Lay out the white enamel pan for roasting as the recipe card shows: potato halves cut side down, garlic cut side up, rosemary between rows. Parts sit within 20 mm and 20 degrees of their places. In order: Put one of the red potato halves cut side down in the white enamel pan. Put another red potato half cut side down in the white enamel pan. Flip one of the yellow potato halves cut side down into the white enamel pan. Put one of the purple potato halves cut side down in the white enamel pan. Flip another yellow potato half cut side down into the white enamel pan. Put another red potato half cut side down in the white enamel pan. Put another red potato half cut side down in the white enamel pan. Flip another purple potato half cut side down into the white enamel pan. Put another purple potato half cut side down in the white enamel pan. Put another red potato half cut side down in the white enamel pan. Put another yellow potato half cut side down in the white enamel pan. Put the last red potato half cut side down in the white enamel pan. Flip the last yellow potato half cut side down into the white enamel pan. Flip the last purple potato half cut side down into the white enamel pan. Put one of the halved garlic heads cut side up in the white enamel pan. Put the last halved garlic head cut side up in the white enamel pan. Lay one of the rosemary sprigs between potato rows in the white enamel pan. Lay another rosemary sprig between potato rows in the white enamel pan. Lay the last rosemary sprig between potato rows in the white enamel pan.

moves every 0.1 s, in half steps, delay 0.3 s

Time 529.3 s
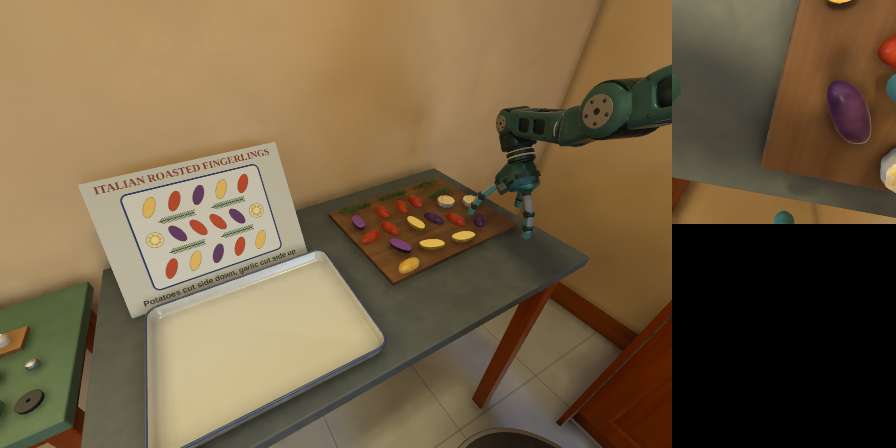C538 R609627417500600500479500598148t500416653i573542653m427542653e614544374

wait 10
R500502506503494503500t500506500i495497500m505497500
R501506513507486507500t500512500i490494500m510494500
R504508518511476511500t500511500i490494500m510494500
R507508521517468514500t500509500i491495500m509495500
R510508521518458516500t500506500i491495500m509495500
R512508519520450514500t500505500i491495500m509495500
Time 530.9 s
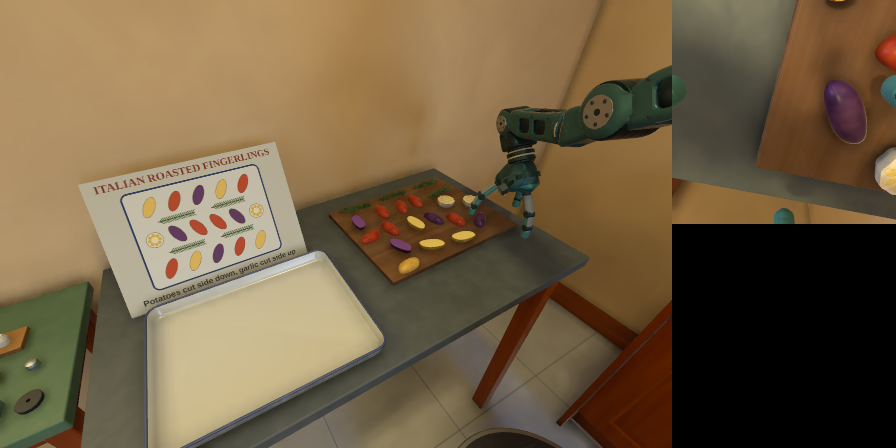C538 R609627418498600502475497597140t500422653i568539653m432539653e614545373

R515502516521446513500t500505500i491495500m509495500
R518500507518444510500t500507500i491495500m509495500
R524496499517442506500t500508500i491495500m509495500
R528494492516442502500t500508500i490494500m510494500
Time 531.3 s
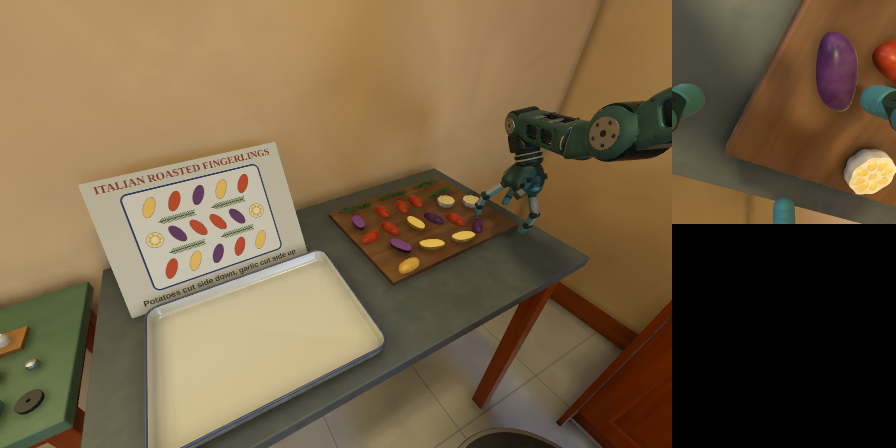C538 R611629423485598511449482584115t500432653i556532653m444532653e617552368

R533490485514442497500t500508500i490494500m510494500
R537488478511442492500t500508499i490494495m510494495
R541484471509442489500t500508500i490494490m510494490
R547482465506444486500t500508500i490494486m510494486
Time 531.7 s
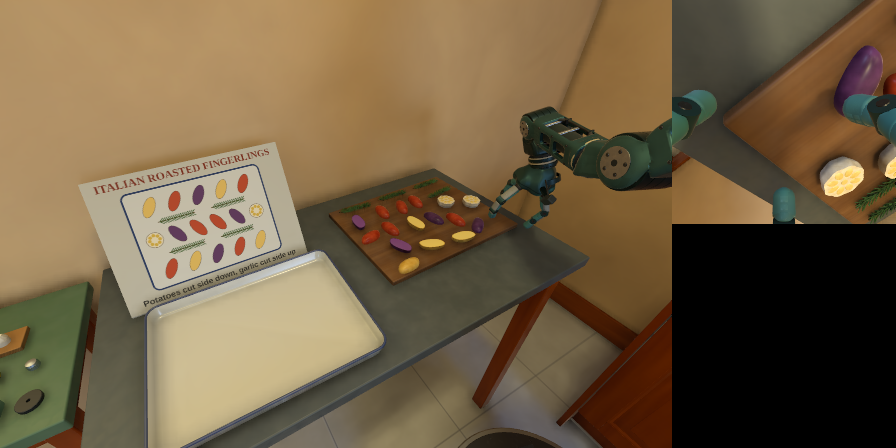C538 R615628423474595515421470554093t500441653i546526653m454526653e620561359

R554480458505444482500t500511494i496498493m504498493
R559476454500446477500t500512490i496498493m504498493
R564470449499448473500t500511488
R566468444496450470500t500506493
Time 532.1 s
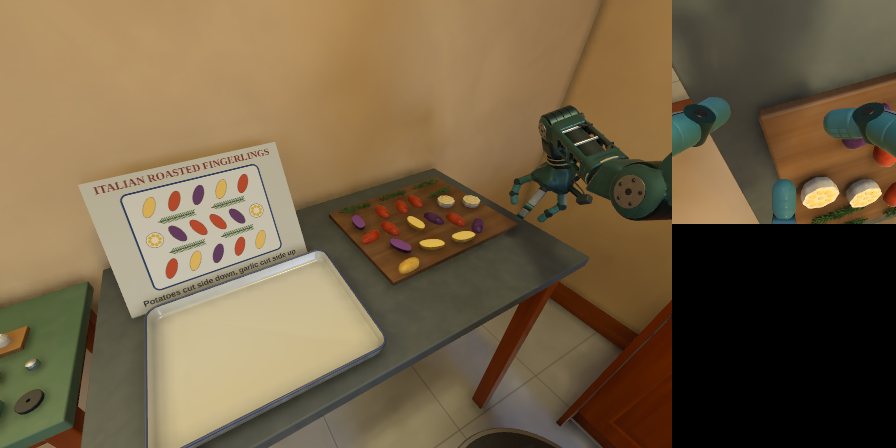C538 R624625418475596510405474515065t500451653i532518644m468518644e623569349

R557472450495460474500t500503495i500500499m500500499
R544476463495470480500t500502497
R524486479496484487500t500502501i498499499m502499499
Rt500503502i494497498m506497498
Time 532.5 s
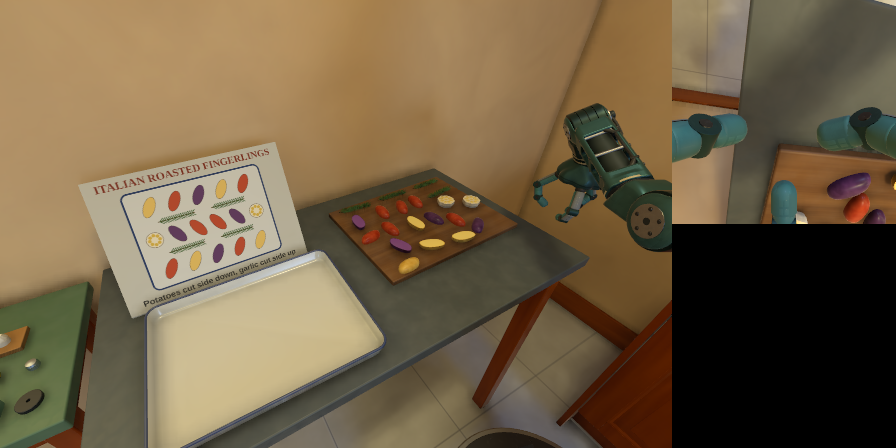C538 R638619407490599503403491478050t500465641i528516637m472516637e624575337

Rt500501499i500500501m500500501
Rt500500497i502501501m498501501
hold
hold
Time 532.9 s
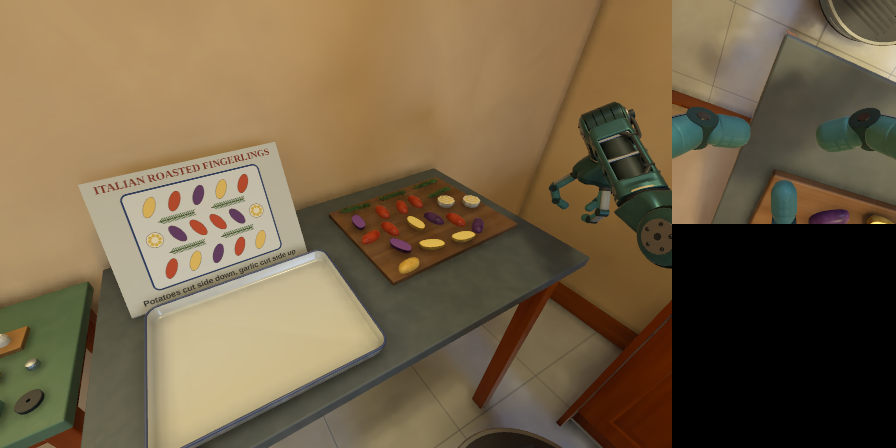C538 R644616402500600500406500465046t500467640i527515636m474515636e625577332

B500500503
B500500511
B500500524
B500500538
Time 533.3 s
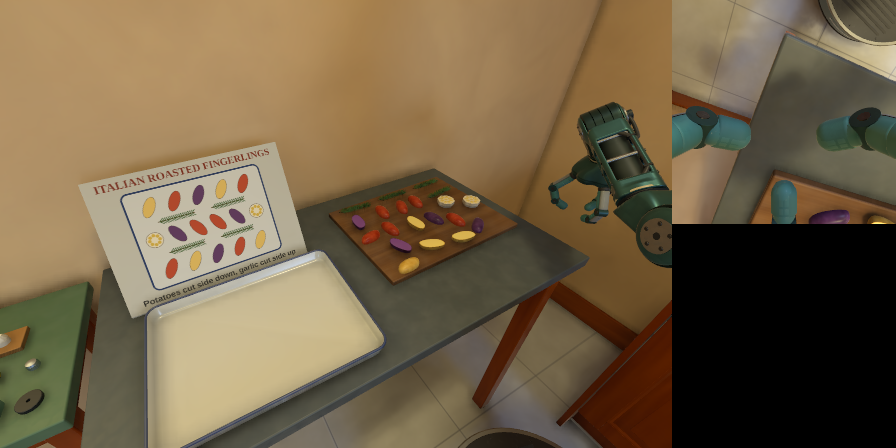C538 R644616402500600500406500465049t500467637i528516637m472516637e625577333

R497500500 B500500550
B500500560
R497500500 B500500568
B500500574
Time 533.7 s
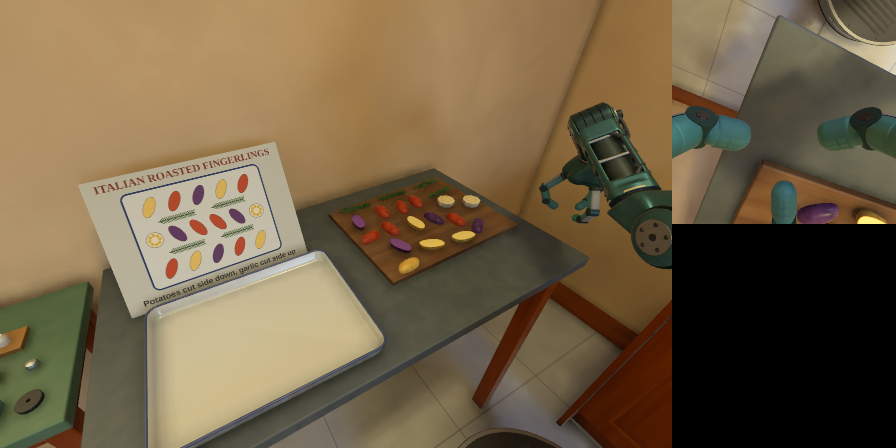C538 R637616403500600500408500460049t500467637i528516637m472516637e622577332

B500500578
B500500579
B500500580
B500500576
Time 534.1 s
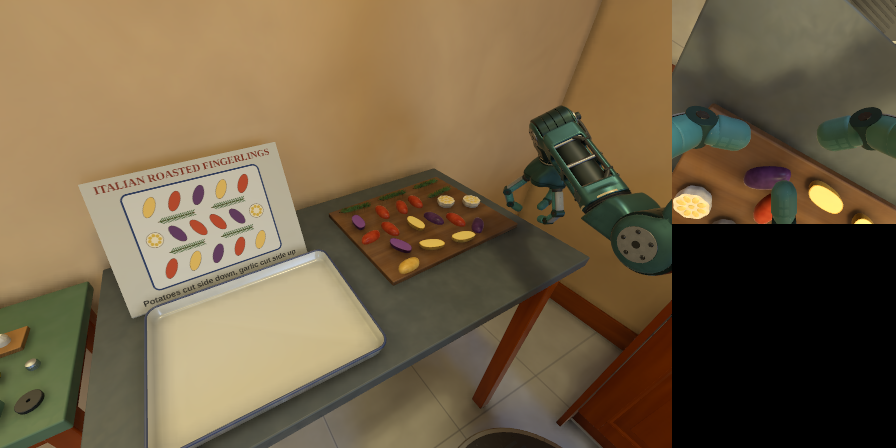C538 R614616402500600500418500443049t500467637i528516637m472516637e613577330

B500500572
B500500564
B500500555
B500500545
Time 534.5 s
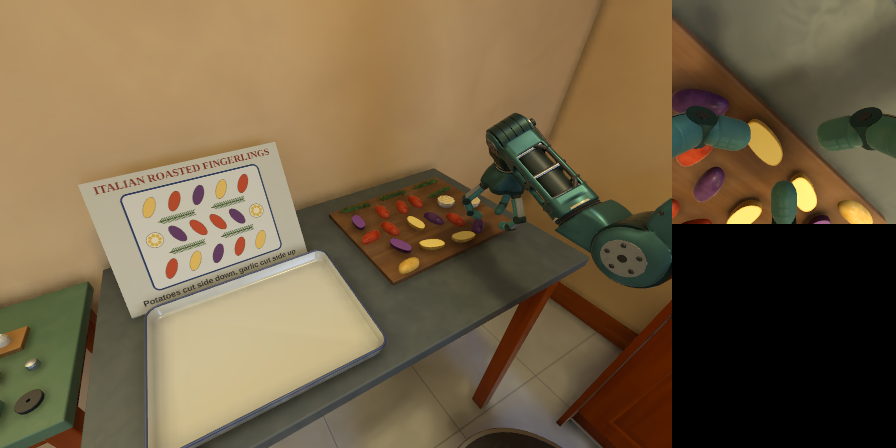C538 R587616396500600500433500426049t500467637i528516637m472516637e603577326

B500500533
B500500520
R502500502 B502500507
B510500501
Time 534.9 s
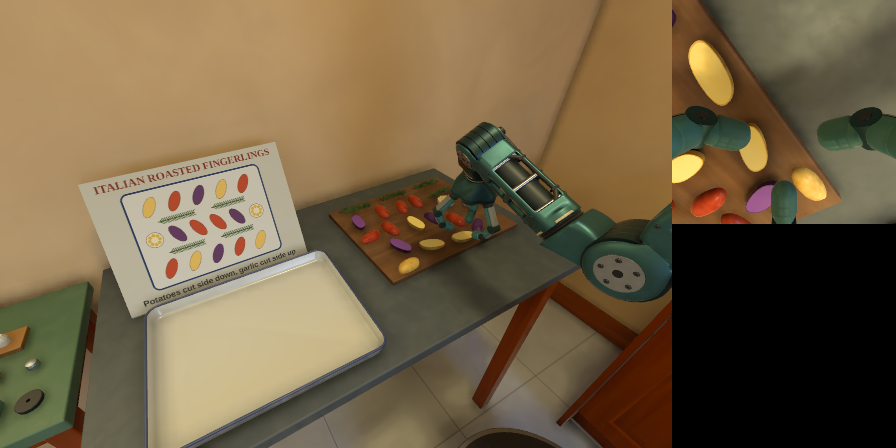C538 R569616388500600500446500416049t500467637i528516637m472516637e596577321

B523500499
B538500500
B550500501
B559500502
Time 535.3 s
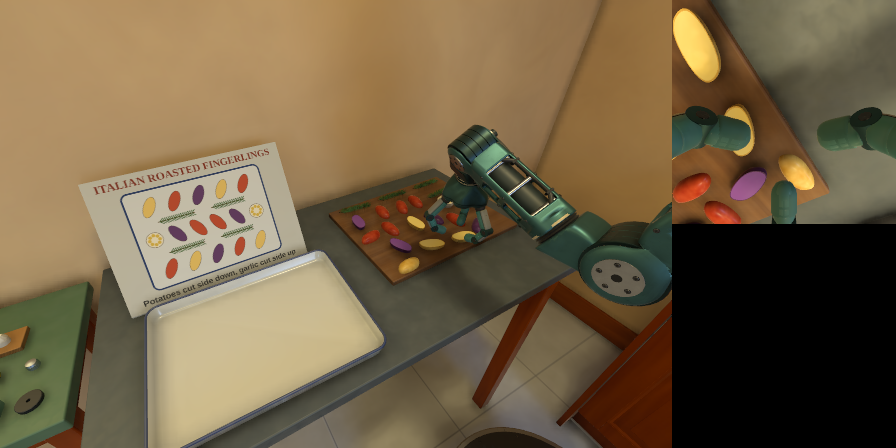C538 R565616386500600500449500414049t500467637i528516637m472516637e594577321

B563500502
B562500502
R504498498 B557500502
B548500502
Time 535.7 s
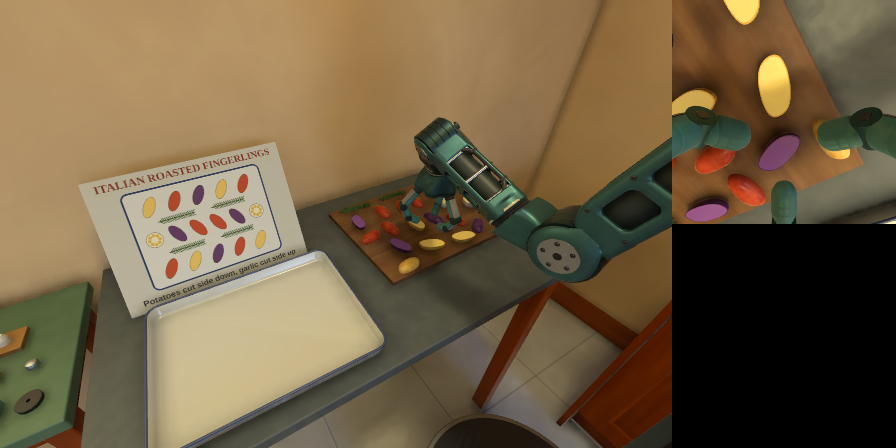C538 R550616398500600500449500414049t500467637i528516637m472516637e579577333

B536500501
B522500500
hold
hold
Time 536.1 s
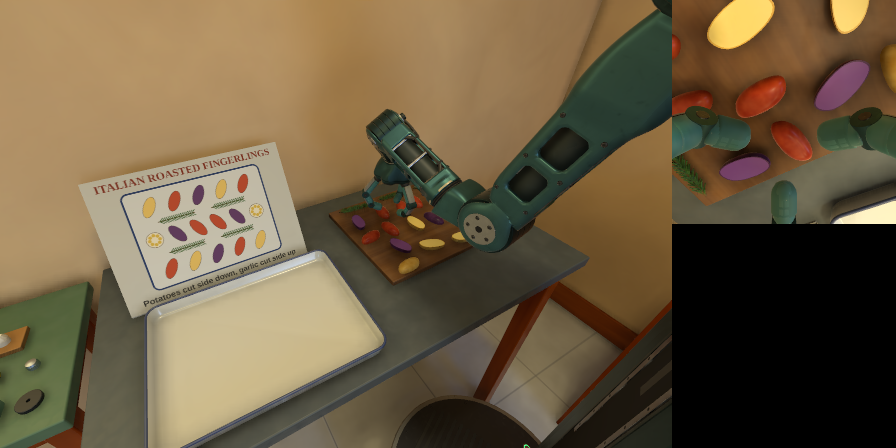C538 R530616413500600500450500414049t500467637i528516637m472516637e560577347

hold
hold
hold
hold
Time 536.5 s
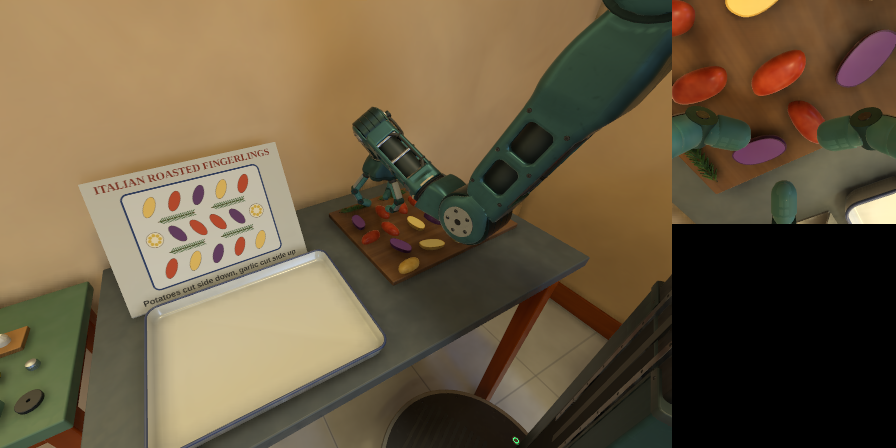C538 R526616417500600500450500414049t500467637i528516637m472516637e555577351

E494498
E473492
E441482
E410473
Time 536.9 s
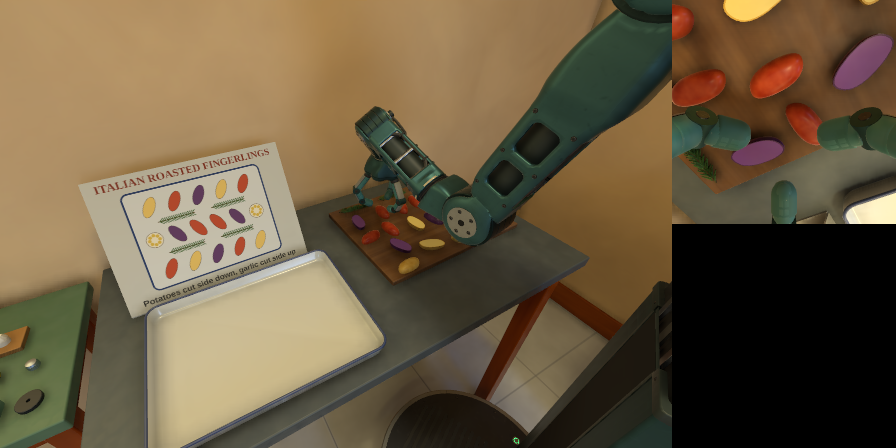C538 R526616416500600500450500414049t500467637i528516637m472516637e556577351

E392468
E395469
E419476
hold
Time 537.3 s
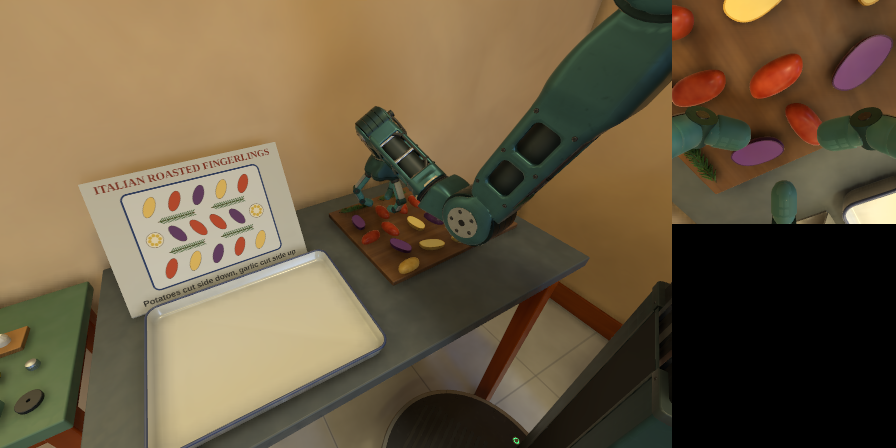C538 R527616416500600500450500414049t500467637i528516637m472516637e556577351

hold
hold
hold
hold
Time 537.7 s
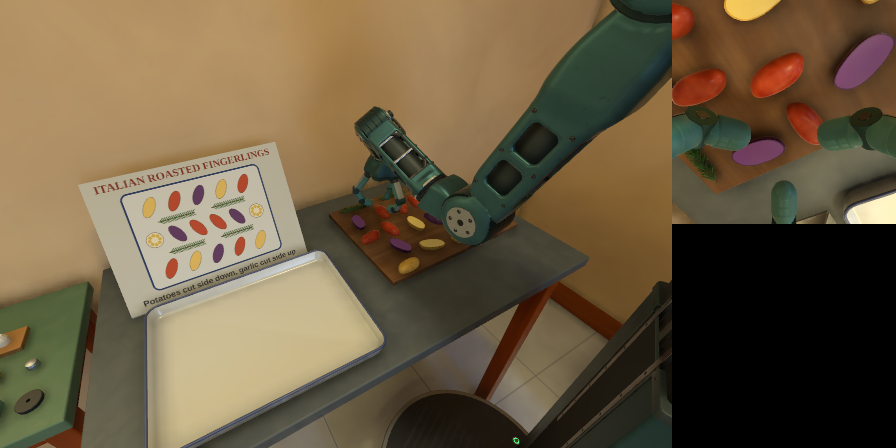C538 R526616416500600500450500414049t500467637i528516637m472516637e556577351

hold
hold
R492518493500494500500
R480538488500490500500
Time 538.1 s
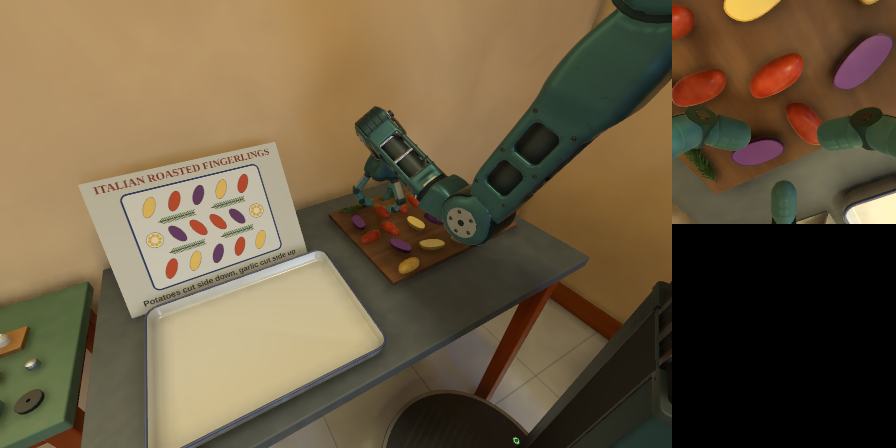C538 R526616416500600500450500414049t500467637i528516637m472516637e556577351

R469558481500484500500
R465566479500482500500
R469562481500482500500
R476546486501486502500
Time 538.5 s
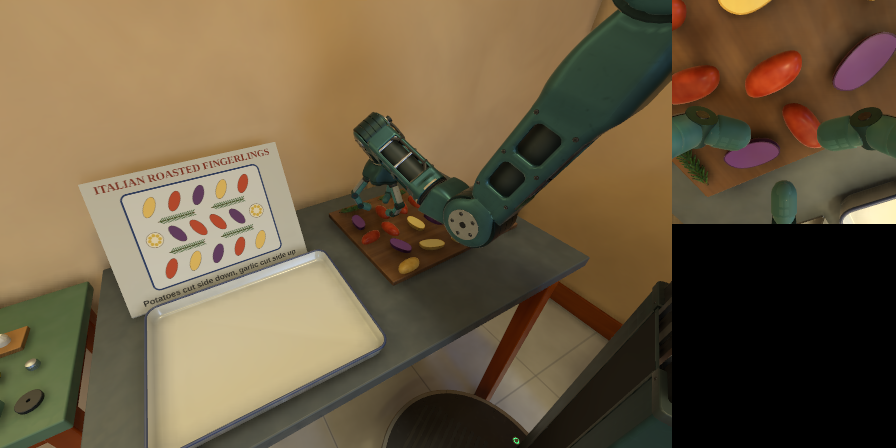C538 R525620415500600500453500412049t500467637i528516637m472516637e556577349

R487524493
hold
R500500500500500500500
hold
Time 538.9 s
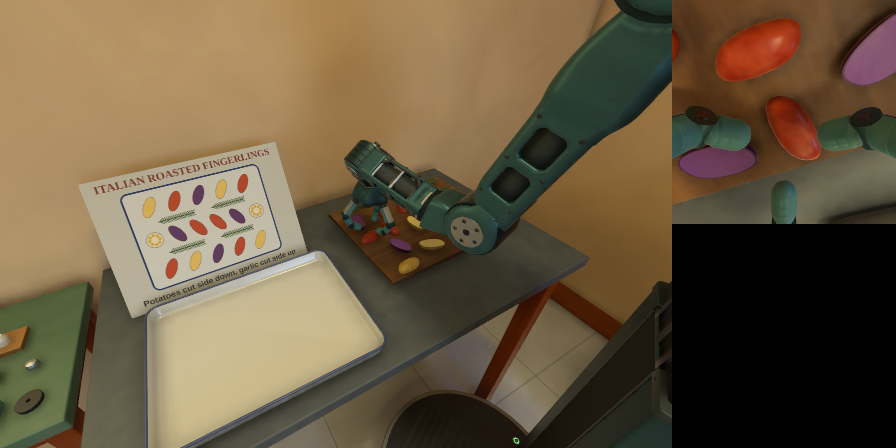C538 R518632411501600500464500407049t500467637i528516637m472516637e556578346

R500502500
R500510500500498500500
R499522498500496500500
R499528498500496500500
R500528500
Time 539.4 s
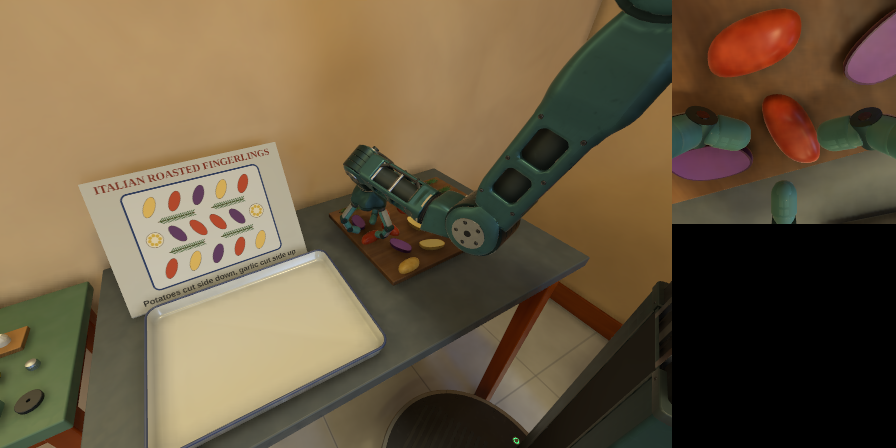C538 R518633411501600500465500406049t500467637i528516637m472516637e556578346

R500524500
R500518500
hold
hold
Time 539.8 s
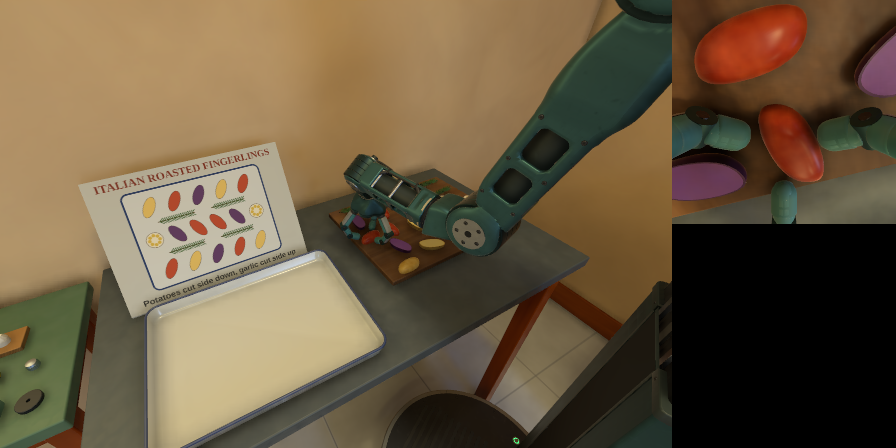C538 R518639411501600500467500406049t500467637i528516637m472516637e556578346

R502508499t500503500i497498500m502499500
R502504499t500505500i495497500m504498500
hold
Rt500504500i496498500m504498500
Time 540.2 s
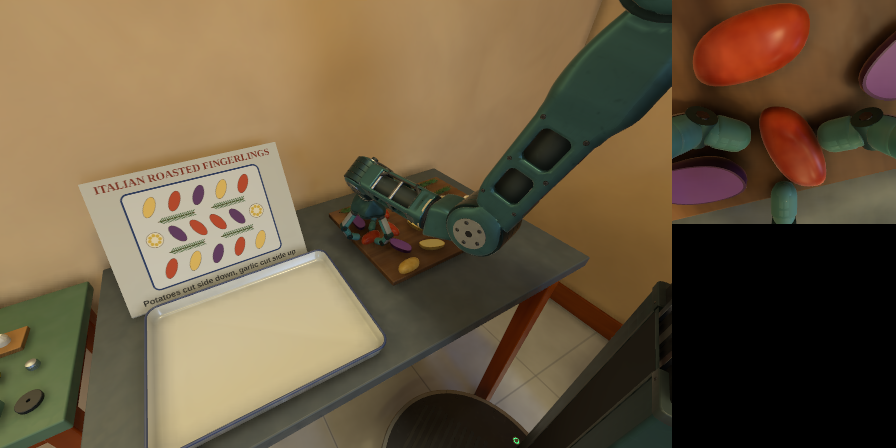C538 R518639411500600500467500406049t500467637i528516636m472516636e556578346

Rt500505500i496498500m504498500
R502502499t500499500i500500501
R502494499t500499500i499500500m501500500
R502482499t500502498i496498498m502499498
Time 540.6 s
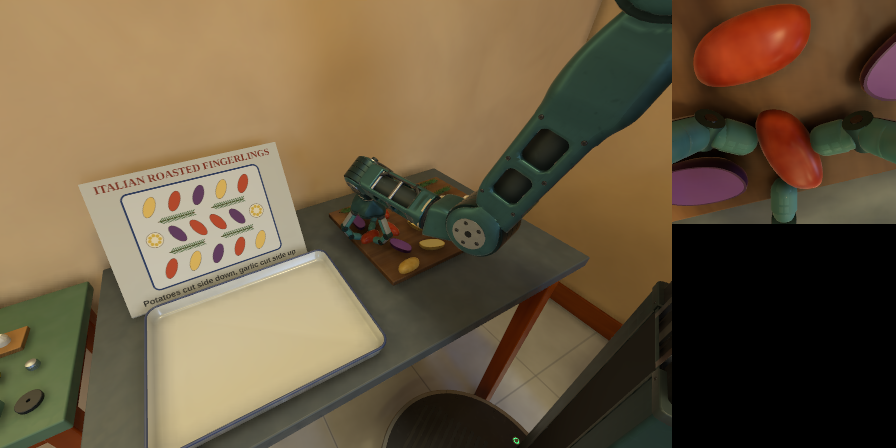C538 R518639411500600500467500406039t500472636i524514636m476514636e556578346

R500462500m503498498
R500452500t500504499i495497498m504498498
R500464500
hold
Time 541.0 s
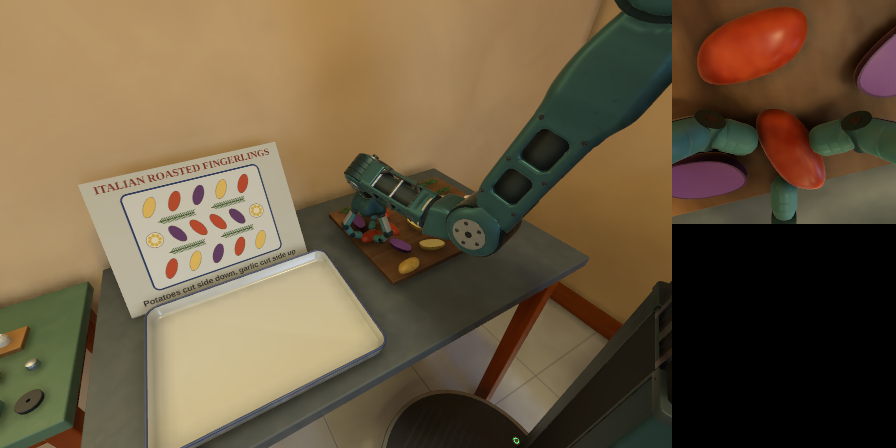C538 R518637411501600500467500406037t500473636i523513636m477513636e556578346

hold
Ri495497497
R498498497m502499499
R494484482500496500500
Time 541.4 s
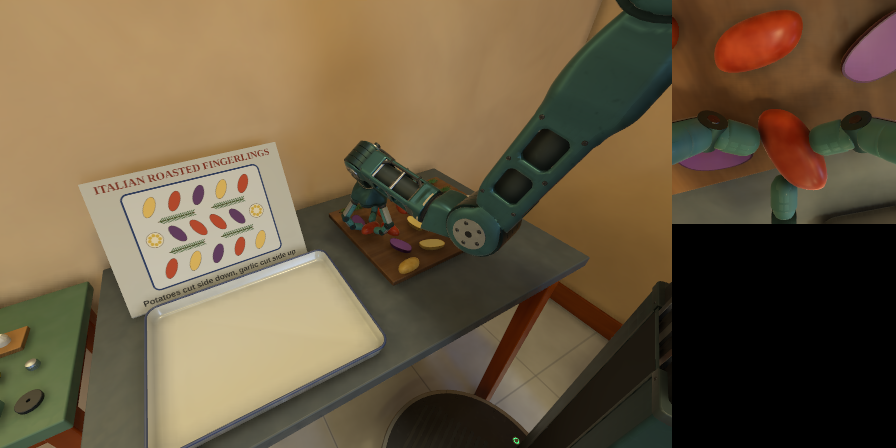C538 R518631411500600500467500406036t500473636i524514637m478513635e556578346

R486472463500490500500
R473474434500484500500
R462480410500478500500
R456486400498474501500
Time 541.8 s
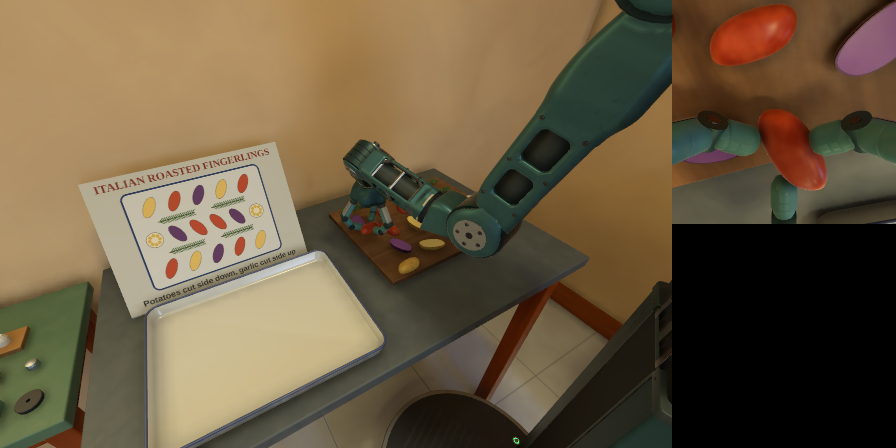C538 R517629409500600500469500405036t500474636i523514636m478513635e556578345

R456488400498474501500
R458492398497474500500
R458494398497474500500
R458498398498474501500
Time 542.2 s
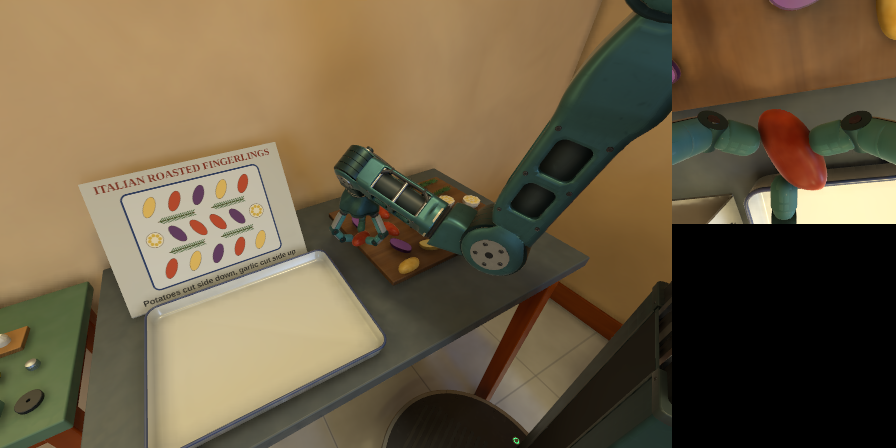C538 R509625391500600500484500401036t500474636i523514636m478512635e559580338

R457500397498474501500
R457502397497472500500
R455504398497472500500
R455508398498472501500
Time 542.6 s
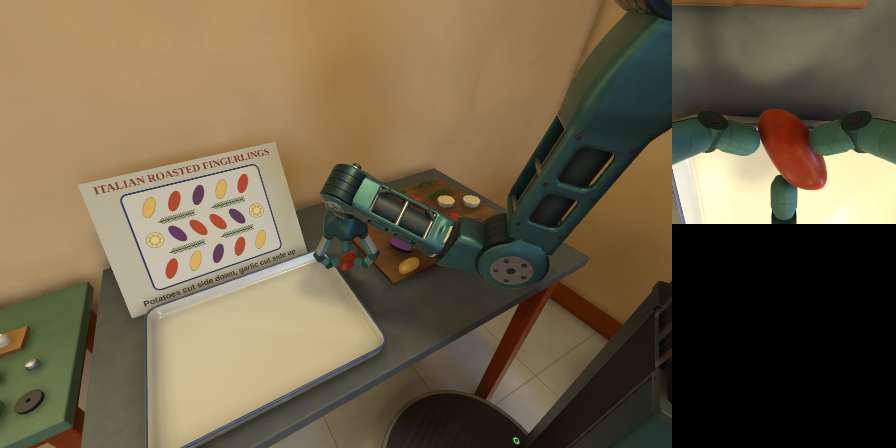C538 R501624369500600501503501400036t500474636i523514636m478513635e562581332

R456510400498472501500t500503498i495497498m502500500
R456514400497470500500
R457520401497472500500
R463542415498476501500
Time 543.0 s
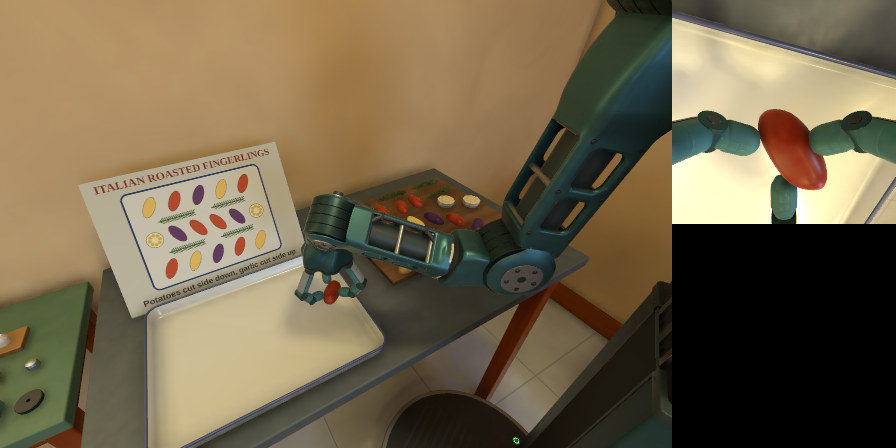C538 R492625348500600501523501403036t500474636i523514636m478513635e560581328

R471564431498480501500
R483568460498488501500m503500499
R495558484m503500499
R500542497m503500499
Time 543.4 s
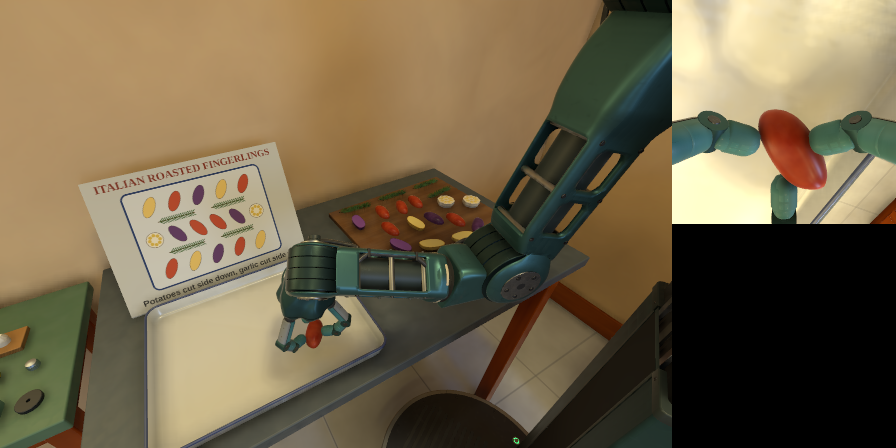C538 R484631329501600500541500409036t500474636i523514636m478513636e555580325

R500528500m503500499
Rm503500499
R501508502t500502499m502501500
Rm502501500
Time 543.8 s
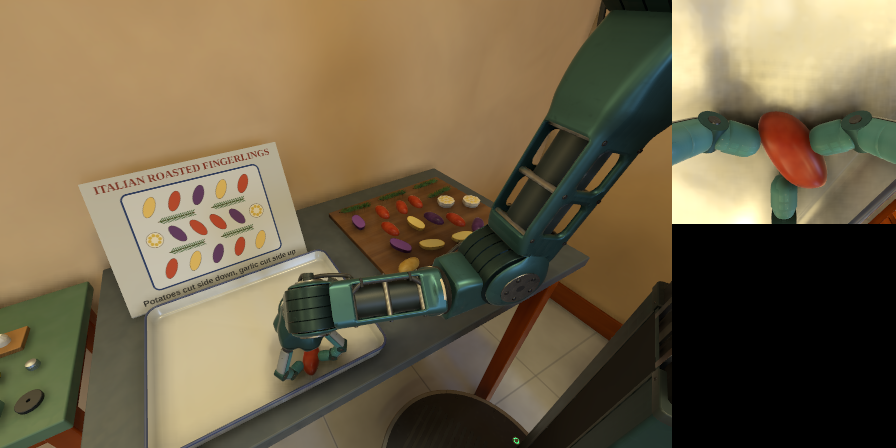C538 R482642325500600500544500410036t500474636i524514636m478512636e554579323

Rm502501500
Ri496498499m502501500
R501504502t500501500i498499500m501500500
R501500502t500499500i501500500m499500500
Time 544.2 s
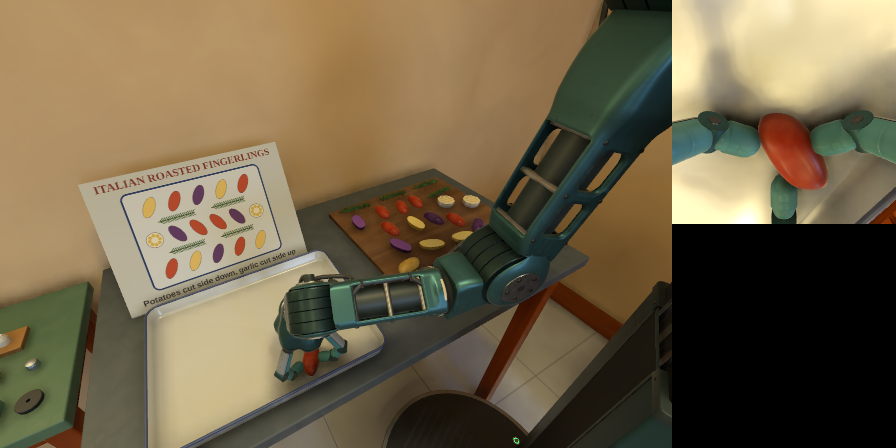C538 R482642325500600500544500410036t500474635i524514636m478512636e554579323

Rt500498500m499501500
Rt500497500i502501500m498501500
R500496500t500497500i502501500m497502500
R500488500t500495500i504502503m495503500
R500472500t500496501i503502502m495503501
R501456504i502501501
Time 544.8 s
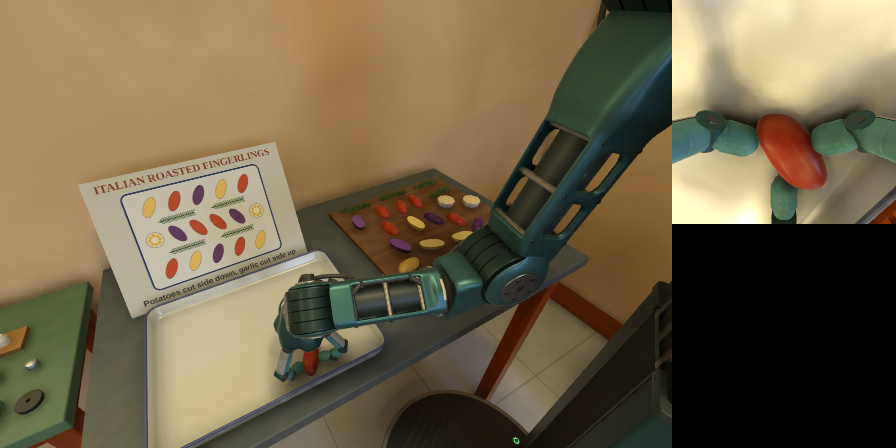C538 R482642325500600500544500410038t500472635i525514636m478513635e554579323

R508440519500502500500
R517434540500508500500t500500501
R529446569500514500500
R538464590500516500500
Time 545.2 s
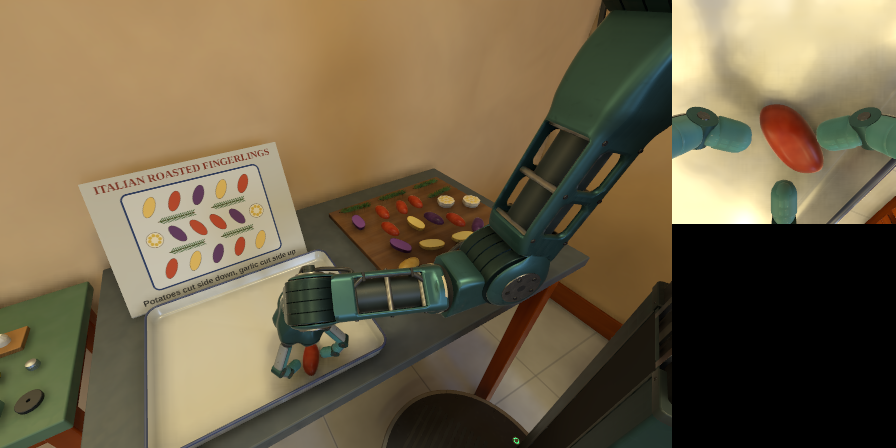C538 R482637326500600500544500410048t500468636i528516638m473516636e554580323

R544480601500518497500
R543486603500520497500
R543490603502520499500
R543492603503520500500
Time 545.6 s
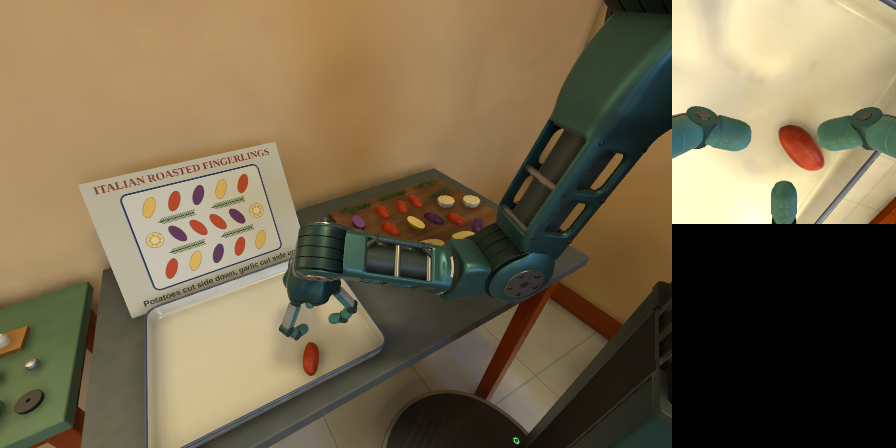C538 R488626338500600499536500407048t500468637i528516637m472516637e559580326

R545492602502518499500
R545492602502518499500
R543496603503518500500
R542498605503516500500
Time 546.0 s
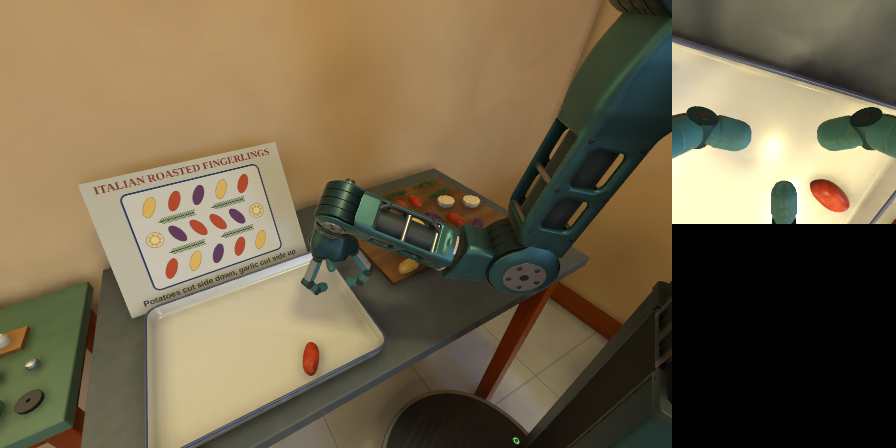C538 R497623360500600499523499403048t500468637i528516637m472516637e563581330

R543500603502514499500
R543502603502514499500
R543504603503514500500
R543506603503512500500
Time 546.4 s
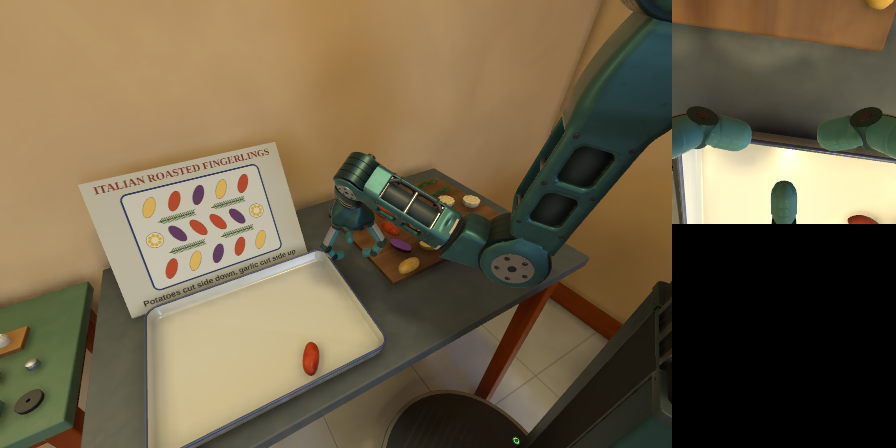C538 R506622381500600499510499401048t500468637i528516637m472516637e563581333

R543508603502510499500
R542510602502510499500
R543510603503510500500
R542512602503510500500
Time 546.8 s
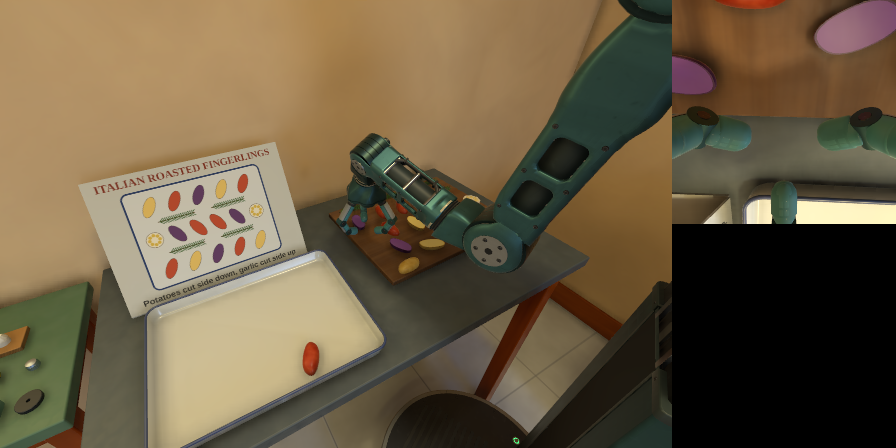C538 R515623403500600499501499400048t500468637i528516637m472516637e561580340

R542516602502510499500
R540520596502510499500
R531530572503508500500
R518536542
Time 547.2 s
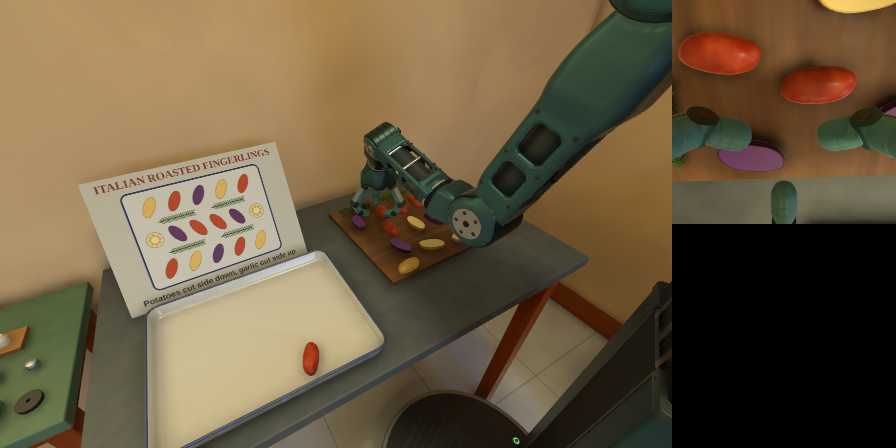C538 R524625424500600499493499400048t500468637i528516637m472516637e558577352

R505526516
R501508504
hold
R499500498500500500500
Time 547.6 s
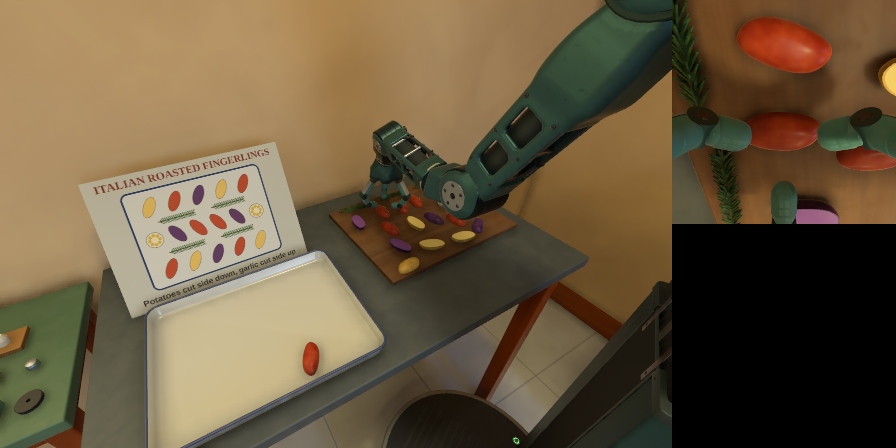C538 R531631440500600499488499401048t500468637i528516637m472516637e557572362

hold
R500504500t500502499i498499499m502499500
R500526497500502500500t500505499i496498499m504498500
R499544496500504500500m504497500
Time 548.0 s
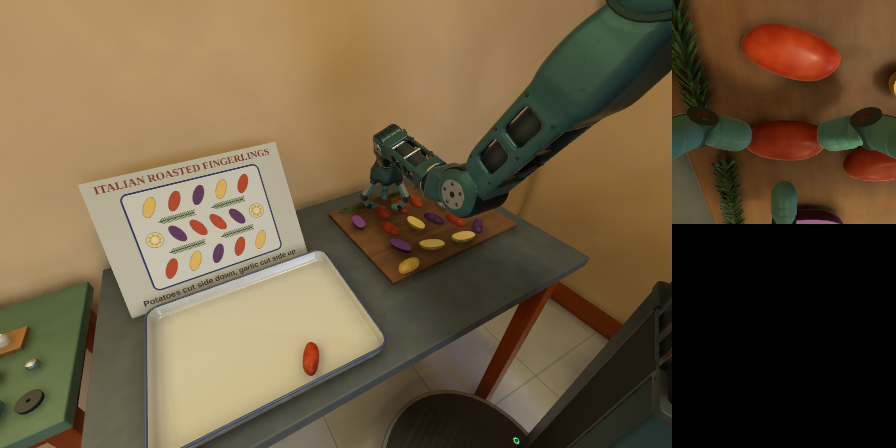C538 R531632440500600500488500401048t500468637i528516637m472516637e557572363

R499538496i496497500m504497500
R500518500t500505500i496498500m504497500
Rt500505500i496498500m504497500
Rt500500499i499499499m501499499
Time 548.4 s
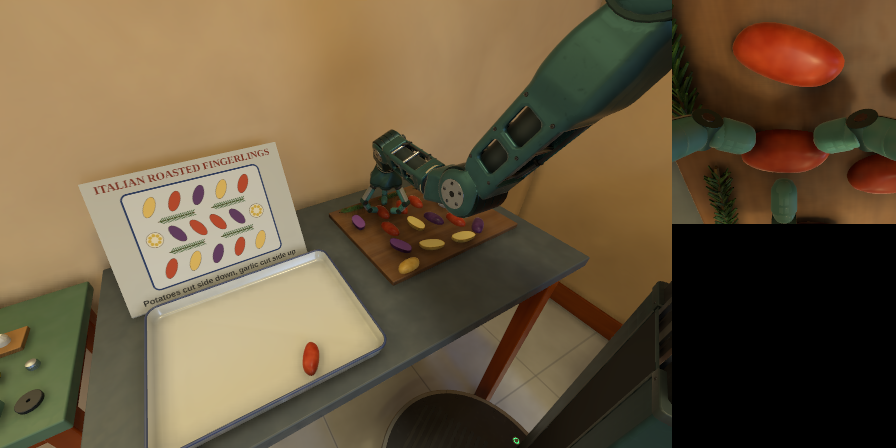C538 R531637440500600499487500401041t500472636i526515636m475515637e557572363

Rt500501498i496498497m504498497
R500504500i496498497m505497497
R500494500i496498498
R502480499
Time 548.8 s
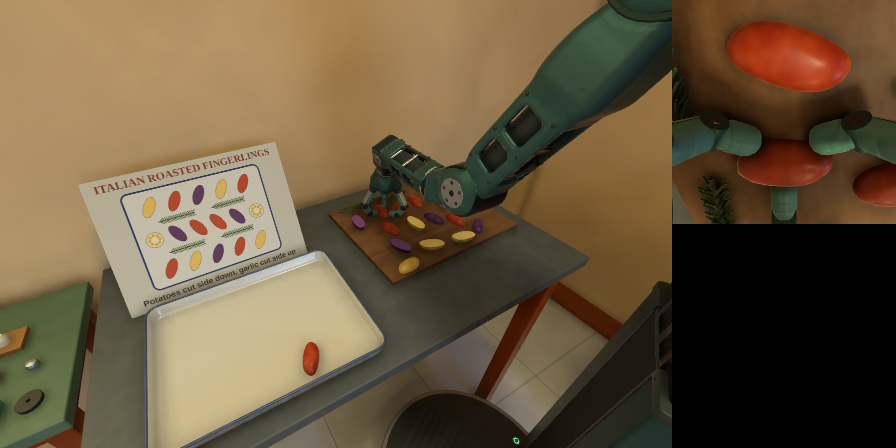C538 R531639440500600500486500401037t500474637i524514637m476514637e556572363

R502462499
R500452500
R499464498
hold
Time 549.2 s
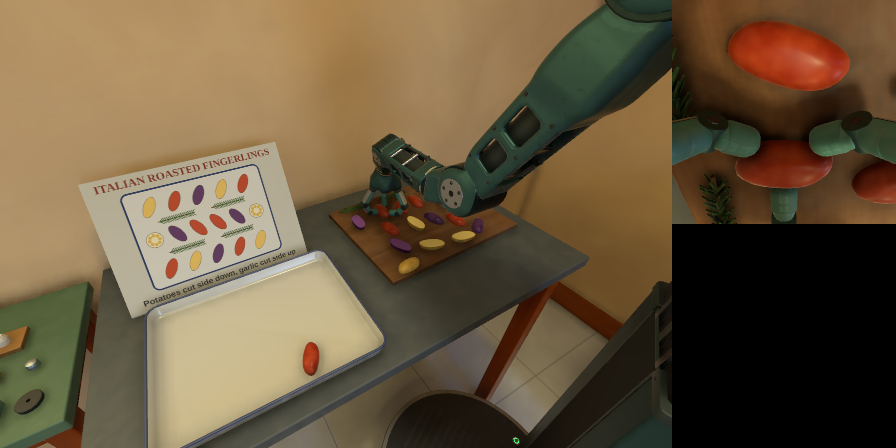C538 R531638440500600500486500401037t500474635i523514636m477514636e557572363

hold
hold
R489484489500504500500
R474472470500506500500
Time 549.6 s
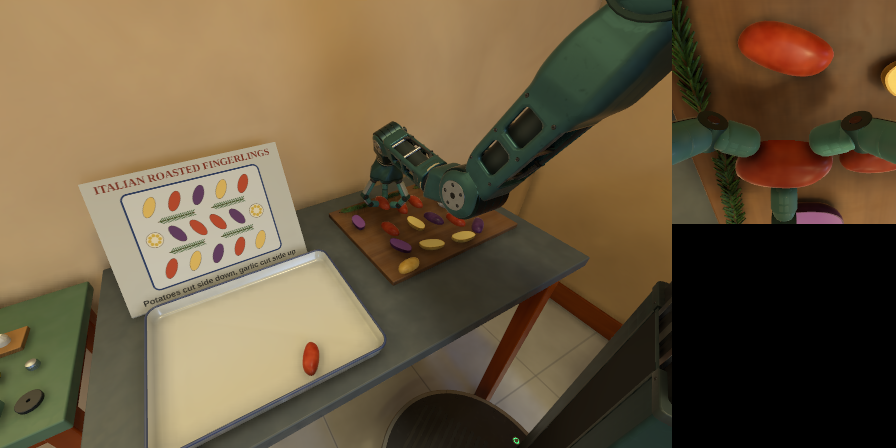C538 R531631439500600500486500401037t500474635i523514636m477514636e557572362

R452472446500510500500
R437480427500514500500
R429486416499516498500
R429490416499516498500
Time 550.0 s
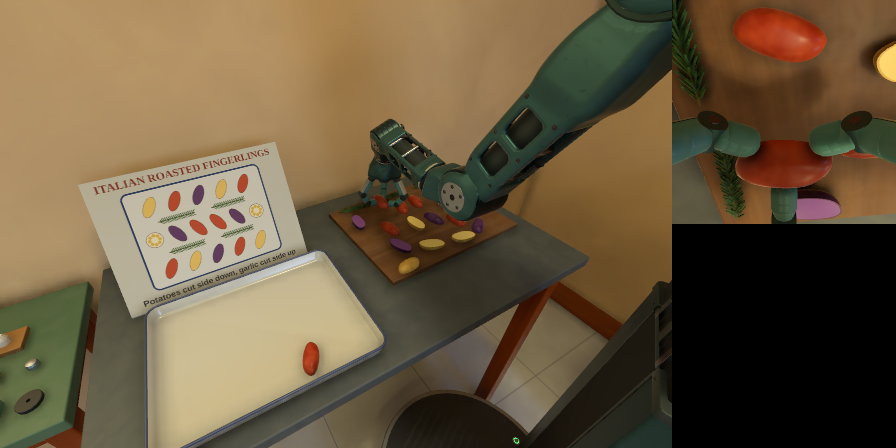C538 R529628437500600500484500401037t500474635i523514636m477514636e556573361

R430494418498516501500
R430496418498516501500
R430498418497514500500
R427500417499514498500
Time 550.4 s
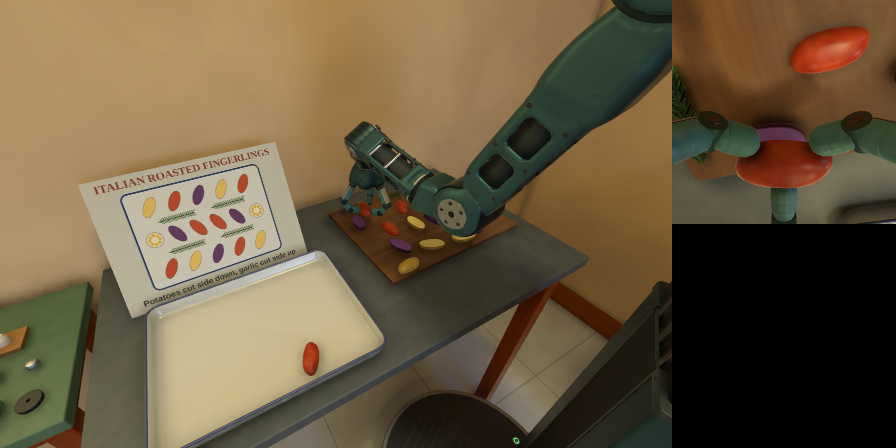C538 R515625421501600500474500404037t500474635i523514636m477514636e552575353

R427504417500514500500
R429508416498514501500i496499499
R429512416498514501500i496499499
R431516419498512501500i496499498
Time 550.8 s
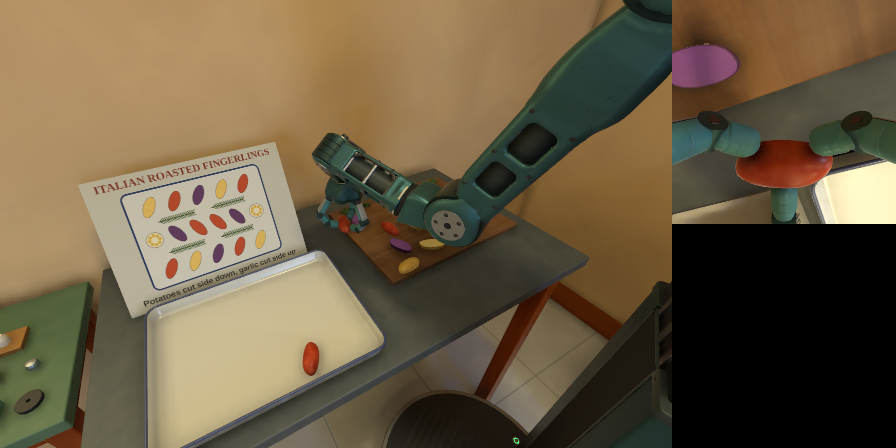C538 R500624404501600500463500407037t500474635i523514636m477514636e546575348

R438536424497510500500i496499498
R448554437497510500500i496499498
R467560462i496499498
R485554484i495499498
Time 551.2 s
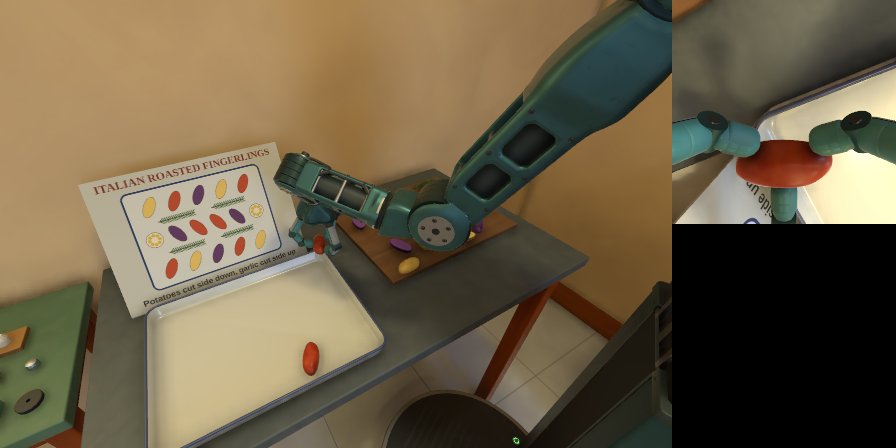C538 R485626386500600501454501411037t500474636i523513636m477513636e537572343

R498540497i495499498
R500526500i495499498
R501512502i495499498
Ri495499498
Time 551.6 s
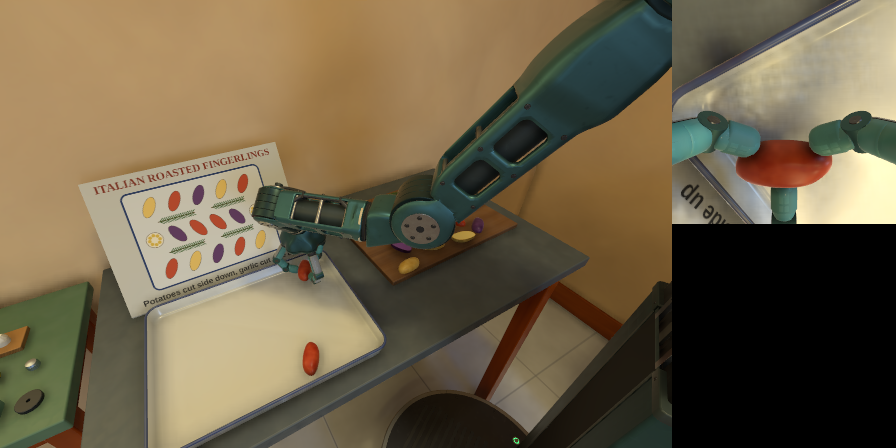C538 R478638377501600500450500413037t500474636i523513636m477514636e530569342

Ri495499498
Ri495499498
Rt500501500i496499498m503498499
R504504502i499500500m501499500
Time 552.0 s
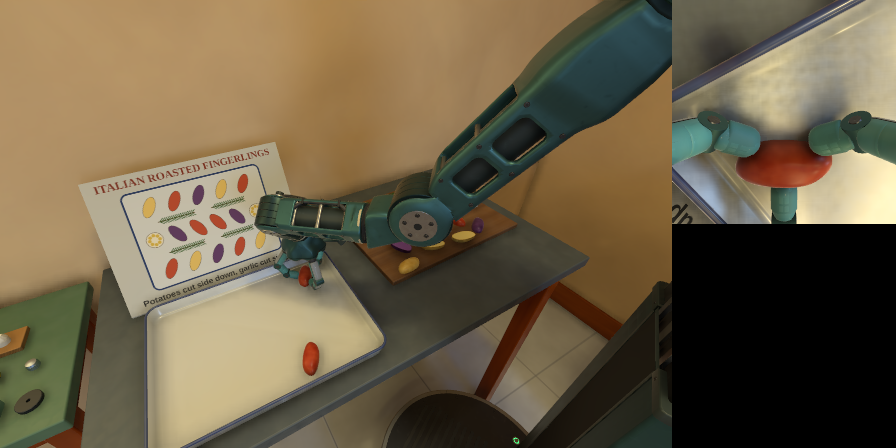C538 R478641377500600499450500413037t500474636i523513636m477514636e530568342

R505506503t500499500i501500500m499500500
Rt500498500i501501500
R501502502t500497500i502501500m498501500
R501498502t500497500i503501500
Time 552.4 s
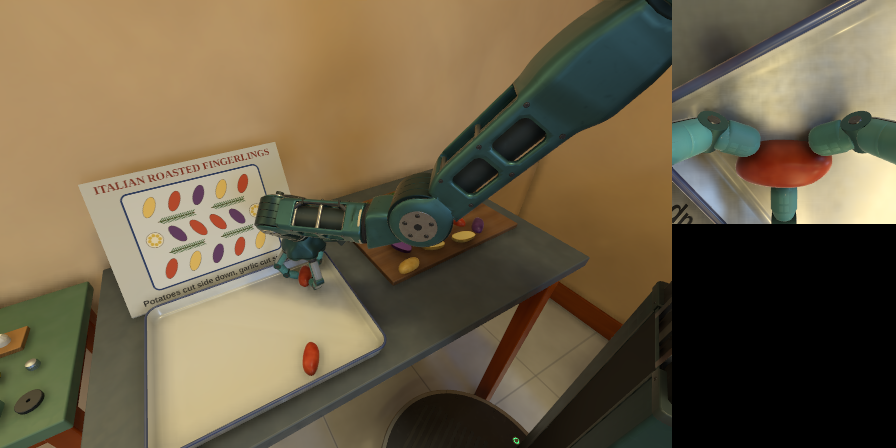C538 R478642377500600499450500413037t500474636i523513636m476514636e530569342

R500490500m498501500
R498474501
R501458502
R516442510500498500500
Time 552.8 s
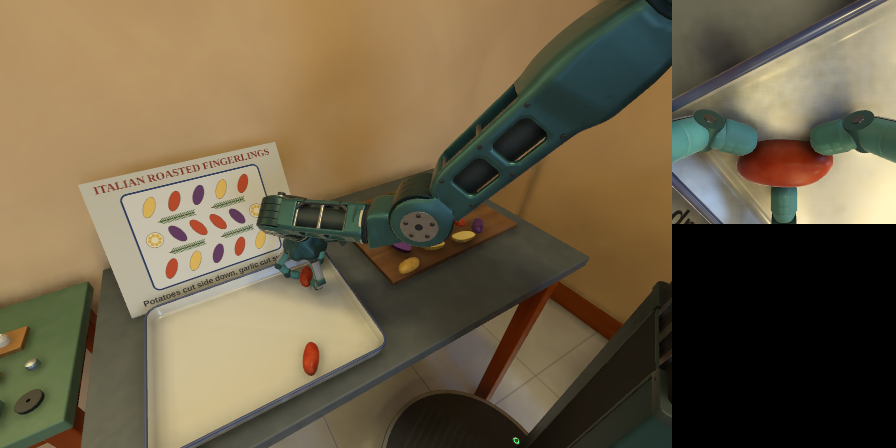C538 R479642378500600499450500413041t500471636i525514636m475515636e530569342

R533434520500494500500
R557446534500488500500t500499500
R577462546500484500500
R591478553502482499500t500499501m500500501
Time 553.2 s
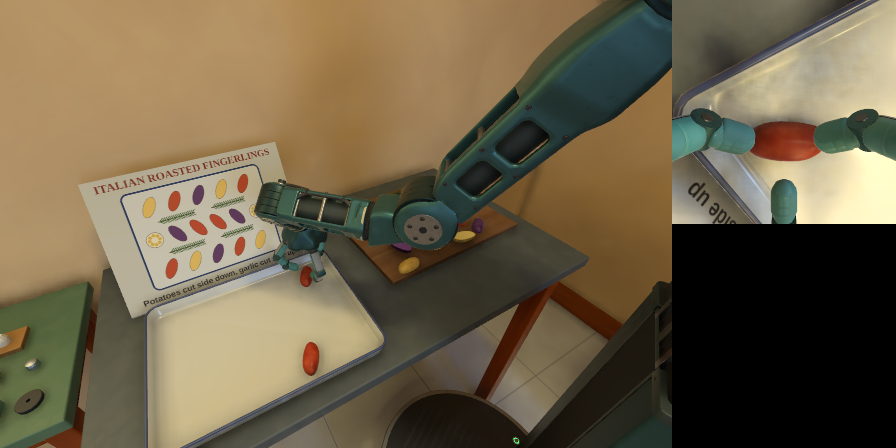C538 R480634379500600500451500413044t500470636i526515636m474515636e533570342

R593486556502480499500
R592492555499480498500
R591494553500482500500
R589496555502484499500
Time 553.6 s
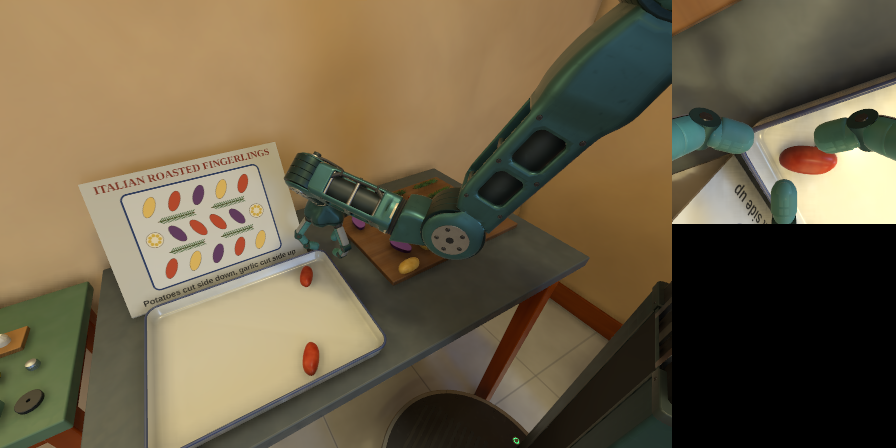C538 R494625387500600500460500408045t500469636i526515636m474515636e545576342

R592500555502484499500
R592502555502482499500
R592504555500482500500
R591506553500484500500
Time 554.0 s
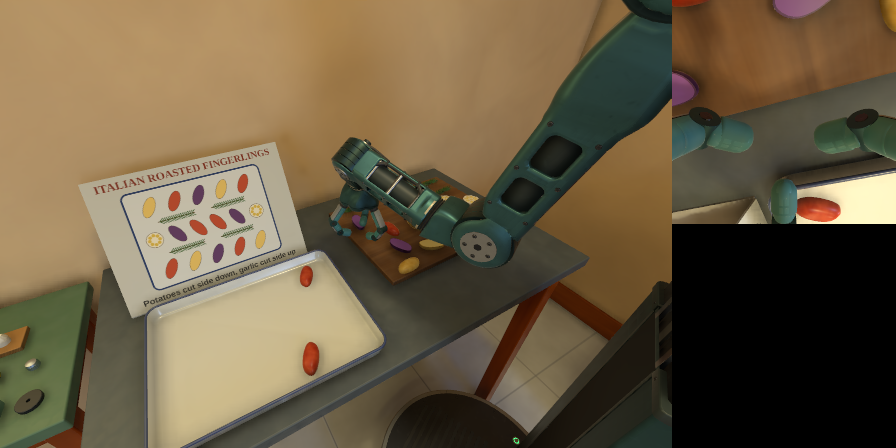C538 R513623399500600499473499404045t500469637i526515636m473515637e558579340

R589510555502486499500
R591514553502486499500
R585518550502486499500
R565528538502488499500
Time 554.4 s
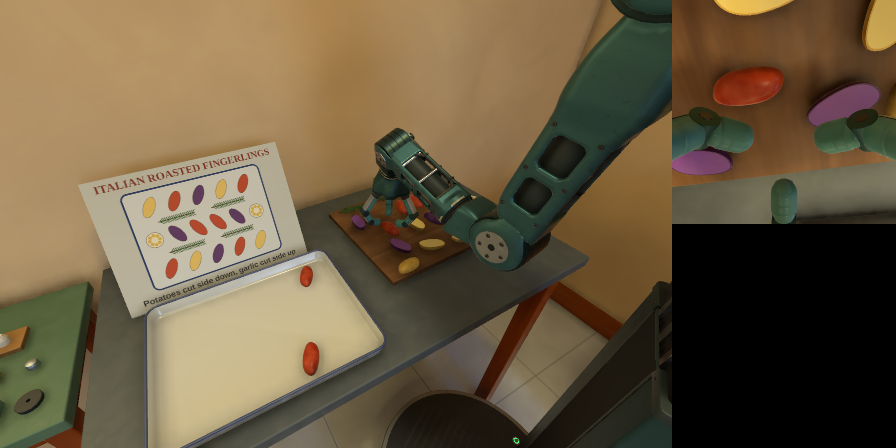C538 R532624410500600499485499401045t500469637i526515636m473515637e565580340

R540532525
R516524510
R504508502
hold
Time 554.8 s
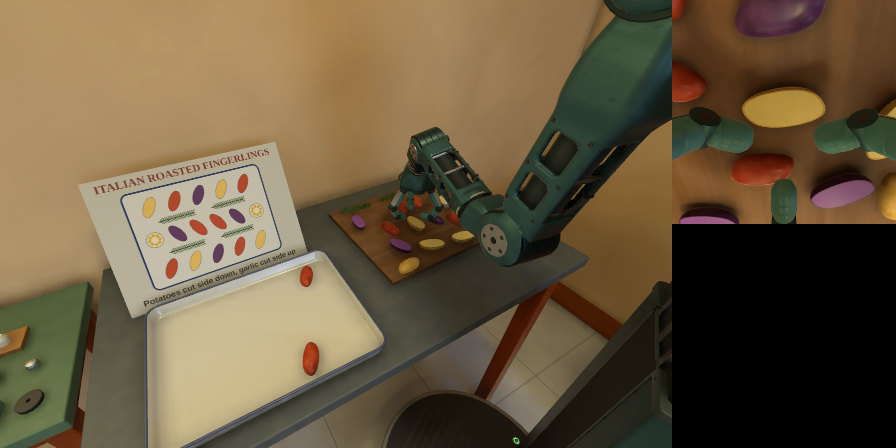C538 R549628420500600499495499400045t500469637i526515636m473515637e569580341

R500500500500498500500
R500500500
hold
Rt500504500i498499500m503498500
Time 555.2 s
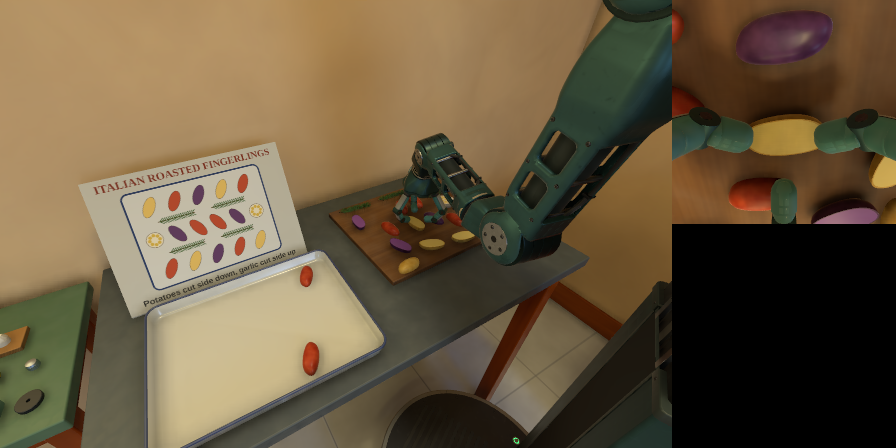C538 R551631421500600500495500400045t500469637i526515636m474515637e569580341

R499504498500492500500t500502499i498499499m502499499
R499508498500484500500t500504498i495497498m505497497
R500514500t500500499i500500501m501500500
R501516502t500502500i498499500m503498499
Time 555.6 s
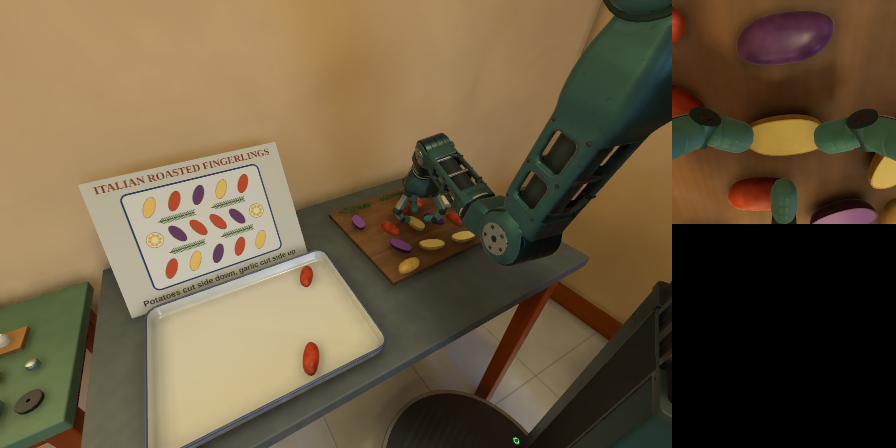C538 R551631422500600499496499400044t500470637i526515636m474515637e569580341

R500516500t500500501i500500501m499500501
R500514500502498499500t500501500i498499499m502499499
R504512502507498492500t500500501i500500501m499501501
R509512505510500484500
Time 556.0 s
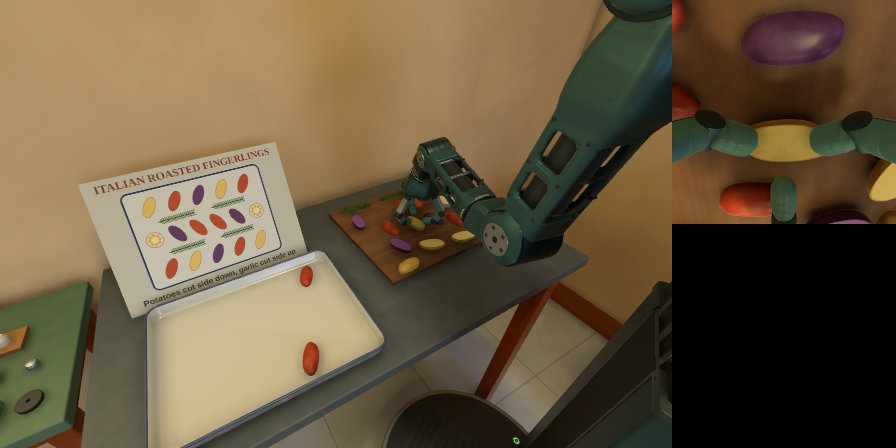C538 R551634421500600499503499400038t500472635i524514636m477513636e569581341

R512516506514502476500
R512518506516500472500i502501502
R511508507512498480500
R511502507505500493500
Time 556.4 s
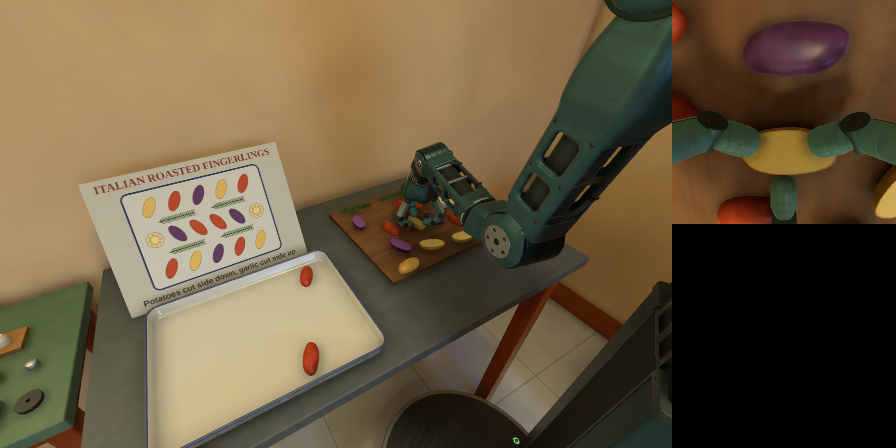C538 R552635422506600504504504400036t500474635i522513635m477513636e569581340

R512500506495500509500i500500499
R511498507489500519500
R508496507495500509500
R504494505505500493500
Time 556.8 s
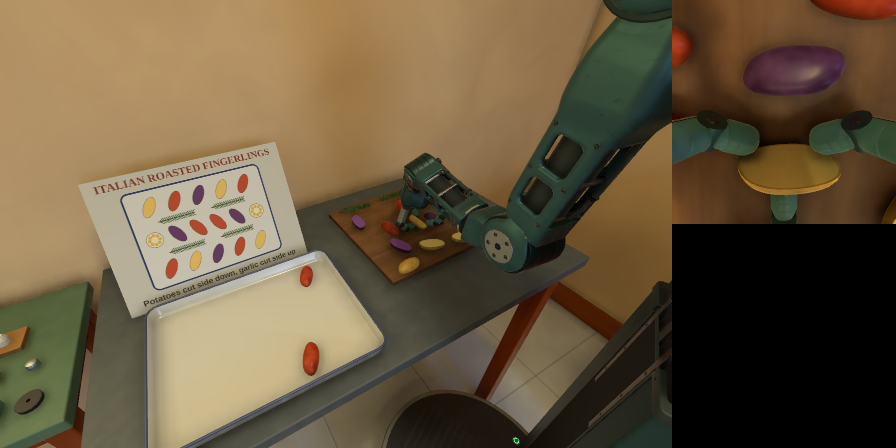C538 R555638424519598511505511401038t500473637i524514637m477513636e569581338

R498496501507500489500
hold
R500498500
hold
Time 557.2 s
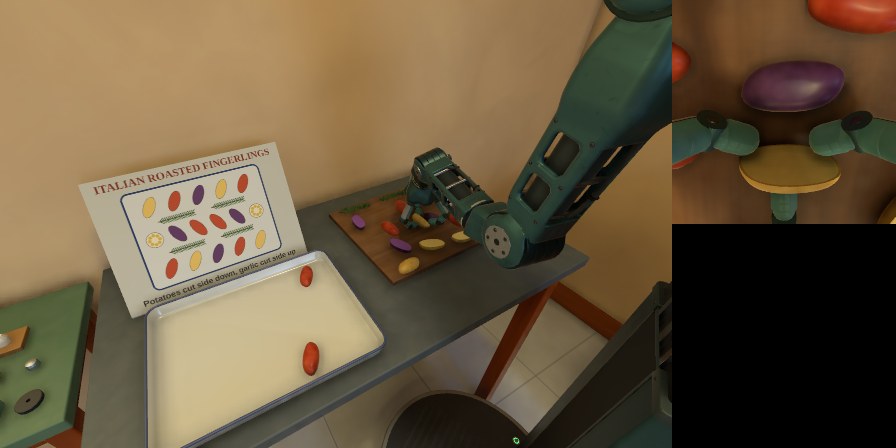C538 R557637425514599508505508400038t500473637i524514636m477514636e569581339

Rt500503500i498499501m502499500
R500504500t500509500i493496501m507496500
R500506500t500501500i499500500m501499500
R499506498t500502499i496498498m504498498
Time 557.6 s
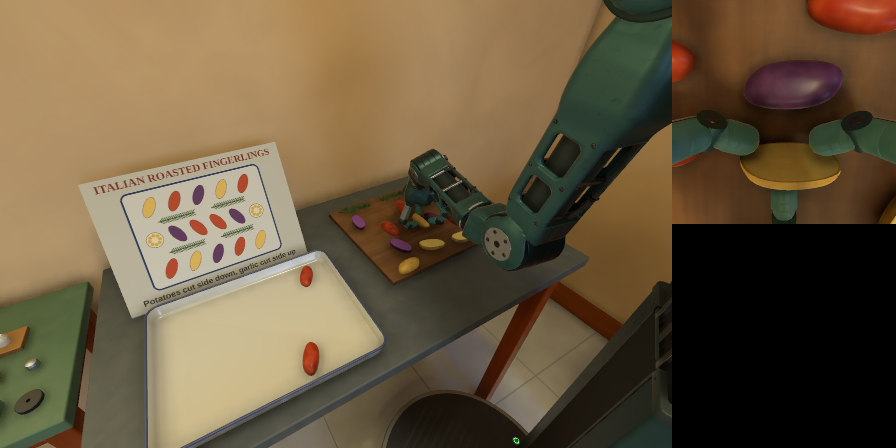C538 R557637425516598510505509401038t500473637i524514636m477514636e569581339

R500502500t500502500i497498500m503498500
Ri496498500m504498500
Rt500504500i496498501m503498501
Rt500500499i499499499m501499499
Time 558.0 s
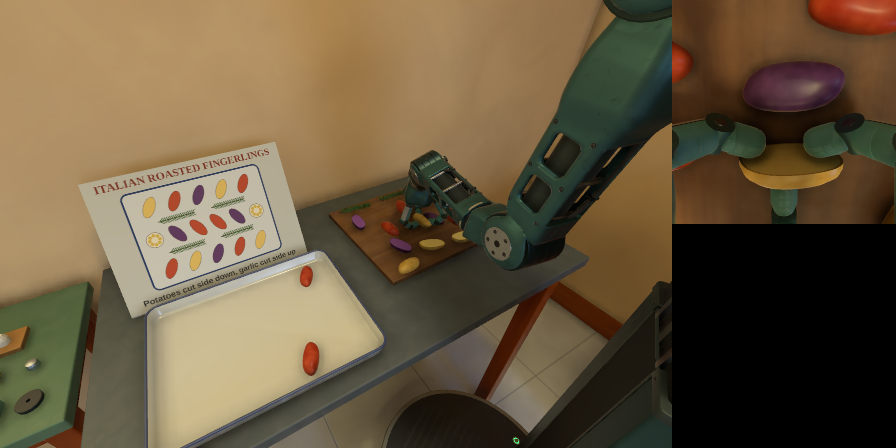C538 R557638425516598510505509401030t500477637i520512636m480512636e569581339

Rt500501498i497498497m504498497
R500492500t500503497i495497495m506496495
R500480500498500501500i494497496m507496496
R501462502493500508500
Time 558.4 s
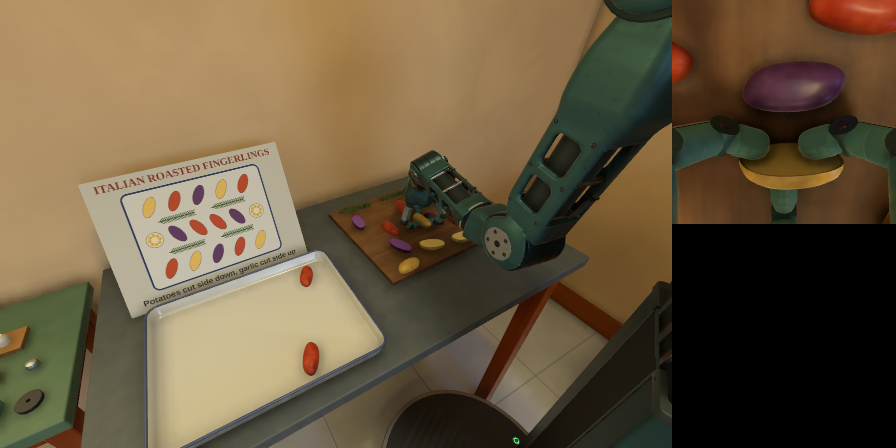C538 R557638425516598510505509401024t500480637i517510637m482511637e569581339

R503454500490500516500
R501466502
R500486500497500505500
R500498500
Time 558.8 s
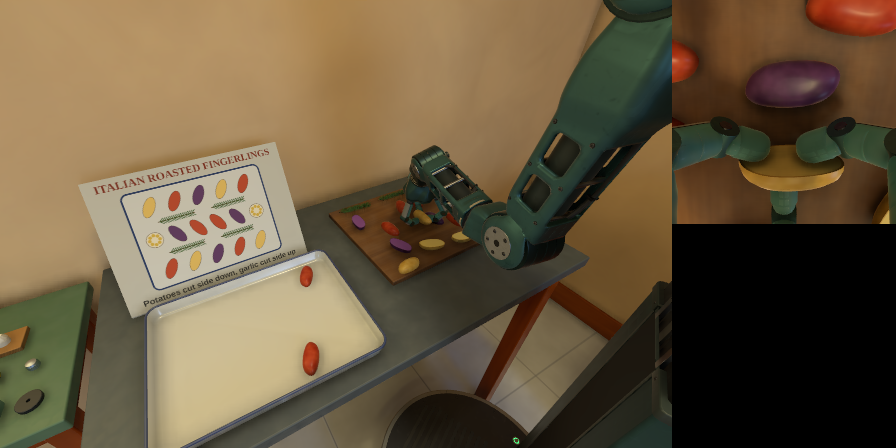C538 R557634425514599508504508400022t500481635i515509635m482510636e569581340

R500500500
R496498498
R480490488500502503500
R459480477499506506500
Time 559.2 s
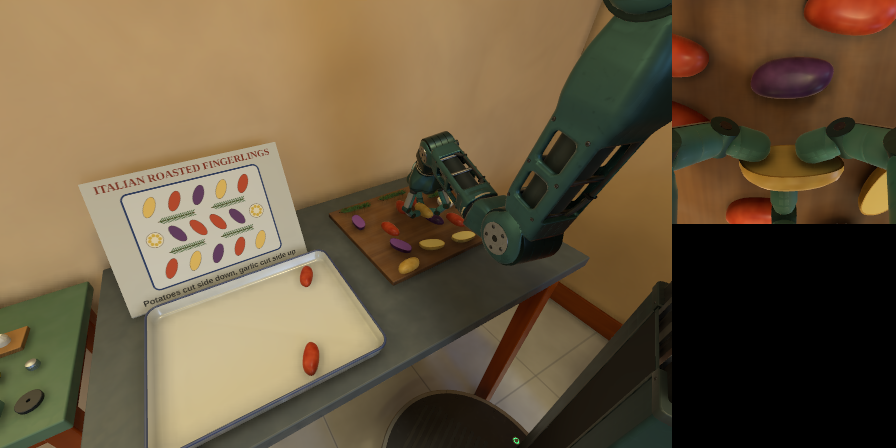C538 R557629425508600505504505400022t500481635i515509635m482510636e570580341

R431480461500510510500
R410482451500514513500
R403486444498514514500
R400488444498514514500
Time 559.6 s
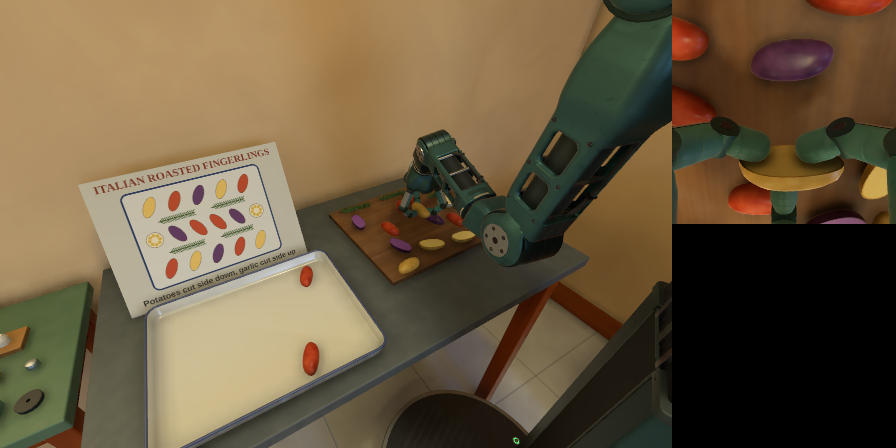C538 R552627423506600505502504400022t500481635i515509635m482510636e569581340

R400492444498514514500
R398492445497516515500
R398494445497516515500
R400496444497516515500
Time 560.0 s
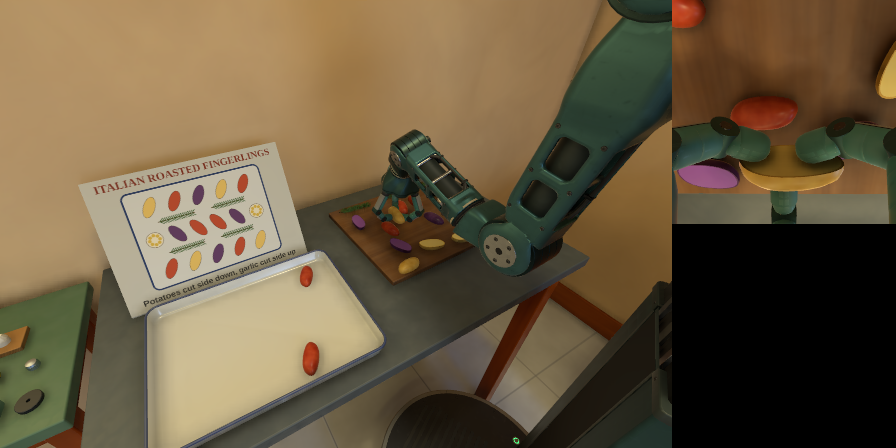C538 R533624412498600505492504400022t500481635i515509635m482510636e567581337

R400498444495516517500
R400500444494518515500
R398504445494520515500
R400506444494520515500
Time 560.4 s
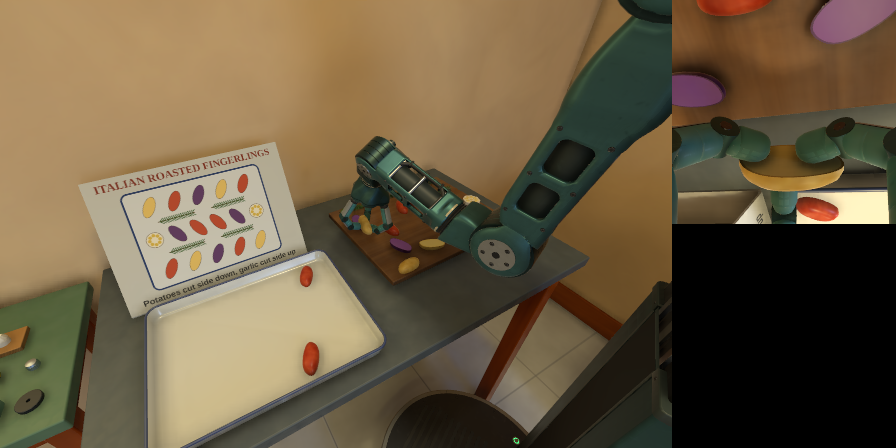C538 R511623400488599504480502402022t500481635i515509635m482510636e563580337

R398508443492520516500
R400510444492520516500
R398512445491520515500
R401516446493520513500
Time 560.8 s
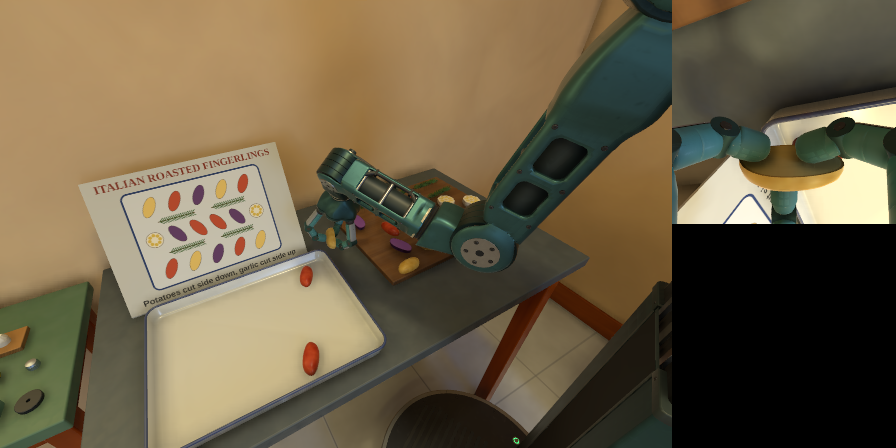C538 R490624388478597503467496406022t500481635i515509635m482510636e554579338

R406532449493518513500
R421550455493516513500
R449556471495512509500
R479554486
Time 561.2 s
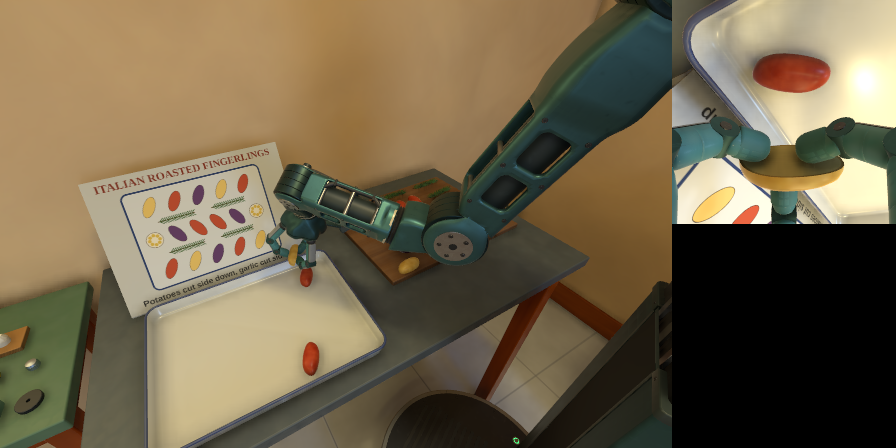C538 R469626377469595503454487412022t500481635i515509635m482510636e541575338

R495542497
R500528500
R501512502
hold
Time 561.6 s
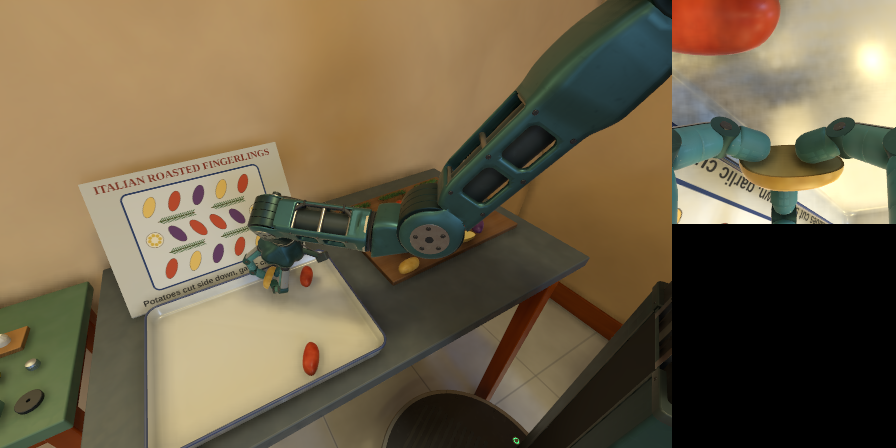C538 R457637370463593503448482417022t500481635i515509635m482510636e532570338

hold
R500500500
hold
R503502500t500499499i500500499m502499498
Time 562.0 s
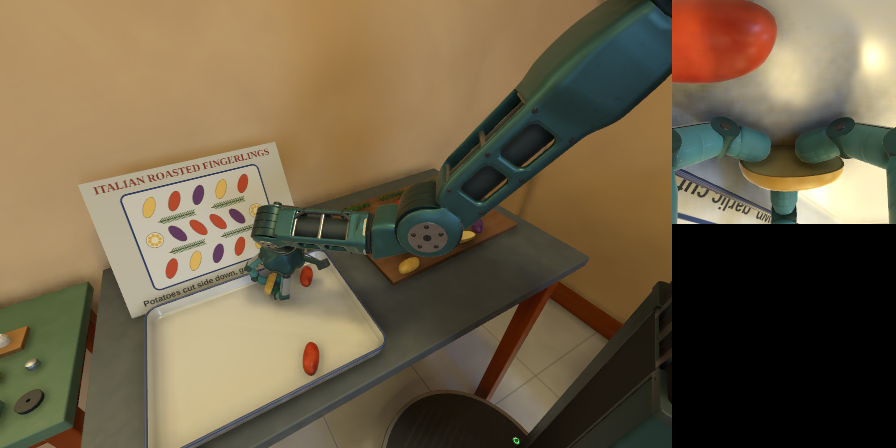C538 R457641370463593502448482416022t500481635i515509635m482510636e532570338

R506502501t500492501i507504501m495503500
R514500499t500487502i513507502m490506501
R522496498t500487503i513508503m490506502
R527494499t500489503i508505502
R526488500499500498500t500492502m497502501
R517478499498500491500
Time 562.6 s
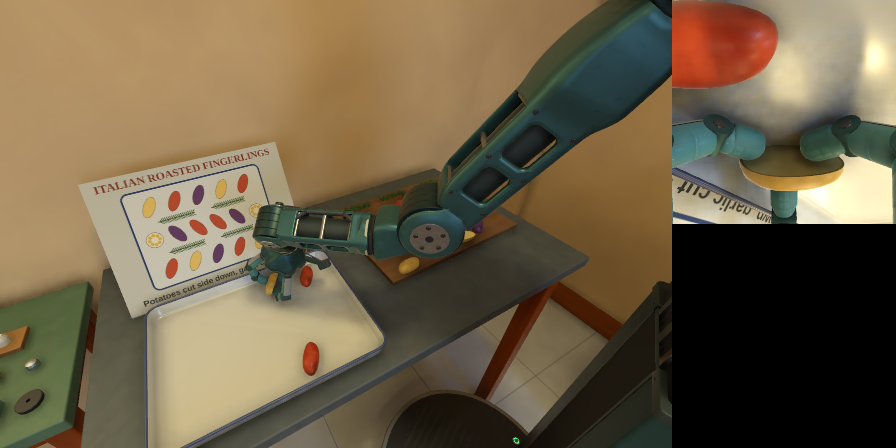C538 R458641370463593502448481416032t500475635i520512635m478513636e533571338

R510468500499500483500t500501500
R504460499498500471500t500503499
R503456500497500464500t500504499
R516458510497500474500
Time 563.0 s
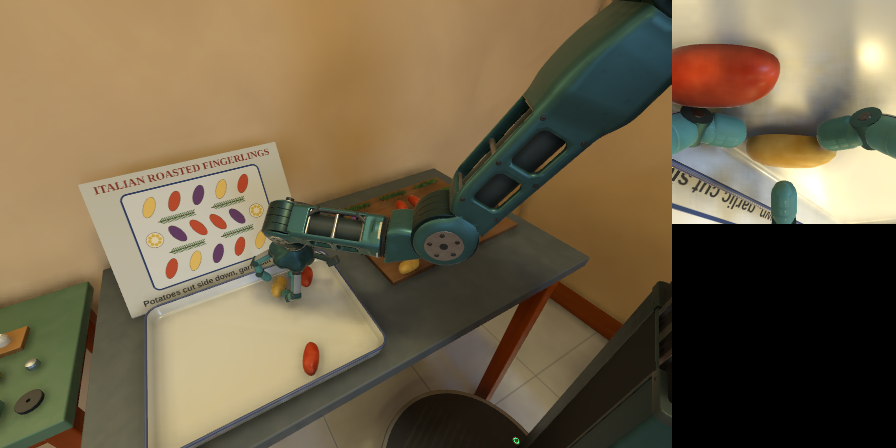C538 R463638370465594502448482417051t500463638i528516637m472516637e537573337

R537464524499502488500
R568474541499506496500
R589478552499508496500
R602486557499510496500
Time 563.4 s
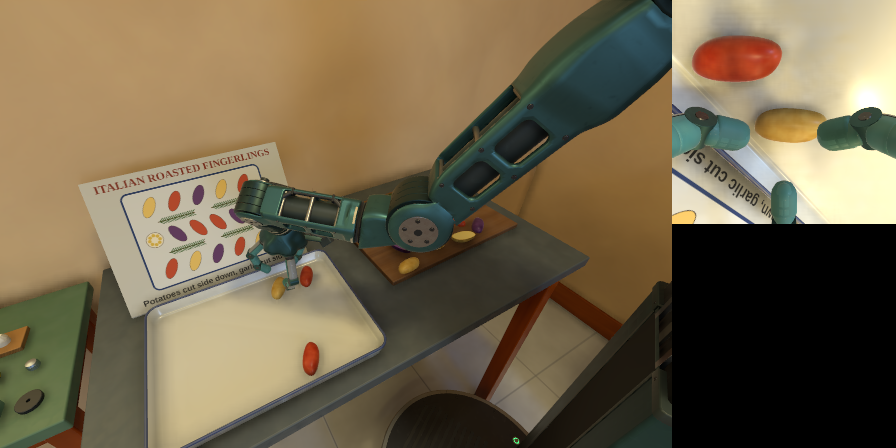C538 R465629371484599501445492417049t500467637i528516637m472516637e529568339

R600488559499510496500
R597490558498508494500
R597492558498508494500
R598494560501510494500
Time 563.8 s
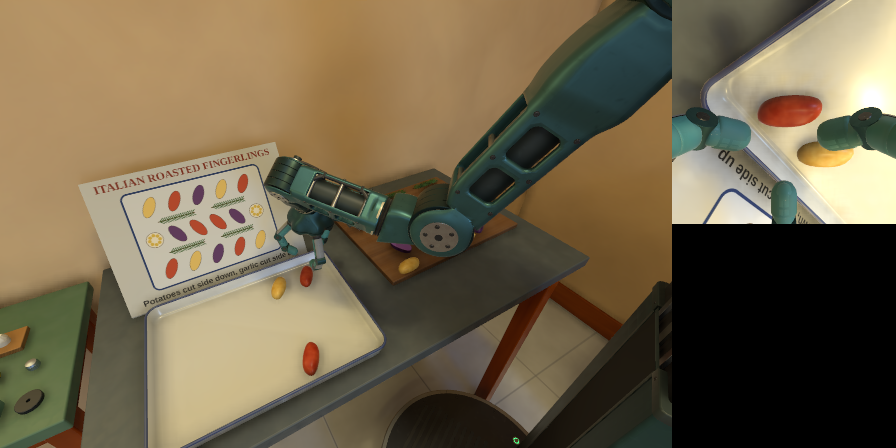C538 R482625380487599500441493420049t500467637i528516637m472516637e540574341

R601496560501510494500
R600496559501510494500
R600500559501512494500
R600502559501512494500
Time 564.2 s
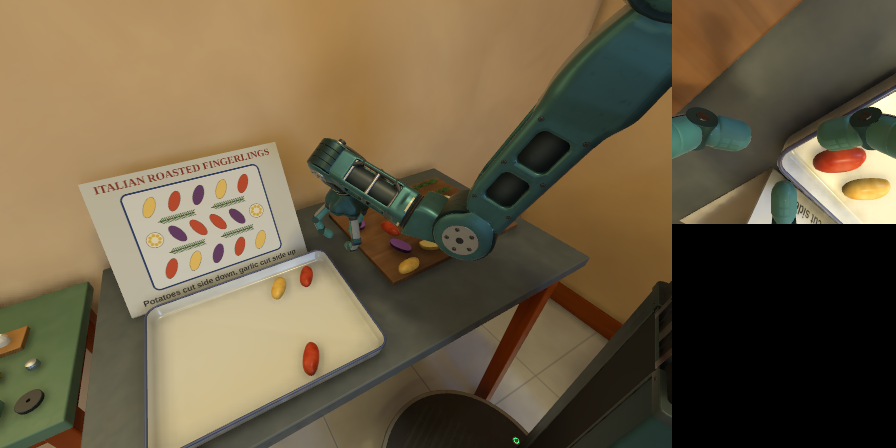C538 R503623393490600500435494424049t500467637i528516637m472516637e550577343

R597506558499512496500
R597506558499512496500
R597508558501514494500
R600510559501514494500
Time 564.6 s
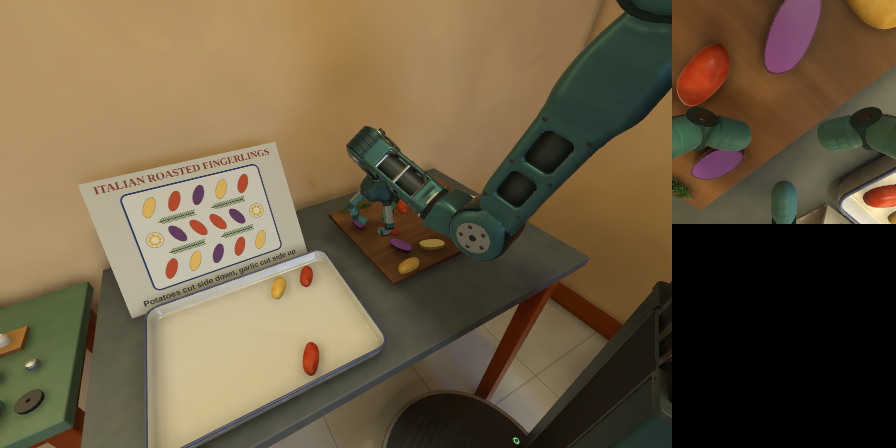C538 R524623405493600500429495429049t500467637i528516637m472516637e558579344

R598512560501514494500
R597516558501514494500
R593520556501512494500
R569530542501510494500
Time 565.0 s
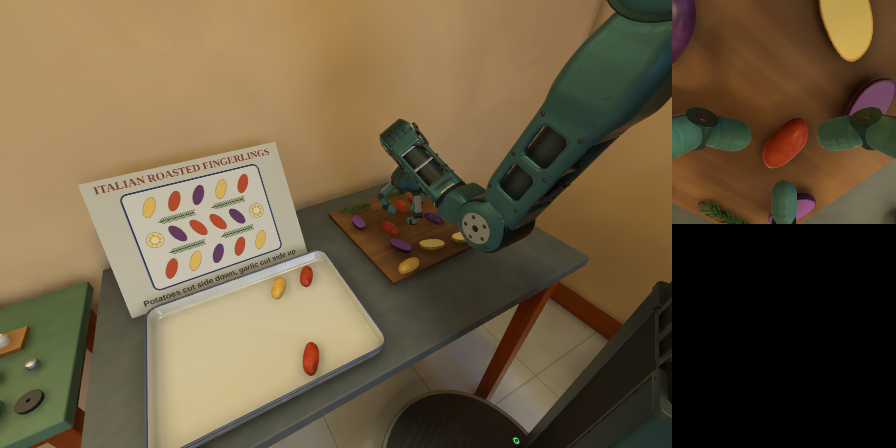C538 R545624417496600499423497436049t500467637i528516637m472516637e563578348

R541538523
R516528510
hold
hold
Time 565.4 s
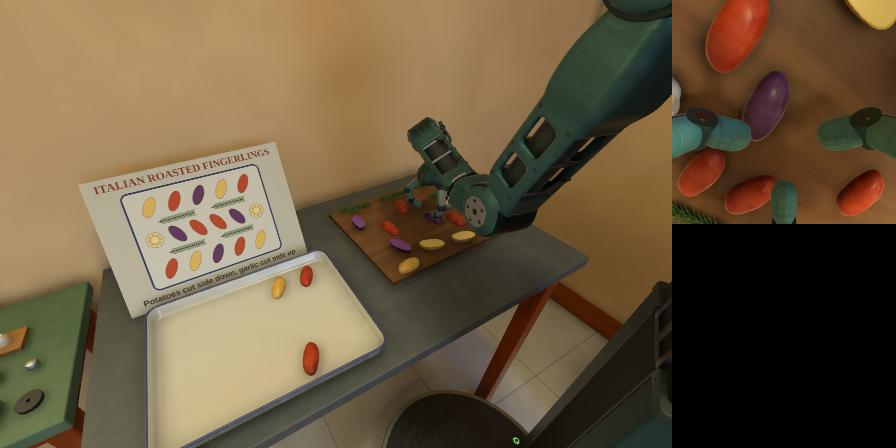C538 R563629428499600499418498443049t500467637i528516637m472516637e566577355

hold
R499524498502492499500t500502499i498499499m502499499
R495544497500484500500t500504499i496498499m504498499
R495540497500486500500
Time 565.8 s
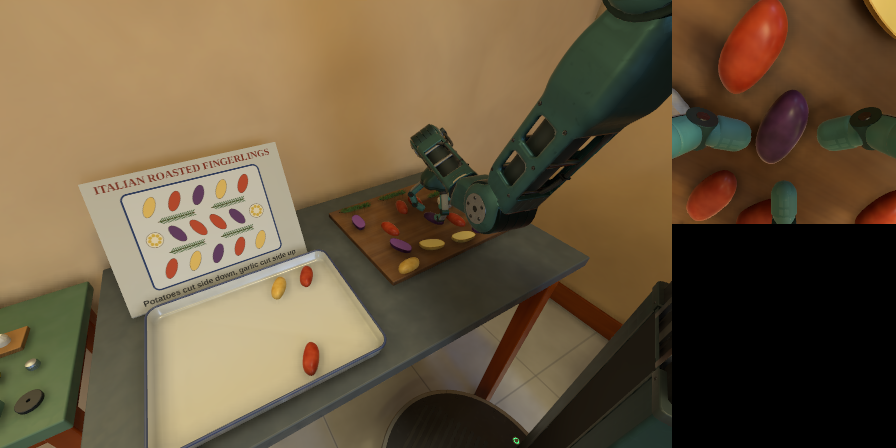C538 R565632429500600499417500444049t500467637i528516637m472516637e566577356

R497518500i495497500m505497500
Rt500501500i496497500m504497500
Rt500506500i496498500m504498500
Rt500505500i496498500m504498500
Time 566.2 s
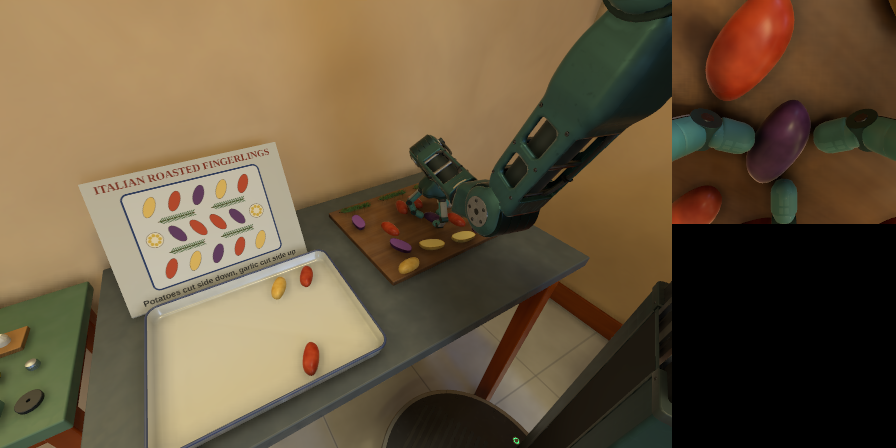C538 R565639429500600499422500438043t500471636i526515637m474515636e567577354

Rt500499500i499500500m501500500
R500494500t500501499i497498498m503498498
R500482500t500503498i495497497m505497497
R500462500
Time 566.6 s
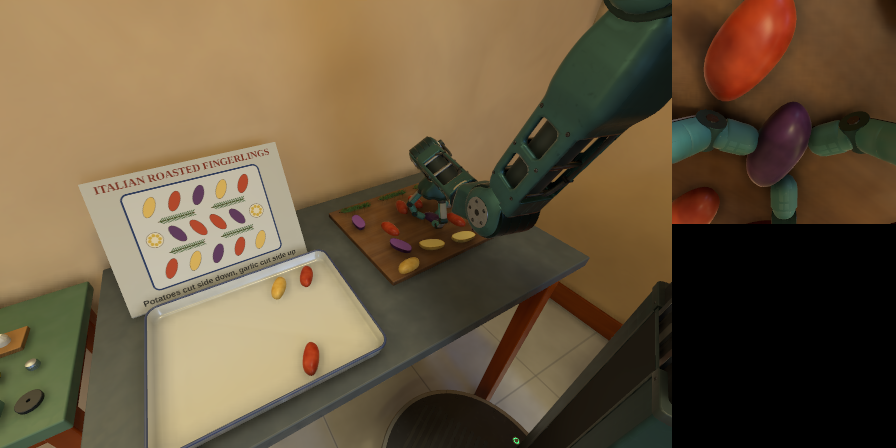C538 R565639429500600500422500437036t500473637i523513637m478513637e567577354

R502452499i498499500m503498499
R502464499t500503499
hold
Ri498499499
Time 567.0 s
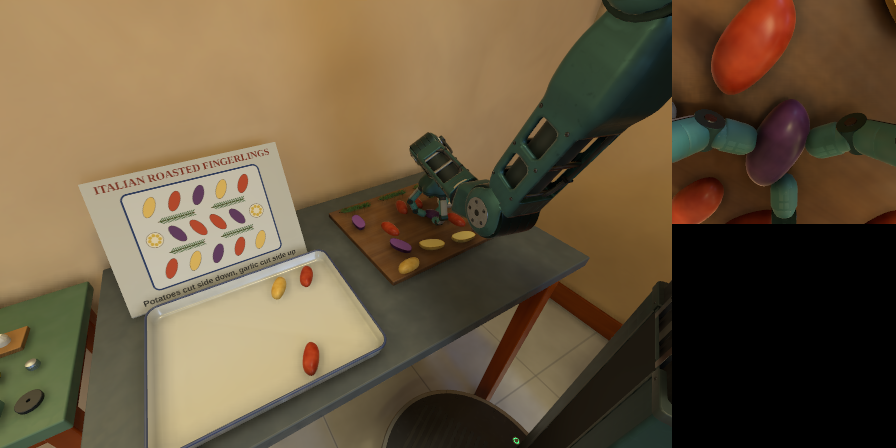C538 R565635429500600500422500437035t500472636i521512636m479512636e567577354

R498500501
hold
hold
R484486487
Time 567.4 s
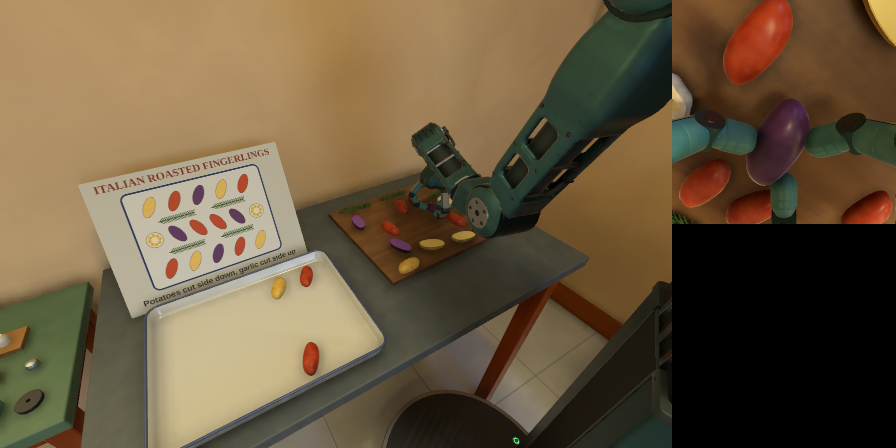C538 R565631429500600500422500437035t500472637i521512636m479512636e567577354

R466472470500498500500
R443472448500496500500
R425480431500494500500t500504498i498498499m503497498
R415486422500494500500m503497498
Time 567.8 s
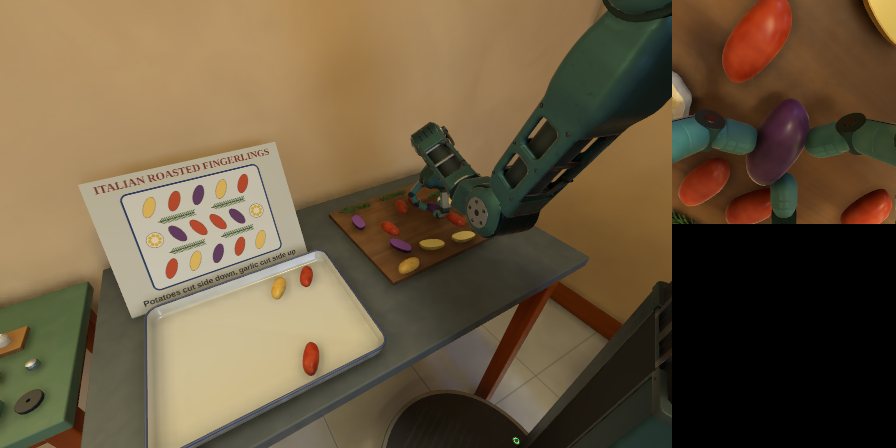C538 R564630428500600500422500437035t500472637i521512636m479512636e566577354

R412488421498494501500i497498499m504497498
R414490423497492500500i497498498m504497497
R414492423498492501500i497498498m504497497
R414492423500494503500m503497498
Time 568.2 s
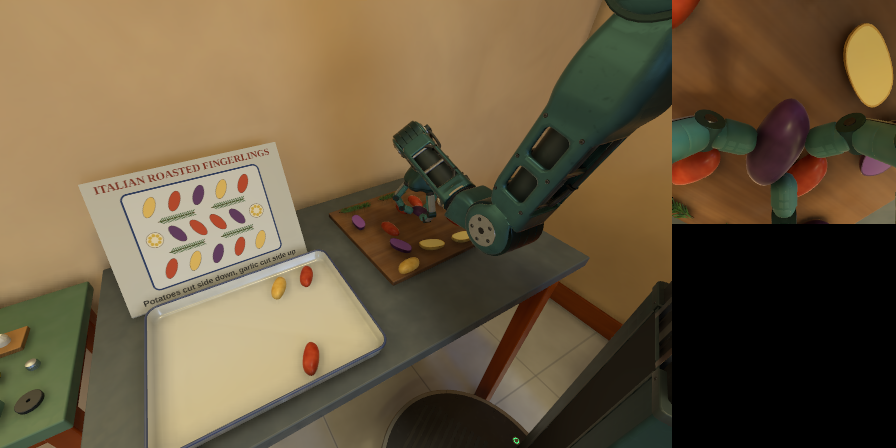C538 R549625415500600501424501435034t500472637i521512636m479512636e565579345

R415494422501494504500m503497498
R415498422506494508500i498498499m503496498
R414500420510492513500i498498499m503496498
R414502420510492515500i498498499m503496498
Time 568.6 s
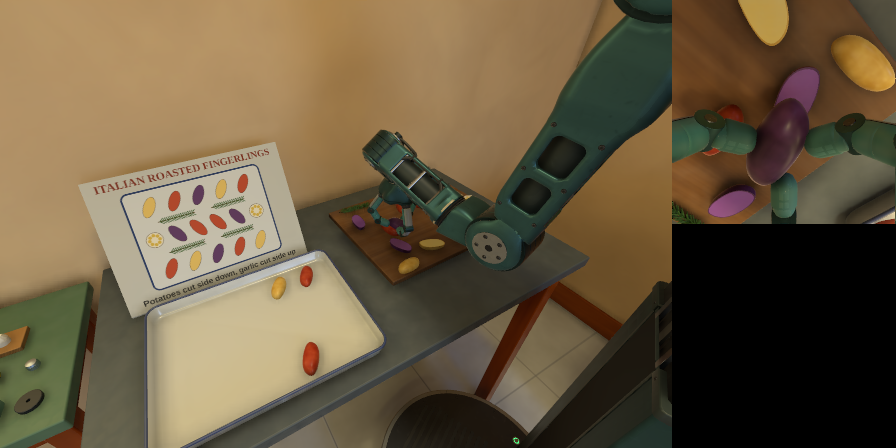C538 R531623399500600501428501431034t500472637i520512636m479512636e562580339

R415506422508492517500i498498499m503496498
R414508423504492518500i498498499m503496498
R412510421501492517500i498498499m503496498
R412512421498492514500i498498499m503496498
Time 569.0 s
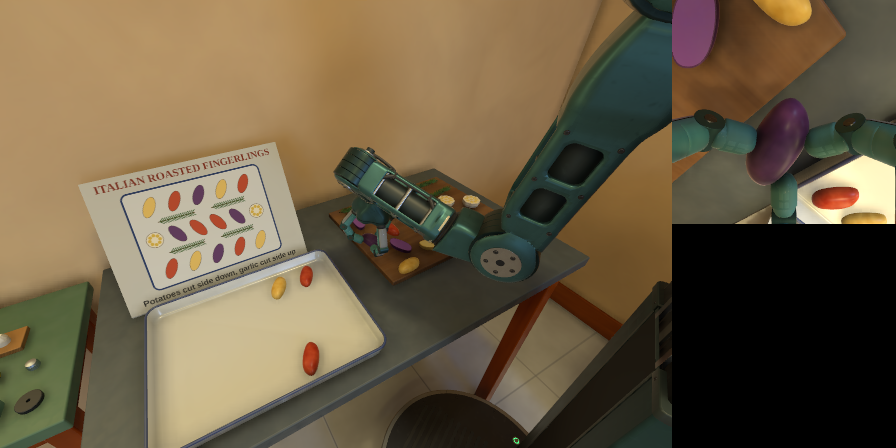C538 R514622383493599508431501427034t500472637i520512636m479512636e561581334

R414514423497492510500i498498499m503496498
R415518425494492505500i498498499m503496498
R417526428493492501500i499498499m503496498
R431544442491494489500i499498499m503496498
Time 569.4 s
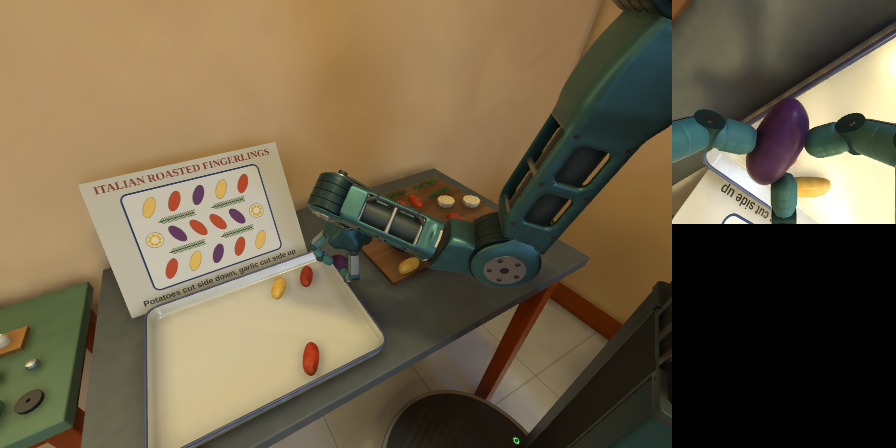C538 R496624367482598510436496424034t500472637i520512636m479512636e557580331

R451558460491496479500i499498499m503496498
R474556480491498476500i499498499m503496498
R489544493494498479500i499498499m503496498
R500530500496500485500i499498499m503496498
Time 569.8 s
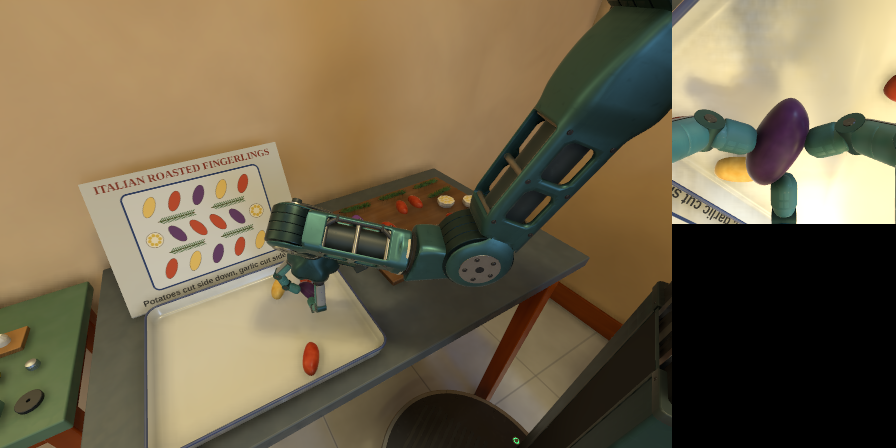C538 R479630352483598505439494421034t500472637i520512636m479512637e544576330

R501518502498500491500i499498499m503496498
R503508500499500496500i500498499m502497498
Ri500498499m502497498
R500500500i500498499m502497498
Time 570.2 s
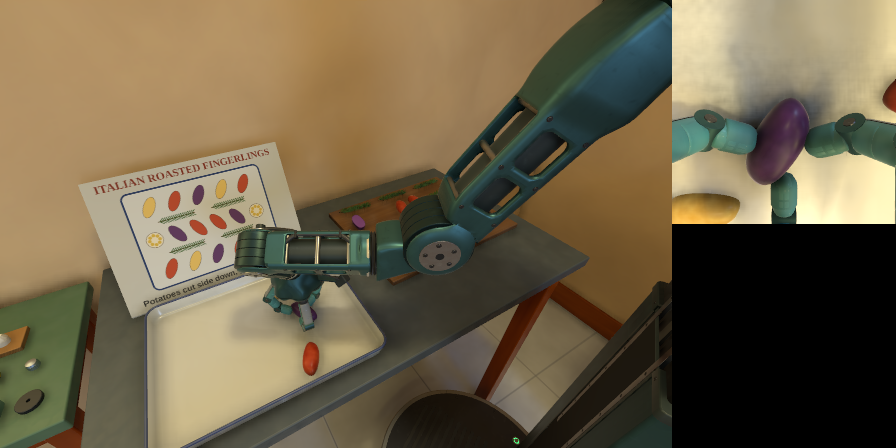C538 R476640349498600500440499420034t500472637i520512636m479512637e532571330

Ri500498499m502497498
Rt500503499i500499500m501498499
R500502500t500501500m500499500
R500506500t500499500i501500500m499500500
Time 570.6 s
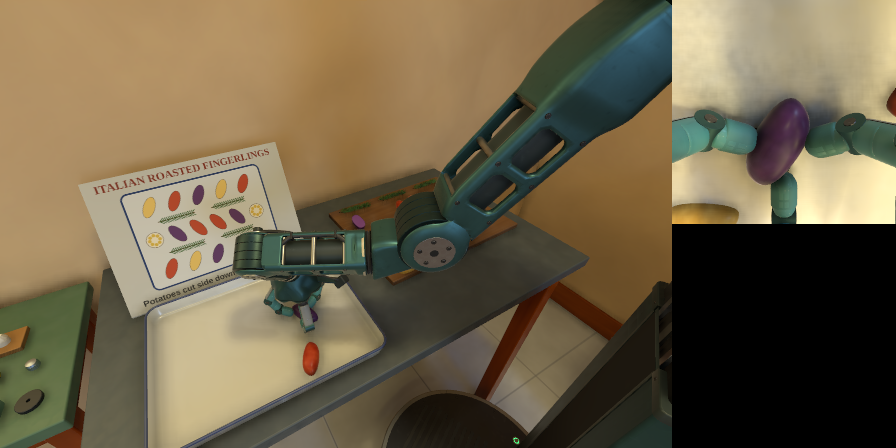C538 R477641349500600500440500420034t500472637i521512636m479512637e530570330

R500506500t500498500i501501500m499501500
Rt500498500i502501500m498501500
R500498500t500497500i503502500m497502500
R500492500t500496500i504502500m496502500
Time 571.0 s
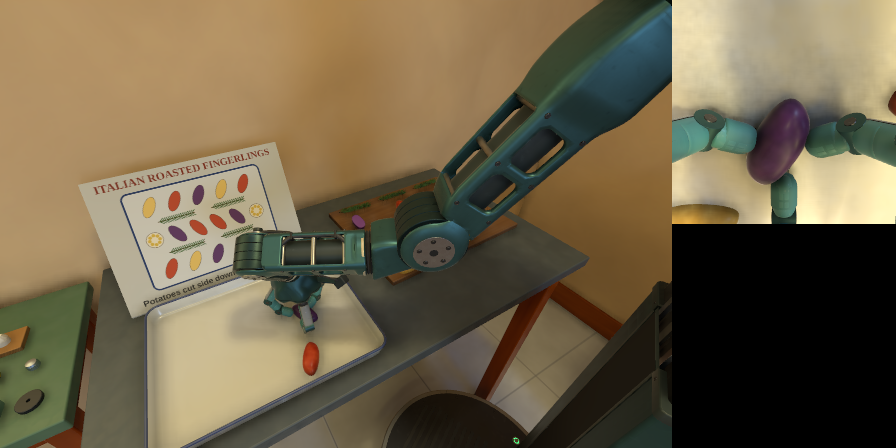C538 R476642349500600500440500420035t500471637i521512636m479512637e530570331

R500480500501500507500i504502500m496503500
R503468500503500513500t500501500
R510454503505500522500
R519446511507500528500
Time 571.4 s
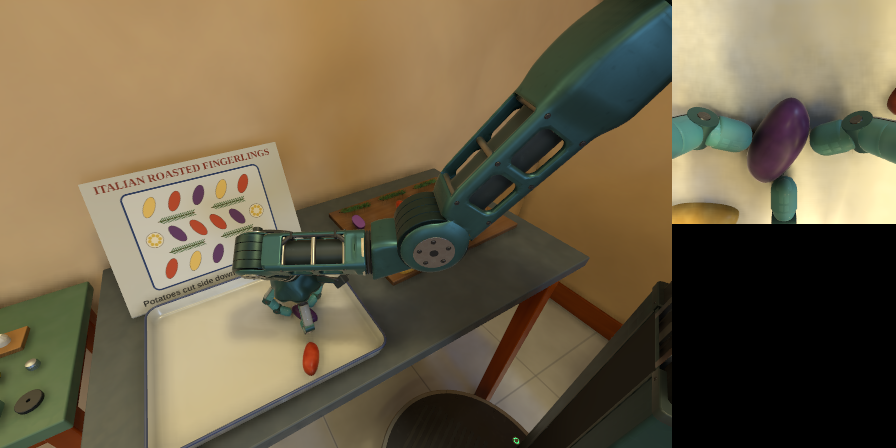C538 R476641349500600500440500420043t500467636i524514636m475514636e530570331

R541446526507502525500
R562452543508504517500
R579466555508506507500
R586480560506506501500
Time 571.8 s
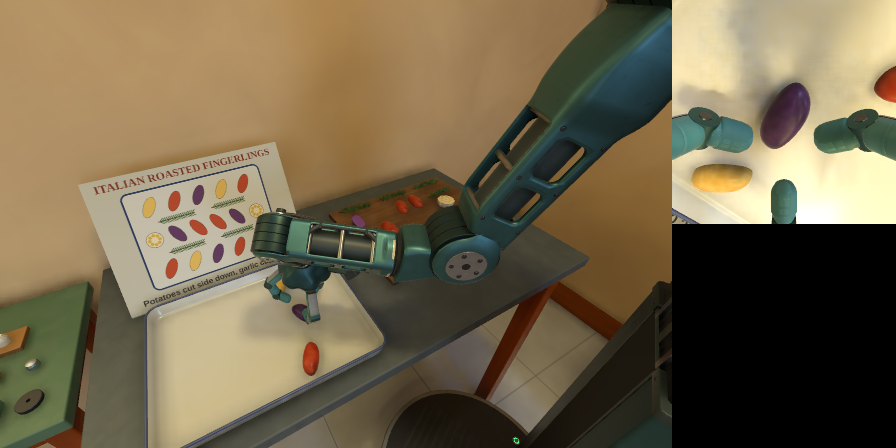C538 R479631351483599504440493420045t500469636i526515636m473516636e541575330

R590488562503508495500
R591490563503508490500
R592492562500508487500
R591496560499510486500
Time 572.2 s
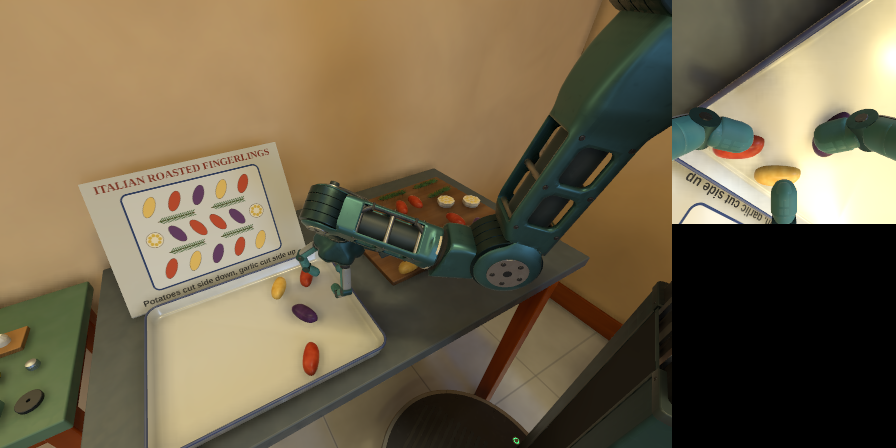C538 R495625362479597508438493422045t500469636i526515636m473516636e557580330

R592498558496512485500
R593500556493514485500
R595504555490514485500
R595506555490516485500
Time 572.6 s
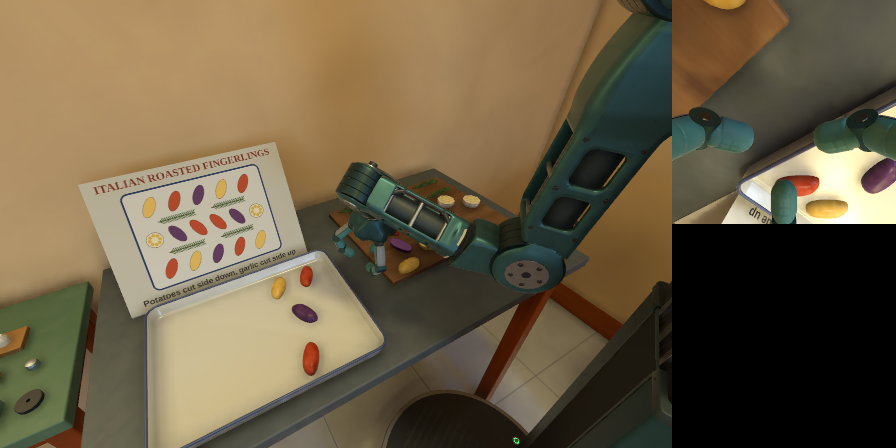C538 R514623375488599509432498426045t500469636i526515636m473516636e567581330

R593508554491518489500
R595510552494518492500
R597514551496518495500
R592518549500518497500
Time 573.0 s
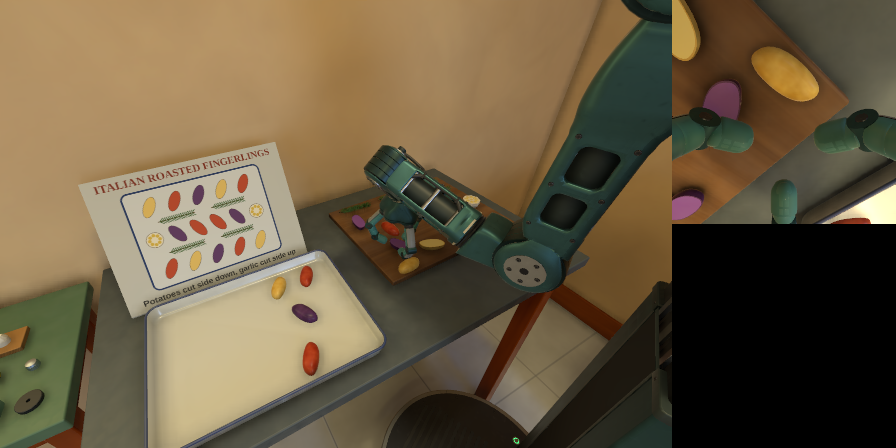C538 R534624386498600502425500434045t500469636i526515636m473516636e570582330

R570528537502514499500
R543534522502508499500
R519526511
hold
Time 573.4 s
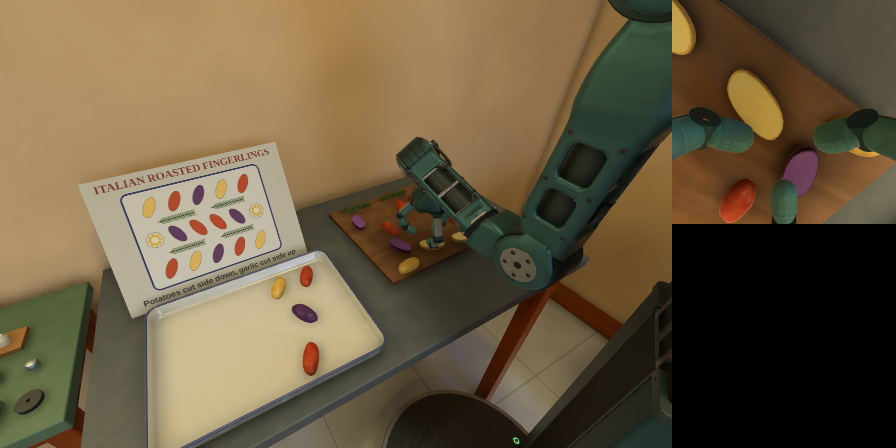C538 R553627396500600499417499444045t500469636i526515636m473516636e571582331

hold
hold
R500504500t500503500i497498500m503498500
R498508501
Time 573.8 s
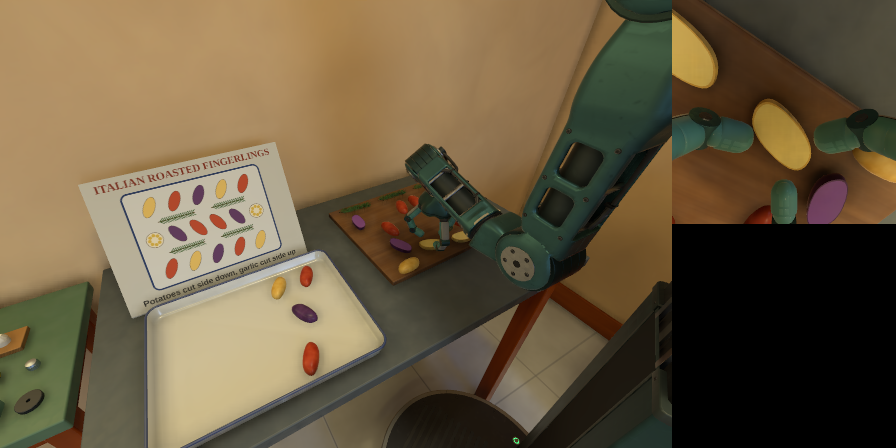C538 R557631398500600500416500446045t500469636i526515636m473516636e572582330

R497512500t500501500i500500501m501500500
R497516500t500503499i498499499m502499499
R500516500t500501500i499500500m501499500
R501514502t500501499i497498499m503498499
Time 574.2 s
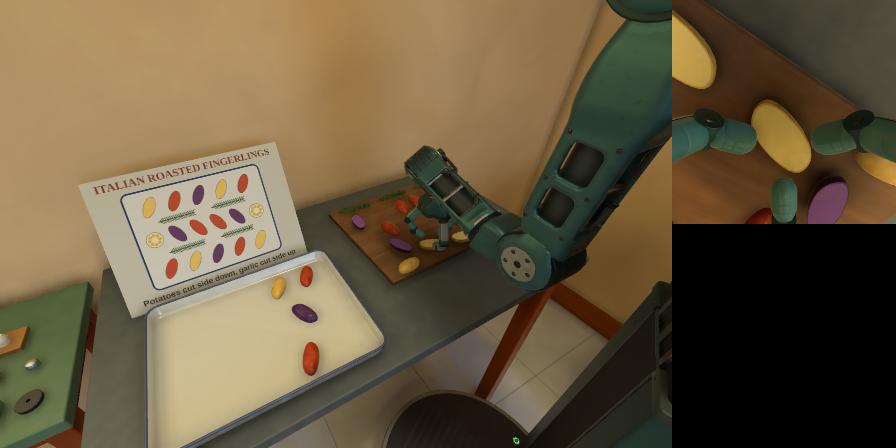C538 R557632398500600500416500446040t500472636i524514636m475514636e572582330

R499512506510500500500t500502499i495497498m505497498
R500512510520500499500t500500501i500500501m500500501
R501514512528500500500
R500514513532500502500m497502503
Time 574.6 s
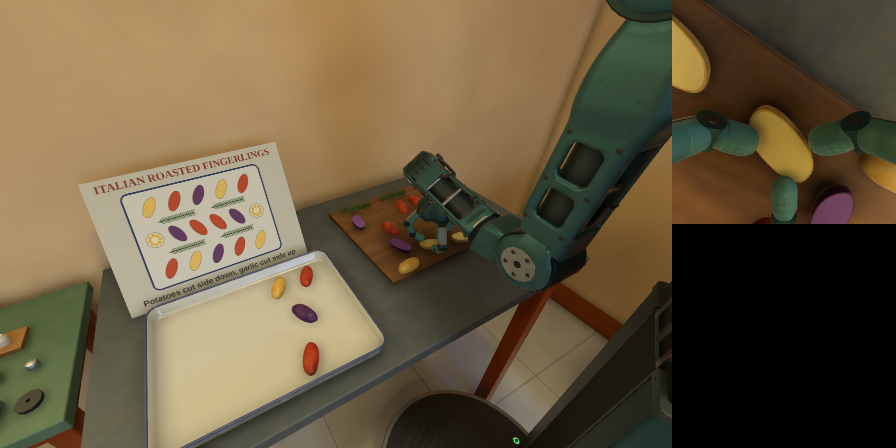C538 R557635399500600501416500446036t500473635i523513636m477513635e572582330

R499512511522500503500
R498504514508500501500
R498500514489500499500
R498498514479500499500
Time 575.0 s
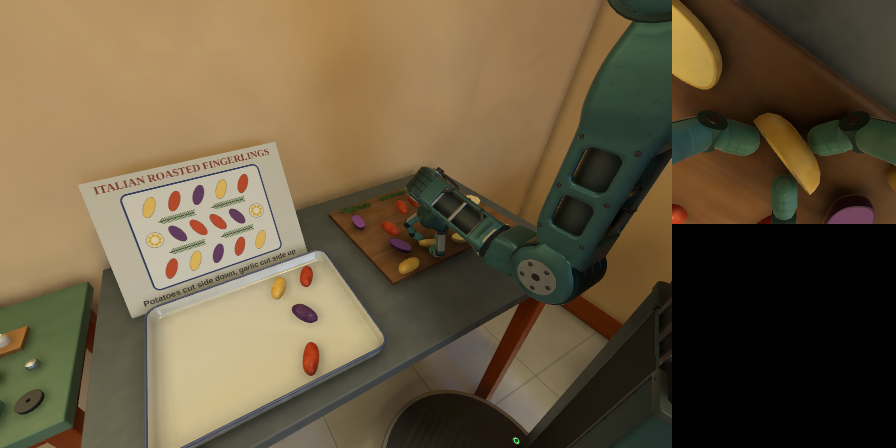C538 R557638402499598520416511447037t500473637i523513637m477513637e575582325

R499496511490500500500i501501500
R499494506508500501500
R500496500513500500500
hold
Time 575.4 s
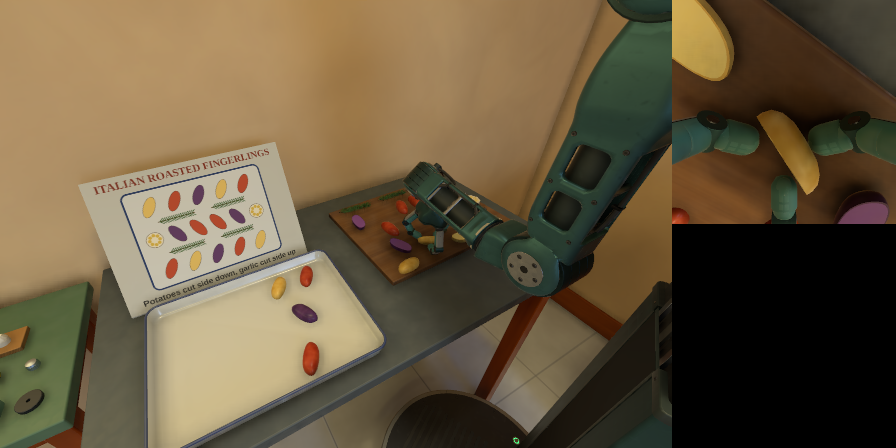C538 R557637404500599513416507446037t500473637i523513637m476514637e573582328

hold
hold
hold
R500500500
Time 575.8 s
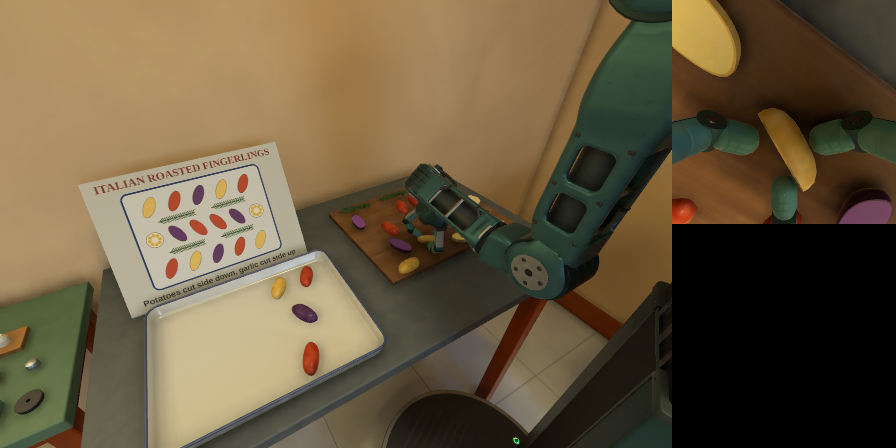C538 R557637405499598519416510447038t500473637i524514637m476514637e574582327

R500500497t500505500i495497500m505497500
R500504497i491495500
Rt500505500i494496500
R501504502t500503500i495497500m505497500
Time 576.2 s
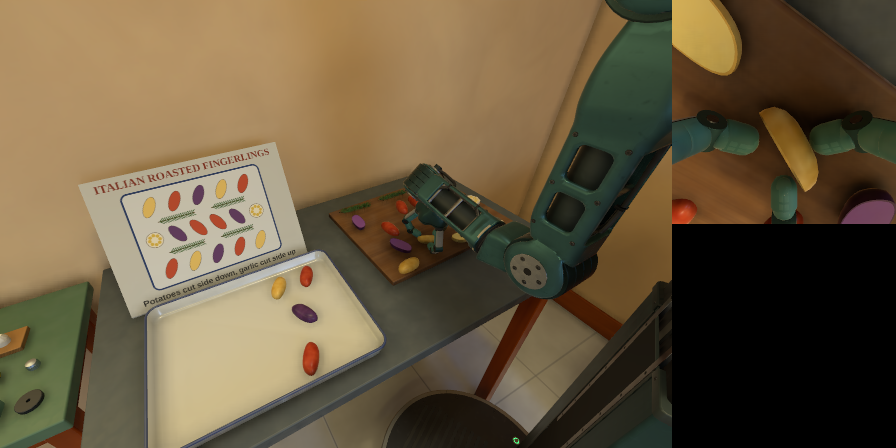C538 R556637405500598519416510447038t500473637i524514637m476514637e574582327

Rt500500499i500500499m505497499
Ri497498498m503498498
Rt500501498i494497496m505497496
Rt500503497i492495495m506497494
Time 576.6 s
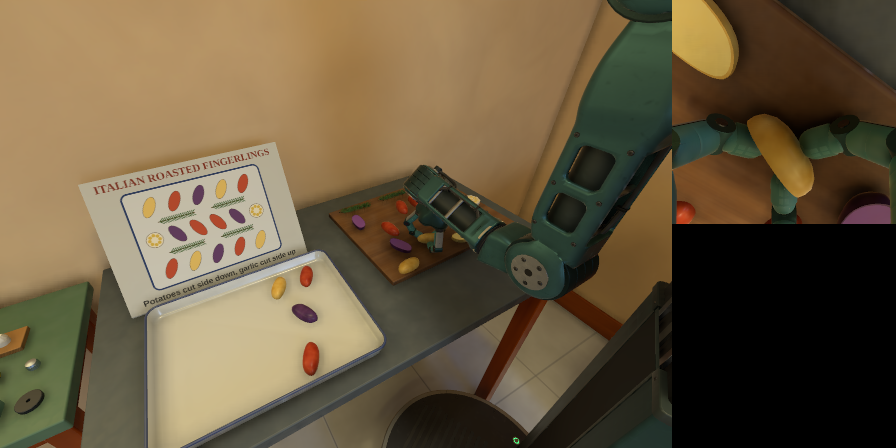C538 R557638405500598519416510447026t500478637i518510637m482511638e574582327

R500494500t500503498i493496496m504497496
R498486501t500501500i495497498m503498498
R498472501494500499500t500501500
R498456501484500500500
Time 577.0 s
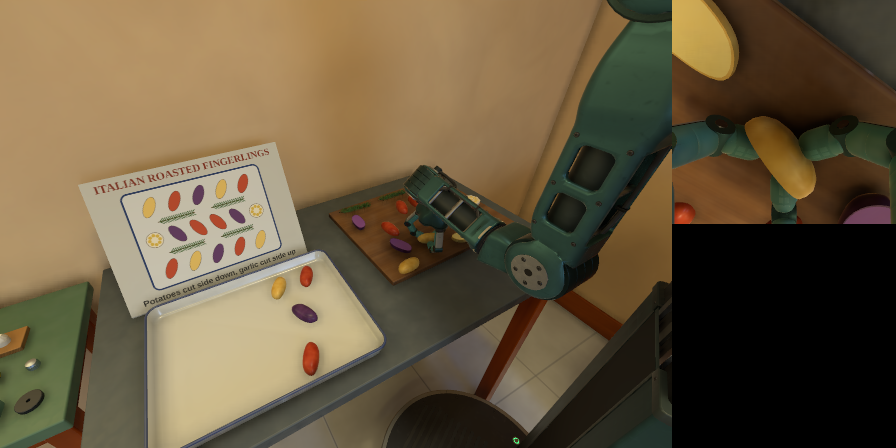C538 R557638405500598519416510447023t500478635i517510636m484509635e574582327

R500458503482500499500
R500478503i494497497
R500494500
hold
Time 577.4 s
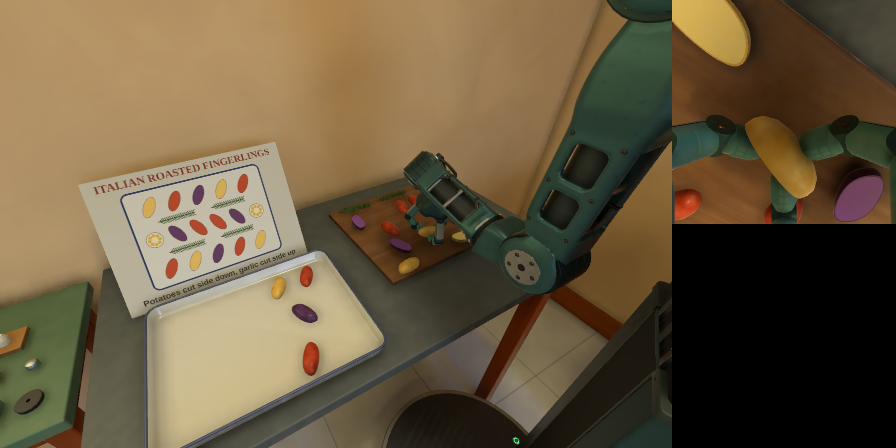C538 R557631405500599513416506447024t500478636i517510636m484509635e572582329

hold
hold
R483490491498492497500
R460480478497482492500
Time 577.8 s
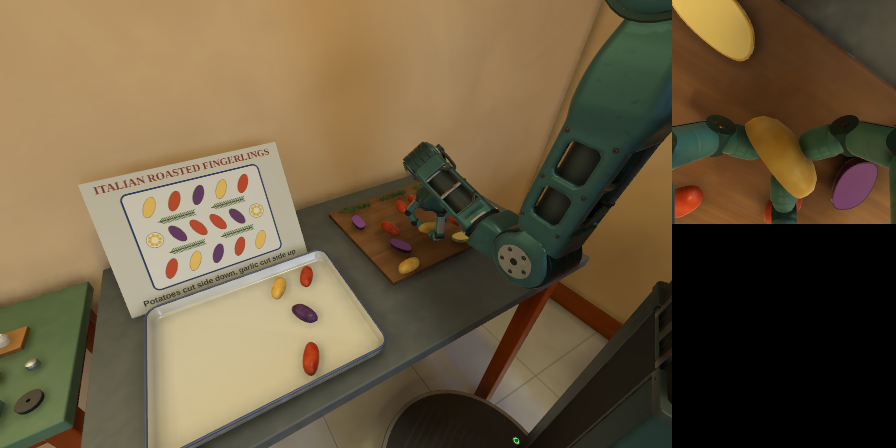C538 R556629405500600509416505446024t500478636i517510636m484509635e571582332

R433478464496468488500
R416484452494460487500
R407488446493456485500t500502499m504498498
R407490444492454483500t500502498i493496496m504498497
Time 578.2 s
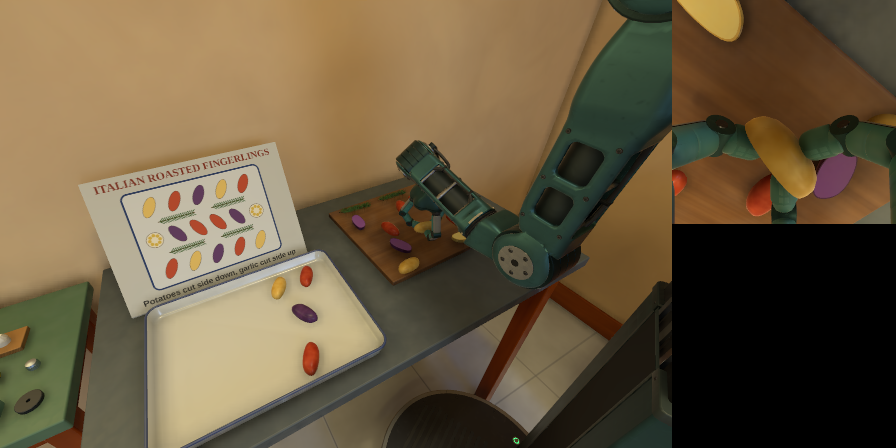C538 R551627402503600508421507439024t500478636i517510636m484509635e571582332

R410494438489452483500t500503498m505497497
R415496432486452486500
R425498422484452487500
R433500415484450487500t500502499
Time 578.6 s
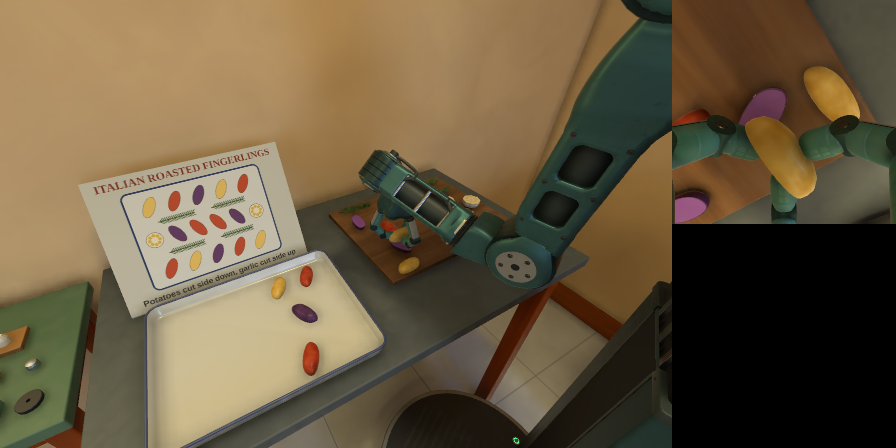C538 R533624391513599506446512417023t500479635i517510636m484509635e568581332

R442502408484450487500
R451506403483452488500
R462508400480452488500
R468510398480454488500
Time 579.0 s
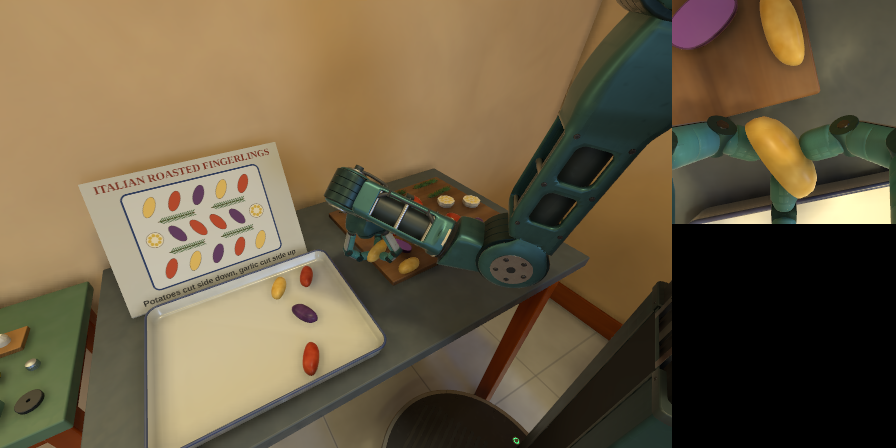C538 R518624374522598503479508403023t500479635i517510636m484509635e562581332

R469510397480454488500
R472516397479456489500
R476534405480460491500
R480552419481466492500
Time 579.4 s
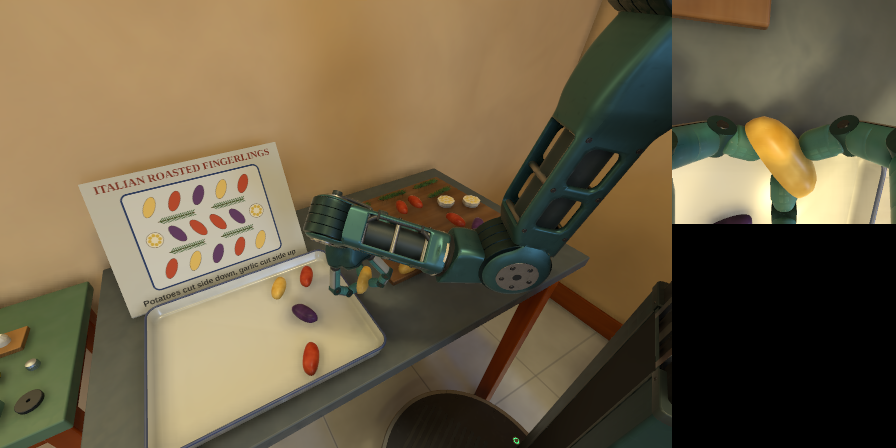C538 R510625353531595501513496401023t500479635i517510636m484509635e560581329

R487558449486478496500
R495554478
R499542496
R500528500498500501500
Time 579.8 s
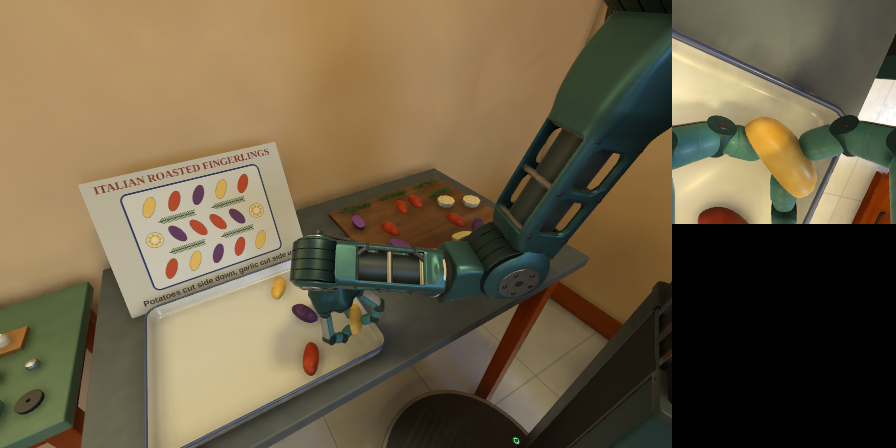C538 R505633335538593498539482409023t500479635i517510636m484509635e556580326

R500514500t500501499m503498498
Ri495497497m502499498
hold
hold
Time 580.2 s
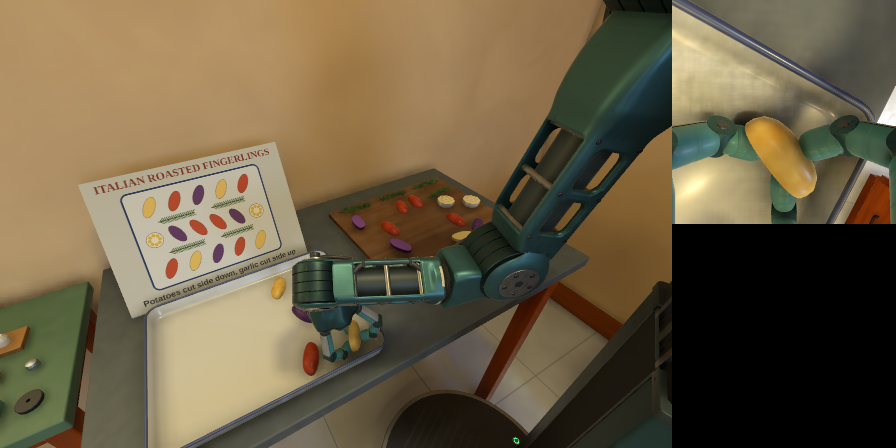C538 R505640333538593497540481411023t500479635i517510636m484509635e556580326

R497500500t500499500i496498498m501500499
R493502501t500495502i502501500m496503501
R486500501t500490503i508505501m490506502
R478496502t500489503i510506501m488507502
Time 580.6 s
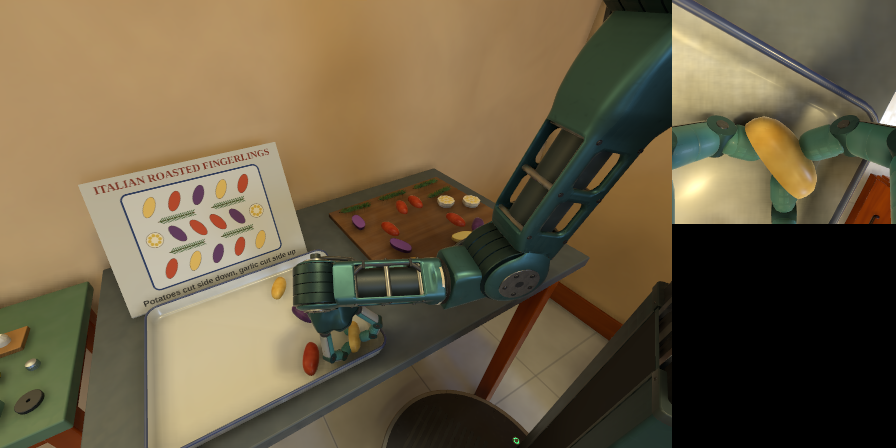C538 R505641333538593497540481410023t500479635i518510636m484509635e556580326

R476492501t500489502i509505501m489507501
R477488503t500492502
R481478502501500507500t500496500m498501500
R488468501501500517500t500501499
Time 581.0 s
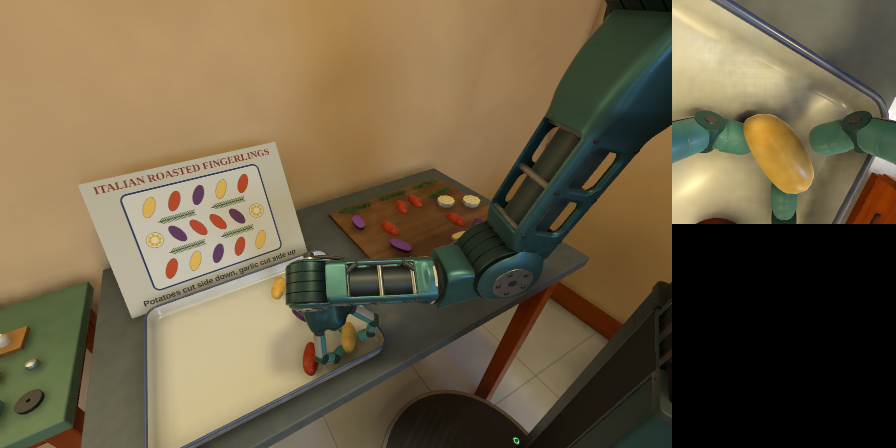C538 R502640333537593497540481410042t500470637i525514637m475514637e553579325

R496460501502500529500
R502456503503502536500
R512458516503506526500t500501500
R520464535503514510500
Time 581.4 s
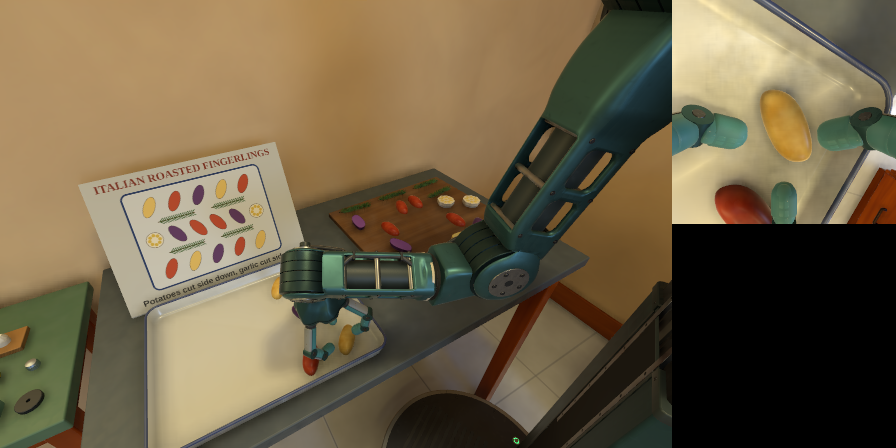C538 R498635334530595498542485410051t500466637i528516637m471517637e553579325

R529476559504524502500
R541484577506532501500
R547488585507536502500
R550490588505538503500
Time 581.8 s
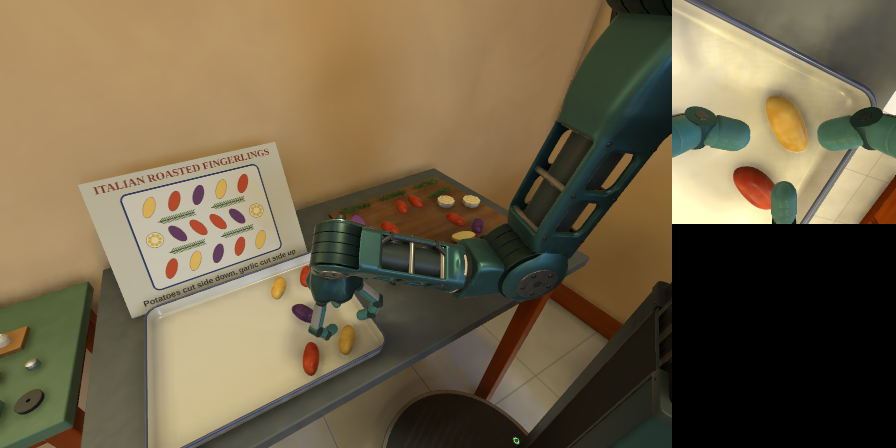C538 R501627339515599499537493407049t500467637i528516637m471517637e563581327

R550492588505538503500
R548492587506536501500
R548492587506536501500
R548492587507536502500
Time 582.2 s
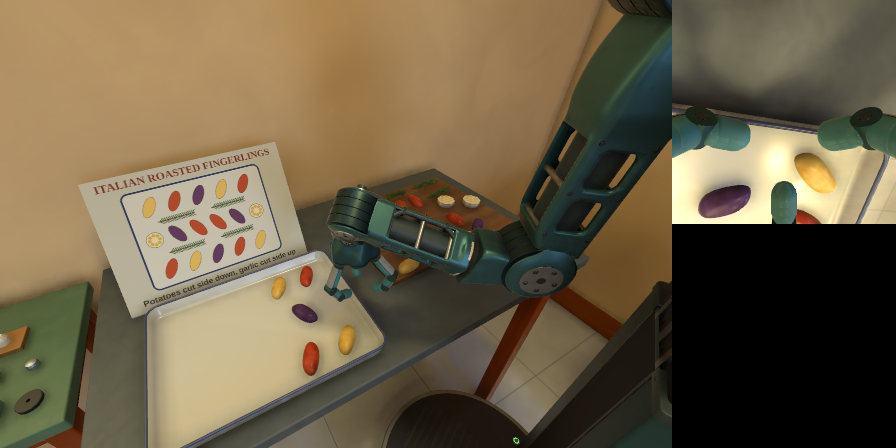C538 R510624356512599498512497401049t500467637i528516637m471517637e568582328

R554494585507536502500
R559494584506536501500
R561496584504538502500
R565498582505538503500
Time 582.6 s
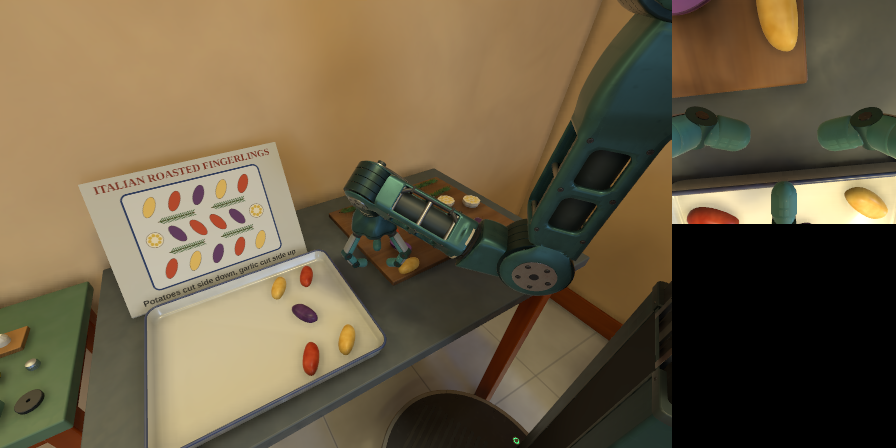C538 R520623374510600498485500401049t500467637i528516637m471517637e569582329

R570500579507536502500
R574502577506536501500
R578504576504536502500
R580506572502534503500
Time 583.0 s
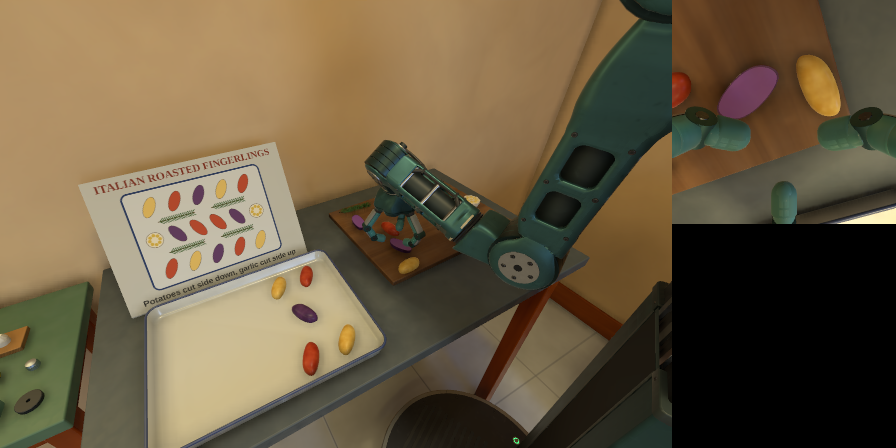C538 R534622391507600498459501409049t500467637i528516637m471517637e569581332

R586508567502532503500
R589510565504532502500
R590512562504532502500
R590512562504532502500
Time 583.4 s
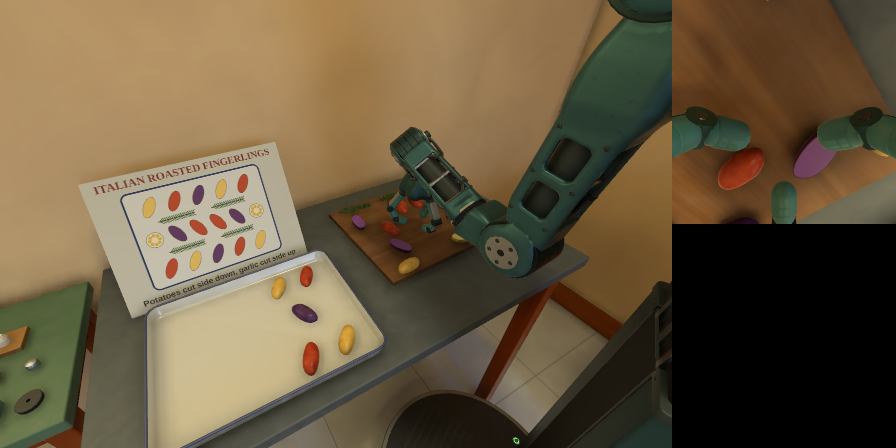C538 R550623406504600498438501422049t500467637i528516637m471517637e568581337

R588514560501532502500
R584520558501530502500
R563530544501522502500
R537538524501514502500
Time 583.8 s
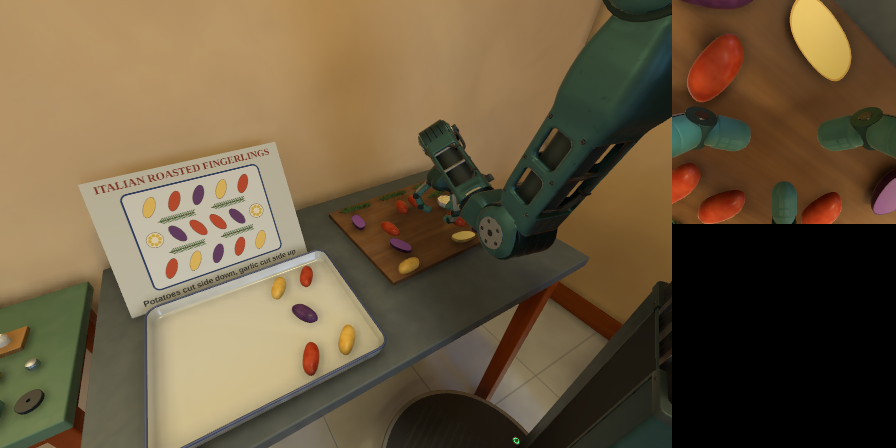C538 R569626419501600499421501438049t500467637i529516637m471517637e569580344

R513528510
R502510503
hold
R500498500502500499500
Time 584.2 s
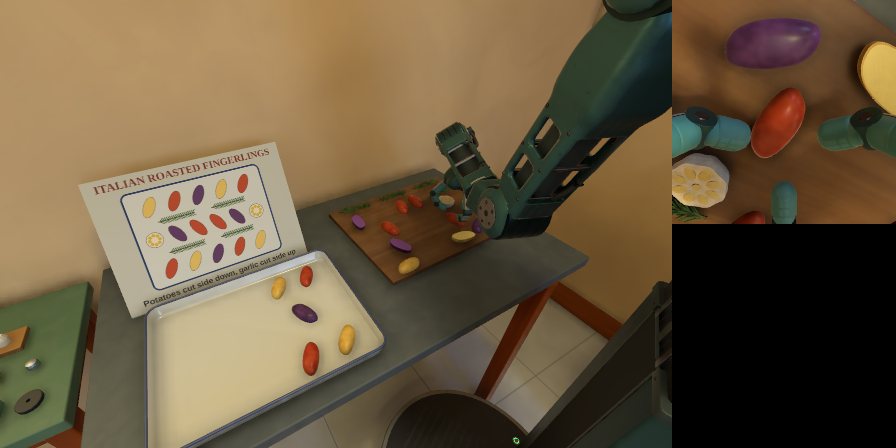C538 R580632427499600499413499450049t500467637i529516637m471517637e571578353

R500504500t500503500i497499500m503498500
R497524500500496500500t500505500i496497500m505497500
R496544498500494500500
R498538497i495497500m505497500
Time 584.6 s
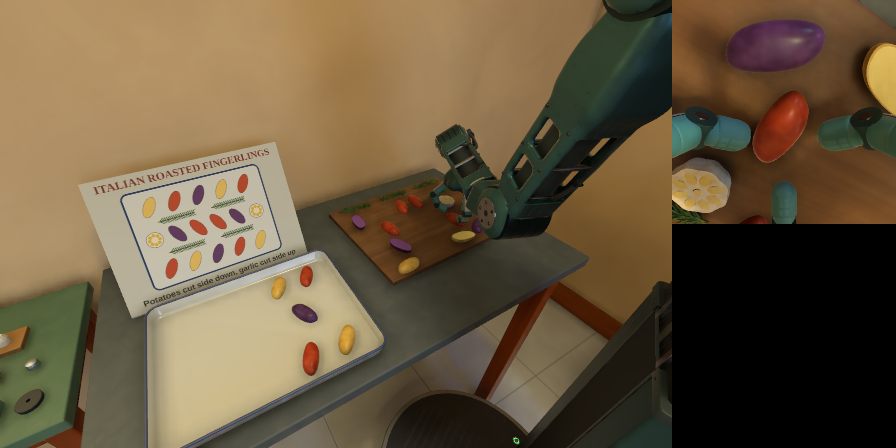C538 R580632427500600500413500451049t500467637i528516637m471517637e571578353

R499518498500498500500t500505500i495497500m505497500
R500504500t500506500i495497500m505497500
Rt500501499i499499499m501499499
Rt500502498i496498497m504498497
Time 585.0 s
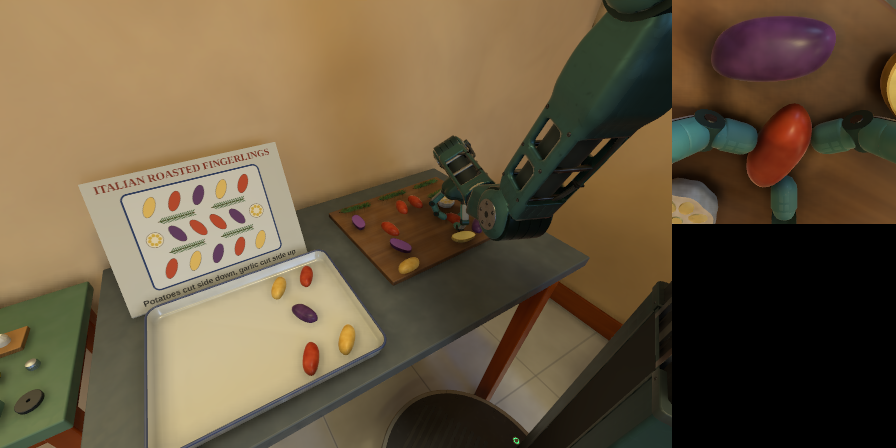C538 R580639427500600500414500448038t500472637i524514637m477513637e571578352

Rt500503497i495497496m505497496
R500494500
R500482500i496498498
R500462500
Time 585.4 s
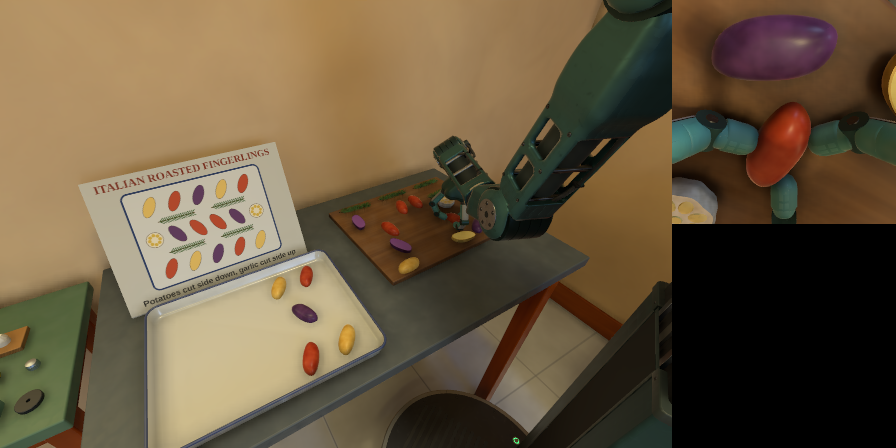C538 R580639427500600500415500448036t500473636i522513636m478513636e571578352

R500450500
R500464500
R500486500
hold
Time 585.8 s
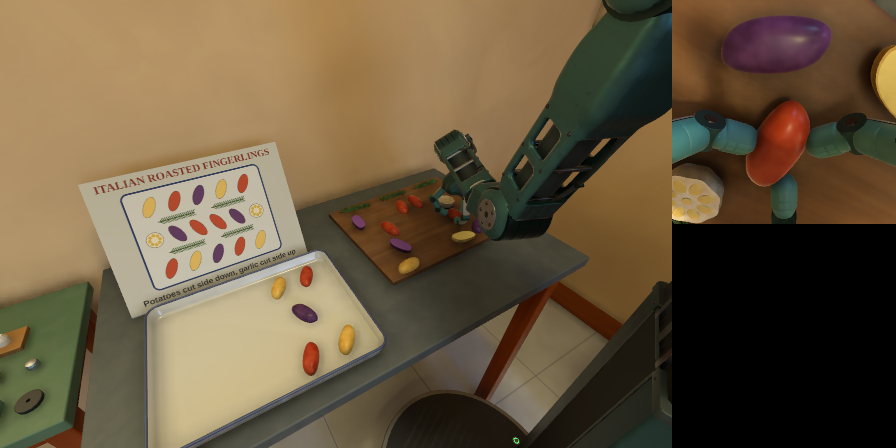C538 R580634427500600500415500448035t500472636i521512636m478513636e571578352

R500500500
R498498497
R484486487500498500500
R466474476500494500500i498498499m503497498
R438472457500490500500
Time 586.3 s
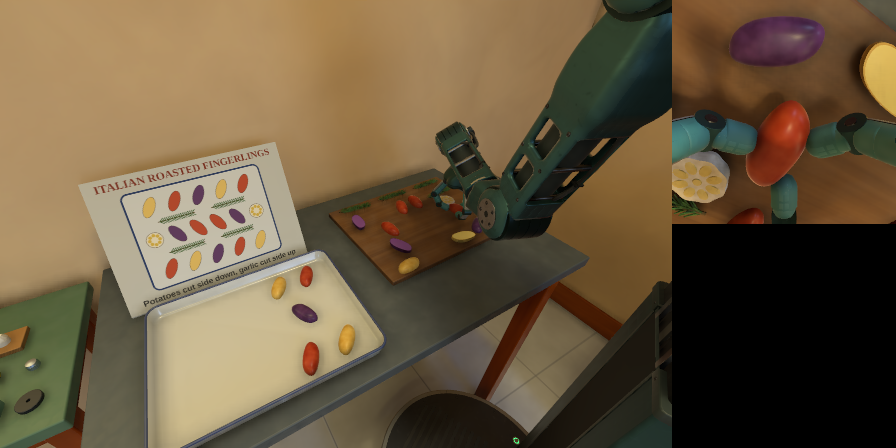C538 R580631427500600500415500448035t500472636i521512636m478513636e571578352

R418480442500488500500
R408488432500488500500
R405490432500486500500i498498499m503497498
R405492432498486501500i498498499m503497498
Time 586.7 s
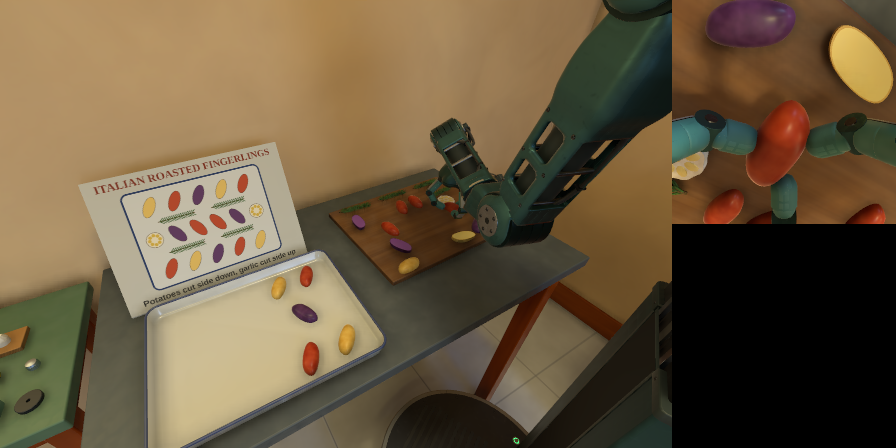C538 R573626422500600500417500445035t500472636i521512636m478513636e570579348

R407492434498486501500i498498499m503496498
R407492434498486501500i498498499m503496498
R407492434498486501500i498498499m503496498
R405496432498488501500i498498499m503496498
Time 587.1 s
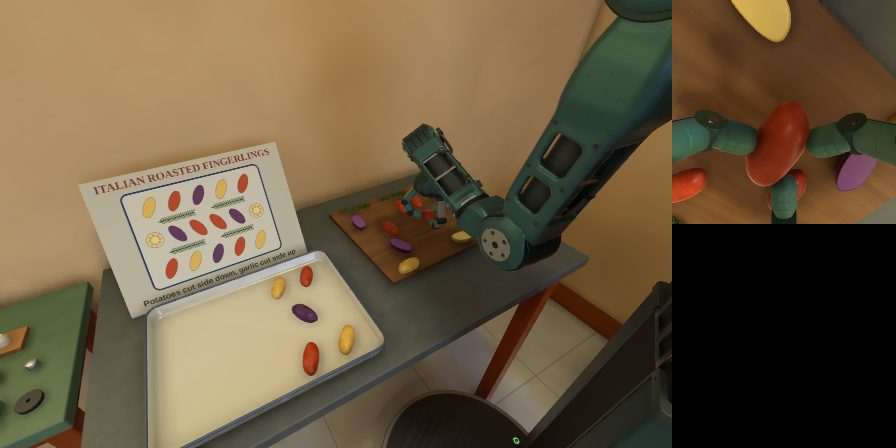C538 R554624408501600501422501437035t500472636i521512636m478513636e568581339

R405496432500488503500i498498499m503496498
R407498434502488506500i499498499m503496498
R407500434506488511500i499498499m503496498
R405502432507490512500i499498499m503496498
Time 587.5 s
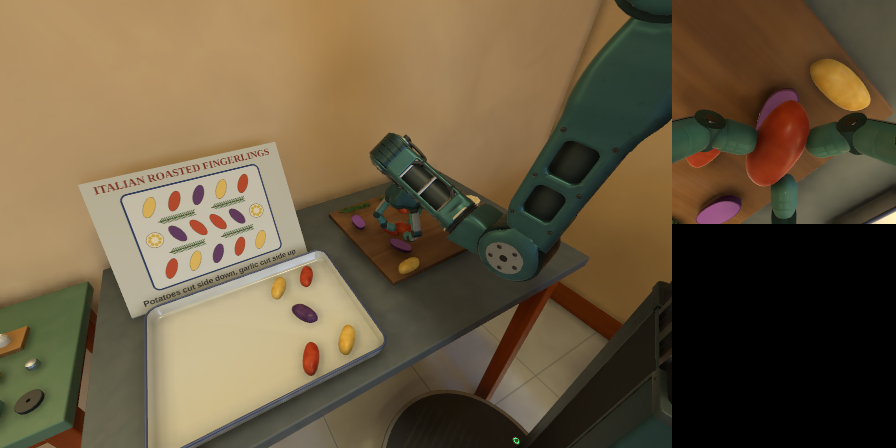C538 R535622394501600501429501430035t500472636i521512636m478512636e566581335

R405502432506490513500i499498499m503496498
R405504432504490515500i499498499m503496498
R404506433503490513500i499498499m503496498
R405508432500490510500i499498499m503496498
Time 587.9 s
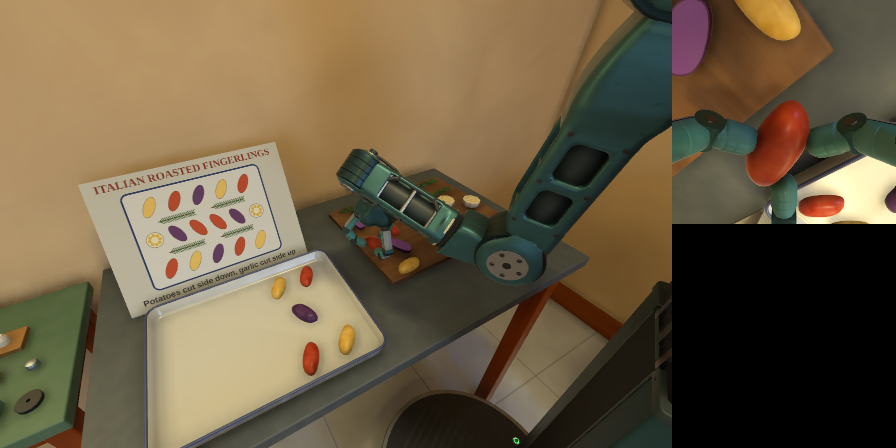C538 R515622380496600505435501424035t500472636i521512636m478512636e563581333

R407508434498490507500i499498499m503496498
R407510434497490505500i499498499m503496498
R405510435495490504500i499498499m503496498
R405512435494492499500i499498499m503496498
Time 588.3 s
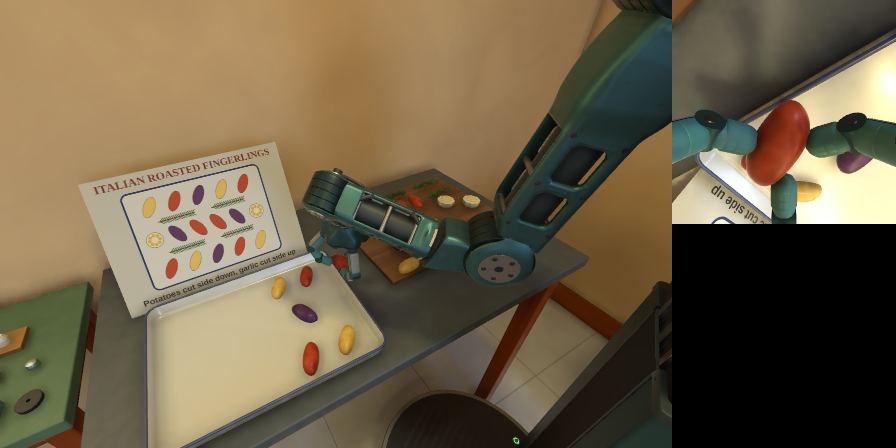C538 R496623366487599508440498420035t500472636i521512636m478512636e555580332

R409516437495492494500i499498499m503496498
R421532445495492491500i499498499m503496498
R437550456496494488500i499498499m503496498
R458556469496496488500i499498499m503496497
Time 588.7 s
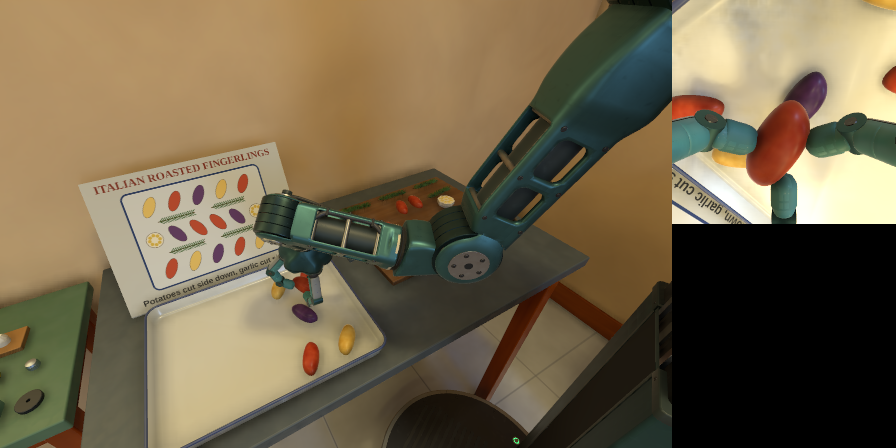C538 R476626352486599504446496416035t500472636i521512636m478512636e540575330

R480552485496498488500i499498499m503496497
R496542498497500490500i499498499m503496497
R501528502498500491500i499498499m503496498
R501514502i500498499m503496498
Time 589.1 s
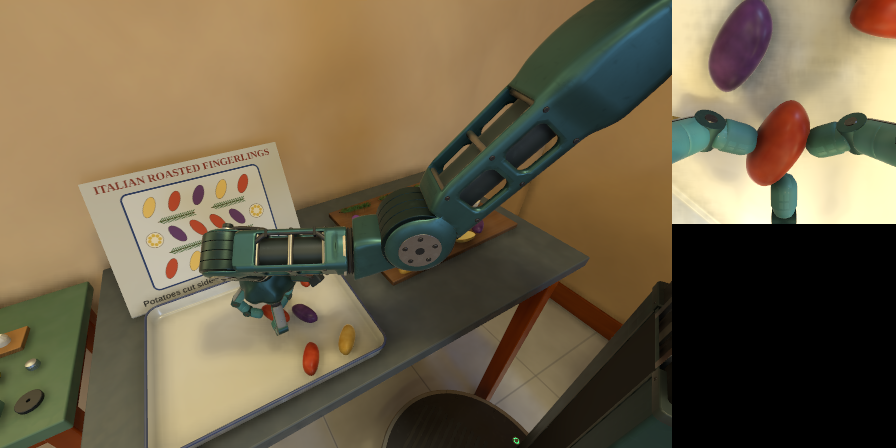C538 R462635342494600501449498414035t500472636i521512636m478512636e522565327

Ri500498499m503496498
Ri500498499m503496498
Ri499498500m503496498
Ri499498500m503496498
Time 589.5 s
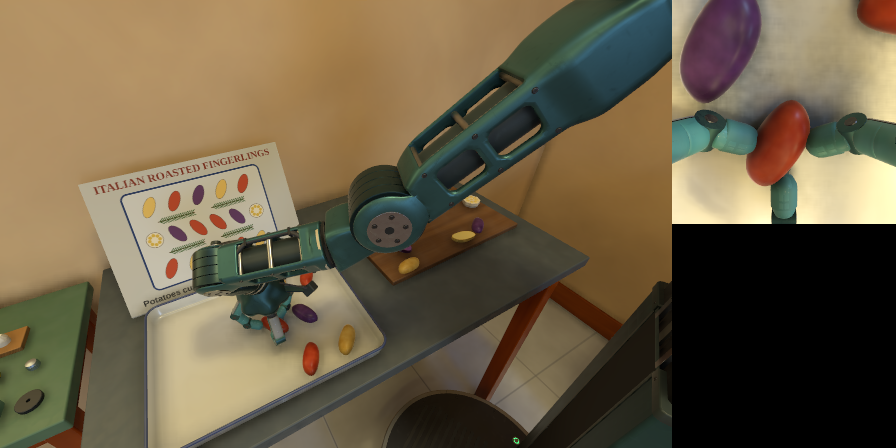C538 R462641342500600500449500414035t500472636i521512636m478512636e514557327

R500502500t500502499i500499500m501498499
R500506500t500499500m499500500
R500506500i501501500
Rt500498500i502501500m498501500
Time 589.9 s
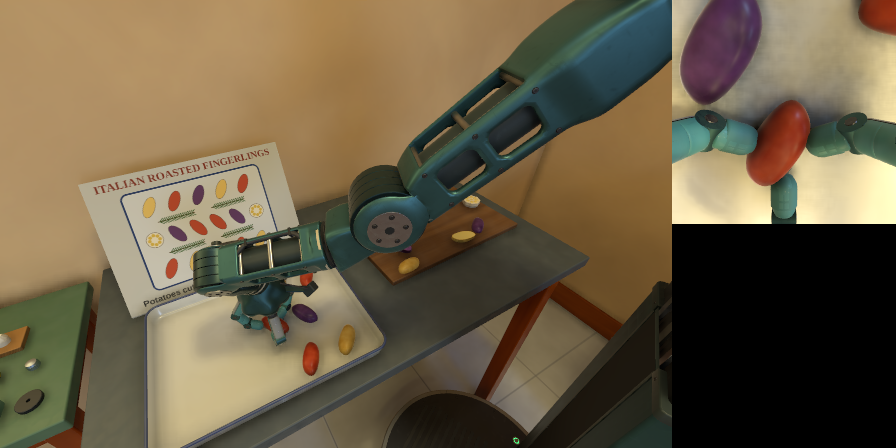C538 R462641342500600500449500414035t500472636i521512636m478512636e514558327

R500500500t500497500i503502500m498501500
R500494500t500496500i504502500m496502500
R500480500t500495503i506503501m495503501
R501462502t500498501
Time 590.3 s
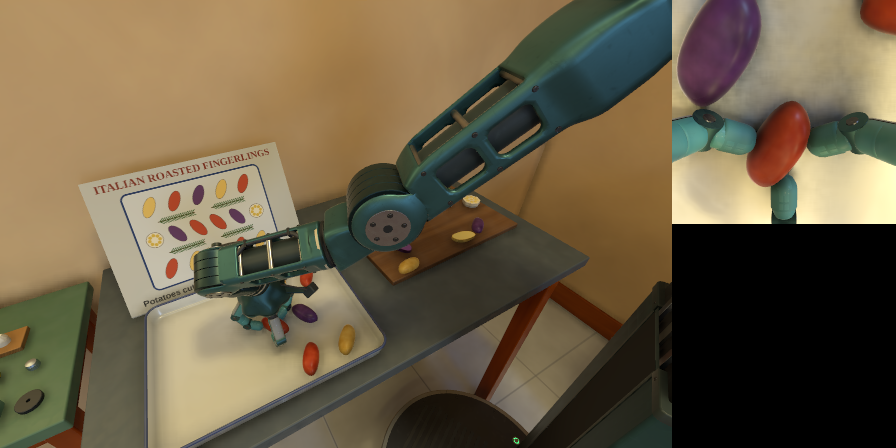C538 R462642342500600500449500414037t500471636i522513636m477513636e513557327

R511446511500498500500
R527432527500494500500t500501499
R547438550500488497500
R565458569500482497500
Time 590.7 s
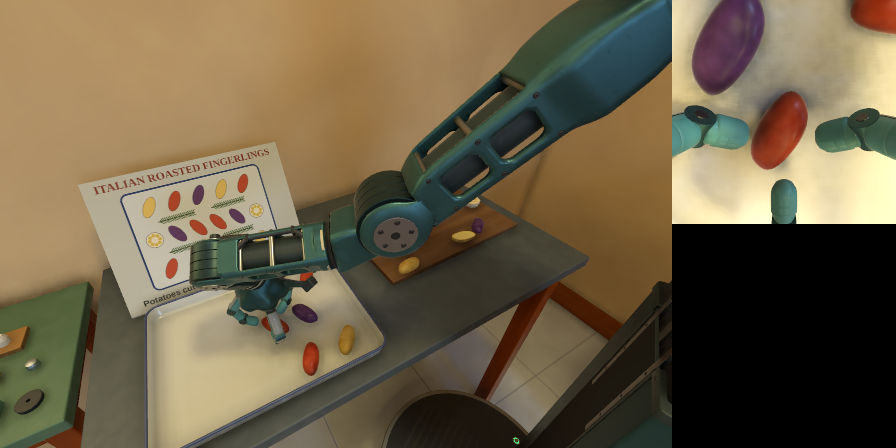C538 R462637342500600500450500414048t500466638i528516637m473516637e516560327

R577476582500480500500
R581486586500480500500
R581490586502480499500
R578492586502478499500
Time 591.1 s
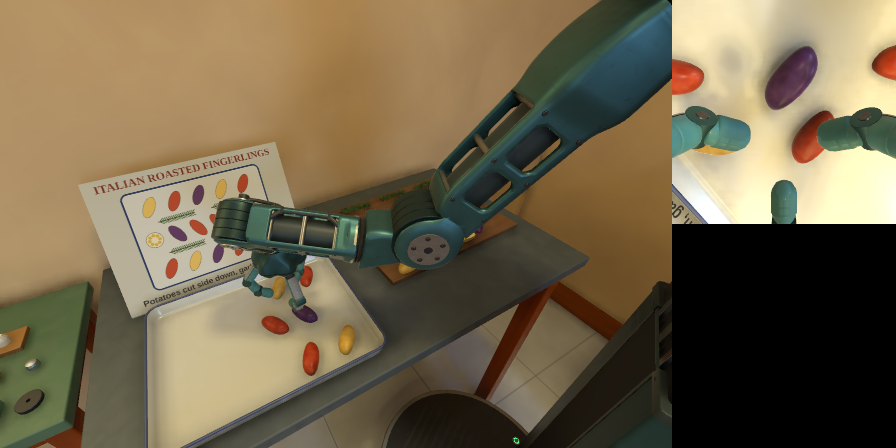C538 R472626353500600500458500409049t500467637i528516637m472516637e528569331

R580494585502480499500
R581496586500480500500
R580500585500482500500
R578502586502482499500
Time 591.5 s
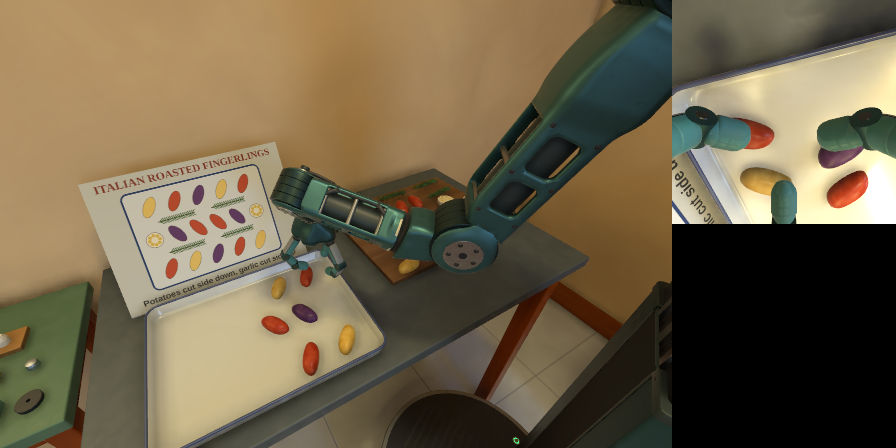C538 R489623371500600499472499404049t500467637i528516637m472516637e544576335

R578504586502482499500
R580506585503482500500
R579510583503482500500
R579510583502484499500
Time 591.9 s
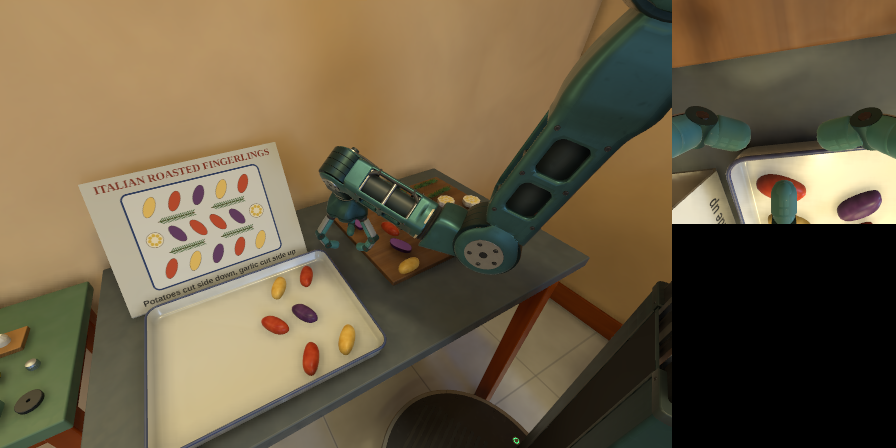C538 R505623389500600499485499401049t500467637i528516637m472516637e556579338

R579514583502484499500
R576518583503484500500
R565528569503486500500
R543536545500492500500
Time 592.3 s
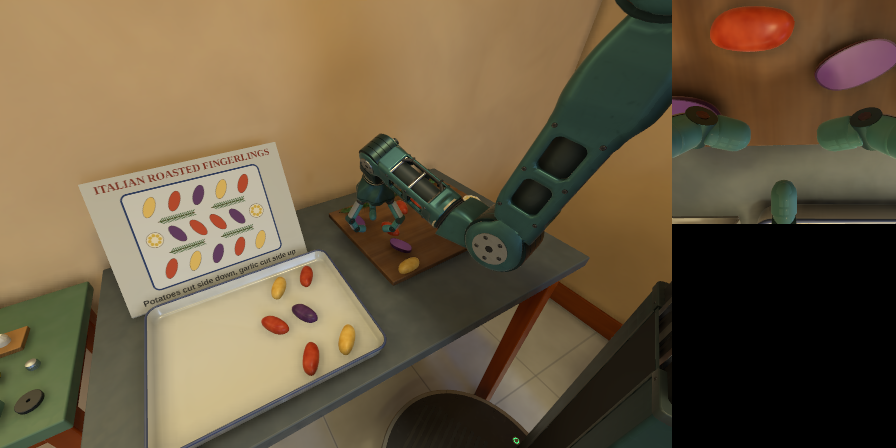C538 R522625407500600499498499400049t500467637i528516637m472516637e562580340

R520532522500496500500
R506516508
hold
hold
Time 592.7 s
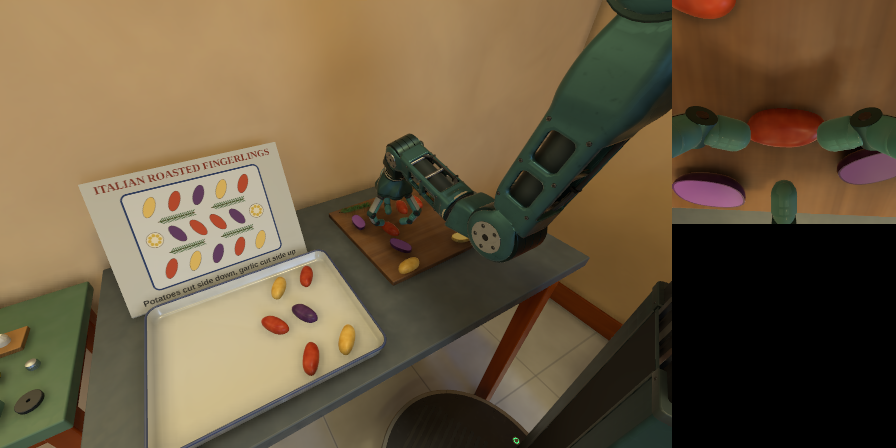C538 R534631419500600499506499400049t500467637i528516637m472516637e565580343

R499504498
R502524499t500505500i496498500m504498500
R503542498500502500500
R503538498m503498499
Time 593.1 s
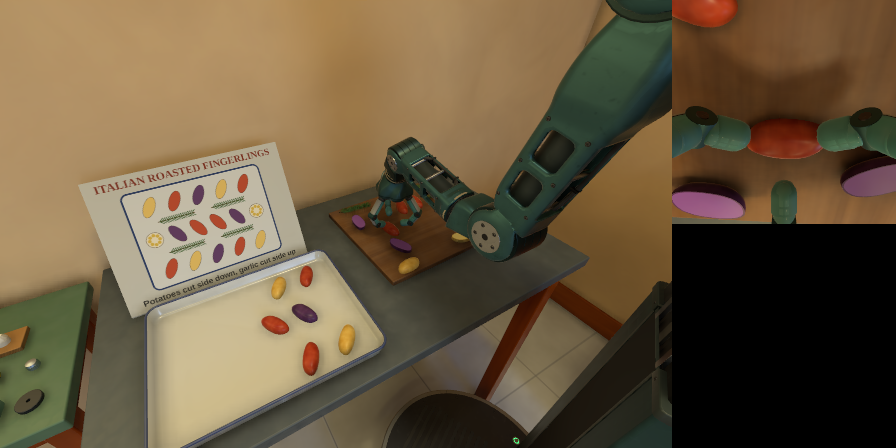C538 R534633419500600499506499400049t500467637i528516637m472516637e565580344

R500518500t500504499i495497499m505497499
R500506500t500506500i495497500m505497500
Rt500502500m501500500
Rt500501499i499499499m502499499
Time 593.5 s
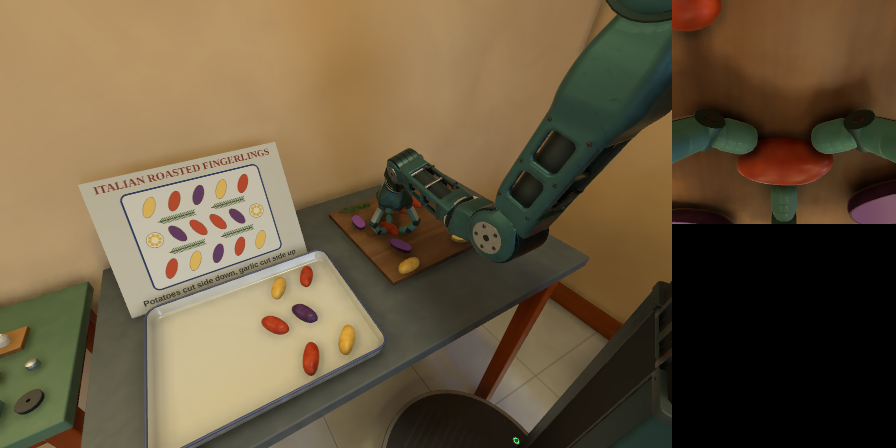C538 R534639419500600499506499400040t500472637i525514637m476514636e565580343

R499504498t500502498i497498497m505497497
R499496498
R500482500m505497498
R500462500
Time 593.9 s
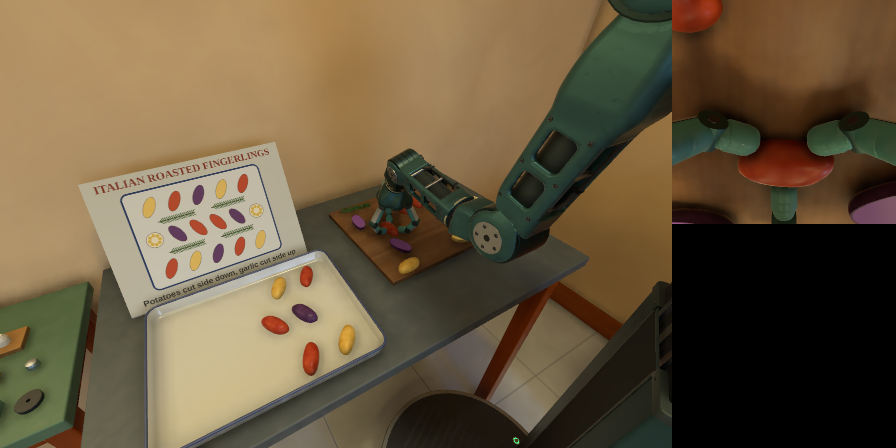C538 R534639419500600500506500400037t500474636i522513636m476514636e565580343

R500450500
R500464500
R500486500
hold
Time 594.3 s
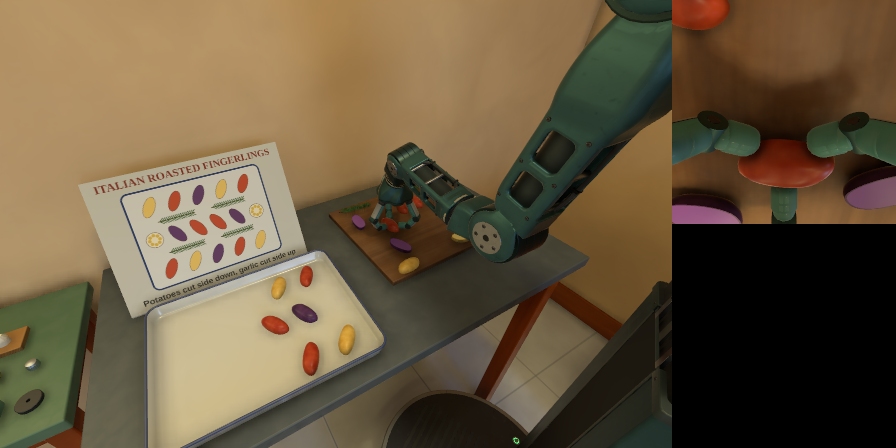C538 R534634419500600500506500400036t500474636i522513636m476514636e565580343

hold
R487484487500498500500
R469472471500496500500
R449472448500492500500
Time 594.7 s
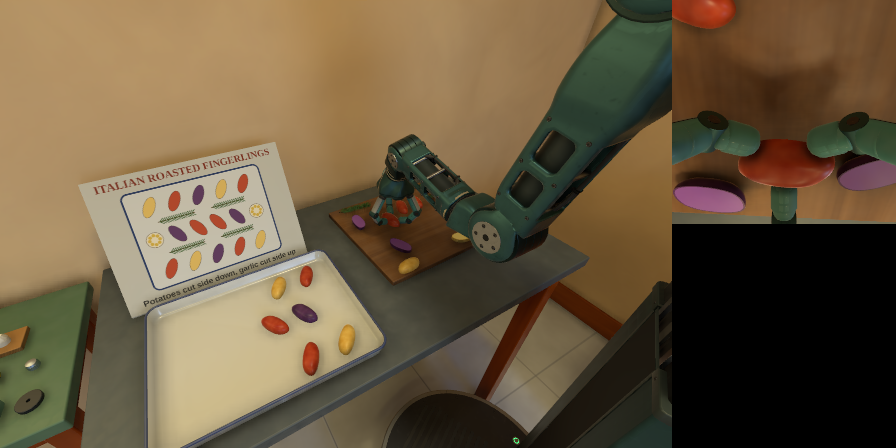C538 R534631419500600500506500400036t500474636i522513636m476514636e565580343

R433480431500488500500
R424486423499486498500
R421488422499486498500
R422490424498486501500
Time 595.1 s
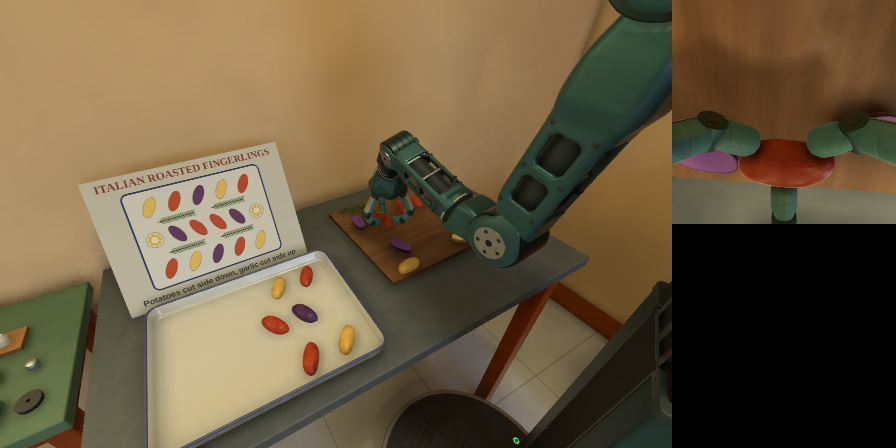C538 R527626412500600500510500400036t500474636i522513636m476514636e565580341

R422492424498486501500t500502498i498499499
R422494424498486501500
R421494422498488501500
R421496422498488501500
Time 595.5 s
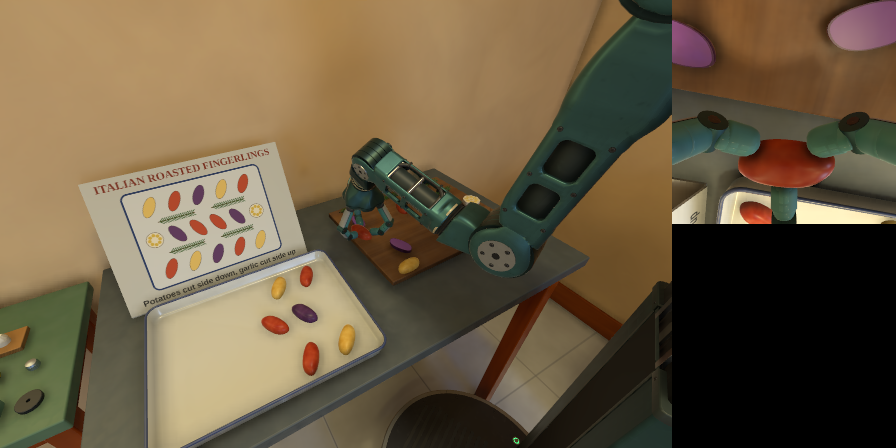C538 R510624396500600500520500402036t500474636i522513636m476514636e563581337

R421498422498488501500
R424502423500490500500
R422502424500492500500
R421504422498492501500
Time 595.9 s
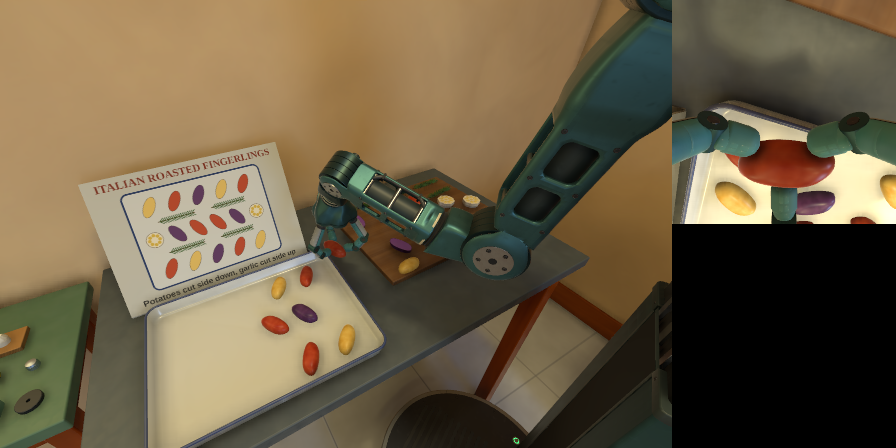C538 R494623379500600500529500404036t500474636i522513636m476514636e558580335

R422506421497492500500
R424508423498492501500
R422510424498492501500i498500500m504496498
R422512424498492501500i498500500m504496498
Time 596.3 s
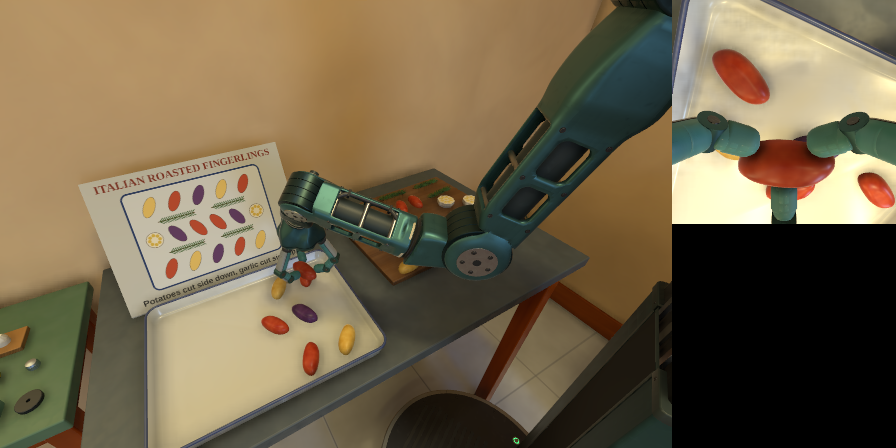C538 R478623363501600500535500406036t500474636i522513636m476514636e548578333

R425516424498492501500m505496497
R430536431498494501500
R441554442500494500500i498500499m504496497
R464560465i498500499m504496498
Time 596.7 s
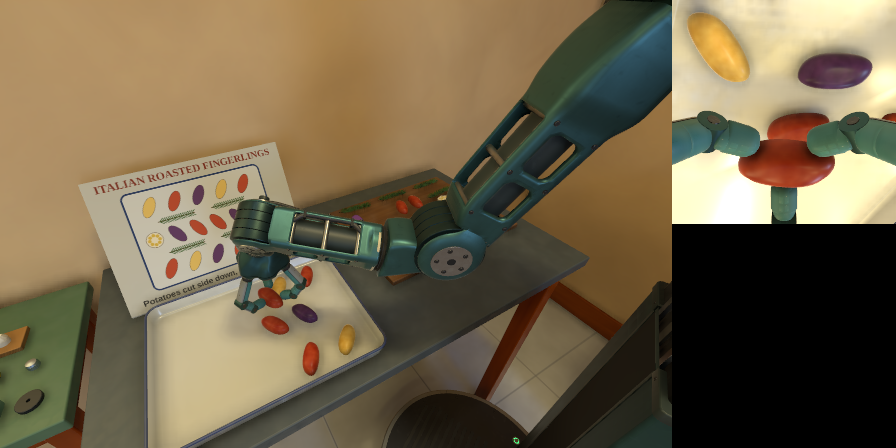C538 R461626347501600500540500408036t500474636i522513636m476514636e536573329

R486554486i498500499m504496498
R499542498i498500499m504496498
R501526502t500502499i498500499m504496498
R501512502i498500499m504496498
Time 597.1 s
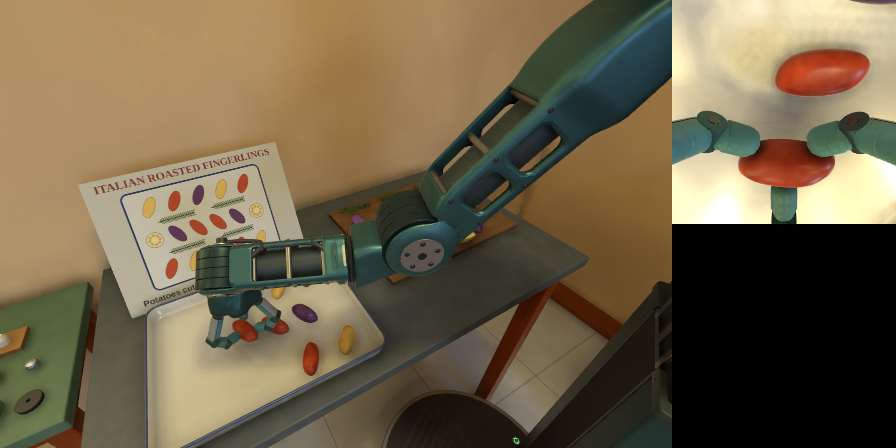C538 R451637337502600500543499410036t500474636i522513636m477514636e523565325

Ri498500499m504496498
Ri498500499m504496498
Ri498500499m504496498
R500500500i499500499m503497498
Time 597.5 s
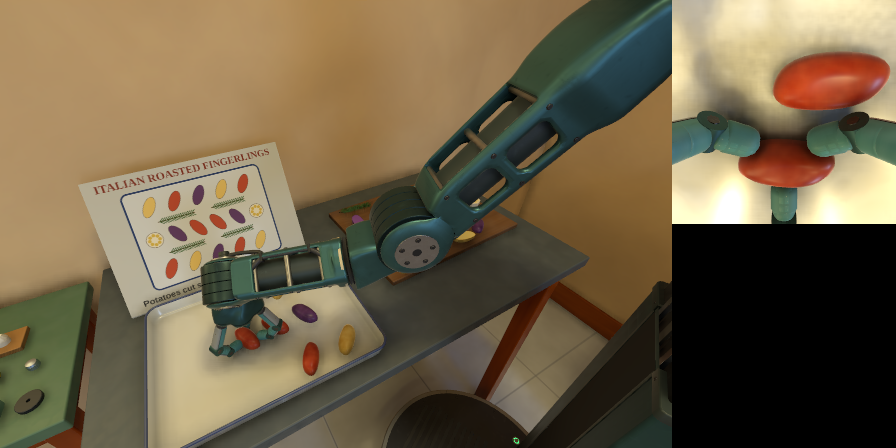C538 R451641337501600500543500410036t500474636i522513636m477514636e521564324

R500504500t500501500i499500500m501499500
R500506500t500499500i501500500m499500500
Rt500498500i501501500m499501500
R500502500t500497500i502501500m498501500
R500498500t500497500i503502500m498501500
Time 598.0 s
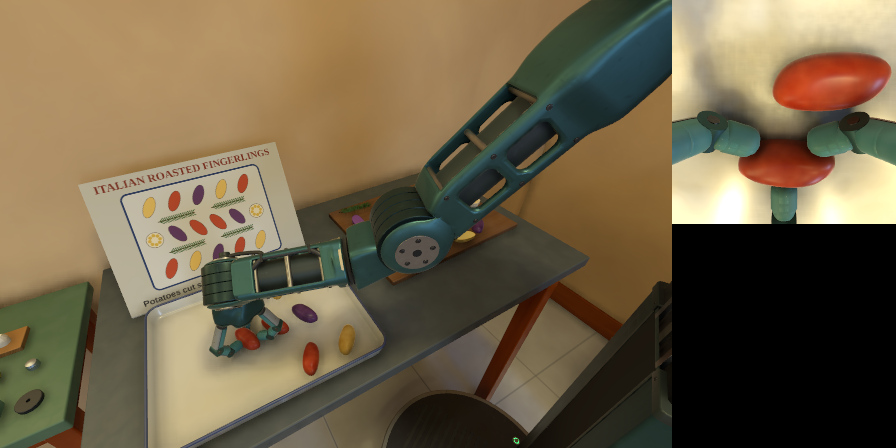C538 R451642337501600500543500410036t500474636i522513636m476514636e521564324

R500490500m497501500
R500472500i503502500m499501500
R504454502
R518438514
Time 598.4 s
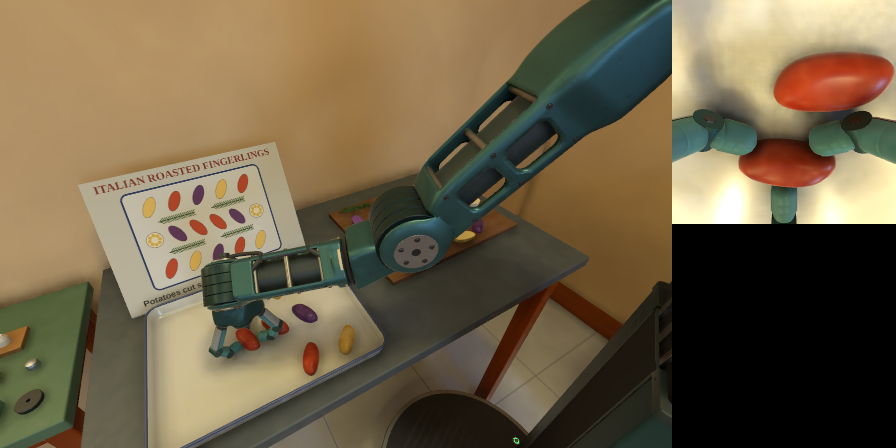C538 R451642337501600500543500410041t500471636i524514636m475515636e521564324

R538434529500498500500m500500501
R563446544
R583464559500498500500t500500501
R593480566499498498500
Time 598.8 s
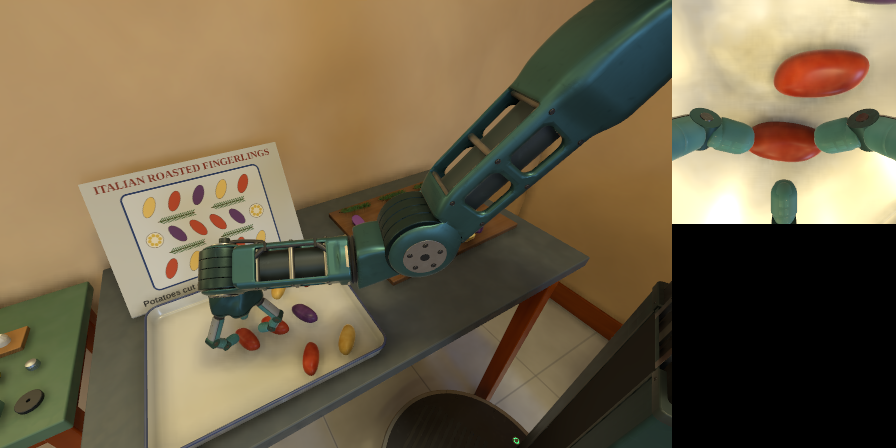C538 R452633338500600500543500410045t500470636i527515636m474515636e525567325

R596486570499496498500
R595492568
R595494568502500499500
R593494566
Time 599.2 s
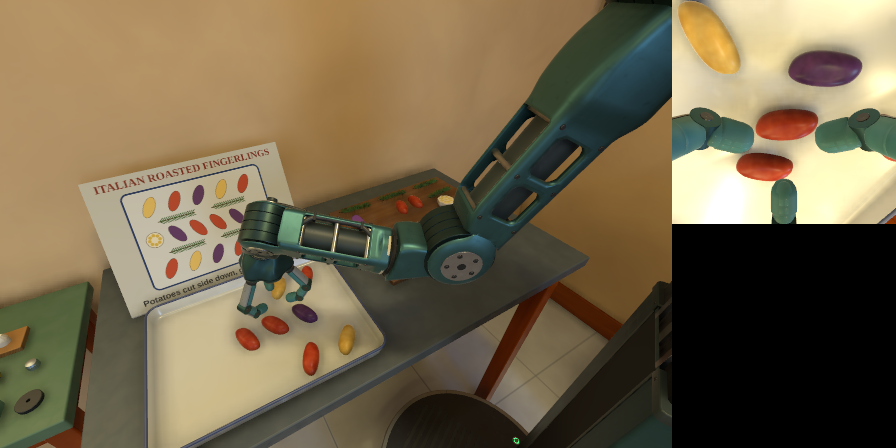C538 R468625349500600500544500410045t500470636i527516636m473515637e541575329

R593496566502502499500
R592500568502504499500
R593502566502506499500
R593504566500508500500
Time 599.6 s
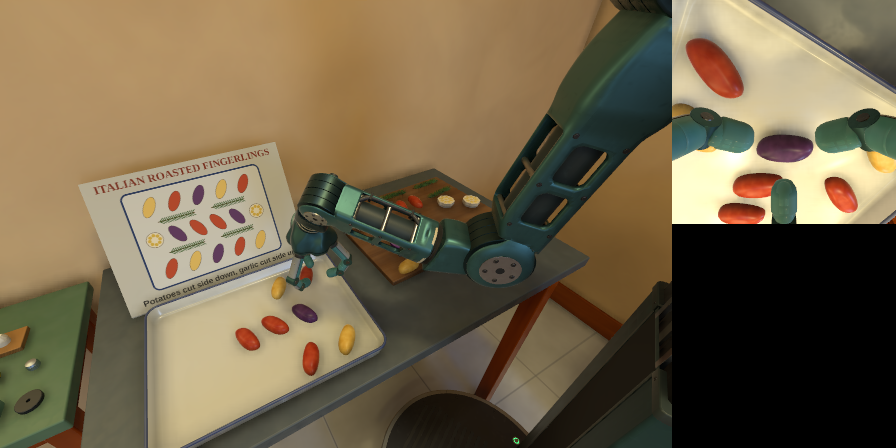C538 R487623363500600499545500411045t500470637i527516636m473515637e558580331

R593508566500510500500
R593510566502512499500
R595510568502512499500
R592514568502512499500
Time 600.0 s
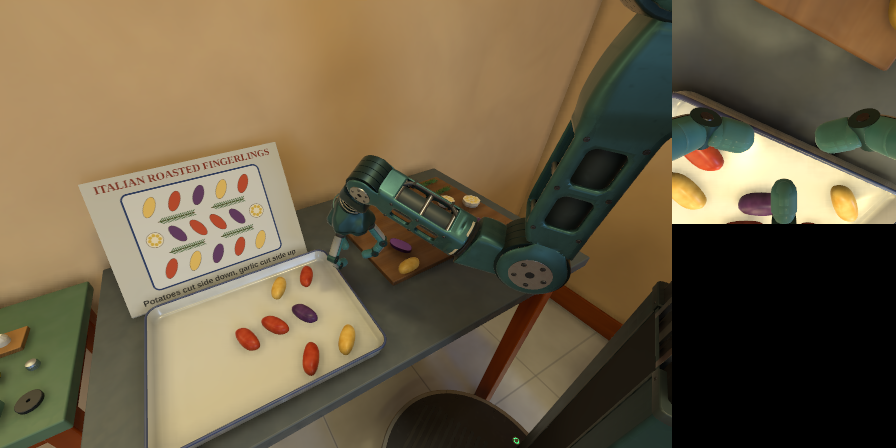C538 R507623377500600499542500409045t500470637i527516636m473515637e570582329

R586518564502512499500
R567530546
R542536528502504499500
R520526512
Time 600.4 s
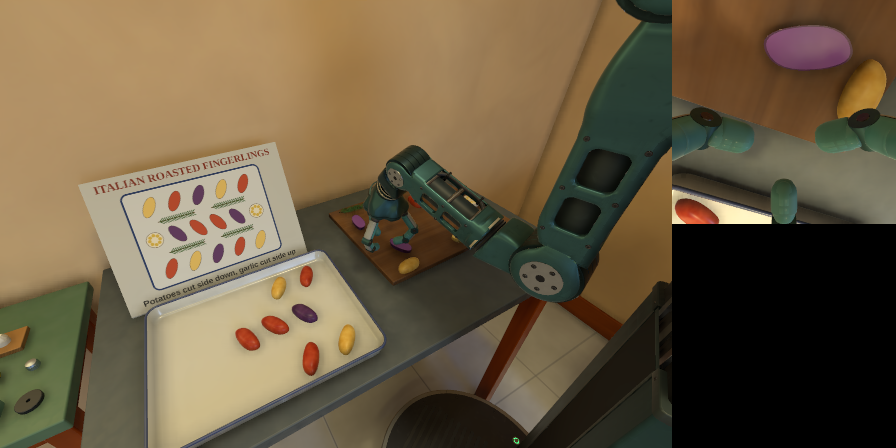C538 R526625391499600499534500406045t500470637i527516636m473515637e575582326

R505508503502502499500
hold
hold
R498504501500496500500t500503500i498499501m503498500
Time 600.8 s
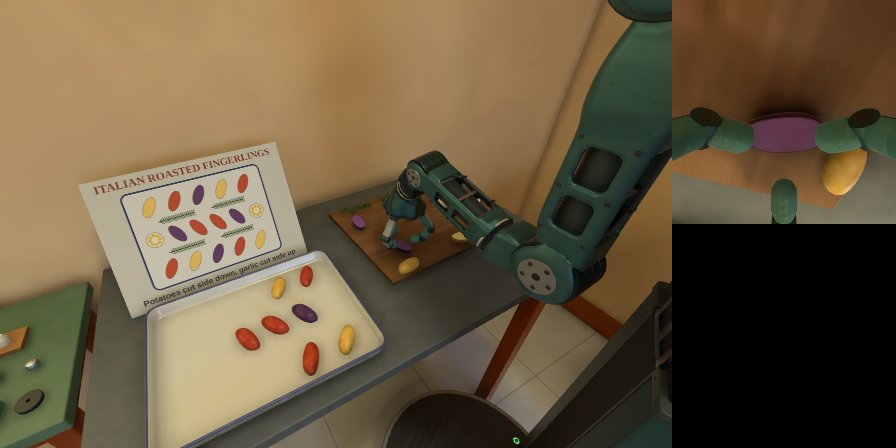C538 R537631398500600499530500405045t500470637i527516636m473515637e575582325

R500508503500490500500t500502499i499499500m502499499
R500514503t500504498i496498498m505497497
R498516501t500499500i499500500m501500500
R499516498t500501500i497498499m502499499
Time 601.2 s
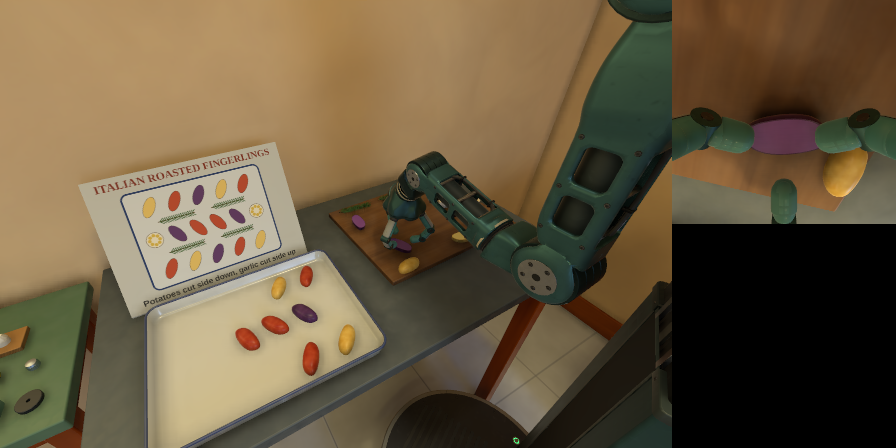C538 R537631398500600500531500405044t500470637i527515636m474515637e575582325

R500514500502500499500t500500501i499500501m499500501
R504512505508500494500t500501500i499499500m501499500
R508512507514500486500t500503499i497498499m504498499
R509516508521500481500
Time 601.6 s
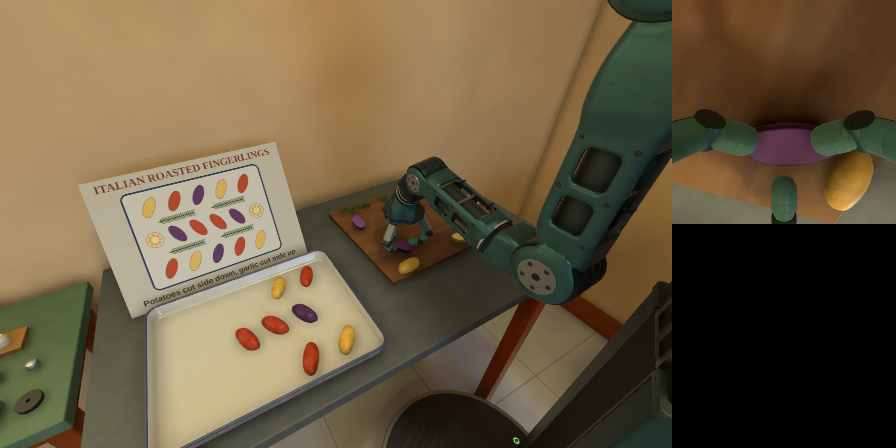C538 R536635398500600500534500406039t500472636i524514636m477513636e575582325

R509516508524500479500
R510512510516500485500t500501501
R510508510505500496500t500500501i500500501m501499500
R509500511491500507500t500499501m499501501
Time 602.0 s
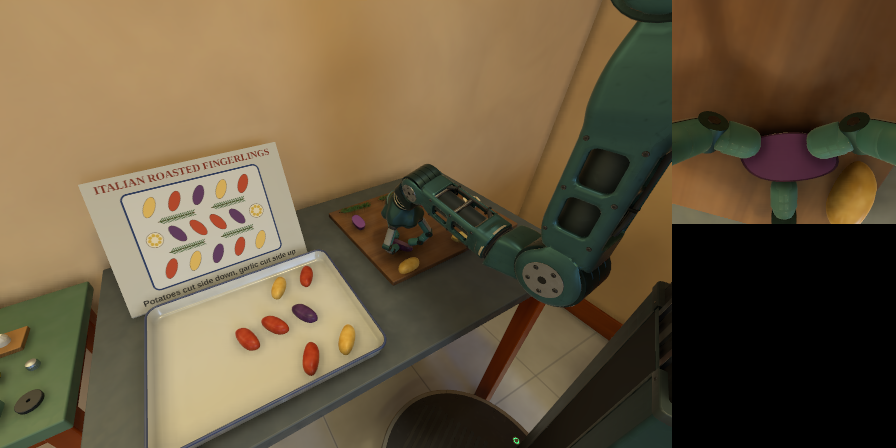C538 R538636400508599510534506406033t500475634i522512634m479512635e576582324

R507498509483500514500m498501501
R505494506495500507500t500498501i502501502m496502502
R502494503509500495500t500498501
R500496500509500493500i502501501m498501501
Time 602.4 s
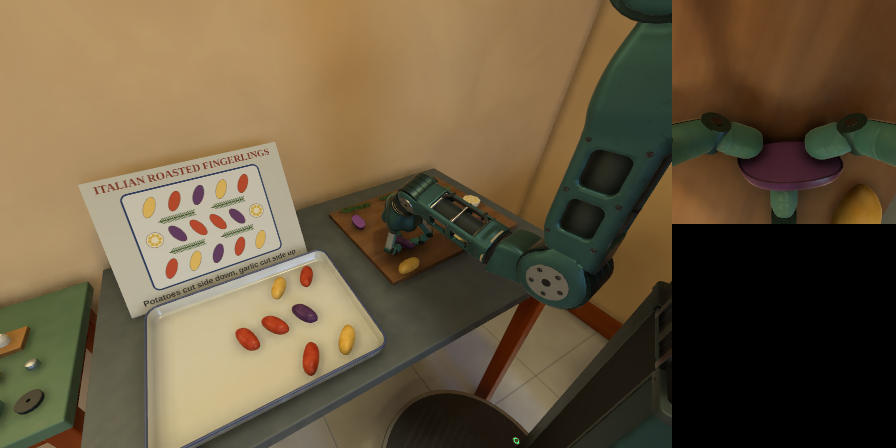C538 R540638402513598514534509407031t500475635i521512635m480512635e576582323

hold
hold
hold
R501504502t500504500i498499500m503499500
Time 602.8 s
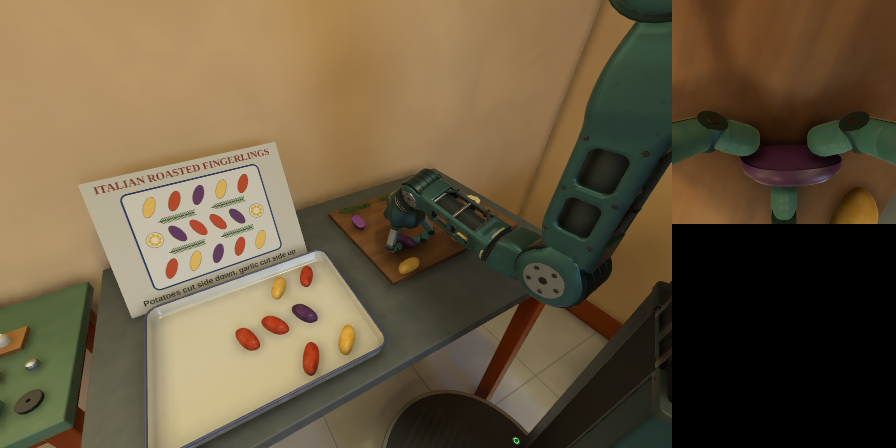C538 R541637403512598514534509407037t500473636i523513637m477513637e576582323

R500506500t500506500i493496500m504497500
Ri496498500
Rt500504500i496497500m505497500
Rt500503500i496497500m505497500
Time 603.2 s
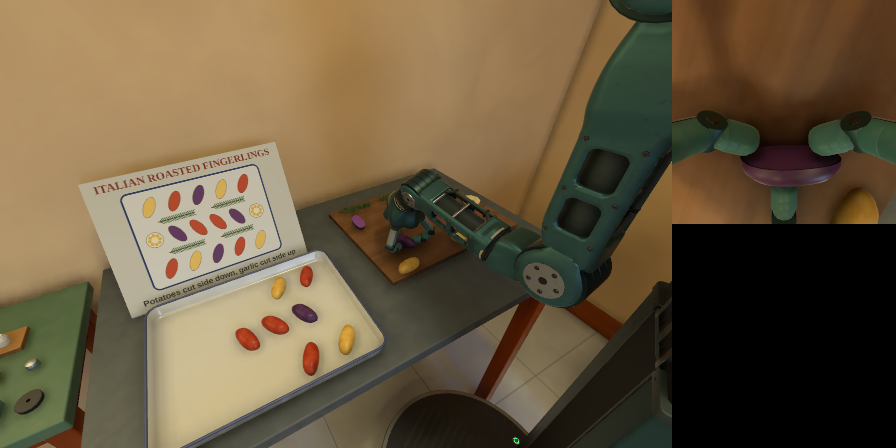C538 R541637403512598514534509407036t500474637i523513636m477513637e576582323

Rt500503500m501500500
Rt500499499i499499499m502499498
Rt500500498i497498497m505497496
R500492500t500502497i495497495m508496495
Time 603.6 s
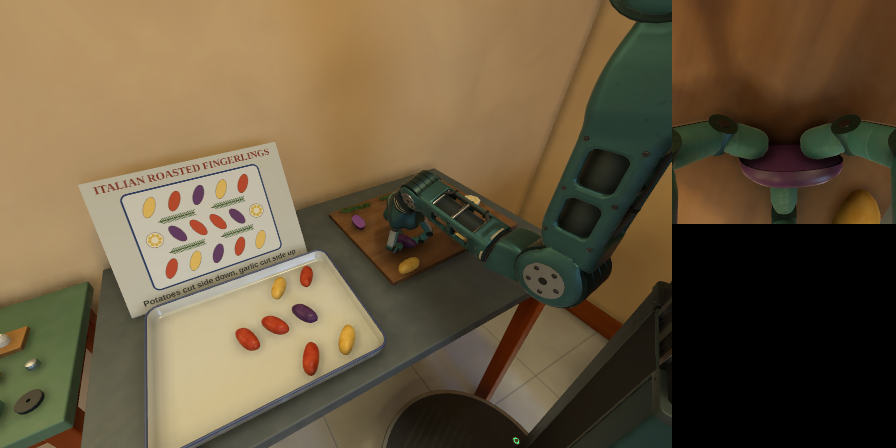C538 R540638403512598514534509407025t500480637i518510637m482511637e576582323

R500480500
R501464502496500508500
R503454500494498515500
R503466500496498514500t500502499
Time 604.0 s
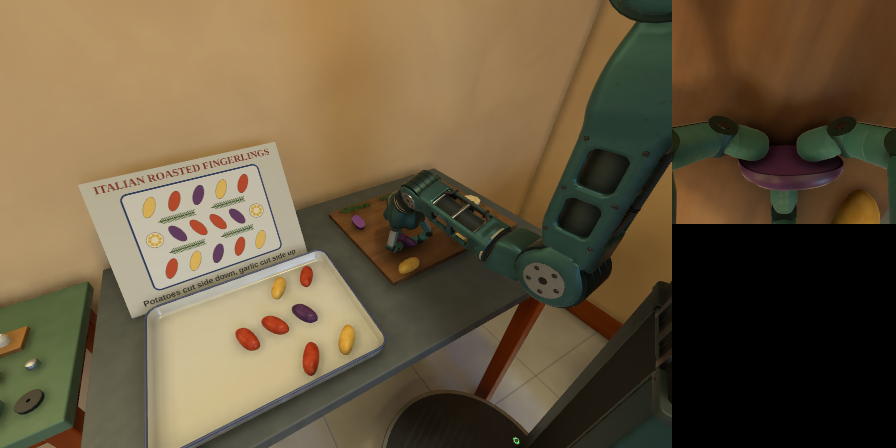C538 R541637403512598514534509407023t500480635i516509635m482510636e576582323

hold
hold
hold
R483488495501506502500
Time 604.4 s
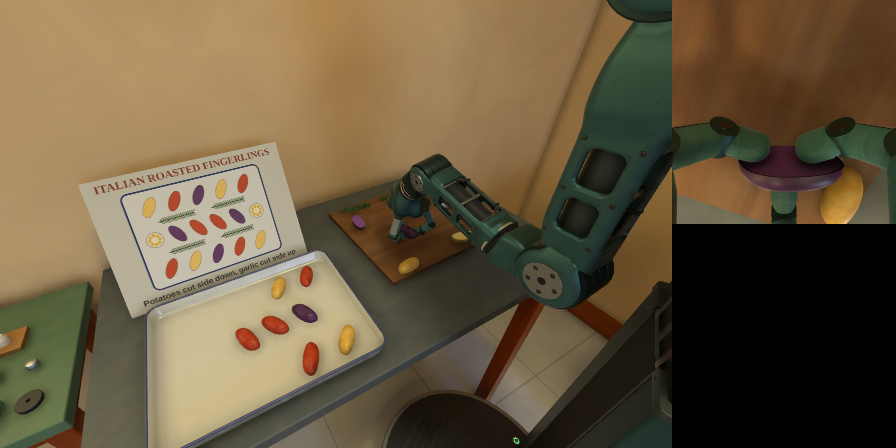C538 R541630403505599512534509407022t500481635i515509635m482510636e576582323

R467478488501512504500
R440474476499514508500
R417476466496514511500
R405478460496516514500
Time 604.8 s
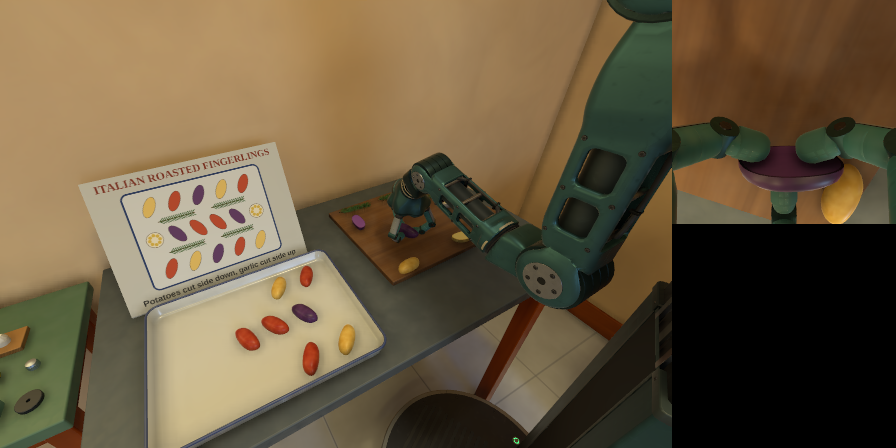C538 R540629403504599512533510406022t500481635i515509635m482510636e576582323

R402480460496518514500
R402482460496518514500
R402482460496520514500
R404486459494520515500
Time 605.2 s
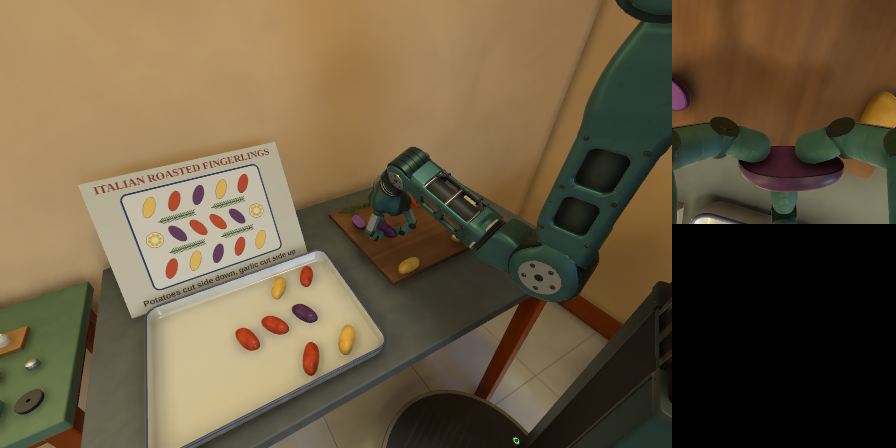C538 R524624396498599510522510403022t500481635i515509635m482510636e574582327

R402488460494522515500
R402488460494524515500
R402490460492526516500
R402494460491526515500
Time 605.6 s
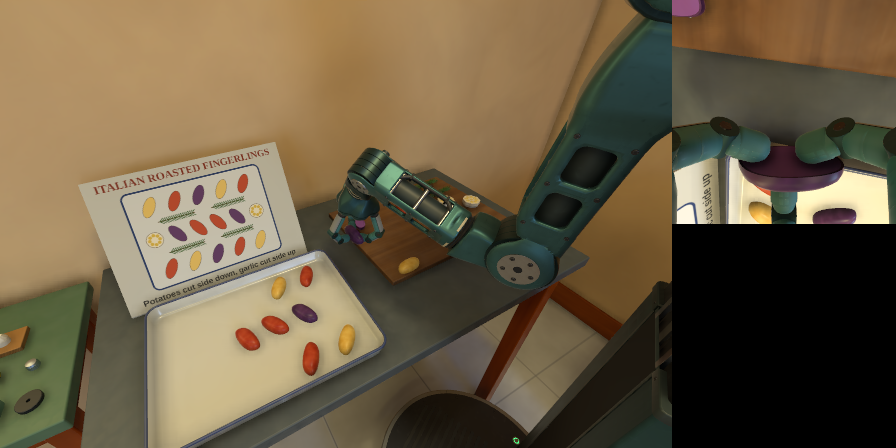C538 R504620388489599508507509401022t500481635i515509635m482510636e565581332

R402496460491528515500
R401496459488530514500
R402498460488530514500
R402500460488530514500
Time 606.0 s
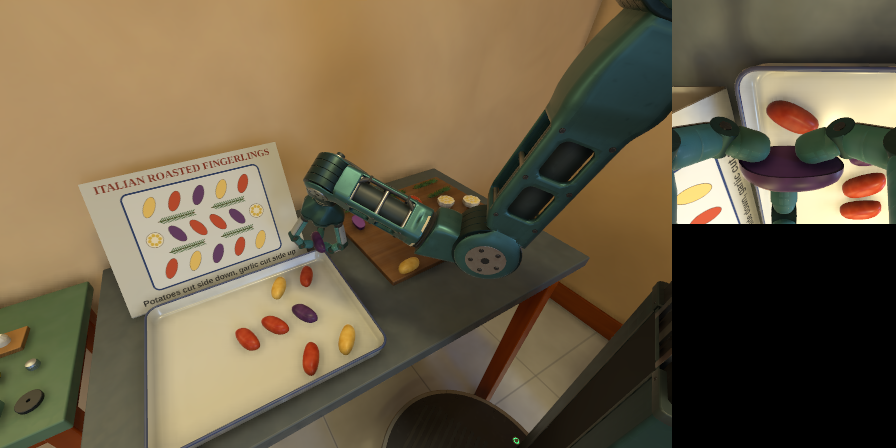C538 R483618380480598507488504401022t500481635i515509634m482510636e552579335

R402502460488532514500
R402506460486532514500
R406510462486530514500
R431520471489522511500
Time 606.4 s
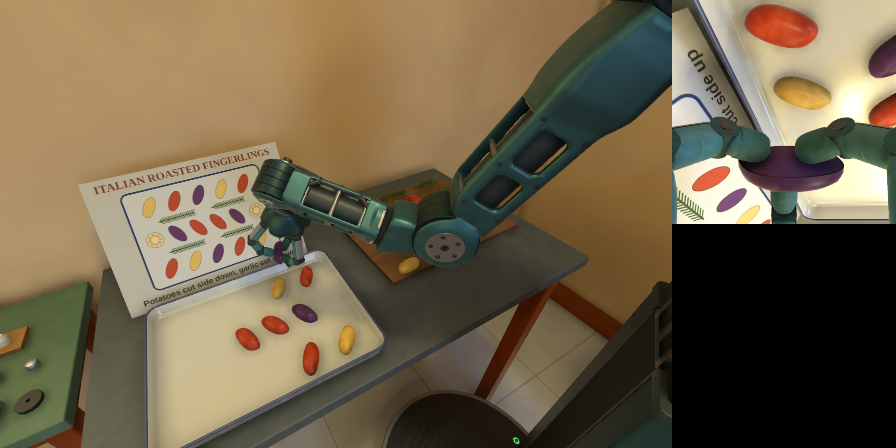C538 R462618371472596505467495406022t500481635i515509635m482510636e536572336

R458530482493514508500
R484524492
R496508498
hold
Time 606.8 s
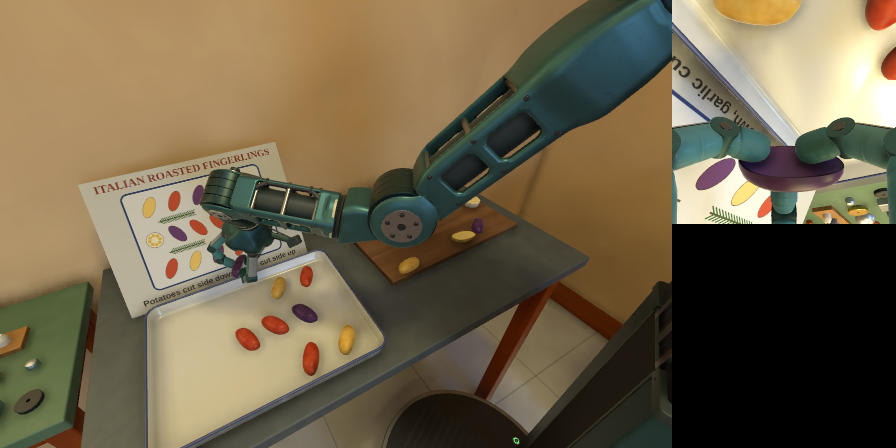C538 R443621363464593503449483416022t500481635i515509635m482510636e520563336

hold
R500504500
R500518500e498516501
R500532500e498532501
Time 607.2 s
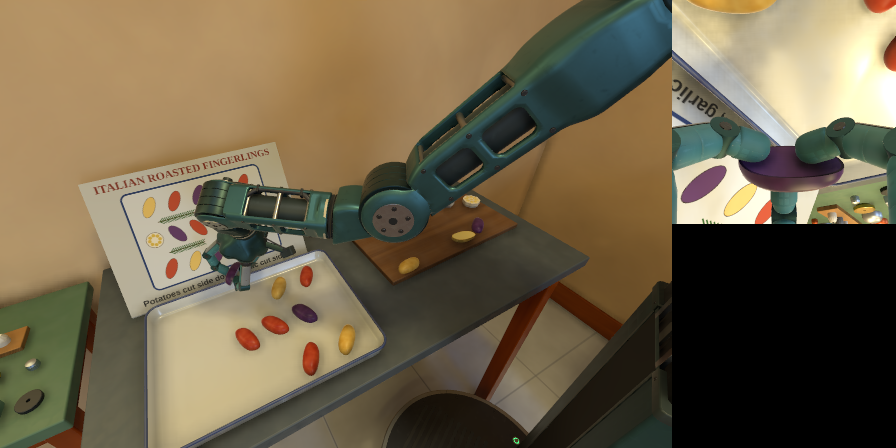C538 R441624362463593503447481417022t500481635i515509635m482510636e518561336

R501538502e500542500
R498528501e500534500
R500514500
hold
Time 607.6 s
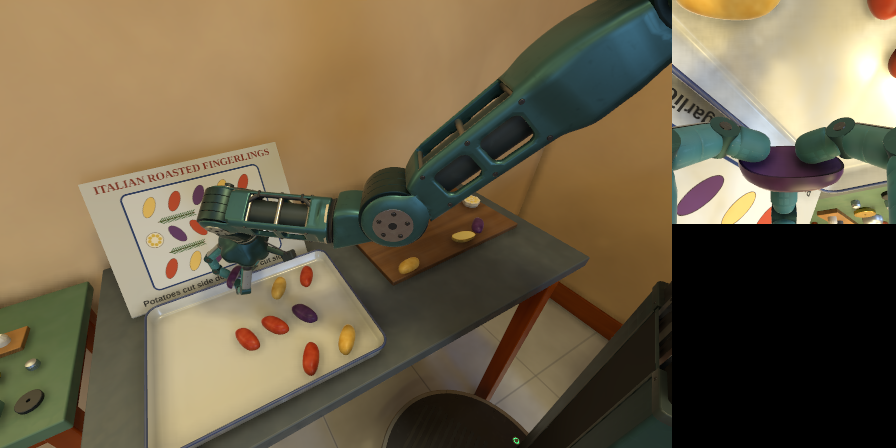C538 R441627362463593503447481417022t500481635i515509635m482510636e518564336

hold
hold
hold
R500518500
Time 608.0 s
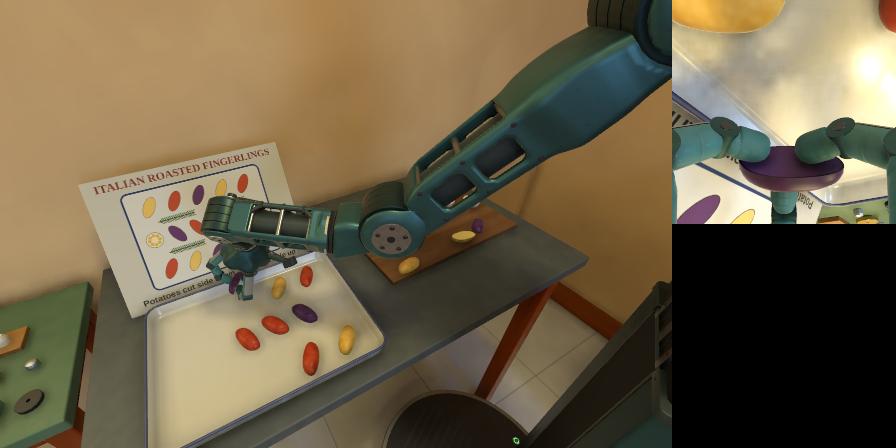C538 R441631362463593503447481417022t500481635i515509635m482510636e518568336

R500536500
R501542502
R500536500
R500526500
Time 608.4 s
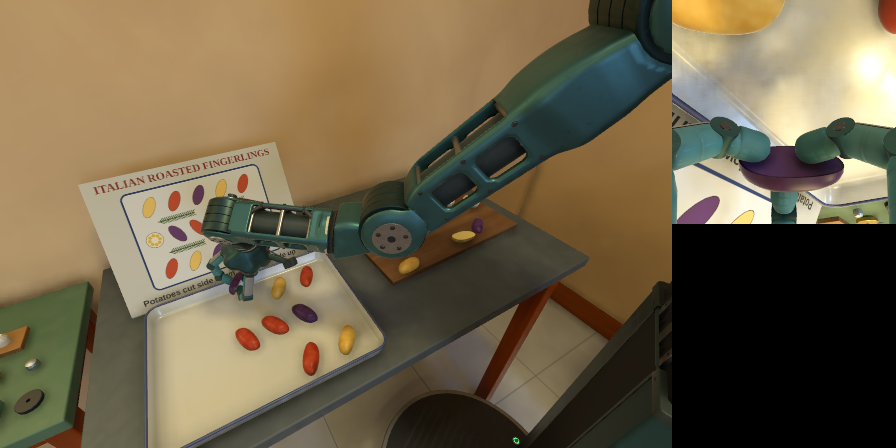C538 R441632362463593503447481417022t500481635i515509635m482510636e518568336

R500518500
hold
hold
R500500500
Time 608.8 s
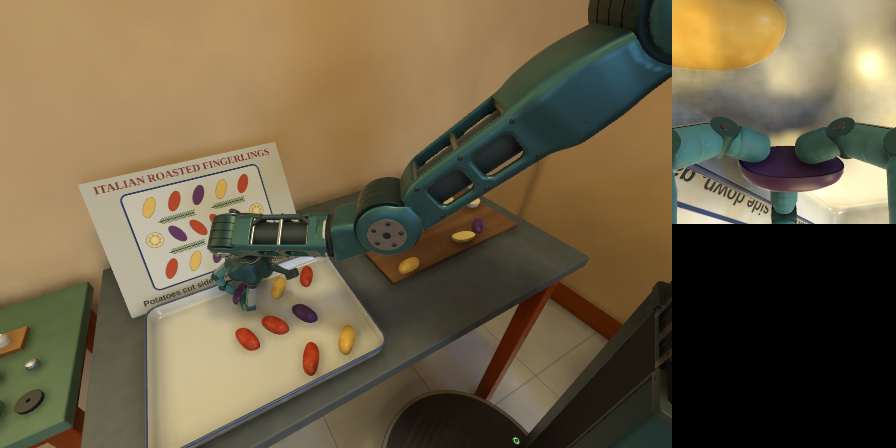C538 R441640362463593503447481417022t500481635i515509635m482510636e516567336

hold
Ri496498498
R503500500t500498500i500500499m503498498
R507500499t500491502i507504501m495503500
R514500499t500487504i513507503m490506501
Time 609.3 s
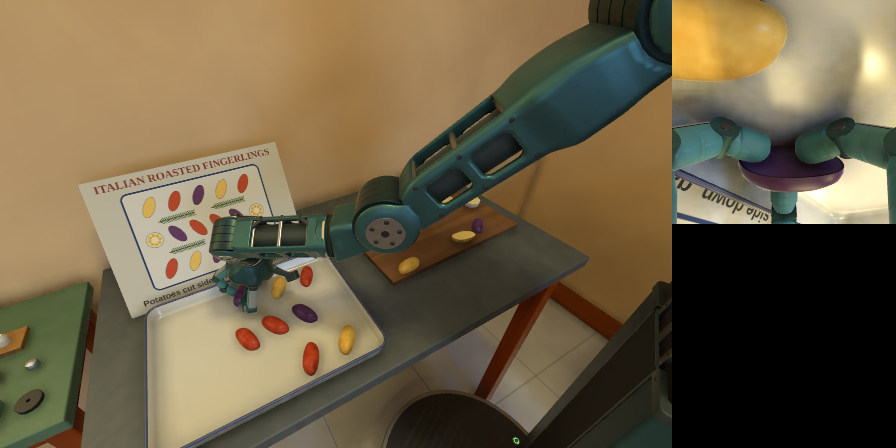C538 R441641362463593503447481417022t500481635i515509635m482510636e516566336

R522498498t500487503i513508503m489506501
R527494499t500489503m493504501
R527490499499500498500t500492501
R520480499498500491500
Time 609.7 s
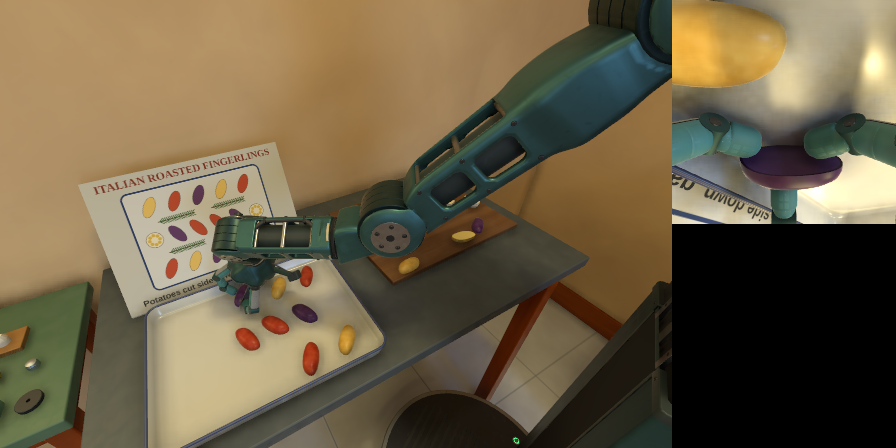C538 R442640362462593503447481417037t500473636i523513636m476514637e518568336

R512470499498500481500t500501499i500500499
R503460500498500471500t500503499i499500500
R501456502497500464500
R516456508497500474500t500502500
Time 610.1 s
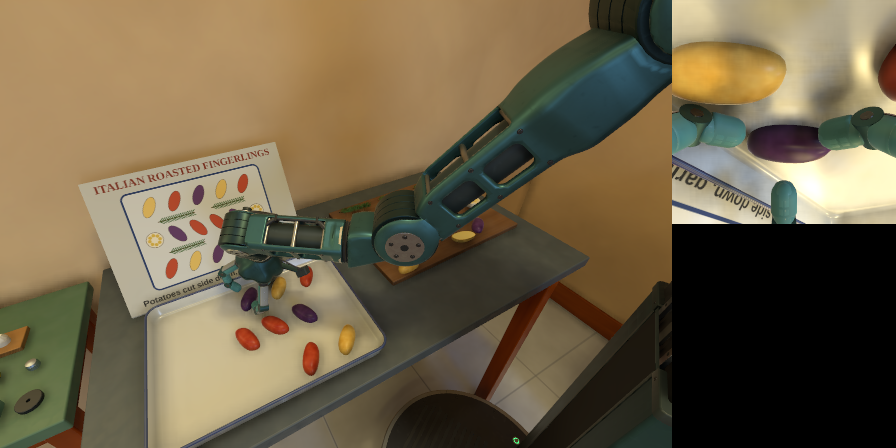C538 R448637362466594502447483417052t500463638i529517637m472516637e523572336

R540464515500500487500
R572476527
R594482535500500497500
R606488541
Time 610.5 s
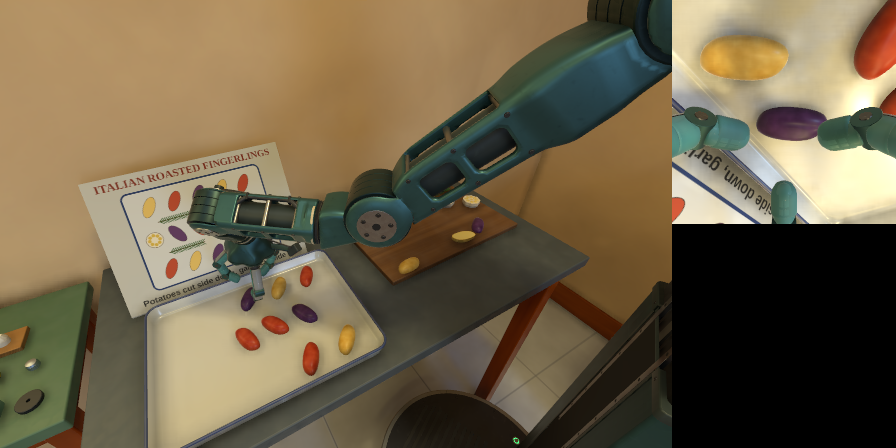C538 R450629363485599501444492417049t500467637i529516637m472516637e513564337

R605492542499502496500
R602494542
R602494542
R605492542499500496500
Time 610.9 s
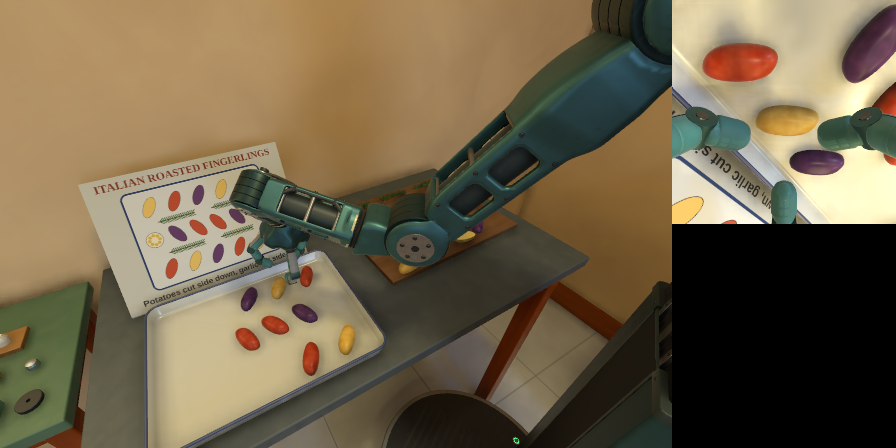C538 R469625370487599501444493417049t500467637i528516637m472516637e528575338

R606492541499502496500
R603494541501502494500
R603496541501504494500
R602498542
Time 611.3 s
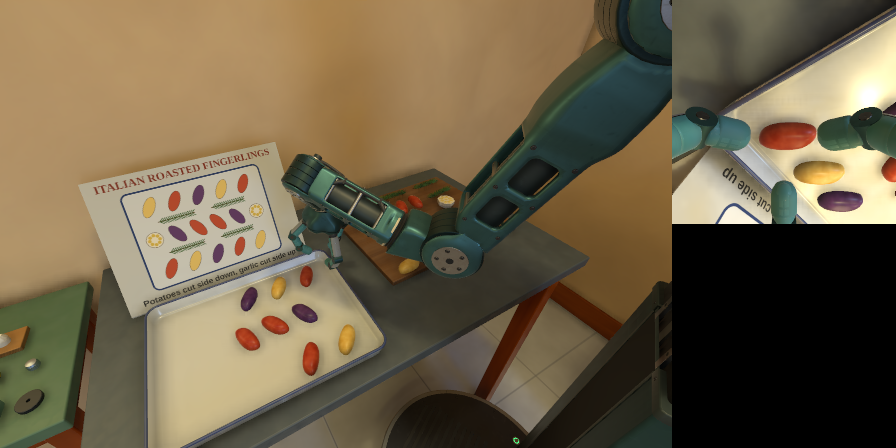C538 R491623379489599500443494418049t500467637i528516637m472516637e544583339

R603498541500504497500
R603498541499506496500
R602500539499508496500
R601502540501508494500
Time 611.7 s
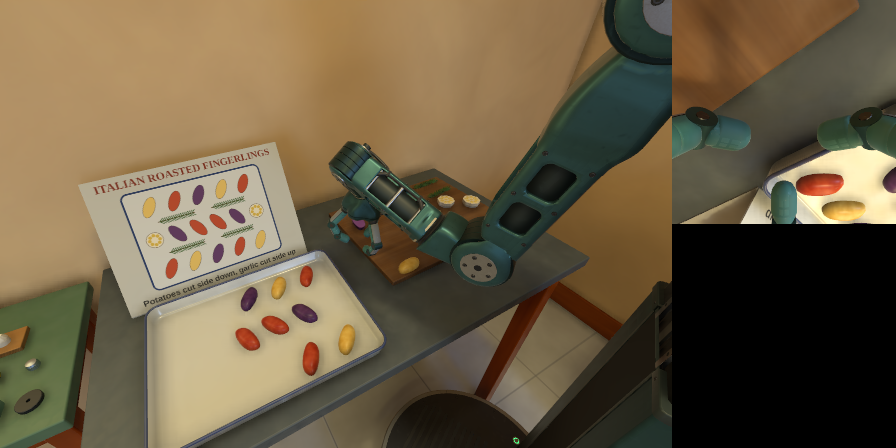C538 R513622387491600500441495419049t500467637i528516637m472516637e557587338

R603504541501508494500
R602504542502510496500
R602504542502510496500
R602506542501510494500
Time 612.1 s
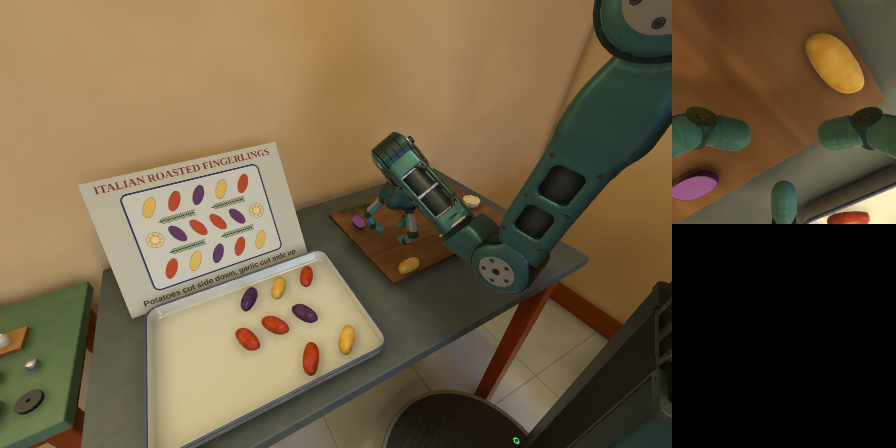C538 R534622396494600500437496422049t500467637i528516637m472516637e566588336

R603508541499512496500
R603508541499514496500
R602508542502512496500
R603508543502512496500
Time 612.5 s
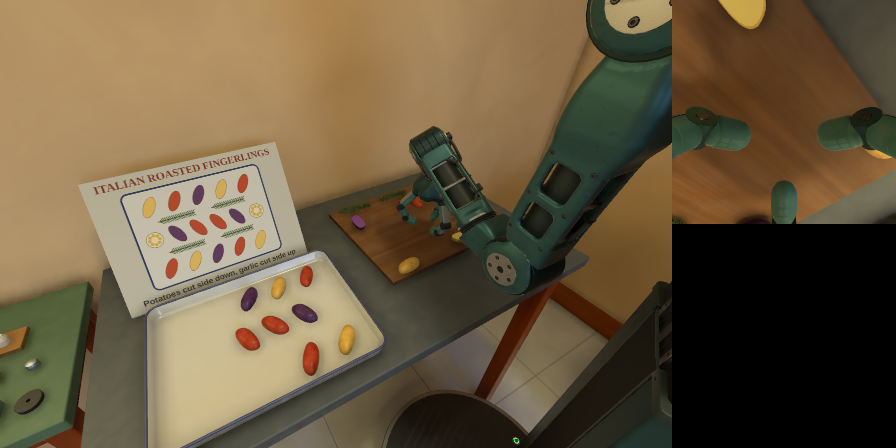C538 R556624404496600500432497427049t500467637i528516637m472516637e570589335

R602510542501512494500
R602512542501512494500
R596518541501512494500
R572528533502510496500
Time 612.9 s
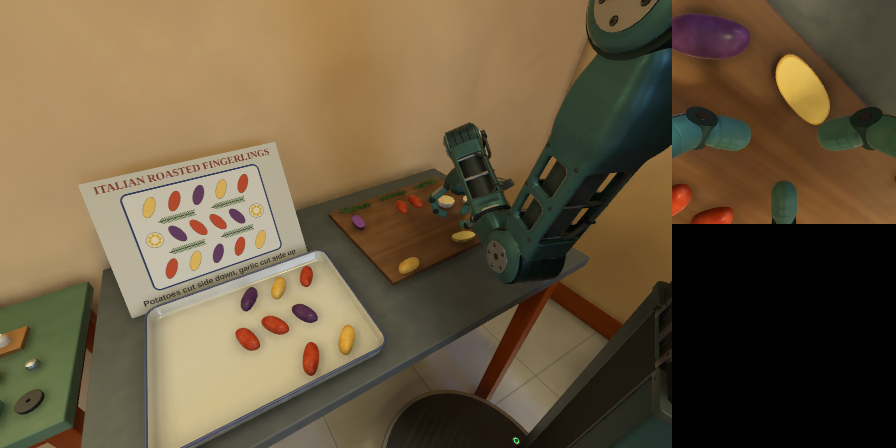C538 R577625413497600500425498434049t500467637i528516637m472516637e572588338

R542536521
R516526508502502499500
R504510502
hold
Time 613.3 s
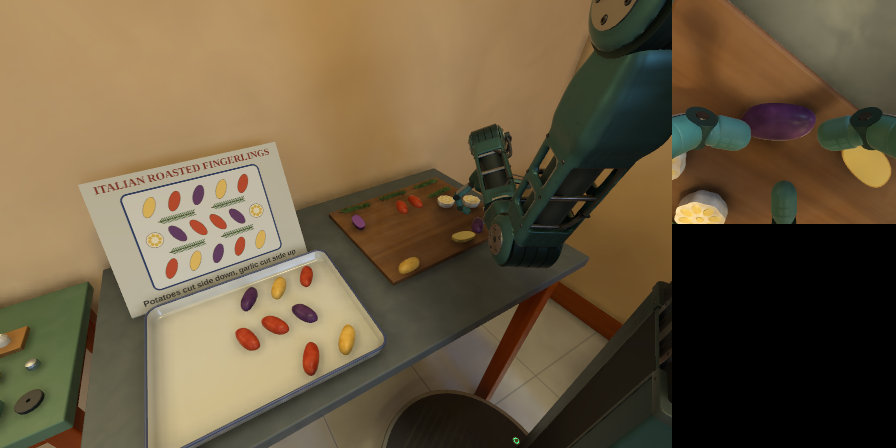C538 R595630419500600499420499440049t500467637i528516637m472516637e575587345

hold
R497524500t500502499i498499499m502499499
R496544498500498500500t500505499i496498499m504498499
R498540497
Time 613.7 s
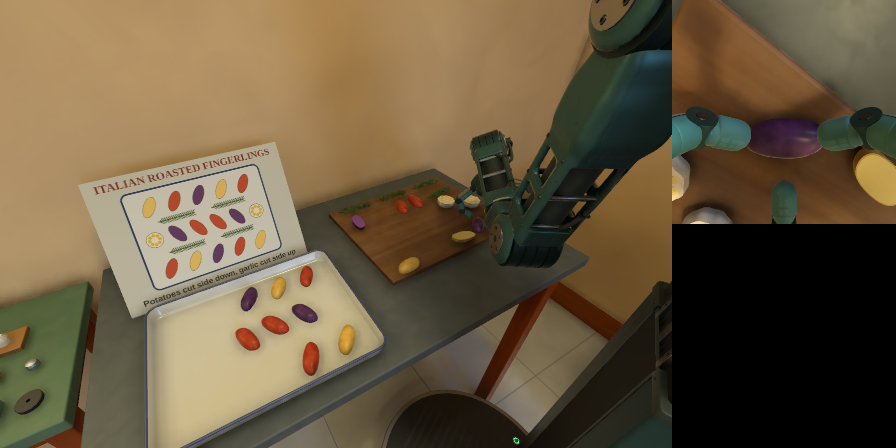C538 R596632420500600500420500440049t500467637i528516637m472516637e575587345

R499520498500498500500i495497500m504497500
Rt500503500m504498500
Rt500506500i496498500m504498500
Rt500505500i501500500m499500500
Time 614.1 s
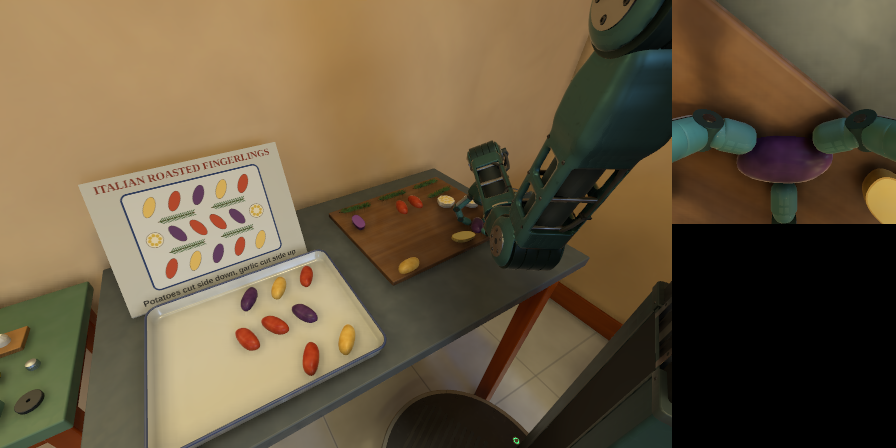C538 R596639420500600500421500439041t500472636i525515636m475515636e575588344

R500502500t500500499i498499499m503498499
R500494500t500501498i495497497m506497497
R500482500
R500462500
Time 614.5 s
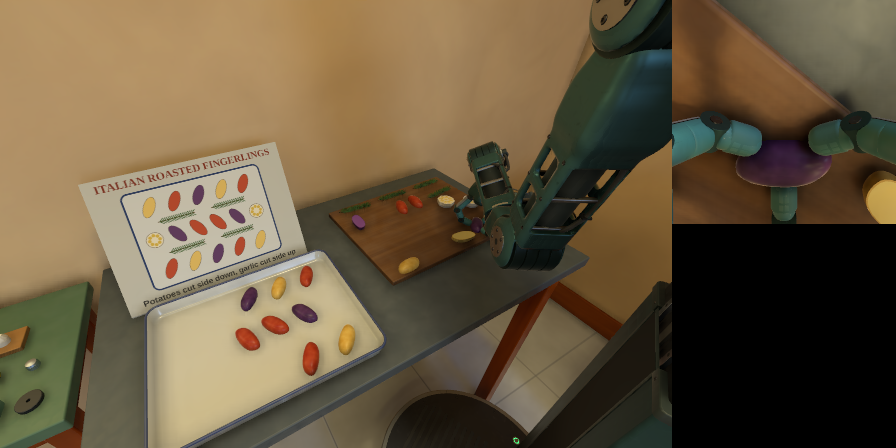C538 R596639420500600500421500439037t500475637i523514637m476514637e575587344

R500450500
R500464500
R500486500
Ri495498498
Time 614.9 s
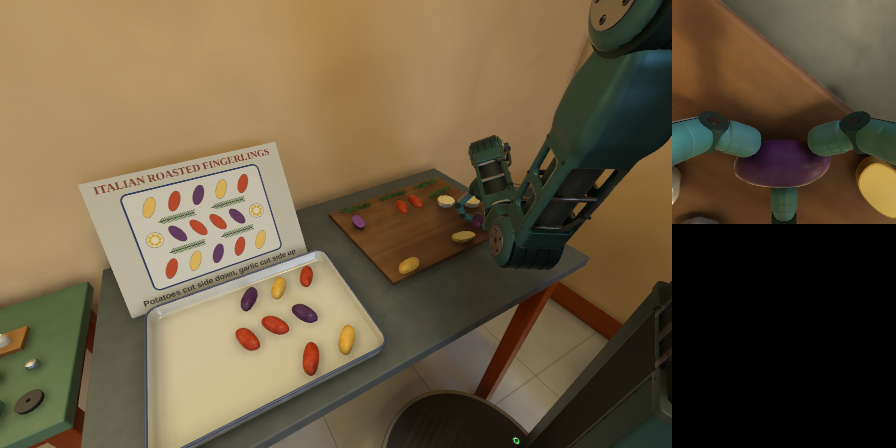C538 R596634420500600500421500439036t500474636i523513636m476514636e575587344

Ri495498498
R497498500502502499500i495498498
R487486493513506497500m505498498
R469476484525514496500i495498497m505498498
R449478471539524497500i495498497m505498498
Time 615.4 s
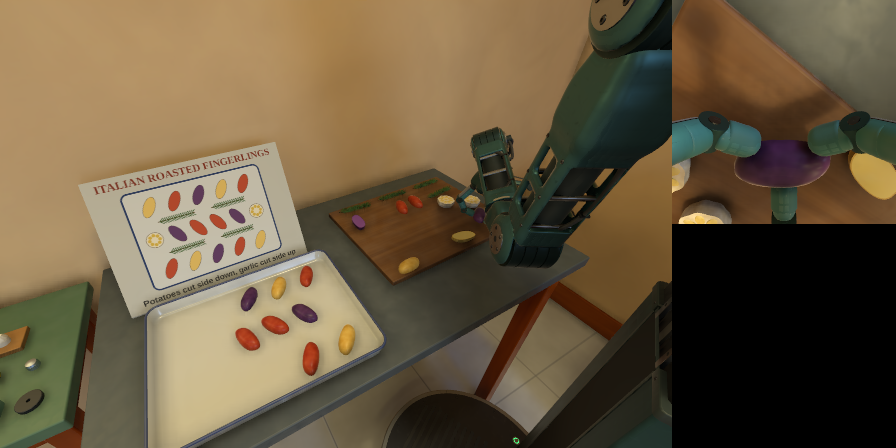C538 R596631420500600500421500439036t500474636i523513636m476514636e575587345

R430484463545532502500i495498497m505498498
R415490457541538511500i495498498m505498498
R406492455533542522500i495498498m505498498
R403494454526542530500i495498498m506498498
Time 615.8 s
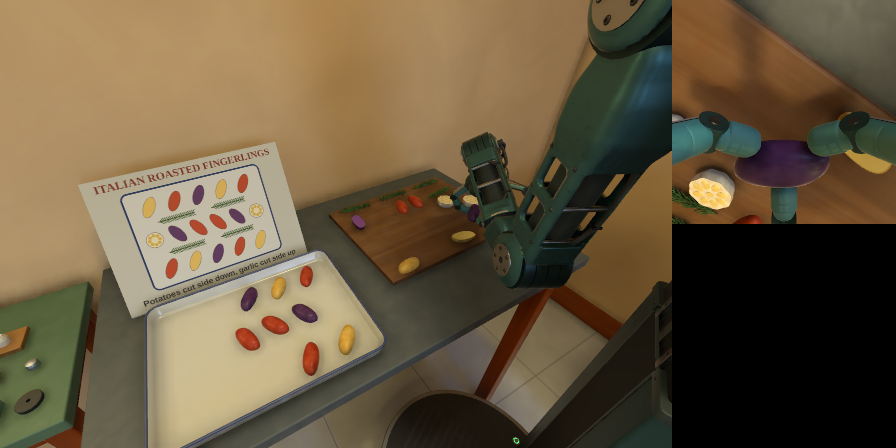C538 R588627416504598520414513451036t500474636i523513636m476514636e573589335

R403496454521542537500i495499497m506498498
R400496454518540545500i495499497m506498498
R402496453513538548500t500501500i495499497m506498498
R405496450508534552500i495499498m506498498
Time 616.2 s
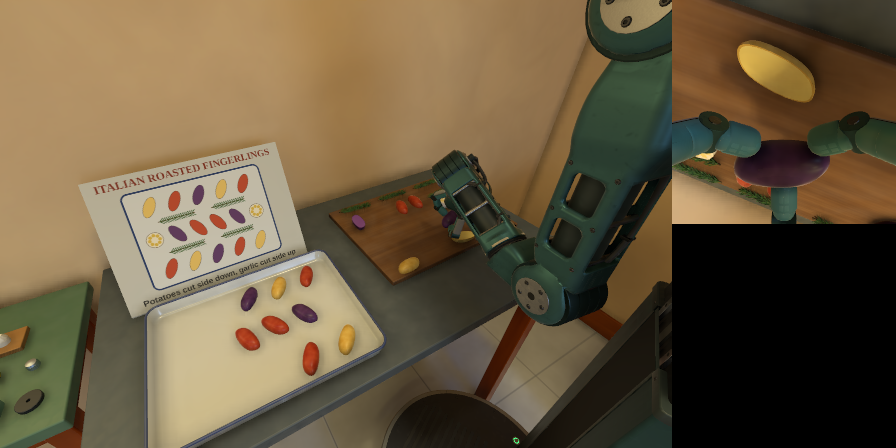C538 R569624408498590543402507481036t500474636i523513637m476514636e576589321

R407496451503532556500i495499498m506498498
R410498451496530557500i495499498m506498498
R413498451489528557500i494499497m506498497
R416498449482526558500i494499497m506498497
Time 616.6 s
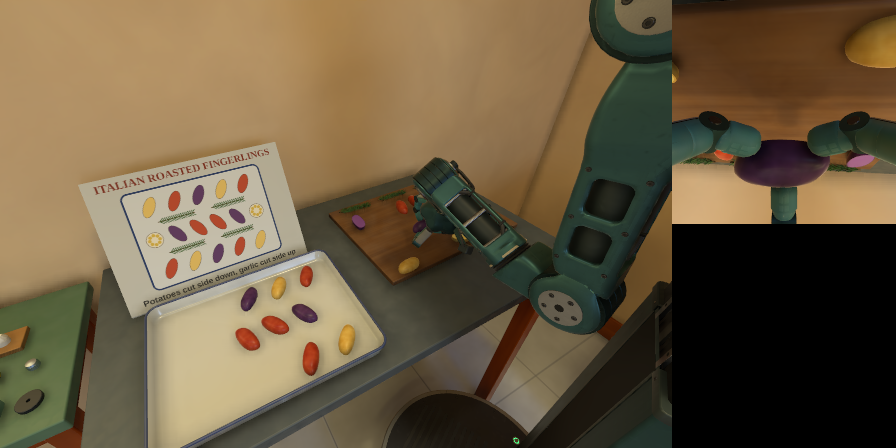C538 R548623398482582554404474507036t500474636i523513636m476514636e580588318

R419500446475526555500i494499497m506498497
R421500445468526550500i494499497m506498498
R423500444463524547500i494499497m506498498
R423500444458524543500i494499497m506498498
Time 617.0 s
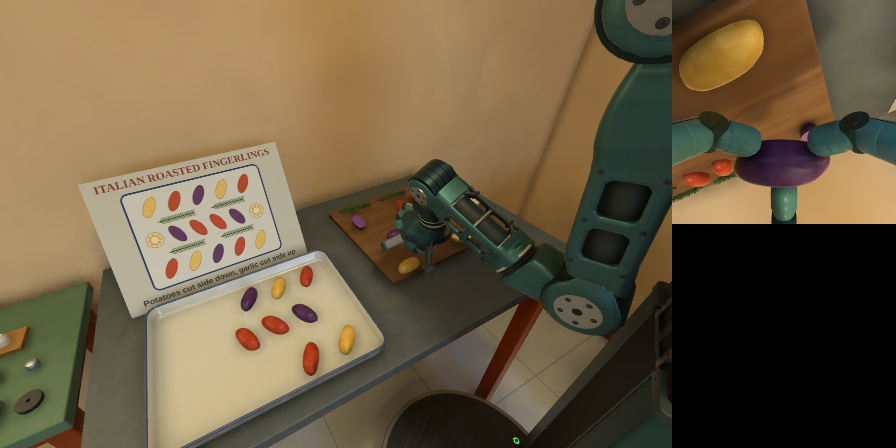C538 R531622388463575555425441529036t500474636i523513636m476514636e584588317

R424500440453524540500i494499498m506498498
R426502439449526533500i494499498m506498498
R429502436447526527500i494499498m506498498
R431502435445528518500i494499497m506498498
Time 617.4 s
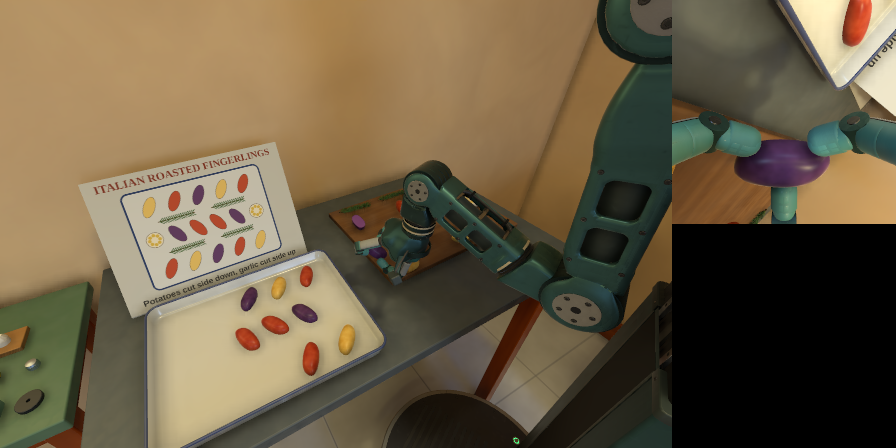C538 R515622376449574544453433558036t500474636i523513636m476514636e583588318

R432502434445530511500i494499497m506498498
R433502431446532502500i494499497m506498498
R436504428446534497500i494499497m506498498
R436504426448538493500i494499497m506498498
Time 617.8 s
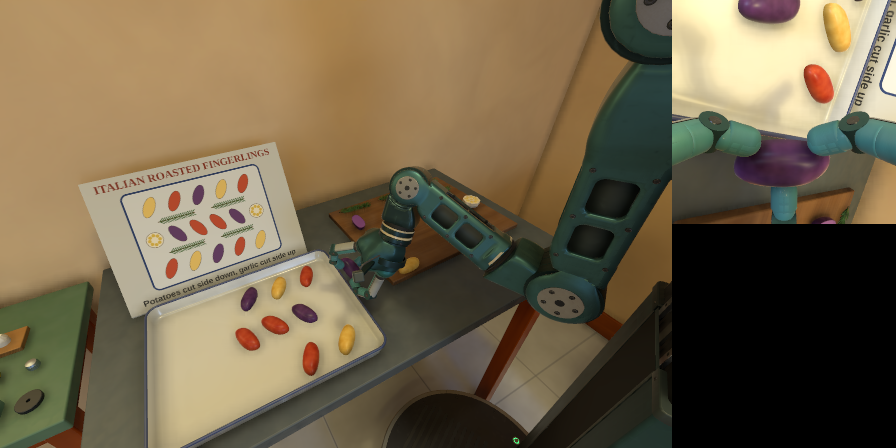C538 R501623362445579528478454586036t500474636i522513637m476514636e580589322

R436504423453540489500i494499497m506498498
R435504421458544485500i494499497m506498498
R434506420461546483500i494499497m506498498
R432506421465548482500i494499497m506498498
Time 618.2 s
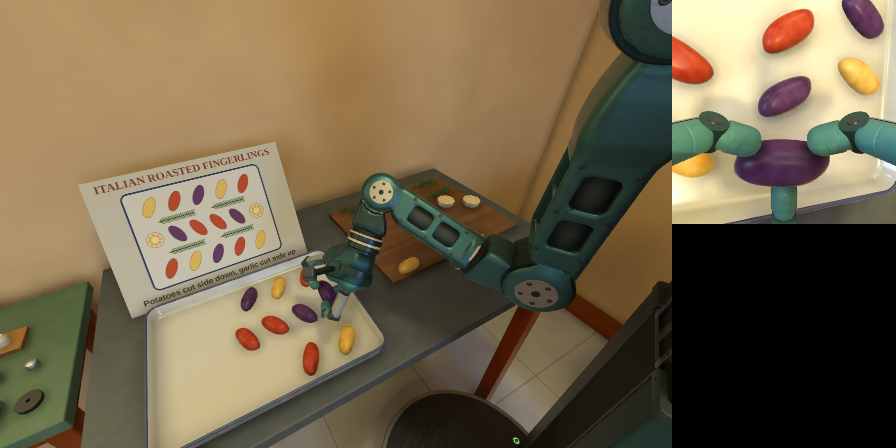C538 R488624346454588512502488599036t500474636i522513637m476514636e573589328

R432512421470550478500i494499497m506498498
R435530421478548472500i494499497m506498498
R443548431485544468500i494499497m506498498
R461556457494528469500i494499497m506498498
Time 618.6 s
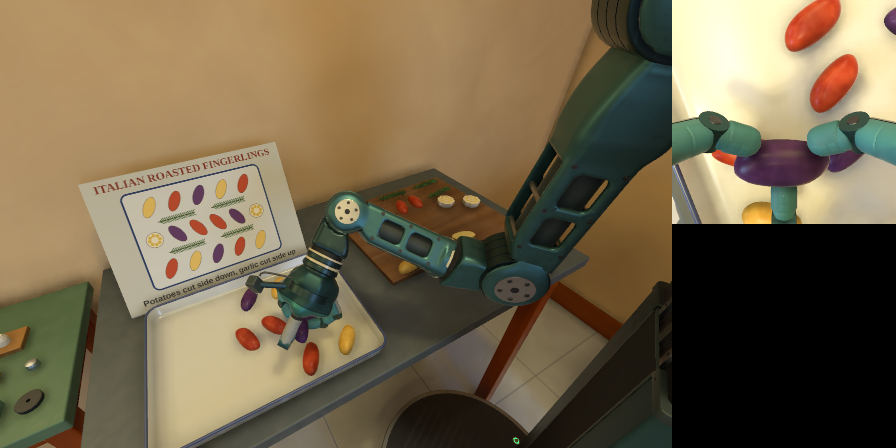C538 R475626330469595502535510593036t500474636i522513637m476514636e563588330

R479554483499512473500i494499497m506498498
R490540497499504480500i494499497m506498497
R497524500500502487500i494499497m506498497
R500512500i494499497m506498497
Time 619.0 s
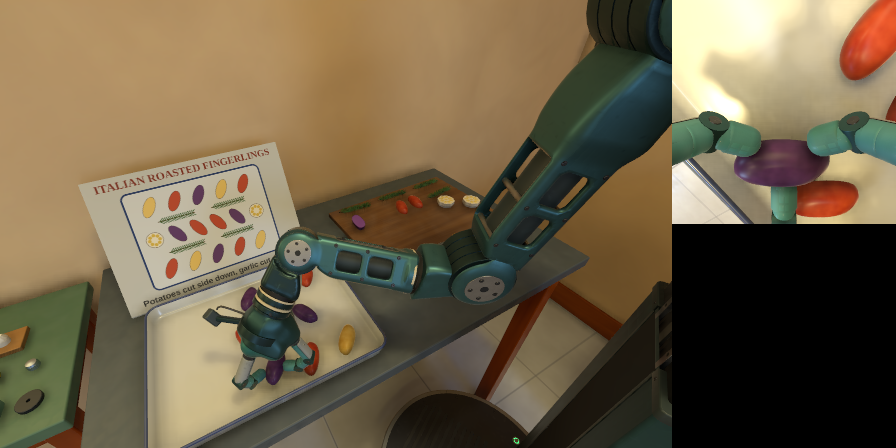C538 R467637318492600500560505580036t500474636i522513637m476514636e549586329

Rt500500501i495499497m505499498
Ri495499497m505499498
Rt500500499i495499497m505499498
Rt500500499i497499499m504499499
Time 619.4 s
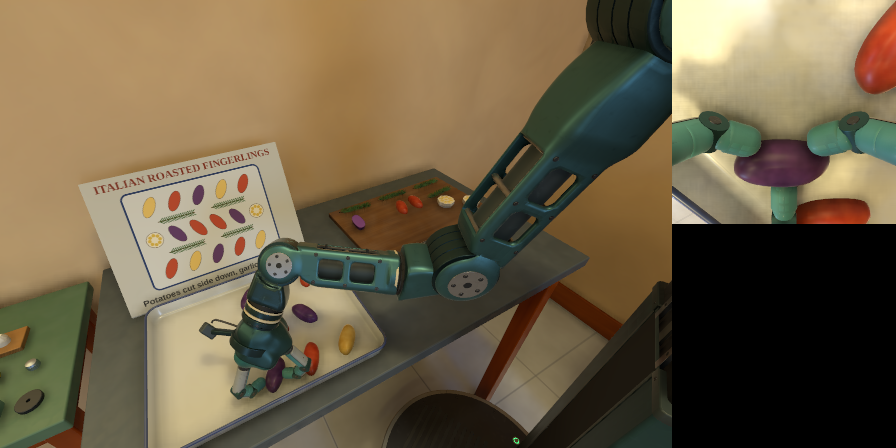C538 R466641318500600500561500579036t500474636i522513637m476514636e543583329

R498502501i499500500m501500500
R498506501t500500501i501500500m499500500
Rt500499501i501501500m499501500
Rt500498501i502501500m498501500
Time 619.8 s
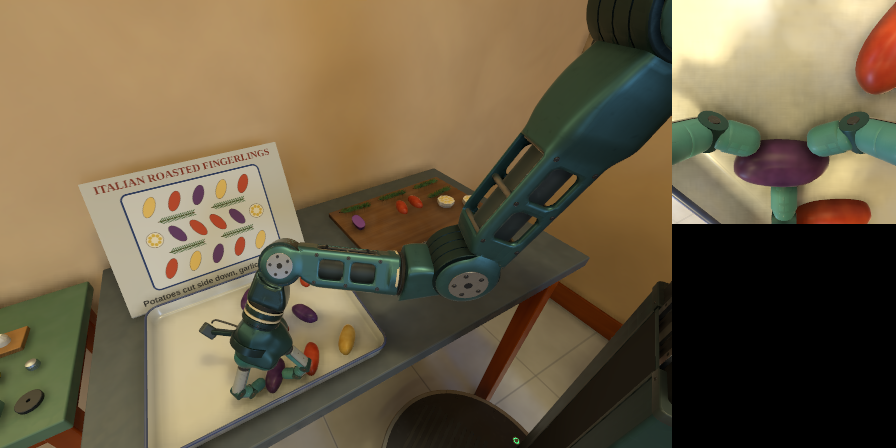C538 R466641318500600500561500579036t500474636i522513637m476514636e543584329

R500498500t500496500i503502500m498501500
R500490500t500493501i506503501m495503502
R500474500m497502501
R502456503t500497500
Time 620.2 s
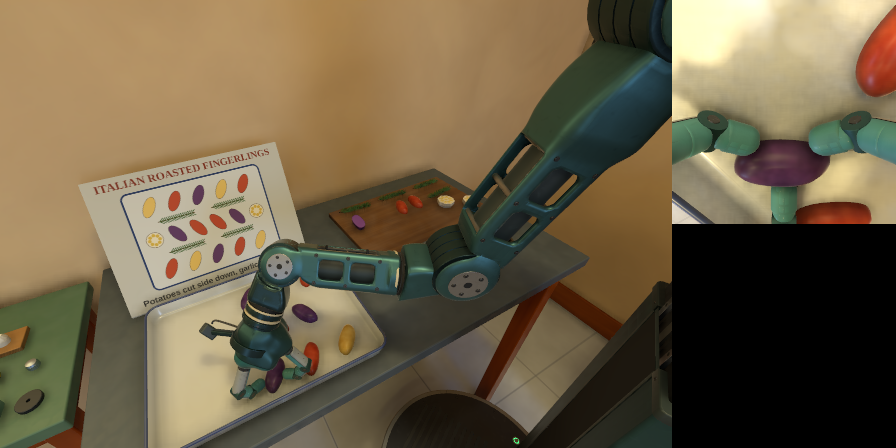C538 R466642318500600500561500579039t500473637i524514636m475514636e543583329

R512438518500502500500i501500500
R525434539500506500500
R542448566499512498500
R553466586500516497500
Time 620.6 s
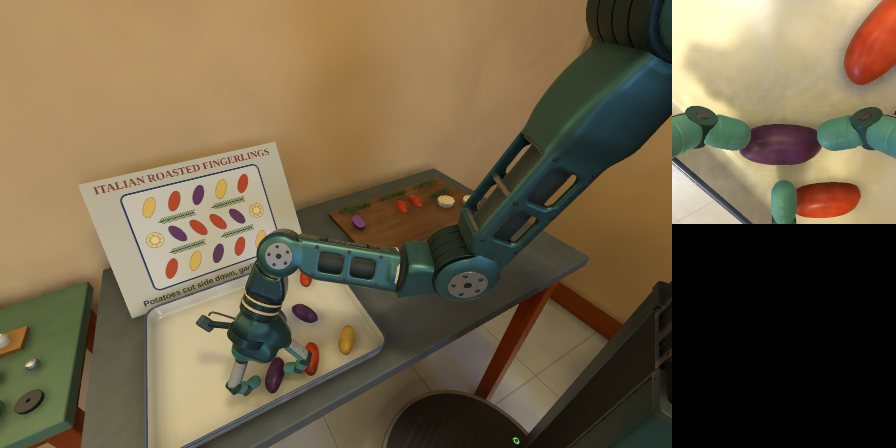C538 R466635318500600500561500579049t500467637i529517637m472516638e543584329

R559482597500516497500
R561490597502516499500
R561492597502516499500
R561492597502518499500
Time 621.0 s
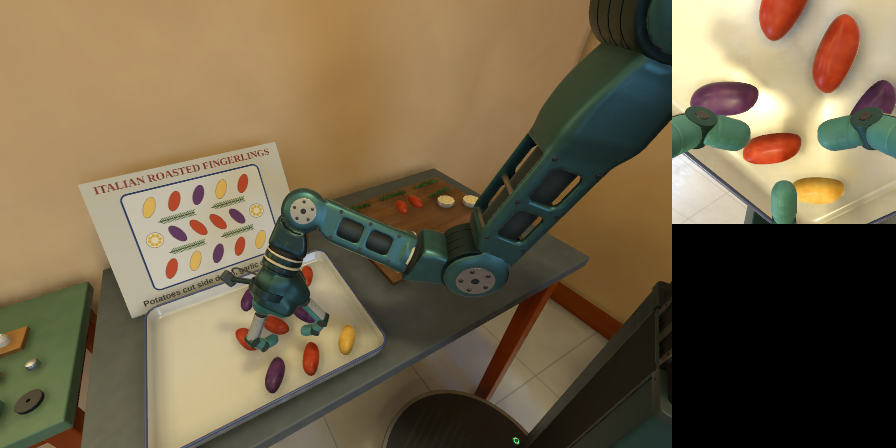C538 R475625333500600500568500573049t500467637i529516637m471516638e548585332

R560492598502518499500
R561494597502516499500
R560494598502516499500
R560496598500516497500
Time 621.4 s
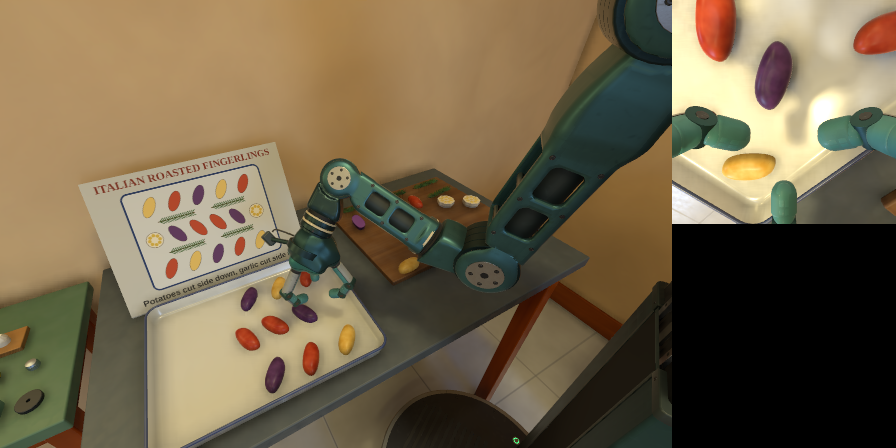C538 R488623353500600499576501565049t500467637i529516637m471516638e556587335

R560498598500516497500
R560500598502514499500
R560502598502514499500
R560502598502514499500
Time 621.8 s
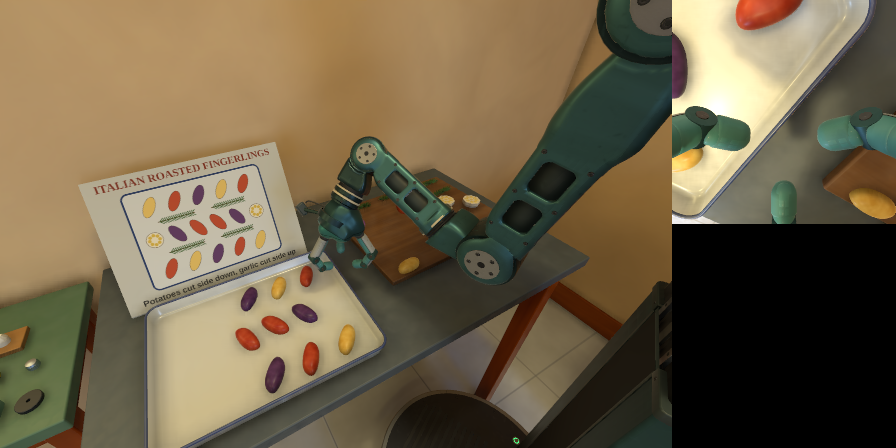C538 R501622373500600499583500556049t500467637i529516637m471516638e560587339

R560502598502514499500
R560504595502514499500
R561506597502514499500
R561506597502512499500
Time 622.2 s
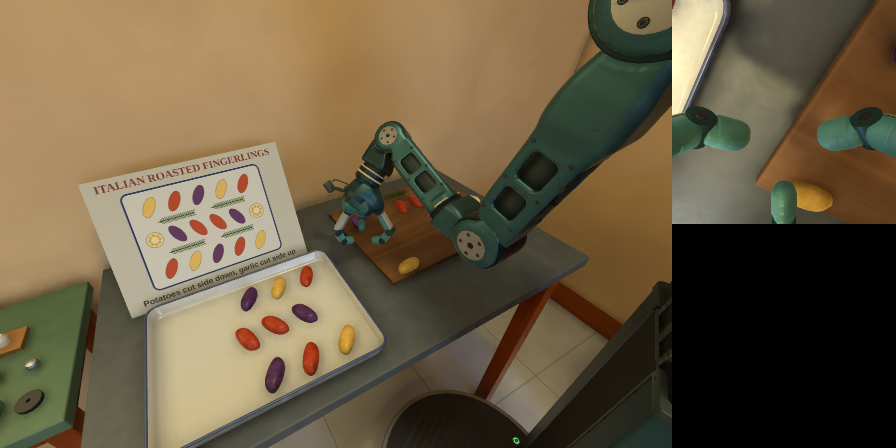C538 R513623393500600499588500547049t500467637i529516637m471516638e561586347

R561508597502512499500
R560508595502512499500
R560508595500512500500
R559510597500512500500
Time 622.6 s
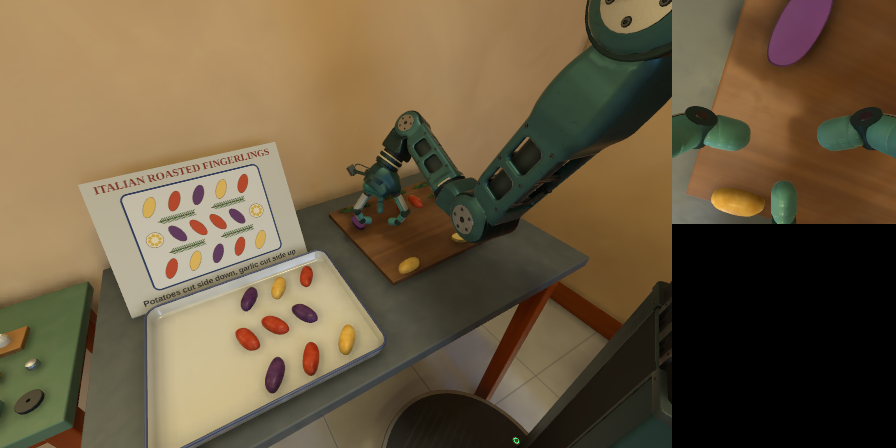C538 R526624413500600500592500538049t500467637i529516637m471516638e562583358

R559514597502512499500
R556518591502512499500
R543528568502510499500
R527536540
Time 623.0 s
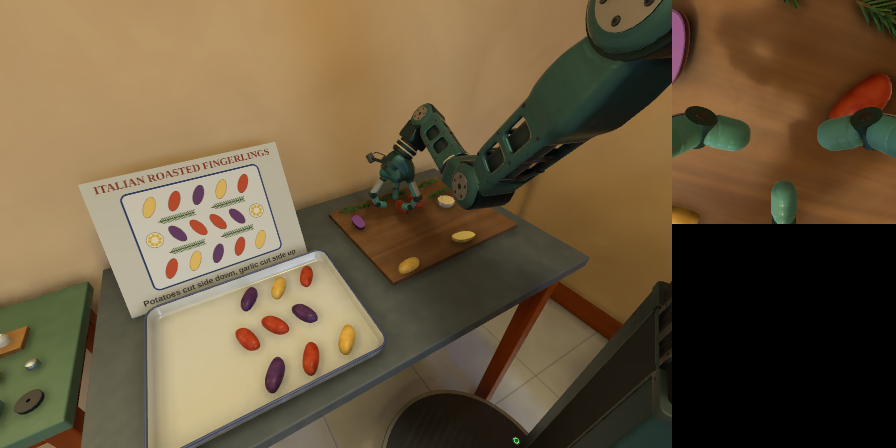C538 R539626433500600499595501530049t500467637i529516637m471516638e565576373

R510526515
R501510504
hold
R499500498
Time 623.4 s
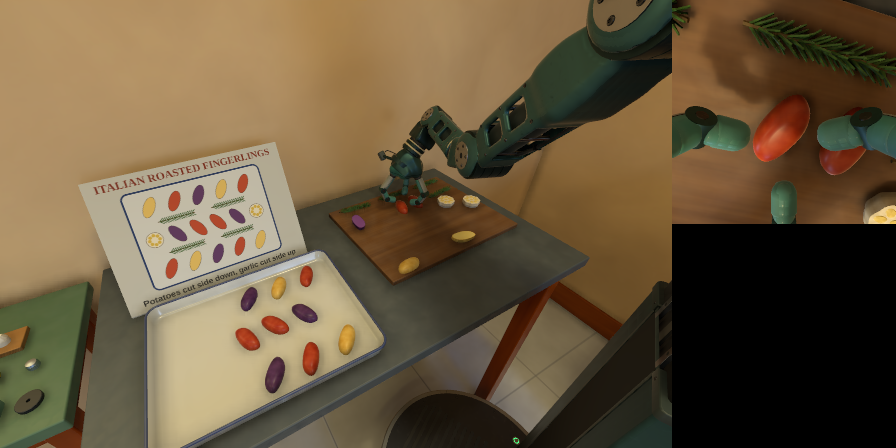C538 R547632446500600499597500525049t500467637i529516637m471516638e569567385

hold
hold
R502524499500496500500t500505499i496497499m504498499
R503544498500492500500
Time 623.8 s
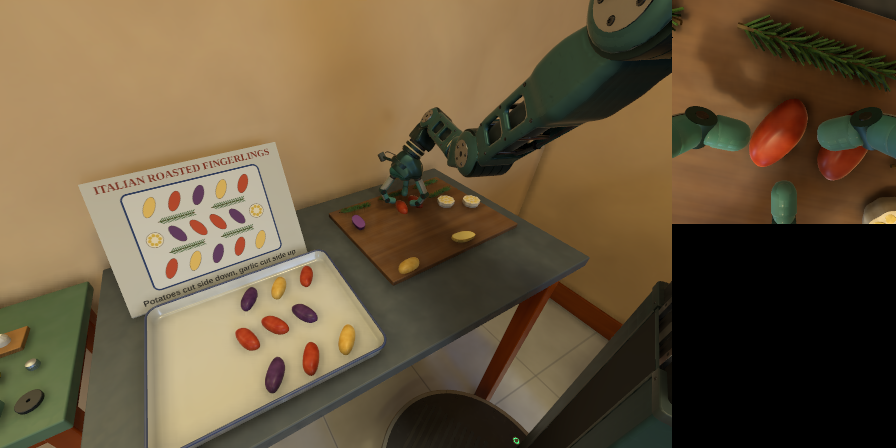C538 R546633446500600500597500525049t500467637i529516637m471516638e569566386

R503538498500492500500t500504500
R503518500i496497500m505497499
Rt500506500i496498500
R500504500i496498500m504498500
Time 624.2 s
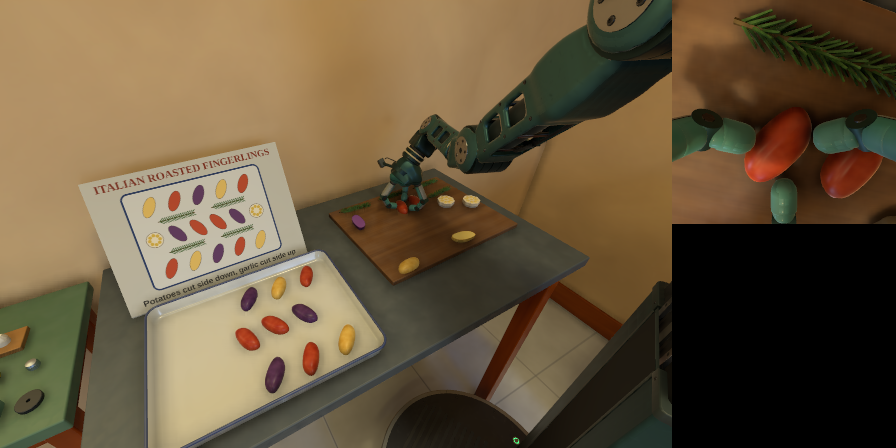C538 R547638446500600499596500528042t500471636i525515636m474515637e569565387

Rt500499500i500500501m501499500
R499504498t500500499i497498499m503498499
R499496498t500502498i495497497m505497497
R500482497
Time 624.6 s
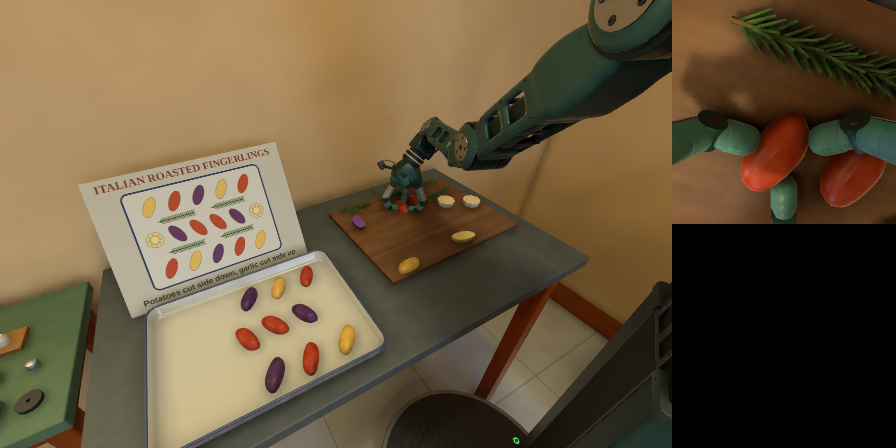C538 R547639446500600500596500529036t500473637i523513637m477513637e569564388

R500462500t500504499m504498498
R500450500
R500464497m503498499
hold
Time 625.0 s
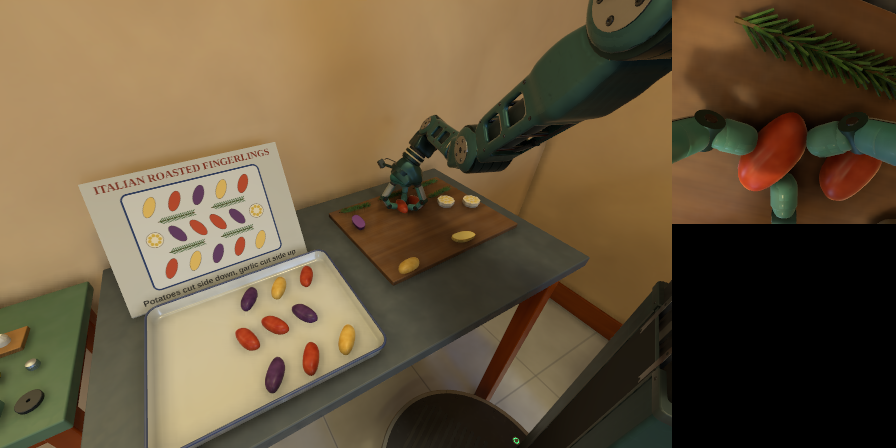C538 R547637446500600500596500529035t500472636i522513636m479512636e569565387

hold
hold
hold
R484484490
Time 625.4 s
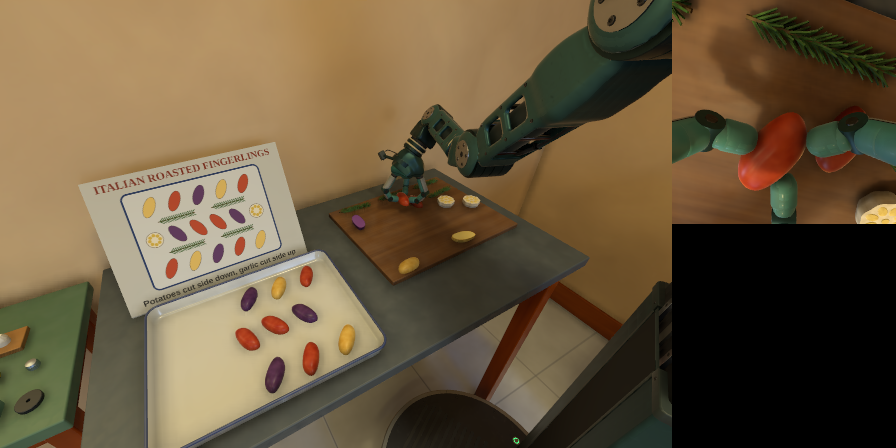C538 R547631445500600500596500529035t500472637i522513636m479512636e569566385

R465472475500502500500
R439472452501504502500
R421482435t500505498i497497499
R410488428500504500500i497497499
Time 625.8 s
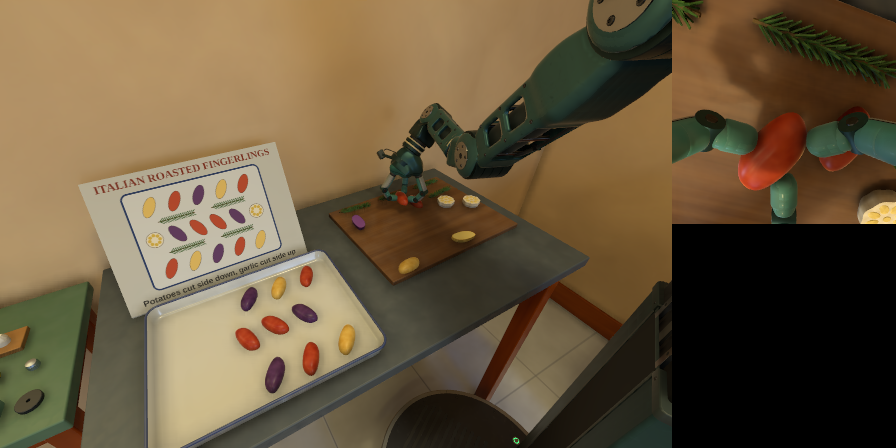C538 R545629444500600500596500529035t500472637i522513636m479512636e568567385

R409490430498504501500i497497498m502498498
R411492430498504501500i497497498m502498498
R411492430500506503500i497496498m502497499
R410492428i497496498m502497499
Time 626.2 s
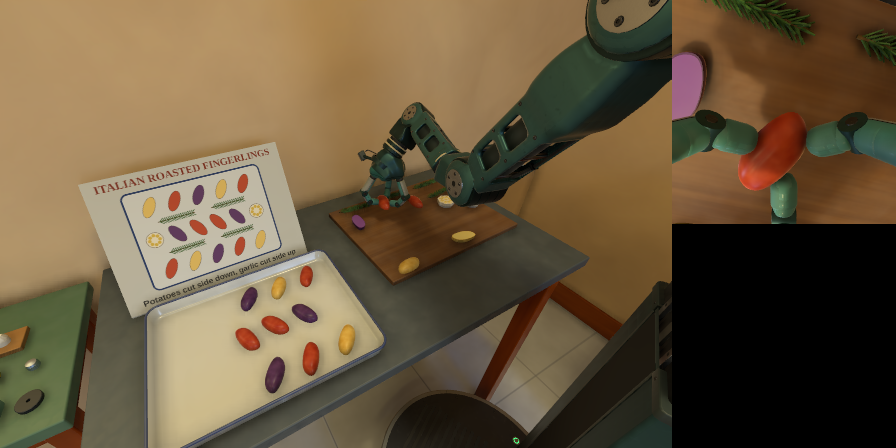C538 R528625431500600500597500526035t500472637i522512636m479512636e563575374

R410492428500504503500i497496498m502497499
R410494428498506501500i497496498m502497498
R410496428498506501500i497496498m502497498
R409498430500506503500i497496498m502497498
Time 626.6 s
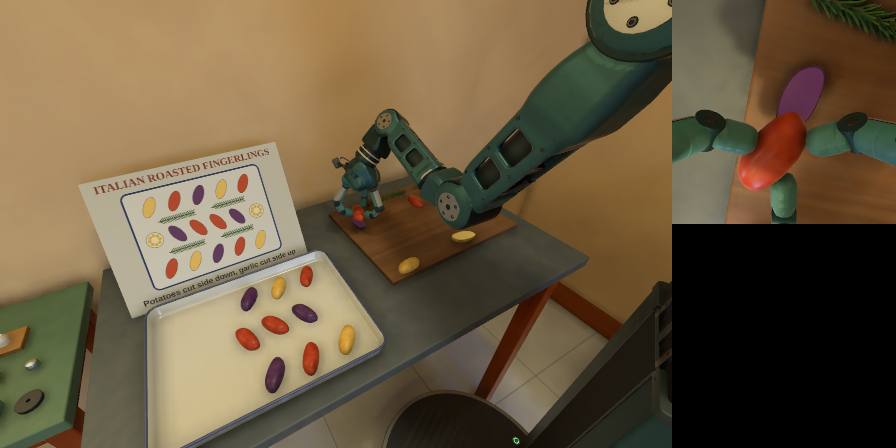C538 R510623417499600500597501523035t500472637i522512636m479512636e557579364

R411500430501506502500i497496498m502497499
R410500428501508502500i497496498m502497499
R410500428500508503500i498496498m502497499
R409502430500508503500i498496498m502497498
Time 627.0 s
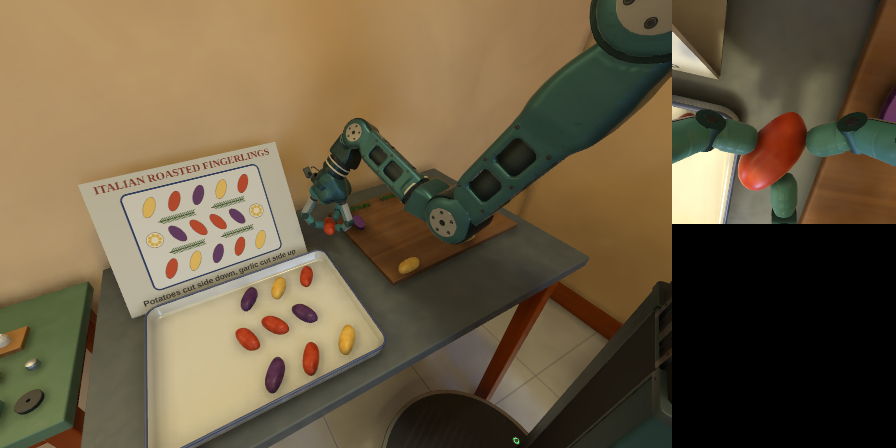C538 R491623402499600500598501519035t500472637i522512636m479512636e551581357

R410506431500508503500i498496498m501497498
R409506430500508503500i498496498m501497498
R410508428500508503500i498496498m501497498
R410508428500510503500i498496498m501497499
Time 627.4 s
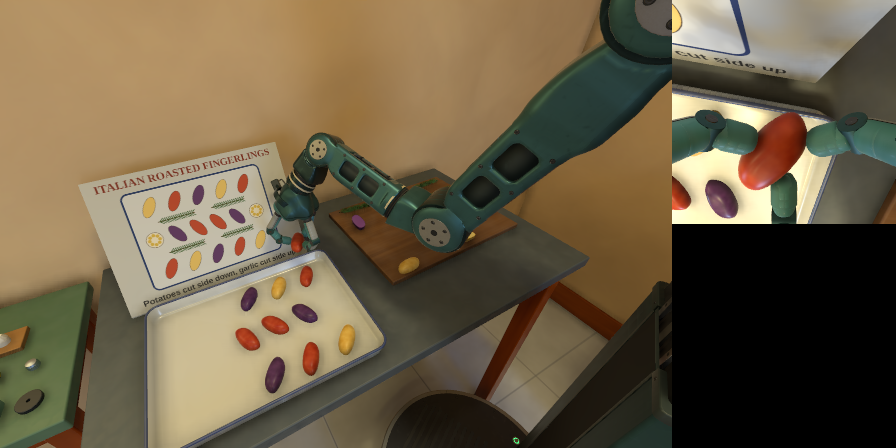C538 R472623387498600500599502513035t500472637i522512636m479512636e543580351

R410508428500510503500i498496498m501497499
R411508430500510503500i498496498m501497499
R411514430500508503500i498496498m501497499
R418532435500508503500i498496498m501497499
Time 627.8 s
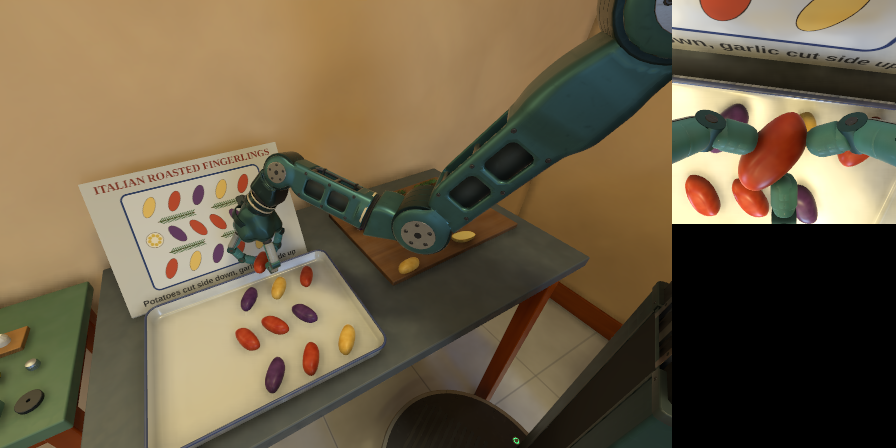C538 R453625372498600500600502506035t500472637i522512636m479512636e533577347

R428550445501508502500t500505497i498496498m501497499
R457558465i498496498m501497499
R480556485500502503500i498496498m501497499
R497544500i498496498m501497499
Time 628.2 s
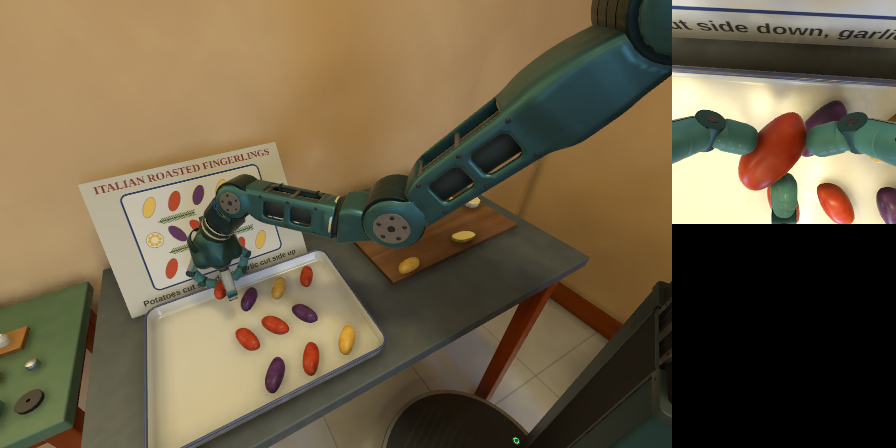C538 R435630358497600500600503500035t500472637i522512636m479512636e520569342

R502528503i498496498m501497499
R502514503i498496498m501497499
Ri498496498m501497499
Ri498496498m501497499
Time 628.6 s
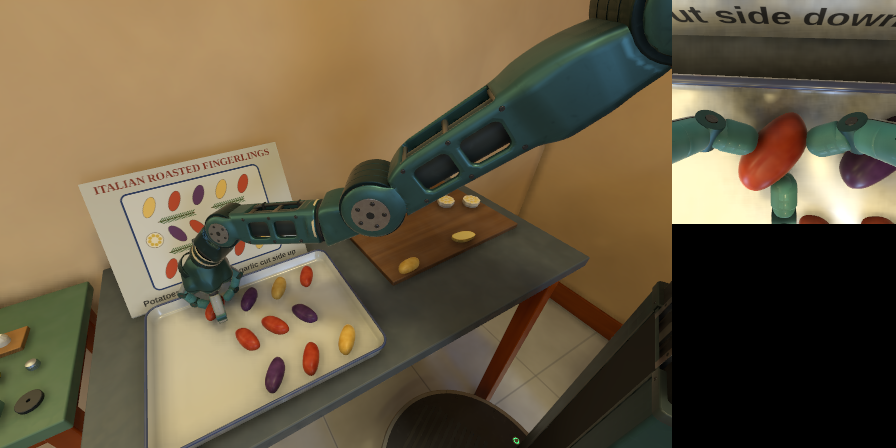C538 R431640354496600500600504498035t500472636i522512636m479512636e512562341

Ri498496498m501497499
Rt500503498i498497498m501498499
R500504500t500501500i499499500m500499500
R500506500t500499500i501500500m499500500
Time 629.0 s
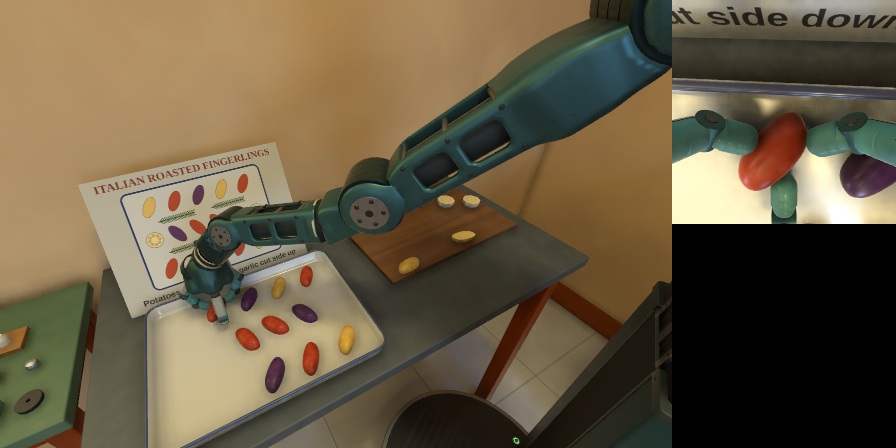C538 R431641355496600500600504498035t500472636i522512636m479512636e512561341

R500504500i501501500m499501500
Rt500498500i502501500m498501500
R500498500t500497499i503502500m497502500
R500490500t500495501i507504501m493504501
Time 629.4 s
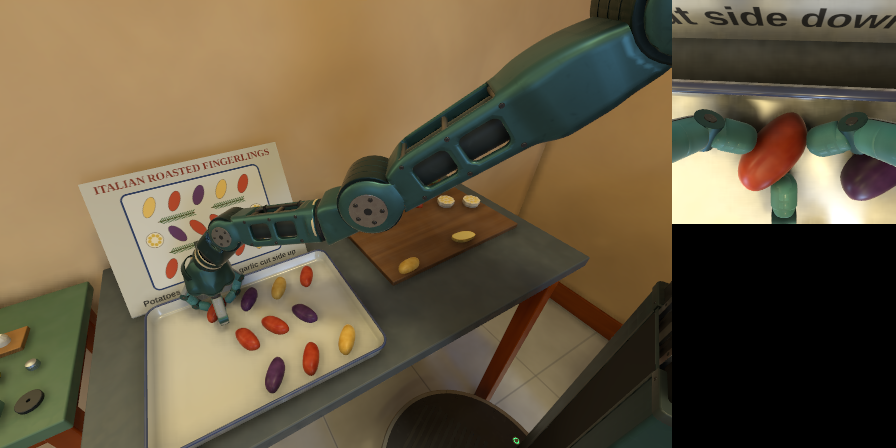C538 R431642355496600500600504498036t500471637i522513636m479512636e511561341

R500472500t500497501
R504456502i504502501
R521442507500498500500
R543436512502494499500
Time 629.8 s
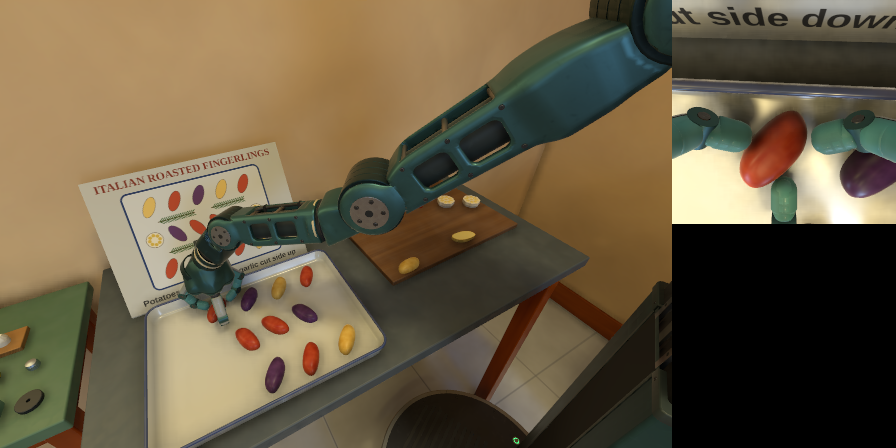C538 R431641355496600500600504498045t500467637i526515637m474515636e512561341

R570446518500490497500
R591464522500488497500t500501500
R605480526500486497500
R606488528500486497500
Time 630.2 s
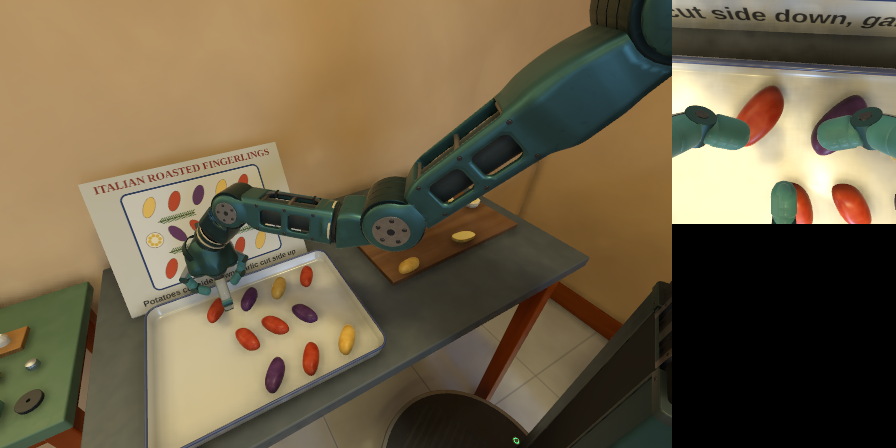C538 R437629356496600501600504501050t500467638i529516637m472516637e519569340

R606492528498486497500
R606492528499488496500
R606494528499490496500
R606498528500490497500
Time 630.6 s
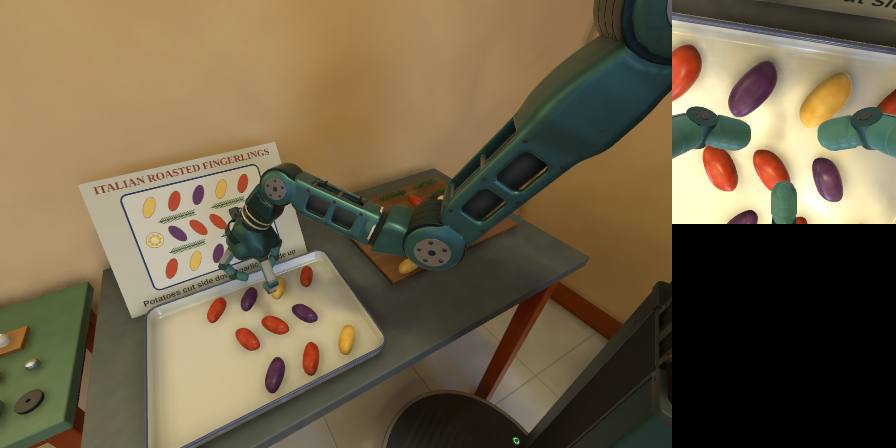C538 R458624362496600501599504510049t500467638i529516637m472516637e536580340

R606500528500492497500
R606502528500494497500
R606504528
R606506528498498497500
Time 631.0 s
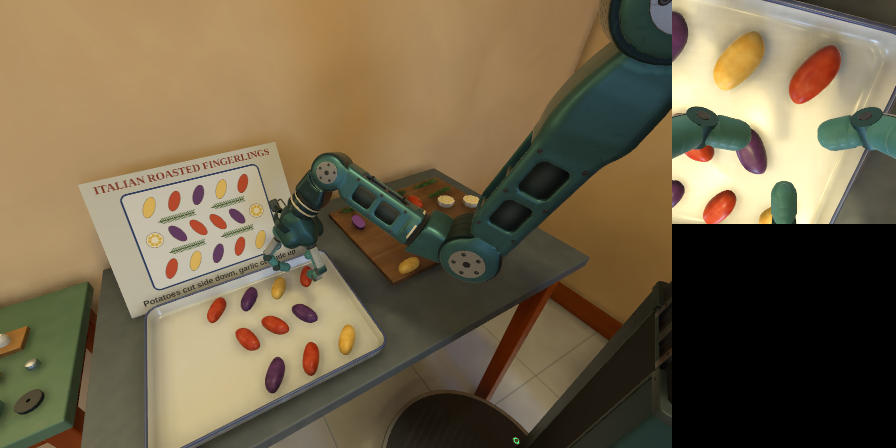C538 R480623367497600501598503518049t500467638i529516637m472516637e552585339

R606508528499500496500
R606510528499502496500
R606512528500504497500
R605512529500504497500
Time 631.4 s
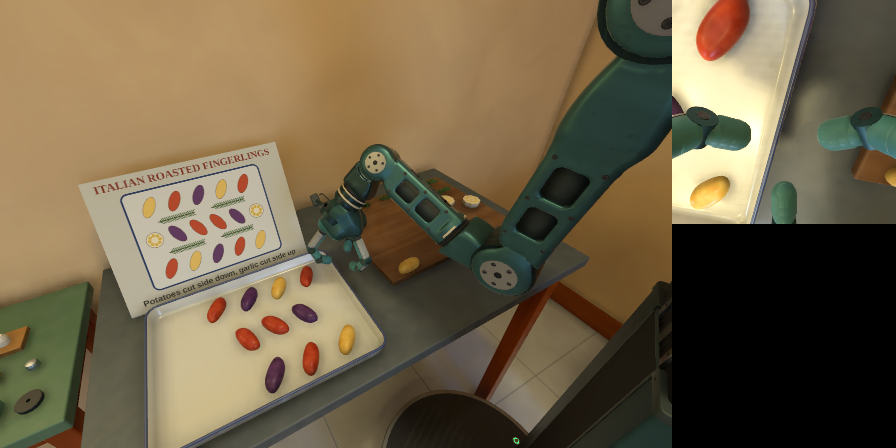C538 R502623373498600500598502520049t500467638i529516637m472516637e565588335

R605516529500504497500
R599522526499504496500
R575534520500504497500
R544540514
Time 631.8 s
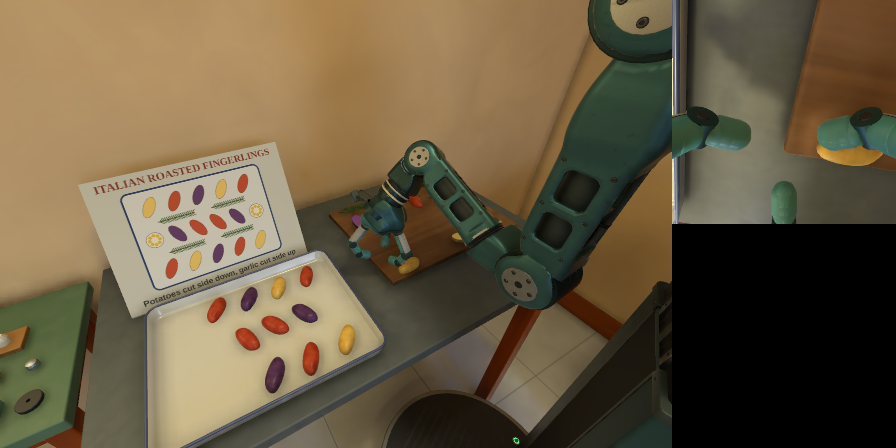C538 R524625379499600500598501517049t500467638i529516637m472516637e573589328

R521528507
hold
R500502500
hold
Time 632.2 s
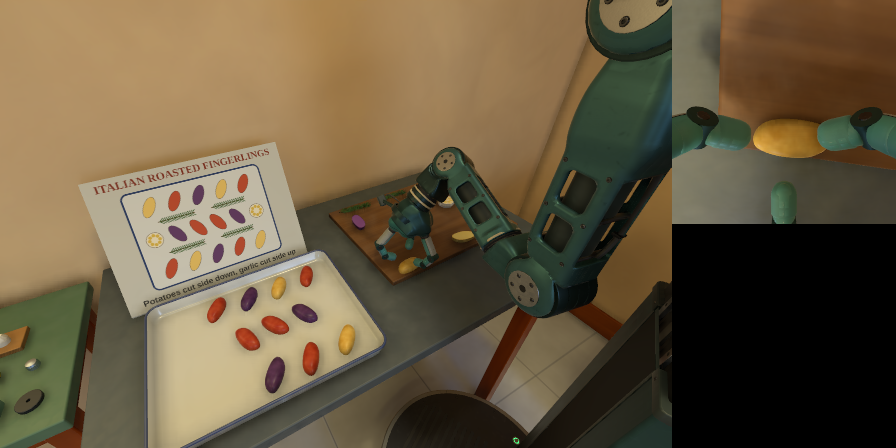C538 R538632382499600500599501515049t500467638i529516637m472516637e574589324

R500504500499502498500t500502499i497499499m503498500
R502524503499506498500t500504499i496497499m505497500
R505542506500508500500t500504499
R504538505i495497500m505497500
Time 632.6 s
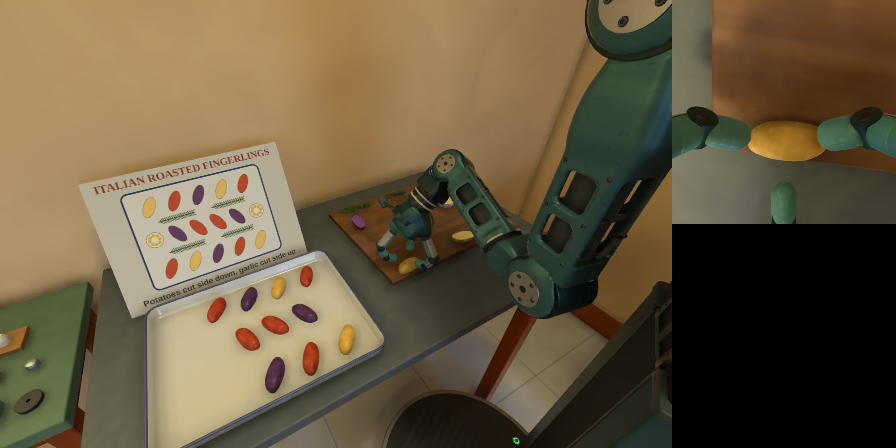C538 R538632382500600500599500515049t500467638i529516637m472516637e575589323

R501518502t500503500i496497500m505497500
R500506500t500506500i496498500m501500500
Rt500502499i498499499m502499499
Rt500503498i496498497m505497497
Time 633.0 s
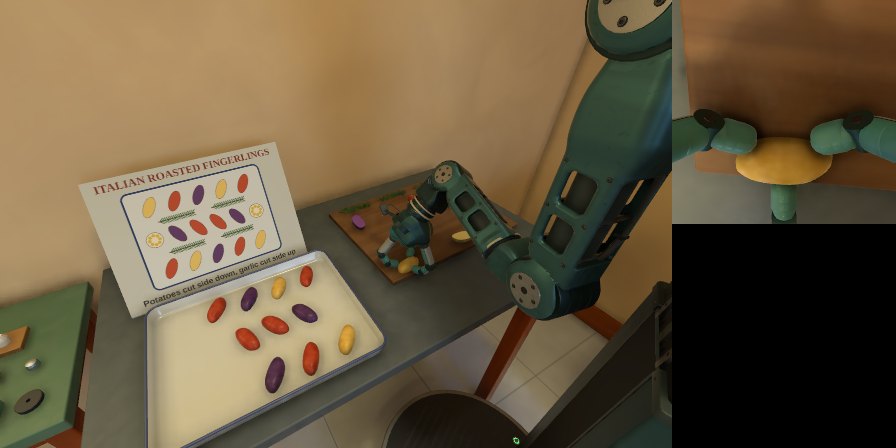C538 R539639383500600500599500511039t500472636i524514636m477513637e575589323

R500502497i496498497
R500494497i496498498
R500482497
R500462500i496498498
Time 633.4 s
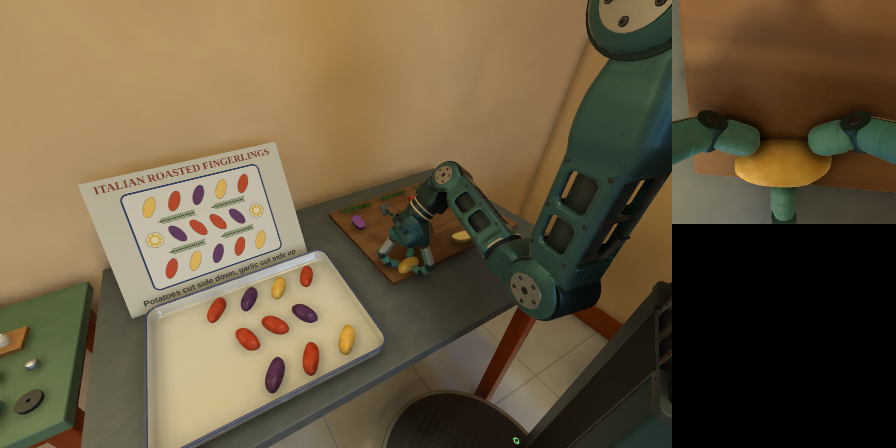C538 R539639383500600500599500511037t500473636i523513636m477513636e575589323

R500450500
R500464500
hold
hold
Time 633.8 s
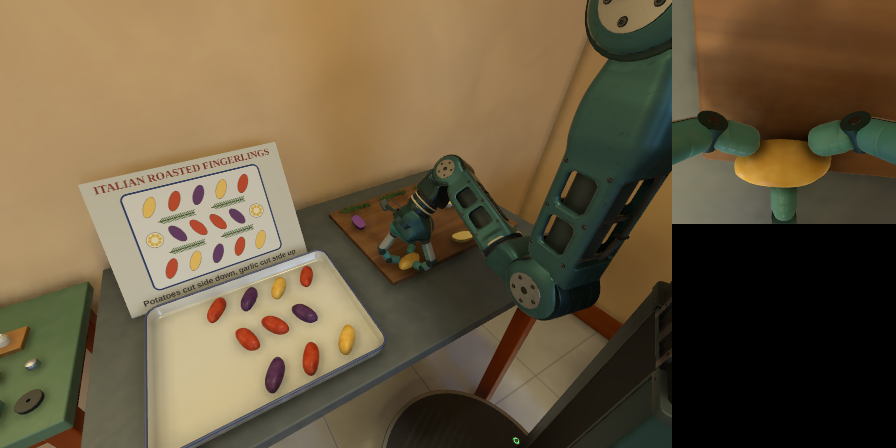C538 R539634383500600500599500511037t500474636i523513636m477513636e575589323

hold
R487484490500494500500
R469472476500488500500
R444472455500478500500
R426480439500470500500
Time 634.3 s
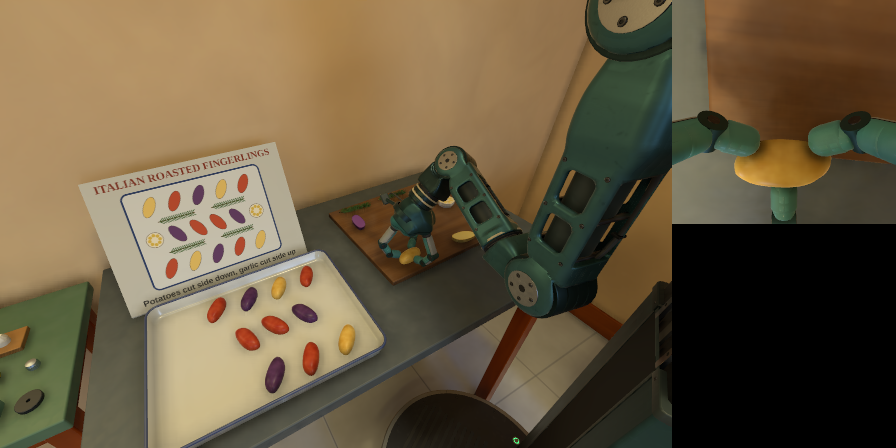C538 R539631383500600500599500511037t500474636i523513636m477513636e574589324

R420486431498466501500
R417488431498466501500i495499498m505498498
R417490431498468501500i495499498m505498498
R415490432498468501500i495499498m505498498
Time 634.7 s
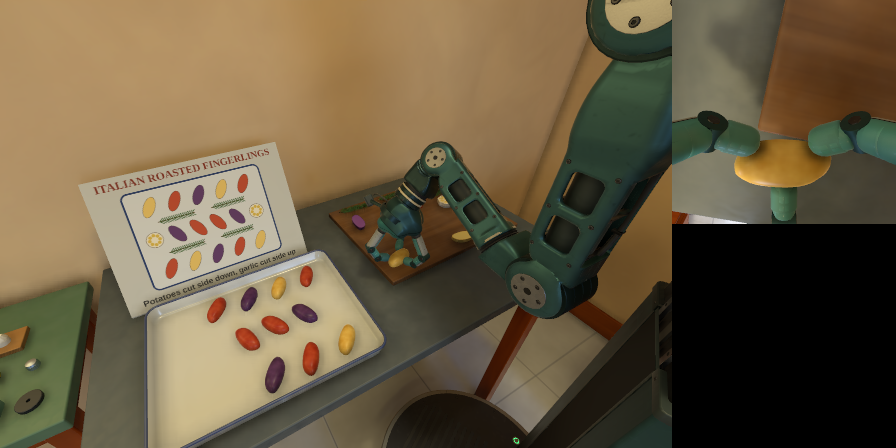C538 R529626375501600500597499526037t500474636i523513636m477513636e575589324

R415492432498468501500i495499498m505498498
R416494429498470501500i495499498m505498498
R416498429498474501500i495499498m505498498
R414498430497476502500i495499498m505498498
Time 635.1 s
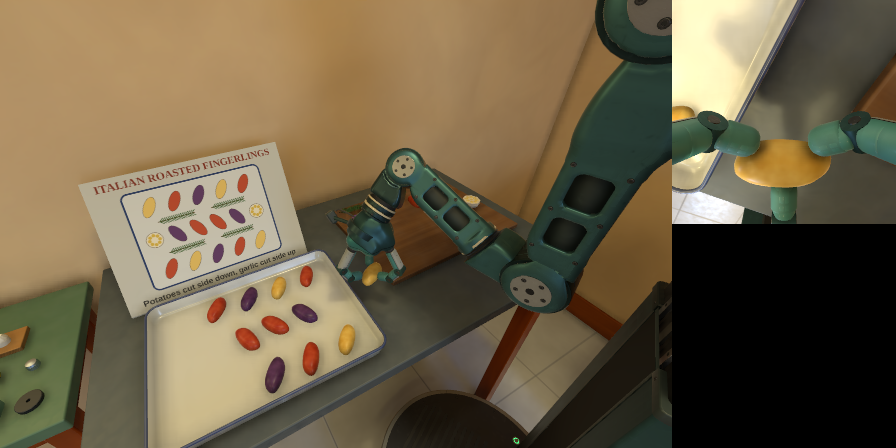C538 R512623360501600500588499547037t500474636i523513636m477513636e573589328

R415500432497478502500i495499498m505498498
R417502431498480501500i495499498m505498498
R416506429498482501500i495499497m505498498
R414508430498484501500i495499497m505498498
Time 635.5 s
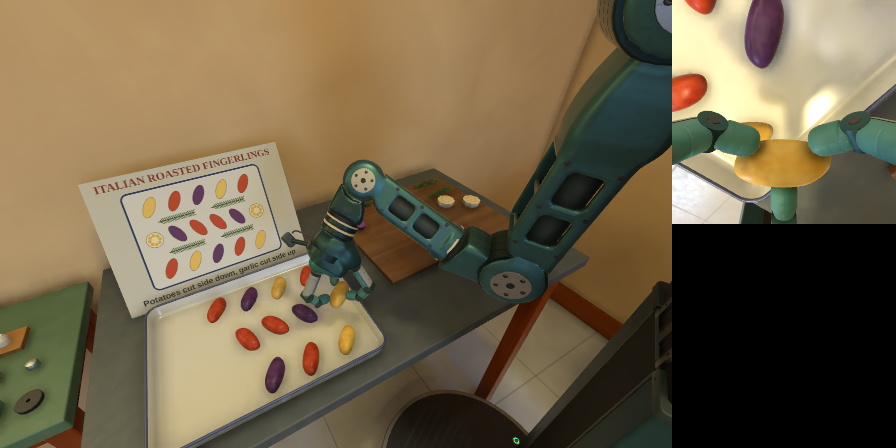C538 R494623346501600500577499564036t500474636i523513636m477513636e563588332

R415508432500486503500t500501499i495499497m505498498
R415510432500486503500i495500498m505498498
R417512431498488501500i495500498m505498498
R419518434498488501500i495500498m505498498
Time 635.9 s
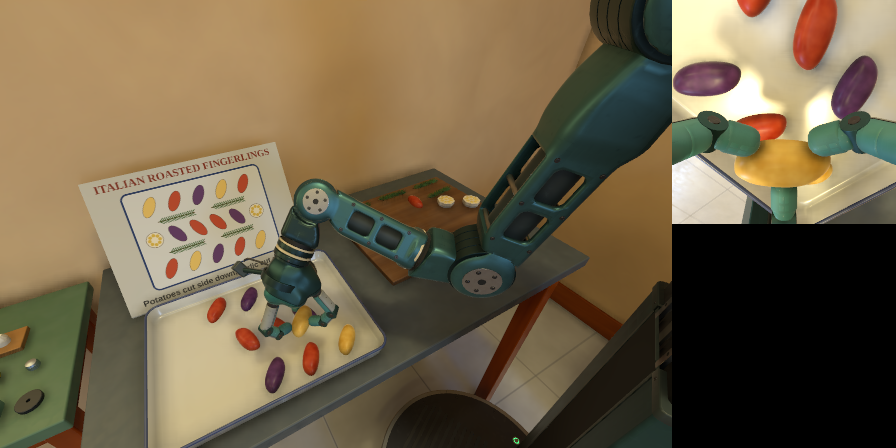C538 R477624331501600500568499574036t500474636i523513636m477513636e550586332

R426536439500490503500t500501500i495500498m505498498
R436554448500490503500i495500498m505498498
R461560470i495500498m505498498
R484554490i495500498m505498498
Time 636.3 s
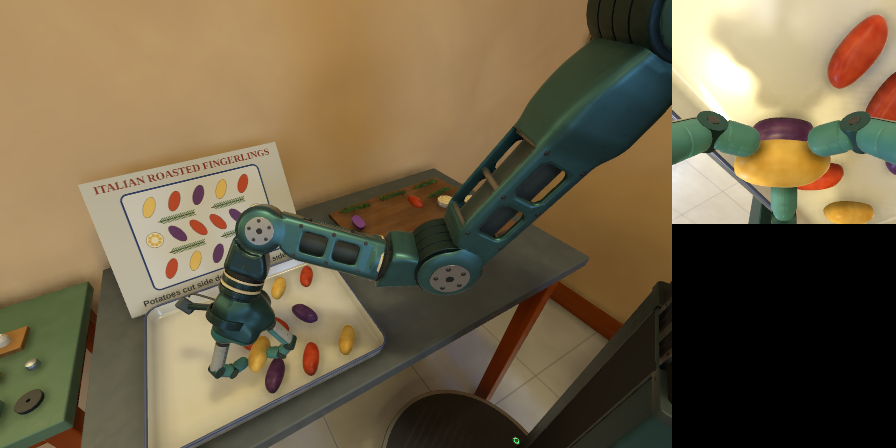C538 R460626317501600500560499580036t500474636i523513636m477513636e535580329

R497542500i495500498m505498498
R500526503i495500498m505498498
R500514503i495500498m506498498
Ri495500498m506498498
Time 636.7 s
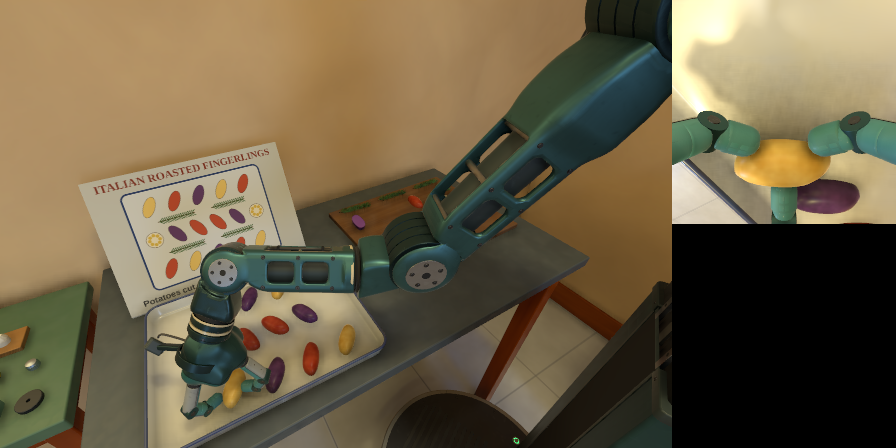C538 R451638309501600500557499582036t500474636i523513636m477513636e526575326

Ri495500498m506498498
Ri495500498m506498498
Ri496500499m504499499
R502502499t500501500i499500500m502499500
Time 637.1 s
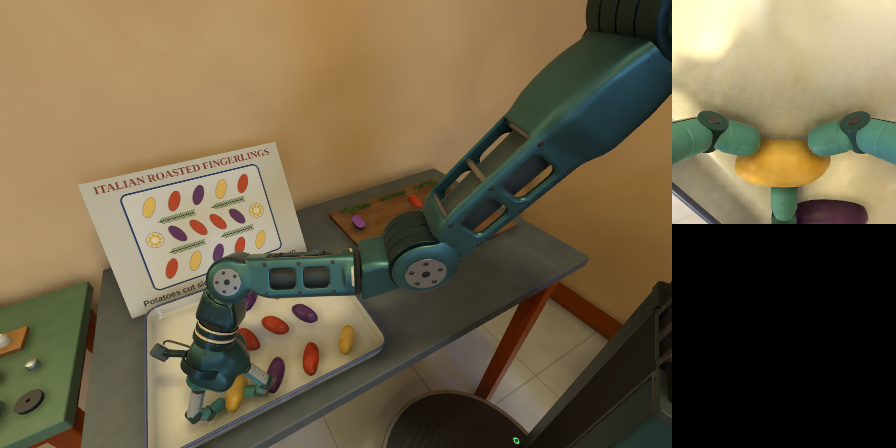C538 R451641309500600500557500582036t500474636i523513636m477513636e526575326

R502506499t500499500i501500500m499500500
Rt500498500i501501500
Rt500497500i502501500m498501500
R498498501t500497500i503502500m498501500
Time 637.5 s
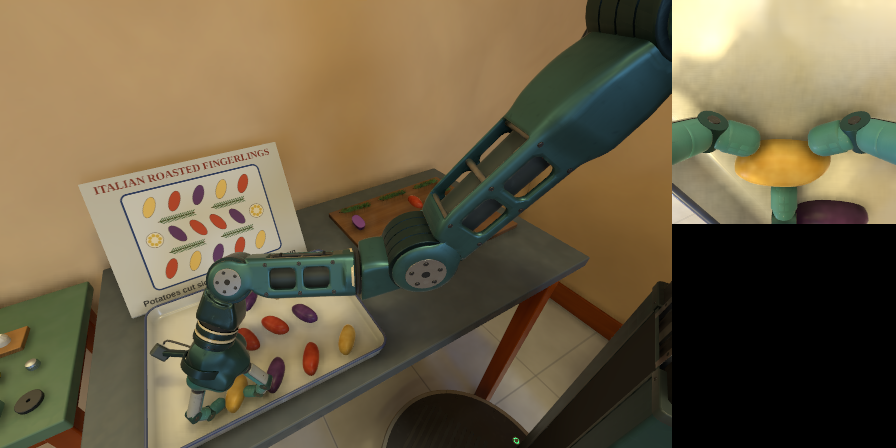C538 R451642309500600500557500582037t500474636i523513636m476514637e526575326

R498490501498500501500t500495500i505503500m496503501
R500472500497500510500t500496501i504502501
R505456503498498520500
R519440521500486526500
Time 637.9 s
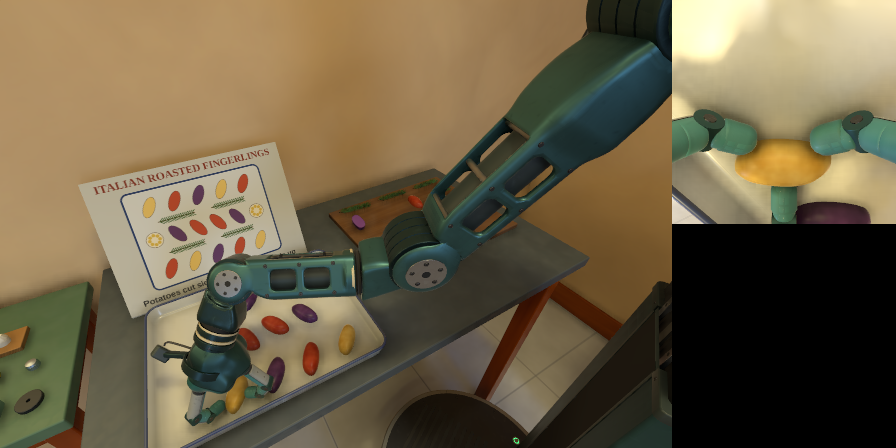C538 R451642309500600500557500582041t500471636i525514636m475514636e526575326

R534434540501474527500
R549448558507460528500
R558470574514448527500
R562486581521444527500
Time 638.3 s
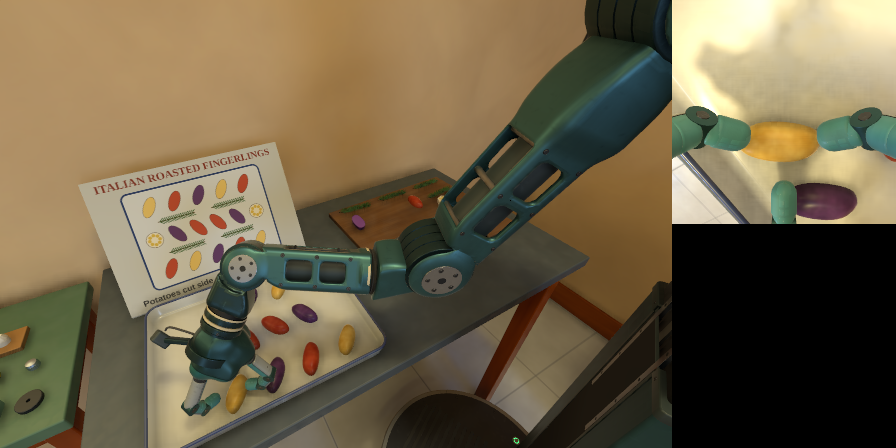C538 R452633311488599499553507584049t500467637i528516637m472516637e534579327

R562494581525446526500
R562496578530448525500
R561496577536450523500
R561496577541452519500
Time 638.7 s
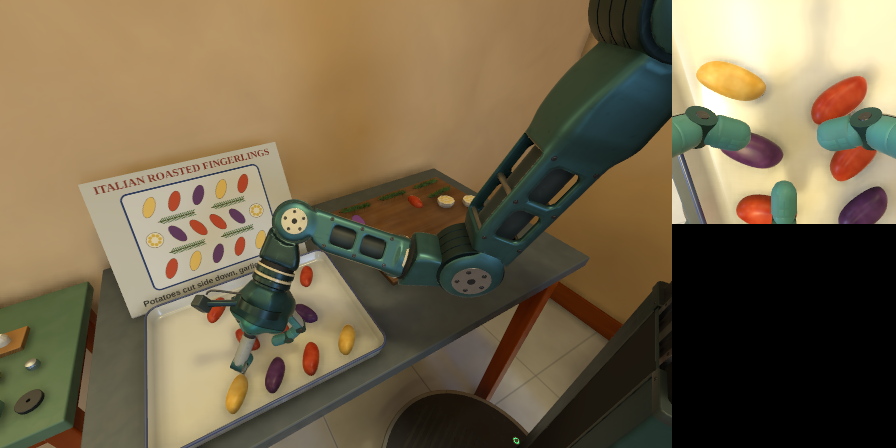C538 R462625325468595500521507598049t500467637i528516637m472516637e548585332

R561496577544454516500
R558496577548458516500
R558498574553460512500
R557498572555462505500
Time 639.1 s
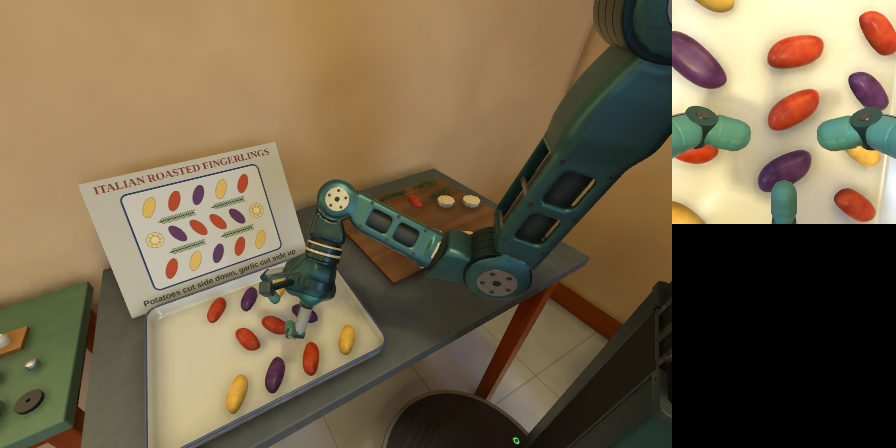C538 R475624341451587507486484598049t500467637i528516637m472516637e560588332

R558498574556464497500
R556498573555466489500
R554500575556468484500
R554500575554470475500
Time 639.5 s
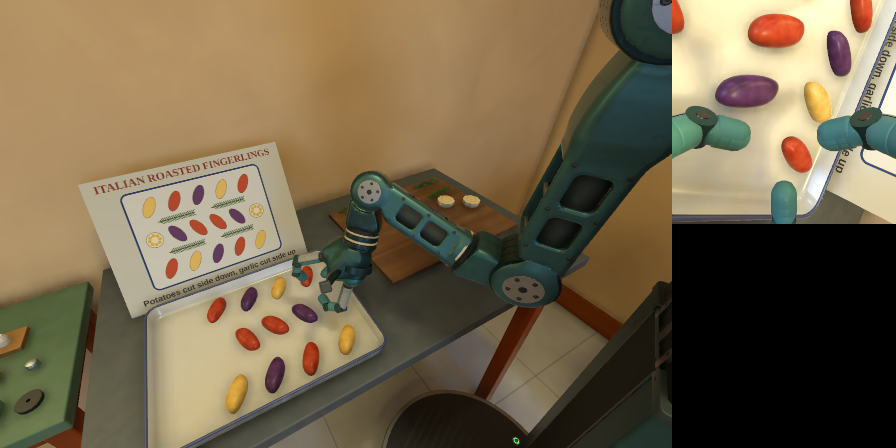C538 R486623357440577520462450578049t500467637i528516637m472516637e570589329

R556500573552470469500
R556498573548470464500
R554500575543468458500
R554502575537468453500
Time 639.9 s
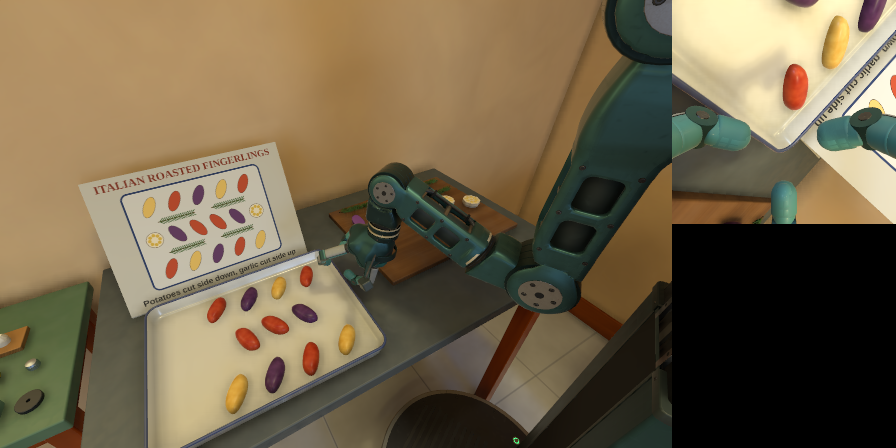C538 R498622372441573534441432543049t500467637i528516637m472516637e574589327

R552502576530468451500
R552502576524466450500
R552502576517462448500
R554502577512460447500
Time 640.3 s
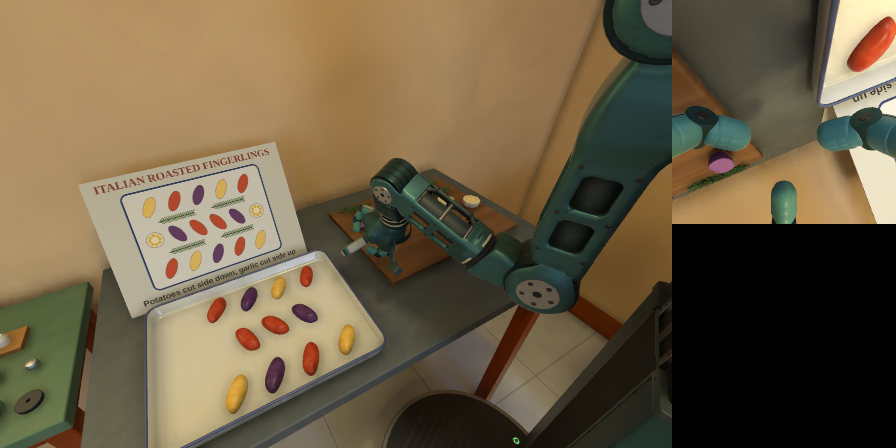C538 R509622388452576544418444507049t500467637i528516637m472516637e574589327

R555502579506458447500
R555504579502456450500
R556506581496454452500
R559506581492450458500
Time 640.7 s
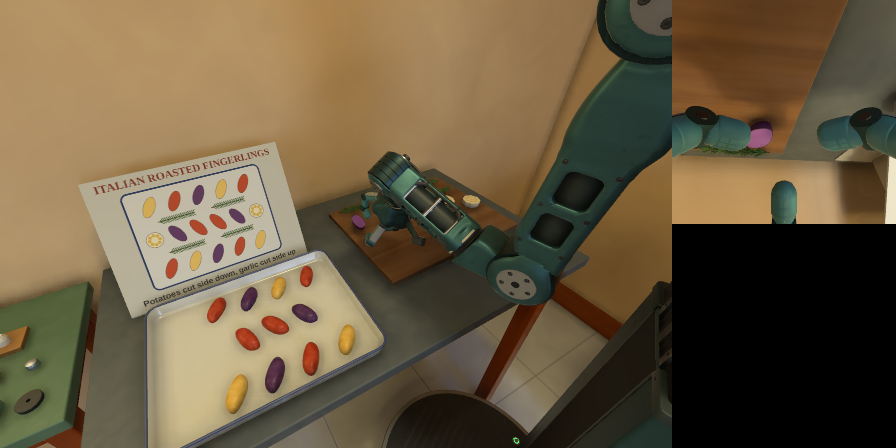C538 R521623403468584543406476477049t500467637i528516637m472516637e569589331

R560506582489448460500
R557506582486446466500
R559506584484444470500
R560506585480442475500
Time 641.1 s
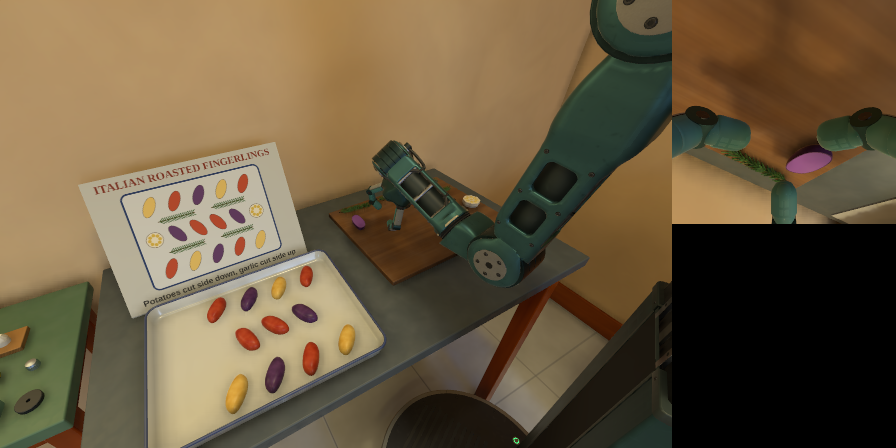C538 R533624419484593532416504446049t500467637i528516637m472516637e565588339

R561508584478442479500
R562510588478440485500
R561516584480442491500
R548526564488456494500
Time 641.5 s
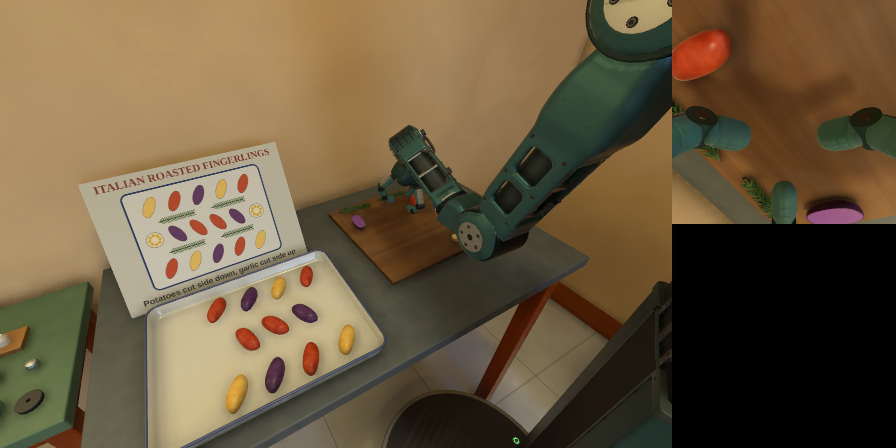C538 R545626435495599516445510417049t500467637i528516637m472516637e563585352

R531534539495472497500
R514526517
hold
hold
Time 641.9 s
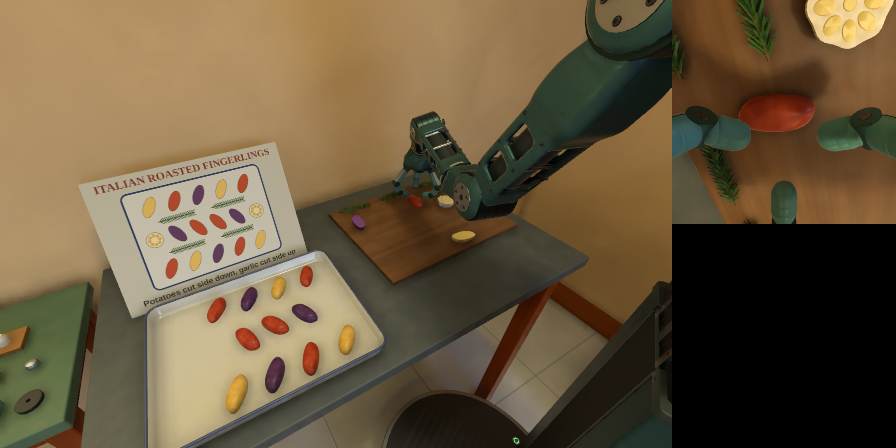C538 R557629451500600500481500402049t500467637i528516637m472516637e566578369

R500500500
R501504502t500503499i498499499m502499499
R500526500500502500500t500505499i496498499m504497499
R500544497500504500500
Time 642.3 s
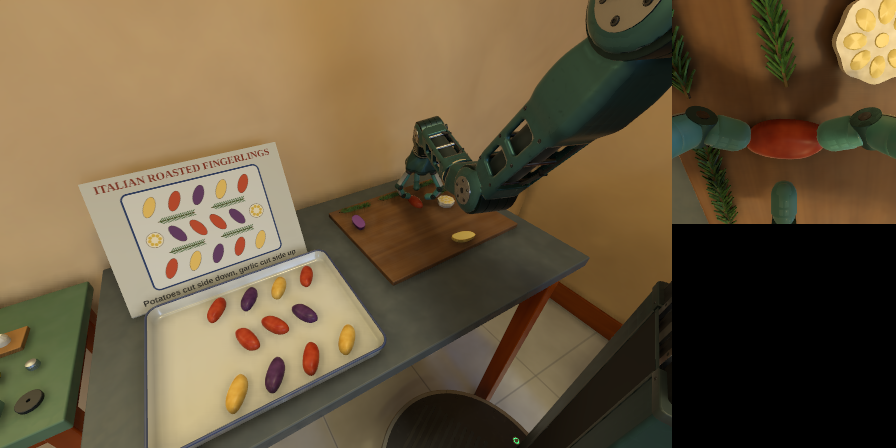C538 R558632453501600500486500401049t500467637i528516637m472516637e566577371

R499538496500504500500i496497500m504498500
R499518498t500505500i496498500m504498500
Rt500505500i496498500m504498500
Rt500499500i499500500m501500500
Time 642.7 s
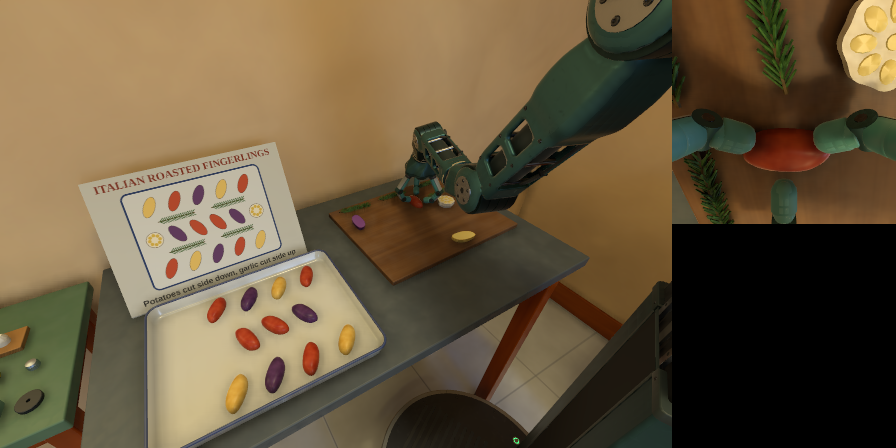C538 R559637453501600500485500401042t500471636i526515636m475515636e566577371

Rt500501498i497499498m503498498
Rt500502498i497498497m504497497
R499494498i497498498
R500480497m504498499
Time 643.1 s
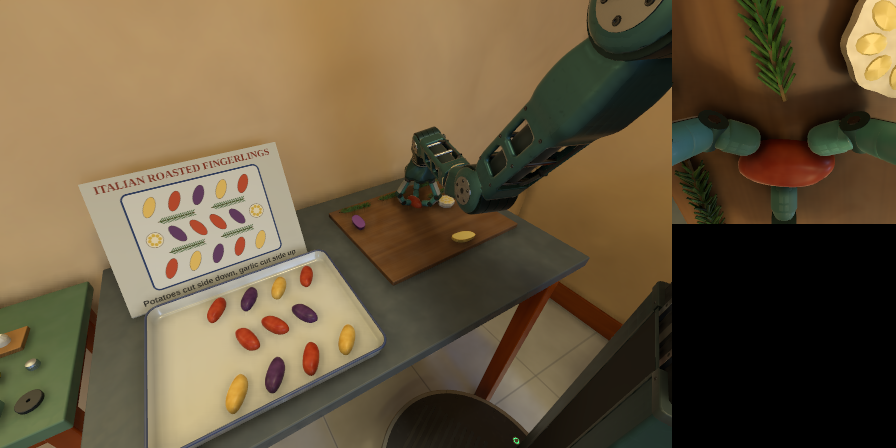C538 R558639453500600500484500401037t500474637i523513637m476514637e566577371

R500460500
R500450500
R500464500
hold
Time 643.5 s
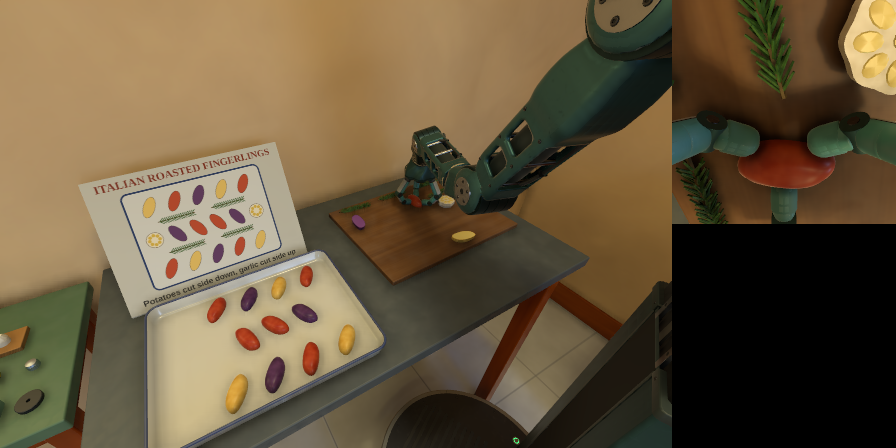C538 R558638453501600500484500401036t500473636i522513635m476514635e566577370

hold
hold
R491484489512506503500
R480470475527516505500
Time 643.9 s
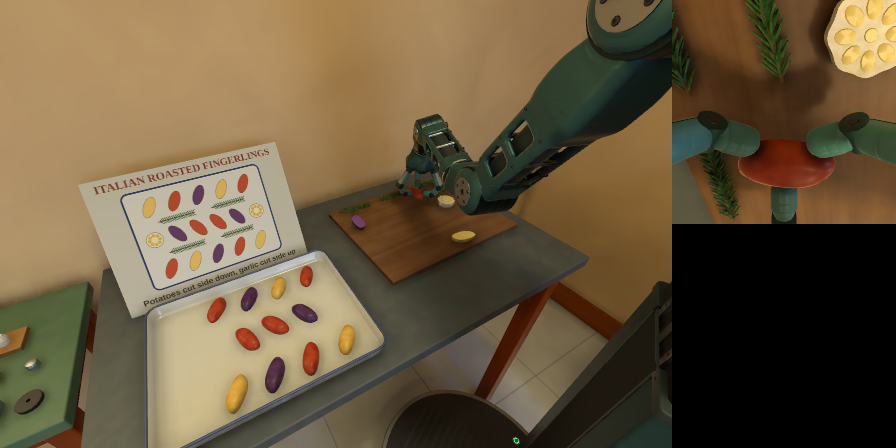C538 R558631452500600500484500401036t500474636i522513635m476514636e566577370

R464466452536528510500
R452470433538538516500
R442472421533544522500i498499499
R433474415525550529500m505497497
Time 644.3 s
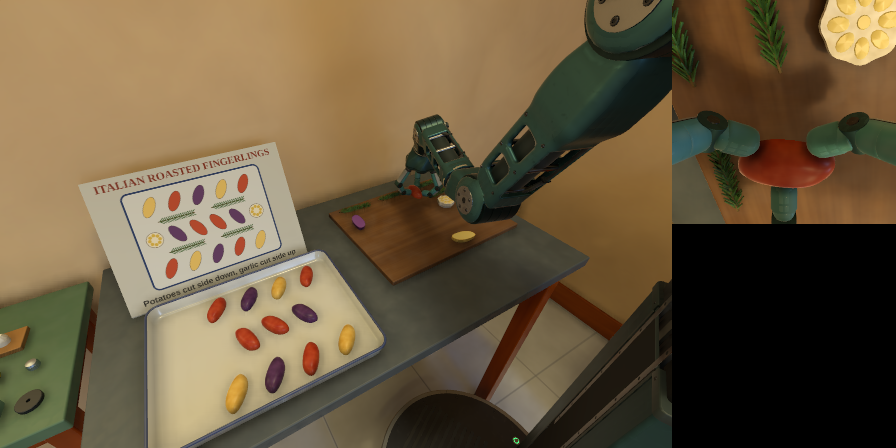C538 R557628451499600509479508403036t500474636i522513635m476514636e566580364

R430474415517552535500
R432474414514550537500
R433474415511548543500i498500499m504497498
R435474414508544545500
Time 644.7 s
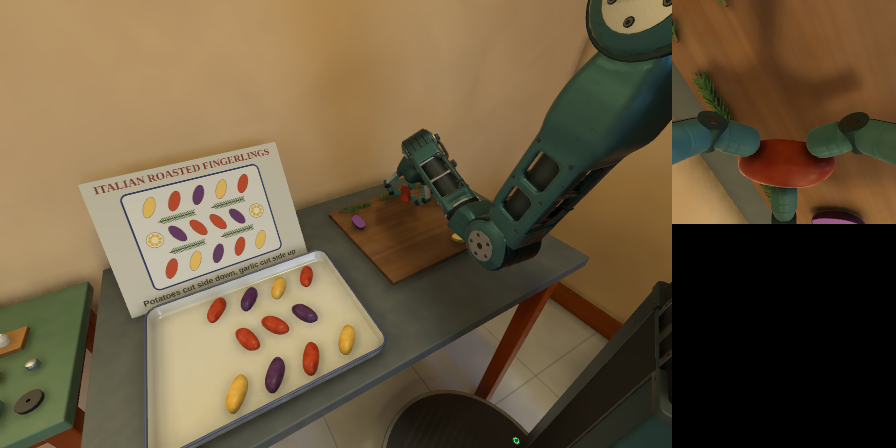C538 R545622436491594533449524418036t500474636i522513635m476514636e566587344

R437476417503542549500
R438478419501538553500
R440480425498534555500
R443482428498530558500
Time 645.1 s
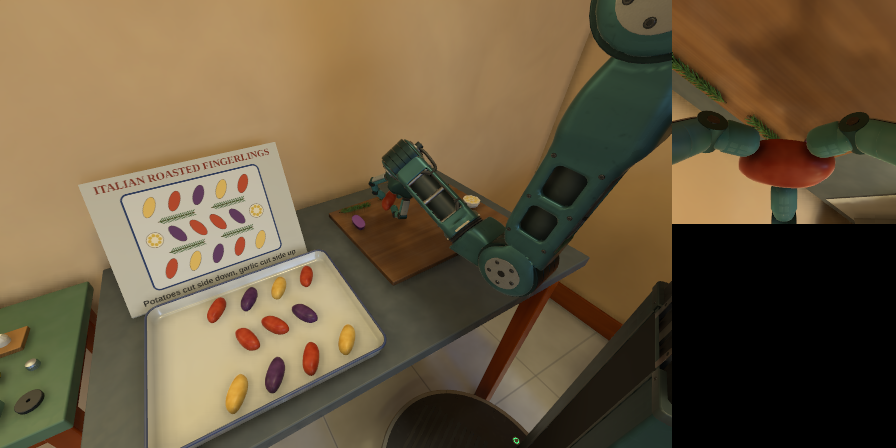C538 R531616419479586547419511443036t500474636i522513635m476514636e568589333

R448486431494524561500
R449486433493520562500
R449486433486518560500
R448486434476516557500i498500500m504497498
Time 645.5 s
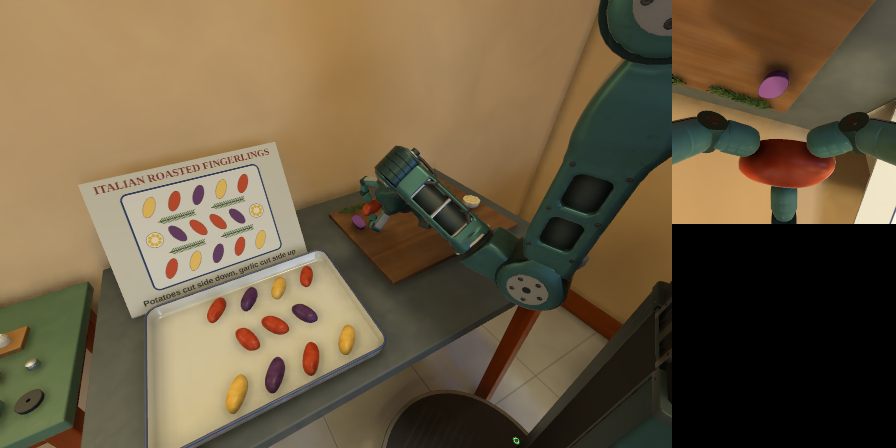C538 R518611403461573555409478465036t500474636i522513635m476514636e573589328

R448488434464514551500
R447488433455514546500
R443488431450512540500
R441488432446512535500
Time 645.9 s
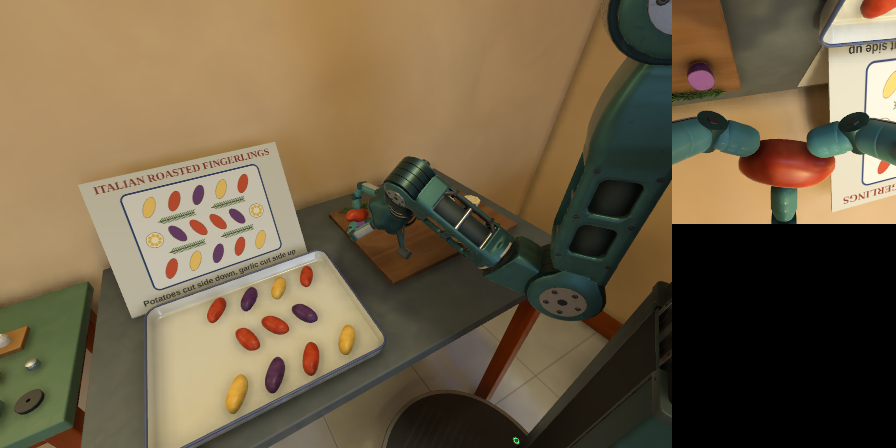C538 R507608390441558557423439481036t500474636i522513635m476514636e580589323

R441488432442512530500
R443490431441514526500
R443492431441514526500
R443494431443514527500
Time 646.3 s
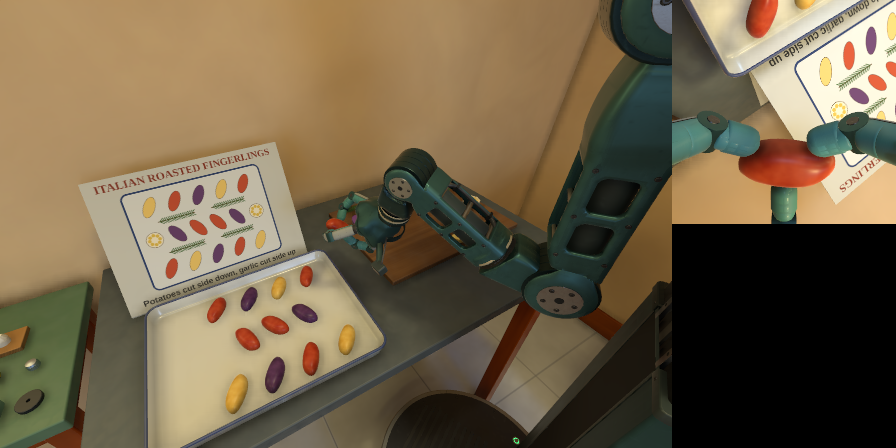C538 R496605375430556545443418513036t500474636i522513636m476514636e578589325

R443492431441514526500
R441494429439514523500
R441496429438516516500i498500499m504496498
R439496429437518507500i498500499m504496498
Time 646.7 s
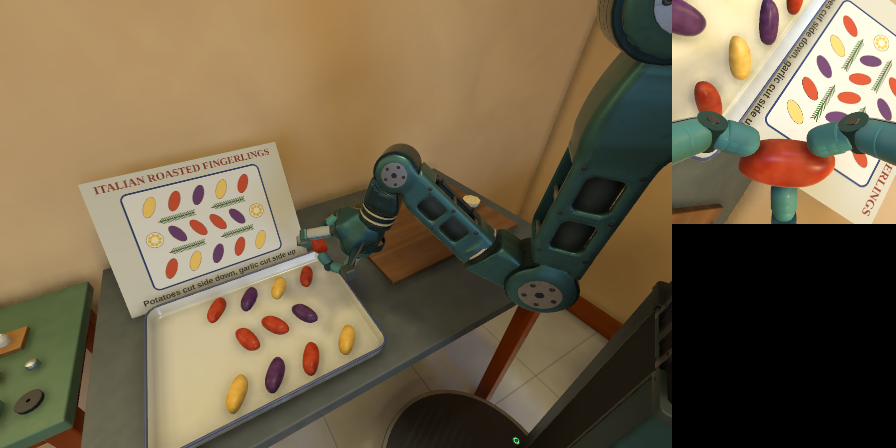C538 R483603361423556530463422551036t500474636i522513636m476514636e573589327

R441496432441518493500i498500499m504496498
R442496433444520481500i498500499m504496498
R444496435448522470500i498501499m504496498
R445496437451526464500i498501499m504496498
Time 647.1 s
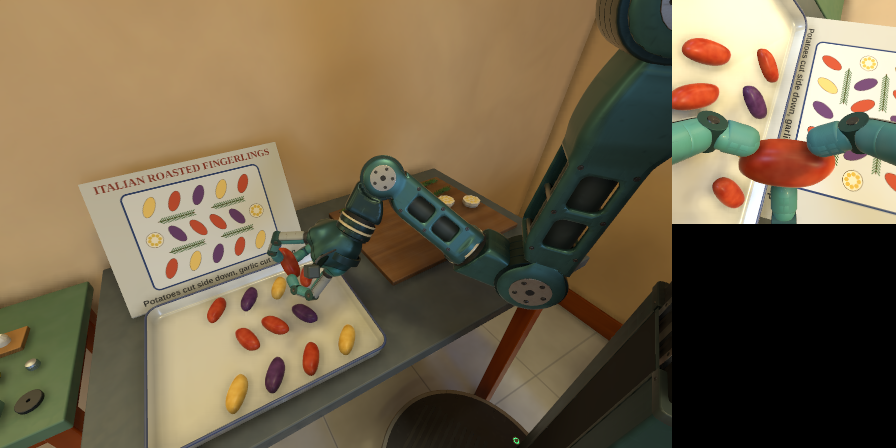C538 R471602346420558516479448583036t500474636i522513636m476514636e569589329

R444496435456530464500i498501500m504496498
R441498432458534467500i498501500m504496498
R439498426462540469500i498501500m504496498
R438498424466542470500i498501499m504496498
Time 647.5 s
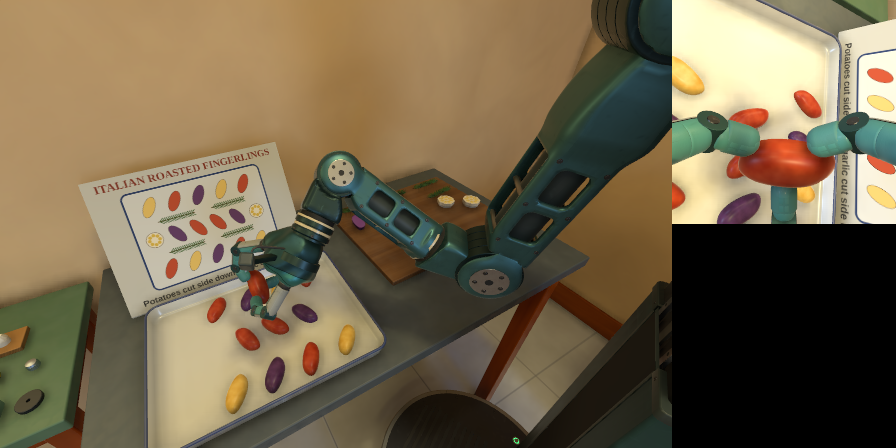C538 R460602332434575504489485598036t500474636i522513636m476514636e553586333

R439498429474542464500i498501499m504496498
R443500438482540458500i498501499m504496498
R448502444490538452500i498501499m504496498
R452508449497536451500i498501500m504496498
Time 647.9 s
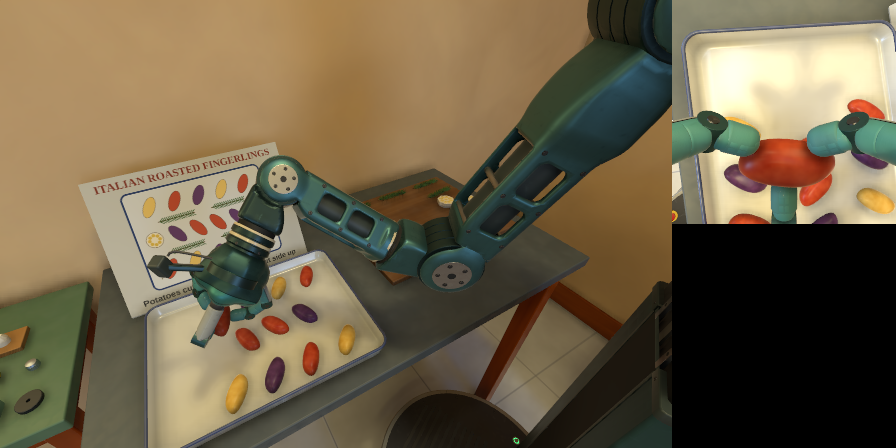C538 R448602317454589497516512598036t500474636i522513636m477514636e537581331

R463518460501528459500i498501500m504496498
R476526473504518469500i498501500m504496498
R491520489502510483500i498501499m504496498
Ri498501499m504496498
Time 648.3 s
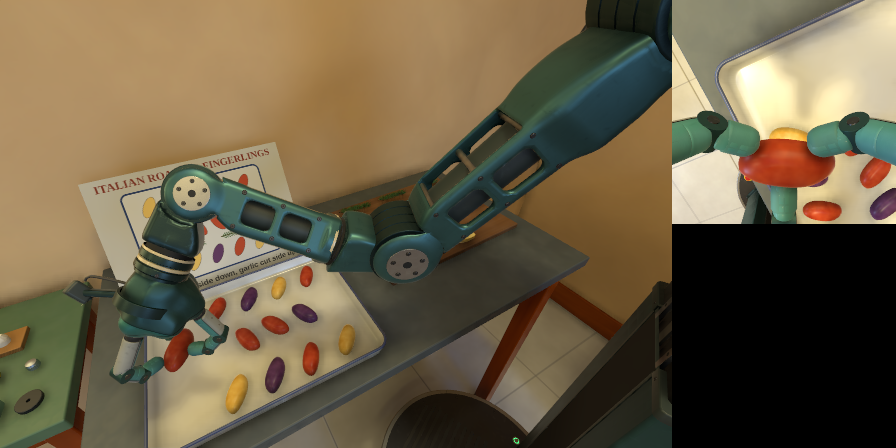C538 R438604305486599498546509588036t500474636i522513636m477514636e517568325

Ri498501499m504496498
Ri498501499m504496498
R500502500i498501499m504496498
R500510500i498501499m504496498e499508498
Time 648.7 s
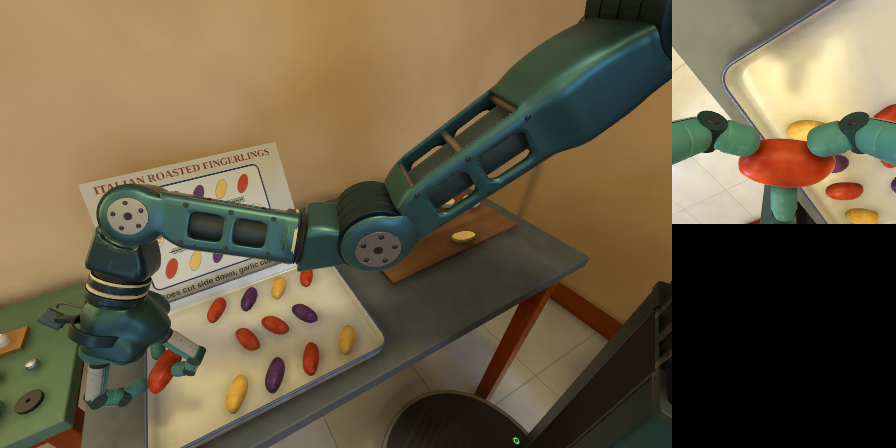C538 R435607301501600500555500584036t500474636i522513636m477514636e509560322

R500522500i498501500m504496498e499522498
R500538500i498501500m504496498e499536498
R500550500i498501500m504496498e500542500
R500548500i498501499m503496498e500540500
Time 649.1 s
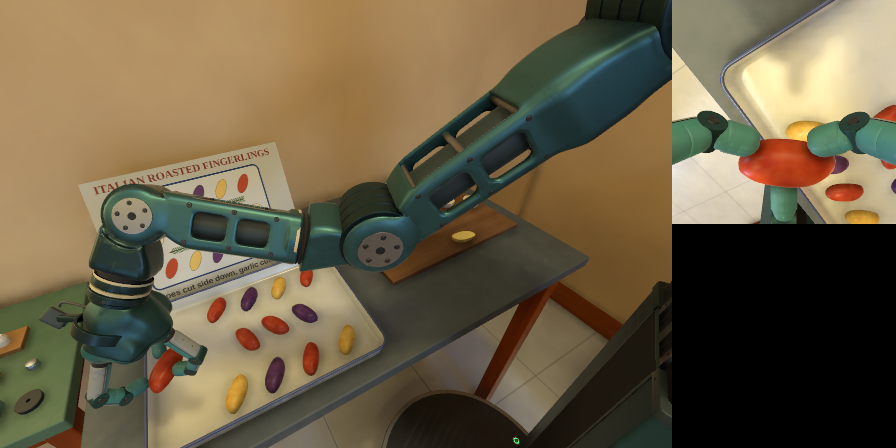C538 R435608301500600499555500584036t500474636i522513636m477514636e510561322

R500542500t500501500i499501500m502497499e500538500
R500538500i499501500m502497499e499538498
R500538500i499501500m503496499e499538498
R501536502t500501499i499501500m503496499e499538498
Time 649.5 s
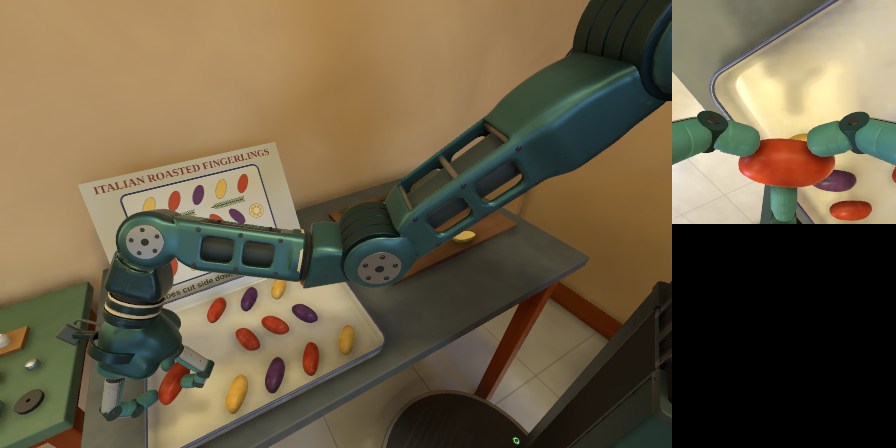C538 R435617301500600499555500584036t500474636i522513636m477514636e510569322

R500534500i499501500m503496499e497538500
R500538500i499501499m503497498e497540500
R500534500i499501499m502497498e497540500
R500524500i499501499m502497498e497536500
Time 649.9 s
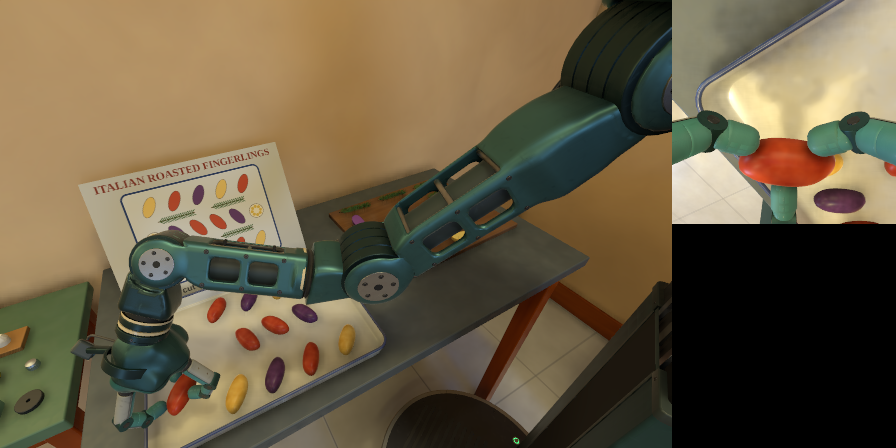C538 R435625301500600499555500584036t500473636i523513636m477513636e510577322

Ri499501500m502497498
Ri499501500m502497499
Ri499501500m502497499
Ri498501500m502497499
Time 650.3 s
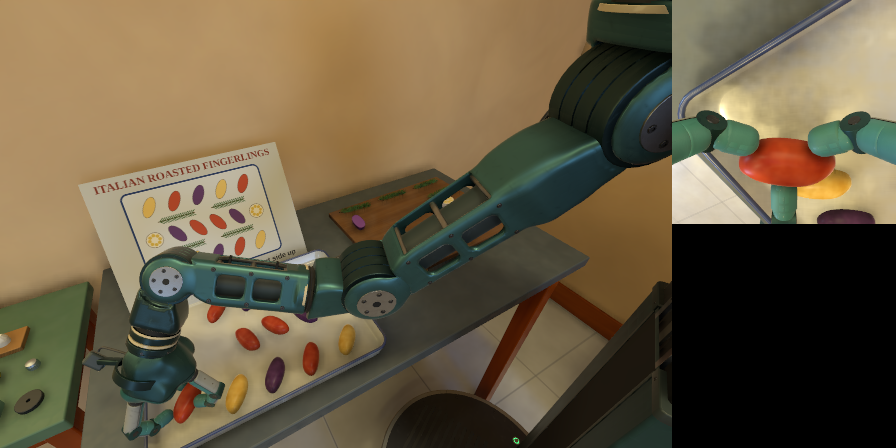C538 R435632301500600499555500584037t500473636i523513636m477513636e510585322

Ri498501500m502497499
R501506502i498501500m502497499
R501522502i499501499m502497498
R500534500i499501499m502497498
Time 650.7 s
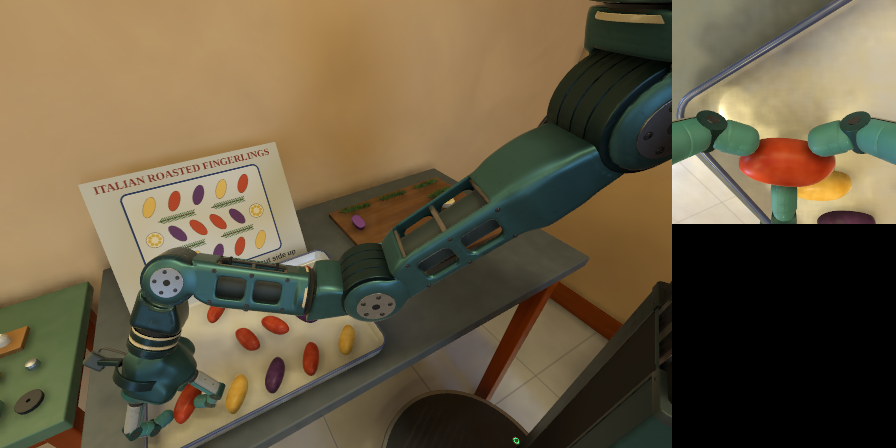C538 R435632301500600499555500584037t500473636i523513636m477513636e510586322

R500538500i499501499m502497498
R500532500i499501500m502497499
R500524500i499501500m502497499
R500514500i499501500m502497499
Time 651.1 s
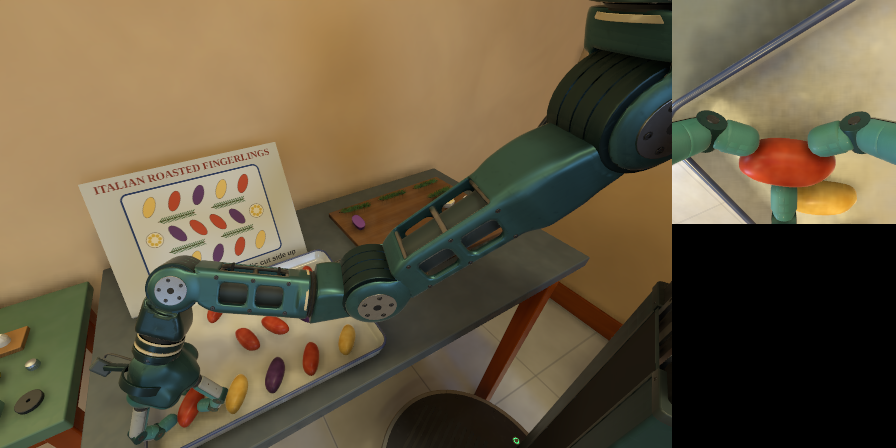C538 R435637301500600499555500584037t500473636i523513636m477513635e510586322

Ri498501500m502497499
Ri498501500m502497499
Ri499501500m502497499
Ri499501500m502497499
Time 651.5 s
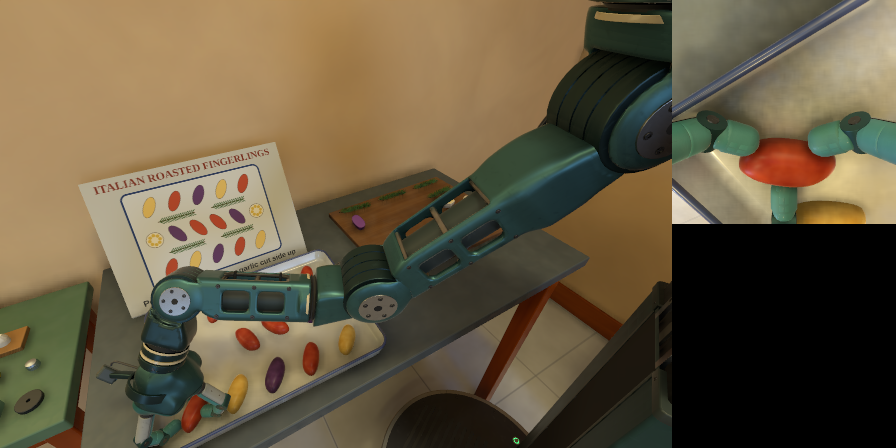C538 R435641301500600499555500584037t500473636i523513636m477513635e510586322

R503502500i499501500m501498500
R502504499t500501500m500499500
R500506500t500499500i501500500m499500500
Rt500498500i502501500m499501500
R500500500t500497500i503501500m498501499
R500496500t500497500
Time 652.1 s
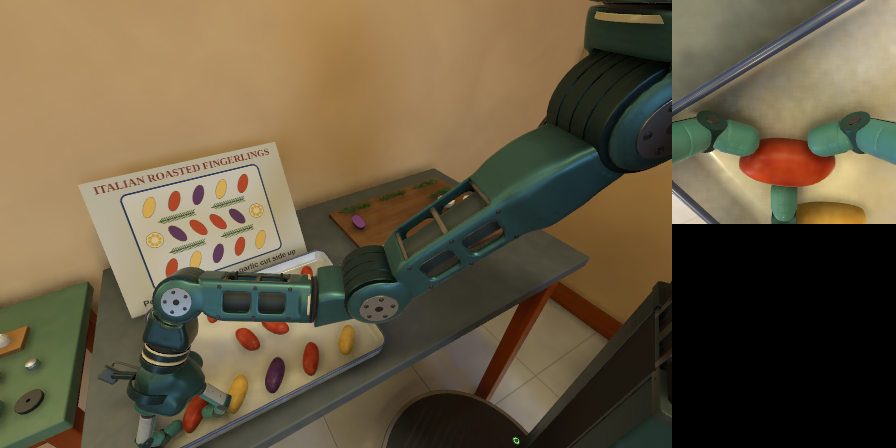C538 R435642301500600499555501584037t500473636i523513636m476514636e511587322

R500484500i502501500
R501466502
R508450507502502499500i501501500m500500501
R523436520502508499500
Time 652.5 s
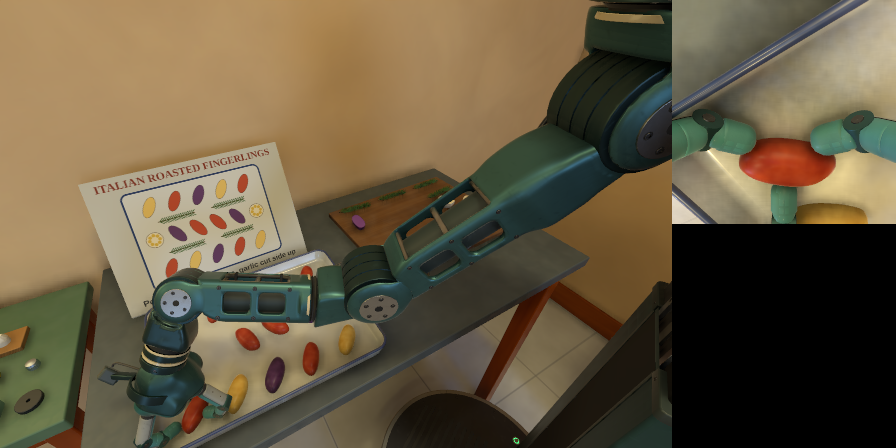C538 R435642301500600499555500584042t500471636i525514636m475515635e511587322

R544436536500514500500m499500501
R567454556500522500500
R583474569500528497500
R591486573500532497500
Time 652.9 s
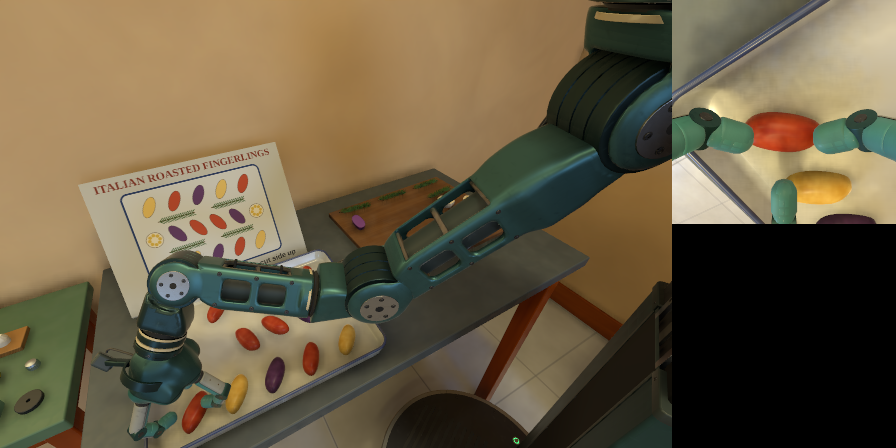C538 R437632303500600500557500582044t500469636i526515636m474515636e512588323

R592490575500532497500
R592494575500532497500
R591492576500532497500
R591492576502532499500
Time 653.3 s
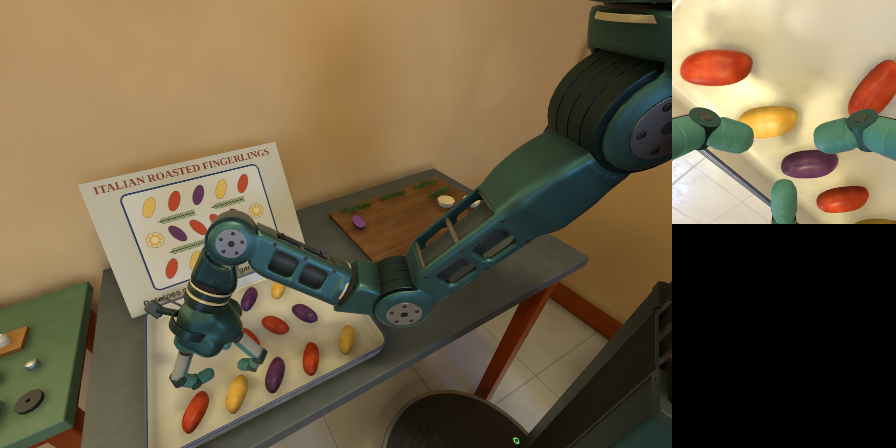C538 R453625316500600500571501571044t500469636i526515636m474515636e524598328

R592494575502532499500
R594496574500534497500
R593496572500536497500
R593496572500538497500
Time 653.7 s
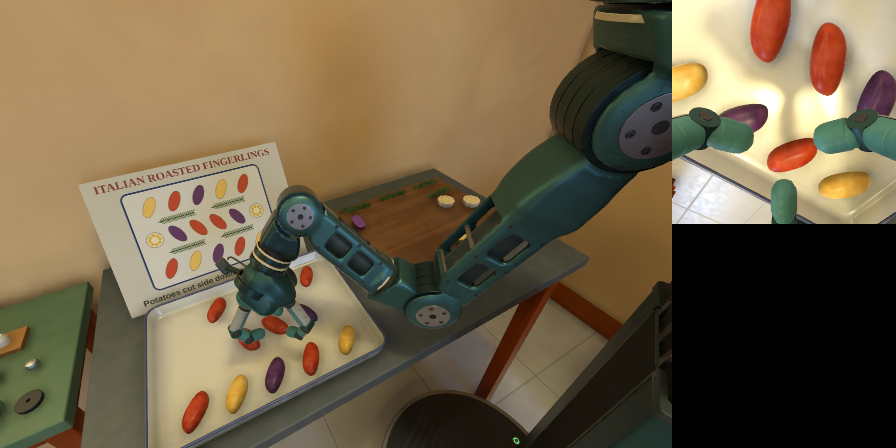C538 R472623331499600500585501553044t500469636i526515636m474515636e538606333

R591498573500540497500
R589500577502544499500
R586502580502546499500
R581502586500546497500
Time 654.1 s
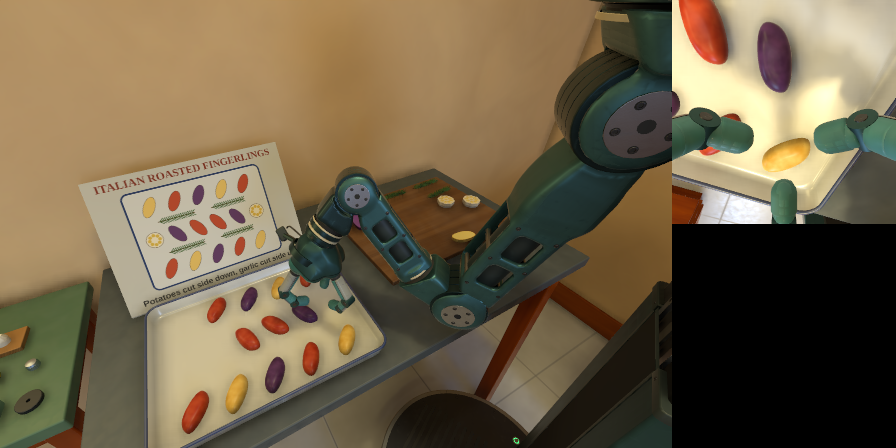C538 R491622346500600499595501530044t500469636i526515636m474515636e552611336

R578502589500548497500
R581504586502548499500
R585506581503548498500
R588506579502548496500
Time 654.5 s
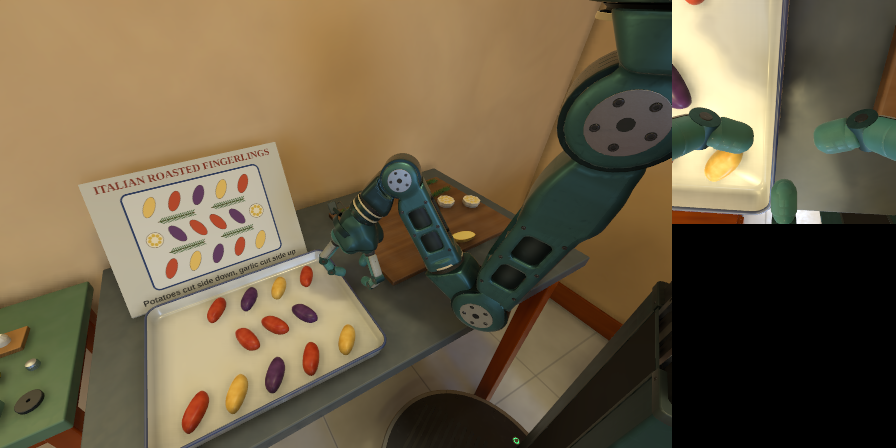C538 R509622363499600499600501498044t500469636i526515636m474515636e562613336

R594506574500548497500
R599506567502548499500
R603508559502550499500
R606508554502550499500
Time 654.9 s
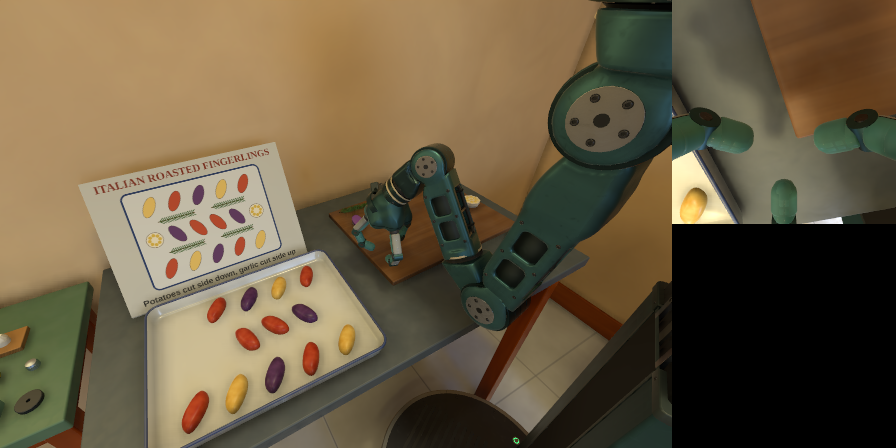C538 R526623379500600499594500465044t500469636i526515636m474515636e567613337

R608508550500552497500
R610508543502554496500
R612510542502556496500
R609512544500556497500
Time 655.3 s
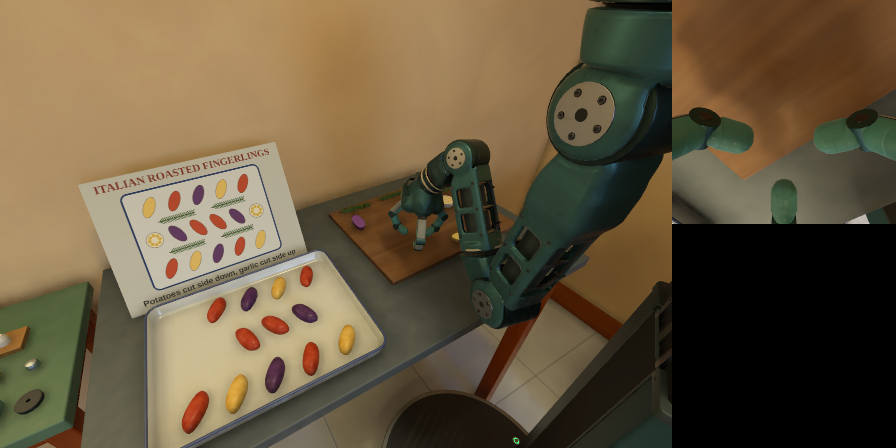C538 R547624392499600499576500435044t500469636i526515636m474515636e571614336

R596518547502552499500
R568530538502538499500
R540534525500522497500
R517522512
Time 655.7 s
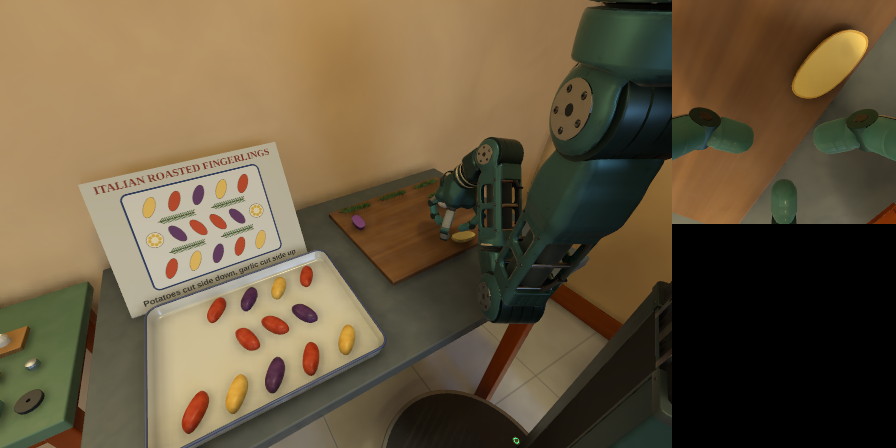C538 R569626400499600499545500411044t500469636i526515636m474515636e574614338

hold
hold
hold
R500504500500504500500t500504500i497498500m503498500
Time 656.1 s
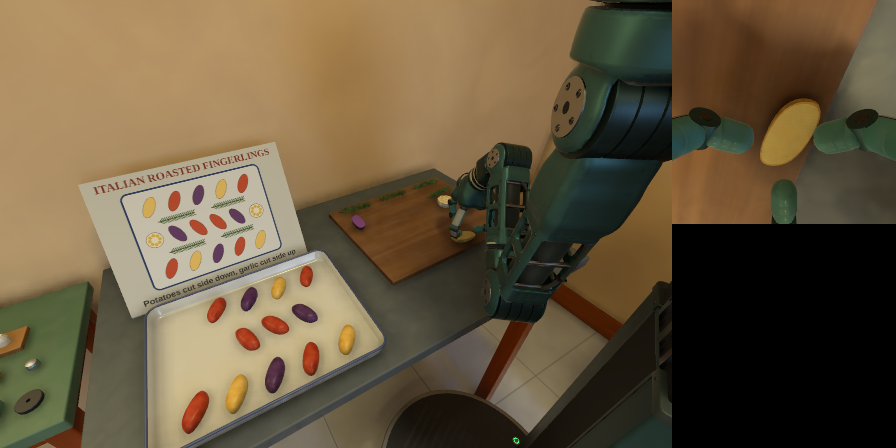C538 R579631406500600499527499404044t500469636i526515636m474515636e575613338

R498508501500508500500t500503500i498499499m503498499
R498514501i499499500m501499500
R500516500i499499500m501499500
R500516500t500502499i496498499m503498499
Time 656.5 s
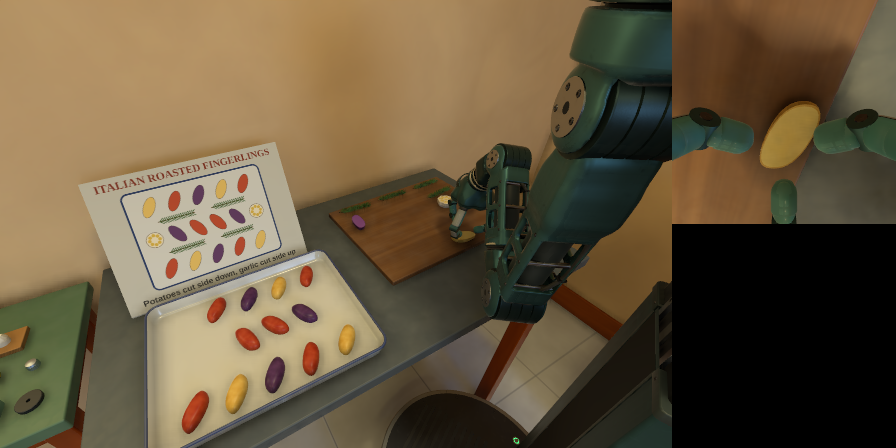C538 R579631406500600499527499404043t500470636i526515636m474515636e575614338

R500514500t500499500i499500500m501500500
R501512494490500497500t500502500i497498499m503498499
R504510489481500495500t500500501i501501501m499501501
R504514486471500492500i502501502m498501502
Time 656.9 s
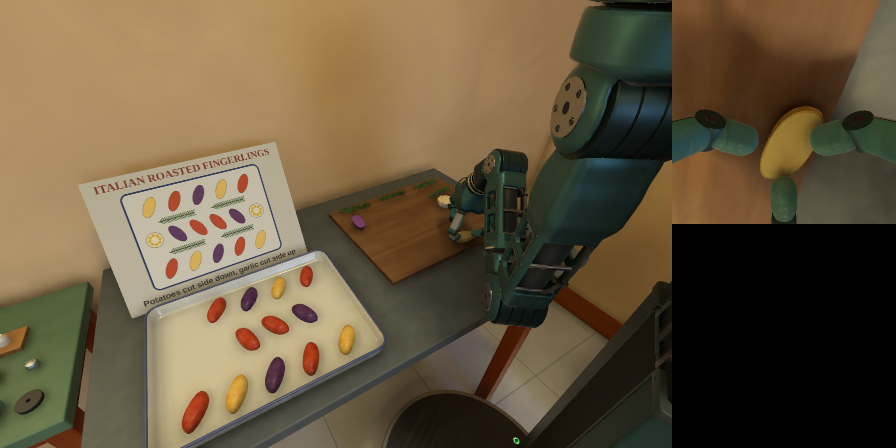C538 R579634406500600499524499403038t500473636i523514636m476514636e575614336

R503516485468500492500i503502503m497502503
R503514488478500495500i504502504m497502504
R503510488i504502504m497502504
R503504488510500503500i501501501m499501501
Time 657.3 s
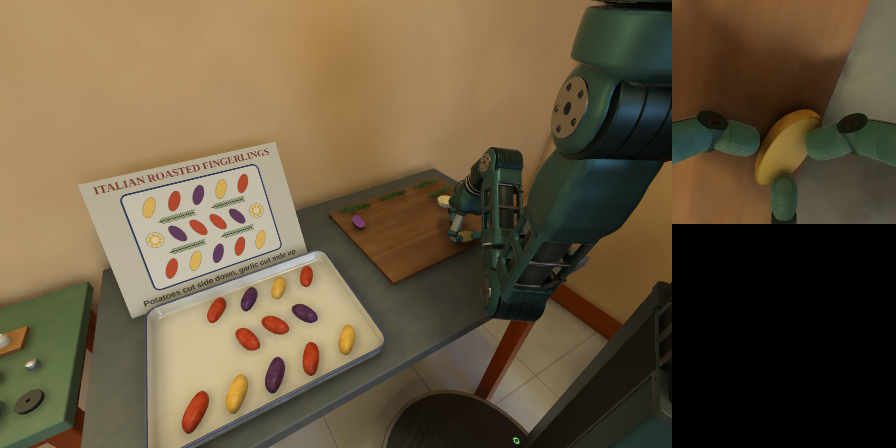C538 R580636404503599488524488404034t500473636i521512634m479512634e575613340

R503498488522500505500m500500499
R503494488510500503500i499499499
R501494494490500497500m501500499
hold
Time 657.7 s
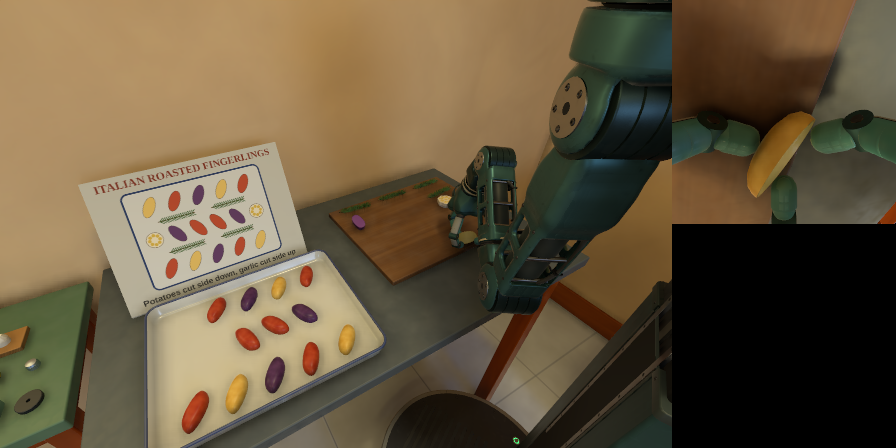C538 R580638401505598481524481405039t500473636i525514638m476514638e575613340

hold
R500500500
hold
hold
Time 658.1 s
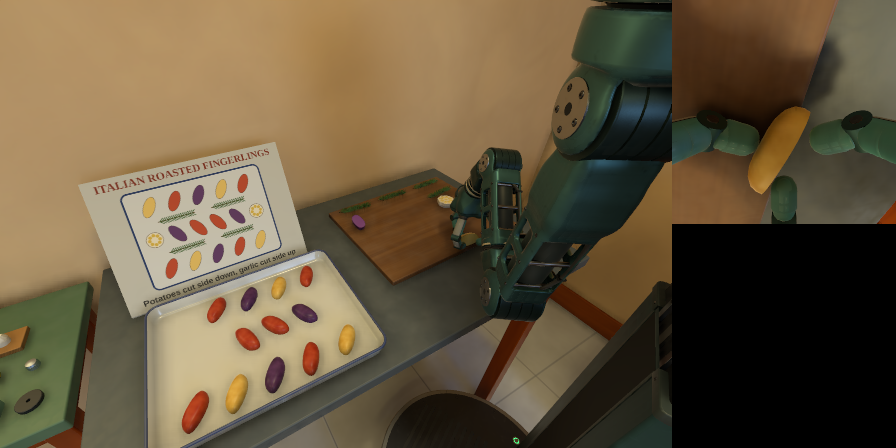C538 R581637400505598482524481405038t500473636i524514637m476514636e575613339

hold
hold
R500500500
hold
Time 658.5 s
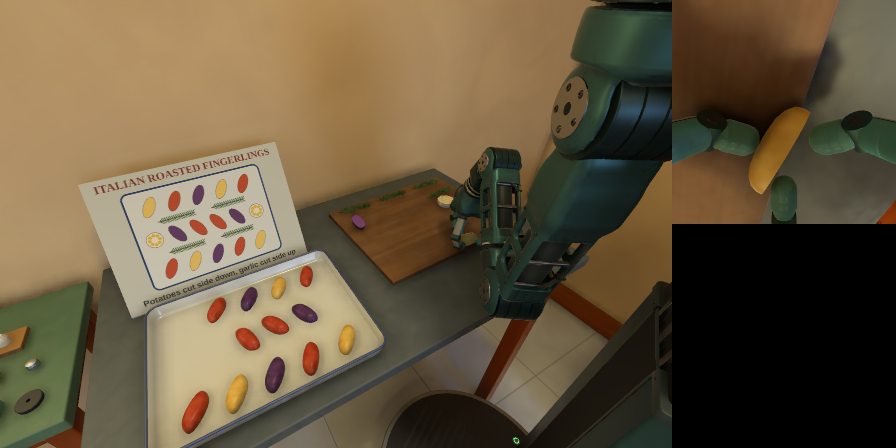C538 R581637400505598482524481405038t500473636i524514637m476514636e575613339

hold
hold
R500504500t500504500i496498500m504498500
R501506502t500510500i491495500m509495500
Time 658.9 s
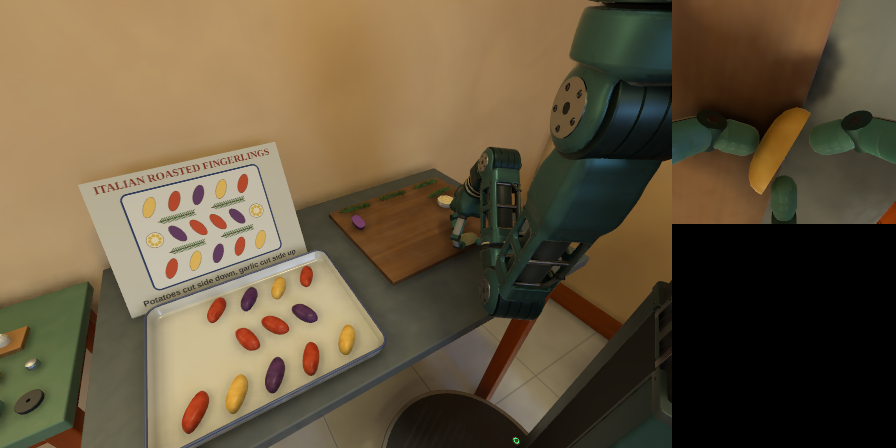C538 R581637400505598482524481405038t500473636i524514637m476514636e575613339

Rt500501499i498499499m502499499
R500502500t500502498i495497497m504498497
Rt500503497i494497495m506497496
Rt500505498
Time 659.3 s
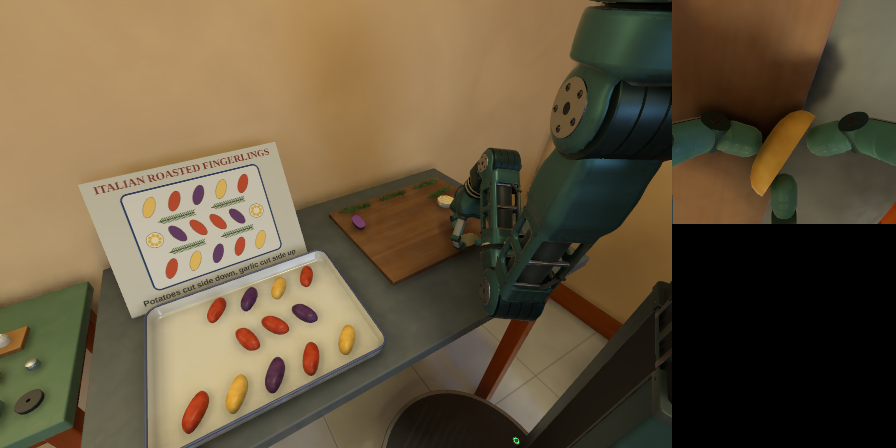C538 R581637400505598482524481405031t500477637i521512637m479512637e575613339

hold
R500498500t500505499i496498499
R500492500
R500480500t500505498
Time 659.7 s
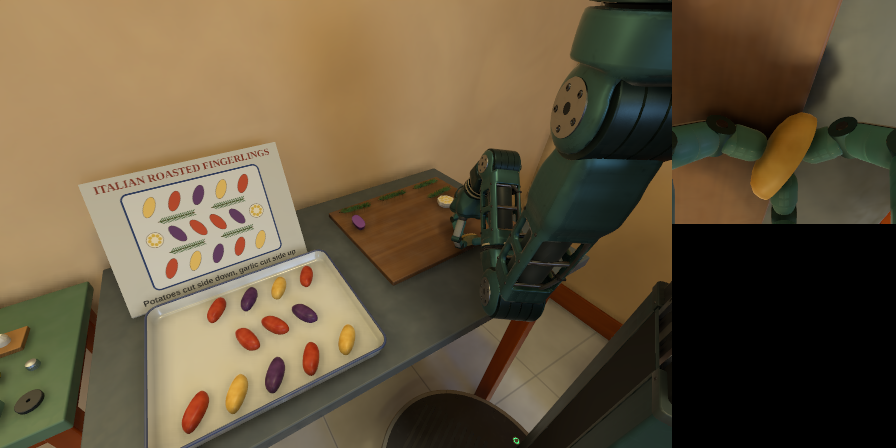C538 R581638400505598482524481405022t500479635i516509634m484509634e575613339

R499464498510500503500m503498498
R499452498518500504500
R500466497514500504500
hold
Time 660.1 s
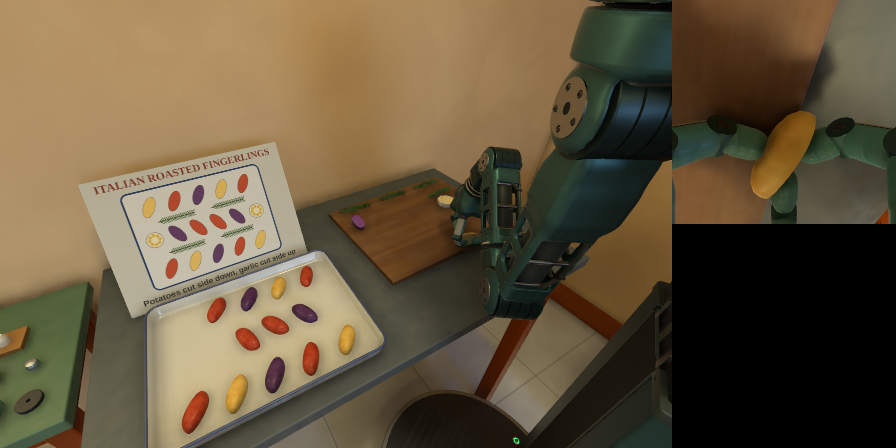C538 R581636400505598482524481405021t500479636i515509635m484509634e575613340

R500500500500500500500
hold
hold
R479490493500492503500
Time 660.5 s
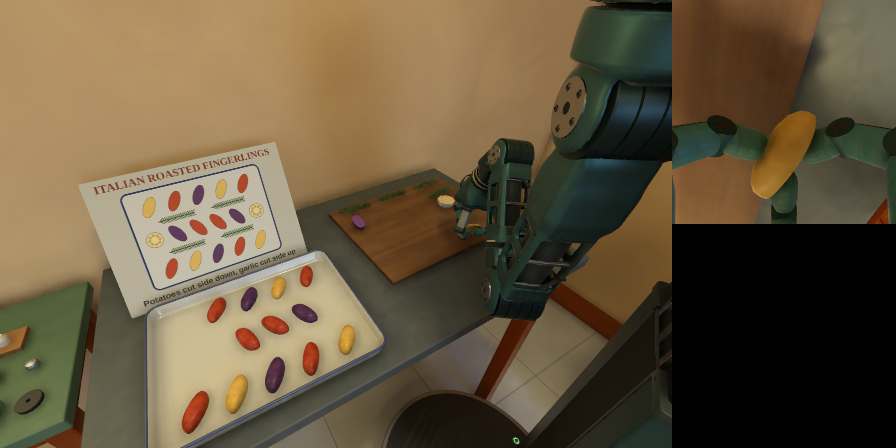C538 R581629400502600491524490403021t500479635i515509635m484509634e575613339

R452480484501484504500
R422478475501474507500
R401486469500468510500
R396492468501462512500
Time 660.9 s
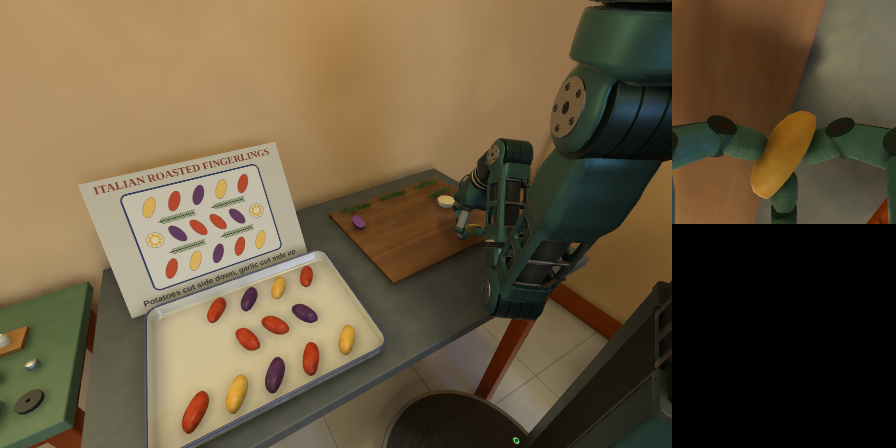C538 R579629399502600490526490404021t500479635i515509635m484509634e575613339

R398494468501462512500
R405492470503462510500i498497498m502497498
R408494471503460510500i498497498m502497498
R405494470504460512500i498497498m502497498
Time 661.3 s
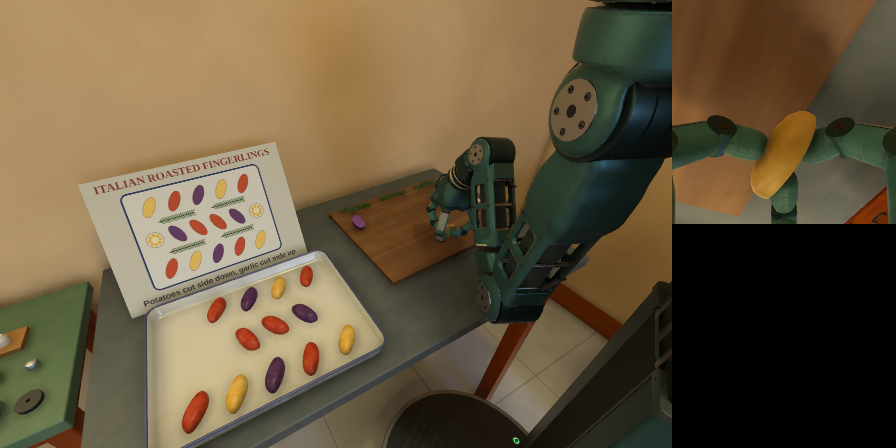C538 R561625394499600492547493412021t500479635i515509635m484509634e573614337

R402494470503462513500i498497498m502497498
R398494468504462512500i498497498m502497498
R396494468504462512500i498497498m502497498
R391494466504464512500i498497498m502497498
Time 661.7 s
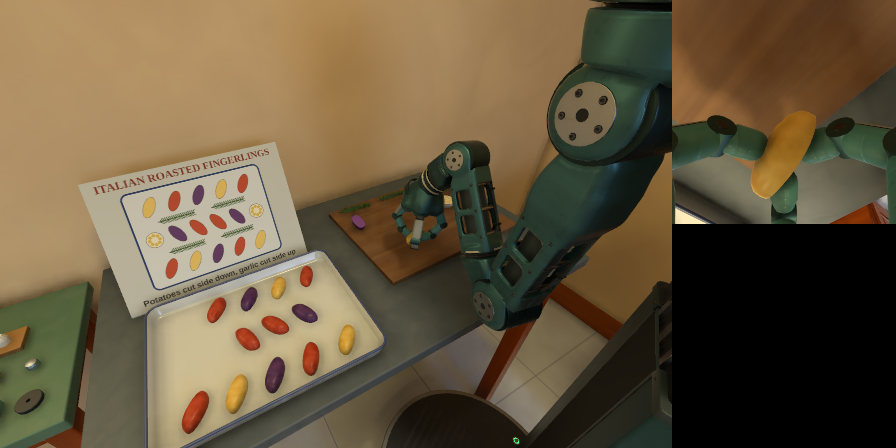C538 R541624388494600493570499428021t500479635i515509635m484509634e571614335

R389496466506466511500i498497498m502497498
R387498467506466511500t500505497i498497498m502497498
R386498465507468512500i498497498m502497498
R386498465507474512500i498497498m502497498
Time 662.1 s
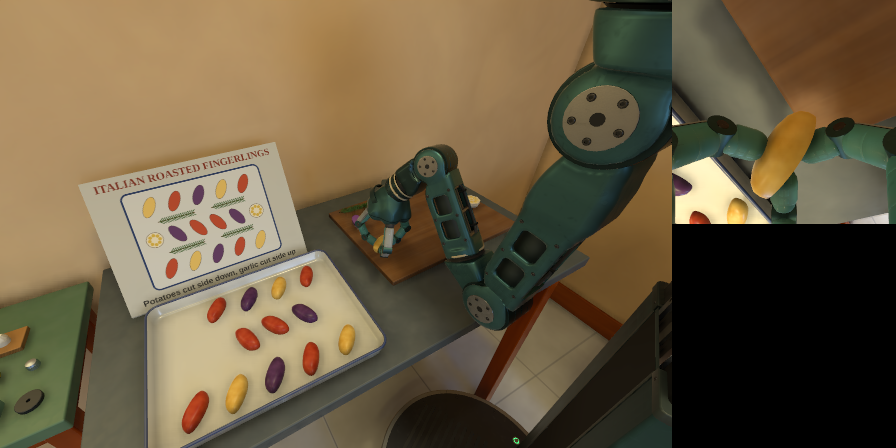C538 R519623381489599494586507450021t500479635i515509635m484509634e567613337

R386498465506478511500i498497499m502497499
R387500467503482510500i498497499m502497499
R387502467504484512500i498497498m502497499
R387504467506484511500i498497498m502497498
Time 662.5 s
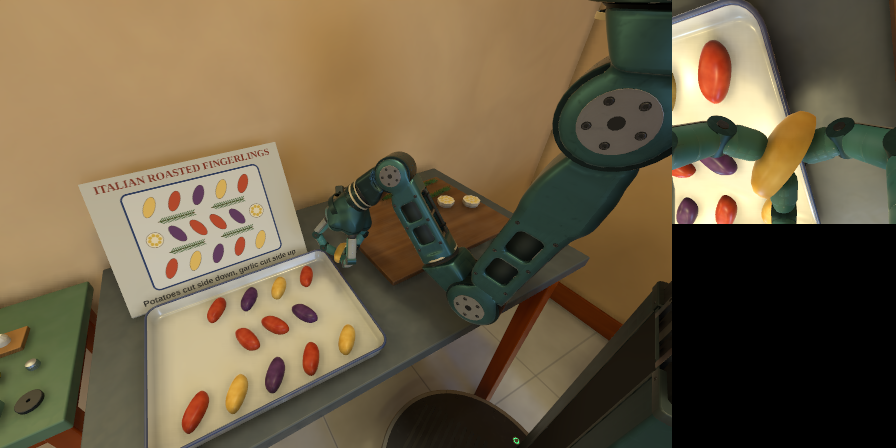C538 R496622373484599496594514470021t500479635i515509635m484509634e559612339

R389504466506484511500i498497498m502496498
R389504466506486511500i498497498m502496498
R389506466506488511500i498497498m502496498
R387508467505490509500i499497498m502496498
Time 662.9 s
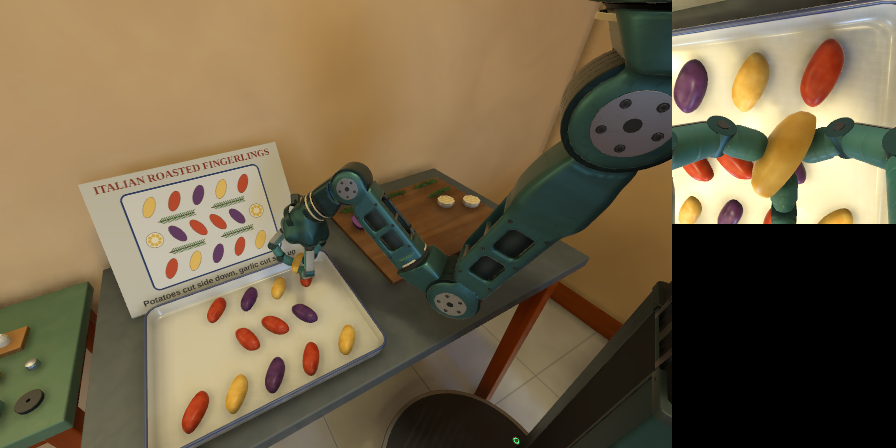C538 R473623366478598497596521483021t500479635i515509635m484509635e549610340

R387508467505492509500i499497498m502496498
R387508467505494509500i499497498m502496498
R387508467504496512500t500505498i499496498m501496498
R387508467504496512500i499496498m501496498
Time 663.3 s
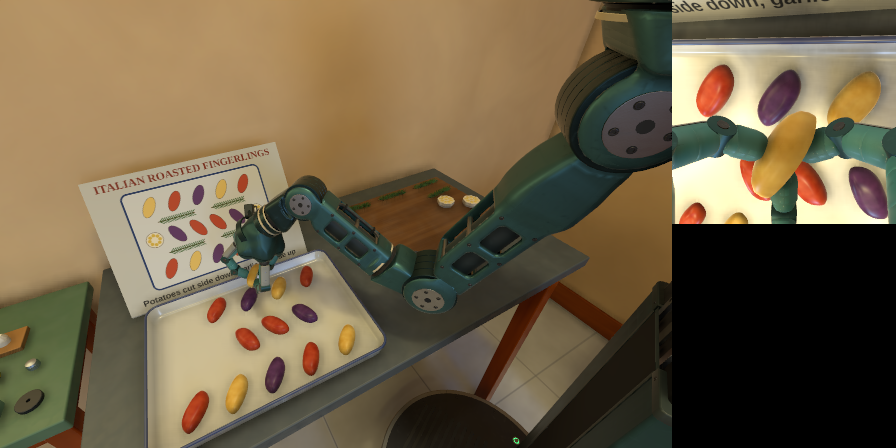C538 R450624359473596498596527493021t500479635i515509635m485509635e537605340

R388512468505494509500i499496498m501496498
R394528469505494509500i499496498m501496498
R408546474502498509500i499496498m501496498
R442556482501502507500i499496498m501496498
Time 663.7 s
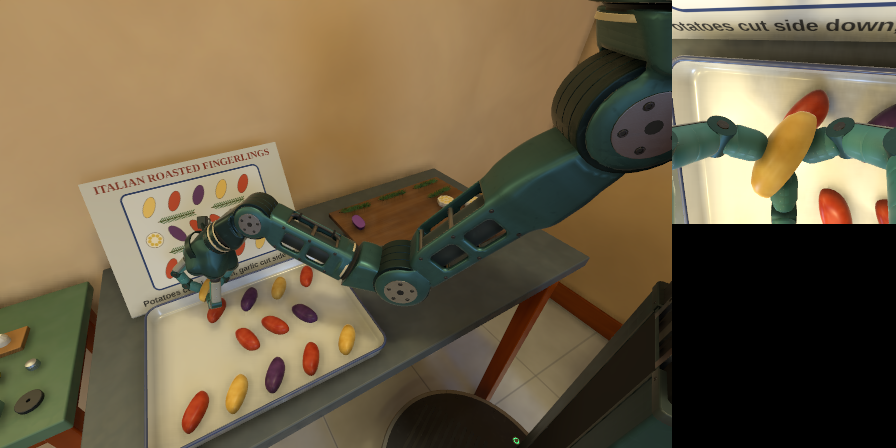C538 R426626352468595500595532498021t500479635i515509635m485509635e523597338

R475554494501504504500i499496498m501496498
R496544501500506503500i499496498m501496498
R500528503497506502500i499496498m501496498
R498514501498504501500i499496499m501496499
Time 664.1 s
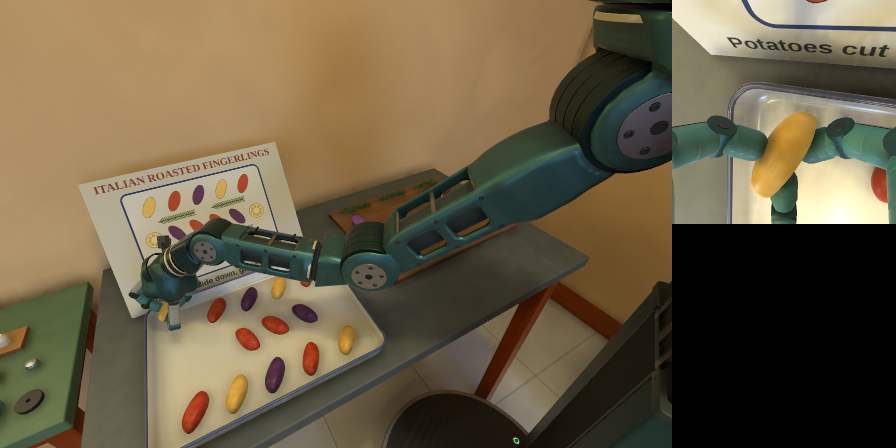C538 R408634346464593500593536500021t500479635i515509635m485509635e511586336

Ri499496499m501496499
R500504500i499496499m501496499
Ri499496499m501496498
Rt500504498i500497499m501497499
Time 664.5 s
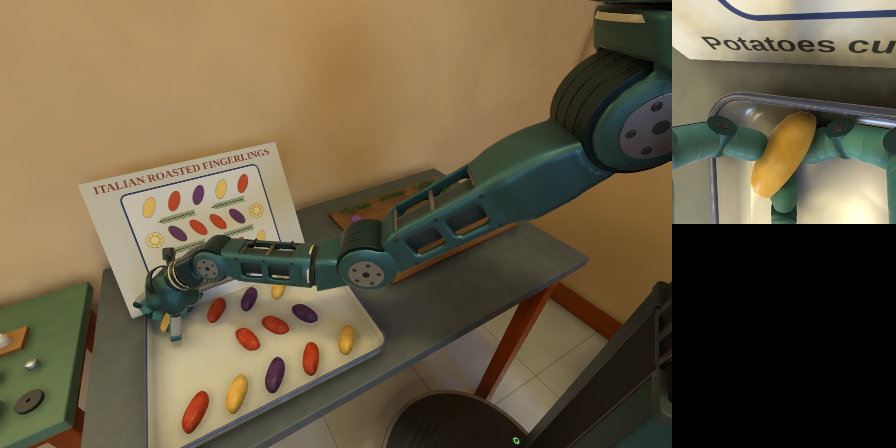C538 R407641346463593501593537497021t500479635i515509635m485509635e510585336

R504504502t500501500i500499500m500499500
R508506501t500499500i501500500m499500500
R516504500t500499500i501501500m499501500
R523502500t500498500i502501500m498501500
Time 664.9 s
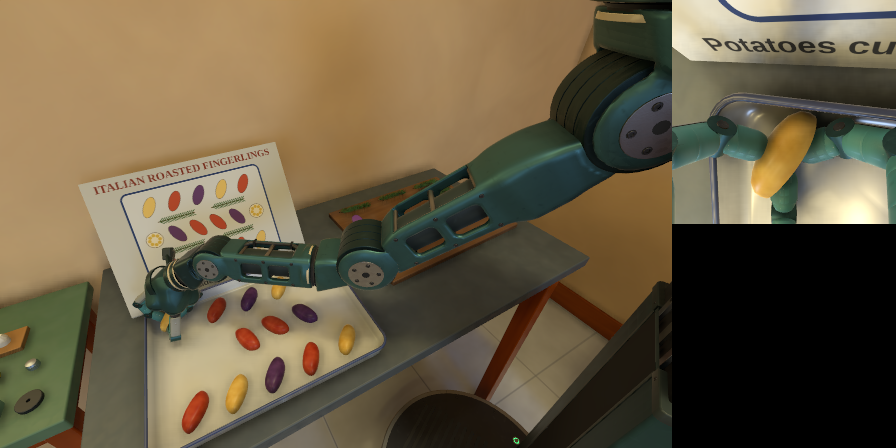C538 R407641346463593501593537497021t500479635i515509635m485509635e510585336

R526494500t500498500i503502500m497502500
R523484500t500494501i507504501m494504501
R517474499499500493500t500493501i508505501m492505501
R513470500500500490500t500495500i507504501
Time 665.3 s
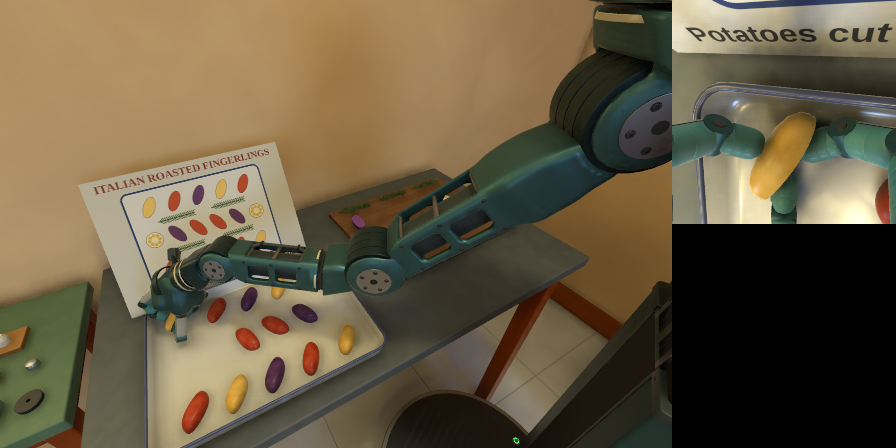C538 R410641346463593501593537497024t500477636i516509635m483510635e513588336

R507462499505502522500t500498500
R511460501509502554500
R526462510508498545500
R537460527505496516500
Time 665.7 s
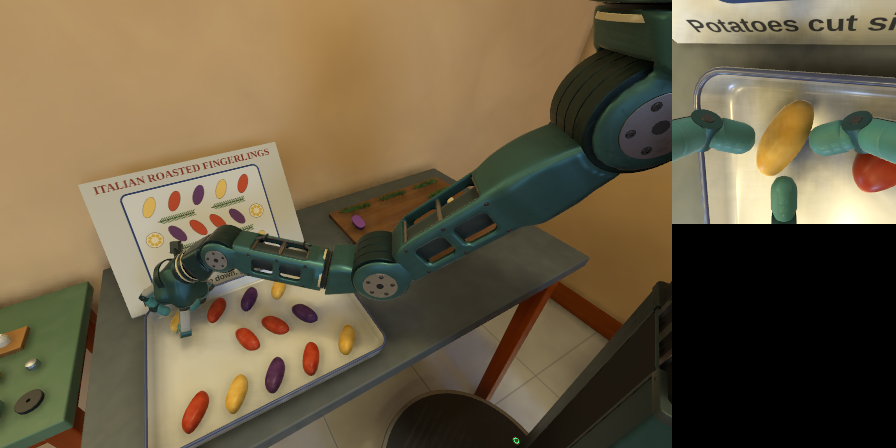C538 R414635346465594501594535497041t500470636i524514636m476514636e515591335

R553470547503492495500
R571482564503490485500
R581488571505490483500
R587486571506488482500
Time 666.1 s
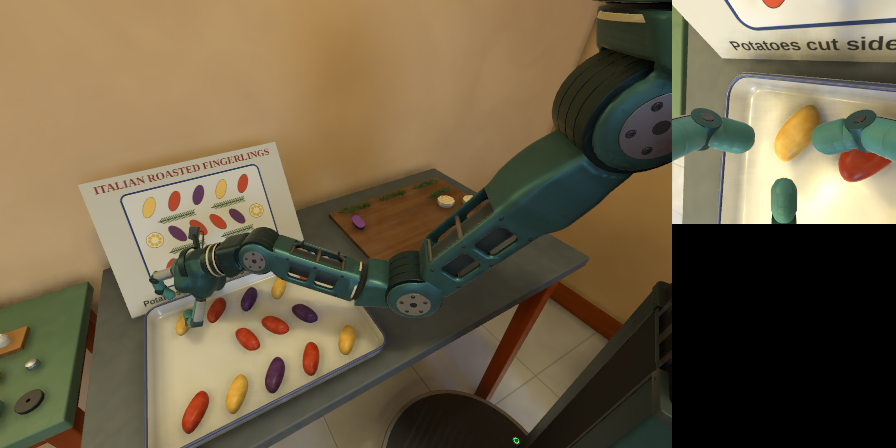C538 R419627349444583505583556500042t500470636i525515636m475515636e529601335

R587488571505488481500
R586488573504488482500
R584494571504490482500
R586494573504490482500
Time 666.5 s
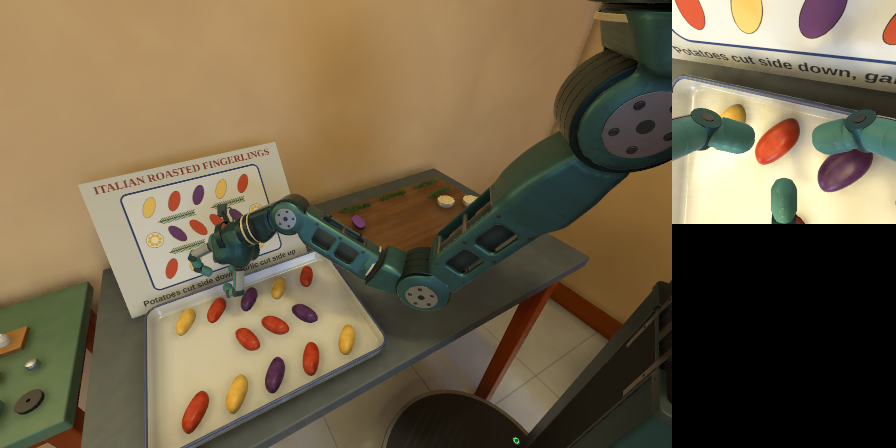C538 R436624364454588504588546509042t500470636i525515636m475515636e536604340

R586496573501490482500
R586496573501490482500
R586498573501490482500
R586500573501492482500
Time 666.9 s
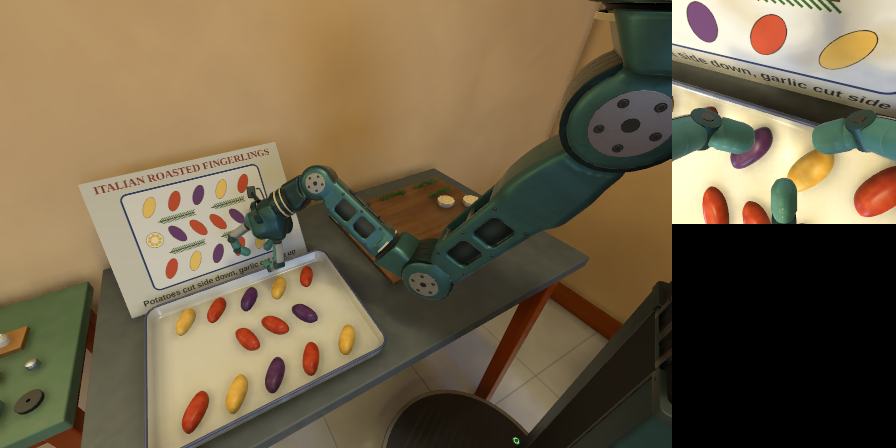C538 R454622378464593504592535517042t500470636i525515636m475515636e540605347

R584504571501494482500
R584506571499494483500
R584508571499494483500
R584508571499494483500
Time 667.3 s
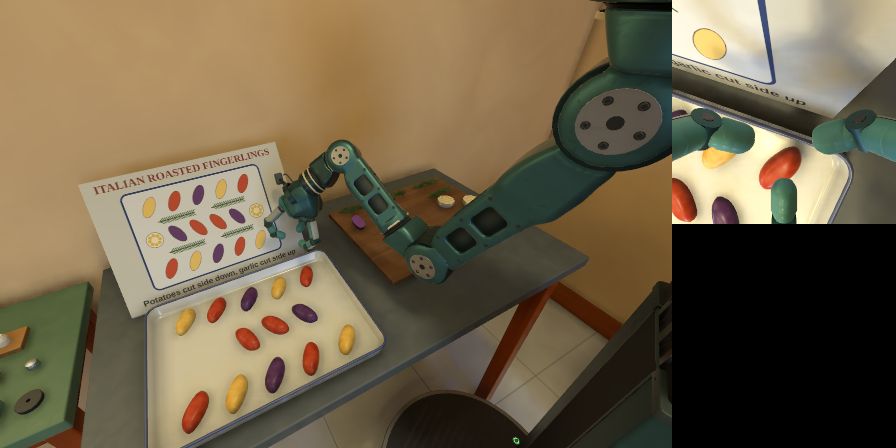C538 R472622393475597502594523523042t500470636i525515636m475515636e543604355

R583508569499494483500
R584510571499494483500
R584514571499494483500
R578518566499496483500
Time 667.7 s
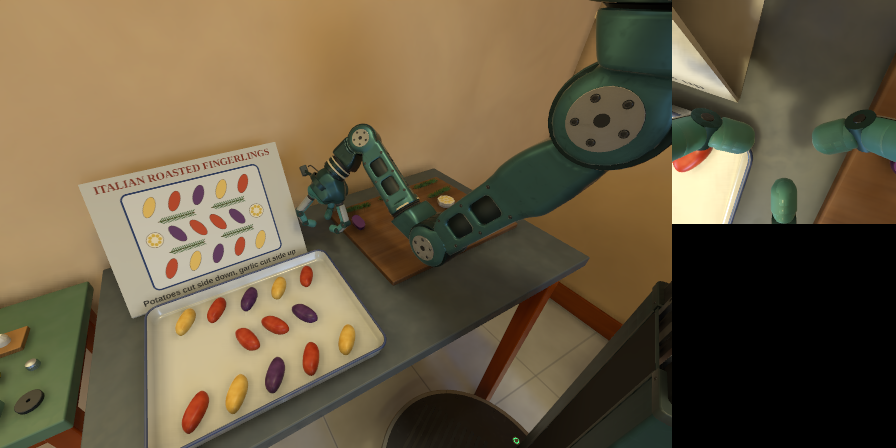C538 R490624408487599501595513527042t500470636i525515636m475515636e547601364

R560528550500498487500
R538534531501498492500
R517526512
hold
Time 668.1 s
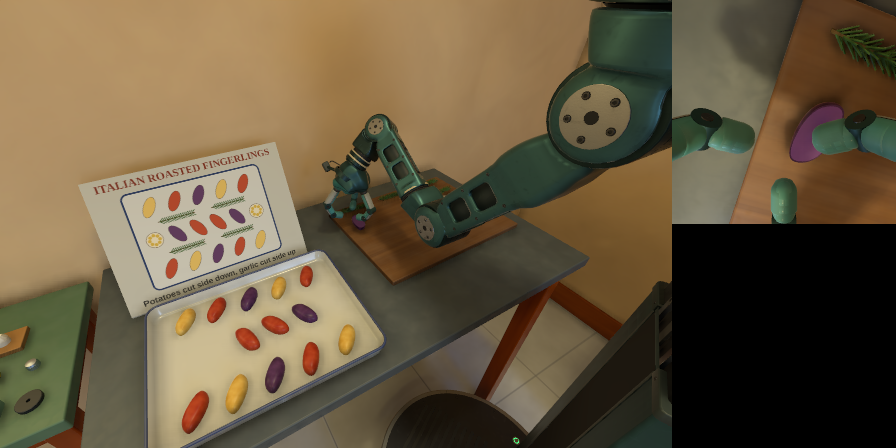C538 R507627422498600500595502531042t500470636i525515636m475515636e551598373

hold
hold
R500504500500502500500t500503500i498499500m502499500
R498508501500504500500t500503499i498499499
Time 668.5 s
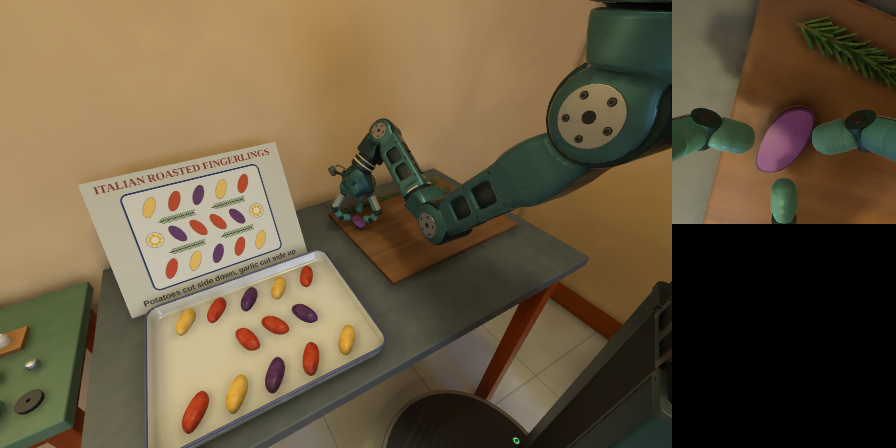C538 R511631425500600500595500532042t500470636i525515636m475515636e552597374

R500514500t500502500i499499500
R500516500t500501500i499499500
R500516500t500503499i496498498m504498498
R500512500t500499500i499500500m501500500
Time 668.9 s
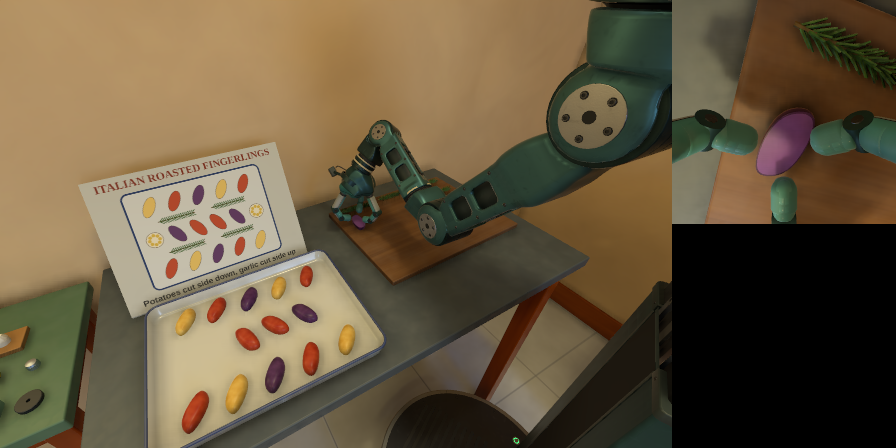C538 R511633425500600500595500530039t500473636i524514636m476514636e553597374

R506510501503500490500t500500501i500500501m500500501
R510512503505500481500t500499501i502501502m498501502
R512516503508500471500
R514518504508500468500i503501503m497502503
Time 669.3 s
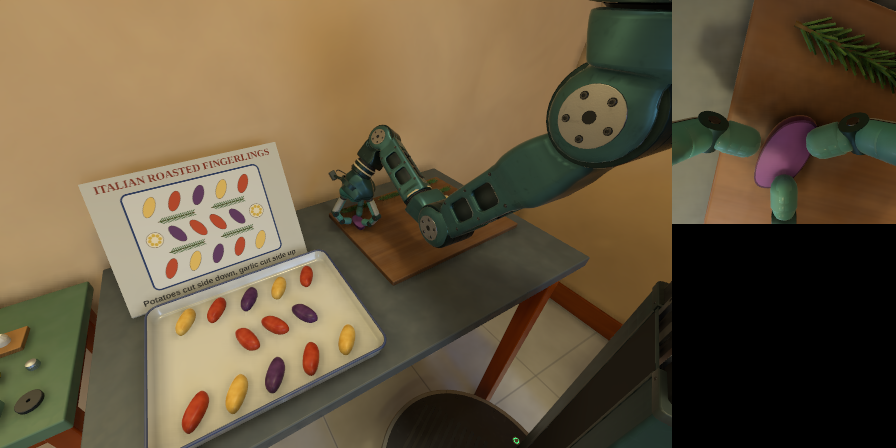C538 R511635425501600500595499530034t500473636i522513635m478512635e553598373

R512516503507500477500
R512512503502500493500m497502504
R514500504499500511500m500500501
R515498503493500521500i499500499m501500499
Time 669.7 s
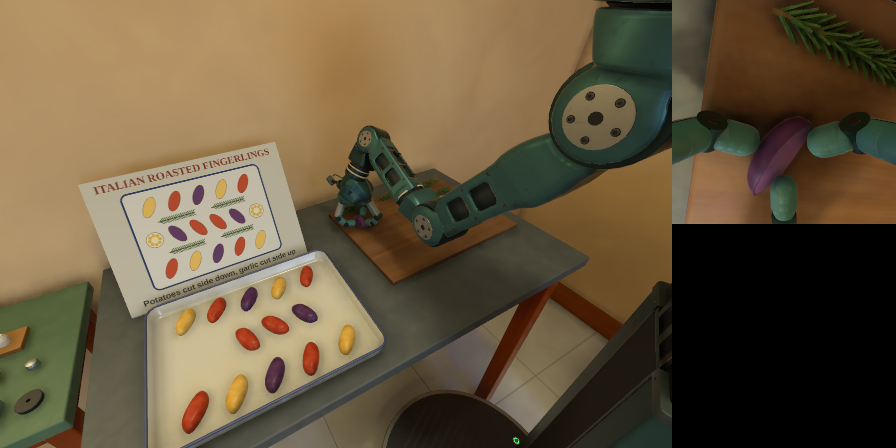C538 R514637426520598505593479529037t500473636i523513636m477513636e549597373

R510496503496500508500
R505496503503500490500
hold
hold
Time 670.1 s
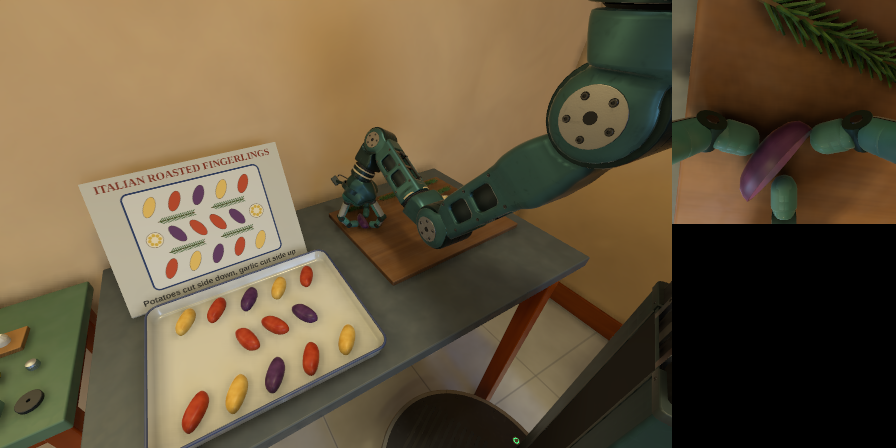C538 R516637426513599504595487530038t500473636i524514637m476514637e552598372

hold
hold
hold
hold
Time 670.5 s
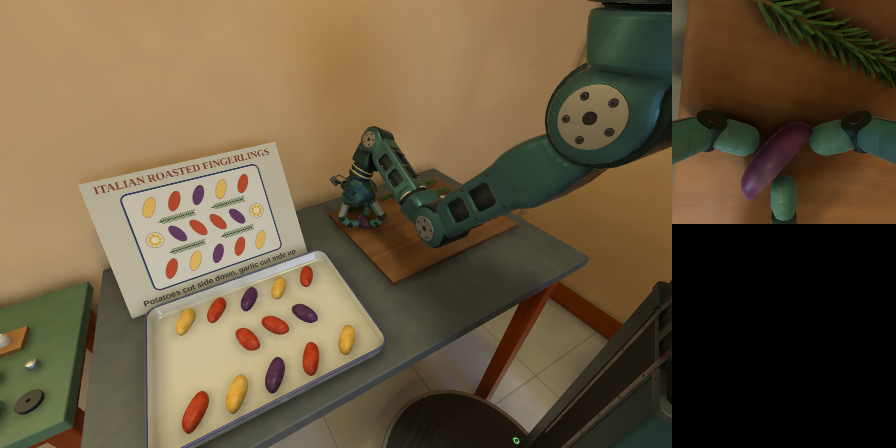C538 R517637427518598505594481529038t500473636i524514636m477514636e551598373

hold
R499502498t500505500i495497500m505497500
R500504500t500510500i491495500m509495500
R500504500t500502499i497498499m503498499
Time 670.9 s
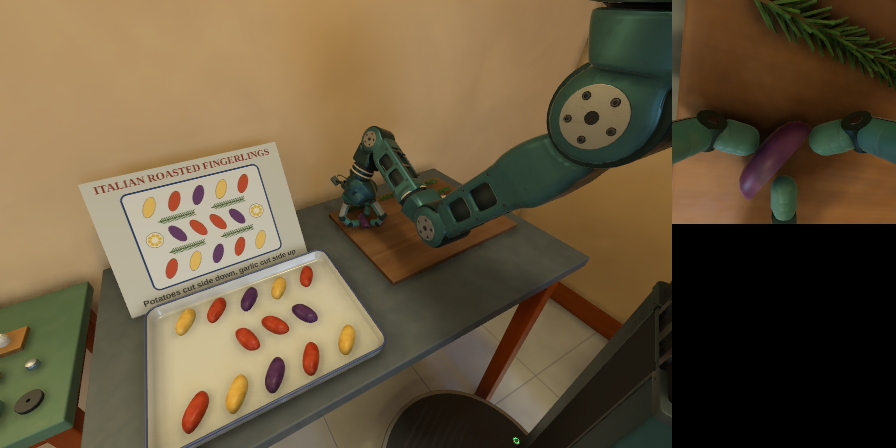C538 R517637427518598505594481529038t500473636i524514636m477514636e551598373

R500504500t500503498i495497497m505497497
Rt500503497i495497495m505497495
Ri495497497m505497497
Rt500504498
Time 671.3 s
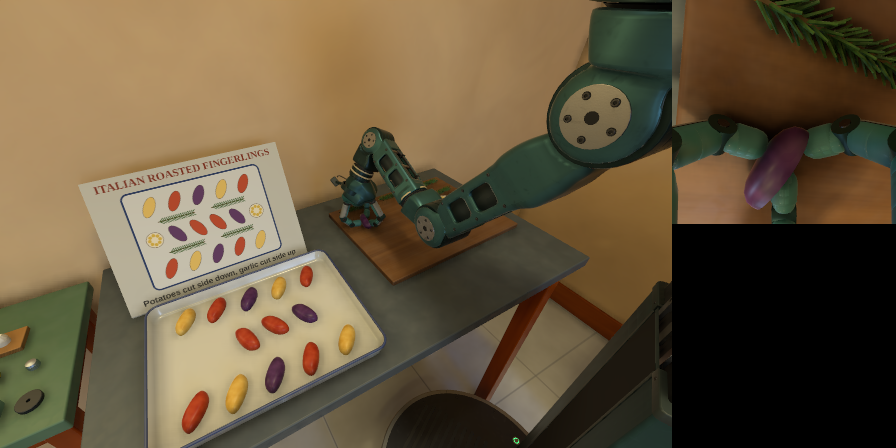C538 R517638427518598505594481529026t500478636i519511637m482511636e551598373

R500498500t500504499i495497498
R500490500m503498499
R500478500
R503462500497500510500
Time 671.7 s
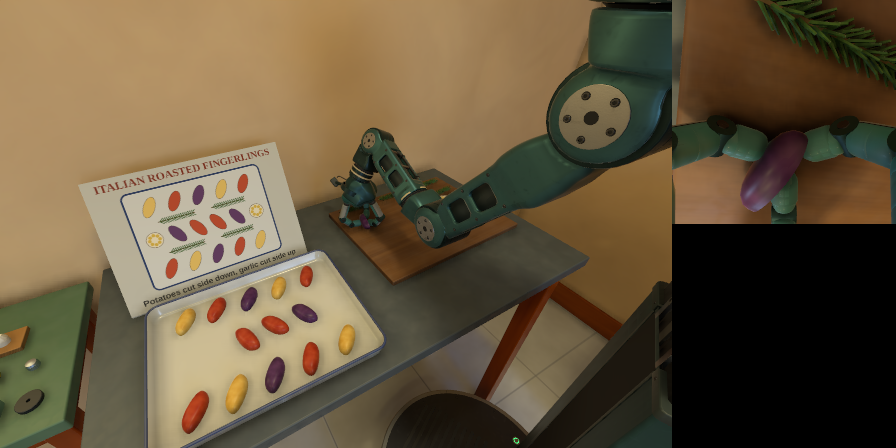C538 R517638427518598505594481529023t500479635i517510635m484509634e551598372

R503454500494500518500
R503466500496500514500
hold
hold
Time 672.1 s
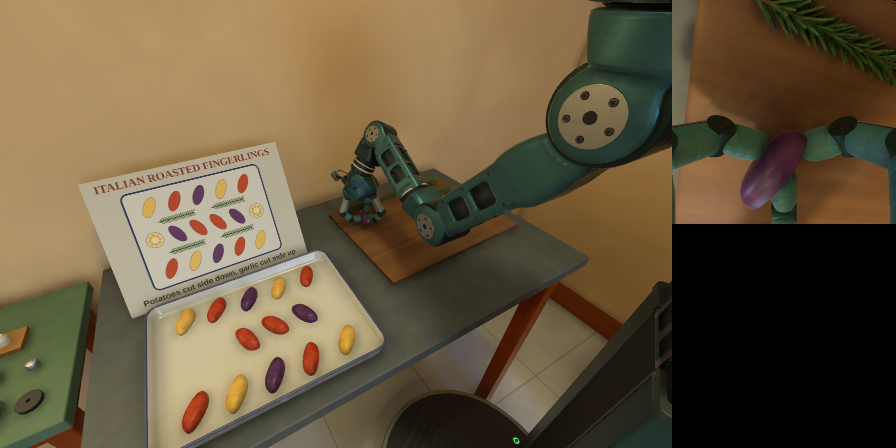C538 R517632427514599504594486530022t500479636i517510636m485509634e551597373

hold
Rt500505498i496496497m502498499
R499498498501500502500i496496497m502498499
R491490489505498506500i496496497m502498499
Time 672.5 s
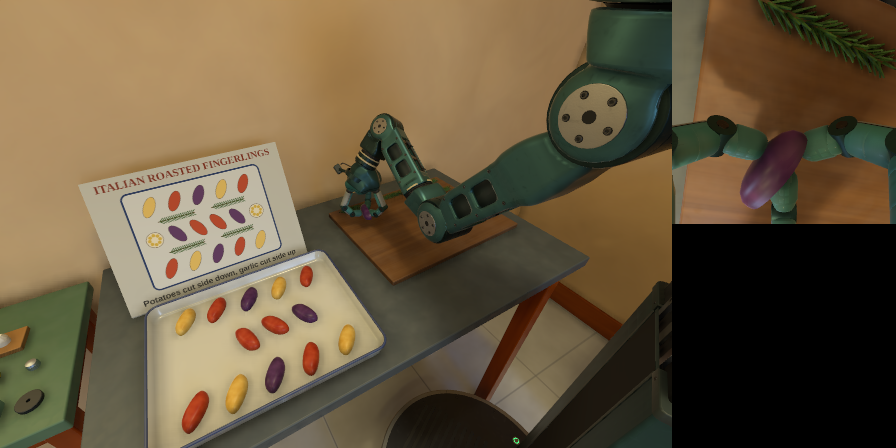C538 R517630426510599503595490530022t500479636i517510636m485509634e552597375

R480482475511494511500i496496497m502498499
R460482450508488514500i496496497m502497499
R442484426503484513500i497496497m501497498
R432486414496480511500i497496497m501497498
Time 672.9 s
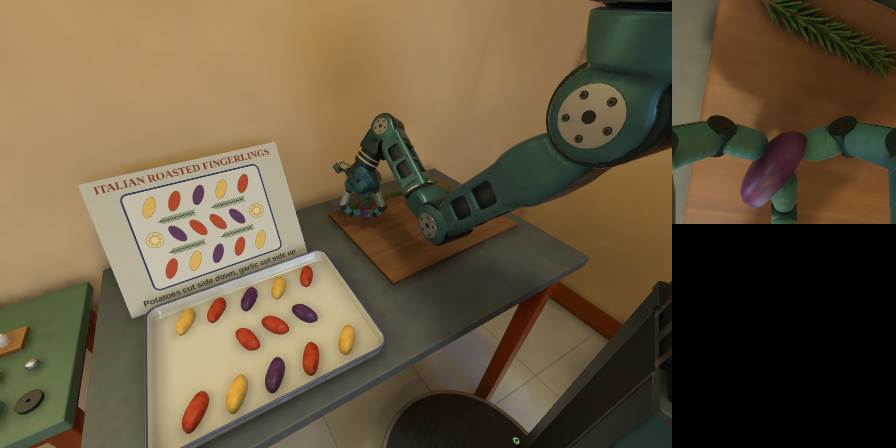C538 R516628425507600506595492530021t500479636i517510636m485509635e553597374

R429490413490480510500i497495497m501497498
R429490413486480508500i497495497m501497499
R429490413485480507500i497495497m501497499
R428490412484480502500i497495497m501497499
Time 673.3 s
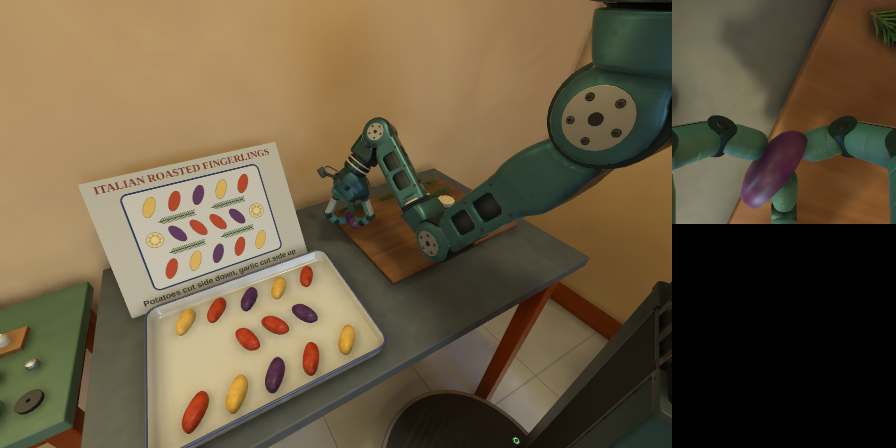C538 R503625410497600507591500542021t500479636i517510636m485509635e551602366

R427492415483480501500i497495497m501497498
R426496413483480501500i497495497m501497498
R427496415484482502500i497495497m501497498
R429498413487482503500i497495497m501497499
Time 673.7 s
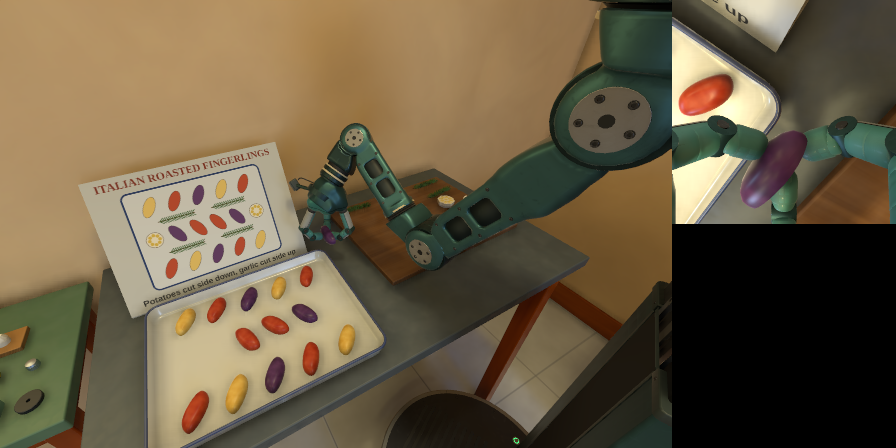C538 R488623392494600496584507554022t500479636i517510636m485509635e545602362

R429500413489484506500i497495497m501497499
R429502413490484510500i497495497m501497499
R428504412492486512500i497495497m501497499
R429506413492486512500i497495497m501497499
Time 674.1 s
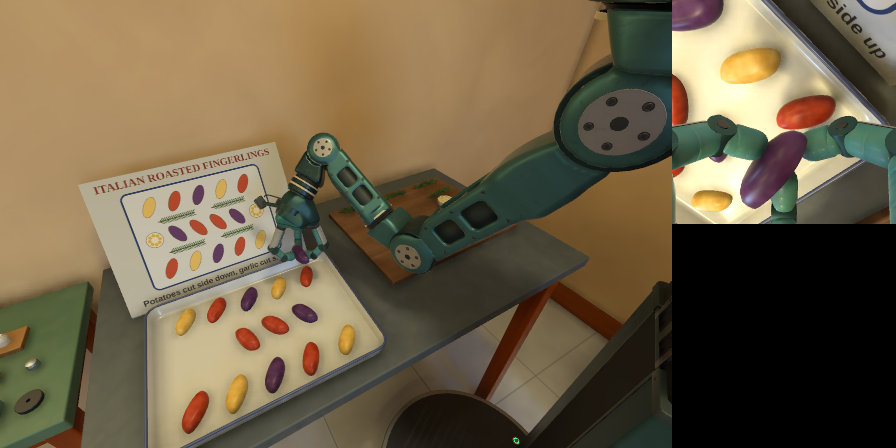C538 R473622373494599485576514564022t500479636i517510636m485509634e536599358

R429508413492486512500i497495497m501497499
R427508415493486513500i497495497m501497499
R427510415494488512500i497495497m501497499
R429512413494488512500i497495497m501497499
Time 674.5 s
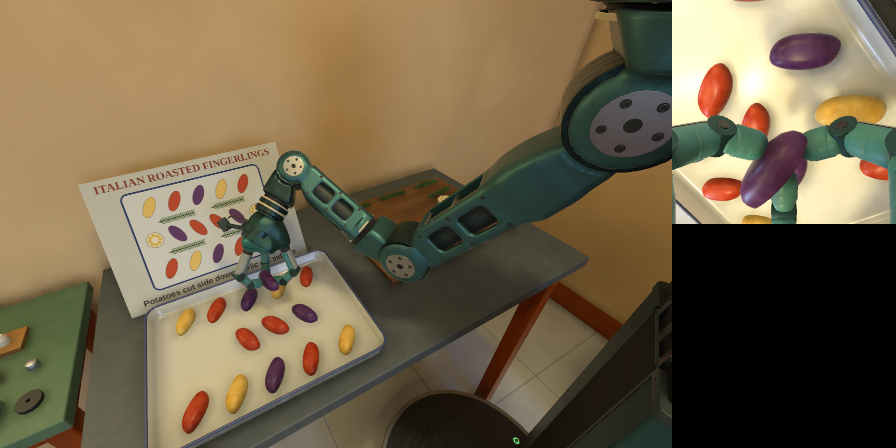C538 R458624355489597478567523570022t500479636i517510636m485509635e530598352

R429516413493488513500i498495497m501497499
R434532420493488513500i498495497m500497499
R444548432496490511500i498495497m500497499
R464558457498494507500i498494497m500497499
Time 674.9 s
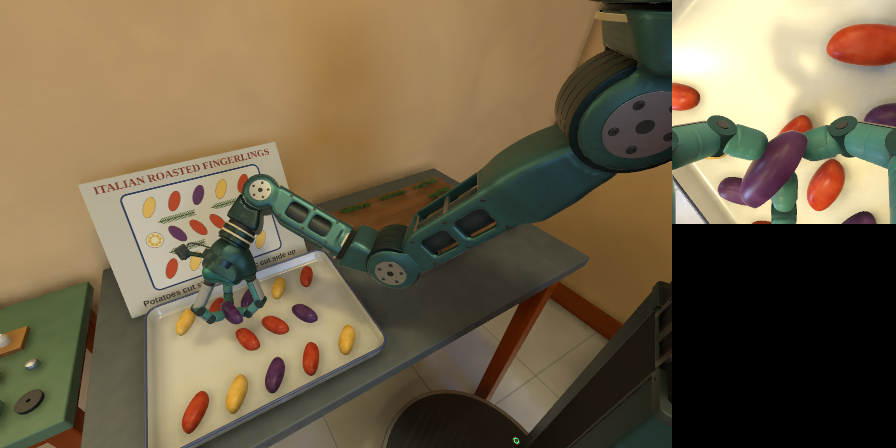C538 R443626336484595473558531575022t500479636i517510636m485509635e523595346

R484556482i498494497m500497499
R496542498i498494497m500497499
R501528502i498495497m500497499
R501514502i498495497m500496498
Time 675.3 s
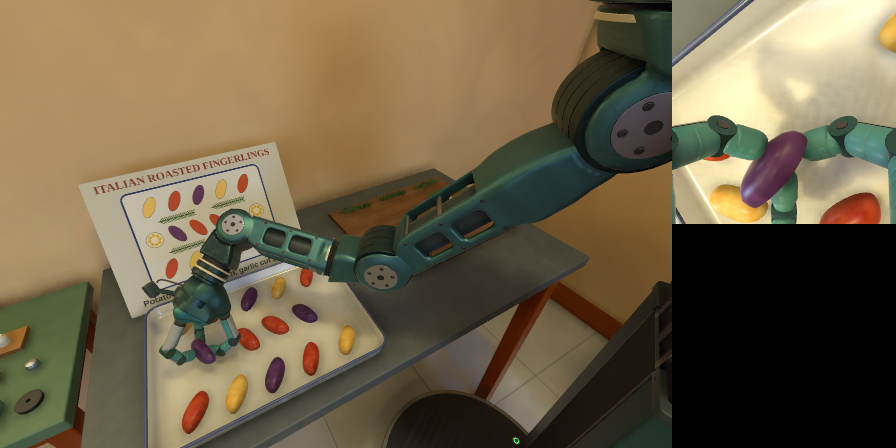C538 R432636324481593469552536577022t500479636i517510636m485509635e517592341

Ri498495497m500496498
Ri498495497m500496498
R501502502498500501500i498495497m500496499
Ri498495497m500496499
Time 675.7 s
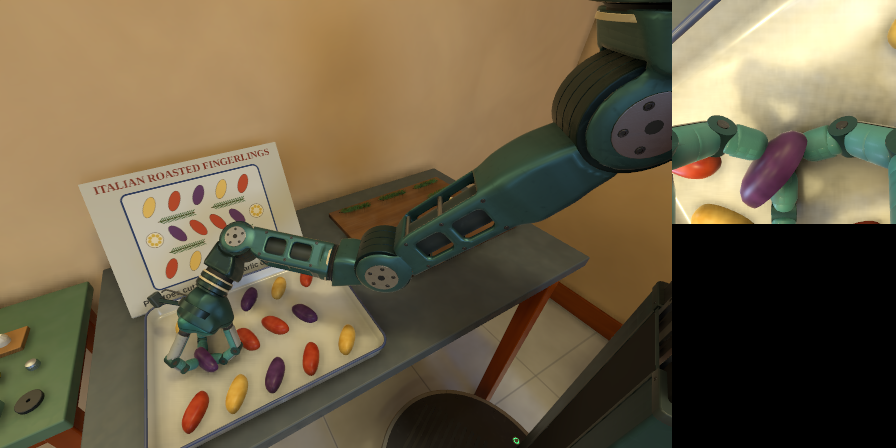C538 R432641324480593469552537577022t500479636i517510636m485509634e517592340

R500500500500500500500i498495497m500496499
Ri498495498m500496499
Ri498495498m500496499
R500502500t500504498i498496498m500497499
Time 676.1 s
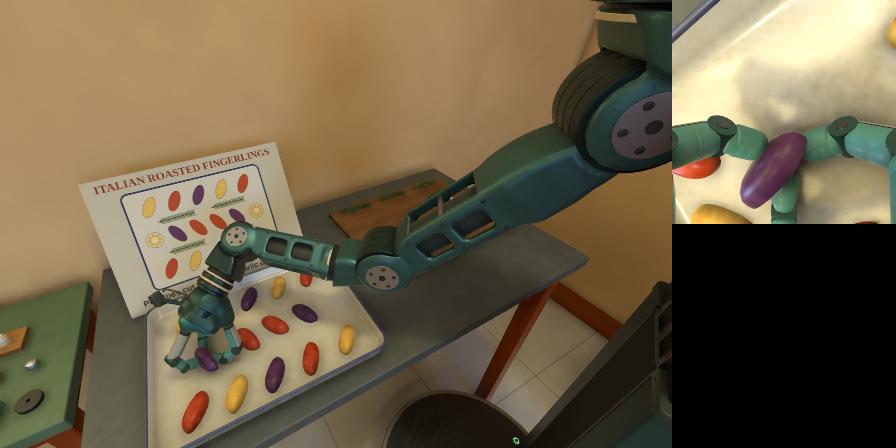C538 R432641324479593468551538577022t500479636i517510635m485509634e518592341

R502502503t500501500i499499500m500499500
R505502506t500499500i501500500m499500500
R507502512t500499500i501501500m499501500
R511498517t500498500i502501500m498501500
R513492520t500498499i503502500m497502500
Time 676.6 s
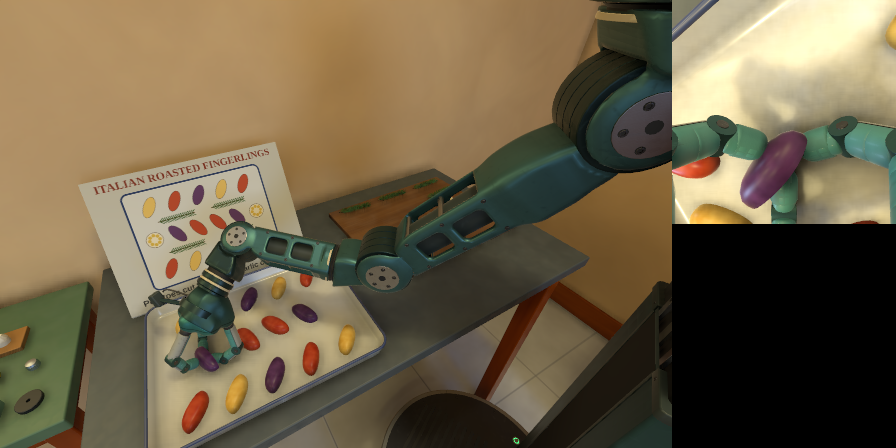C538 R433641324479593469551537577022t500478636i517510636m485509634e518592341

R513484520t500494500i506504500m494504500
R510476515506500495500t500490502i510506502m489506503
R506468511515500490500t500489506i512507507m487508508
R501458504525500483500
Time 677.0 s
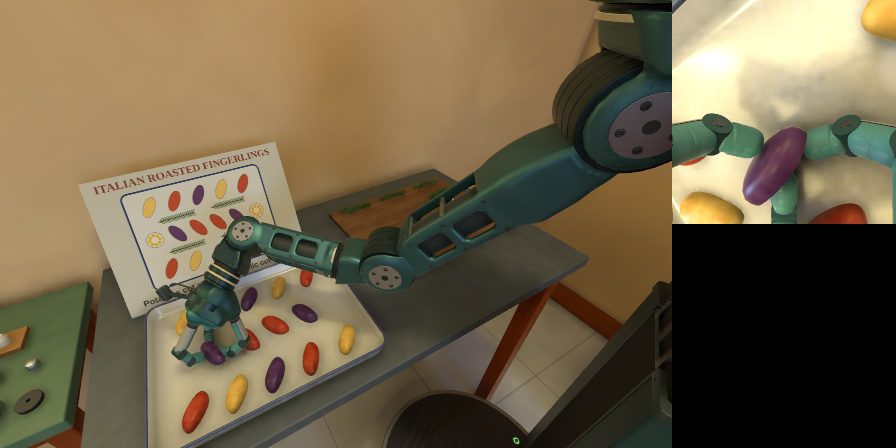C538 R435640328480593469551537577027t500476636i519511635m483510634e519593342

R501454502529500479500
R514456512522504485500i502501502
R534464527509508493500
R560476550502514496500
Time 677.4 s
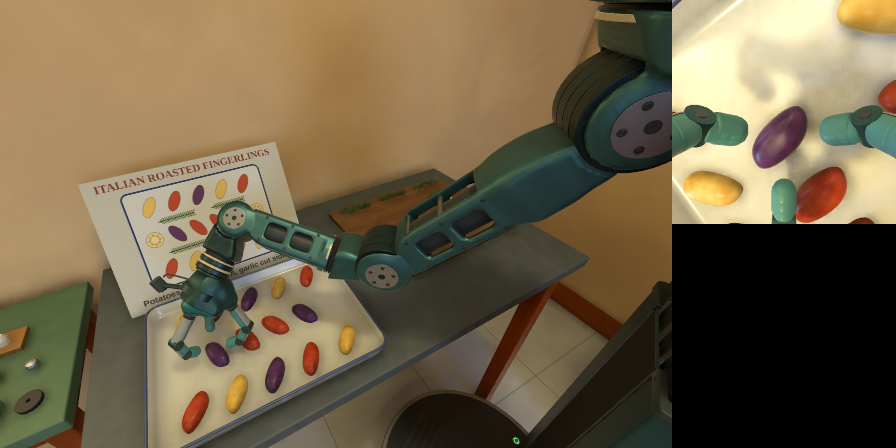C538 R436633330488597481554523581054t500464641i531518642m470518642e518592341

R578482566499518496500
R587490571499520496500t500499501
R587492571501520494500
R587492571501520494500
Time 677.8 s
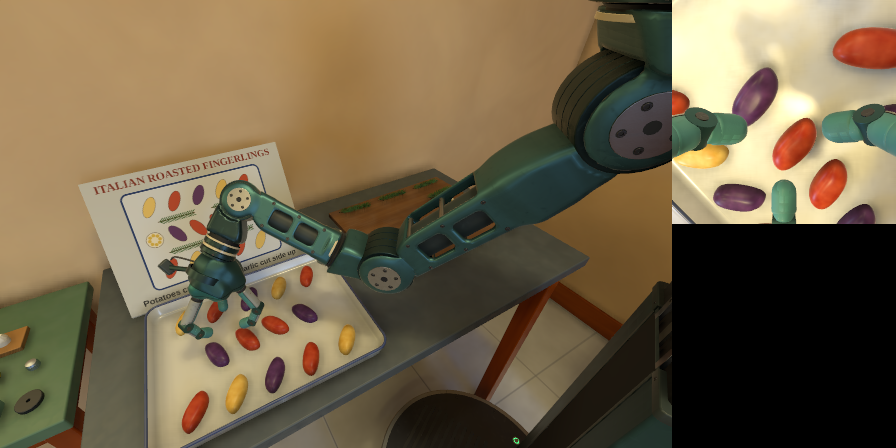C538 R445626337492599488561514578056t500464642i532518643m469518642e519593341

R587492571501518494500
R588492573502520496500
R590492575502520496500
R588492573503520500500
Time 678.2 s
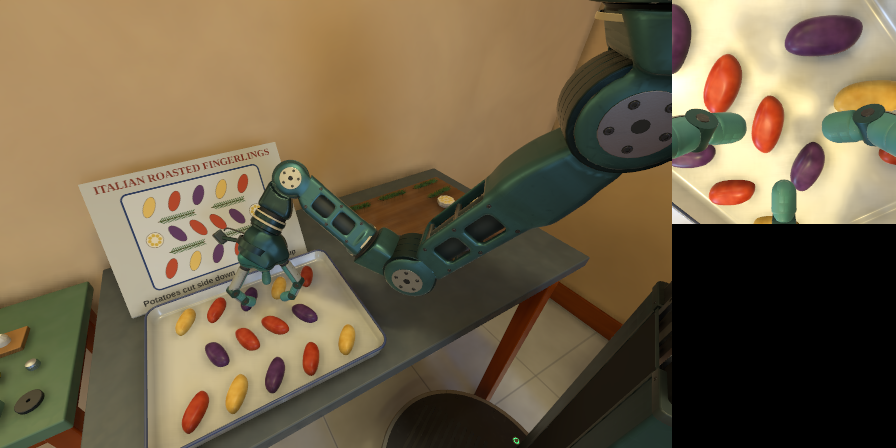C538 R463624352493599489572513568057t500463643i532518643m469518642e531601346

R588494573505522503500
R590496572508522507500
R590496572509522508500
R590496572512522508500
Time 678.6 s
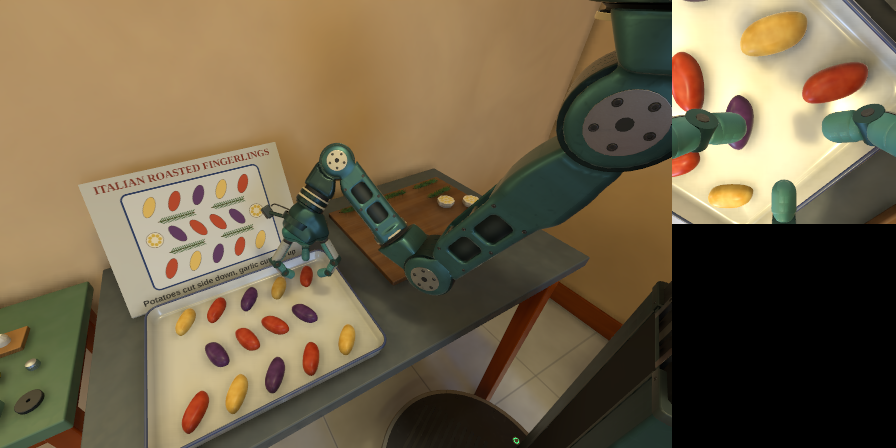C538 R482622367492599492581512557057t500463643i532518643m469518642e542605350

R588496573513522507500
R587498571512524506500
R587500571512524503500
R587502571511524501500
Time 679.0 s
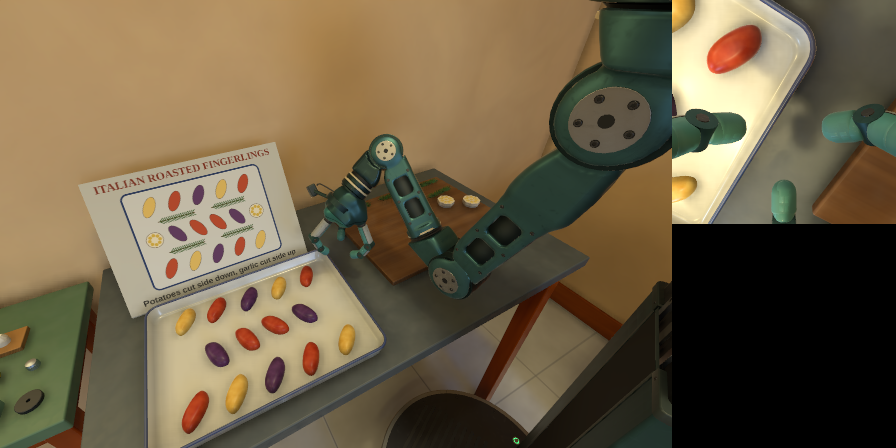C538 R500621383484599501589514544057t500463643i532518643m469518642e555609350

R587502571512524499500
R587502571510524497500
R588502573508524497500
R587504574506526495500
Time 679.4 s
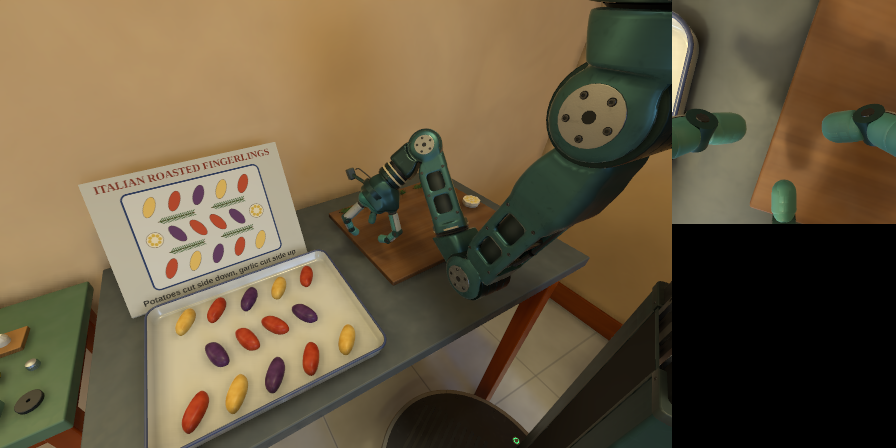C538 R519621398482598511595514529057t500463643i532518643m469518642e563611350

R587504574505526493500
R587504574502526493500
R586506573501526494500
R586506573498526494500
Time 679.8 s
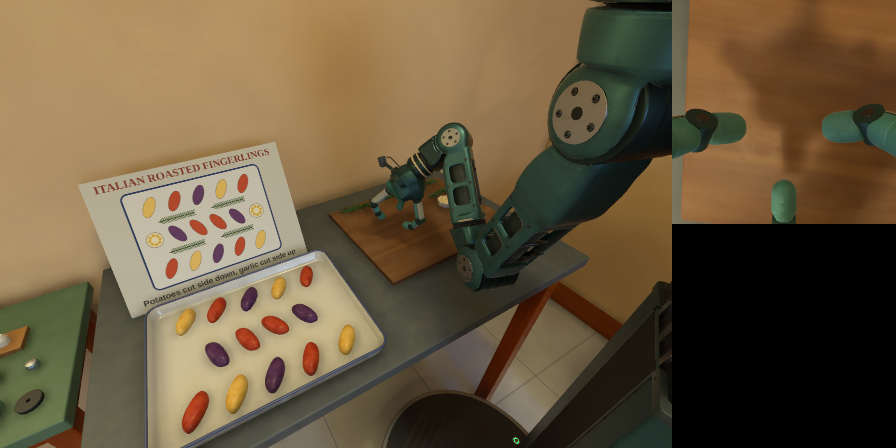C538 R537622413487597519599510512057t500463643i532518643m469518642e569610353

R586506573493526495500
R587504574488526494500
R587506574486524496500
R587510574486524496500
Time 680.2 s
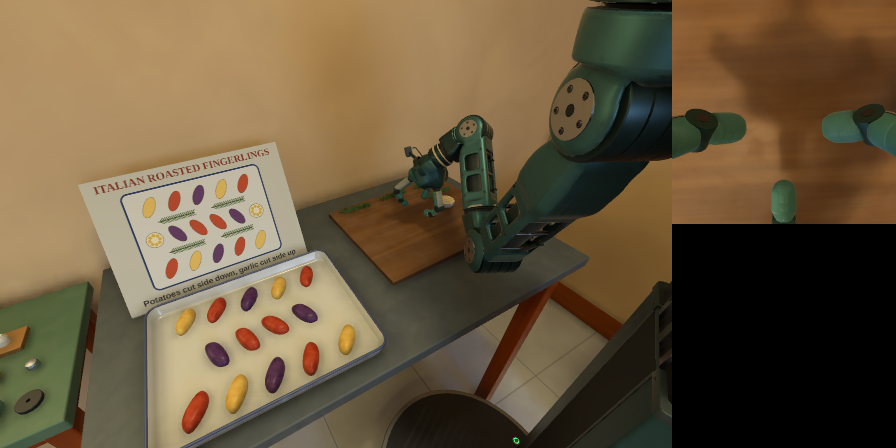C538 R555623428494598519600507494057t500463643i532518643m469518642e574607361

R582518568486524496500
R556524548483516498500
R527528525484508500500
R509520508490504500500
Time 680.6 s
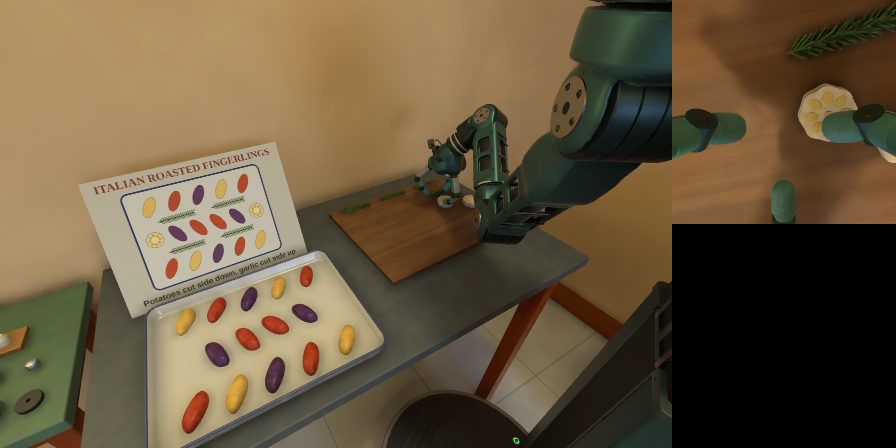C538 R574625443500600509597503475057t500463643i532518643m469518642e581600374

hold
hold
hold
R499522498t500502497i498499496m502499496
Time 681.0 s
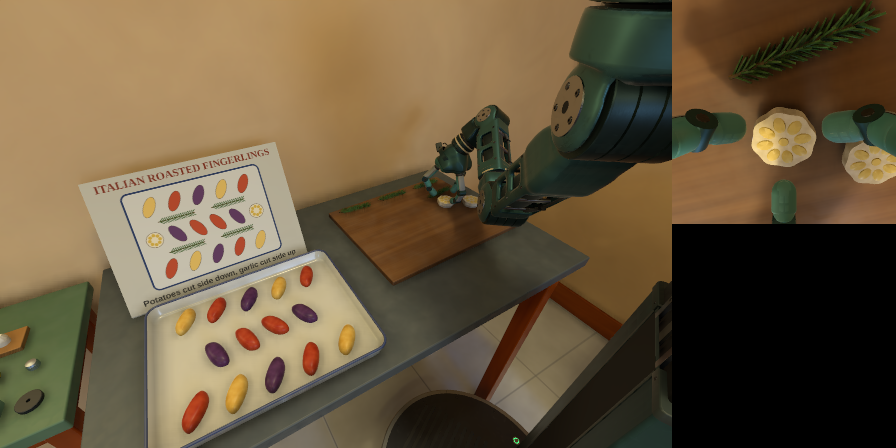C538 R580630448500600499595500469057t500463643i532518643m469518642e584594382

R499542496t500509493i493496493m507496494
R499540496t500506497i499499500m501499500
R500522500t500502499i497498500m503498500
R500510500t500495504i500500499m499500499
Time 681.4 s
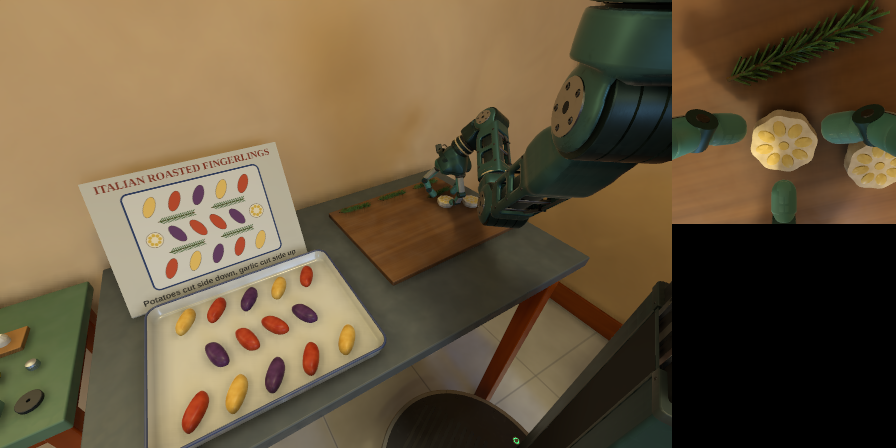C538 R579633448500600500595500469054t500465641i531518641m470517640e584594381

R500506500t500498503i496498497m503498497
R500504500t500502501i494497496m505497496
Rt500505499i493496497m507496497
hold
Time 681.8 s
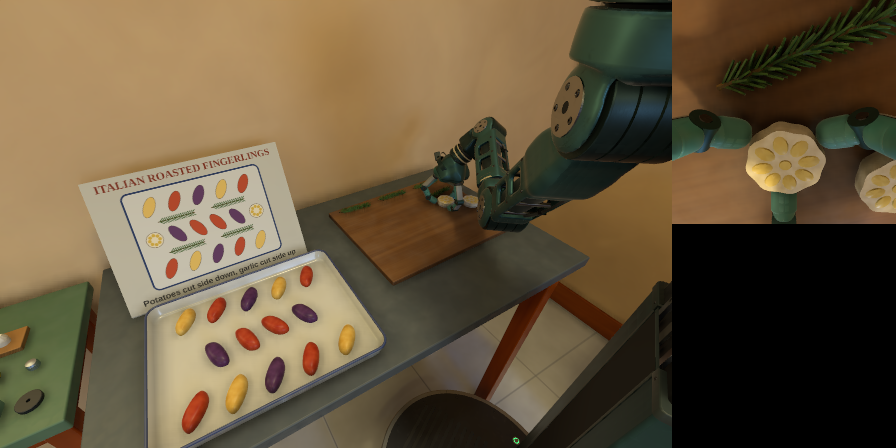C538 R579637448500600500595500469048t500466640i528516639m472516639e584596380

R500498500t500506494i493496496m507496496
R500490500t500506493
R500478500t500504495i494497497m506497497
R500460500
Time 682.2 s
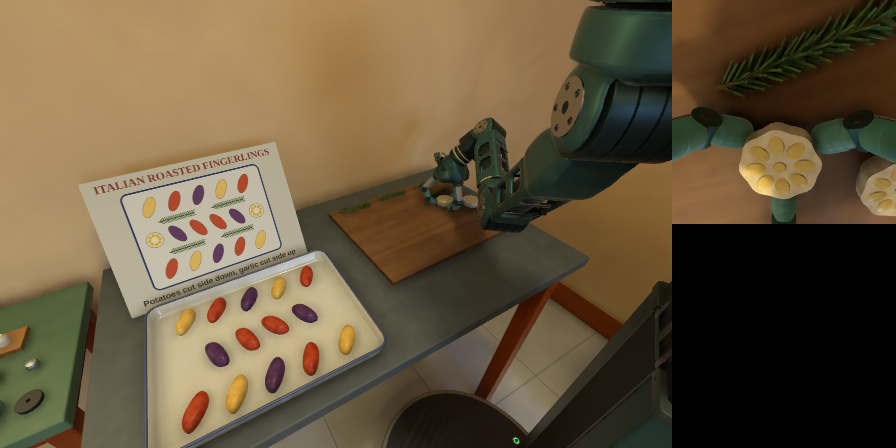C538 R579638448500600500595500469043t500468641i525514637m475514637e584596379

R499450498i494497497m506496497
R500464500
R500486500
hold
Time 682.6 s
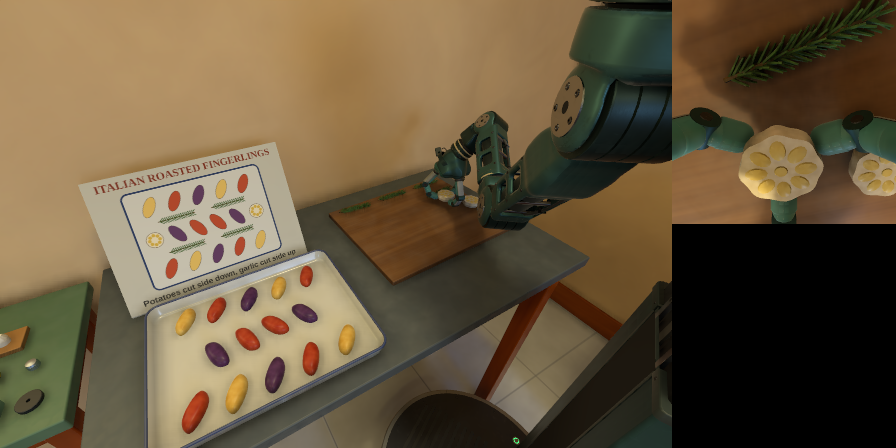C538 R579632448500600500595500469041t500469637i524514636m476514636e584595380

hold
R484492482502496499500
R463484463506494501500
R442482439511492501500
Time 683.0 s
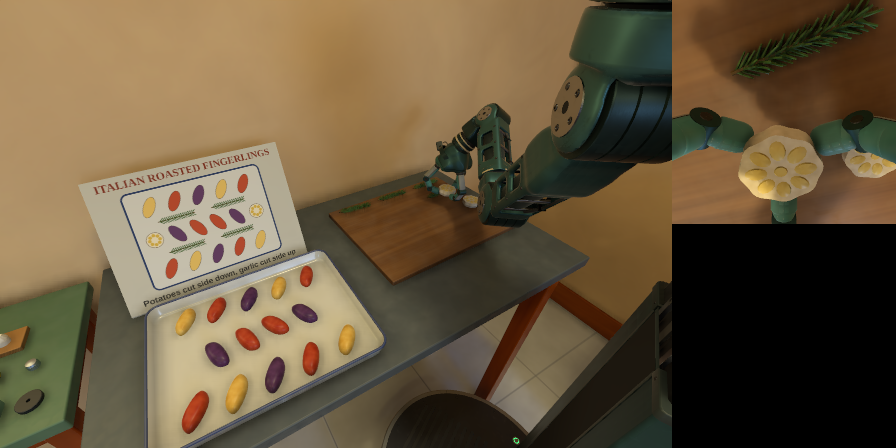C538 R579629448500600500595500469041t500469637i524514636m476514636e584594382

R428486425514490502500
R420488415512488503500
R421488417510488503500t500503499i494496496m507496496
R423490418505488503500
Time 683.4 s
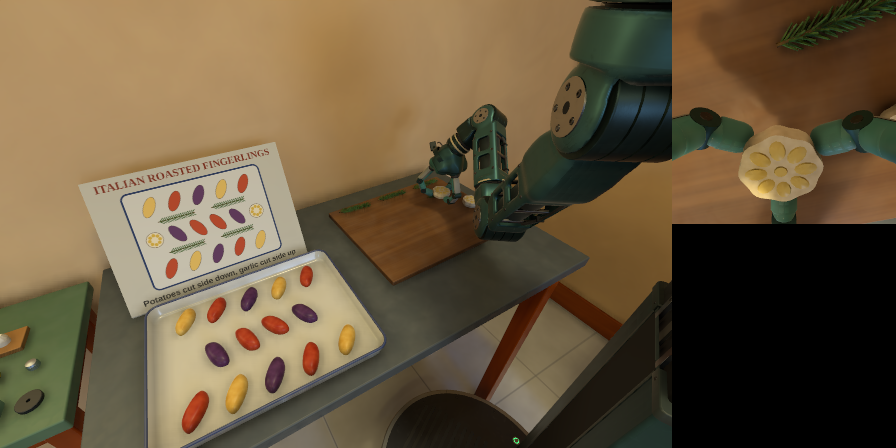C538 R571626439500600506596502474041t500469637i524514636m476514636e581599376

R421492420504486505500
R420494418501484504500
R420494418501484504500
R421496420498484504500
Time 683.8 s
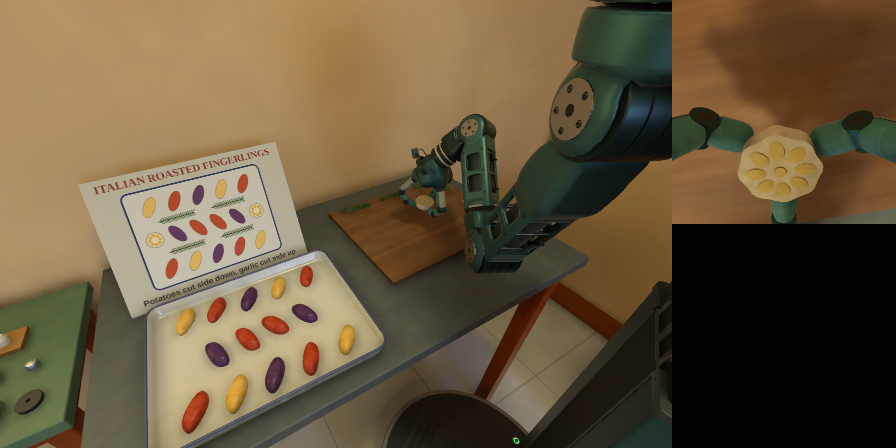C538 R554623422497599513598505482041t500469637i524514635m476514635e574607361

R421498420495482504500
R420502421493482501500
R420504421492480499500
R420504421492478499500
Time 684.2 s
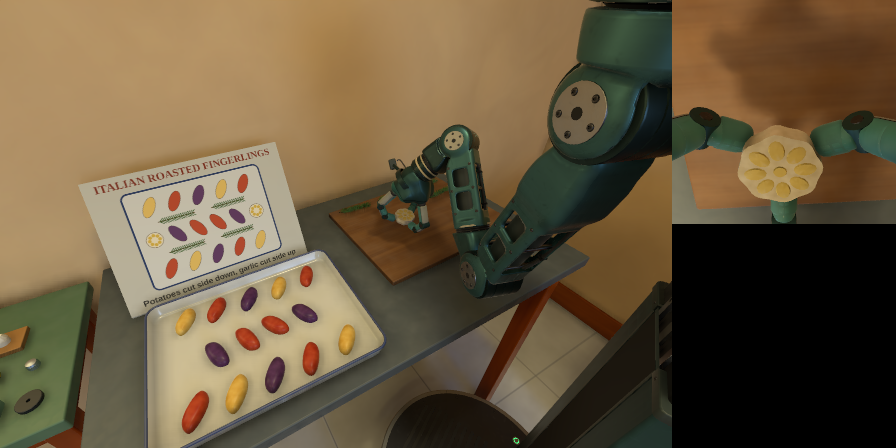C538 R538622405494599513600507494041t500469637i524514635m476514635e569611350

R421506420490478497500
R421508420491478495500
R421510420492476493500
R420512421495474497500
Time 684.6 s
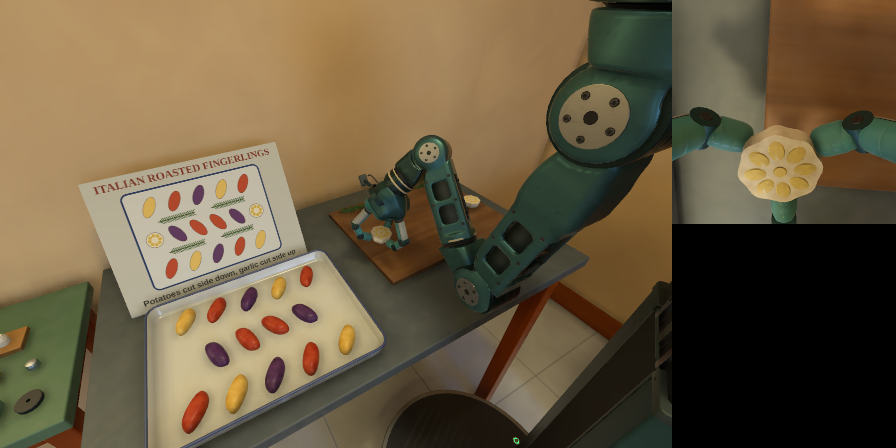C538 R521623388494600507599506509041t500469637i524514635m476514635e565612344

R420516421497476500500
R424528423498476501500
R433540431498478501500
R456550454500486503500m507495496
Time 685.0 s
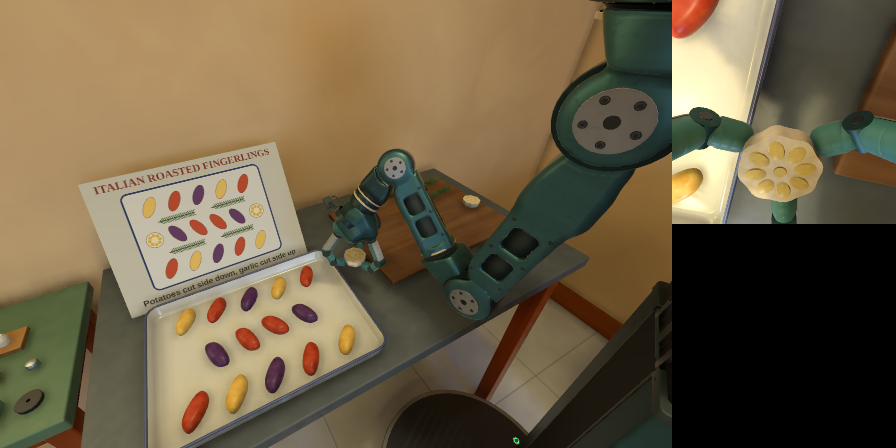C538 R505625371497600502597502526041t500469637i524514635m476514635e560612341

R478552479500494503500
R496542495
R501528502
R500514503
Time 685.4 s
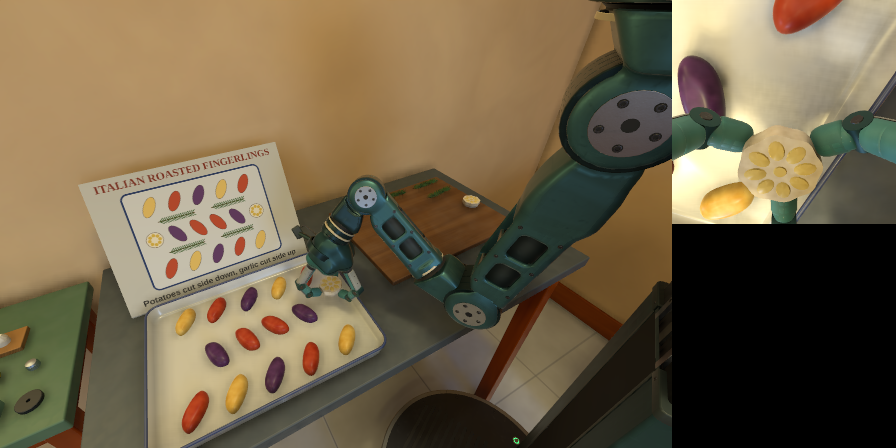C538 R493634358497600501593502538041t500469637i524514635m476514635e558612337

hold
hold
R500500500
Rt500502500i495497498m505496497
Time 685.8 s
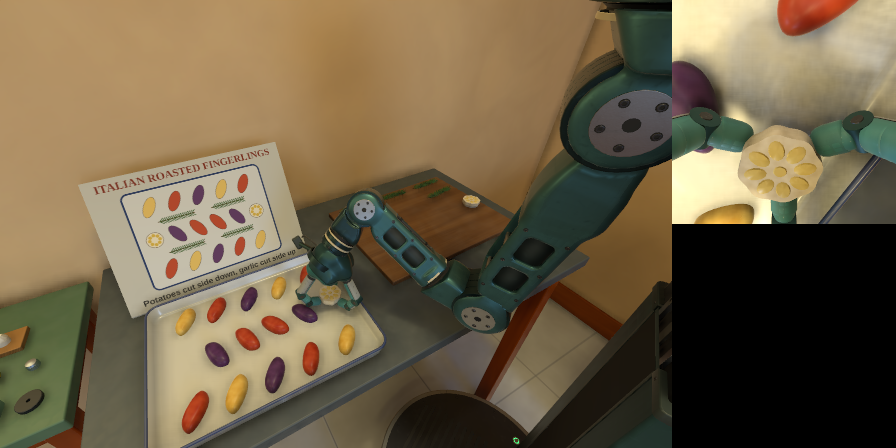C538 R493639358496600501593503538041t500469637i524514635m476514635e561613335

R500504500t500501500i498499499m502499499
R500506500t500499500i501500500m499500500
Rt500499499
Rt500498499i501501500m499501500
R500496500t500497501i502501501m498501501
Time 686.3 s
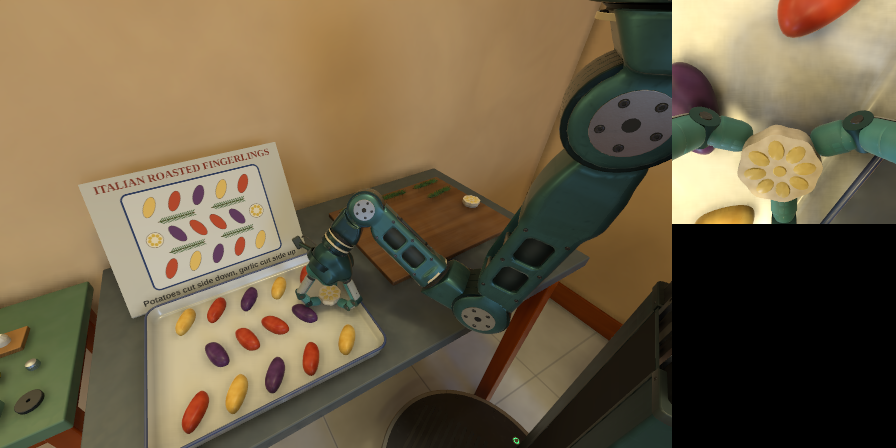C538 R492639358496600501593503538042t500469638i524514635m476514635e561613335

R502488499t500496504i505503506m495503506
R500472500t500497504i505503506m495503506
R504456505t500498503
R522444521500506500500
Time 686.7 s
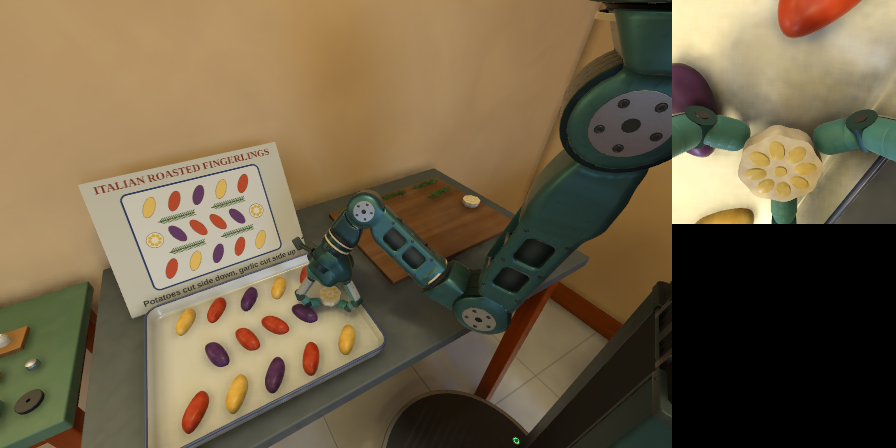C538 R492640358496600501593503538046t500466637i526515636m474515636e561613334

R545442538500512500500t500500501
R566456555500518500500
R581472566500522500500
R588484573502524503500
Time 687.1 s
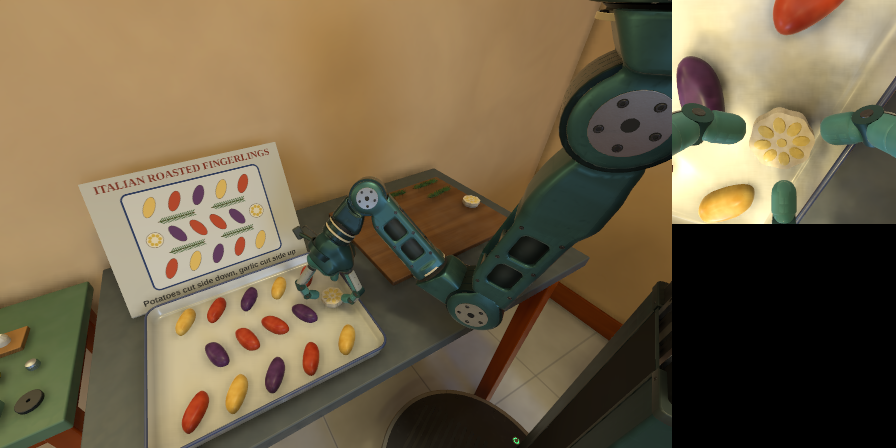C538 R494632360496600501593503536056t500463641i531518641m469518641e559612337

R590488575508524507500
R590490572512524508500
R588488573512522508500
R588490573512522506500
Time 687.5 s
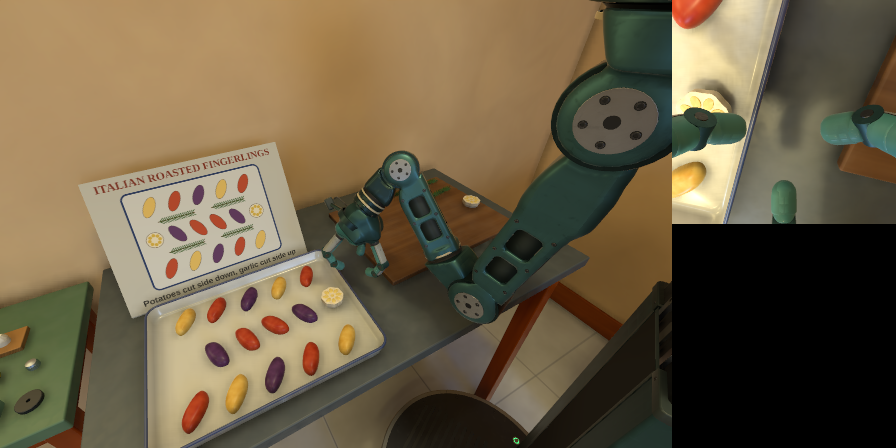C538 R510624373494600502597505522056t500463642i531518641m469518642e562613339

R590492575512522503500
R590496575513522500500
R590496575514520499500
R587498574513518497500
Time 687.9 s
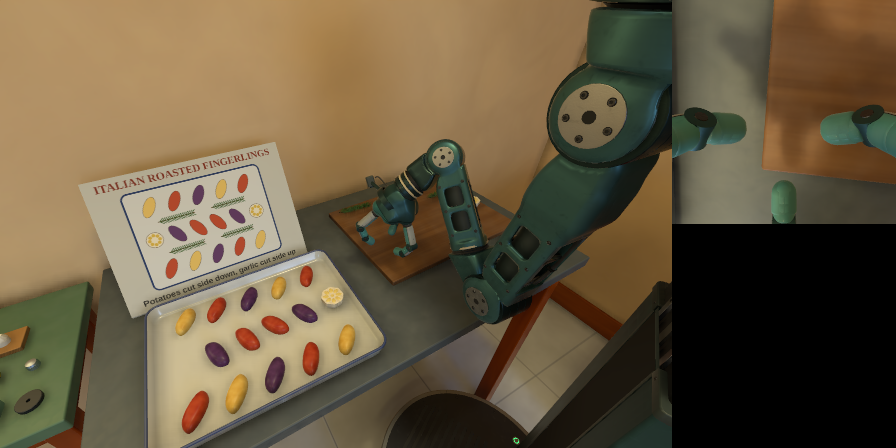C538 R528622388489599511599511507056t500463642i531518641m469518642e569613339

R587500574512516496500
R588502576508516494500
R588502576504516492500
R588504576502514493500
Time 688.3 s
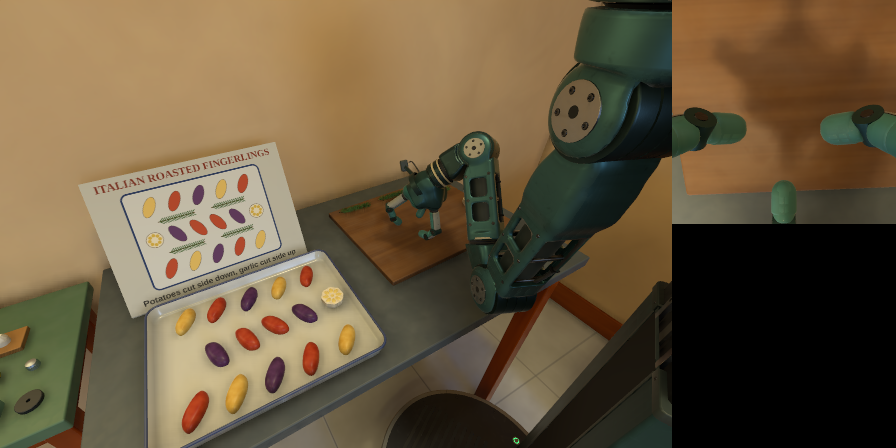C538 R546621403490597521599511494056t500463642i531518641m469518642e572613343

R588506576501512494500
R590508575499512493500
R587508574498510494500
R587508574493510495500
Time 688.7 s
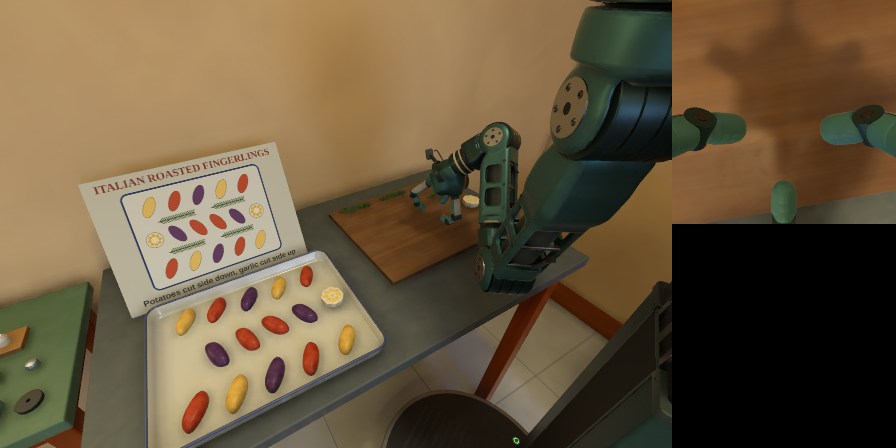C538 R565621419496597525598508483056t500463642i531518641m469518642e577610352

R587508574489510496500
R580512569480510498500
R568516561473508501500
R545524541472506504500
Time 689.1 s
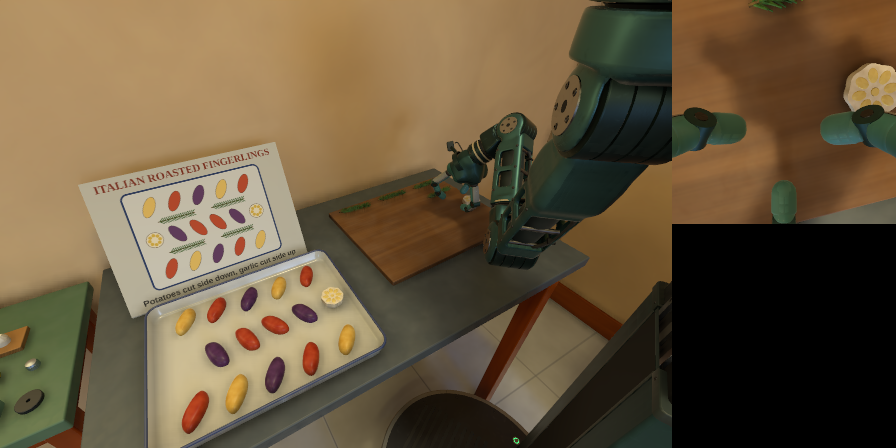C538 R583623435501597522597504476056t500463642i531518641m469518642e584605365

R524528524478502505500
R509520508488500501500
R501506502497500500500
hold
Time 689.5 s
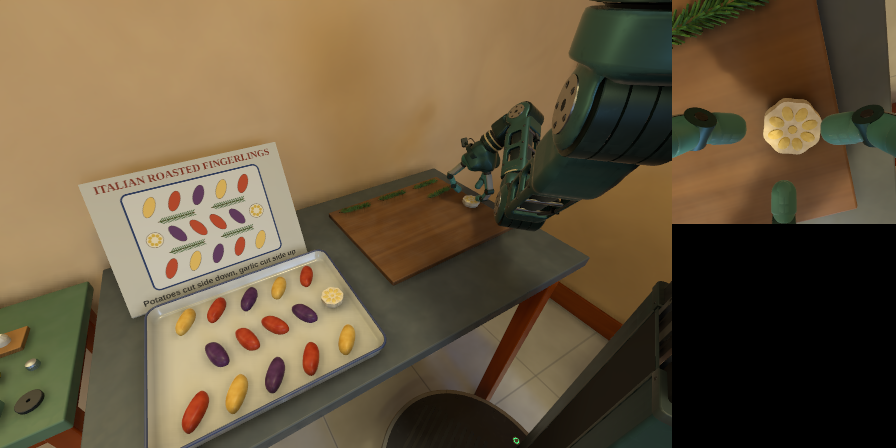C538 R598627447501600505595500470056t500463642i531518641m469518642e593593380

hold
R498520497
R498536494
R498538494
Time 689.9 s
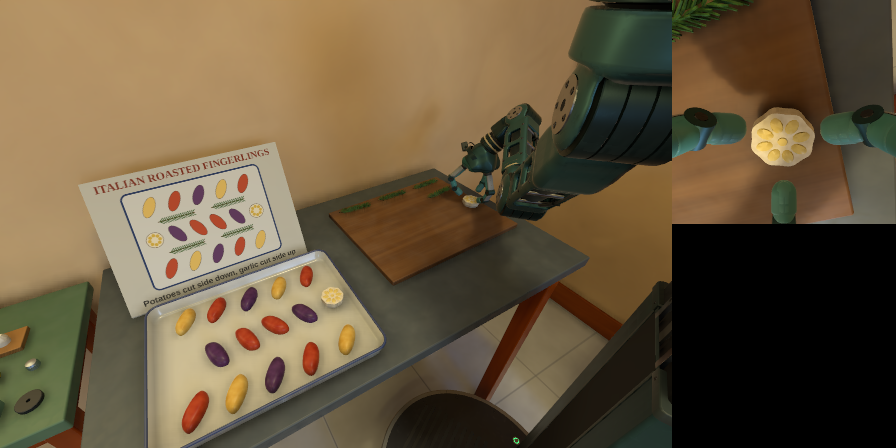C538 R599629447500600499595500470056t500463642i531518641m469518642e594590383

R500524500
R500514500
R500504500
hold
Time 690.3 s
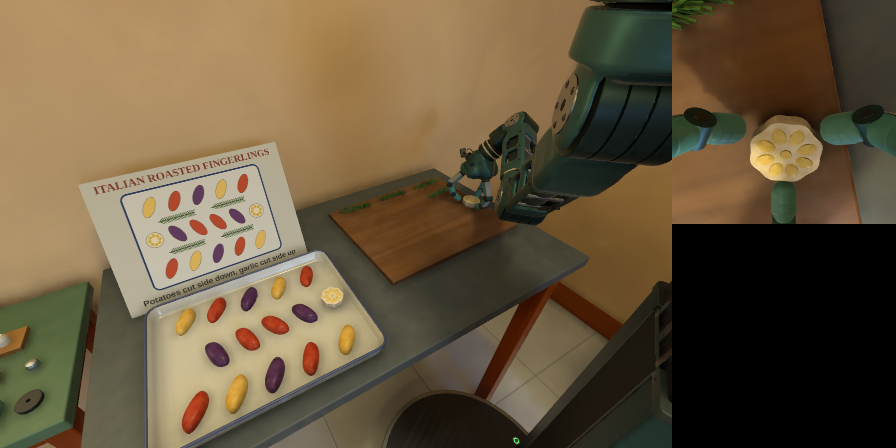C538 R598635447500600500595500470056t500463642i531518641m469518642e593592381

hold
R500502500t500506495i496498495m504498495
R500504500
R500504500i496498496m504498496
Rt500501498i497498498m504498498
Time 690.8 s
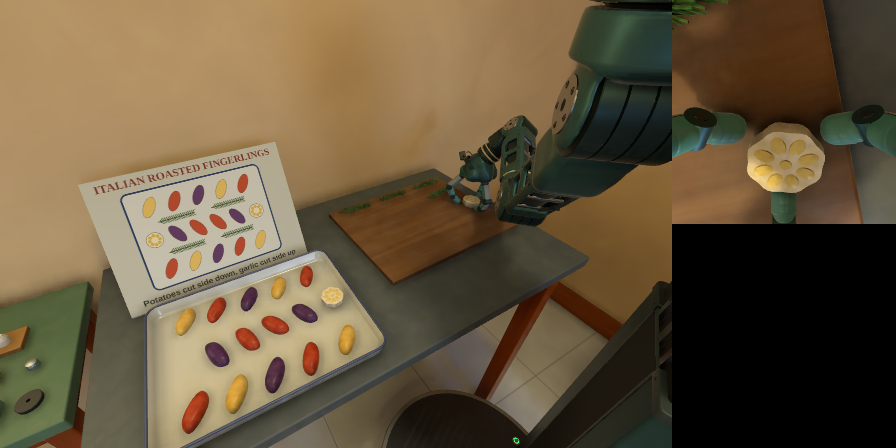C538 R598637447500600500595500470056t500463642i531518641m469518642e593592381

Rt500499500i501500500m499500500
Rt500498503i498499499m502499499
Rt500501503i495497498m505497498
Rt500503501i493496497m507496497
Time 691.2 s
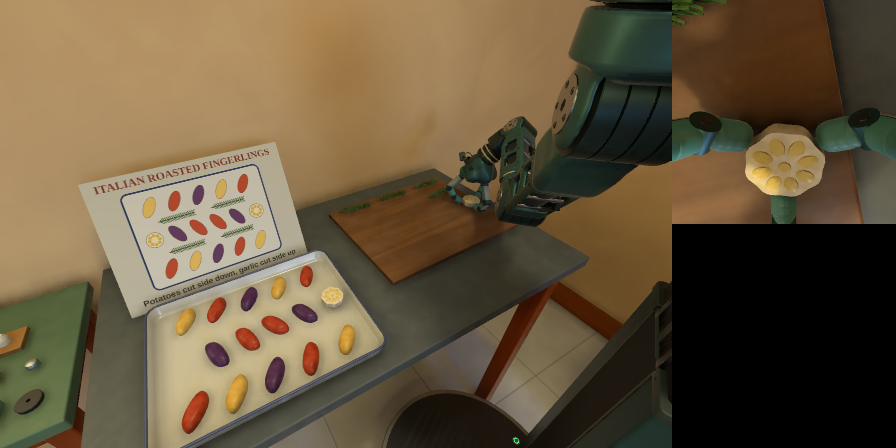C538 R598637447500600500595500470046t500469637i527516637m472516637e593593381

R500490500t500504499
R500478500t500508494i491495496m509495496
R500460500
R499452498
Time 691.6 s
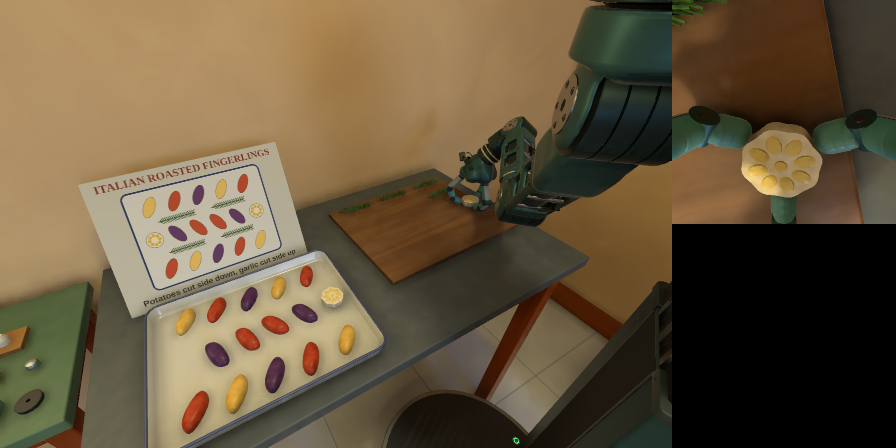C538 R598637447500600500595500470044t500468640i526515636m474515636e593593381

R500464500
Rt500506497
hold
hold
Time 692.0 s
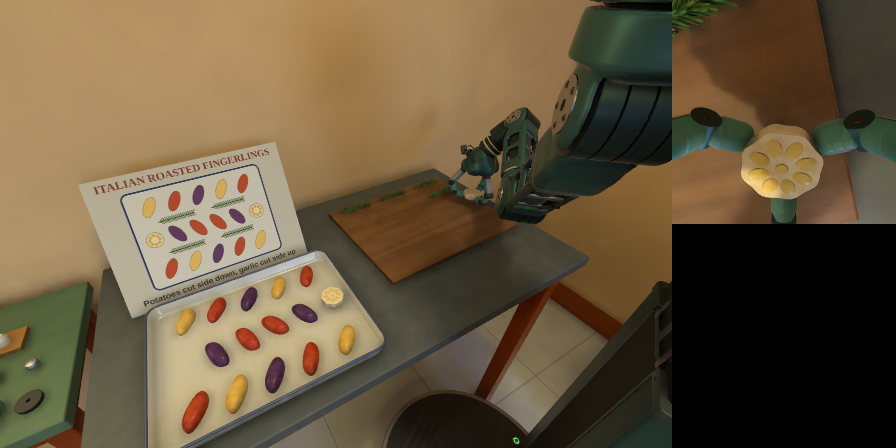C538 R598630447500600500595500470042t500470637i525514636m475514636e593591382

R487494490509496498500
R473488478518494496500
R456488464526488495500
R445492457532486495500
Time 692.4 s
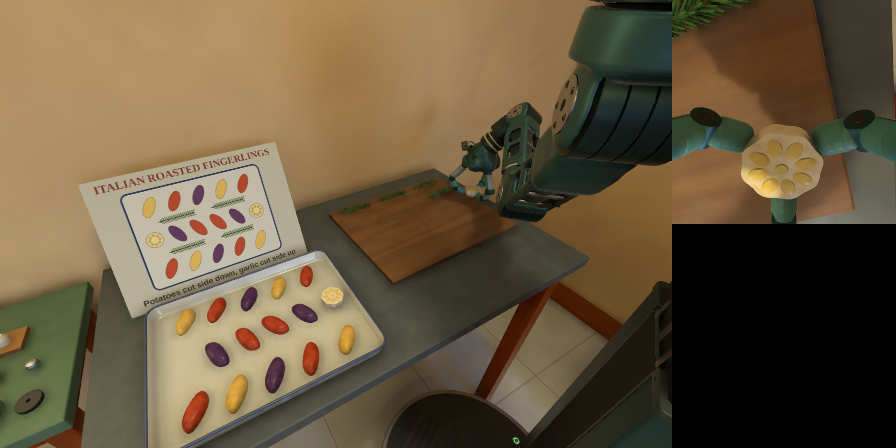C538 R598629447500600500595500470042t500469637i525514636m475514636e594591383

R432494449532482495500
R423494444528480496500
R415494437520476499500
R411496433514474502500
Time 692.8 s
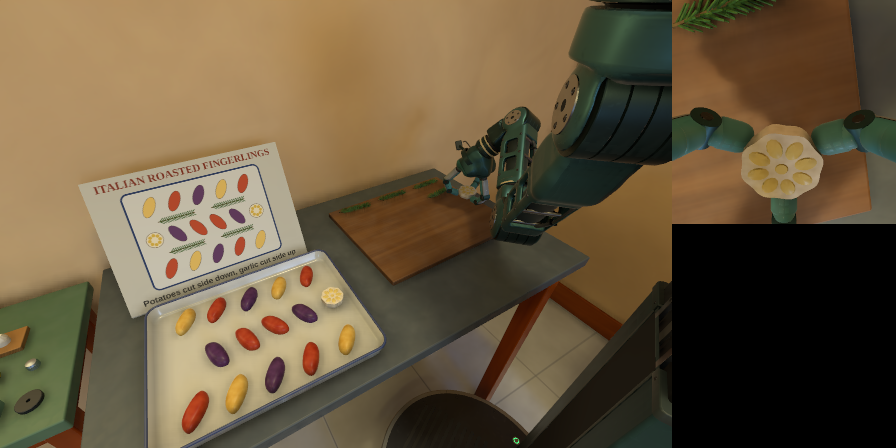C538 R590626441503598517597501477042t500469637i525514636m475514636e588601371

R408496432510474503500
R407494434505474503500
R407494434504474505500
R407494434501474504500t500505498i491495496m509495496
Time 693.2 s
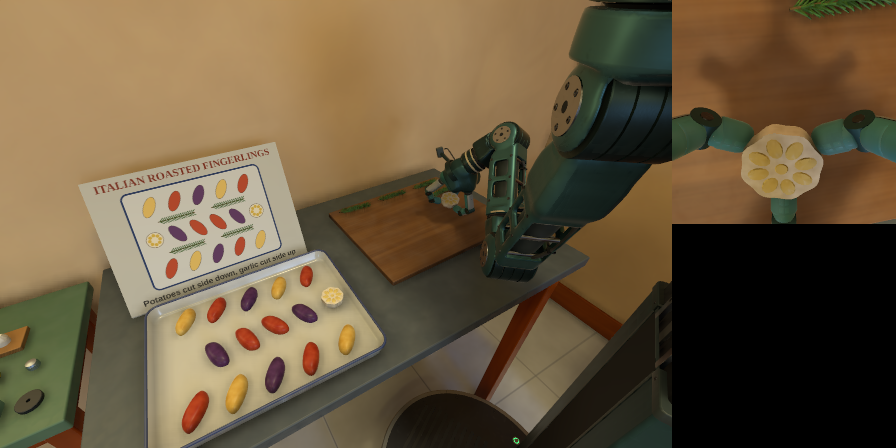C538 R573625429500594534600502493042t500469637i525514636m475514636e579609355

R407494434499474506500
R408494435497474505500
R407496434494474505500
R407496434491474505500
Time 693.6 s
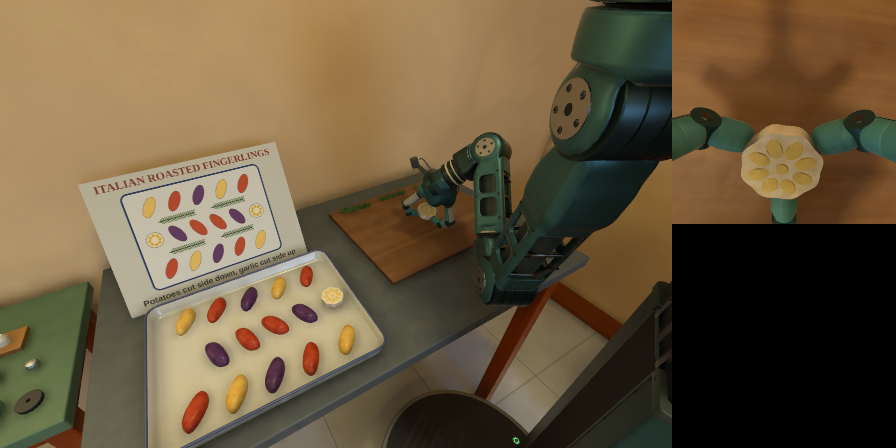C538 R553624415492593537599504512042t500469637i525514636m475514636e574612344

R406496436490474503500
R406496436488474501500
R405498435487476500500
R405498435486476498500
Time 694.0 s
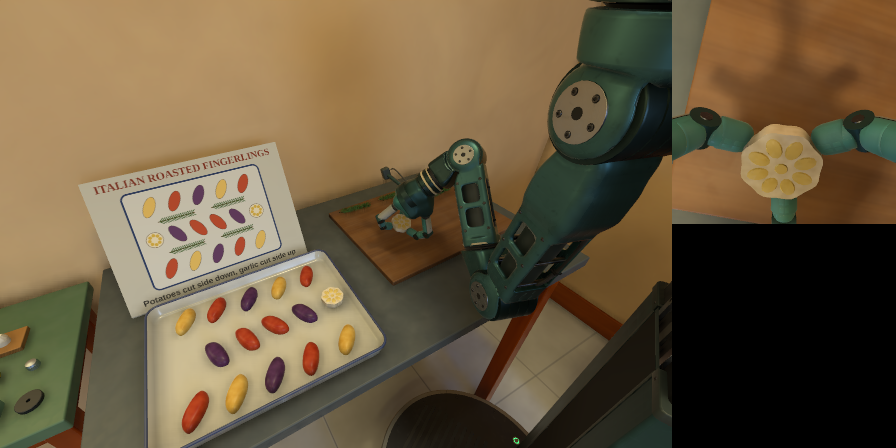C538 R534623401483593531595507530042t500469637i525514636m475514636e571613339

R404500436485478494500
R404500436485478491500
R404500436485478491500
R404500436486478488500
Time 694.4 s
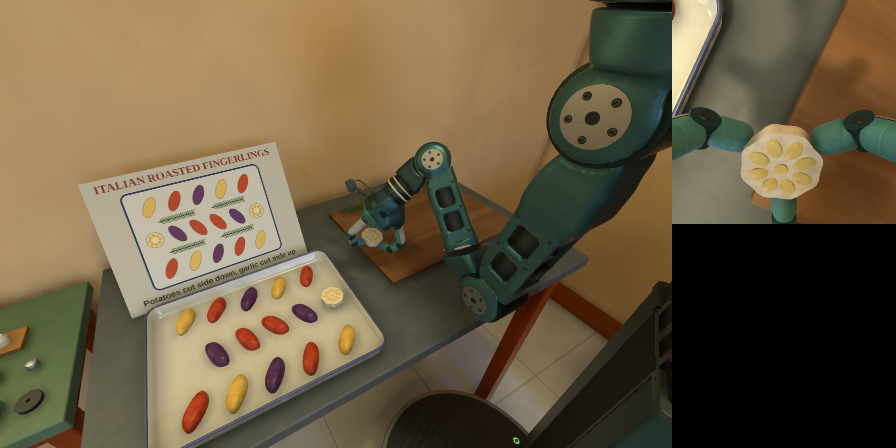C538 R514622386479596520589509545042t500469637i525514636m475514636e566613340

R404502436487480487500
R402502435489480486500
R402504435492480486500
R402504435494482487500
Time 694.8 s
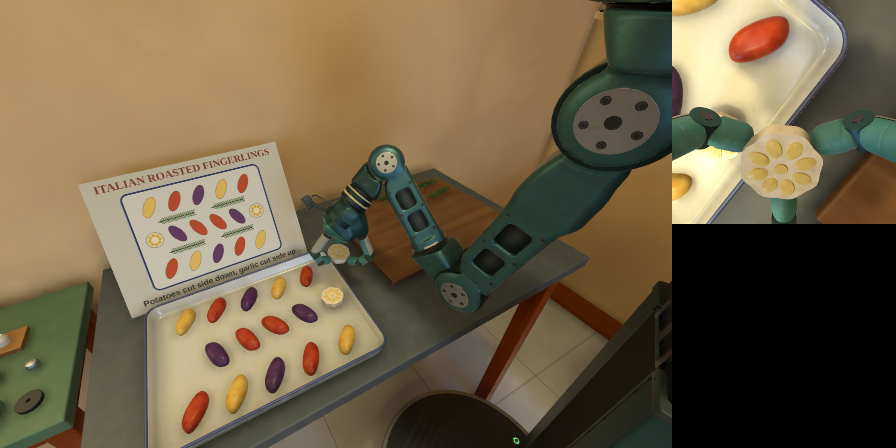C538 R495623373485599508581508558042t500469637i525514636m475514636e554610345

R402504435497482492500
R404504433498482497500i491494495
R404504433500482500500
R405506435500484503500
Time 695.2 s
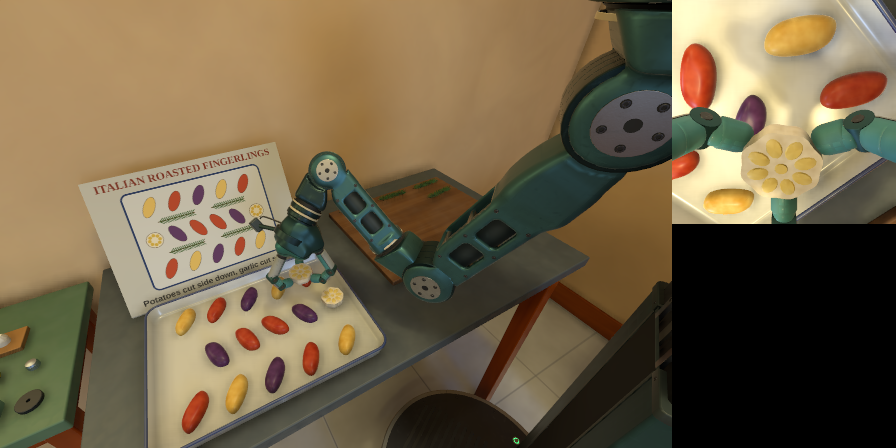C538 R475624358496600501573503568042t500469637i525514636m475514636e538605345

R405506435500484503500
R405506435500482503500
R402504434501482504500
R404508436501484504500
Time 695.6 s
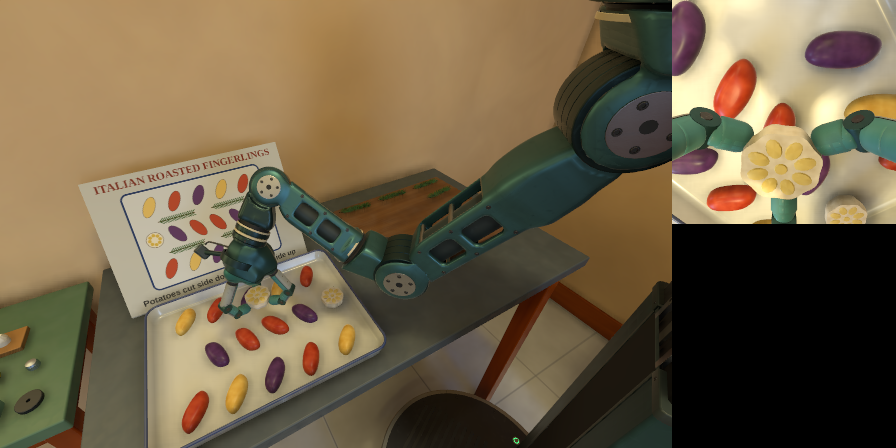C538 R455625344498600500564502577042t500469637i524514636m475514636e524597342

R414516443500486503500
R425526450500486503500
R442536462500490503500
R465546479500494503500
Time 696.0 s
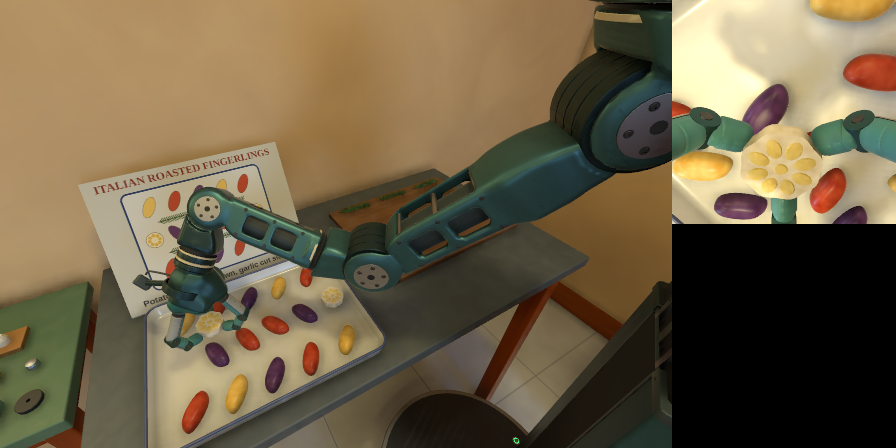C538 R436627330497600500553502585042t500469637i524514636m475514636e510586336

R485546494
R496536501m510494495
R498520504
R498508504501500502500
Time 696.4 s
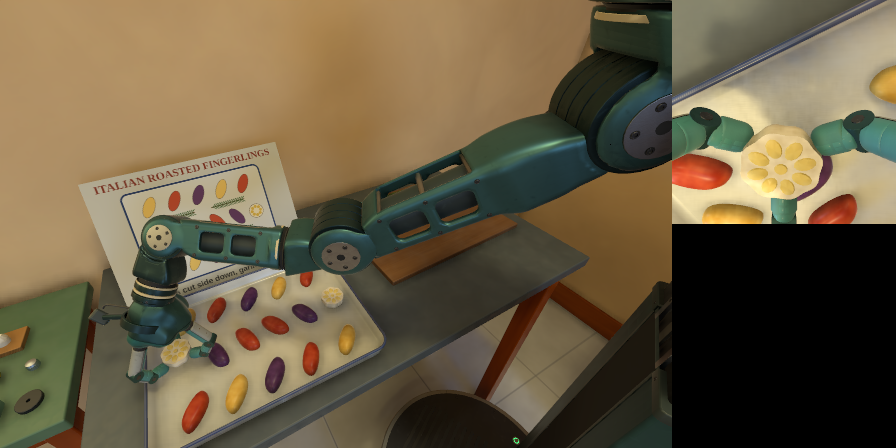C538 R424634321497600499547502588042t500469637i524514636m475514636e500572333

hold
hold
R500502500t500504499i493495497m507496497
R500506500t500501500i497498499m503498499
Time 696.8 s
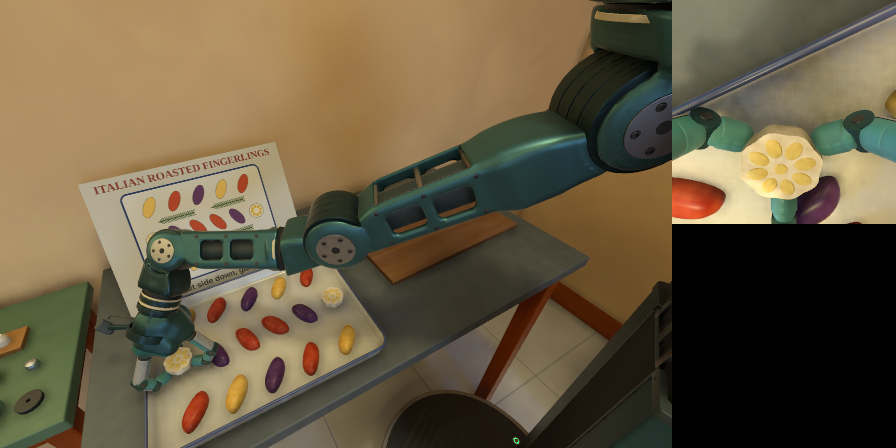C538 R423639322496600499547502588042t500469637i524514636m476514636e498570333

Rt500499500i501500500m499500500
hold
R500496500t500498500i501501500m499501500
R500488500t500497501i502501500m498501500
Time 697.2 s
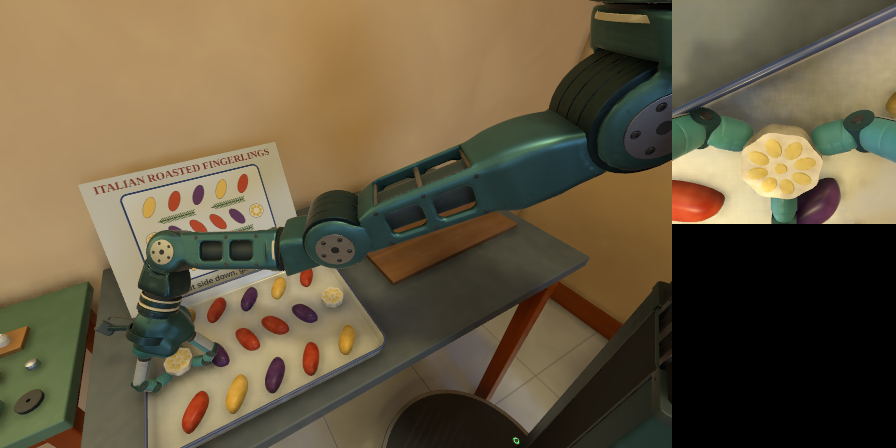C538 R423640322496600500547502588042t500469638i525514636m475514636e498569333

R500472500t500495505i504503505m495503505
R501454502t500496503i505503505
R509436511t500498502i503502504
R520426528t500501500
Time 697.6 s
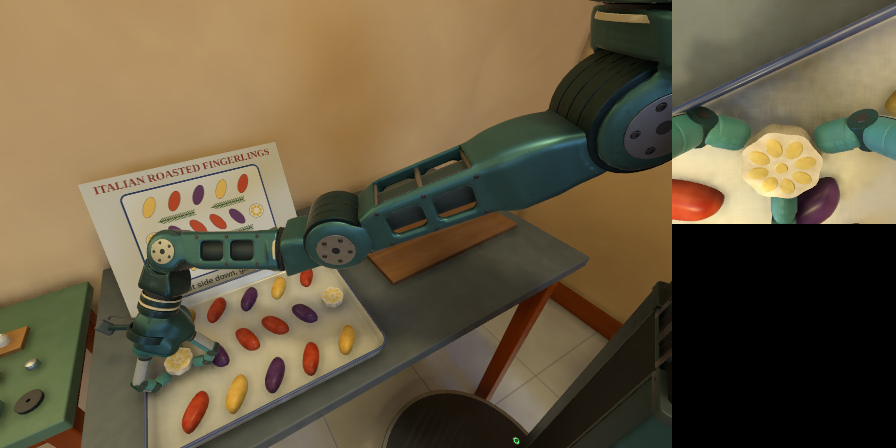C538 R423639322496600500546502589047t500467638i527515636m473515636e499570333

R538436554
R554456577499502498500
R564474590500502503500
R566486593501502507500
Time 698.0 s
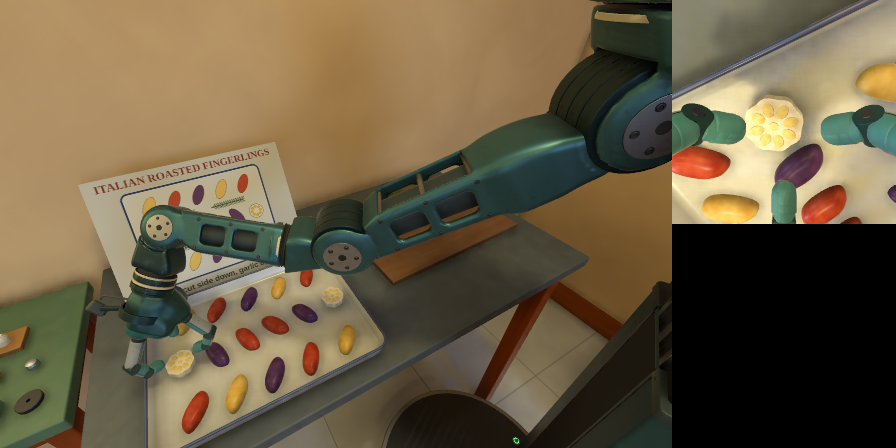C538 R425627324495600500546502589056t500463641i531518641m469518641e501574334

R569492593503502510500
R567492595504502512500
R566494593506502513500
R567494595507502515500
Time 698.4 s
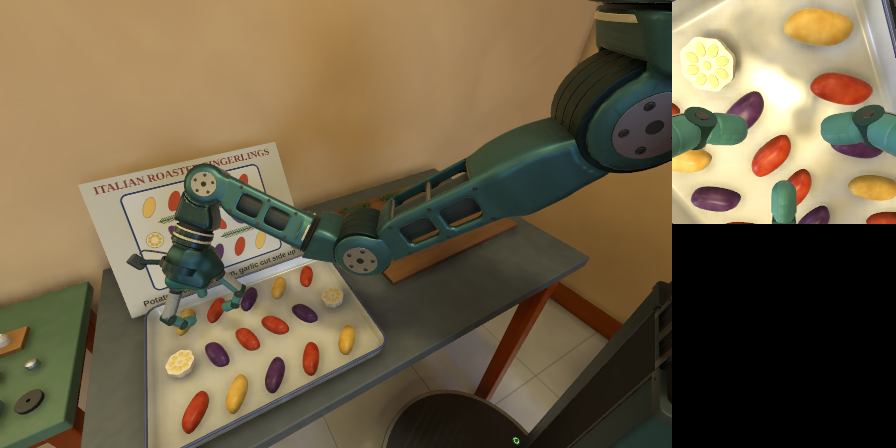C538 R437620341492600500547504588055t500464641i531518641m469518641e510585342

R567496595510504515500
R566496593511504514500
R566498590513504513500
R566500590513504513500
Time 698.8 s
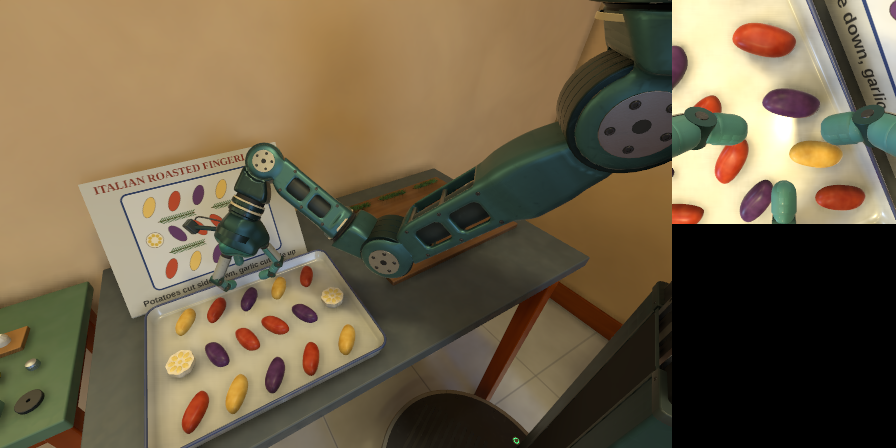C538 R450618361481598504548506587055t500464641i531518641m469518641e523594350

R565502592514504512500
R565502592515506509500
R566504593516506508500
R566506590518506506500
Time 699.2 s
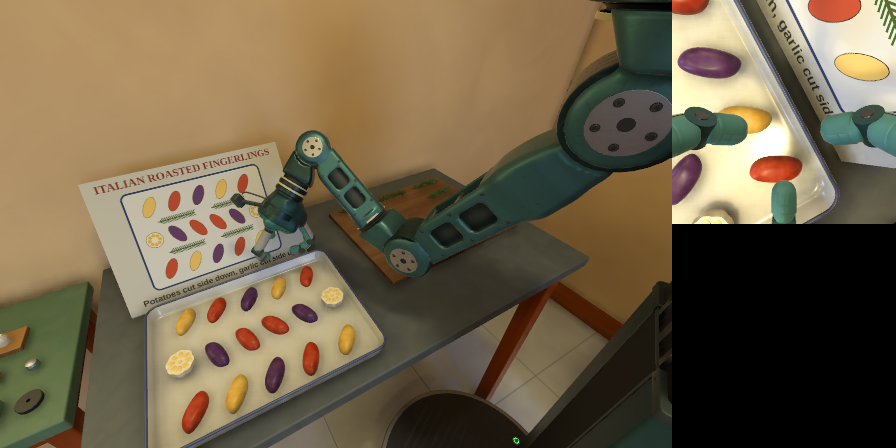C538 R464617380471595512550504586055t500464641i531518641m469518641e534599356

R565506589518508504500
R564508590517508502500
R565508592516508500500
R565510592513508497500
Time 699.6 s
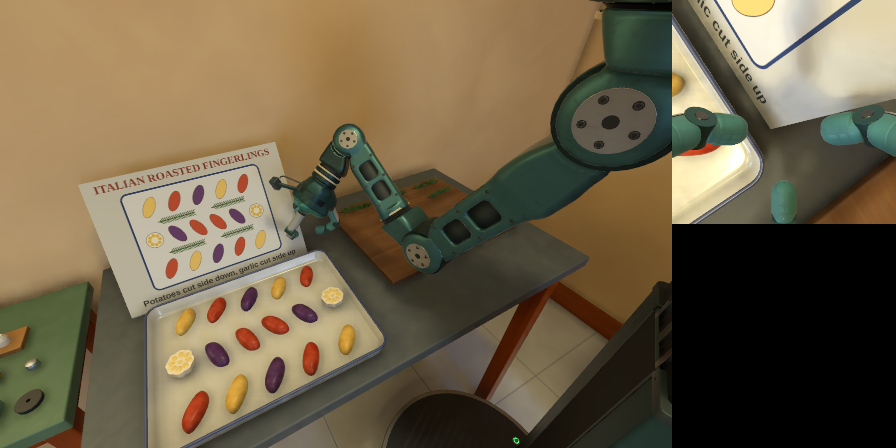C538 R477618400465591524553498585055t500464641i531518641m469518641e544602360

R562510591511508494500
R562510591509508493500
R561516590504508489500
R559524584499508486500
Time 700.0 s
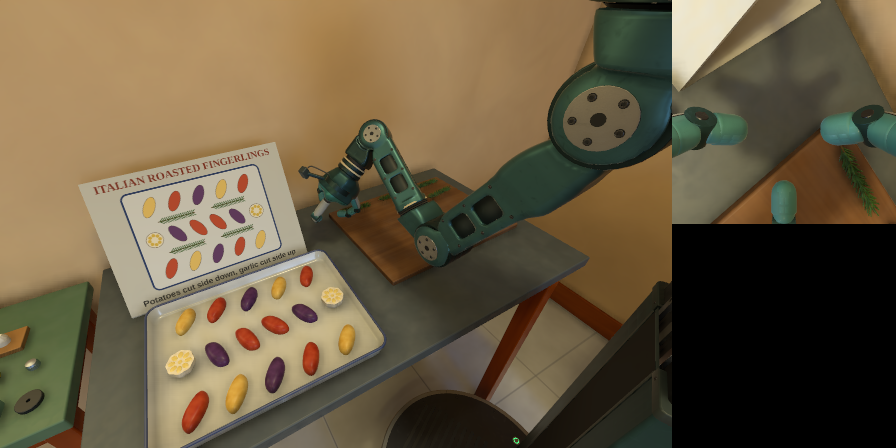C538 R491620419466587535558490581055t500464641i531518641m469518641e550602365

R542540563488506484500
R524550540478504482500
R508540519471502480500
R502518509468500479500
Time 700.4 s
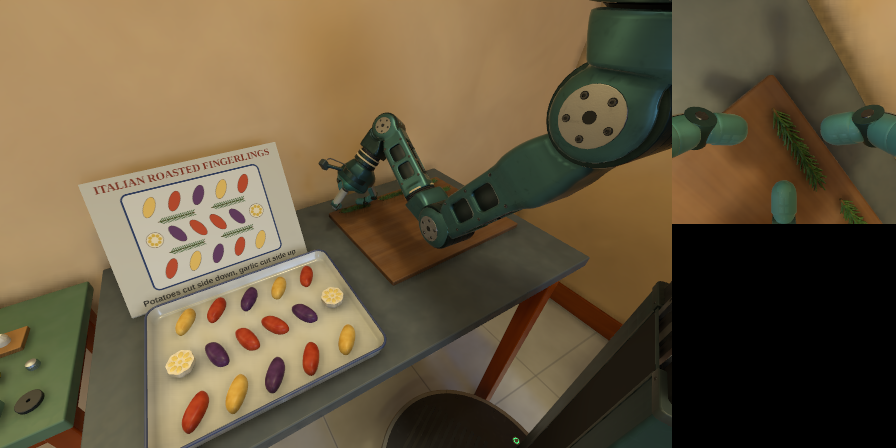C538 R504623438475588539561483577055t500464641i531518641m469518641e553598374

R497506502467500480500
R497502502467500480500
R498502501472500484500
R498500501479500489500
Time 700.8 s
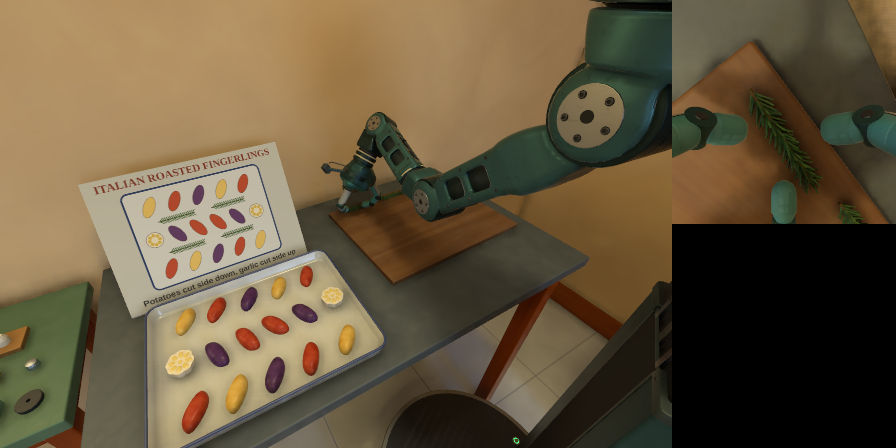C538 R508631443488597522560490579055t500464641i531518641m469518641e550588385

hold
R502498499496500498500
hold
R500500500
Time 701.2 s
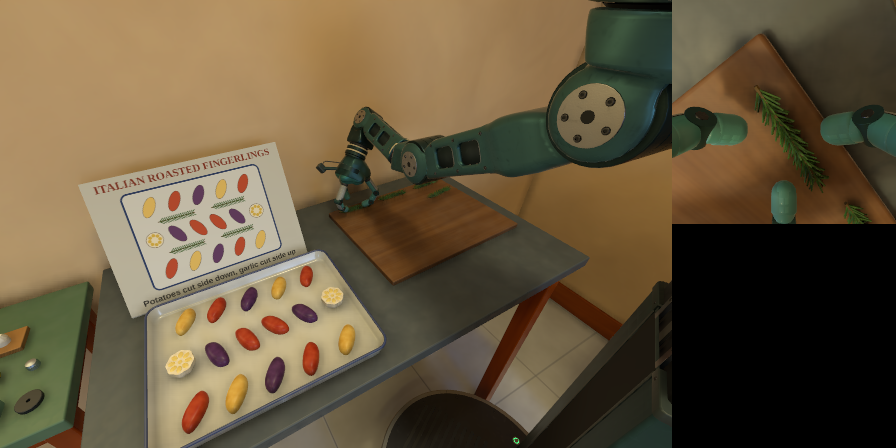C538 R507632443499600501560499580055t500464641i531518641m469518641e544572395

hold
hold
R500522500500502500500t500502497i498499496m503498496
R500542500t500506495i496498495m505497495
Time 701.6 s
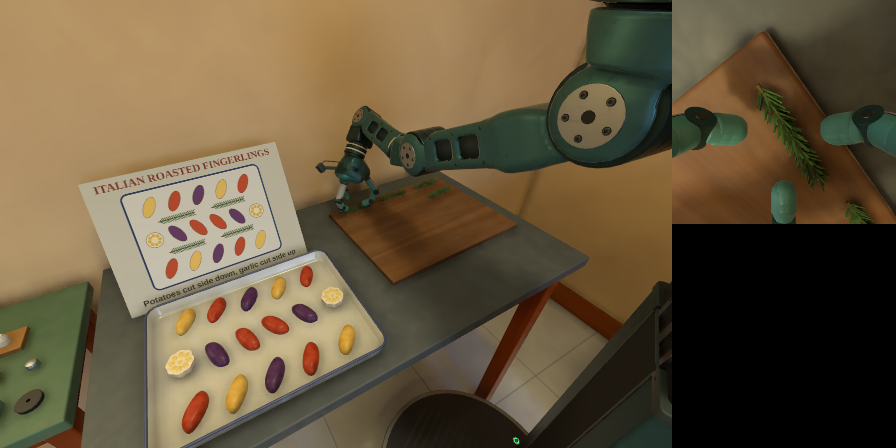C538 R508632442500600499560500580055t500464641i531518641m469518641e544570396

R500538500t500505496i496498496
R500520503i496498498m504498498
Ri496498500m504498500
R500502500i496497500m504497500
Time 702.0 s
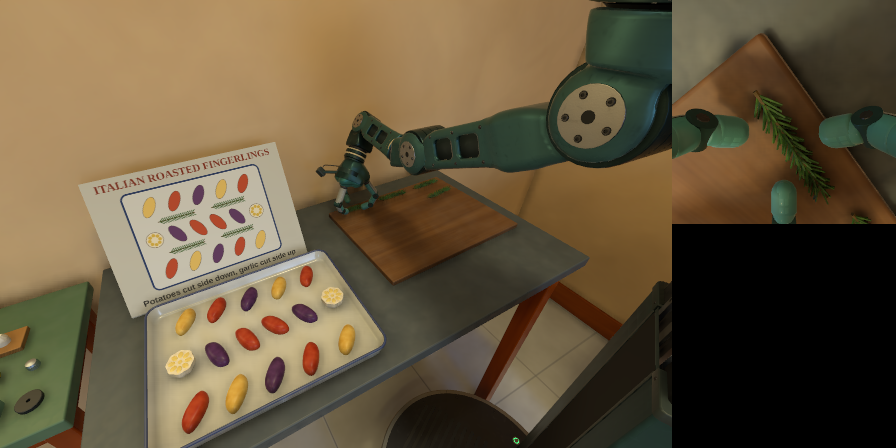C538 R508636442500600499560500580050t500467639i529517638m471517638e544569397

Rt500501500i496498500m504498500
Rt500502500i496497500m505497500
Rt500506500i496498500
Ri496498500m504497500
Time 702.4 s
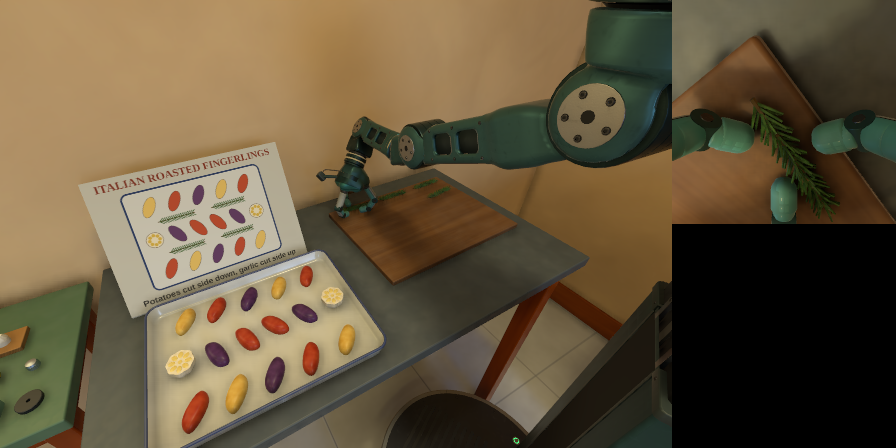C538 R507639443500600499560500580041t500470637i525514636m476514637e543567398

Rt500505500i496497500m505497500
Rt500504500i500500499m500500499
Rt500504500m499500500
R502500499t500505499i500500499
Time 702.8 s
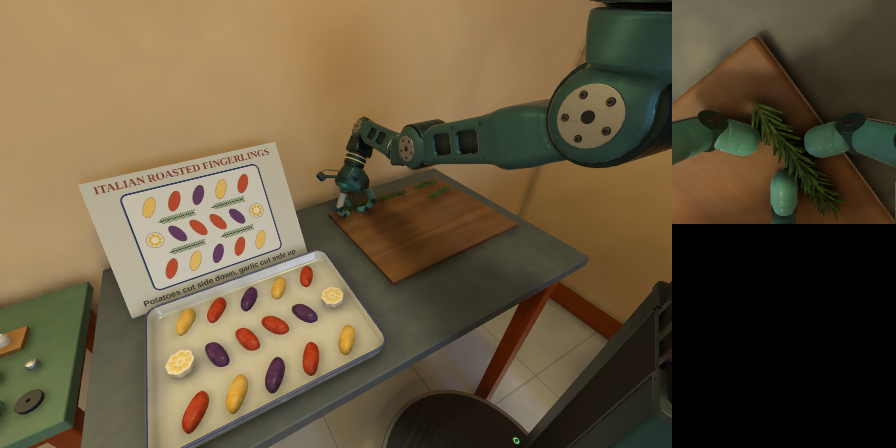C538 R507639443500600499560500580031t500474637i521512637m480511637e543567398

R500492500
R500480500t500500499m501500500
R500460500t500500499i497498498m504498498
R500450500t500501498i495497497m505497496
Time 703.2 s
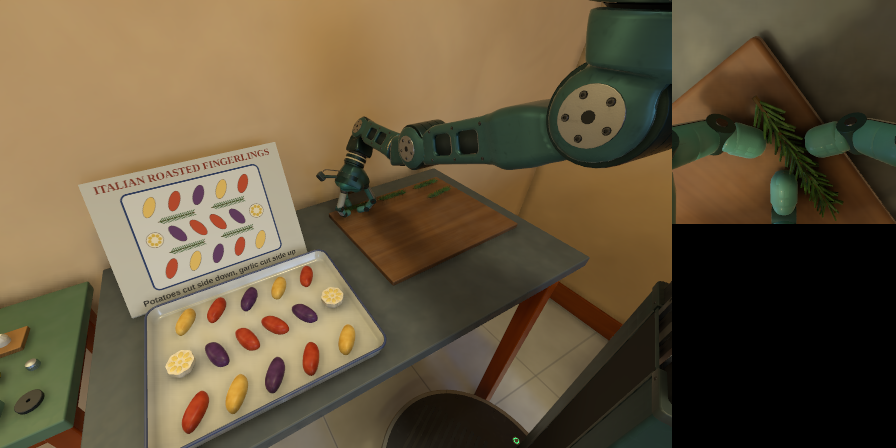C538 R507639443500600499560500580029t500479637i521512636m481511637e543567398

R500464500t500502499m505498497
hold
hold
R500500500t500502499
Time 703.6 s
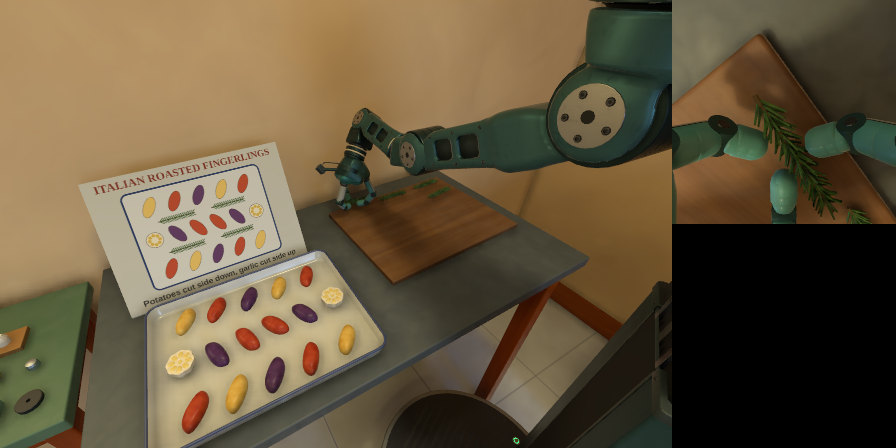C538 R507632443500600500560500580027t500480636i521512636m482510636e544570397

hold
hold
R499496498503510500500
R499492498504520502500
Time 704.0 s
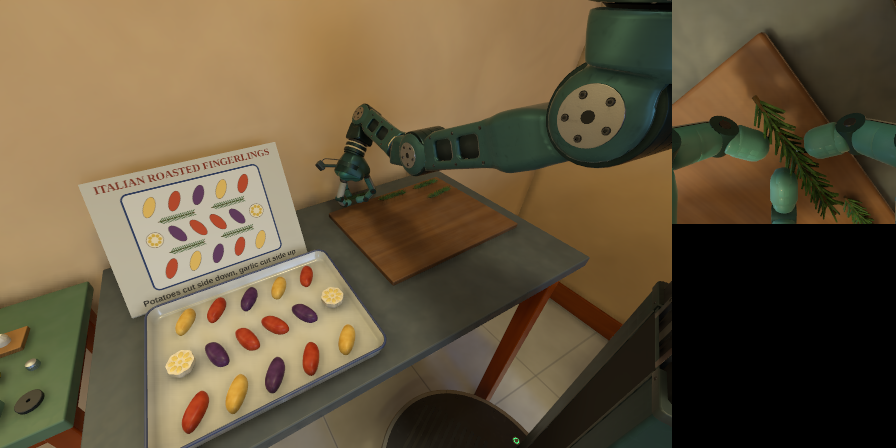C538 R507630443500600499560500580025t500480635i521512636m484509635e544570397

R498490494507528505500
R500490490508534507500
R498492481508536507500
R494492477508536507500
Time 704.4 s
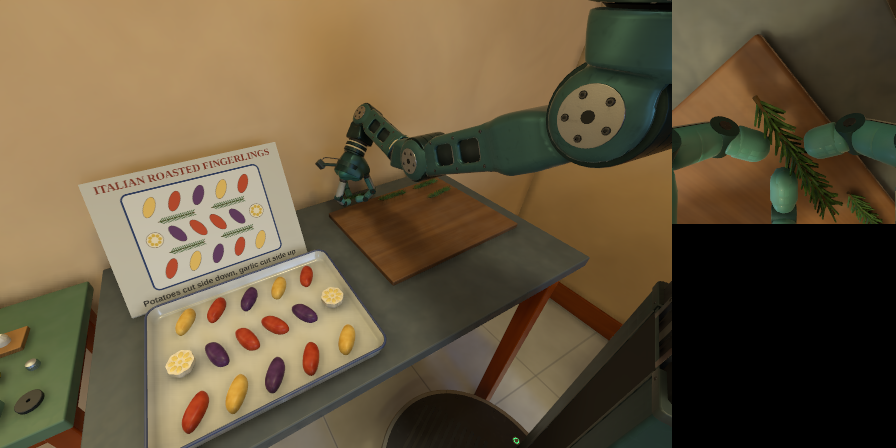C538 R507629443500600501566500575024t500481635i520512636m484509634e545573395

R489492460506534508500
R485492443503530508500
R480492419501518504500
R474492403500508503500
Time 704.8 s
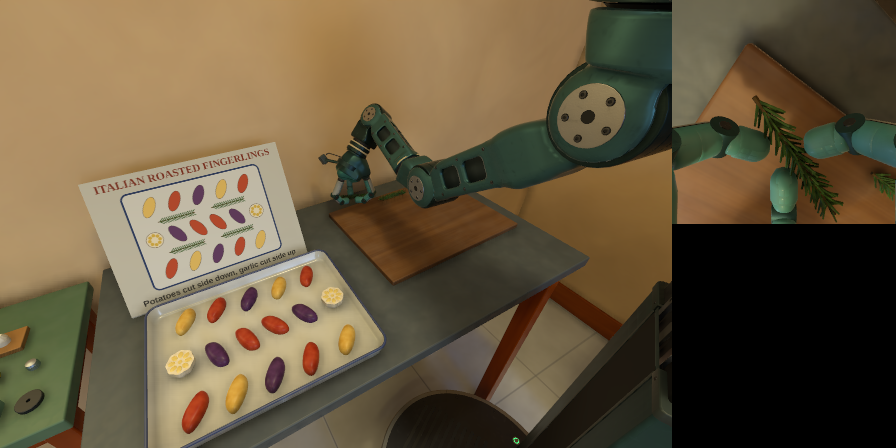C538 R507627440496600507582499557024t500481635i520512636m484509634e548585386

R471494393
R471494393497500502500
R471494393
R473496391497498502500
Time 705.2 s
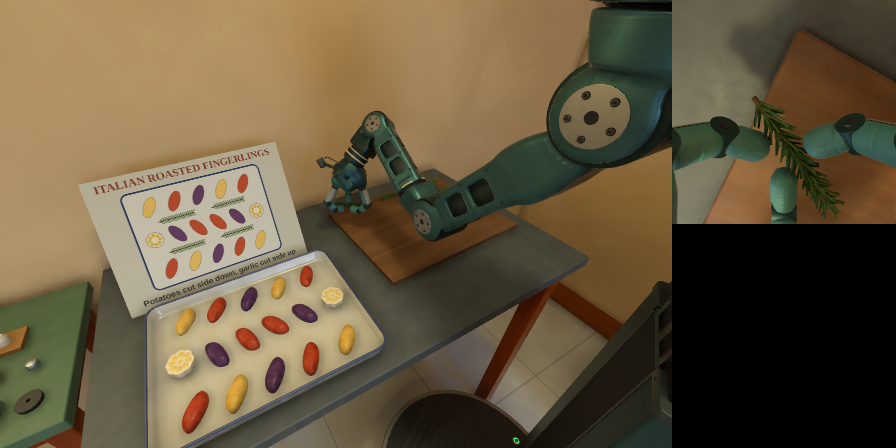C538 R503626424493599510590502544024t500481635i520512636m484509634e550597373

R473498391497498502500
R472498394497496502500
R471500393496490501500
R472502394496482498500
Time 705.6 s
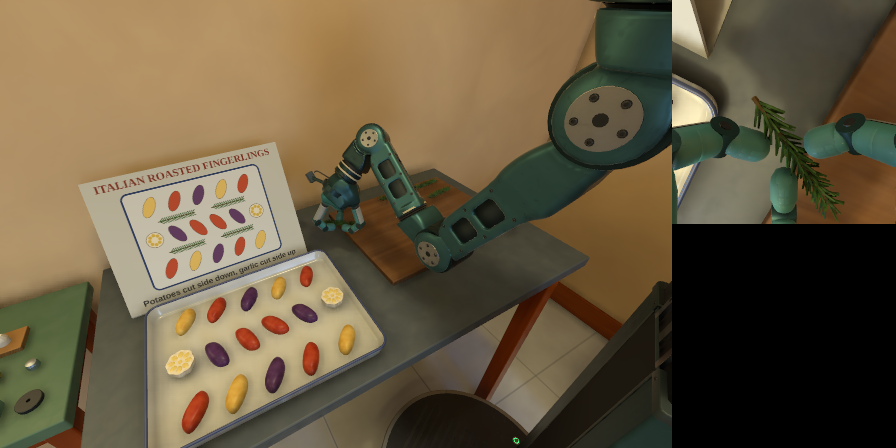C538 R497624402492599509590503544024t500481635i520512636m484509634e550604360

R472504394493474495500
R472504397495466494500
R471504403495464494500
R474506409497462492500
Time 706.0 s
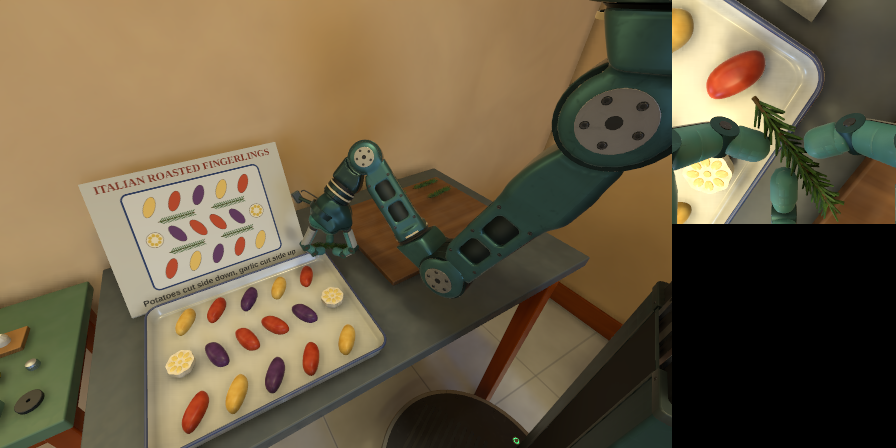C538 R491624379491599506586505550024t500481635i520512636m484509634e550608349

R475508407497462492500
R474512406497464492500
R474526406497468492500
R477544413496474495500
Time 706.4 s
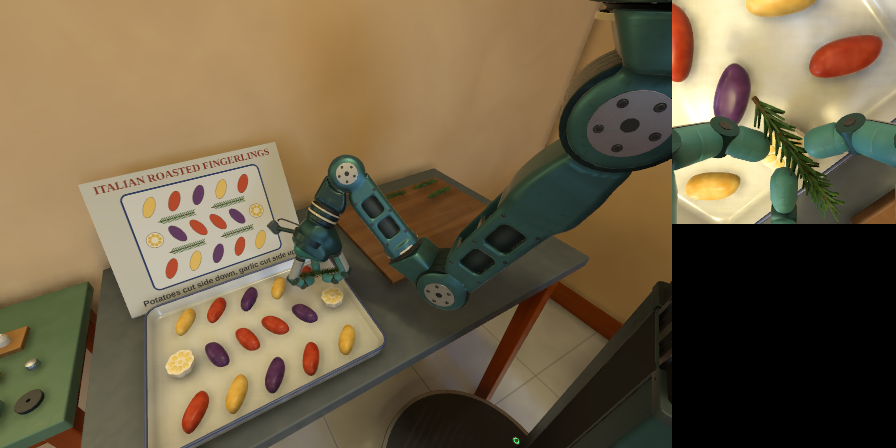C538 R485625358495600502571502570024t500481635i520512636m484509634e546608343

R487554444499484498500
R496554475
R499540496498498501500
R500528500
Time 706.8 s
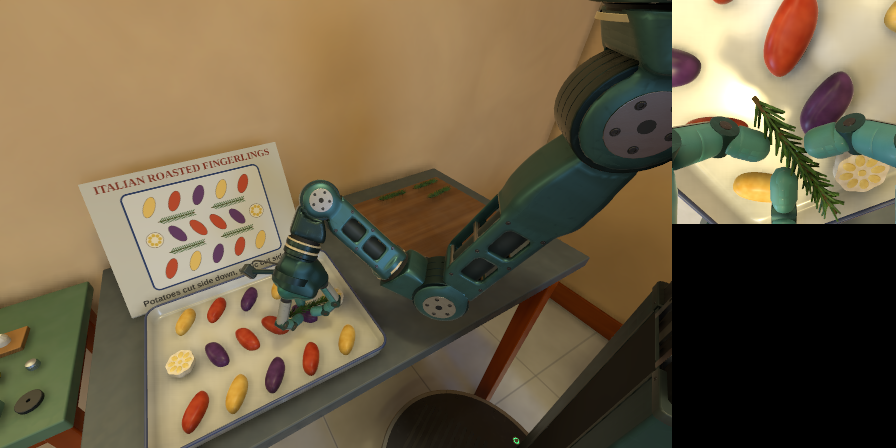C538 R480631339500600500553500585024t500481635i520512636m484509634e543608337

R498514501
hold
hold
hold
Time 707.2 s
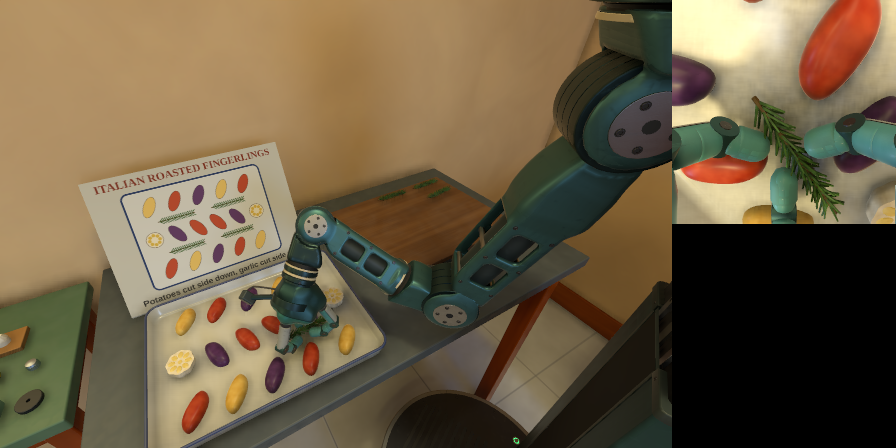C538 R480640336500600500550500586024t500481635i520512636m484509634e546609335

R501502502t500501500i497498499m501500500
R500506500t500497501i499500500m497502501
Rt500493501i502501500m493504501
Rt500492501i503502500m493504501
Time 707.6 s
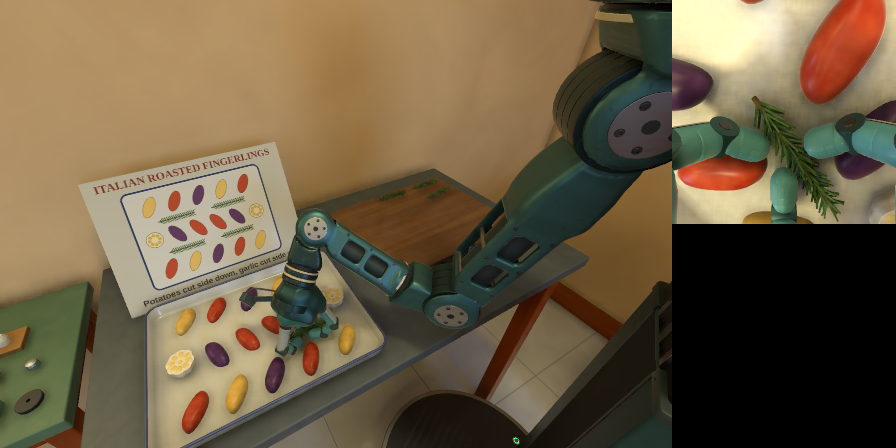C538 R480640336500600500550500586024t500481635i520512636m484509634e546609335

R500494500t500493501m493504501
R500488500t500497500m497502501
R501476502501500507500t500499500
R505464503501502514500t500501500
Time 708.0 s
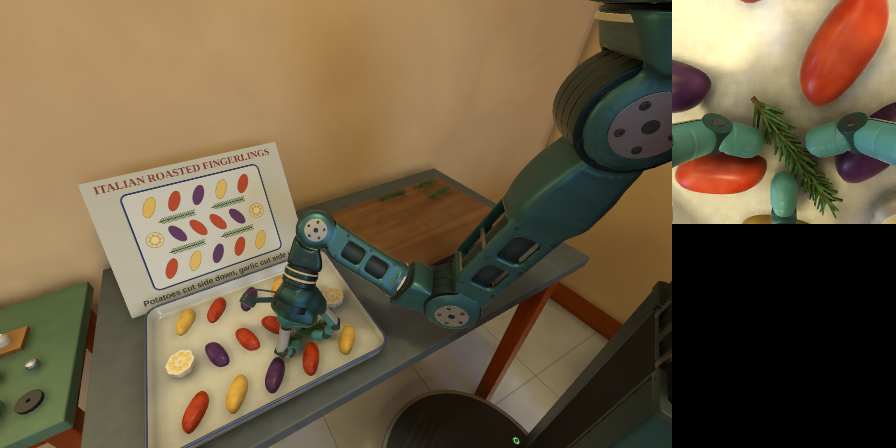C538 R480641336500600500550500586033t500475636i522513636m479512636e547610335

R516446518501506514500
R529436536503510513500
R546446561504518515500
R562468581505524516500
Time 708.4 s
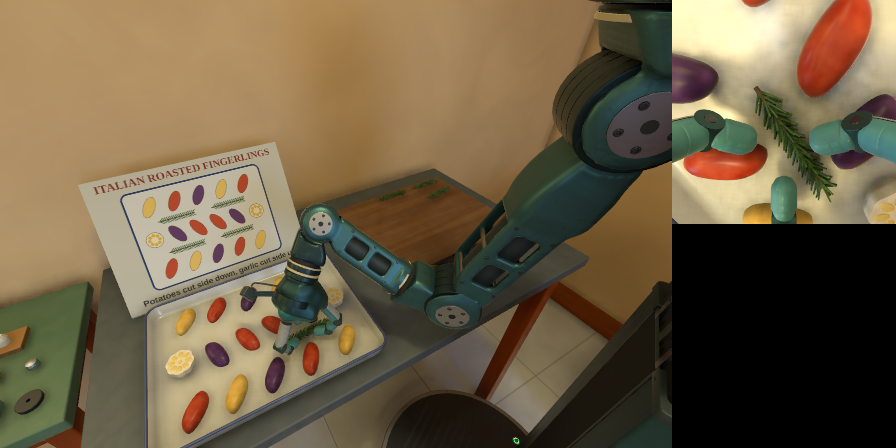C538 R480637336495600500551502586039t500472637i524514636m476514636e548610335

R570484592505526516500
R570490592507526515500
R570492592509528511500
R570494592510528510500
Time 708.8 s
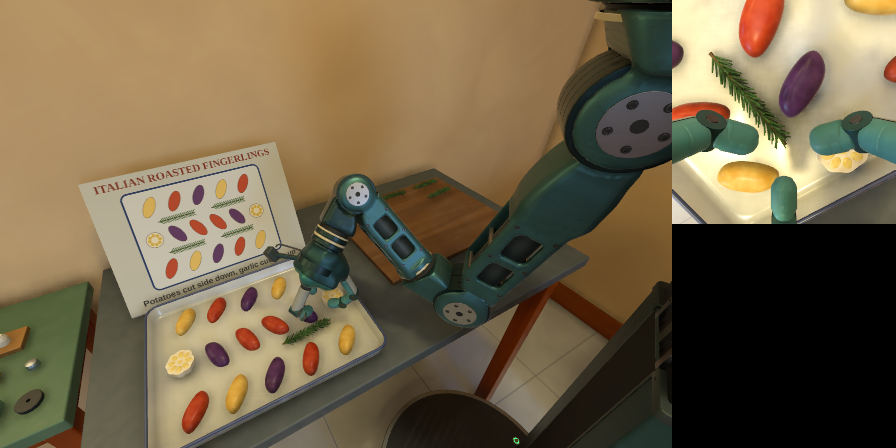C538 R488626348484599504560507580038t500473637i524514636m476514636e554611337

R570494592512528508500
R570494592513526507500
R569496593514526504500
R569498593514526502500
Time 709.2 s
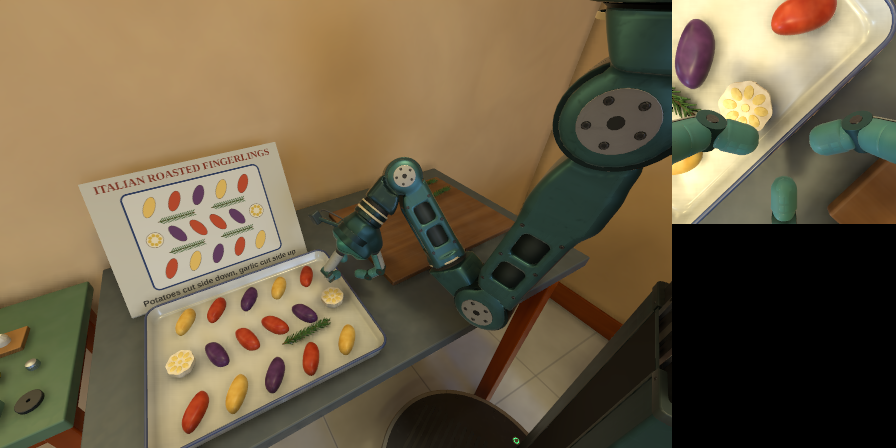C538 R503624367476596513574510567038t500473637i524514636m476514636e565613336

R569498593513524500500
R569500596513524497500
R569500596510522497500
R569502596508522494500
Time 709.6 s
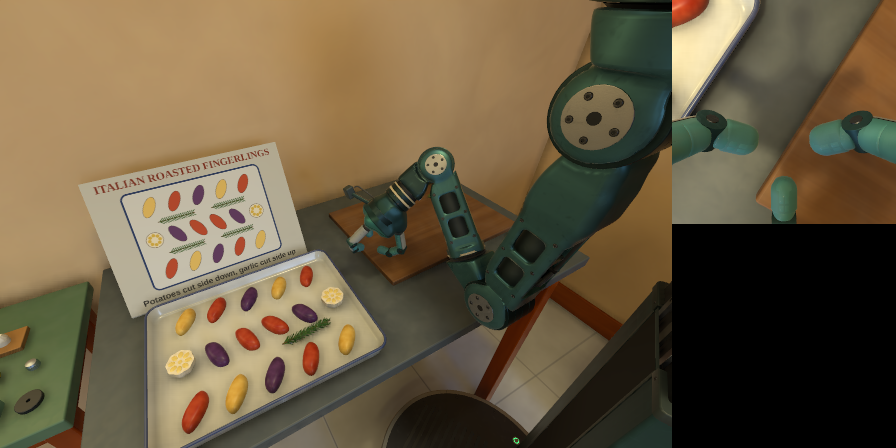C538 R517622386475593525584509553038t500473637i524514636m476514636e569614337

R569504596505520493500
R567504595504520492500
R569504593502518493500
R569506593501516494500
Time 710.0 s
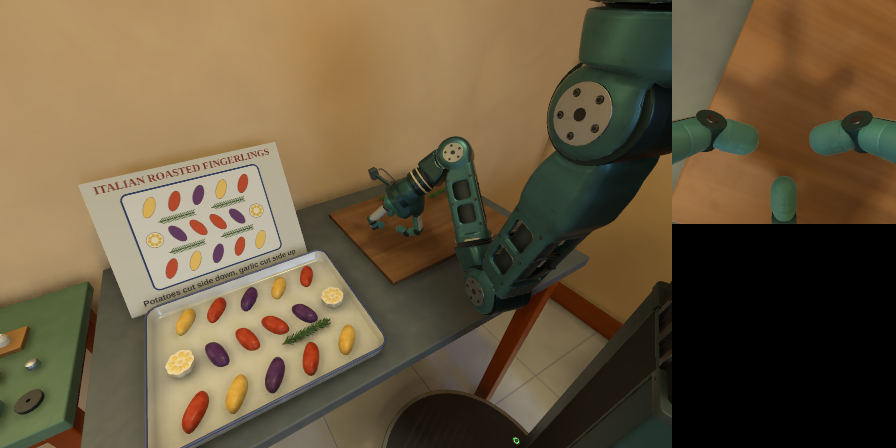C538 R531622406481592535592504540038t500473637i524514636m476514636e570613344

R569508593498516494500
R567508595495516494500
R567508595492514493500
R566508593488512494500
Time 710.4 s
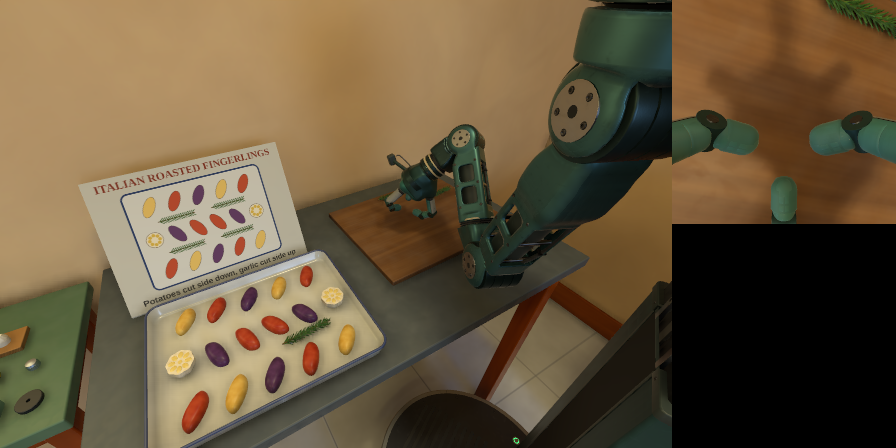C538 R546623426489592538596500528038t500473637i524514636m476514636e572609356

R562506588481512495500
R557506582475512497500
R547510570472510497500
R540512557470508498500
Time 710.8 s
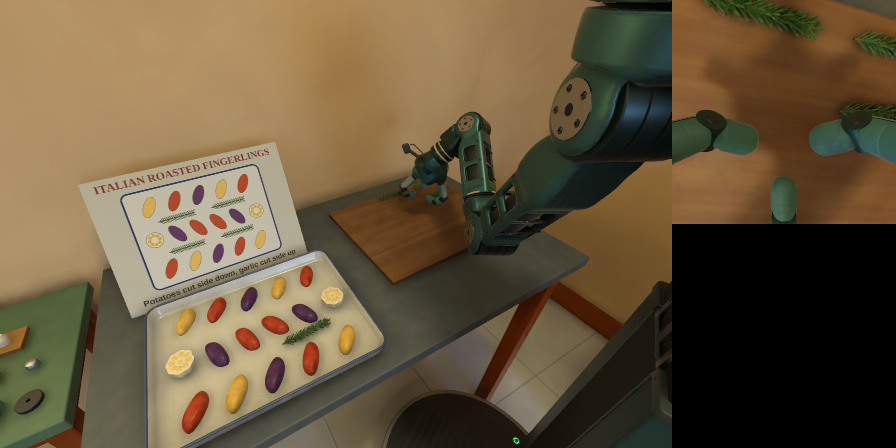C538 R560625445496594532598498518038t500473637i524514636m476514636e576602372

R530518545472506500500
R521526529476504499500
R511526514483502498500
hold
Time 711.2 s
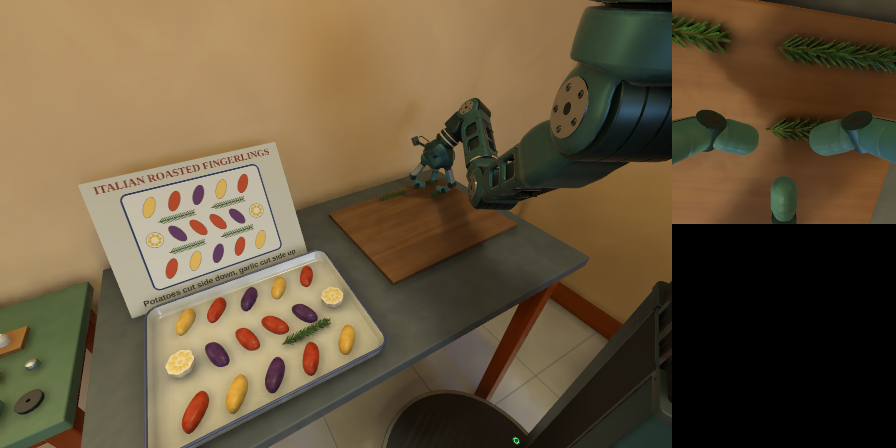C538 R571628460500599513599499512038t500473637i524514636m476514636e581586391

hold
R499500498500500500500
R499500498
hold
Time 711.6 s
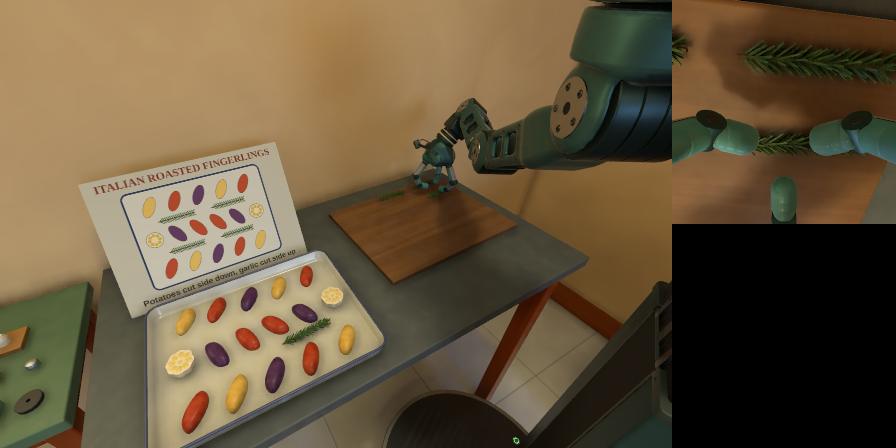C538 R574632464501600500600499510038t500473637i524514636m476514636e583573400

R500512500t500505500i496498500m504498500
R499534498
R500540497500498500500i496498500m504497500
R500528500t500503500i496498500m504497500
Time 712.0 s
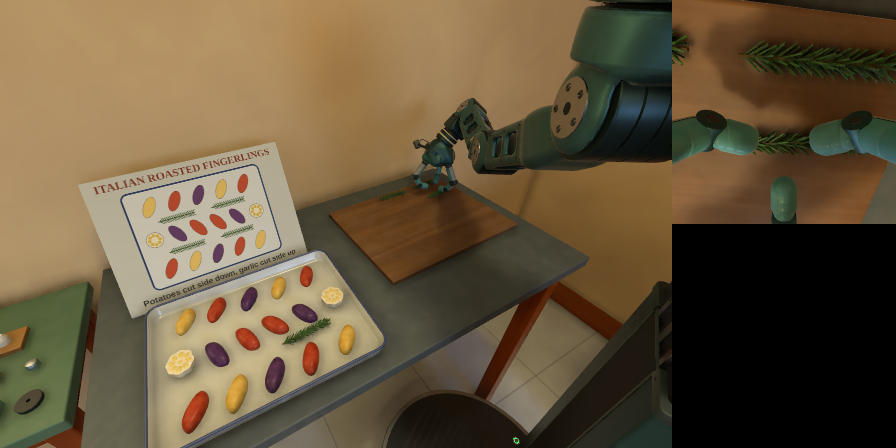C538 R574632464501600500600499510038t500473637i524514636m476514636e583573400

R501512502t500503500i496498500m504497500
Ri496498500m500500501
Rt500504500i496498500m499500500
Rt500505500i500500499
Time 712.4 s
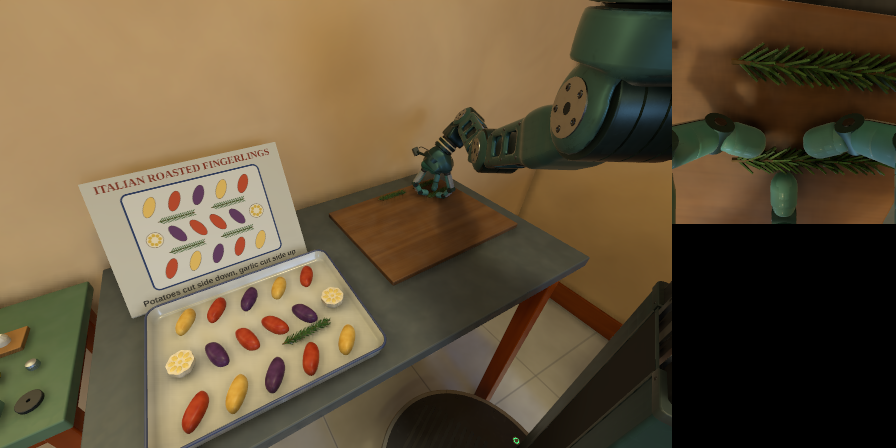C538 R574638463500600499599500511029t500478637i520511636m480512636e583572400

Rt500505499
Rt500504500i501501500
R502498499t500499499
R500488500t500501498i497498499m504498498
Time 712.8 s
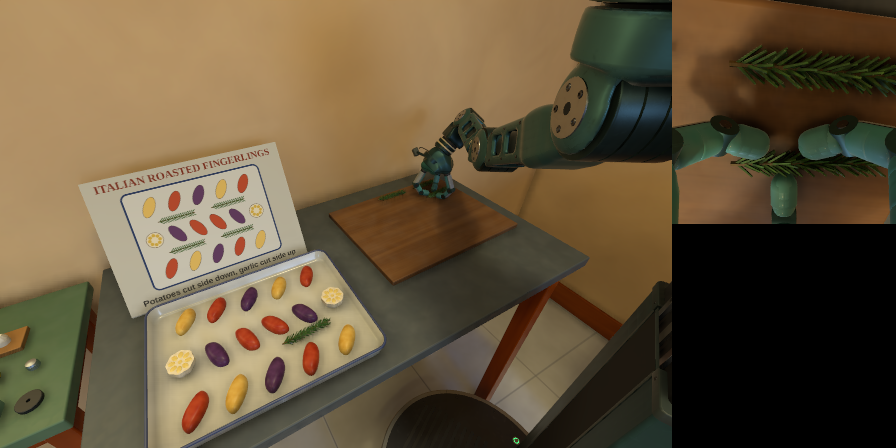C538 R574638464501600500599499511026t500481637i517510637m479512637e583572401

R500472500t500502497i495497497m506497496
R498452501i496498498m505497497
R499456498t500501499i498499499m504498498
R499474498t500501500
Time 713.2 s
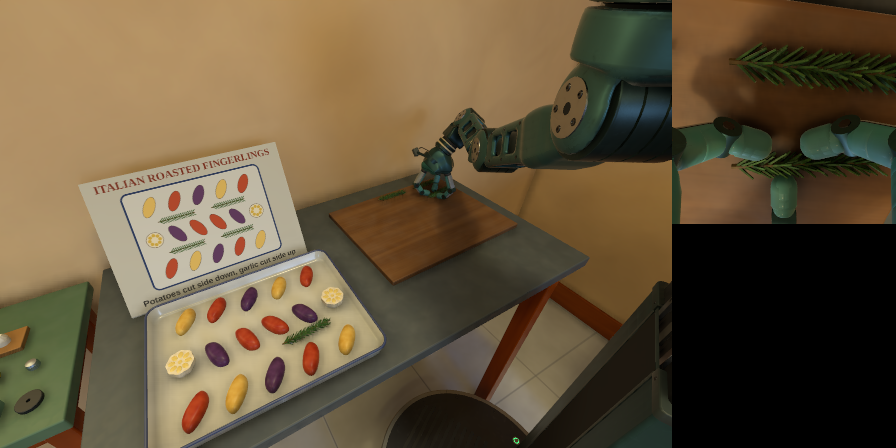C538 R574638463501600500599499511026t500482637i518510636m478513637e583572400

hold
hold
hold
R484488487503502500500
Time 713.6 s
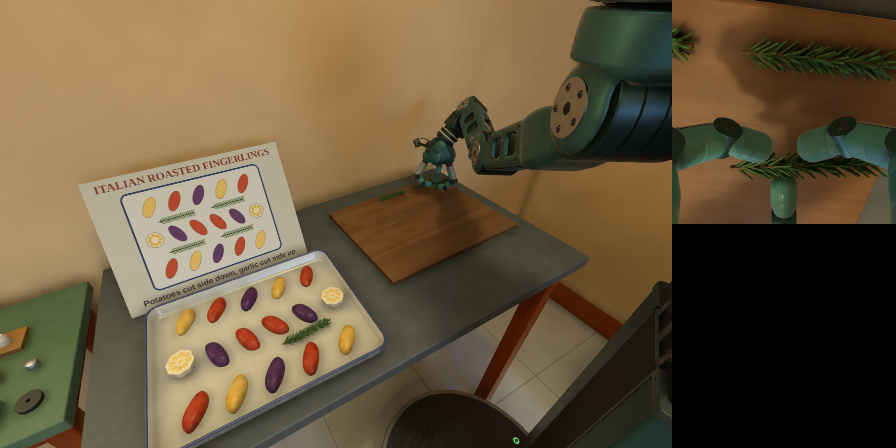C538 R574630463501600500599499511024t500482636i516509635m479512636e583574400

R465476469506504501500
R444478445508504501500
R428484432511504501500t500502499i498499499m504497498
R420490421510506503500m505497498
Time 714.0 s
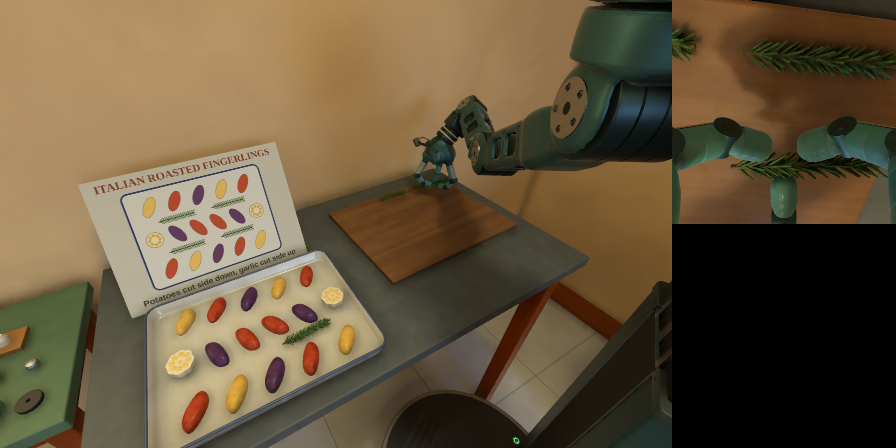C538 R573629463500600500600500510024t500482636i516509635m479512636e582575399

R415490419505506503500
R415492419500506503500
R415492419497506502500
R414492420494506502500m504496498
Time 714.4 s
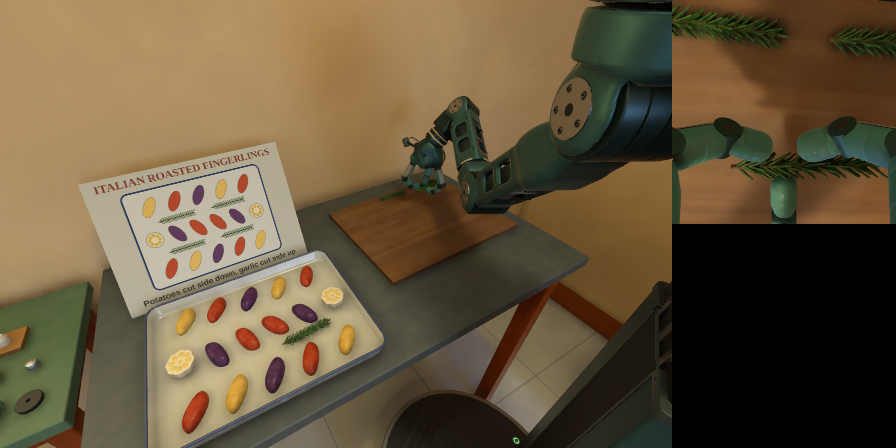C538 R559625450500600508600500507024t500483636i516509635m479512636e575592385

R414492420493506501500m504496498
R414494420490506500500
R414496420489506499500t500501499i499499499m503497498
R415498422492504499500m503497498
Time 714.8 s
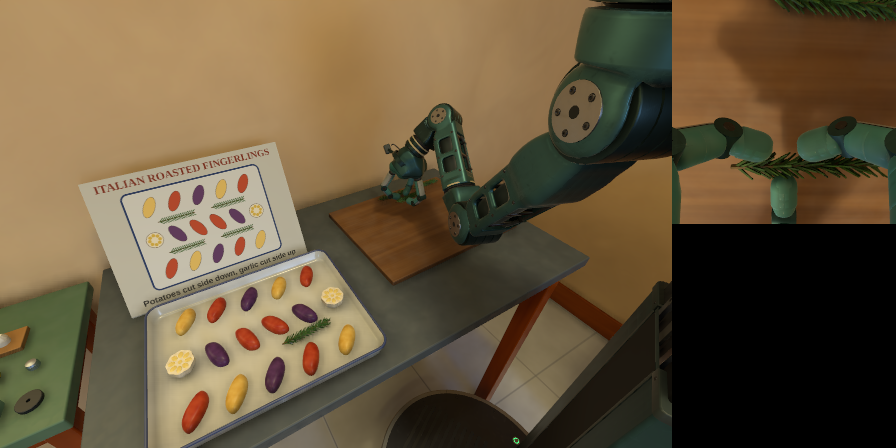C538 R542623433499600507600501502024t500483636i516509636m479512636e567601373

R414500420494504499500i499499500m503497498
R414500417m503497498
R415502419497502500500m503497498
R417502421t500501500m503497498
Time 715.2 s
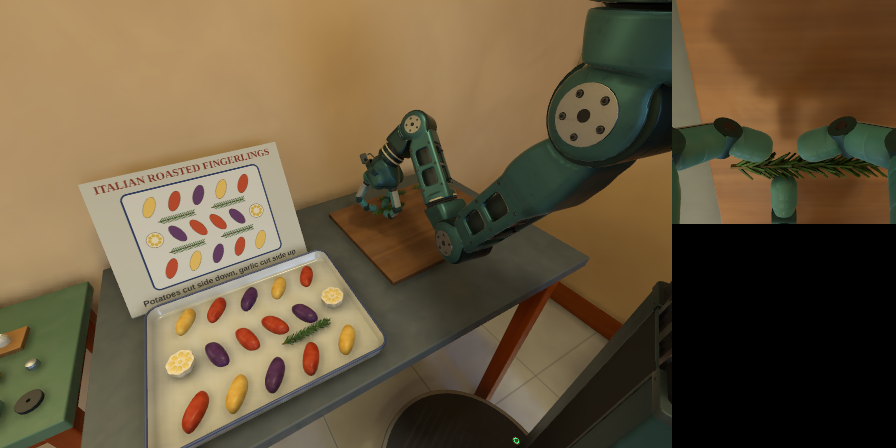C538 R524622416500600501600500498024t500482636i516509635m479512636e560604365

R415504419500502500500
R415506419i499499499m503497498
R414508420m503497498
R414510420m503497498
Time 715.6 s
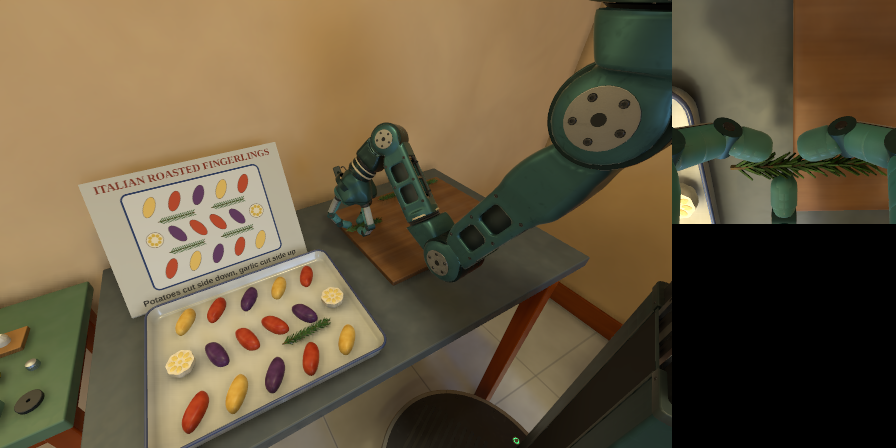C538 R506623399501600500600499496024t500482636i516509636m479512636e553606357

R415510419498502501500m503497498
R415510419m504496498
R417510421t500502499i498499499m504496498
R420524425i498498498m504496497
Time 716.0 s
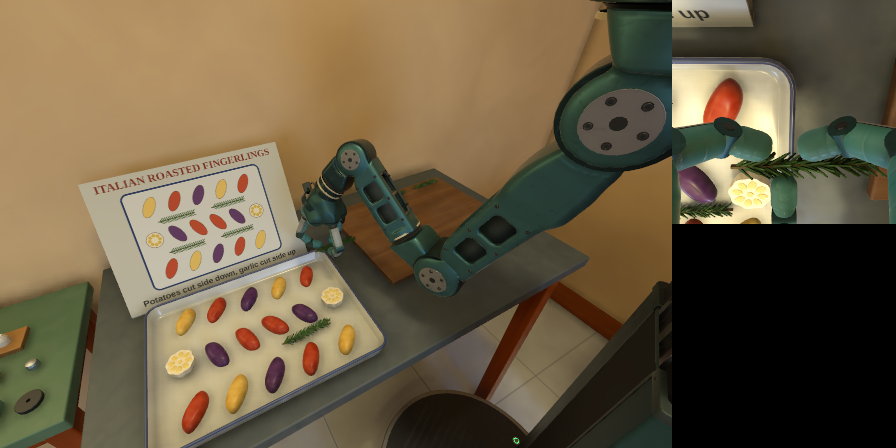C538 R488624382501600500600499495024t500482636i516509636m479512636e546607349

R427542430m504496497
R449554451m504496497
R476556476m504496498
R495548494m504496498
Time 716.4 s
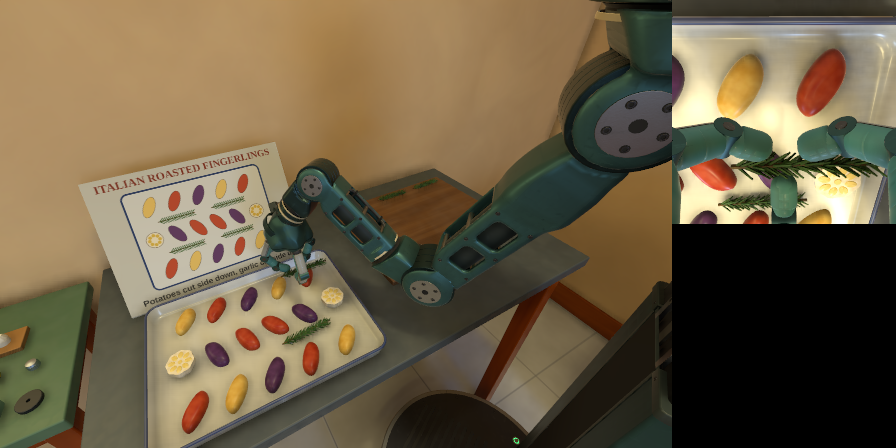C538 R471627366501600500600499495024t500482636i516509636m479512636e539605343

R500532500i499499500m503496498
R501516502t500501499i500499500m503497498
Rm503497498
R500502500501500502500m503497498
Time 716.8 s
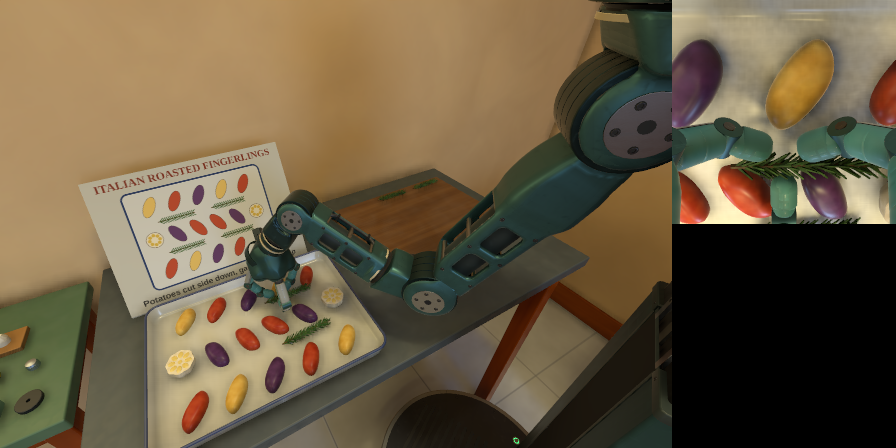C538 R464638359501600500600499495023t500483636i516509635m479512636e538606339

Rm503497498
Rm503497498
Rm503497498
R501502502m501499500
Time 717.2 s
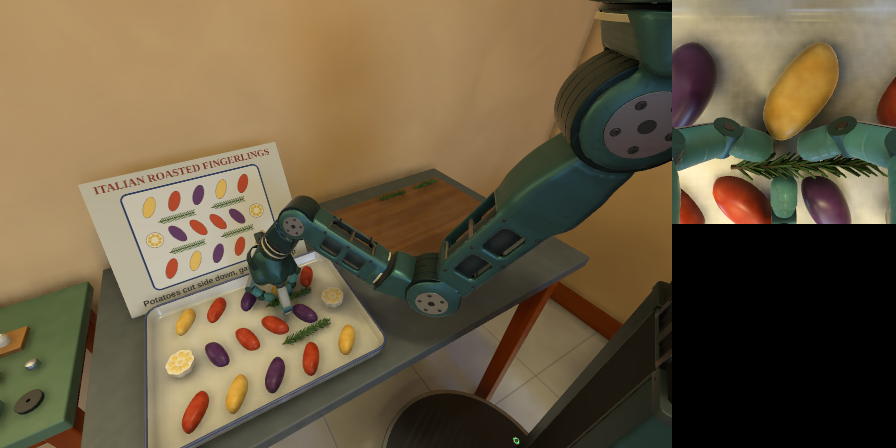C538 R464640359500600500600500495024t500482636i516509636m479512636e540606339

R501506502t500499500i501500500m499500500
R500506500i501501500
Rt500498500i502501500m499501499
R500496500t500497500i503502500m498501499
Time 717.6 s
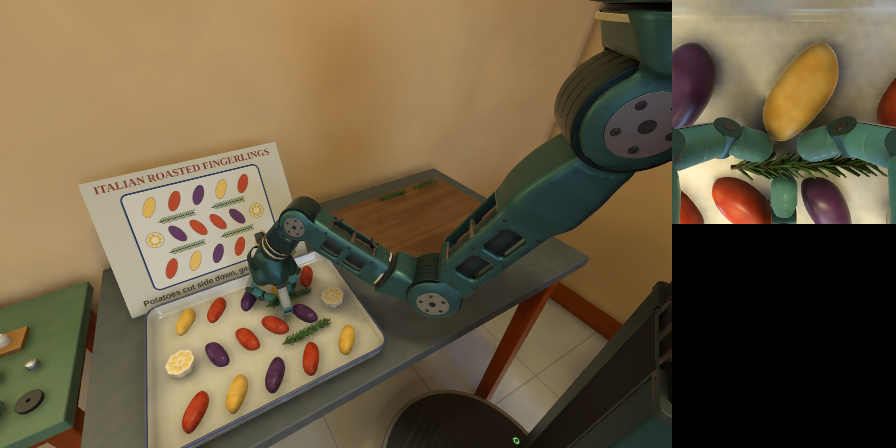C538 R464641359500600500600500495024t500482636i516509636m479512636e540607339

R500490500t500494500i505503500m496502499
R498474501t500493500i505503500m496503500
R501458502m498501500
R511444517t500497500i502501501m500500501
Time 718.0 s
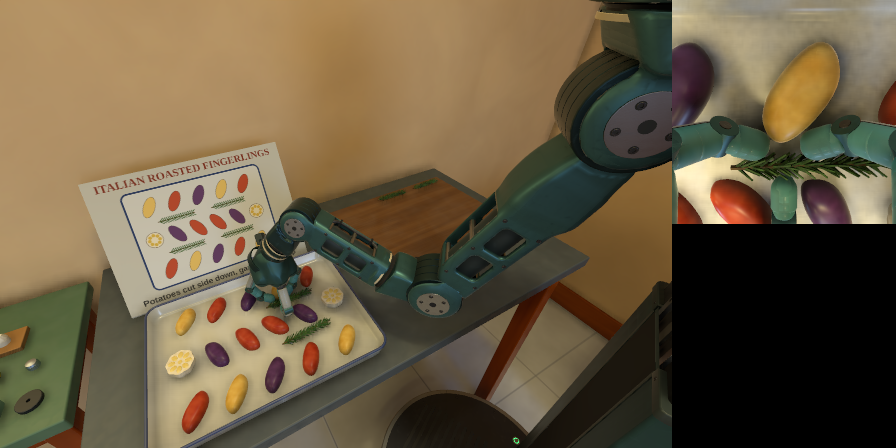C538 R464641359500600500600500495029t500480636i519511636m477514636e540607339

R527438537500502500500m502499501
R544448562
R558464579499502498500m502499500
R566480590499504498500
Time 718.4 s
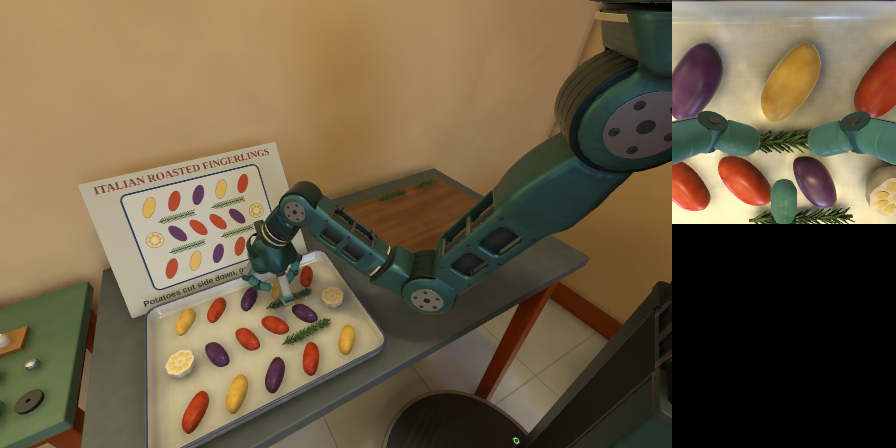C538 R465632361500600500600500494039t500473636i523513636m474515636e538606340

R566486593
R568490592
R565490592502502499500
R566492593502504499500
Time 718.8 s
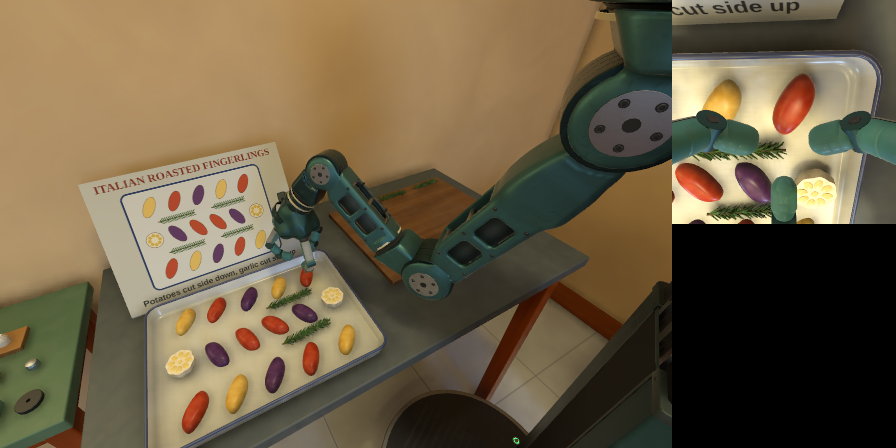C538 R478625378500600500600500492038t500473636i523513637m476514637e540605347

R568494592
R568496592499502498500
R566496593
R566498593
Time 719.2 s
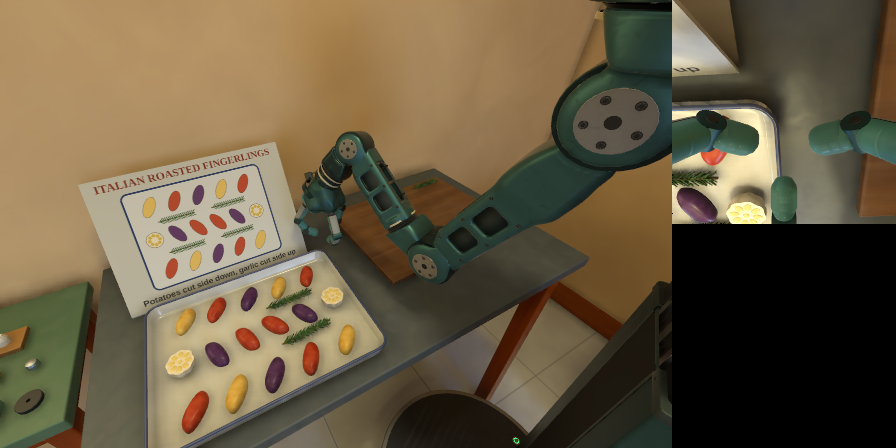C538 R491623397500600500600500490038t500473636i523513637m476514637e545604356

R568502592
R568504592
R568506592
R566506593503498500500
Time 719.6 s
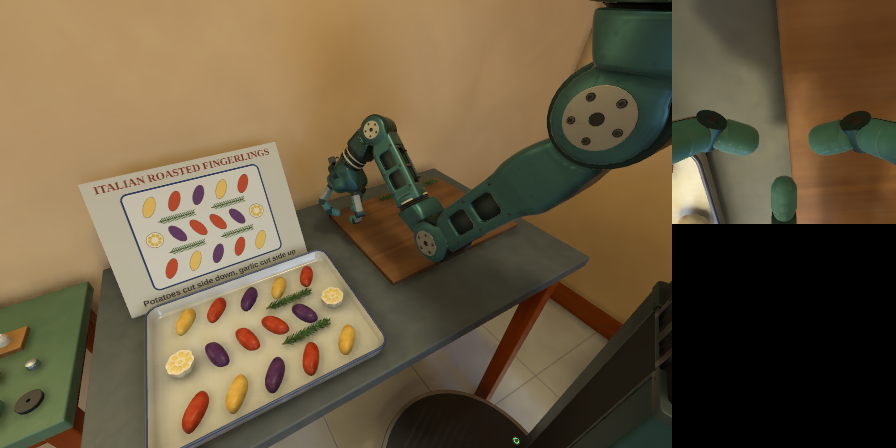C538 R505622416500600499599500490038t500473636i523513637m476514637e550601366

R566508593
R565510592500496500500
R568510592
R568512592502496499500
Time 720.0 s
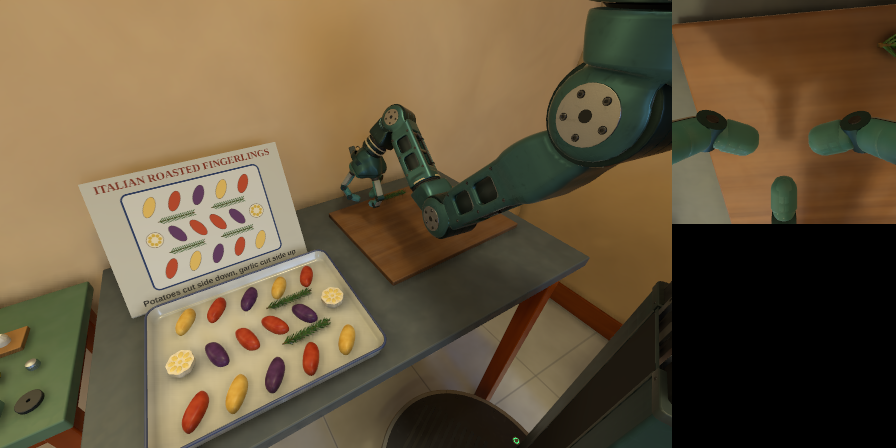C538 R519624436500600500600500491038t500473636i523513637m476514637e555596377

R565516589
R552526569
R533534545
R515528522
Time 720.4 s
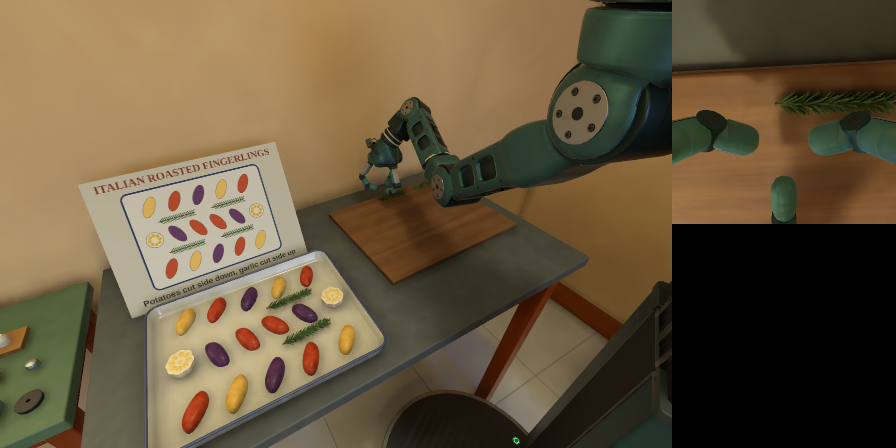C538 R533626455500600499600499493038t500473636i523513637m476514637e561586390

R503512508
hold
hold
R500522500t500501500i498499500m502499500
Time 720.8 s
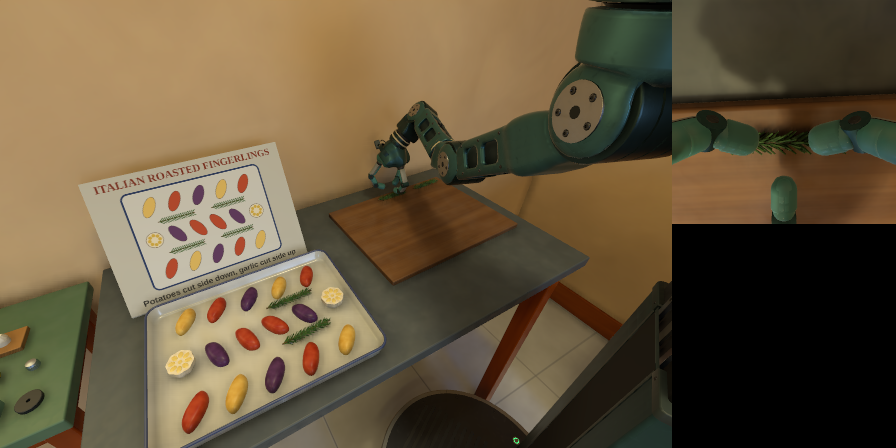C538 R540632464501600499600499493038t500473636i523513637m476514637e565577397

R500542500t500505500i495497500m504497500
R500538500
R498520501i495497500m504497500
Rt500503500i495497500m499500500
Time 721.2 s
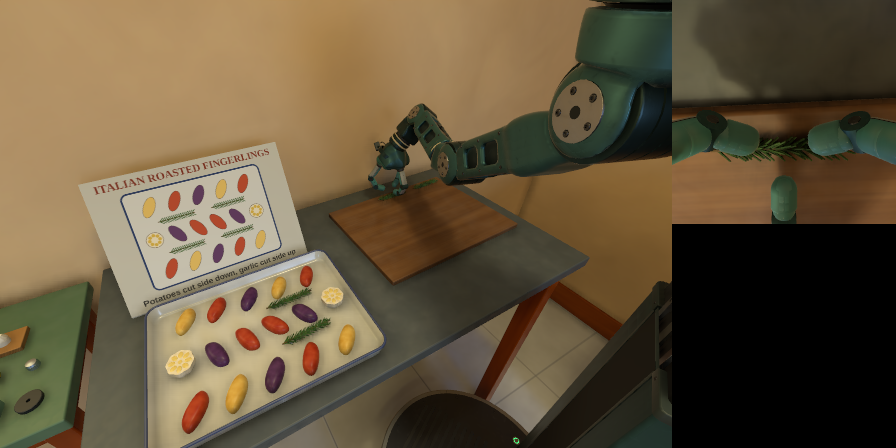C538 R540635464501600500600499493036t500473636i522513637m477513636e565577397

Ri500500499
Rt500503500i501501499
Rt500504500
Rt500504500
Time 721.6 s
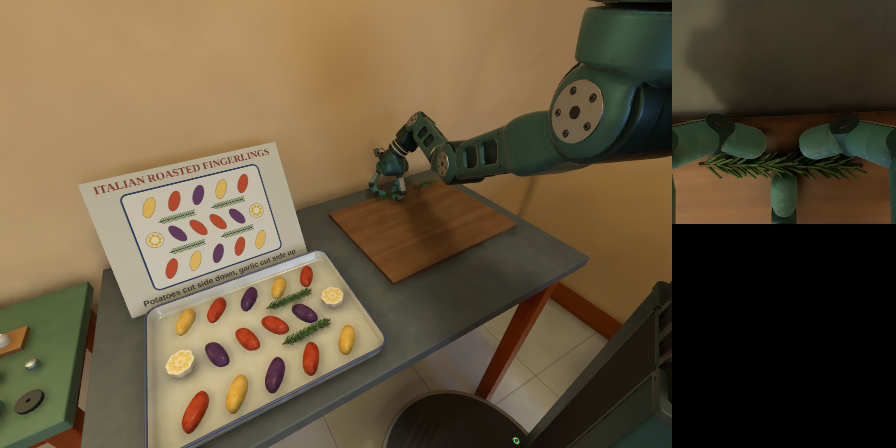C538 R539639464501600500600499493028t500478636i517510637m479512637e565577397

Rt500504500
R502492499t500504500
R502480499t500504500
R500460500t500499499i499499500m502499499
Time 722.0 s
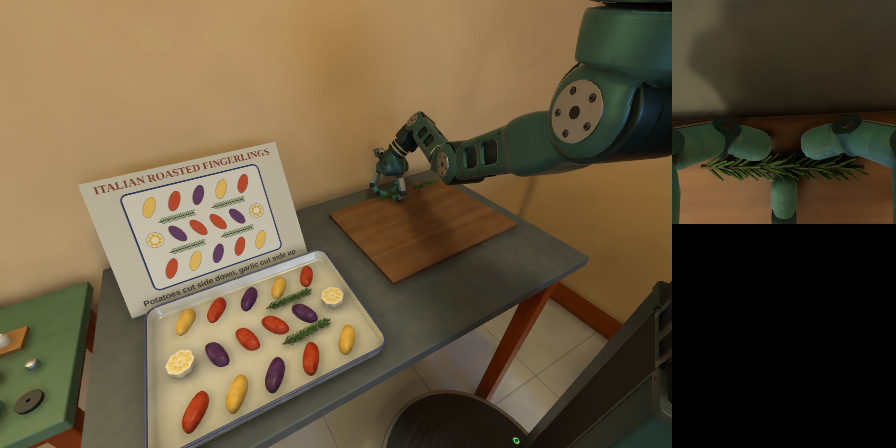C538 R539639464501600500600499493027t500482637i519511636m477513637e565577397

R499450498t500500497i496498498m505497497
R499464498t500501497m506497497
hold
hold
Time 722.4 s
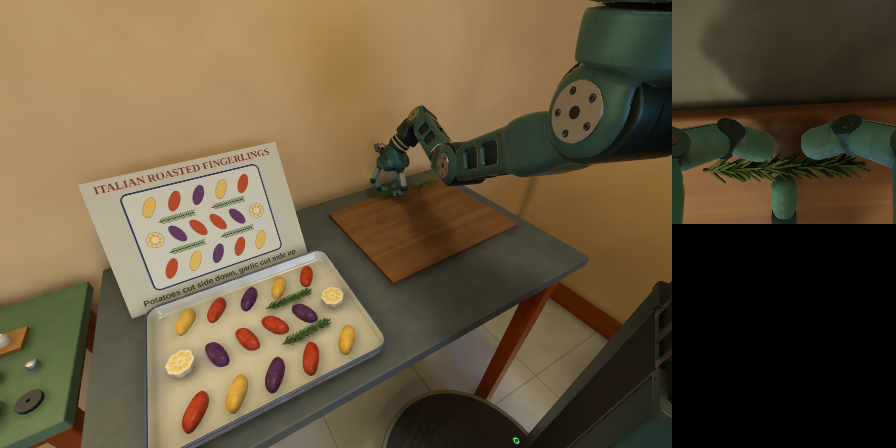C538 R539633464501600500600499493026t500483637i519511636m477513637e565578397

hold
R486488486t500501500
R468476466
R447476440
R431484422500498500500
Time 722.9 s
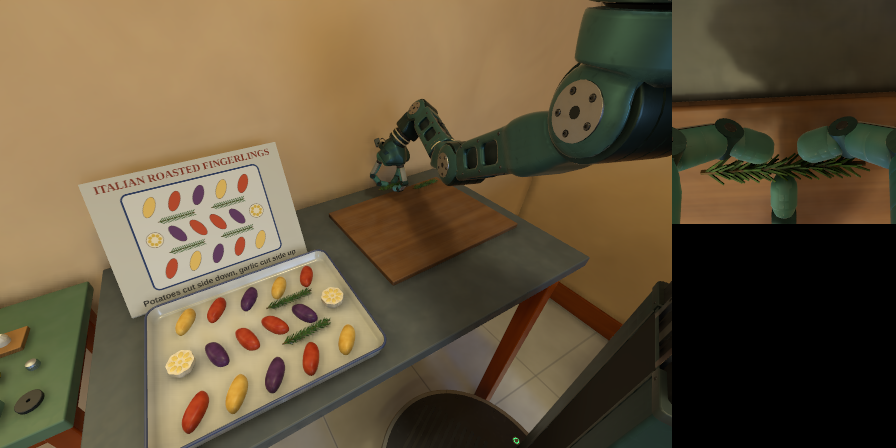C538 R539630464501600500600499493023t500484635i516509635m479512636e565577397

R423490413
R423492413498496501500
R425492414
R425492414
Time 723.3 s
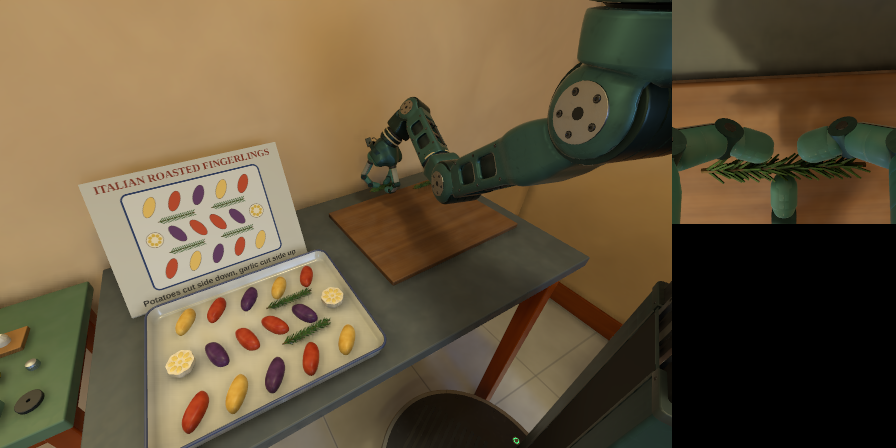C538 R530626453501600500600499494023t500483636i516509635m479512636e560586389

R422492414499498498500
R422492414499496498500
R423494416m503497498
R425496414498498501500m503497498
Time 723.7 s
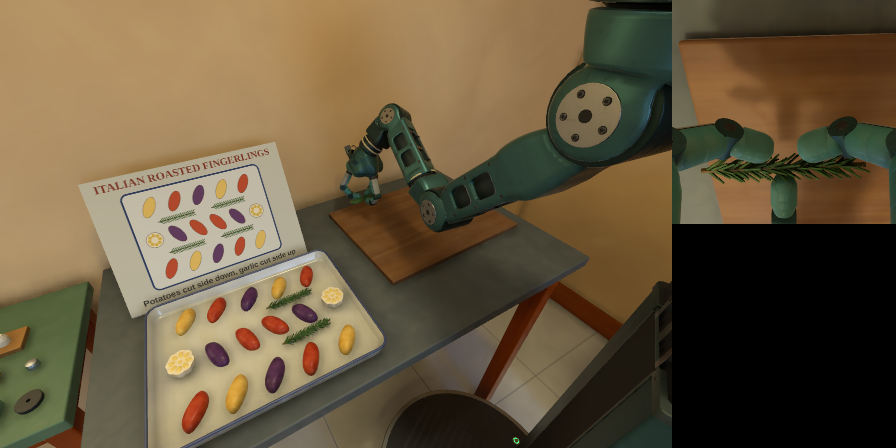C538 R514624435500600500600500496023t500483636i516509635m479512636e553594378

R425496414498498501500m503497498
R425496414498496501500i499499500m503497498
R425500414i499499500m503497498
R423502413500498500500i499499500m503497498
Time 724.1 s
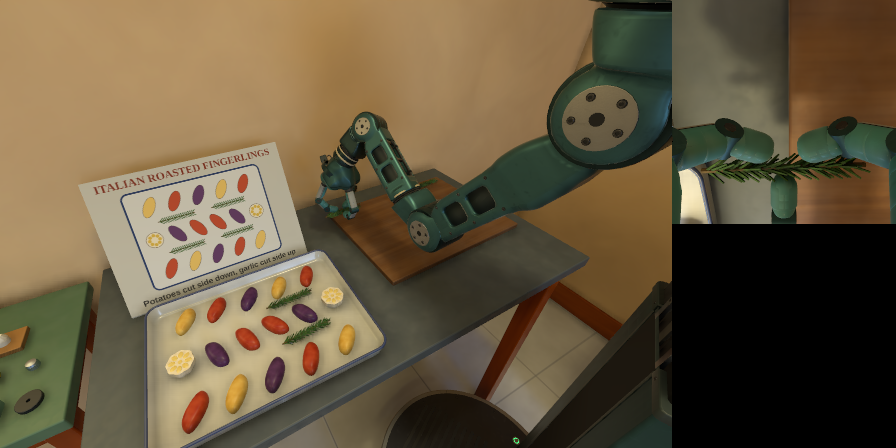C538 R498623417501600500600499498023t500483636i516509635m479512636e546598369

R422502414500498500500i499498499m503496498
R425502414m503496498
R425504414500496503500i499498499m503496498
R425504414m503496498
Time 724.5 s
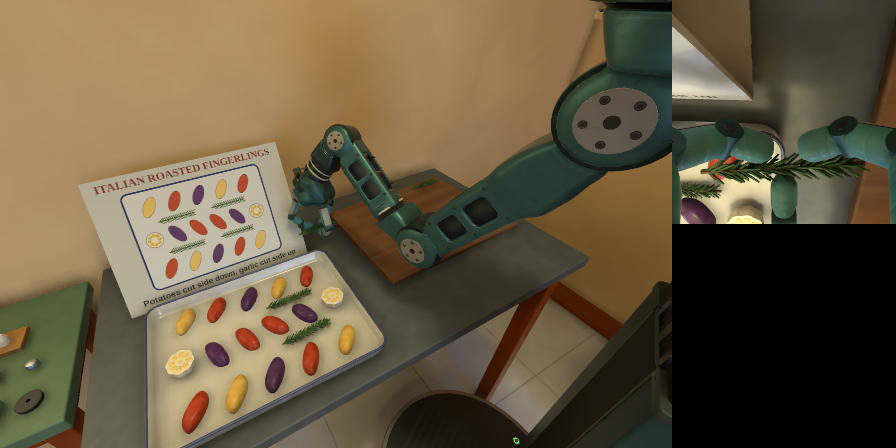C538 R482623399501600500600499499023t500483636i517510635m479512636e539600360

R422506414m503496498
R422508414500498500500m503496498
R425510414500496500500i499498499m503496498
R425508414i499498499m503496498
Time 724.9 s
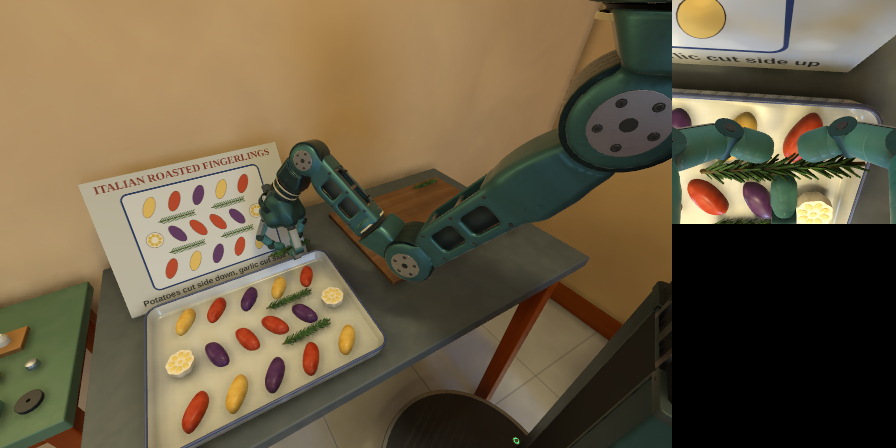C538 R466623381500600500600500502023t500483636i516509635m479512636e532599352

R425508414i499498499m503496498
R425512414500498503500i499498499m503496497
R430528421i499498499m503496497
R439546429500498500500i499498499m503496498
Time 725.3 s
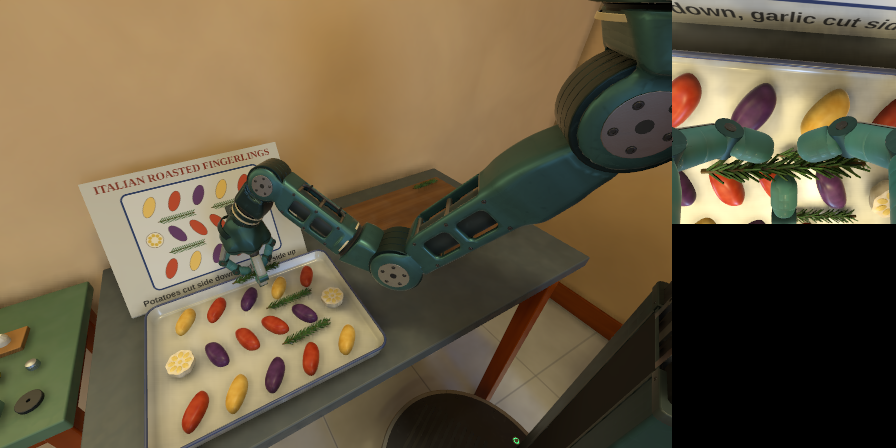C538 R450625363501600500600499503023t500483636i516509635m479512636e523596344

R461554454500498500500i499498499m503496498
R482554481i499498499m503496498
R498542497t500502499i500498499m503496498
R501528502i500498499m503496498
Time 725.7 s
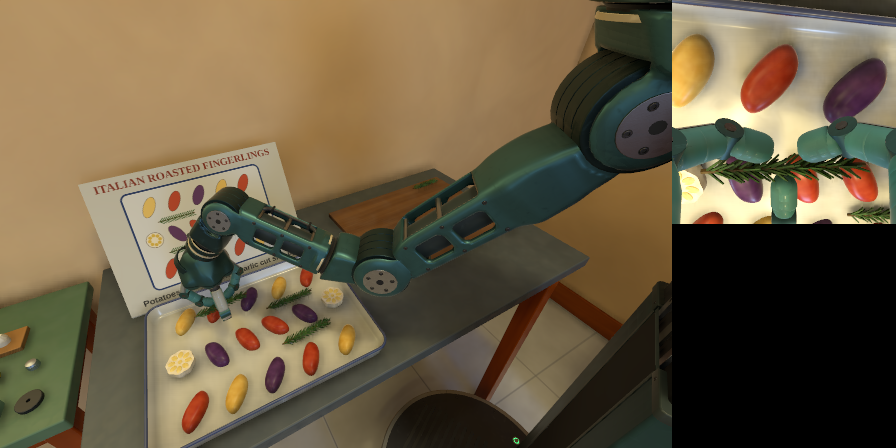C538 R435631346501600500600499504023t500483636i516509635m479512635e515590337

R501514502i500498499m503496498
Ri499498499m503496498
Ri499498499m503496498
R500500500i500498499m503496498
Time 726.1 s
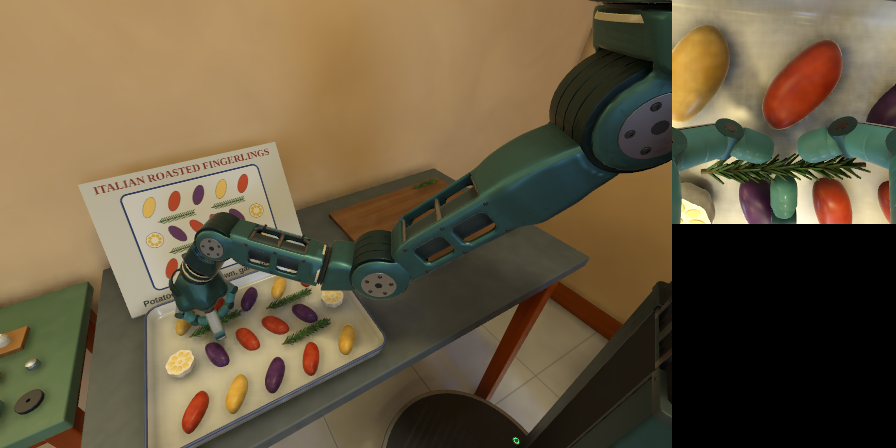C538 R433640343501600500600499505023t500484635i516509635m479512636e515590335

Ri500499500m502497499
R500504500t500501500m501499500
R500506500t500499500i501500500m499500500
Rt500498500i501501500
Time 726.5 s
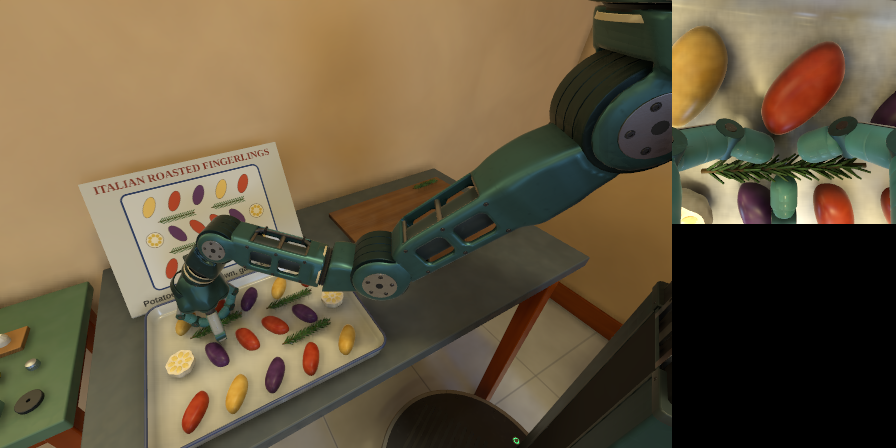C538 R433641344501600500600499505023t500484635i516510635m479512636e515591336

Rt500497500i502501500m499501499
R500496500t500497500i503502500m498501499
R500488500t500492501i505503500m496503500
R500472500i505503501m495503501
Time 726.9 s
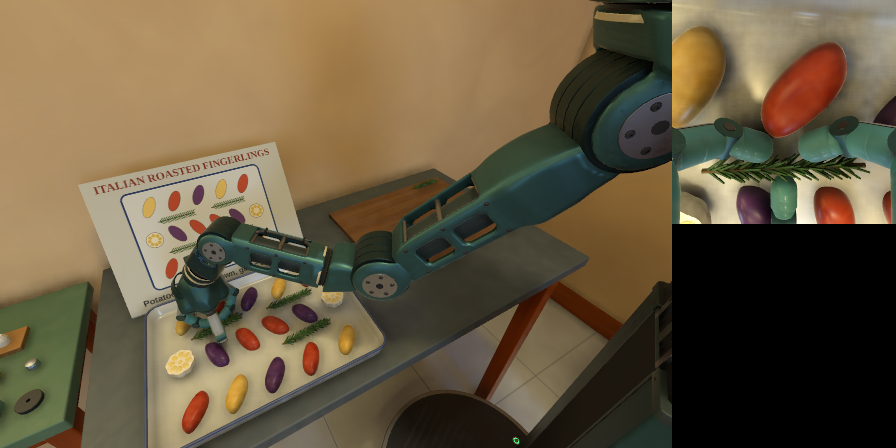C538 R433641344501600500600499505026t500482636i517510635m477513636e515591336

R504456505t500494500m498501500
R519442518500504500500t500497500m501500500
R537438534500508500500m503498500
R559454555500512500500
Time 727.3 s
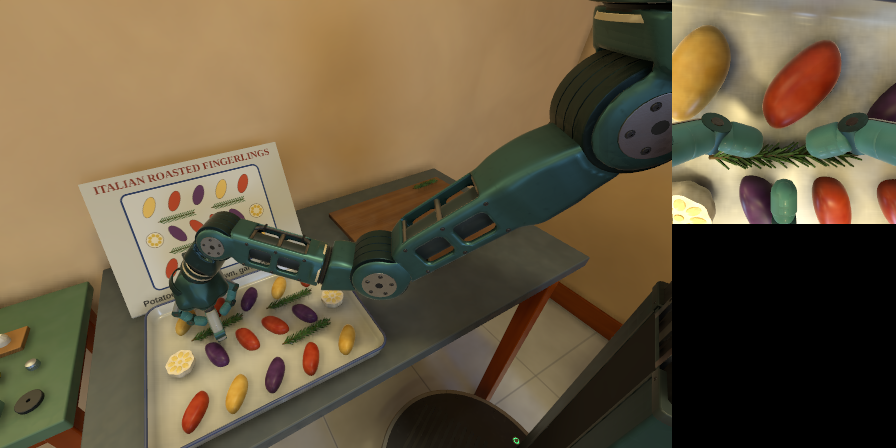C538 R433637344501600500600499505038t500475636i522513635m473515636e515591336

R571472571500516500500
R582488578499518498500
R582492578499520498500i500500501
R583494579500520497500
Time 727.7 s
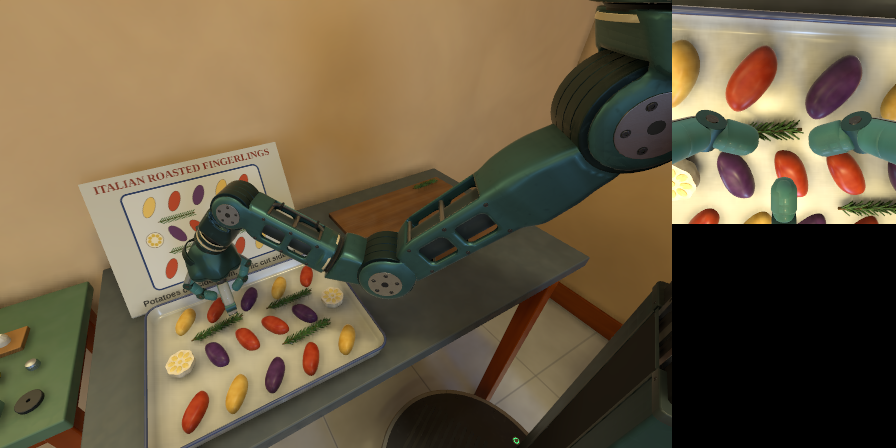C538 R442627352500600500600500499038t500473636i523513636m476514636e518593338

R580494579500518497500
R582494581500518497500
R582494578502518499500
R582494578502518499500
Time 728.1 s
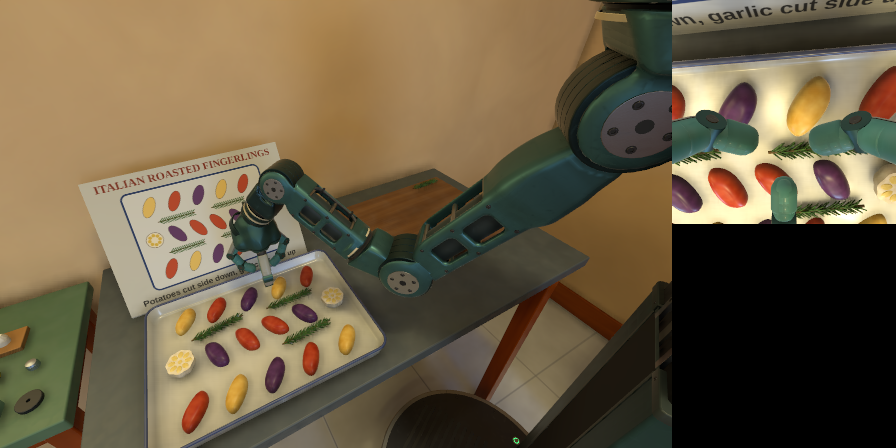C538 R459625368500600500599500485038t500473636i523513637m476514636e528599344

R582494578500518497500
R579494578499518498500
R582496578500518500500
R582498578502518499500
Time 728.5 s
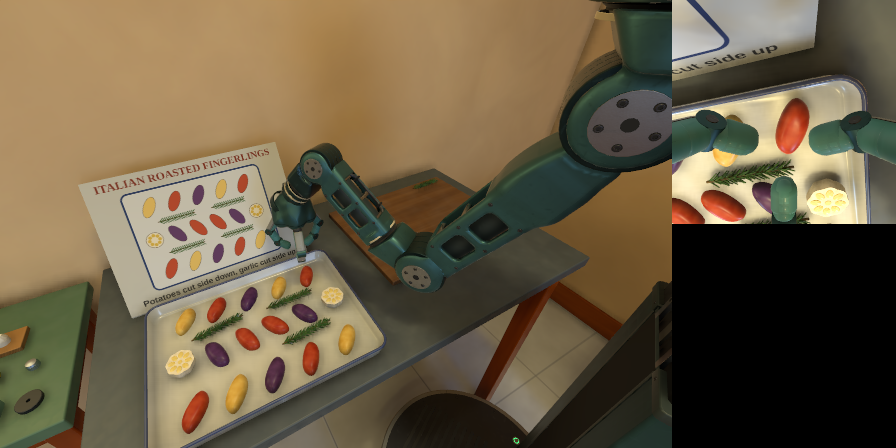C538 R476623385500600500596500472038t500473636i523513637m476514636e537603349

R580498579502518499500
R582498578500518497500
R581498576499518498500
R581500576500518500500
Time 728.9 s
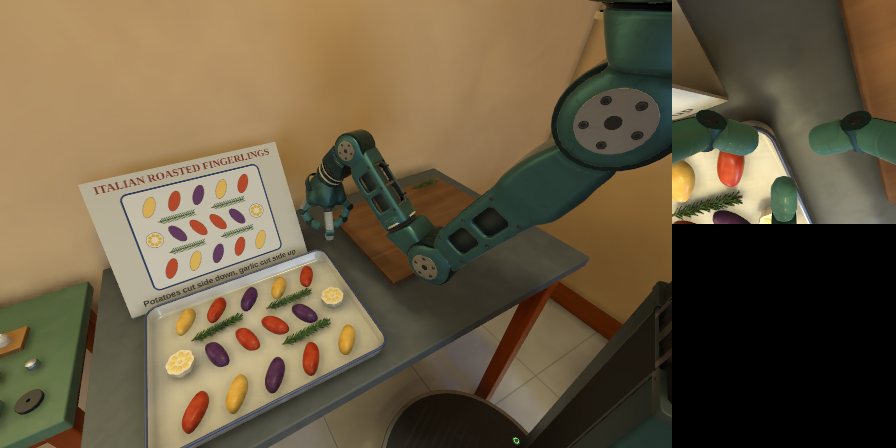C538 R493622401500600500592500460038t500473636i523513637m476514636e545604355

R579500578502516499500
R580502579502516499500
R582502578502516499500
R582504578502518499500
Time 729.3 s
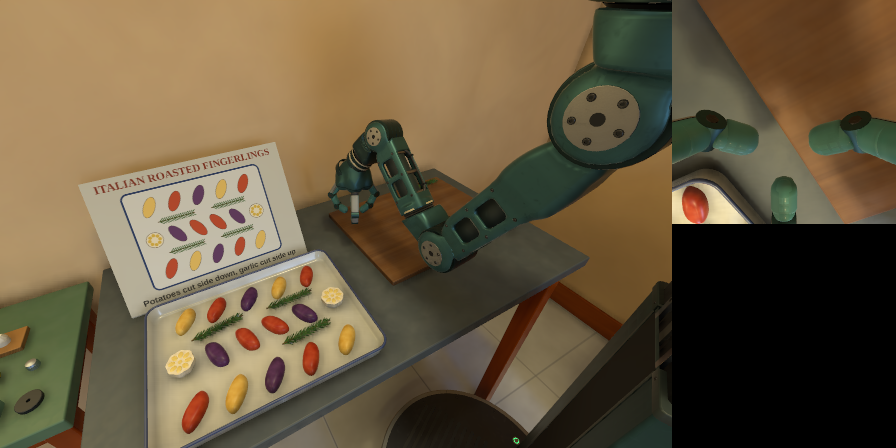C538 R510622417500600499586500448038t500473636i523513637m476514636e551604362

R582502578502518499500
R581504576500516500500
R581506576500516500500
R581506576502516499500
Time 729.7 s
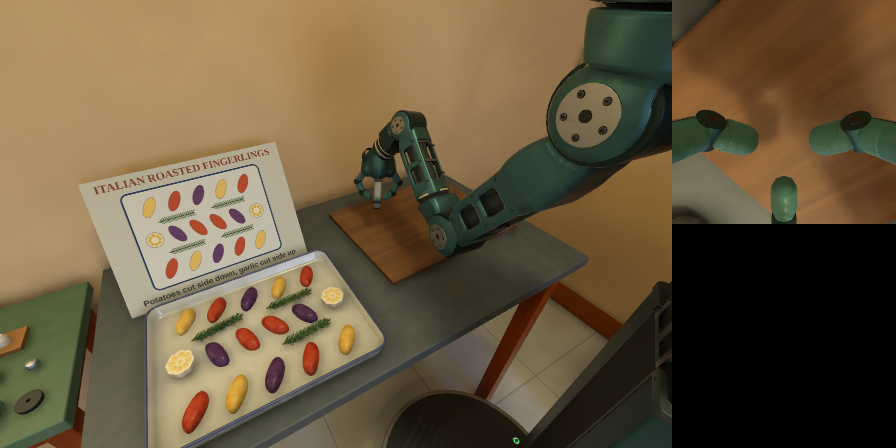C538 R527623433500600499579499438038t500473636i523513637m476514636e558601369

R582506578502516499500
R582506578502516499500
R581506576502516499500
R579506578502516499500
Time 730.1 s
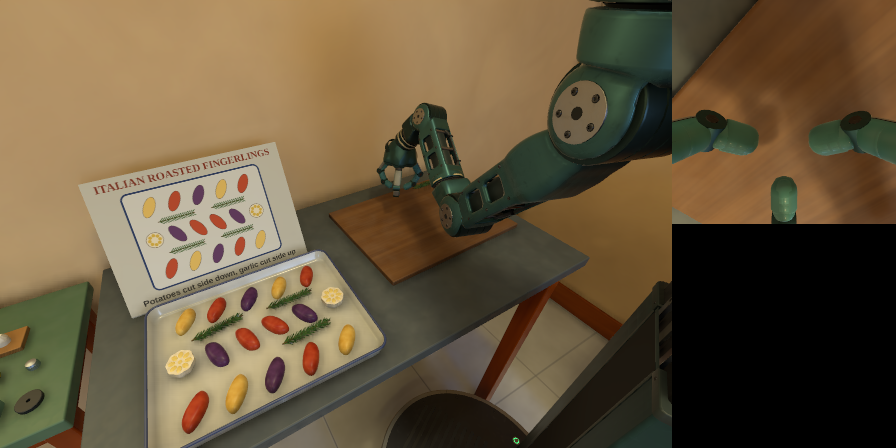C538 R544624449500600499571499430038t500473636i523513637m476514636e564597378

R579506578503516500500
R581510576503516500500
R577514572502514499500
R557524557502512499500
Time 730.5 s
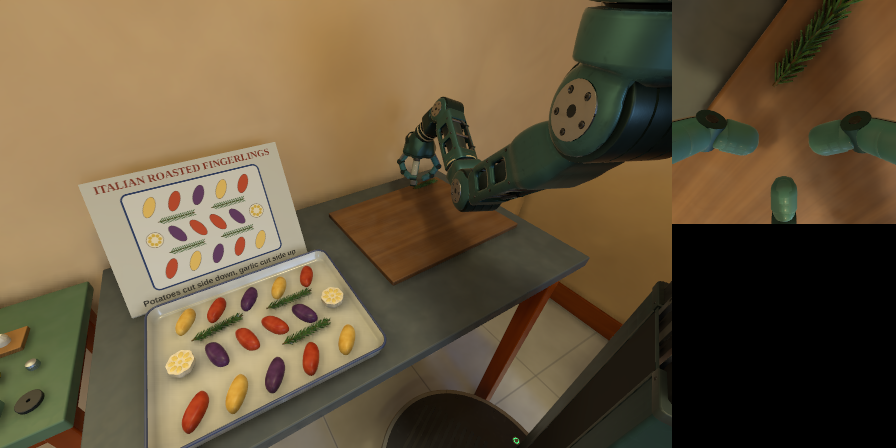C538 R561626466500600499562499422038t500473636i523513637m476514636e571589388

R534532537
R515526516
hold
hold
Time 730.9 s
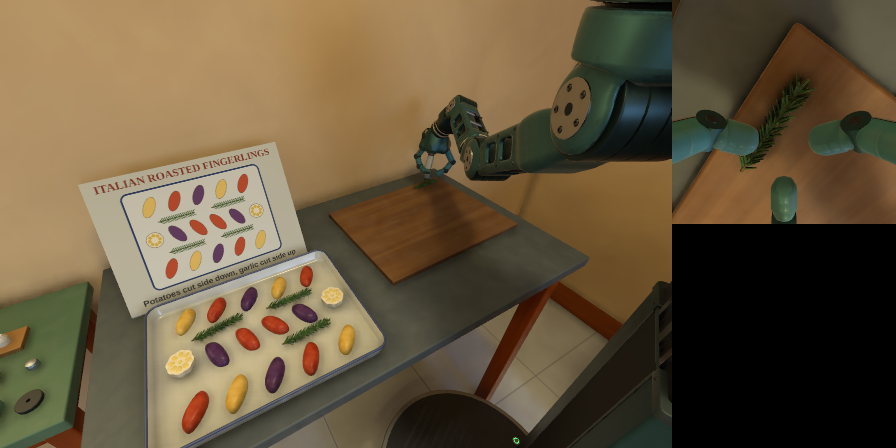C538 R575630479500600498554499416038t500473636i523513637m476514636e579576398

hold
hold
R500522500500506500500t500503500i497498500m502499500
R499542498500508500500t500505500i495497500m504498500
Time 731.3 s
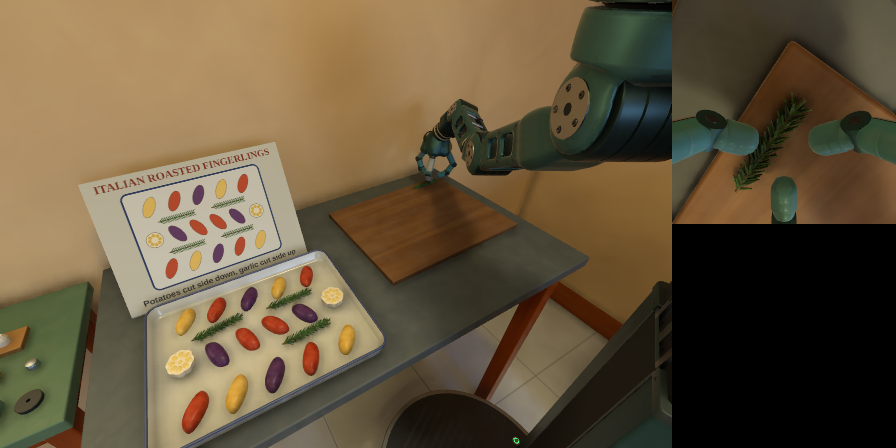C538 R576632480500600499554499416038t500473636i523513637m476514636e580574400

R499540498500506500500
R500520500t500504500i495497500m504498500
R500506500t500498500i499500500m504498500
hold
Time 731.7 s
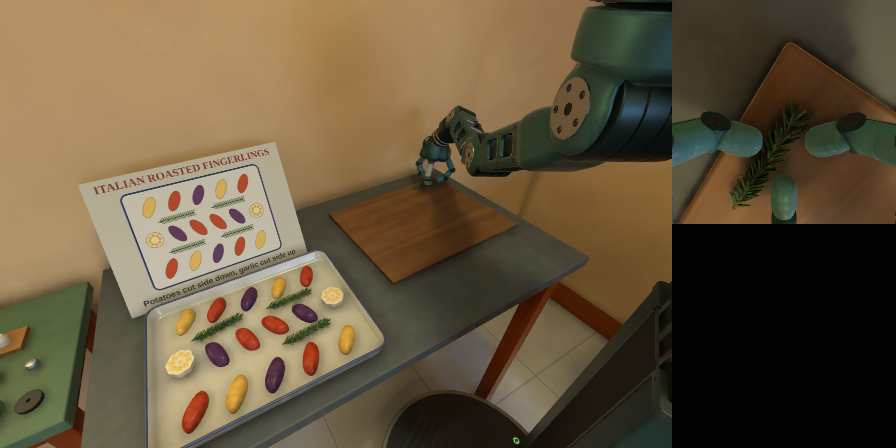C538 R576637480500600499551499414032t500476636i520512637m478513636e579574400

Rm504498501
Rm504498500
Rm504498500
Rt500501500i499500500m501500500
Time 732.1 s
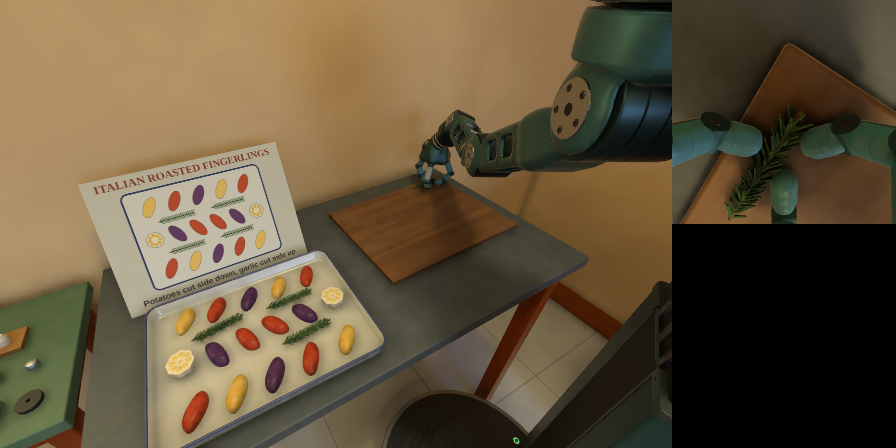C538 R576639480500600500551500414029t500475636i519511637m482511636e579574399

R500490500t500504499i497498498m502499498
R500478500t500505498i495497497m504498497
R500462500
R500452500t500504498
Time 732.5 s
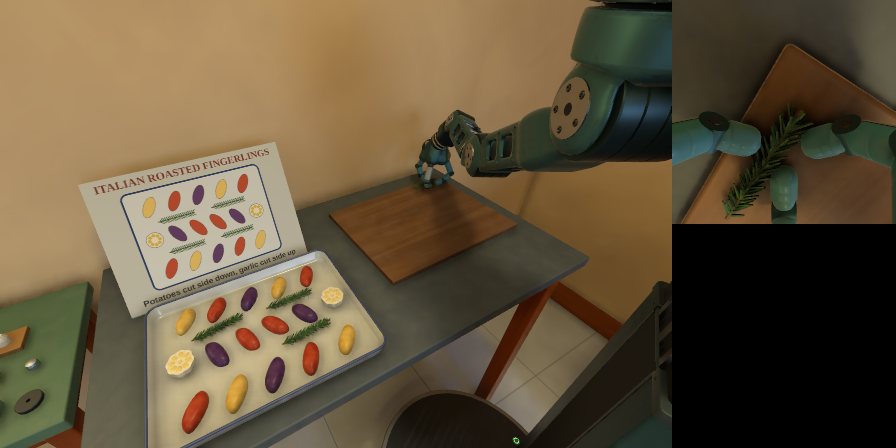C538 R576639480500600500551499414027t500474637i518511637m484509637e579575399

R500464500i498499500
Ri498499499m504498498
hold
hold
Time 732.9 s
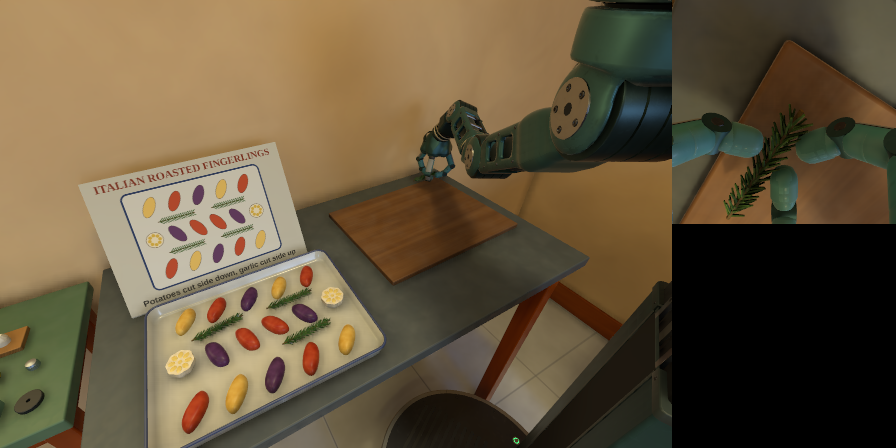C538 R576631480500600500551500414023t500476636i515509635m485509635e579575399

R491480492500490500500
R483464478500476500500
R469466461507458499500
R459482445512446499500
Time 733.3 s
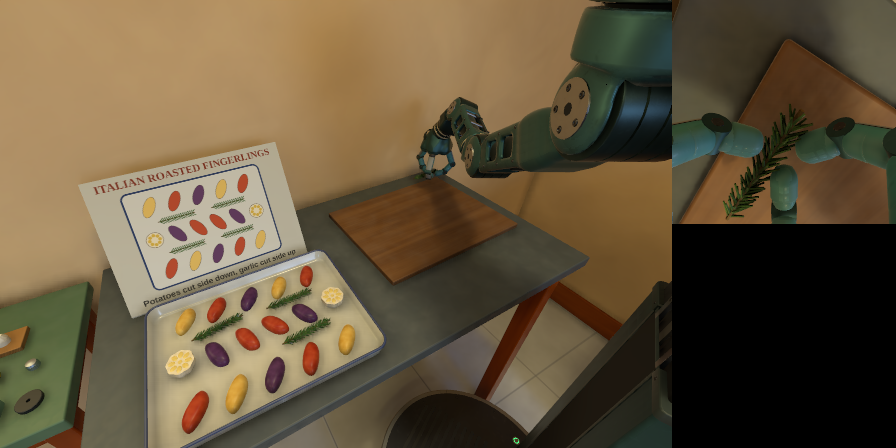C538 R576630480500600500551499414022t500476636i515509635m486508635e579575399

R454490439519440498500
R456494441523440497500
R458498441526440495500
R457498442528442493500
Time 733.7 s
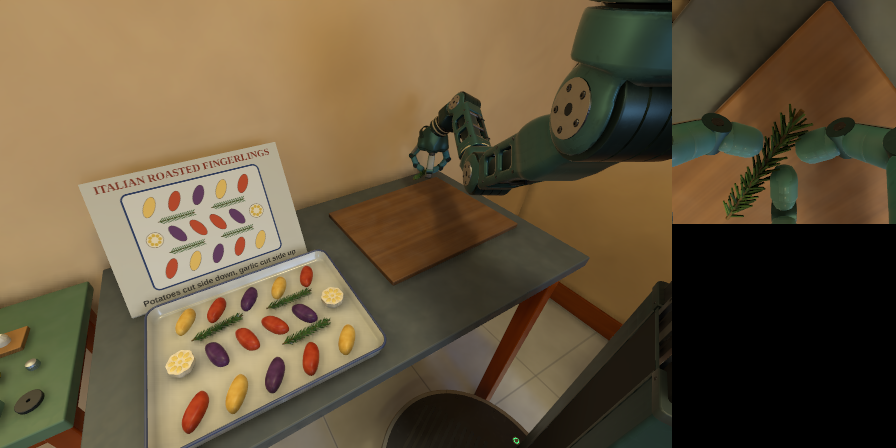C538 R569624471501600506575504434022t500476636i515509635m486508635e578582394

R457498442527442492500
R457498442527442489500
R457498442528444488500
R457498442530444486500
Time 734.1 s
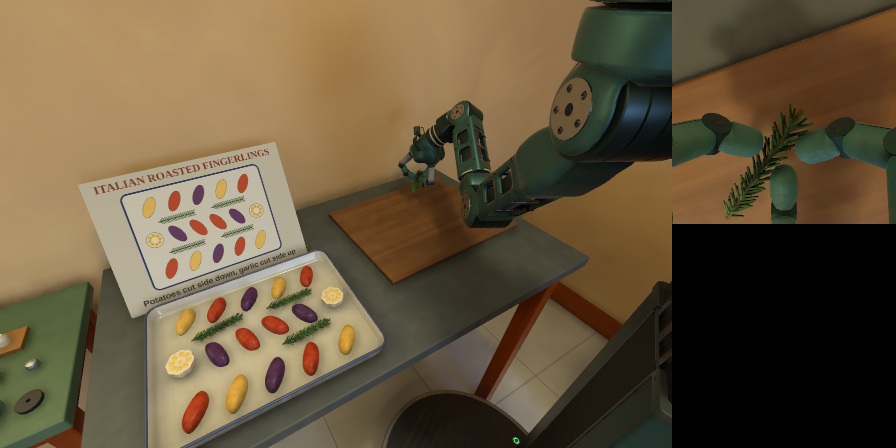C538 R560623460498596526596509473022t500476636i515509635m486508635e576595381

R458498444533448487500
R462500446537450486500
R465500449543454486500
R465500449546458487500
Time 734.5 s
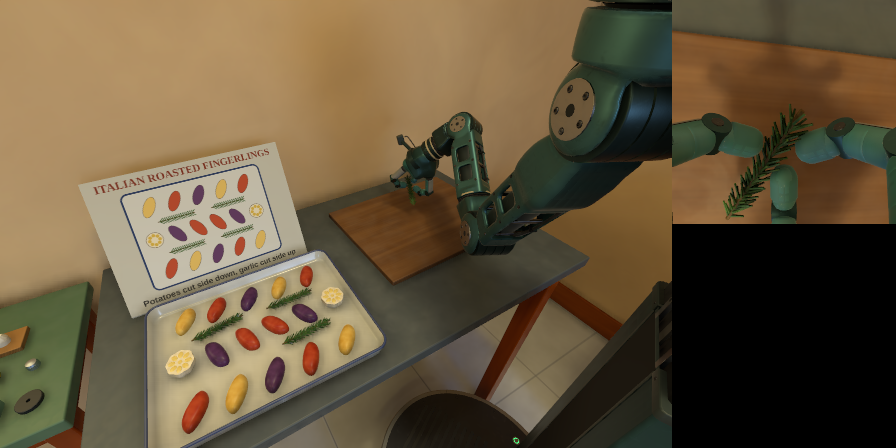C538 R551622448493589545599501514022t500476636i515509635m486508635e573603370

R466500450548462487500
R466500453548462487500
R464500452548462483500
R461500447544460478500
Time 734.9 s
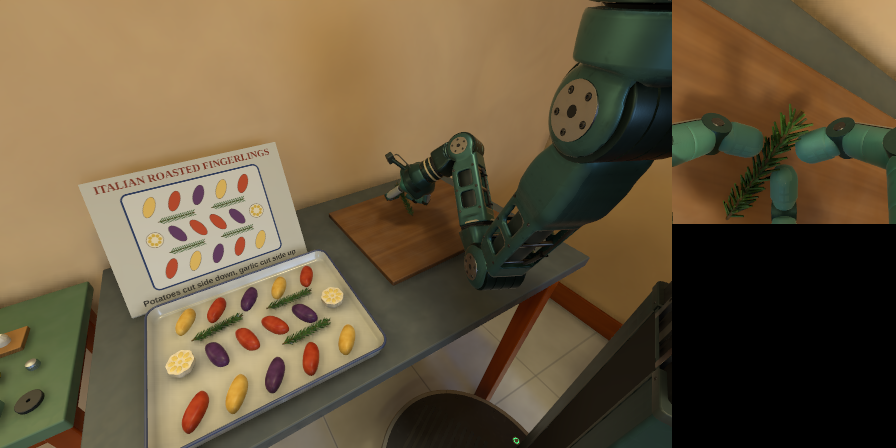C538 R543621438483572567589482542022t500476636i515509635m486508635e572610353

R456498441536458471500
R452498436528456465500
R449498436523454461500
R449498436520452461500
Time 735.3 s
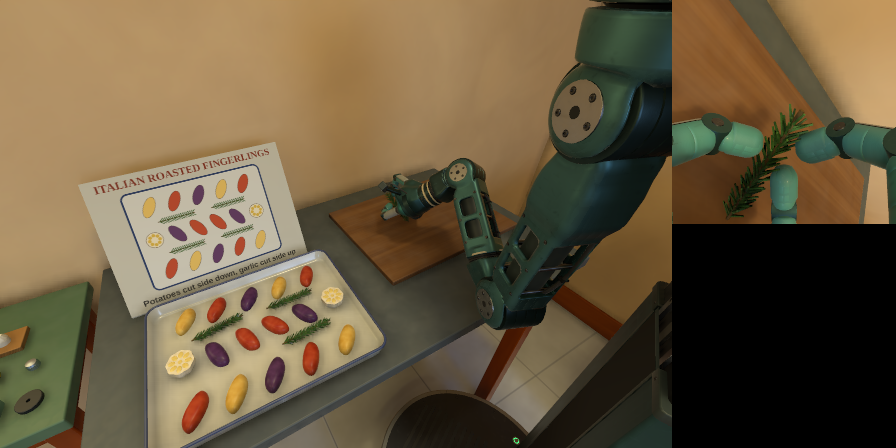C538 R535621428470551581570455555022t500476636i515509635m486508635e572614335

R449498436520452461500
R451500434524454463500
R449500433531454468500
R451500434533454471500
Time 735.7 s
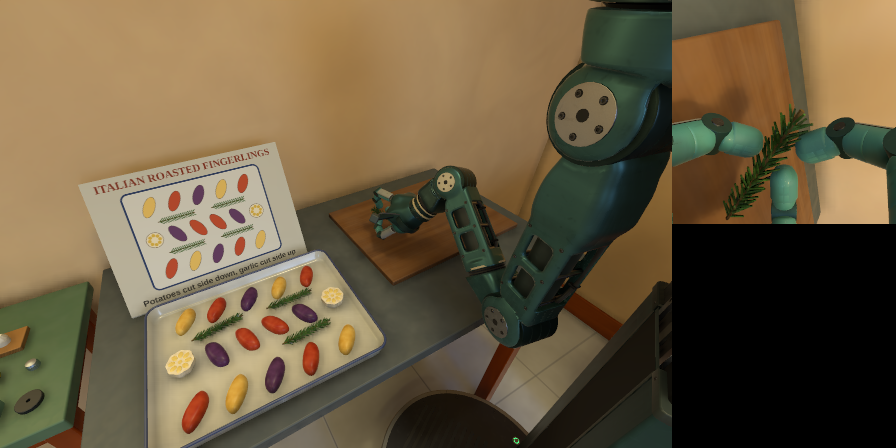C538 R524620414457547577534430563022t500476636i515509635m486508635e573614328

R453498438525454467500t500504498i499499500
R454498442516456462500
R453500443520456467500
R451502442529454475500
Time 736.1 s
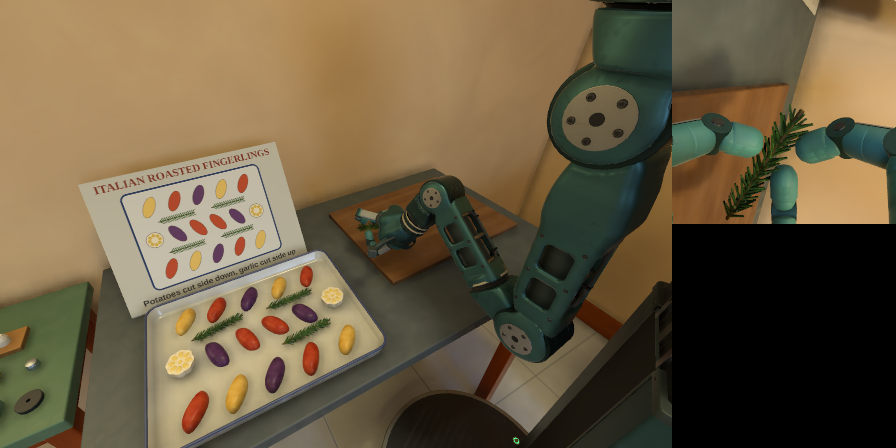C538 R514620400443543570496414550022t500476636i515509635m486508635e577614322

R453502438534454478500
R453500438535454480500
R452502439534454478500
R452504439534454476500
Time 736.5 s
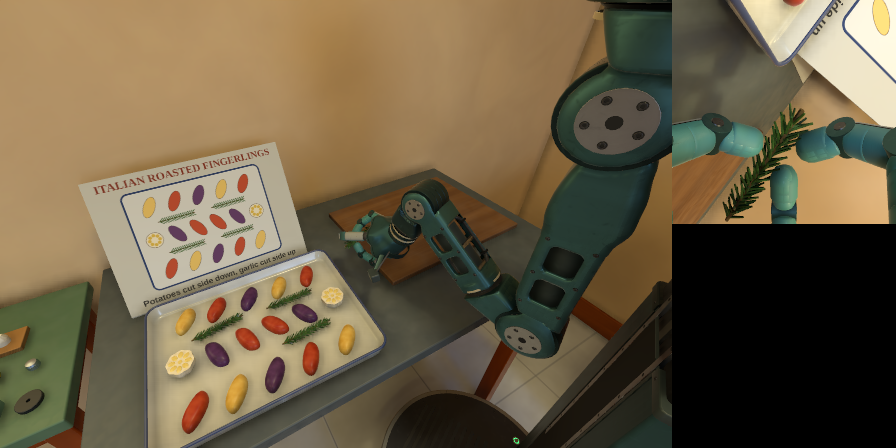C538 R503620388433546558463411528022t500476636i515509635m486508635e577614324

R450504437536452474500
R450504437537452479500
R450504437539452482500
R450504437540452483500
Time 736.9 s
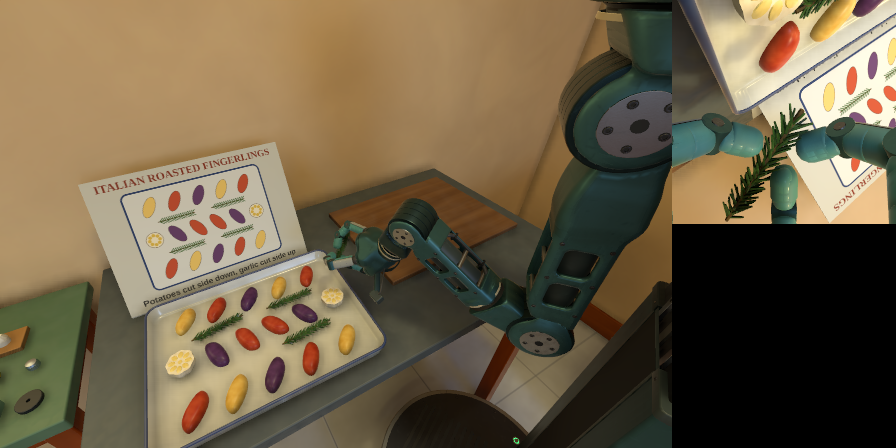C538 R493620374423545545445417490022t500476636i515509635m486508635e580614324

R450504437540454483500
R452504439540454483500
R453502443536456474500
R456502448530458464500
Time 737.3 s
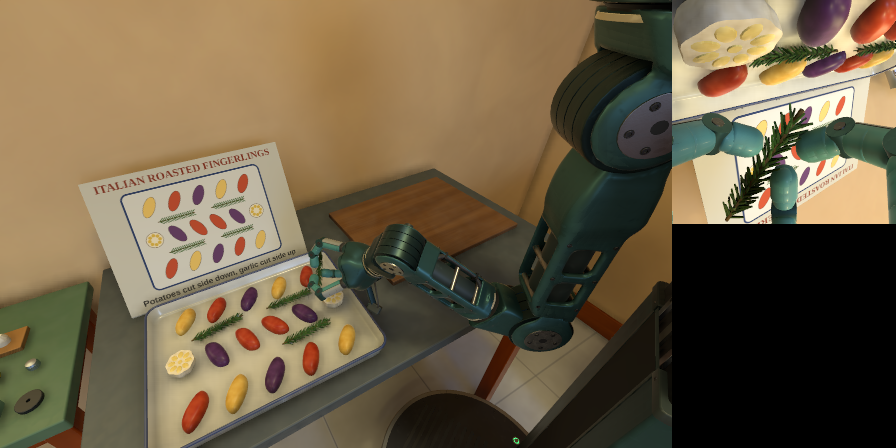C538 R483621360416546530445434449022t500476636i515509635m486508635e579614326

R460500453525460457500
R462500456521460453500
R461500457518460452500
R461500457520458454500
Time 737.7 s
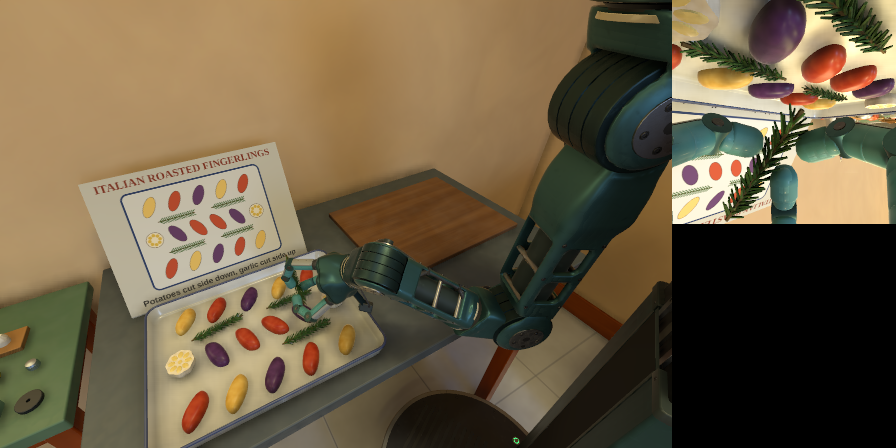C538 R473622349420558516455461420022t500476636i515509635m486508635e571614327

R461502454522454460500
R460502450523450464500
R459502448522448470500
R457504449520446471500
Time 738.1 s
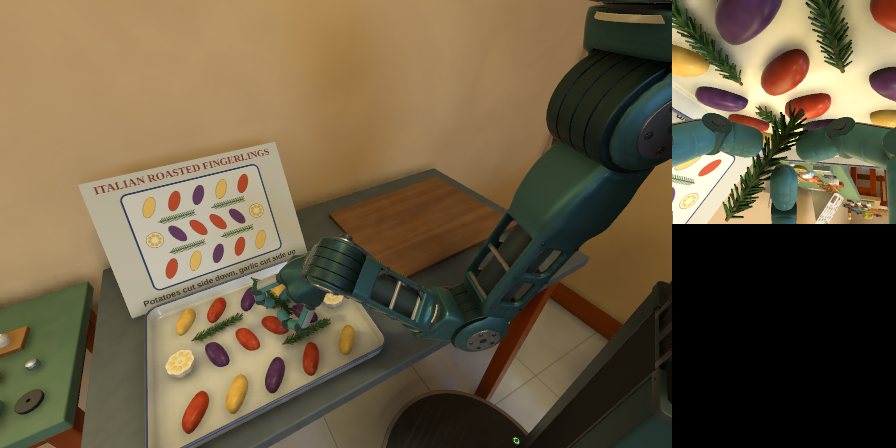C538 R466623339440580506473486405022t500476636i515509635m486508635e552611325

R457510449519444472500
R459518451518444471500
R462534456513452464500
R467546465509460457500
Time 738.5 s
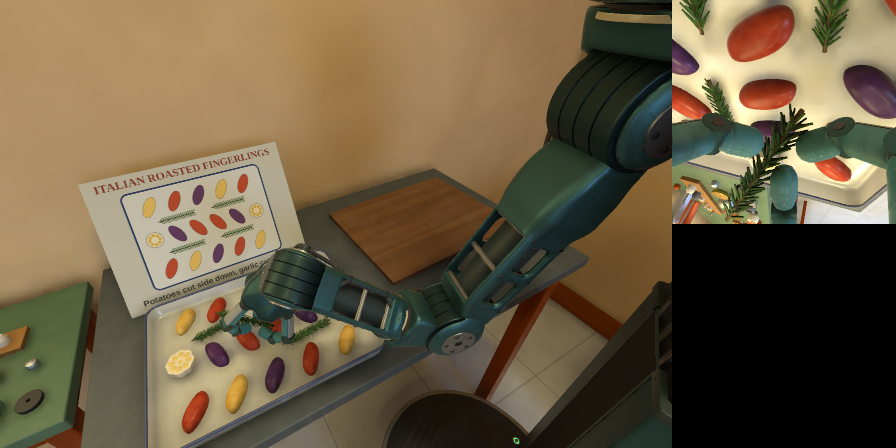C538 R457624328459591500509504401022t500476636i515509635m486508635e540607321

R478554479506474459500
R490554490504488469500
R498544497501498479500
R500526500500500487500
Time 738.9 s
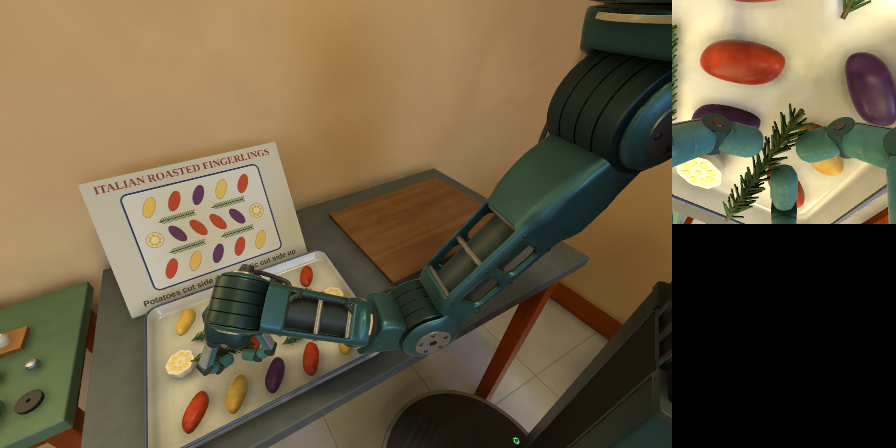C538 R451632320486599499543505410022t500476636i515509635m486508635e528601318

R501512502
hold
hold
hold
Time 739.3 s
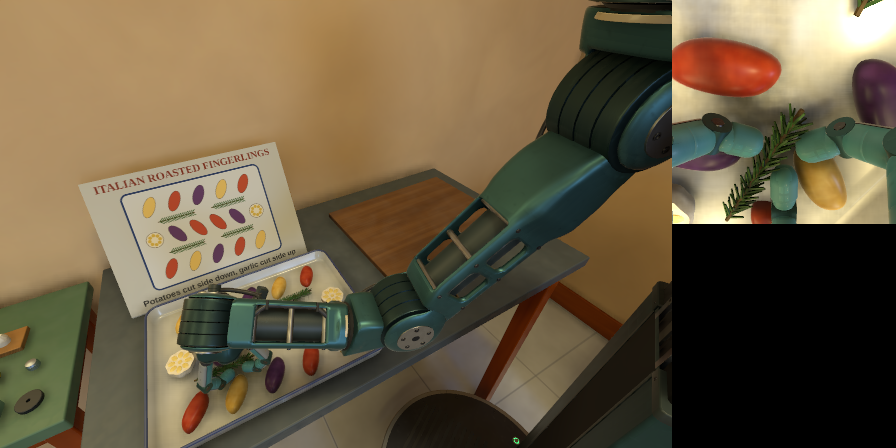C538 R450640319501600500546499411022t500476636i515509635m486508635e522596317

R500504500t500502499i499499500m501499500
R500506500t500501500i499500500m501500500
Rt500499500i501501500m499500500
Rt500498500i502501500m498501500
R500496500t500498499i503502499
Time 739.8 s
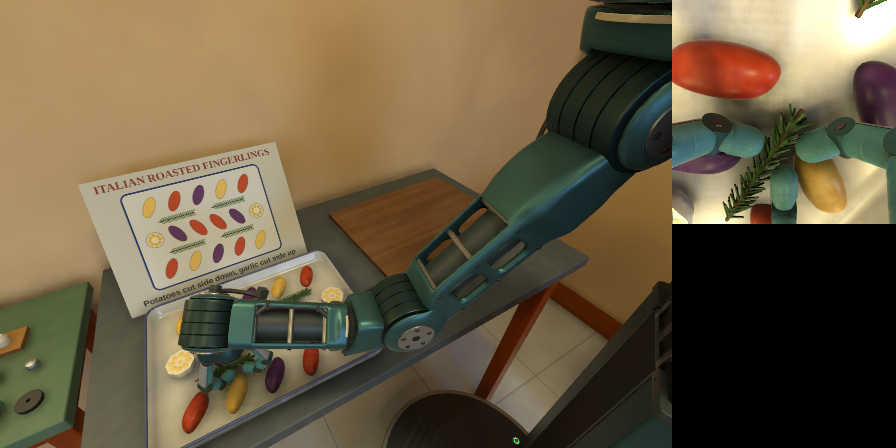C538 R450641319500600500546500411023t500476637i515509635m486508636e522596317

R500488500t500498499i503502500m497502499
R500472500t500496499i506504500m493504500
R500456500t500497500i505503501
R500442500t500500501m495503501
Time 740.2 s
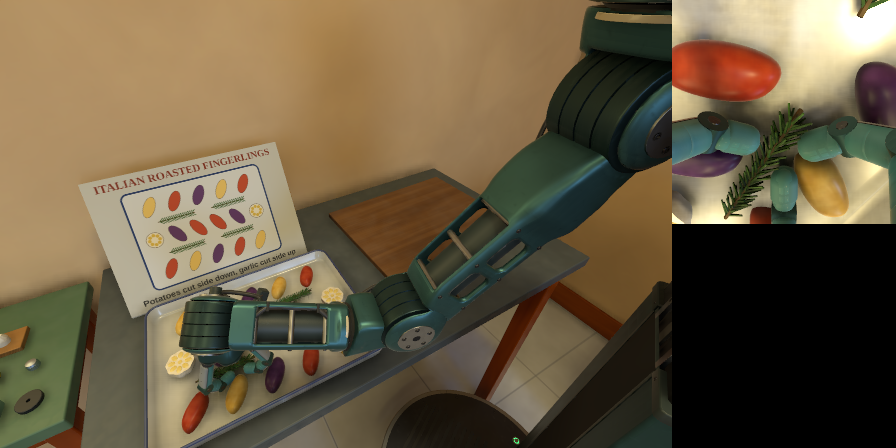C538 R451641319500600500546500411027t500473637i517510635m484509636e522596317

R500440500t500502501i502501501
R500460500t500502500
R500484500
hold
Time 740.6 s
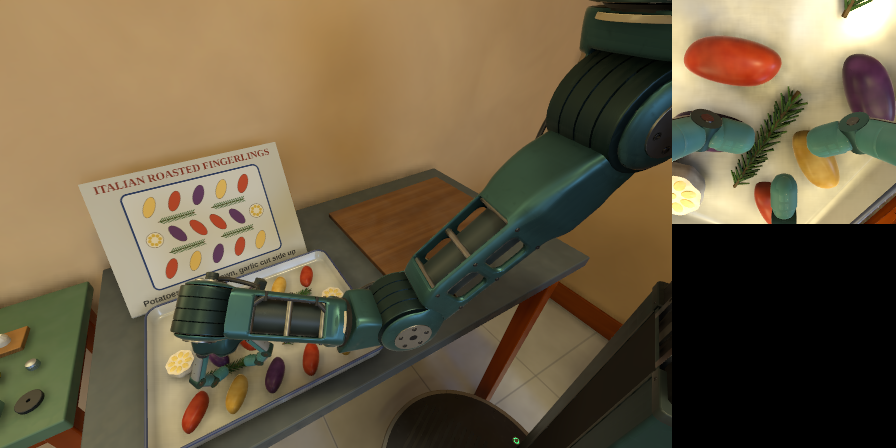C538 R451633319500600500545500411038t500470636i522513636m478513636e520595316

Rt500501500
R502500503t500498500i503502500m497502500
R515494522500506500500t500493503i508504504m492504504
R532488546500514503500t500490509i509505510m491505510
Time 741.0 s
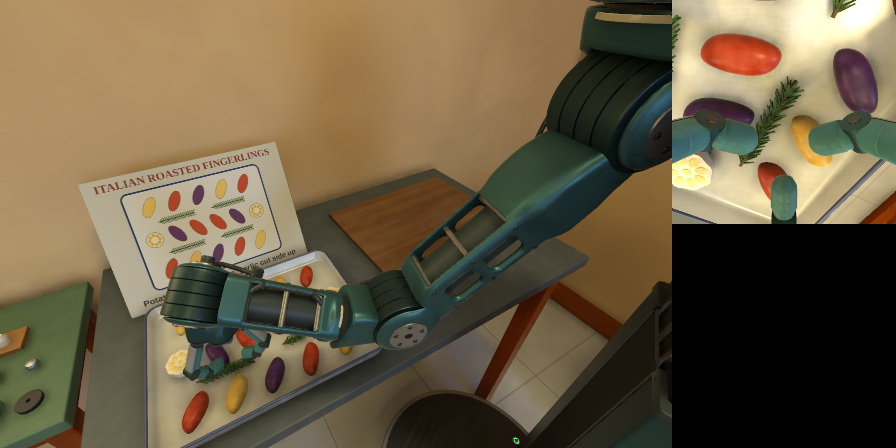C538 R451627319500600500545500411038t500472637i523513636m477513636e519594316

R549482571501522507500t500485515i514508515m485508515
R560476585500526513500t500484512i514508511m485508511
R566474593502528516500t500482507i517510507m483510507
R566476593502528516500t500484501i516509502m484509502
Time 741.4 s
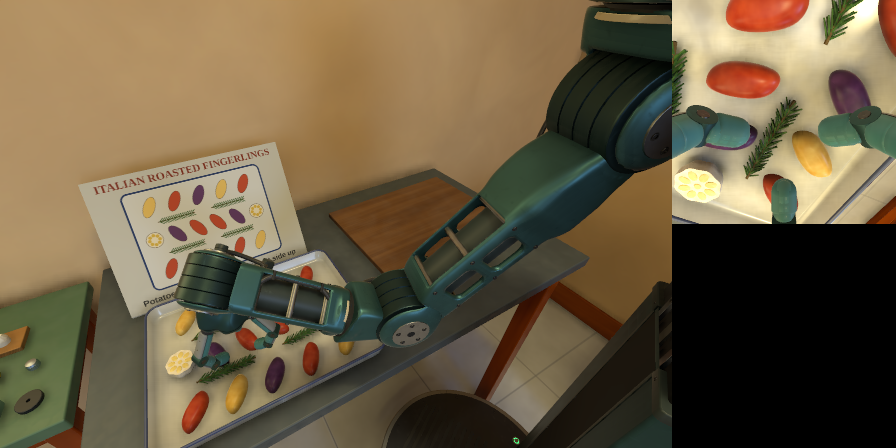C538 R455626325498600500540500408055t500464643i531518643m469518643e521595318

R565478592502528516500t500483500i517510501m483510501
R565478592504528515500t500480500i516509500m484509500
R566478593504528512500t500478500i516509500m484509500
R565480592505530509500t500482500i515508500m486508500
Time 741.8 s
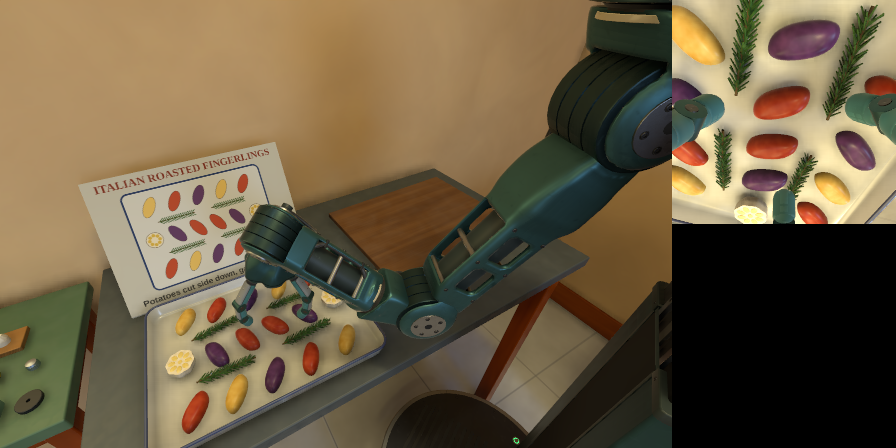C538 R468621344487599502520504402100t500443652i551529653m449529653e531603326

R565482592505530506500i510506499
R563484593505528506500
R563484593505528503500t500498500m499501500
R563486593504530502500t500499500
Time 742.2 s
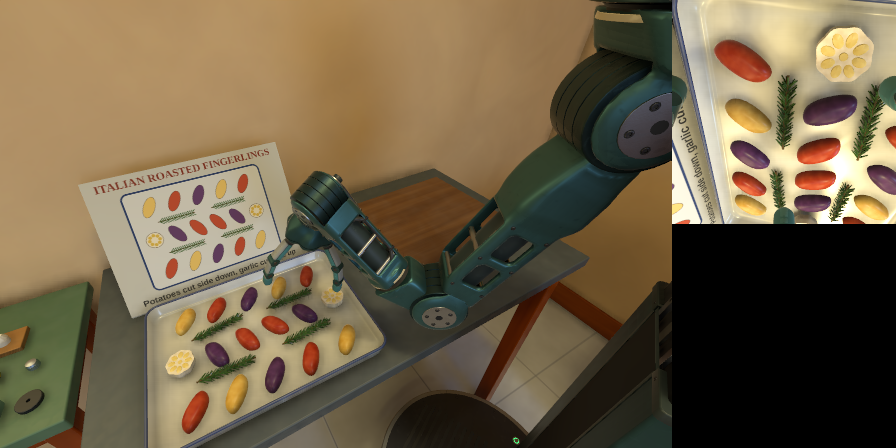C538 R481616364479597508499508400147t500418653i571541653m429541653e539607333

R563488593503530500500
R563490593502530499500t500501500
R564492594501530494500
R564496594499532496500
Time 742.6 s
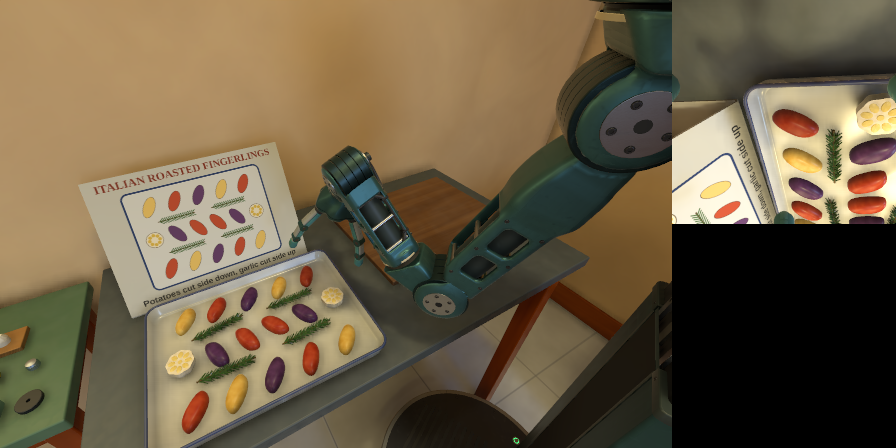C538 R494613383478596514478510403148t500415653i573542652m427542653e544608339

R562498594499532496500
R562498594496530495500
R563498593495530494500
R563500593493530495500
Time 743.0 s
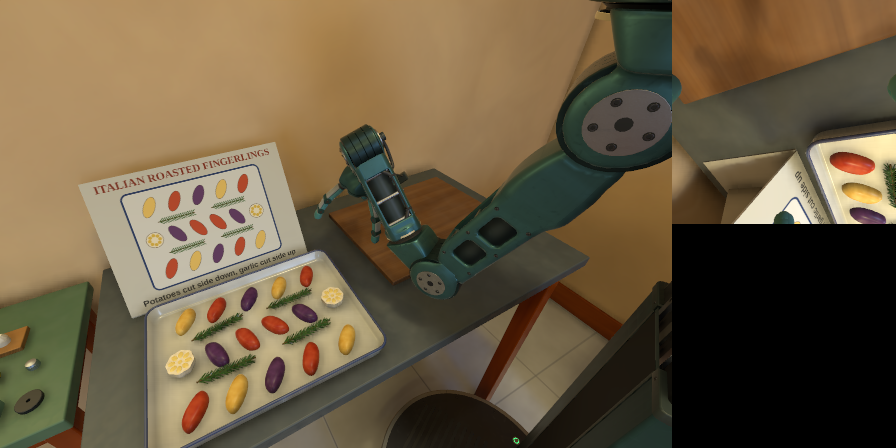C538 R508612403484597518457509410148t500416653i573542652m427542653e545606348

R561502590489530493500
R555506582485526491500
R540510563483520491500
R525516541483514491500
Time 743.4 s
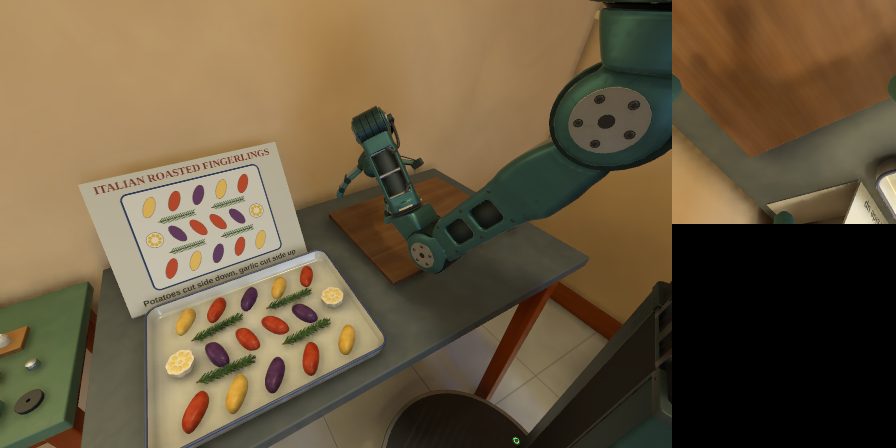C538 R521612423491598515439507421148t500416653i573542652m427542653e546602360

R513518520487506493500
R505518506491502495500
R500510500495500497500
R500504500
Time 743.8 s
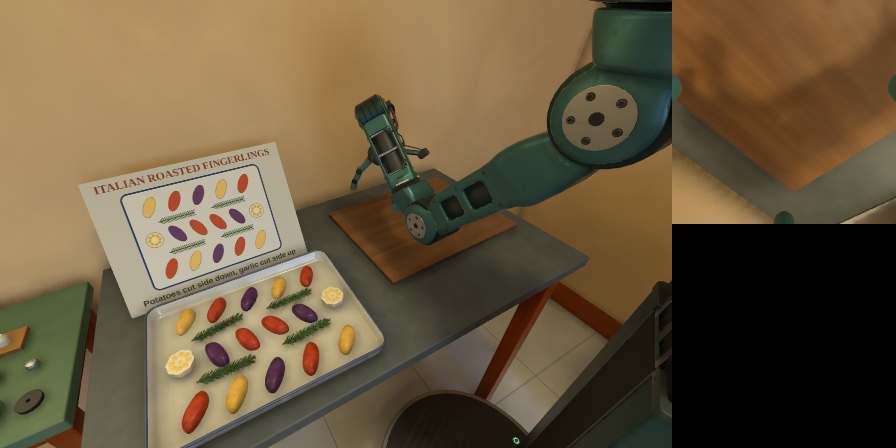C538 R529615434499600503430501429148t500416653i573542652m427542653e546596373

R500502500500500500500
hold
hold
hold
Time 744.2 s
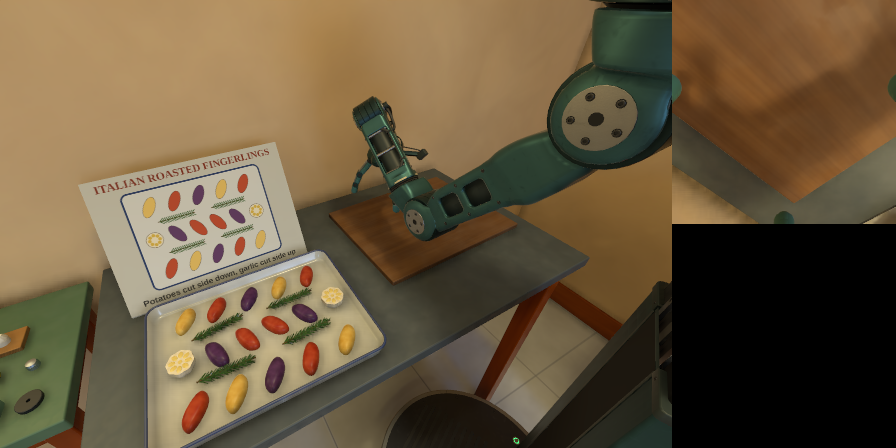C538 R530616434501600500430500429148t500416653i573542652m427542653e545594374

hold
hold
hold
hold
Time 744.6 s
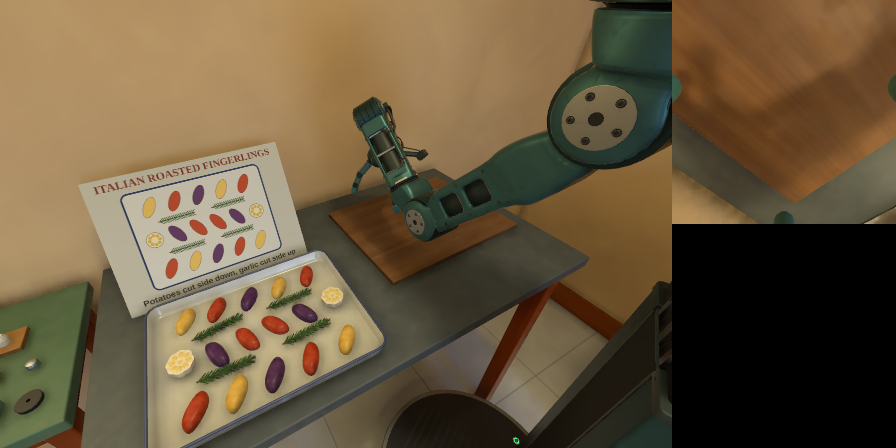C538 R530617434500600500429500429148t500416653i573542652m427542653e545594374

hold
hold
hold
hold
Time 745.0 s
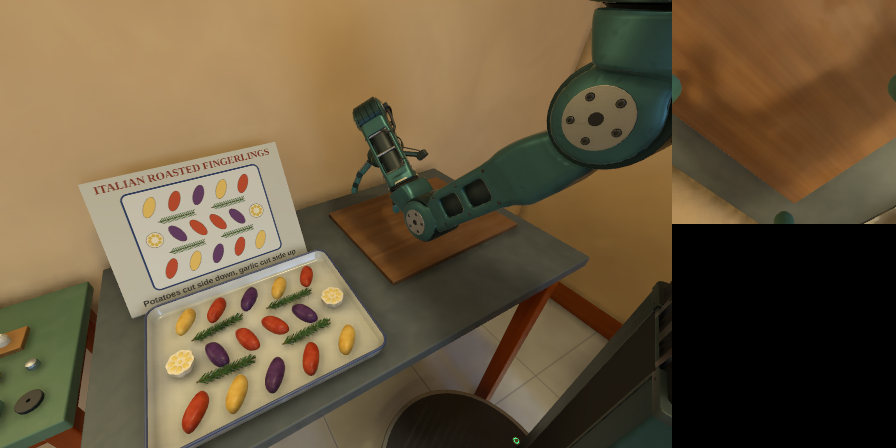C538 R530617434500600500429500429148t500416653i573542652m427542653e545594374

done
